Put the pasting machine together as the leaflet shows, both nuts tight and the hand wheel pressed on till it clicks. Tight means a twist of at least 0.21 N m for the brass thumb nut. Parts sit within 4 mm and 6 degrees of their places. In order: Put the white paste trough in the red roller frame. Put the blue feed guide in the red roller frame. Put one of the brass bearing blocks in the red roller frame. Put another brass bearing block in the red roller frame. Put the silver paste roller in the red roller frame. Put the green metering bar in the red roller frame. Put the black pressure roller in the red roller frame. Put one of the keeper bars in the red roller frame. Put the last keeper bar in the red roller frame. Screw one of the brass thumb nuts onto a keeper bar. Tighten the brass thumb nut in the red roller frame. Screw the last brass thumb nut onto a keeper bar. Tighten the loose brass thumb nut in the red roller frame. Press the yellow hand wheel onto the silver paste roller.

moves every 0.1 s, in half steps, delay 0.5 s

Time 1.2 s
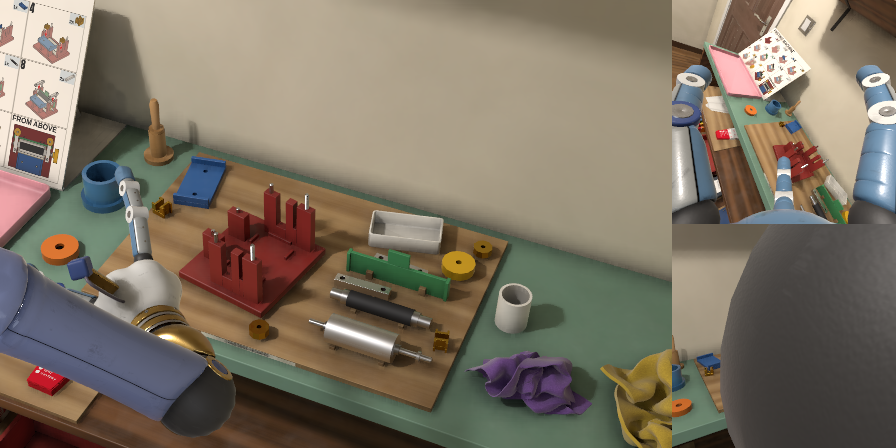C541 R447703469453508588587489548142t500418647i571541647m429541647e418643401

hold
B501497497
B503489491
B506478482
B509468473
B512459465
B513451458
B514445453
B515441450
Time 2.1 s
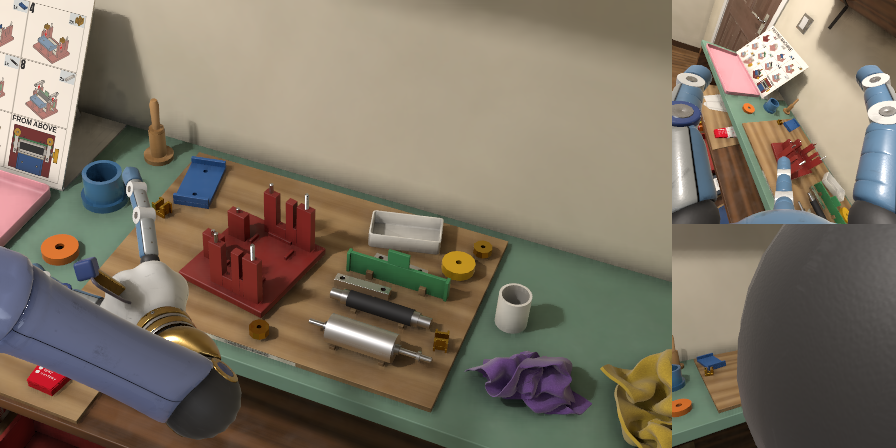C541 R451702469455508589588489546142t500418647i571541647m429541647e420643401

B516439448
B516440449
B515443452
B514448457
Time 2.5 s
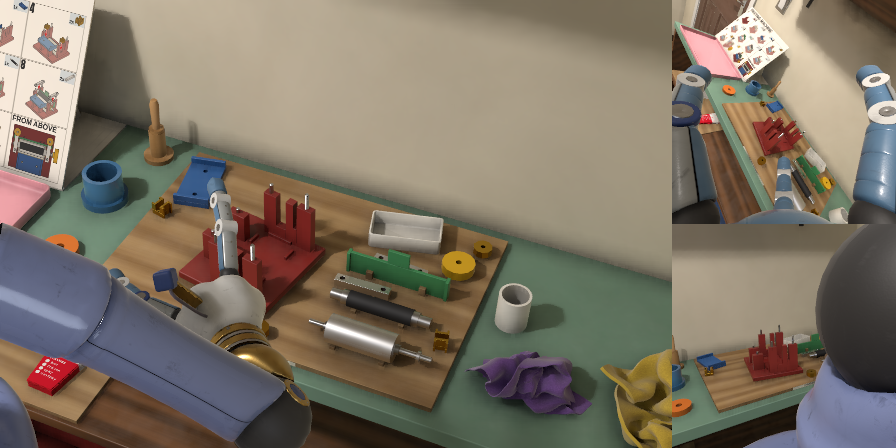C541 R475703465464508593593489536142t500418647i571541647m429541647e435643401

B512456463
B510465470
B507475479
B504486488
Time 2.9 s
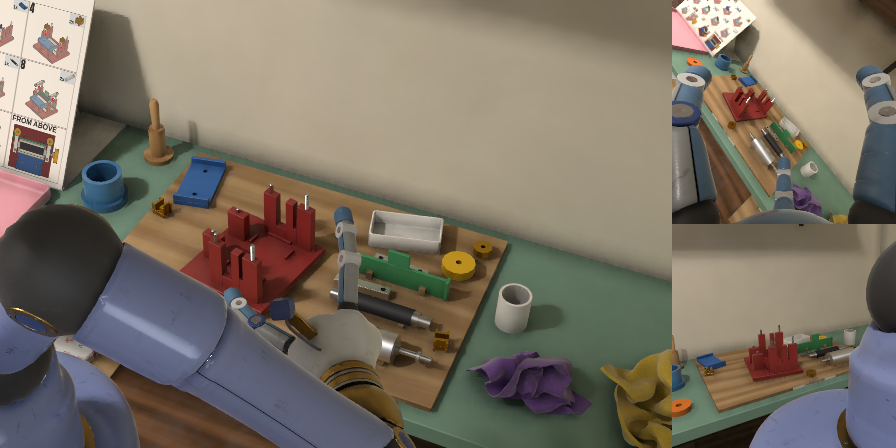C541 R506703455478508597597489522142t500418647i571541647m429541647e457643398

hold
hold
hold
hold
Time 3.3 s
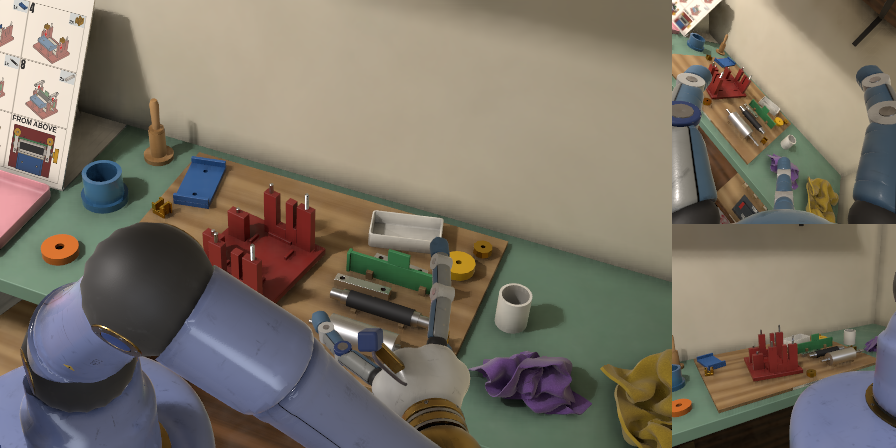C541 R528703445489508599599489512142t500418647i571541647m429541647e476643393

hold
hold
R500500502
R499504506498498502500
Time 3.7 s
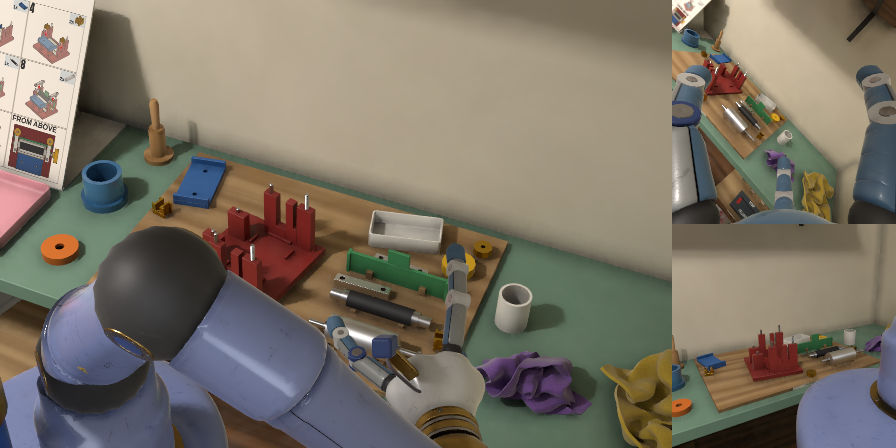C541 R529702445490508599599489511142t500418647i571541647m429541647e477643392

R498510516492494503500
R495518529488490505500
R492524541485488508500e521490528
R489532549479484508500e524488540
R484538558473480509500e525486548
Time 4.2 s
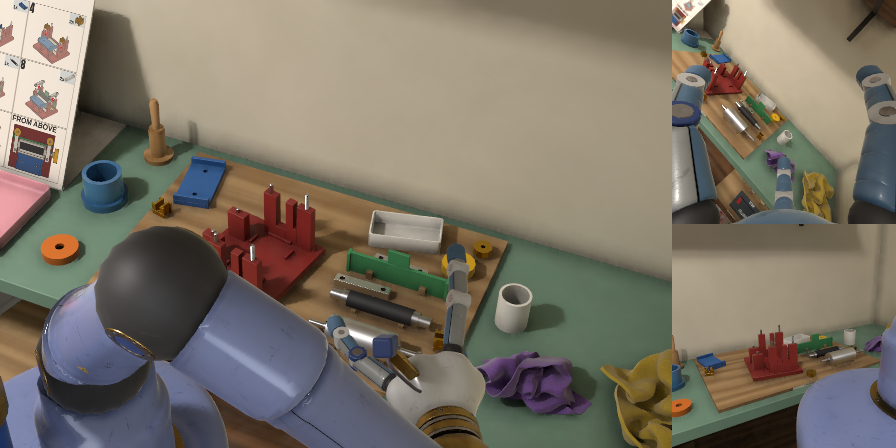C541 R529703445490508599599489511142t500418647i571541647m429541647e477643392

R480544564467478507500e524484556
R473548567462476506500e522480564
R467550568460474504500e519480570
R464552566456474500500e514480575
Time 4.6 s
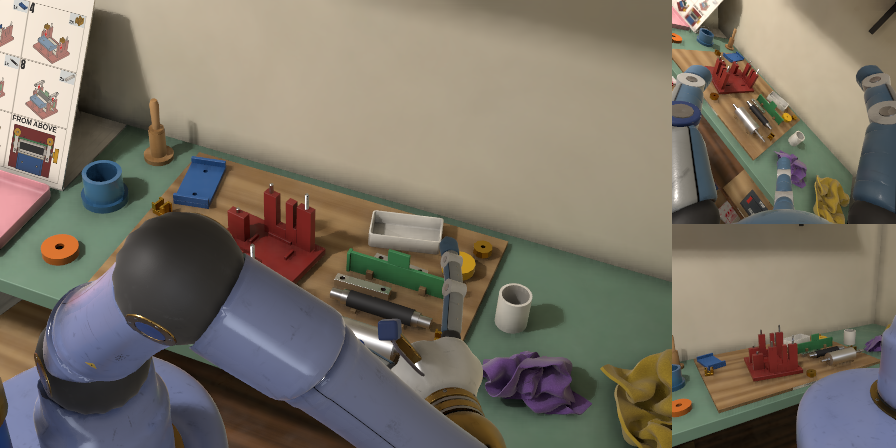C541 R528707451482516597598495519142t500418647i571541647m429541647e479642395

R462552564453472497500e506480580
R460550560453472491500e496480583
R459546556454470484500e486478584
R461542554458470478500e476478581
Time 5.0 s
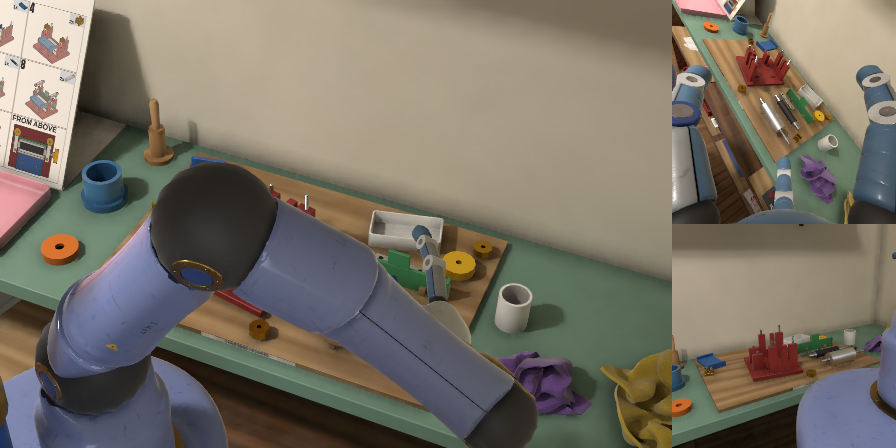C541 R523718464465537586593507535142t500418647i571541647m429541647e485639406

R463538552459472474500e465480576
R465530550463472468500e457482569
R469522549470472465500e450482559
R473514553476472462500e445484550
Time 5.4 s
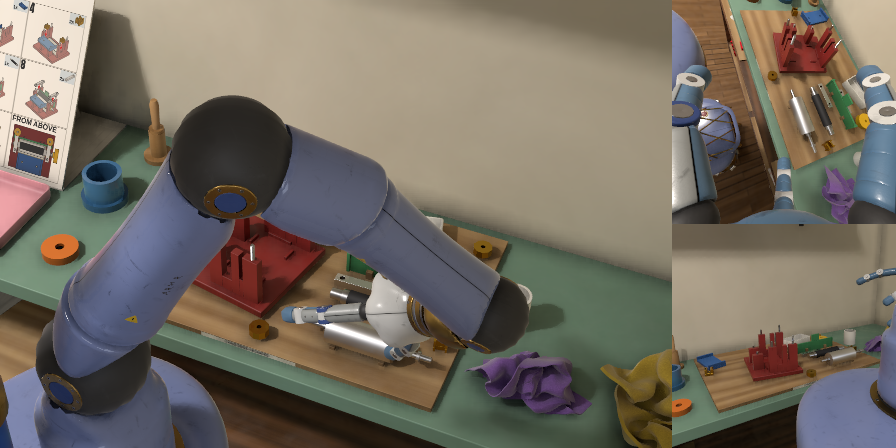C541 R514729477451563561585518550142t500418647i571541647m429541647e487636422

R475506555482472460500e442486540
R472498557488474459500e440486528
R470492559496476460500e441488518
R470488561502476464500e446490507
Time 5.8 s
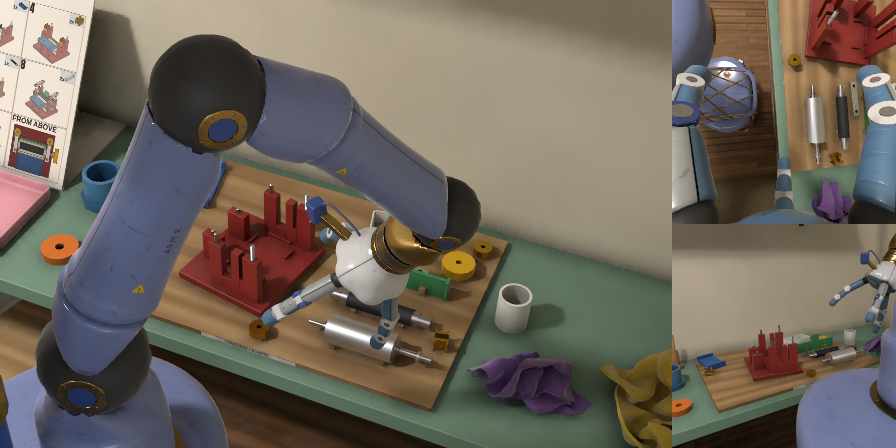C541 R507738487456585530576518562142t500418647i571541647m429541647e481632438

R468482561505476467500e452492501
R466478560509476471500e455494494
R464478558511478473500
R461478552514482477500
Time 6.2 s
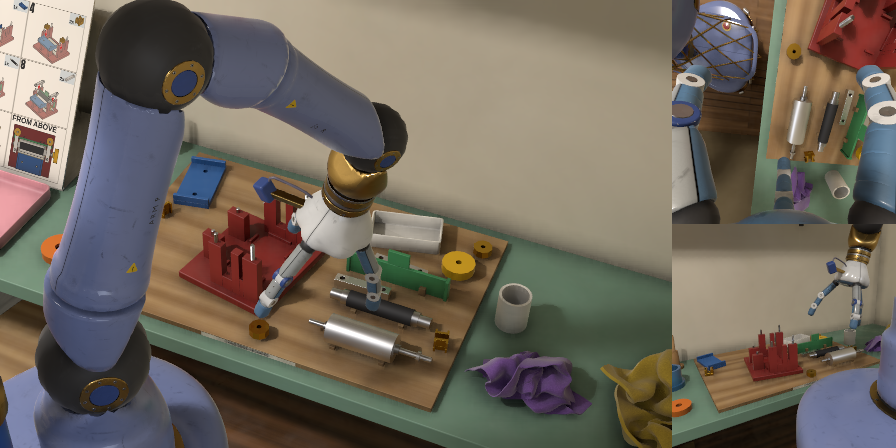C541 R502739500482598512565503576142t500418647i571541647m429541647e467628448

R462478546514484482500
R466478540513484487500
R471482533511486489500
R474486525509490491500
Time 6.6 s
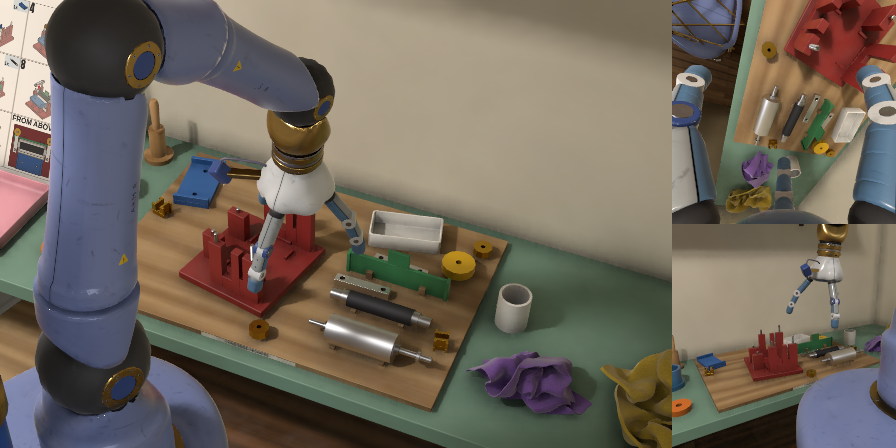C541 R496735511499599515551488585142t500418647i571541647m429541647e459627448

R481490516508494495500
R489494509504496498500
hold
hold
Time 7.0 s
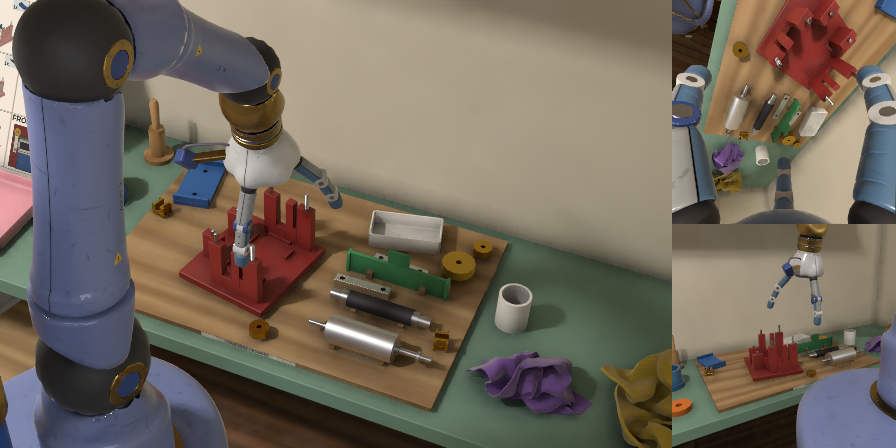C541 R489731521510597524538474589142t500418647i571541647m429541647e454626445

hold
hold
hold
R502498500
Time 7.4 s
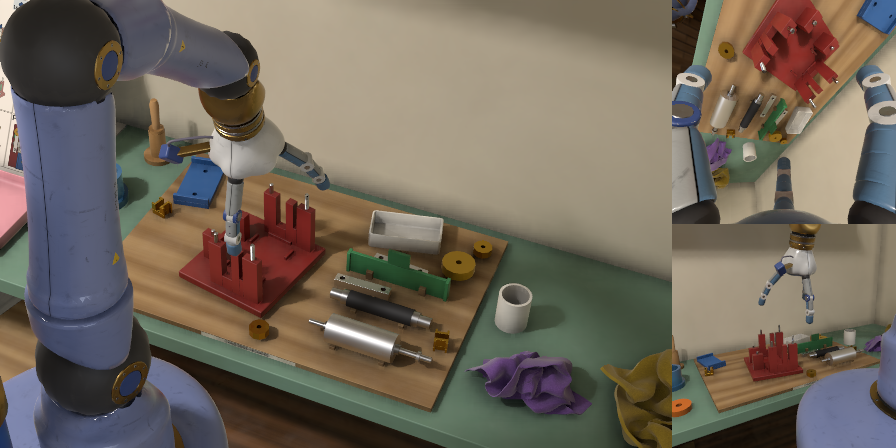C541 R486729524512595528533469589142t500418647i571541647m429541647e451626443

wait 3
R515500507506498495500t500505500i495497500m505497500
R532498517511498491500t500511500i490495500m510495500
R551498527515498486500t500511500i490494500m510494500
R566498538518496482500t500509500i491495500m509495500
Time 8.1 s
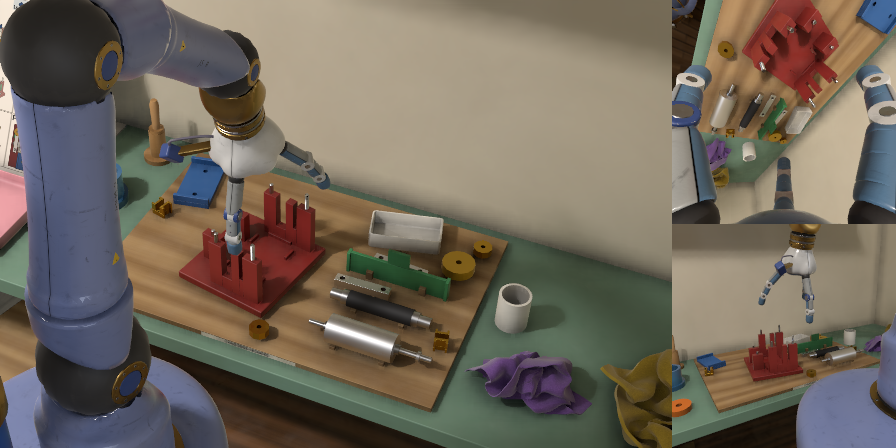C541 R486729524512595529533469589142t500418647i571541647m429541647e451626443

R579502544520494480500t500507500i491494500m509494500
R585504548518494480500t500505500i491495500m509495500
R589508549512494483500t500505500i491495500m509495500
R589514549505494487500t500507500i491495500m509495500
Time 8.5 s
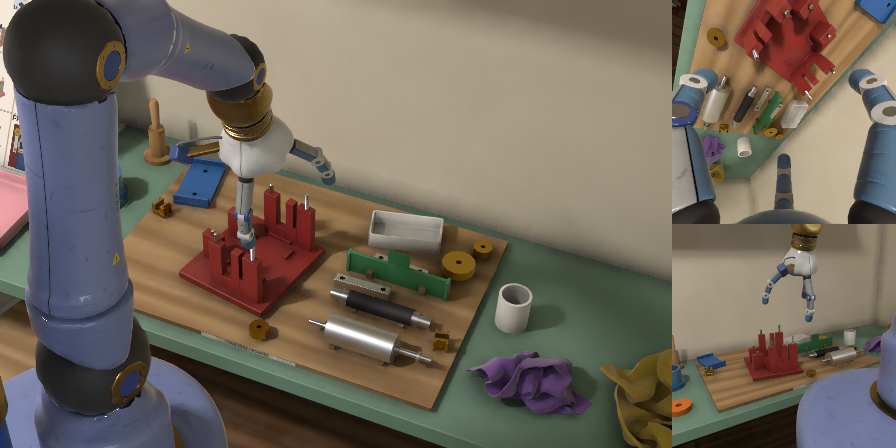C541 R491728527516593533531463588130t500426647i563537647m437537647e452626444

R589524547495494494500t500508500i490494500m509494500
R585532548488494499500t500508500i490494500m510494500
R577544547480494506500t500508500i490494500m510494500
R568554541475494511500t500508500i490494500m510494500
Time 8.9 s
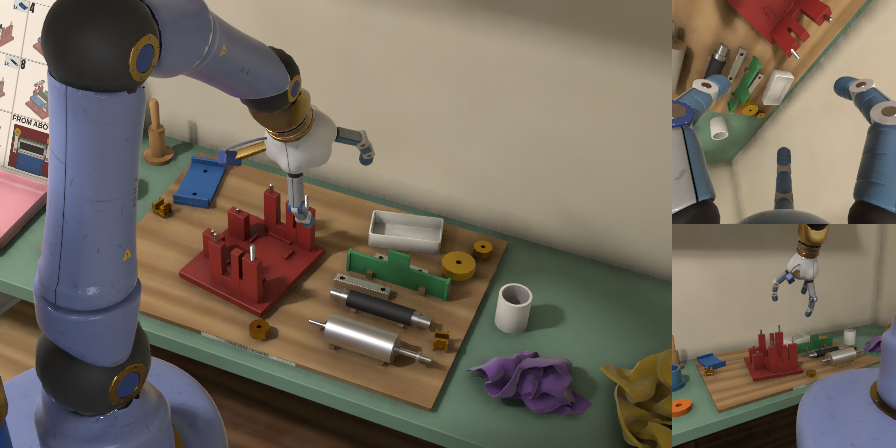C541 R507729536526586545522450584107t500436647i552530647m448530647e458627450

R554560533471494515500t500508500i489494500m511494500
R539560524471494515500t500510500i489494500m511494500
R526560518471496515500t500512499i489494499m511494499
R517560512469496515500t500512499i489493499m512493499
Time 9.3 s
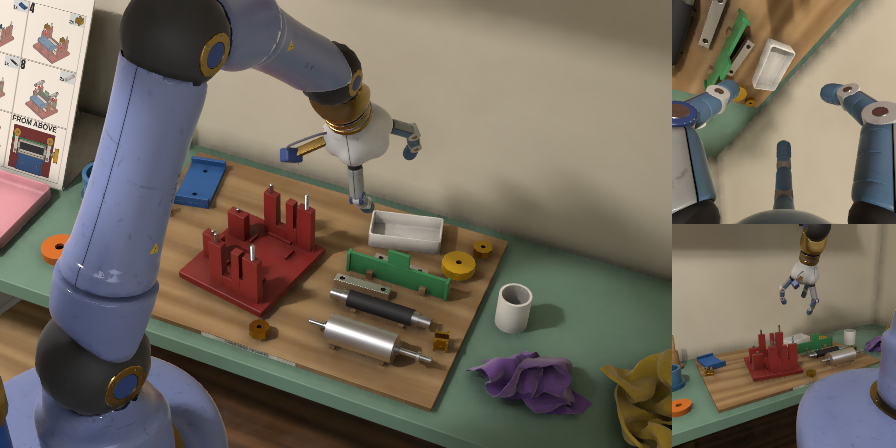C541 R526734546526587541516454587083t500445647i540523647m459523647e472632462

R511558509470496517500t500512500i490494500m510494500
R509556507474496517500t500511500i496498500m504498500
R504548504483496512500t500512500i497498500m503498500
R500536502490498505500t500504500i498499499m502499499
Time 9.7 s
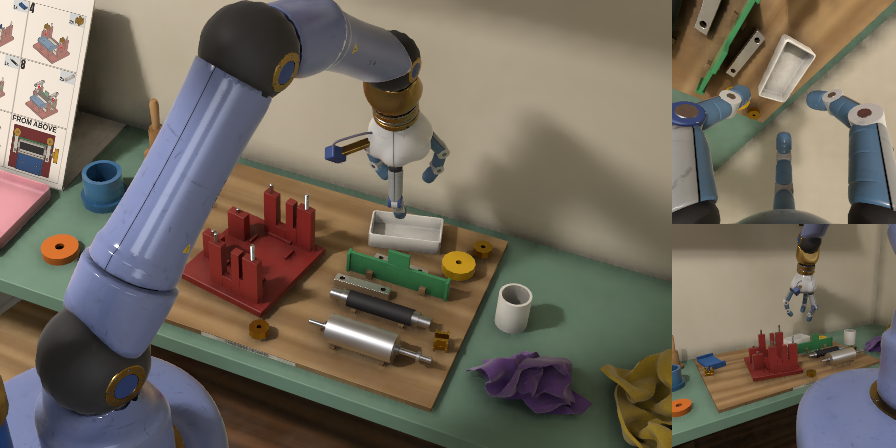C541 R536747552514596523516475595056t500457647i528516647m472516647e487646476

R500518500t500504498i490494496m510494496
R500506500t500502500i499500500m501500500
Rt500504500
Ri504502502m496502502
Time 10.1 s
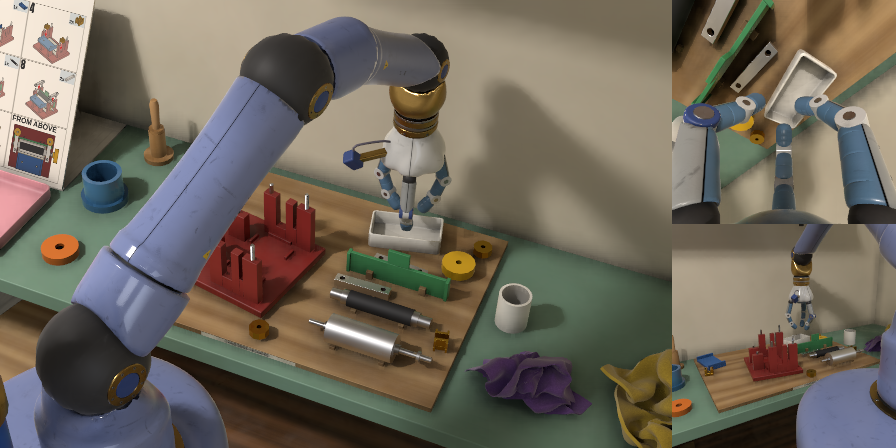C541 R538759553501600503515497599031t500472647i518511647m482511647e496662488

R498502498t500502499i497498499m503498499
R498512498t500501500i501500500m499500500
R496524498t500504499i495497498m505497498
R496534498t500509497i489494494m511494494
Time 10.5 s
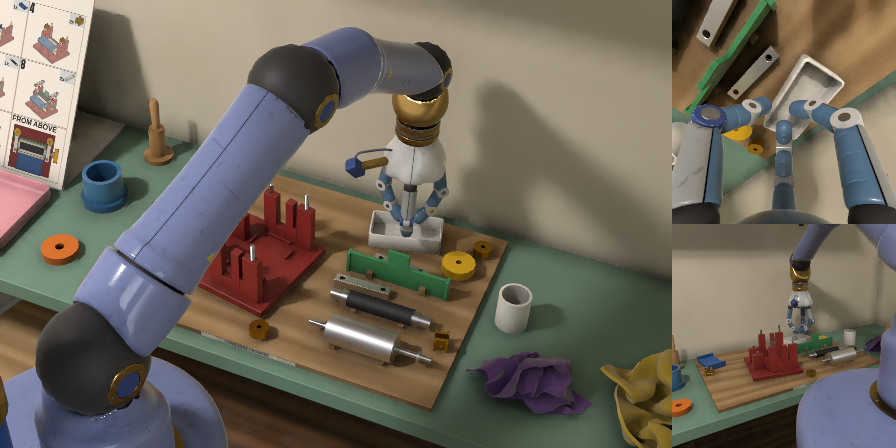C541 R538763553500600500515500599020t500478646i514508645m486508645e497667491

R498538498t500500501i502501501m498501501
R500532500
R500524500
R500512500
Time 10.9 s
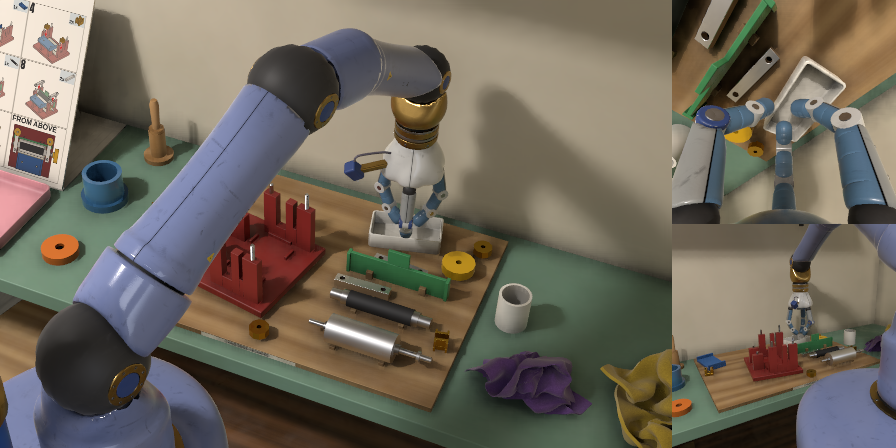C541 R538765553500600500515500599019t500480646i515508646m485508646e497667491

hold
hold
hold
Rt500505500i496498500m504498500
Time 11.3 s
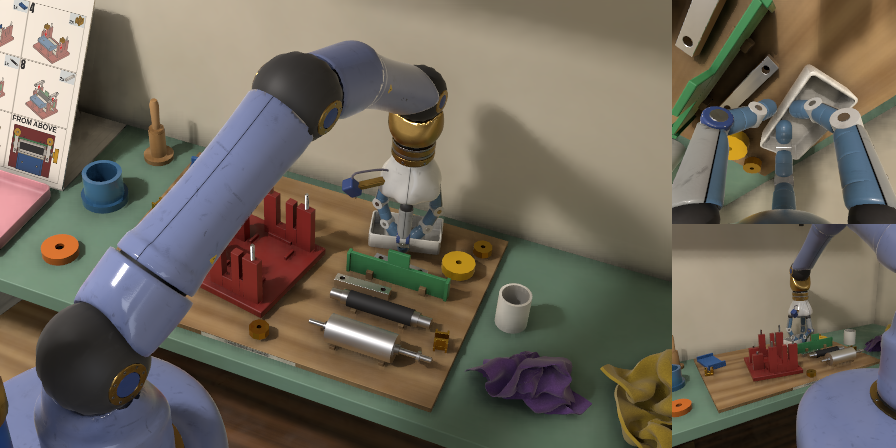C541 R537772553500600500515500599019t500482646i515509646m485509646e498670493

R500500500
Rt500505500i496497500m505497500
Rt500505500i496497500m505497500
Rt500505500i496497500m505497500
Rt500505500i495498500m505497500
Rt500499500i495497500m501499500
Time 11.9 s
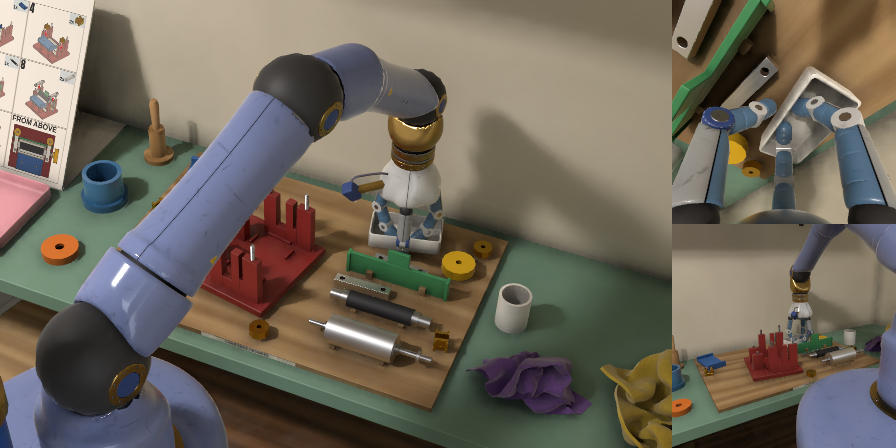C541 R537773553500600500515500599017t500484647i514508647m486508647e498671493

Rt500499499i494497499
Rt500507497i495496496m507495496
Rt500516492i487492490m517490489
Rt500522488i479487483m525486482
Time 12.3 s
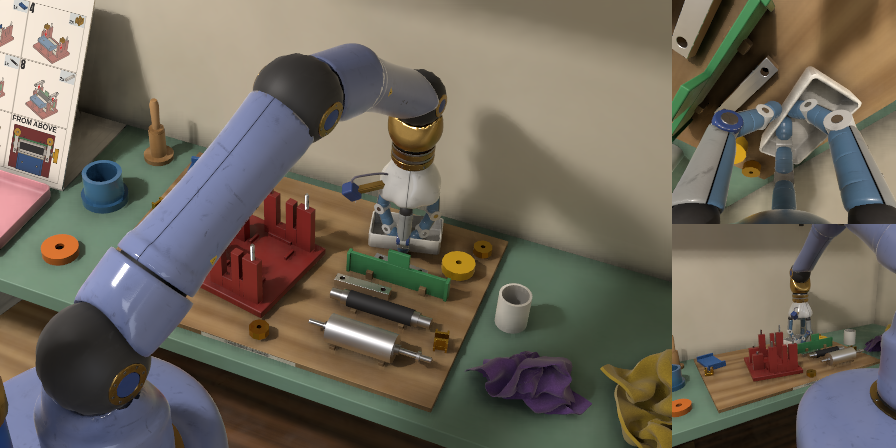C541 R537773553500600500515500599005t500489647i510506647m491506647e498671493

Rt500523486i477485480m525484479
R500490500m524484480
R500472500t500521487i476485480m523484480
R500452498506512497500
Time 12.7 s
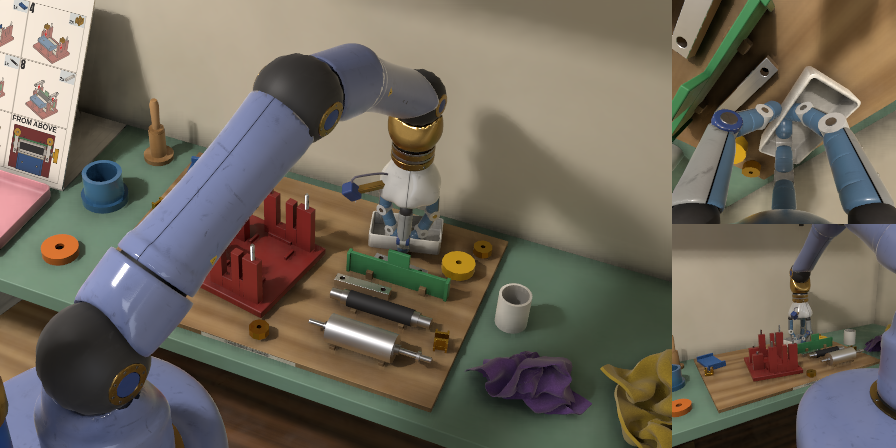C541 R537773553500600500515500599002t500489647i506504647m493505647e498671493

R496436496518532494500
R489426495527548491500m524484480
R481424494531556493500
R471428493532558497500
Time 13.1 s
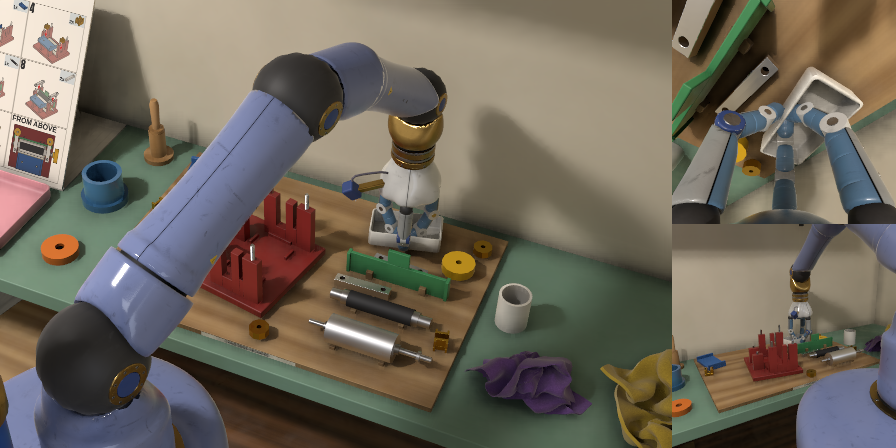C541 R537771553500600500515500599000t500492646i505505646m495505646e498669493

R461430492532558501500
R449436489531558505500
R439444488525560512500
R429454489522560518500
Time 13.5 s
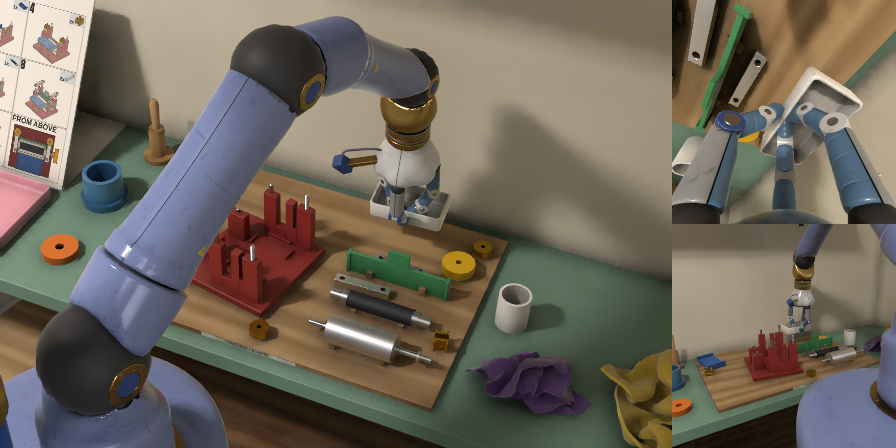C541 R536758553507599514539485591000t500492646i505505646m495505646e493658487

R422462488516560522500
R420470486511558527500
R418478488503558530500
R419484490495558533500
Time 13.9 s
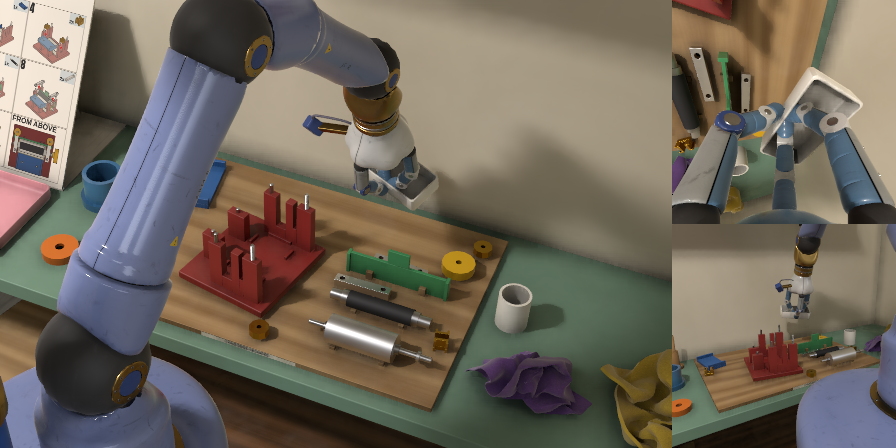C541 R527744551516594531572468561000t500492646i505505646m495505646e481642477

R421488490489556533500
R423492490485556534500
R425496491479554534500
R427502491475554533500
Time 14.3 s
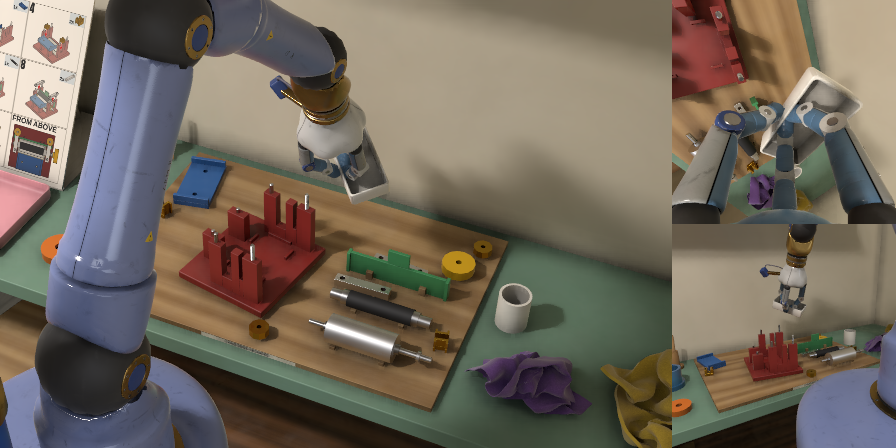C541 R511737549515592535595477520000t500492646i505505646m495505646e468634469

R429510491471554531500
R445528493474542525500
R472552499485524514500
R492562501495510507500
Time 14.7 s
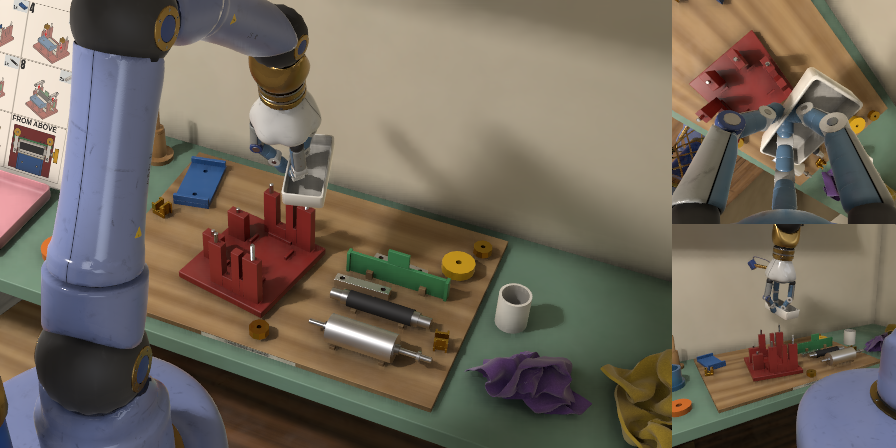C541 R493735546505597524598500480000t500492646i505505646m495505646e460632468

R498552498
R502532498
R500514500
R500502500
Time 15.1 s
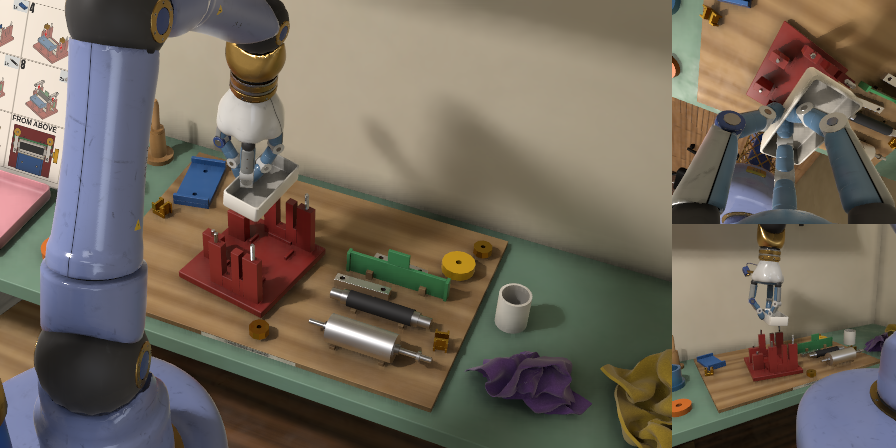C541 R480739544491599508585512448000t500492646i505505646m495505646e458635474

hold
hold
R498500500496500500500
R498504500494500501500
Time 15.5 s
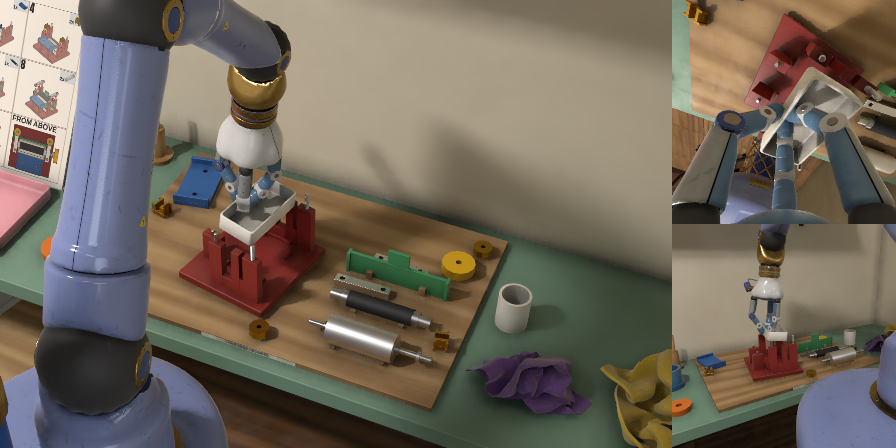C541 R480748544490599507583512446000t500492646i505505646m495505646e459638480

R498516500
R500528500
R500544500
R498558500
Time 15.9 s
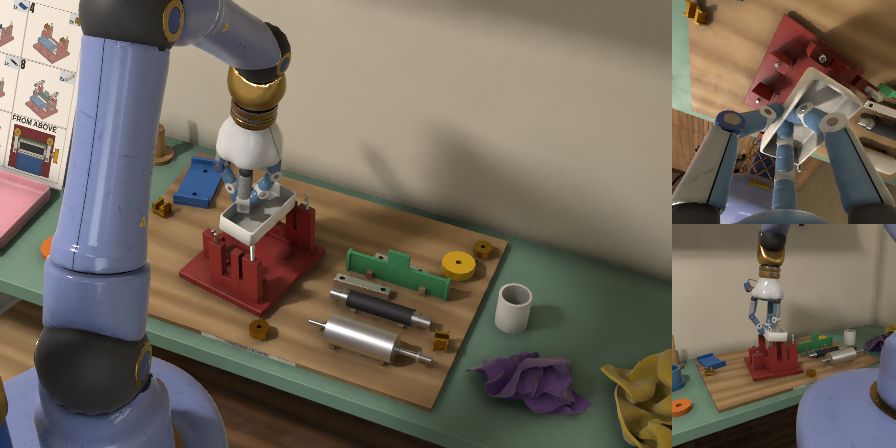C541 R480748544490599507583512446000t500492646i505505646m495505646e459638480

R498560500
R498552500e515522525
R500538500e514516517
R500526500
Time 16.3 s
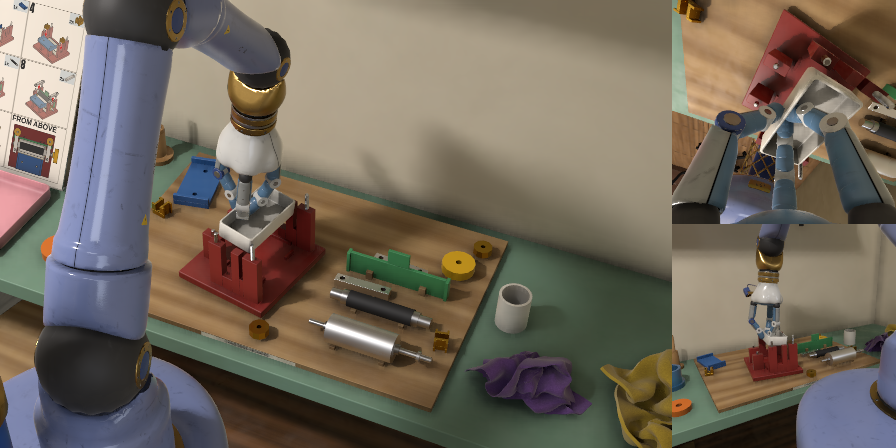C541 R479753544489599504583511445000t500492646i505505646m495505646e460640483

R500514500
R502508500
R504504498500502498500
R504504498
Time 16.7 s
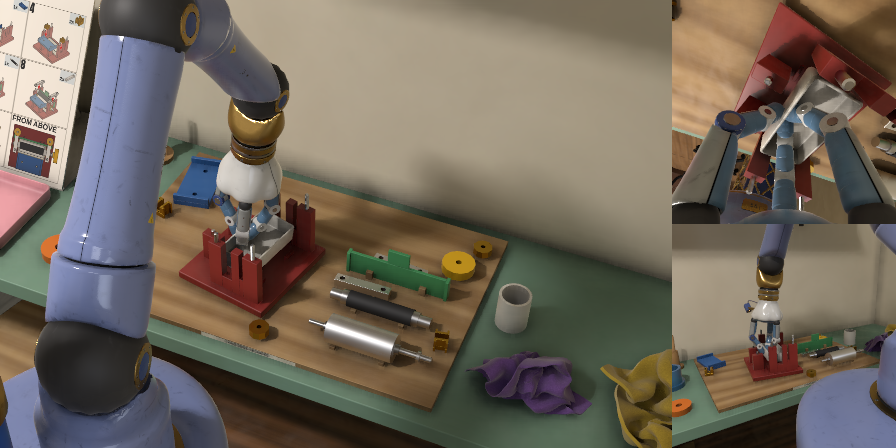C541 R479765545489599504583511445000t500492646i505505646m495505646e462645489

R500502498498500496500
R498504498495500492500
R498504502495500492500
R500504504495500492500
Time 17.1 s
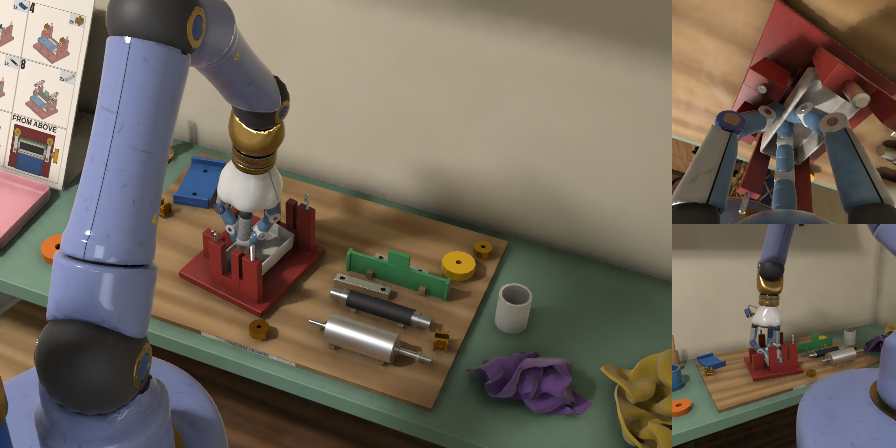C541 R479768545489599504583511445000t500492646i505505646m495505646e463646491

R500502502495500492500
R496504500495500492500
R496504500495500494500
R498504500497500494500
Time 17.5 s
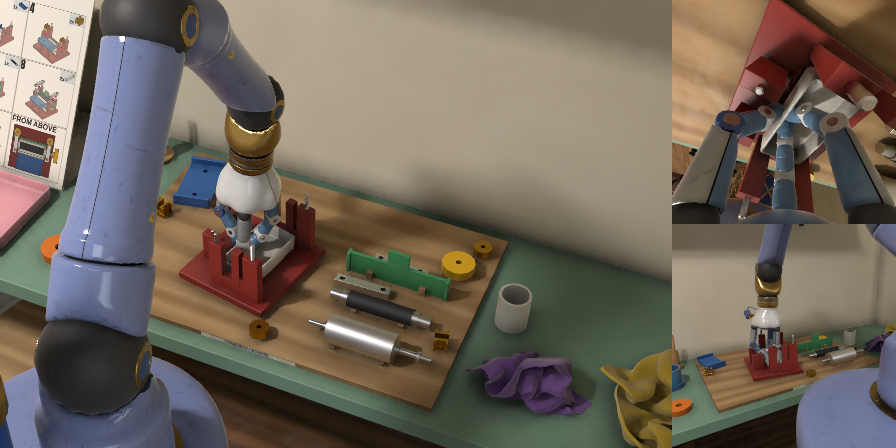C541 R479769544493600502583507445000t500492646i505505646m495505646e461647491

hold
hold
Rt500516491i482488486m519488486
Rt500506497i493496496m507496496
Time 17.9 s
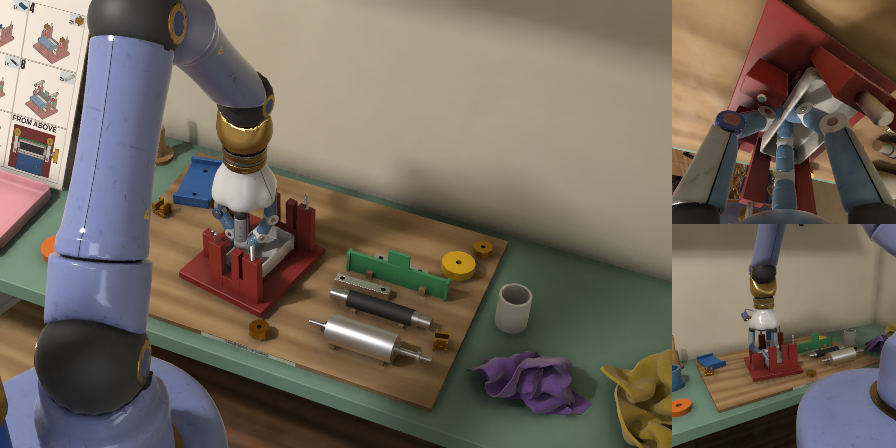C541 R479770545498600499583501444000t500492646i505505646m495505646e458648493

Rt500499500i501500500m499500500
Rt500499500i501500500m499500500
Rt500499500i501500500m499500500
Rt500498499i502501499m498500499
Rt500495499i505502499m494503499
Rt500492500i508503500m491504500
Rt500495501i506502501m493503501
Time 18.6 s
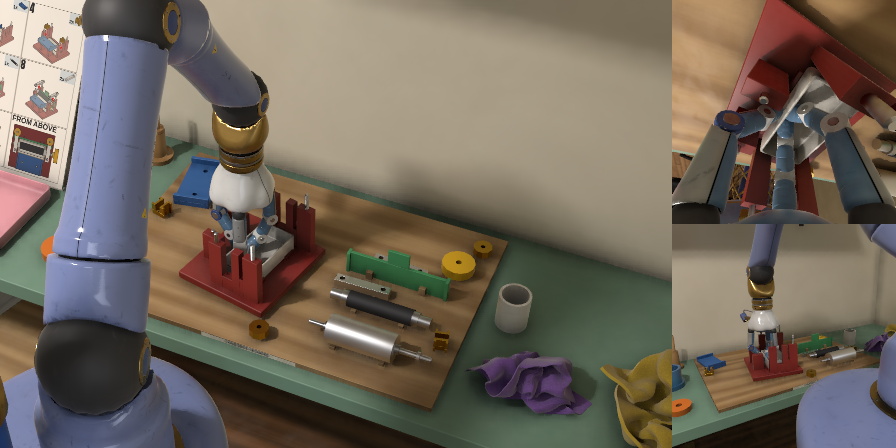C541 R479770545500600498583499444002t500490647i507506646m494506647e456648494

Rm496501501
hold
Rt500501500m500499500
hold
hold
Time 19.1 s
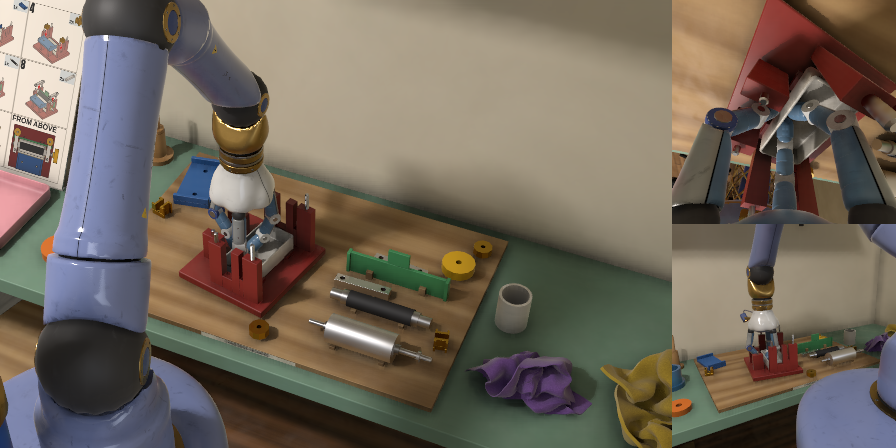C541 R479770545500600498583499445016t500483646i513508646m487509646e456649494

R502498500t500497500i503501500m498501500
R504494498t500497500
R504484498
R502472498
R500458498
R500446500
R500436500
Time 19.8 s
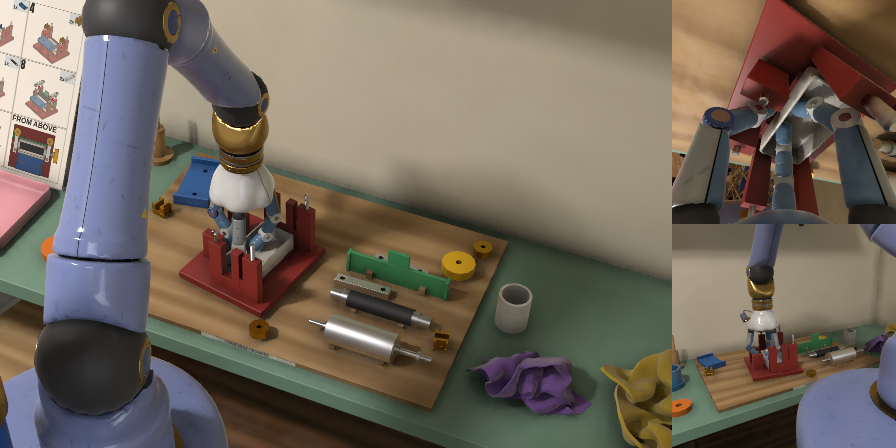C541 R479770545500600498583499445019t500482647i515509646m485509647e457649494

R498432502500500500500
R491446511514502499500
R482468522528504497500
R475486531536504496500
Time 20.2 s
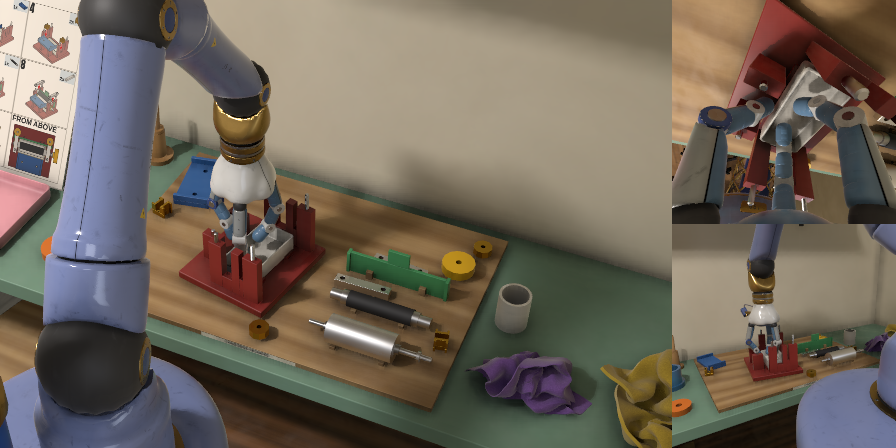C541 R479764544500600498583499444024t500480647i517510646m483510647e456646491

R470492539536504494500
R463498548536506494500
R454502559532508497500
R447508572516508500500
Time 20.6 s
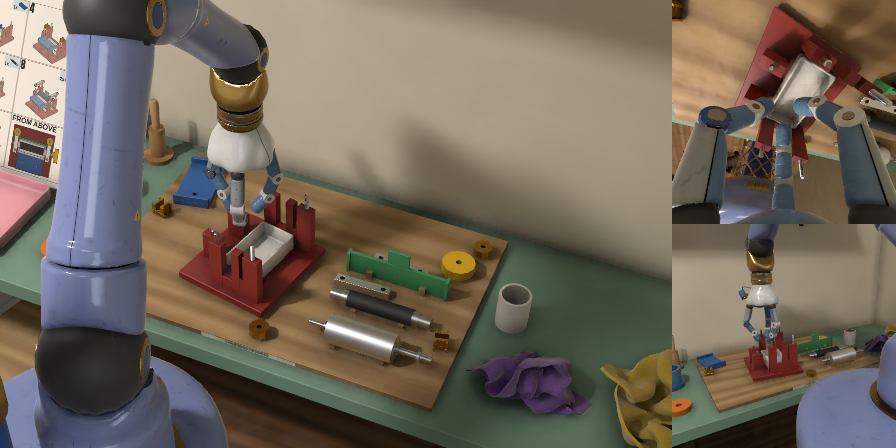C541 R479752545500600502583501444024t500480647i517510646m483510647e454640484

R444514580496508504500
R449522573479506506500
R462526560469506507500
R472532543465506508500
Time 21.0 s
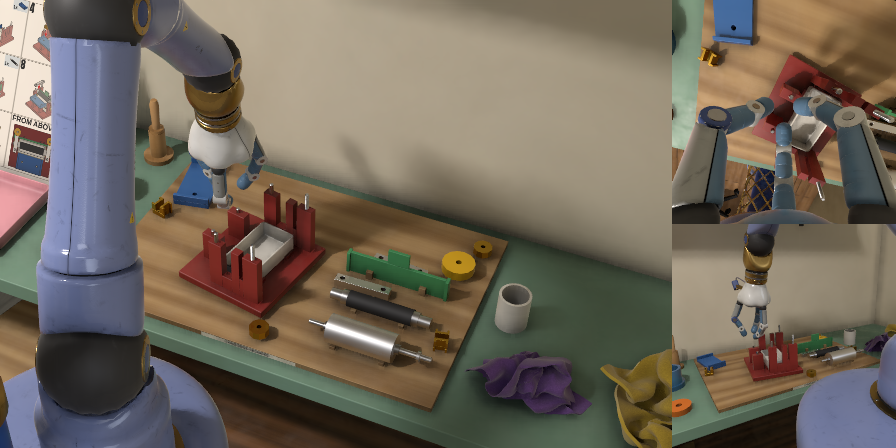C541 R473749554504596527581512443024t500480647i517510646m483510647e451636478

R483538528464504506500
R491540515474502505500
R497536506486502503500
R500520500
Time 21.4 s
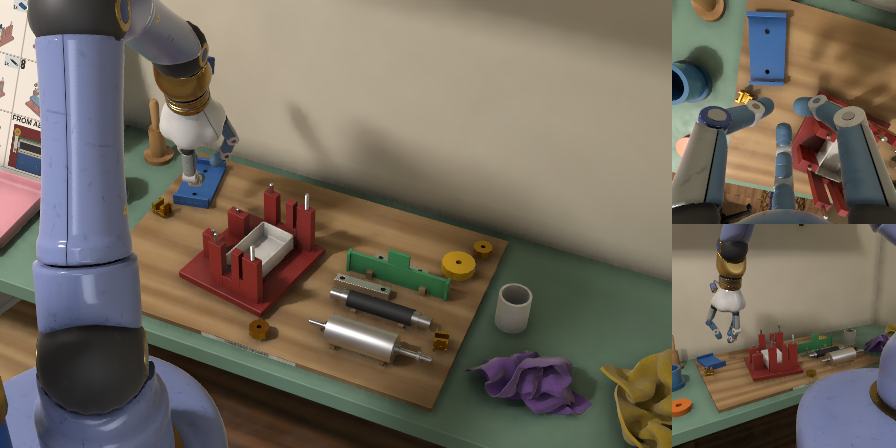C541 R461753571504597523577512438024t500480647i517510646m483510647e444647493

R500506500498500500500
hold
R500500500
R500502500
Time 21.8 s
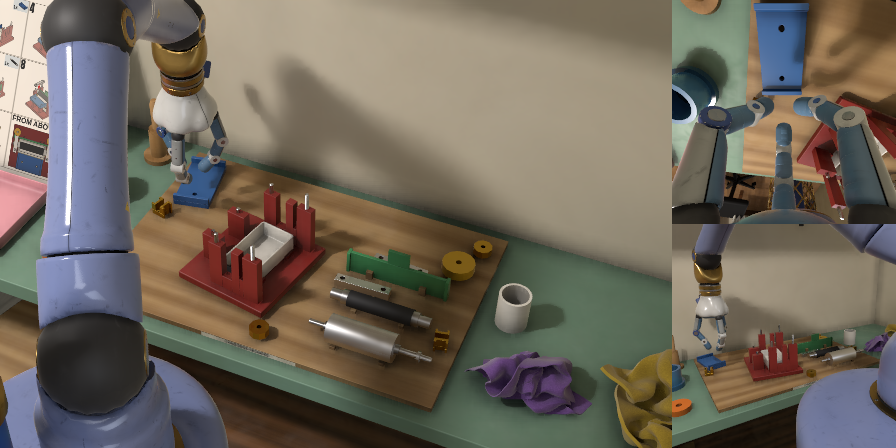C541 R458760576501600503575501434024t500480647i517510646m483510647e444659504

R500512502
R499524506502500500500
R499534506
R500536502
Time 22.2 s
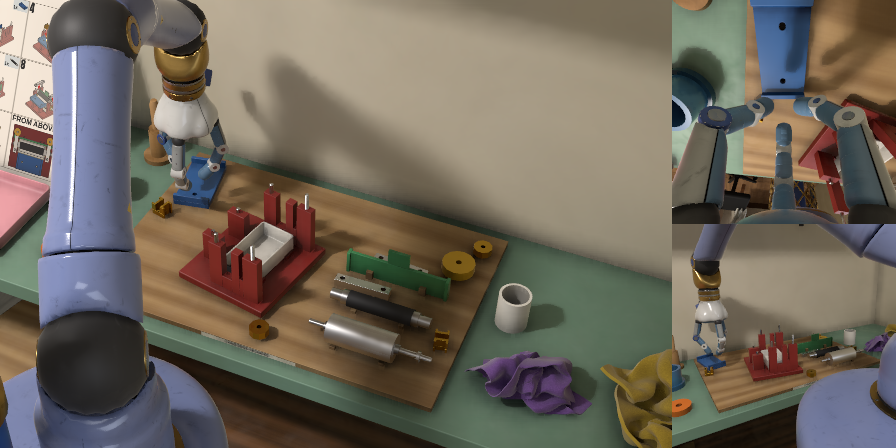C541 R457763576500600500575500434024t500480647i517510646m483510647e444661506

R502532500
R500524500
R500512500
hold
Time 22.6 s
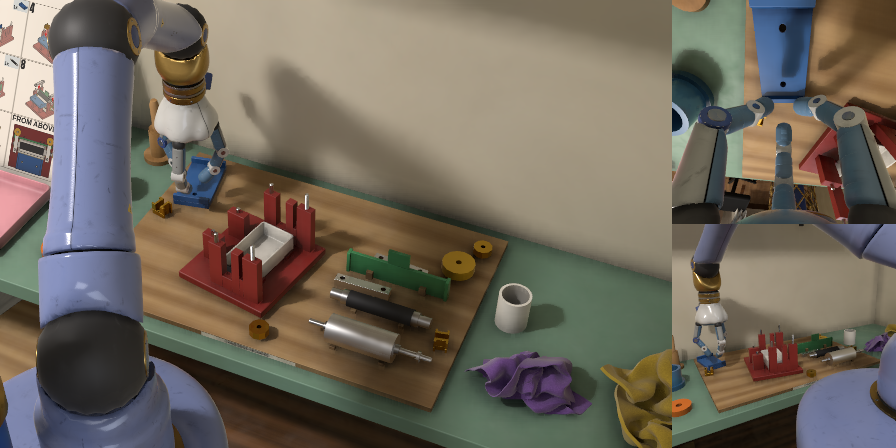C541 R457765576500600500575500434024t500480647i517510646m483510647e444663507

hold
R500500500
Rt500504500i498499500m503499500
Rt500506500i496498500m504498500
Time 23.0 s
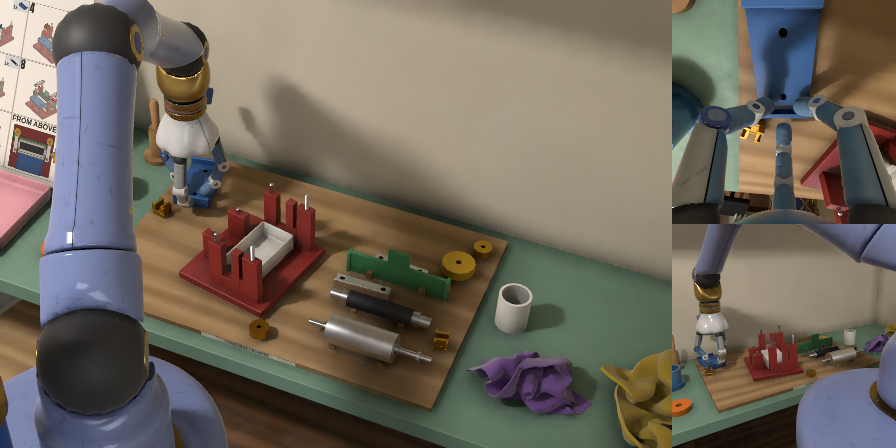C541 R457772577500600500575500434024t500480647i517510646m483510647e444666509

Rt500506500m504498500
Rt500506500i496498500m504497500
Rt500506500i496498500m504497500
Rt500506500i496498500m505497500
Rt500500499i496498500m501500499
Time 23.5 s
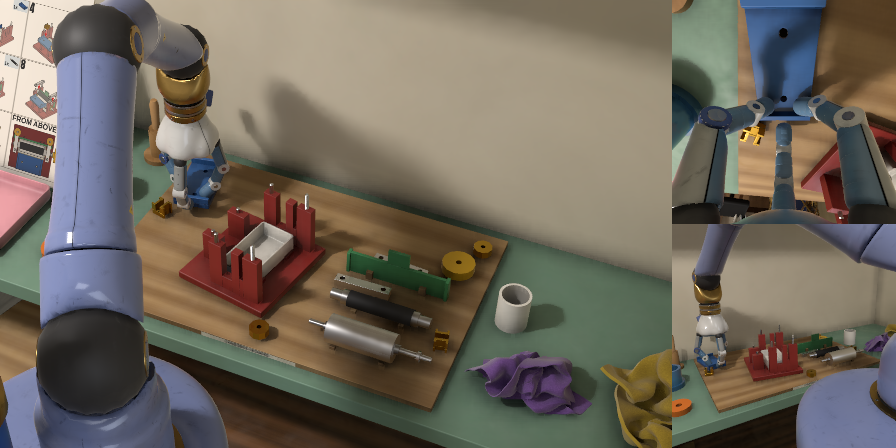C541 R457772577500600501575500434023t500481647i517509646m483510647e444666509

Rt500499499i496498500m500500499
Ri495497500
Ri495497500
Ri495497500
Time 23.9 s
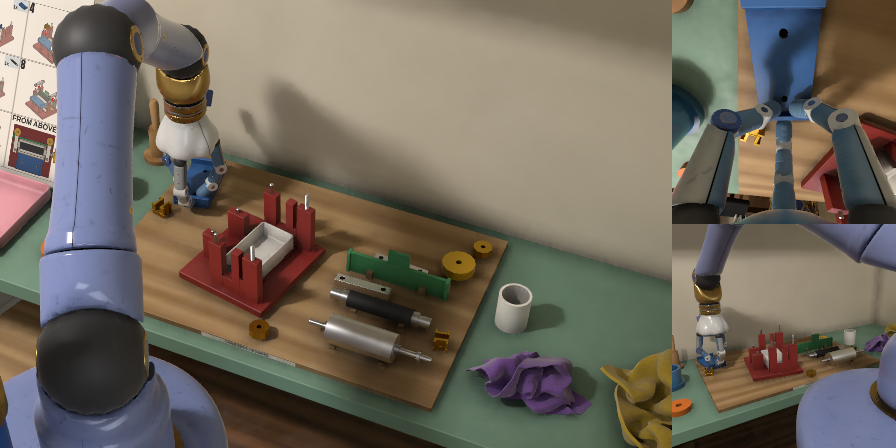C541 R457772577500600501575500434011t500488647i512507647m488507647e444666509

Rt500511495i487493491m515492492
Rt500521488i475487479m527485481
Rt500527481i468483467m535481469
R500496500t500525482i469483469m534481470
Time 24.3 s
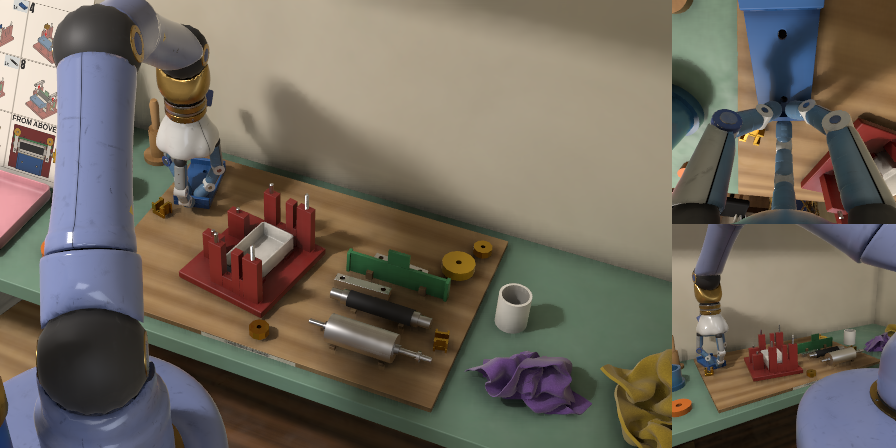C541 R457772577500600501575500434008t500488647i509505647m487507647e444666509

R500484500t500524483i470484470m533481471
R500466500
R502444496500506500500
R503428488500512500500
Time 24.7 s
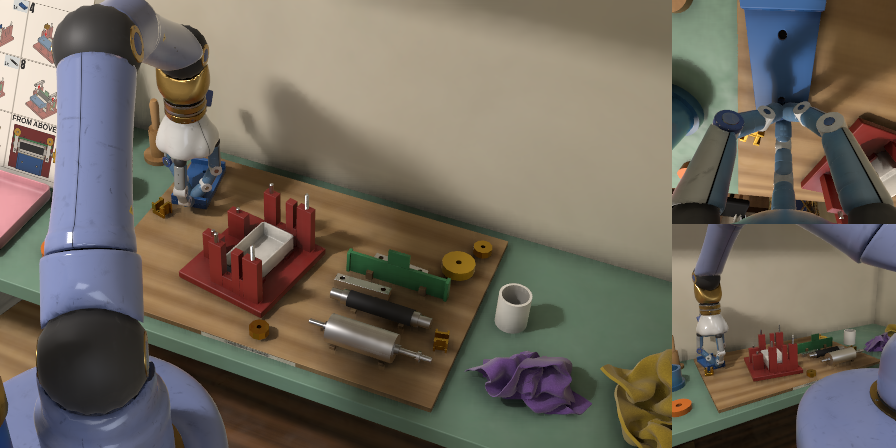C541 R457773577500600501575500434002t500492645i505502646m488506646e444666509

R509420467500518500500
R515420446500520500500
R521434424498522500500
R525454409498524500500
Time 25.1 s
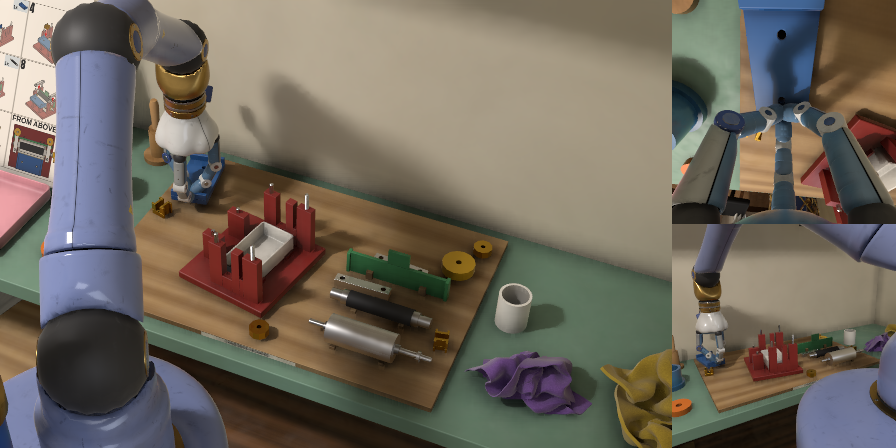C541 R457769577500600501575500434000t500493645i505502645m489506646e444665508

R526474401498524500500
R526486399498522500500
R525502405498520500500
R520516420498518500500
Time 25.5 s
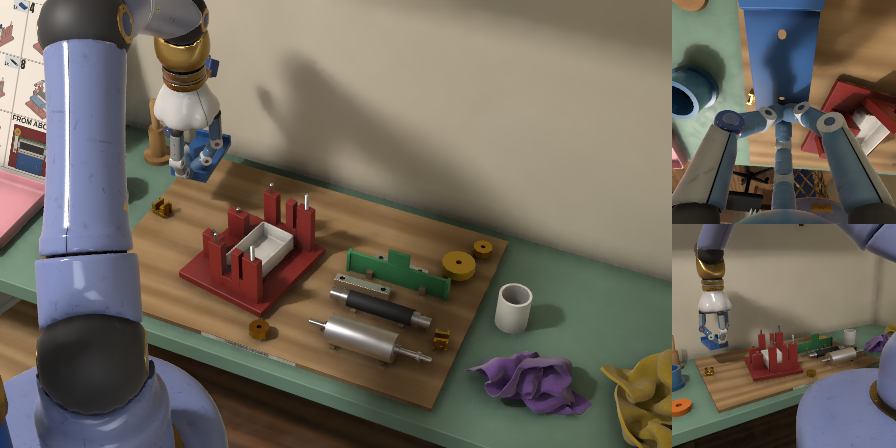C541 R459754571500600501567501425000t500493645i505502645m489506646e443653499

R513528452498512498500
R504530483498506498500
R500522498
hold
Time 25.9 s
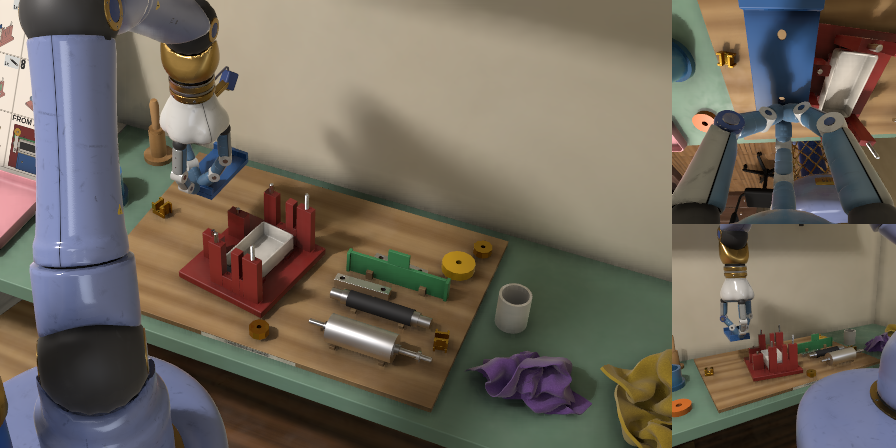C541 R464747551500600501553501415000t500493645i505502645m489506646e444640484

hold
hold
R502506500
R504512500502498500500
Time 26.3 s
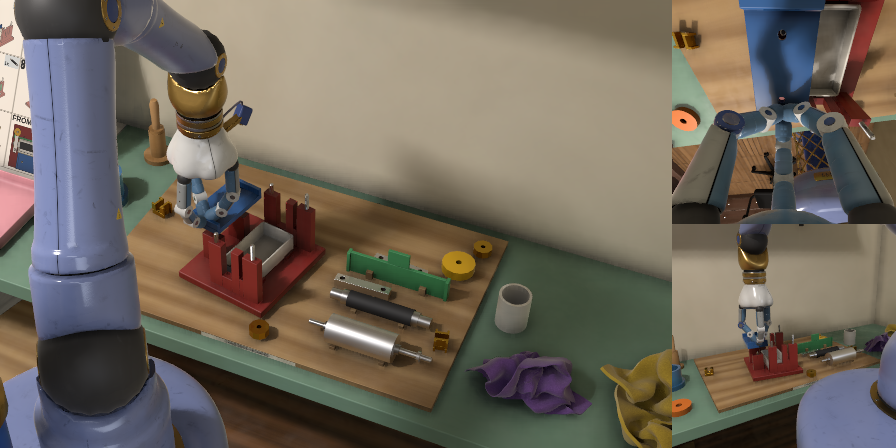C541 R467752540501600501545501411000t500493645i505502645m489506646e445638480

R504514500
R502508500
R500506500
R500506500
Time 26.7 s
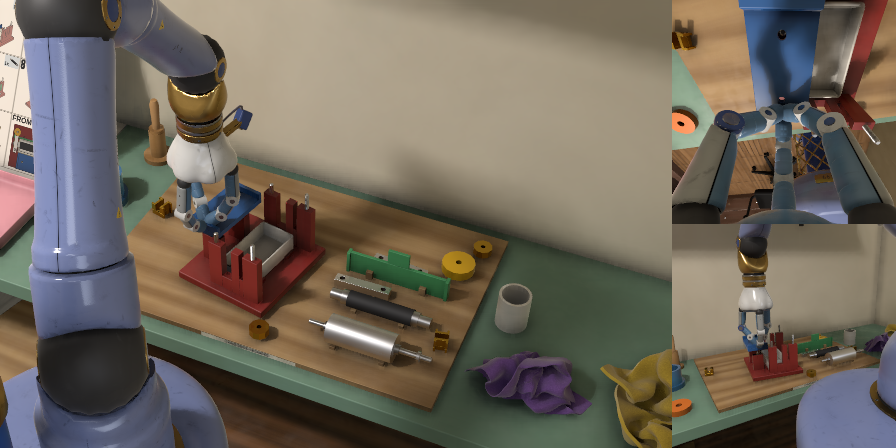C541 R467753540501600501545500411000t500493645i505502645m489506646e445638481

R500510500
R500512500
R500508500
hold
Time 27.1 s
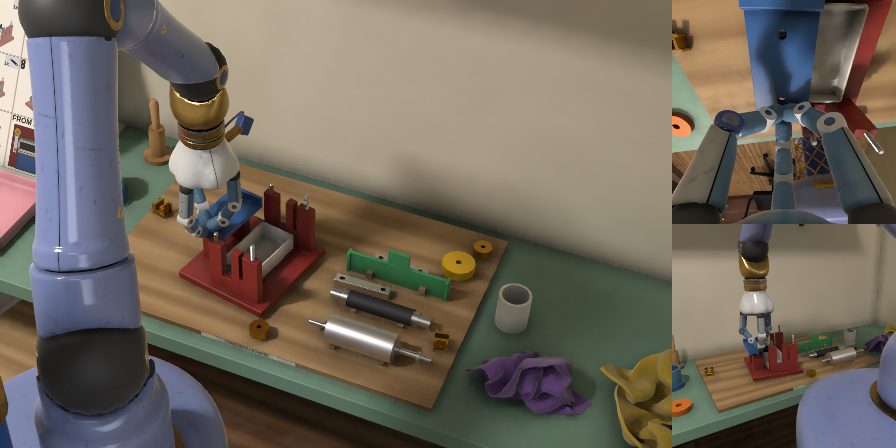C541 R467755540501600501546501411000t500493645i505502645m489506646e445639482

hold
Rt500520485i473485474m530483475
R500500500t500507494i488494489m516491489
Rt500491500i507505499m498501498
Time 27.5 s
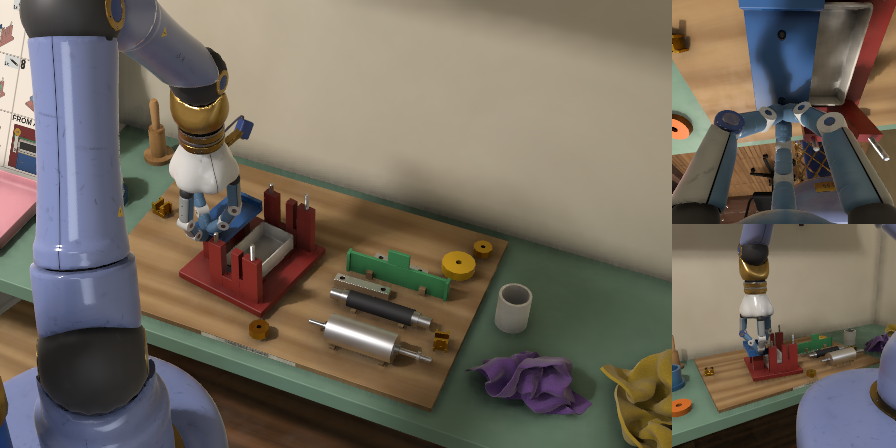C541 R467757540501600501546501411000t500493645i505502645m489506646e445640483

Rt500485503i514510502m491506501
Rt500485503i515511503m491506502
Ri512508503
Rt500495501i506504501m497502501
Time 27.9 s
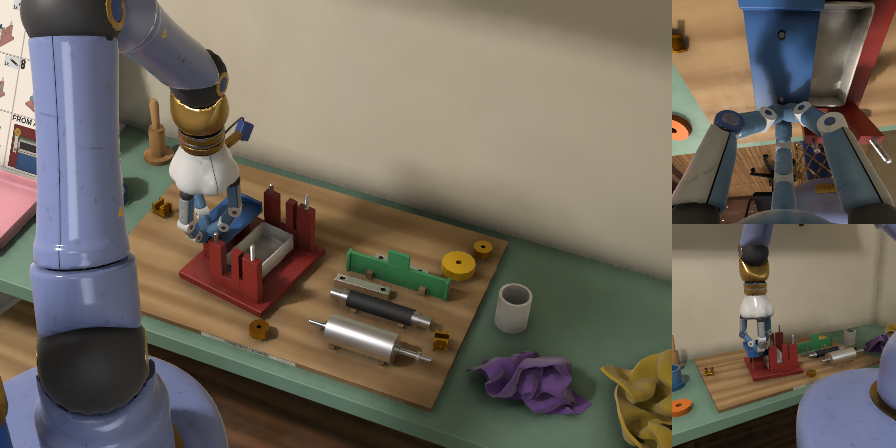C541 R467758540501600501546501411001t500493644i505502645m489506646e445640483

Rm500501500
Ri503502501m501500500
Ri501501500m502499499
Rt500504499i496497499m506496498
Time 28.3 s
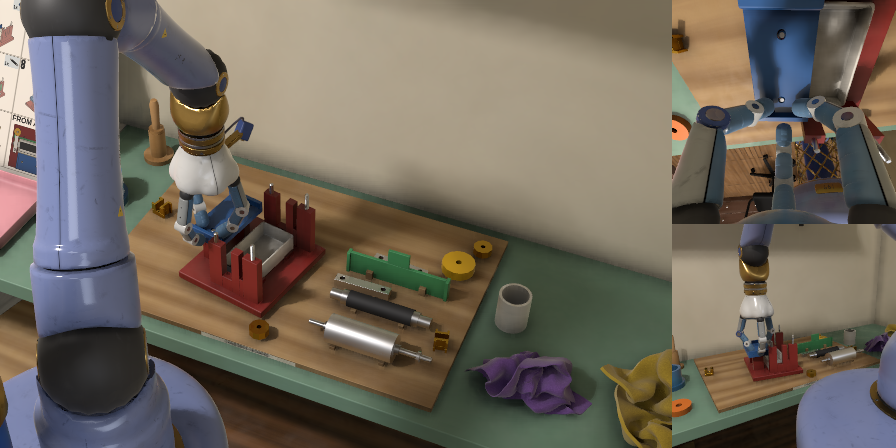C541 R467758540501600501546501411026t500478646i517510646m481511646e445640483

Rt500508497i491495496m509494495
Rt500509496i489493495m510494495
Rt500498501i503502502m495503502
R500496500m492505504
R500490500m491505504
R500480500t500498501m497502501
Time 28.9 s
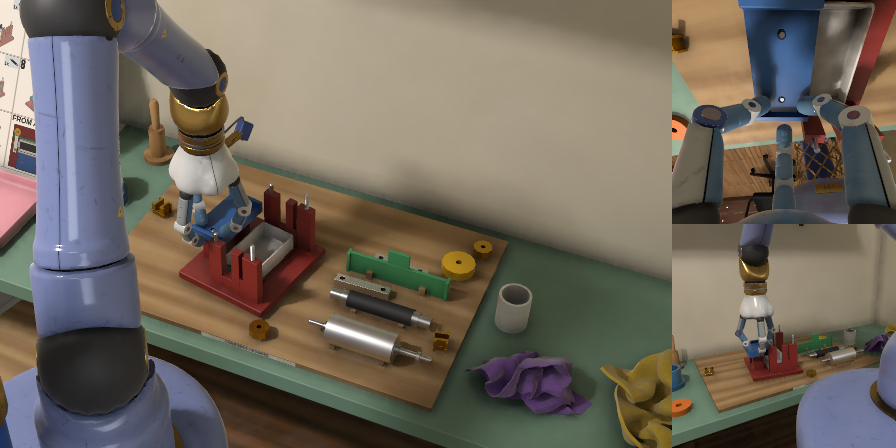C541 R467758540501600502546501411028t500477646i520512646m482510646e445640483

R500470500502498500500
R498462502506494499500
R491466509514486499500
R480478522524478496500
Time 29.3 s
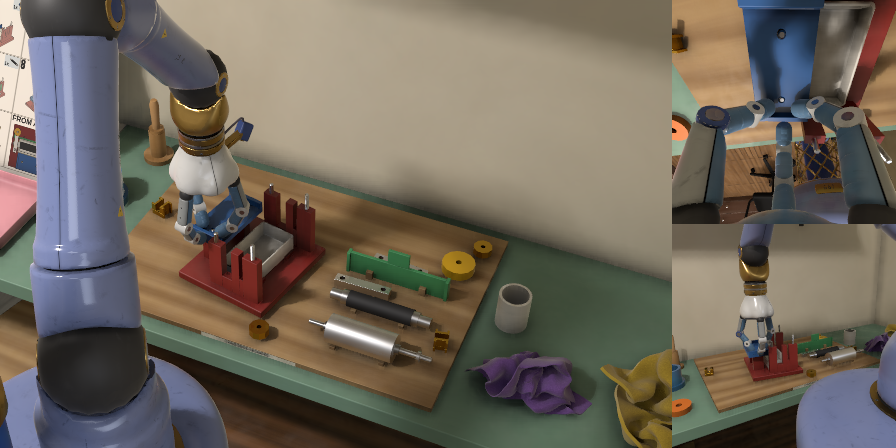C541 R467758540501600501546501411023t500480646i517510646m483510646e445640483

R471488531530470495500
R467494535529468493500
R468498537527466491500
R464502540525464489500
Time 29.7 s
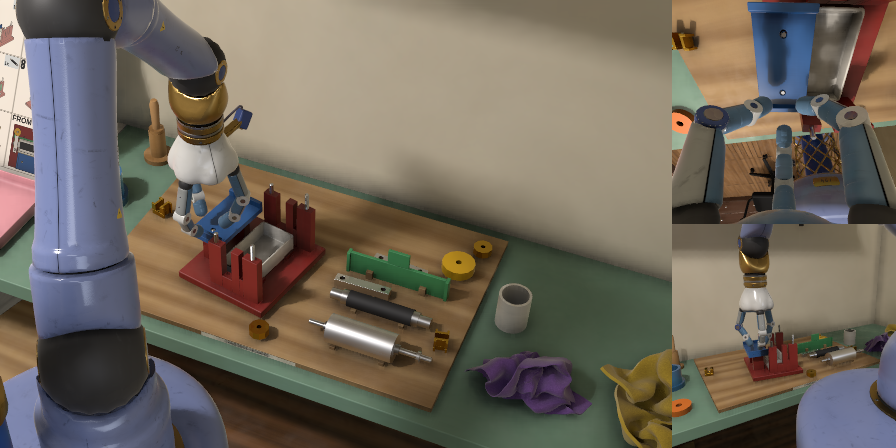C541 R467752540501600503548503412029t500478647i519511647m480512647e445637479

R460504544517462488500
R459508548507460485500
R459514550495460486500
R461518548485462489500
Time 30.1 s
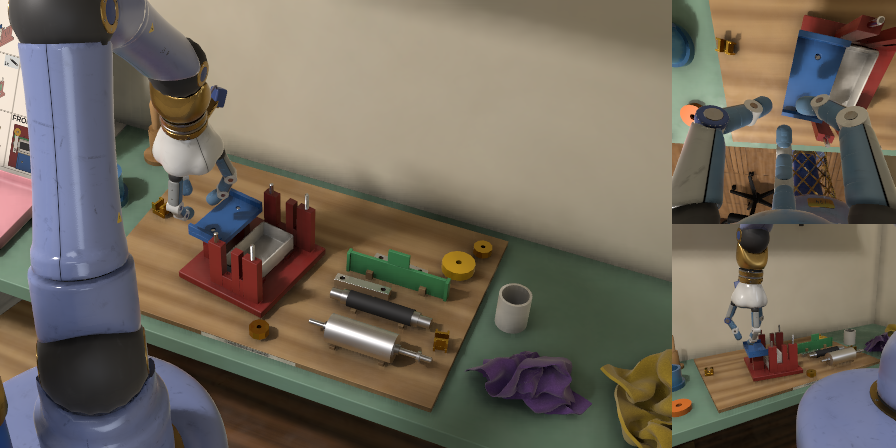C541 R462749546502597522564516425029t500478647i519511647m480512647e445634473

R466522544479464492500
R472526537473466493500
R479532530469468495500e505552566
R486538523468470499500
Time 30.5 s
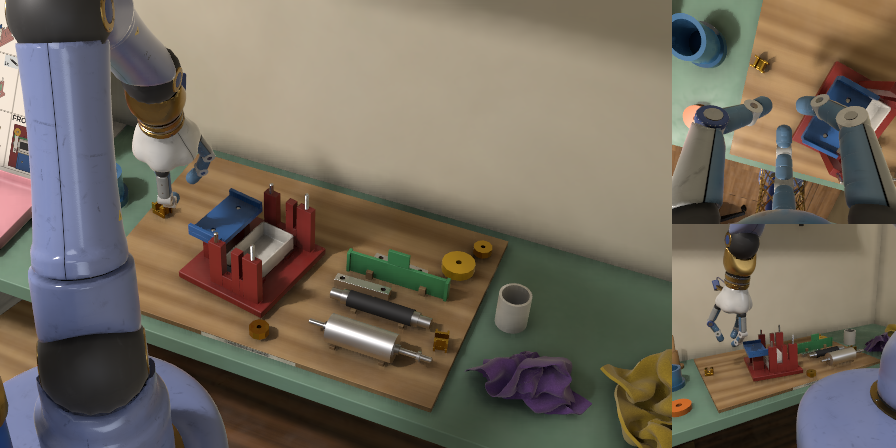C541 R454750556503594534583517447029t500478647i519511647m480512647e444635476

R493538515474476501500
R497536506484484500500
R498526500492492501500
R500514498
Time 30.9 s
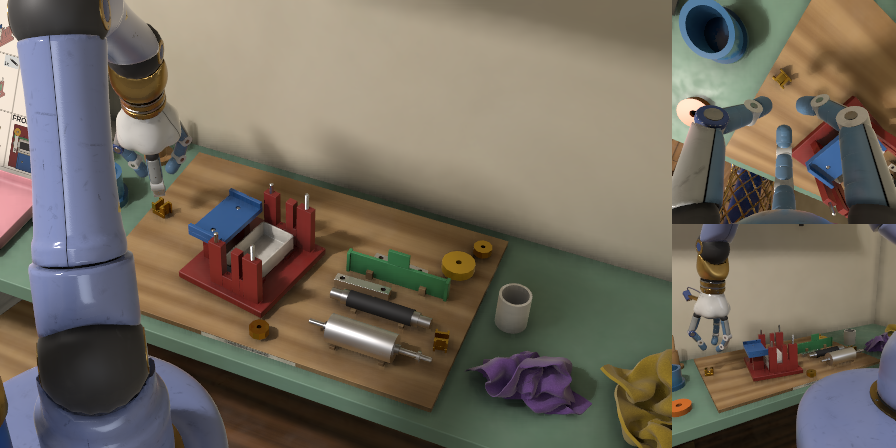C541 R447754565502598520595504470029t500478647i519511647m480512647e441643488

R500502500
hold
hold
hold
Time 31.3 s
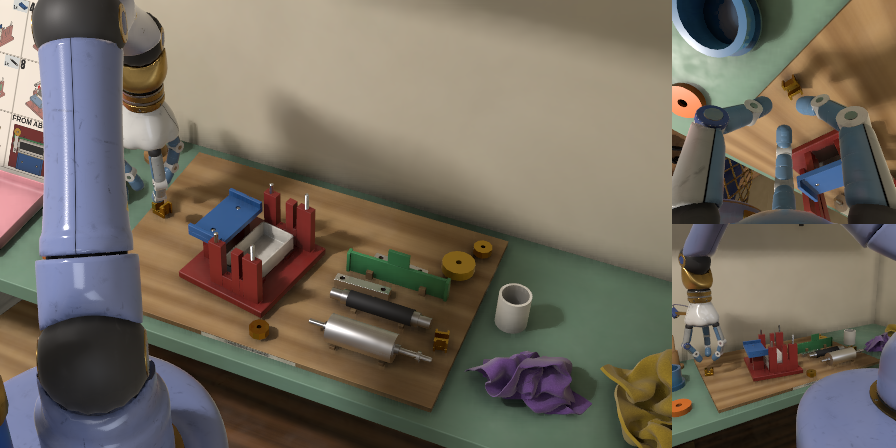C541 R445762568501600501599499487029t500478647i519511647m480512647e442654500

Rt500507500i510506500m506496500
hold
Ri508504500
hold
hold
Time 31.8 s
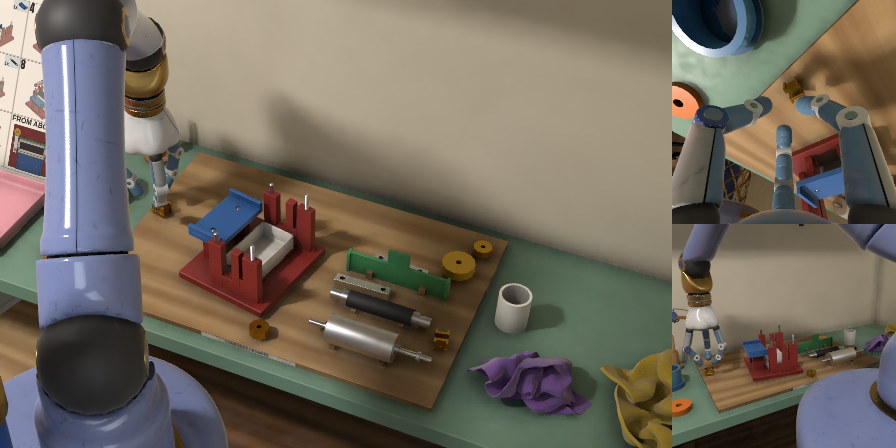C541 R445764568501600500599499488029t500478647i519511647m480512647e443655501

hold
hold
hold
hold
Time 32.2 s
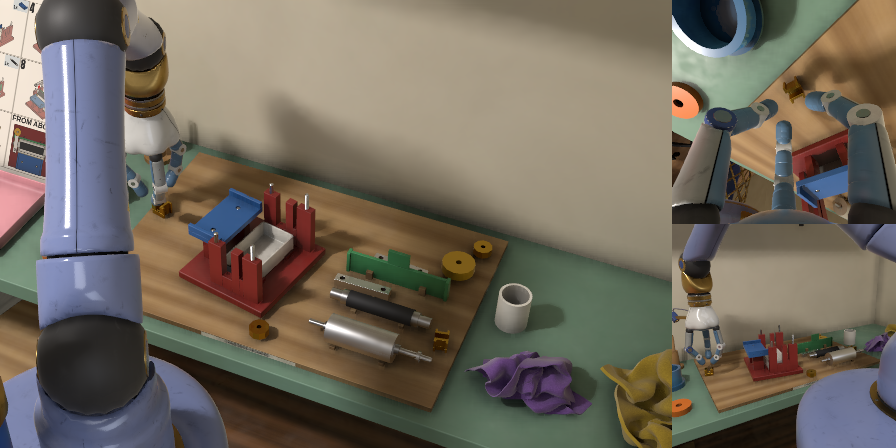C541 R445764568501600500599499488027t500485647i529517647m486508647e443655501

R500512504
R501524508
R503534508
R502536502
R500532498
R500524500
R500512500
hold
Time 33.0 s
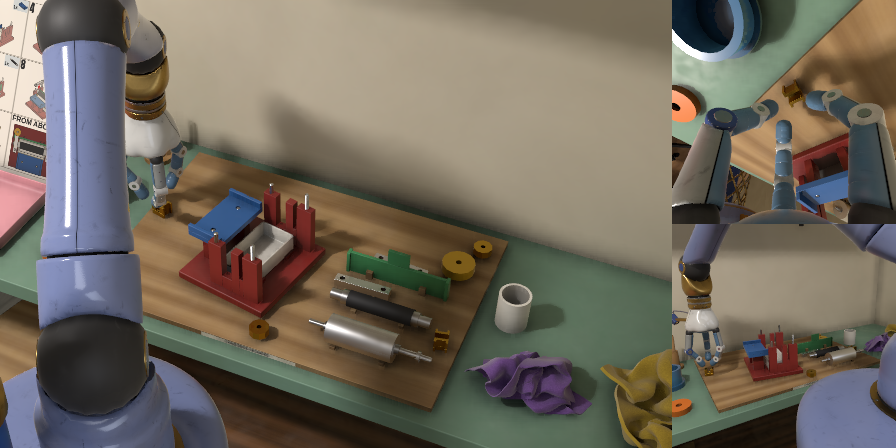C541 R445766569501600500599499488027t500485647i529517647m486508647e443657502

R500500498
hold
Rt500509499i492496500m508495499
hold
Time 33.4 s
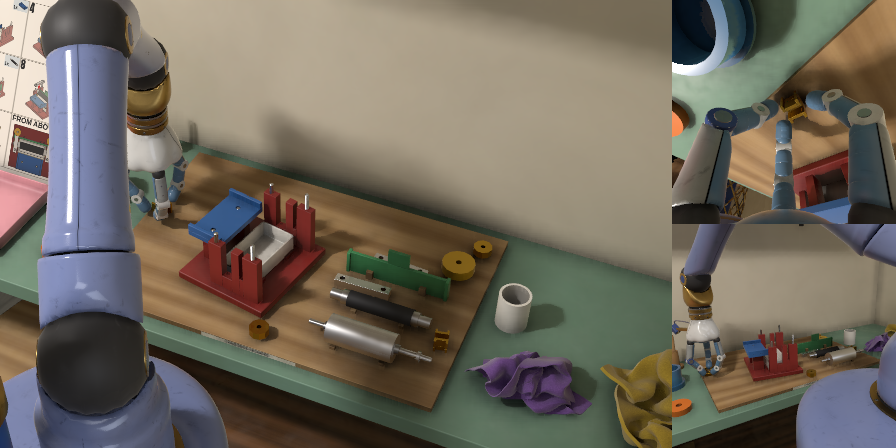C541 R445773569501600500599499488027t500485647i529517647m486508647e442660505

hold
Ri497498499
Rt500504499i495496498
Rt500506498i493495497
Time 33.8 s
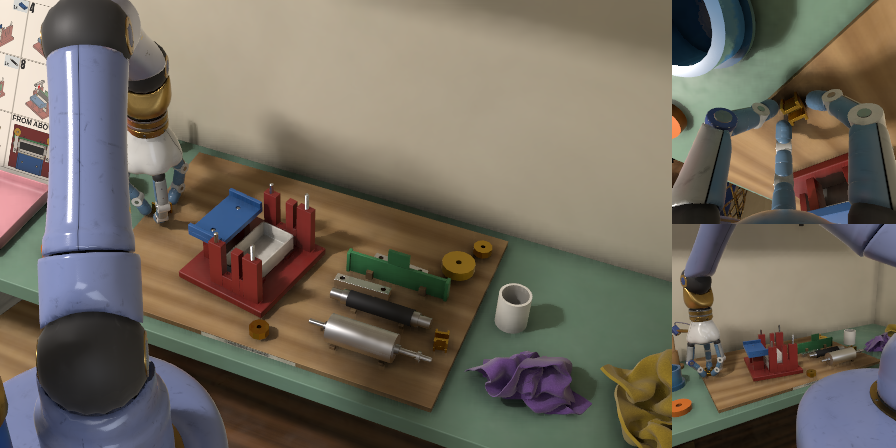C541 R445774569501600500599499488027t500485647i529517647m486508647e442661505

Rt500507497i491494497
Rt500507497i490493497
Rt500507496i489492496
Ri488491495
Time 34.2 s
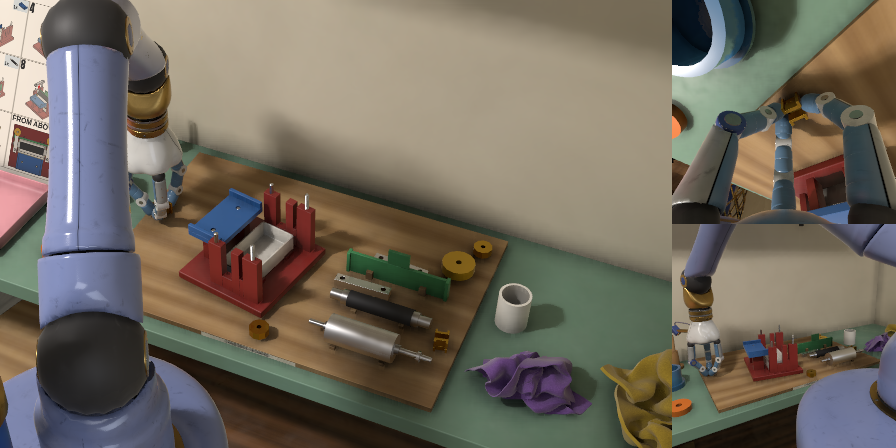C541 R445773569501600500599499488013t500492646i524514647m492504646e442661505

hold
hold
R500482500
R500460500502500500500
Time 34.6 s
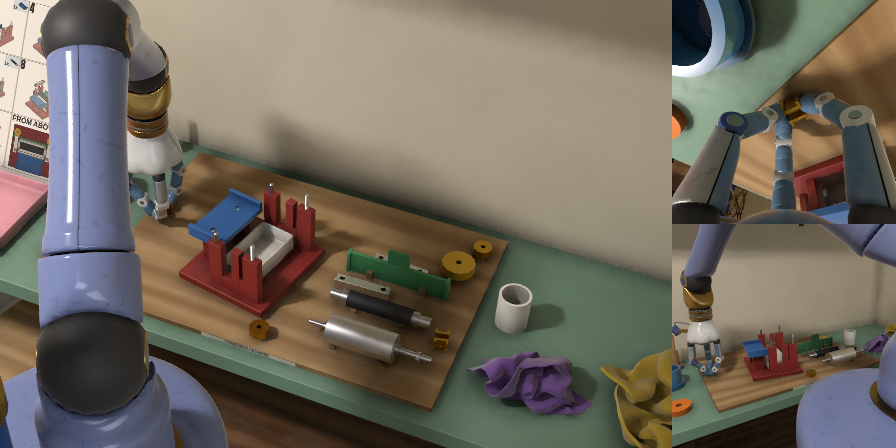C541 R445773569501600500599499488011t500494646i522513647m492504647e442661505

R503440494514498499500
R507428487528498497500
R515420472534498497500
R526420457534498497500
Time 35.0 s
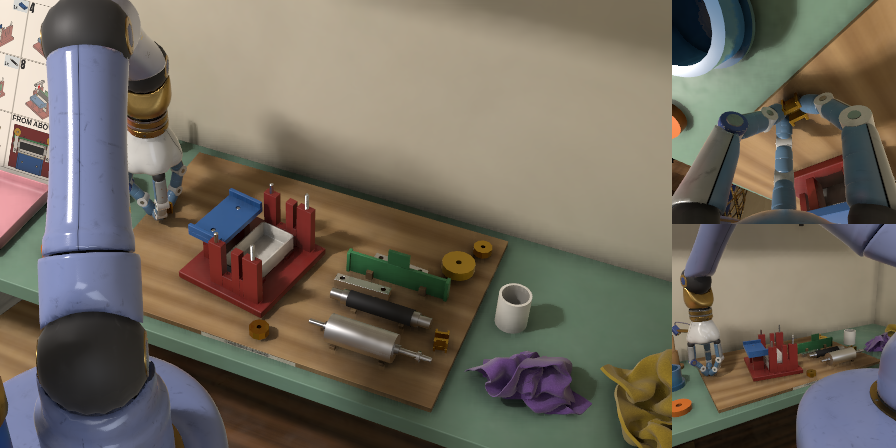C541 R445773569501600500599499488011t500494646i522513647m492504647e442661505

R538430440528498495500
R547444425517498492500
R554460416503498490500
R558472416489498489500
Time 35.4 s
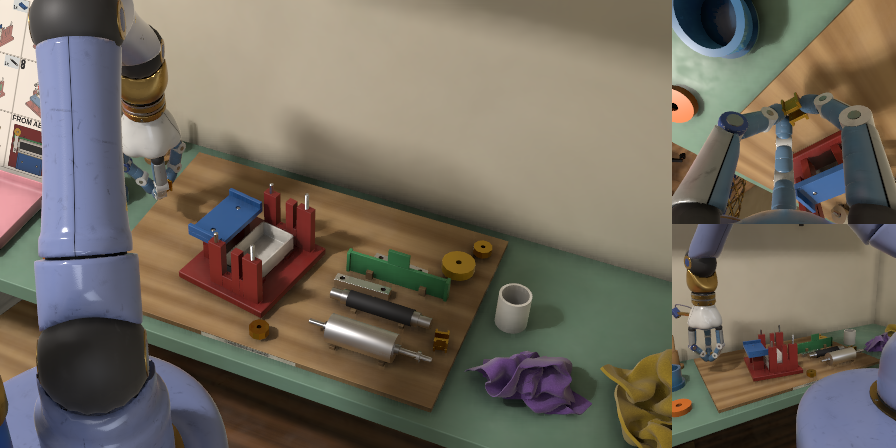C541 R446758567502599517599500489011t500494646i522513647m492504647e443646492

R556482420475500488500
R551490427465500487500
R544496435461502488500
R541502444461502488500
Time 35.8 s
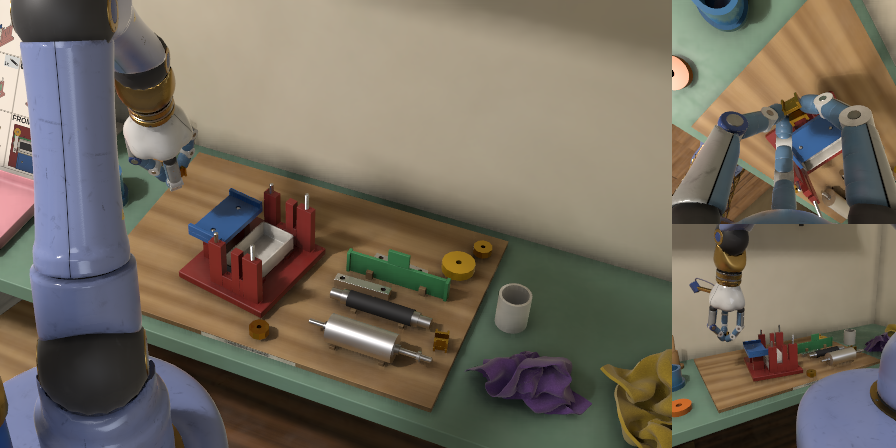C541 R455746552506595531600496491011t500494646i522513647m492504647e446633472

R537510450461502488500
R532516459463502490500
R520526476475502492500
R507532491487500495500
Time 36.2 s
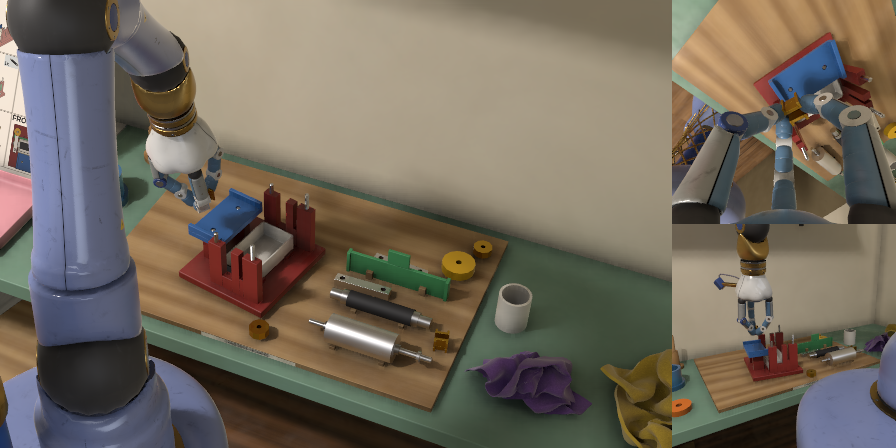C541 R466743536514598511599487493011t500494646i522513647m492504647e447631466

R500522498
hold
hold
hold
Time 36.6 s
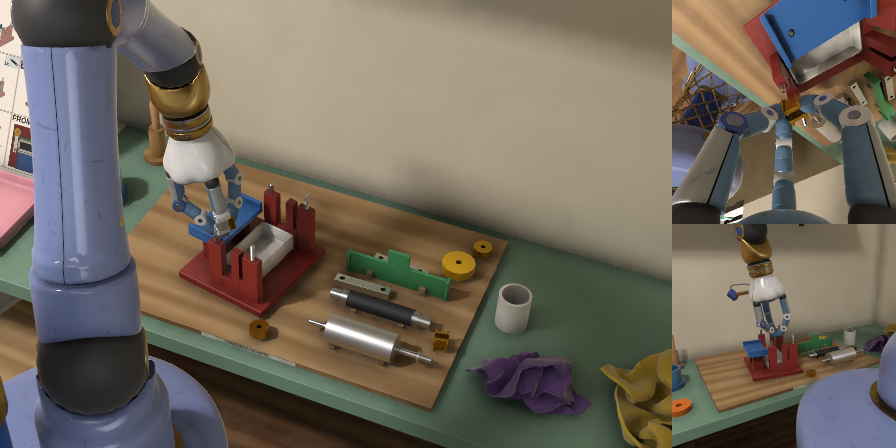C541 R472746527520598490598480495011t500494646i522513647m492504647e447633471

R502502498506498497500
R502504496509498493500
R500506496
R500506500
R502506500
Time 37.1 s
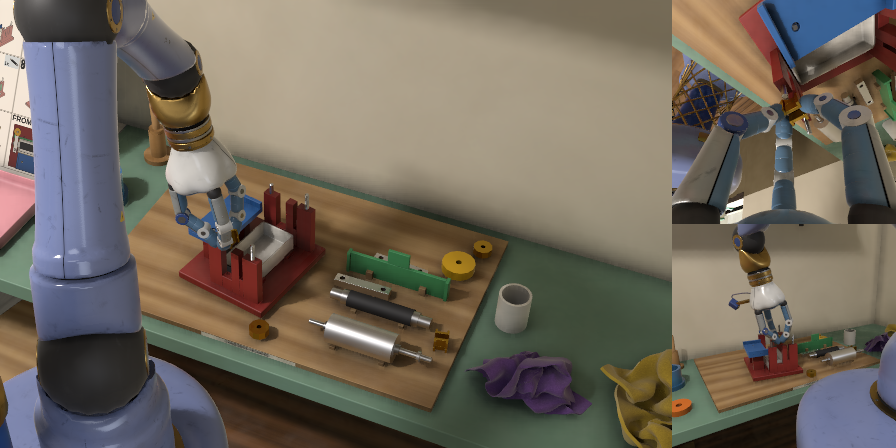C541 R473749526521597487598478496011t500494646i522513647m492504647e446635475

R500504500
R498502500
R496502502
R496500502
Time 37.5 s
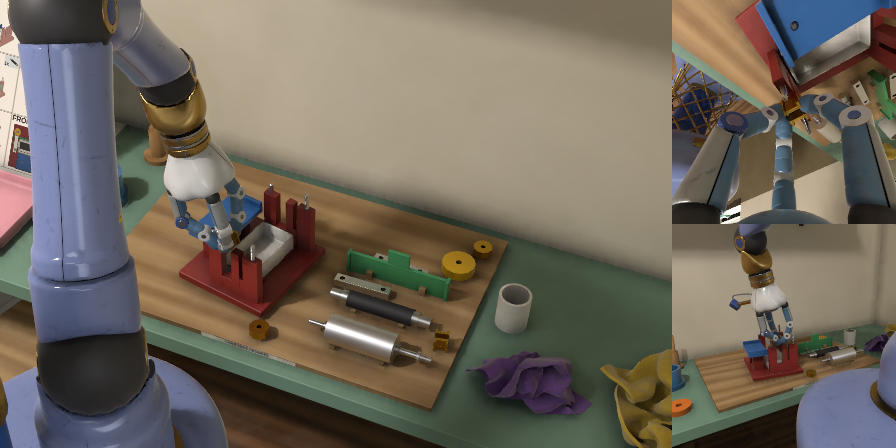C541 R473750526524597491597476496011t500494646i522513647m492504647e445634474

R498500504
R500500502505498506500
R500498498507498511500
R502498496512500517500
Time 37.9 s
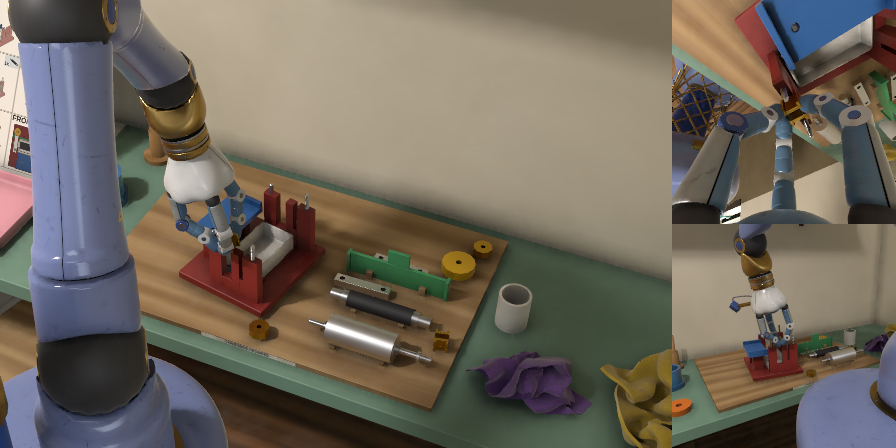C541 R473751526524597491597476496011t500494646i522513647m492504647e445635474

R504498496512500519500
R508500497512500521500
R508500499512500519500
R506502499509500513500
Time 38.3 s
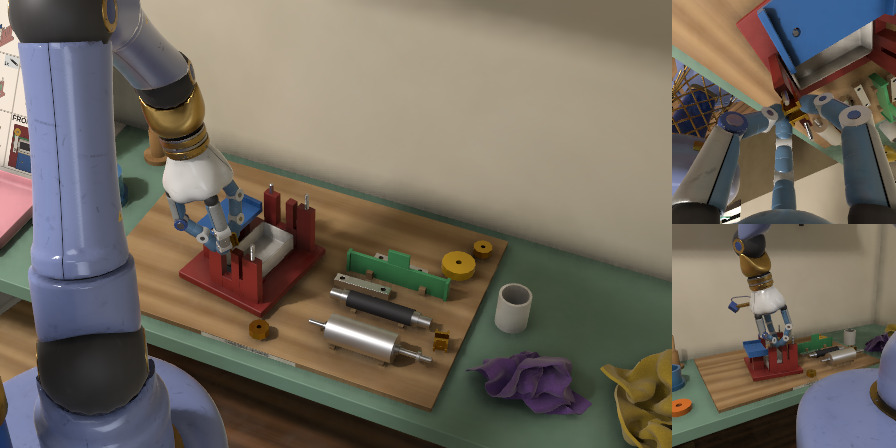C541 R472752526523597492597477496011t500494646i522513647m492504647e445635474

R502504498505500508500
R500506498
R500506498
hold
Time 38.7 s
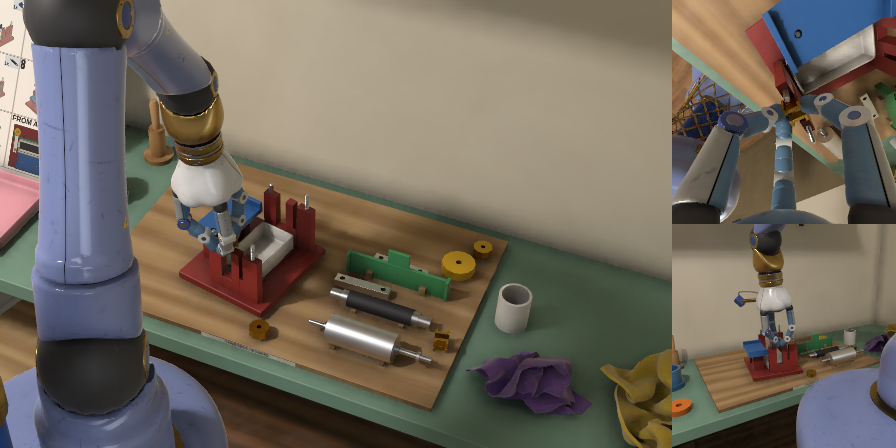C541 R473752526510599500599490495011t500494646i522513647m492504647e450632470

R502502500
hold
hold
R500516500
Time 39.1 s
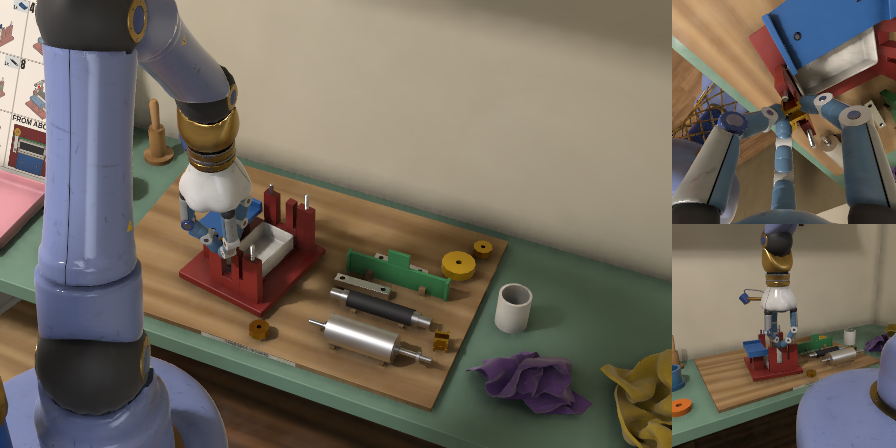C541 R473753526504600504600497495011t500494646i522513647m492504647e453632469

R500532498
R500544498
R500544498
R500536500
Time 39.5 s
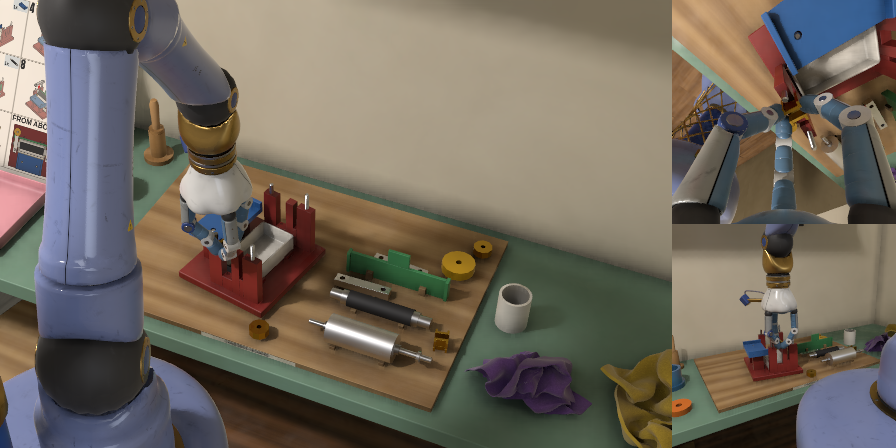C541 R473753526504600504600497495011t500494646i522513647m492504647e453632469

R500524500
R500512498
hold
Rt500500499i499499500
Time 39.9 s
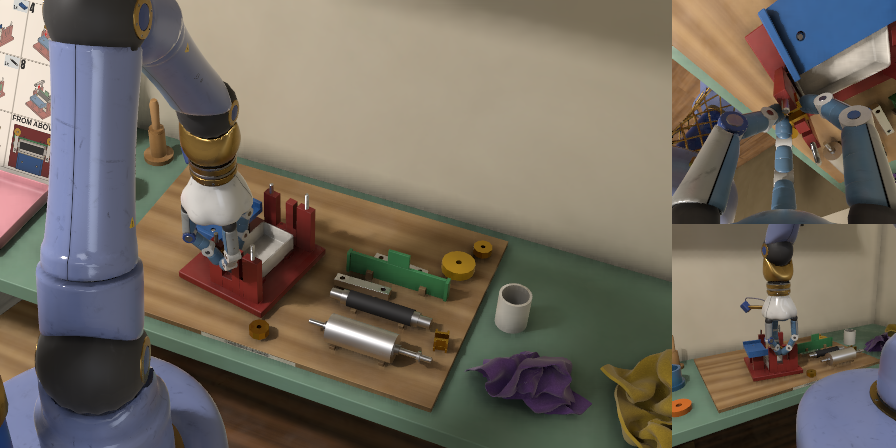C541 R473759525504600504600497495011t500494646i522513647m492504647e453634474

R500500500i499499499
Rt500489501i507504500m492505500
Rt500489498i510506499
Rt500489497i510506498m491506500
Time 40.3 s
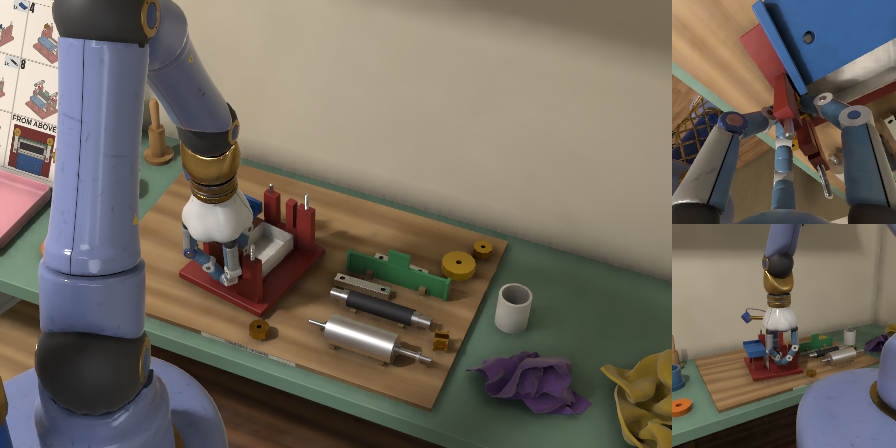C541 R473765525504600504600497495011t500494646i522513647m492504647e454636478

Rt500491500i505503499
Rt500496502i499499500
Rt500499503i497498501
hold
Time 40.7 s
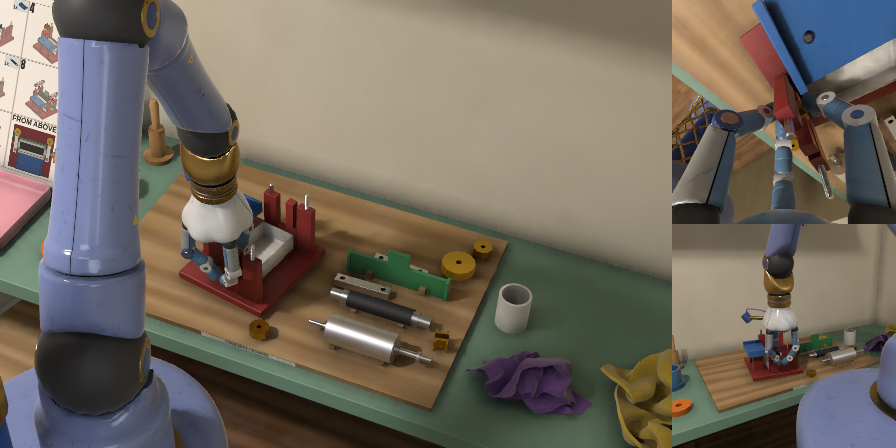C541 R473765525504600504600497495020t500487646i526515647m489506646e454636478

Rt500501500m499500500
Rt500501500
hold
hold
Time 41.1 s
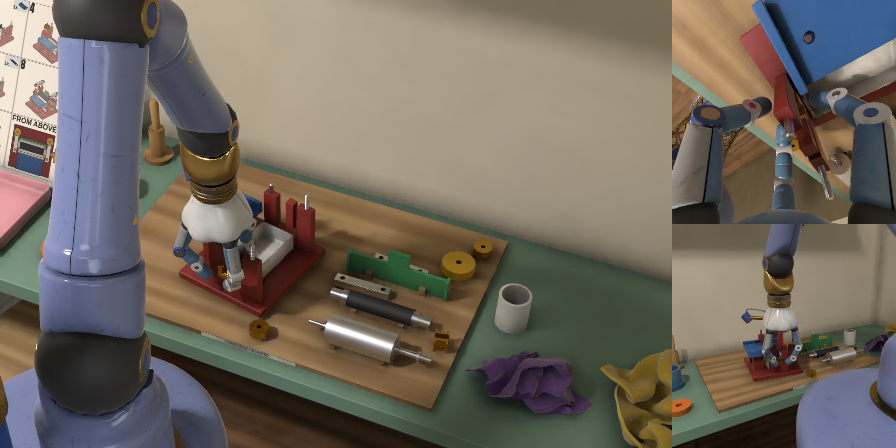C541 R473765525504600504600497495037t500477646i532518646m483510646e454636478

R500498500
R500494502
R500484502
R500474500
R500460500
R500448500
R498430500
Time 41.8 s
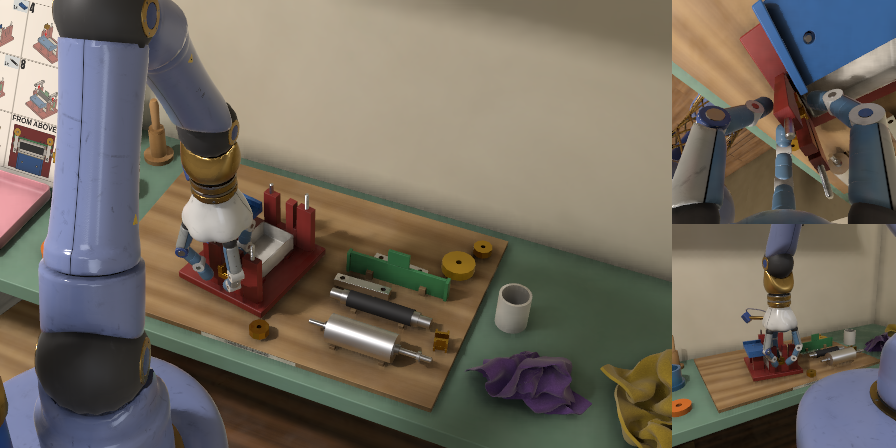C541 R473765525504600504600497495035t500479647i530517647m482510646e454636478

R506418497502502498500
R537432488511502493500
R570458479521504486500
R594482473526504483500
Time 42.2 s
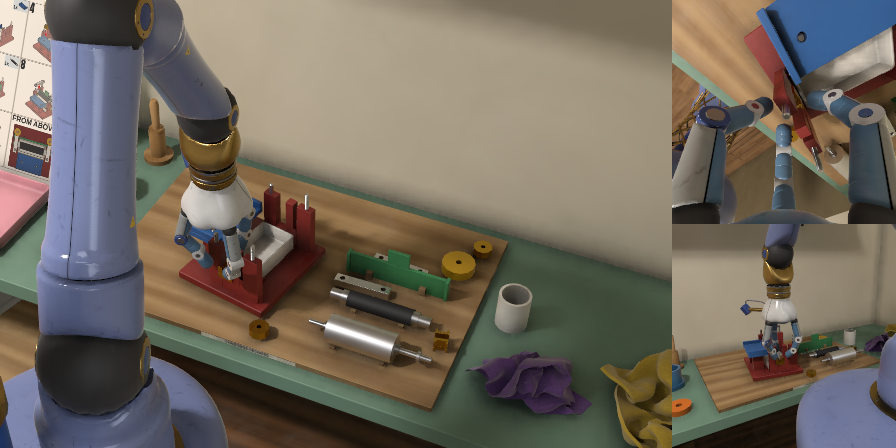C541 R473758526504600504600497495035t500479647i530517647m482510646e453634474

R602492470526504483500
R605500469521504484500
R607504469517506486500
R608506471509506491500
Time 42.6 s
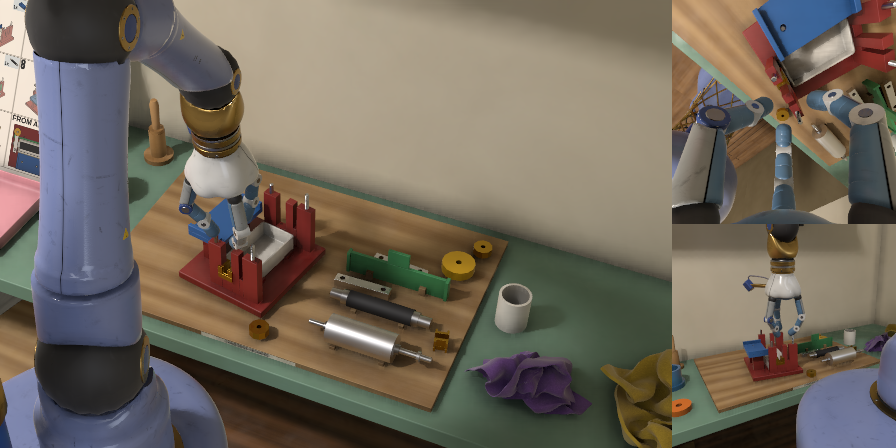C541 R481743524509599512599492493035t500479647i530517647m482510646e453628458

R608508471501506494500
R608512473492506497500
R608514473484506502500
R606520475476506504500
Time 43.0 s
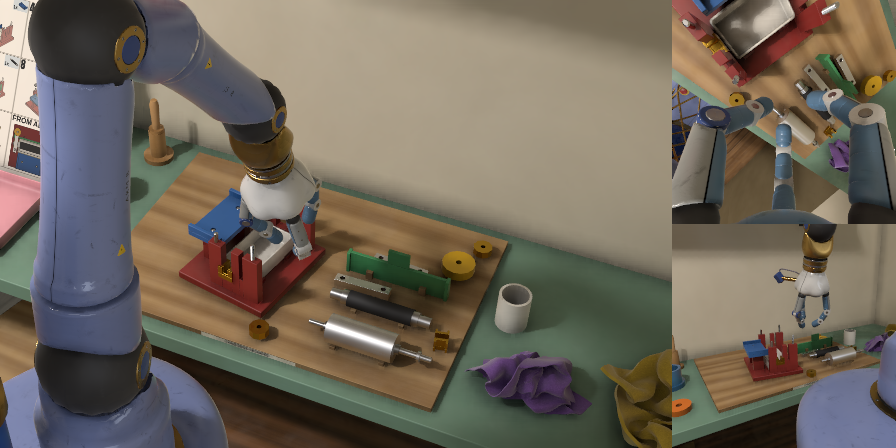C541 R499742518518595526598484489035t500479647i530517647m482510646e455627452

R602526476471508507500
R592532479467508509500
R581540484465508510500
R561552488465506510500
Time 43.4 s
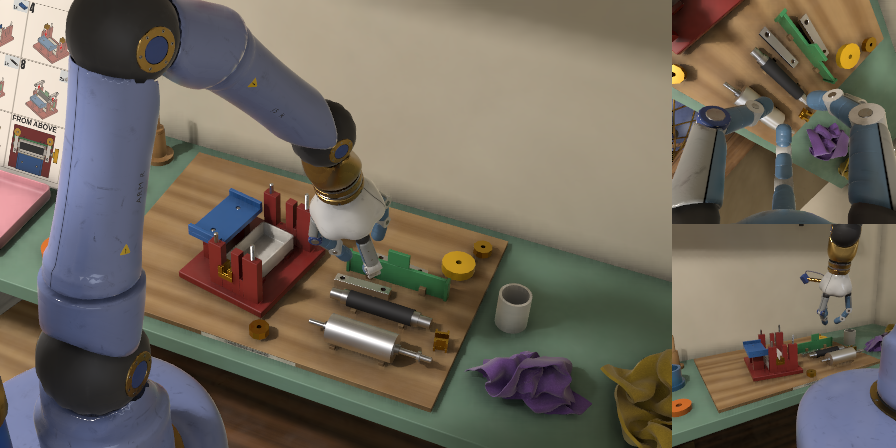C541 R525744511521595522597482485035t500479647i530517647m482510646e464630460

R544560494467506509500
R524554496477504506500
R508542499488502501500
R500522500
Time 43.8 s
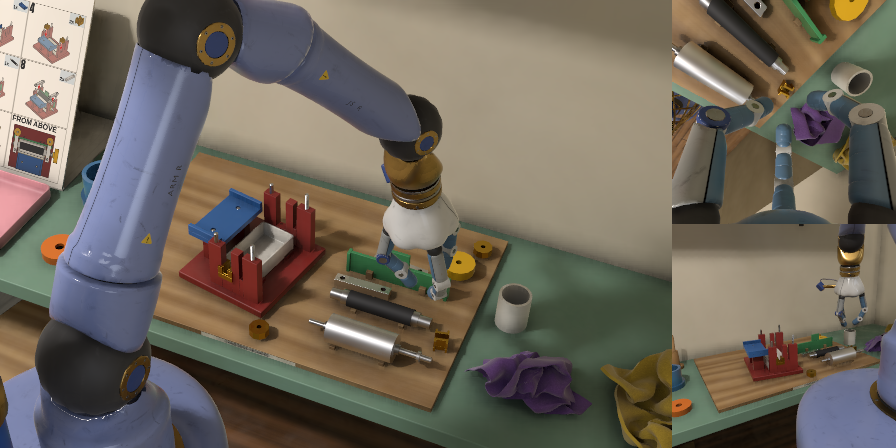C541 R542750506516599502597485483035t500479647i530517647m482510646e474637472

hold
R500500500500500500500
hold
hold
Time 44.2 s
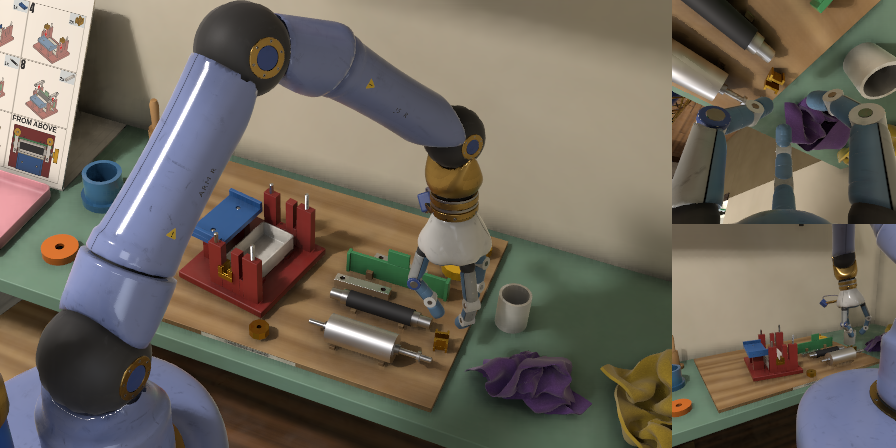C541 R550761504509598481598488483035t500479647i530517647m482510646e484652487

Rt500488500i492495500m505497500
Rt500487500i491495501
Ri490495501m504498500
Ri489494500
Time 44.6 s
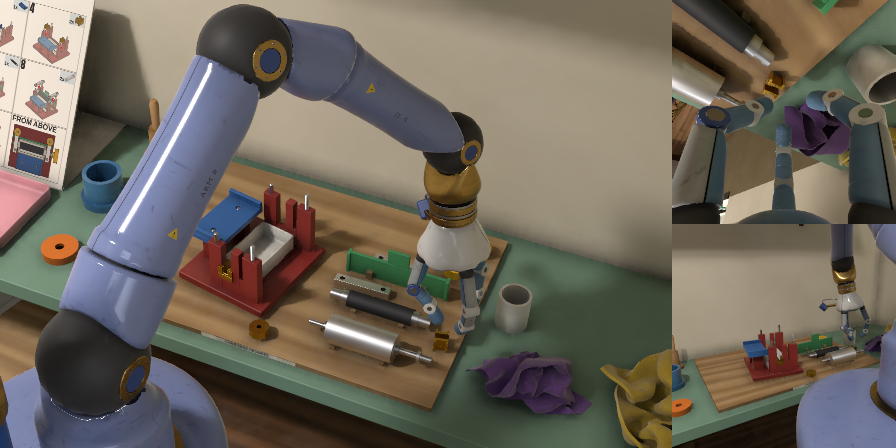C541 R550763505509598481598487483035t500479647i530517647m482510646e485654488

Ri492495499
hold
hold
hold
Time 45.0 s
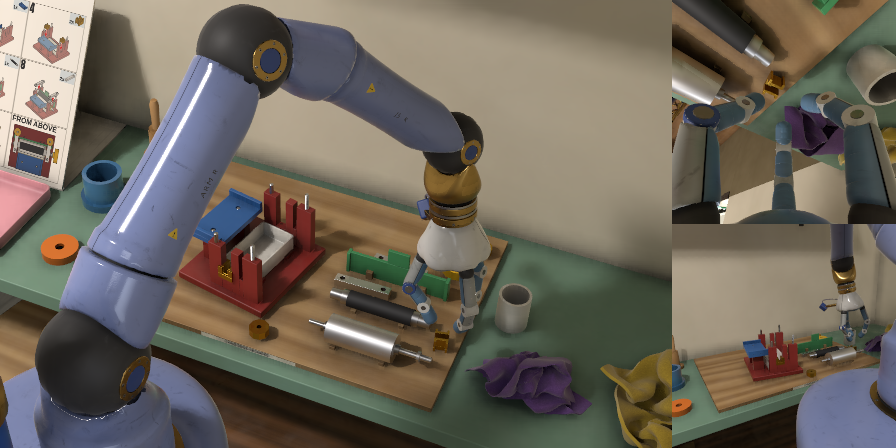C541 R550763505509598481598487483034t500468647i523513647m485508647e485654488

hold
R498512498500502500500
R498526498
R498536500500502500500
R500536500
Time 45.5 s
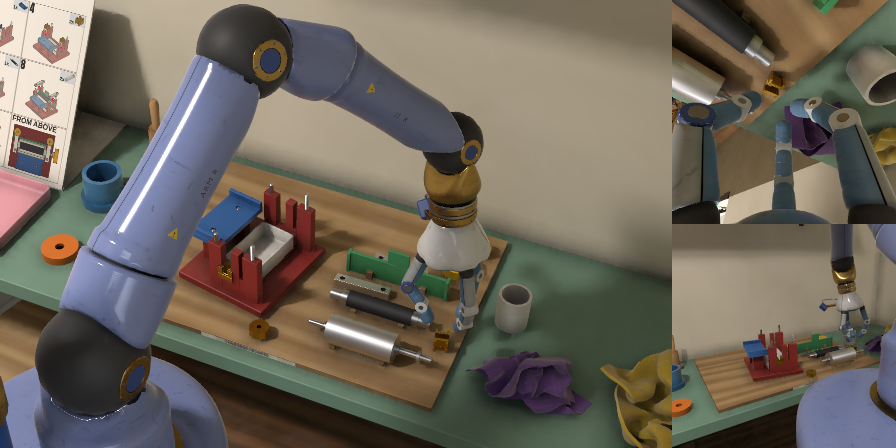C541 R550763505509598481598487483028t500466647i514508647m486508646e485654488

R500532498
R500524500
R500514500
hold
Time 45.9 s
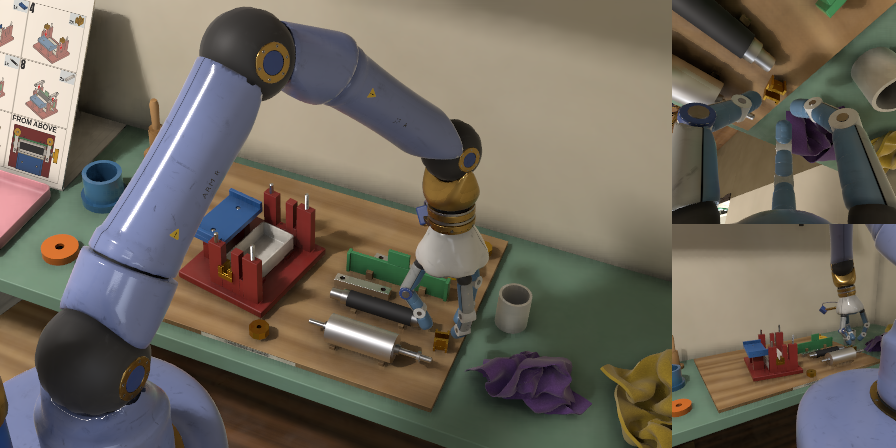C541 R550766504509598480597487482028t500466647i514508647m486508646e486655489

hold
hold
Rt500509500i491495499m508495499
hold
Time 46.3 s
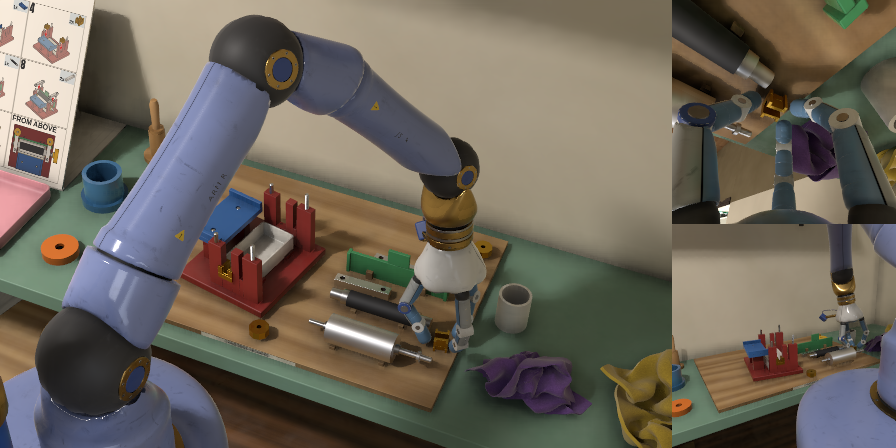C541 R550773504509598480597487481028t500466647i514508647m486508646e488658491

hold
Rt500505500i497498499m505498499
Rt500507499i496497498m506497498
Rt500509497i495496496m508495496
Rt500510496i494495495m508494495
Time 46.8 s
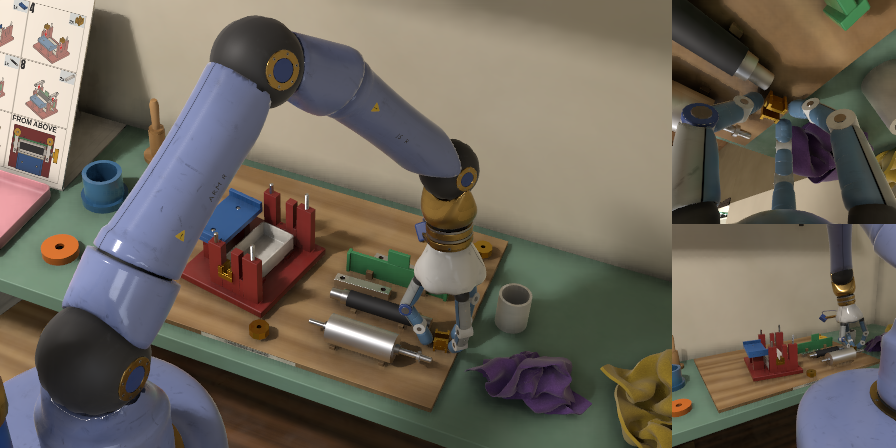C541 R550773504509598480597487481019t500471647i510506647m490506646e488659491

Rt500511495i492495493m509493494
Rt500511495i491494493m509492493
hold
Rt500501500i498499500m500498499
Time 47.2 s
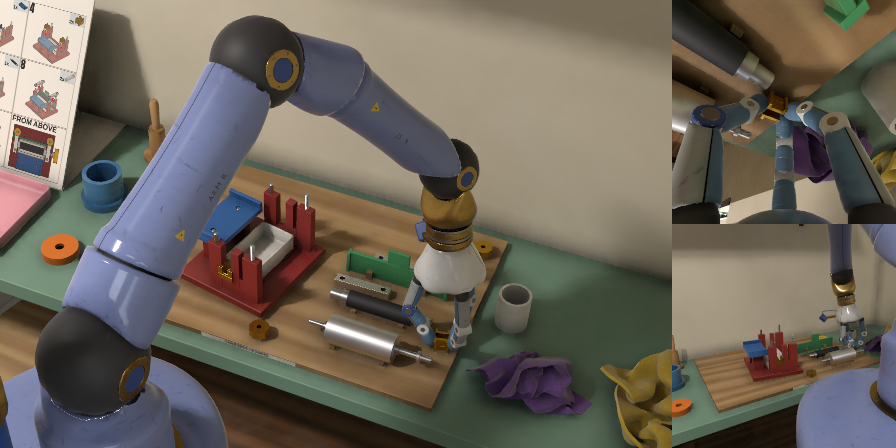C541 R550773504509598481597487481012t500474648i507504647m494505647e488659491

Rm499497499
R500496500i498499500m500496499
R498482500t500503499m501494498
R498462500502498500500t500505497m503494497
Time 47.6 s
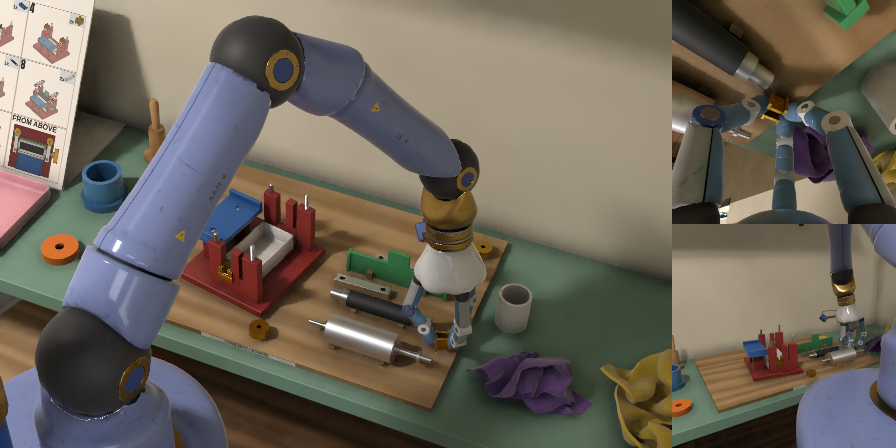C541 R550773504509598481597487481010t500475647i507504645m495504646e488659491

R496446500510490497500t500508496m505494496
R494436501520480494500
R488432505523474492500
R483434512525472489500t500503500m503500499
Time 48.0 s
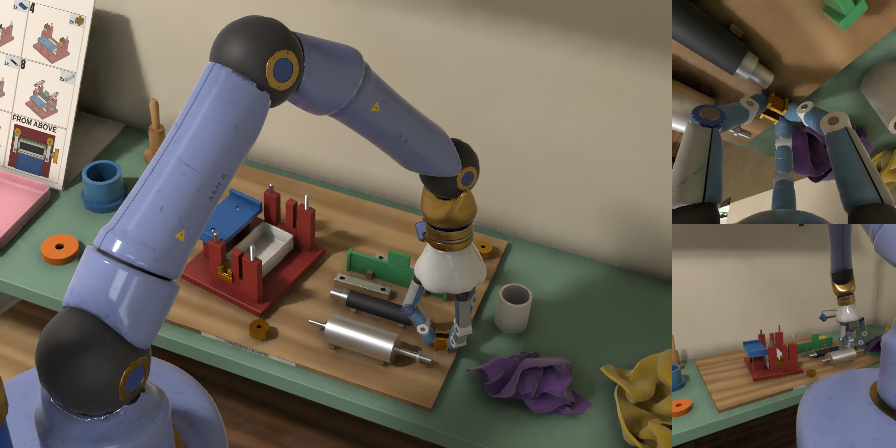C541 R550772504509598480597487481012t500473648i507504646m493504646e488658491

R476438518523472490500t500504500m504499499
R466442525523472490500t500506500m505499499
R457448534521470490500t500507499m506497498
R452454541519470488500t500508498m507495497
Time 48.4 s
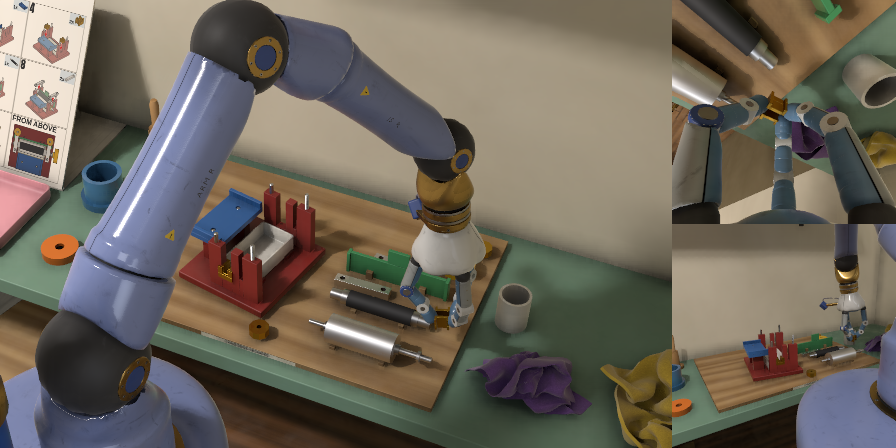C541 R548759505515599494599485492011t500474646i507504646m493503646e482646481

R446458548515468488500t500508497m507493496
R439464554511468489500
R432470561507466491500
R428476567503464492500
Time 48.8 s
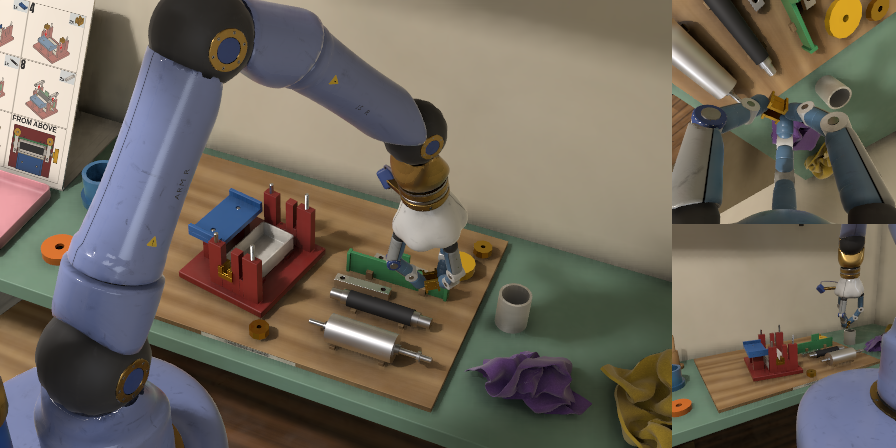C541 R543748510522597512597478507012t500475648i507505647m494505646e477638471

R427482570497462494500
R425486572494462499500
R427490570488464503500
R430492567484466506500
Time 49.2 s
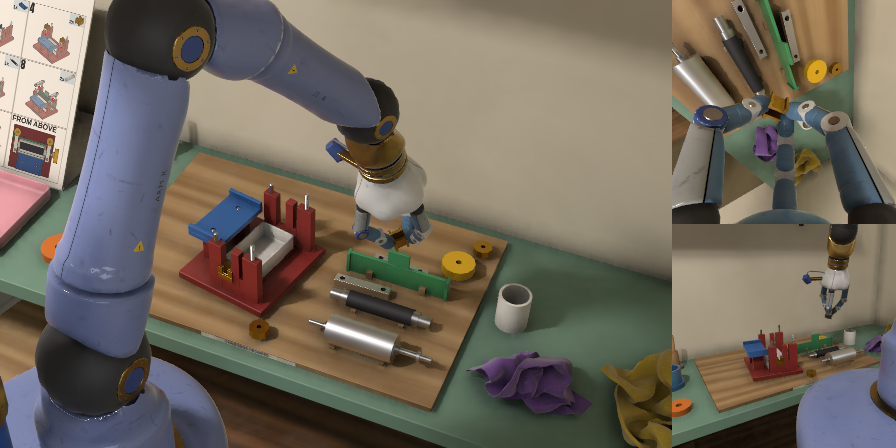C541 R531740521526593526591468527011t500476648i508505647m495505647e469632462

R434496563483466508500
R438500560481468510500
R440504560481468512500
R443512556483470512500
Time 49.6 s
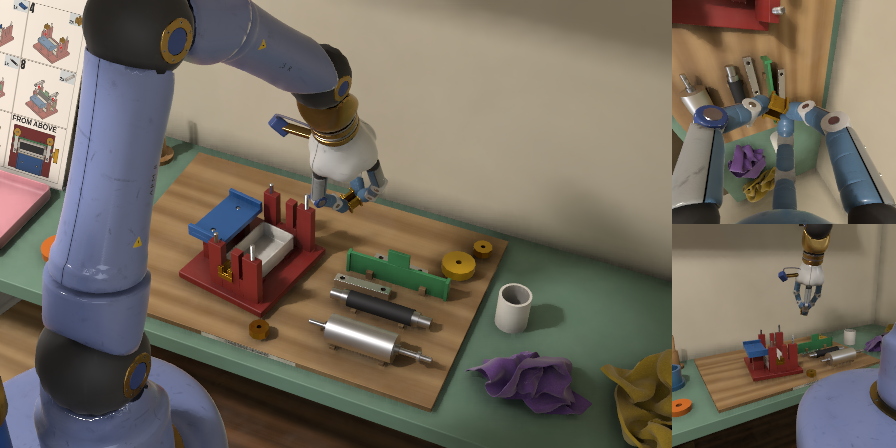C541 R516736536521593530579466551011t500476648i508505647m495505647e464631463

R462538538489480509500
R482560518494490505500
R495560507498496502500
R498544500
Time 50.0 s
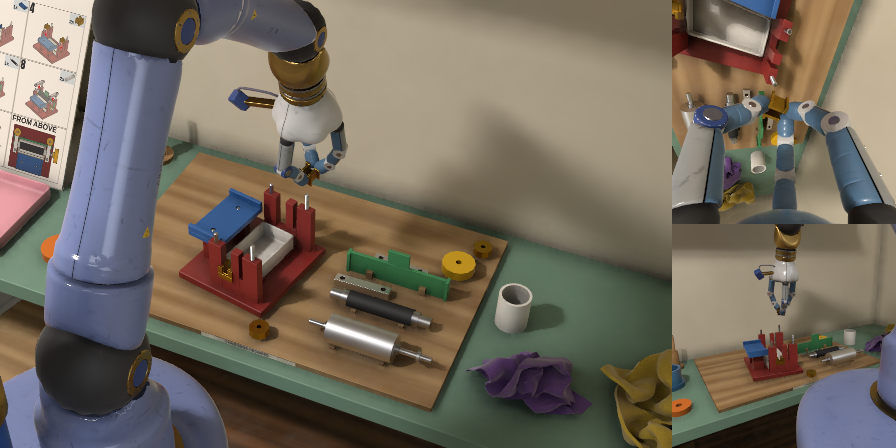C541 R502736549509597521566479572011t500476648i508505647m495505647e464635471

R500522498
R502506498
R502500500
hold
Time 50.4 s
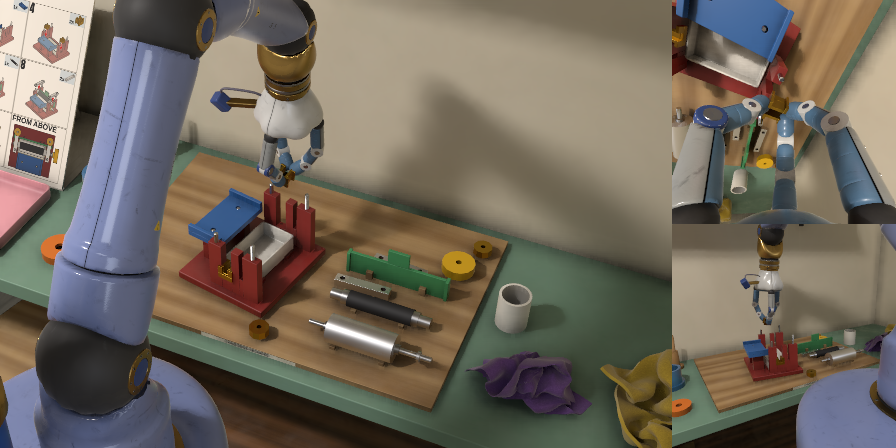C541 R495745556502599513557488581011t500476648i508505647m495505647e467641482

R500500500498500502500
R500502500495502513500
R502504502492506523500
R502506504
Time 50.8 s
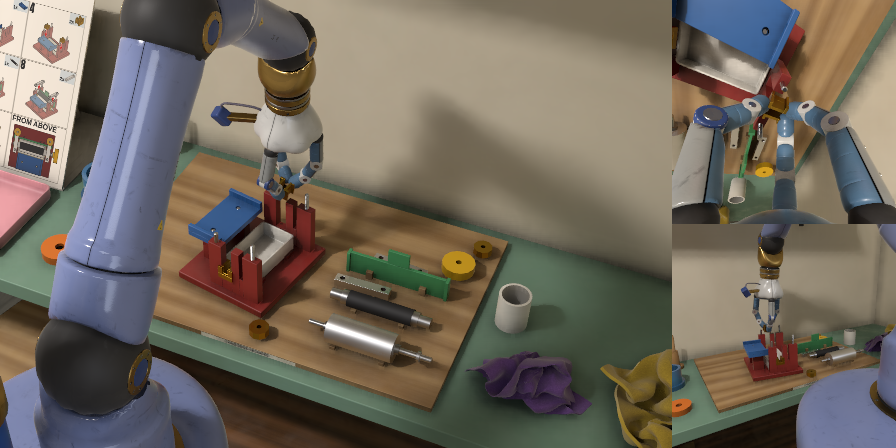C541 R495749556502599514557488581011t500476648i508505647m495505647e468643484

R500508502499502508500
R498506500500500502500
R502504498
R502502498
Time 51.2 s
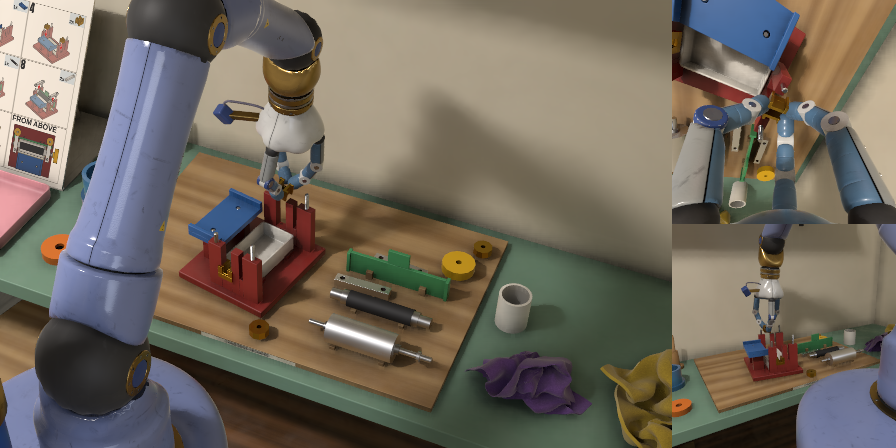C541 R495749556496599511558493581011t500476648i508505647m495505647e469644485

R504500496
R506500497t500499498m499496497
R506500499m497495497
R502500500495500494500t500500497m496495497
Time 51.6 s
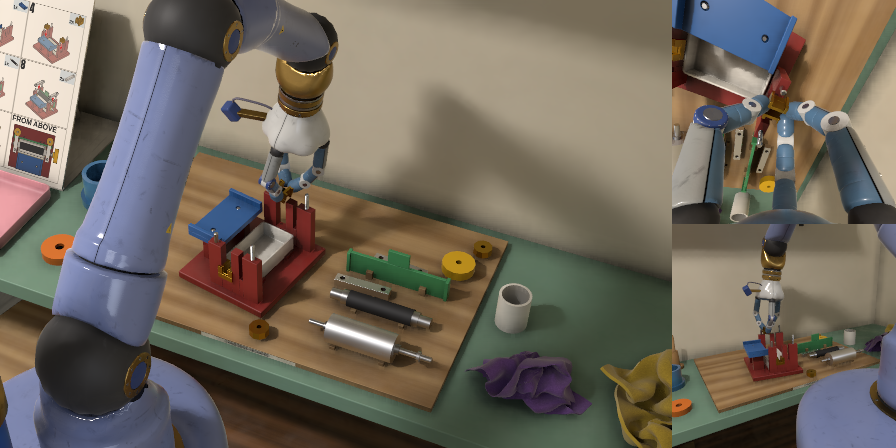C541 R495751557490599510560498580011t500476648i508505647m495505647e473646487

R498500500491500489500t500504497m499495497
R494498501490500483500t500507498m502495498
R492498501488500481500t500510498i498498498m505496499
R492500503488500479500
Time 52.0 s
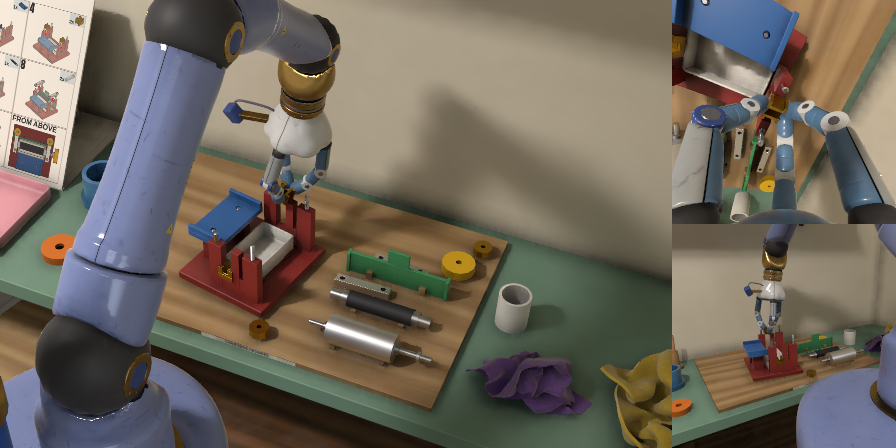C541 R496751556490599510560498580012t500474647i508505647m494504646e473646487

R495502507488500479500t500502501i499498499m504500501
R496502504491500487500t500502501i498496498m505499500
R496504500495500494500t500504501i497495498m506498499
R500506500t500506500i498497499m506497498
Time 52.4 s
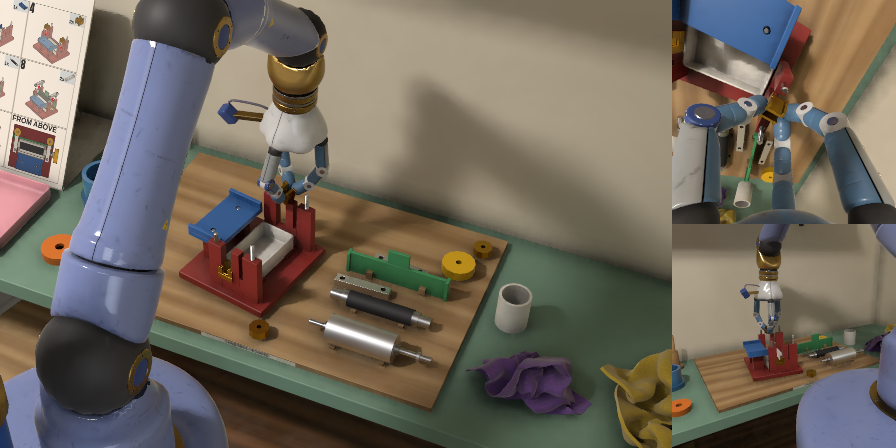C541 R495751556499600504560497580012t500474646i506504646m492503644e470647489

R500508500500500498500t500507498i497497498m503498498
Rt500508496i495496497m501498498
R498504502t500508494i493495496m501497496
Rt500508494i492493496m501496496
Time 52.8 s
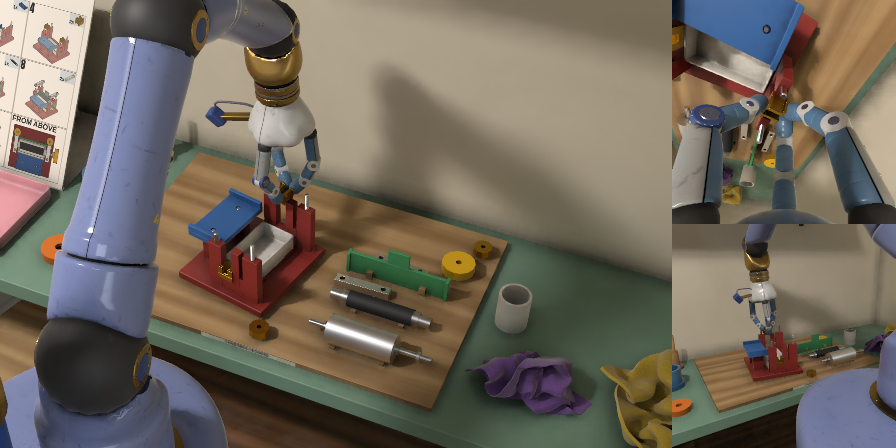C541 R495751557510599497559497580012t500474648i507504646m494504647e464648493

Rt500507494i492492495m503494495
Rt500508496i493491495m503497498
R500492500
R498484498
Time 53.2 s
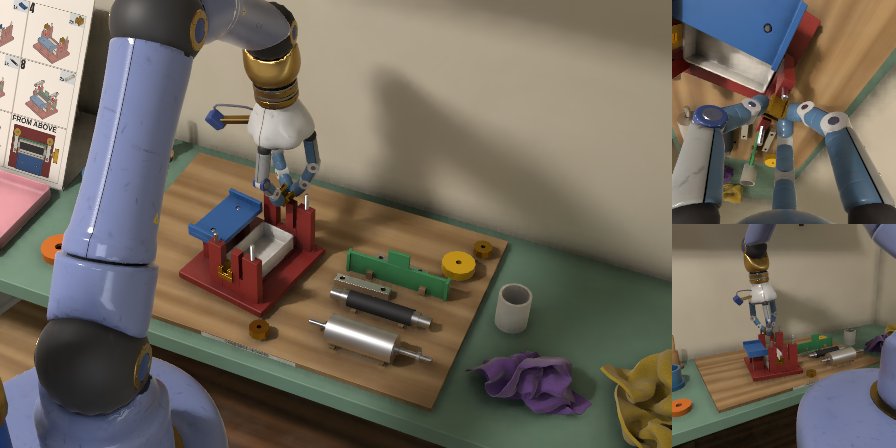C541 R495752557511599496559496581011t500475647i506505646m493505647e463649493

R500480498
R500482498
R500488500
hold
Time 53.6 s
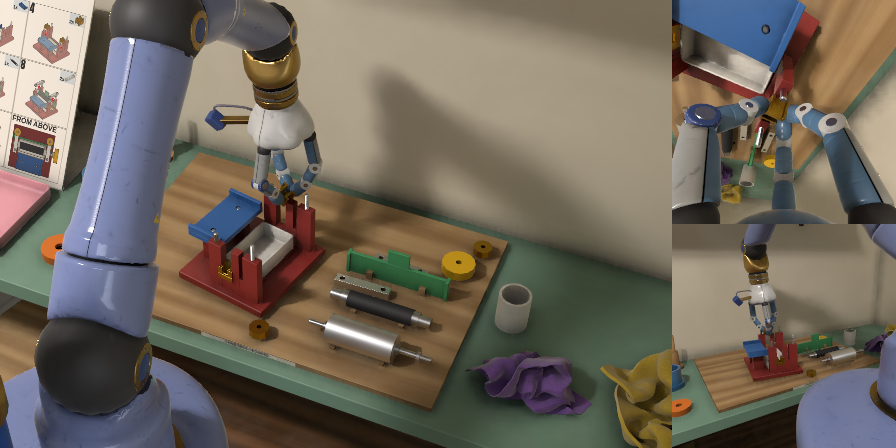C541 R495753557511599496559496581011t500475645i504504646m492504646e463649493

hold
hold
R502480500
R506464495500504500500
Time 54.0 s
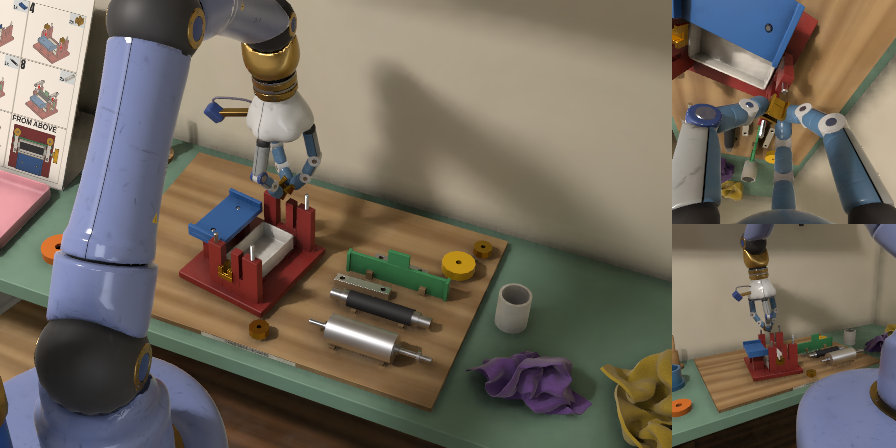C541 R494749557511599497559496580011t500475645i504504646m491504646e463648492

R526458475498516500500
R550464453498528500500
R568474437498534500500
R575484430498538498500
R577494430498538498500
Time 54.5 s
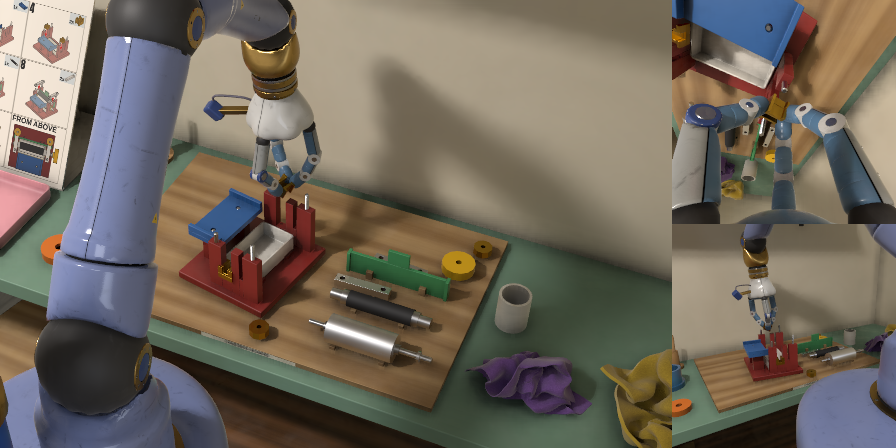C541 R495747557511599497559496580011t500475645i504504646m491504646e463647491

R577498430498538498500
R579502428498538496500
R579508428498538496500
R577514428498538496500
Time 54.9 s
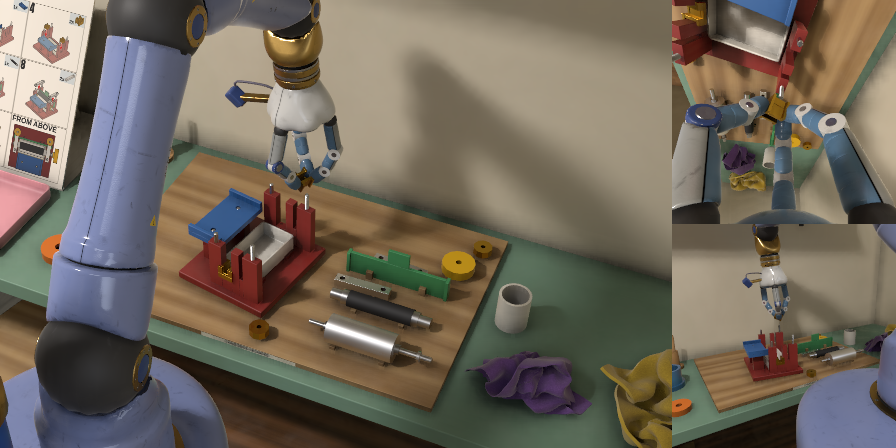C541 R503740548510599494572496569011t500475645i504504646m491504646e465643486

R577518430498538496500
R576526432497538494500
R572536435497538494500
R566550439497538494500
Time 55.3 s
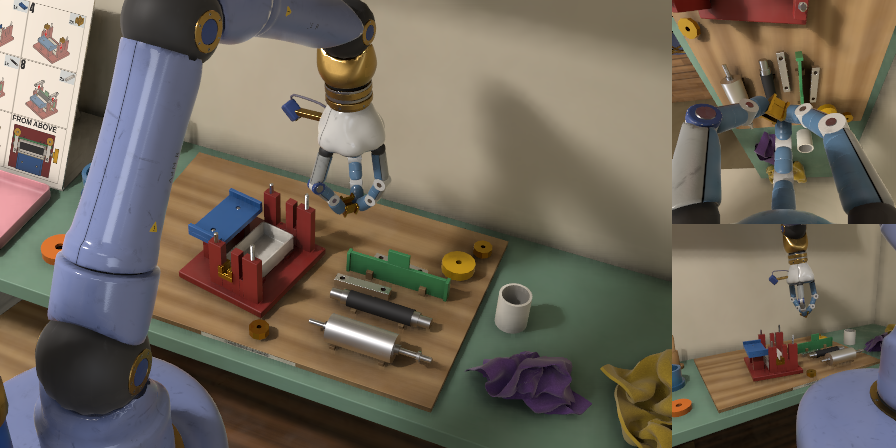C541 R520739533510599490588496547011t500475645i504504646m491504646e469641481

R561562446497536494500
R546576457497536494500
R529584473497534494500
R515576486497524494500
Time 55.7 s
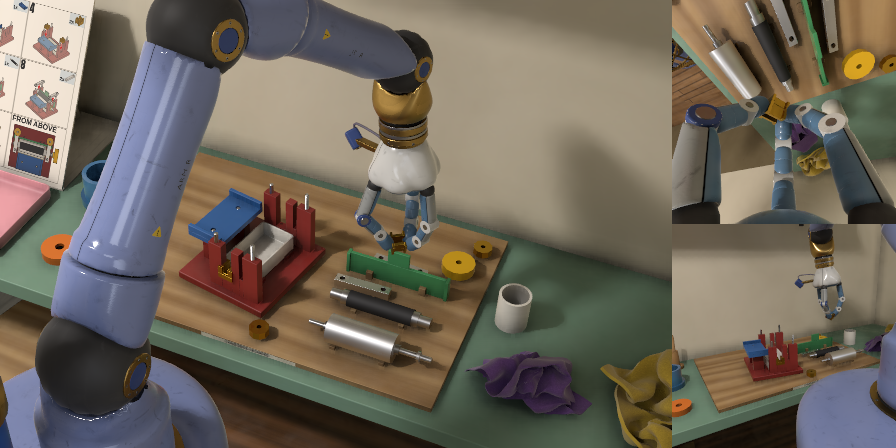C541 R536743518509599486598494520011t500475645i504504646m491504646e475643481

R506560495500512496500
R500542500
R498530500502502498500
R500516500
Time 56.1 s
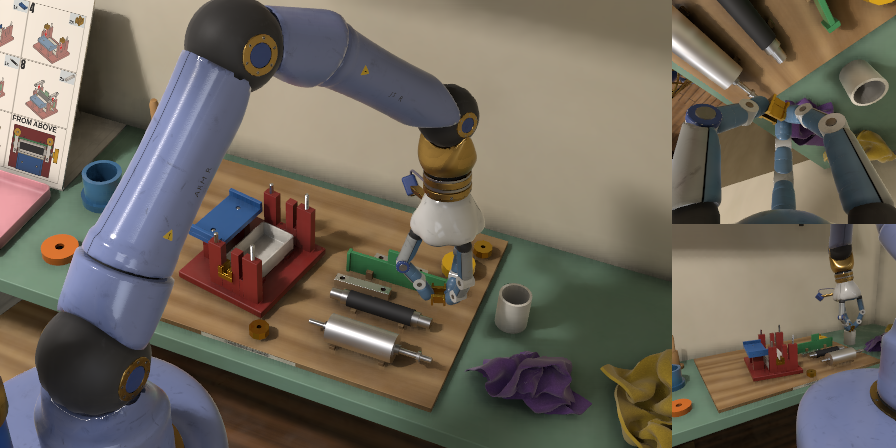C541 R549759505508598482599490490011t500475645i504504646m491504646e486652487

hold
hold
hold
Rt500491500i510506501m495504501
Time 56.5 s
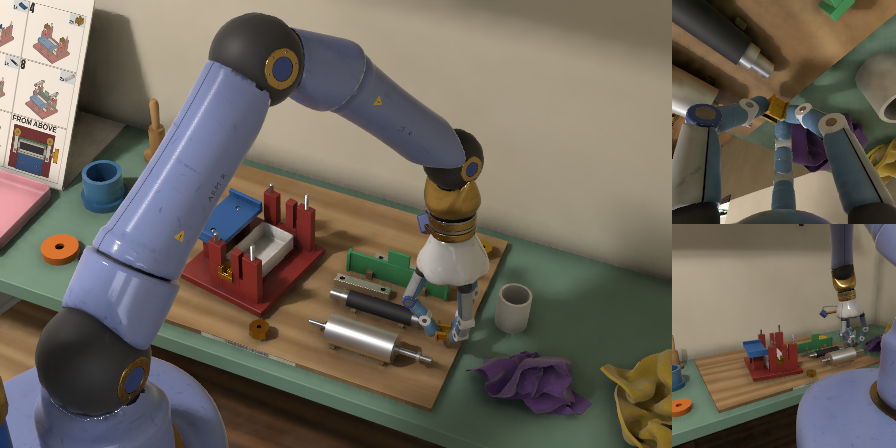C541 R550771504508598480598488482011t500475645i504504646m491504646e488658490

Rt500486500i508505500
Rt500483500i508505500
Rt500495500i506503501m498501500
Rt500504501i503500501
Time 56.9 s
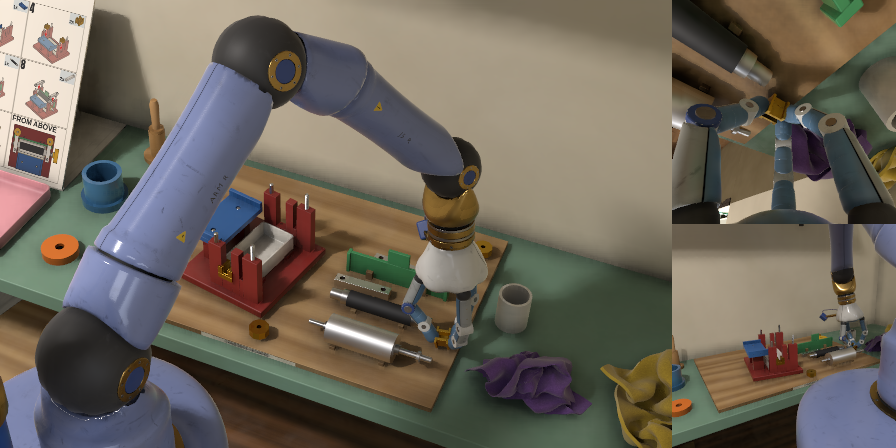C541 R550772504509598481597488481011t500475645i504504646m491504646e489658490

Ri501499501
Rt500504501
Rt500502501i499499500
hold
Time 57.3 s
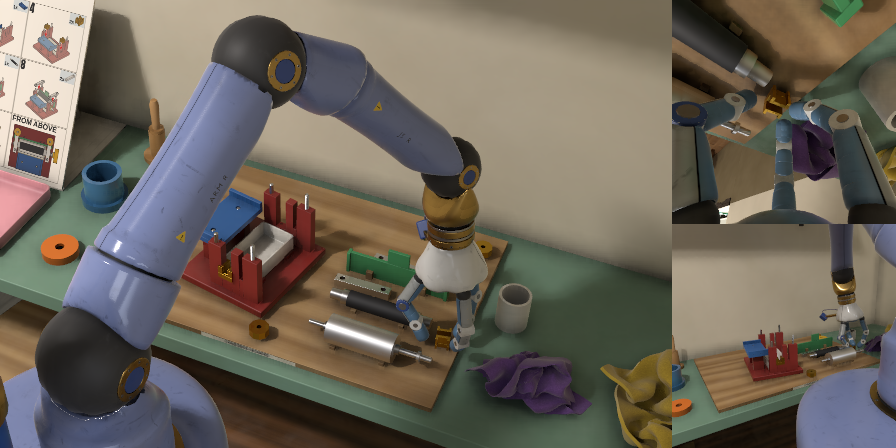C541 R550772504509598481597488481031t500460645i512509645m487508647e488658490

hold
hold
R500484500
R500468500
R498456498504498498500
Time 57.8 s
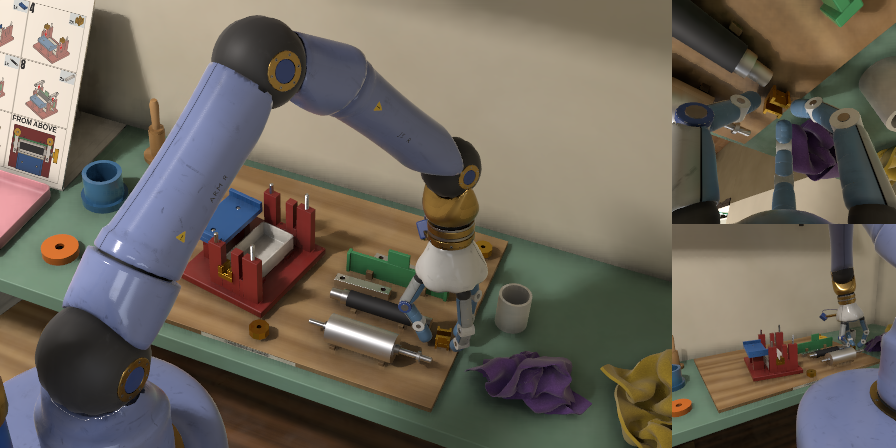C541 R550772504509598481597488481027t500466646i514508647m487508646e488658490

R498454500508498495500
R498458500504500498500
R498472500496500502500
R498496502492500505500
R500516500
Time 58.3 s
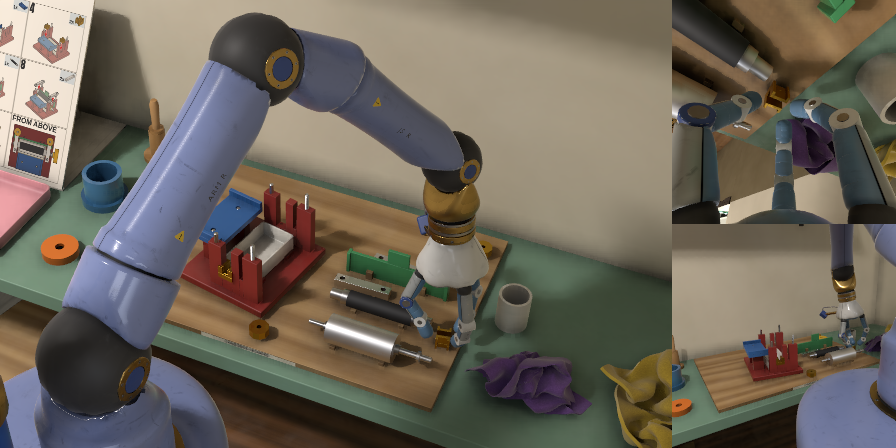C541 R550769504509598481597488481027t500466647i514508646m487508646e488656489

R500518500
hold
hold
hold
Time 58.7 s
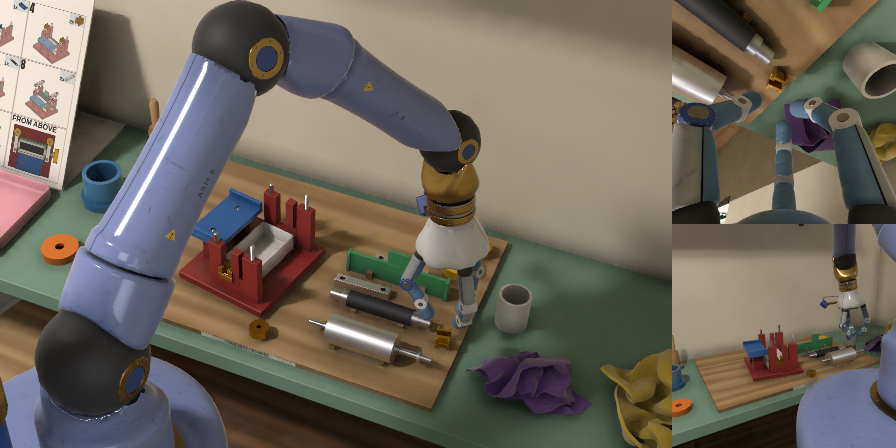C541 R550761504510598483597487482027t500466647i514508646m487508646e484651486

R503510506498502500500
R505522510
R505534508
R502538502
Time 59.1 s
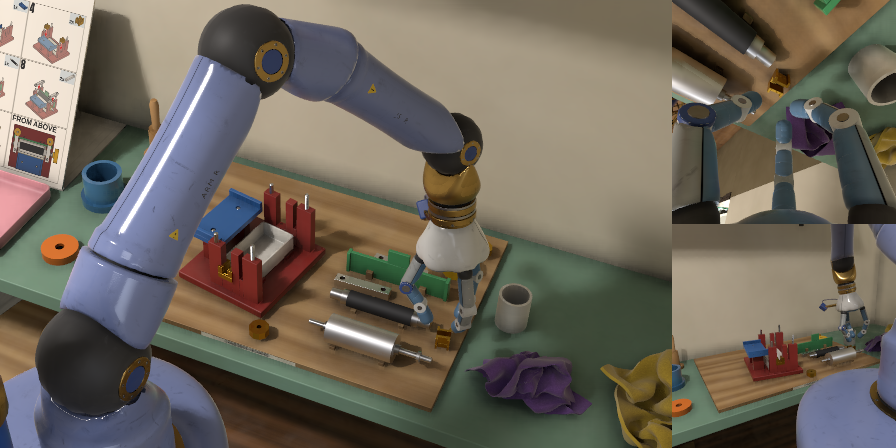C541 R550763504509598481598488482027t500466647i514508646m487508646e486653488

R500534500
R500526502
R500512500
hold
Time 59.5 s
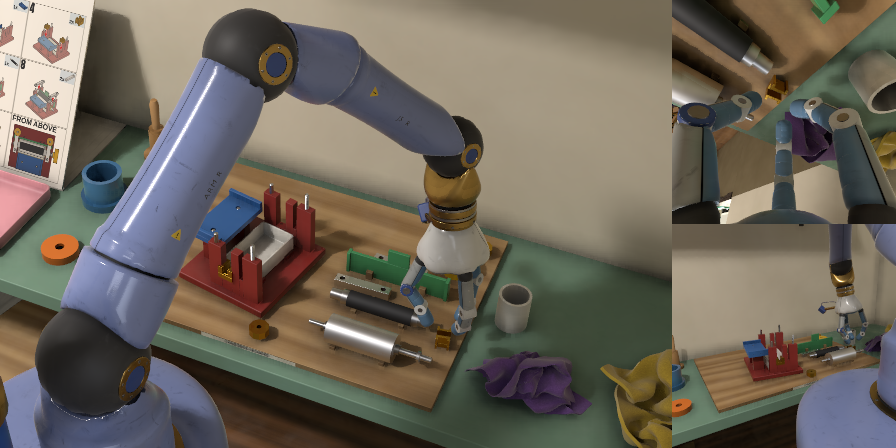C541 R550766506509598480597488481027t500466647i514508646m487508646e486655489

hold
hold
Rt500509500i492495499m508495499
R500500500
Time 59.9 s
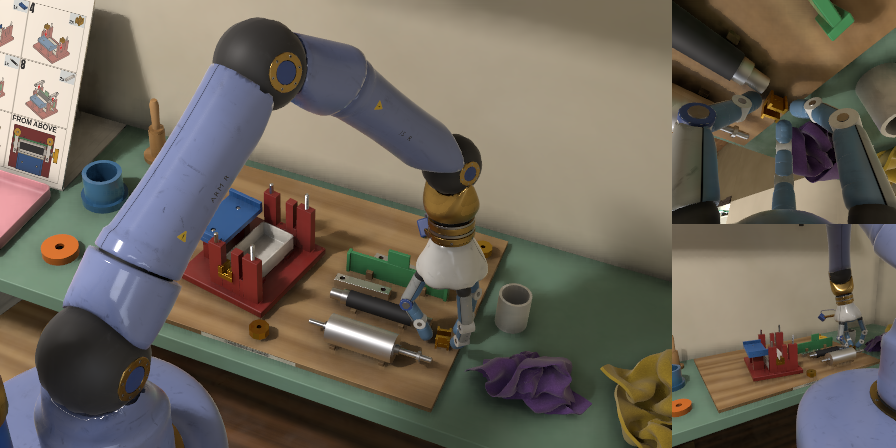C541 R550773506508598480597488481027t500466647i514508646m487508646e489659492

hold
Rt500504500i496498499m504498499
Rt500506499i495497498m505497498
Rt500508499i493495497m507495497
Rt500509497i492494495m508494495
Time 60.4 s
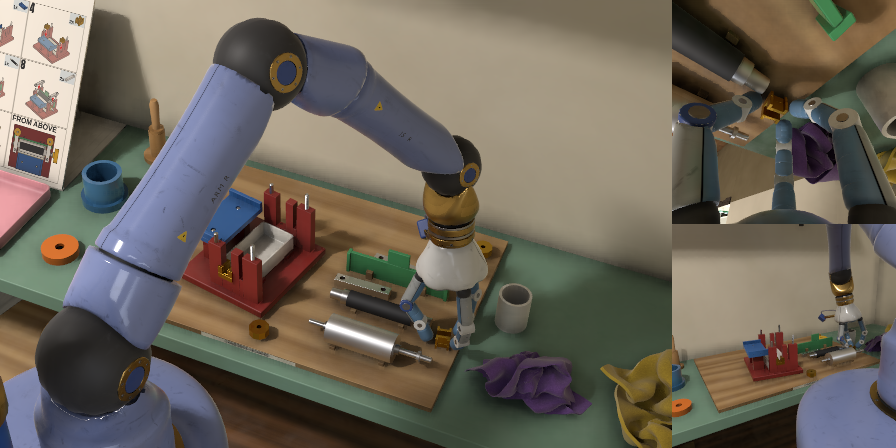C541 R550773506509598480597488481023t500469647i512507646m488507646e489659492

Rt500510496i491493494m509493494
Rt500511495i491492493m509493492
hold
hold
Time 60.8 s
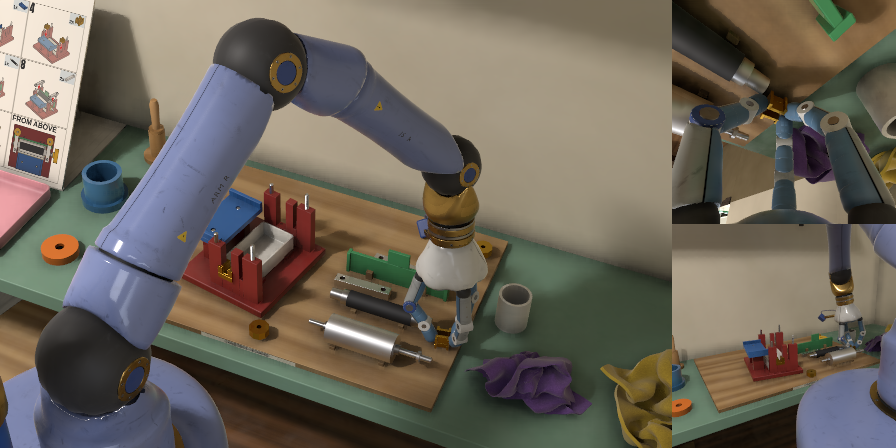C541 R550773506509598480597488481013t500474647i507505646m493505647e489659492

Rt500501499i499500499m501500500
R500496500t500502499
R500480500t500504499
R500462500502500500500t500506498i498499499
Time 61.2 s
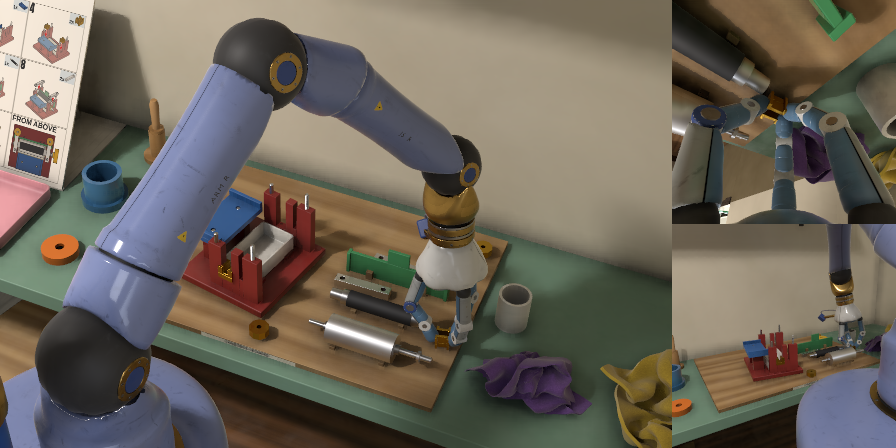C541 R550773506508598480597488481010t500475647i506503646m494503646e489659492

R498446500512490497500t500508498
R494438501520480494500t500509497i498497499m502497499
R486432505525474491500t500509497i497494498m504495498
R481434512525472489500i495492498m505493497
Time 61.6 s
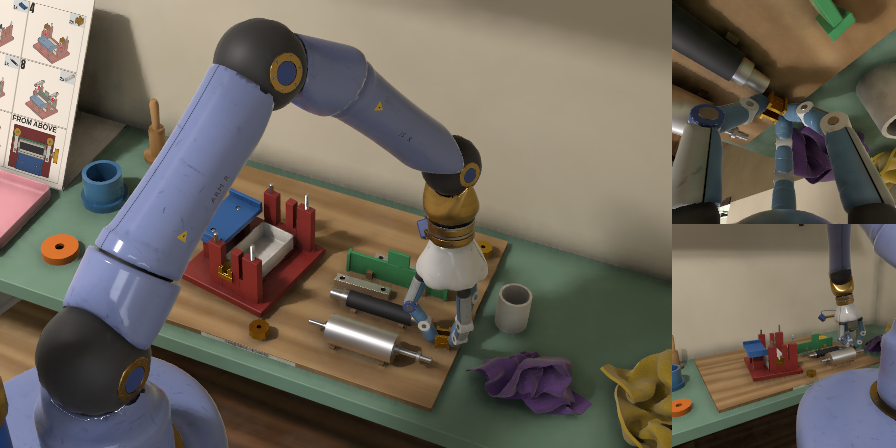C541 R550773506509598480597488481012t500473647i507504646m493504646e489659492

R474438519523472490500i494490496m506491495
R468442525523472490500t500508496i493489494m507490494
R461448532521472488500i492489493m508490493
R454452539519470488500
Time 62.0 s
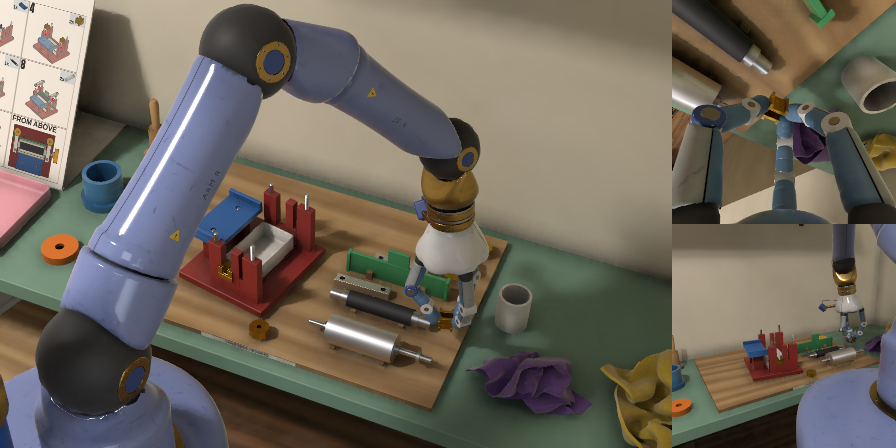C541 R550763506512599488598486487012t500476647i507506646m493506646e485651485

R444458548517468488500
R439464552513466489500
R432470559507466489500
R426476564503464492500
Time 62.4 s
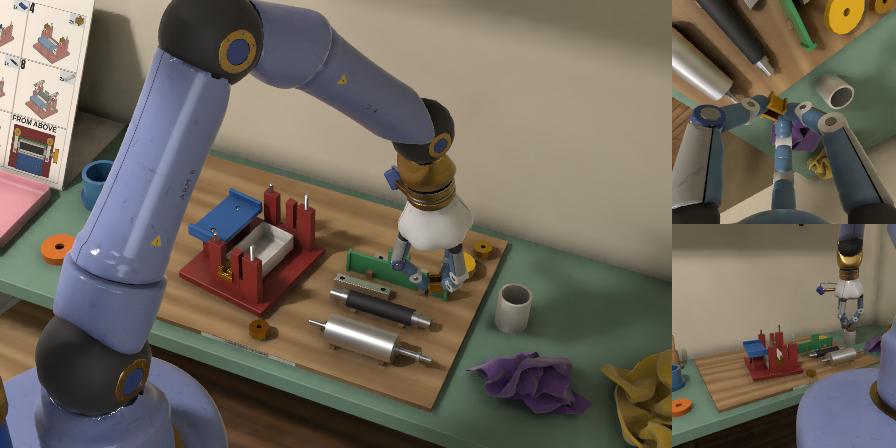C541 R545750511520598509598479504010t500474647i506503646m493503646e478638471

R424480568497462494500
R424486568492462499500
R426490568488464501500
R428494567484466506500
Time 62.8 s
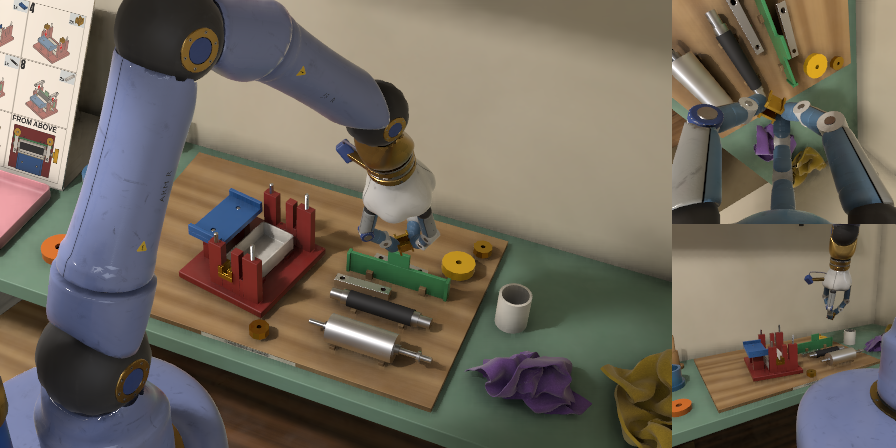C541 R534740521526593526592468523011t500473647i506501646m494501645e470632463

R432496563483468508500
R436498561481468510500
R439504558481468512500
R445512554481470514500
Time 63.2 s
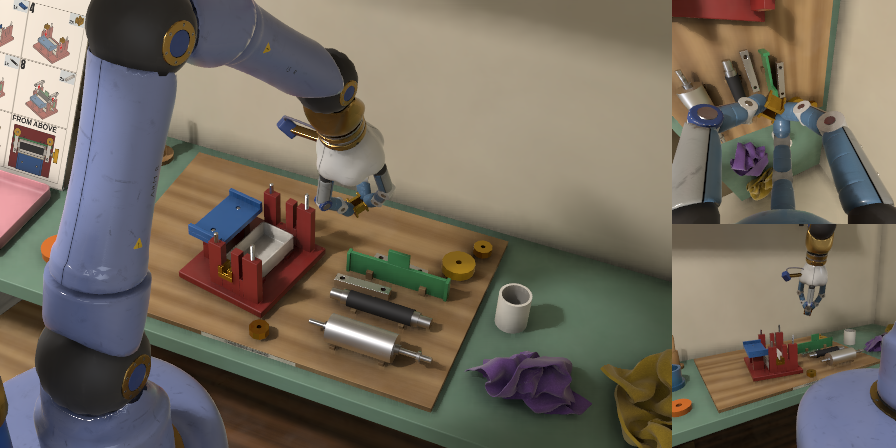C541 R518736535522593531581465547011t500472647i506501646m494501645e464631463

R463538536487480509500
R482560518494488505500
R495558507
R498544502
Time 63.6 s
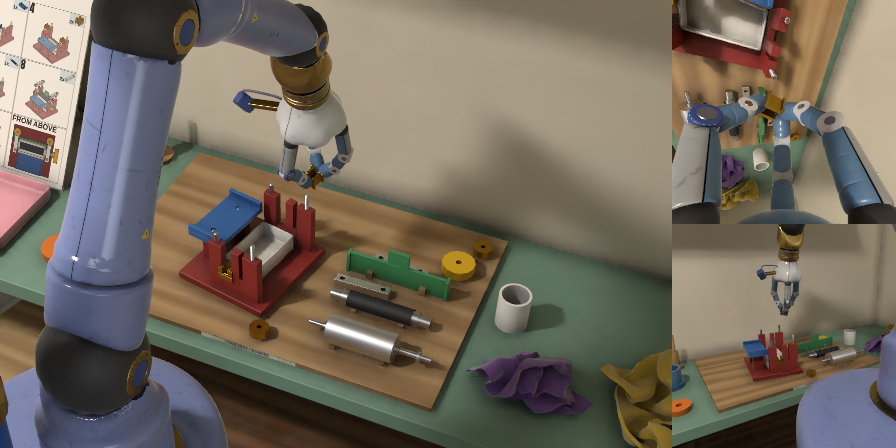C541 R504735548511597523568476569011t500472647i506501646m494501645e464634471

R500524498500500502500
hold
hold
hold
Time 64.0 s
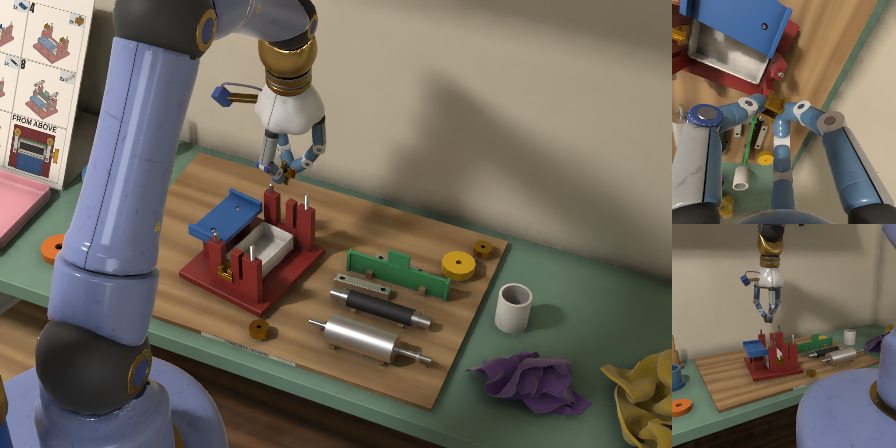C541 R495743556502599513557488581011t500472647i506501646m494501645e467641482

R499504506493494509500
R499506512486488518500
R501508510489490515500
R500508502
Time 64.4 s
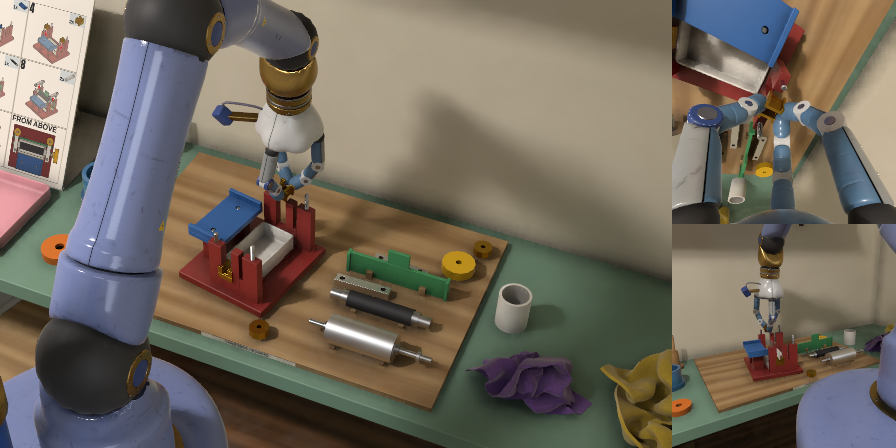C541 R495749556501599513557488581011t500472647i506501646m494501645e469643484

R498506498
R500504500
R502502498
R504500496
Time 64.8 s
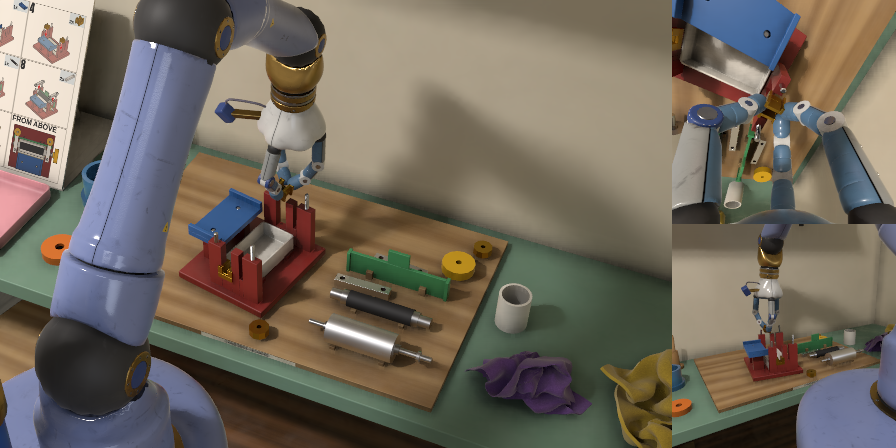C541 R495750557495600508554496584011t500472647i506501646m494501645e472646487

R504500498
R504500502498500498500
R502500502495500494500
R498500500493500489500
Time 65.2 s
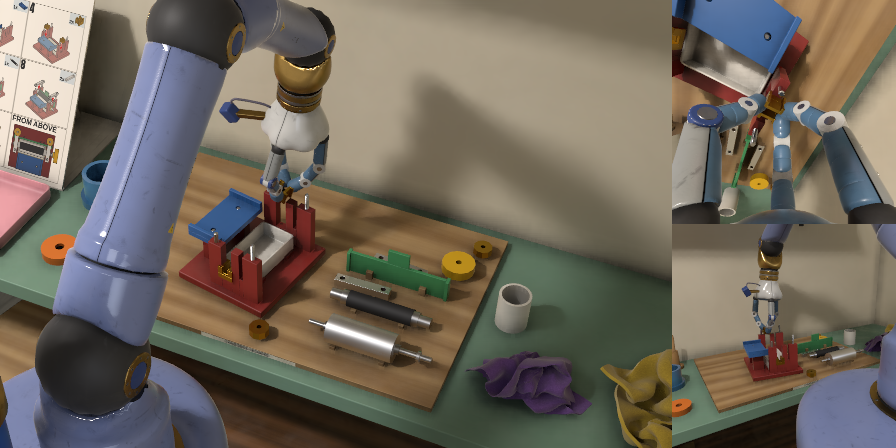C541 R495751558492599507553499585011t500472647i506501646m494501645e473648488

R496500500490500483500
R494500501488500481500
R494500503486500479500
R496500504488500481500
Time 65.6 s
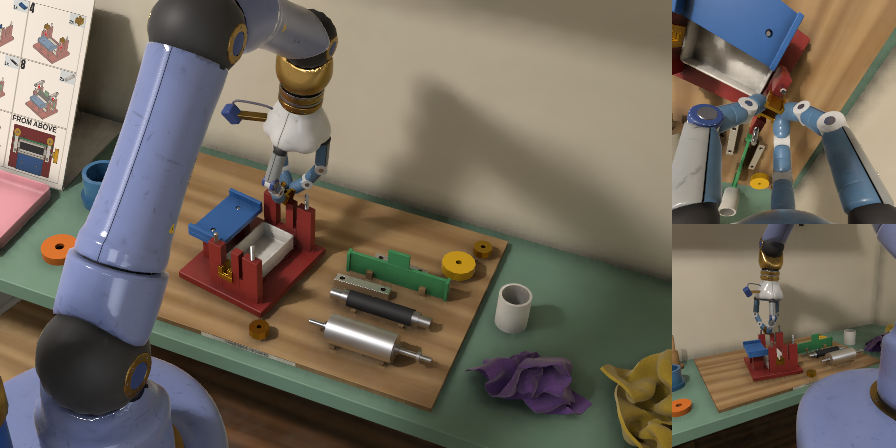C541 R496751557492599506553499585011t500472647i506501646m493501645e474648489

R496502504493500487500
R496504500495500492500
R498506500
R500508500
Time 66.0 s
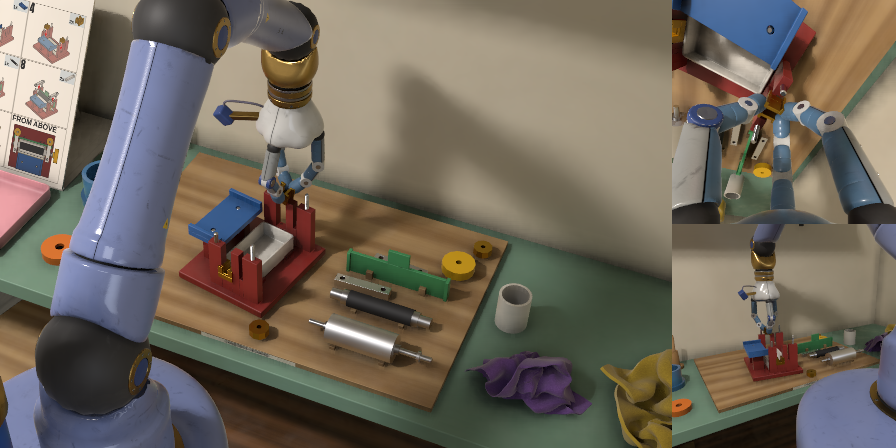C541 R495751557502600500553499585011t500472647i506501646m493501645e469649491

hold
hold
hold
R500516500
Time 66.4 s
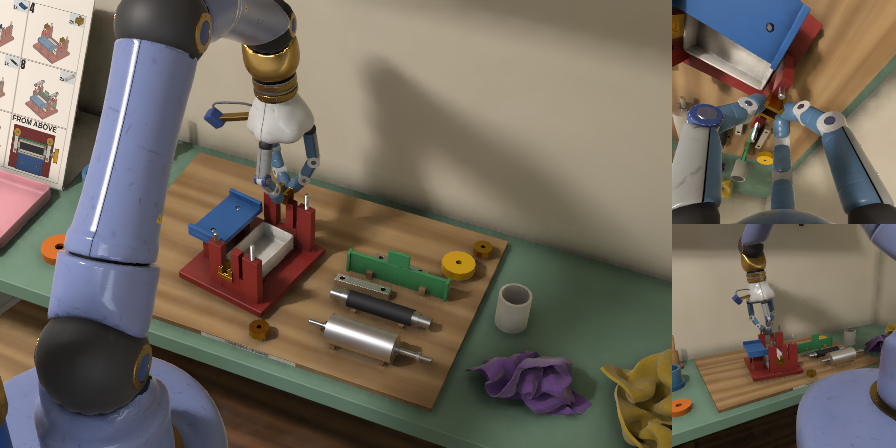C541 R495752558512599493553499585011t500472647i506501646m493501645e464650495

R500534502
R500544502
R500546500
R500536500
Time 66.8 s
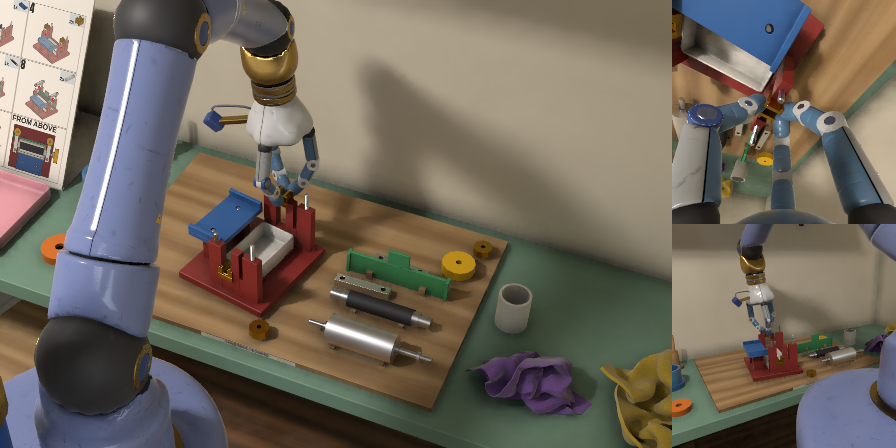C541 R495753558513599493553499585011t500472647i506501646m493501645e464651495

R500526500
R500512500
hold
hold
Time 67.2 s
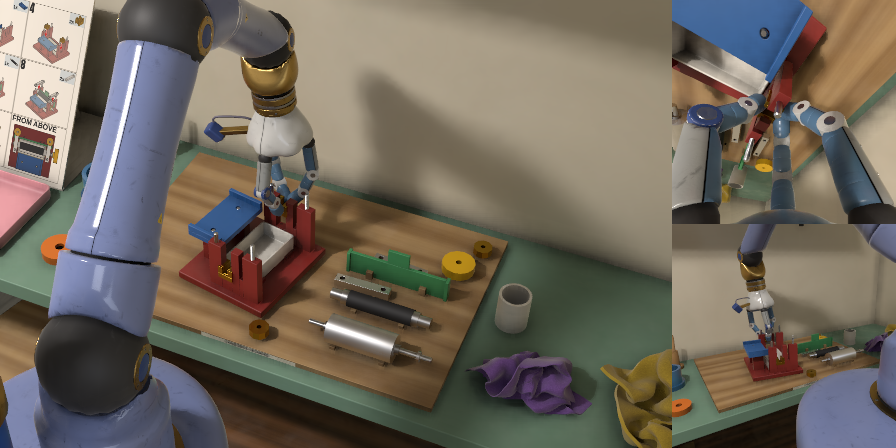C541 R495760558512599493553500585011t500472647i506501646m493501645e465654498

Rt500491500i510506501m490505501
Rt500484499i508505500m492505500
Rt500482499i508505500m492505500
Rt500493500i510506501m490507501
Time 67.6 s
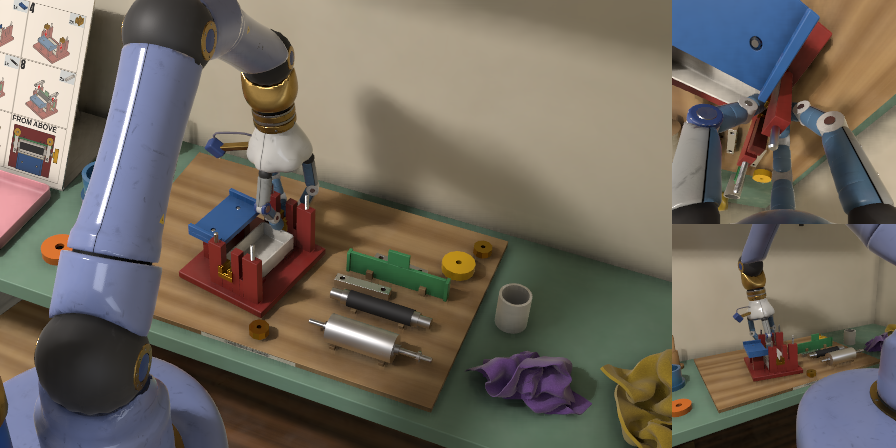C541 R495764558512599493553499585011t500472647i506501646m493501645e465656500

Rt500505500i507505501m494506501
Rt500509500i504504501m497504501
Rt500508500i500502501
Rm501500501
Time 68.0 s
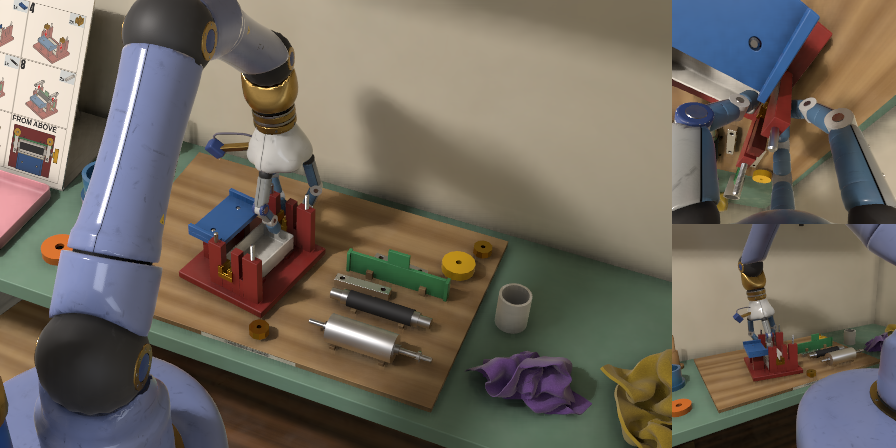C541 R495765558512599493552499585027t500461646i512504645m487504645e465656500

hold
Rm501500500
hold
hold
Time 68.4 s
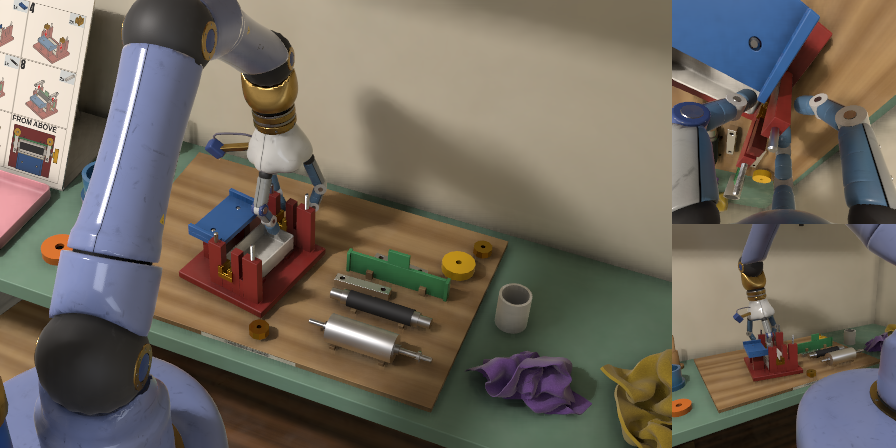C541 R495765558512599493552499585037t500463646i519510646m481510646e465656500

R500498498
R498494496
R498484496
R500474498
R500460500
R500448500
R500432500
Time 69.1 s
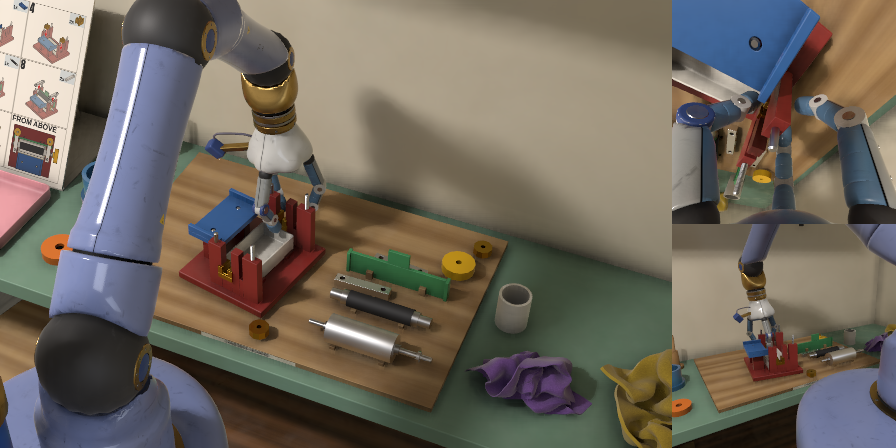C541 R495765558512599493552499585034t500466646i518510647m482510646e465656499

R502424496502500500500
R508434481510498497500
R514454462520496494500
R521474446527496491500
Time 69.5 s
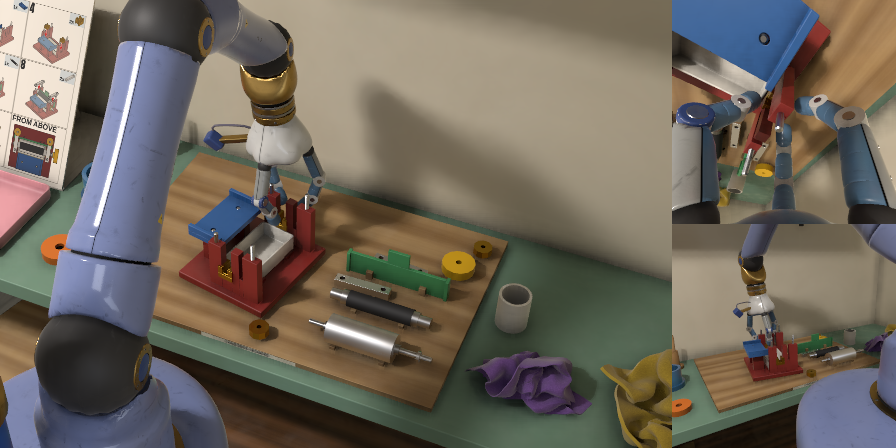C541 R494759558513599493553499585034t500466646i518510647m482510646e464653497

R526488435533494491500
R531496427535492490500
R534500418533492491500
R537502410529492491500
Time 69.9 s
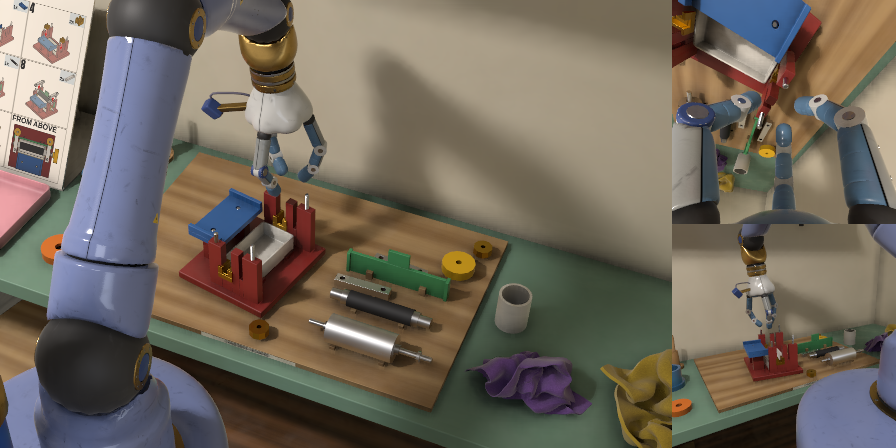C541 R495745556513599497552496585034t500466646i518510647m482510646e463646490

R543506403523492494500
R546510399516492496500
R548514401506492499500
R549520405494492505500
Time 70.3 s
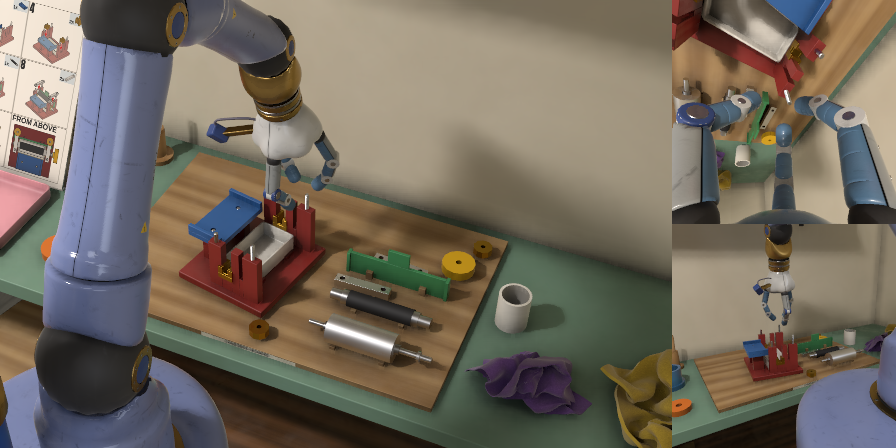C541 R500742544520596520547473584034t500466646i518510647m482510646e461634471

R549532411485492510500
R543548431481492512500
R538558454479494512500
R524554480483496508500
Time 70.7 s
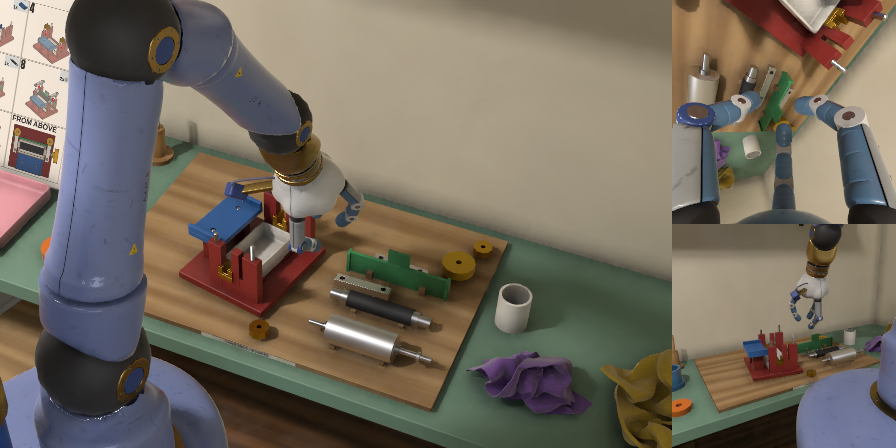C541 R510743522522590539540456580034t500466646i518510647m482510646e464628451

R512540497490498503500
R502522502
hold
R500500502500500500500
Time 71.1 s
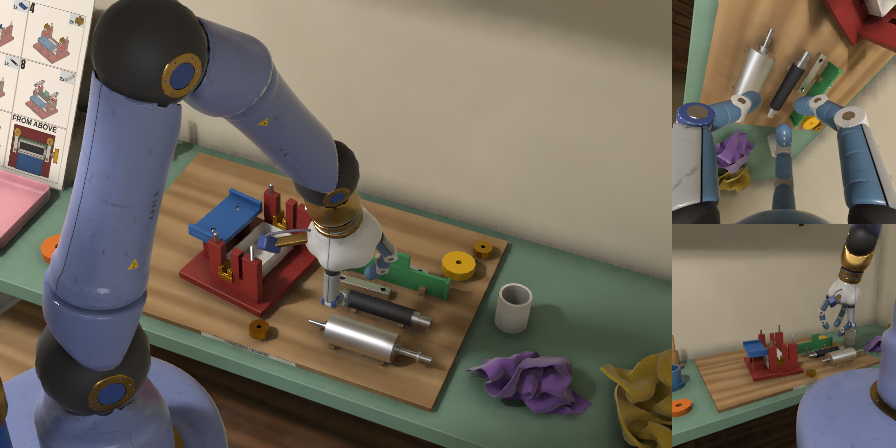C541 R518750507515593532538464585034t500466646i518510647m482510646e470629450

hold
Rt500489500i505503499m495503500
Rt500478500
hold
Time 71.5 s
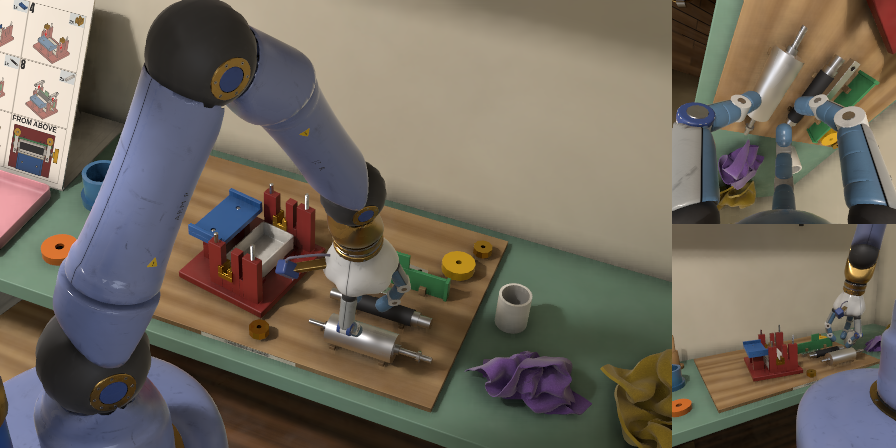C541 R521759504511596525537473589034t500466646i518510647m482510646e479633455

Ri502501500
hold
hold
hold
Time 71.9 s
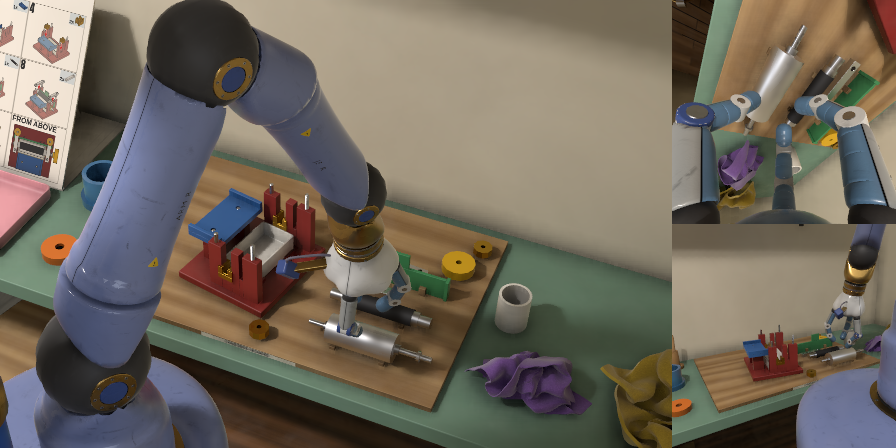C541 R521759504511596525537473589037t500463646i519511647m481511646e479633455

hold
hold
hold
R500514504
R503530508
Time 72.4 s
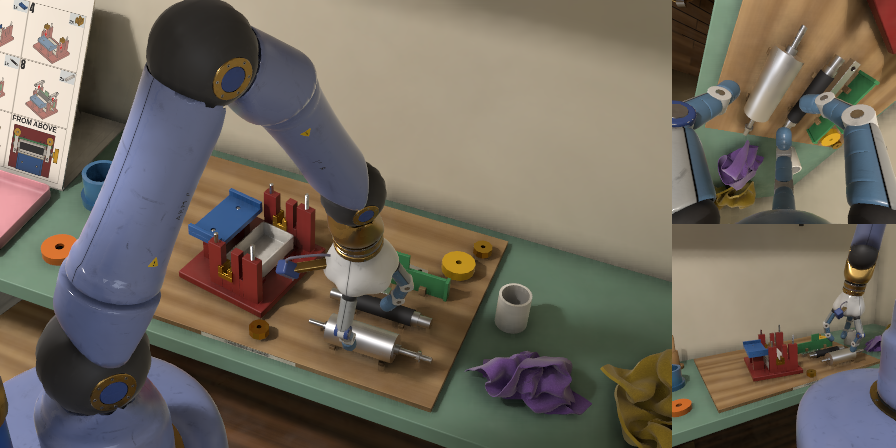C541 R521759504511596525537473589056t500444646i523513646m477513646e479633455

R503542512
R505544512
R503538510
R503530508
R502516504
hold
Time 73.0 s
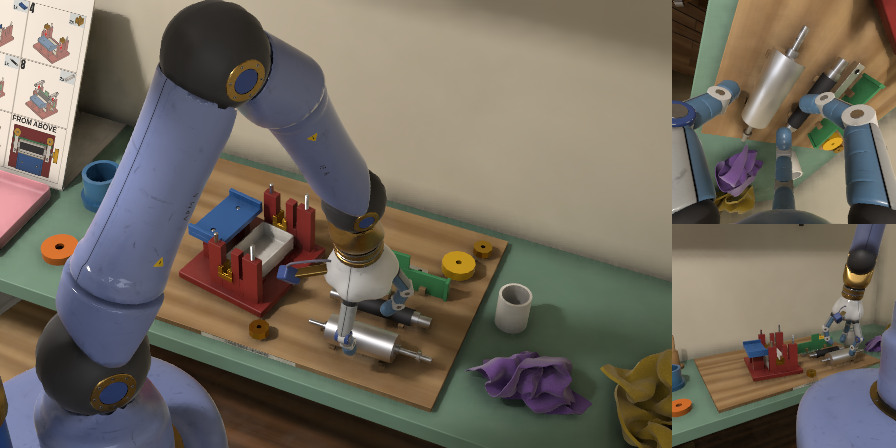C541 R521763505511596525537473589056t500444646i523513646m477513646e481634457

hold
hold
Rt500520500i492495501m509495501
Ri491495500m510495500
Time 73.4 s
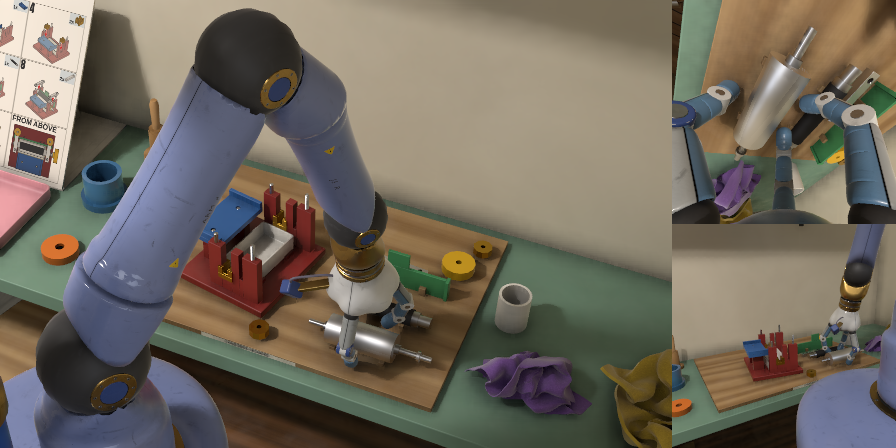C541 R522770507510596525537473589056t500444646i523513646m477513646e488639461

Ri490494500m511494499
Rt500513499i488493498m512493497
Rt500518497i488493497m512491496
Rt500524496i488491495m512489495
Rt500528493i492491496m508489496
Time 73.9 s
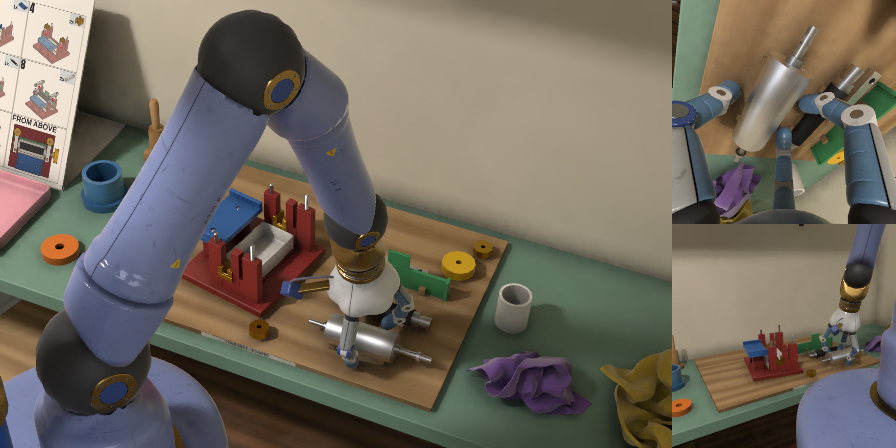C541 R522771507511596525537473589051t500449647i522512647m479512647e489639462

Rt500530491i496491497m505489496
R500500504t500532489i498491498m503489497
Rm502489497
hold
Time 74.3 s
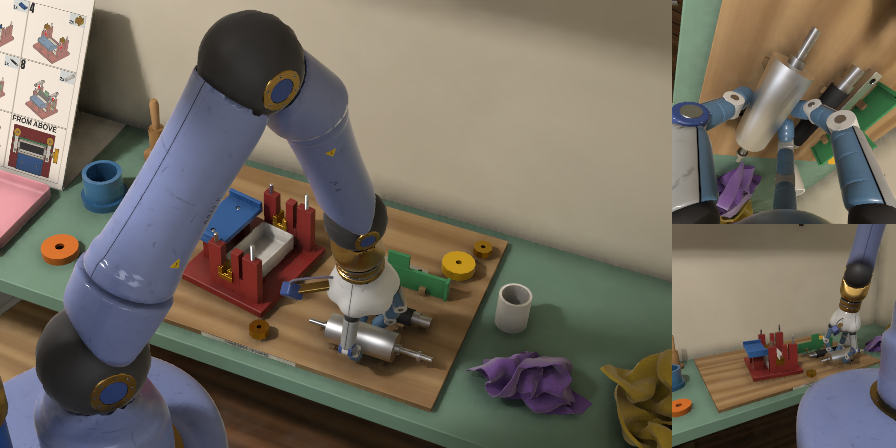C541 R522771507511596525537473589030t500458648i511509647m490509647e489639462

hold
R503484506
R503466506502502500500
R500446504503518510500
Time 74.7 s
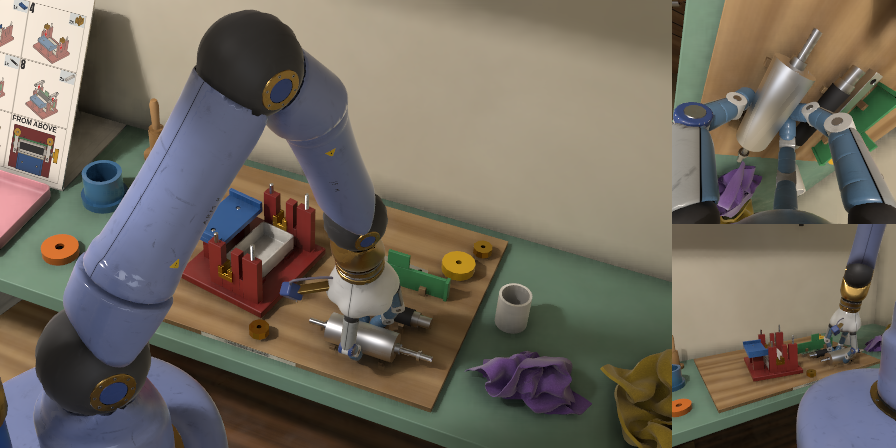C541 R522771507510596525537473589028t500460648i509510648m491510648e488639462

R496430502504534522500
R493422507503548532500
R487420513504554536500
R478424522502556538500
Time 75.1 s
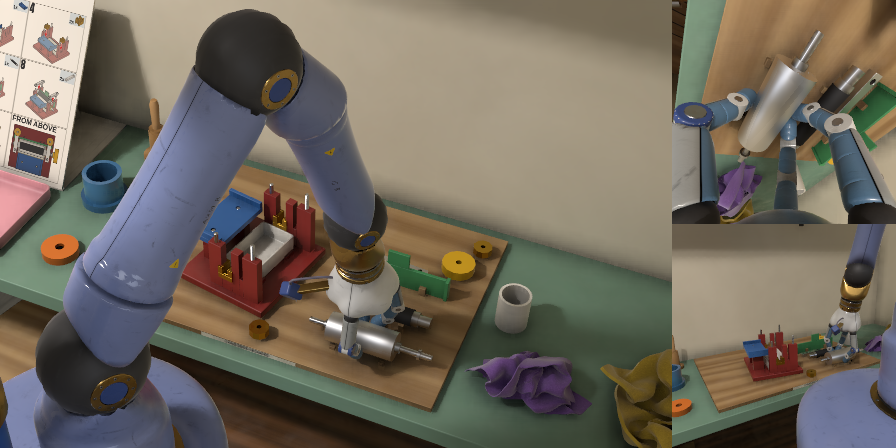C541 R522770507511596525537473589029t500463647i509512648m491512648e488639461

R471430529500556538500
R462442538496554539500
R454452545494554539500
R449464549492554539500
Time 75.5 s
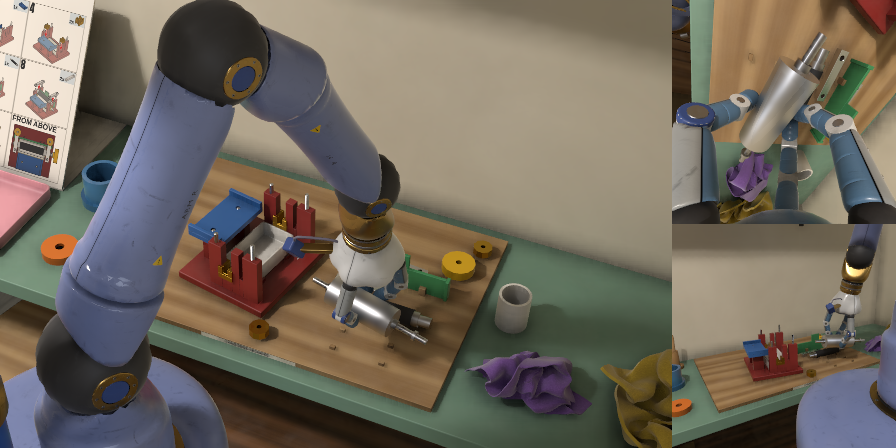C541 R521757508503597526559477578030t500464647i509514649m491514649e480634457

R447472552490554537500
R445482552488554537500
R443488554486554540500
R443496554486552540500
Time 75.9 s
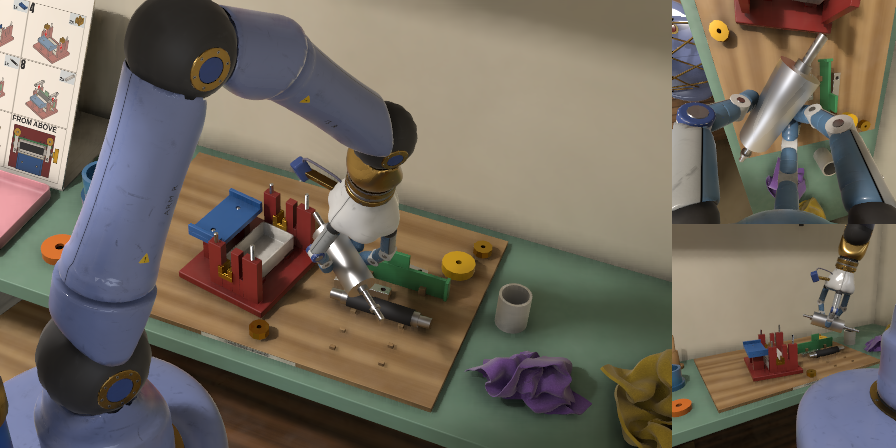C541 R515742514488595527588497547030t500464647i508514649m490514649e474631456

R443506554484550540500
R445518552480550538500
R452532545479546536500
R471552527486532525500
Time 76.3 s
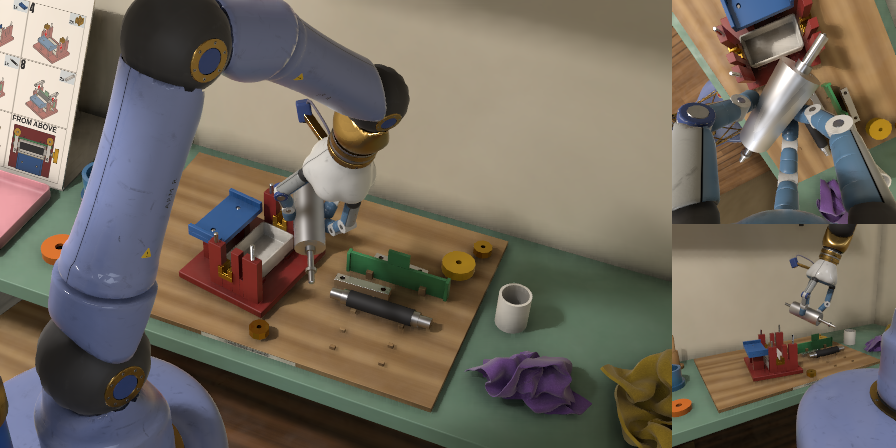C541 R503737525474593528597524509030t500465647i508515649m490514649e473632460

R489566509493516513500
R500560500
R502542500t500499500
R502520498502500500500t500498499
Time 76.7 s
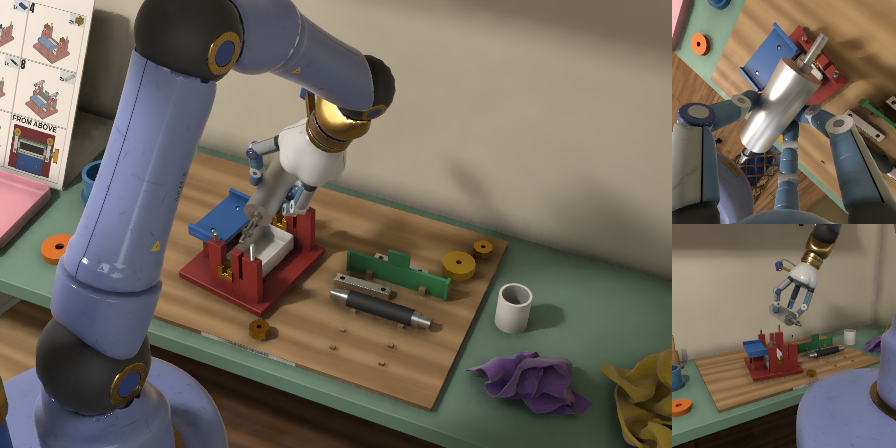C541 R491738536460587529582548470030t500465647i509515649m491515649e475635467

R500506498t500499498
Rt500508497
Rt500517495
Rt500524494m502492497
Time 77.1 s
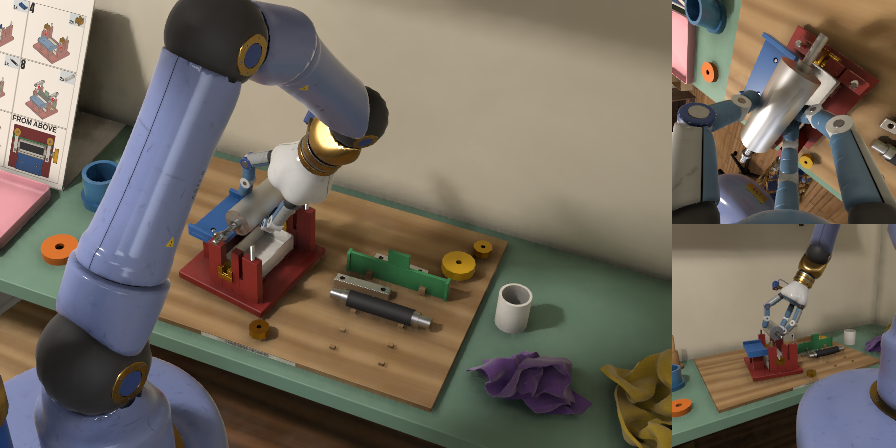C541 R487750540454584529570555454030t500465647i509515649m491515649e480641475

R503502494500500496500
R503508492499500494500
R501512492t500509500
R502516496t500512500
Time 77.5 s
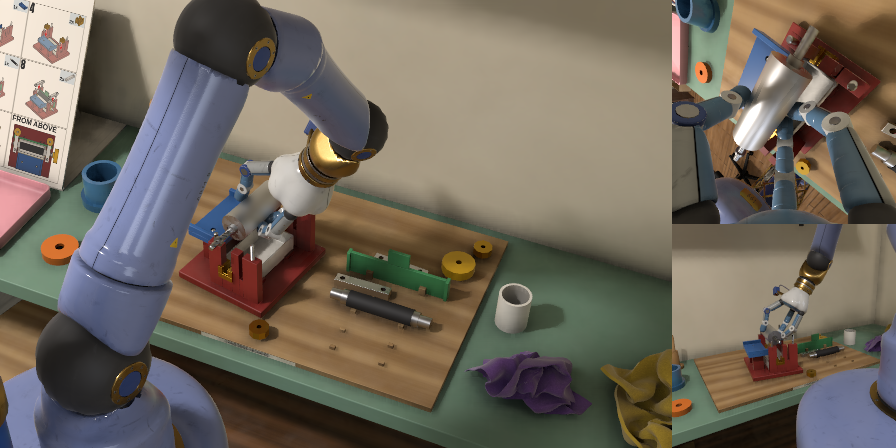C541 R487753540454584530570555454028t500455647i509507648m491507648e482643476

R502520498t500517499
R500524500t500523496
R500524500t500527492e517512508
R500520500500500500500t500528490e515510505
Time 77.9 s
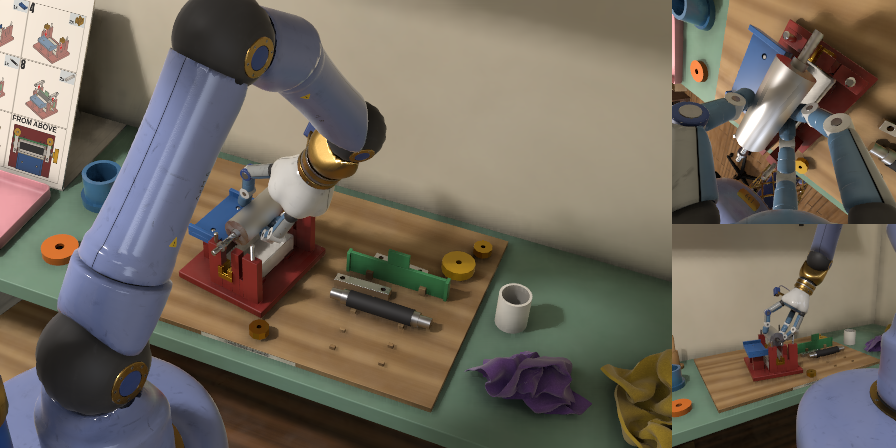C541 R487754539456585530571553454029t500460646i508510648m490510648e481642476

Re508506503
R500502500
hold
hold
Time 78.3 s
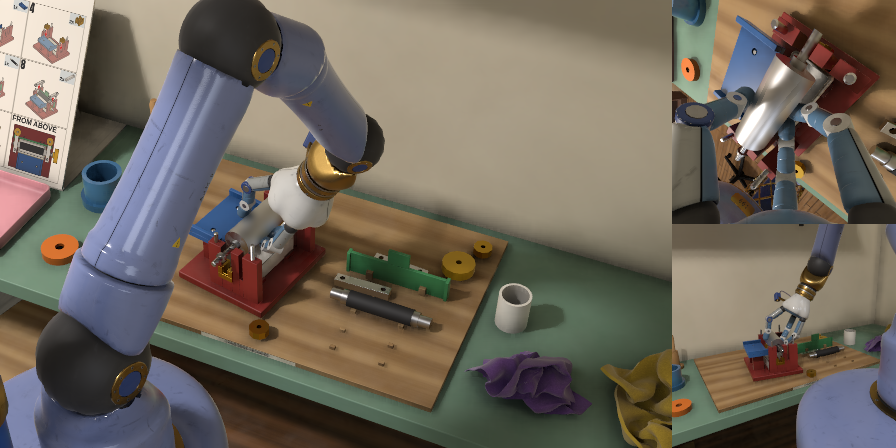C541 R488759538456585529572553454029t500460649i508510648m490510648e483644477

R498498500
R494500501502500498500
R496504500
R498506500
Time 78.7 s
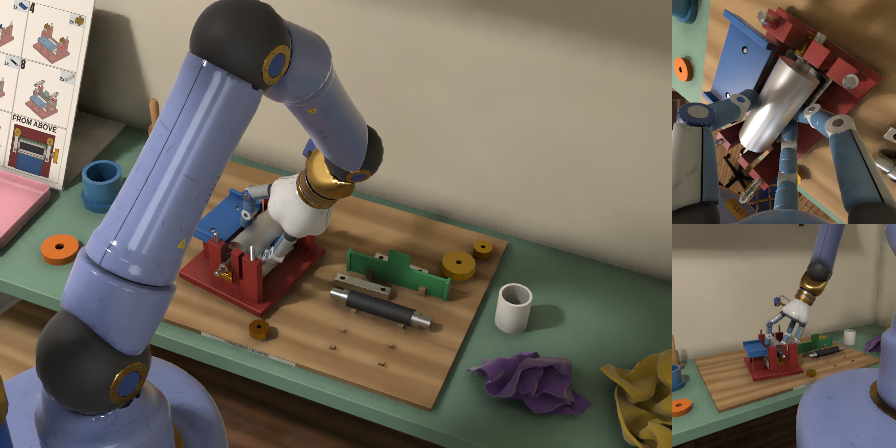C541 R487762539456585529572553454030t500464648i508514649m491513648e485646478

R500504500
Rt500500499
Rt500501498
Rt500503497
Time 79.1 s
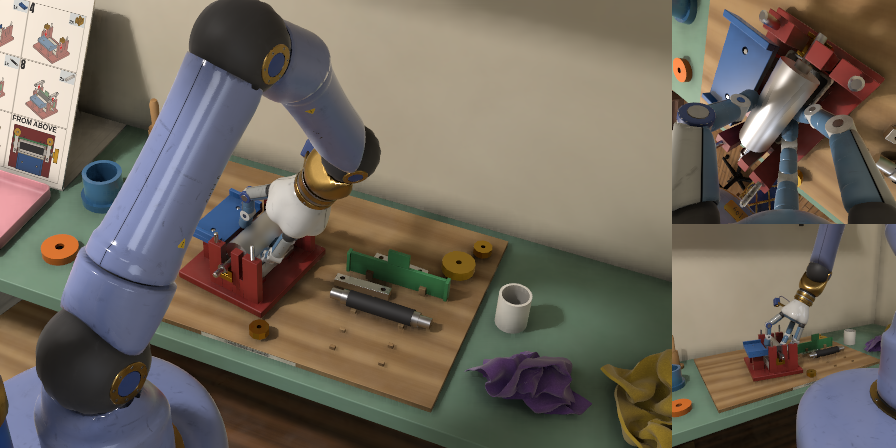C541 R487762539457585530572552455030t500464647i508514649m490514649e485645478

Rt500500498i502503500m498503500
Rt500500499i504507501m496507501
Rt500499500i505510501m495510501
Rt500498502i503505501m496505501
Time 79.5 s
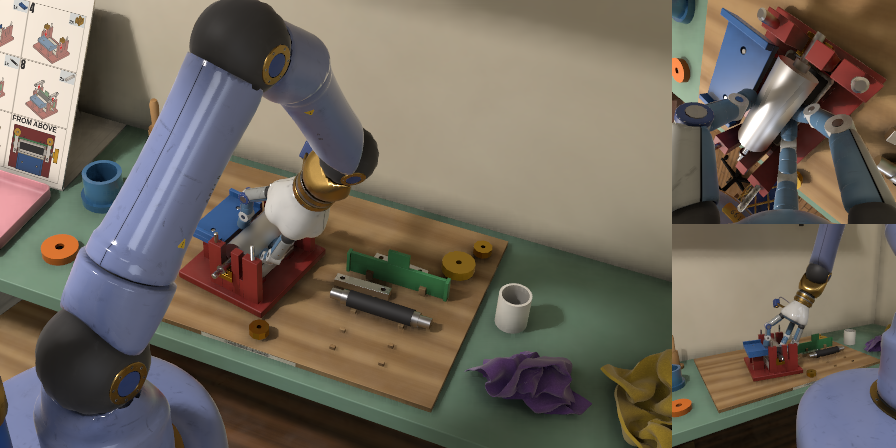C541 R487763539457585530572552455029t500458647i508509648m490509648e485646479

Rt500499501i501499500m498500500
Ri500494500m499495500
R498504500i499490500m500492501
R498502500i499489499m501489500
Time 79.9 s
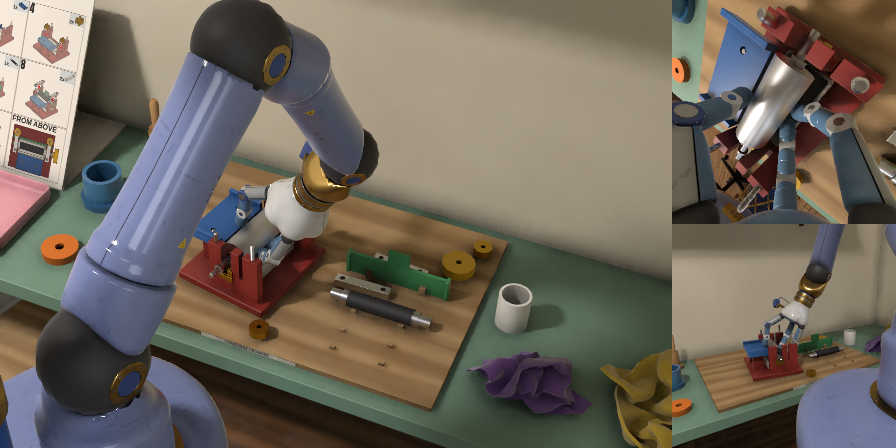C541 R487763539457585530572552455035t500457646i510513648m488512648e485646479

R496502502i498488498m501489500
R494500505m501490499
Ri497494497
Ri497497497m502494497
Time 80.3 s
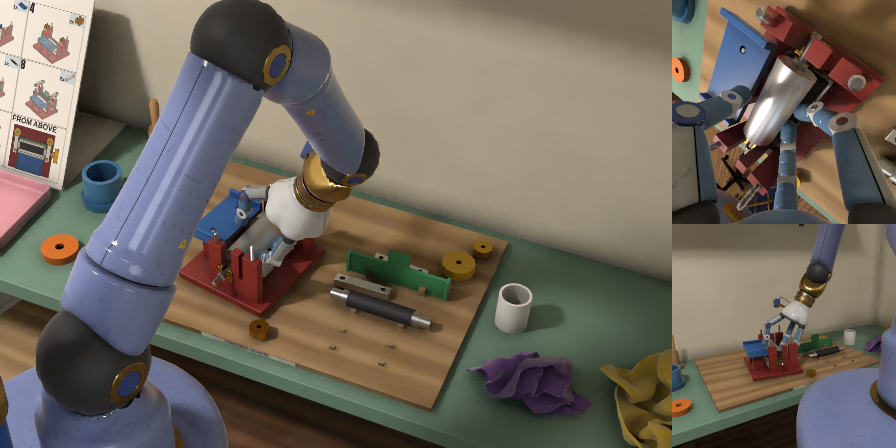C541 R487763539457585530572552455037t500455647i511513648m487513648e485646479

Ri497501496m501497496
R494496503i497503497m500499497
R500488498i498505499m501499497
R507478493
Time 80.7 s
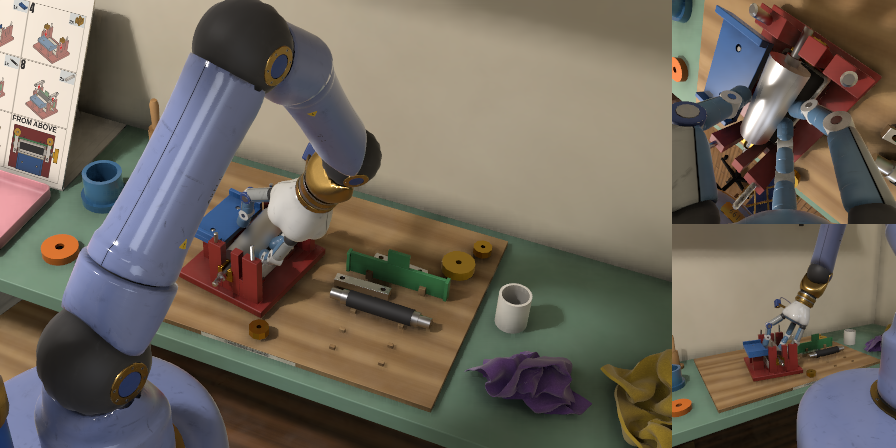C541 R488763538457585530572552455032t500456647i511508648m488509649e485646479

R513470491i503500503m501499502
R517466488i504498503m500500503
R519468488t500501500i505497501m498500501
R515472490i504497499m498499499
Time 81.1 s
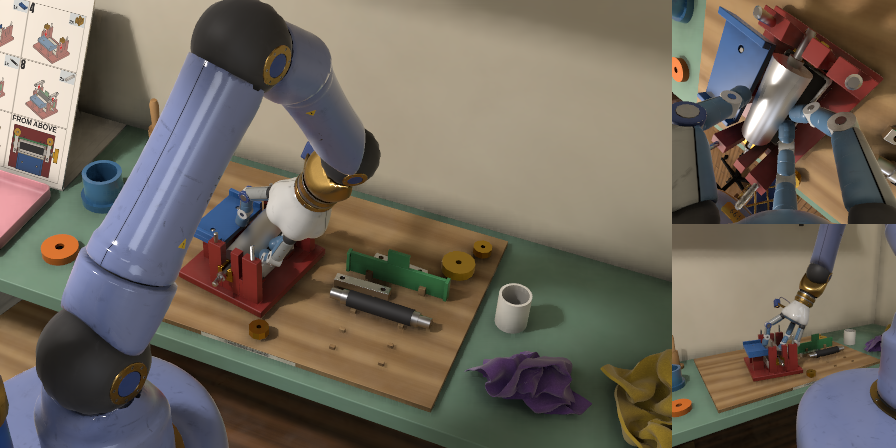C541 R487763539457585530572552455034t500456647i508511645m488511647e485646479

R508484495
Rm498499499
Ri501500500
Ri501500500
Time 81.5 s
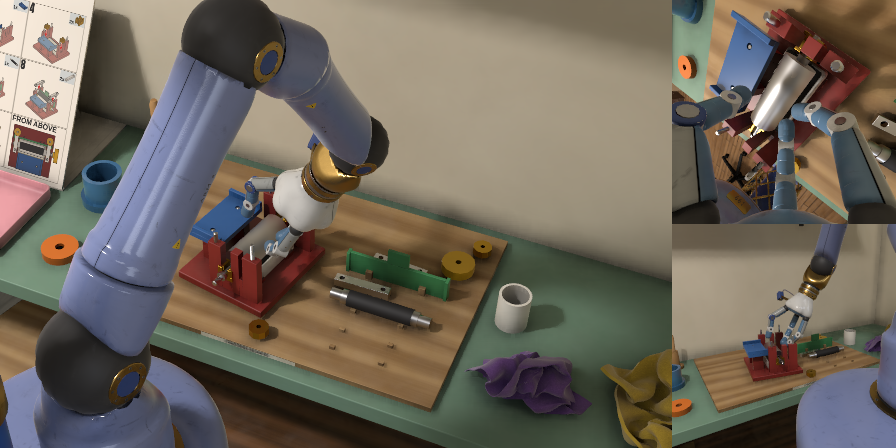C541 R490757537457585530572552455035t500455647i511511648m488510648e483643476

hold
hold
hold
R504482500499512492500t500502499i501500500m499501500
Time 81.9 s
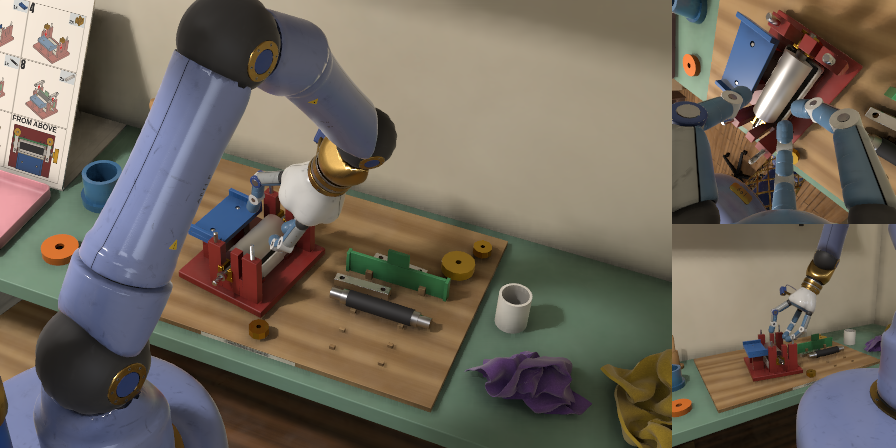C541 R491754536457585530572552455035t500456647i514509647m486509647e483641474

R510466499496526482500t500508499
R522462496495540472500t500512500m499500500
R538470496497550468500t500512500
R552478497499558468500t500512500
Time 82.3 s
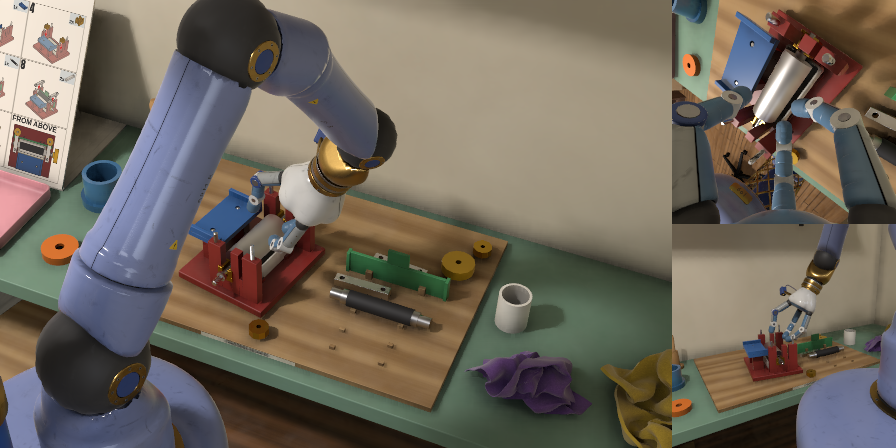C541 R492754536457585530572552455036t500456647i515509647m485508647e483642474

R558486496499560472500t500512500
R564492498498564480500t500504500i499499499m501500499
R570494497497566488500t500505497i491495495m510495495
R572500499492566499500t500502500i500501500m500501500
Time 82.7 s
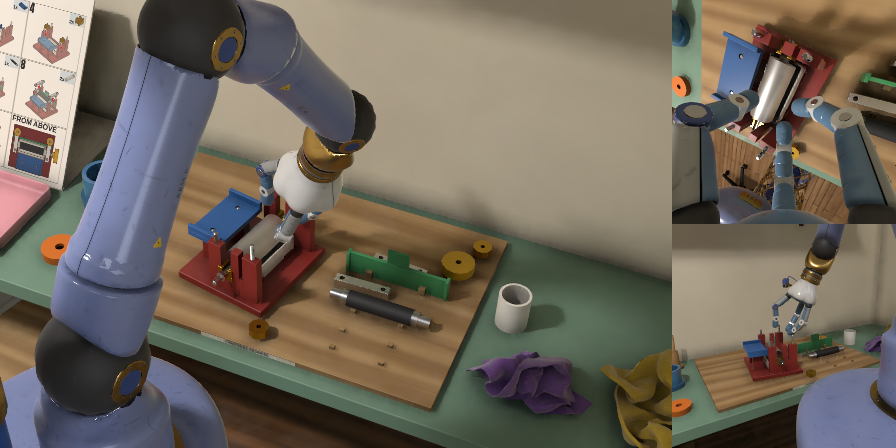C541 R496748535477591535567541439030t500466647i515509647m484509647e475636469

R574504499487564509500t500503499i497499499m502499499
R572508501480560518500t500510496i489494494m510494494
R568510501476558524500t500519491i478487485m522487485
R562518502473554527500i482489487
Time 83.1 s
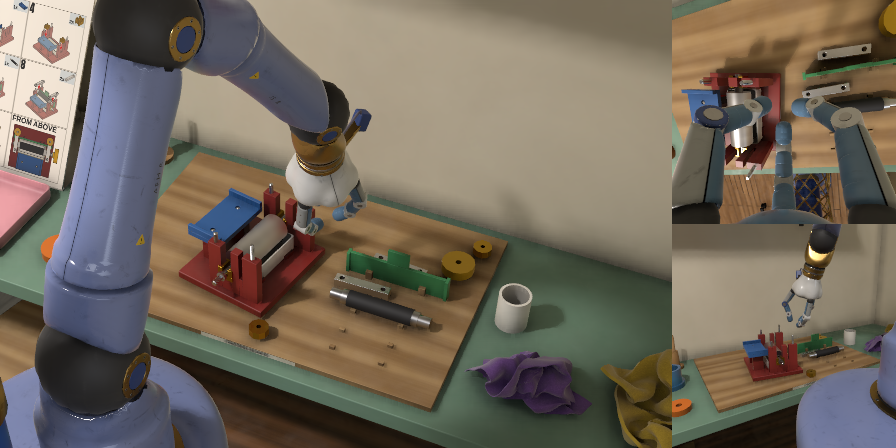C541 R511745535511592536535531412019t500478646i513507645m487508645e465632467

R554528501470550525500t500493505i510507506m490507506
R534536501478536518500i511508506m489508506
R514534501487520509500
R502520500494508505500
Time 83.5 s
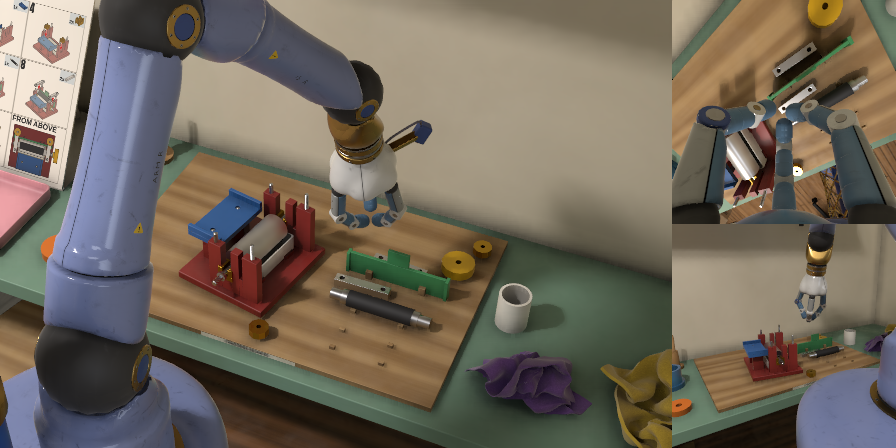C541 R524746534513597521496522403003t500486643i506504642m493504642e465637476

hold
R500502500i500501500m500501500
hold
R500502500
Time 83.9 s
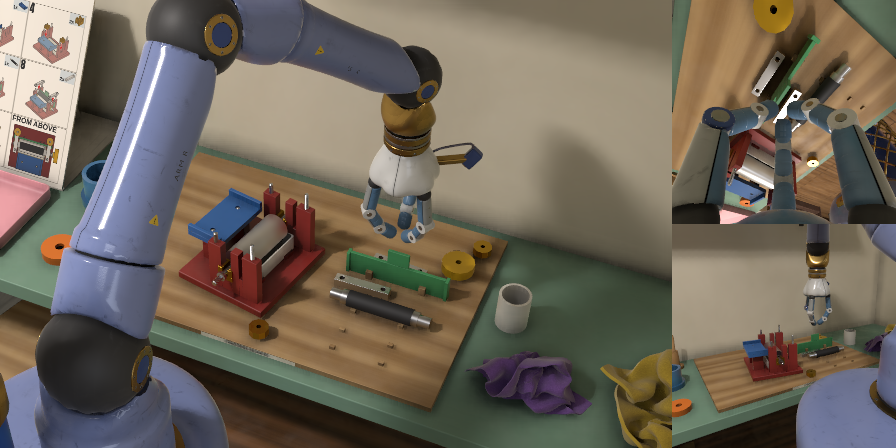C541 R533752533501600502463502407015t500484646i513507646m487507645e472650492

R500512500500500498500
R498524500
R498534500
R500536500
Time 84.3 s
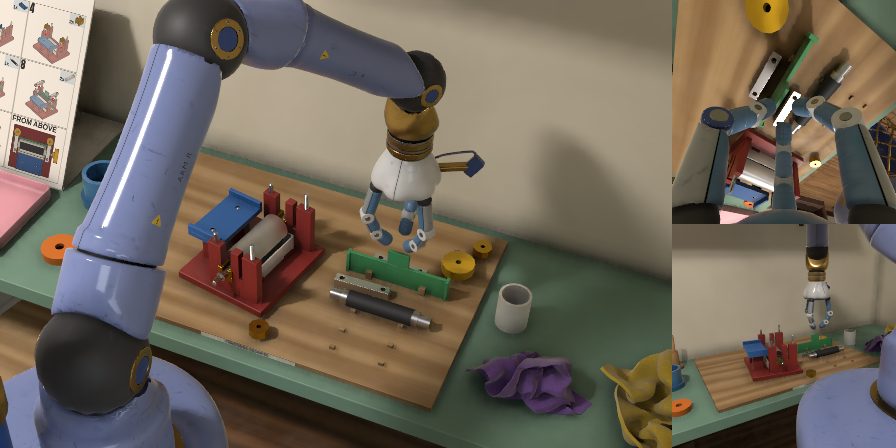C541 R533754533500600500461500408020t500482646i516509647m484509646e474653494

R500532500
R500526500
R500514500
hold
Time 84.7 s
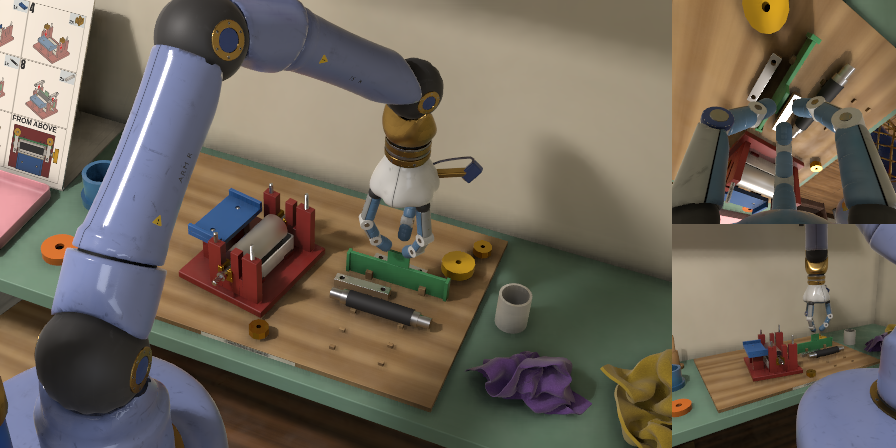C541 R533758534500600500461500408020t500482646i515509647m484509646e474654495

hold
Rt500502500i498498500m502499500
Rt500505500i496497500m504498500
hold
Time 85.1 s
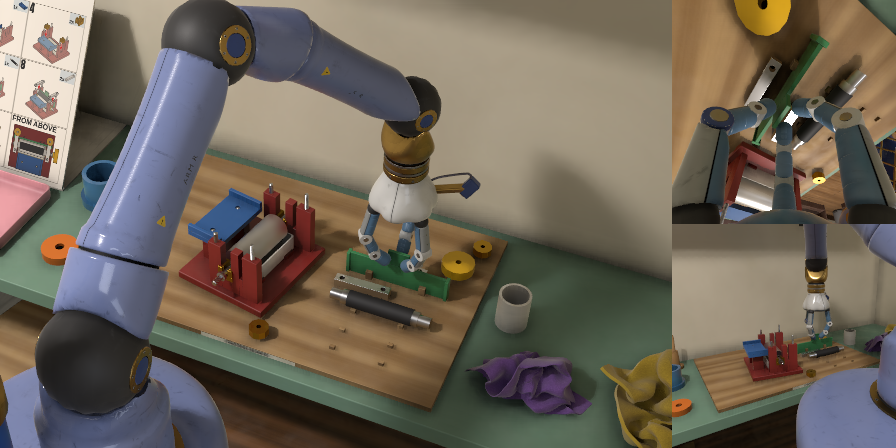C541 R533764534500600500461500408020t500482646i515509647m484509646e475657497

Rt500505500i495498500m504498500
R500500500500502500500t500505500i495498500m504497500
Rt500501500i495497500m504497500
Rt500499500i500499500m504497500
Rm505497499
Ri501500499m505496499
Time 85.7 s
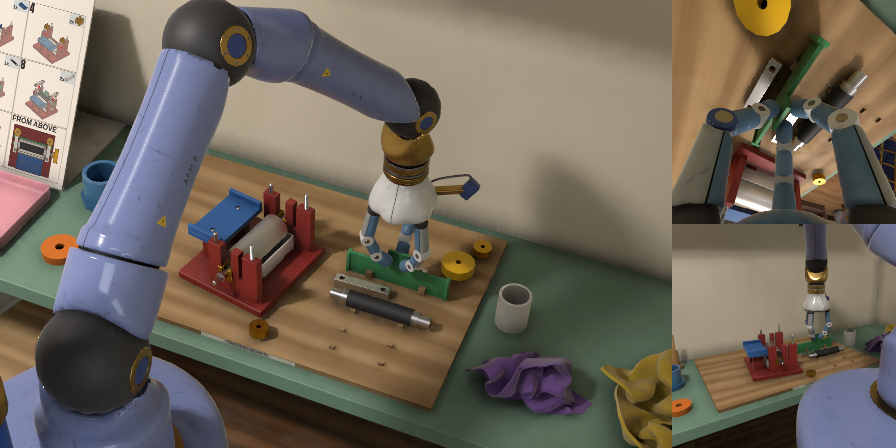C541 R533764534500600500461500408012t500487647i512507647m488507646e475657497

Rt500506497i493496496m506496496
Rt500516492i481489488m517490488
Rt500524485i472484478m526484477
R500496500t500526483i471483474m528482473
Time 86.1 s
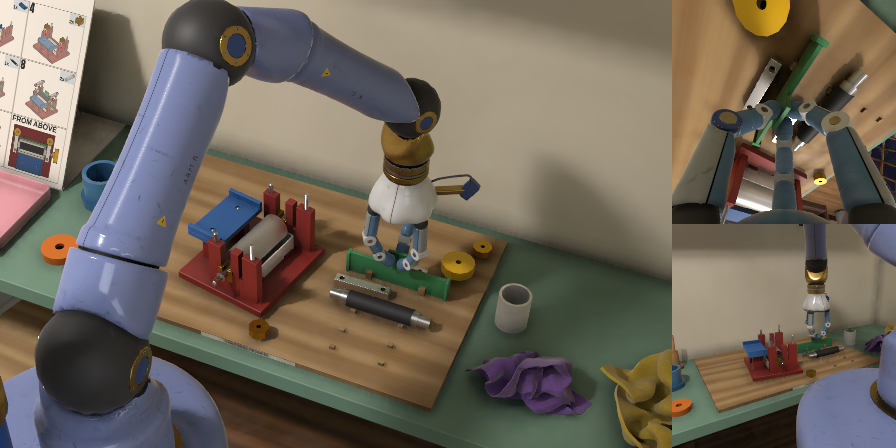C541 R533764534501600500461500408007t500487647i509506647m491506647e475657497

R500480498i472483475m528483474
R500464498502496498500
R498448498511484491500
R494436499521470486500
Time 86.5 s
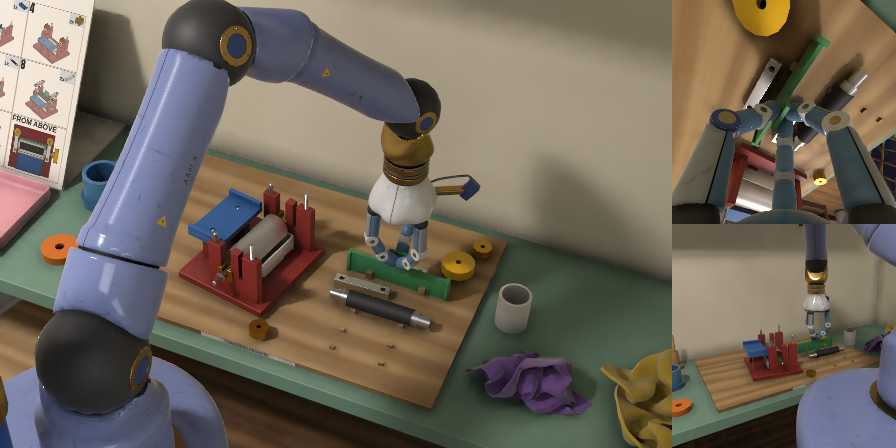C541 R533764534500600500461500408002t500488647i506504645m494504646e475657497

R488430497524460480500
R484430498524456478500
R476432498520456476500
R466432499516454476500
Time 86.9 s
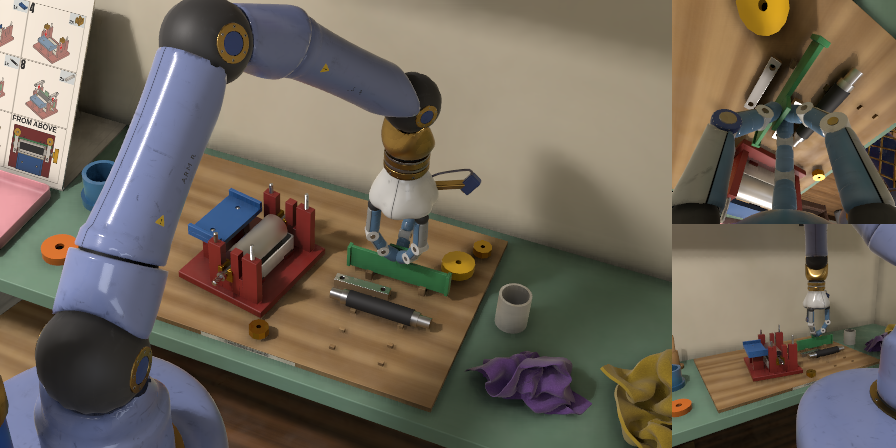C541 R533760533501600500462501408000t500489646i505504645m495504645e474655496

R452436501508452477500
R442442504502452480500
R430454505492450485500
R424464506485450489500
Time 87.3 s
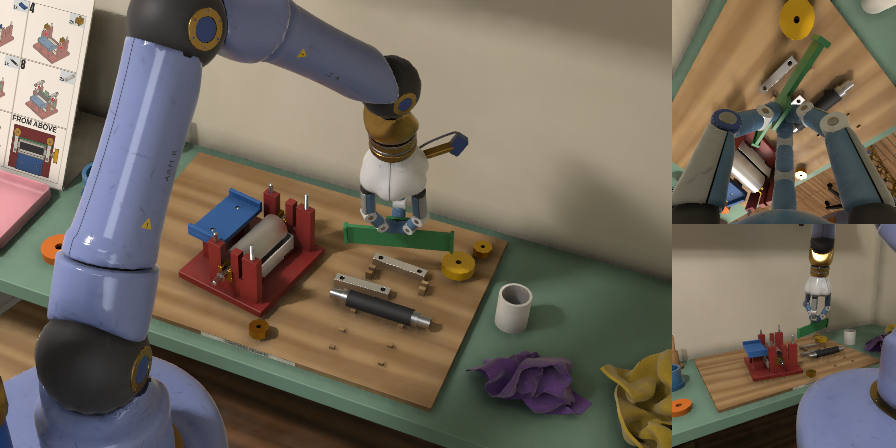C541 R531747534512598518488520403000t500489646i505504645m495504645e469641482

R422474508477450494500
R424482508474452499500
R427490509470454505500
R429496509467456509500
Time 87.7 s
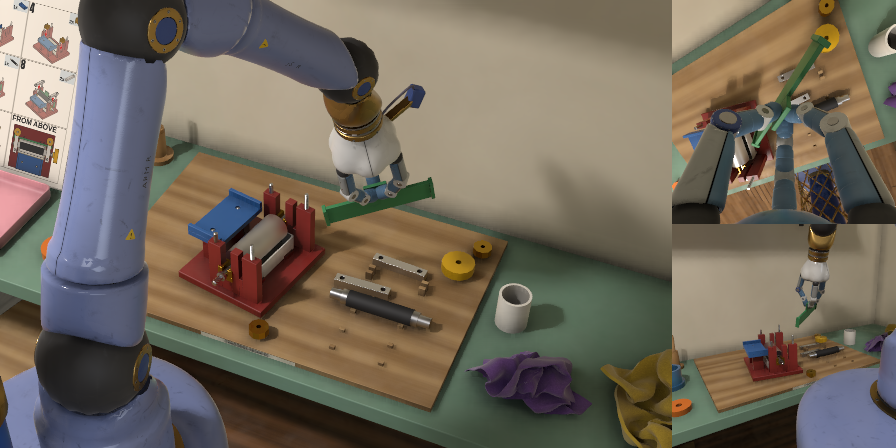C541 R522733534520593531526525407000t500489646i505504645m495504645e461632467

R433506509467456513500
R439518508469460515500
R462540506479474512500
R484560504489488507500
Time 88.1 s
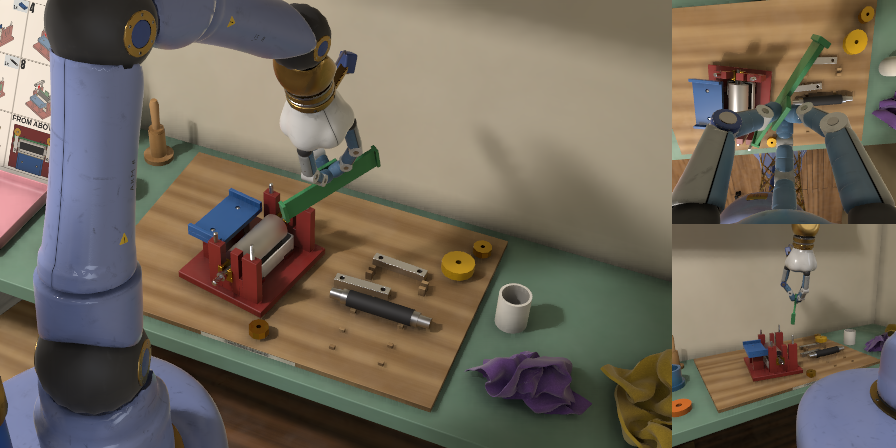C541 R506727536515596524559511420000t500489646i505504645m495504645e456629461

R498558500
R500542500
R500522500
hold
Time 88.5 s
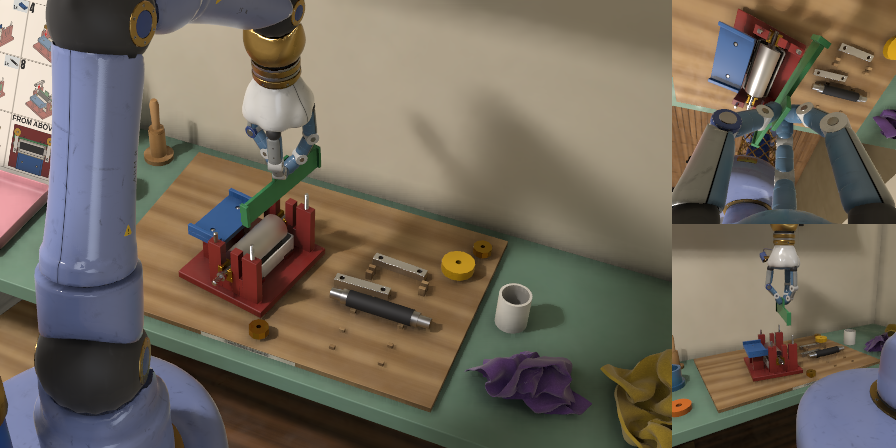C541 R492728537503600505581500441000t500489646i505504645m495504645e455632468

hold
hold
R500502500502500498500
R500506498504500498500
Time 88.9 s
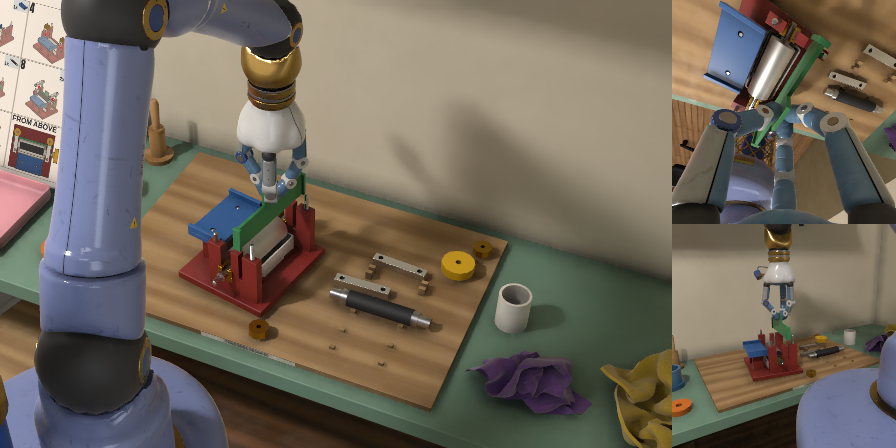C541 R490739537500600500584500445000t500489646i505504645m495504645e456635476

R500506498
R502506500
R502506500
hold
R502502498
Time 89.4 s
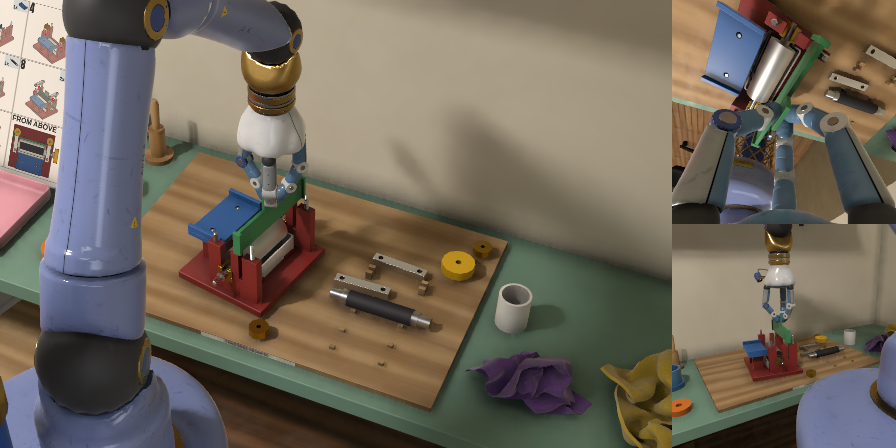C541 R490740537500600501584500445000t500489646i505504645m495504645e456635476

hold
R500502500
R498500502
R496502502
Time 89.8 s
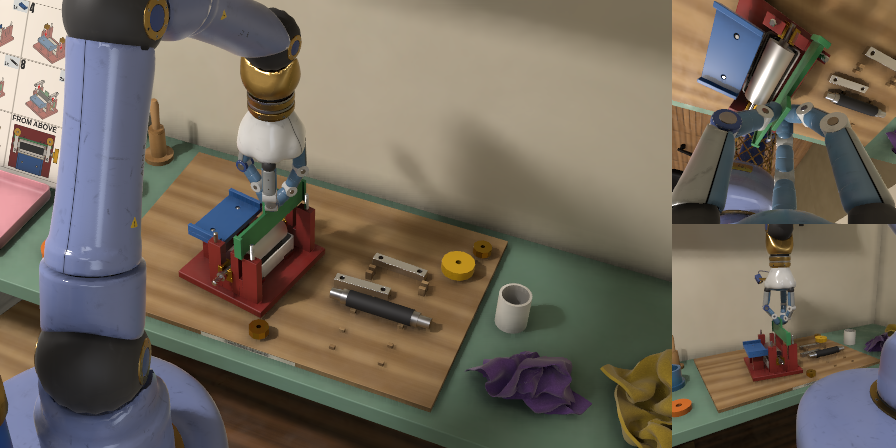C541 R490742537501600502584500445000t500489646i505504645m495504645e457635476

hold
R500506500
R502510498
hold
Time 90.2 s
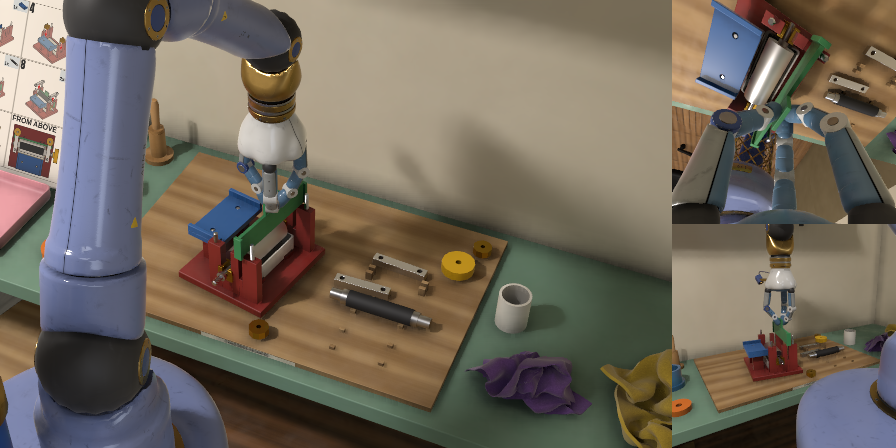C541 R490742537501600502584500445000t500489646i505504645m495504645e457636476

hold
hold
R500512500
R500526500
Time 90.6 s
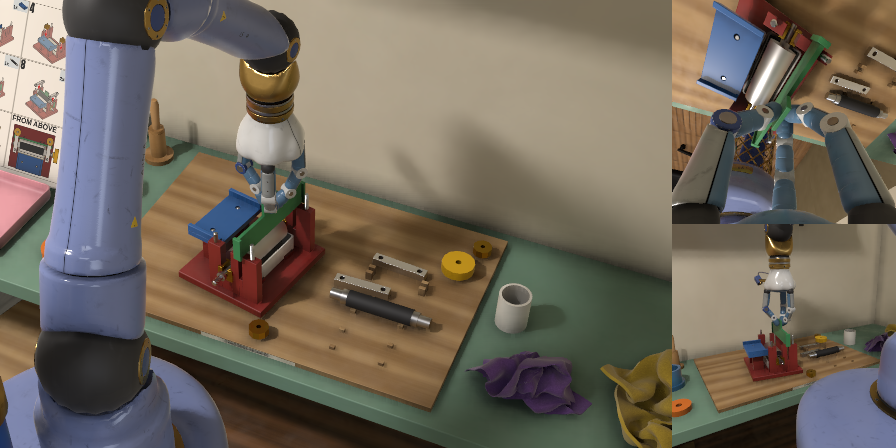C541 R490743537501600502584500445000t500489646i505504645m495504645e457636477

R500534500
R500534500
R500528500
R500520500
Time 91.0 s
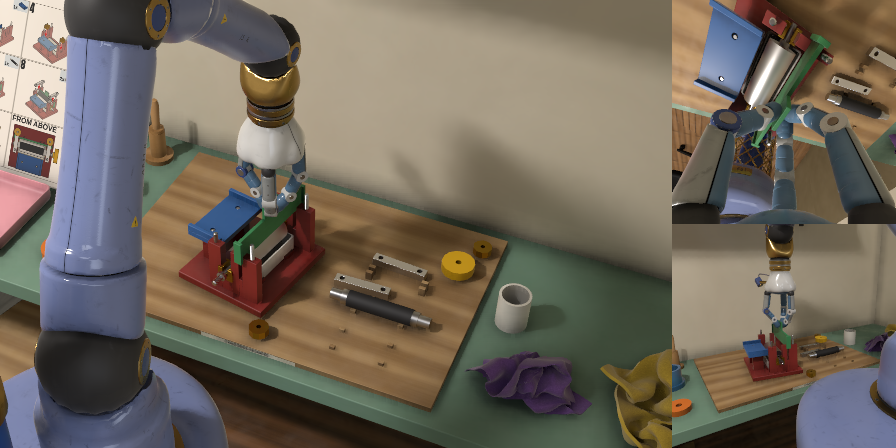C541 R490744537501600502584500445000t500489646i505504645m495504645e457636477

hold
R500502500
hold
hold
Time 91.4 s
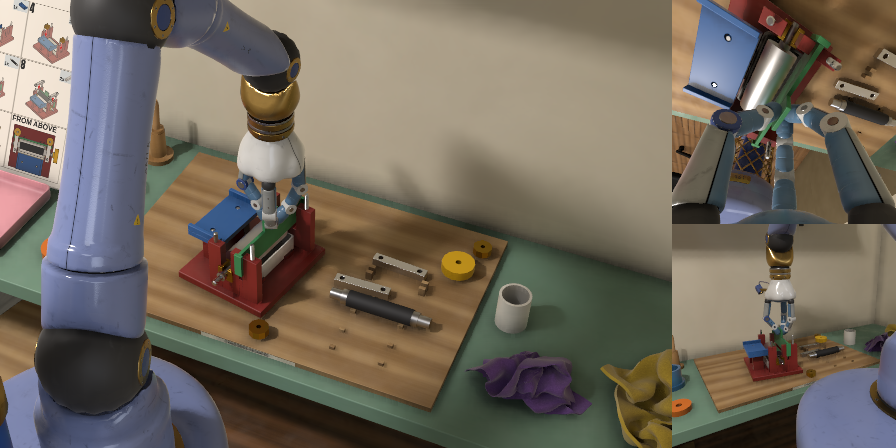C541 R490751537501600502584500445000t500489646i505504645m495504645e458638481

Rt500513493i485491489m515490489
Rt500499500i499500500m501500500
Ri501500500m499500500
Rt500499500i501501500m499501500
Rt500499499i501501499m499501499
Rt500498499i502501499m498501499
Rt500495500i506502500m494503500
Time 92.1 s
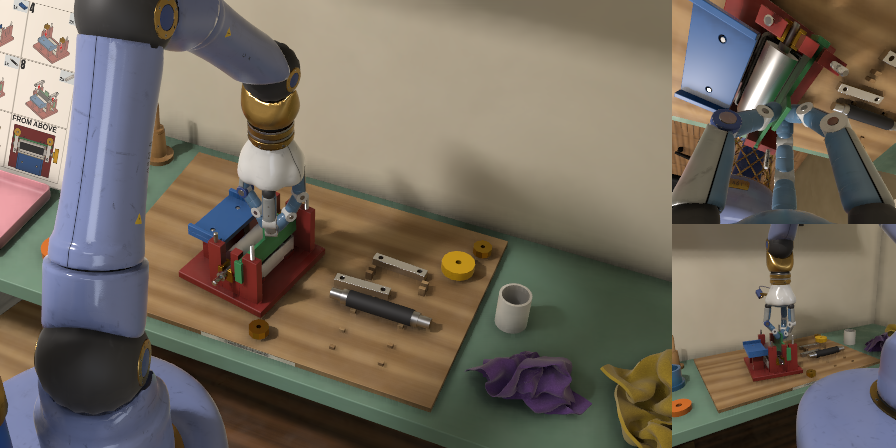C541 R490753537501600502584500445000t500489646i505504645m495504645e458639482

Rt500495501i506502502m493503501
Rt500498501i505502502
Ri503501501
Rt500501500
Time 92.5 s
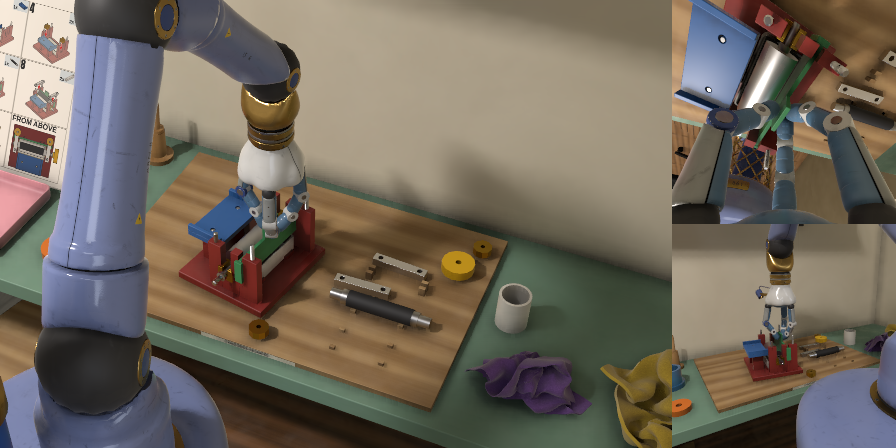C541 R490753537501600502584500445006t500486646i507506645m493506646e458639482

hold
hold
R502498500t500495500i506503500m495502500
R502494498t500489500i510506500m490505500
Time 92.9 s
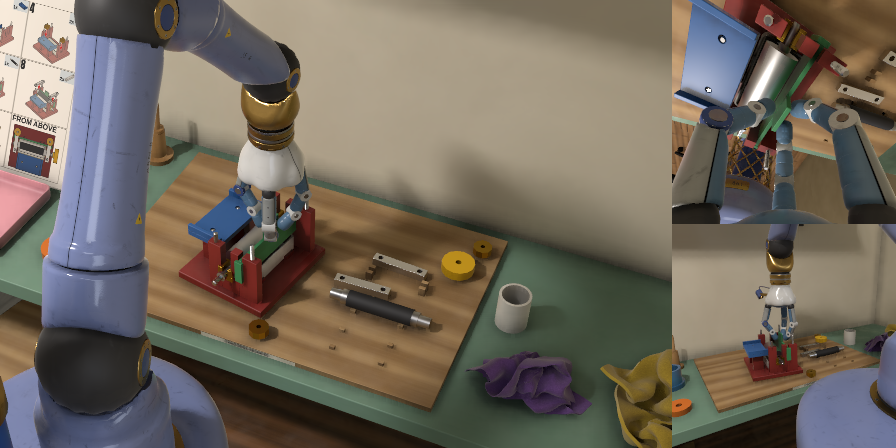C541 R490753537501600502584500445018t500482647i514508646m486509646e458639482

R502484498t500487500i512507500m488507500
R502472498502498500500m491505500
R508464495506488495500
R515462486509476491500
R532472475517458484500
R547484465520442478500
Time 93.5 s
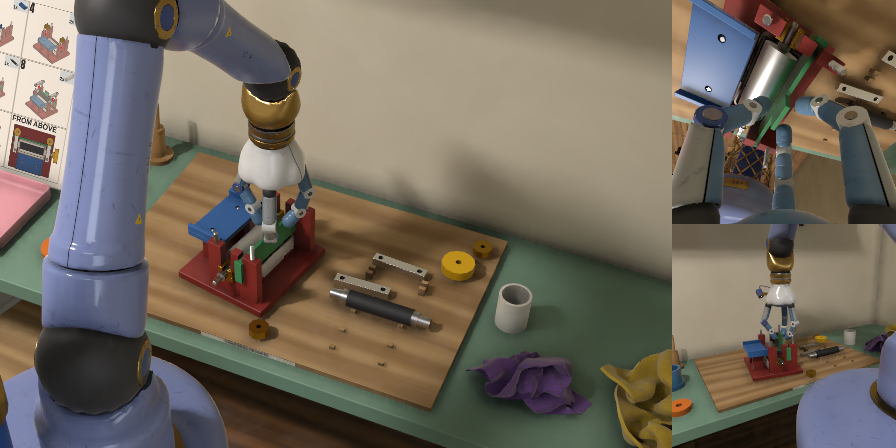C541 R490752537501600502584500445033t500475647i521512646m479512646e458639481

R554494460519434472500
R556500458515432470500
R558506458511432471500
R562510460505432469500
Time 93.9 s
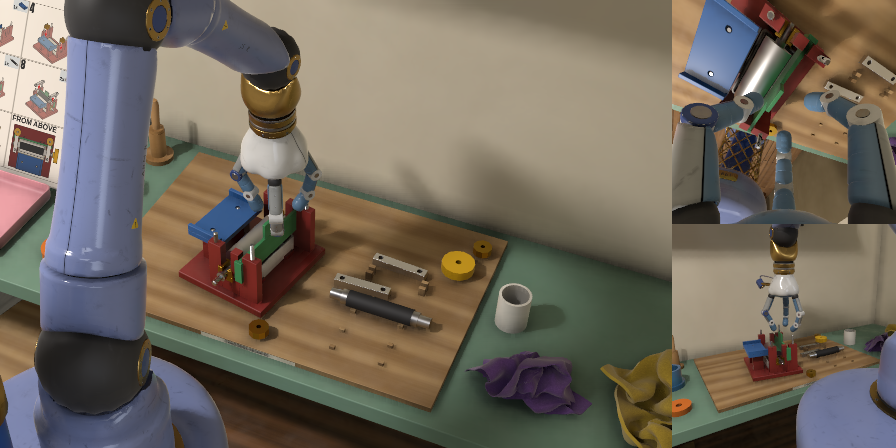C541 R494745535506599510592498461047t500468647i527516646m473516646e457634472

R563514462499430472500
R563520464493430475500
R561530468490430477500
R558540476486428479500
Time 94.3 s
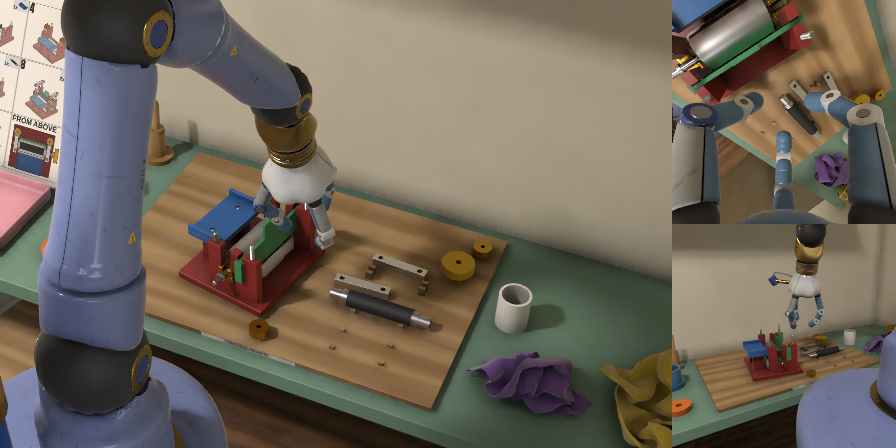C541 R504744528516596525599483502047t500468647i527516646m472516646e459630463

R549552487482428484500
R538558498481432488500
R521554508485452491500
R509540509493474495500
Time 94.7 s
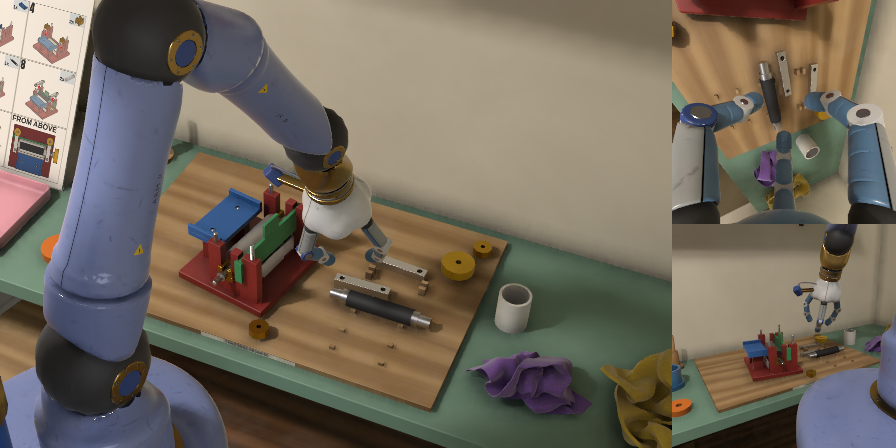C541 R517748520519593533581466548047t500468647i527516646m472516646e467630458

R503522506498490498500
hold
R500500500500500500500
hold
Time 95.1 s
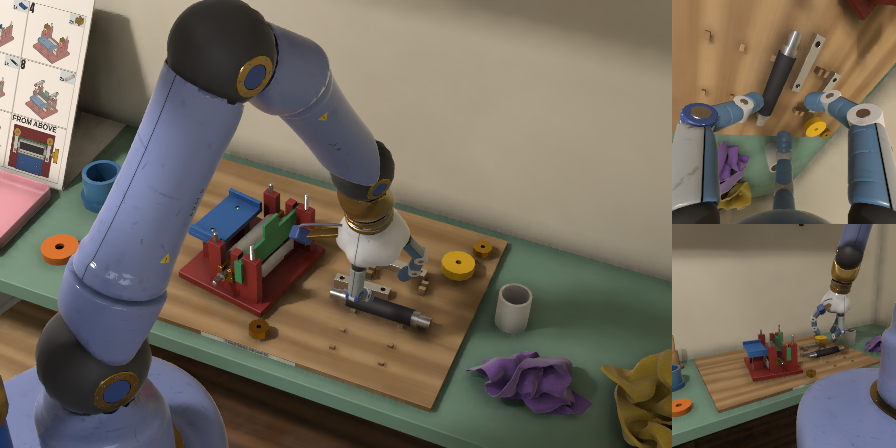C541 R526759518513595529543468584047t500468647i527516646m472516646e482636460

R500500500
R500510504
R501522508
R503532512
R505536512
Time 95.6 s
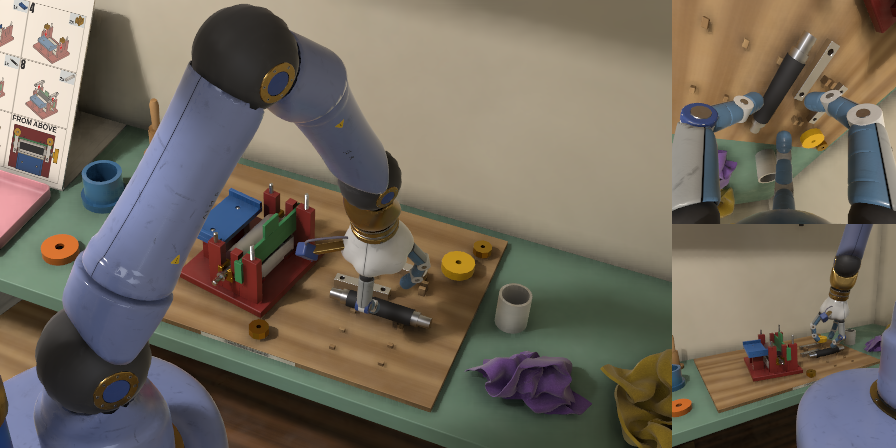C541 R527763519512595528536470588047t500468647i527516646m472516646e487639463

R505532510
R503522506
R500510502
R500504500
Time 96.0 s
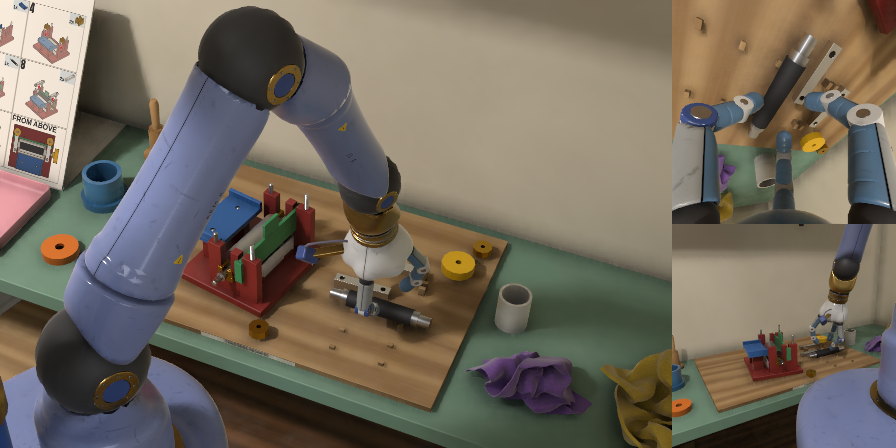C541 R527766520512595528537470588047t500468647i527516646m472516646e488640465

hold
hold
Rt500502500i498499500m502499500
Rt500504500i496498500m504498500
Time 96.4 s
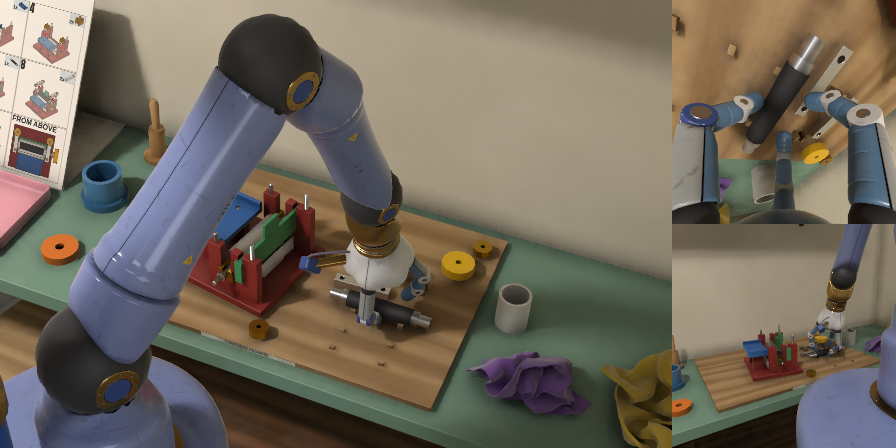C541 R528772522512595528537470588047t500468647i527516646m472516646e492644468

Rt500504500i496498500m504498500
Rt500499500i496498500m504498500
Ri496498500m504498500
Rt500499500i496498500m504498500
Ri496497500m504498500
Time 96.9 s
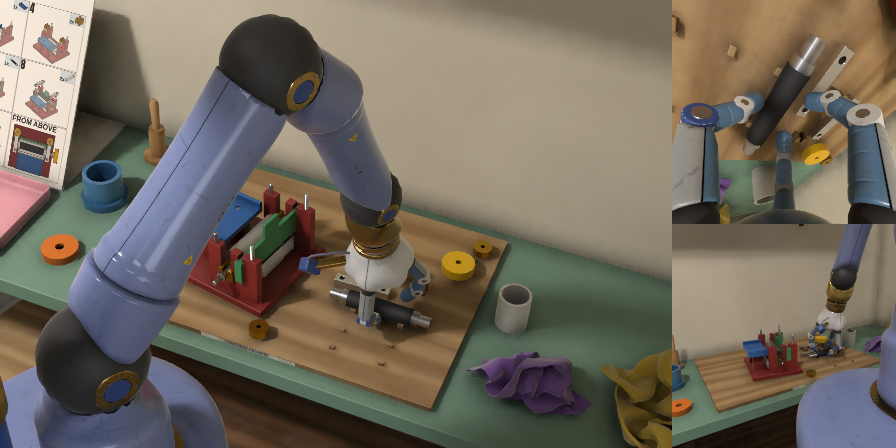C541 R528772522512595528537470588044t500470646i526515646m474515646e493645469

Ri496497500m504497500
Ri496497500m504497500
Ri496498500m504497500
Ri496498500m504498500
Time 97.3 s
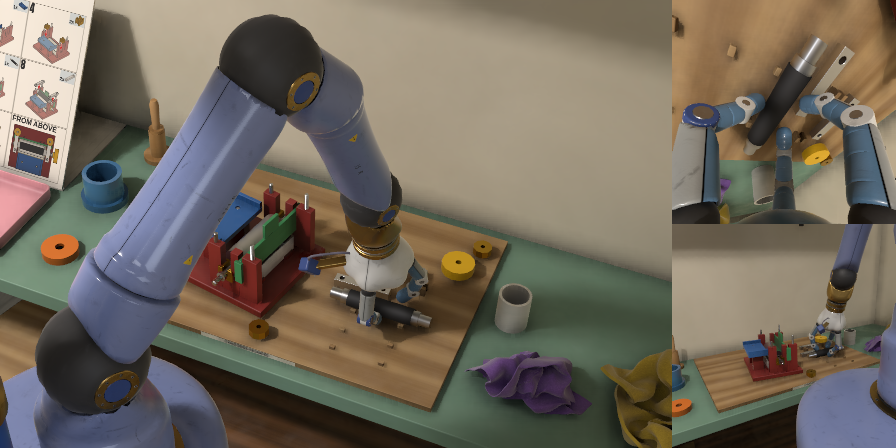C541 R528772522512595528537469588038t500470646i522513646m478513646e493645469

Ri496498500m504498500
Ri496498500m504498500
Ri496497500m505497500
Ri495497500m505497500
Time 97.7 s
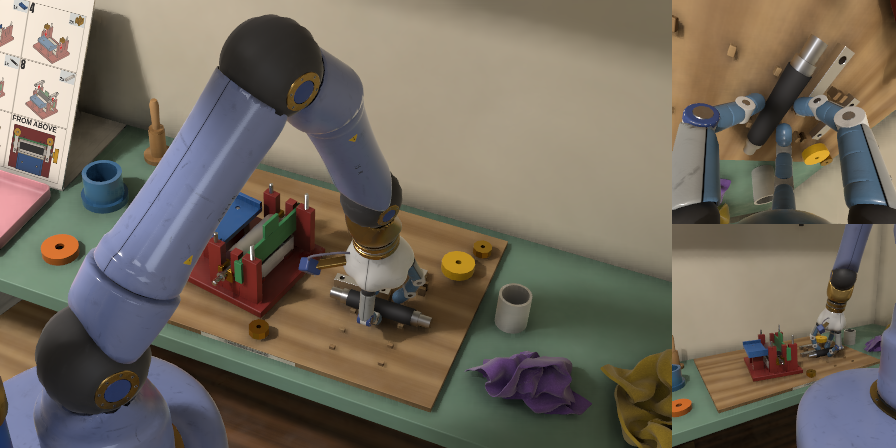C541 R528772522512595528537469588030t500470646i517510647m483510647e493645469

Ri495497499m505497499
Ri494496499m506496499
Ri495496499
Ri495496499m505496499
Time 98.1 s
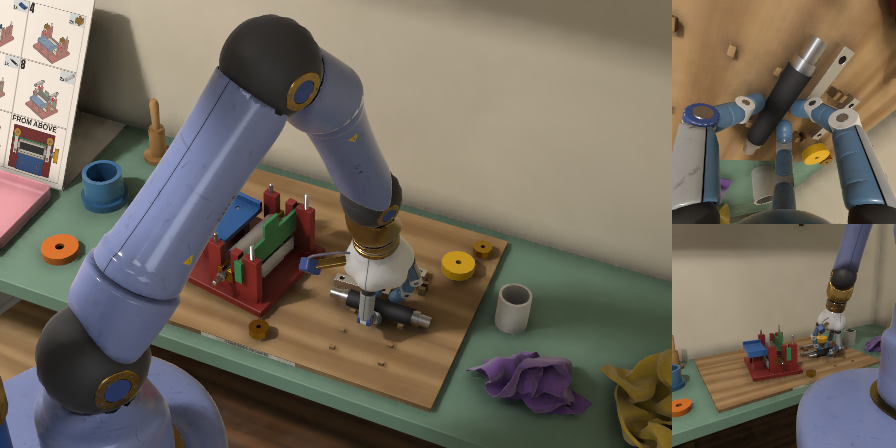C541 R528772522512595528537469588024t500470646i513508647m487508647e493645469

Rt500503499i496497497m504497497
Rt500508498i491493494m509493494
Rt500513495i485490489m515490489
R500498500t500514495i484489488m516489488
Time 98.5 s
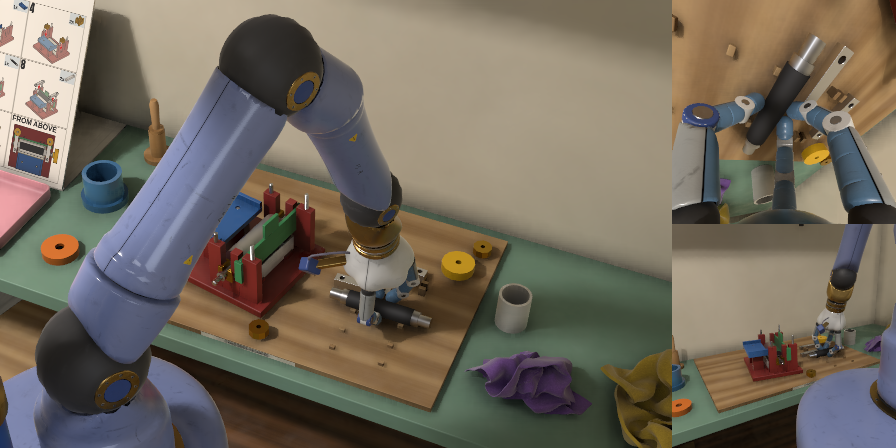C541 R528772522512595528537469588018t500469647i509506647m491506647e493645469

R500482500
R500462500500504500500i485490489m515490489
R496438500496526500500i485490490m515490490
R492420505492550503500t500514495
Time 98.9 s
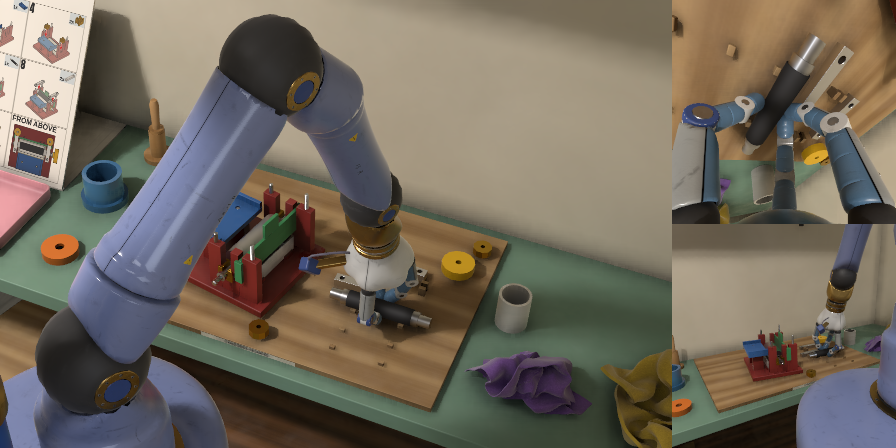C541 R528772522512595528537469588015t500470646i507505647m494505647e493645469

R483412512490564503500
R475412515490568503500e407474511
R464418518492568499500
R452426523492570497500
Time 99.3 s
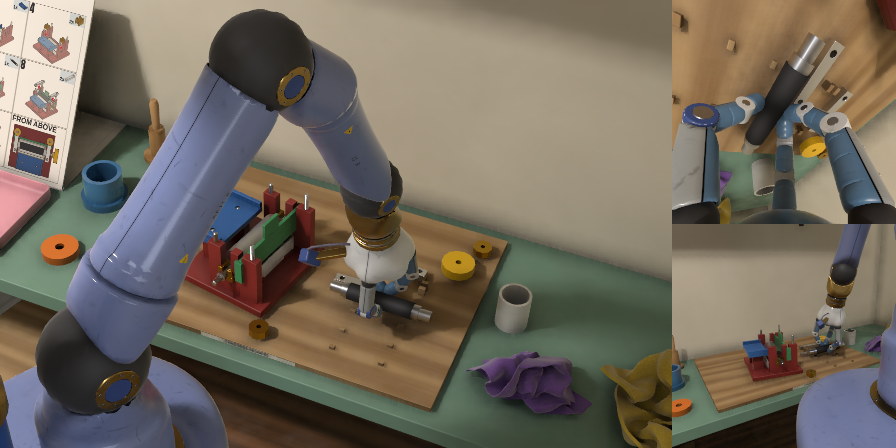C541 R528767521513595527539470587013t500470646i506504646m494504646e490643468

R439438530493570493500
R431450533495570490500
R425462536497570488500
R421472536497568486500
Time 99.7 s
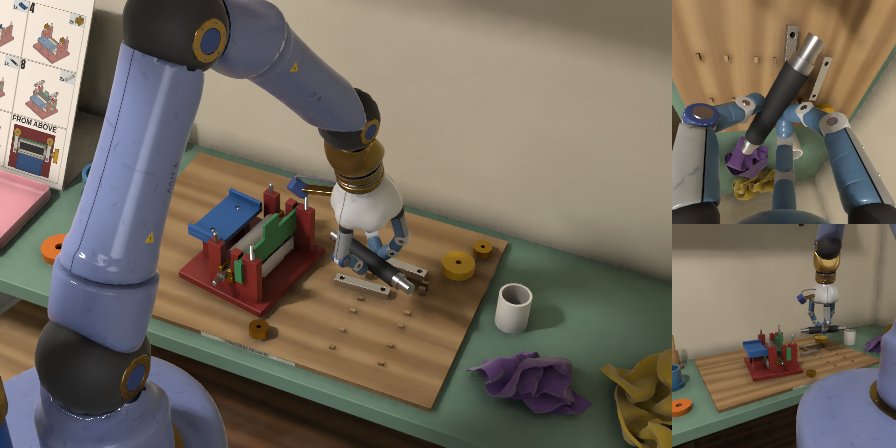C541 R524750523520597514574476563013t500470646i506504646m494504646e471636471

R417484538498568482500
R415492539500566480500
R415500537502566478500
R421512534504562478500
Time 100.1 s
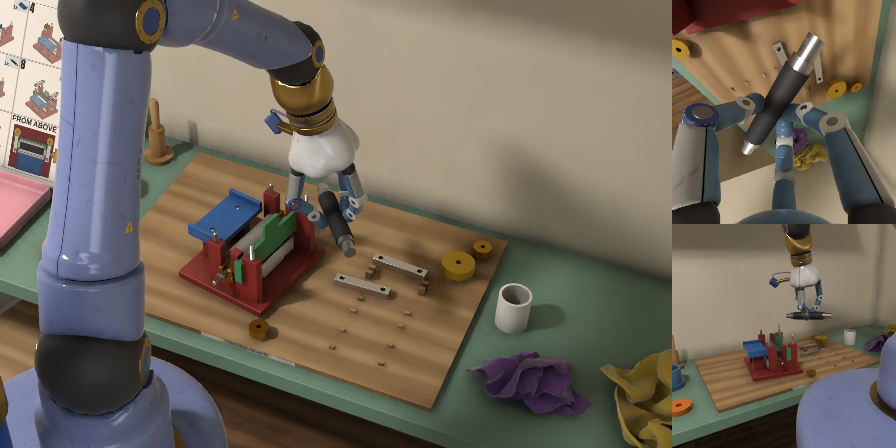C541 R512738529528596499594473520013t500470646i506504646m495504646e456634472

R448538525502542484500
R477562512501522492500
R494562503
R498544500
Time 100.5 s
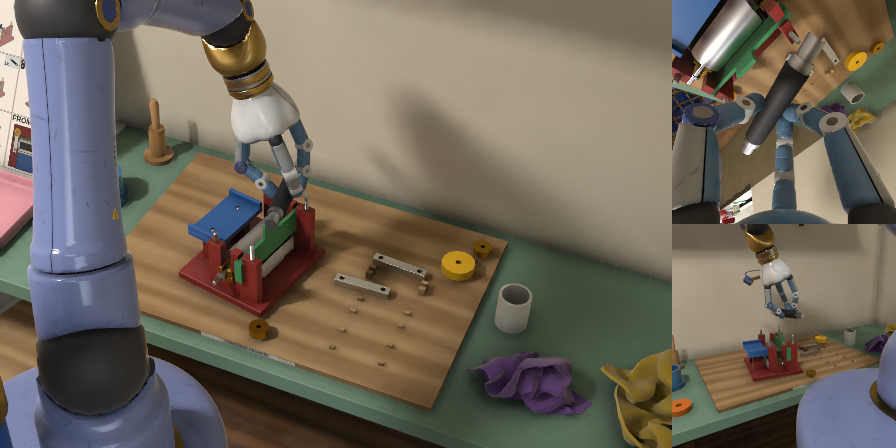C541 R495734536536592483588461475013t500470646i506504646m495504646e444638480

R500522498500500500500
hold
hold
hold
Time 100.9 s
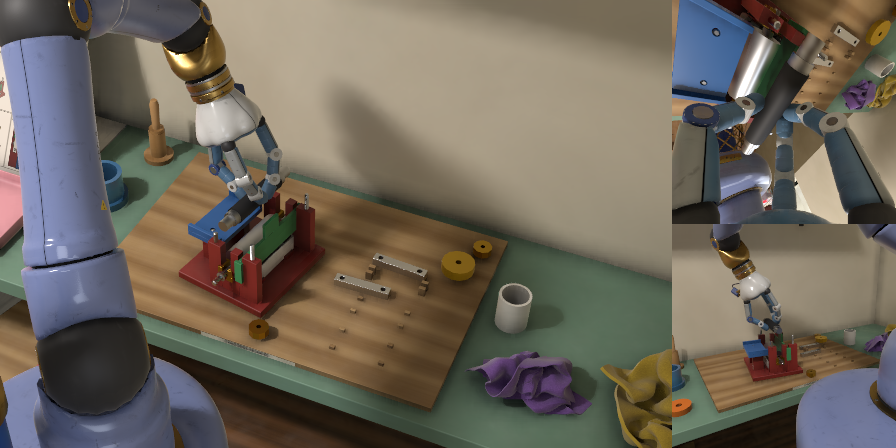C541 R485743541539588474574453452013t500470646i506504646m495504646e435646490

R500504500502500500500
R500510500504498498500
R500512500
R500510500
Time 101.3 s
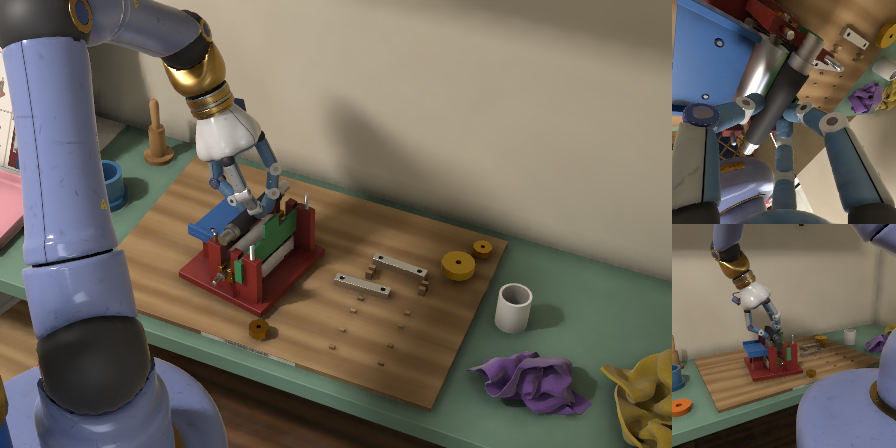C541 R485748540540588474574452452013t500470646i506504646m495504646e434649493

R502510500
R502512500
R500514500
R500514500
R500512498
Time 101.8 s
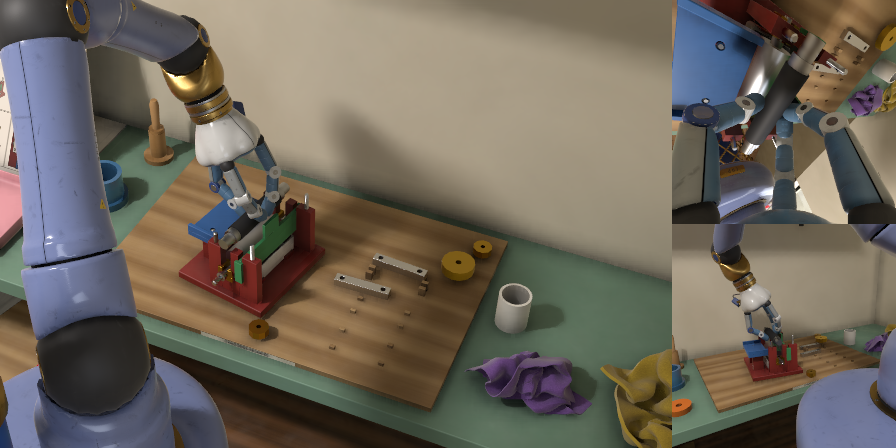C541 R485750541541588475574452452013t500470646i506504646m495504646e434649493

R500510498
hold
hold
hold
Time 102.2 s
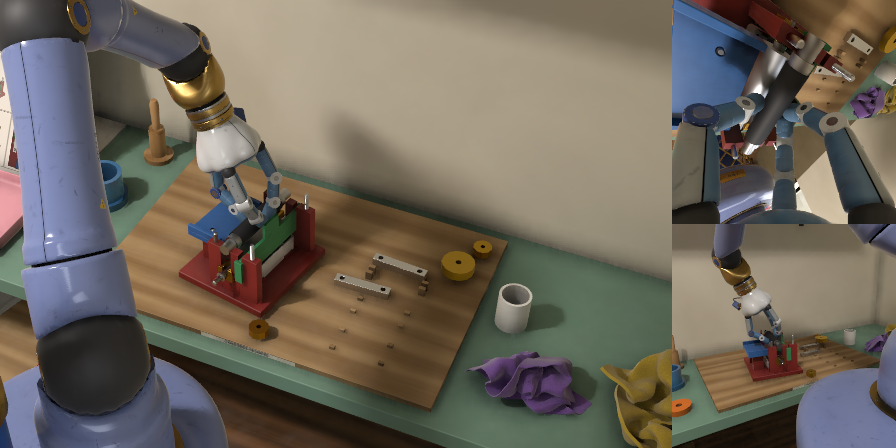C541 R485752541541588475574452452013t500470646i506504646m495504646e434651495

R500500500t500497500
Rt500495500
Rt500495500
Rt500499499
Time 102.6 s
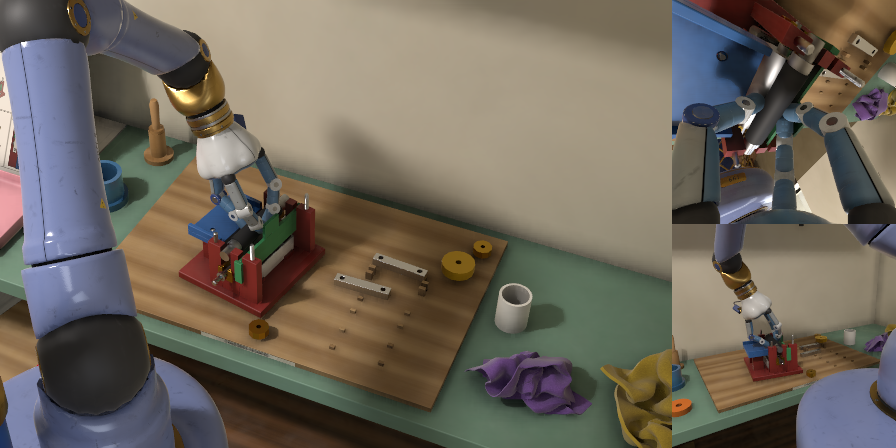C541 R485755540541588475574452452013t500470646i506504646m495504646e433652496

Rt500504499
hold
Rt500508499
Rt500508499
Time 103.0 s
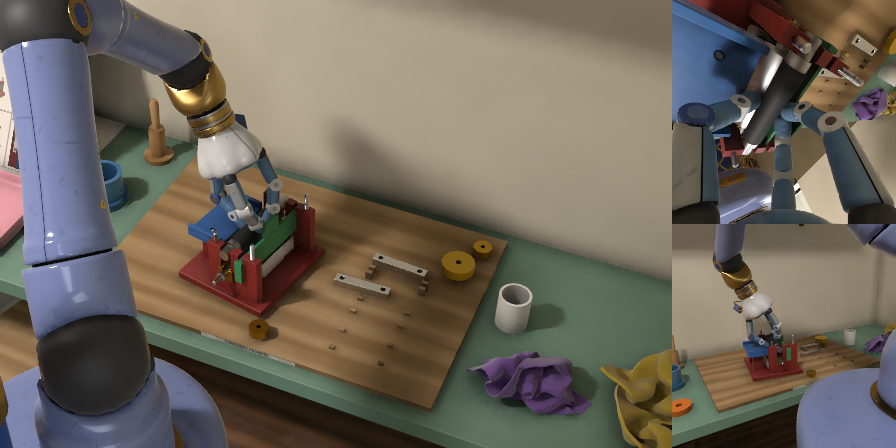C541 R486754540541588475574452452015t500465647i506501645m495501645e434651496

Rt500509499
Rt500509499
Rt500511498
Rt500512497
R496498502t500513495
R490486505t500513494
R485470510502502502500t500512495
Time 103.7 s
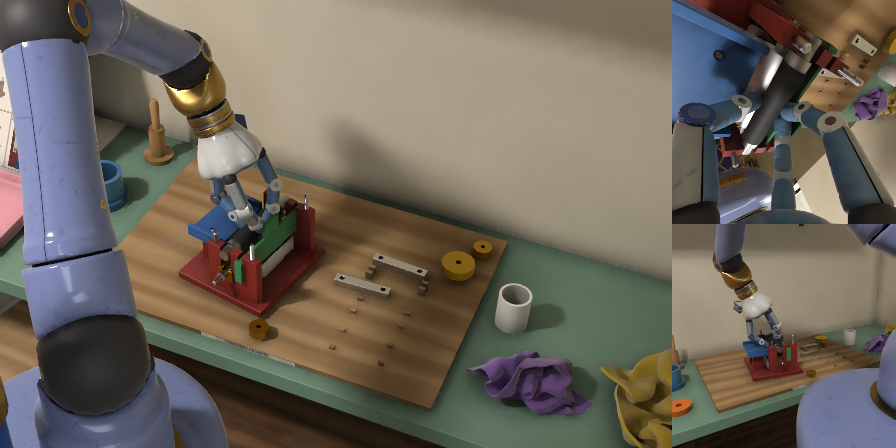C541 R486754540541588475574452452014t500467647i506502645m495502645e433651495

R483454510514506503500t500510495
R491452507526512503500t500498500
R512460497541520506500t500490503
R531470489551526509500t500489504
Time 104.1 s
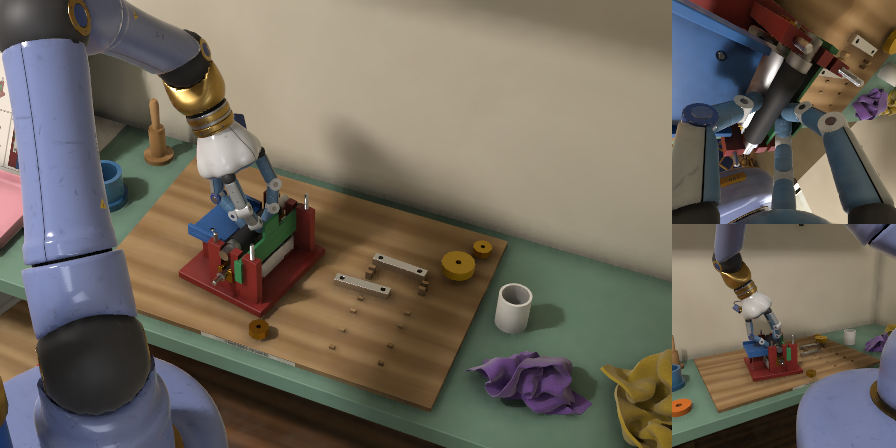C541 R485754540541588475574452452013t500468647i506502646m495502646e433651495

R544480482555530511500
R550490479554532515500t500496501
R554496479550534519500t500498501
R558502476544536522500
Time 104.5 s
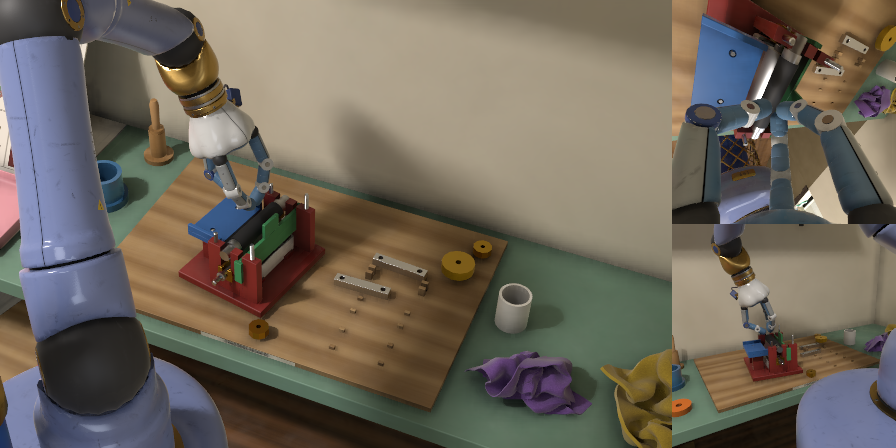C541 R483746542538591485571461442008t500476643i505497644m495497644e433646489

R560508474537542524500
R564514476529546529500
R564524478517550532500
R562534480503552534500
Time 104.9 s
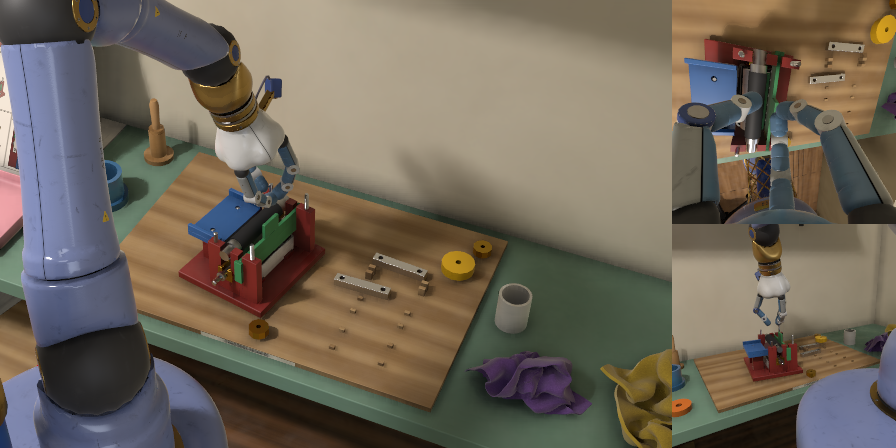C541 R492743540529595514557495418014t500467646i505497644m495497644e441635475

R549544485489552531500
R539552490479550528500
R526556495472550525500
R516558498468546519500
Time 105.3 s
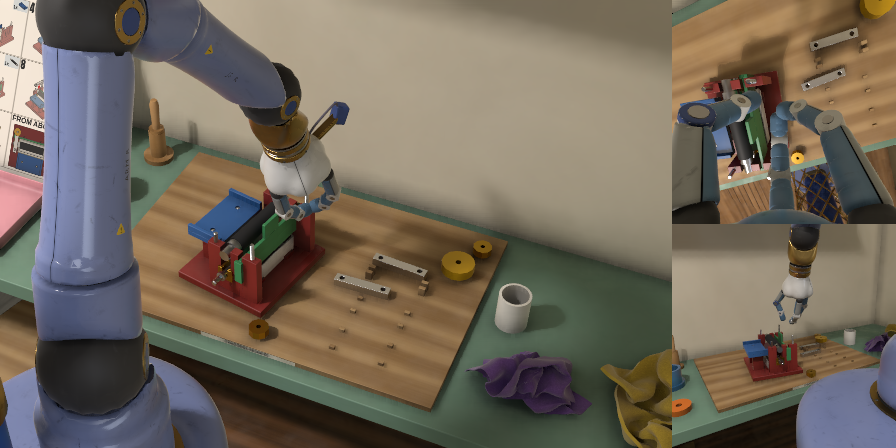C541 R504745535519593530527525407015t500466647i505497644m495497644e453632469

R508550499475532513500
R504540500486518505500
R500522498494508503500
R498506500498502500500
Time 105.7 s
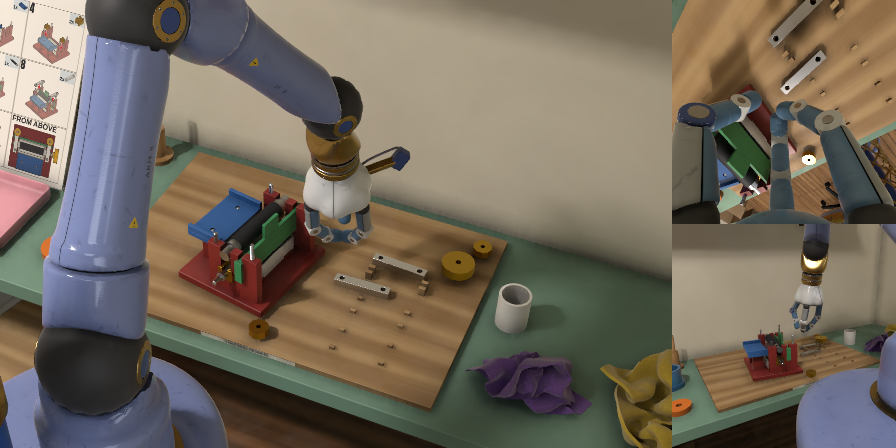C541 R514755531507598516485517403015t500466647i505497644m495497644e461638480

R500500500
hold
Ri504509502m496508502
Rm495509503
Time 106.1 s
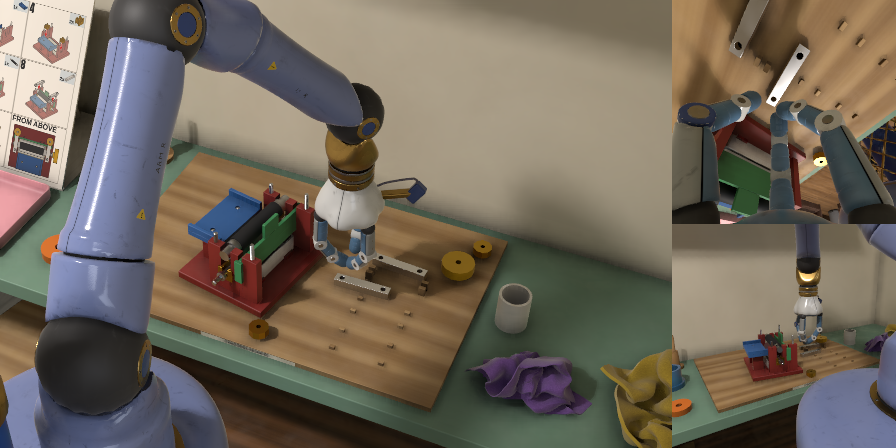C541 R515765531500600500464500407015t500466647i505497644m495497644e463650494

Ri504508502m496508502
hold
hold
hold
hold
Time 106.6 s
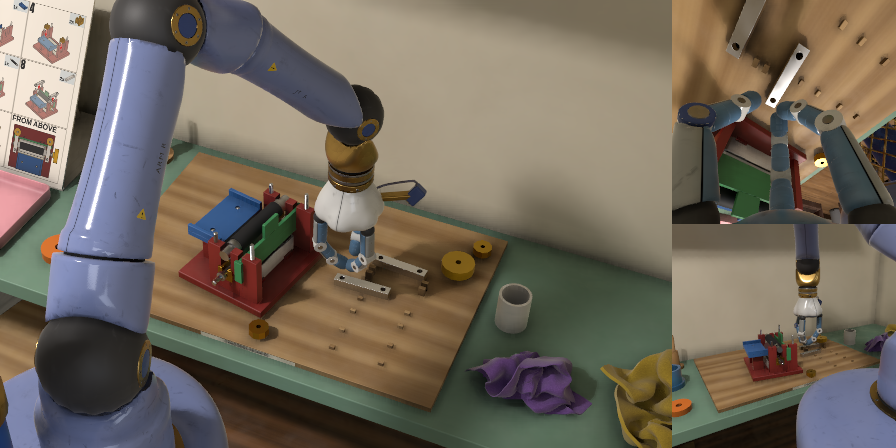C541 R515765531500600500464500407015t500466647i506498645m494498645e463651495

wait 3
R502512498
R504524498
R502534498
R502536500
R500532500
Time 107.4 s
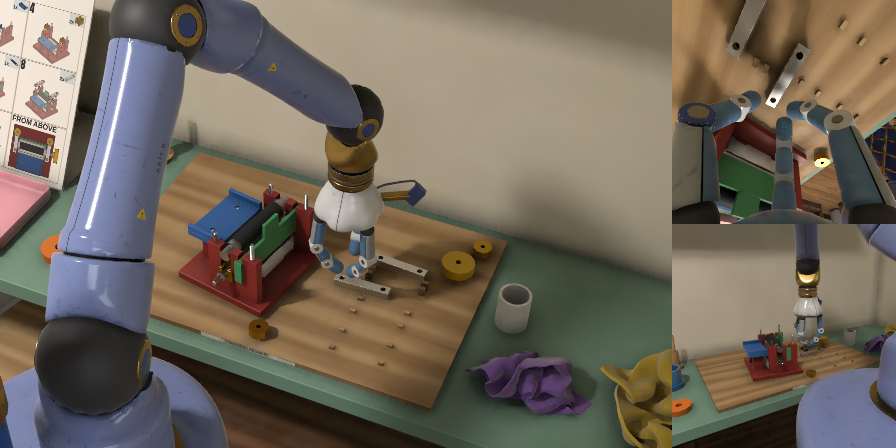C541 R515765531500600500464500407022t500466647i510506646m490506647e463651495

R500524500
R500512498
hold
hold
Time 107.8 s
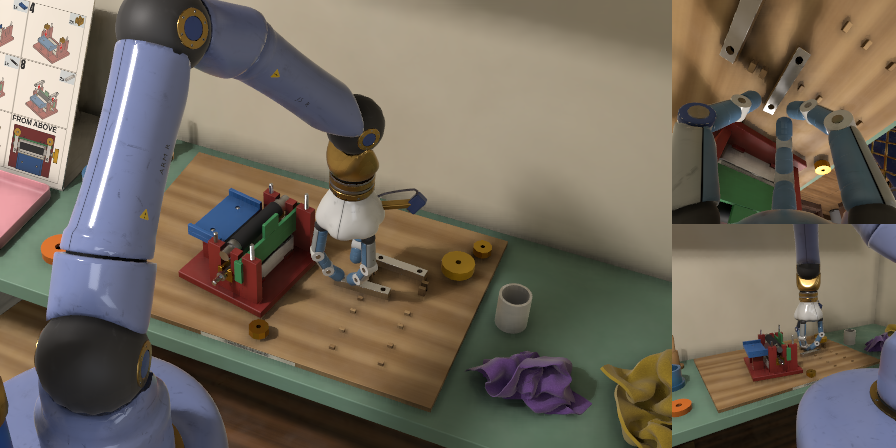C541 R516769530500600500464500407022t500466647i510506646m490506647e464653497

hold
Rt500512500i495497499m504497499
hold
Rt500512500
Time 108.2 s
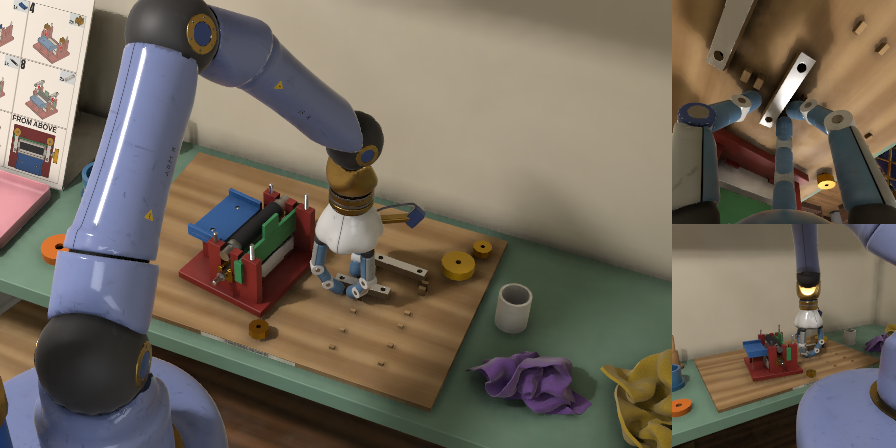C541 R516774530500600500464500407022t500466647i510506646m490506647e466656499

Rt500508499m502499499
Rt500511498m503499499
Rt500513497i498498498m504497498
Rt500514496i496496497m506495497
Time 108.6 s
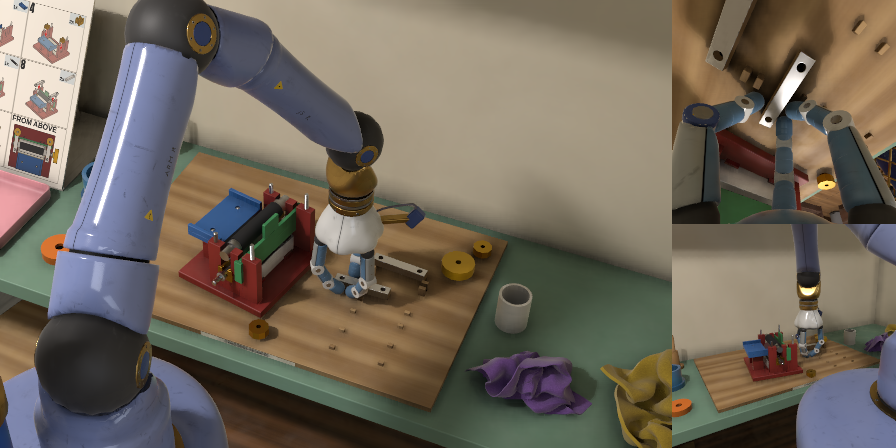C541 R516774530500600500464500407015t500472647i508505646m492505646e466655499

Rt500514494i495493495m507492495
Rt500513492i494489494m508488493
Rt500510493i493487493m509486492
Rt500509493i493485492m508484491
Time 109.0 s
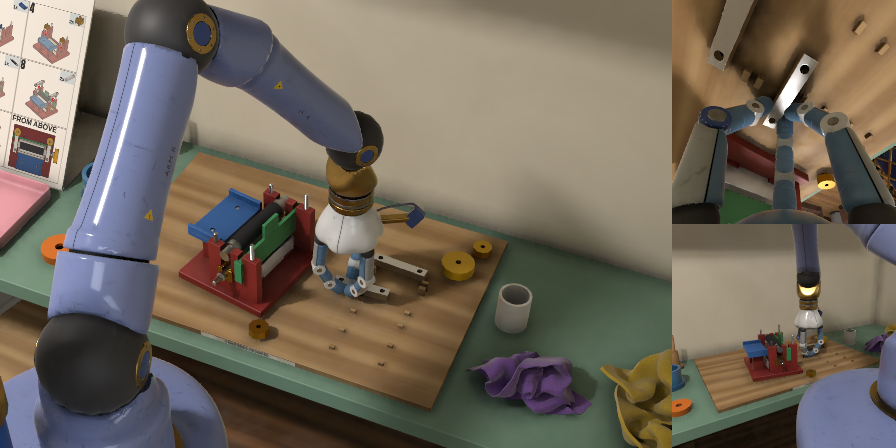C541 R516774530500600500464500407010t500480648i507506647m493506647e466655499

hold
R500496500
R500480500
R500464500500494498500
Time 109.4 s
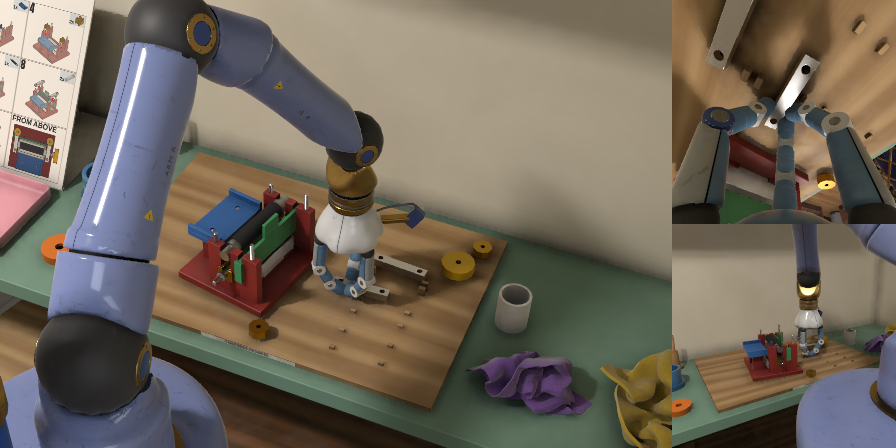C541 R516774530500600500464500407008t500481647i507505646m494506646e466655499

R500456500507472493500
R498456500515446490500
R498456498515432486500
R498458498514430482500
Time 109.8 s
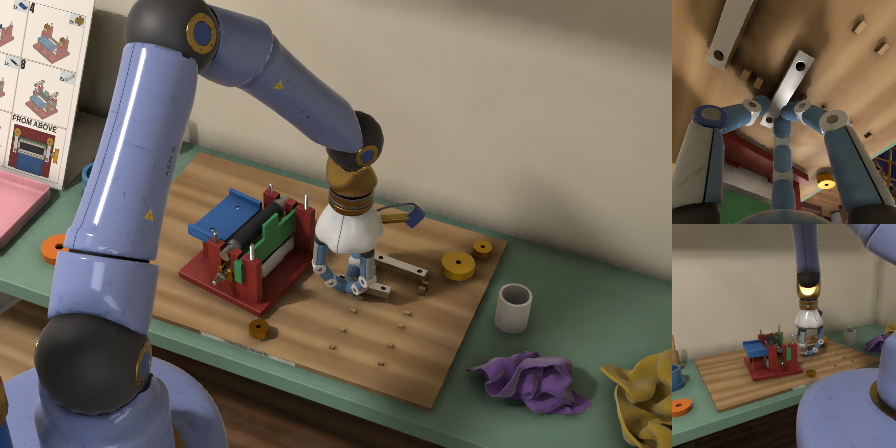C541 R516774530500600500464500407009t500476647i507501645m494501645e466655499

R496458502512430481500
R496458502510430479500
R495458507506428479500
R493458509504428480500
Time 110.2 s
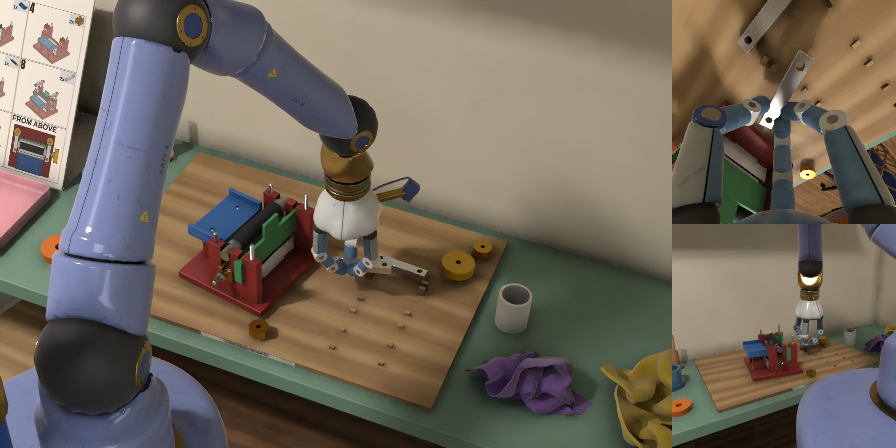C541 R516764530505599509496509400009t500476647i507501645m494501645e464646489

R491460511500430478500
R489460513498430478500
R488462517494430480500
R486464519490428481500
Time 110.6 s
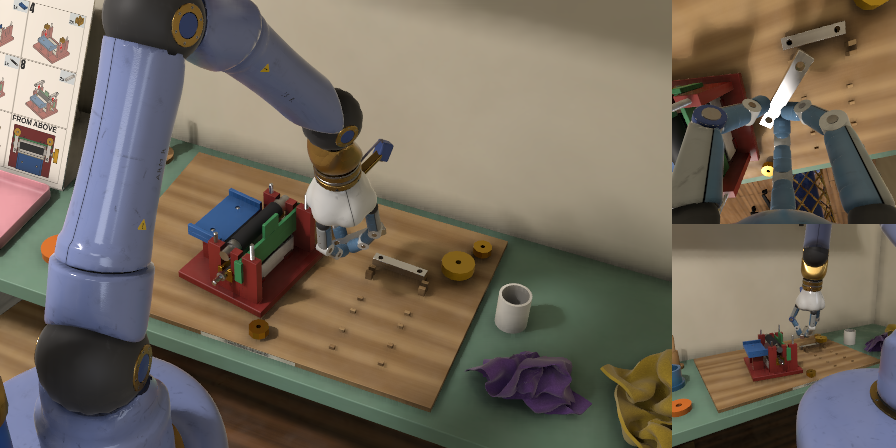C541 R515756531512597520542513410009t500476647i507501645m494501645e465639481

R482468524488428481500
R481470528484430483500
R479476532483430488500
R479482534481430490500
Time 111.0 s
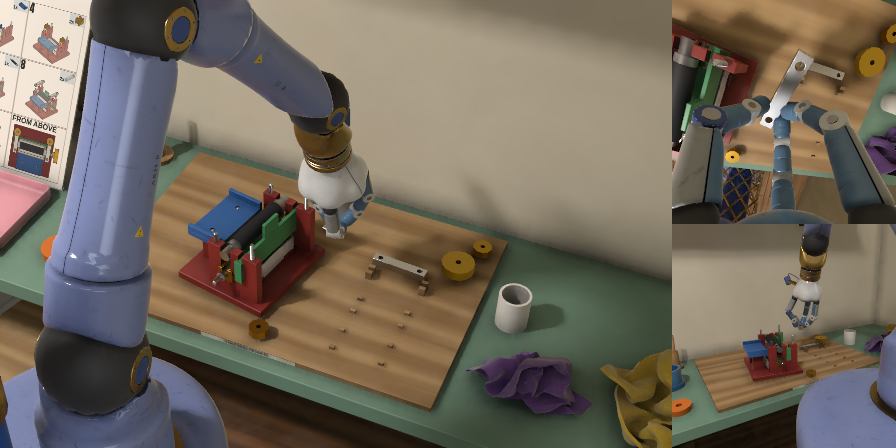C541 R513748534515595526582503443009t500476647i507501645m494501645e464635472

R479486534479430494500
R477490534478430496500
R476496537478428498500
R477500536478428502500
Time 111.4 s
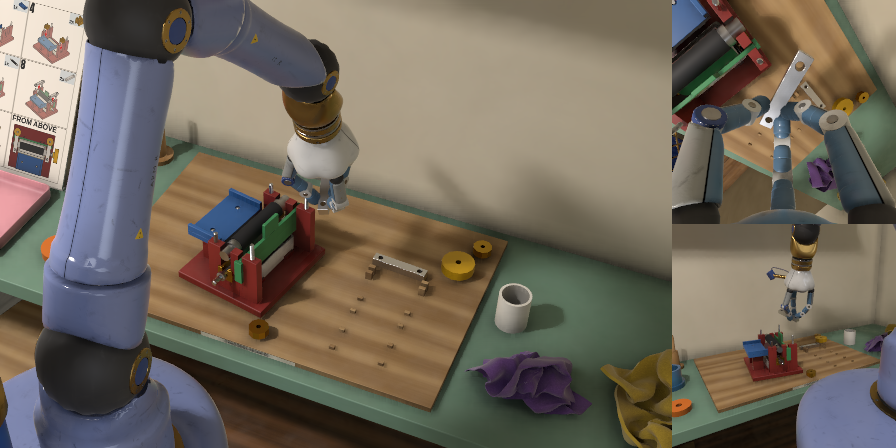C541 R509741539514596524599487493009t500476647i507501645m494501645e463633470

R479508534479430506500
R483516528479434508500
R490526517486458505500
R495530507
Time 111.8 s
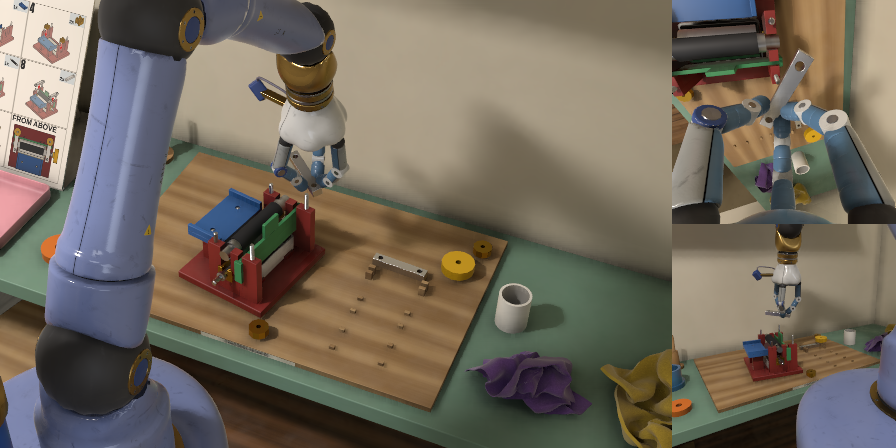C541 R505738546508599514588486545009t500476647i507501645m494501645e465636474

R498520500500498500500
hold
hold
hold
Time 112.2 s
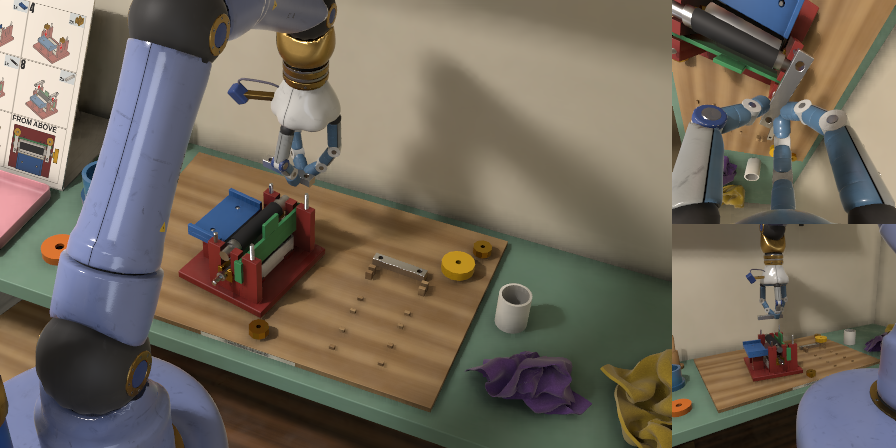C541 R500741553501600500557499582009t500476647i507501645m494501645e470643484

R504504500500506496500
R506508501499508494500
R504508502500506496500
R502506500
R502506498
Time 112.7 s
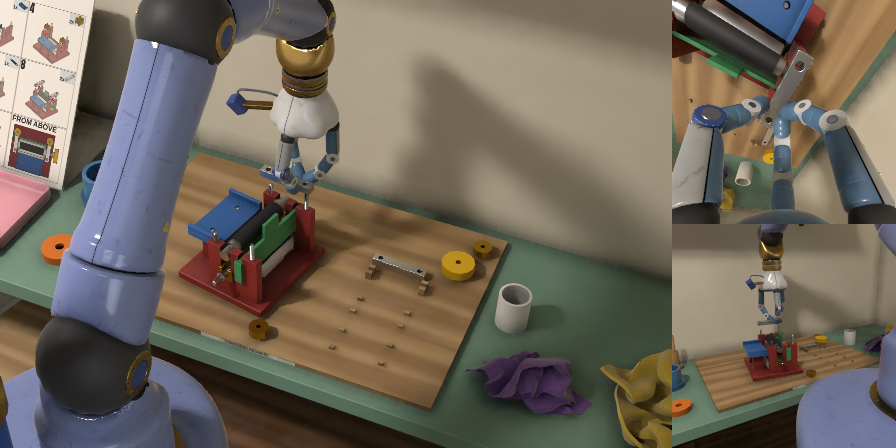C541 R500744553500600500555500584009t500476647i507501645m494501645e471645486

R500506500
R500508500
R502512500
hold
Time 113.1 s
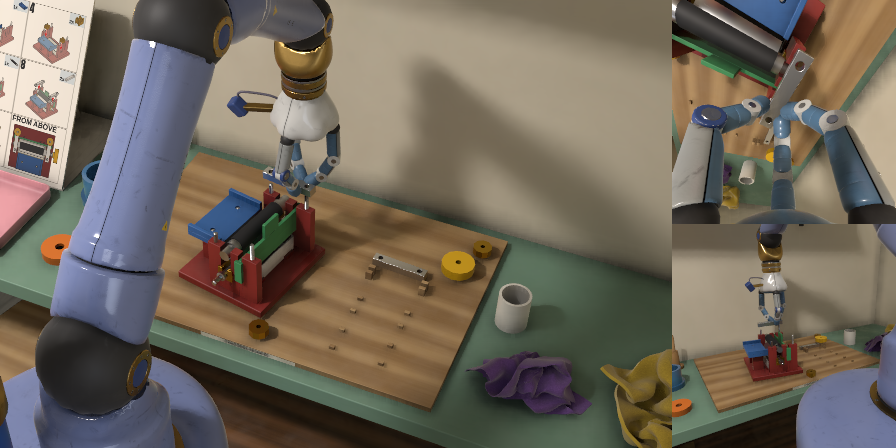C541 R501746553503600499558499581009t500476647i507501645m494501645e470646487

hold
hold
R500506500
R500510500
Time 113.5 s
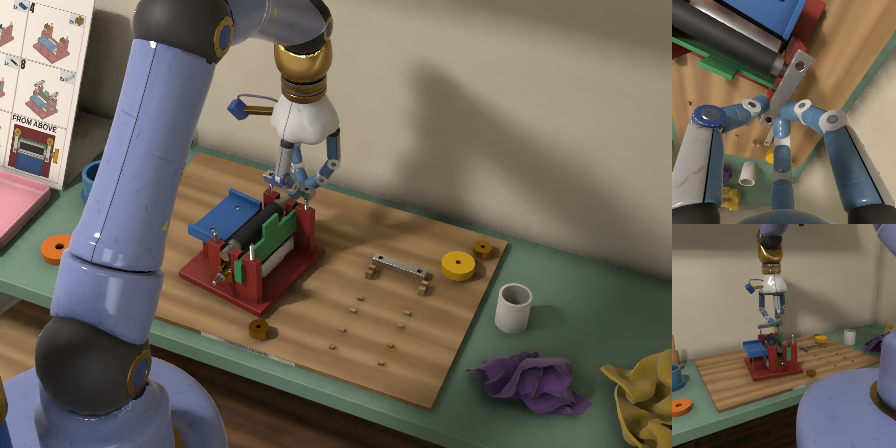C541 R501747553503600499558499581009t500476647i507500645m494501645e470646488

R500514500
R500516500
R502518500
R502516500
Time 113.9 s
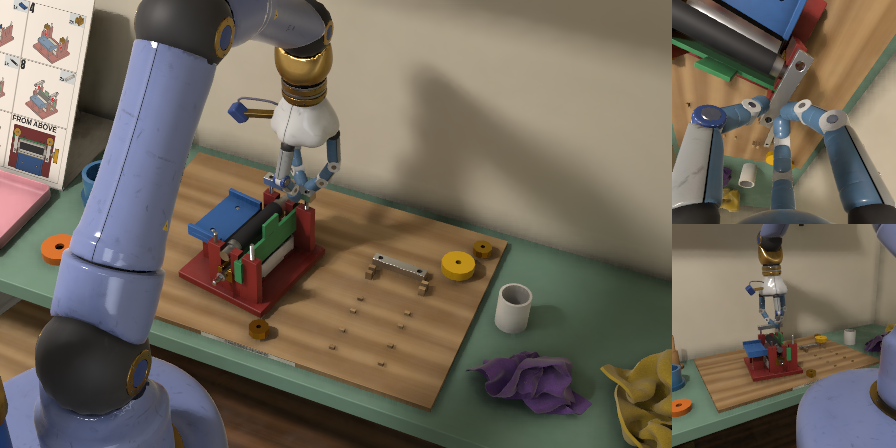C541 R501748553503600499558499581009t500476647i507500645m494501645e471646488

R502510500
hold
hold
Rt500487500i507504501m493504501
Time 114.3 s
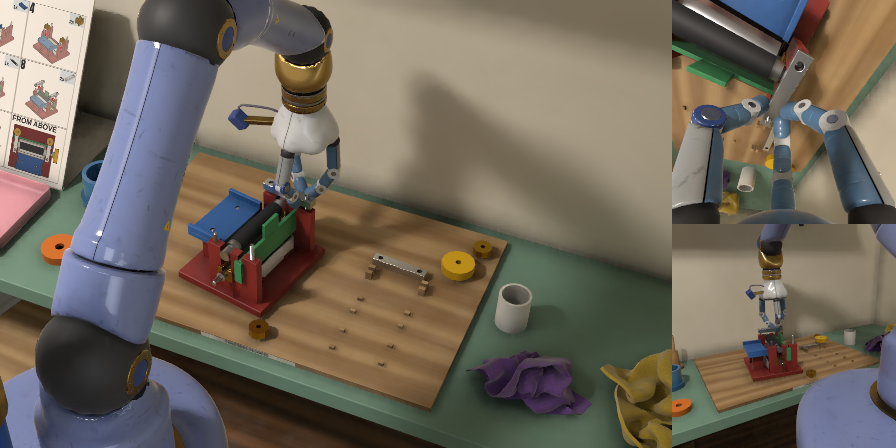C541 R501751553503600499558499581009t500476647i507500644m494501644e471647489

Rt500489499i506504500m494504500
Rt500489499i506504500m494504500
Rt500496500i505504502m495504502
Rt500502501i501503502m498503502
Rt500504501i499502502m500502502
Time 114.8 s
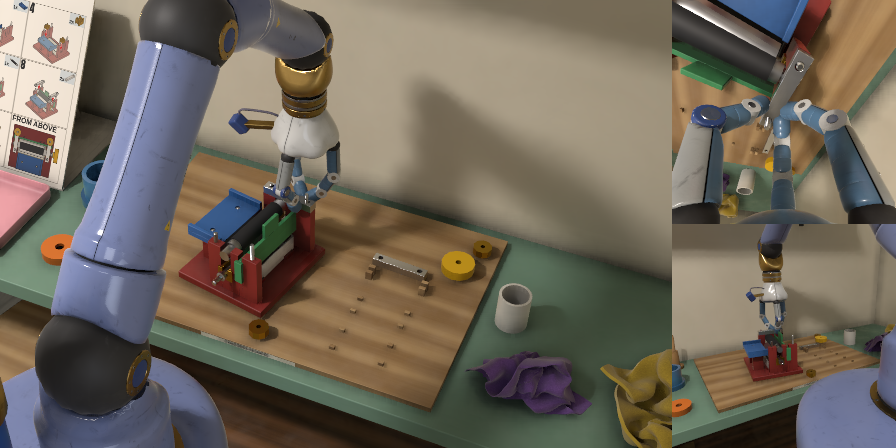C541 R501753553503600499558499581009t500476647i507500644m494501644e471648490

Ri498501501
hold
hold
hold
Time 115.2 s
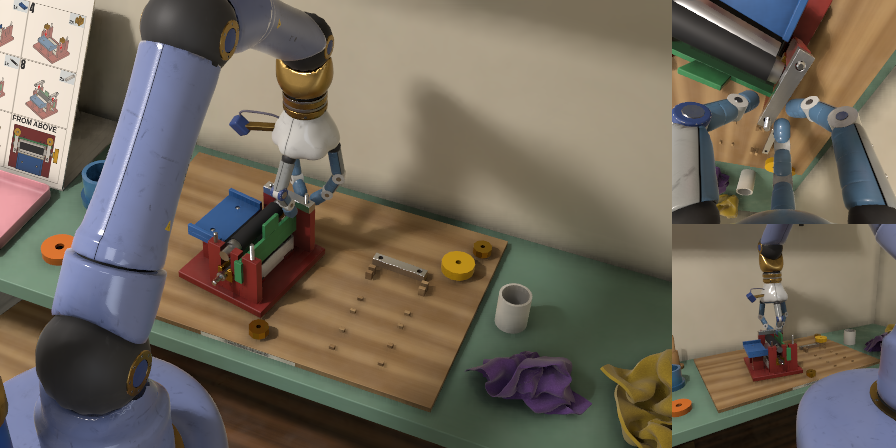C541 R501753553503600499558499581026t500464646i513504645m488504645e471648490

R500498500t500507500i510506500m490506500
R500494500
R500486500
R500476500
R500464500504500498500
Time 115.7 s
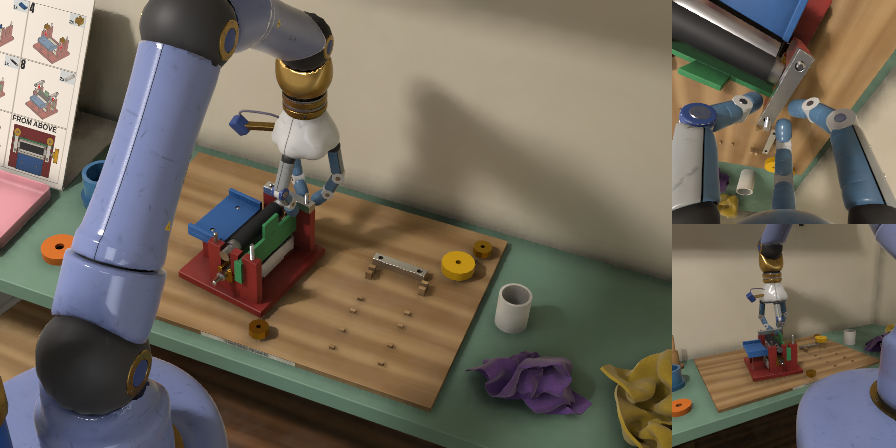C541 R501753553503600499558499581024t500468647i512506647m488506647e471648490

R504458498510498495500i500501500
R513462493519498490500
R527468489527496485500
R539478486528494483500
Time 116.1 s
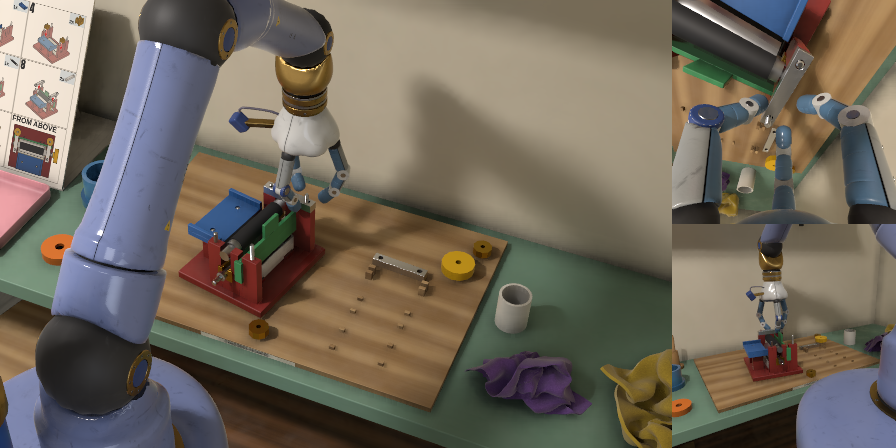C541 R501751553503600499558499581034t500474647i522512647m479512646e471648489

R547486483530494483500
R558494480530494481500
R568500477526494483500
R580516476515492488500
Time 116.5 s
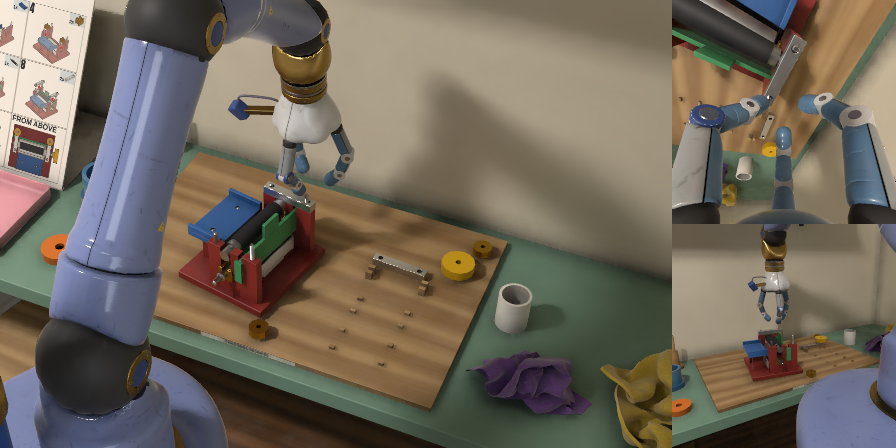C541 R503743553508599509557488581035t500474647i522513647m478512647e469643484

R586532477502492496500
R575546483486492505500
R555552488475492513500
R536552494469494515500
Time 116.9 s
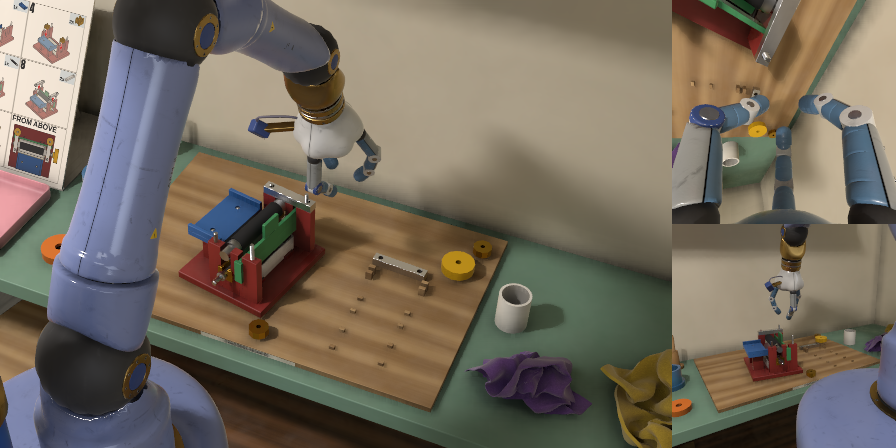C541 R514741549520593531550463579035t500474647i522513647m478512647e468636473

R522550498468496517500
R512546501468496517500e543560548
R508544501472496517500e539562544
R506540499479498512500e526550536
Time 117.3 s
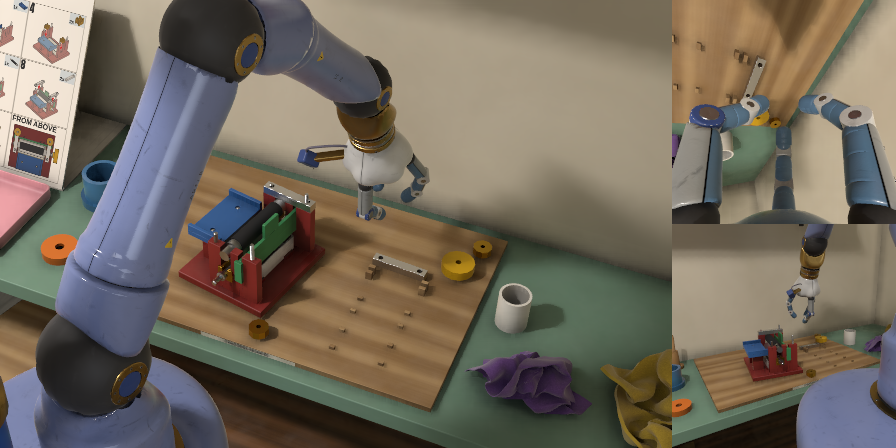C541 R530748545518594529545466582035t500474647i522513647m478512647e479640473

R500534500488498505500e514534523
R500518500e507516509
R500506500e502504504
hold
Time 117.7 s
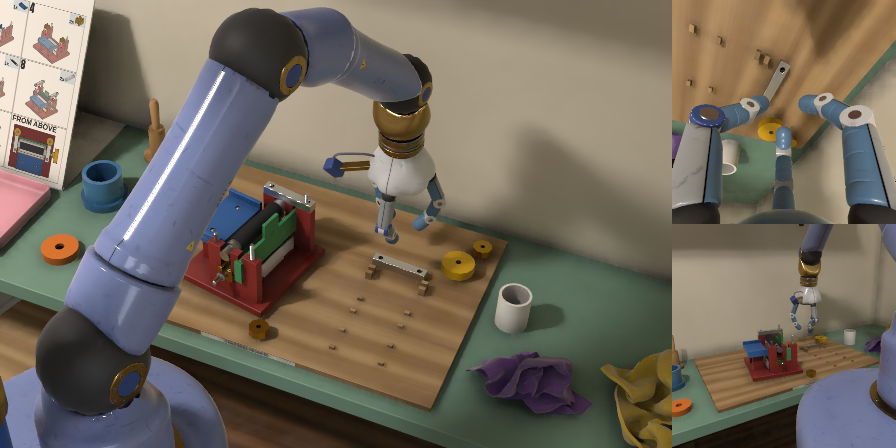C541 R534759544505600507545491589035t500474647i522513647m478512647e489651483

R498500500
R500502500
R500512500
R500524500500502502500
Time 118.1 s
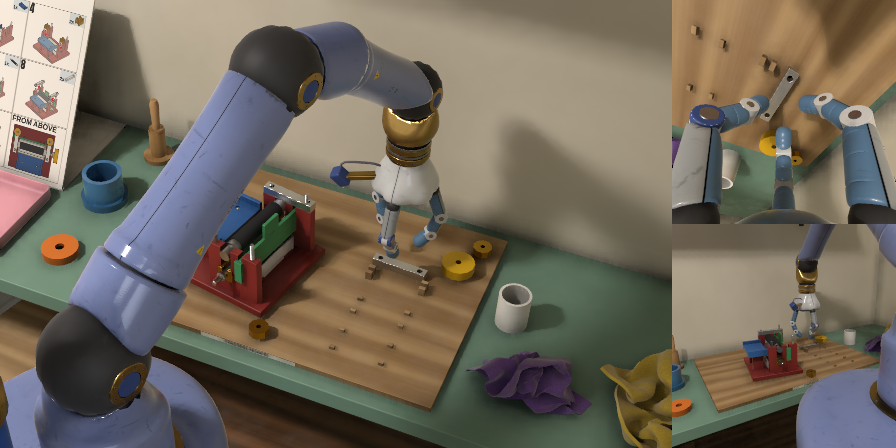C541 R535764544501600500544500590035t500474647i522513647m478512647e493659488

R500534500
R500538500
R500534500
R500526500
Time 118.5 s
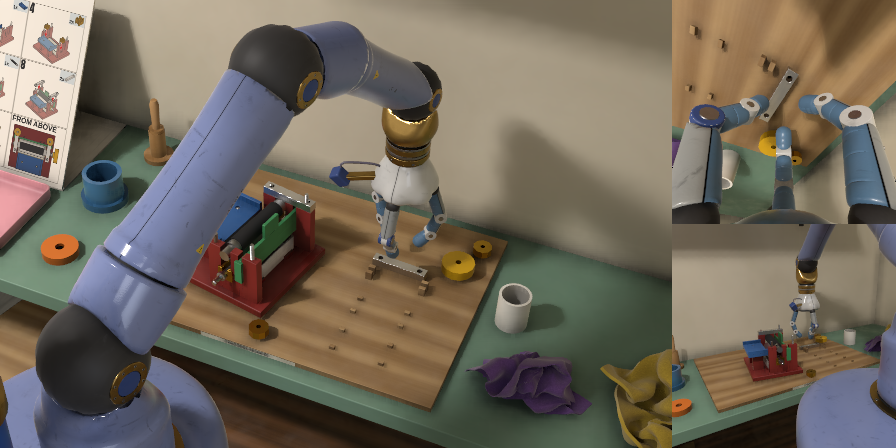C541 R535765544501600500544500590035t500474647i522513647m478512647e493659488

R500512500
hold
hold
R500500500
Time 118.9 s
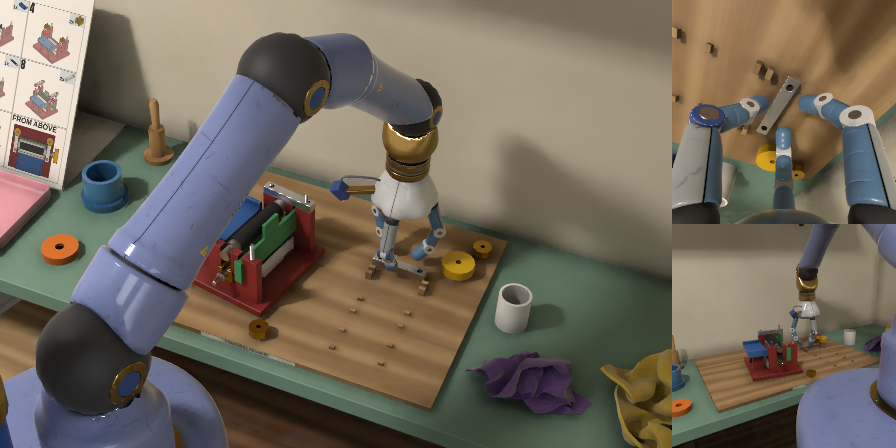C541 R535772544500600500544500590035t500474647i522513647m478512647e495662490

Rt500503500i497498500m502499500
Rt500505500i496497500m504498500
Rt500505500i495497500m504498500
Rt500505500i495497500m504498500
Rt500505500i495497500m504498500
Rt500505500i495497500m504498500
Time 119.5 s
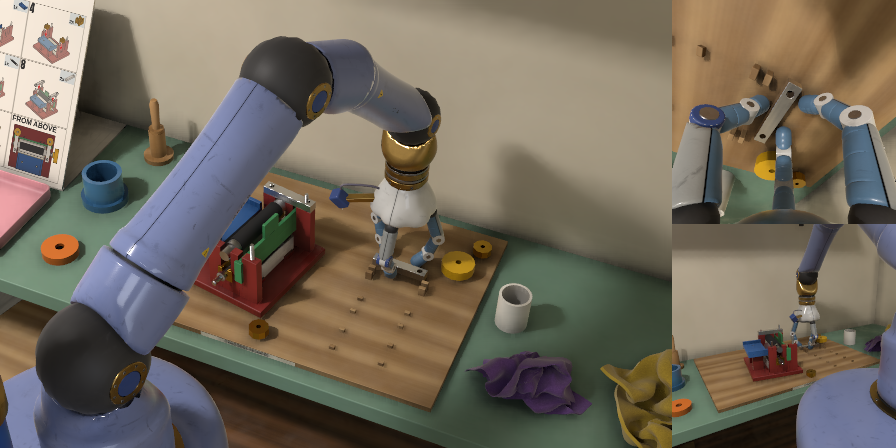C541 R535774544500600500544500590035t500474647i522513647m478512647e495664491

Rt500500499i499500500m504497500
Rt500499499m505497499
Rm505497499
Rt500502499i498498499m501499499
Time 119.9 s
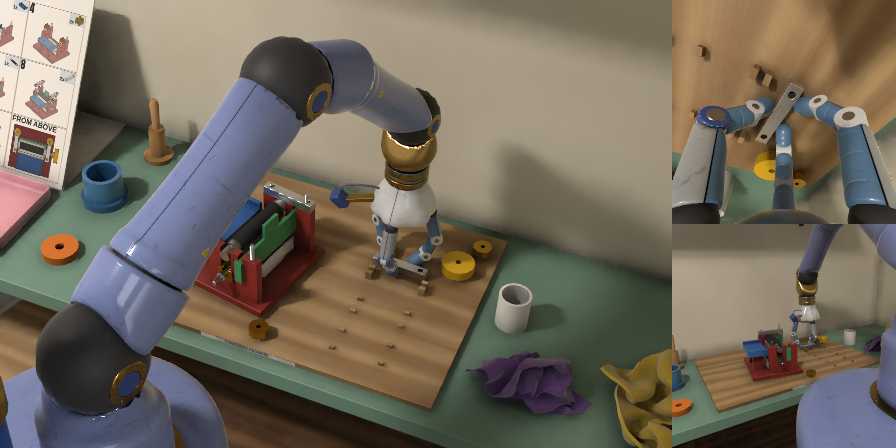C541 R535774544500600500544500590024t500480647i517510647m482510647e495664491

Rt500510496i488492494m508494495
Rt500518492i479487487m517489489
R500496500t500522488i476485483m523485483
R500482500
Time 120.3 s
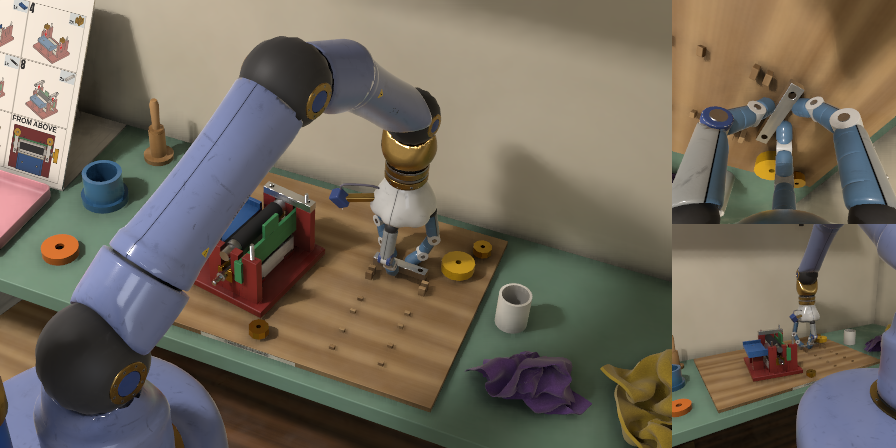C541 R535774544500600500544500590020t500481647i515509647m486509647e495664491

R500464500500496498500
R498450498507474493500t500521489
R496442496515450488500
R491440493517438486500
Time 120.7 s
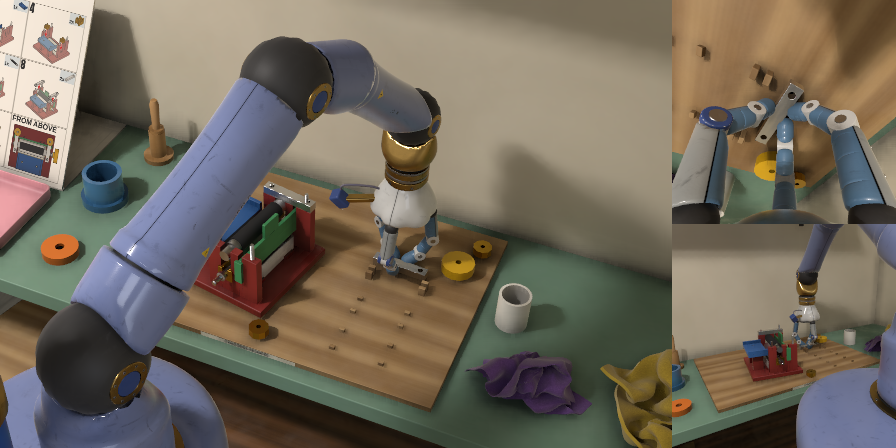C541 R535775544500600500544500590009t500482646i507507644m493507644e495664491

R485440493515434484500
R477444492512434481500
R471448489510434479500
R464452485508434479500
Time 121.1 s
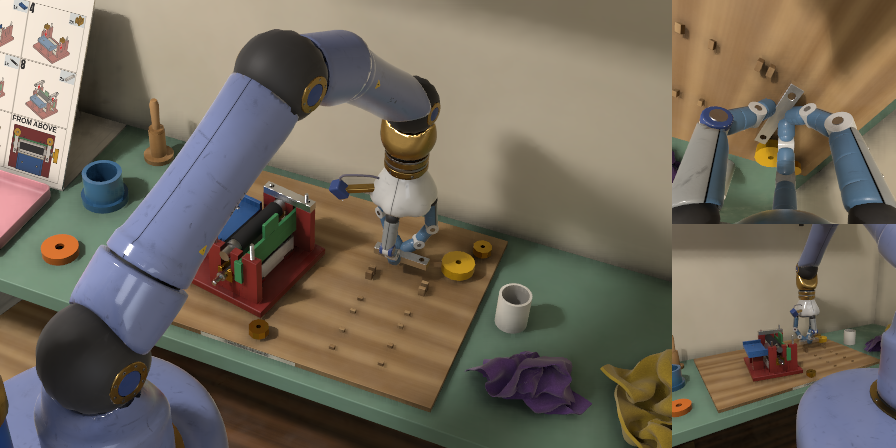C541 R534768544502600502538497593007t500482646i505507643m494507643e494660488

R460456484506434477500
R456460482502434478500
R450466481498432476500
R446472481494432479500
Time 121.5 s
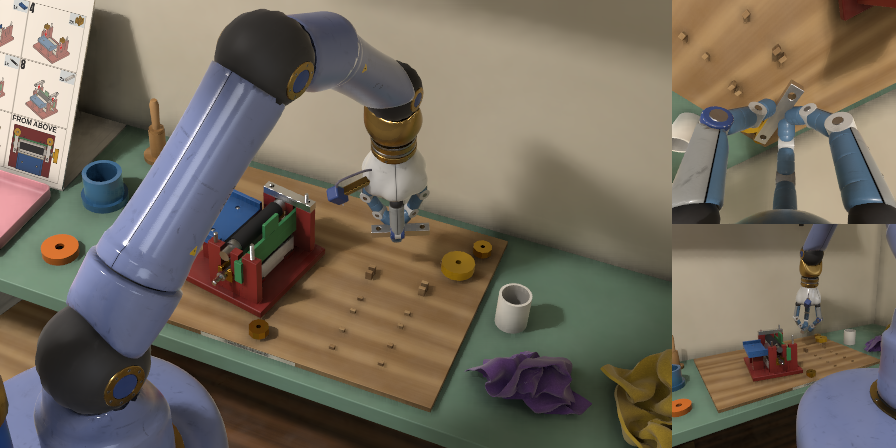C541 R532756543510598516491485598007t500482646i505507643m494507643e490648477

R444476481492434479500
R444480479488434481500
R444484479486434481500
R442488480482434484500
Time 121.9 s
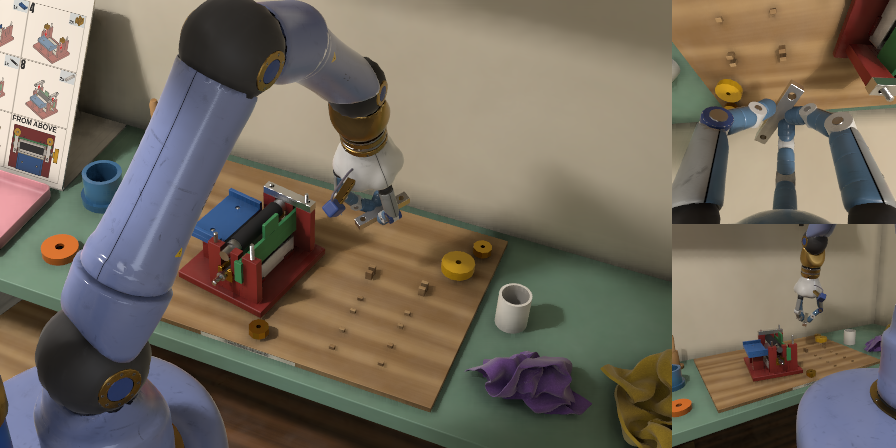C541 R523746540516595526443487581007t500482646i505507643m494507643e483638466

R442490482481434486500
R442492482479432490500
R444494481477432492500
R444496481475432494500
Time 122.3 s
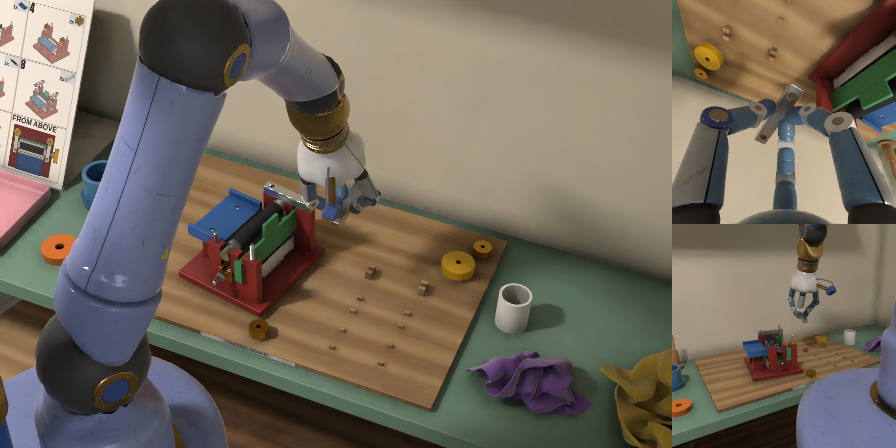C541 R510741536518594529408505539007t500482646i505507643m494507643e474632457

R442498482476434498500
R444500481476434502500
R444502481476434504500
R446508483477432506500
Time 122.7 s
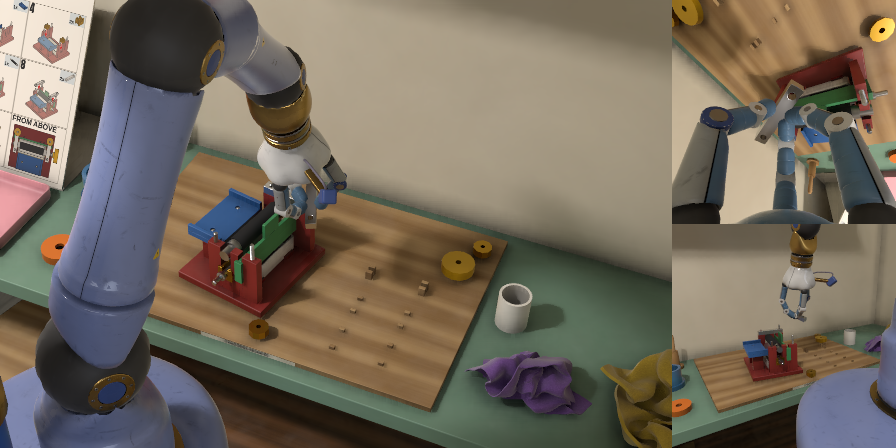C541 R498739532514596523402517490007t500482646i505507643m494507643e470630454

R452516487477436508500
R471526493485460508500
R490530497
R498520498
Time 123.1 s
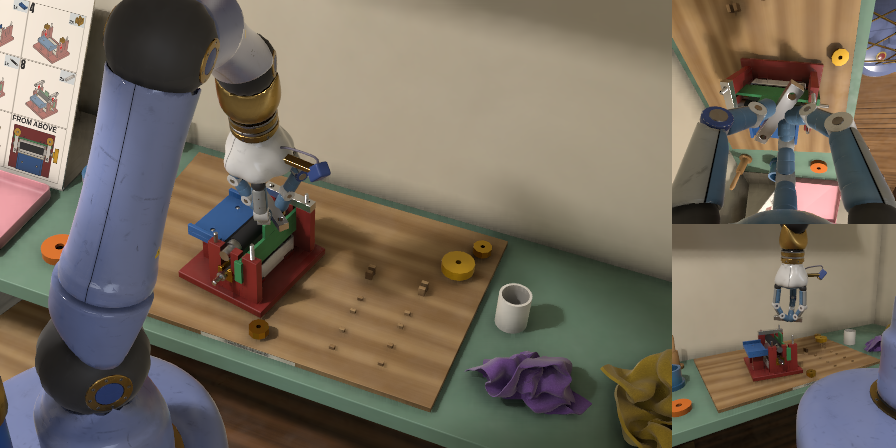C541 R487739528508599513416514448007t500482646i505507643m494507643e470630454

hold
hold
R502500500
hold
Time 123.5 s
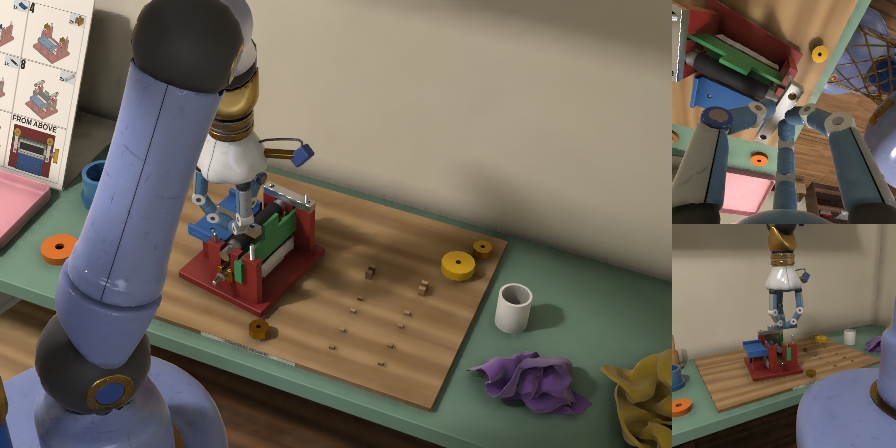C541 R478742525501600500445501417007t500482646i505507643m494507643e476633458

hold
R500500500504498498500
R502502500508496495500
R502504500
R500506500
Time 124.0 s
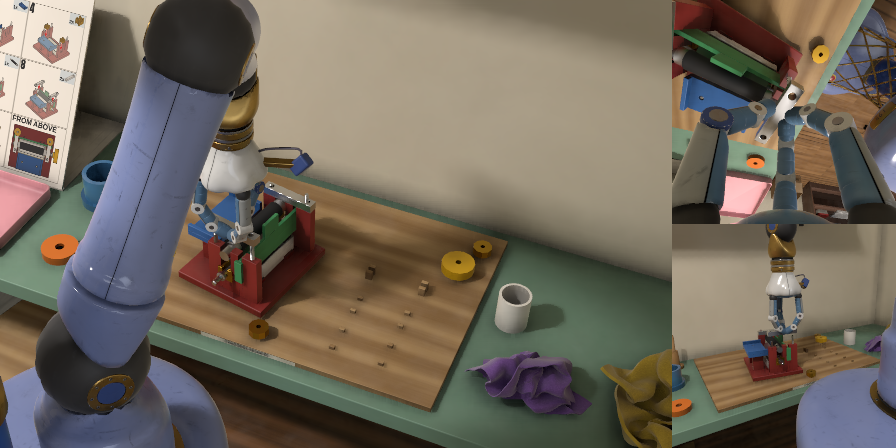C541 R478745524501600499445500417007t500482646i505507643m494507643e478634460

R500508502
R500508500
R500508500
R500510500
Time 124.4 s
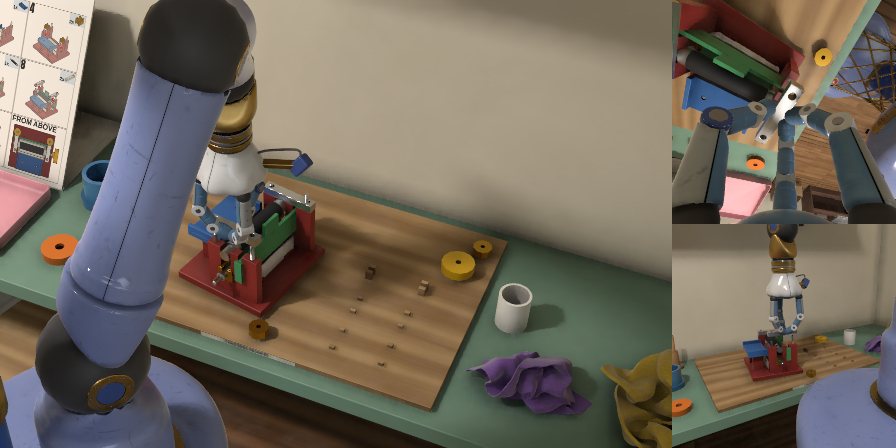C541 R478745525503600503446504416007t500482646i505507643m494507643e476633459

hold
hold
hold
hold
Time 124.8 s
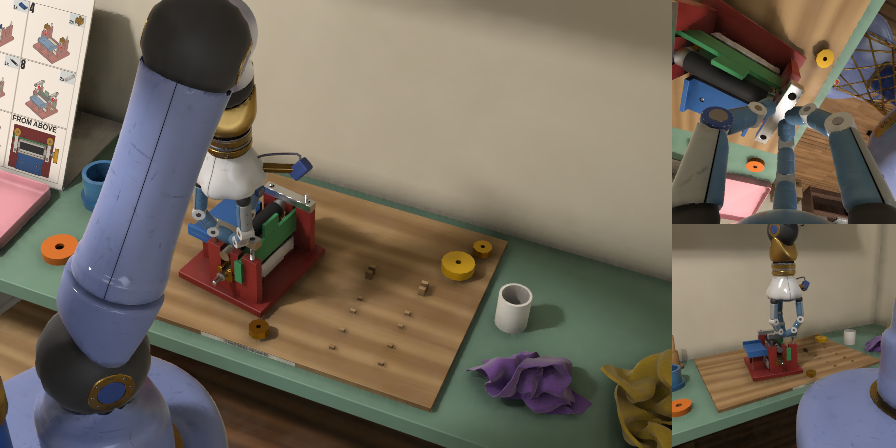C541 R478747525503600503446504416007t500482646i505507643m494507643e477633459

R500504500
R500510500
R500514500
R500516500
R500516498
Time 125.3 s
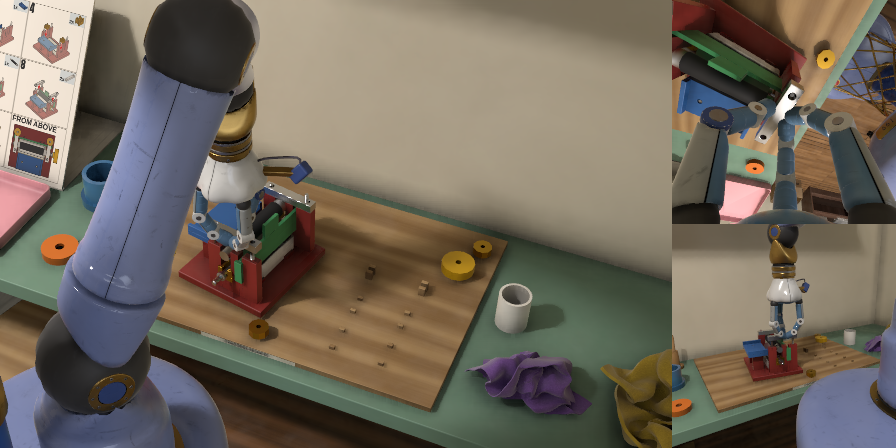C541 R478748525503600503446504416007t500482646i505507643m494507643e478634460

R500516498
R500510500
R500504500
hold
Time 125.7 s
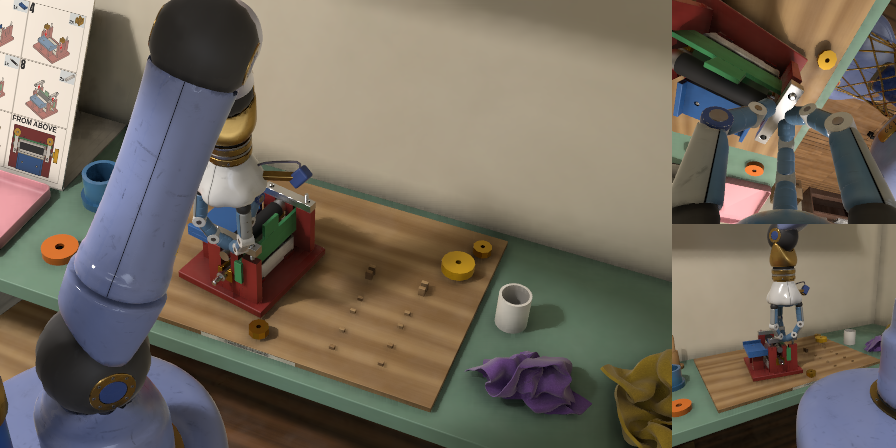C541 R478750525503600503446504416007t500482646i505507643m494507643e478634461

hold
Rt500511495i491493494m509493494
Rt500501500i499500500m501500500
Rt500499500i501500500m499500500
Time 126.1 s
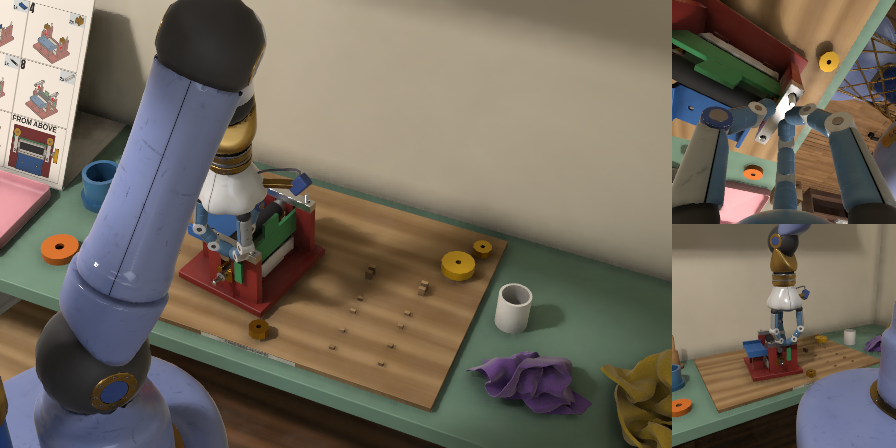C541 R478753525503600503446504416007t500482646i505507643m494507643e480635463

Rt500498500i501500500m499500500
Rt500498499i502500499m499500499
Rt500498500i502501500m498501500
Rt500498500i502501500m498501500
hold
Rt500501500i504501501m496501501
Rt500501500i507502502m494502502
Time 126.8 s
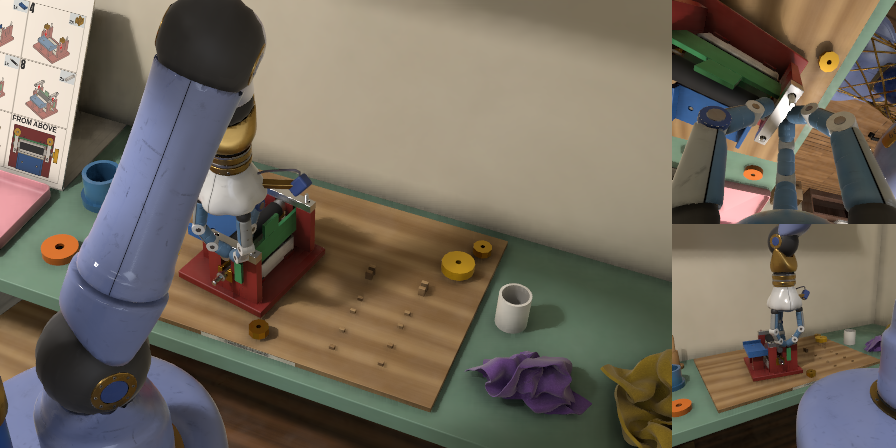C541 R478753525503600503446504416012t500480646i507508644m492508644e480635463

Ri508502502m493502502
Ri506501502m494501502
Ri504501501
hold
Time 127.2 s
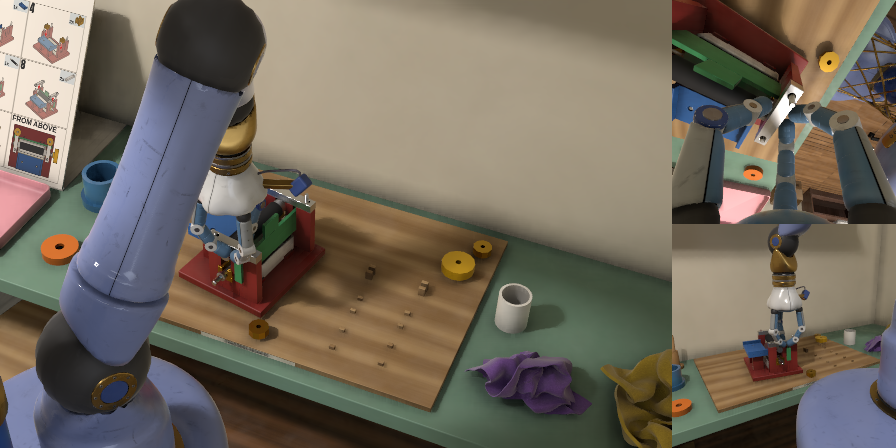C541 R478753525503600503446504416016t500478646i509509644m490509644e480635463

hold
R500498500t500494500i506503500m494503500
R500494500
R500484500
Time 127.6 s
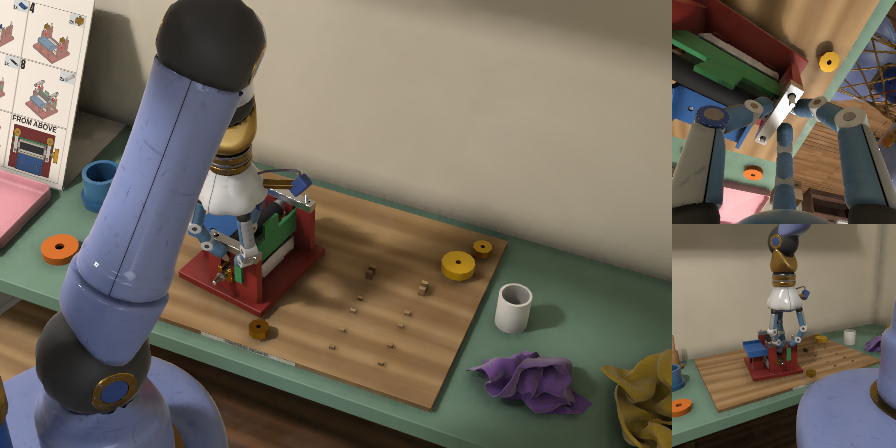C541 R478753525503600503446504416025t500479646i517511646m483510646e480635463

R500472500502500500500
R502458496504500500500
R505452489506504499500
R518460462512510497500
R532480437514514497500
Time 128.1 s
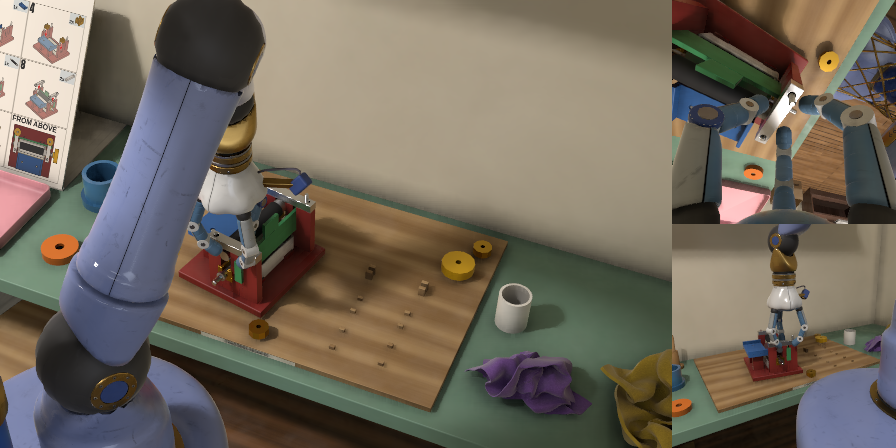C541 R478752525503600503446504416036t500473646i522513646m478513646e479635463

R535524430508516499500
R531566445498516504500
R521586468489516507500
R510586483481514508500
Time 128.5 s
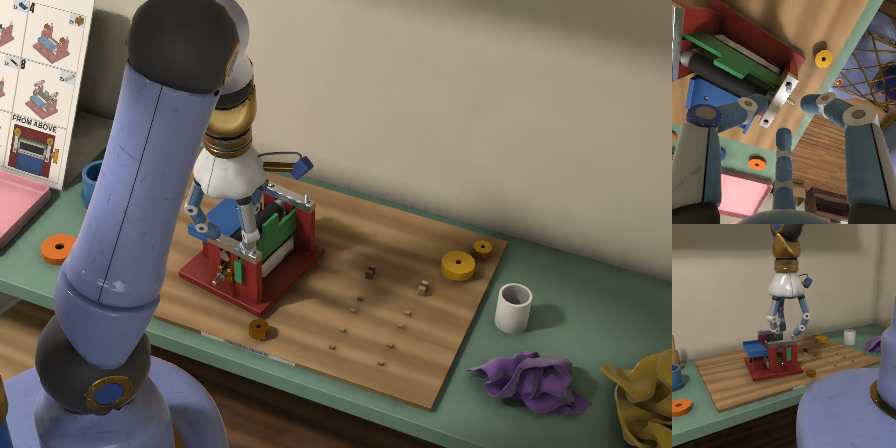C541 R479744523503600507445507417039t500473646i523514646m476513647e474632457

R504568496484508506500
R502548500490504501500
R500522500
hold
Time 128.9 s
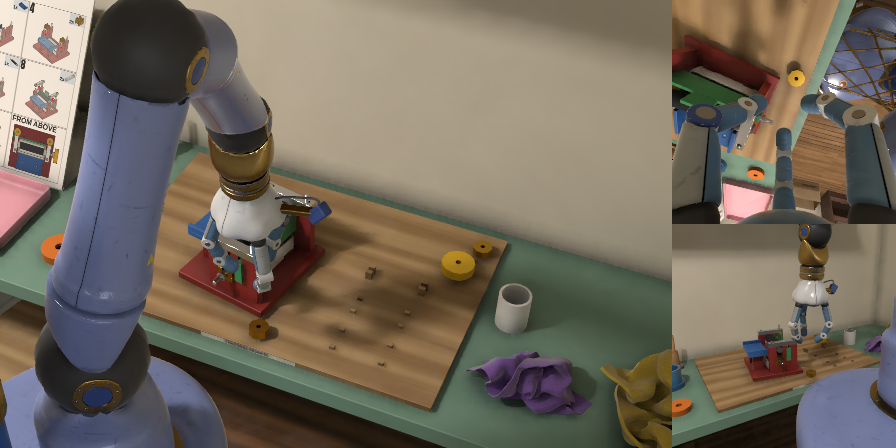C541 R485751510503599510436510424039t500473646i524514646m476513647e469628449

hold
hold
R500512500
R498526500
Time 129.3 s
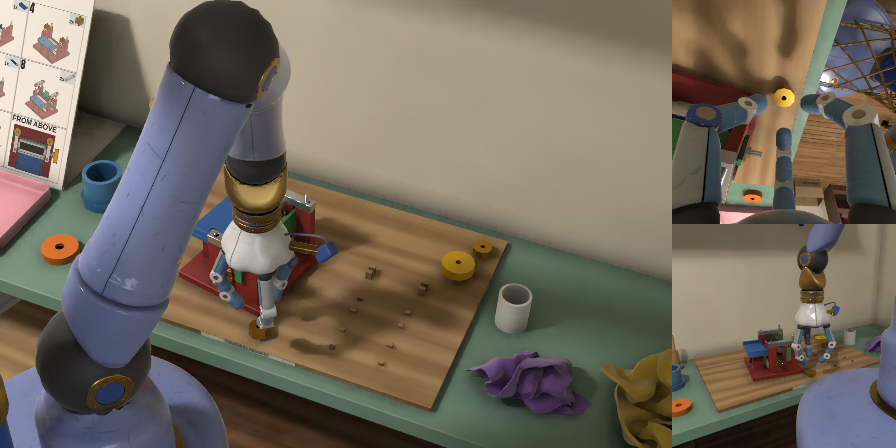C541 R486764509500600500431500427039t500473646i524514646m476513647e483636460

R498536500500502502500
R500536500
R502532500
R500524500
R498512500
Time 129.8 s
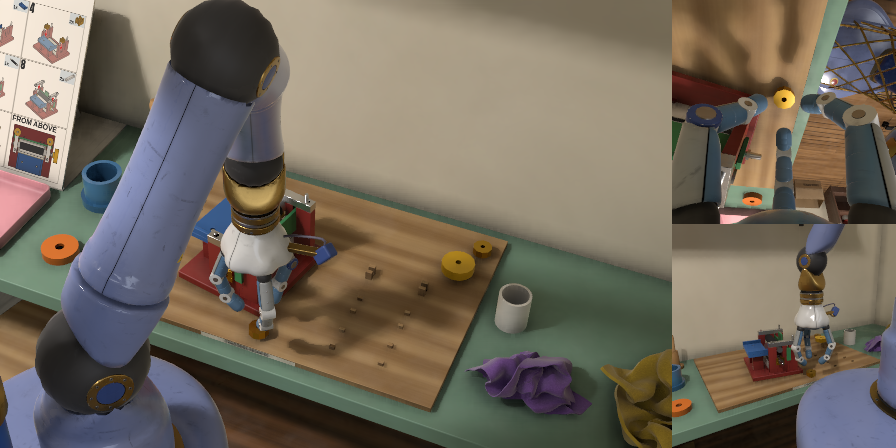C541 R486765509501600500431501427039t500473646i524514646m476513647e483636461

R500504498
hold
hold
Rt500502500i499499500m502499500
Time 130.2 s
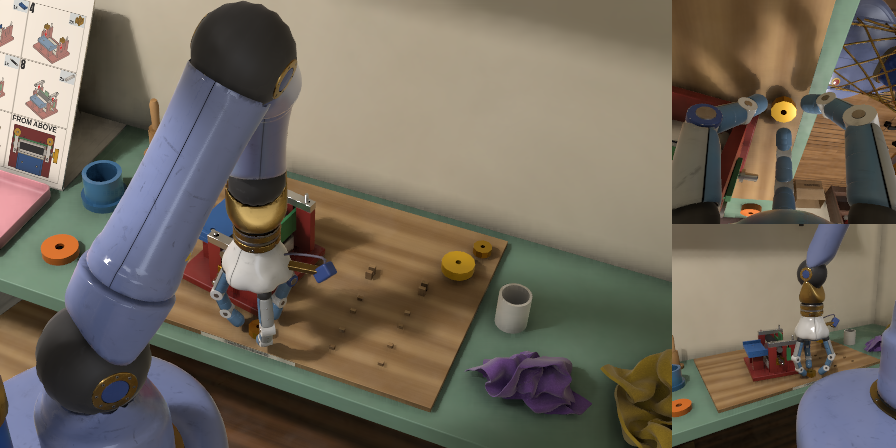C541 R486772509500600500431500428039t500473646i524514646m476513647e487640467

Rt500504500i497498500m504498500
Rt500504500m504498500
Rt500504500i497498500m504498500
Rt500504500i497498500m504498500
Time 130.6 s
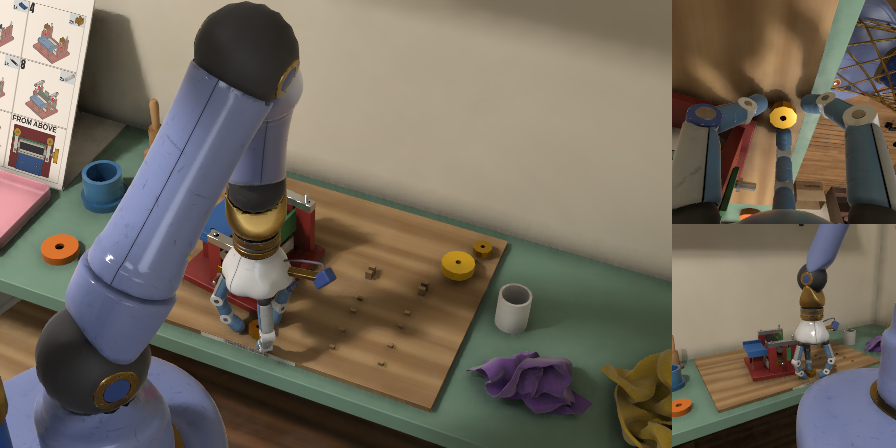C541 R486774509500600500431500428039t500473646i524514646m476513647e487641468

Rt500504500i497498500m504498500
Rt500504500i497498500m504497500
Rt500499500i497498501m500499500
Ri497498501
Rt500503499i498499499m504497498
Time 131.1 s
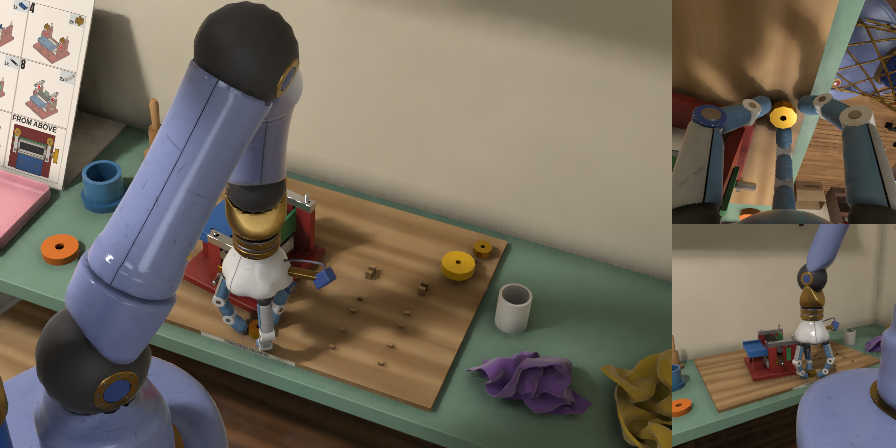C541 R486774509500600500431500428030t500477646i521512646m480511647e487641468

Rt500508498i494497496m509495496
Rt500507498
R500496500
R500482500
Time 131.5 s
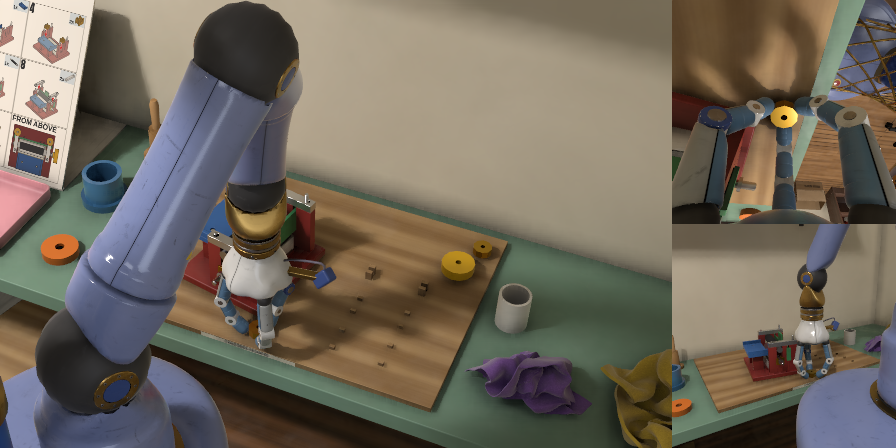C541 R486774509500600500431500428025t500480647i518510647m483510647e487641468

R500464500502498498500
R500438500506496495500
R498418502512494495500
R498406504512492495500
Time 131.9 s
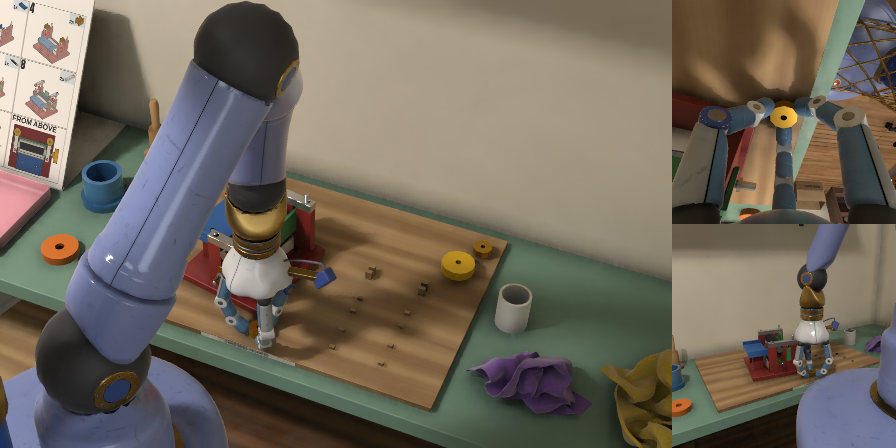C541 R486774509500600500431500428022t500481647i517510646m484510647e487641468

R499400512508490497500t500507497i493496497m509494496
R497400526502490500500i492495497m510494496
R492410543494490503500t500508497m510494495
R490446557489490507500i492495496
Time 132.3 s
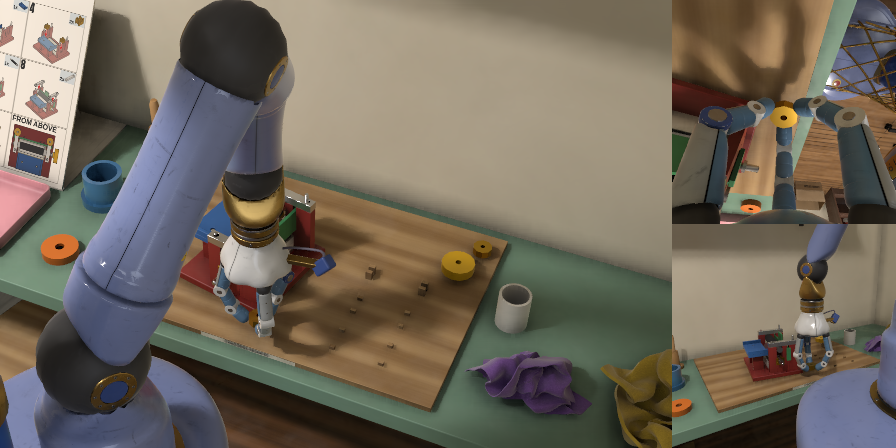C541 R486767509502600502432503427022t500481647i517510646m484510647e483637462

R492486563485492508500
R496516543
R498528516496498502500
R498520500
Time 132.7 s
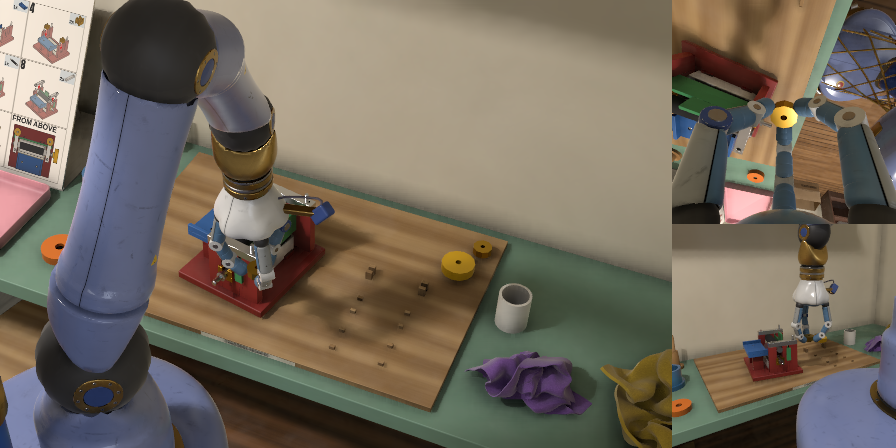C541 R485746512505600508437509423022t500481646i517510646m484510647e469628449

hold
Rt500506498i495498498m506495497
hold
hold
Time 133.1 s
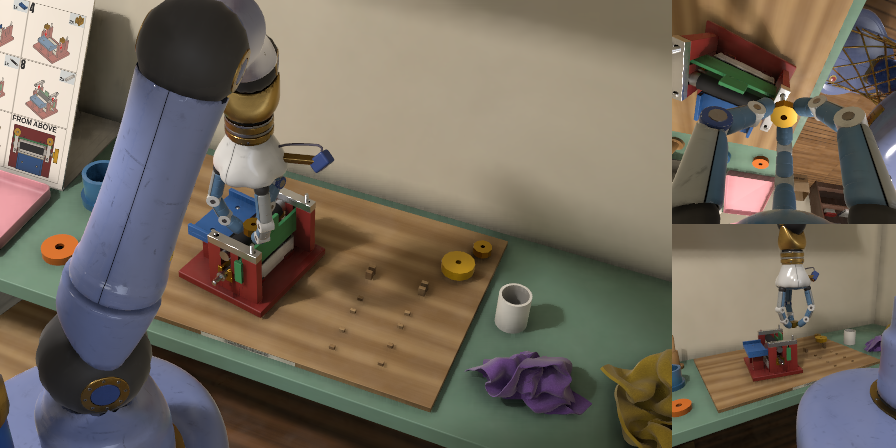C541 R484741523501600500440500420022t500481647i517510646m484510647e477632455

R500504500504500498500t500506497m507495497
R498506498506500497500
R498506498506500497500
R498506500
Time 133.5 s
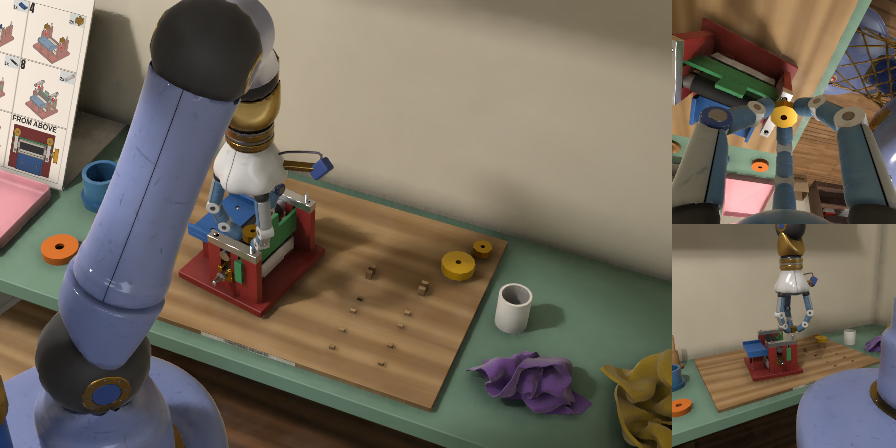C541 R484744523500600500441500419022t500481647i517510646m484510647e479633457

R500506500
R500506500
R500508500
R500508500
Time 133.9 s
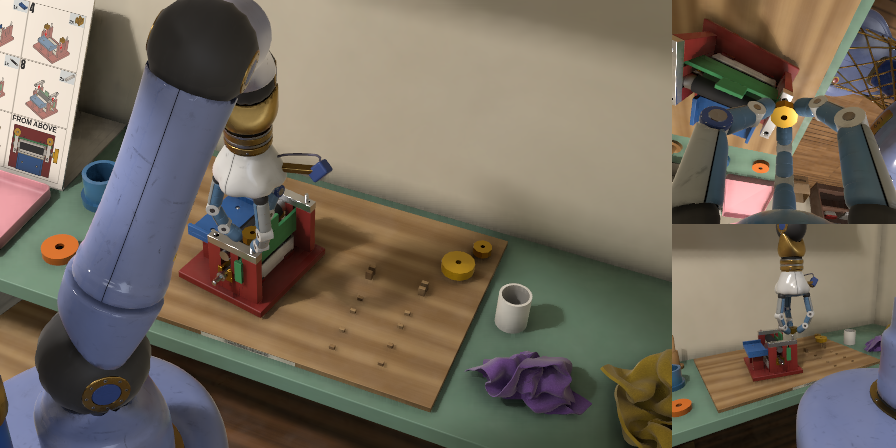C541 R483744523501600502441503419022t500481646i517510646m484510647e478633456

R500506500
hold
hold
hold
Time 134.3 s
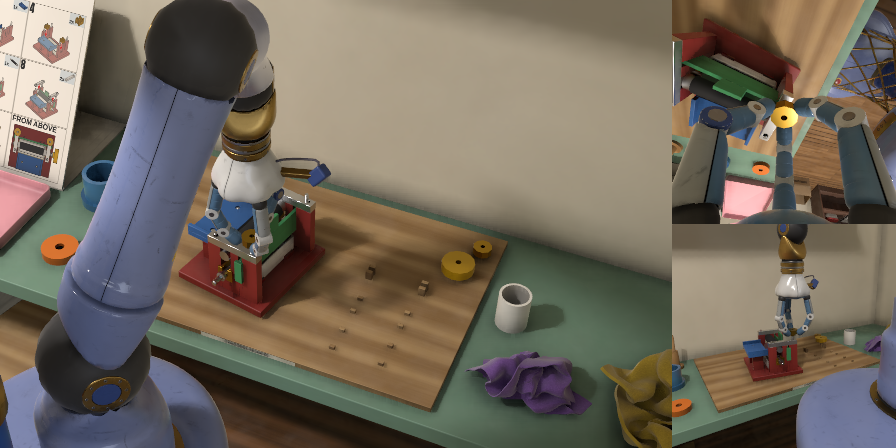C541 R483746523502600503441504419022t500481646i517510646m484510647e478633457

R500504500m508495496
R500508500
R500506500
hold
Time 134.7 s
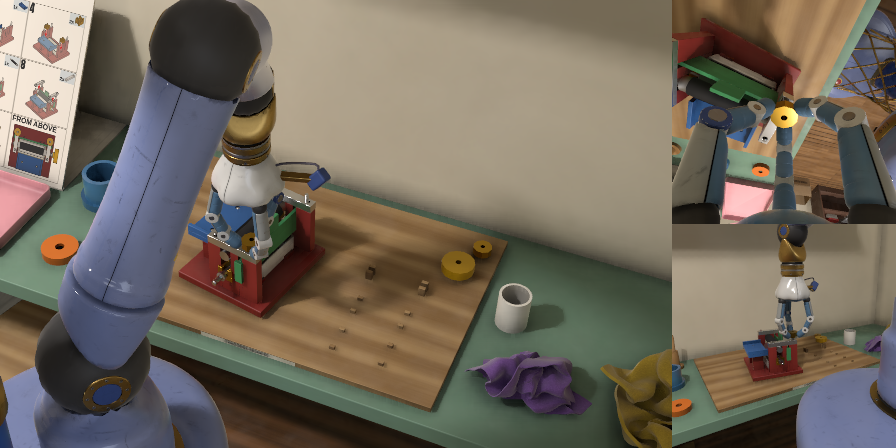C541 R483747523502600503441504419022t500481646i517510646m484510647e479633457

Ri494496498m509495496
Rt501507497i493496497m510494495
R500502500500508500500t501509496i491494496m512493494
R502502500498544500500t501510496i490494495m513492493
R502502498498582502500
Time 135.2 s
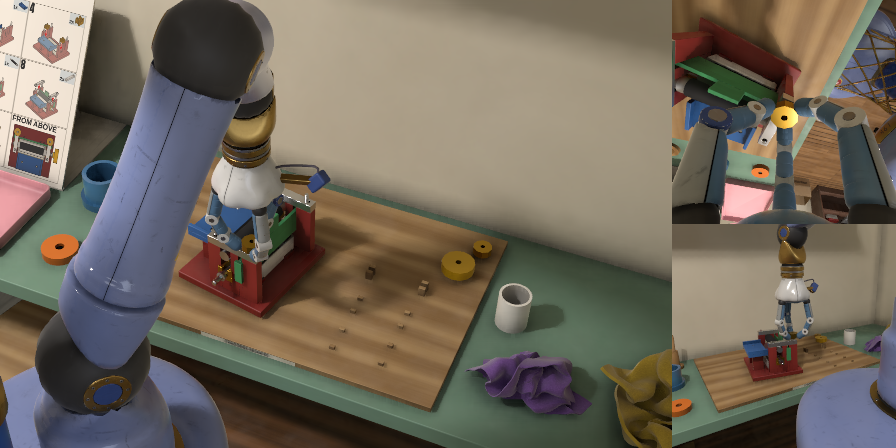C541 R483748523502600503441504419022t500481646i517511646m484510647e480634458

R502500498498602502500i489495495
R502500498498608502500t501510496
R502500498498608502500i490495496
R500500498498608502500
R500500498498608502500
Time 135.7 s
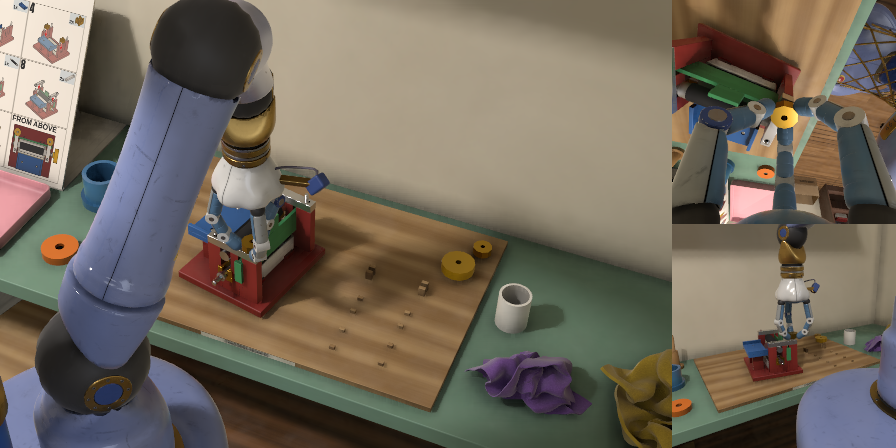C541 R483748523502600503431503427022t500481646i517510646m485510646e479634458

R500500498498608500500
R500500498498608500500
R500500498500608500500
R498500498500608500500
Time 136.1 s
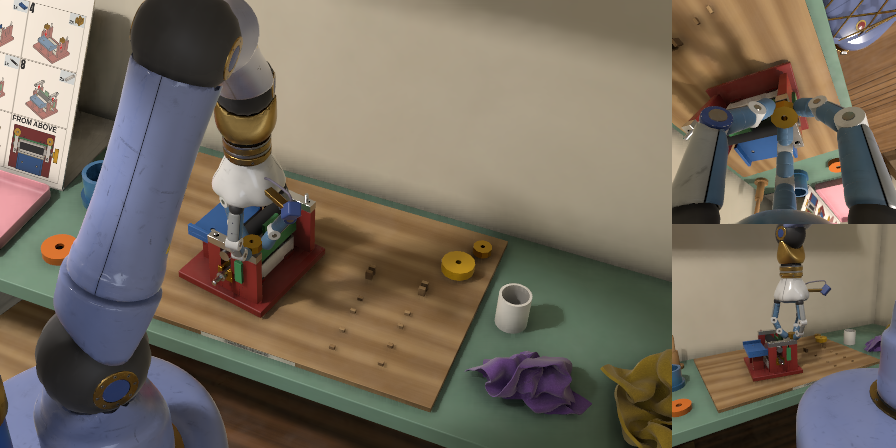C541 R483748523502600501400502494021t500482646i517510646m485510646e474633461

R498500498500608500500
R498500498500606502500
R498500498500606502500
R498500500500608500500t501510495i489495495m512490493
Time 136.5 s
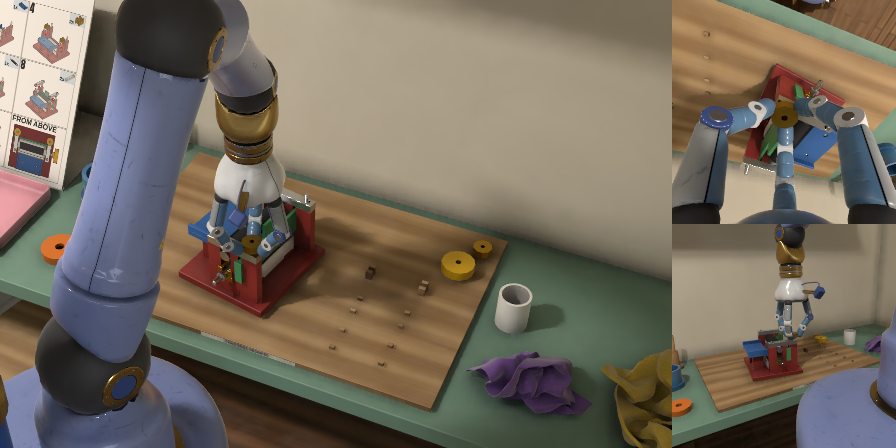C541 R484748523501600500424501566021t500482646i517510646m485511646e471632463

R498500500500608500500
R498500500500606500500
R498500500500606500500
R498500502500606500500
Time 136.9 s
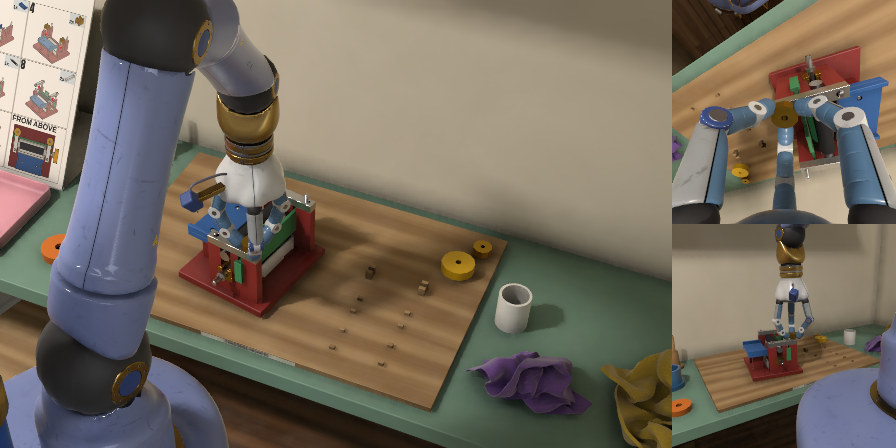C541 R484748522501600500492500600021t500482646i517510646m485511646e467632464

R498500502500606500500e494500501
R500498502500606500500t501509496
R500498502500608500500
R500500502502608500500
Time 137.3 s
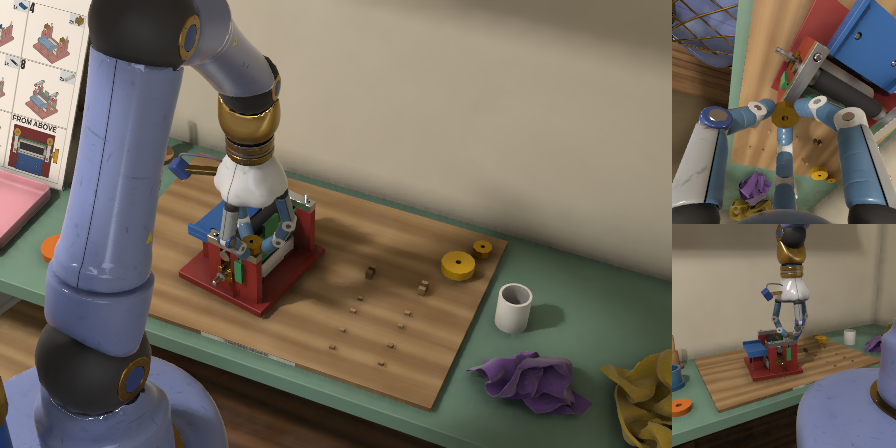C541 R484748522500600500565500576021t500482646i517511646m484510646e465632465

R500500500502606500500
R500498500500606500500
R500498502500606500500
R500500502500606500500
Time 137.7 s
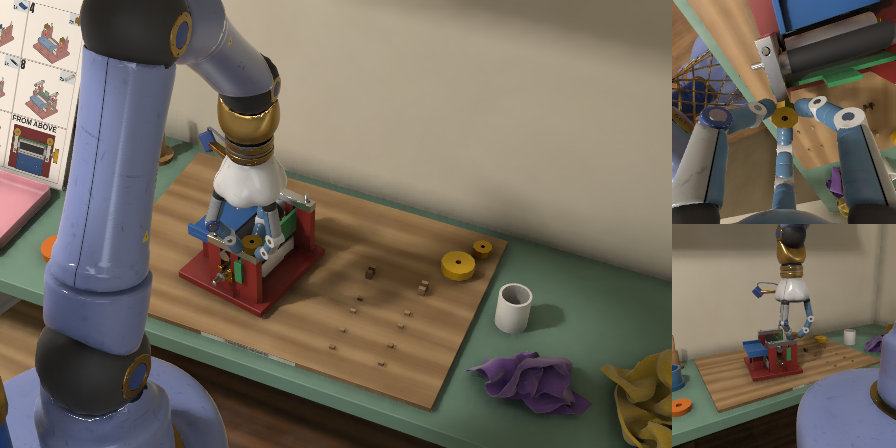C541 R483748522500600500600500509022t500482646i516511646m484510646e463632465

R500498500500606500500
R500498500500608500500
R500498500500600500500
R502498500500562500500
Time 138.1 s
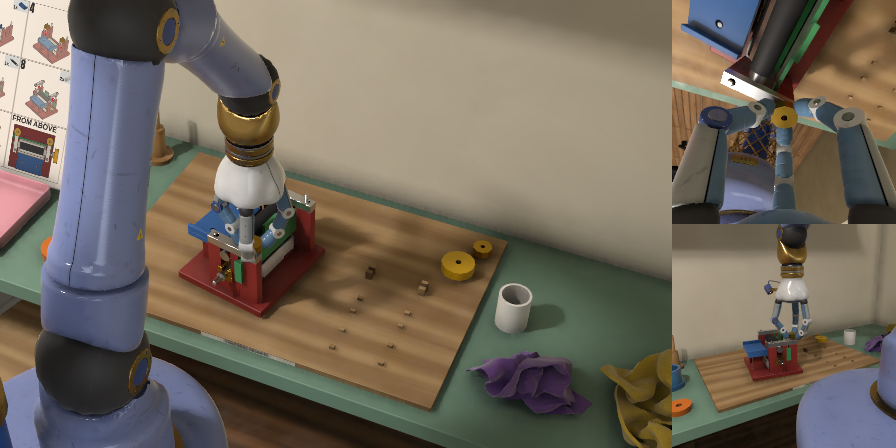C541 R483748522500600501577501437022t500482646i516510646m484510646e460631466

R502498500498524500500
hold
hold
Rt501507497i492496497m510494495
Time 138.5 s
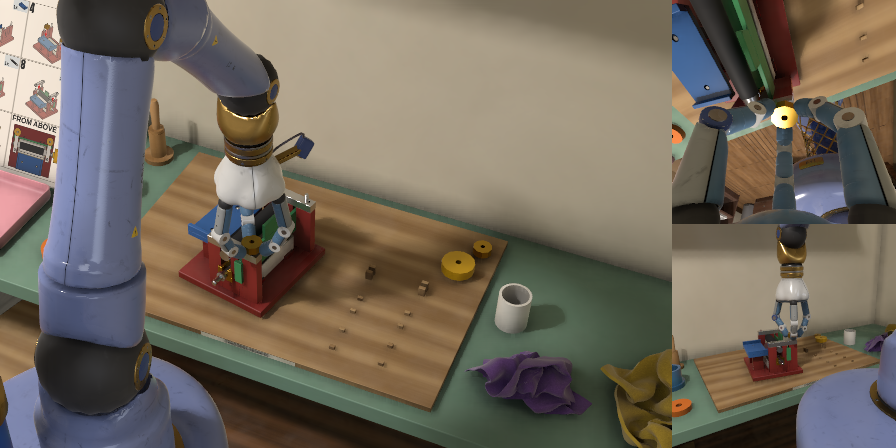C541 R483748522500600501511501401022t500482646i516511646m484510646e457631467

R500500500502498500500t500503499i497499499m504498499
Rt500499500i501500500m499500500
R500498500500490500500i501500500m499500500
R500500500498454498500t500498500i502501500m499501500
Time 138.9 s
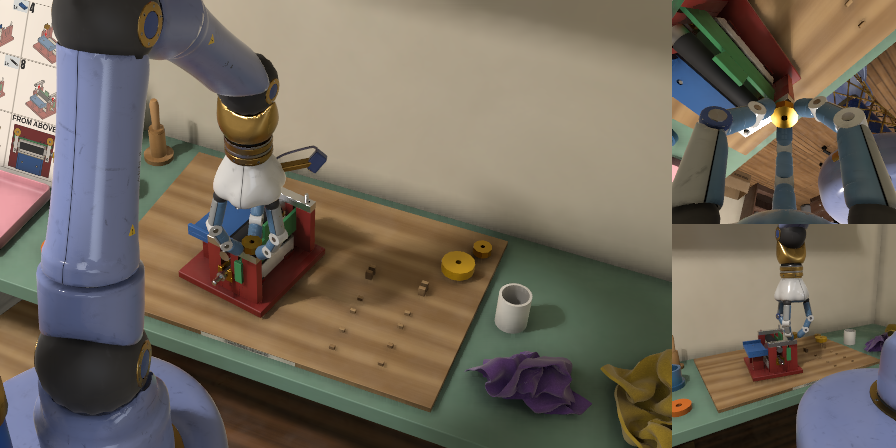C541 R483748522500600500482500402022t500482646i516511646m484510646e456632468

R500500500500416498500t500498500m498501500
R502500500500398500500t500496500i503502500m497502500
R502500498500394502500
R500500500500394500500i502501500m497501500
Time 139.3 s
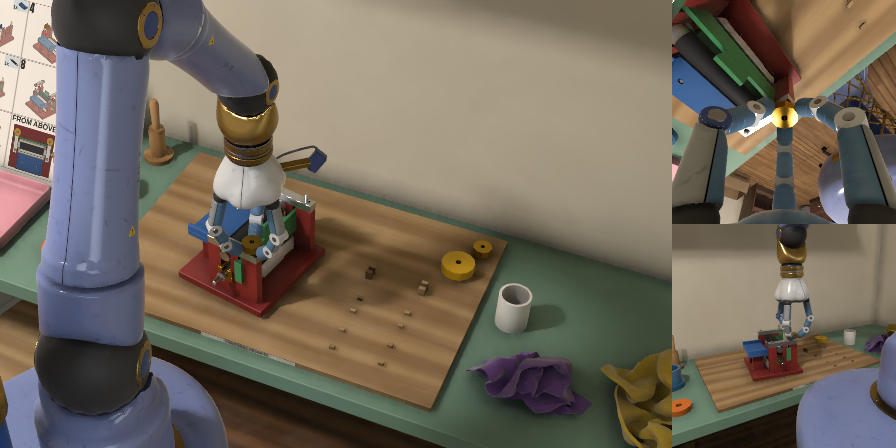C541 R483748522500600501484501401024t500480646i517511647m483511647e456631467

R500498500500392500500t500499500
R500498500500394500500t500499500i501499500
R500500500500394500500
R500500500500394500500
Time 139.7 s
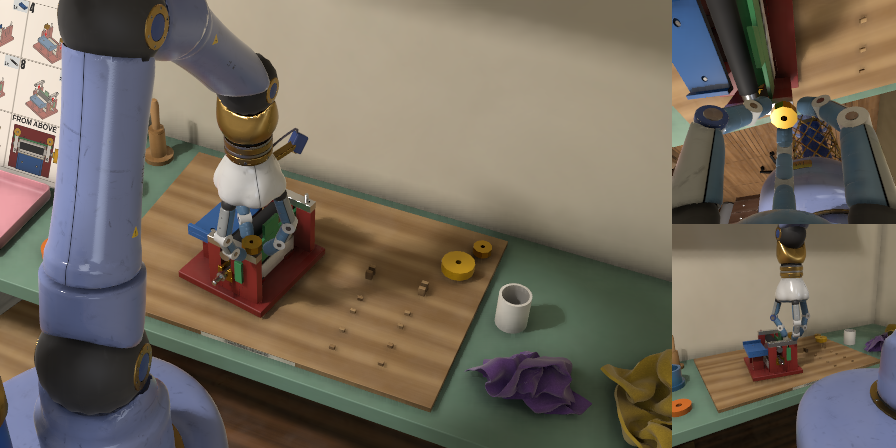C541 R483748522501600500542500409030t500477646i520513647m480512647e458631467

R500500500500392500500
R500500500500394502500
R500500500500394500500
R500500500500394500500e520502494
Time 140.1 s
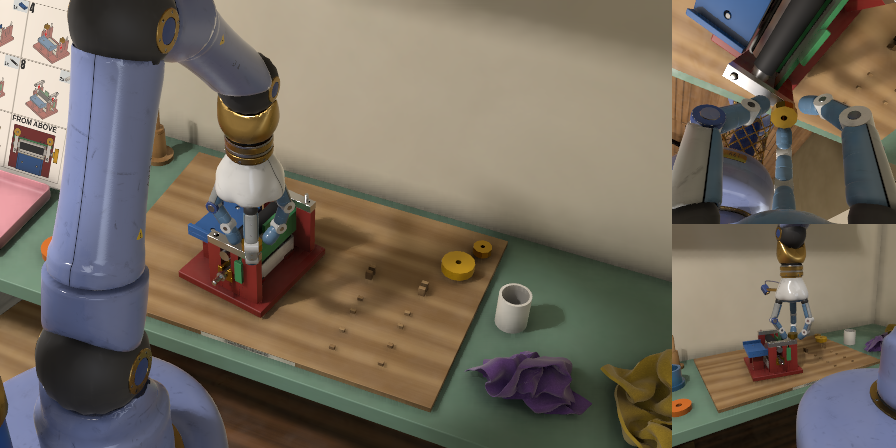C541 R483748522500600500593500464034t500475646i521513647m478513647e460631466

R500498500500394500500
R502498500500394500500
R500500500500392500500
R500500500498392500500
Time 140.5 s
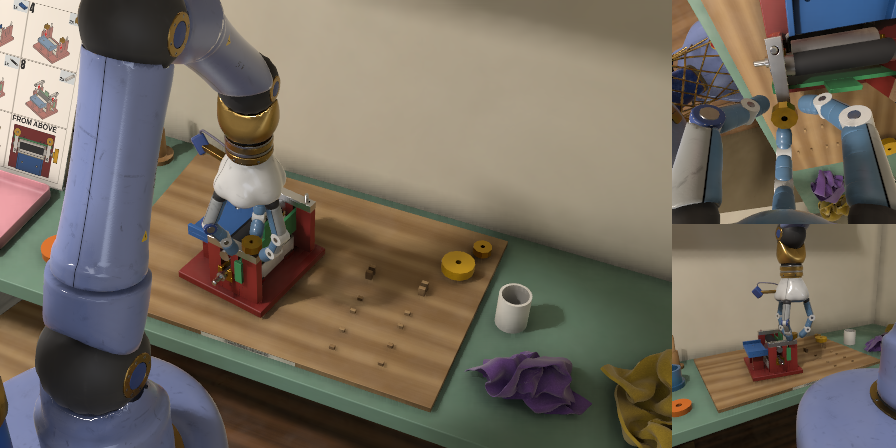C541 R483748522500600500591500541034t500475646i522512647m478513647e463632465

R500500500498394500500
R500500500500394500500
R500500500500394500500
R502500498500394500500
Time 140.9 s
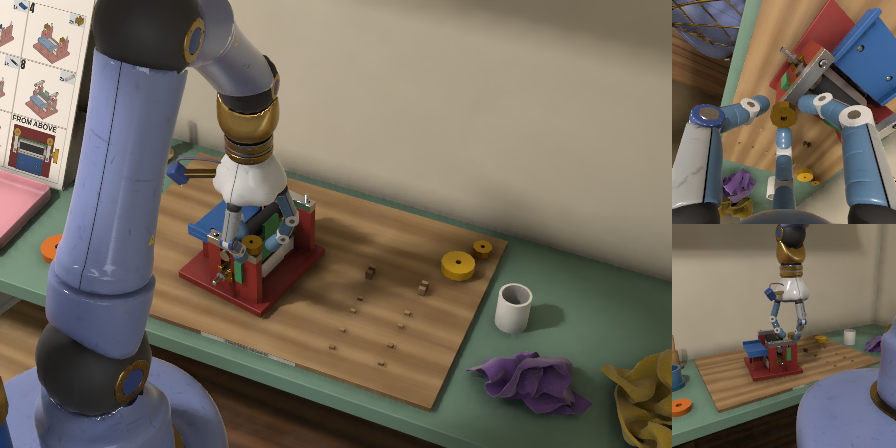C541 R483748522500600500537500593034t500475646i522512647m478513647e466632464

R500500500500394500500
R500500500500394500500
R500498500500394500500
R500498500500394500500
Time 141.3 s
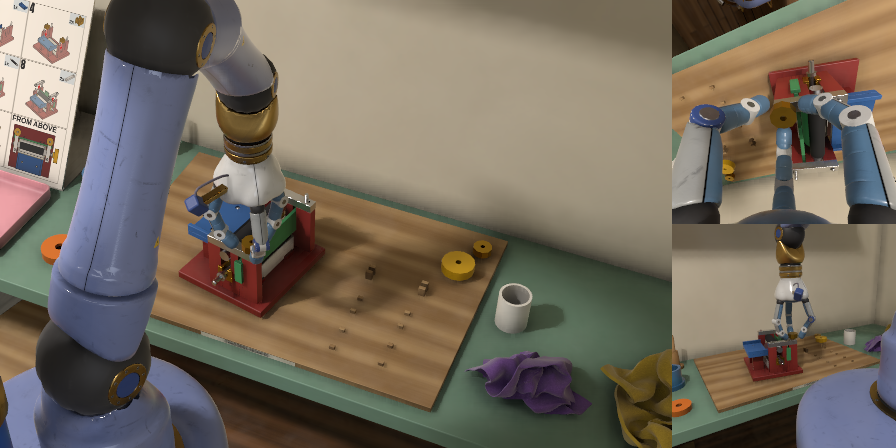C541 R483748522501600499460501592034t500475646i522512647m478513647e469632463

R500500500500392500500
R500500500500392500500
R500500498500394500500e529506489
R500500498500394500500
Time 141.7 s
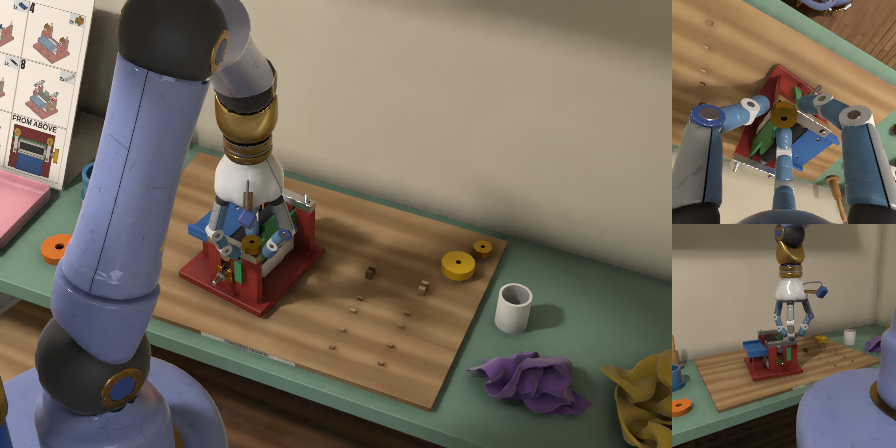C541 R483748522501600500407501538034t500475646i522512647m478513647e472633462

R500500500500394500500
R500500500500394500500
R500500500500400500500
R500500500500436500500
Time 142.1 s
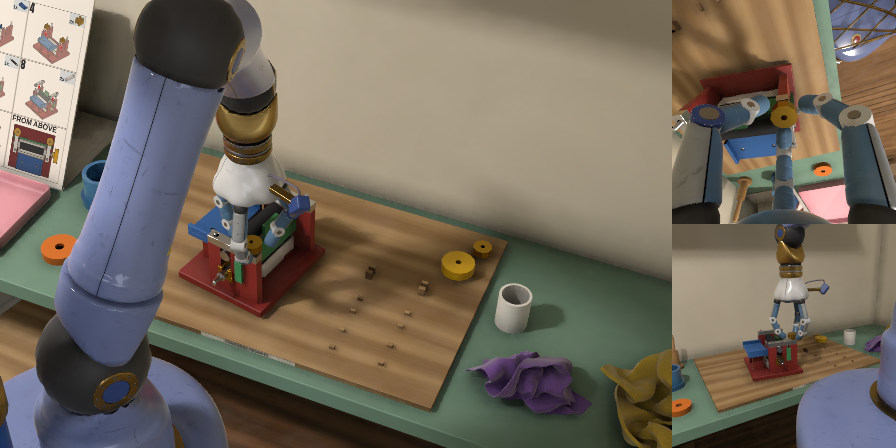C541 R483748522502600500412501453034t500475646i522512647m478513647e477634460

R500500500
hold
hold
Rt500505500i495497500m505497500
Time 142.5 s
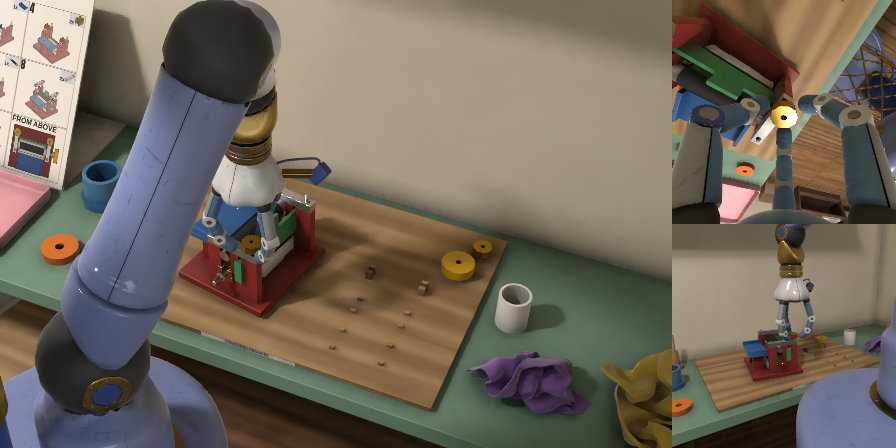C541 R483748522501600500461501408034t500475646i522512647m478513647e482635458

hold
Rt500505500i495497500m505497500
Rt500505500i495497499m505497499
Rt500501500i498499499m503498499
Rt500504498i494496497m507496497
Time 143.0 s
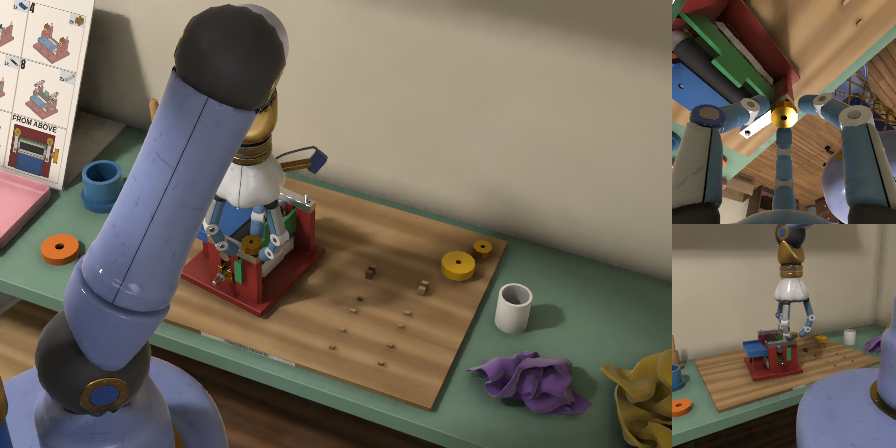C541 R483748522501600501479501402034t500475646i522512647m478513647e484636458

Rt500508496i489494494m511493494
Rt500509495i487493493m513492493
R500498500500522502500t500509496
R500498500500564502500i488493494
R500498500500594500500
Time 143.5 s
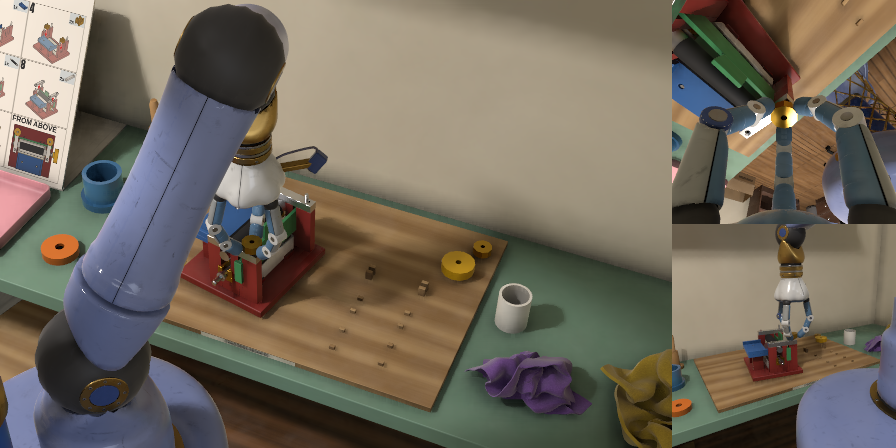C541 R483748522501600501479501402023t500480647i517510647m483510647e484636458

R500498500500606500500
R500498500500608500500
R500498498500606500500
R500498498500606500500
R502498498500606500500
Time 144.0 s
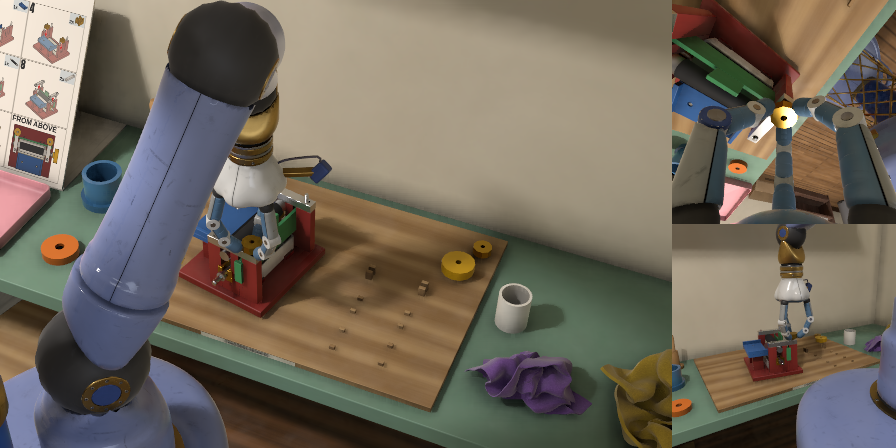C541 R483748522501600500451501413022t500481646i516509646m484509647e483635458

R502498500500606500500
R500498498500608500500
R500498498500608500500
R500498498500606500500
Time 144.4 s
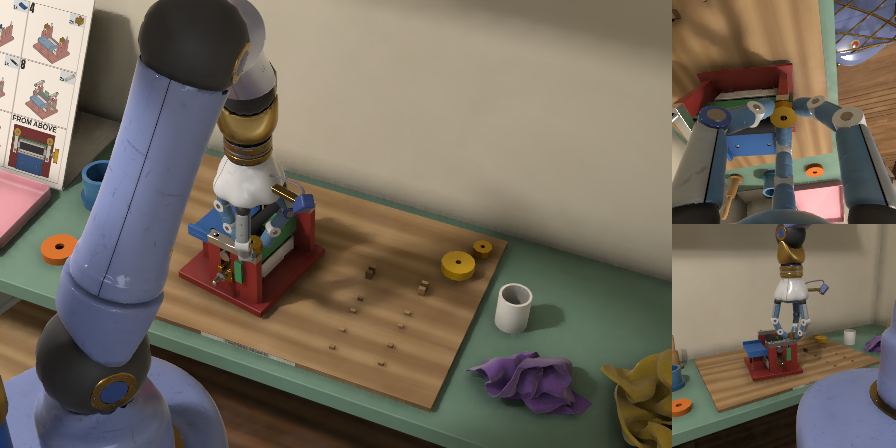C541 R483748522501600501404501472022t500481646i516509646m483509647e476633460

R500498498500606500500
R500498498500606502500
R500498498500606502500
R500498498500606500500
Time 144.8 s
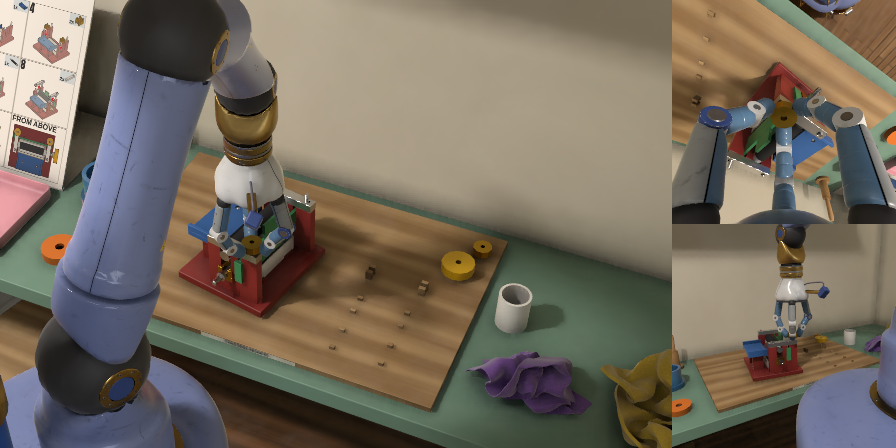C541 R483748522501600501412501548022t500481646i516509646m483510647e472632462

R498498500500606500500
R500498500500606500500
R500498500500608500500
R500498500500606500500
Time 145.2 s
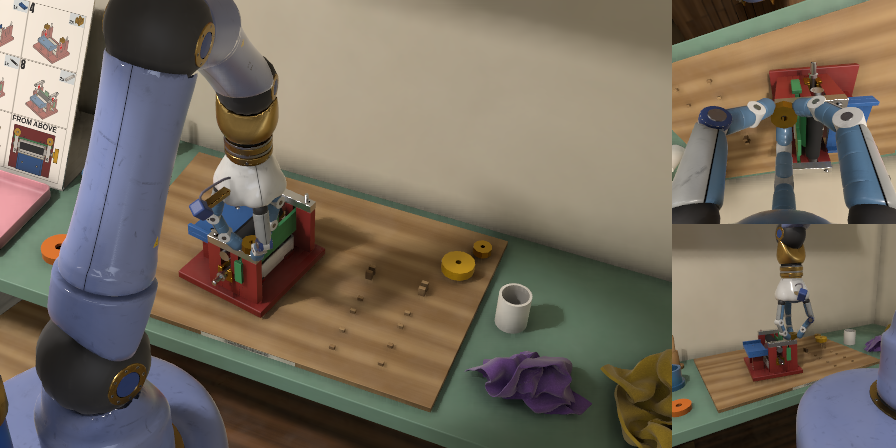C541 R484748522501600500471500596022t500481646i516509646m483510647e468632463

R500498500500606500500
R500498500500608500500
R500498500500608500500
R500498500500606500500
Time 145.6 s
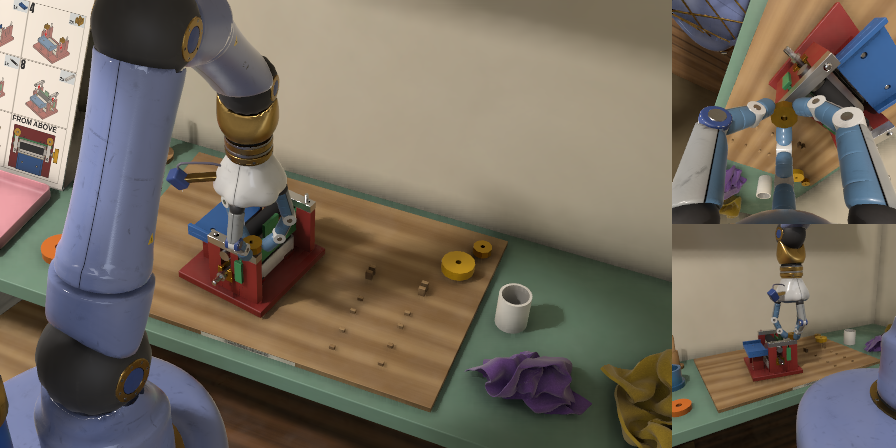C541 R484748522501600500555500584022t500481646i516509646m484510647e465632464

R500498500500606500500
R500498500500606500500
R500498500500606500500
R500498500500606500500e494500501
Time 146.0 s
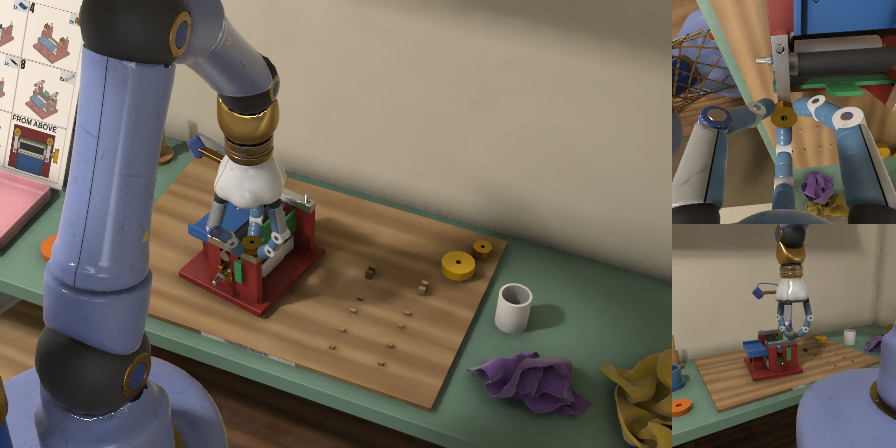C541 R484748522500600500595500530022t500481646i516509646m484510647e463632465

R500498500500608500500
R500498500500608500500
R500498500500606498500
R500498500500606500500
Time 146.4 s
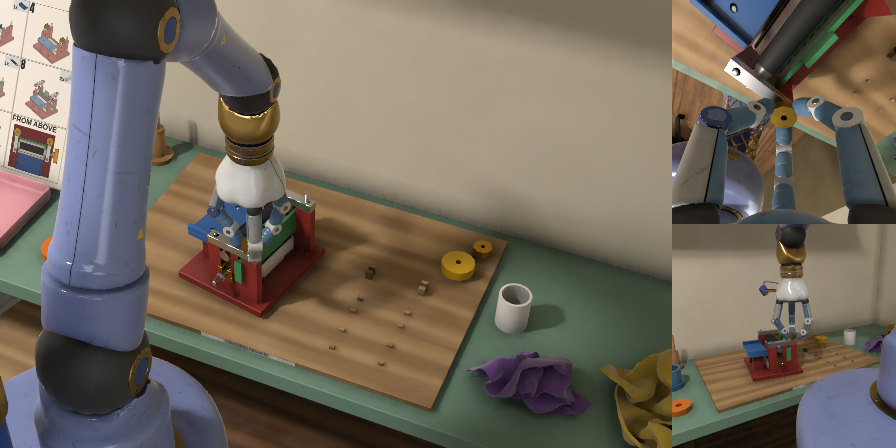C541 R483748522500600500589500455022t500481646i516509646m484510647e460632466

R500498500500584500500
R500498500500542500500
hold
hold
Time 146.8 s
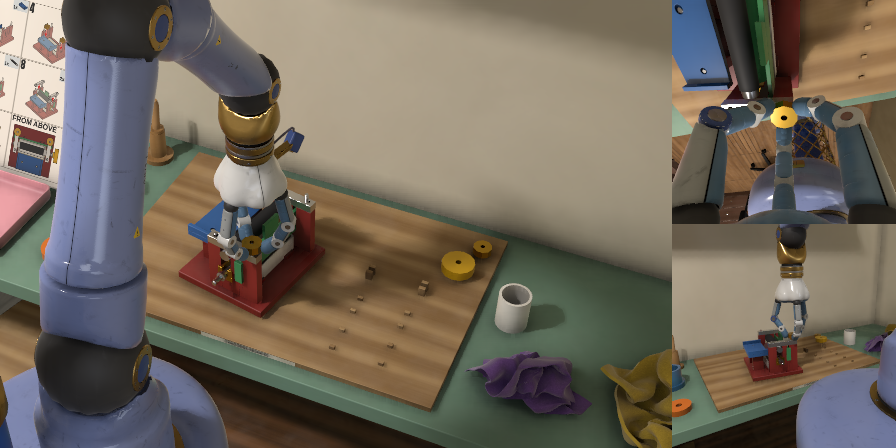C541 R483748522500600500532500405022t500481646i516509646m484510647e459632467

R500498500498500500500
hold
R500498500500500500500t500504498i493497497m506496497
Rt500499500i499500500m501500500
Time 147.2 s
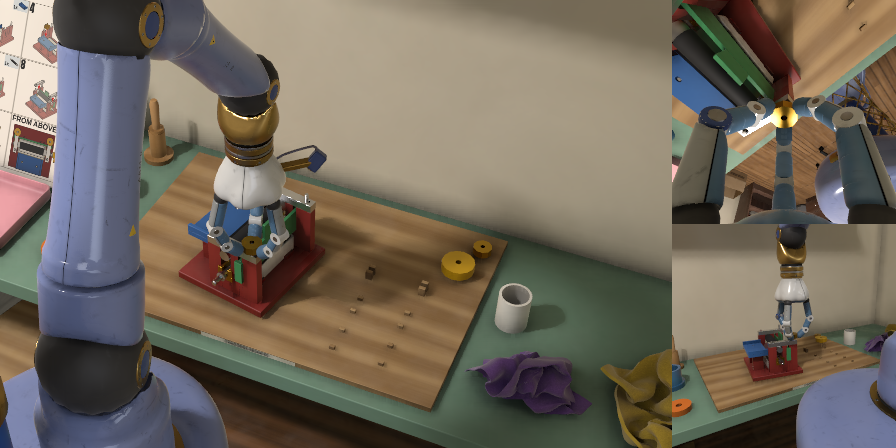C541 R483748522500600501485501401022t500481646i516509646m484510647e457632467

R500498500500498500500i501500500m499500500
Rt500499500i501501500m499501500
R500500500500476500500t500498500i502501500m498501500
R500500498500434500500t500497500m498501500
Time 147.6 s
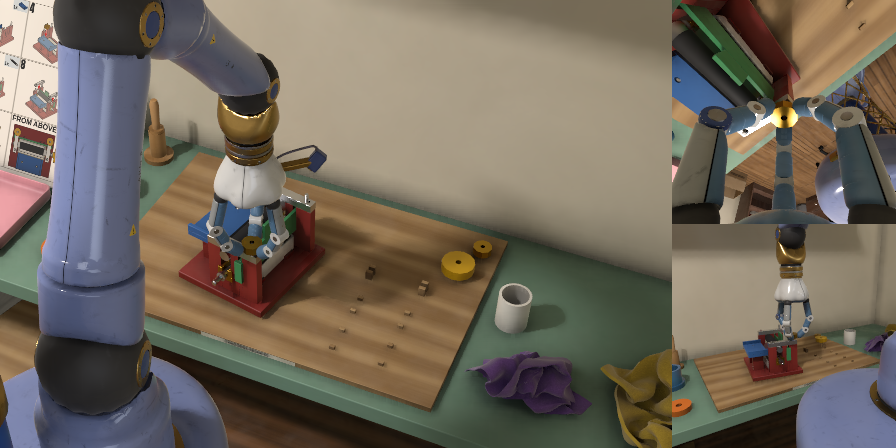C541 R483748522500600500485500401022t500481646i516509646m484510647e457632468

R502500498500404500500t500497500i503502500m497502500
R500500500500394500500m497502500
R500498500500394500500t500499500
R500498500500394500500t500499500
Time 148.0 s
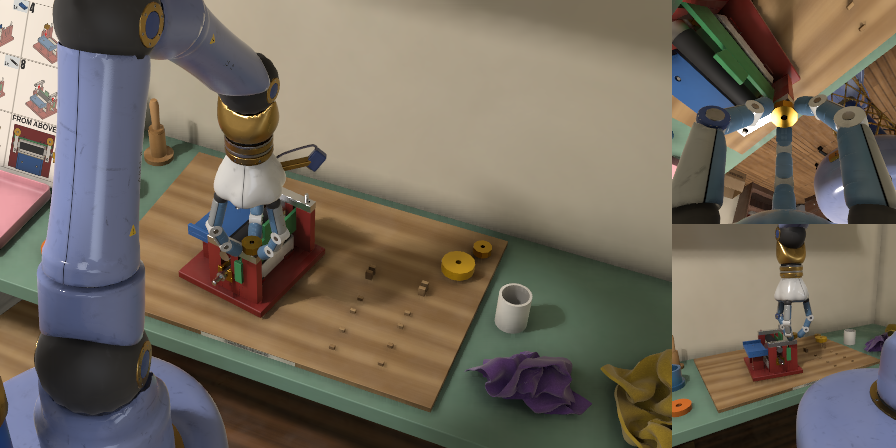C541 R483748522500600500487500401026t500479646i518510647m482511647e457632468

R500500500500394500500
R500500500500394502500t500499500
R500500500500394502500
R500500500500394500500
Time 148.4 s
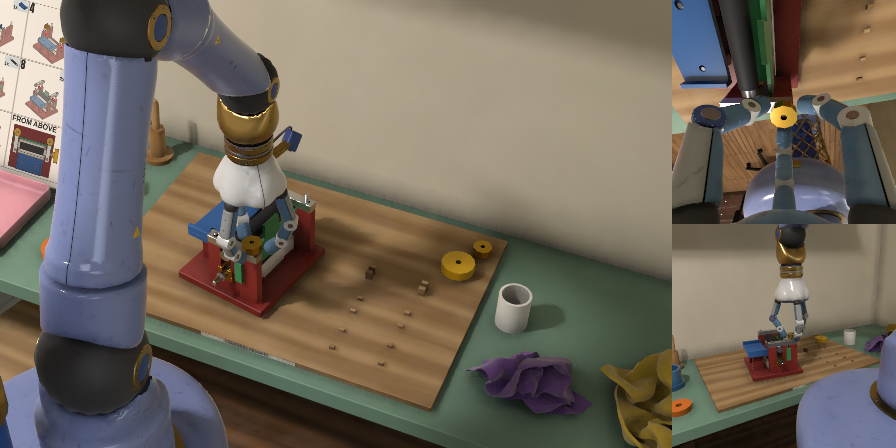C541 R483748522500600500552499415033t500476646i521512647m479513647e458632467

R500500500500394500500
R500500500500394500500
R500500500500394500500
R500500500500394500500
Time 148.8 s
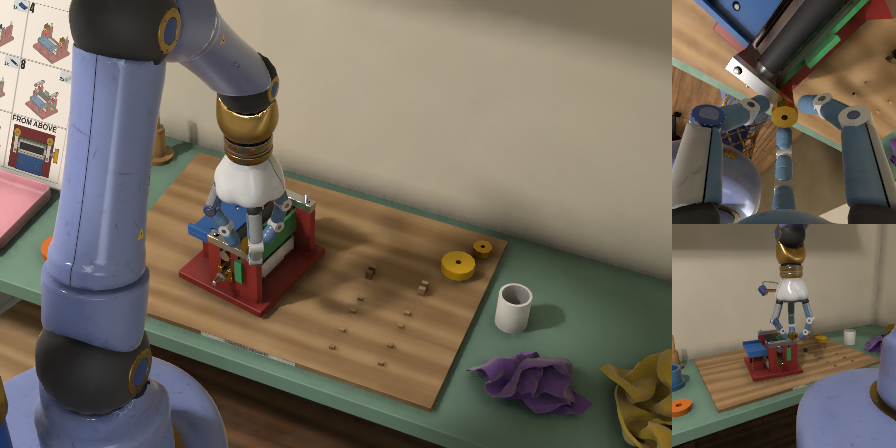C541 R483748522500600500597500476034t500475646i521512647m478513647e461632466

R500500500500394500500e519502492
R500500500500392500500
R502498500500392500500
R500498500500394500500
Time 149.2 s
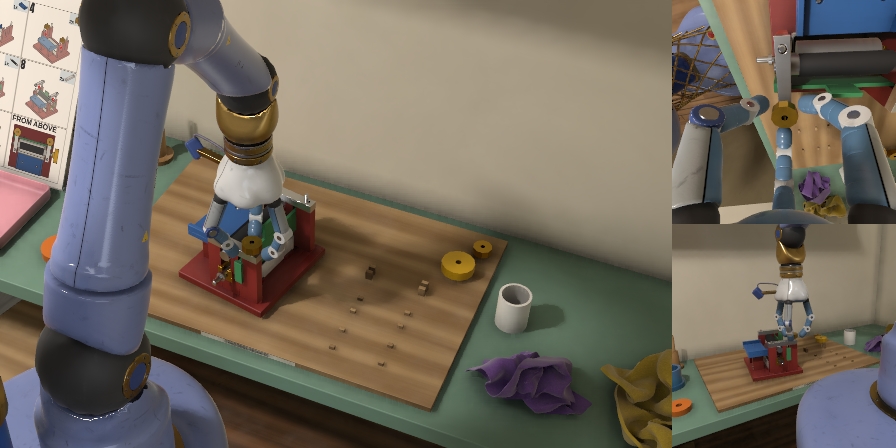C541 R483748522501600500586499551034t500475646i522512647m478513647e463632465

R500500500500394500500
R500500500500394500500
R500500500500394500500
R500500500498394500500
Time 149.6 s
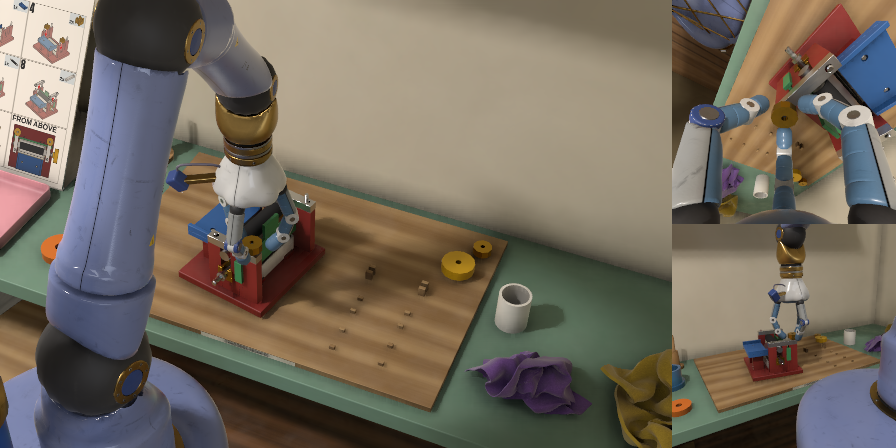C541 R483748522501600500526500597034t500475646i522512647m478513647e466632464

R500500498500394500500
R500500500500394500500
R500498500500394500500
R500500500500394500500
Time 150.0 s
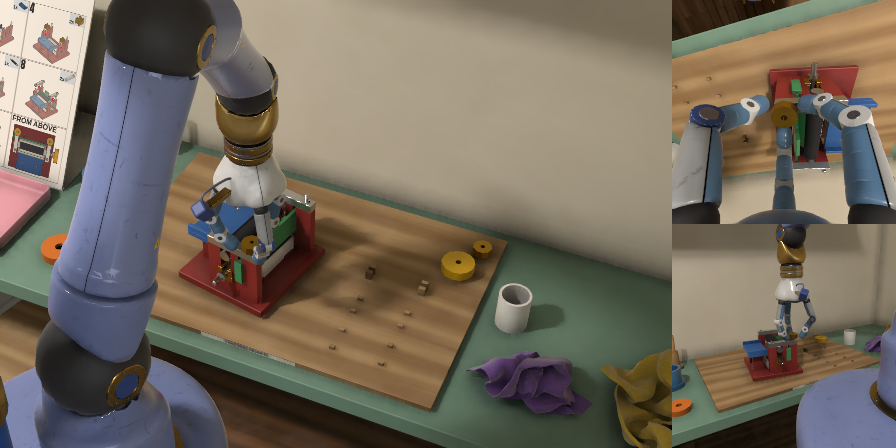C541 R484748522501600501451500587034t500475646i522512647m478513647e469632462

R500500500500394500500
R500500500500394500500
R500500500500394500500
R500500500500394500500e533508491
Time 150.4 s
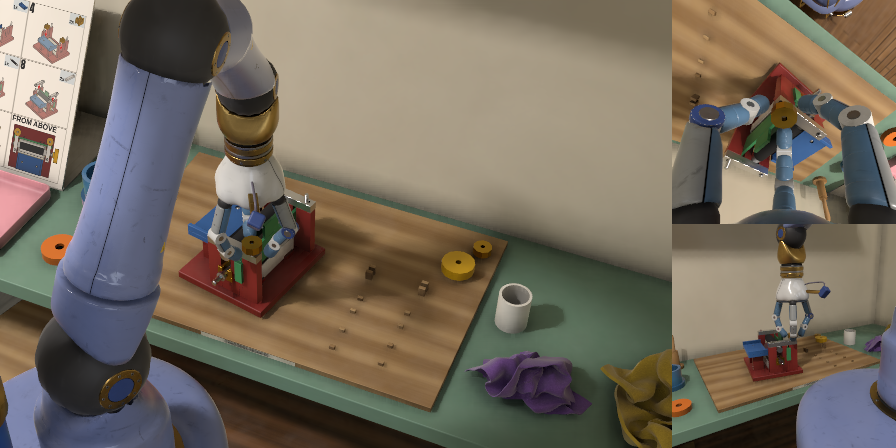C541 R483748522501600500404500527034t500475646i522512647m478513647e472633461

R500500498500394500500
R502500500500394500500
R500500500500416500500
R500500500500458500500
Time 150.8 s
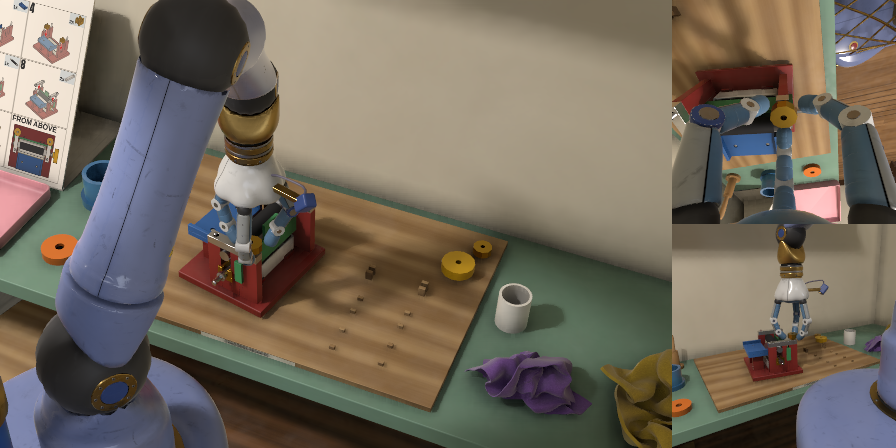C541 R484748522500600500412500452034t500475646i522512647m478513647e476634460

hold
hold
Rt500502500i497498499m503498499
Rt500505500i495497499m505496499
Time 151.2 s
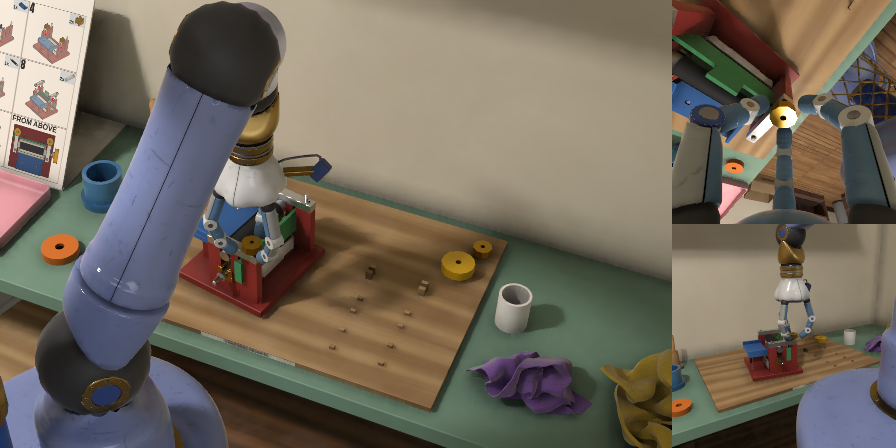C541 R484748522501600500469500405034t500475646i522512647m478513647e483636458

Ri495497500
Rt500505500i496498500m504497500
Rt500500501i496498500m502499500
Rt500502499i497498499m503499499
Rt500506497i493496496m507496496
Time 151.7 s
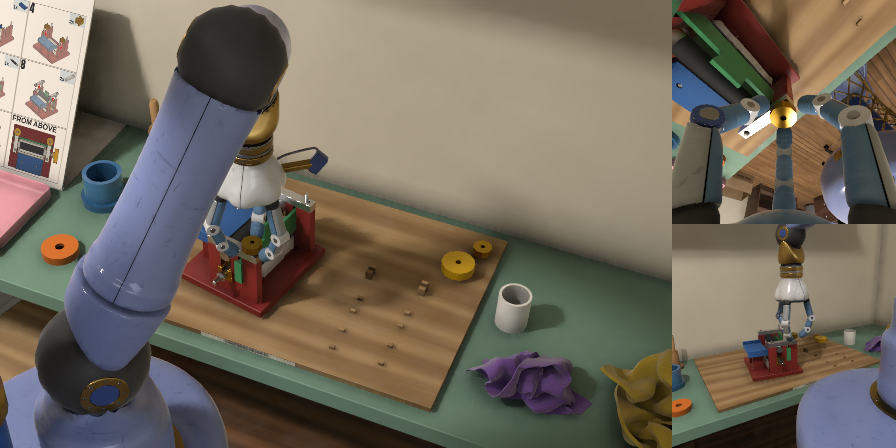C541 R483748522501600500480500402032t500476646i520512647m479512647e485636458

Rt500509495i490494494m511494494
R500498500500506500500t500507497i492495496m508495496
R500498500500544500500
R500498500502582500500t500506498
R500498500502602500500i491496496
R500498500500606500500t500508497i490495495m509495496
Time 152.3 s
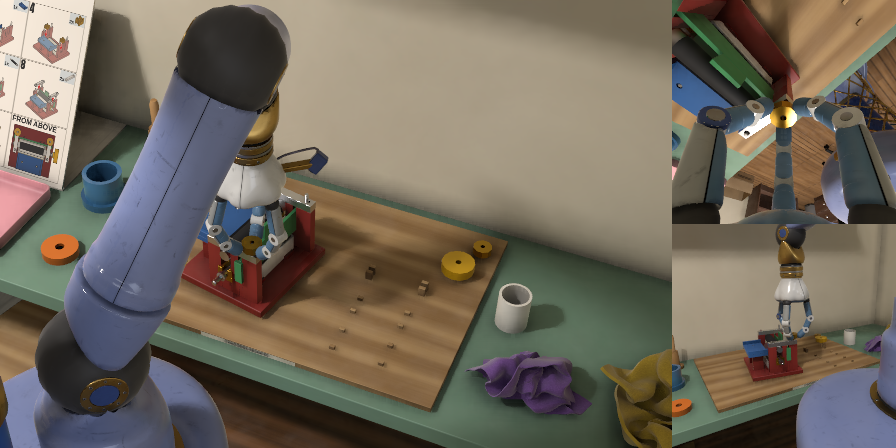C541 R483748522501600500479500402023t500480646i516509646m483509646e485636458

R500498500500608500500i489494494m511494495
R500498500500608500500t500509496i488494494
R500498500500608500500m511493494
R500498500500608500500
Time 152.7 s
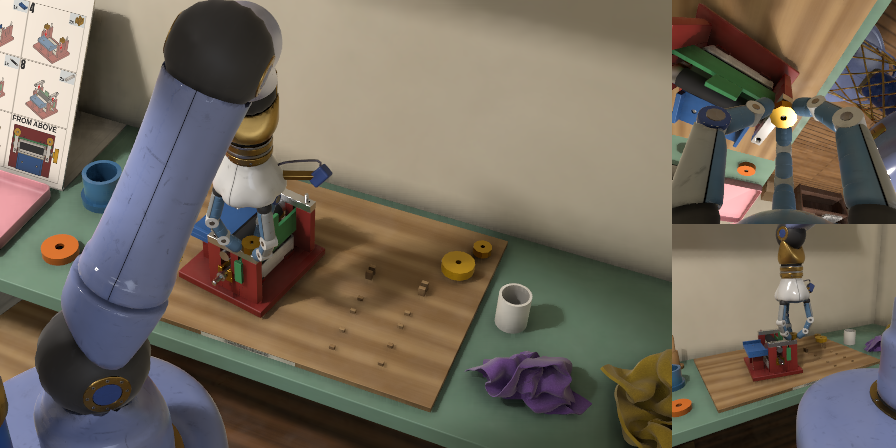C541 R483748522501600501443501418022t500480646i516509646m483509646e482635459

R500498500500606500500
R500498498500606500500
R500498498500608500500
R500498500498608500500
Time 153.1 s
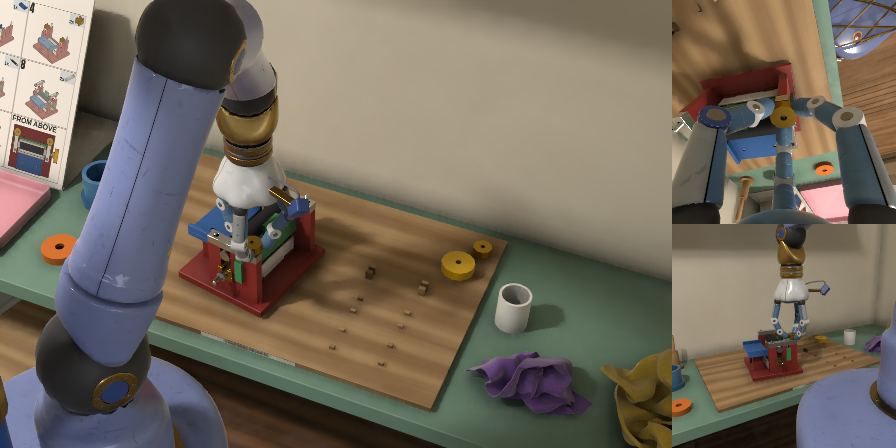C541 R483748522501600501402501482022t500480646i516509646m484509646e476633460

R500498500498606500500
R500498500500606500500
R500498498500608500500
R500498498500608500500
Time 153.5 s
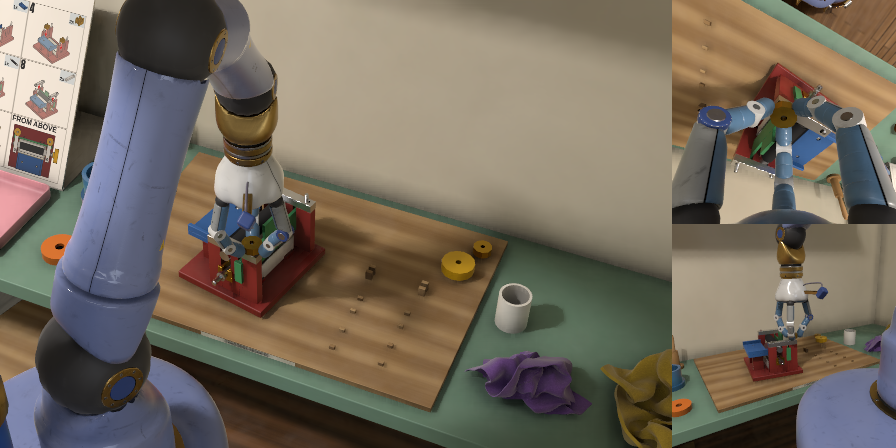C541 R483748522501600501417501556022t500481646i516509646m483509646e471632462

R500498500500606500500
R498498500500606500500
R500498500500608500500
R500498498500608500500
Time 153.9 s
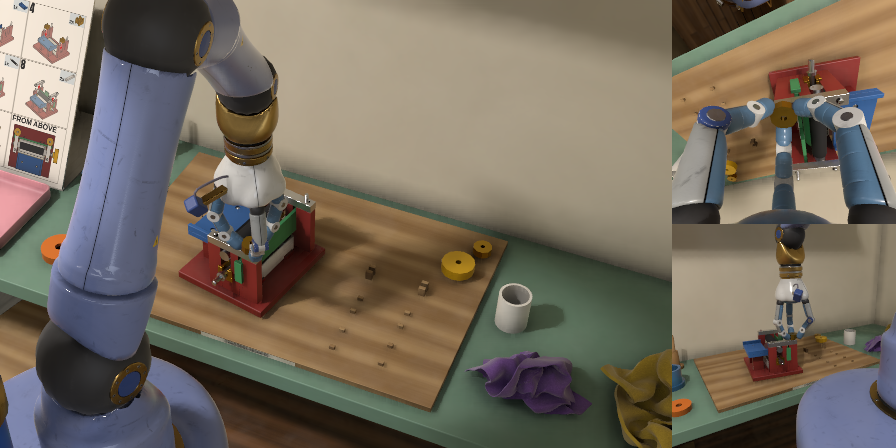C541 R483749522501600500481501598022t500481646i516509646m483509646e468632464

R500498498500606500500
R498498500500606500500
R498498500500608500500
R500498500500608500500
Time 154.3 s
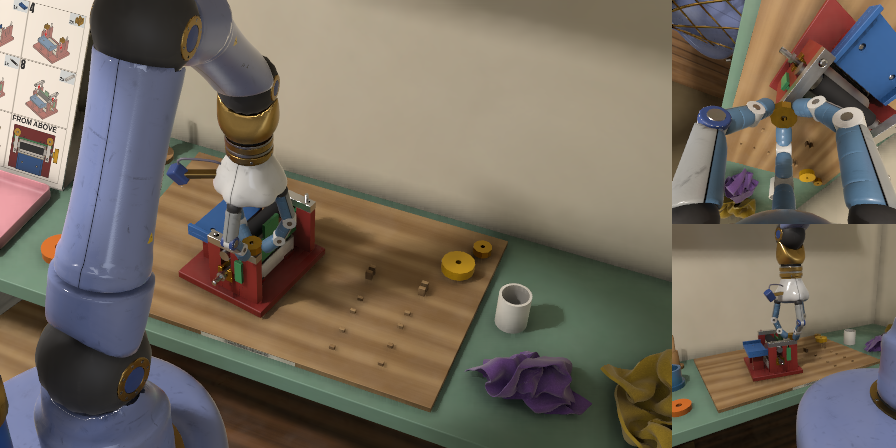C541 R483749522500600499556500583022t500481646i516509646m483509646e465632465

R500498500500606500500
R500498500500606500500
R500498500500608500500e494500499
R498498500500608500500
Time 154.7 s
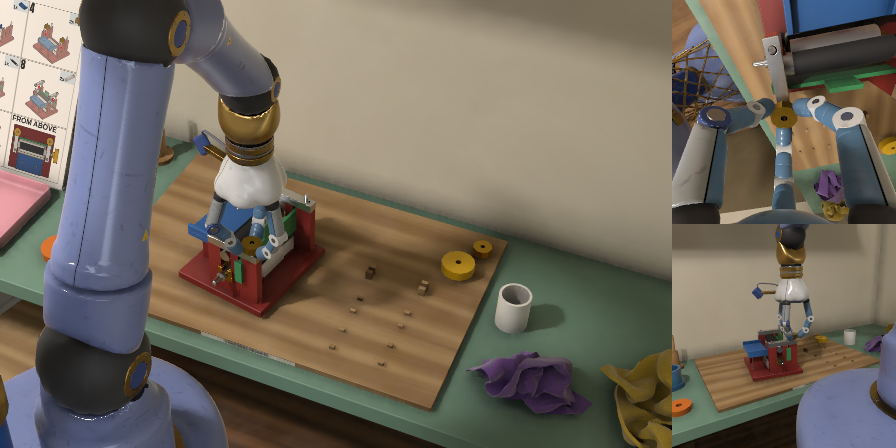C541 R483749522500600499598500520022t500481646i516509646m484510646e463632466

R500498500500606500500
R500498500500606500500
R500498500500608500500
R500498500498600500500
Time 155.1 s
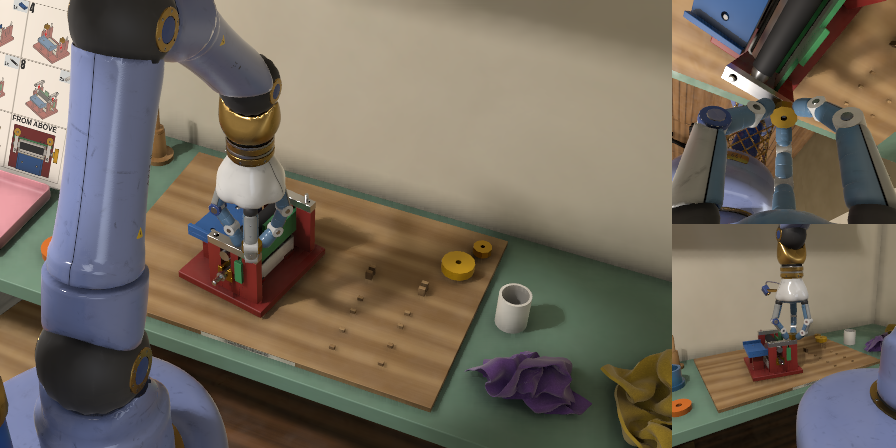C541 R483749522499600500584500445022t500481646i516509646m484509646e460632467

R500498500498564500500
R500498500500524500500
Rt500506498i490494495m509495496
Rt500505498i492495496m507496497
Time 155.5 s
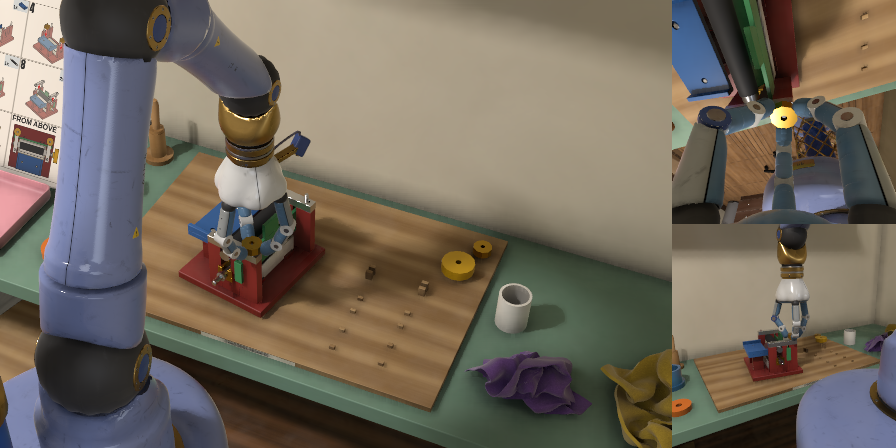C541 R483749522500600501521501402022t500481646i516509646m484509646e458632467

hold
hold
hold
R498496500
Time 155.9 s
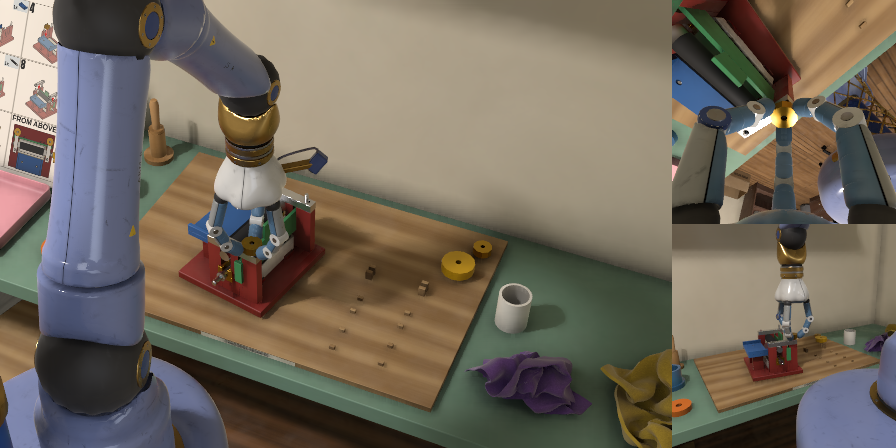C541 R483749522500600501483501402022t500481646i516509646m484509646e456632468

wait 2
R500498500t500504498i493496496m506497497
Rt500502499i497499499m502499499
R500498500500498500500t500499500i501500500m499500500
R500498500500490500500t500499500i501501500m499501500
R500498500500456500500t500498500i502501500m498501500
R500498500500418500500t500497500i502501500m498501500
R500500500500398500500t500497500i503501500m497502500
R500500500500394500500
R500500500500392500500t500499500i502501500
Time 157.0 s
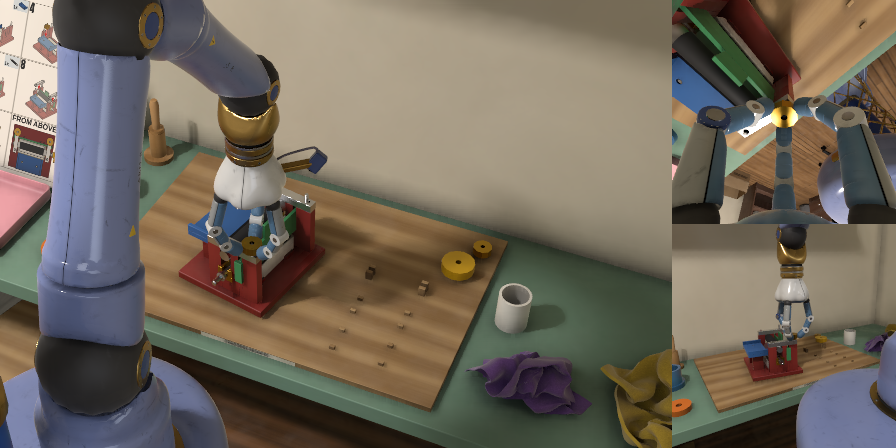C541 R483748522500600501484501401025t500479646i518510647m482510646e456632467

R500498500500392500500t500499500
R500500500500394500500
R500500500500394500500m499500500
R500500500500394500500
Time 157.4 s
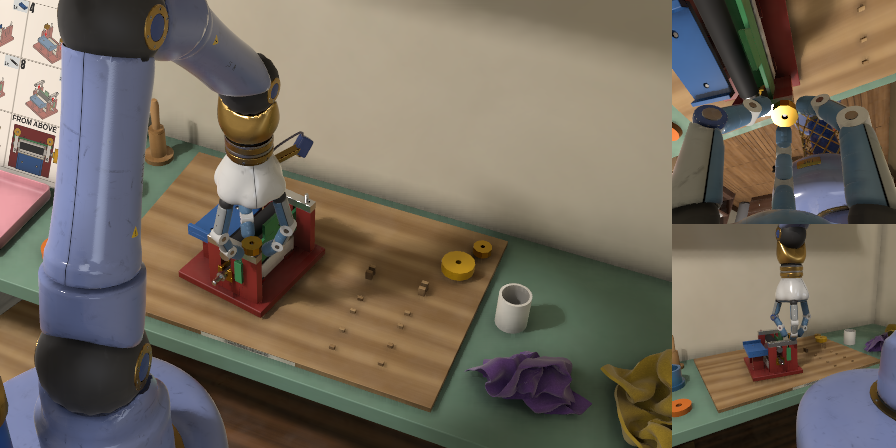C541 R483748522500600500532500405030t500476646i520511647m480511646e458632467

R500498500500394500500
R502500500500394500500
R502500500500394502500
R500500500500392502500
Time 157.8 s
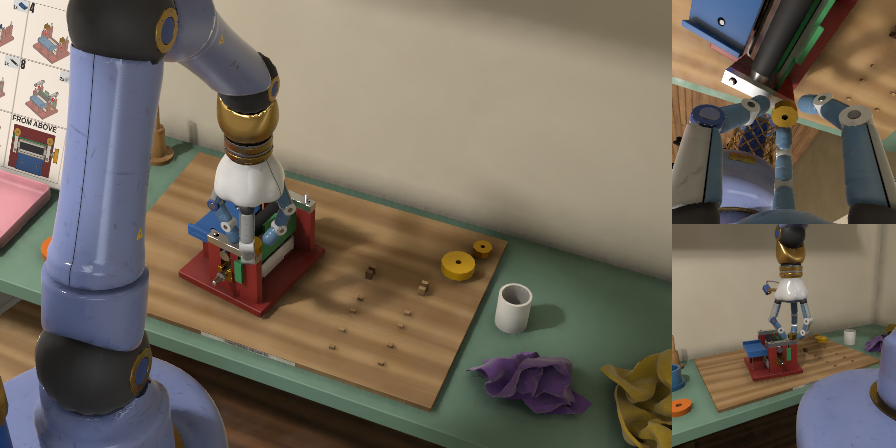C541 R483748522500600499594500465034t500475646i522512647m479512646e461632466

R500498500500392500500
R500500500500394500500
R500500500500394500500e520500494
R500500500500394500500
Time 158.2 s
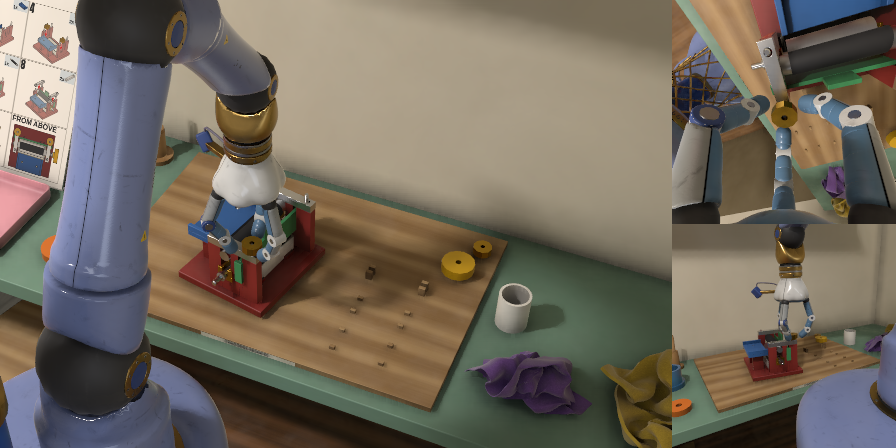C541 R483748522501600499591500540034t500475646i522512647m478512646e463632465

R500500498500394500500
R500500498500394500500
R500500500500394500500
R500500500500392500500
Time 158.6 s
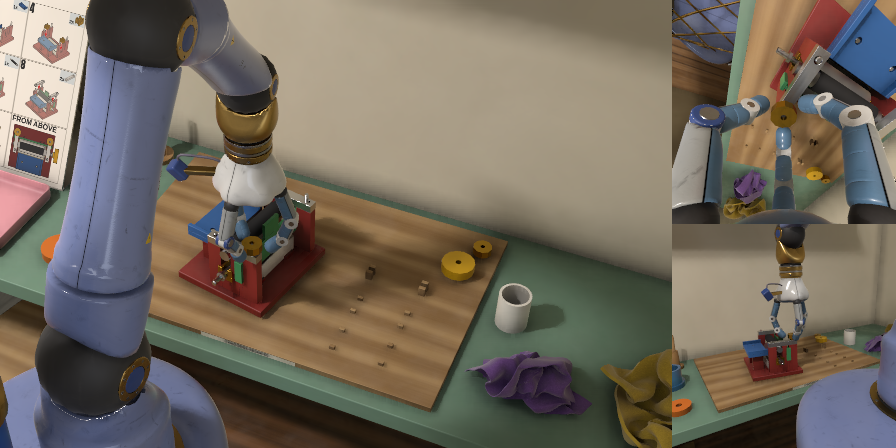C541 R483748522501600500545500589034t500475646i522512647m478512646e465632465

R500500500500394500500
R500500500500394500500
R500498500500394500500
R500498500500392500500
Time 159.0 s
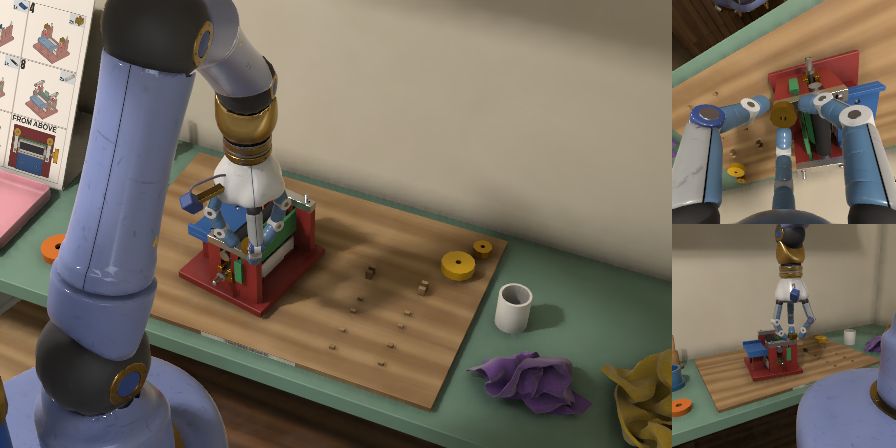C541 R483748522501600500470500595034t500475646i522512647m478512646e468632463

R500500500500392500500
R500500500500394500500
R500500500500394500500
R500500498500394500500
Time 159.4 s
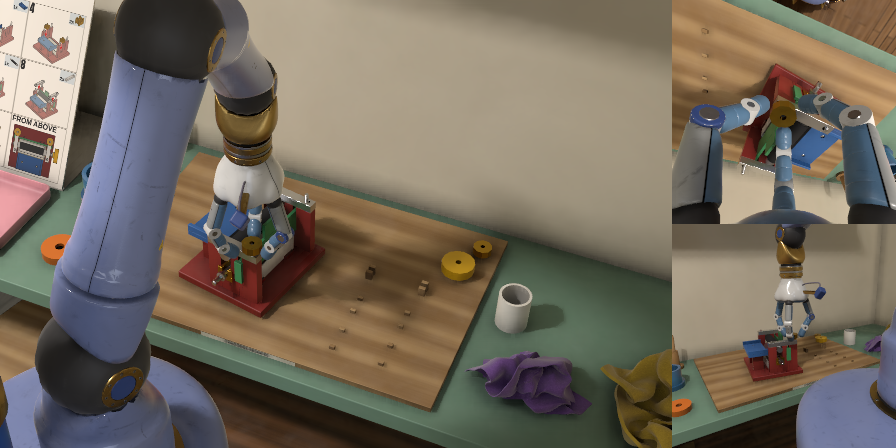C541 R483748523501600500408501538034t500475646i522512647m478512646e472633462

R500500500500394500500e533510489
R500500500500394500500
R500500500502400500500
R500500500502436500500
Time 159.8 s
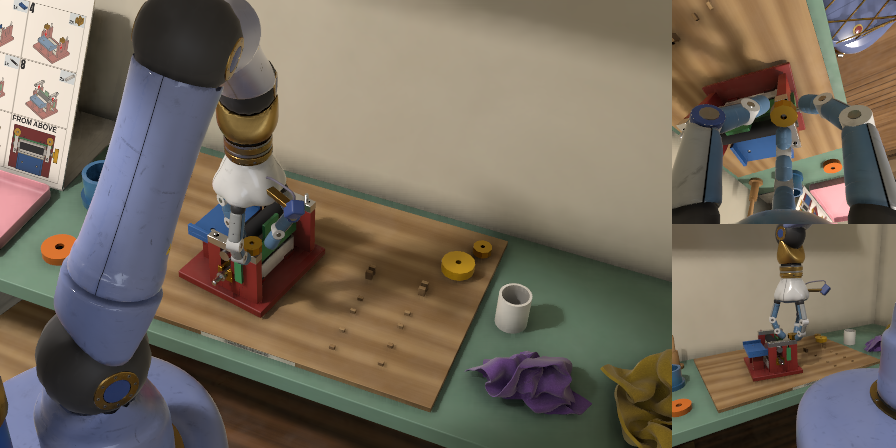C541 R483748523501600500404501471034t500475646i522512647m478512646e475633461

R500500500500476500500
hold
hold
Rt500502500i497499500m502499500
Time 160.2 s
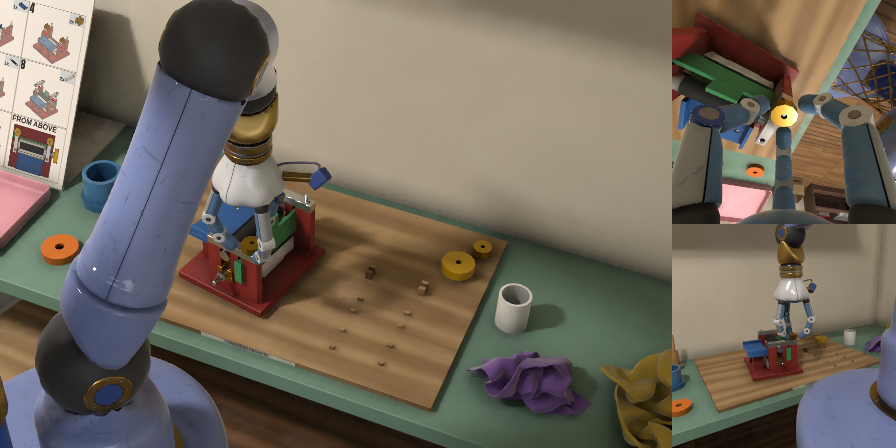C541 R483748523501600500452500412034t500475646i522512647m478512646e482635459

Rt500504500i495498500m504498500
Rt500504500i495497500
Rt500504500i495497500m504498500
Rt500504500i498498500m504498500
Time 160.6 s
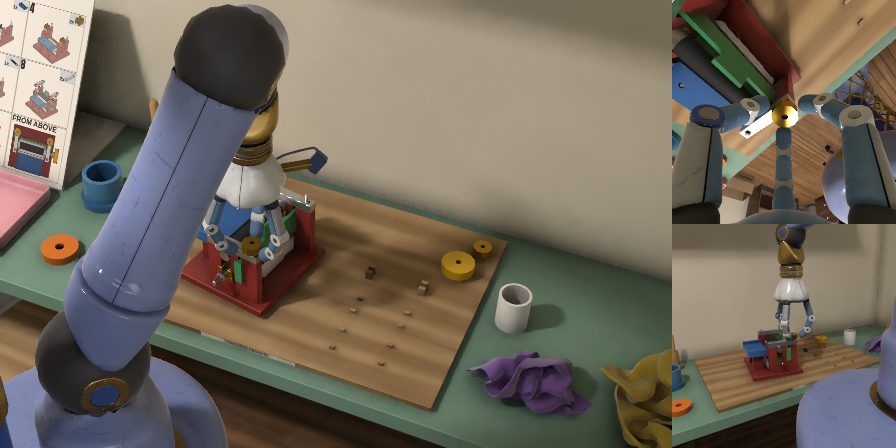C541 R483748523501600501479501402034t500475646i522512647m478512646e484636458

Rt500499500i500500499m504498500
Rt500501500i497498499m501500500
Rt500505498i492495496m505497497
Rt500508497i488493495m509495495
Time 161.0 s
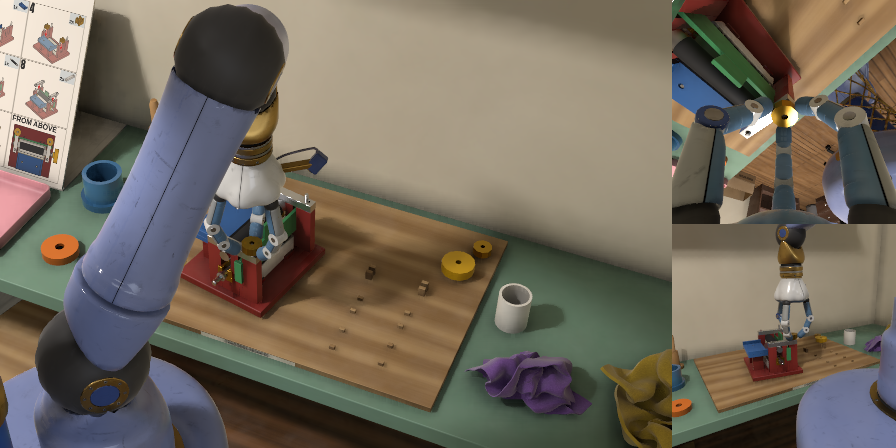C541 R483748523501600501479501402026t500479646i518511647m481510646e484636458

Ri489494495
R500498500500508500500
R500498498500544500500
R502500498500582500500t500507497i489494495
R500500498500602500500t500508497i488494495m509495496
R500498498500606500500t500509496i487493494m511495495
R500498498500608500500t500510496i487493493m512495494
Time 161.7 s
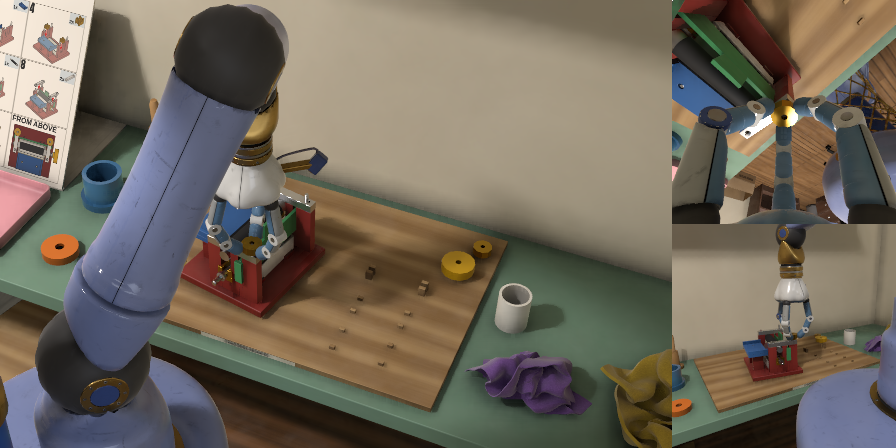C541 R483748523501600501479501402022t500481646i517510647m484509646e484636458

R500500500500608500500
R500500498500606502500
R500498498500606502500
R500498498498606500500
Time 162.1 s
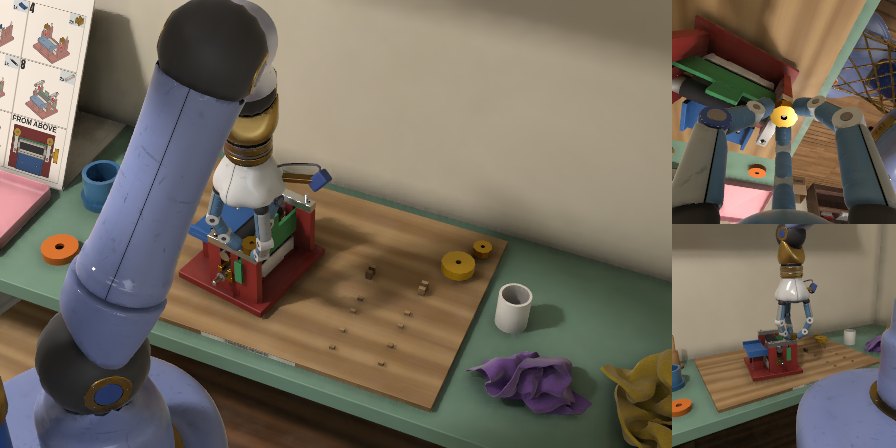C541 R483748522501600501435501424022t500480646i516509647m484508646e480634459

R500500498498608500500
R500500498500606500500
R500498498500606500500
R500498500500608500500
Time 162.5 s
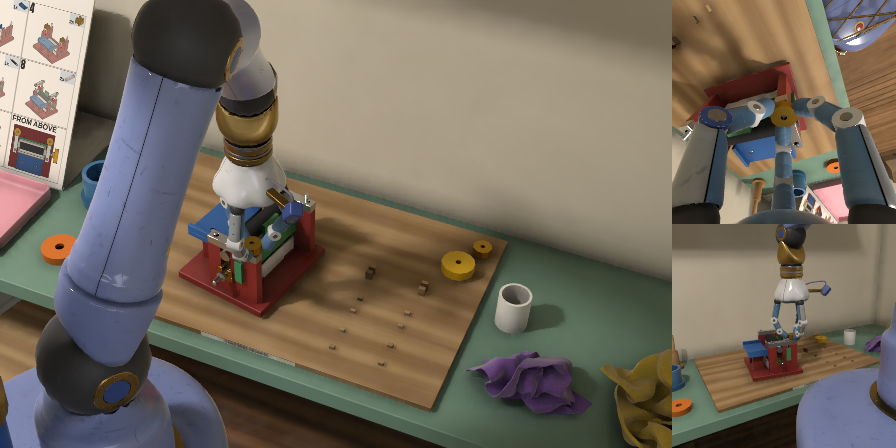C541 R483748522501600501400501492021t500481646i516509647m484508646e474633461

R500500500500608500500
R498500500500606500500
R498500500500606500500
R500498500500608500500
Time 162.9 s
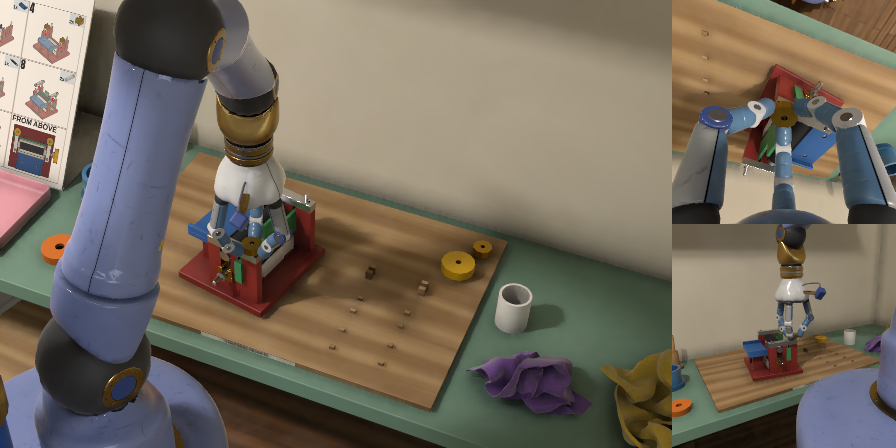C541 R484749522501600500423500564021t500481646i516510647m483509646e470632462

R500498500500606500500
R500500500500606500500
R500500500500608500500
R500500500500608500500
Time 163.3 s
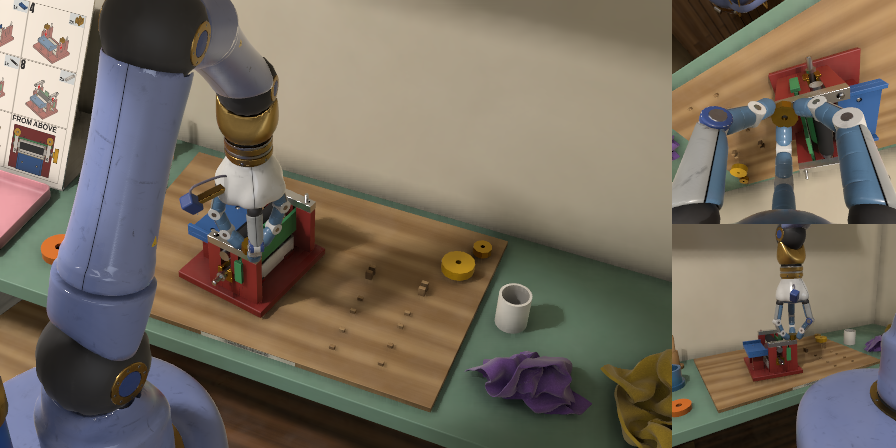C541 R484749522501600500491500600021t500481646i516510647m484509646e467632464

R500500500500606500500
R500498500500606500500
R500500500500608500500
R500500500500608498500
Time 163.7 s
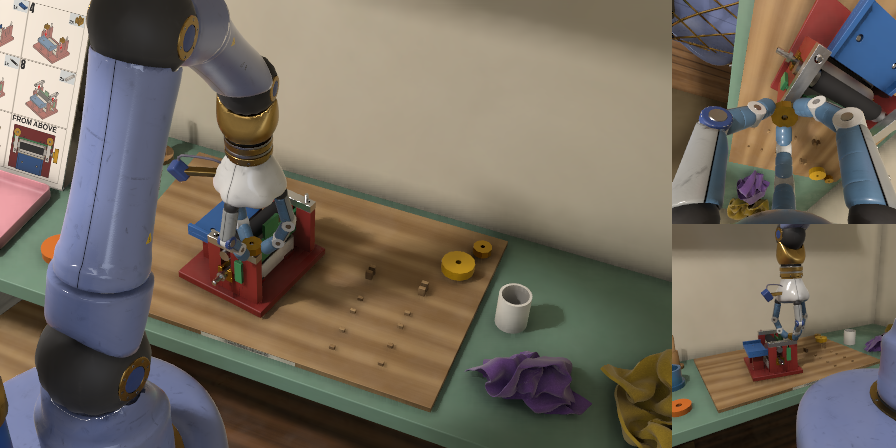C541 R483749522501600500564500577021t500481646i516510647m484509646e464632465

R500500500500606498500
R500500500500606500500i486492493m512495495
R500500500500608500500
R502500500500608500500e494500501
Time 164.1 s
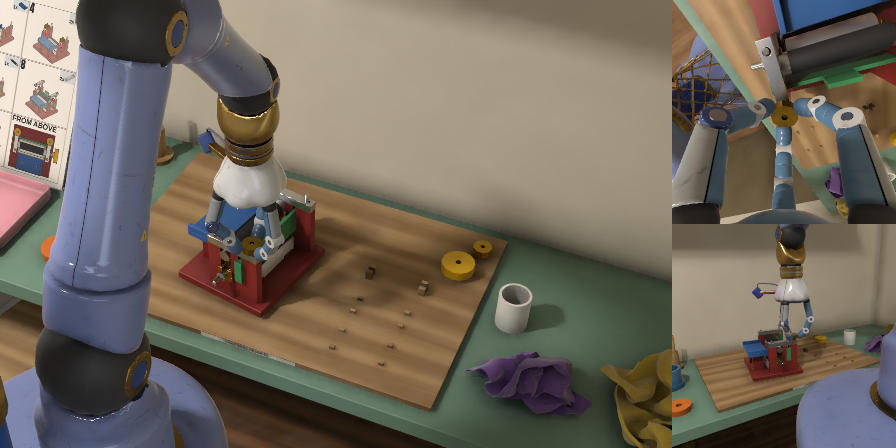C541 R483749522500600499599500510021t500481646i516510647m484509646e462632466

R502500498500608500500
R502500498500606500500
R500500498500600500500
R500500498500564500500
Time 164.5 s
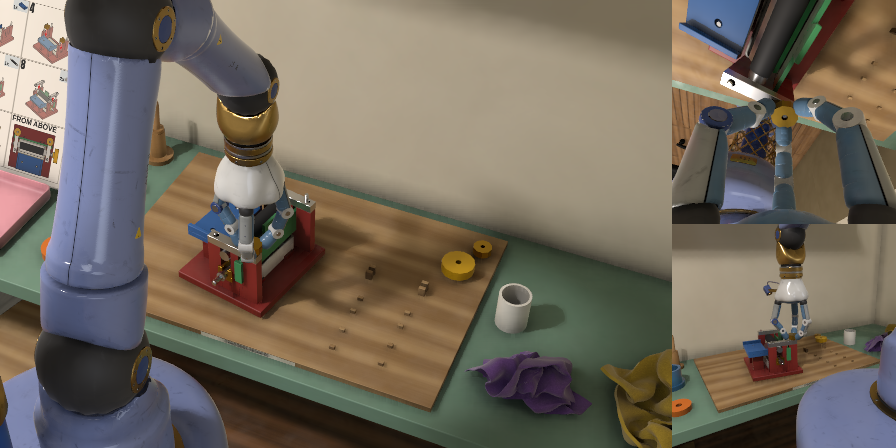C541 R483749522500600500578500437021t500481646i516510647m484509646e459632467

hold
R500500498498504500500
hold
hold
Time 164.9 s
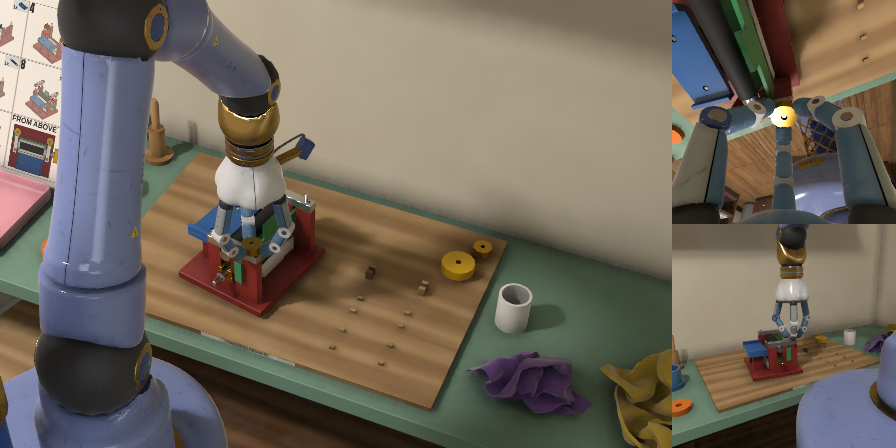C541 R483749522500600500511500401021t500481646i516509647m484509646e457632467

R502500498500498500500t500507496i489494495m509497496
Rt500502499i496498499m503499499
R500500498500496500500t500499500i501500500m499500500
R500500500500488500500t500499500i501501500m499501500
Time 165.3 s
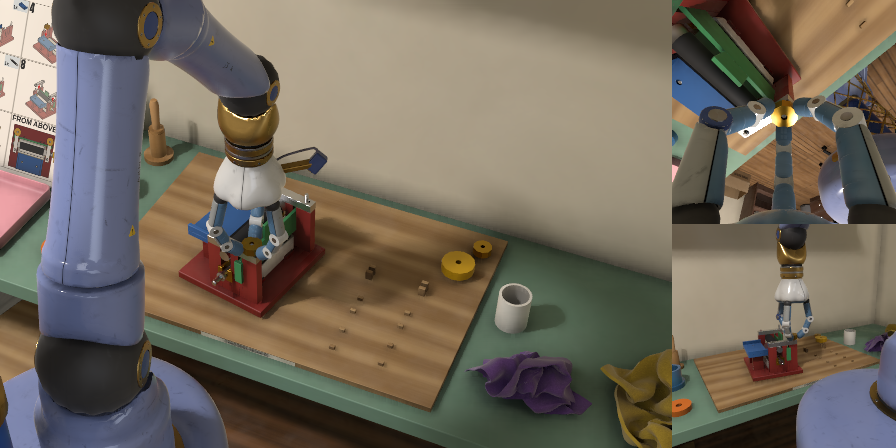C541 R483749522500600500482500402021t500481646i516509647m484509646e456632468

R500500500500454500500t500499500i502501500m499501500
R500500500500418500500t500498500i502501500m498502500
R500500500500398500500t500496500i504502500m497503500
R500500500500392500500m497503500
R500500500500392500500
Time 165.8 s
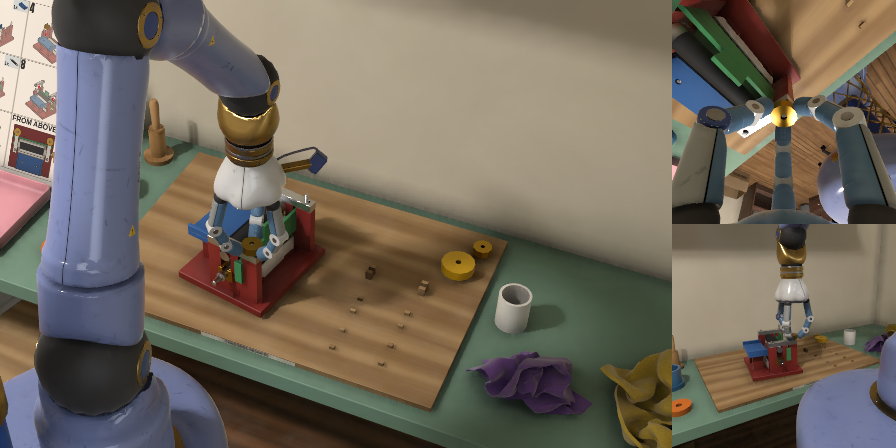C541 R483749522500600500484500401024t500479647i518510647m483509646e456632468

R500498500502394500500
R500498500502394500500m499500500
R500500500500394500500
R500500500498394500500
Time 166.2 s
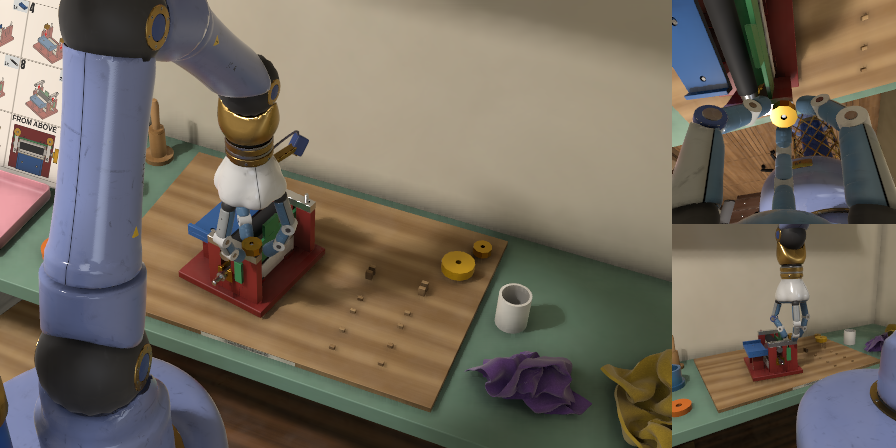C541 R483749522500600500542500409031t500476647i520512647m480511646e458632467

R500500500500394500500
R500500500500394500500
R500500500500392500500
R500500500500392500500
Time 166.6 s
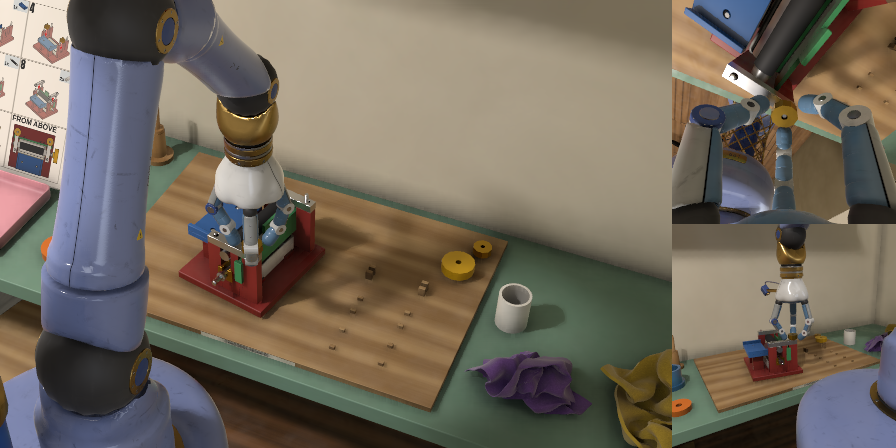C541 R483749522501600500594500465034t500475647i522512647m478513646e460632466

R500500500500394500500
R500500500500394500500
R500500500500394500500e521500494
R500498500500394500500
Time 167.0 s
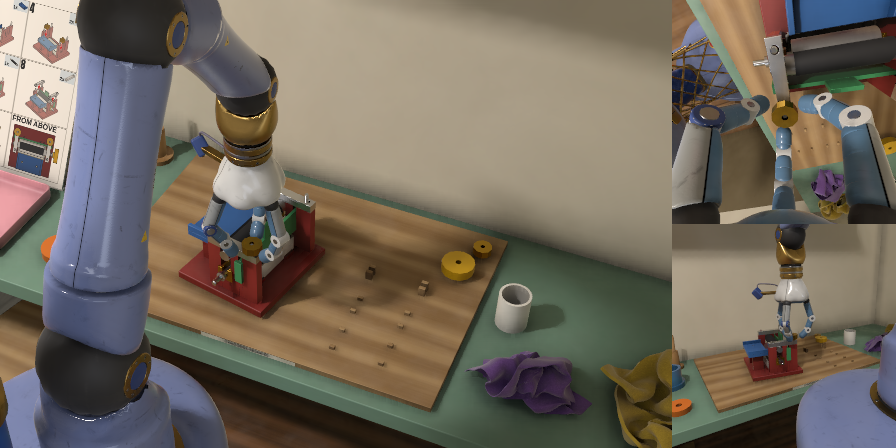C541 R483749522501600500591499540034t500475647i522512647m478512646e462632465

R502498500498394500500
R500500500498394500500
R500500500500394500500
R500500498500394500500
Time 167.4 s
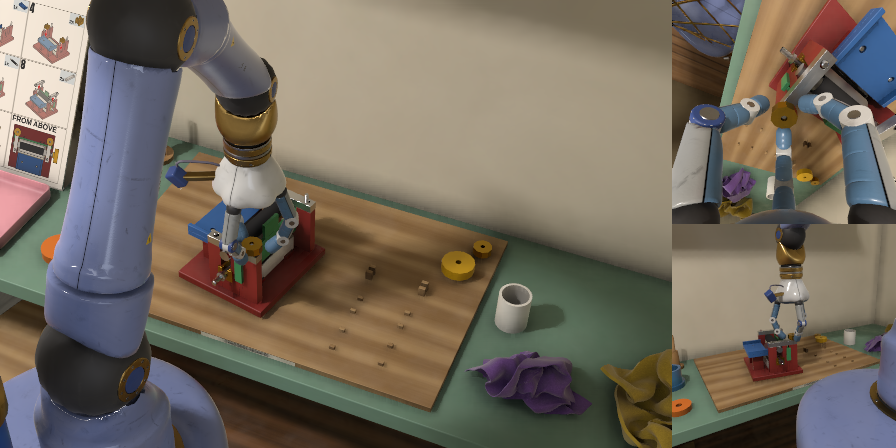C541 R483749522501600500536499593034t500475647i522512647m478512646e465632464

R500500498500394500500
R500500500500392500500
R500500500500392500500
R500500500500394500500
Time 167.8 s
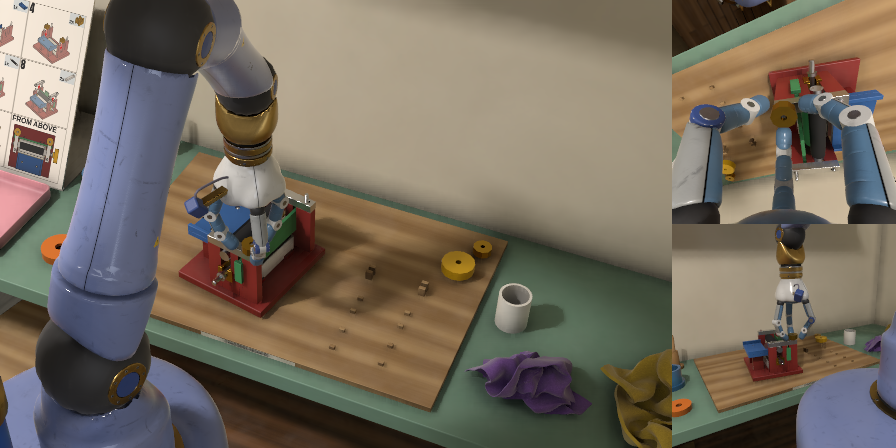C541 R483749522501600500461500592034t500475647i522512647m478512646e469632463

R500500500500394500500
R500500500500394500500
R500500500500394500500
R502500500500394500500
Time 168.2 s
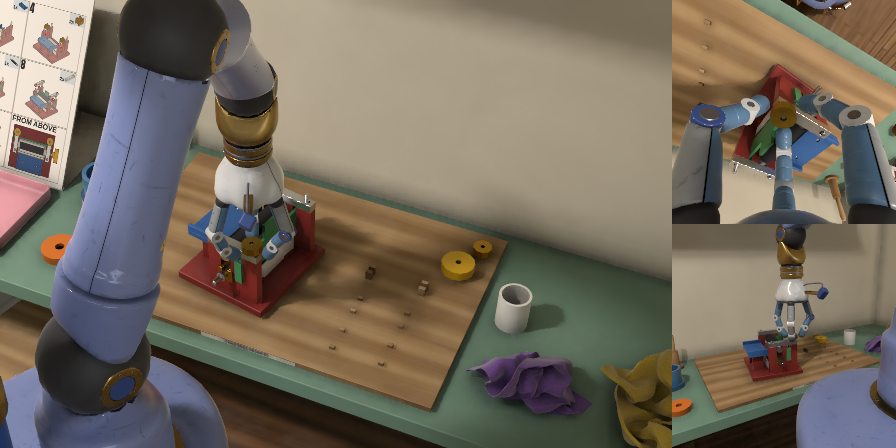C541 R483749522501600500407501537034t500475647i522512647m478512646e472632462

R502500500500394500500
R500498500500394500500
R500500498500400500500
R500500500500436500500
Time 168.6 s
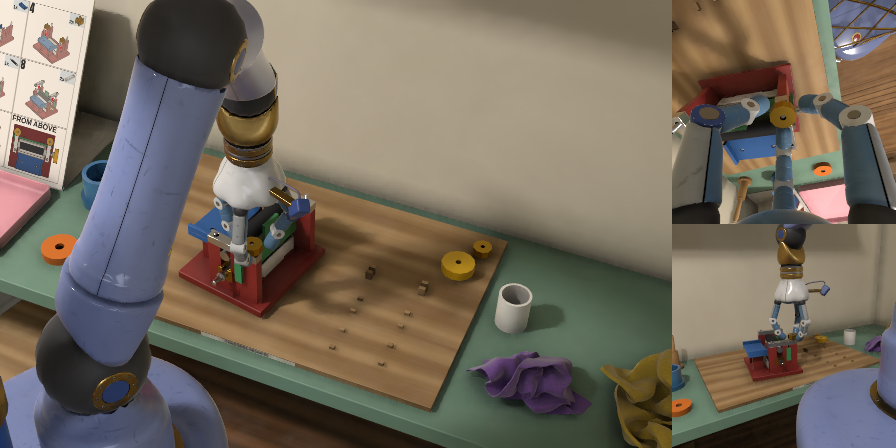C541 R483749522501600500408501462034t500475647i522512647m478512646e476633461

hold
hold
hold
R500500500500500500500t500503500i497498500m502499500
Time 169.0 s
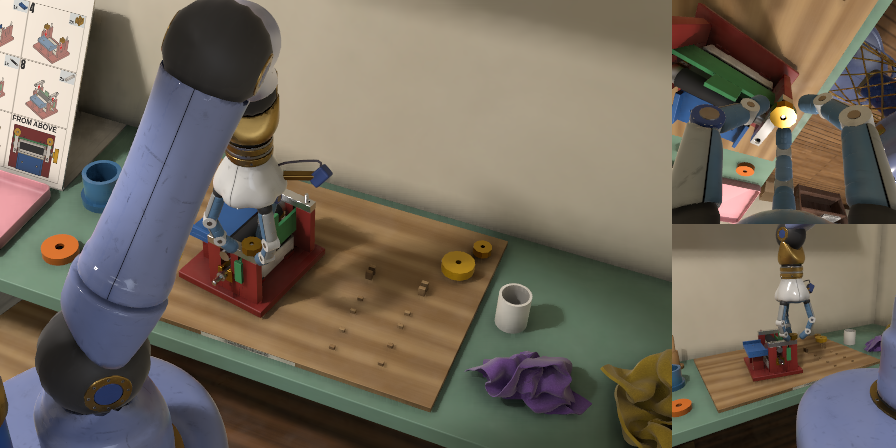C541 R483749522501600500460500408034t500475647i522512647m478512646e481635459

Rt500505500i495497500m504498500
Rt500505500i495497500m504498500
Rt500505500i495497499m504498500
Rt500499500i495497500m504498500
Rt500499500i499500500m504498500
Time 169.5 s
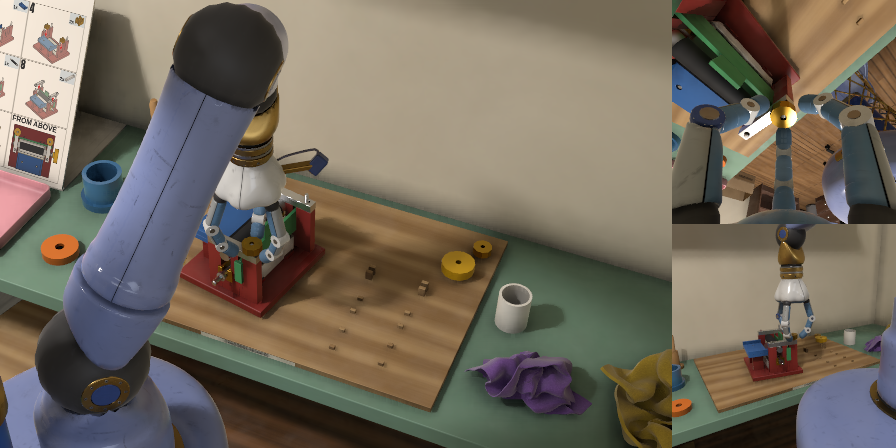C541 R484749522501600500478500402034t500475647i522512647m478512646e484636458

Rt500506498i494497497m505497498
Rt500514494i485491491m514492492
Rt500516493i481490489m517490489
Rm517491490
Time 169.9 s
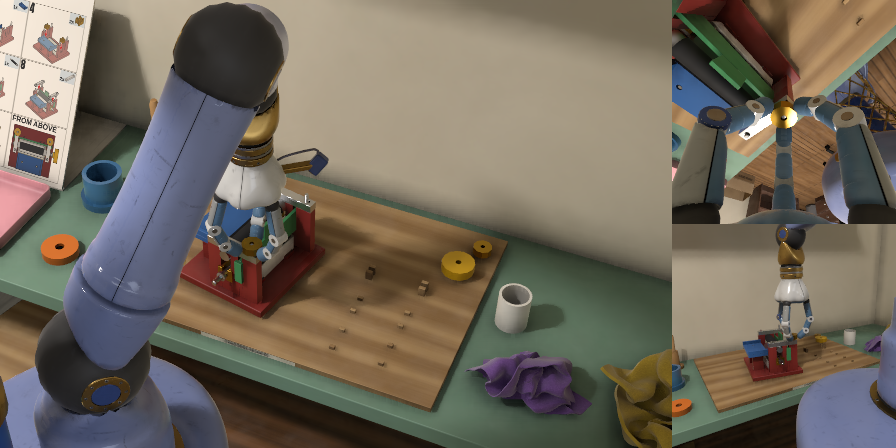C541 R484749522501600500479500402025t500478647i517509648m482510647e484636459

R500498498500506500500t500514494
R500498498500540500500
R498498500500574500500
R498498500500592500500t500516492i480490488m518490489
R500498500500596500500t500518491i477488486m520489487
R500498498500598500500t500519490i475487484m522487486
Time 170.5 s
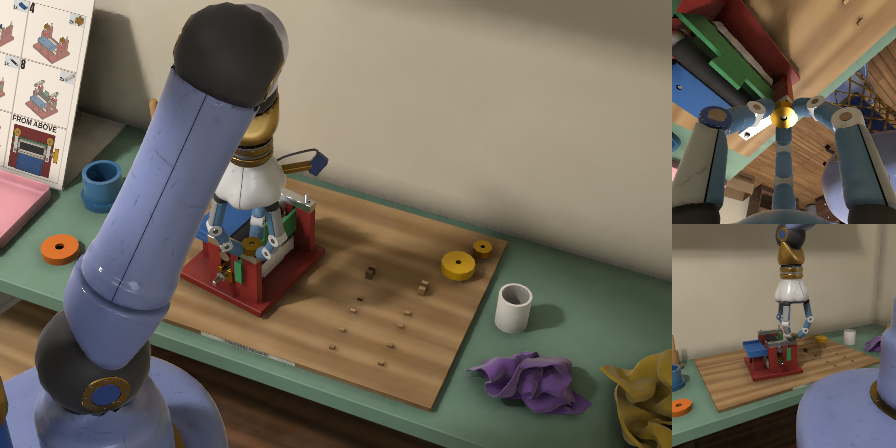C541 R483749522501600500479500402021t500481646i516509647m484509646e484636459

R500498498500596500500
R498498498500596500500i475488484
R498498500500592500500
R498498500500568500500
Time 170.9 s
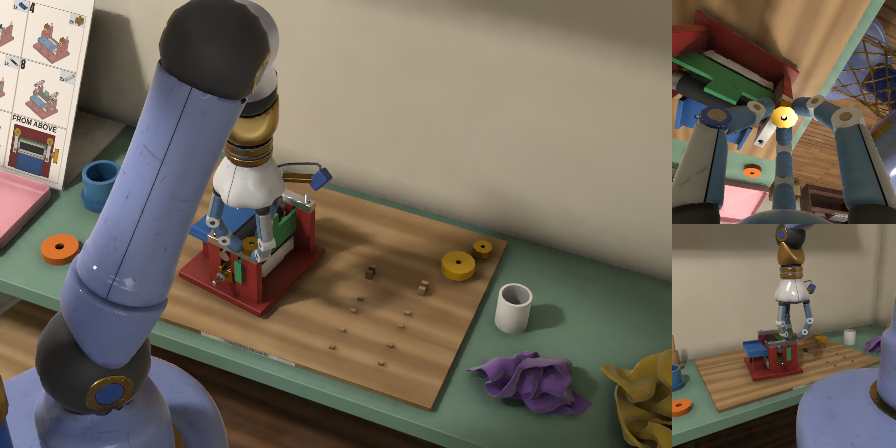C541 R483749522501600500432501427021t500481646i516508646m484509646e479634460

R500498500500544500500
R500498500500530500500i474492485
R498498500500528500500m520483486
R498498500500528500500i473494485
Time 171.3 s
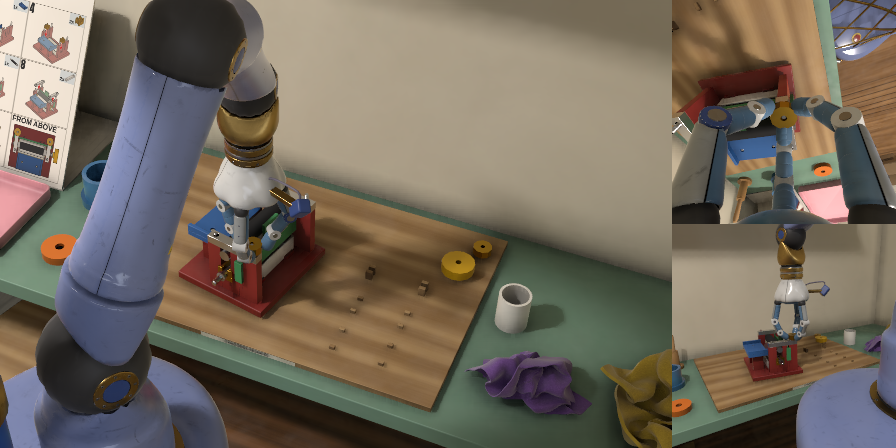C541 R483749522501600500402501479021t500481646i516508646m484509646e475633461

R500498500500528500500
R500498500500526500500
R500498500500526500500
R500498500500528500500i472495485m519482486
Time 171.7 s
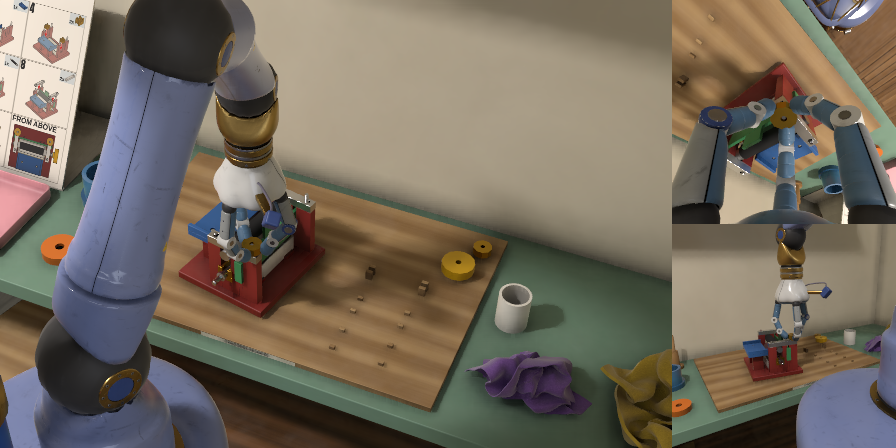C541 R483749522501600500402501518020t500482646i517506646m486512646e473633462

R498496500500528500500
R500498500500528500500i472496485m519481486
R500498500500528500500
R500496500500528500500i472498485m518480486
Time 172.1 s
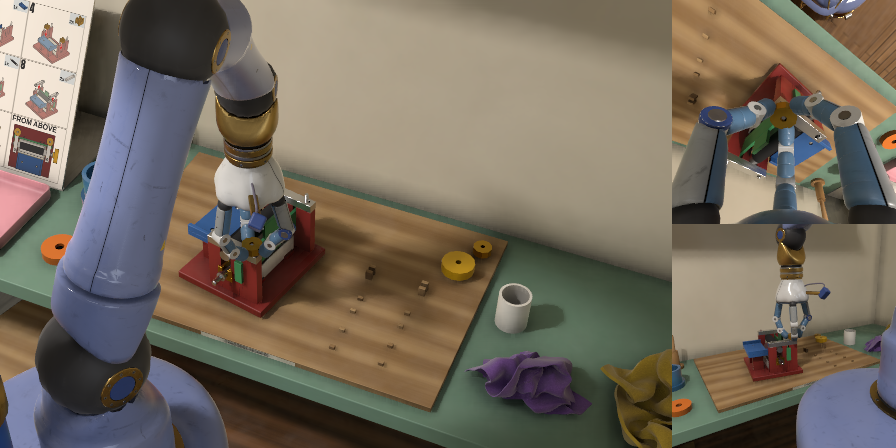C541 R483749522501600500407501537020t500482646i516506646m486511646e472633462

R500498500500530500500
R500498500500530500500
R500498502500528500500i471499485m518479486
R500498502500528500500
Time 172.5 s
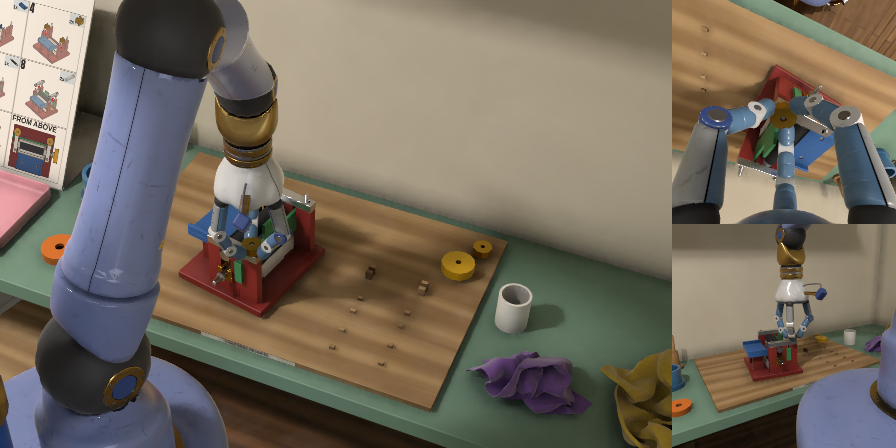C541 R483749522501600500416501555020t500482646i516506646m486512646e471632463

R500498500500530500500
R500498500500530500500i470500485m517478485
R500498502500530500500
R500498502500528500500t501517491i470502485m517476485
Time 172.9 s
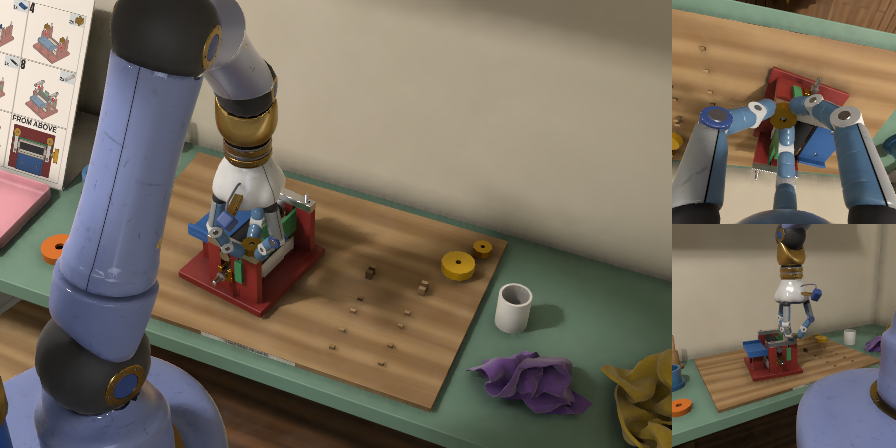C541 R483749522501600500429501571020t500482646i516506646m485512646e470632463

R502498502500528500500
R502498502500518500500
R502498502500508500500t501517491m516475484
hold
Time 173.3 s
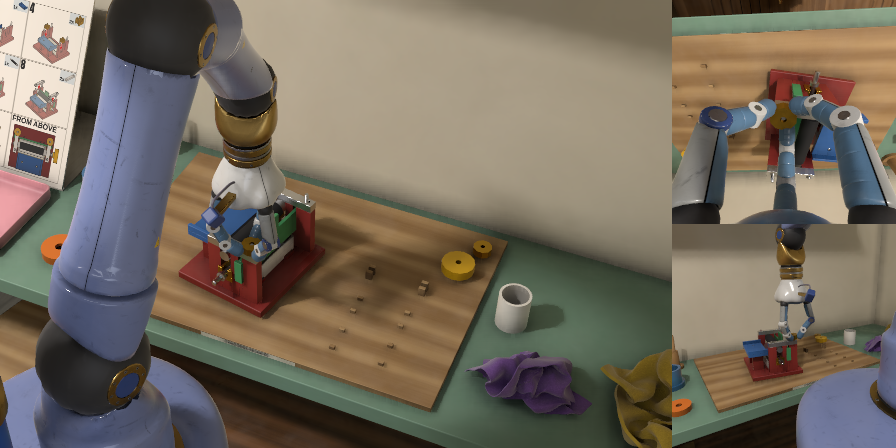C541 R483749522501600500447501585020t500482645i516505646m485513646e469632463

hold
Rt500509496i484501493m510487493
Rt500499500i500499500m501500500
Ri501501500m499500500
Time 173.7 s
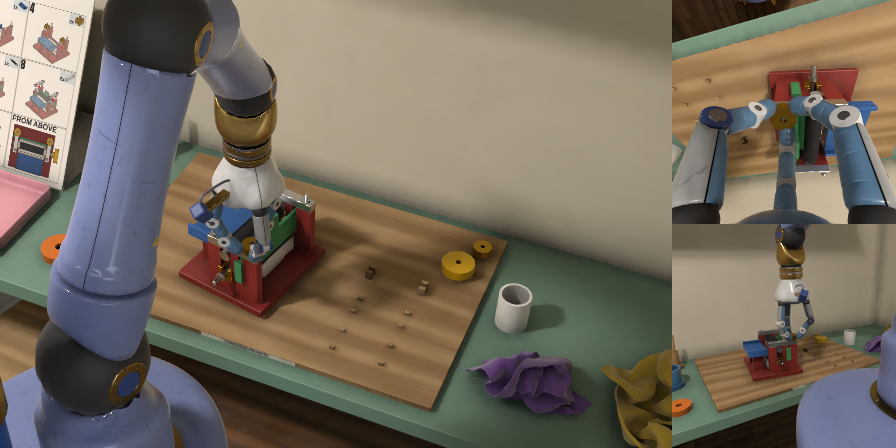C541 R483749522501600500459501591020t500482645i516505646m485513646e468632464

Rt500499500i500502500m498500500
Rt500499500i500503500m497500500
Rt500498500i500503500m497501500
Rt500495500i503506499m496500500
Rt500495500i503507499m496499500
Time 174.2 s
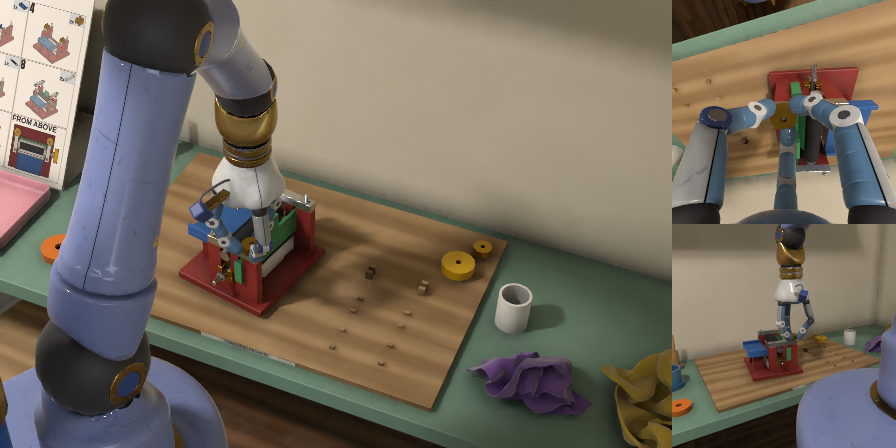C541 R483749522501600500460500592023t500481646i518504646m486514646e468632464

Rt500497500i503506500
Ri501502501m498499501
hold
Rm499499500
Rt500500501
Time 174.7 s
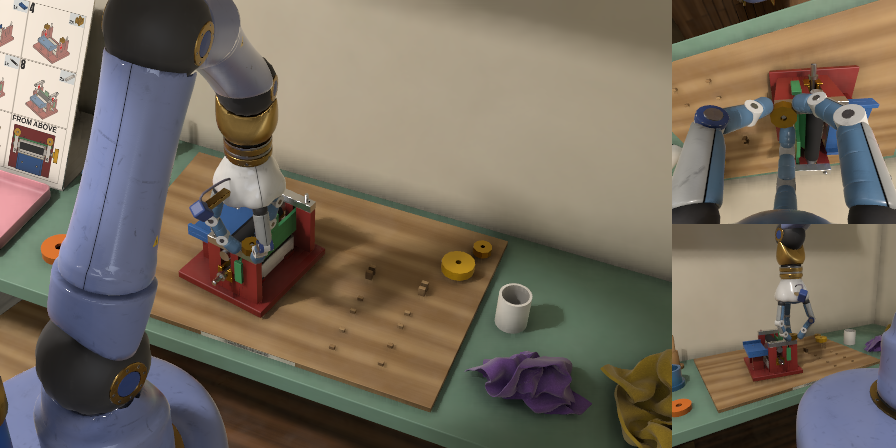C541 R483749522501600500460500592029t500478646i520508646m482515646e468632464

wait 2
R500480500t500498500i502501500m498501500
R502462500502500498500
R519454504511500491500
R537458512521500486500
R556470517528500481500
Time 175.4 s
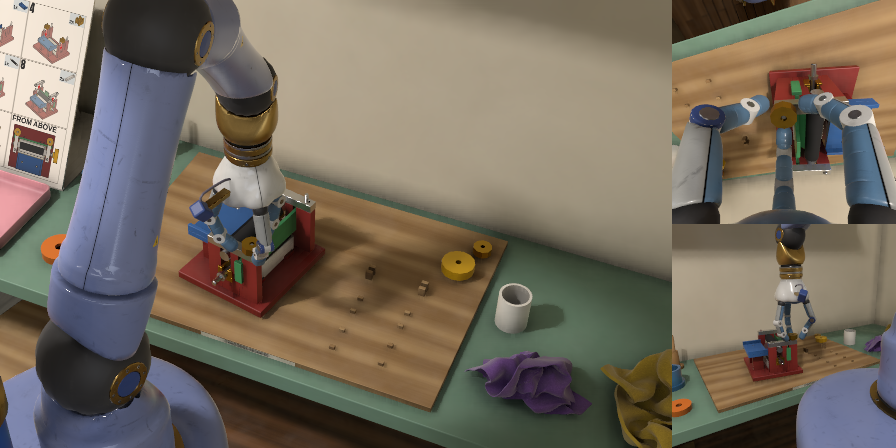C541 R483749522501600500460501592035t500475647i522512647m478513647e468632464

R566482522530498477500
R575488525530498477500
R581492526530500477500
R589496529530500477500
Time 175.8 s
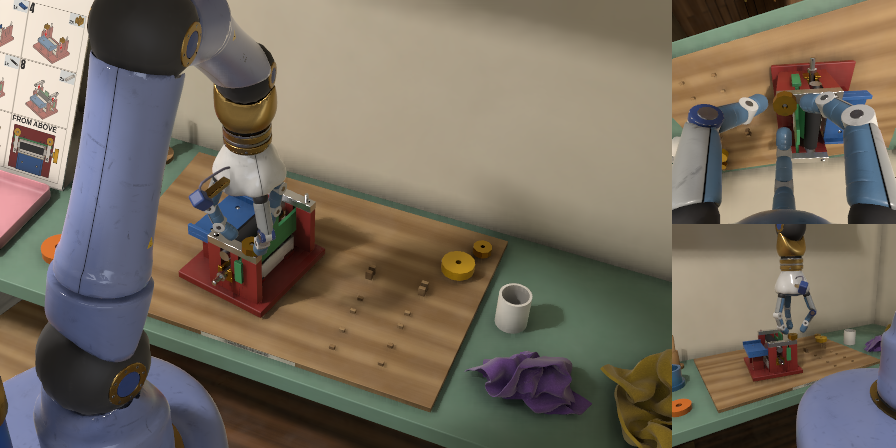C541 R485743523504600503460499592038t500473647i524513647m477513647e465630459

R596500533528498479500
R604502534522498484500
R606504536515498486500
R608508535
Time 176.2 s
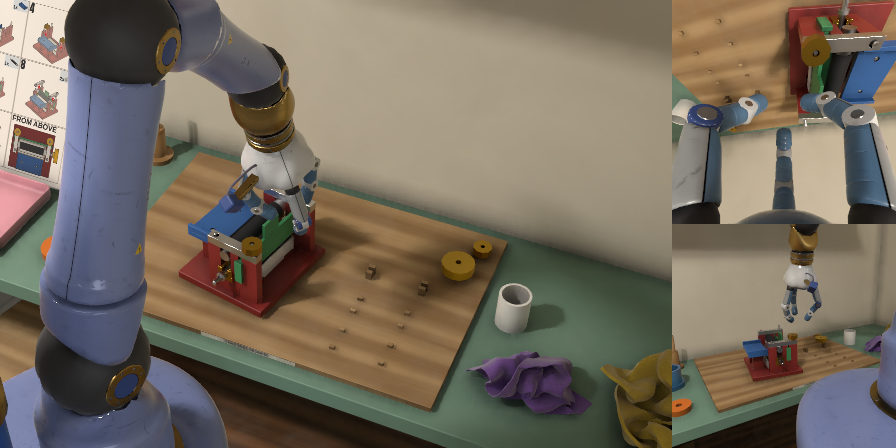C541 R498738528518596523458486590039t500473647i524513647m476514647e462628454

R606514538498500500500
R608518537489500507500e601554526
R606524538481498512500e604568532
R600532536478498516500
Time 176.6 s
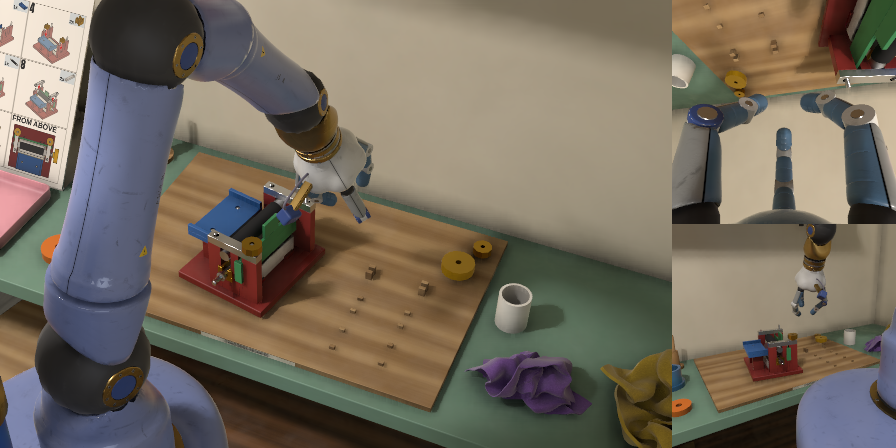C541 R518737535530586540455476586039t500473647i524513647m476514647e468630457

R588538535474500521500
R575546531470500521500
R561554526470498521500
R544560520470498519500
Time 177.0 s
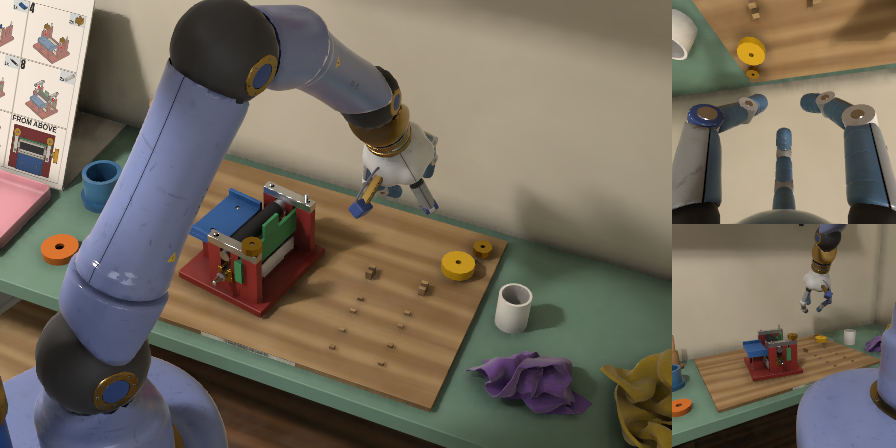C541 R540740543530587539454477586039t500473647i524513647m476514647e486638463

R531564513472500519500
R517556506479500512500
R506544501488500505500
R500522500
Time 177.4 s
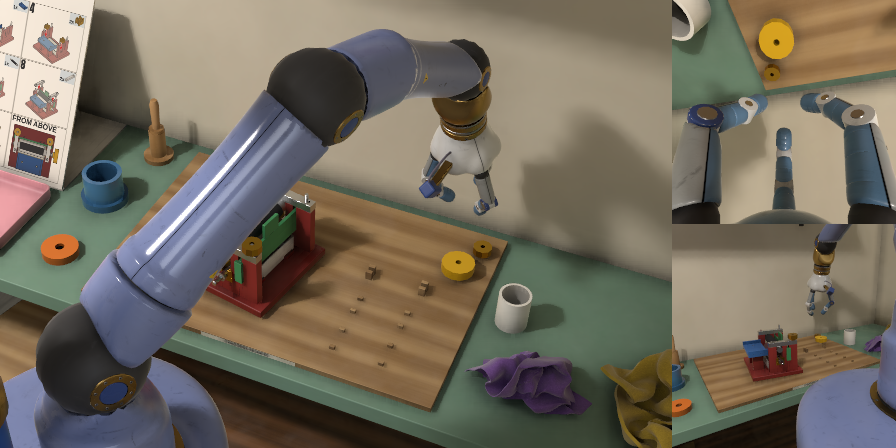C541 R559748549516596521456488589039t500473647i524513647m476514647e505659474

hold
hold
hold
R502512500500500502500
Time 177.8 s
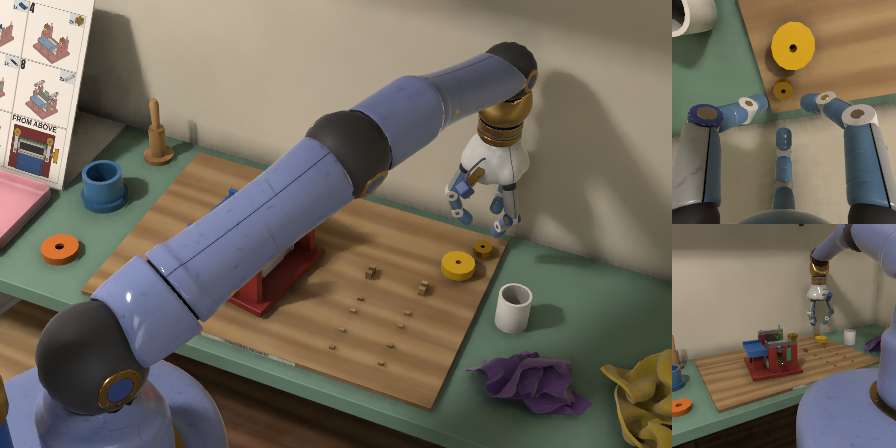C541 R566761551501600502456499590039t500473647i524513647m476514647e512687489

R502526500
R502536500
R500538500
R500532500
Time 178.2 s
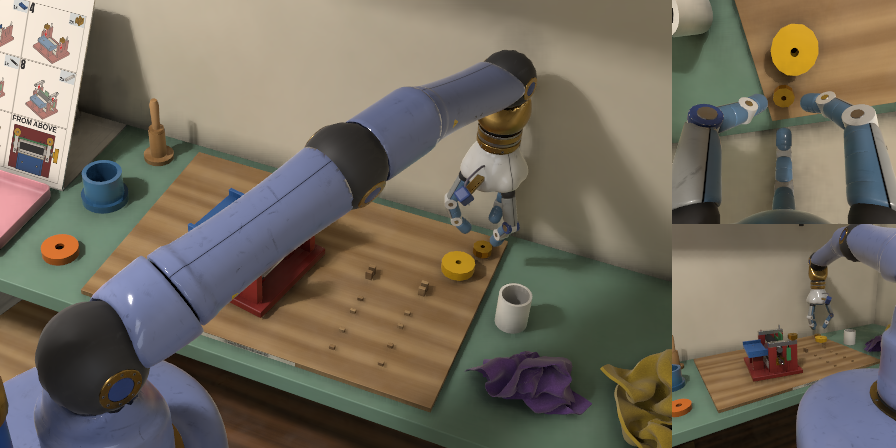C541 R566764551501600500456501590039t500473647i524513647m476514647e511691491

R500524500
R500514500
R500504500
hold
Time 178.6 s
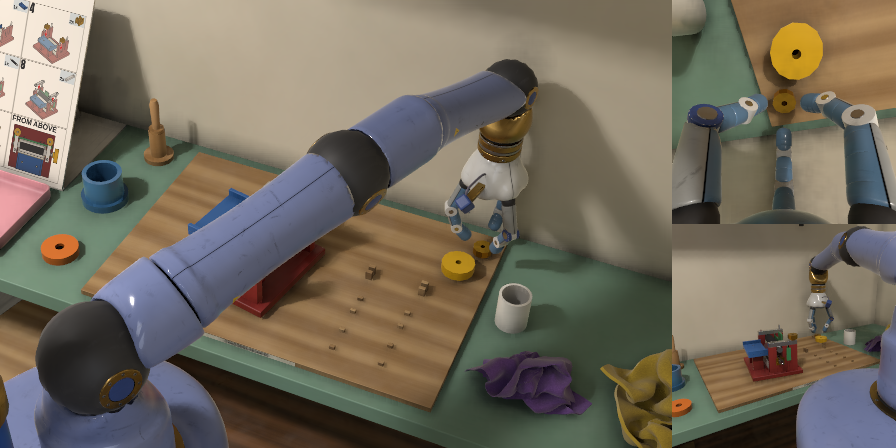C541 R566768551500600500456500590039t500473647i524513647m476514647e512694491

hold
Rt500503500i497499500m502499500
Rt500506500i495498500m504498500
Ri495498500m504498500
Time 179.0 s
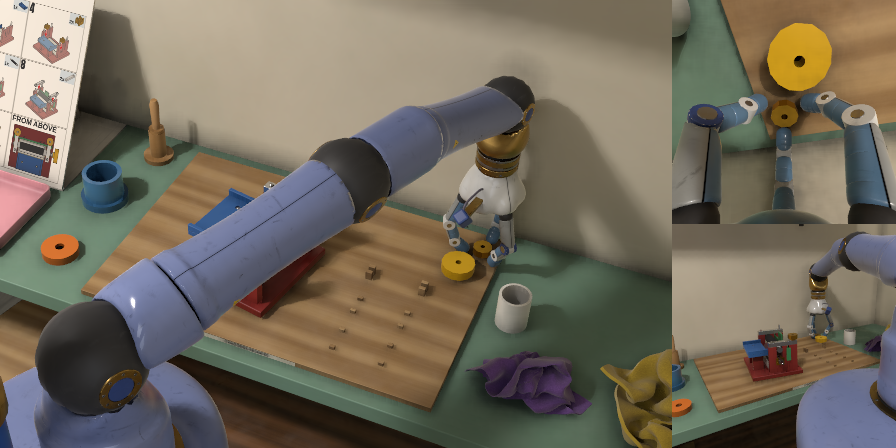C541 R566774551500600500456500590039t500473647i524513647m476514647e512697492

Rt500506500i495497500m504497500
Rt500506500i495497500m504497500
Rt500506500i495497500m504497500
Rt500500499i500499500m505498500
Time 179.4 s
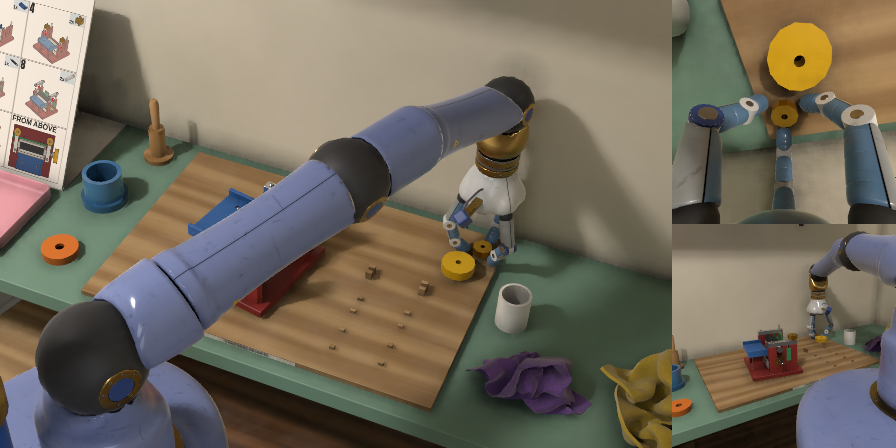C541 R566774551500600500456500590036t500474647i523513647m477513647e512697491

Rt500503498i497498498m502499499
Rt500507497i493495496m505497497
Rt500510497i489493495m508496496
R500496500t500507498i491494496m507496497
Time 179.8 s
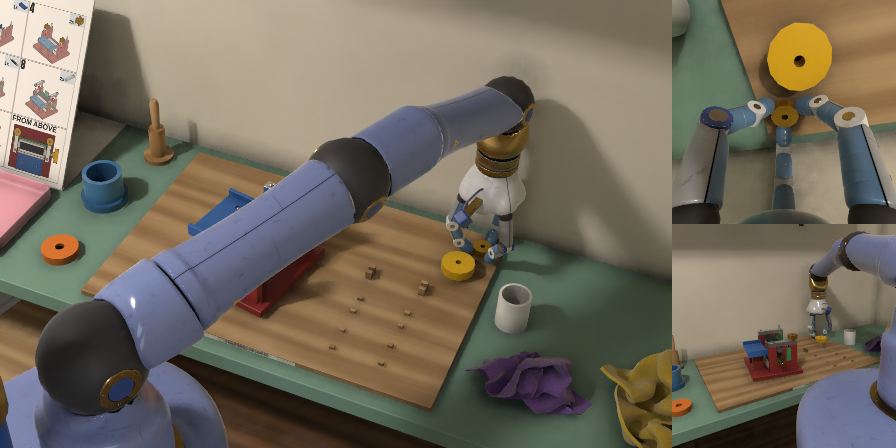C541 R566774551500600500456500590024t500481647i518511647m482510647e512697491

R500480500
R500460500502498498500
R496442498509480491500
R492430497519460484500
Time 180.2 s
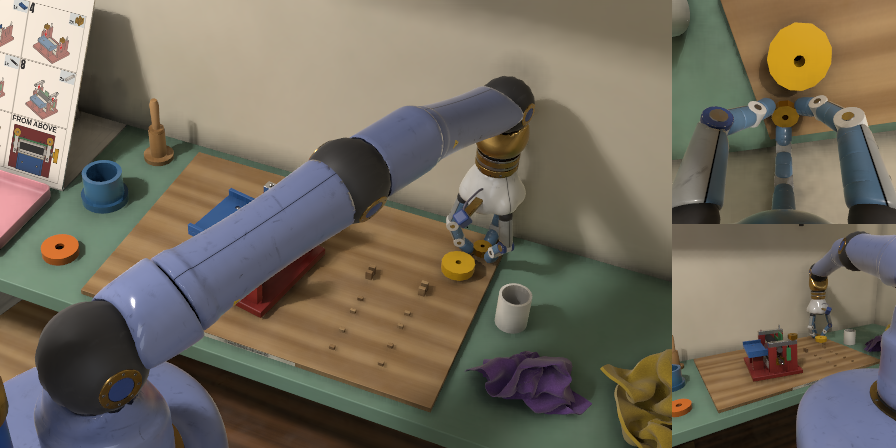C541 R566774551500600500456500590022t500482647i517511647m483509647e512697491

R479422494522446478500
R467422495522444474500t500508496i490493495m508496496
R453428497517442472500i489492495m509495496
R441438496511442473500t500509496m510495495
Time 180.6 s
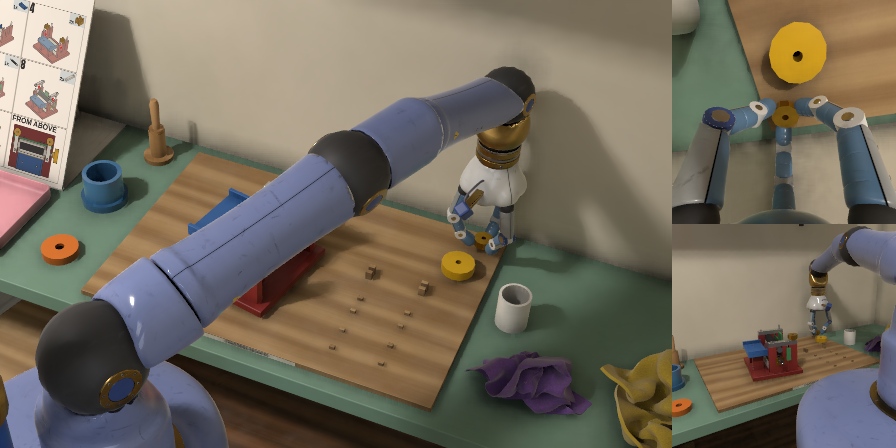C541 R566767551503600502451499587022t500482647i517511647m483509646e512688489

R429448495505442473500
R421454496501440474500
R415464496494440477500m509495496
R411472497486440481500
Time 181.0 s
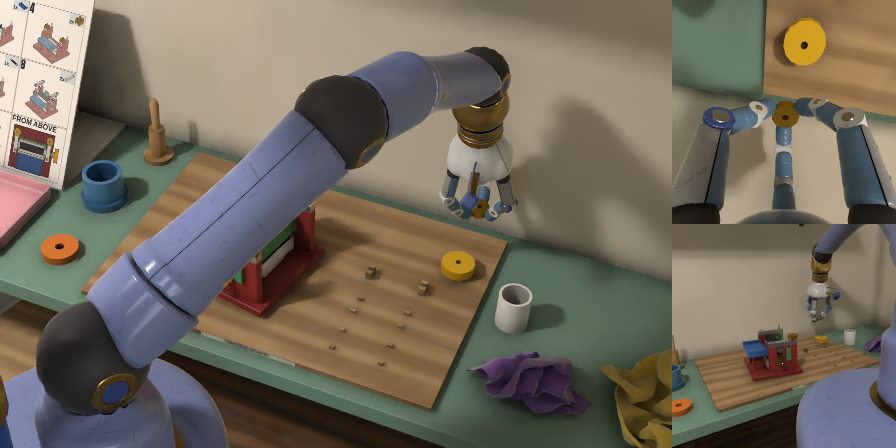C541 R562753551515597519424499565022t500482647i517511647m484509646e509667478

R409478499481440486500
R409484499477440490500e485484489
R411490499471440495500
R415492498470440499500
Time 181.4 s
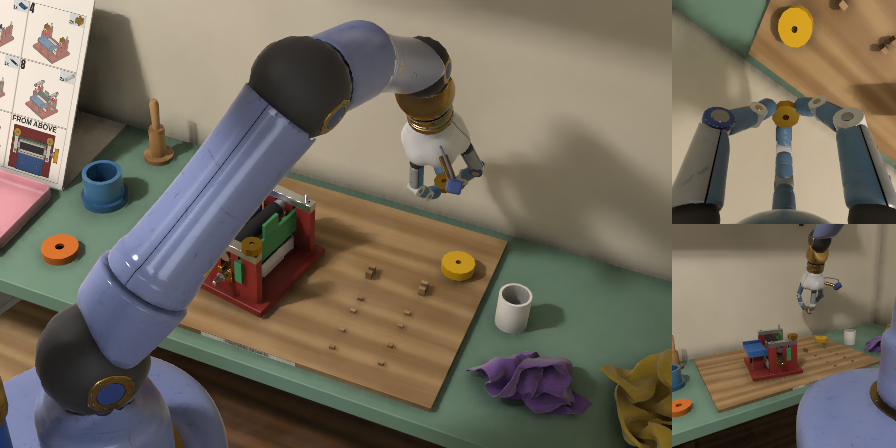C541 R547742551524592531405516527021t500483647i517511647m484509646e500650468

R418496500468442505500
R420500500467444509500
R422506502465444516500
R426514501468446517500
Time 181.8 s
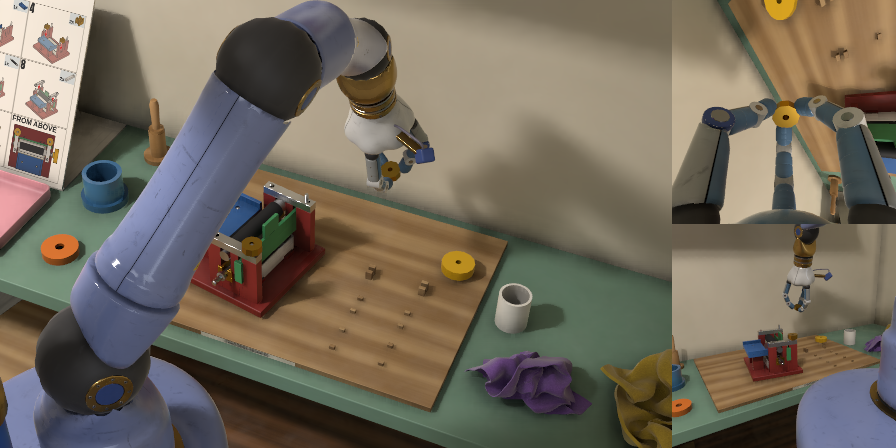C541 R527738550521594527405526481021t500483647i517511647m484509646e492643464

R452526501479464512500
R480532500491484507500t500507497i490493495m508496496
R496524500t500508497i489492494m509496496
hold
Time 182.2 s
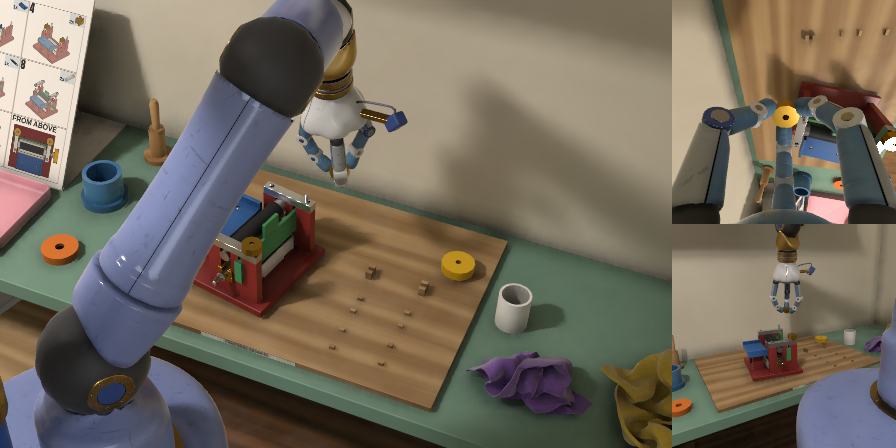C541 R510737550510599512422515439021t500483647i517511647m484509646e493644467

R500500500t500507497i490493495m508496497
Rt500506498i492494496m506497498
hold
R500502500500500498500m506497497
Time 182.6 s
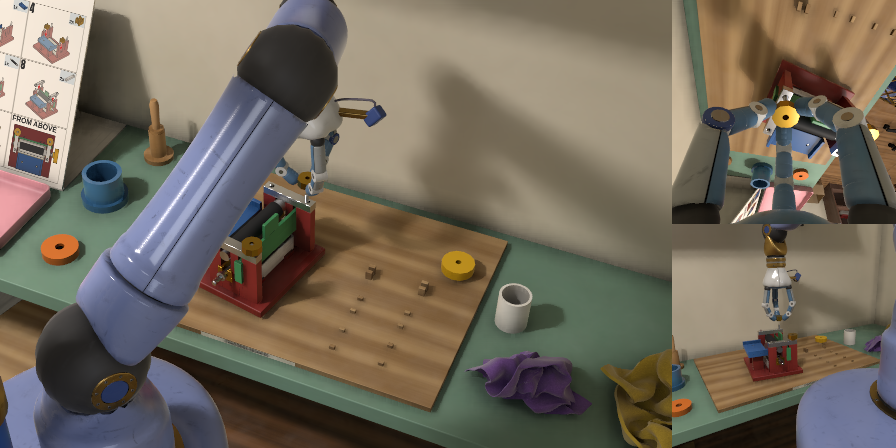C541 R501743550501600500437501422021t500482647i517511647m484509646e496650474

R498506498499500494500
R498508498
R498506500
R500504500
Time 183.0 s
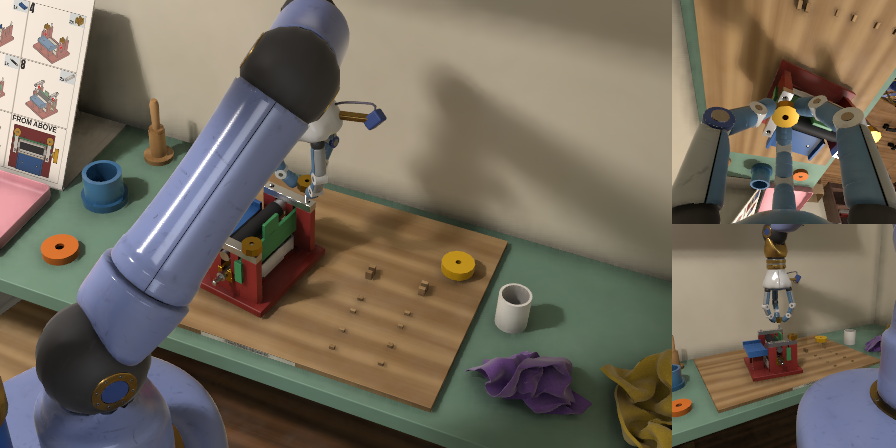C541 R501743550501600500437500423022t500482647i517510647m484509647e497651474

R500506500
R500508500
R500508500
hold
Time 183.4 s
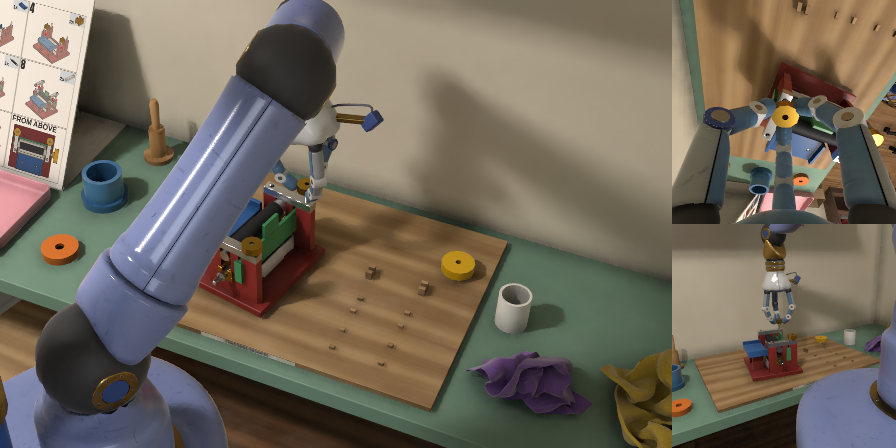C541 R501745550503600500437502423022t500482647i517510647m484509646e496651475

R500502500
hold
hold
R500504500
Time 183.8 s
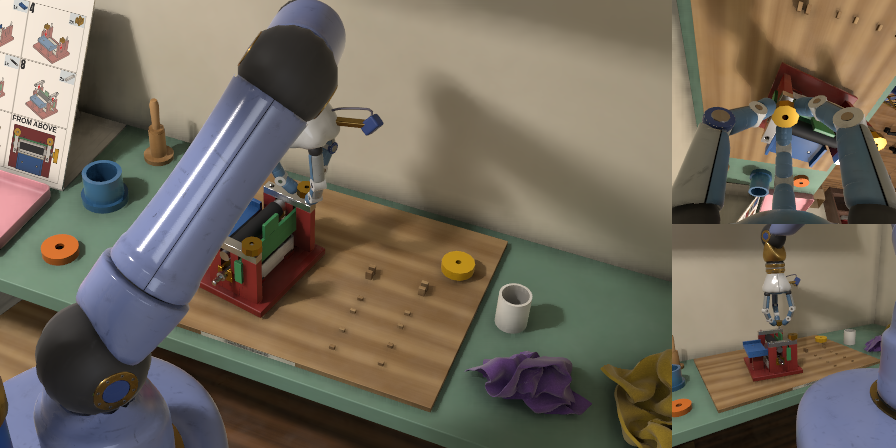C541 R501746550503600500437502423022t500482647i517510647m484509646e496651475

R500508500
hold
R500502500t501507497i491493495
Ri489492495m507496497
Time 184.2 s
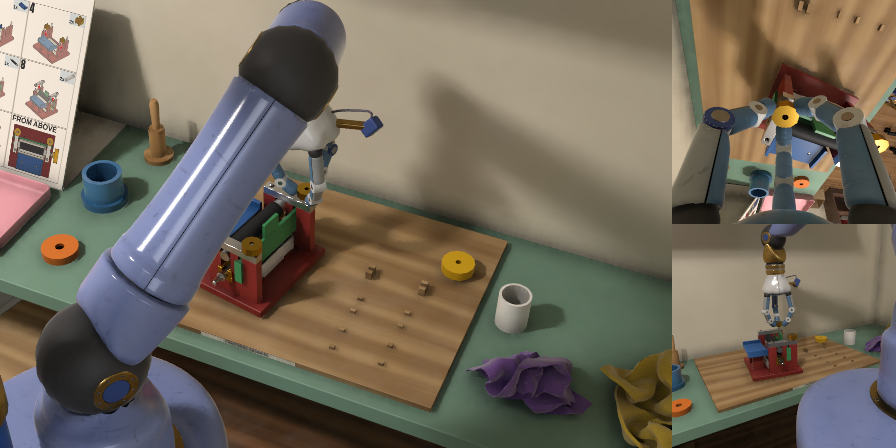C541 R501747550503600500437502423022t500482647i517510647m484509646e497652476

Rt501508497m508496497
R500502500500508500500t501510496i487491493m510494495
R500502498502544500500t501510495i486490492m511494494
R500502498502584502500t501510495
R500500496502606502500t501511495i486491493
R500500496502610502500t501511495
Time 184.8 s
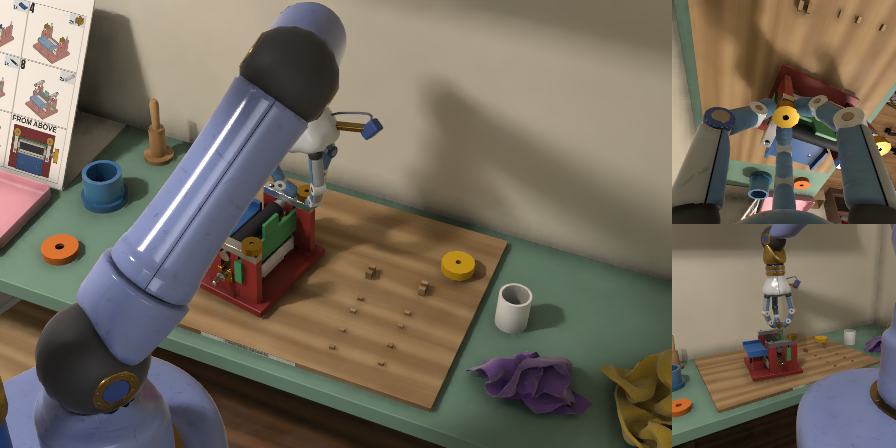C541 R501748550503600500437502423022t500483647i517511647m484509646e497652476

R500500498500608502500t501511495
R500500498500608502500
R500500498500610502500
R498500498500610502500
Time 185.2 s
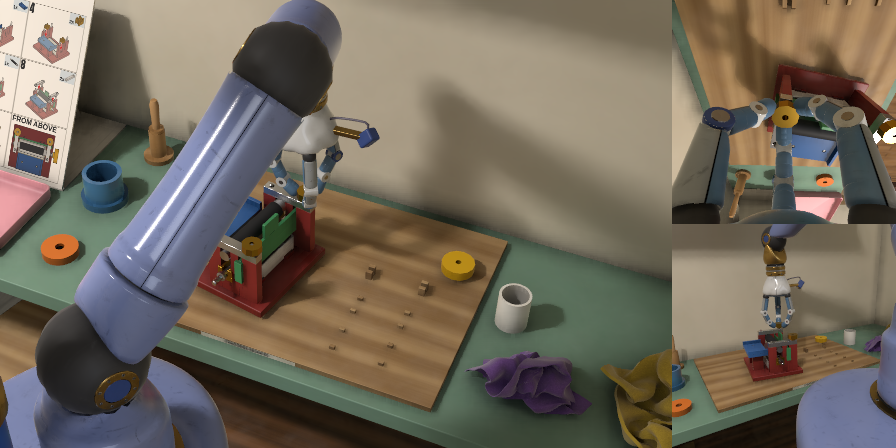C541 R501748550503600500416502445021t500482647i517510647m484509646e494650476

R498500498500610502500
R498500500500608500500e481494508
R498500500500608500500
R498500500500608500500
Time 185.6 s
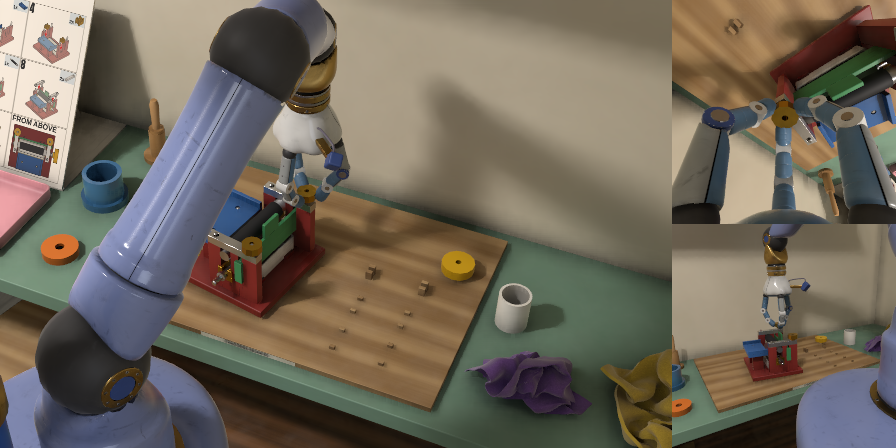C541 R501748549502600500402502521021t500482647i517510647m484509646e489648478

R498500500500610500500
R498500500500610500500
R498500502500608500500
R498500502500608500500
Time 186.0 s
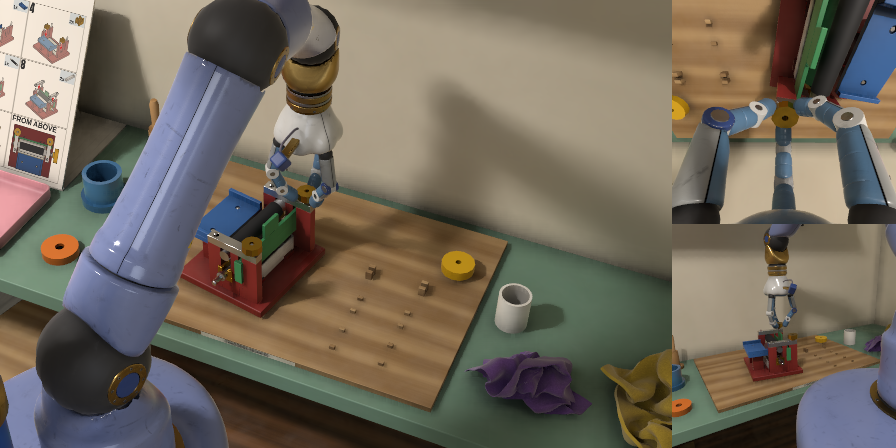C541 R501748549501600500447500585021t500482647i516510647m484509646e484646480

R500500502500608500500
R500500502500608498500
R500500502500608498500
R500500502500610500500
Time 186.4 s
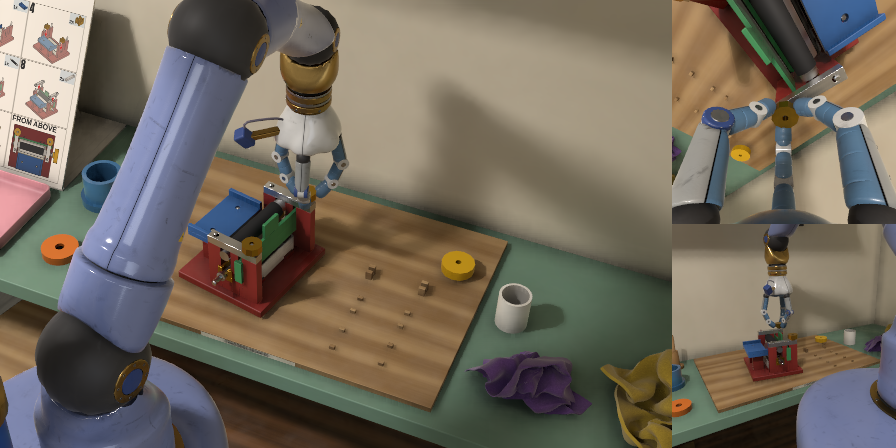C541 R501748549500600500524500597021t500482647i517510647m484509646e479645482

R500500502500610500500
R500500502500608498500
R500500500500608498500
R502500500500608500500
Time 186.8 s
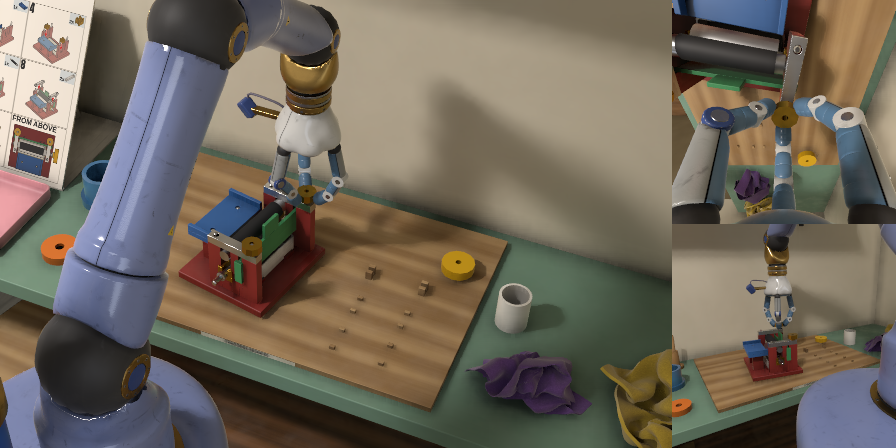C541 R501748549500600500586500552021t500482647i517510647m484509646e473645484

R502500500500608500500
R502500500500610500500
R502500500500610498500e481504508
R502498500500608500500
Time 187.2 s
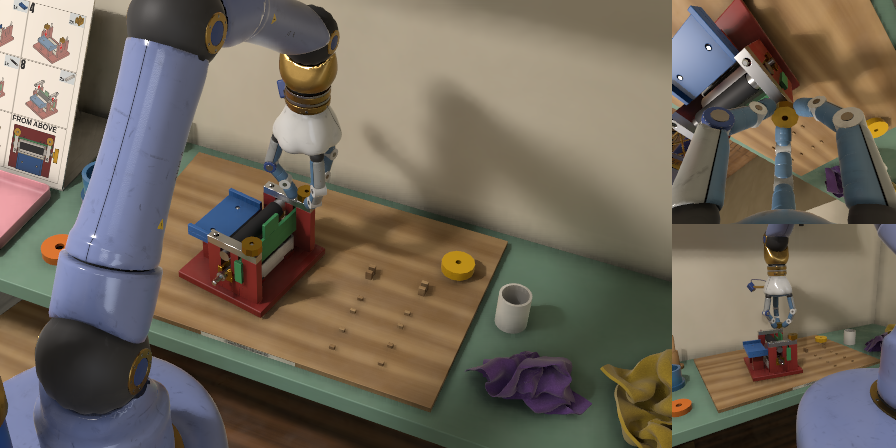C541 R501748549500600500597500475021t500482647i516510647m484509646e468645487

R502498500500608500500
R502500500498602500500
R500500498498564500500
R500498498500524500500
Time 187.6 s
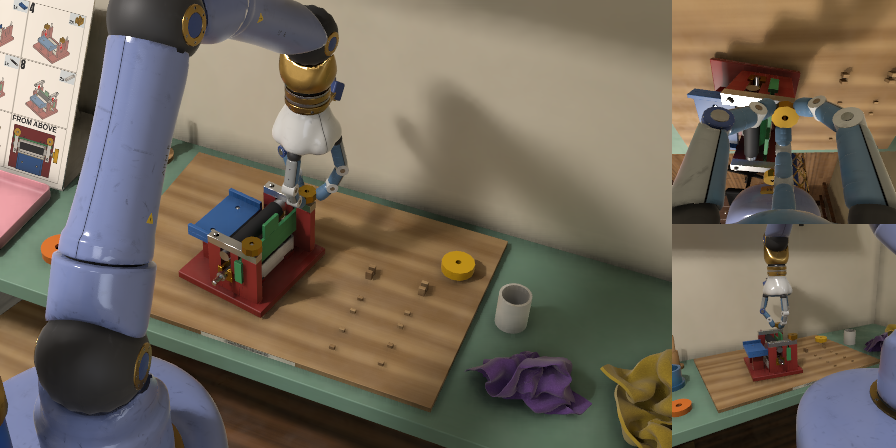C541 R501748549500600500550500413021t500482647i517510647m484509646e463645489

R500498498500504500500t501510496i489492494m509496497
Ri487491494m510496496
Rt501509496i490493495m508496496
R502500498t500503499i496498499m503499499
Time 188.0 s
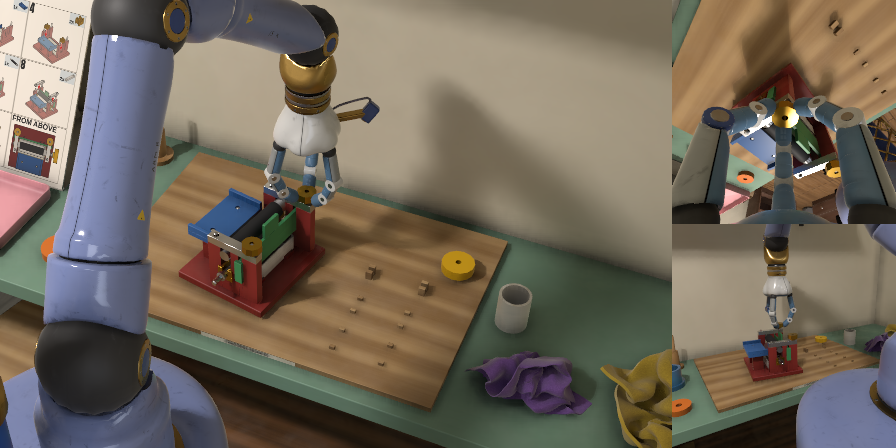C541 R501748549500600500475500403021t500482647i517510647m484509646e459646491

R502500498500498500500t500499500i500501500m499500500
Rt500499500i501501500m499501500
R500500498500490500500t500499499i502501499m499501499
R500500500500454500500t500498499i502501499m499502499
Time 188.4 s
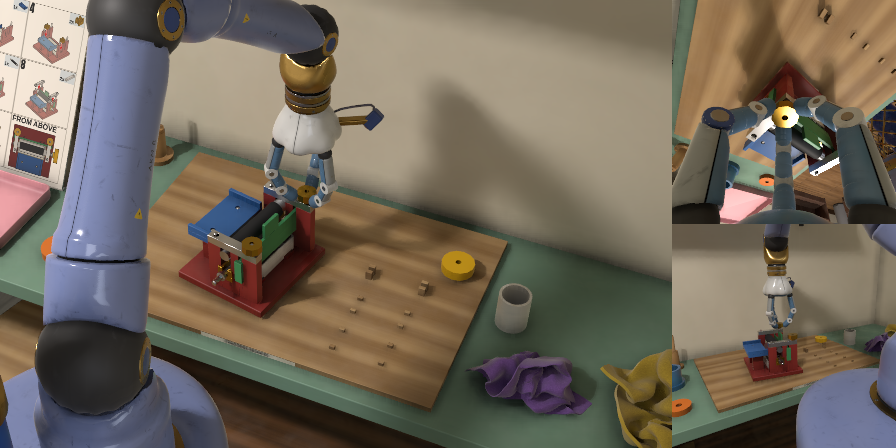C541 R501748549500600500464500407021t500482647i517510647m484509646e458647492

R500500500500414500500t500494500i505502500m496503500
R500500500500394500500t500495500i504502500m495504500
R500500500500390500500i502501500m497502500
R500498500500390500500m500501501
R500498500502390500500
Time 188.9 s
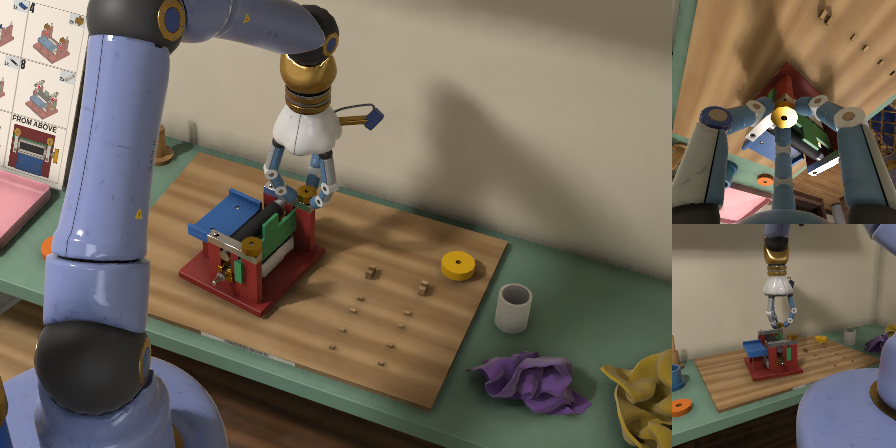C541 R501748549500600500467500406025t500480647i518511647m481509646e458646492

R500498500502390500500
R500500500500388500500
R500500500498390500500
R500500500500390500500
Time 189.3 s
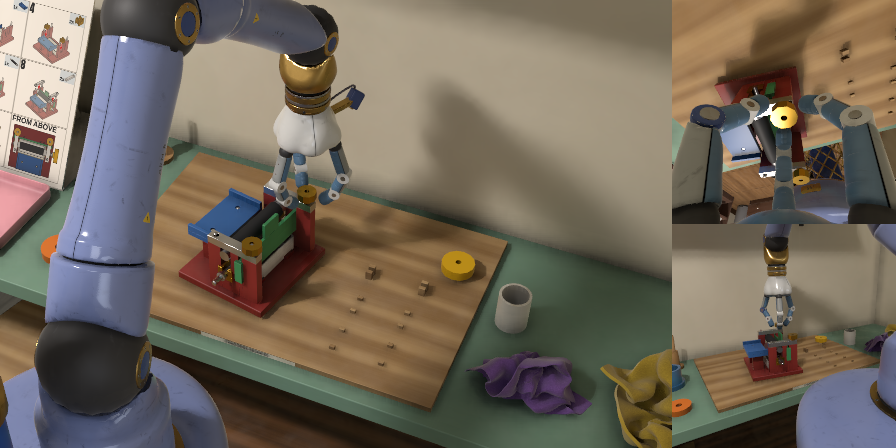C541 R501748549501600499535499406035t500474647i522513646m477513646e463646490

R500500500500390502500
R500500500500390502500
R500500500500390500500
R500500500500390500500
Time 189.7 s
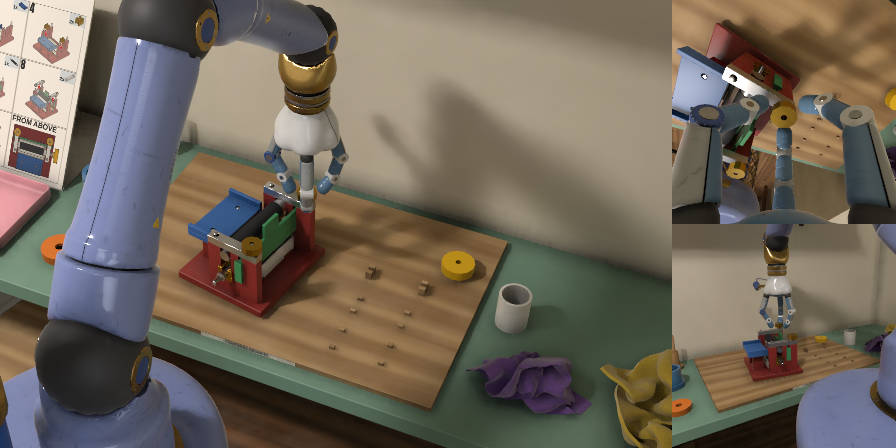C541 R501748549501600500592499461035t500474647i522513646m478513647e467645487

R500498500500390500500
R500500500500390500500
R500500498500390500500e531504487
R500500498500390500500
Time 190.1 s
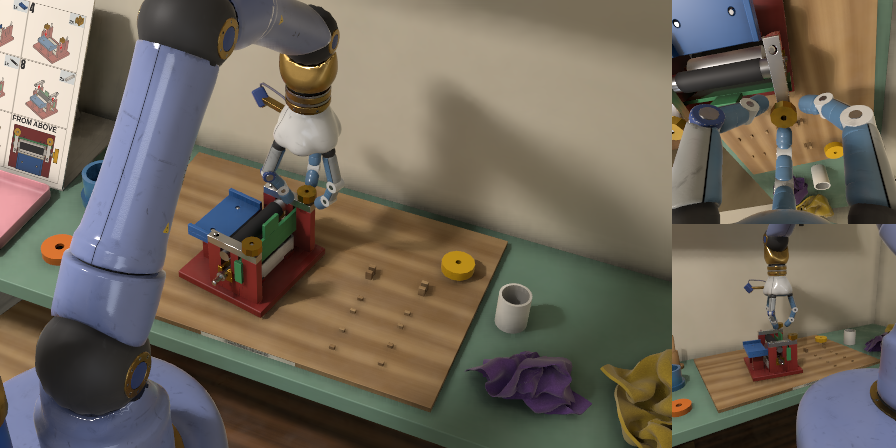C541 R501748549500600500592500539035t500474647i522513646m478513647e472645485

R500498500500390500500
R498500500500390500500
R500500500500390500500
R500500500500390500500
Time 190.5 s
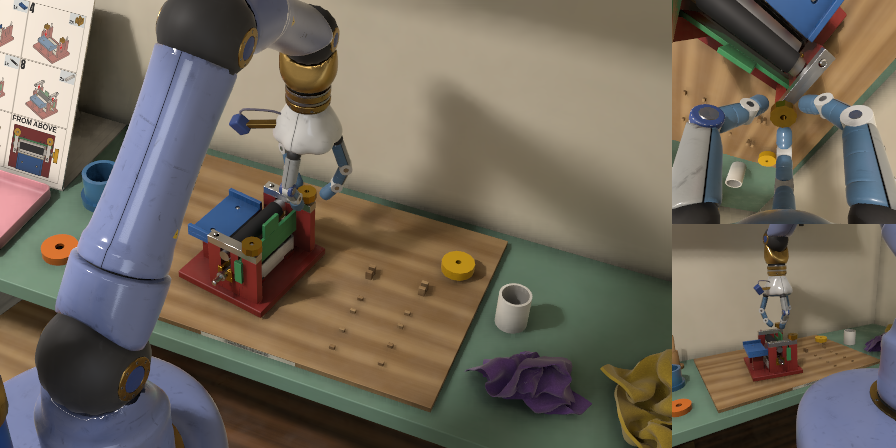C541 R501748549501600500536500593035t500474647i522513646m478513647e477645483

R500500500500390500500
R500500500500390500500
R500500500500390500500
R500500500500390500500
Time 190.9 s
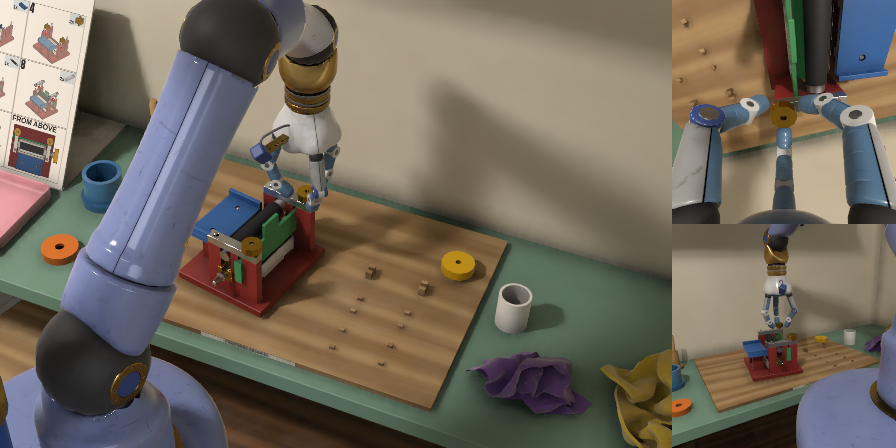C541 R501748549501600500457500590035t500474647i522513646m478513647e483646480

R500498500500390500500
R500500500500390500500
R500500500500390500500e535518488
R500500500500390500500
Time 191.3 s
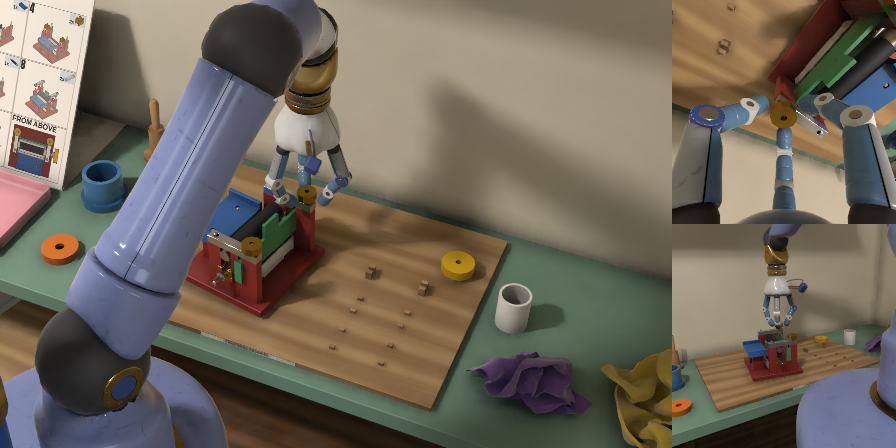C541 R501748549501600500405501532035t500474647i522513646m478513647e488648478

R500498500500390500500
R500500500500398500500
R500500500500434500500
hold
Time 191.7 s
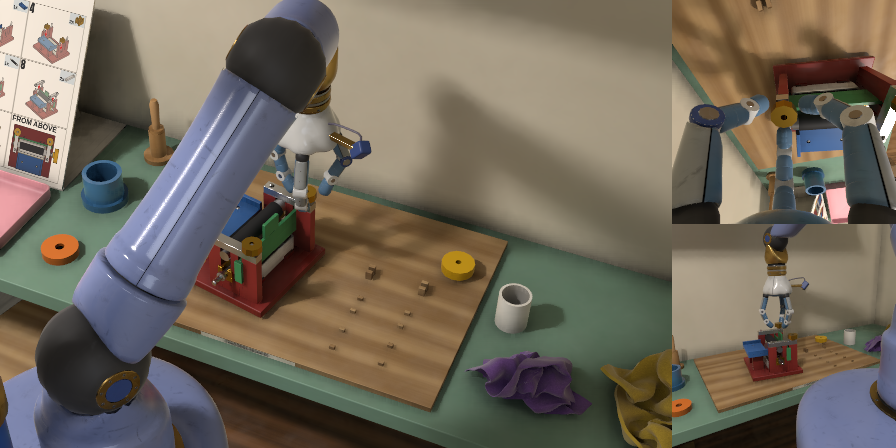C541 R501748549501600500411501454035t500474647i522513646m478513647e494650476

hold
hold
hold
hold
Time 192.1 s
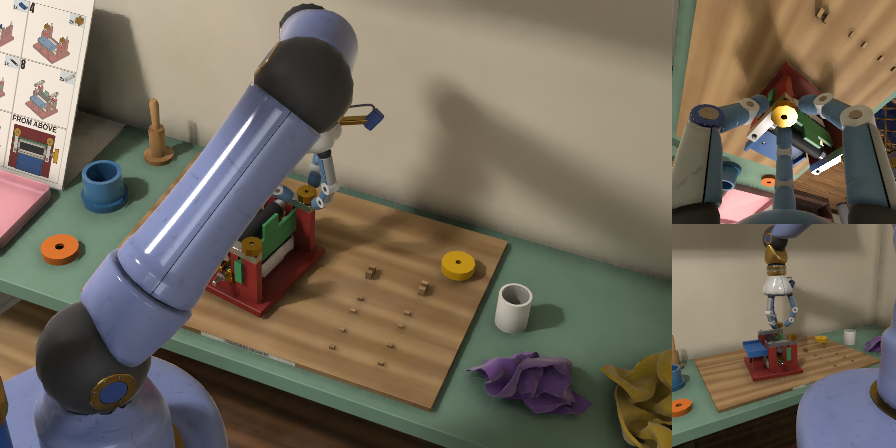C541 R501748549501600500470500405035t500474647i522513646m478513647e501654474

Rt500505500i496498500m505497500
hold
Rt500505500i496498500m505497499
Rt500505500i496497500m505496499
Rt500505500i496497500m501499499
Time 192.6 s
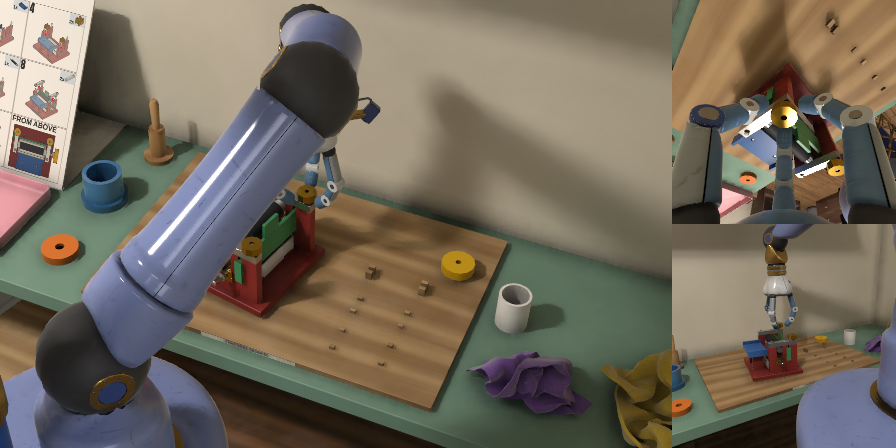C541 R501748549501600500480500402035t500474647i522513646m478513647e502655474

Rt500501499i499499499m502499499
Rt500504498i495497497m507496497
Rt500507496i491495495m511493495
R500500500500524500500
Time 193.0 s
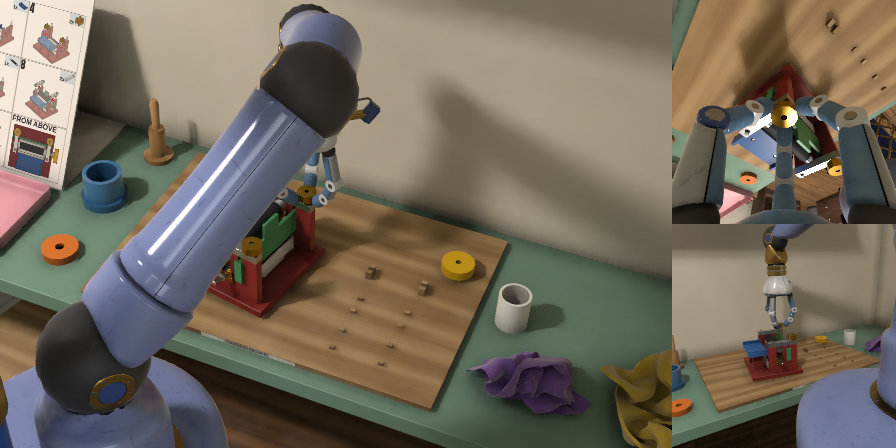C541 R501748549501600500480500402025t500480647i518511646m482511647e502655474

R500500500502566500500
R500498498502598500500i492496497m509494496
R500498498500610500500i491495496m509493495
R500500500500610500500t500508497i490495496m510493495
R500500500500610500500t500510496i489495495m512493494
R500498498500610500500m512492494
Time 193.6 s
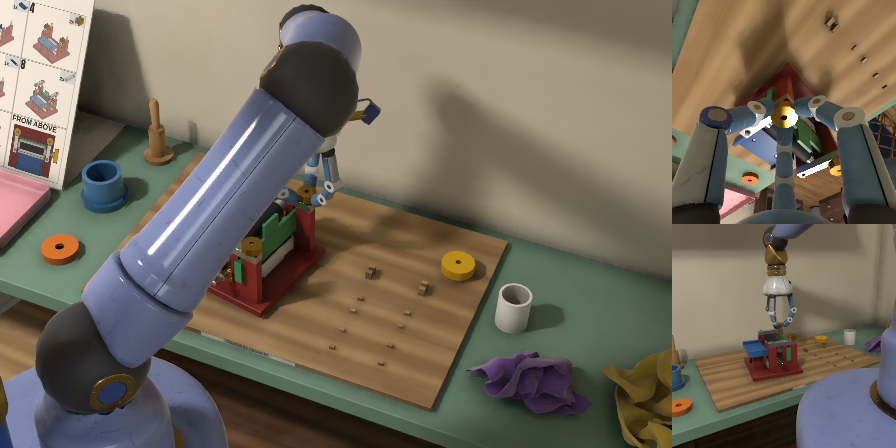C541 R501748549501600500474500403022t500481646i517510646m484510647e501655474

R500498500500610500500
R500500498500612500500i489494495
R500500498500612500500
R500498498500610500500
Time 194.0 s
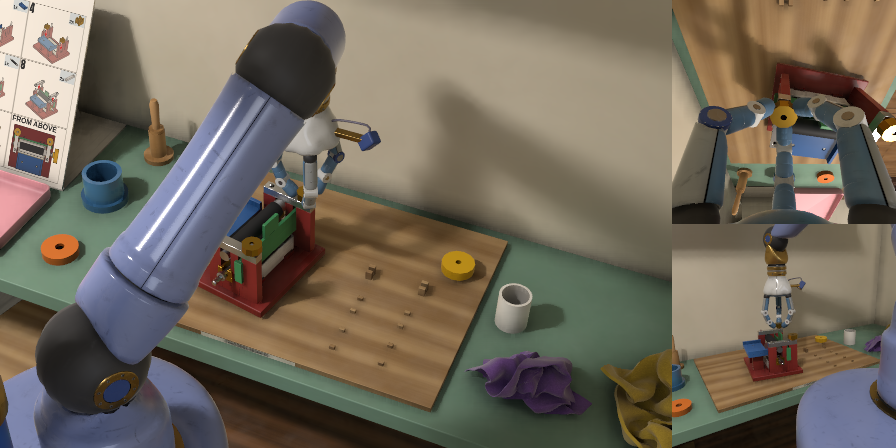C541 R501748549501600500415501447022t500481646i517509646m484510646e495650476

R500498500498610500500e481496510
R500500500498610500500
R500500498500610500500
R500500498500610500500
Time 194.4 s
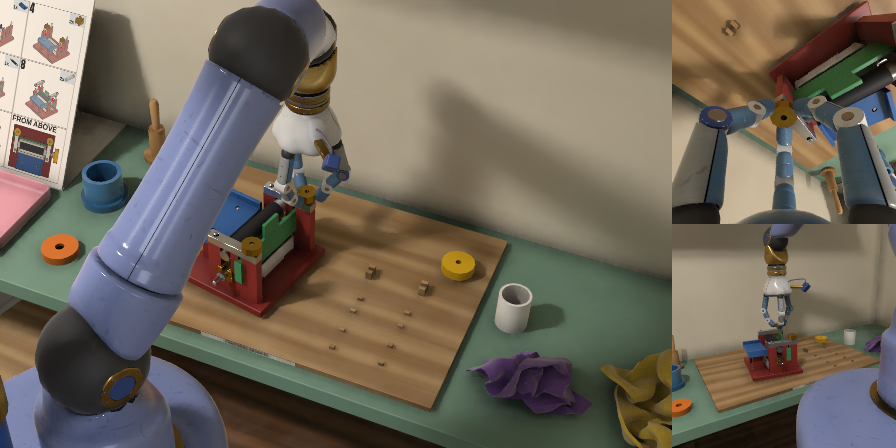C541 R501748549501600500403501525022t500481646i516509646m484510647e489647478

R500500498500612500500
R500500500500612500500
R498500500500610500500
R498500500500610500500m512490493
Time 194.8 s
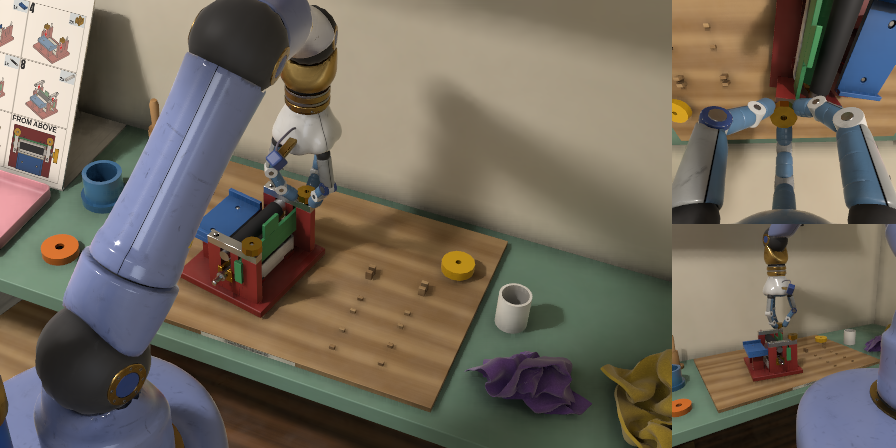C541 R501748549501600499451501587022t500481646i516510646m484510647e484646480

R500500500500610500500
R500500498500610500500
R498500498500610500500
R498500500500612500500
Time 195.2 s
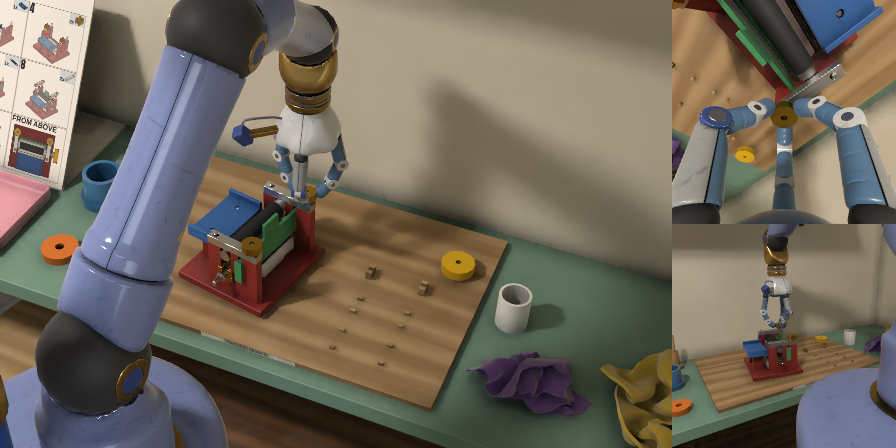C541 R501748549501600500529500596022t500482646i516510646m484510647e478645483

R498500500500612500500
R498500500500610500500
R500500500500610500500
R500500500500610500500
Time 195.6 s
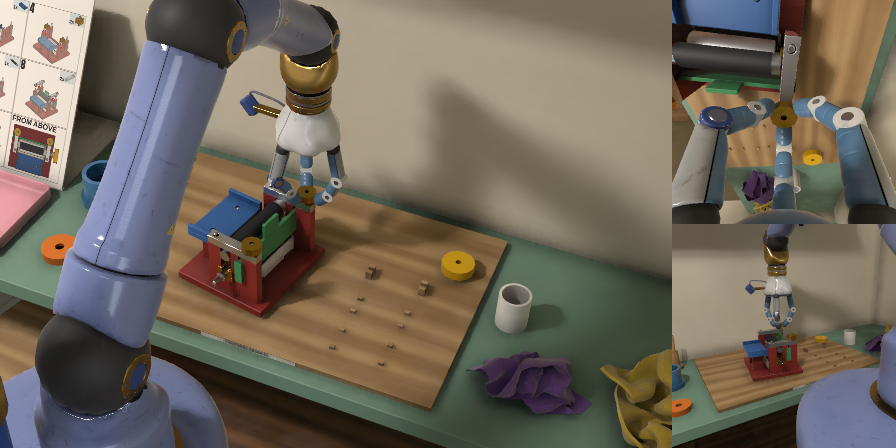C541 R501748549500600500589500545021t500481646i516510646m484510647e473645485

R500500500500610500500
R500500500500610500500e481504508
R498500500500610500500
R498500500500612500500
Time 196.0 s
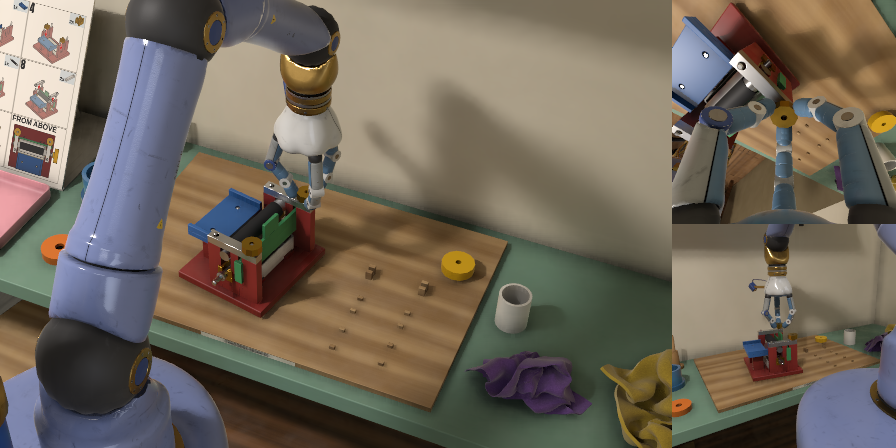C541 R501748549500600500594500466021t500481646i516510646m484510647e468645487

R500500500498612500500
R500500500498586500500
R500500500500542500500
R500500500500512500500
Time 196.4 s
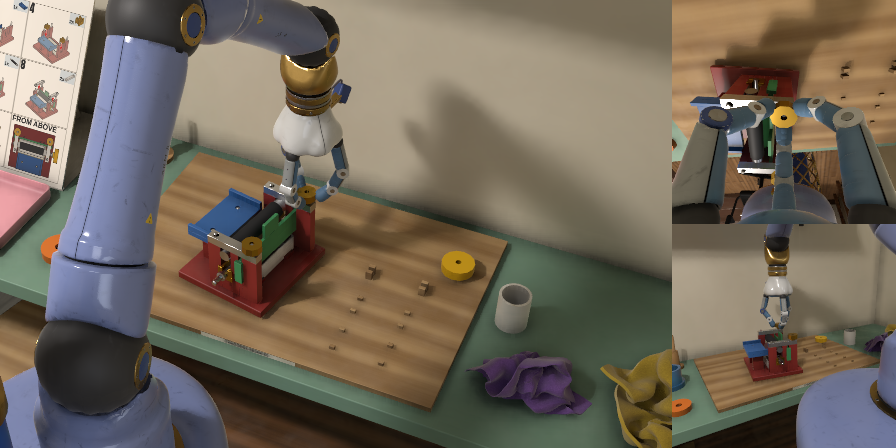C541 R501748549500600500541500409021t500481646i516510646m484510647e463645489

Rt500506498i493496497m508494496
hold
Rt500503499i496498498m504497498
R500500500500498500500t500501500i499500500m501500500
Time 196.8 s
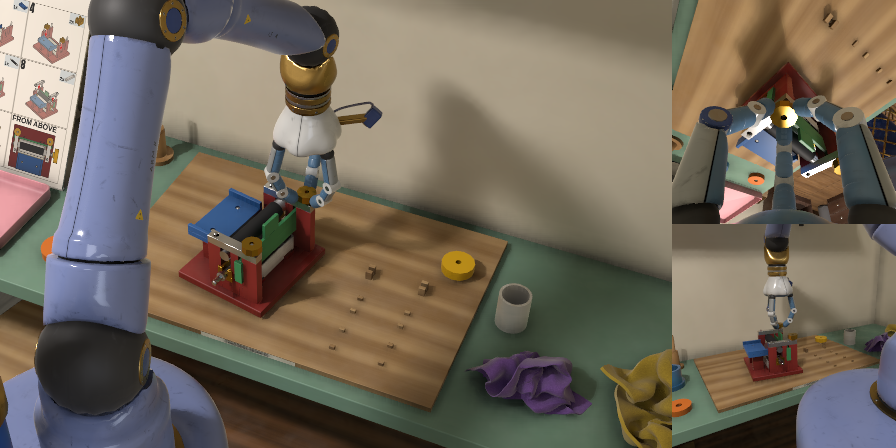C541 R501748549500600500468500405021t500481646i516509646m484510646e458647492

Rt500499500i501500500m499500500
R500500500500498500500i501501500m499500500
R500500500500474500500t500498499i502501499m498501499
R500500500500432500500t500497500i502501500m498501500
R502500500500402500500t500496500i504502500m496502500
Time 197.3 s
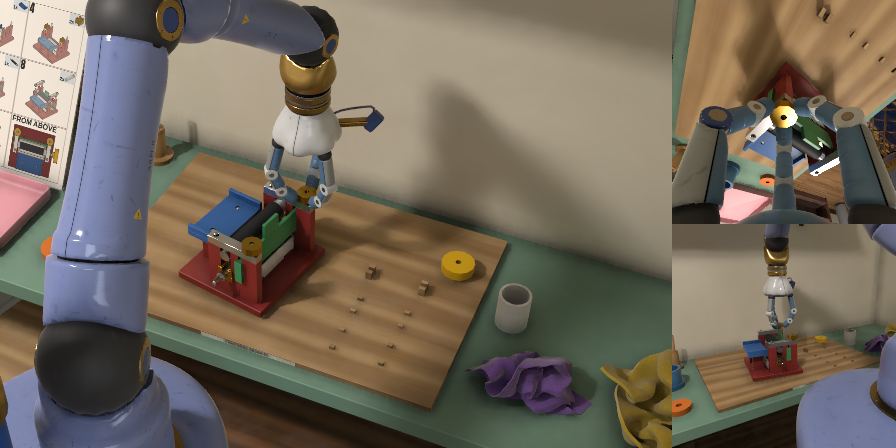C541 R501748549500600500463500407023t500481647i517510646m483510647e458647492

R502500500500392500500
R500500500500390500500
R500498500502388500500t500499500
R500498500502388500500
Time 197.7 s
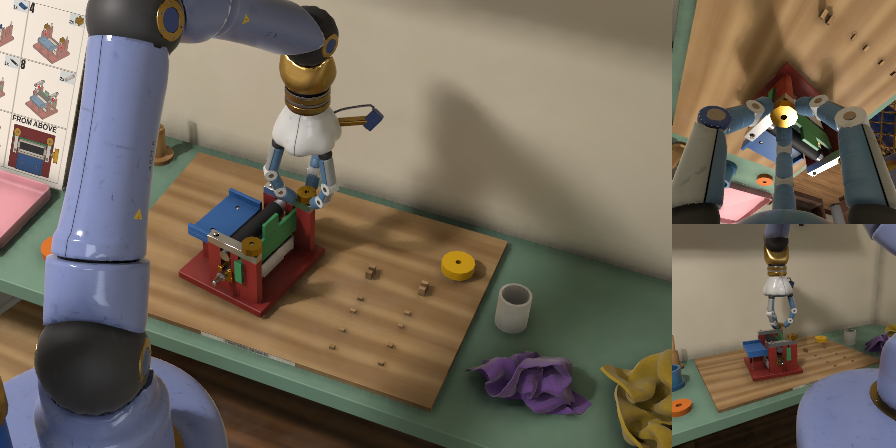C541 R501748549500600500470500405026t500479647i518511646m482511647e458646492

R500500500500390500500
R500500500500390500500
R500500500500390502500
R500500498500390500500
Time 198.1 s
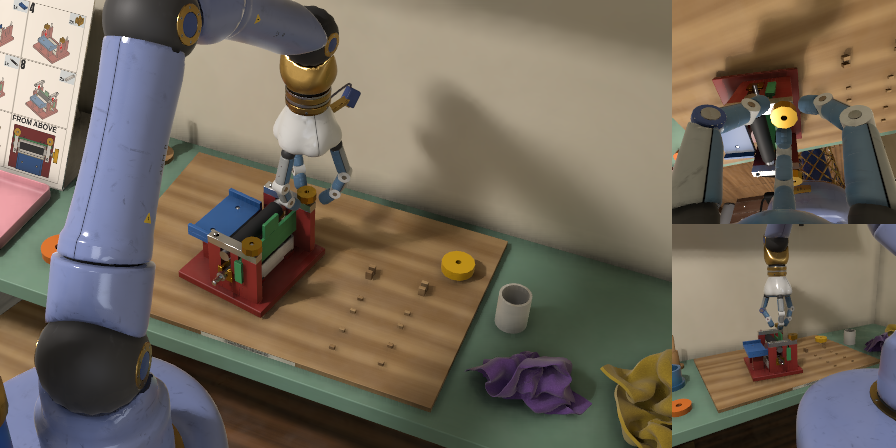C541 R501748549500600500543499410034t500475647i522513646m478512647e463646489

R500500500500390500500
R500500500500390500500
R500500500500390500500e531502489
R500500500500390500500
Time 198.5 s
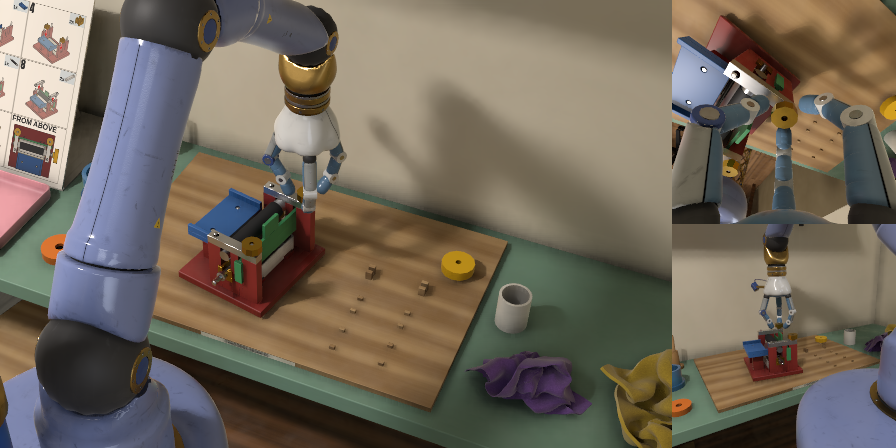C541 R501748549501600500595499469035t500475647i522513646m478512647e468645487

R500500500498390500500
R500500500498390500500
R500498500500390500500
R500498500500390500500
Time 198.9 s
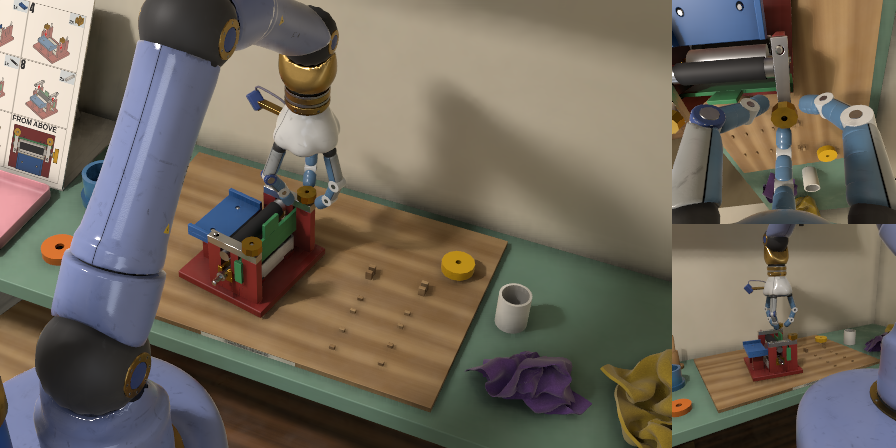C541 R501748549501600500588499548035t500475647i522513646m478512647e473645485

R500500498500390500500
R500500500500390500500
R500500500500390500500
R500500500500390500500
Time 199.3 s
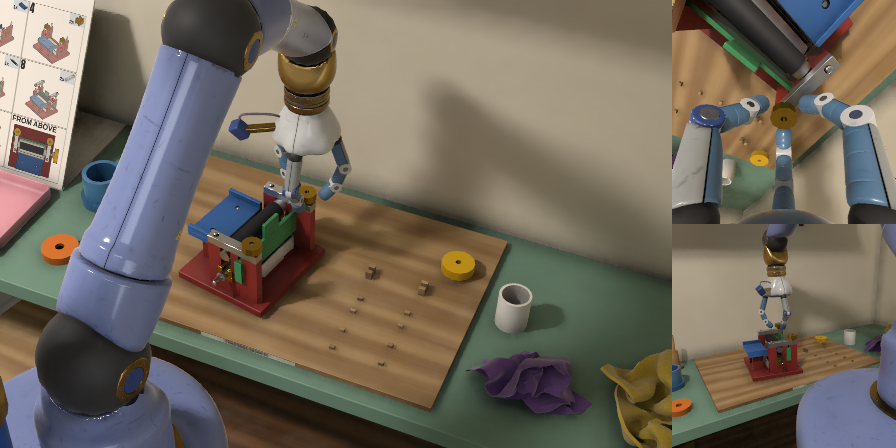C541 R501748549501600499527500596035t500475647i522513646m478512647e478645483

R500500500500390500500
R500500500500390500500
R500500500500390500500
R500500500500388500500e535516488
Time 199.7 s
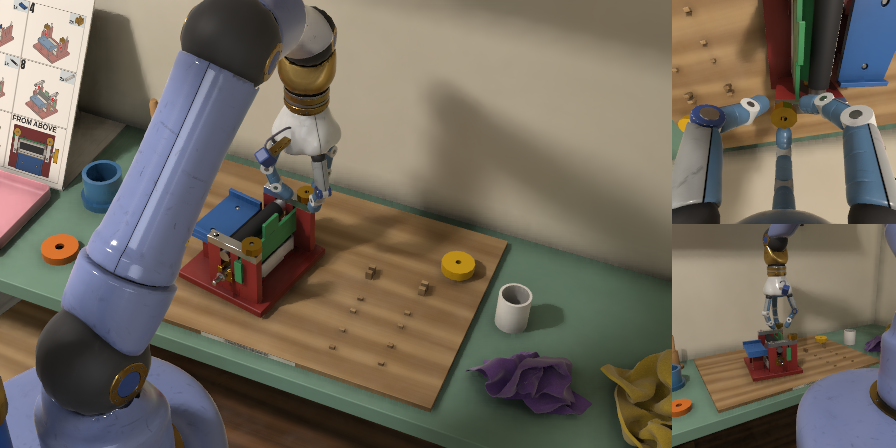C541 R501748549501600500449501586035t500475647i522513646m478512647e483646480

R500500498500390500500
R500500498500390500500
R500500500500390500500
R500500500500390500500
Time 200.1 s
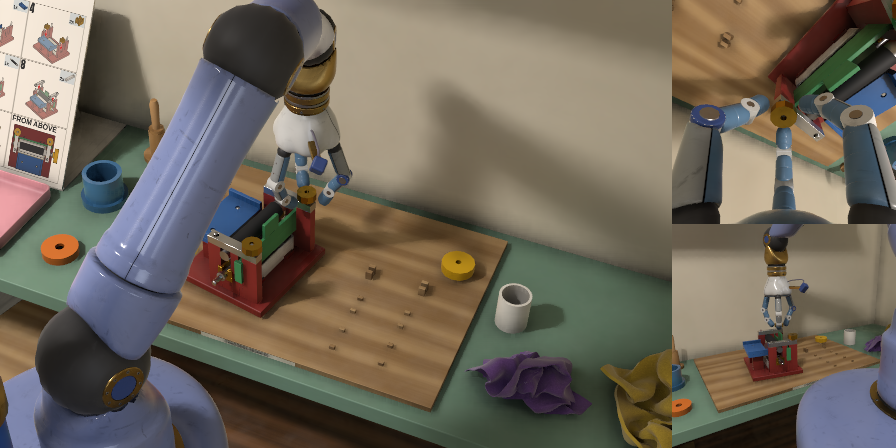C541 R501748549501600500403501523035t500475647i522513646m478512647e489648478

R500500500500390500500
R500500500500414500500
R500500500500456500500
hold
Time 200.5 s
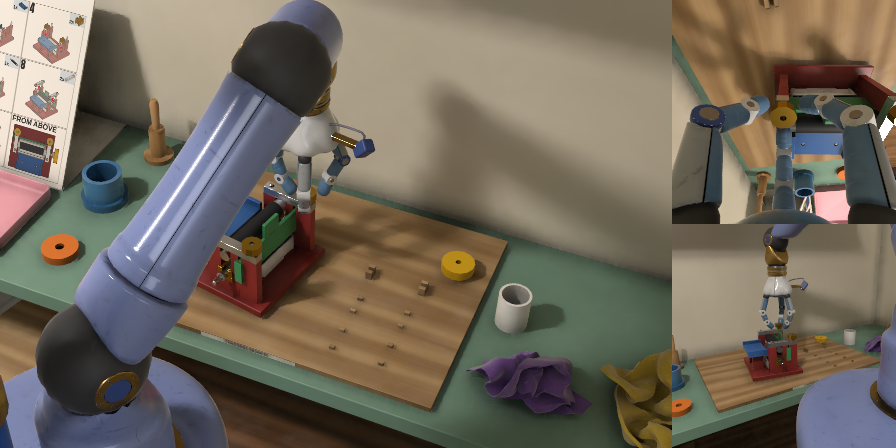C541 R501748549501600500416501445035t500475647i522513646m478512647e496651476

hold
hold
hold
Rt500503500i498499500m503499500
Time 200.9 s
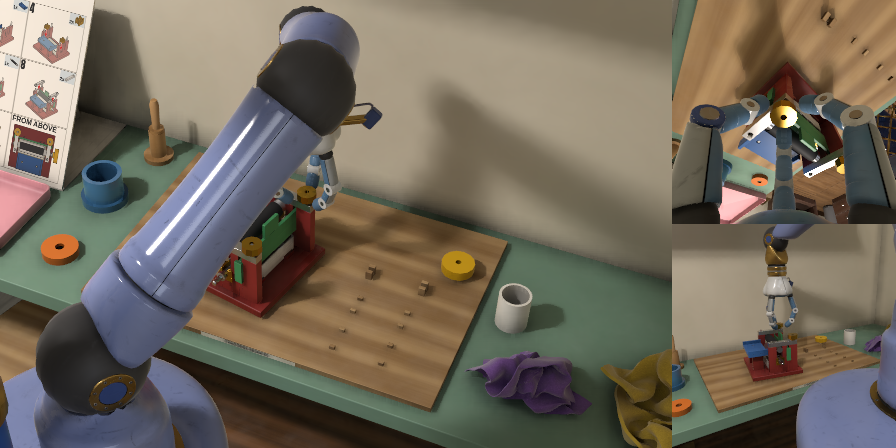C541 R501748549501600500475501403035t500475647i522513646m478512647e501655474

Rt500505500i496498500m505497500
Rt500505500i496498500
Rt500505500i496498500m505497500
Rt500505500i496498500m505497500
Rt500500499i496497500m501500500
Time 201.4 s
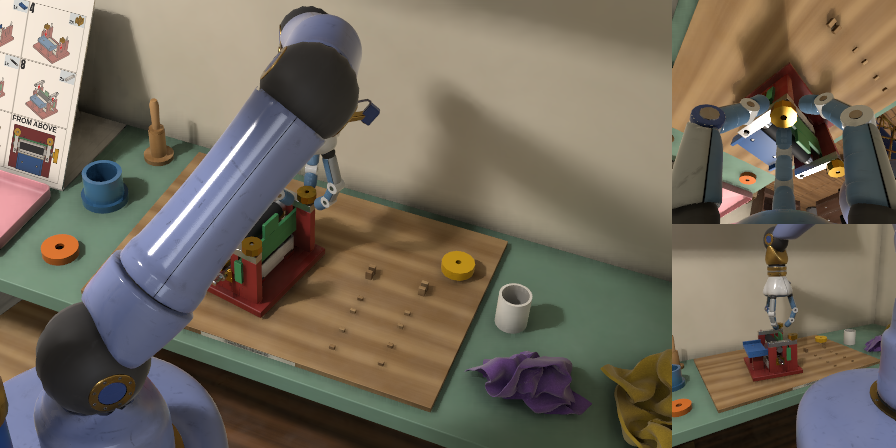C541 R501748549501600500481500402034t500475647i522513646m479512647e502655474

Rt500504498i496497498m505497497
Rt500508496i492495495m509494494
R500500500500508500500t500512495i488493493m513492493
R500498500500544500500i489493494
R500498500500584500500
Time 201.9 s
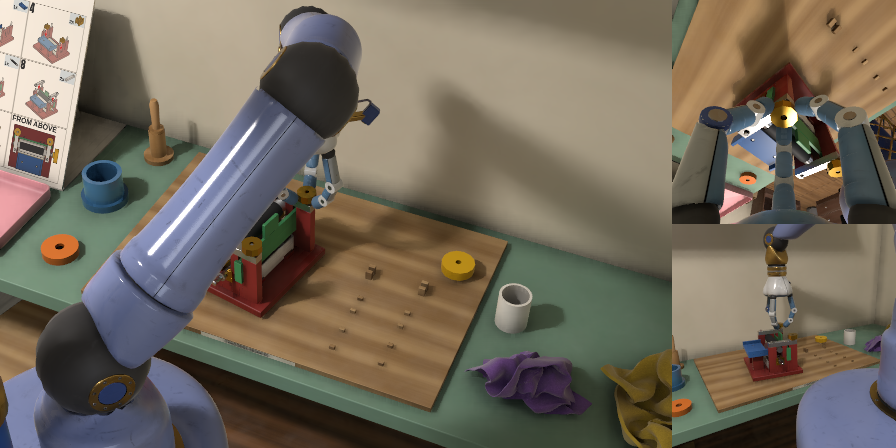C541 R501748549501600500480500402024t500479647i518510647m483510647e501655474

R502498500500606500500m511492494
R502498500500612500500
R502498500500612500500
R502498500500612500500e475486509
R500498500500612500500
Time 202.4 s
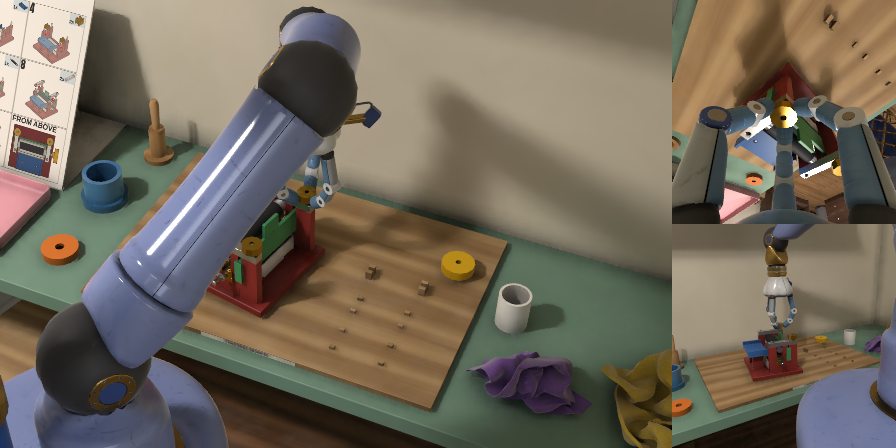C541 R501749549501600500468500405021t500481646i517510646m485509646e501654474

R500498498500610500500
R500498498498610500500
R500498498498610500500
R500498498500612500500t500510496i489494495m510490494
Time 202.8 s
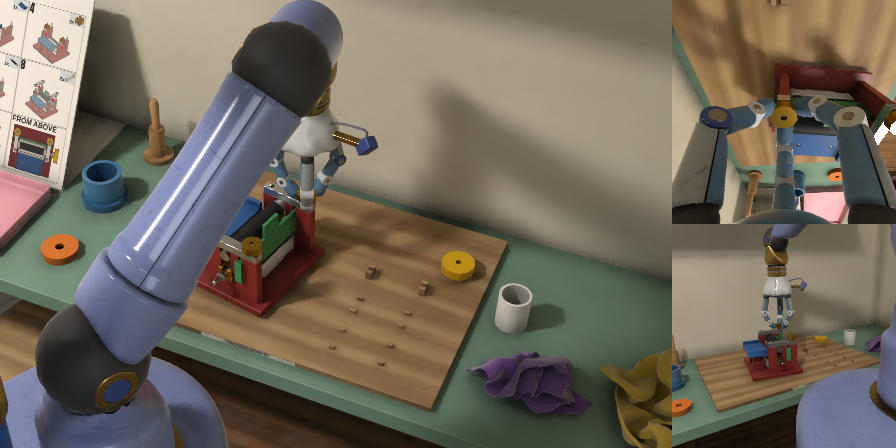C541 R501749549501600500410501456021t500481646i517510646m485510646e494650476

R500498498500612500500
R500498498500612500500
R500498498500610500500
R500498498500610500500
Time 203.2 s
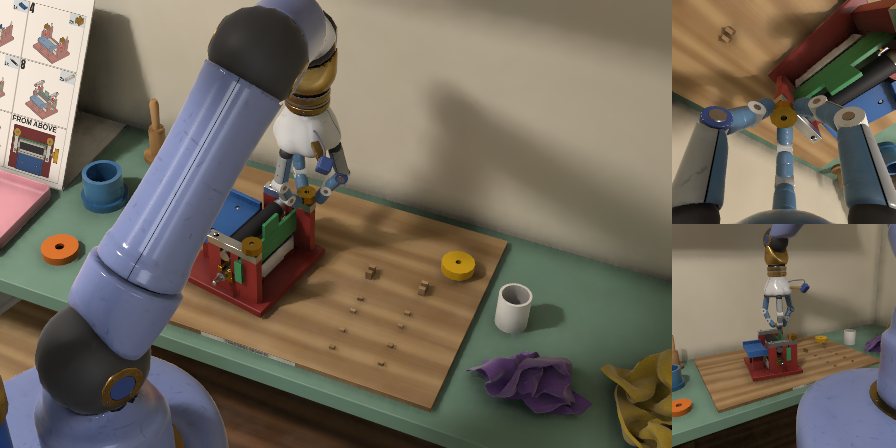C541 R501749549501600500406501534021t500481646i517510646m485510646e489648478

R500498500500610500500
R498498500500612500500
R498498498500612500500
R500498498500610500500e483498508
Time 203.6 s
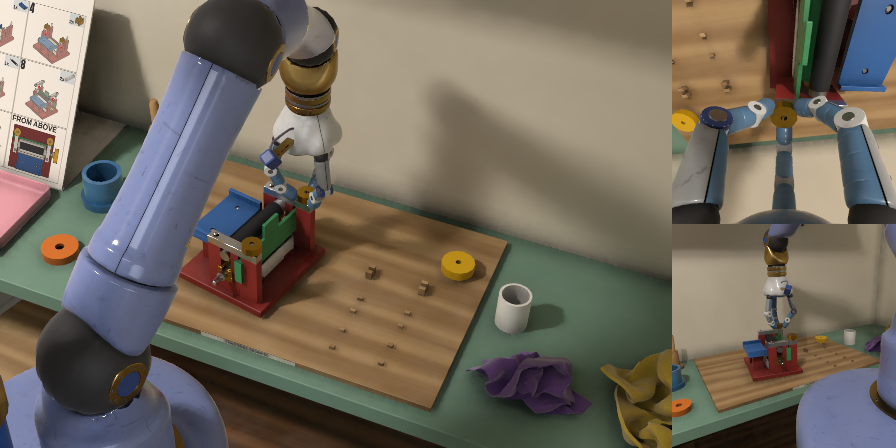C541 R501749549501600500461500592021t500481646i516510646m484509646e483646481

R500498500500610500500
R500498500500612500500
R498498500500610500500
R498498500500610500500
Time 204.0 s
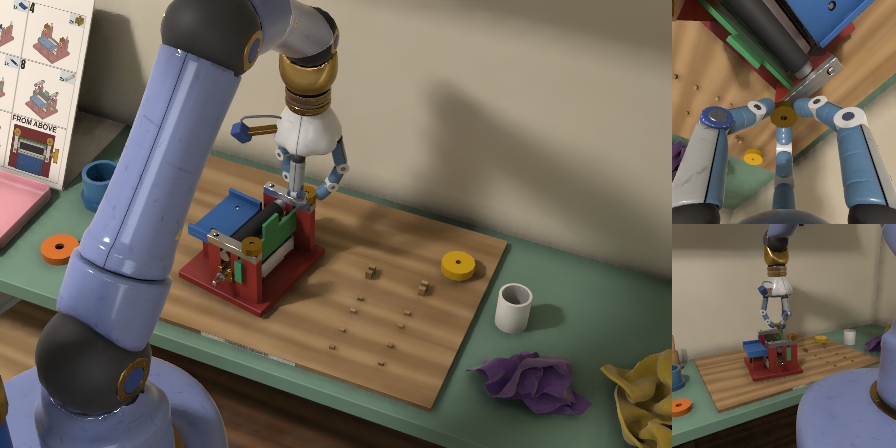C541 R501749549501600500549500587021t500481647i516510646m484509646e476645484

R498498500500612500500
R500498500500612500500
R500498500500610500500
R500498500500610500500
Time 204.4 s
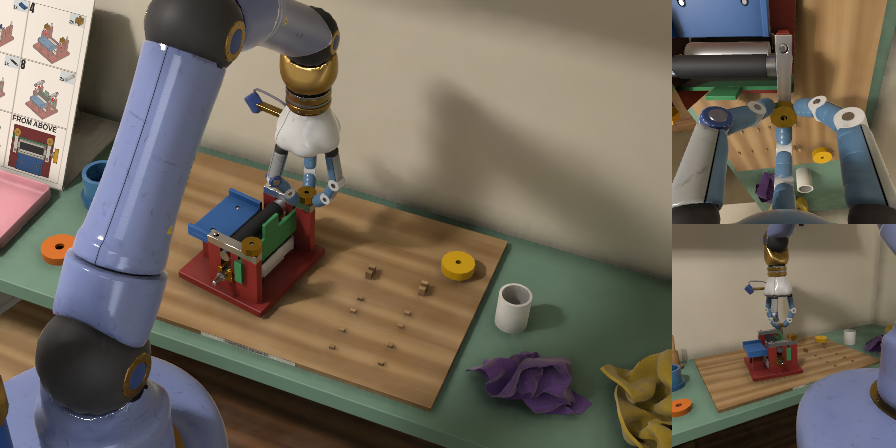C541 R501749549501600500594500535021t500481647i516510646m484509646e473645485

R500498500500612498500i490492494
R500498500500610498500
R500498500500610500500
R500498500500612500500
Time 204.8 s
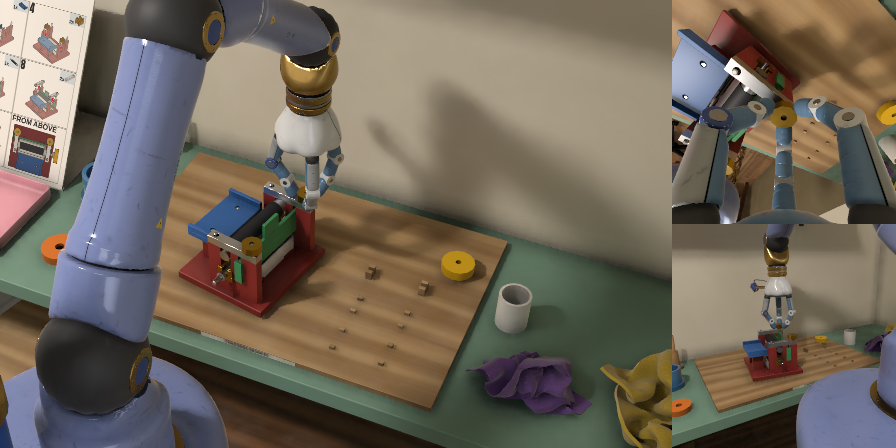C541 R501749549500600500590500456021t500481647i516510646m484509647e468645487

R500498502500604500500
R500498502500566500500
hold
hold
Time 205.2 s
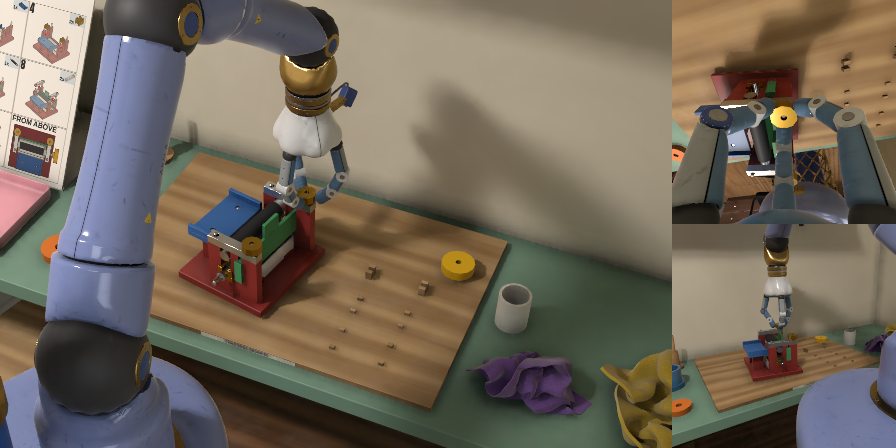C541 R501749549500600500521500402021t500481647i516510646m484509646e461646490

hold
Rt500505498i495496497m505495497
Rt500501500i499500500m501500500
Rt500499500i501500500m499500500
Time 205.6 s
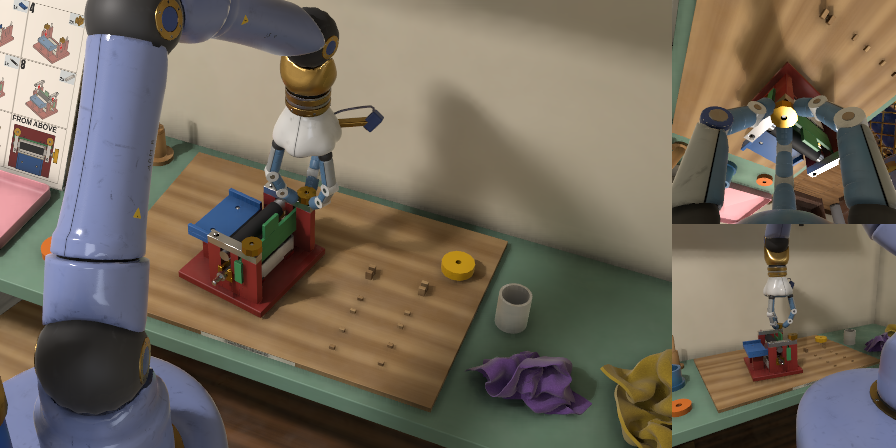C541 R501749549500600500463500407021t500481647i517510646m485509646e458647492

R500500500500490500500t500498500i501500500m499500500
R500500498500452498500t500498499i502500499m498500499
R500500498500412498500t500497500i502501500m498501500
R500498500500394500500t500496500i504502500m495502500
R500500500500390500500
R500500500500390500500t500498500i502500500e533496485
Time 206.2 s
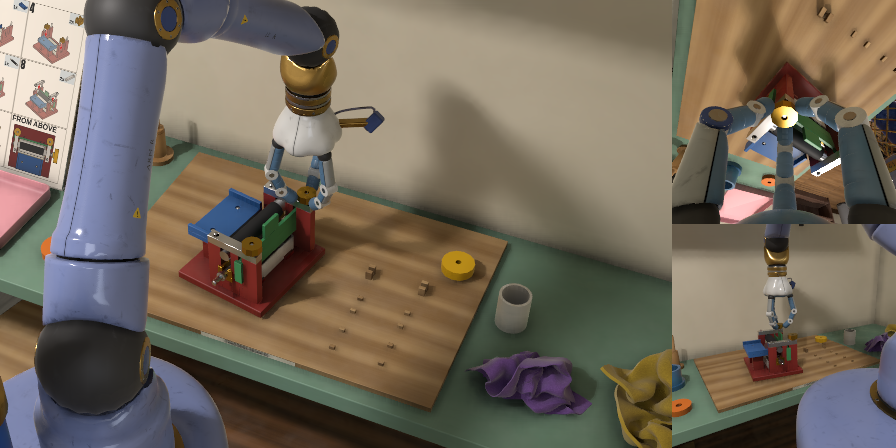C541 R501748549500600500462500407025t500480647i518511647m483511647e457647492

R500500500500390500500
R502498500500390500500
R500500500500388500500
R500500500500388500500
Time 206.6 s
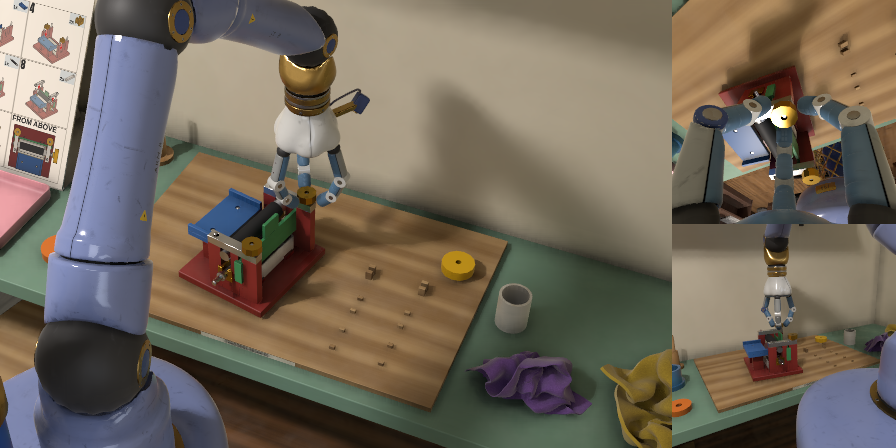C541 R501748549501600500523500403032t500476647i521513646m480512647e461646491

R500500500500390502500
R500498500500390502500
R500500500500390500500
R500500498500390500500
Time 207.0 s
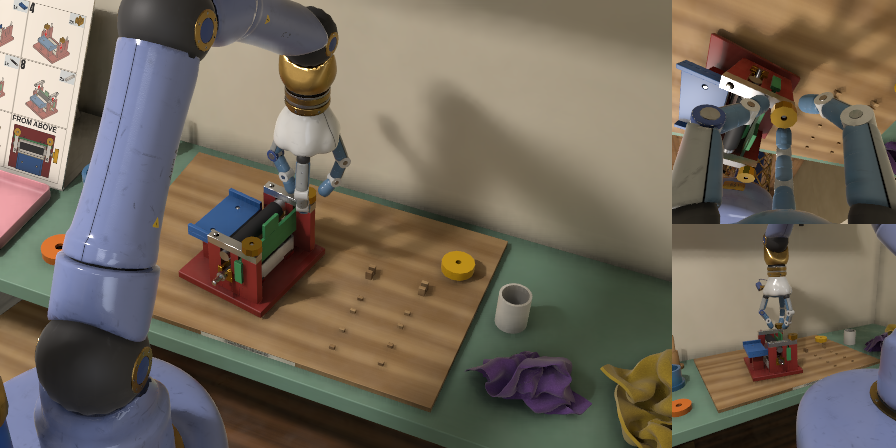C541 R501748549501600500586499449035t500475647i523512646m478513647e466645488

R500500498500390500500
R500500500500390500500
R500500500500390500500
R500500500500390500500
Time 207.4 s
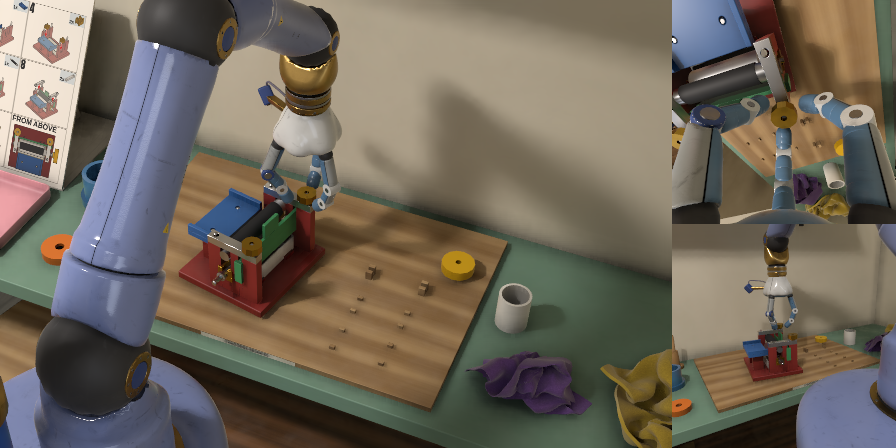C541 R501748549500600500596500528035t500475647i523512646m478513647e472645485

R502498500500390500500
R502498500500390500500
R500500500500390500500
R500500500500390500500e531508489
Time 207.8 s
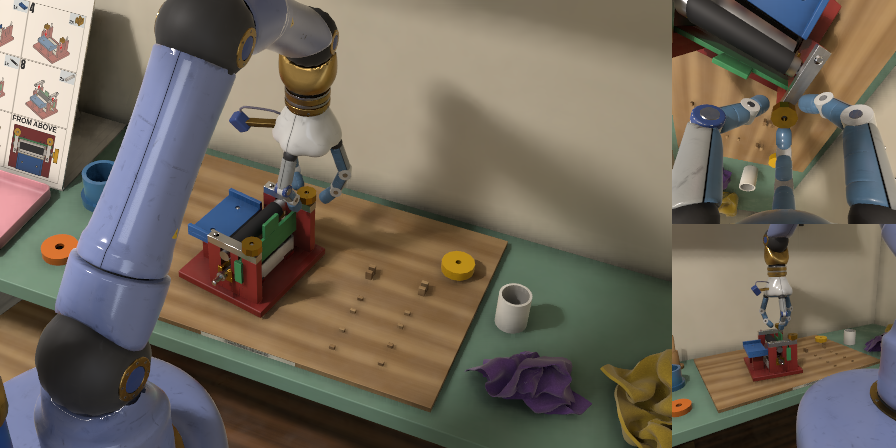C541 R501749549501600500537500593035t500475647i523512646m478513647e477645483

R500500500500390500500
R500500500500390500500
R500500500500388500500
R500500500500390500500
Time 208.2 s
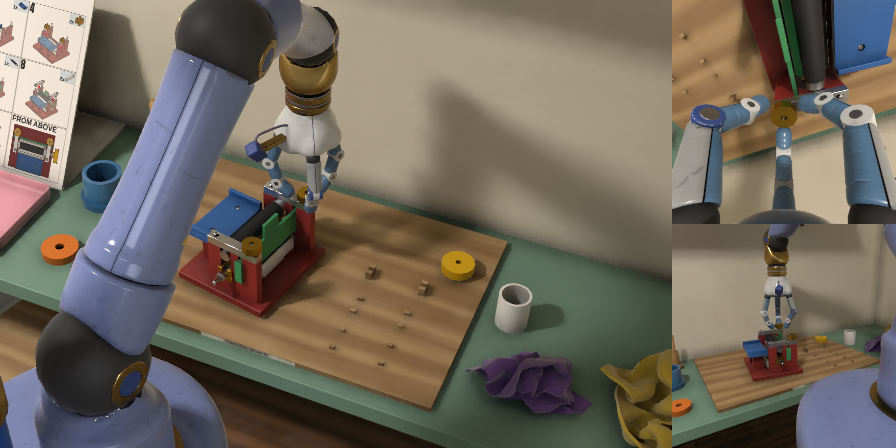C541 R501748549501600500468500595035t500475647i523512646m478513647e481646481

R500500500500390500500
R500500498500390500500
R500500498500390500500
R500500500502390500500
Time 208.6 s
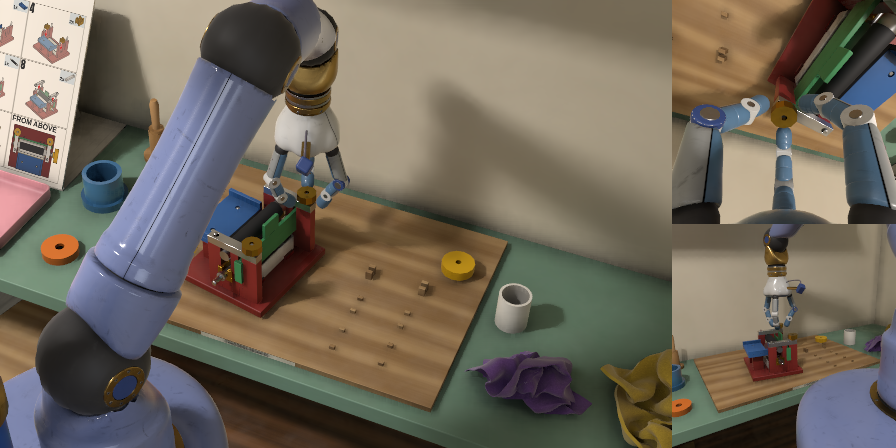C541 R501748549501600500410501543035t500475647i523512646m478513647e487647479

R500500500500390500500
R500498500500388500500e535522488
R500500500500396500500
R500500500500436500500
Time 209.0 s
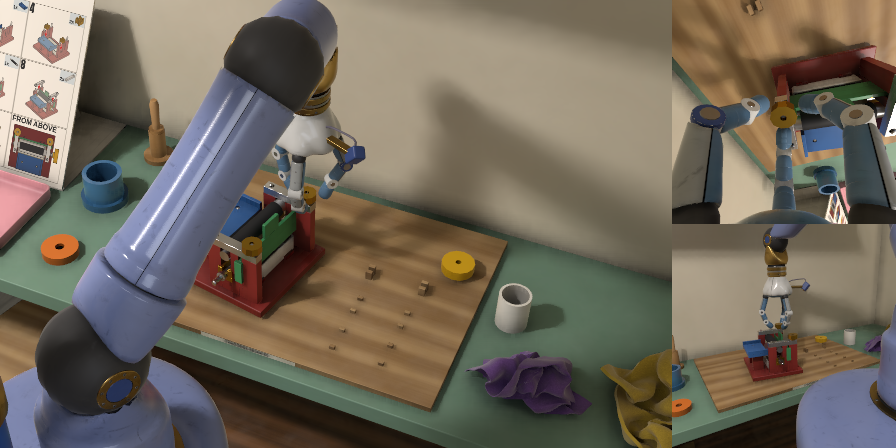C541 R501749549501600500407501464035t500475647i523512646m478513647e493650477

R500500500500476500500
hold
hold
hold
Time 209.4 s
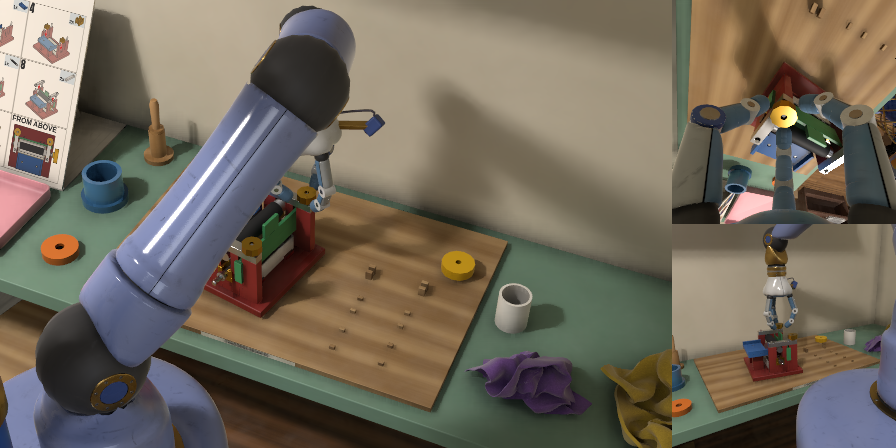C541 R501748549501600500469500405035t500475647i523512646m478513647e501655474

hold
Rt500505500i496498500m505497500
hold
Rt500505500i496498500m505497500
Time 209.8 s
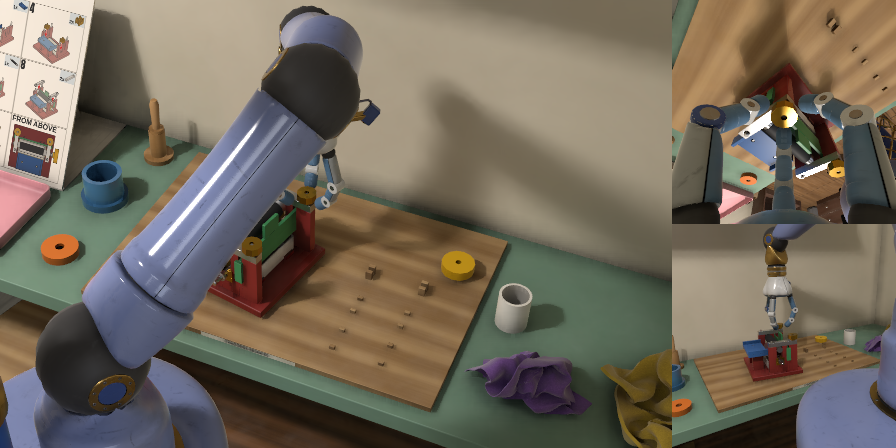C541 R501749549501600500480500402035t500475647i523512646m478513647e502655474

Rt500505500i496498500m505497500
Rt500501500i496498501m505497500
Rt500502499i499500500m502499499
Rt500506497i494497497m507496496
Rt500510496i490495494m511494494
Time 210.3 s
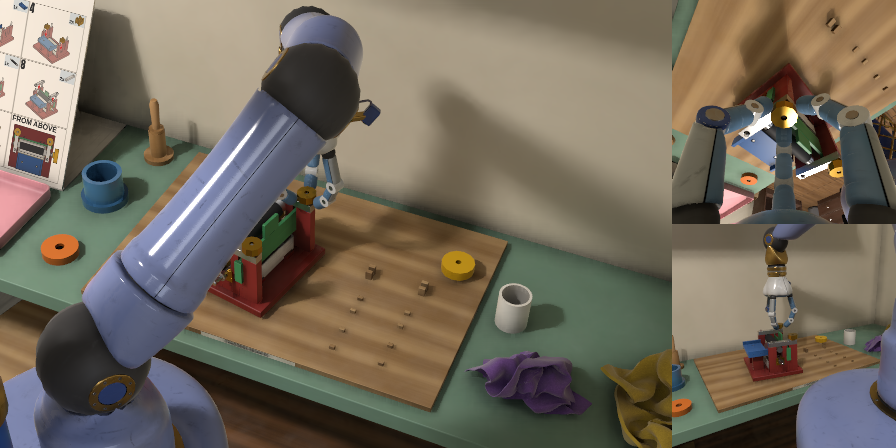C541 R501749549501600500479500402027t500479647i519511646m482510647e502655474

Rt500511495i488493493m513492492
Rm513492493
R500498498500524500500
R500498498500566500500i489494495
R500498498500598500500i489495495
R500498498500610500500
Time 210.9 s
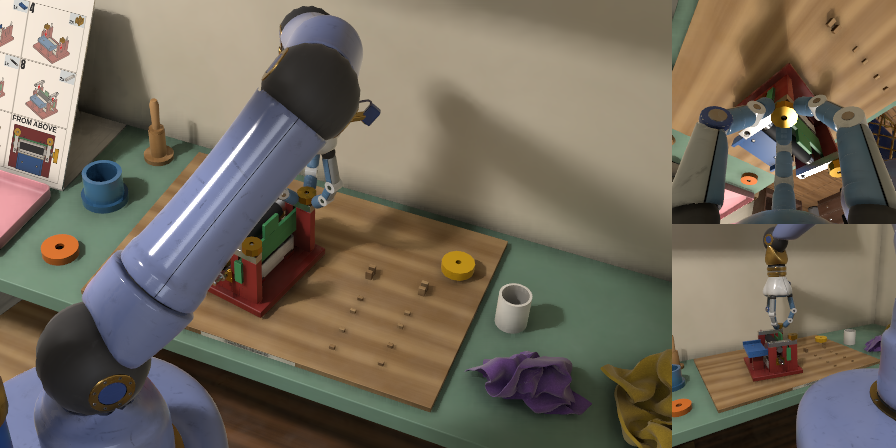C541 R501749549501600500479500402022t500481647i517509646m484509647e502655474

R500498498500610500500
R500498500500610500500
R500498498500610500500
R500498498500612500500
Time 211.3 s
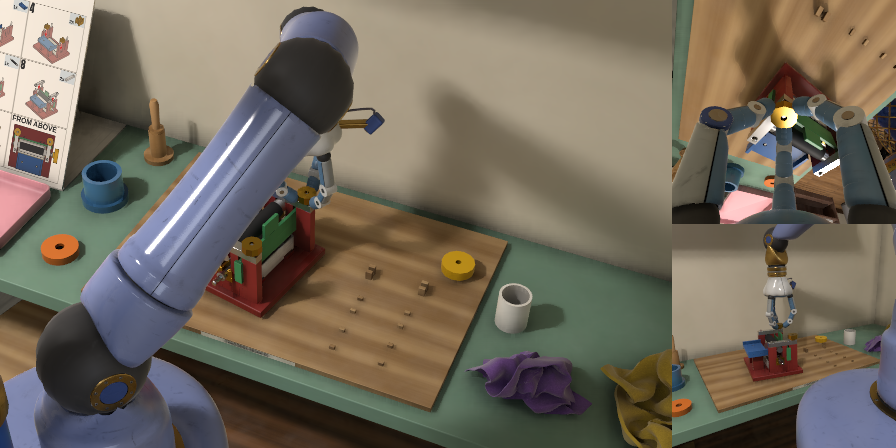C541 R501749549501600500451500413021t500481646i517508646m484509647e500654474

R500498498500610500500
R500498500498610500500
R500498500498610500500
R500498498500612500500
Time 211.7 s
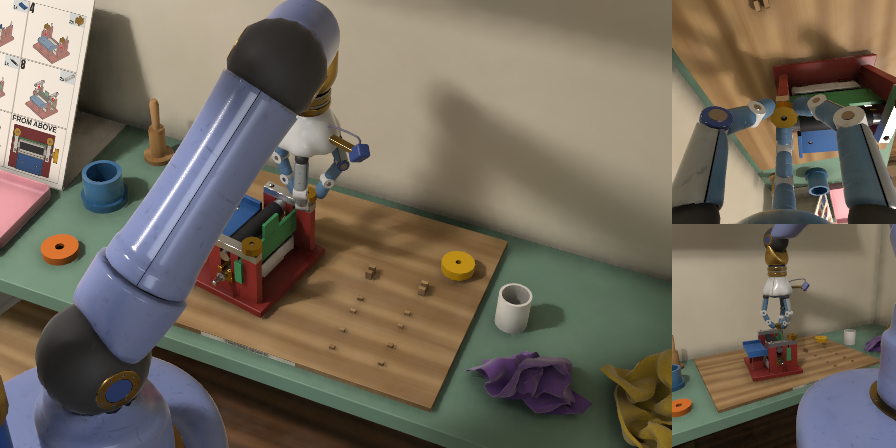C541 R501749549501600500403501475021t500481646i517509646m484509647e494650476

R500498498500612500500i488496494m512491493e479492508
R500498500500610500500
R500498500500610500500
R500498500500610500500
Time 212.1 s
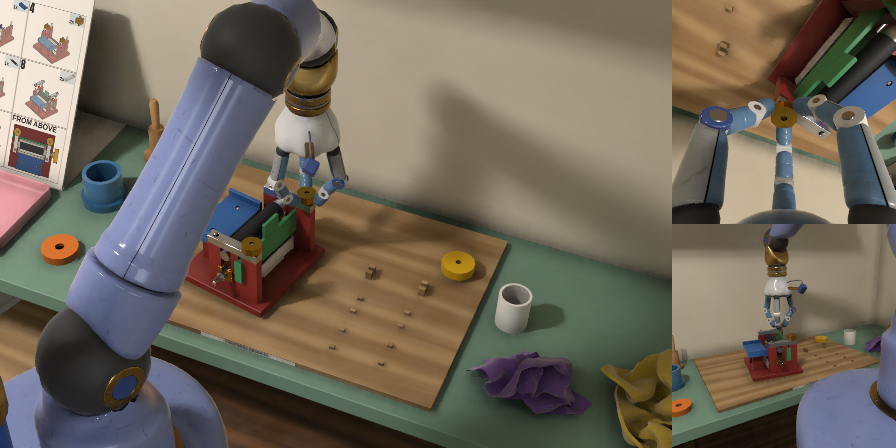C541 R501749549501600500415501553021t500481646i517509646m484509647e487647479

R500498500500610500500
R500498500500610500500
R500498500500612500500
R500498500500610500500
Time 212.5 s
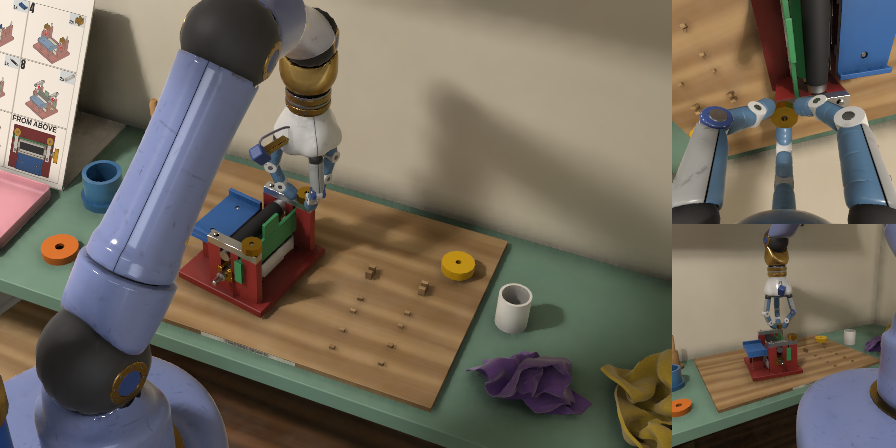C541 R501749549501600500480500598021t500482646i517509646m484509647e482646481

R500498500500610500500
R500498500500610500500
R500498500500612500500
R500498500500612500500
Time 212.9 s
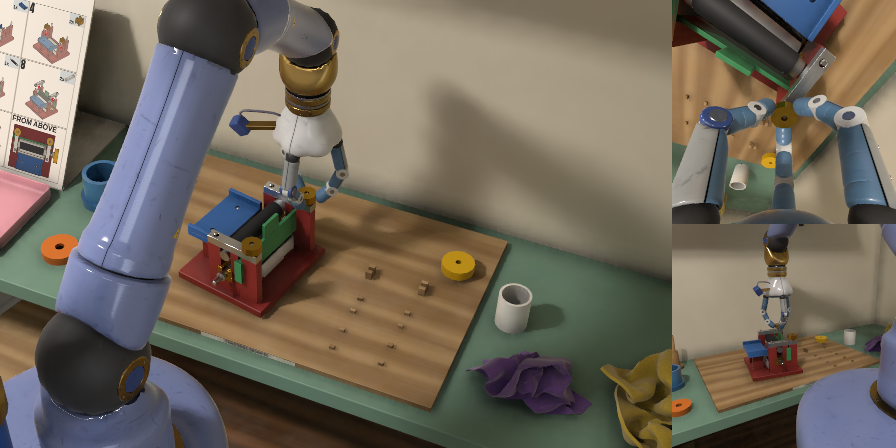C541 R501749549500600500557500582021t500482646i517509646m484509647e477645483

R500498500500610500500
R500498498500610500500e483502508
R500498498500610500500
R500498498500610500500
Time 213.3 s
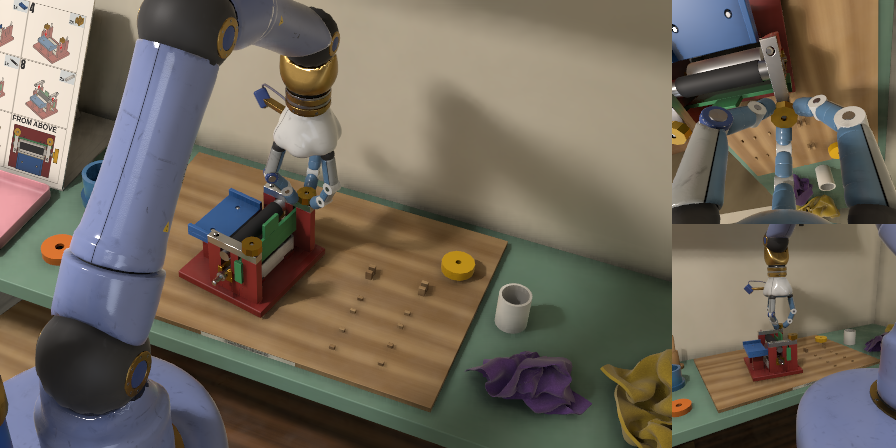C541 R501749549500600500599500516021t500482646i517509646m484509647e472645486

R500498498500612500500
R500498498500612500500
R500498498498610500500
R500498500498610500500
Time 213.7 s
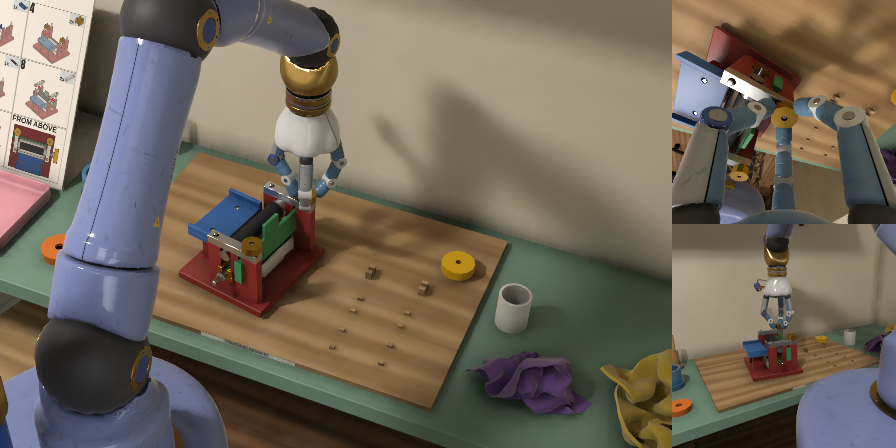C541 R501749549500600500573500432021t500481646i517509646m484509647e466645488

R500498500500586500500
R500498498500544498500
hold
hold
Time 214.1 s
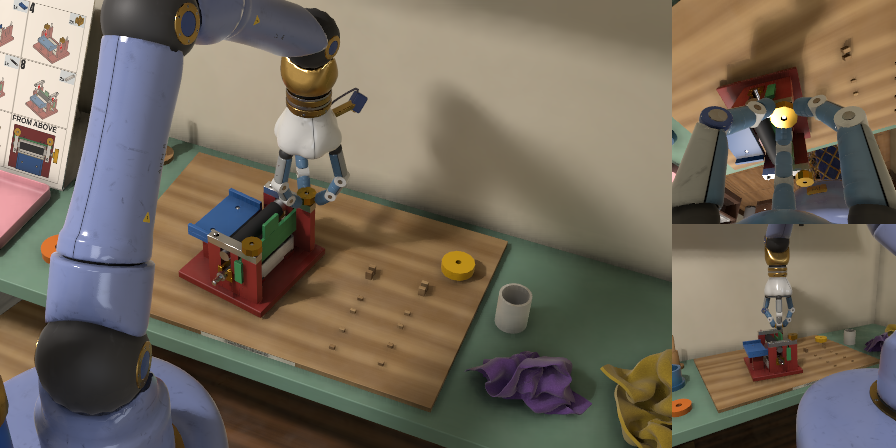C541 R501749549500600501511501401021t500481646i517509646m484509646e462646490

hold
Rt500505498i494498498m506495497
R500498500500498500500t500501500i500500501m501500500
Rt500499500i501500500m499501500
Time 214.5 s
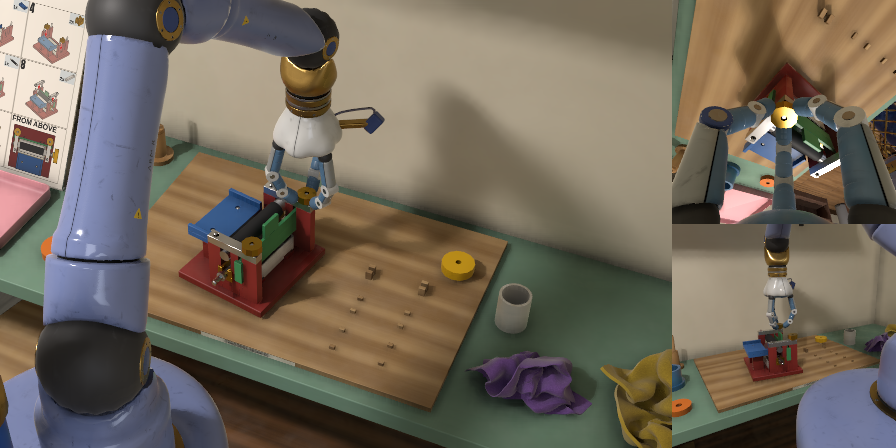C541 R501749549500600500462500407021t500481646i517509646m484509646e458647492

R500500500500490500500t500499500i501501500m499501500
R500500498500456500500t500498499i502501499m498501499
R500500498500416500500t500497499i502501499
R500498500500396500500t500496500i503502500m497502500
R500498500500392500500t500497500i501501500m497502500
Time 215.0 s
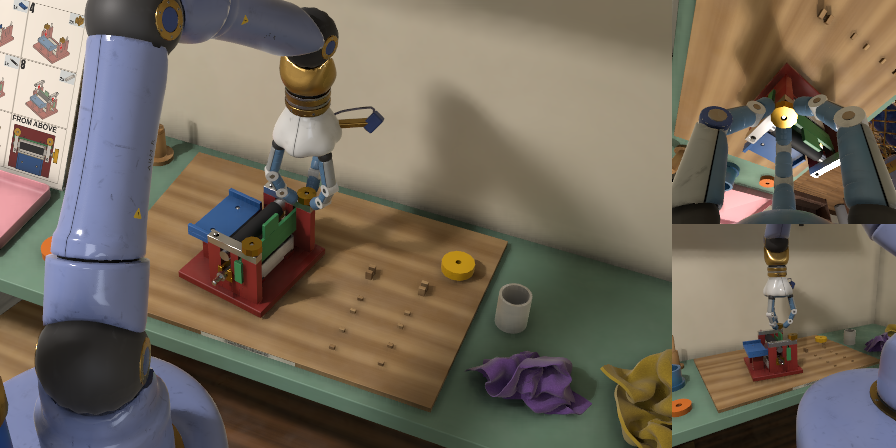C541 R501749549501600500463500407024t500480647i518510647m483510647e458647492

R500500500500392500500i501501500
R500500500500392500500i501501501
R500500500500392500500
R502498500500392500500
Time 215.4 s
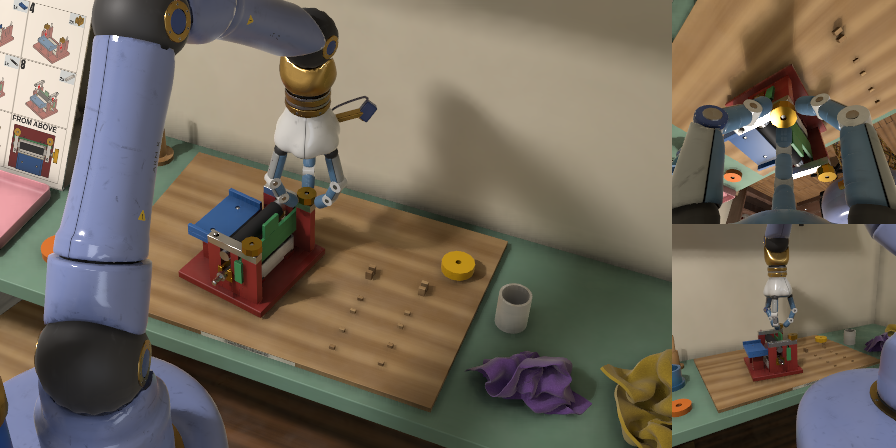C541 R501749549501600500504500400029t500477646i520511646m481511646e460646491

R502498500500392502500
R500500500500394502500
R500500498500394500500e529500487
R500500500500392500500
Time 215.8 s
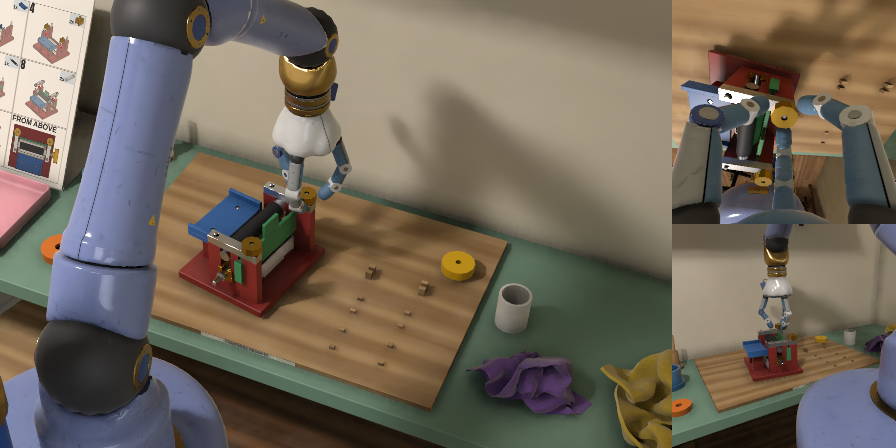C541 R501749549501600500573499432034t500475646i521512646m478512646e465645489

R500500500500392500500
R500500500500392500500
R500500500500392500500
R500500500500394500500
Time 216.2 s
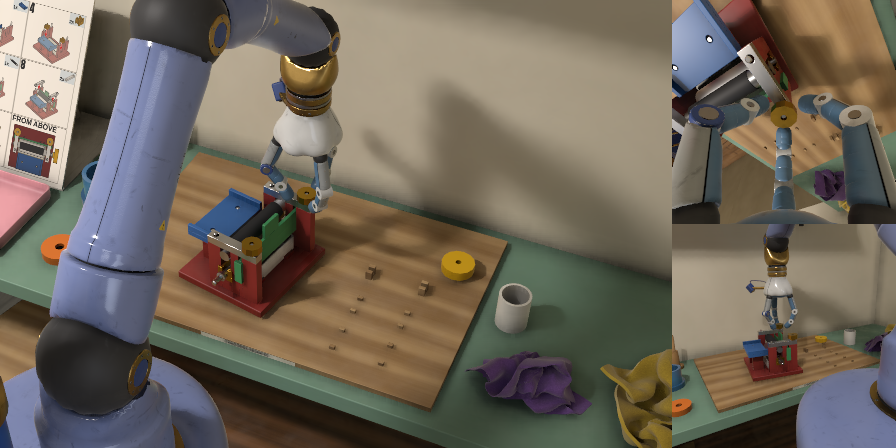C541 R501749549500600500600500504034t500475646i522512647m478512646e470645486

R500500500500394500500
R500498498500392500500
R500500498500392500500
R500500500500392500500
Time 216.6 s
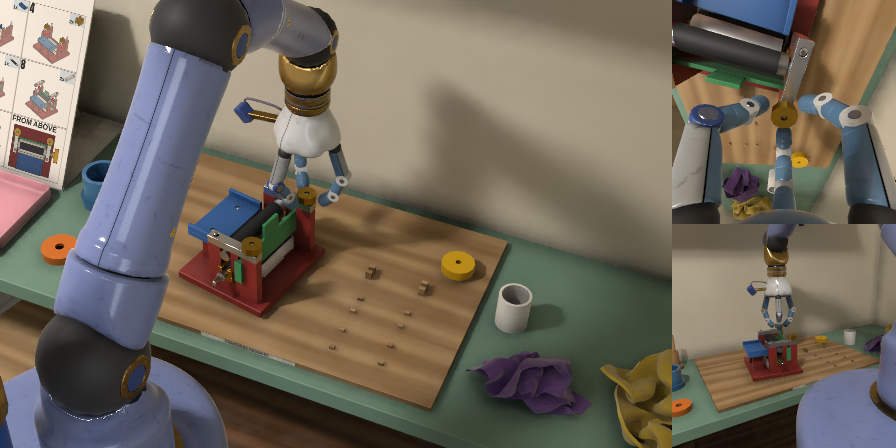C541 R501749549501600500567500574034t500475646i522512647m478512646e475645484

R500500500498392500500
R500500500500392500500
R500500500500392500500
R500498500500394500500
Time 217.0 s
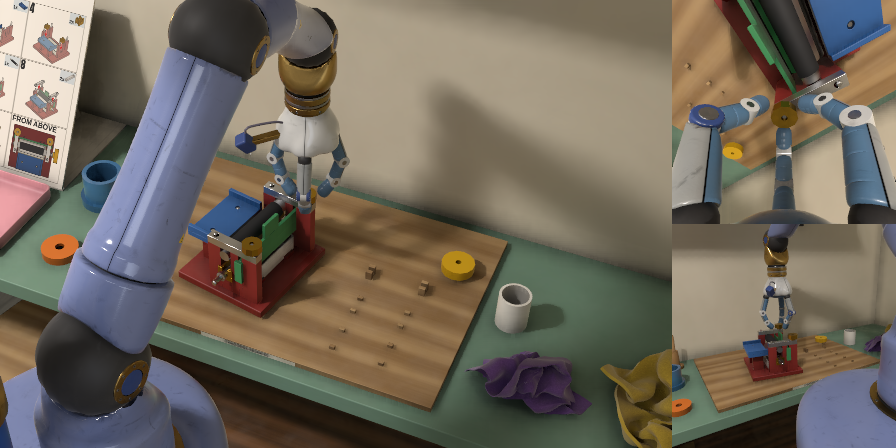C541 R501749549501600500495500600034t500475646i522512647m478512646e480645482

R500498500500392500500e533512489
R500500500500392500500
R500500500500392500500
R500500500500392500500
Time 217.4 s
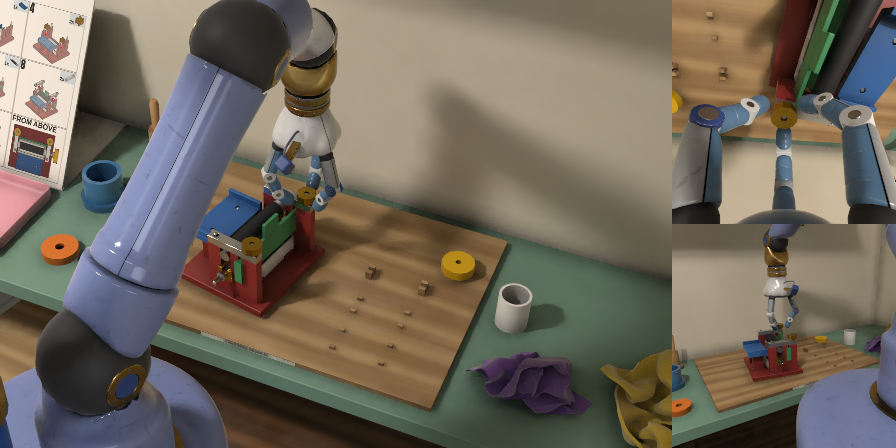C541 R501749549501600500426501567034t500475646i522512647m478512646e485647480

R500500500500392500500
R500500500500400500500
R500500500500436500500
hold
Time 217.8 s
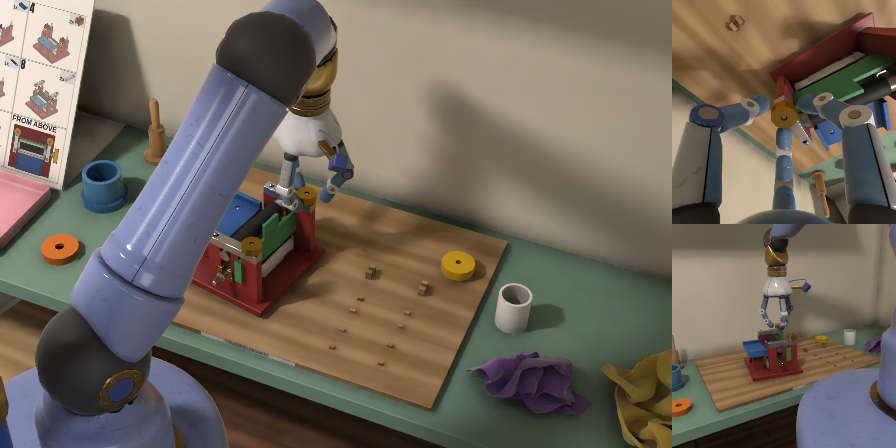C541 R501749549501600500400501495034t500475646i522512647m478512646e491649477

hold
hold
hold
Rt500502500i497499500m502499500
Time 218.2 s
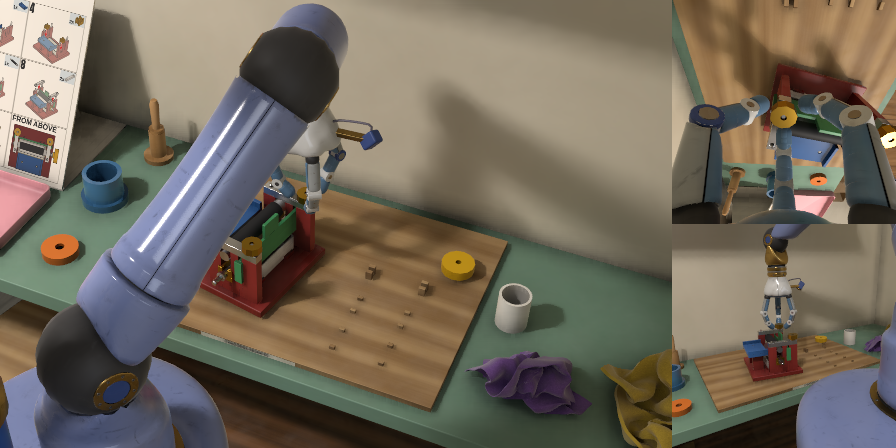C541 R501749549501600500429501429034t500475646i522512647m478512646e497652475

Rt500504500i495498500m504498500
Ri495497500
Rt500504500i495497500m504498500
Rt500504500i495497500m504498500
Rt500504500i500500499m499500500
Rt500503499i494496497m505497498
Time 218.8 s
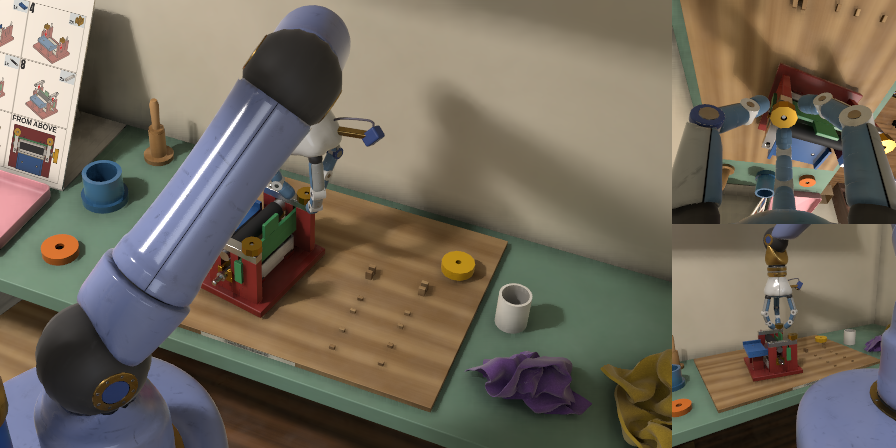C541 R501749549501600500432501427033t500475646i521512647m479512646e497652475

Rt500510495i485491491m515492492
Rt500516491i477486486m523487486
Rt500518491i475486484m524486485
R500498498500504500500t500517491
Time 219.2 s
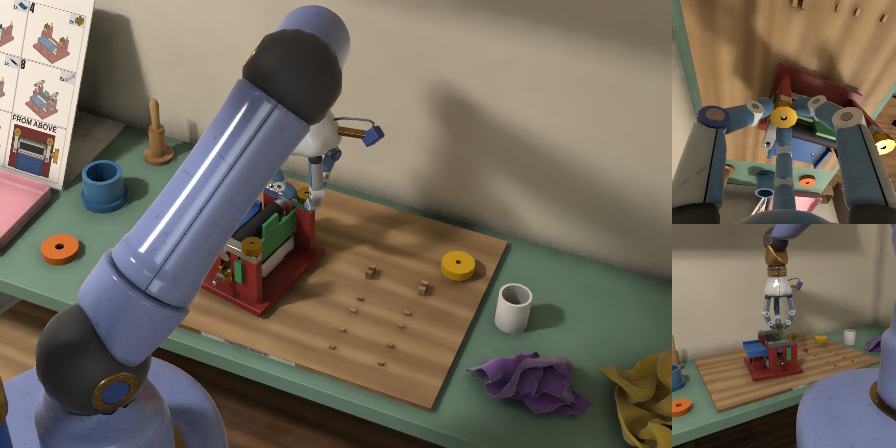C541 R501749549501600500432501427024t500480647i517510648m482510647e497652475

R500498498500532500500i476486485m523487486
R500498500500562500500
R500498500500576500500
R500498498500576500500
R500498498500558500500
R500498498500540500500
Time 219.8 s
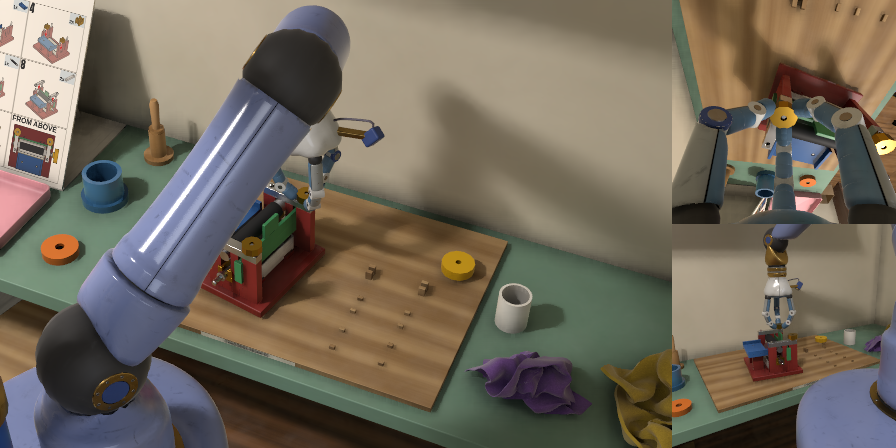C541 R501749549501600500431501427021t500482646i515509646m483509646e497652475

R500498498500530500500
R500498498500528500500
R500498498500526500500i475489485m521486487
R500498498500526500500
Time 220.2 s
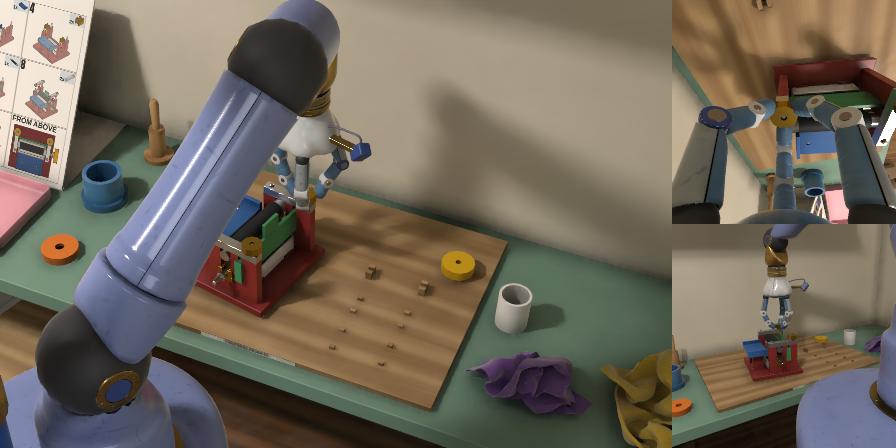C541 R501749549501600500404501474021t500481646i516508646m484510646e493650477

R500498498500528500500
R500498498500528500500
R500498498500528500500
R500498498500528500500i474490485m520486487
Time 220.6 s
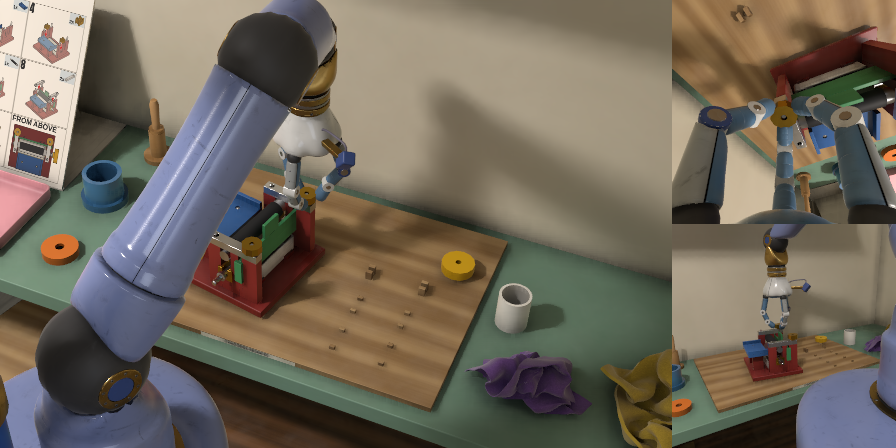C541 R501749549501600500400501496021t500481646i517507646m485510646e491649477

R500498496500528500500
R500498496500528500500
R500500498500528500500i473491485m519484487
R498498498500528500500
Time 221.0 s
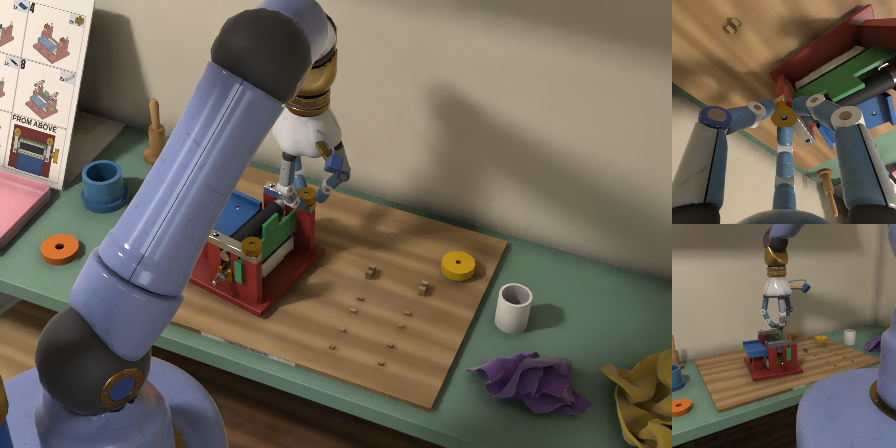C541 R501749549501600500401501513021t500481646i517507646m485510646e490648478

R498498498500528500500i472493484m518482487
R500500500500528500500
R500498500500528500500i473496485m518480485
R500498500500528500500
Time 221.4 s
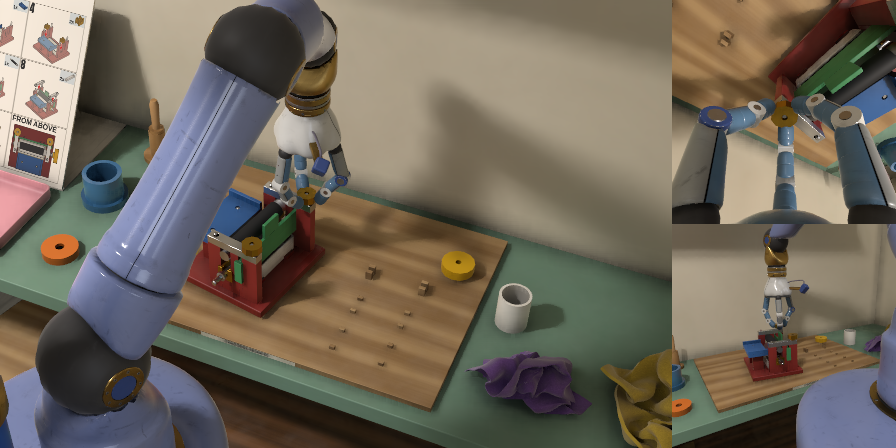C541 R501749549501600500406501533021t500481646i517507646m486511646e488648478

R500498502500528500500i473498485m517478485e502500500
R500498502500528500500t501517491i472500486m516477485
R502498502500528500500
R502498502500528500500i471502486m515475486
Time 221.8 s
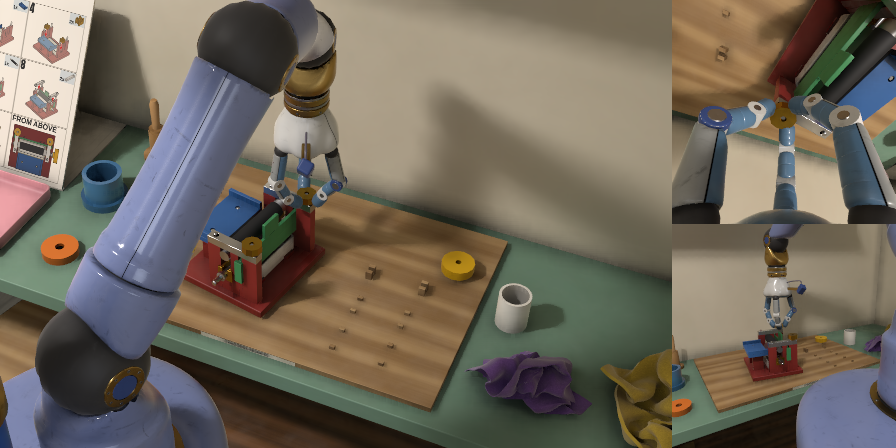C541 R501749549501600500414501551020t500482645i516504646m486513646e487647479

R502498502500518500500
Rt501516491i471503485m515474485
hold
Rt501516492i470504486m514473485
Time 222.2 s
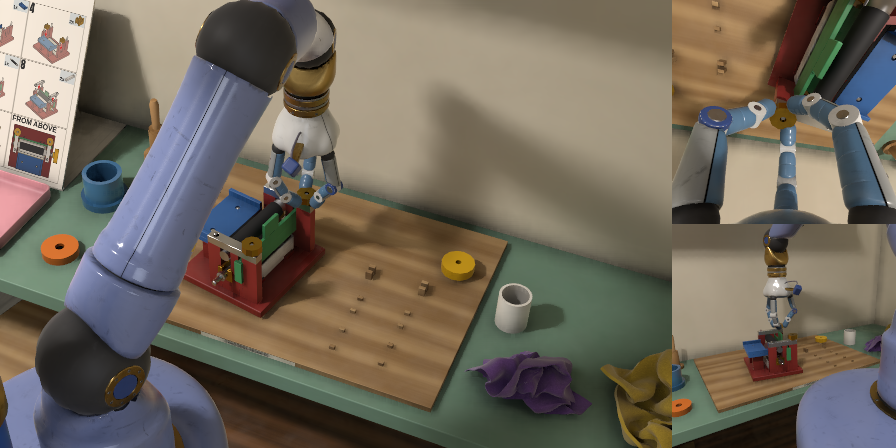C541 R501749549501600500426501567019t500482645i516503645m486513646e486647479

hold
Rt501516492m514472485
Rt501512494i477501489m515480488
Rt500504498i493500497m505493497
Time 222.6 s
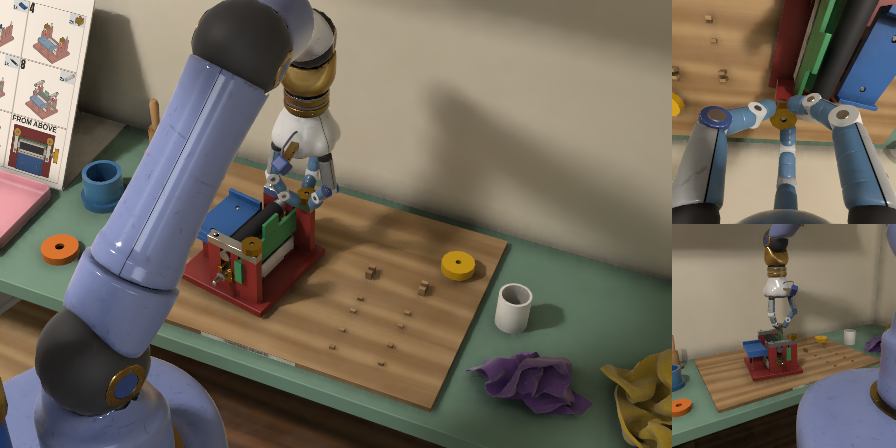C541 R501749549501600500435501576019t500482645i516503645m486513646e485647480

Rt500499500i501500500m501501500
Rt500499500i500501500m499501500
Rt500499500i500502500m498501500
Rt500498500i500503500m498501500
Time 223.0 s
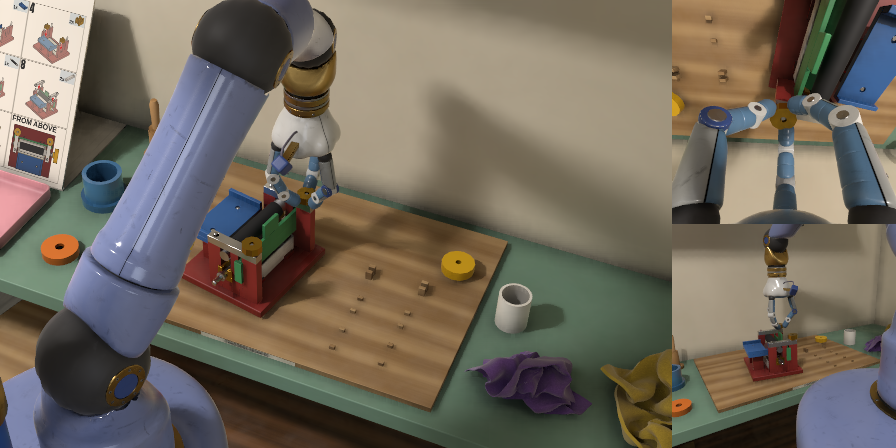C541 R501749549501600500435501576019t500482645i516504646m484511646e485647480

Rt500497500i501503500m497501500
Ri501503499
Rt500500499
Rt500501500
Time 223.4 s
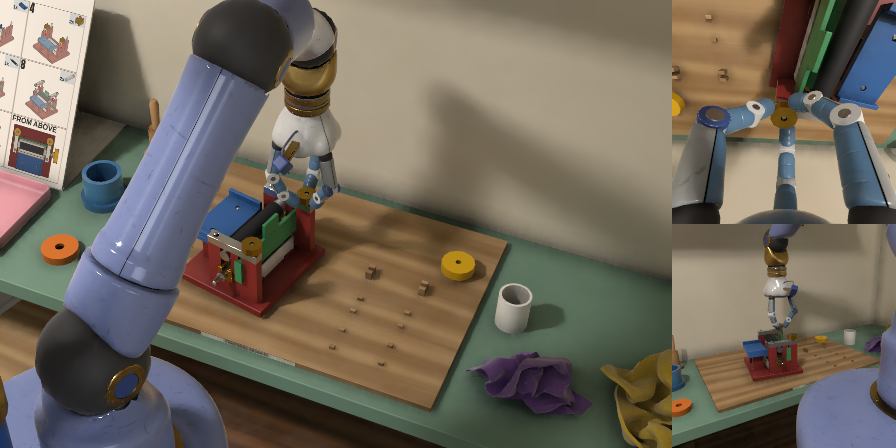C541 R501749549501600500435501576024t500480645i519503646m484514646e485647480

hold
Ri500499500
Rt500498501i502503501m499499500
Rt500497501i502504501m498499500
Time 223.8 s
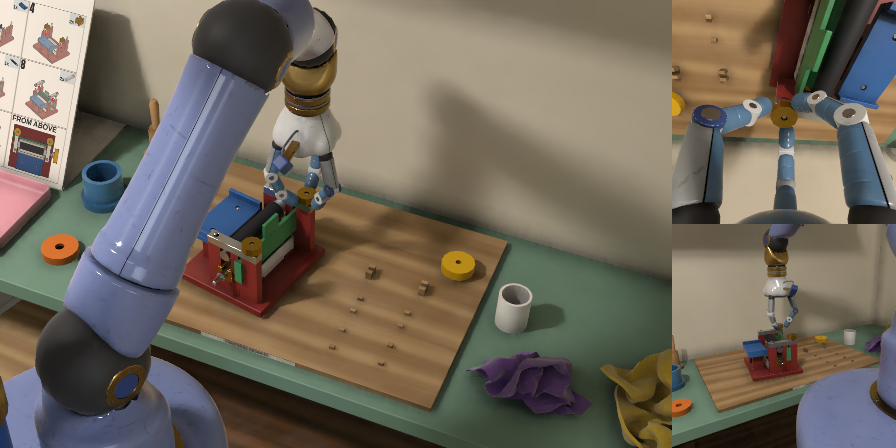C541 R501749549501600500435501576029t500478645i520506646m481514646e485647480

Ri501505501m498499500
Rt500502500i497502500m501497500
Rt500504500i495500500m503497500
Rt500504500
Rt500504500i496498500m504498500
Rt500504500i496498500m504497500
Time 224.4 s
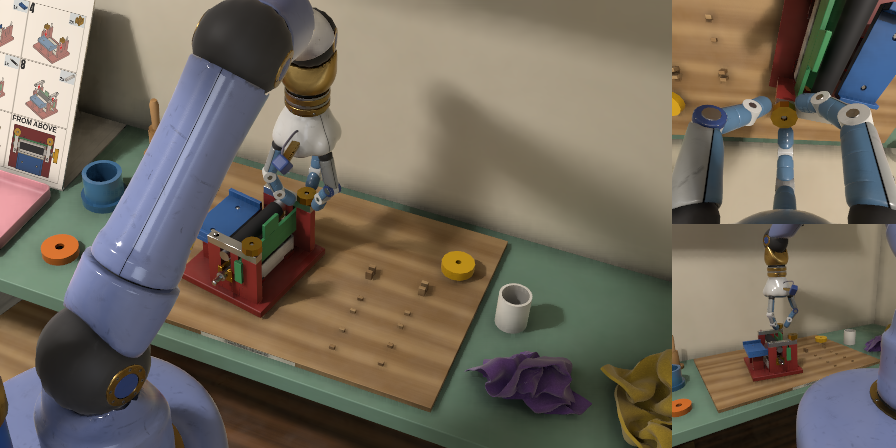C541 R501749549501600500435501576032t500476646i522510646m480514646e485647480

Rt500501500i499499500m500499500
Rt500507497i491494495m509494495
Rt500514493i482489489m518489489
R500500500500502500500t500519490i477486485m523486485
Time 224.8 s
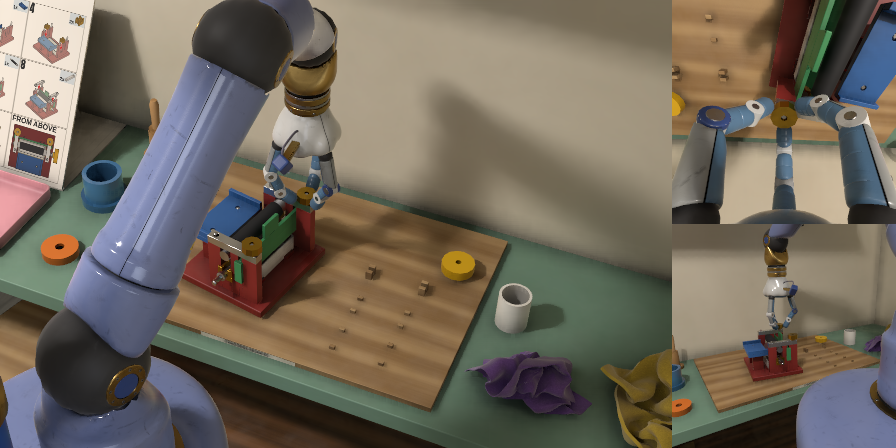C541 R501749549501600500435501576025t500480646i518511647m482511647e485647480

R500498500500512500500i478487486m522487486
R500498500500522500500
R498498500500528500500
R498498498500530500500m520486487
R498498498502530500500
R498498498502528502500i476490486m518483487
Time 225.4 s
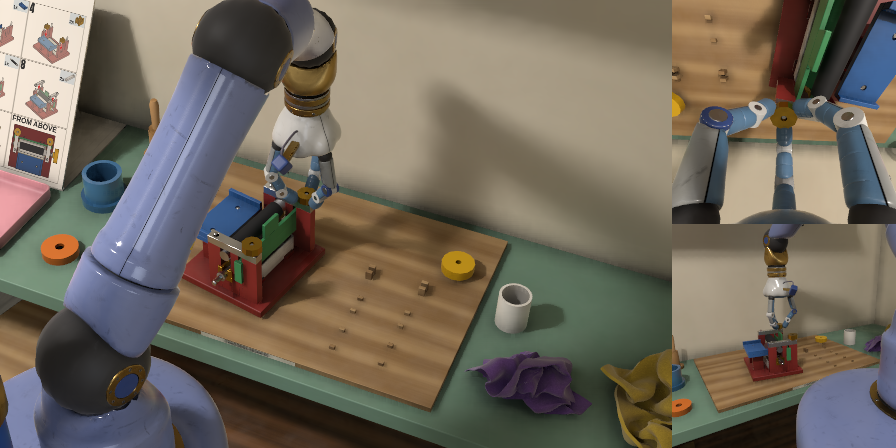C541 R501749549501600500436501577021t500482646i516510646m484510646e485647480

R498498498500528502500
R498498498498530500500i475492486m516481487
R498498498500530500500
R496498498500530500500i474494486m515479487
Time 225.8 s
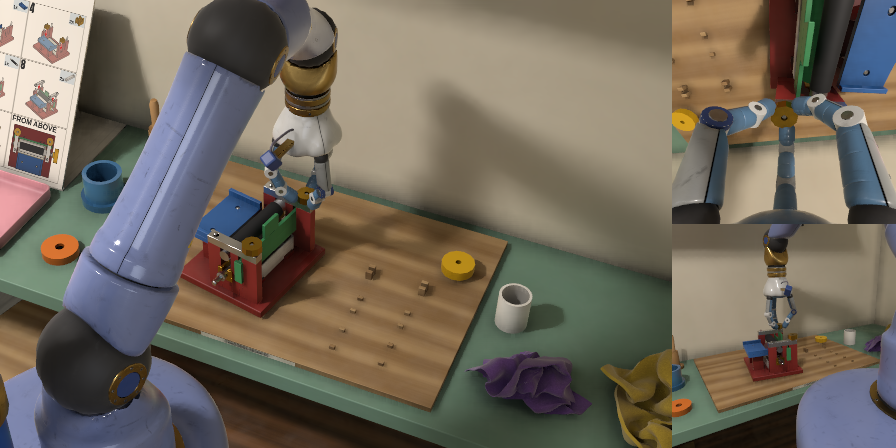C541 R501749549501600500453501588021t500482646i517507646m486512645e484646480

R496498498500530500500i473496486m514478487
R496498500500528500500
R498498500500518500500i474498487m517480487
hold
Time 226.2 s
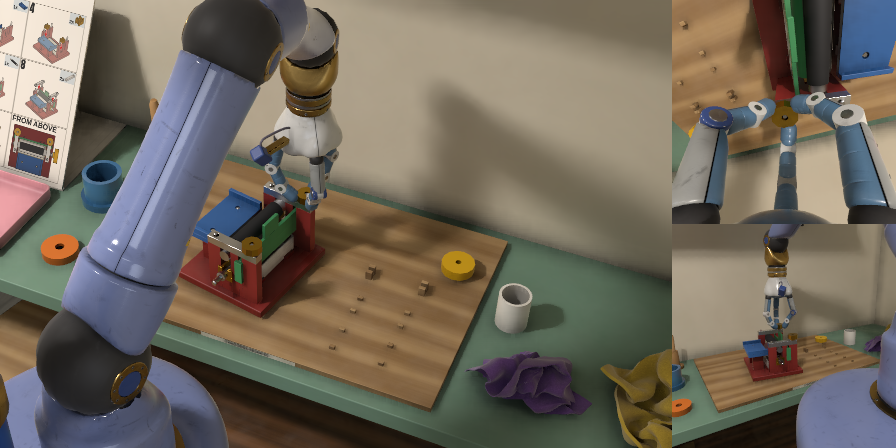C541 R502749549501600500474500597021t500482646i519505646m488513645e482646481

Ri475500488m518479486
hold
R502498502500502502500i474501488m517478486
hold
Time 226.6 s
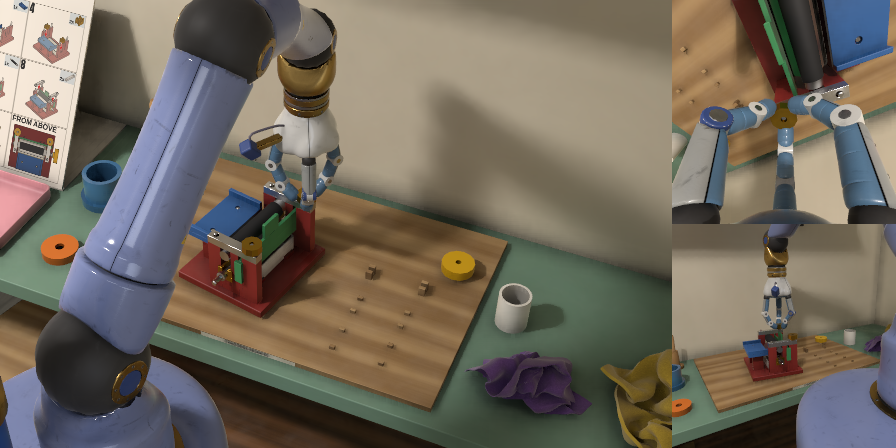C541 R501749549501600500491500600020t500483646i516504645m484511646e481646481

Ri474502487m517477485
Rt500513493i480498490m516486489
Rt500505498i493500498m505494497
Rt500499500i501500500m500501500
Rt500499500i501501500m499501500
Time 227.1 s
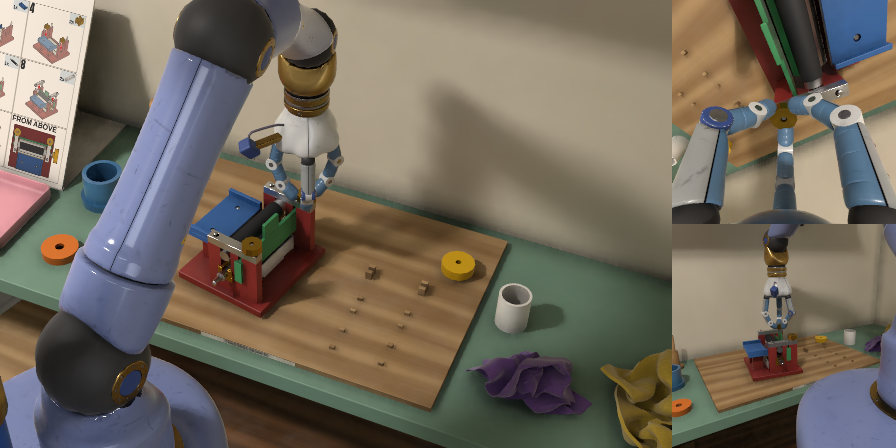C541 R501749549500600500492500600020t500483646i516504645m484511646e481646481

R500500500t500499500i501502500m498501500
Rt500499500m498501500
Rt500497499i502503499m497501500
Rt500497499
Ri503502500
Rt500498500i502503501m498500500
Rt500498501i501504501
Ri500504501
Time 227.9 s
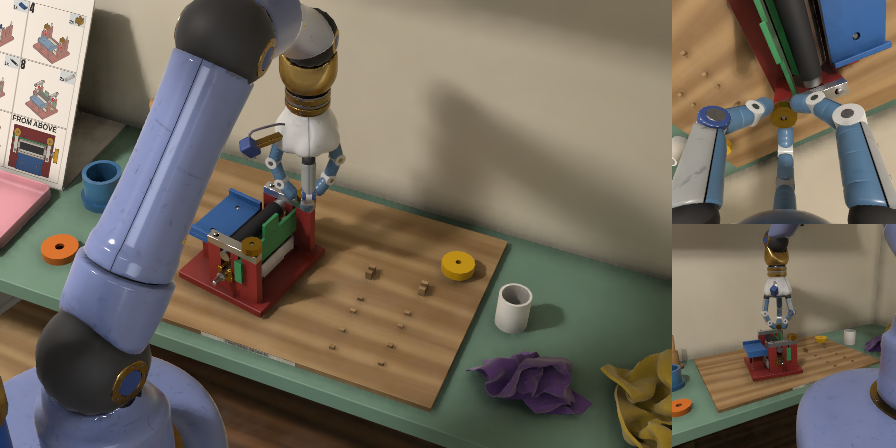C541 R501749549500600500493500600025t500479646i519505646m482513646e481646481

hold
hold
Rt500505500i496499500m503497500
hold
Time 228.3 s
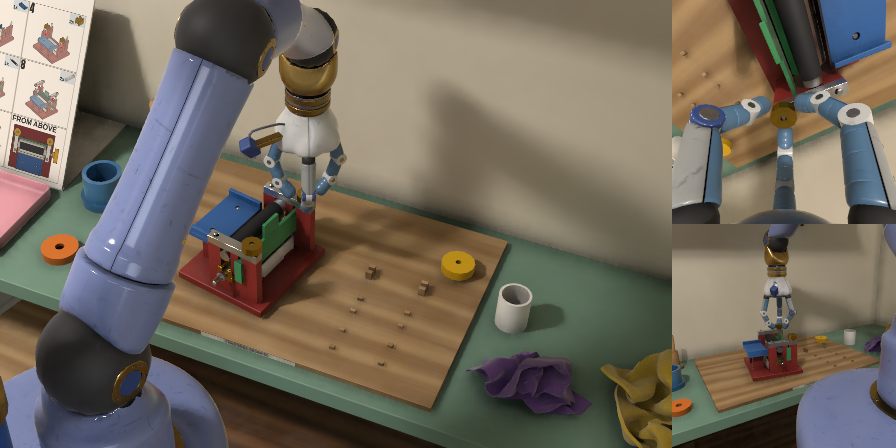C541 R501749549500600500493500600032t500476646i522509646m479513646e481646481

Rt500505500i496498500
Rt500505500i496498500m503498500
Rt500505500i496498500m503498500
Rt500501500i500499500m500500501
Rt500507496i491495495m509495496
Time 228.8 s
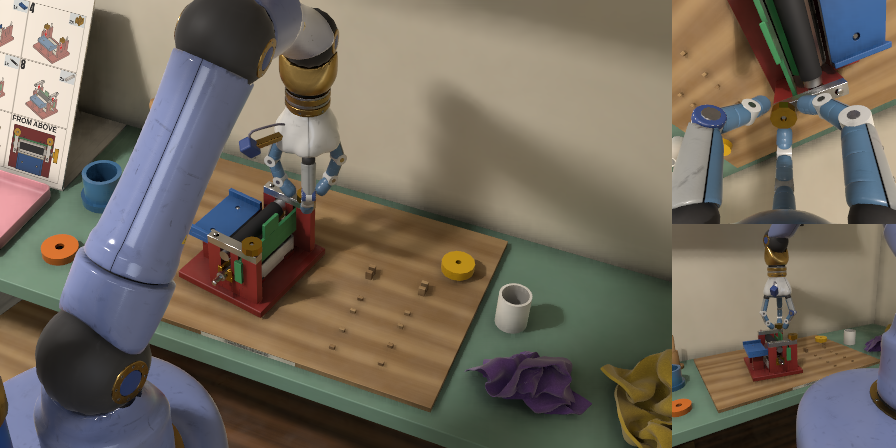C541 R501749549500600500493500600030t500477647i520511646m480512646e481646481

Rt500514492i482490489m518490489
Rt500520490i476486485m523487485
Rt500519490i477487486
R502498500500506500500t500516492i481490489m519489489
R502498500500518498500t500512494i485493492m515491492
R502498502500526498500t500513494i483492491m516490491
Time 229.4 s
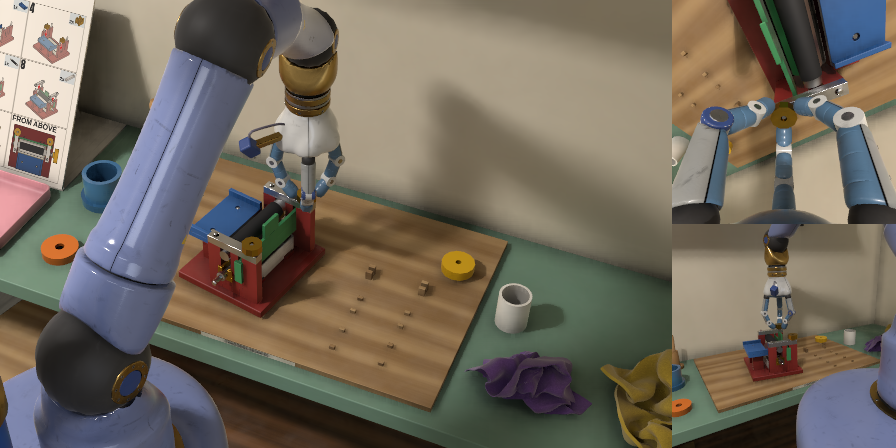C541 R501749549500600500493500600023t500481647i517510646m482510647e481646481

R502498502500528500500t500515493i480491489m518488489
R502498500500528500500t500517491i477491487m519486487
R500498500502530500500t500518491i475492486m519484487
R500498500502530500500m518483487
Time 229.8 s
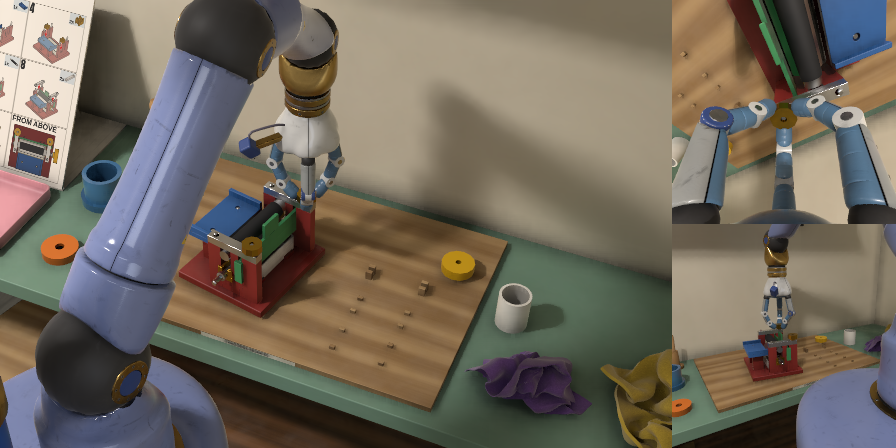C541 R501749549500600500494500600020t500482646i516508646m484510646e481646481

R500498500500530500500i474493485m517482487
R500498500500530500500i473494486
R500498500500530500500m515480487
R500496500500530500500
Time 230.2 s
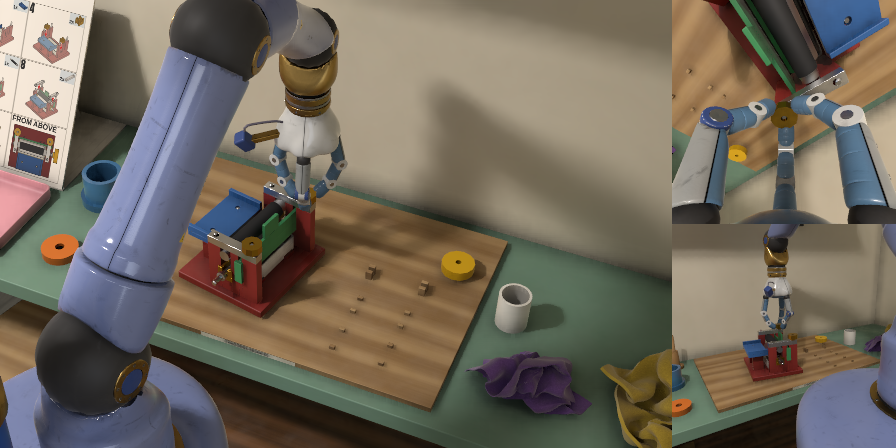C541 R501749549501600500513500599021t500482646i518506646m486512645e480646482

R500496500500530500500i473495485m513477487
R500498500500524498500
Rt501519490i472496485m512476487
Rt501519490m511475487
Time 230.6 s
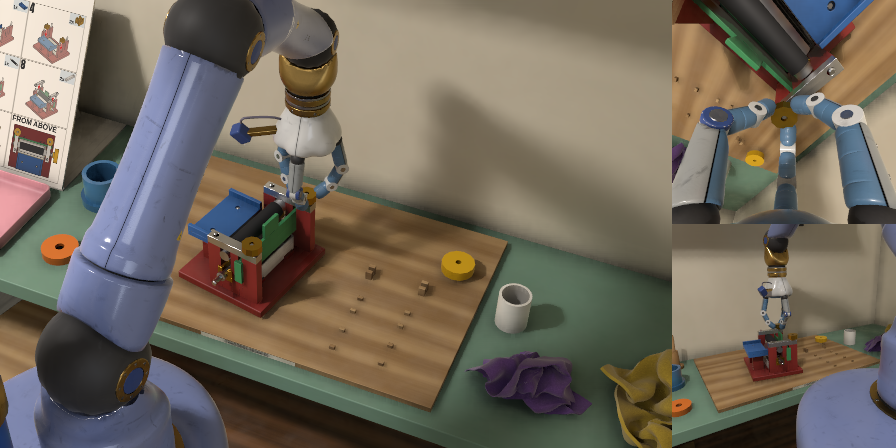C541 R501749549501600500534500594020t500482646i518506646m487513645e478645483

hold
Rt501519490i473496486m511474487
hold
Rt501519490i473496486m510473487
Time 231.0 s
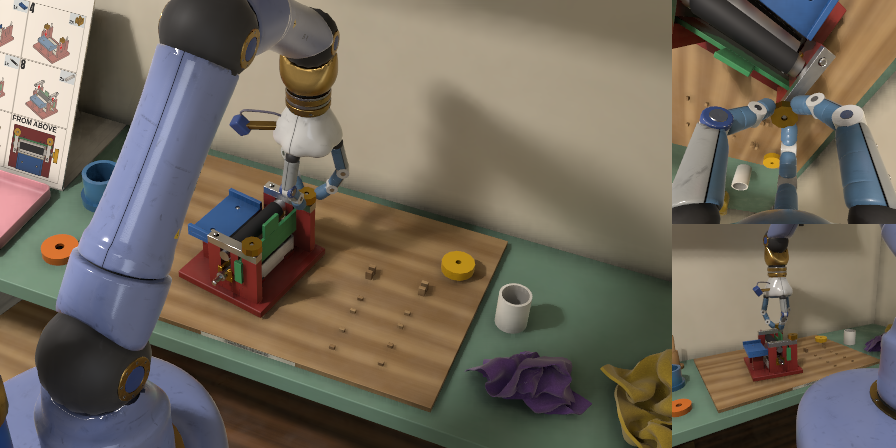C541 R501749549501600500551500586021t500482646i517506646m488514645e477645483

Rt500510495i487496494m509489494
Rt500501500i500499500m501500500
Rt500499500i501500500m499501500
Rt500499500i501501500m498500500
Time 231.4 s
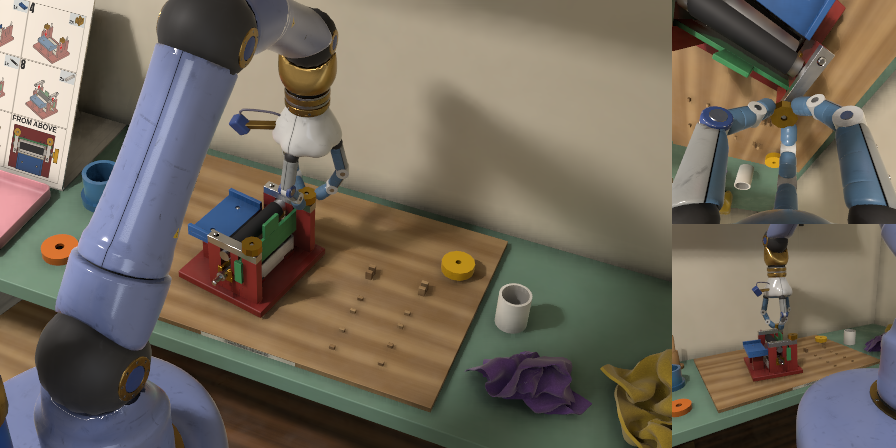C541 R501749549501600500552500586020t500482646i517507646m488513645e477645483

Rt500498499i501501499m498500499
Rt500498500i502501500m497500500
Rt500496500i503502500m496501500
Rt500498500i502501500
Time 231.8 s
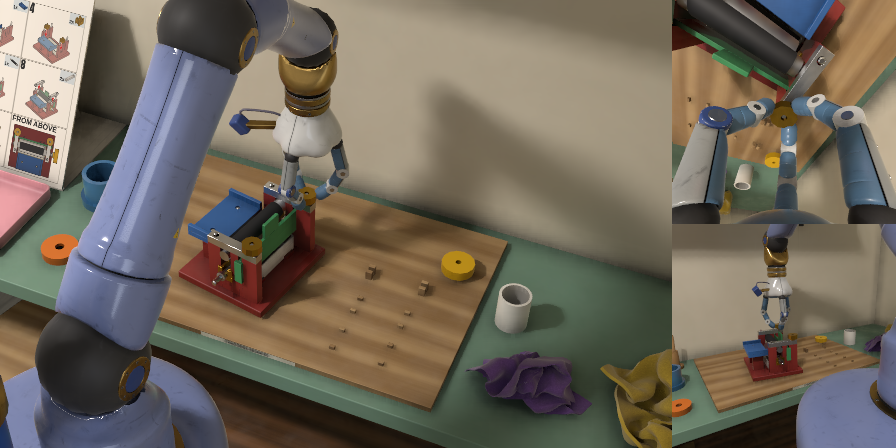C541 R501749549501600500552500586022t500481647i518508646m488514645e477645483

Rt500498499i501502500m497499500
Rt500499500m497498501
Ri501502501m497497501
Rm497498501
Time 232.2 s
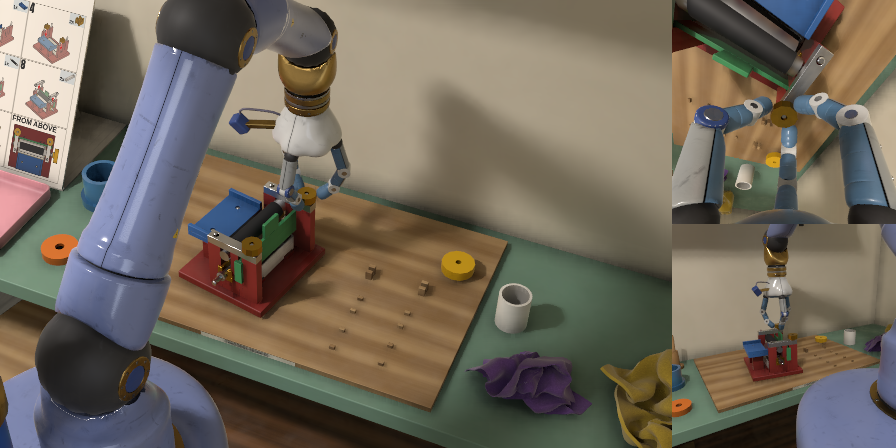C541 R501749549501600500552499585028t500478647i520509646m485516645e476645483

hold
Ri500501500
Rm499500500
R500494500
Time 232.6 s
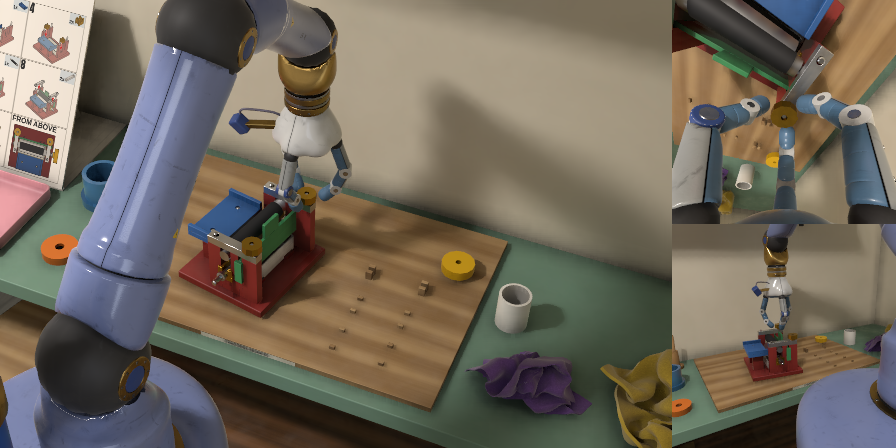C541 R501749549501600500552499585033t500475646i521511646m481515646e476645483

R500486500
R500476500
R500468500
R500464500
R500468500
R500478500
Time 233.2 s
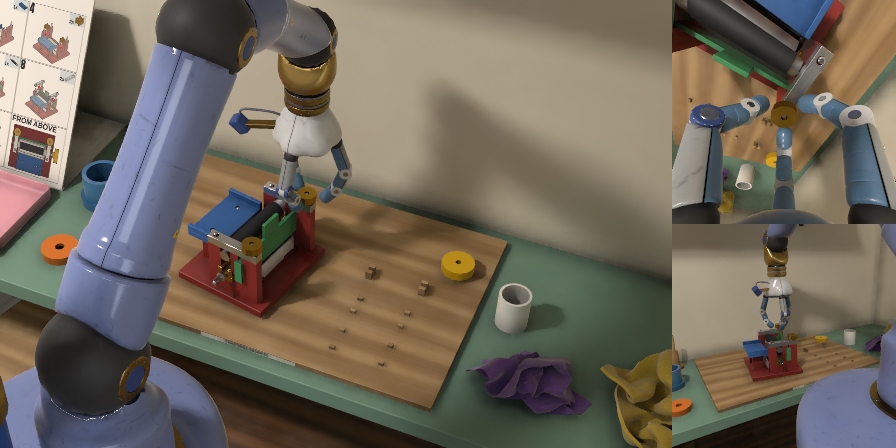C541 R501748549501600500552499585034t500475647i522512647m478513646e476645483

hold
R500496500
hold
hold
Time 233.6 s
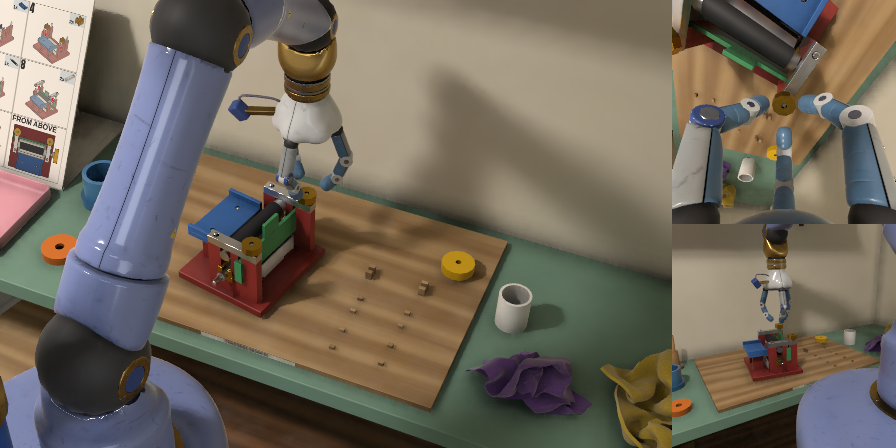C541 R501741549502600500553499585034t500475647i522512647m478513646e475642481

B498498500
B492494500
B483488500
B474483500
B467478500
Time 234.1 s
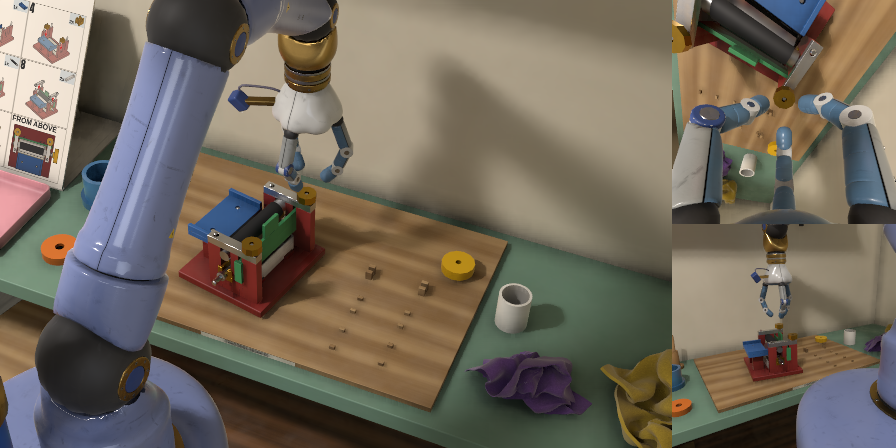C541 R501739549501600500553499585034t500475647i522512647m478513646e475642480

B462474500
B457471500
B455469499
B455469499
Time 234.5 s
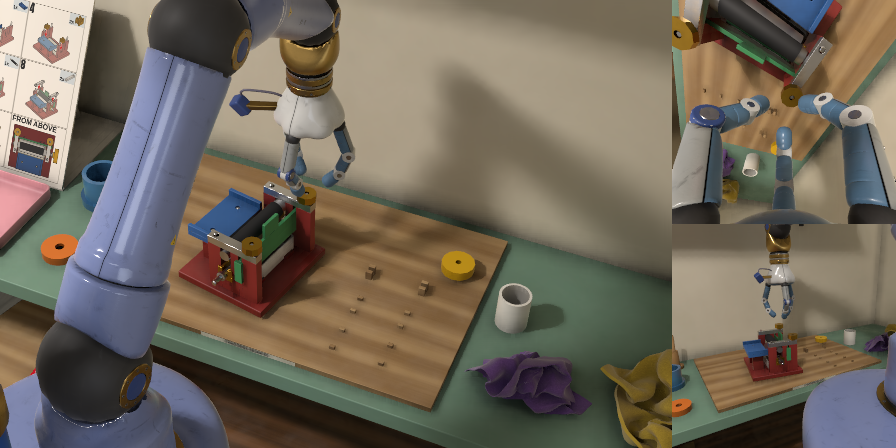C541 R502740545501600499553500585034t500475647i522512647m478513646e476642476

B457471500
B461473500
B466477500
B473482500
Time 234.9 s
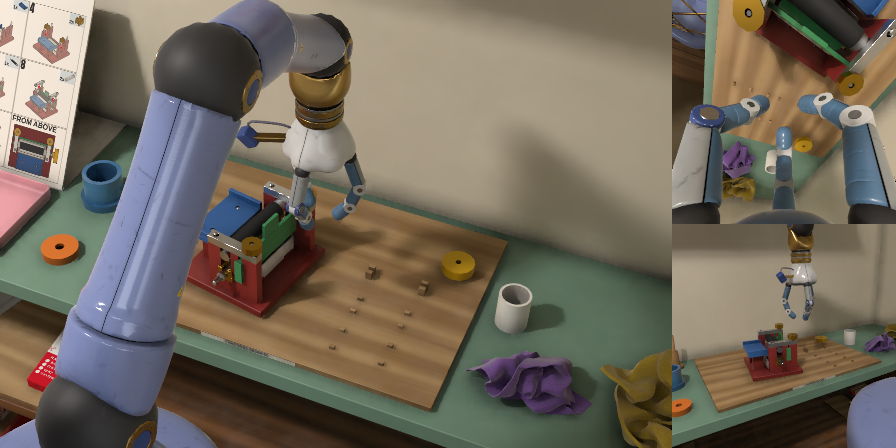C541 R506740527501600500553500585034t500475647i522512647m478513646e479642458

B482488500
B492494500
hold
hold
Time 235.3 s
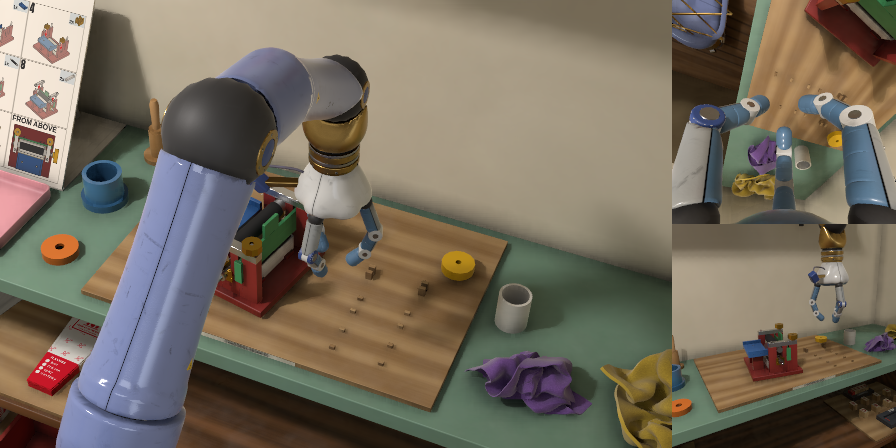C541 R510739505501600500553499585034t500475647i522512647m478513646e484642436

hold
hold
hold
R509498513510492495500
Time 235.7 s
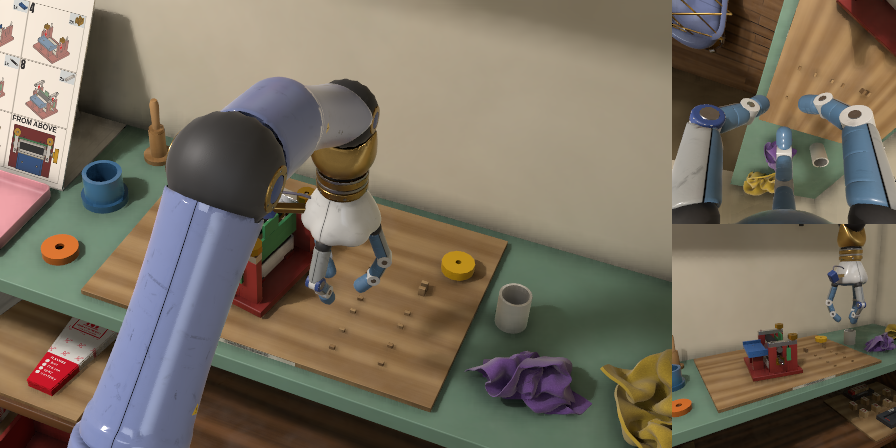C541 R512739495501600500553499585034t500475647i522512647m478513646e486642427

R521496526519482490500
R530496535527476487500
R534498541529474485500
R537498545528474481500
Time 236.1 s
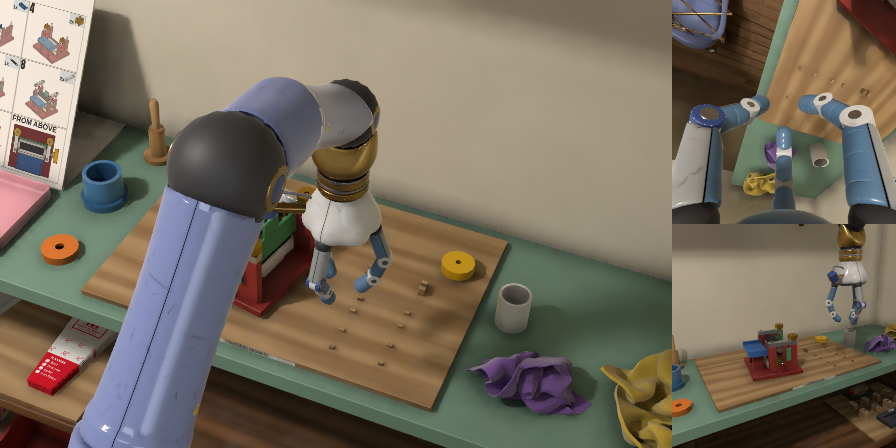C541 R512739495501600500553499585034t500475647i522512647m478513646e486642427

R535500545528472479500
R537500547526472477500
R539500548524472478500
R542502554520470474500
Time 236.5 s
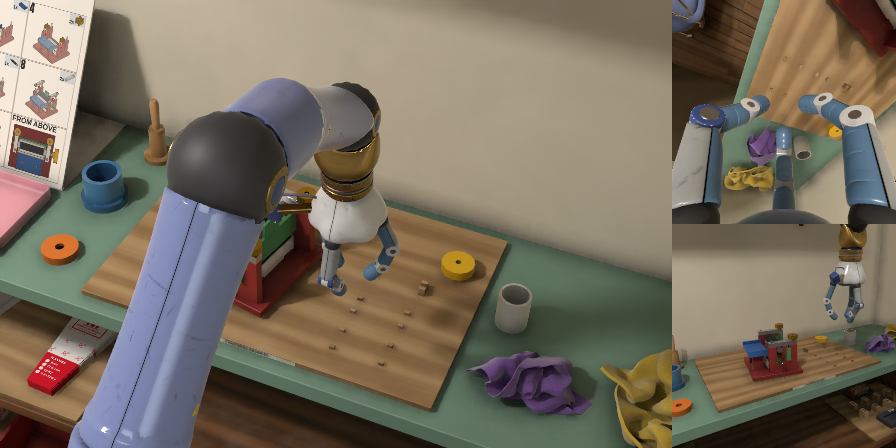C541 R516739501506599511543487589034t500475647i522512647m478513646e486641425

R544506556517470472500
R544508560511468471500
R548510562505468469500
R549516564499470470500
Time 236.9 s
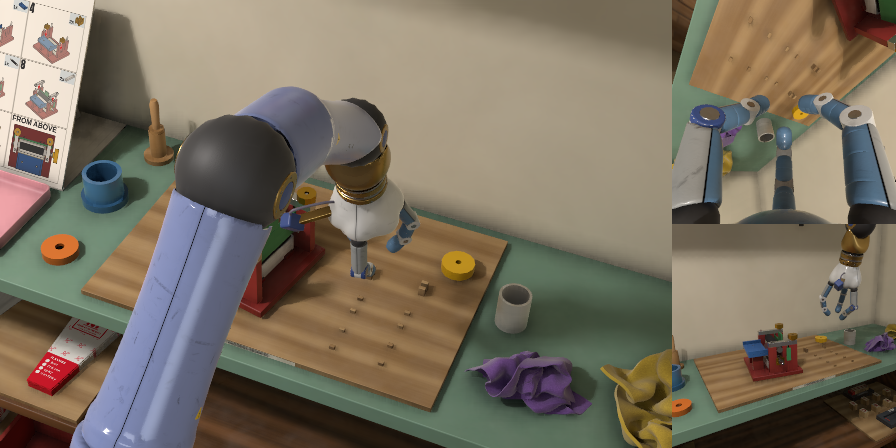C541 R524739511516593532521465591034t500475647i522512647m478513646e488641424

R549522564491470471500
R547528564485472471500
R542534560479472474500
R535544553476472476500
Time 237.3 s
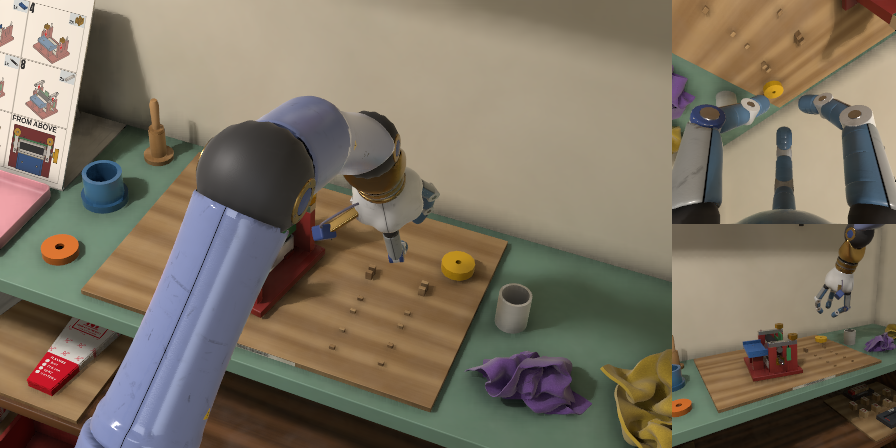C541 R534740525524585547489454588034t500475647i522512647m478513646e493648430

R532552543474474477500
R523560530470476479500
R514562521470478483500
R507556511479484488500
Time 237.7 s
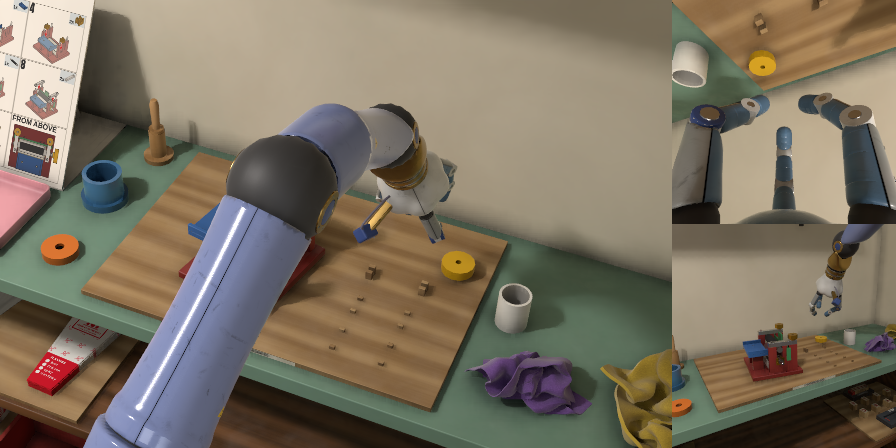C541 R543744536530583547465464587034t500475647i522512647m478513646e497657438

R502544504489492493500
R500522500496496496500
R500508500
hold
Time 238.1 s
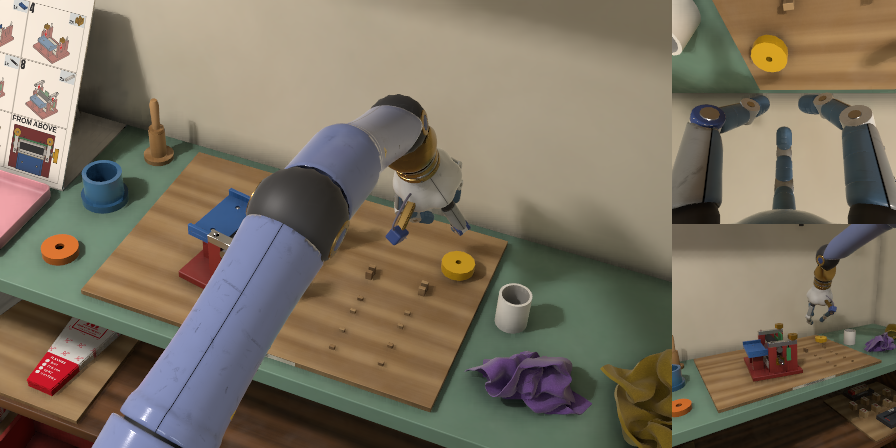C541 R550754545535587536445488583034t500475647i522512647m478513646e499676450

hold
Rt500488500i491495500m509495500
Rt500476501i490495500
Rt500472502i491495500m509495500
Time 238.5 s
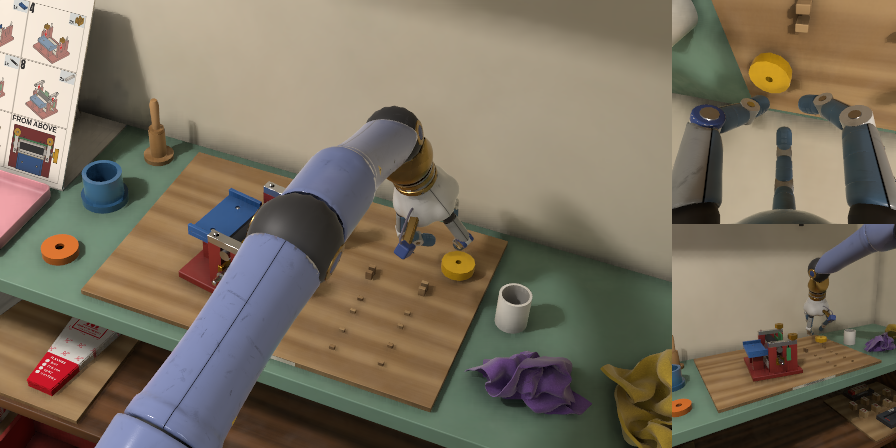C541 R551763546537588529438500579034t500475647i522512647m478513646e499687455

Rt500474500
Ri498499500
Rt500492498
hold
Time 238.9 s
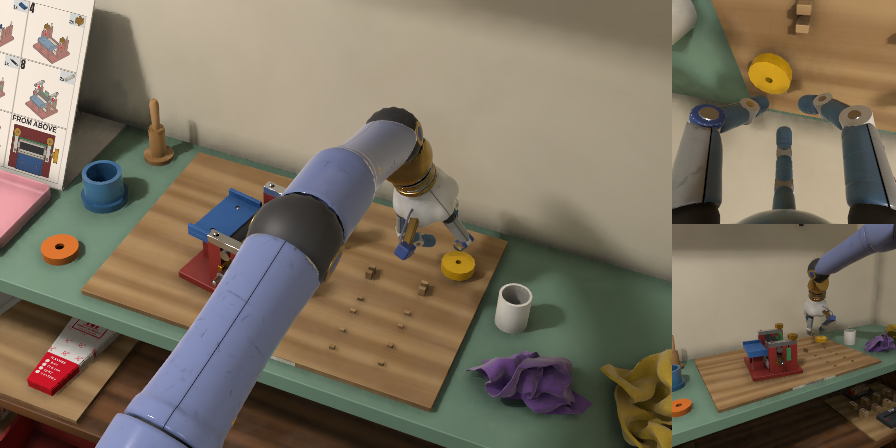C541 R551763546537588529438500578034t500472647i520512647m480512647e499687455

hold
hold
hold
hold
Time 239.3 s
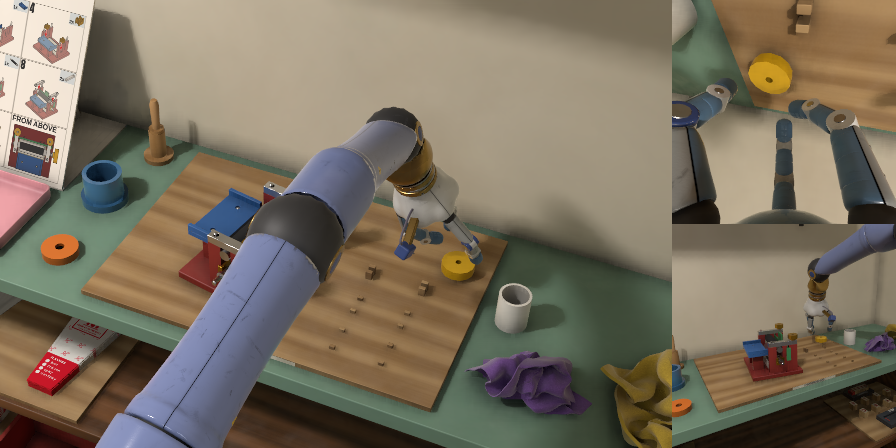C541 R551763546537588529438500579043t500439648i512507647m488507647e499687455

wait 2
R500512498
R500526498
R500536500
R500538500
R500534500
R500524500
hold
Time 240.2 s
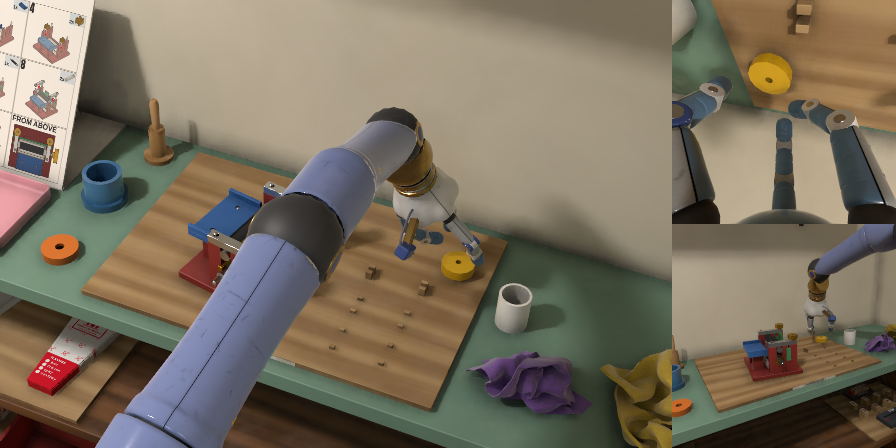C541 R551765546537588529438500579044t500437646i512507647m488507647e499688455

R500504498
Ri501500500
hold
Rt500515500m508495497
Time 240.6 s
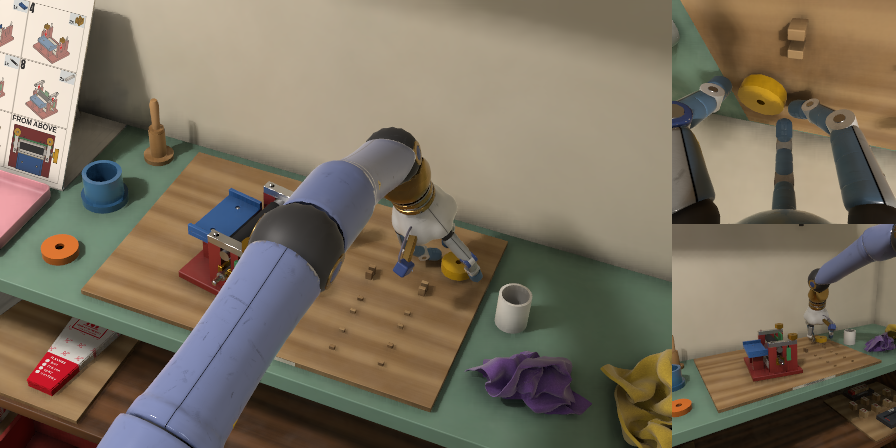C541 R551772546537588529438500578044t500437646i512507647m488507647e499691456

Rt500520500i491493496
Ri488492496m506496498
Rt500516499m505496498
Rt500522497m507492496
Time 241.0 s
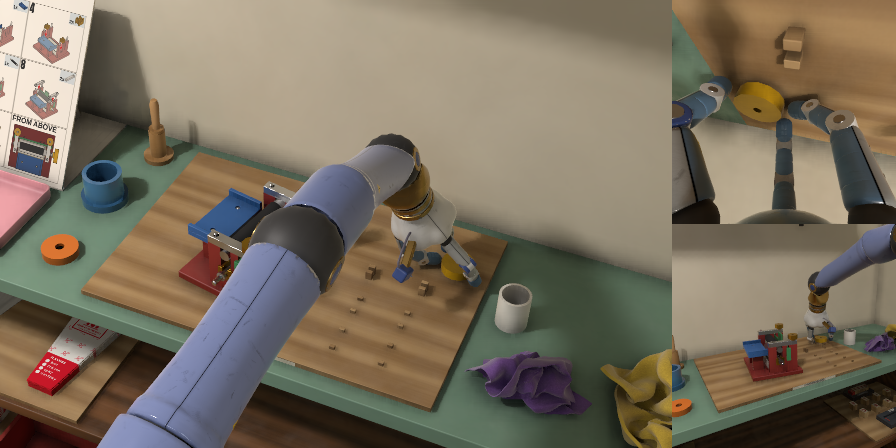C541 R551773546537588529438500579044t500437646i511507646m488507647e499692456

Rt500522497i494493496m511489493
Ri494491495m512486491
Rm513483489
Rm512482488
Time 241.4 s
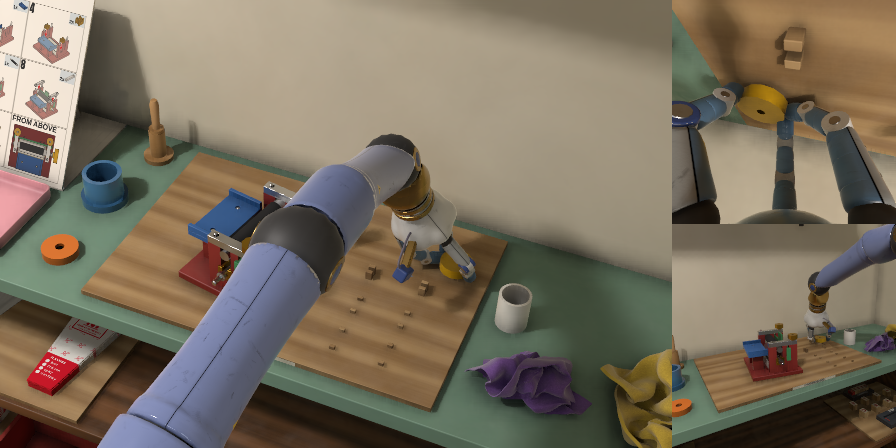C541 R551773546537588529438500579029t500449647i506505646m493506646e499692456

R500500500
hold
hold
R500482500
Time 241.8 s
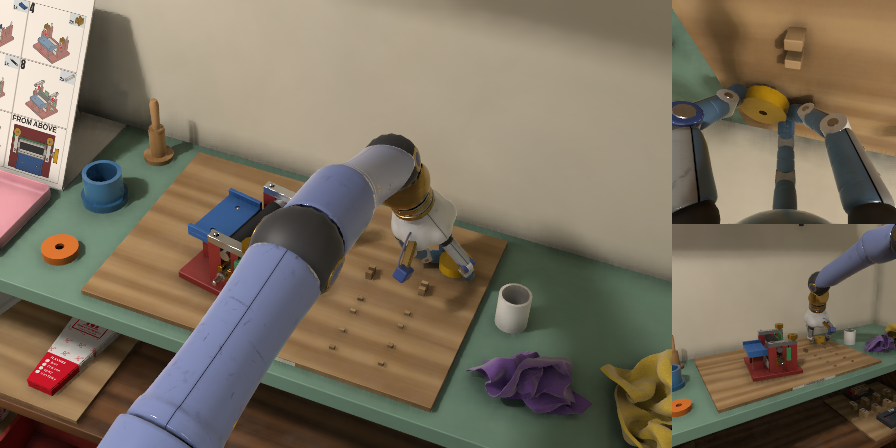C541 R551773546537588529438500578028t500452647i506506647m493507647e499692456

R500458500
R500430500
R500412500500502500500
R500402498504508502500
R498400498510516503500
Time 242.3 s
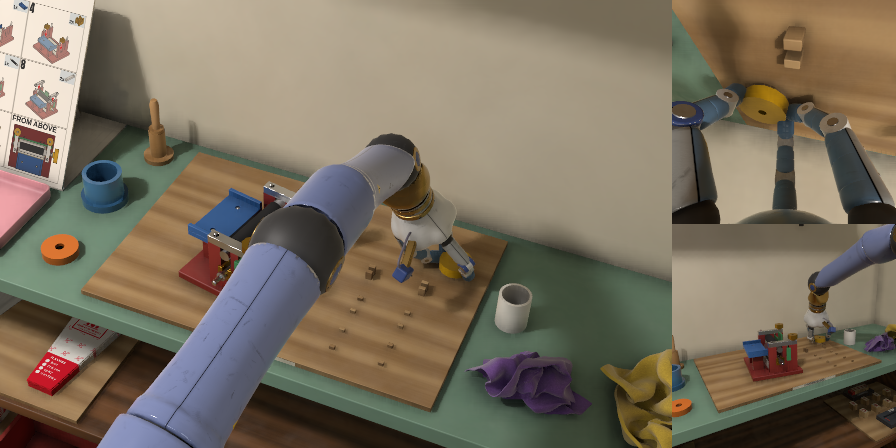C541 R551773546537588529438500578028t500451647i506506647m494506646e499692456

R489404493519528508500
R481412488527540513500
R468422479532546515500
R455432472534546517500
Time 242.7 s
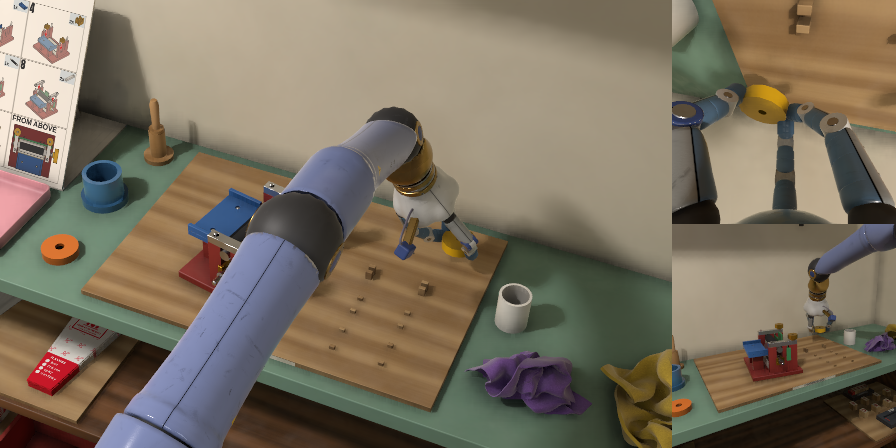C541 R551760546538588529439500579028t500451647i506506647m494506646e498685454

R442446466534546519500
R436458460532546519500
R429472457532544521500
R425484455532544521500
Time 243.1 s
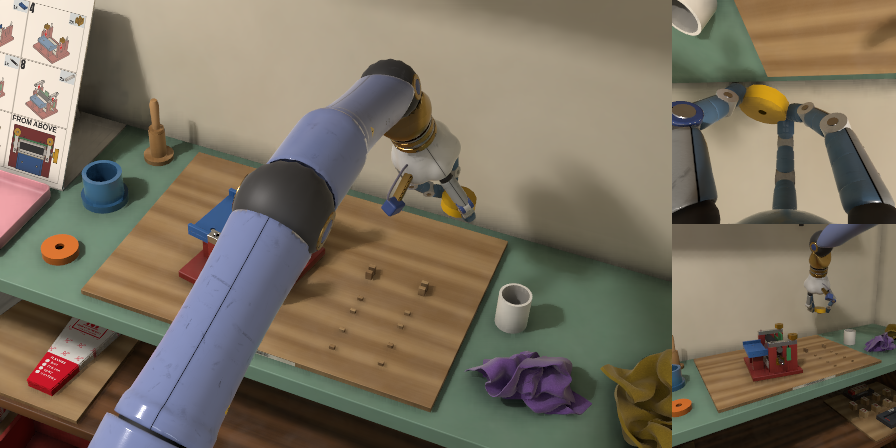C541 R549741545539586534455486588028t500451647i506506647m494506646e495671449

R423496455534544523500
R423504455534542523500
R425512455535542525500
R425518457535542525500
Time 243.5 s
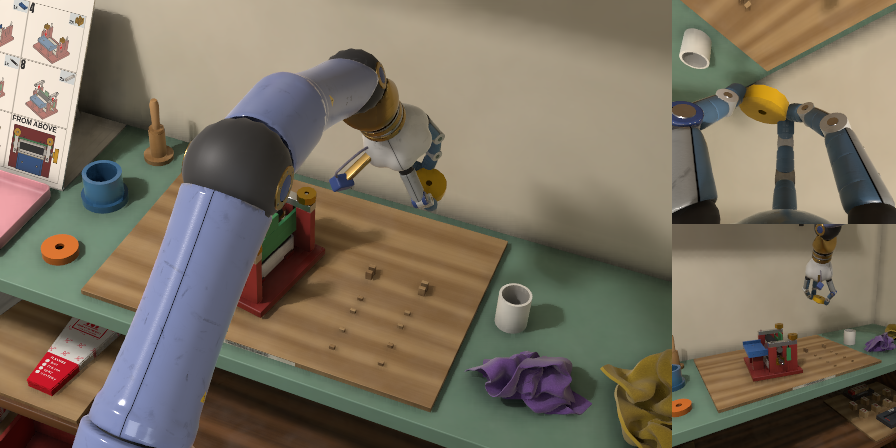C541 R538729538541581542489459591028t500451647i506506647m494506646e485652440

R425526457535540527500
R423530457535540527500
R428532459535540527500
R428532461535538529500
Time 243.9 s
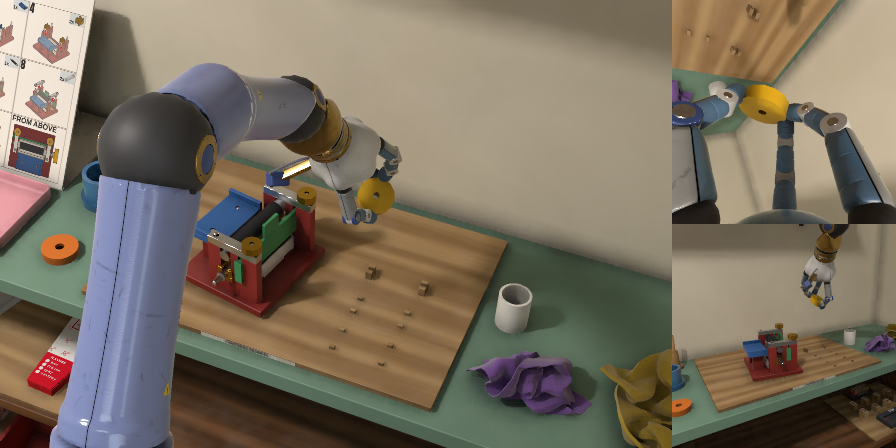C541 R522727529543576549523438575028t500451647i506506647m494506646e469641432

R430536463537536528500
R432540463537536528500
R432544465537536528500e390558483
R434546464537534530500e400560480
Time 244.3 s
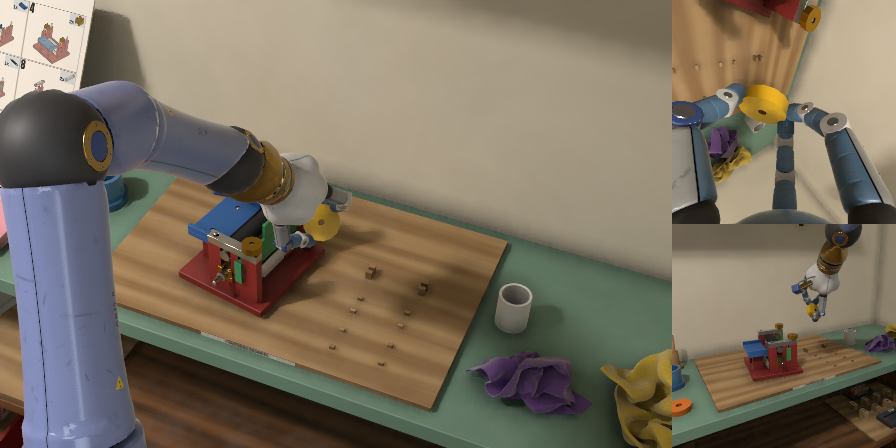C541 R506732520544571556554430546028t500451647i506506647m494506646e447640428

R434550464537532532500
R436552466537532532500
R439556470537530532500
R441558474538530534500
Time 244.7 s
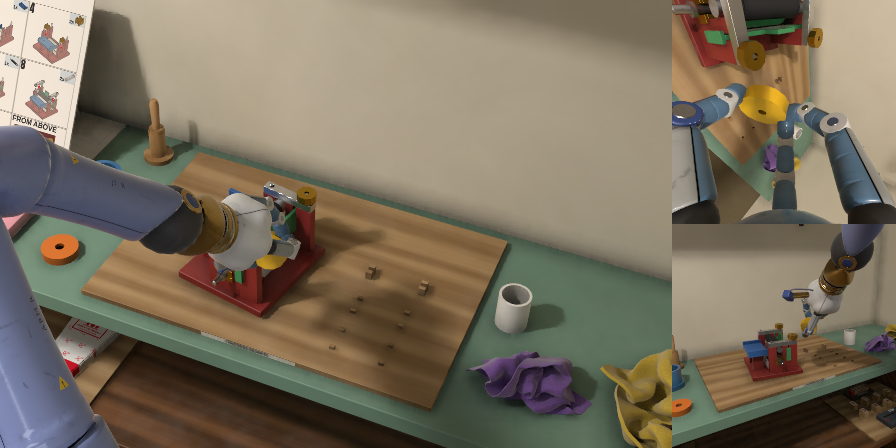C541 R489741512545563563578438506028t500451647i506506647m494506646e417650425

R446564479538528534500
R453564493535526533500e449580489
R486546523526518523500e480560522
R517524549516510515500e515528553
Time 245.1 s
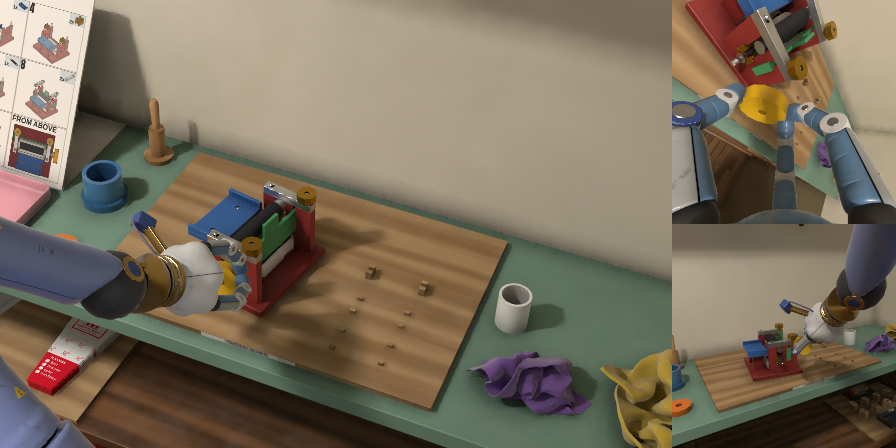C541 R477750505547557568587458475028t500451647i506506647m494506646e404660421

R531510551e530506557
R526502538e526500542
R512498519e516496521
Re507496507
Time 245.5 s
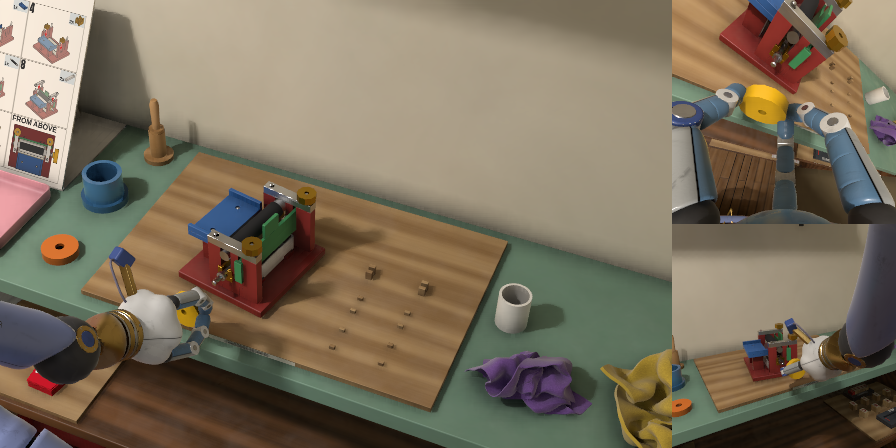C541 R465764502548548573585493448028t500451647i506506647m494506646e391678419

R500498500500500502500
hold
hold
R505496506504500498500
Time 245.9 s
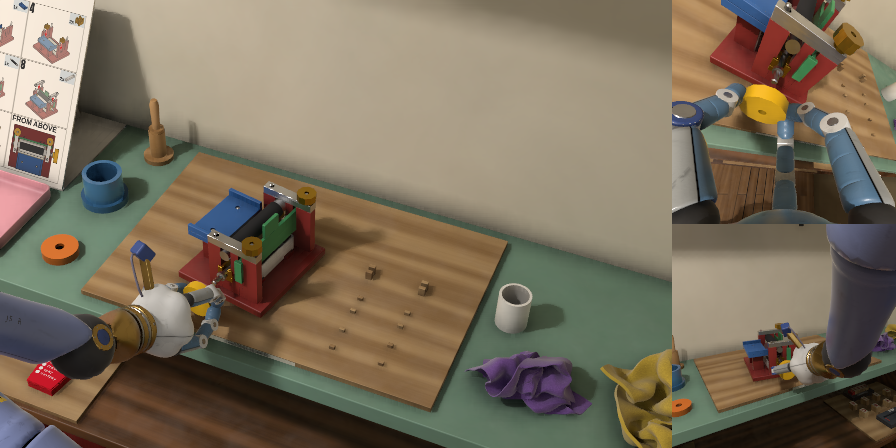C541 R470766511549547574584499445028t500451647i506506647m494506646e395679427

R509496509506502497500
R509496509
R507498507
R503498506
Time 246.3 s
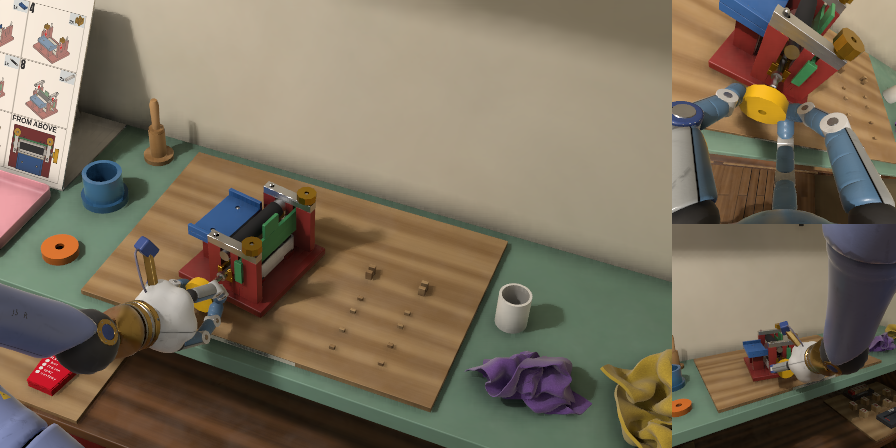C541 R470765512548547574584500445028t500451647i506506647m494506646e396678428

R500500504
R502500502
R502502504
R504500504
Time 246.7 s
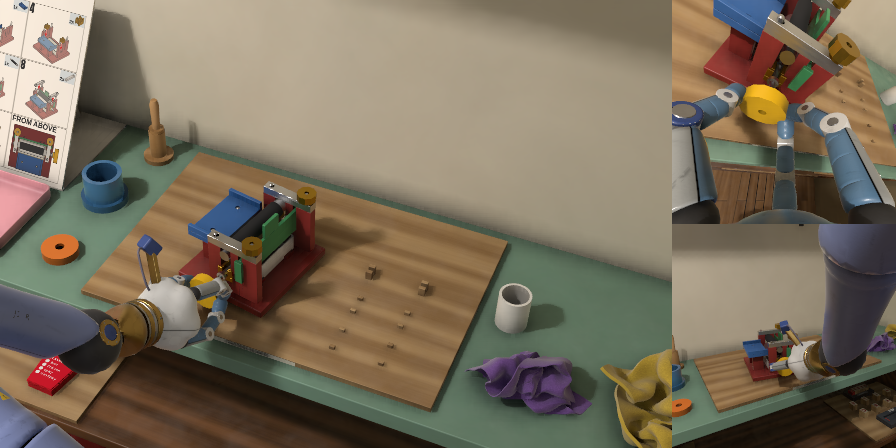C541 R472765513549545574583500445028t500451647i506506647m494506646e396680429

R504500504
R504498504
R505498506
hold
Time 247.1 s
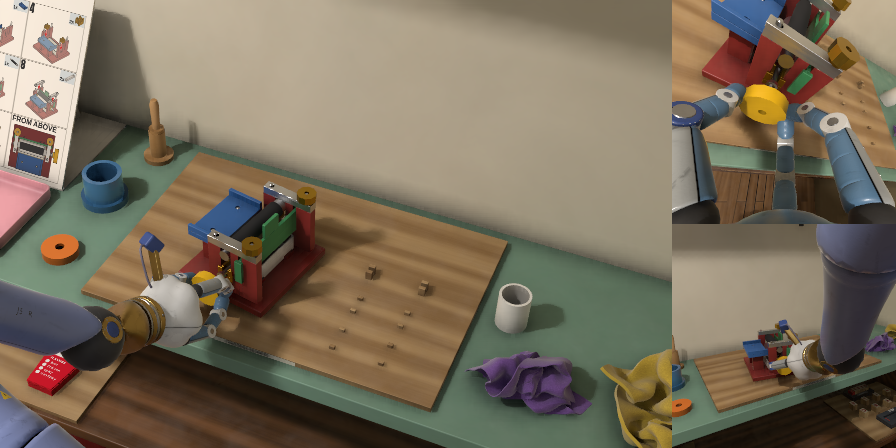C541 R472765514549545574583500445028t500451647i506506647m494506646e396680430

hold
hold
R505498508e496510500
R510498515e503508508
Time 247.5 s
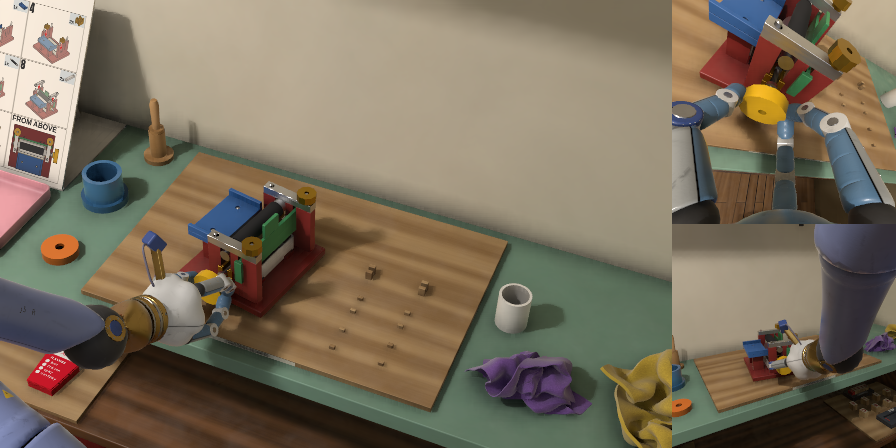C541 R473765515549545574583500445028t500451647i506506647m494506646e397680431

R510500515e507506511
R507498511e507502509
R505498508e503504506
R505498506e502500504
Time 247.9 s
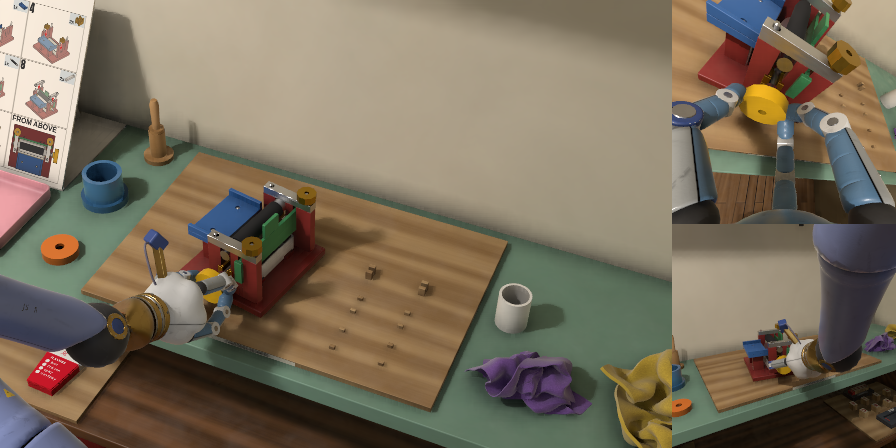C541 R473765516549545574583500445028t500451647i506506647m494506646e397681431

Re502500504
hold
hold
R502498500
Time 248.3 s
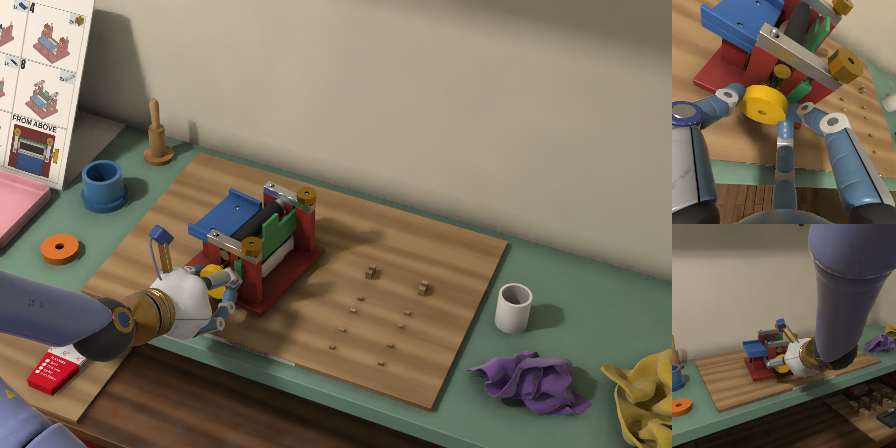C541 R474765518549545574583500445028t500451647i506506647m494506646e398681433

R500498496
R497498492
R495498490
R495498492
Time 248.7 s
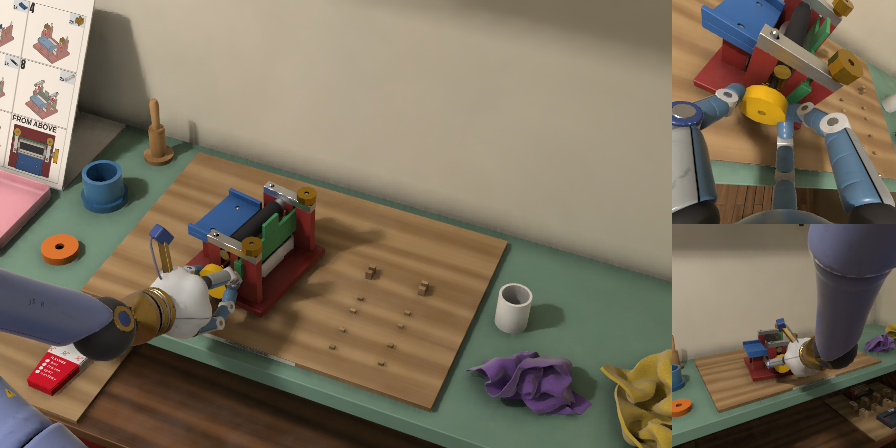C541 R474765518549545575584500445028t500451647i506505646m493506646e398681433

hold
hold
R500498500
R502498504
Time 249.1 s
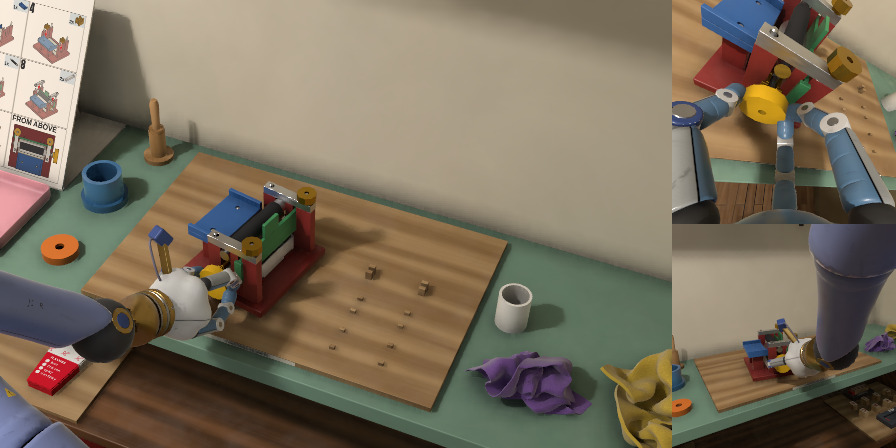C541 R474765517549545574583500445028t500451647i506505647m494506646e397681432

R502498504
hold
hold
hold
Rt500479498i508505500m492505499
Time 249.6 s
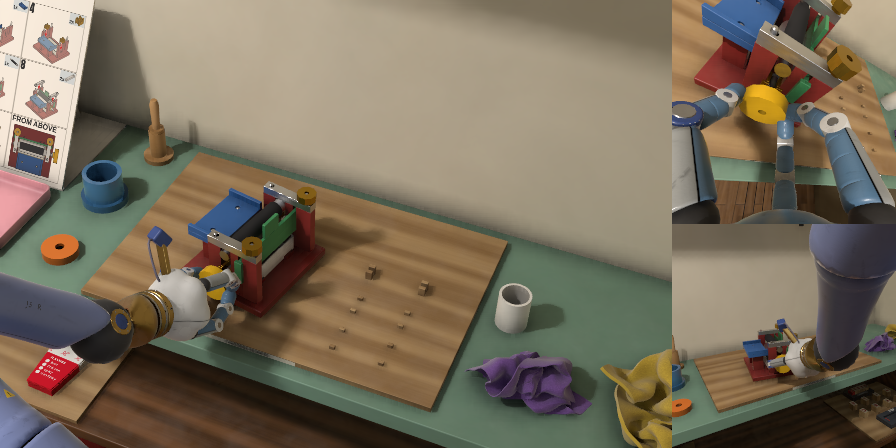C541 R474765517549545574583500445028t500451647i506505647m494506646e397681432

Rt500471495
Rt500471494i508505499m492505499
R500500500t500490498i504502500m494504501
Rt500507503i501499501m498500502
Rt500513504i499498501m501498502
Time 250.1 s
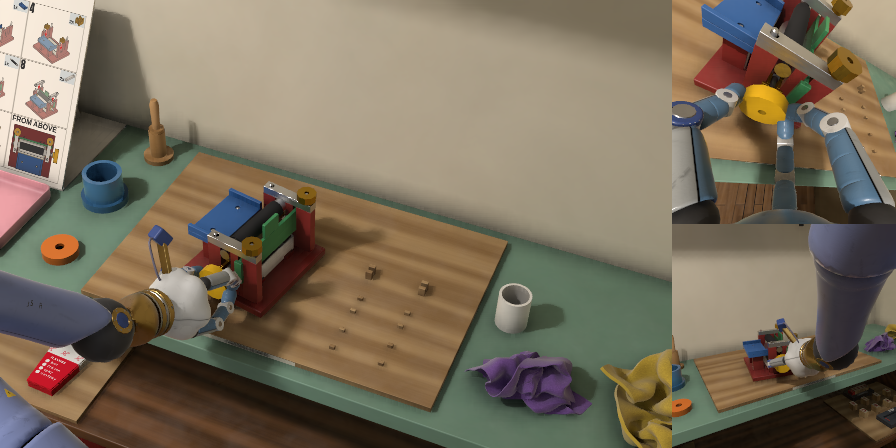C541 R474765518549545574583500445030t500448647i507505646m493505645e397681432

Rt500510502
Rt500506501i499499500
Rm501499500
hold
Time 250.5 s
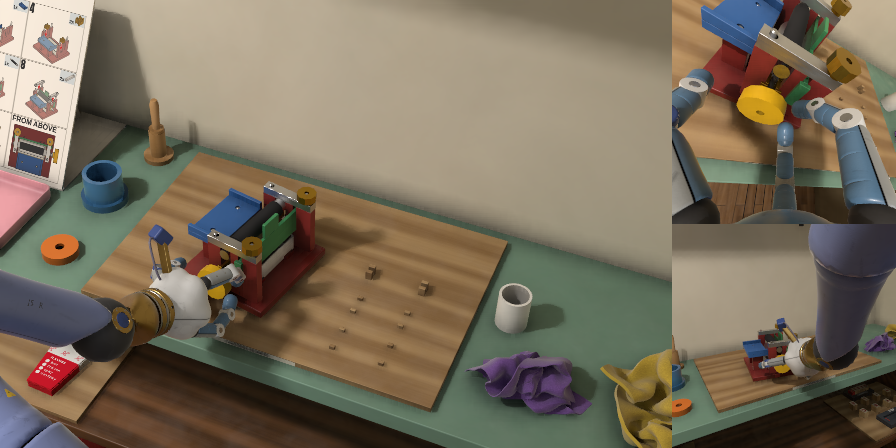C541 R474765518549545574583500445058t500425644i514510646m484511645e398681432

hold
R493492489
R483484474
R474474458498500500500
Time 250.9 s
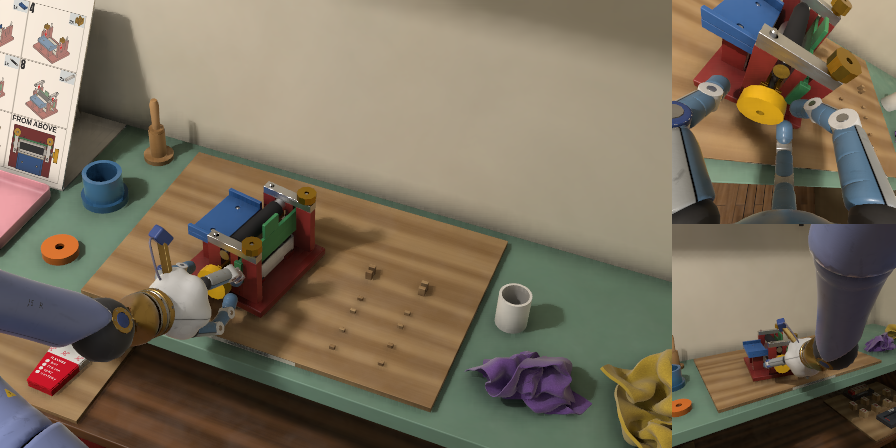C541 R474765518549545574583500445048t500436647i513508647m486508647e398681433

R467462451496500502500
R469442451493498509500
R476422456489498515500
R485408467488496517500
R490402477486496518500
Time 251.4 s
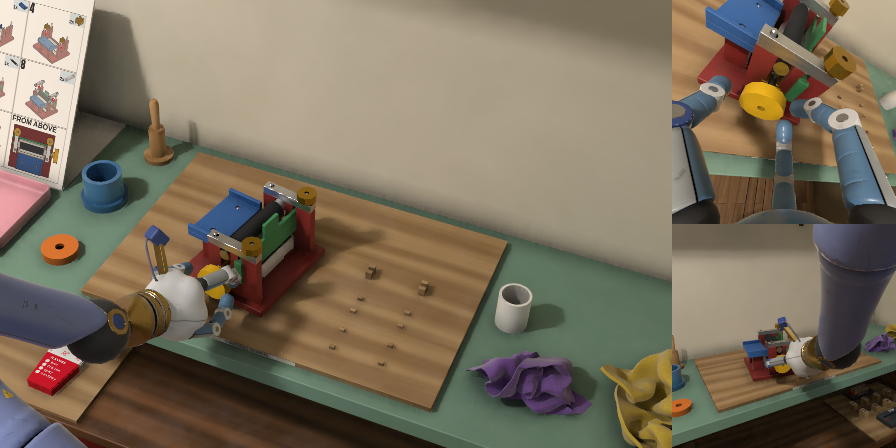C541 R473763515549545575583500445047t500436647i513508647m487508647e396679430

R496408484488496517500
R503418490489496515500
R506440495491498511500
R506460499495500507500
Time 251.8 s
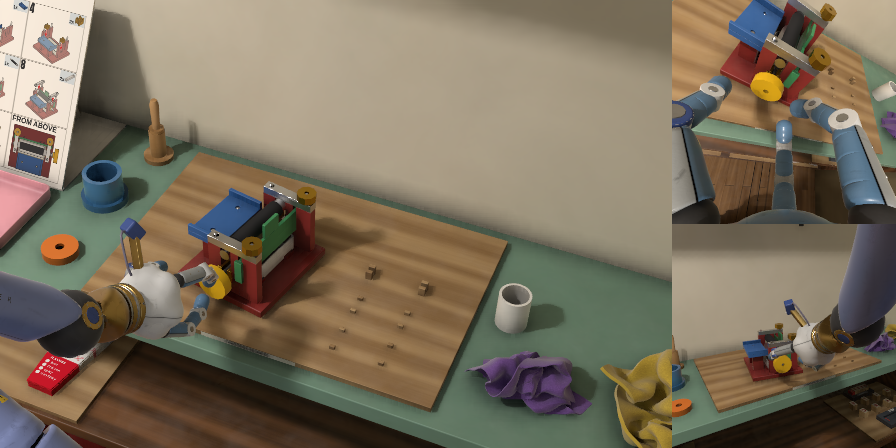C541 R466752505545551573584503446047t500436647i513508647m487508647e399662417

R504480502498500502500
hold
R502498500500500500500
hold
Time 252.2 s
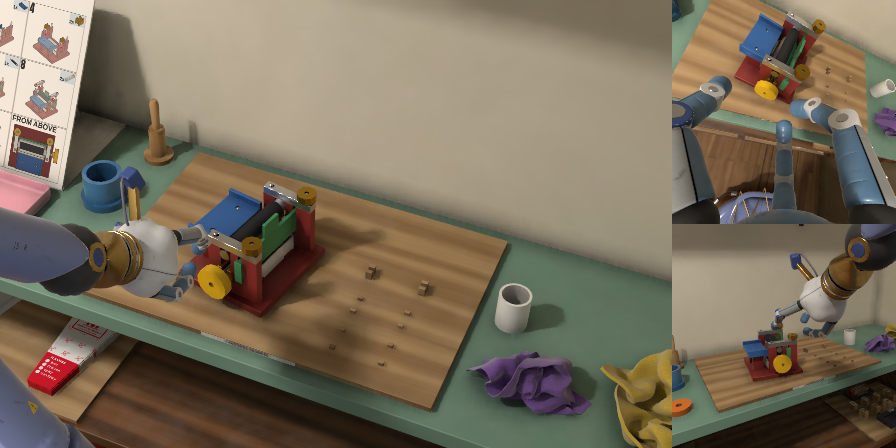C541 R465733501536562569585509448047t500436647i513508647m487508647e416640402

hold
hold
hold
R500500500
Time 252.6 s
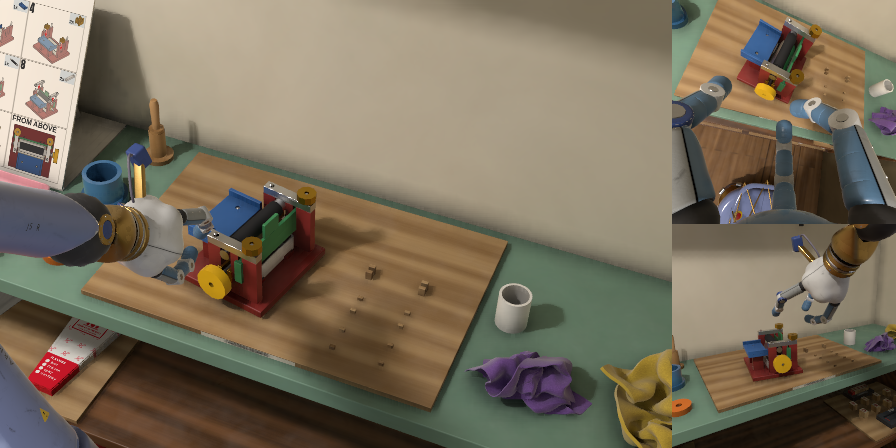C541 R466728501534565568585510448047t500436647i513508647m487508647e420637399

hold
hold
hold
hold
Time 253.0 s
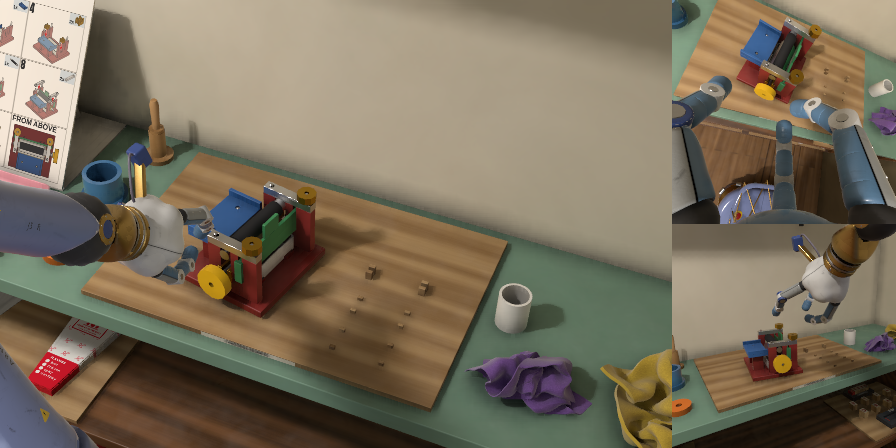C541 R466728501534565568585510448047t500436647i513508647m487508647e420637399

hold
hold
hold
hold
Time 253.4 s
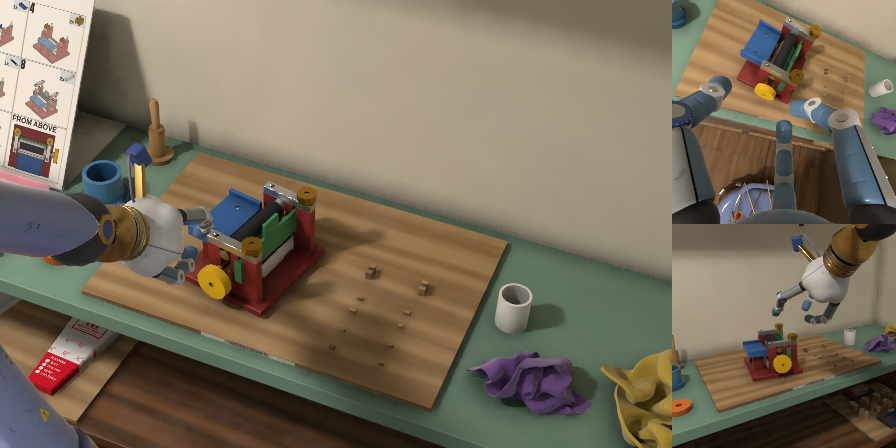C541 R466728501534565568585510448047t500436647i513508647m487508647e420637399

done
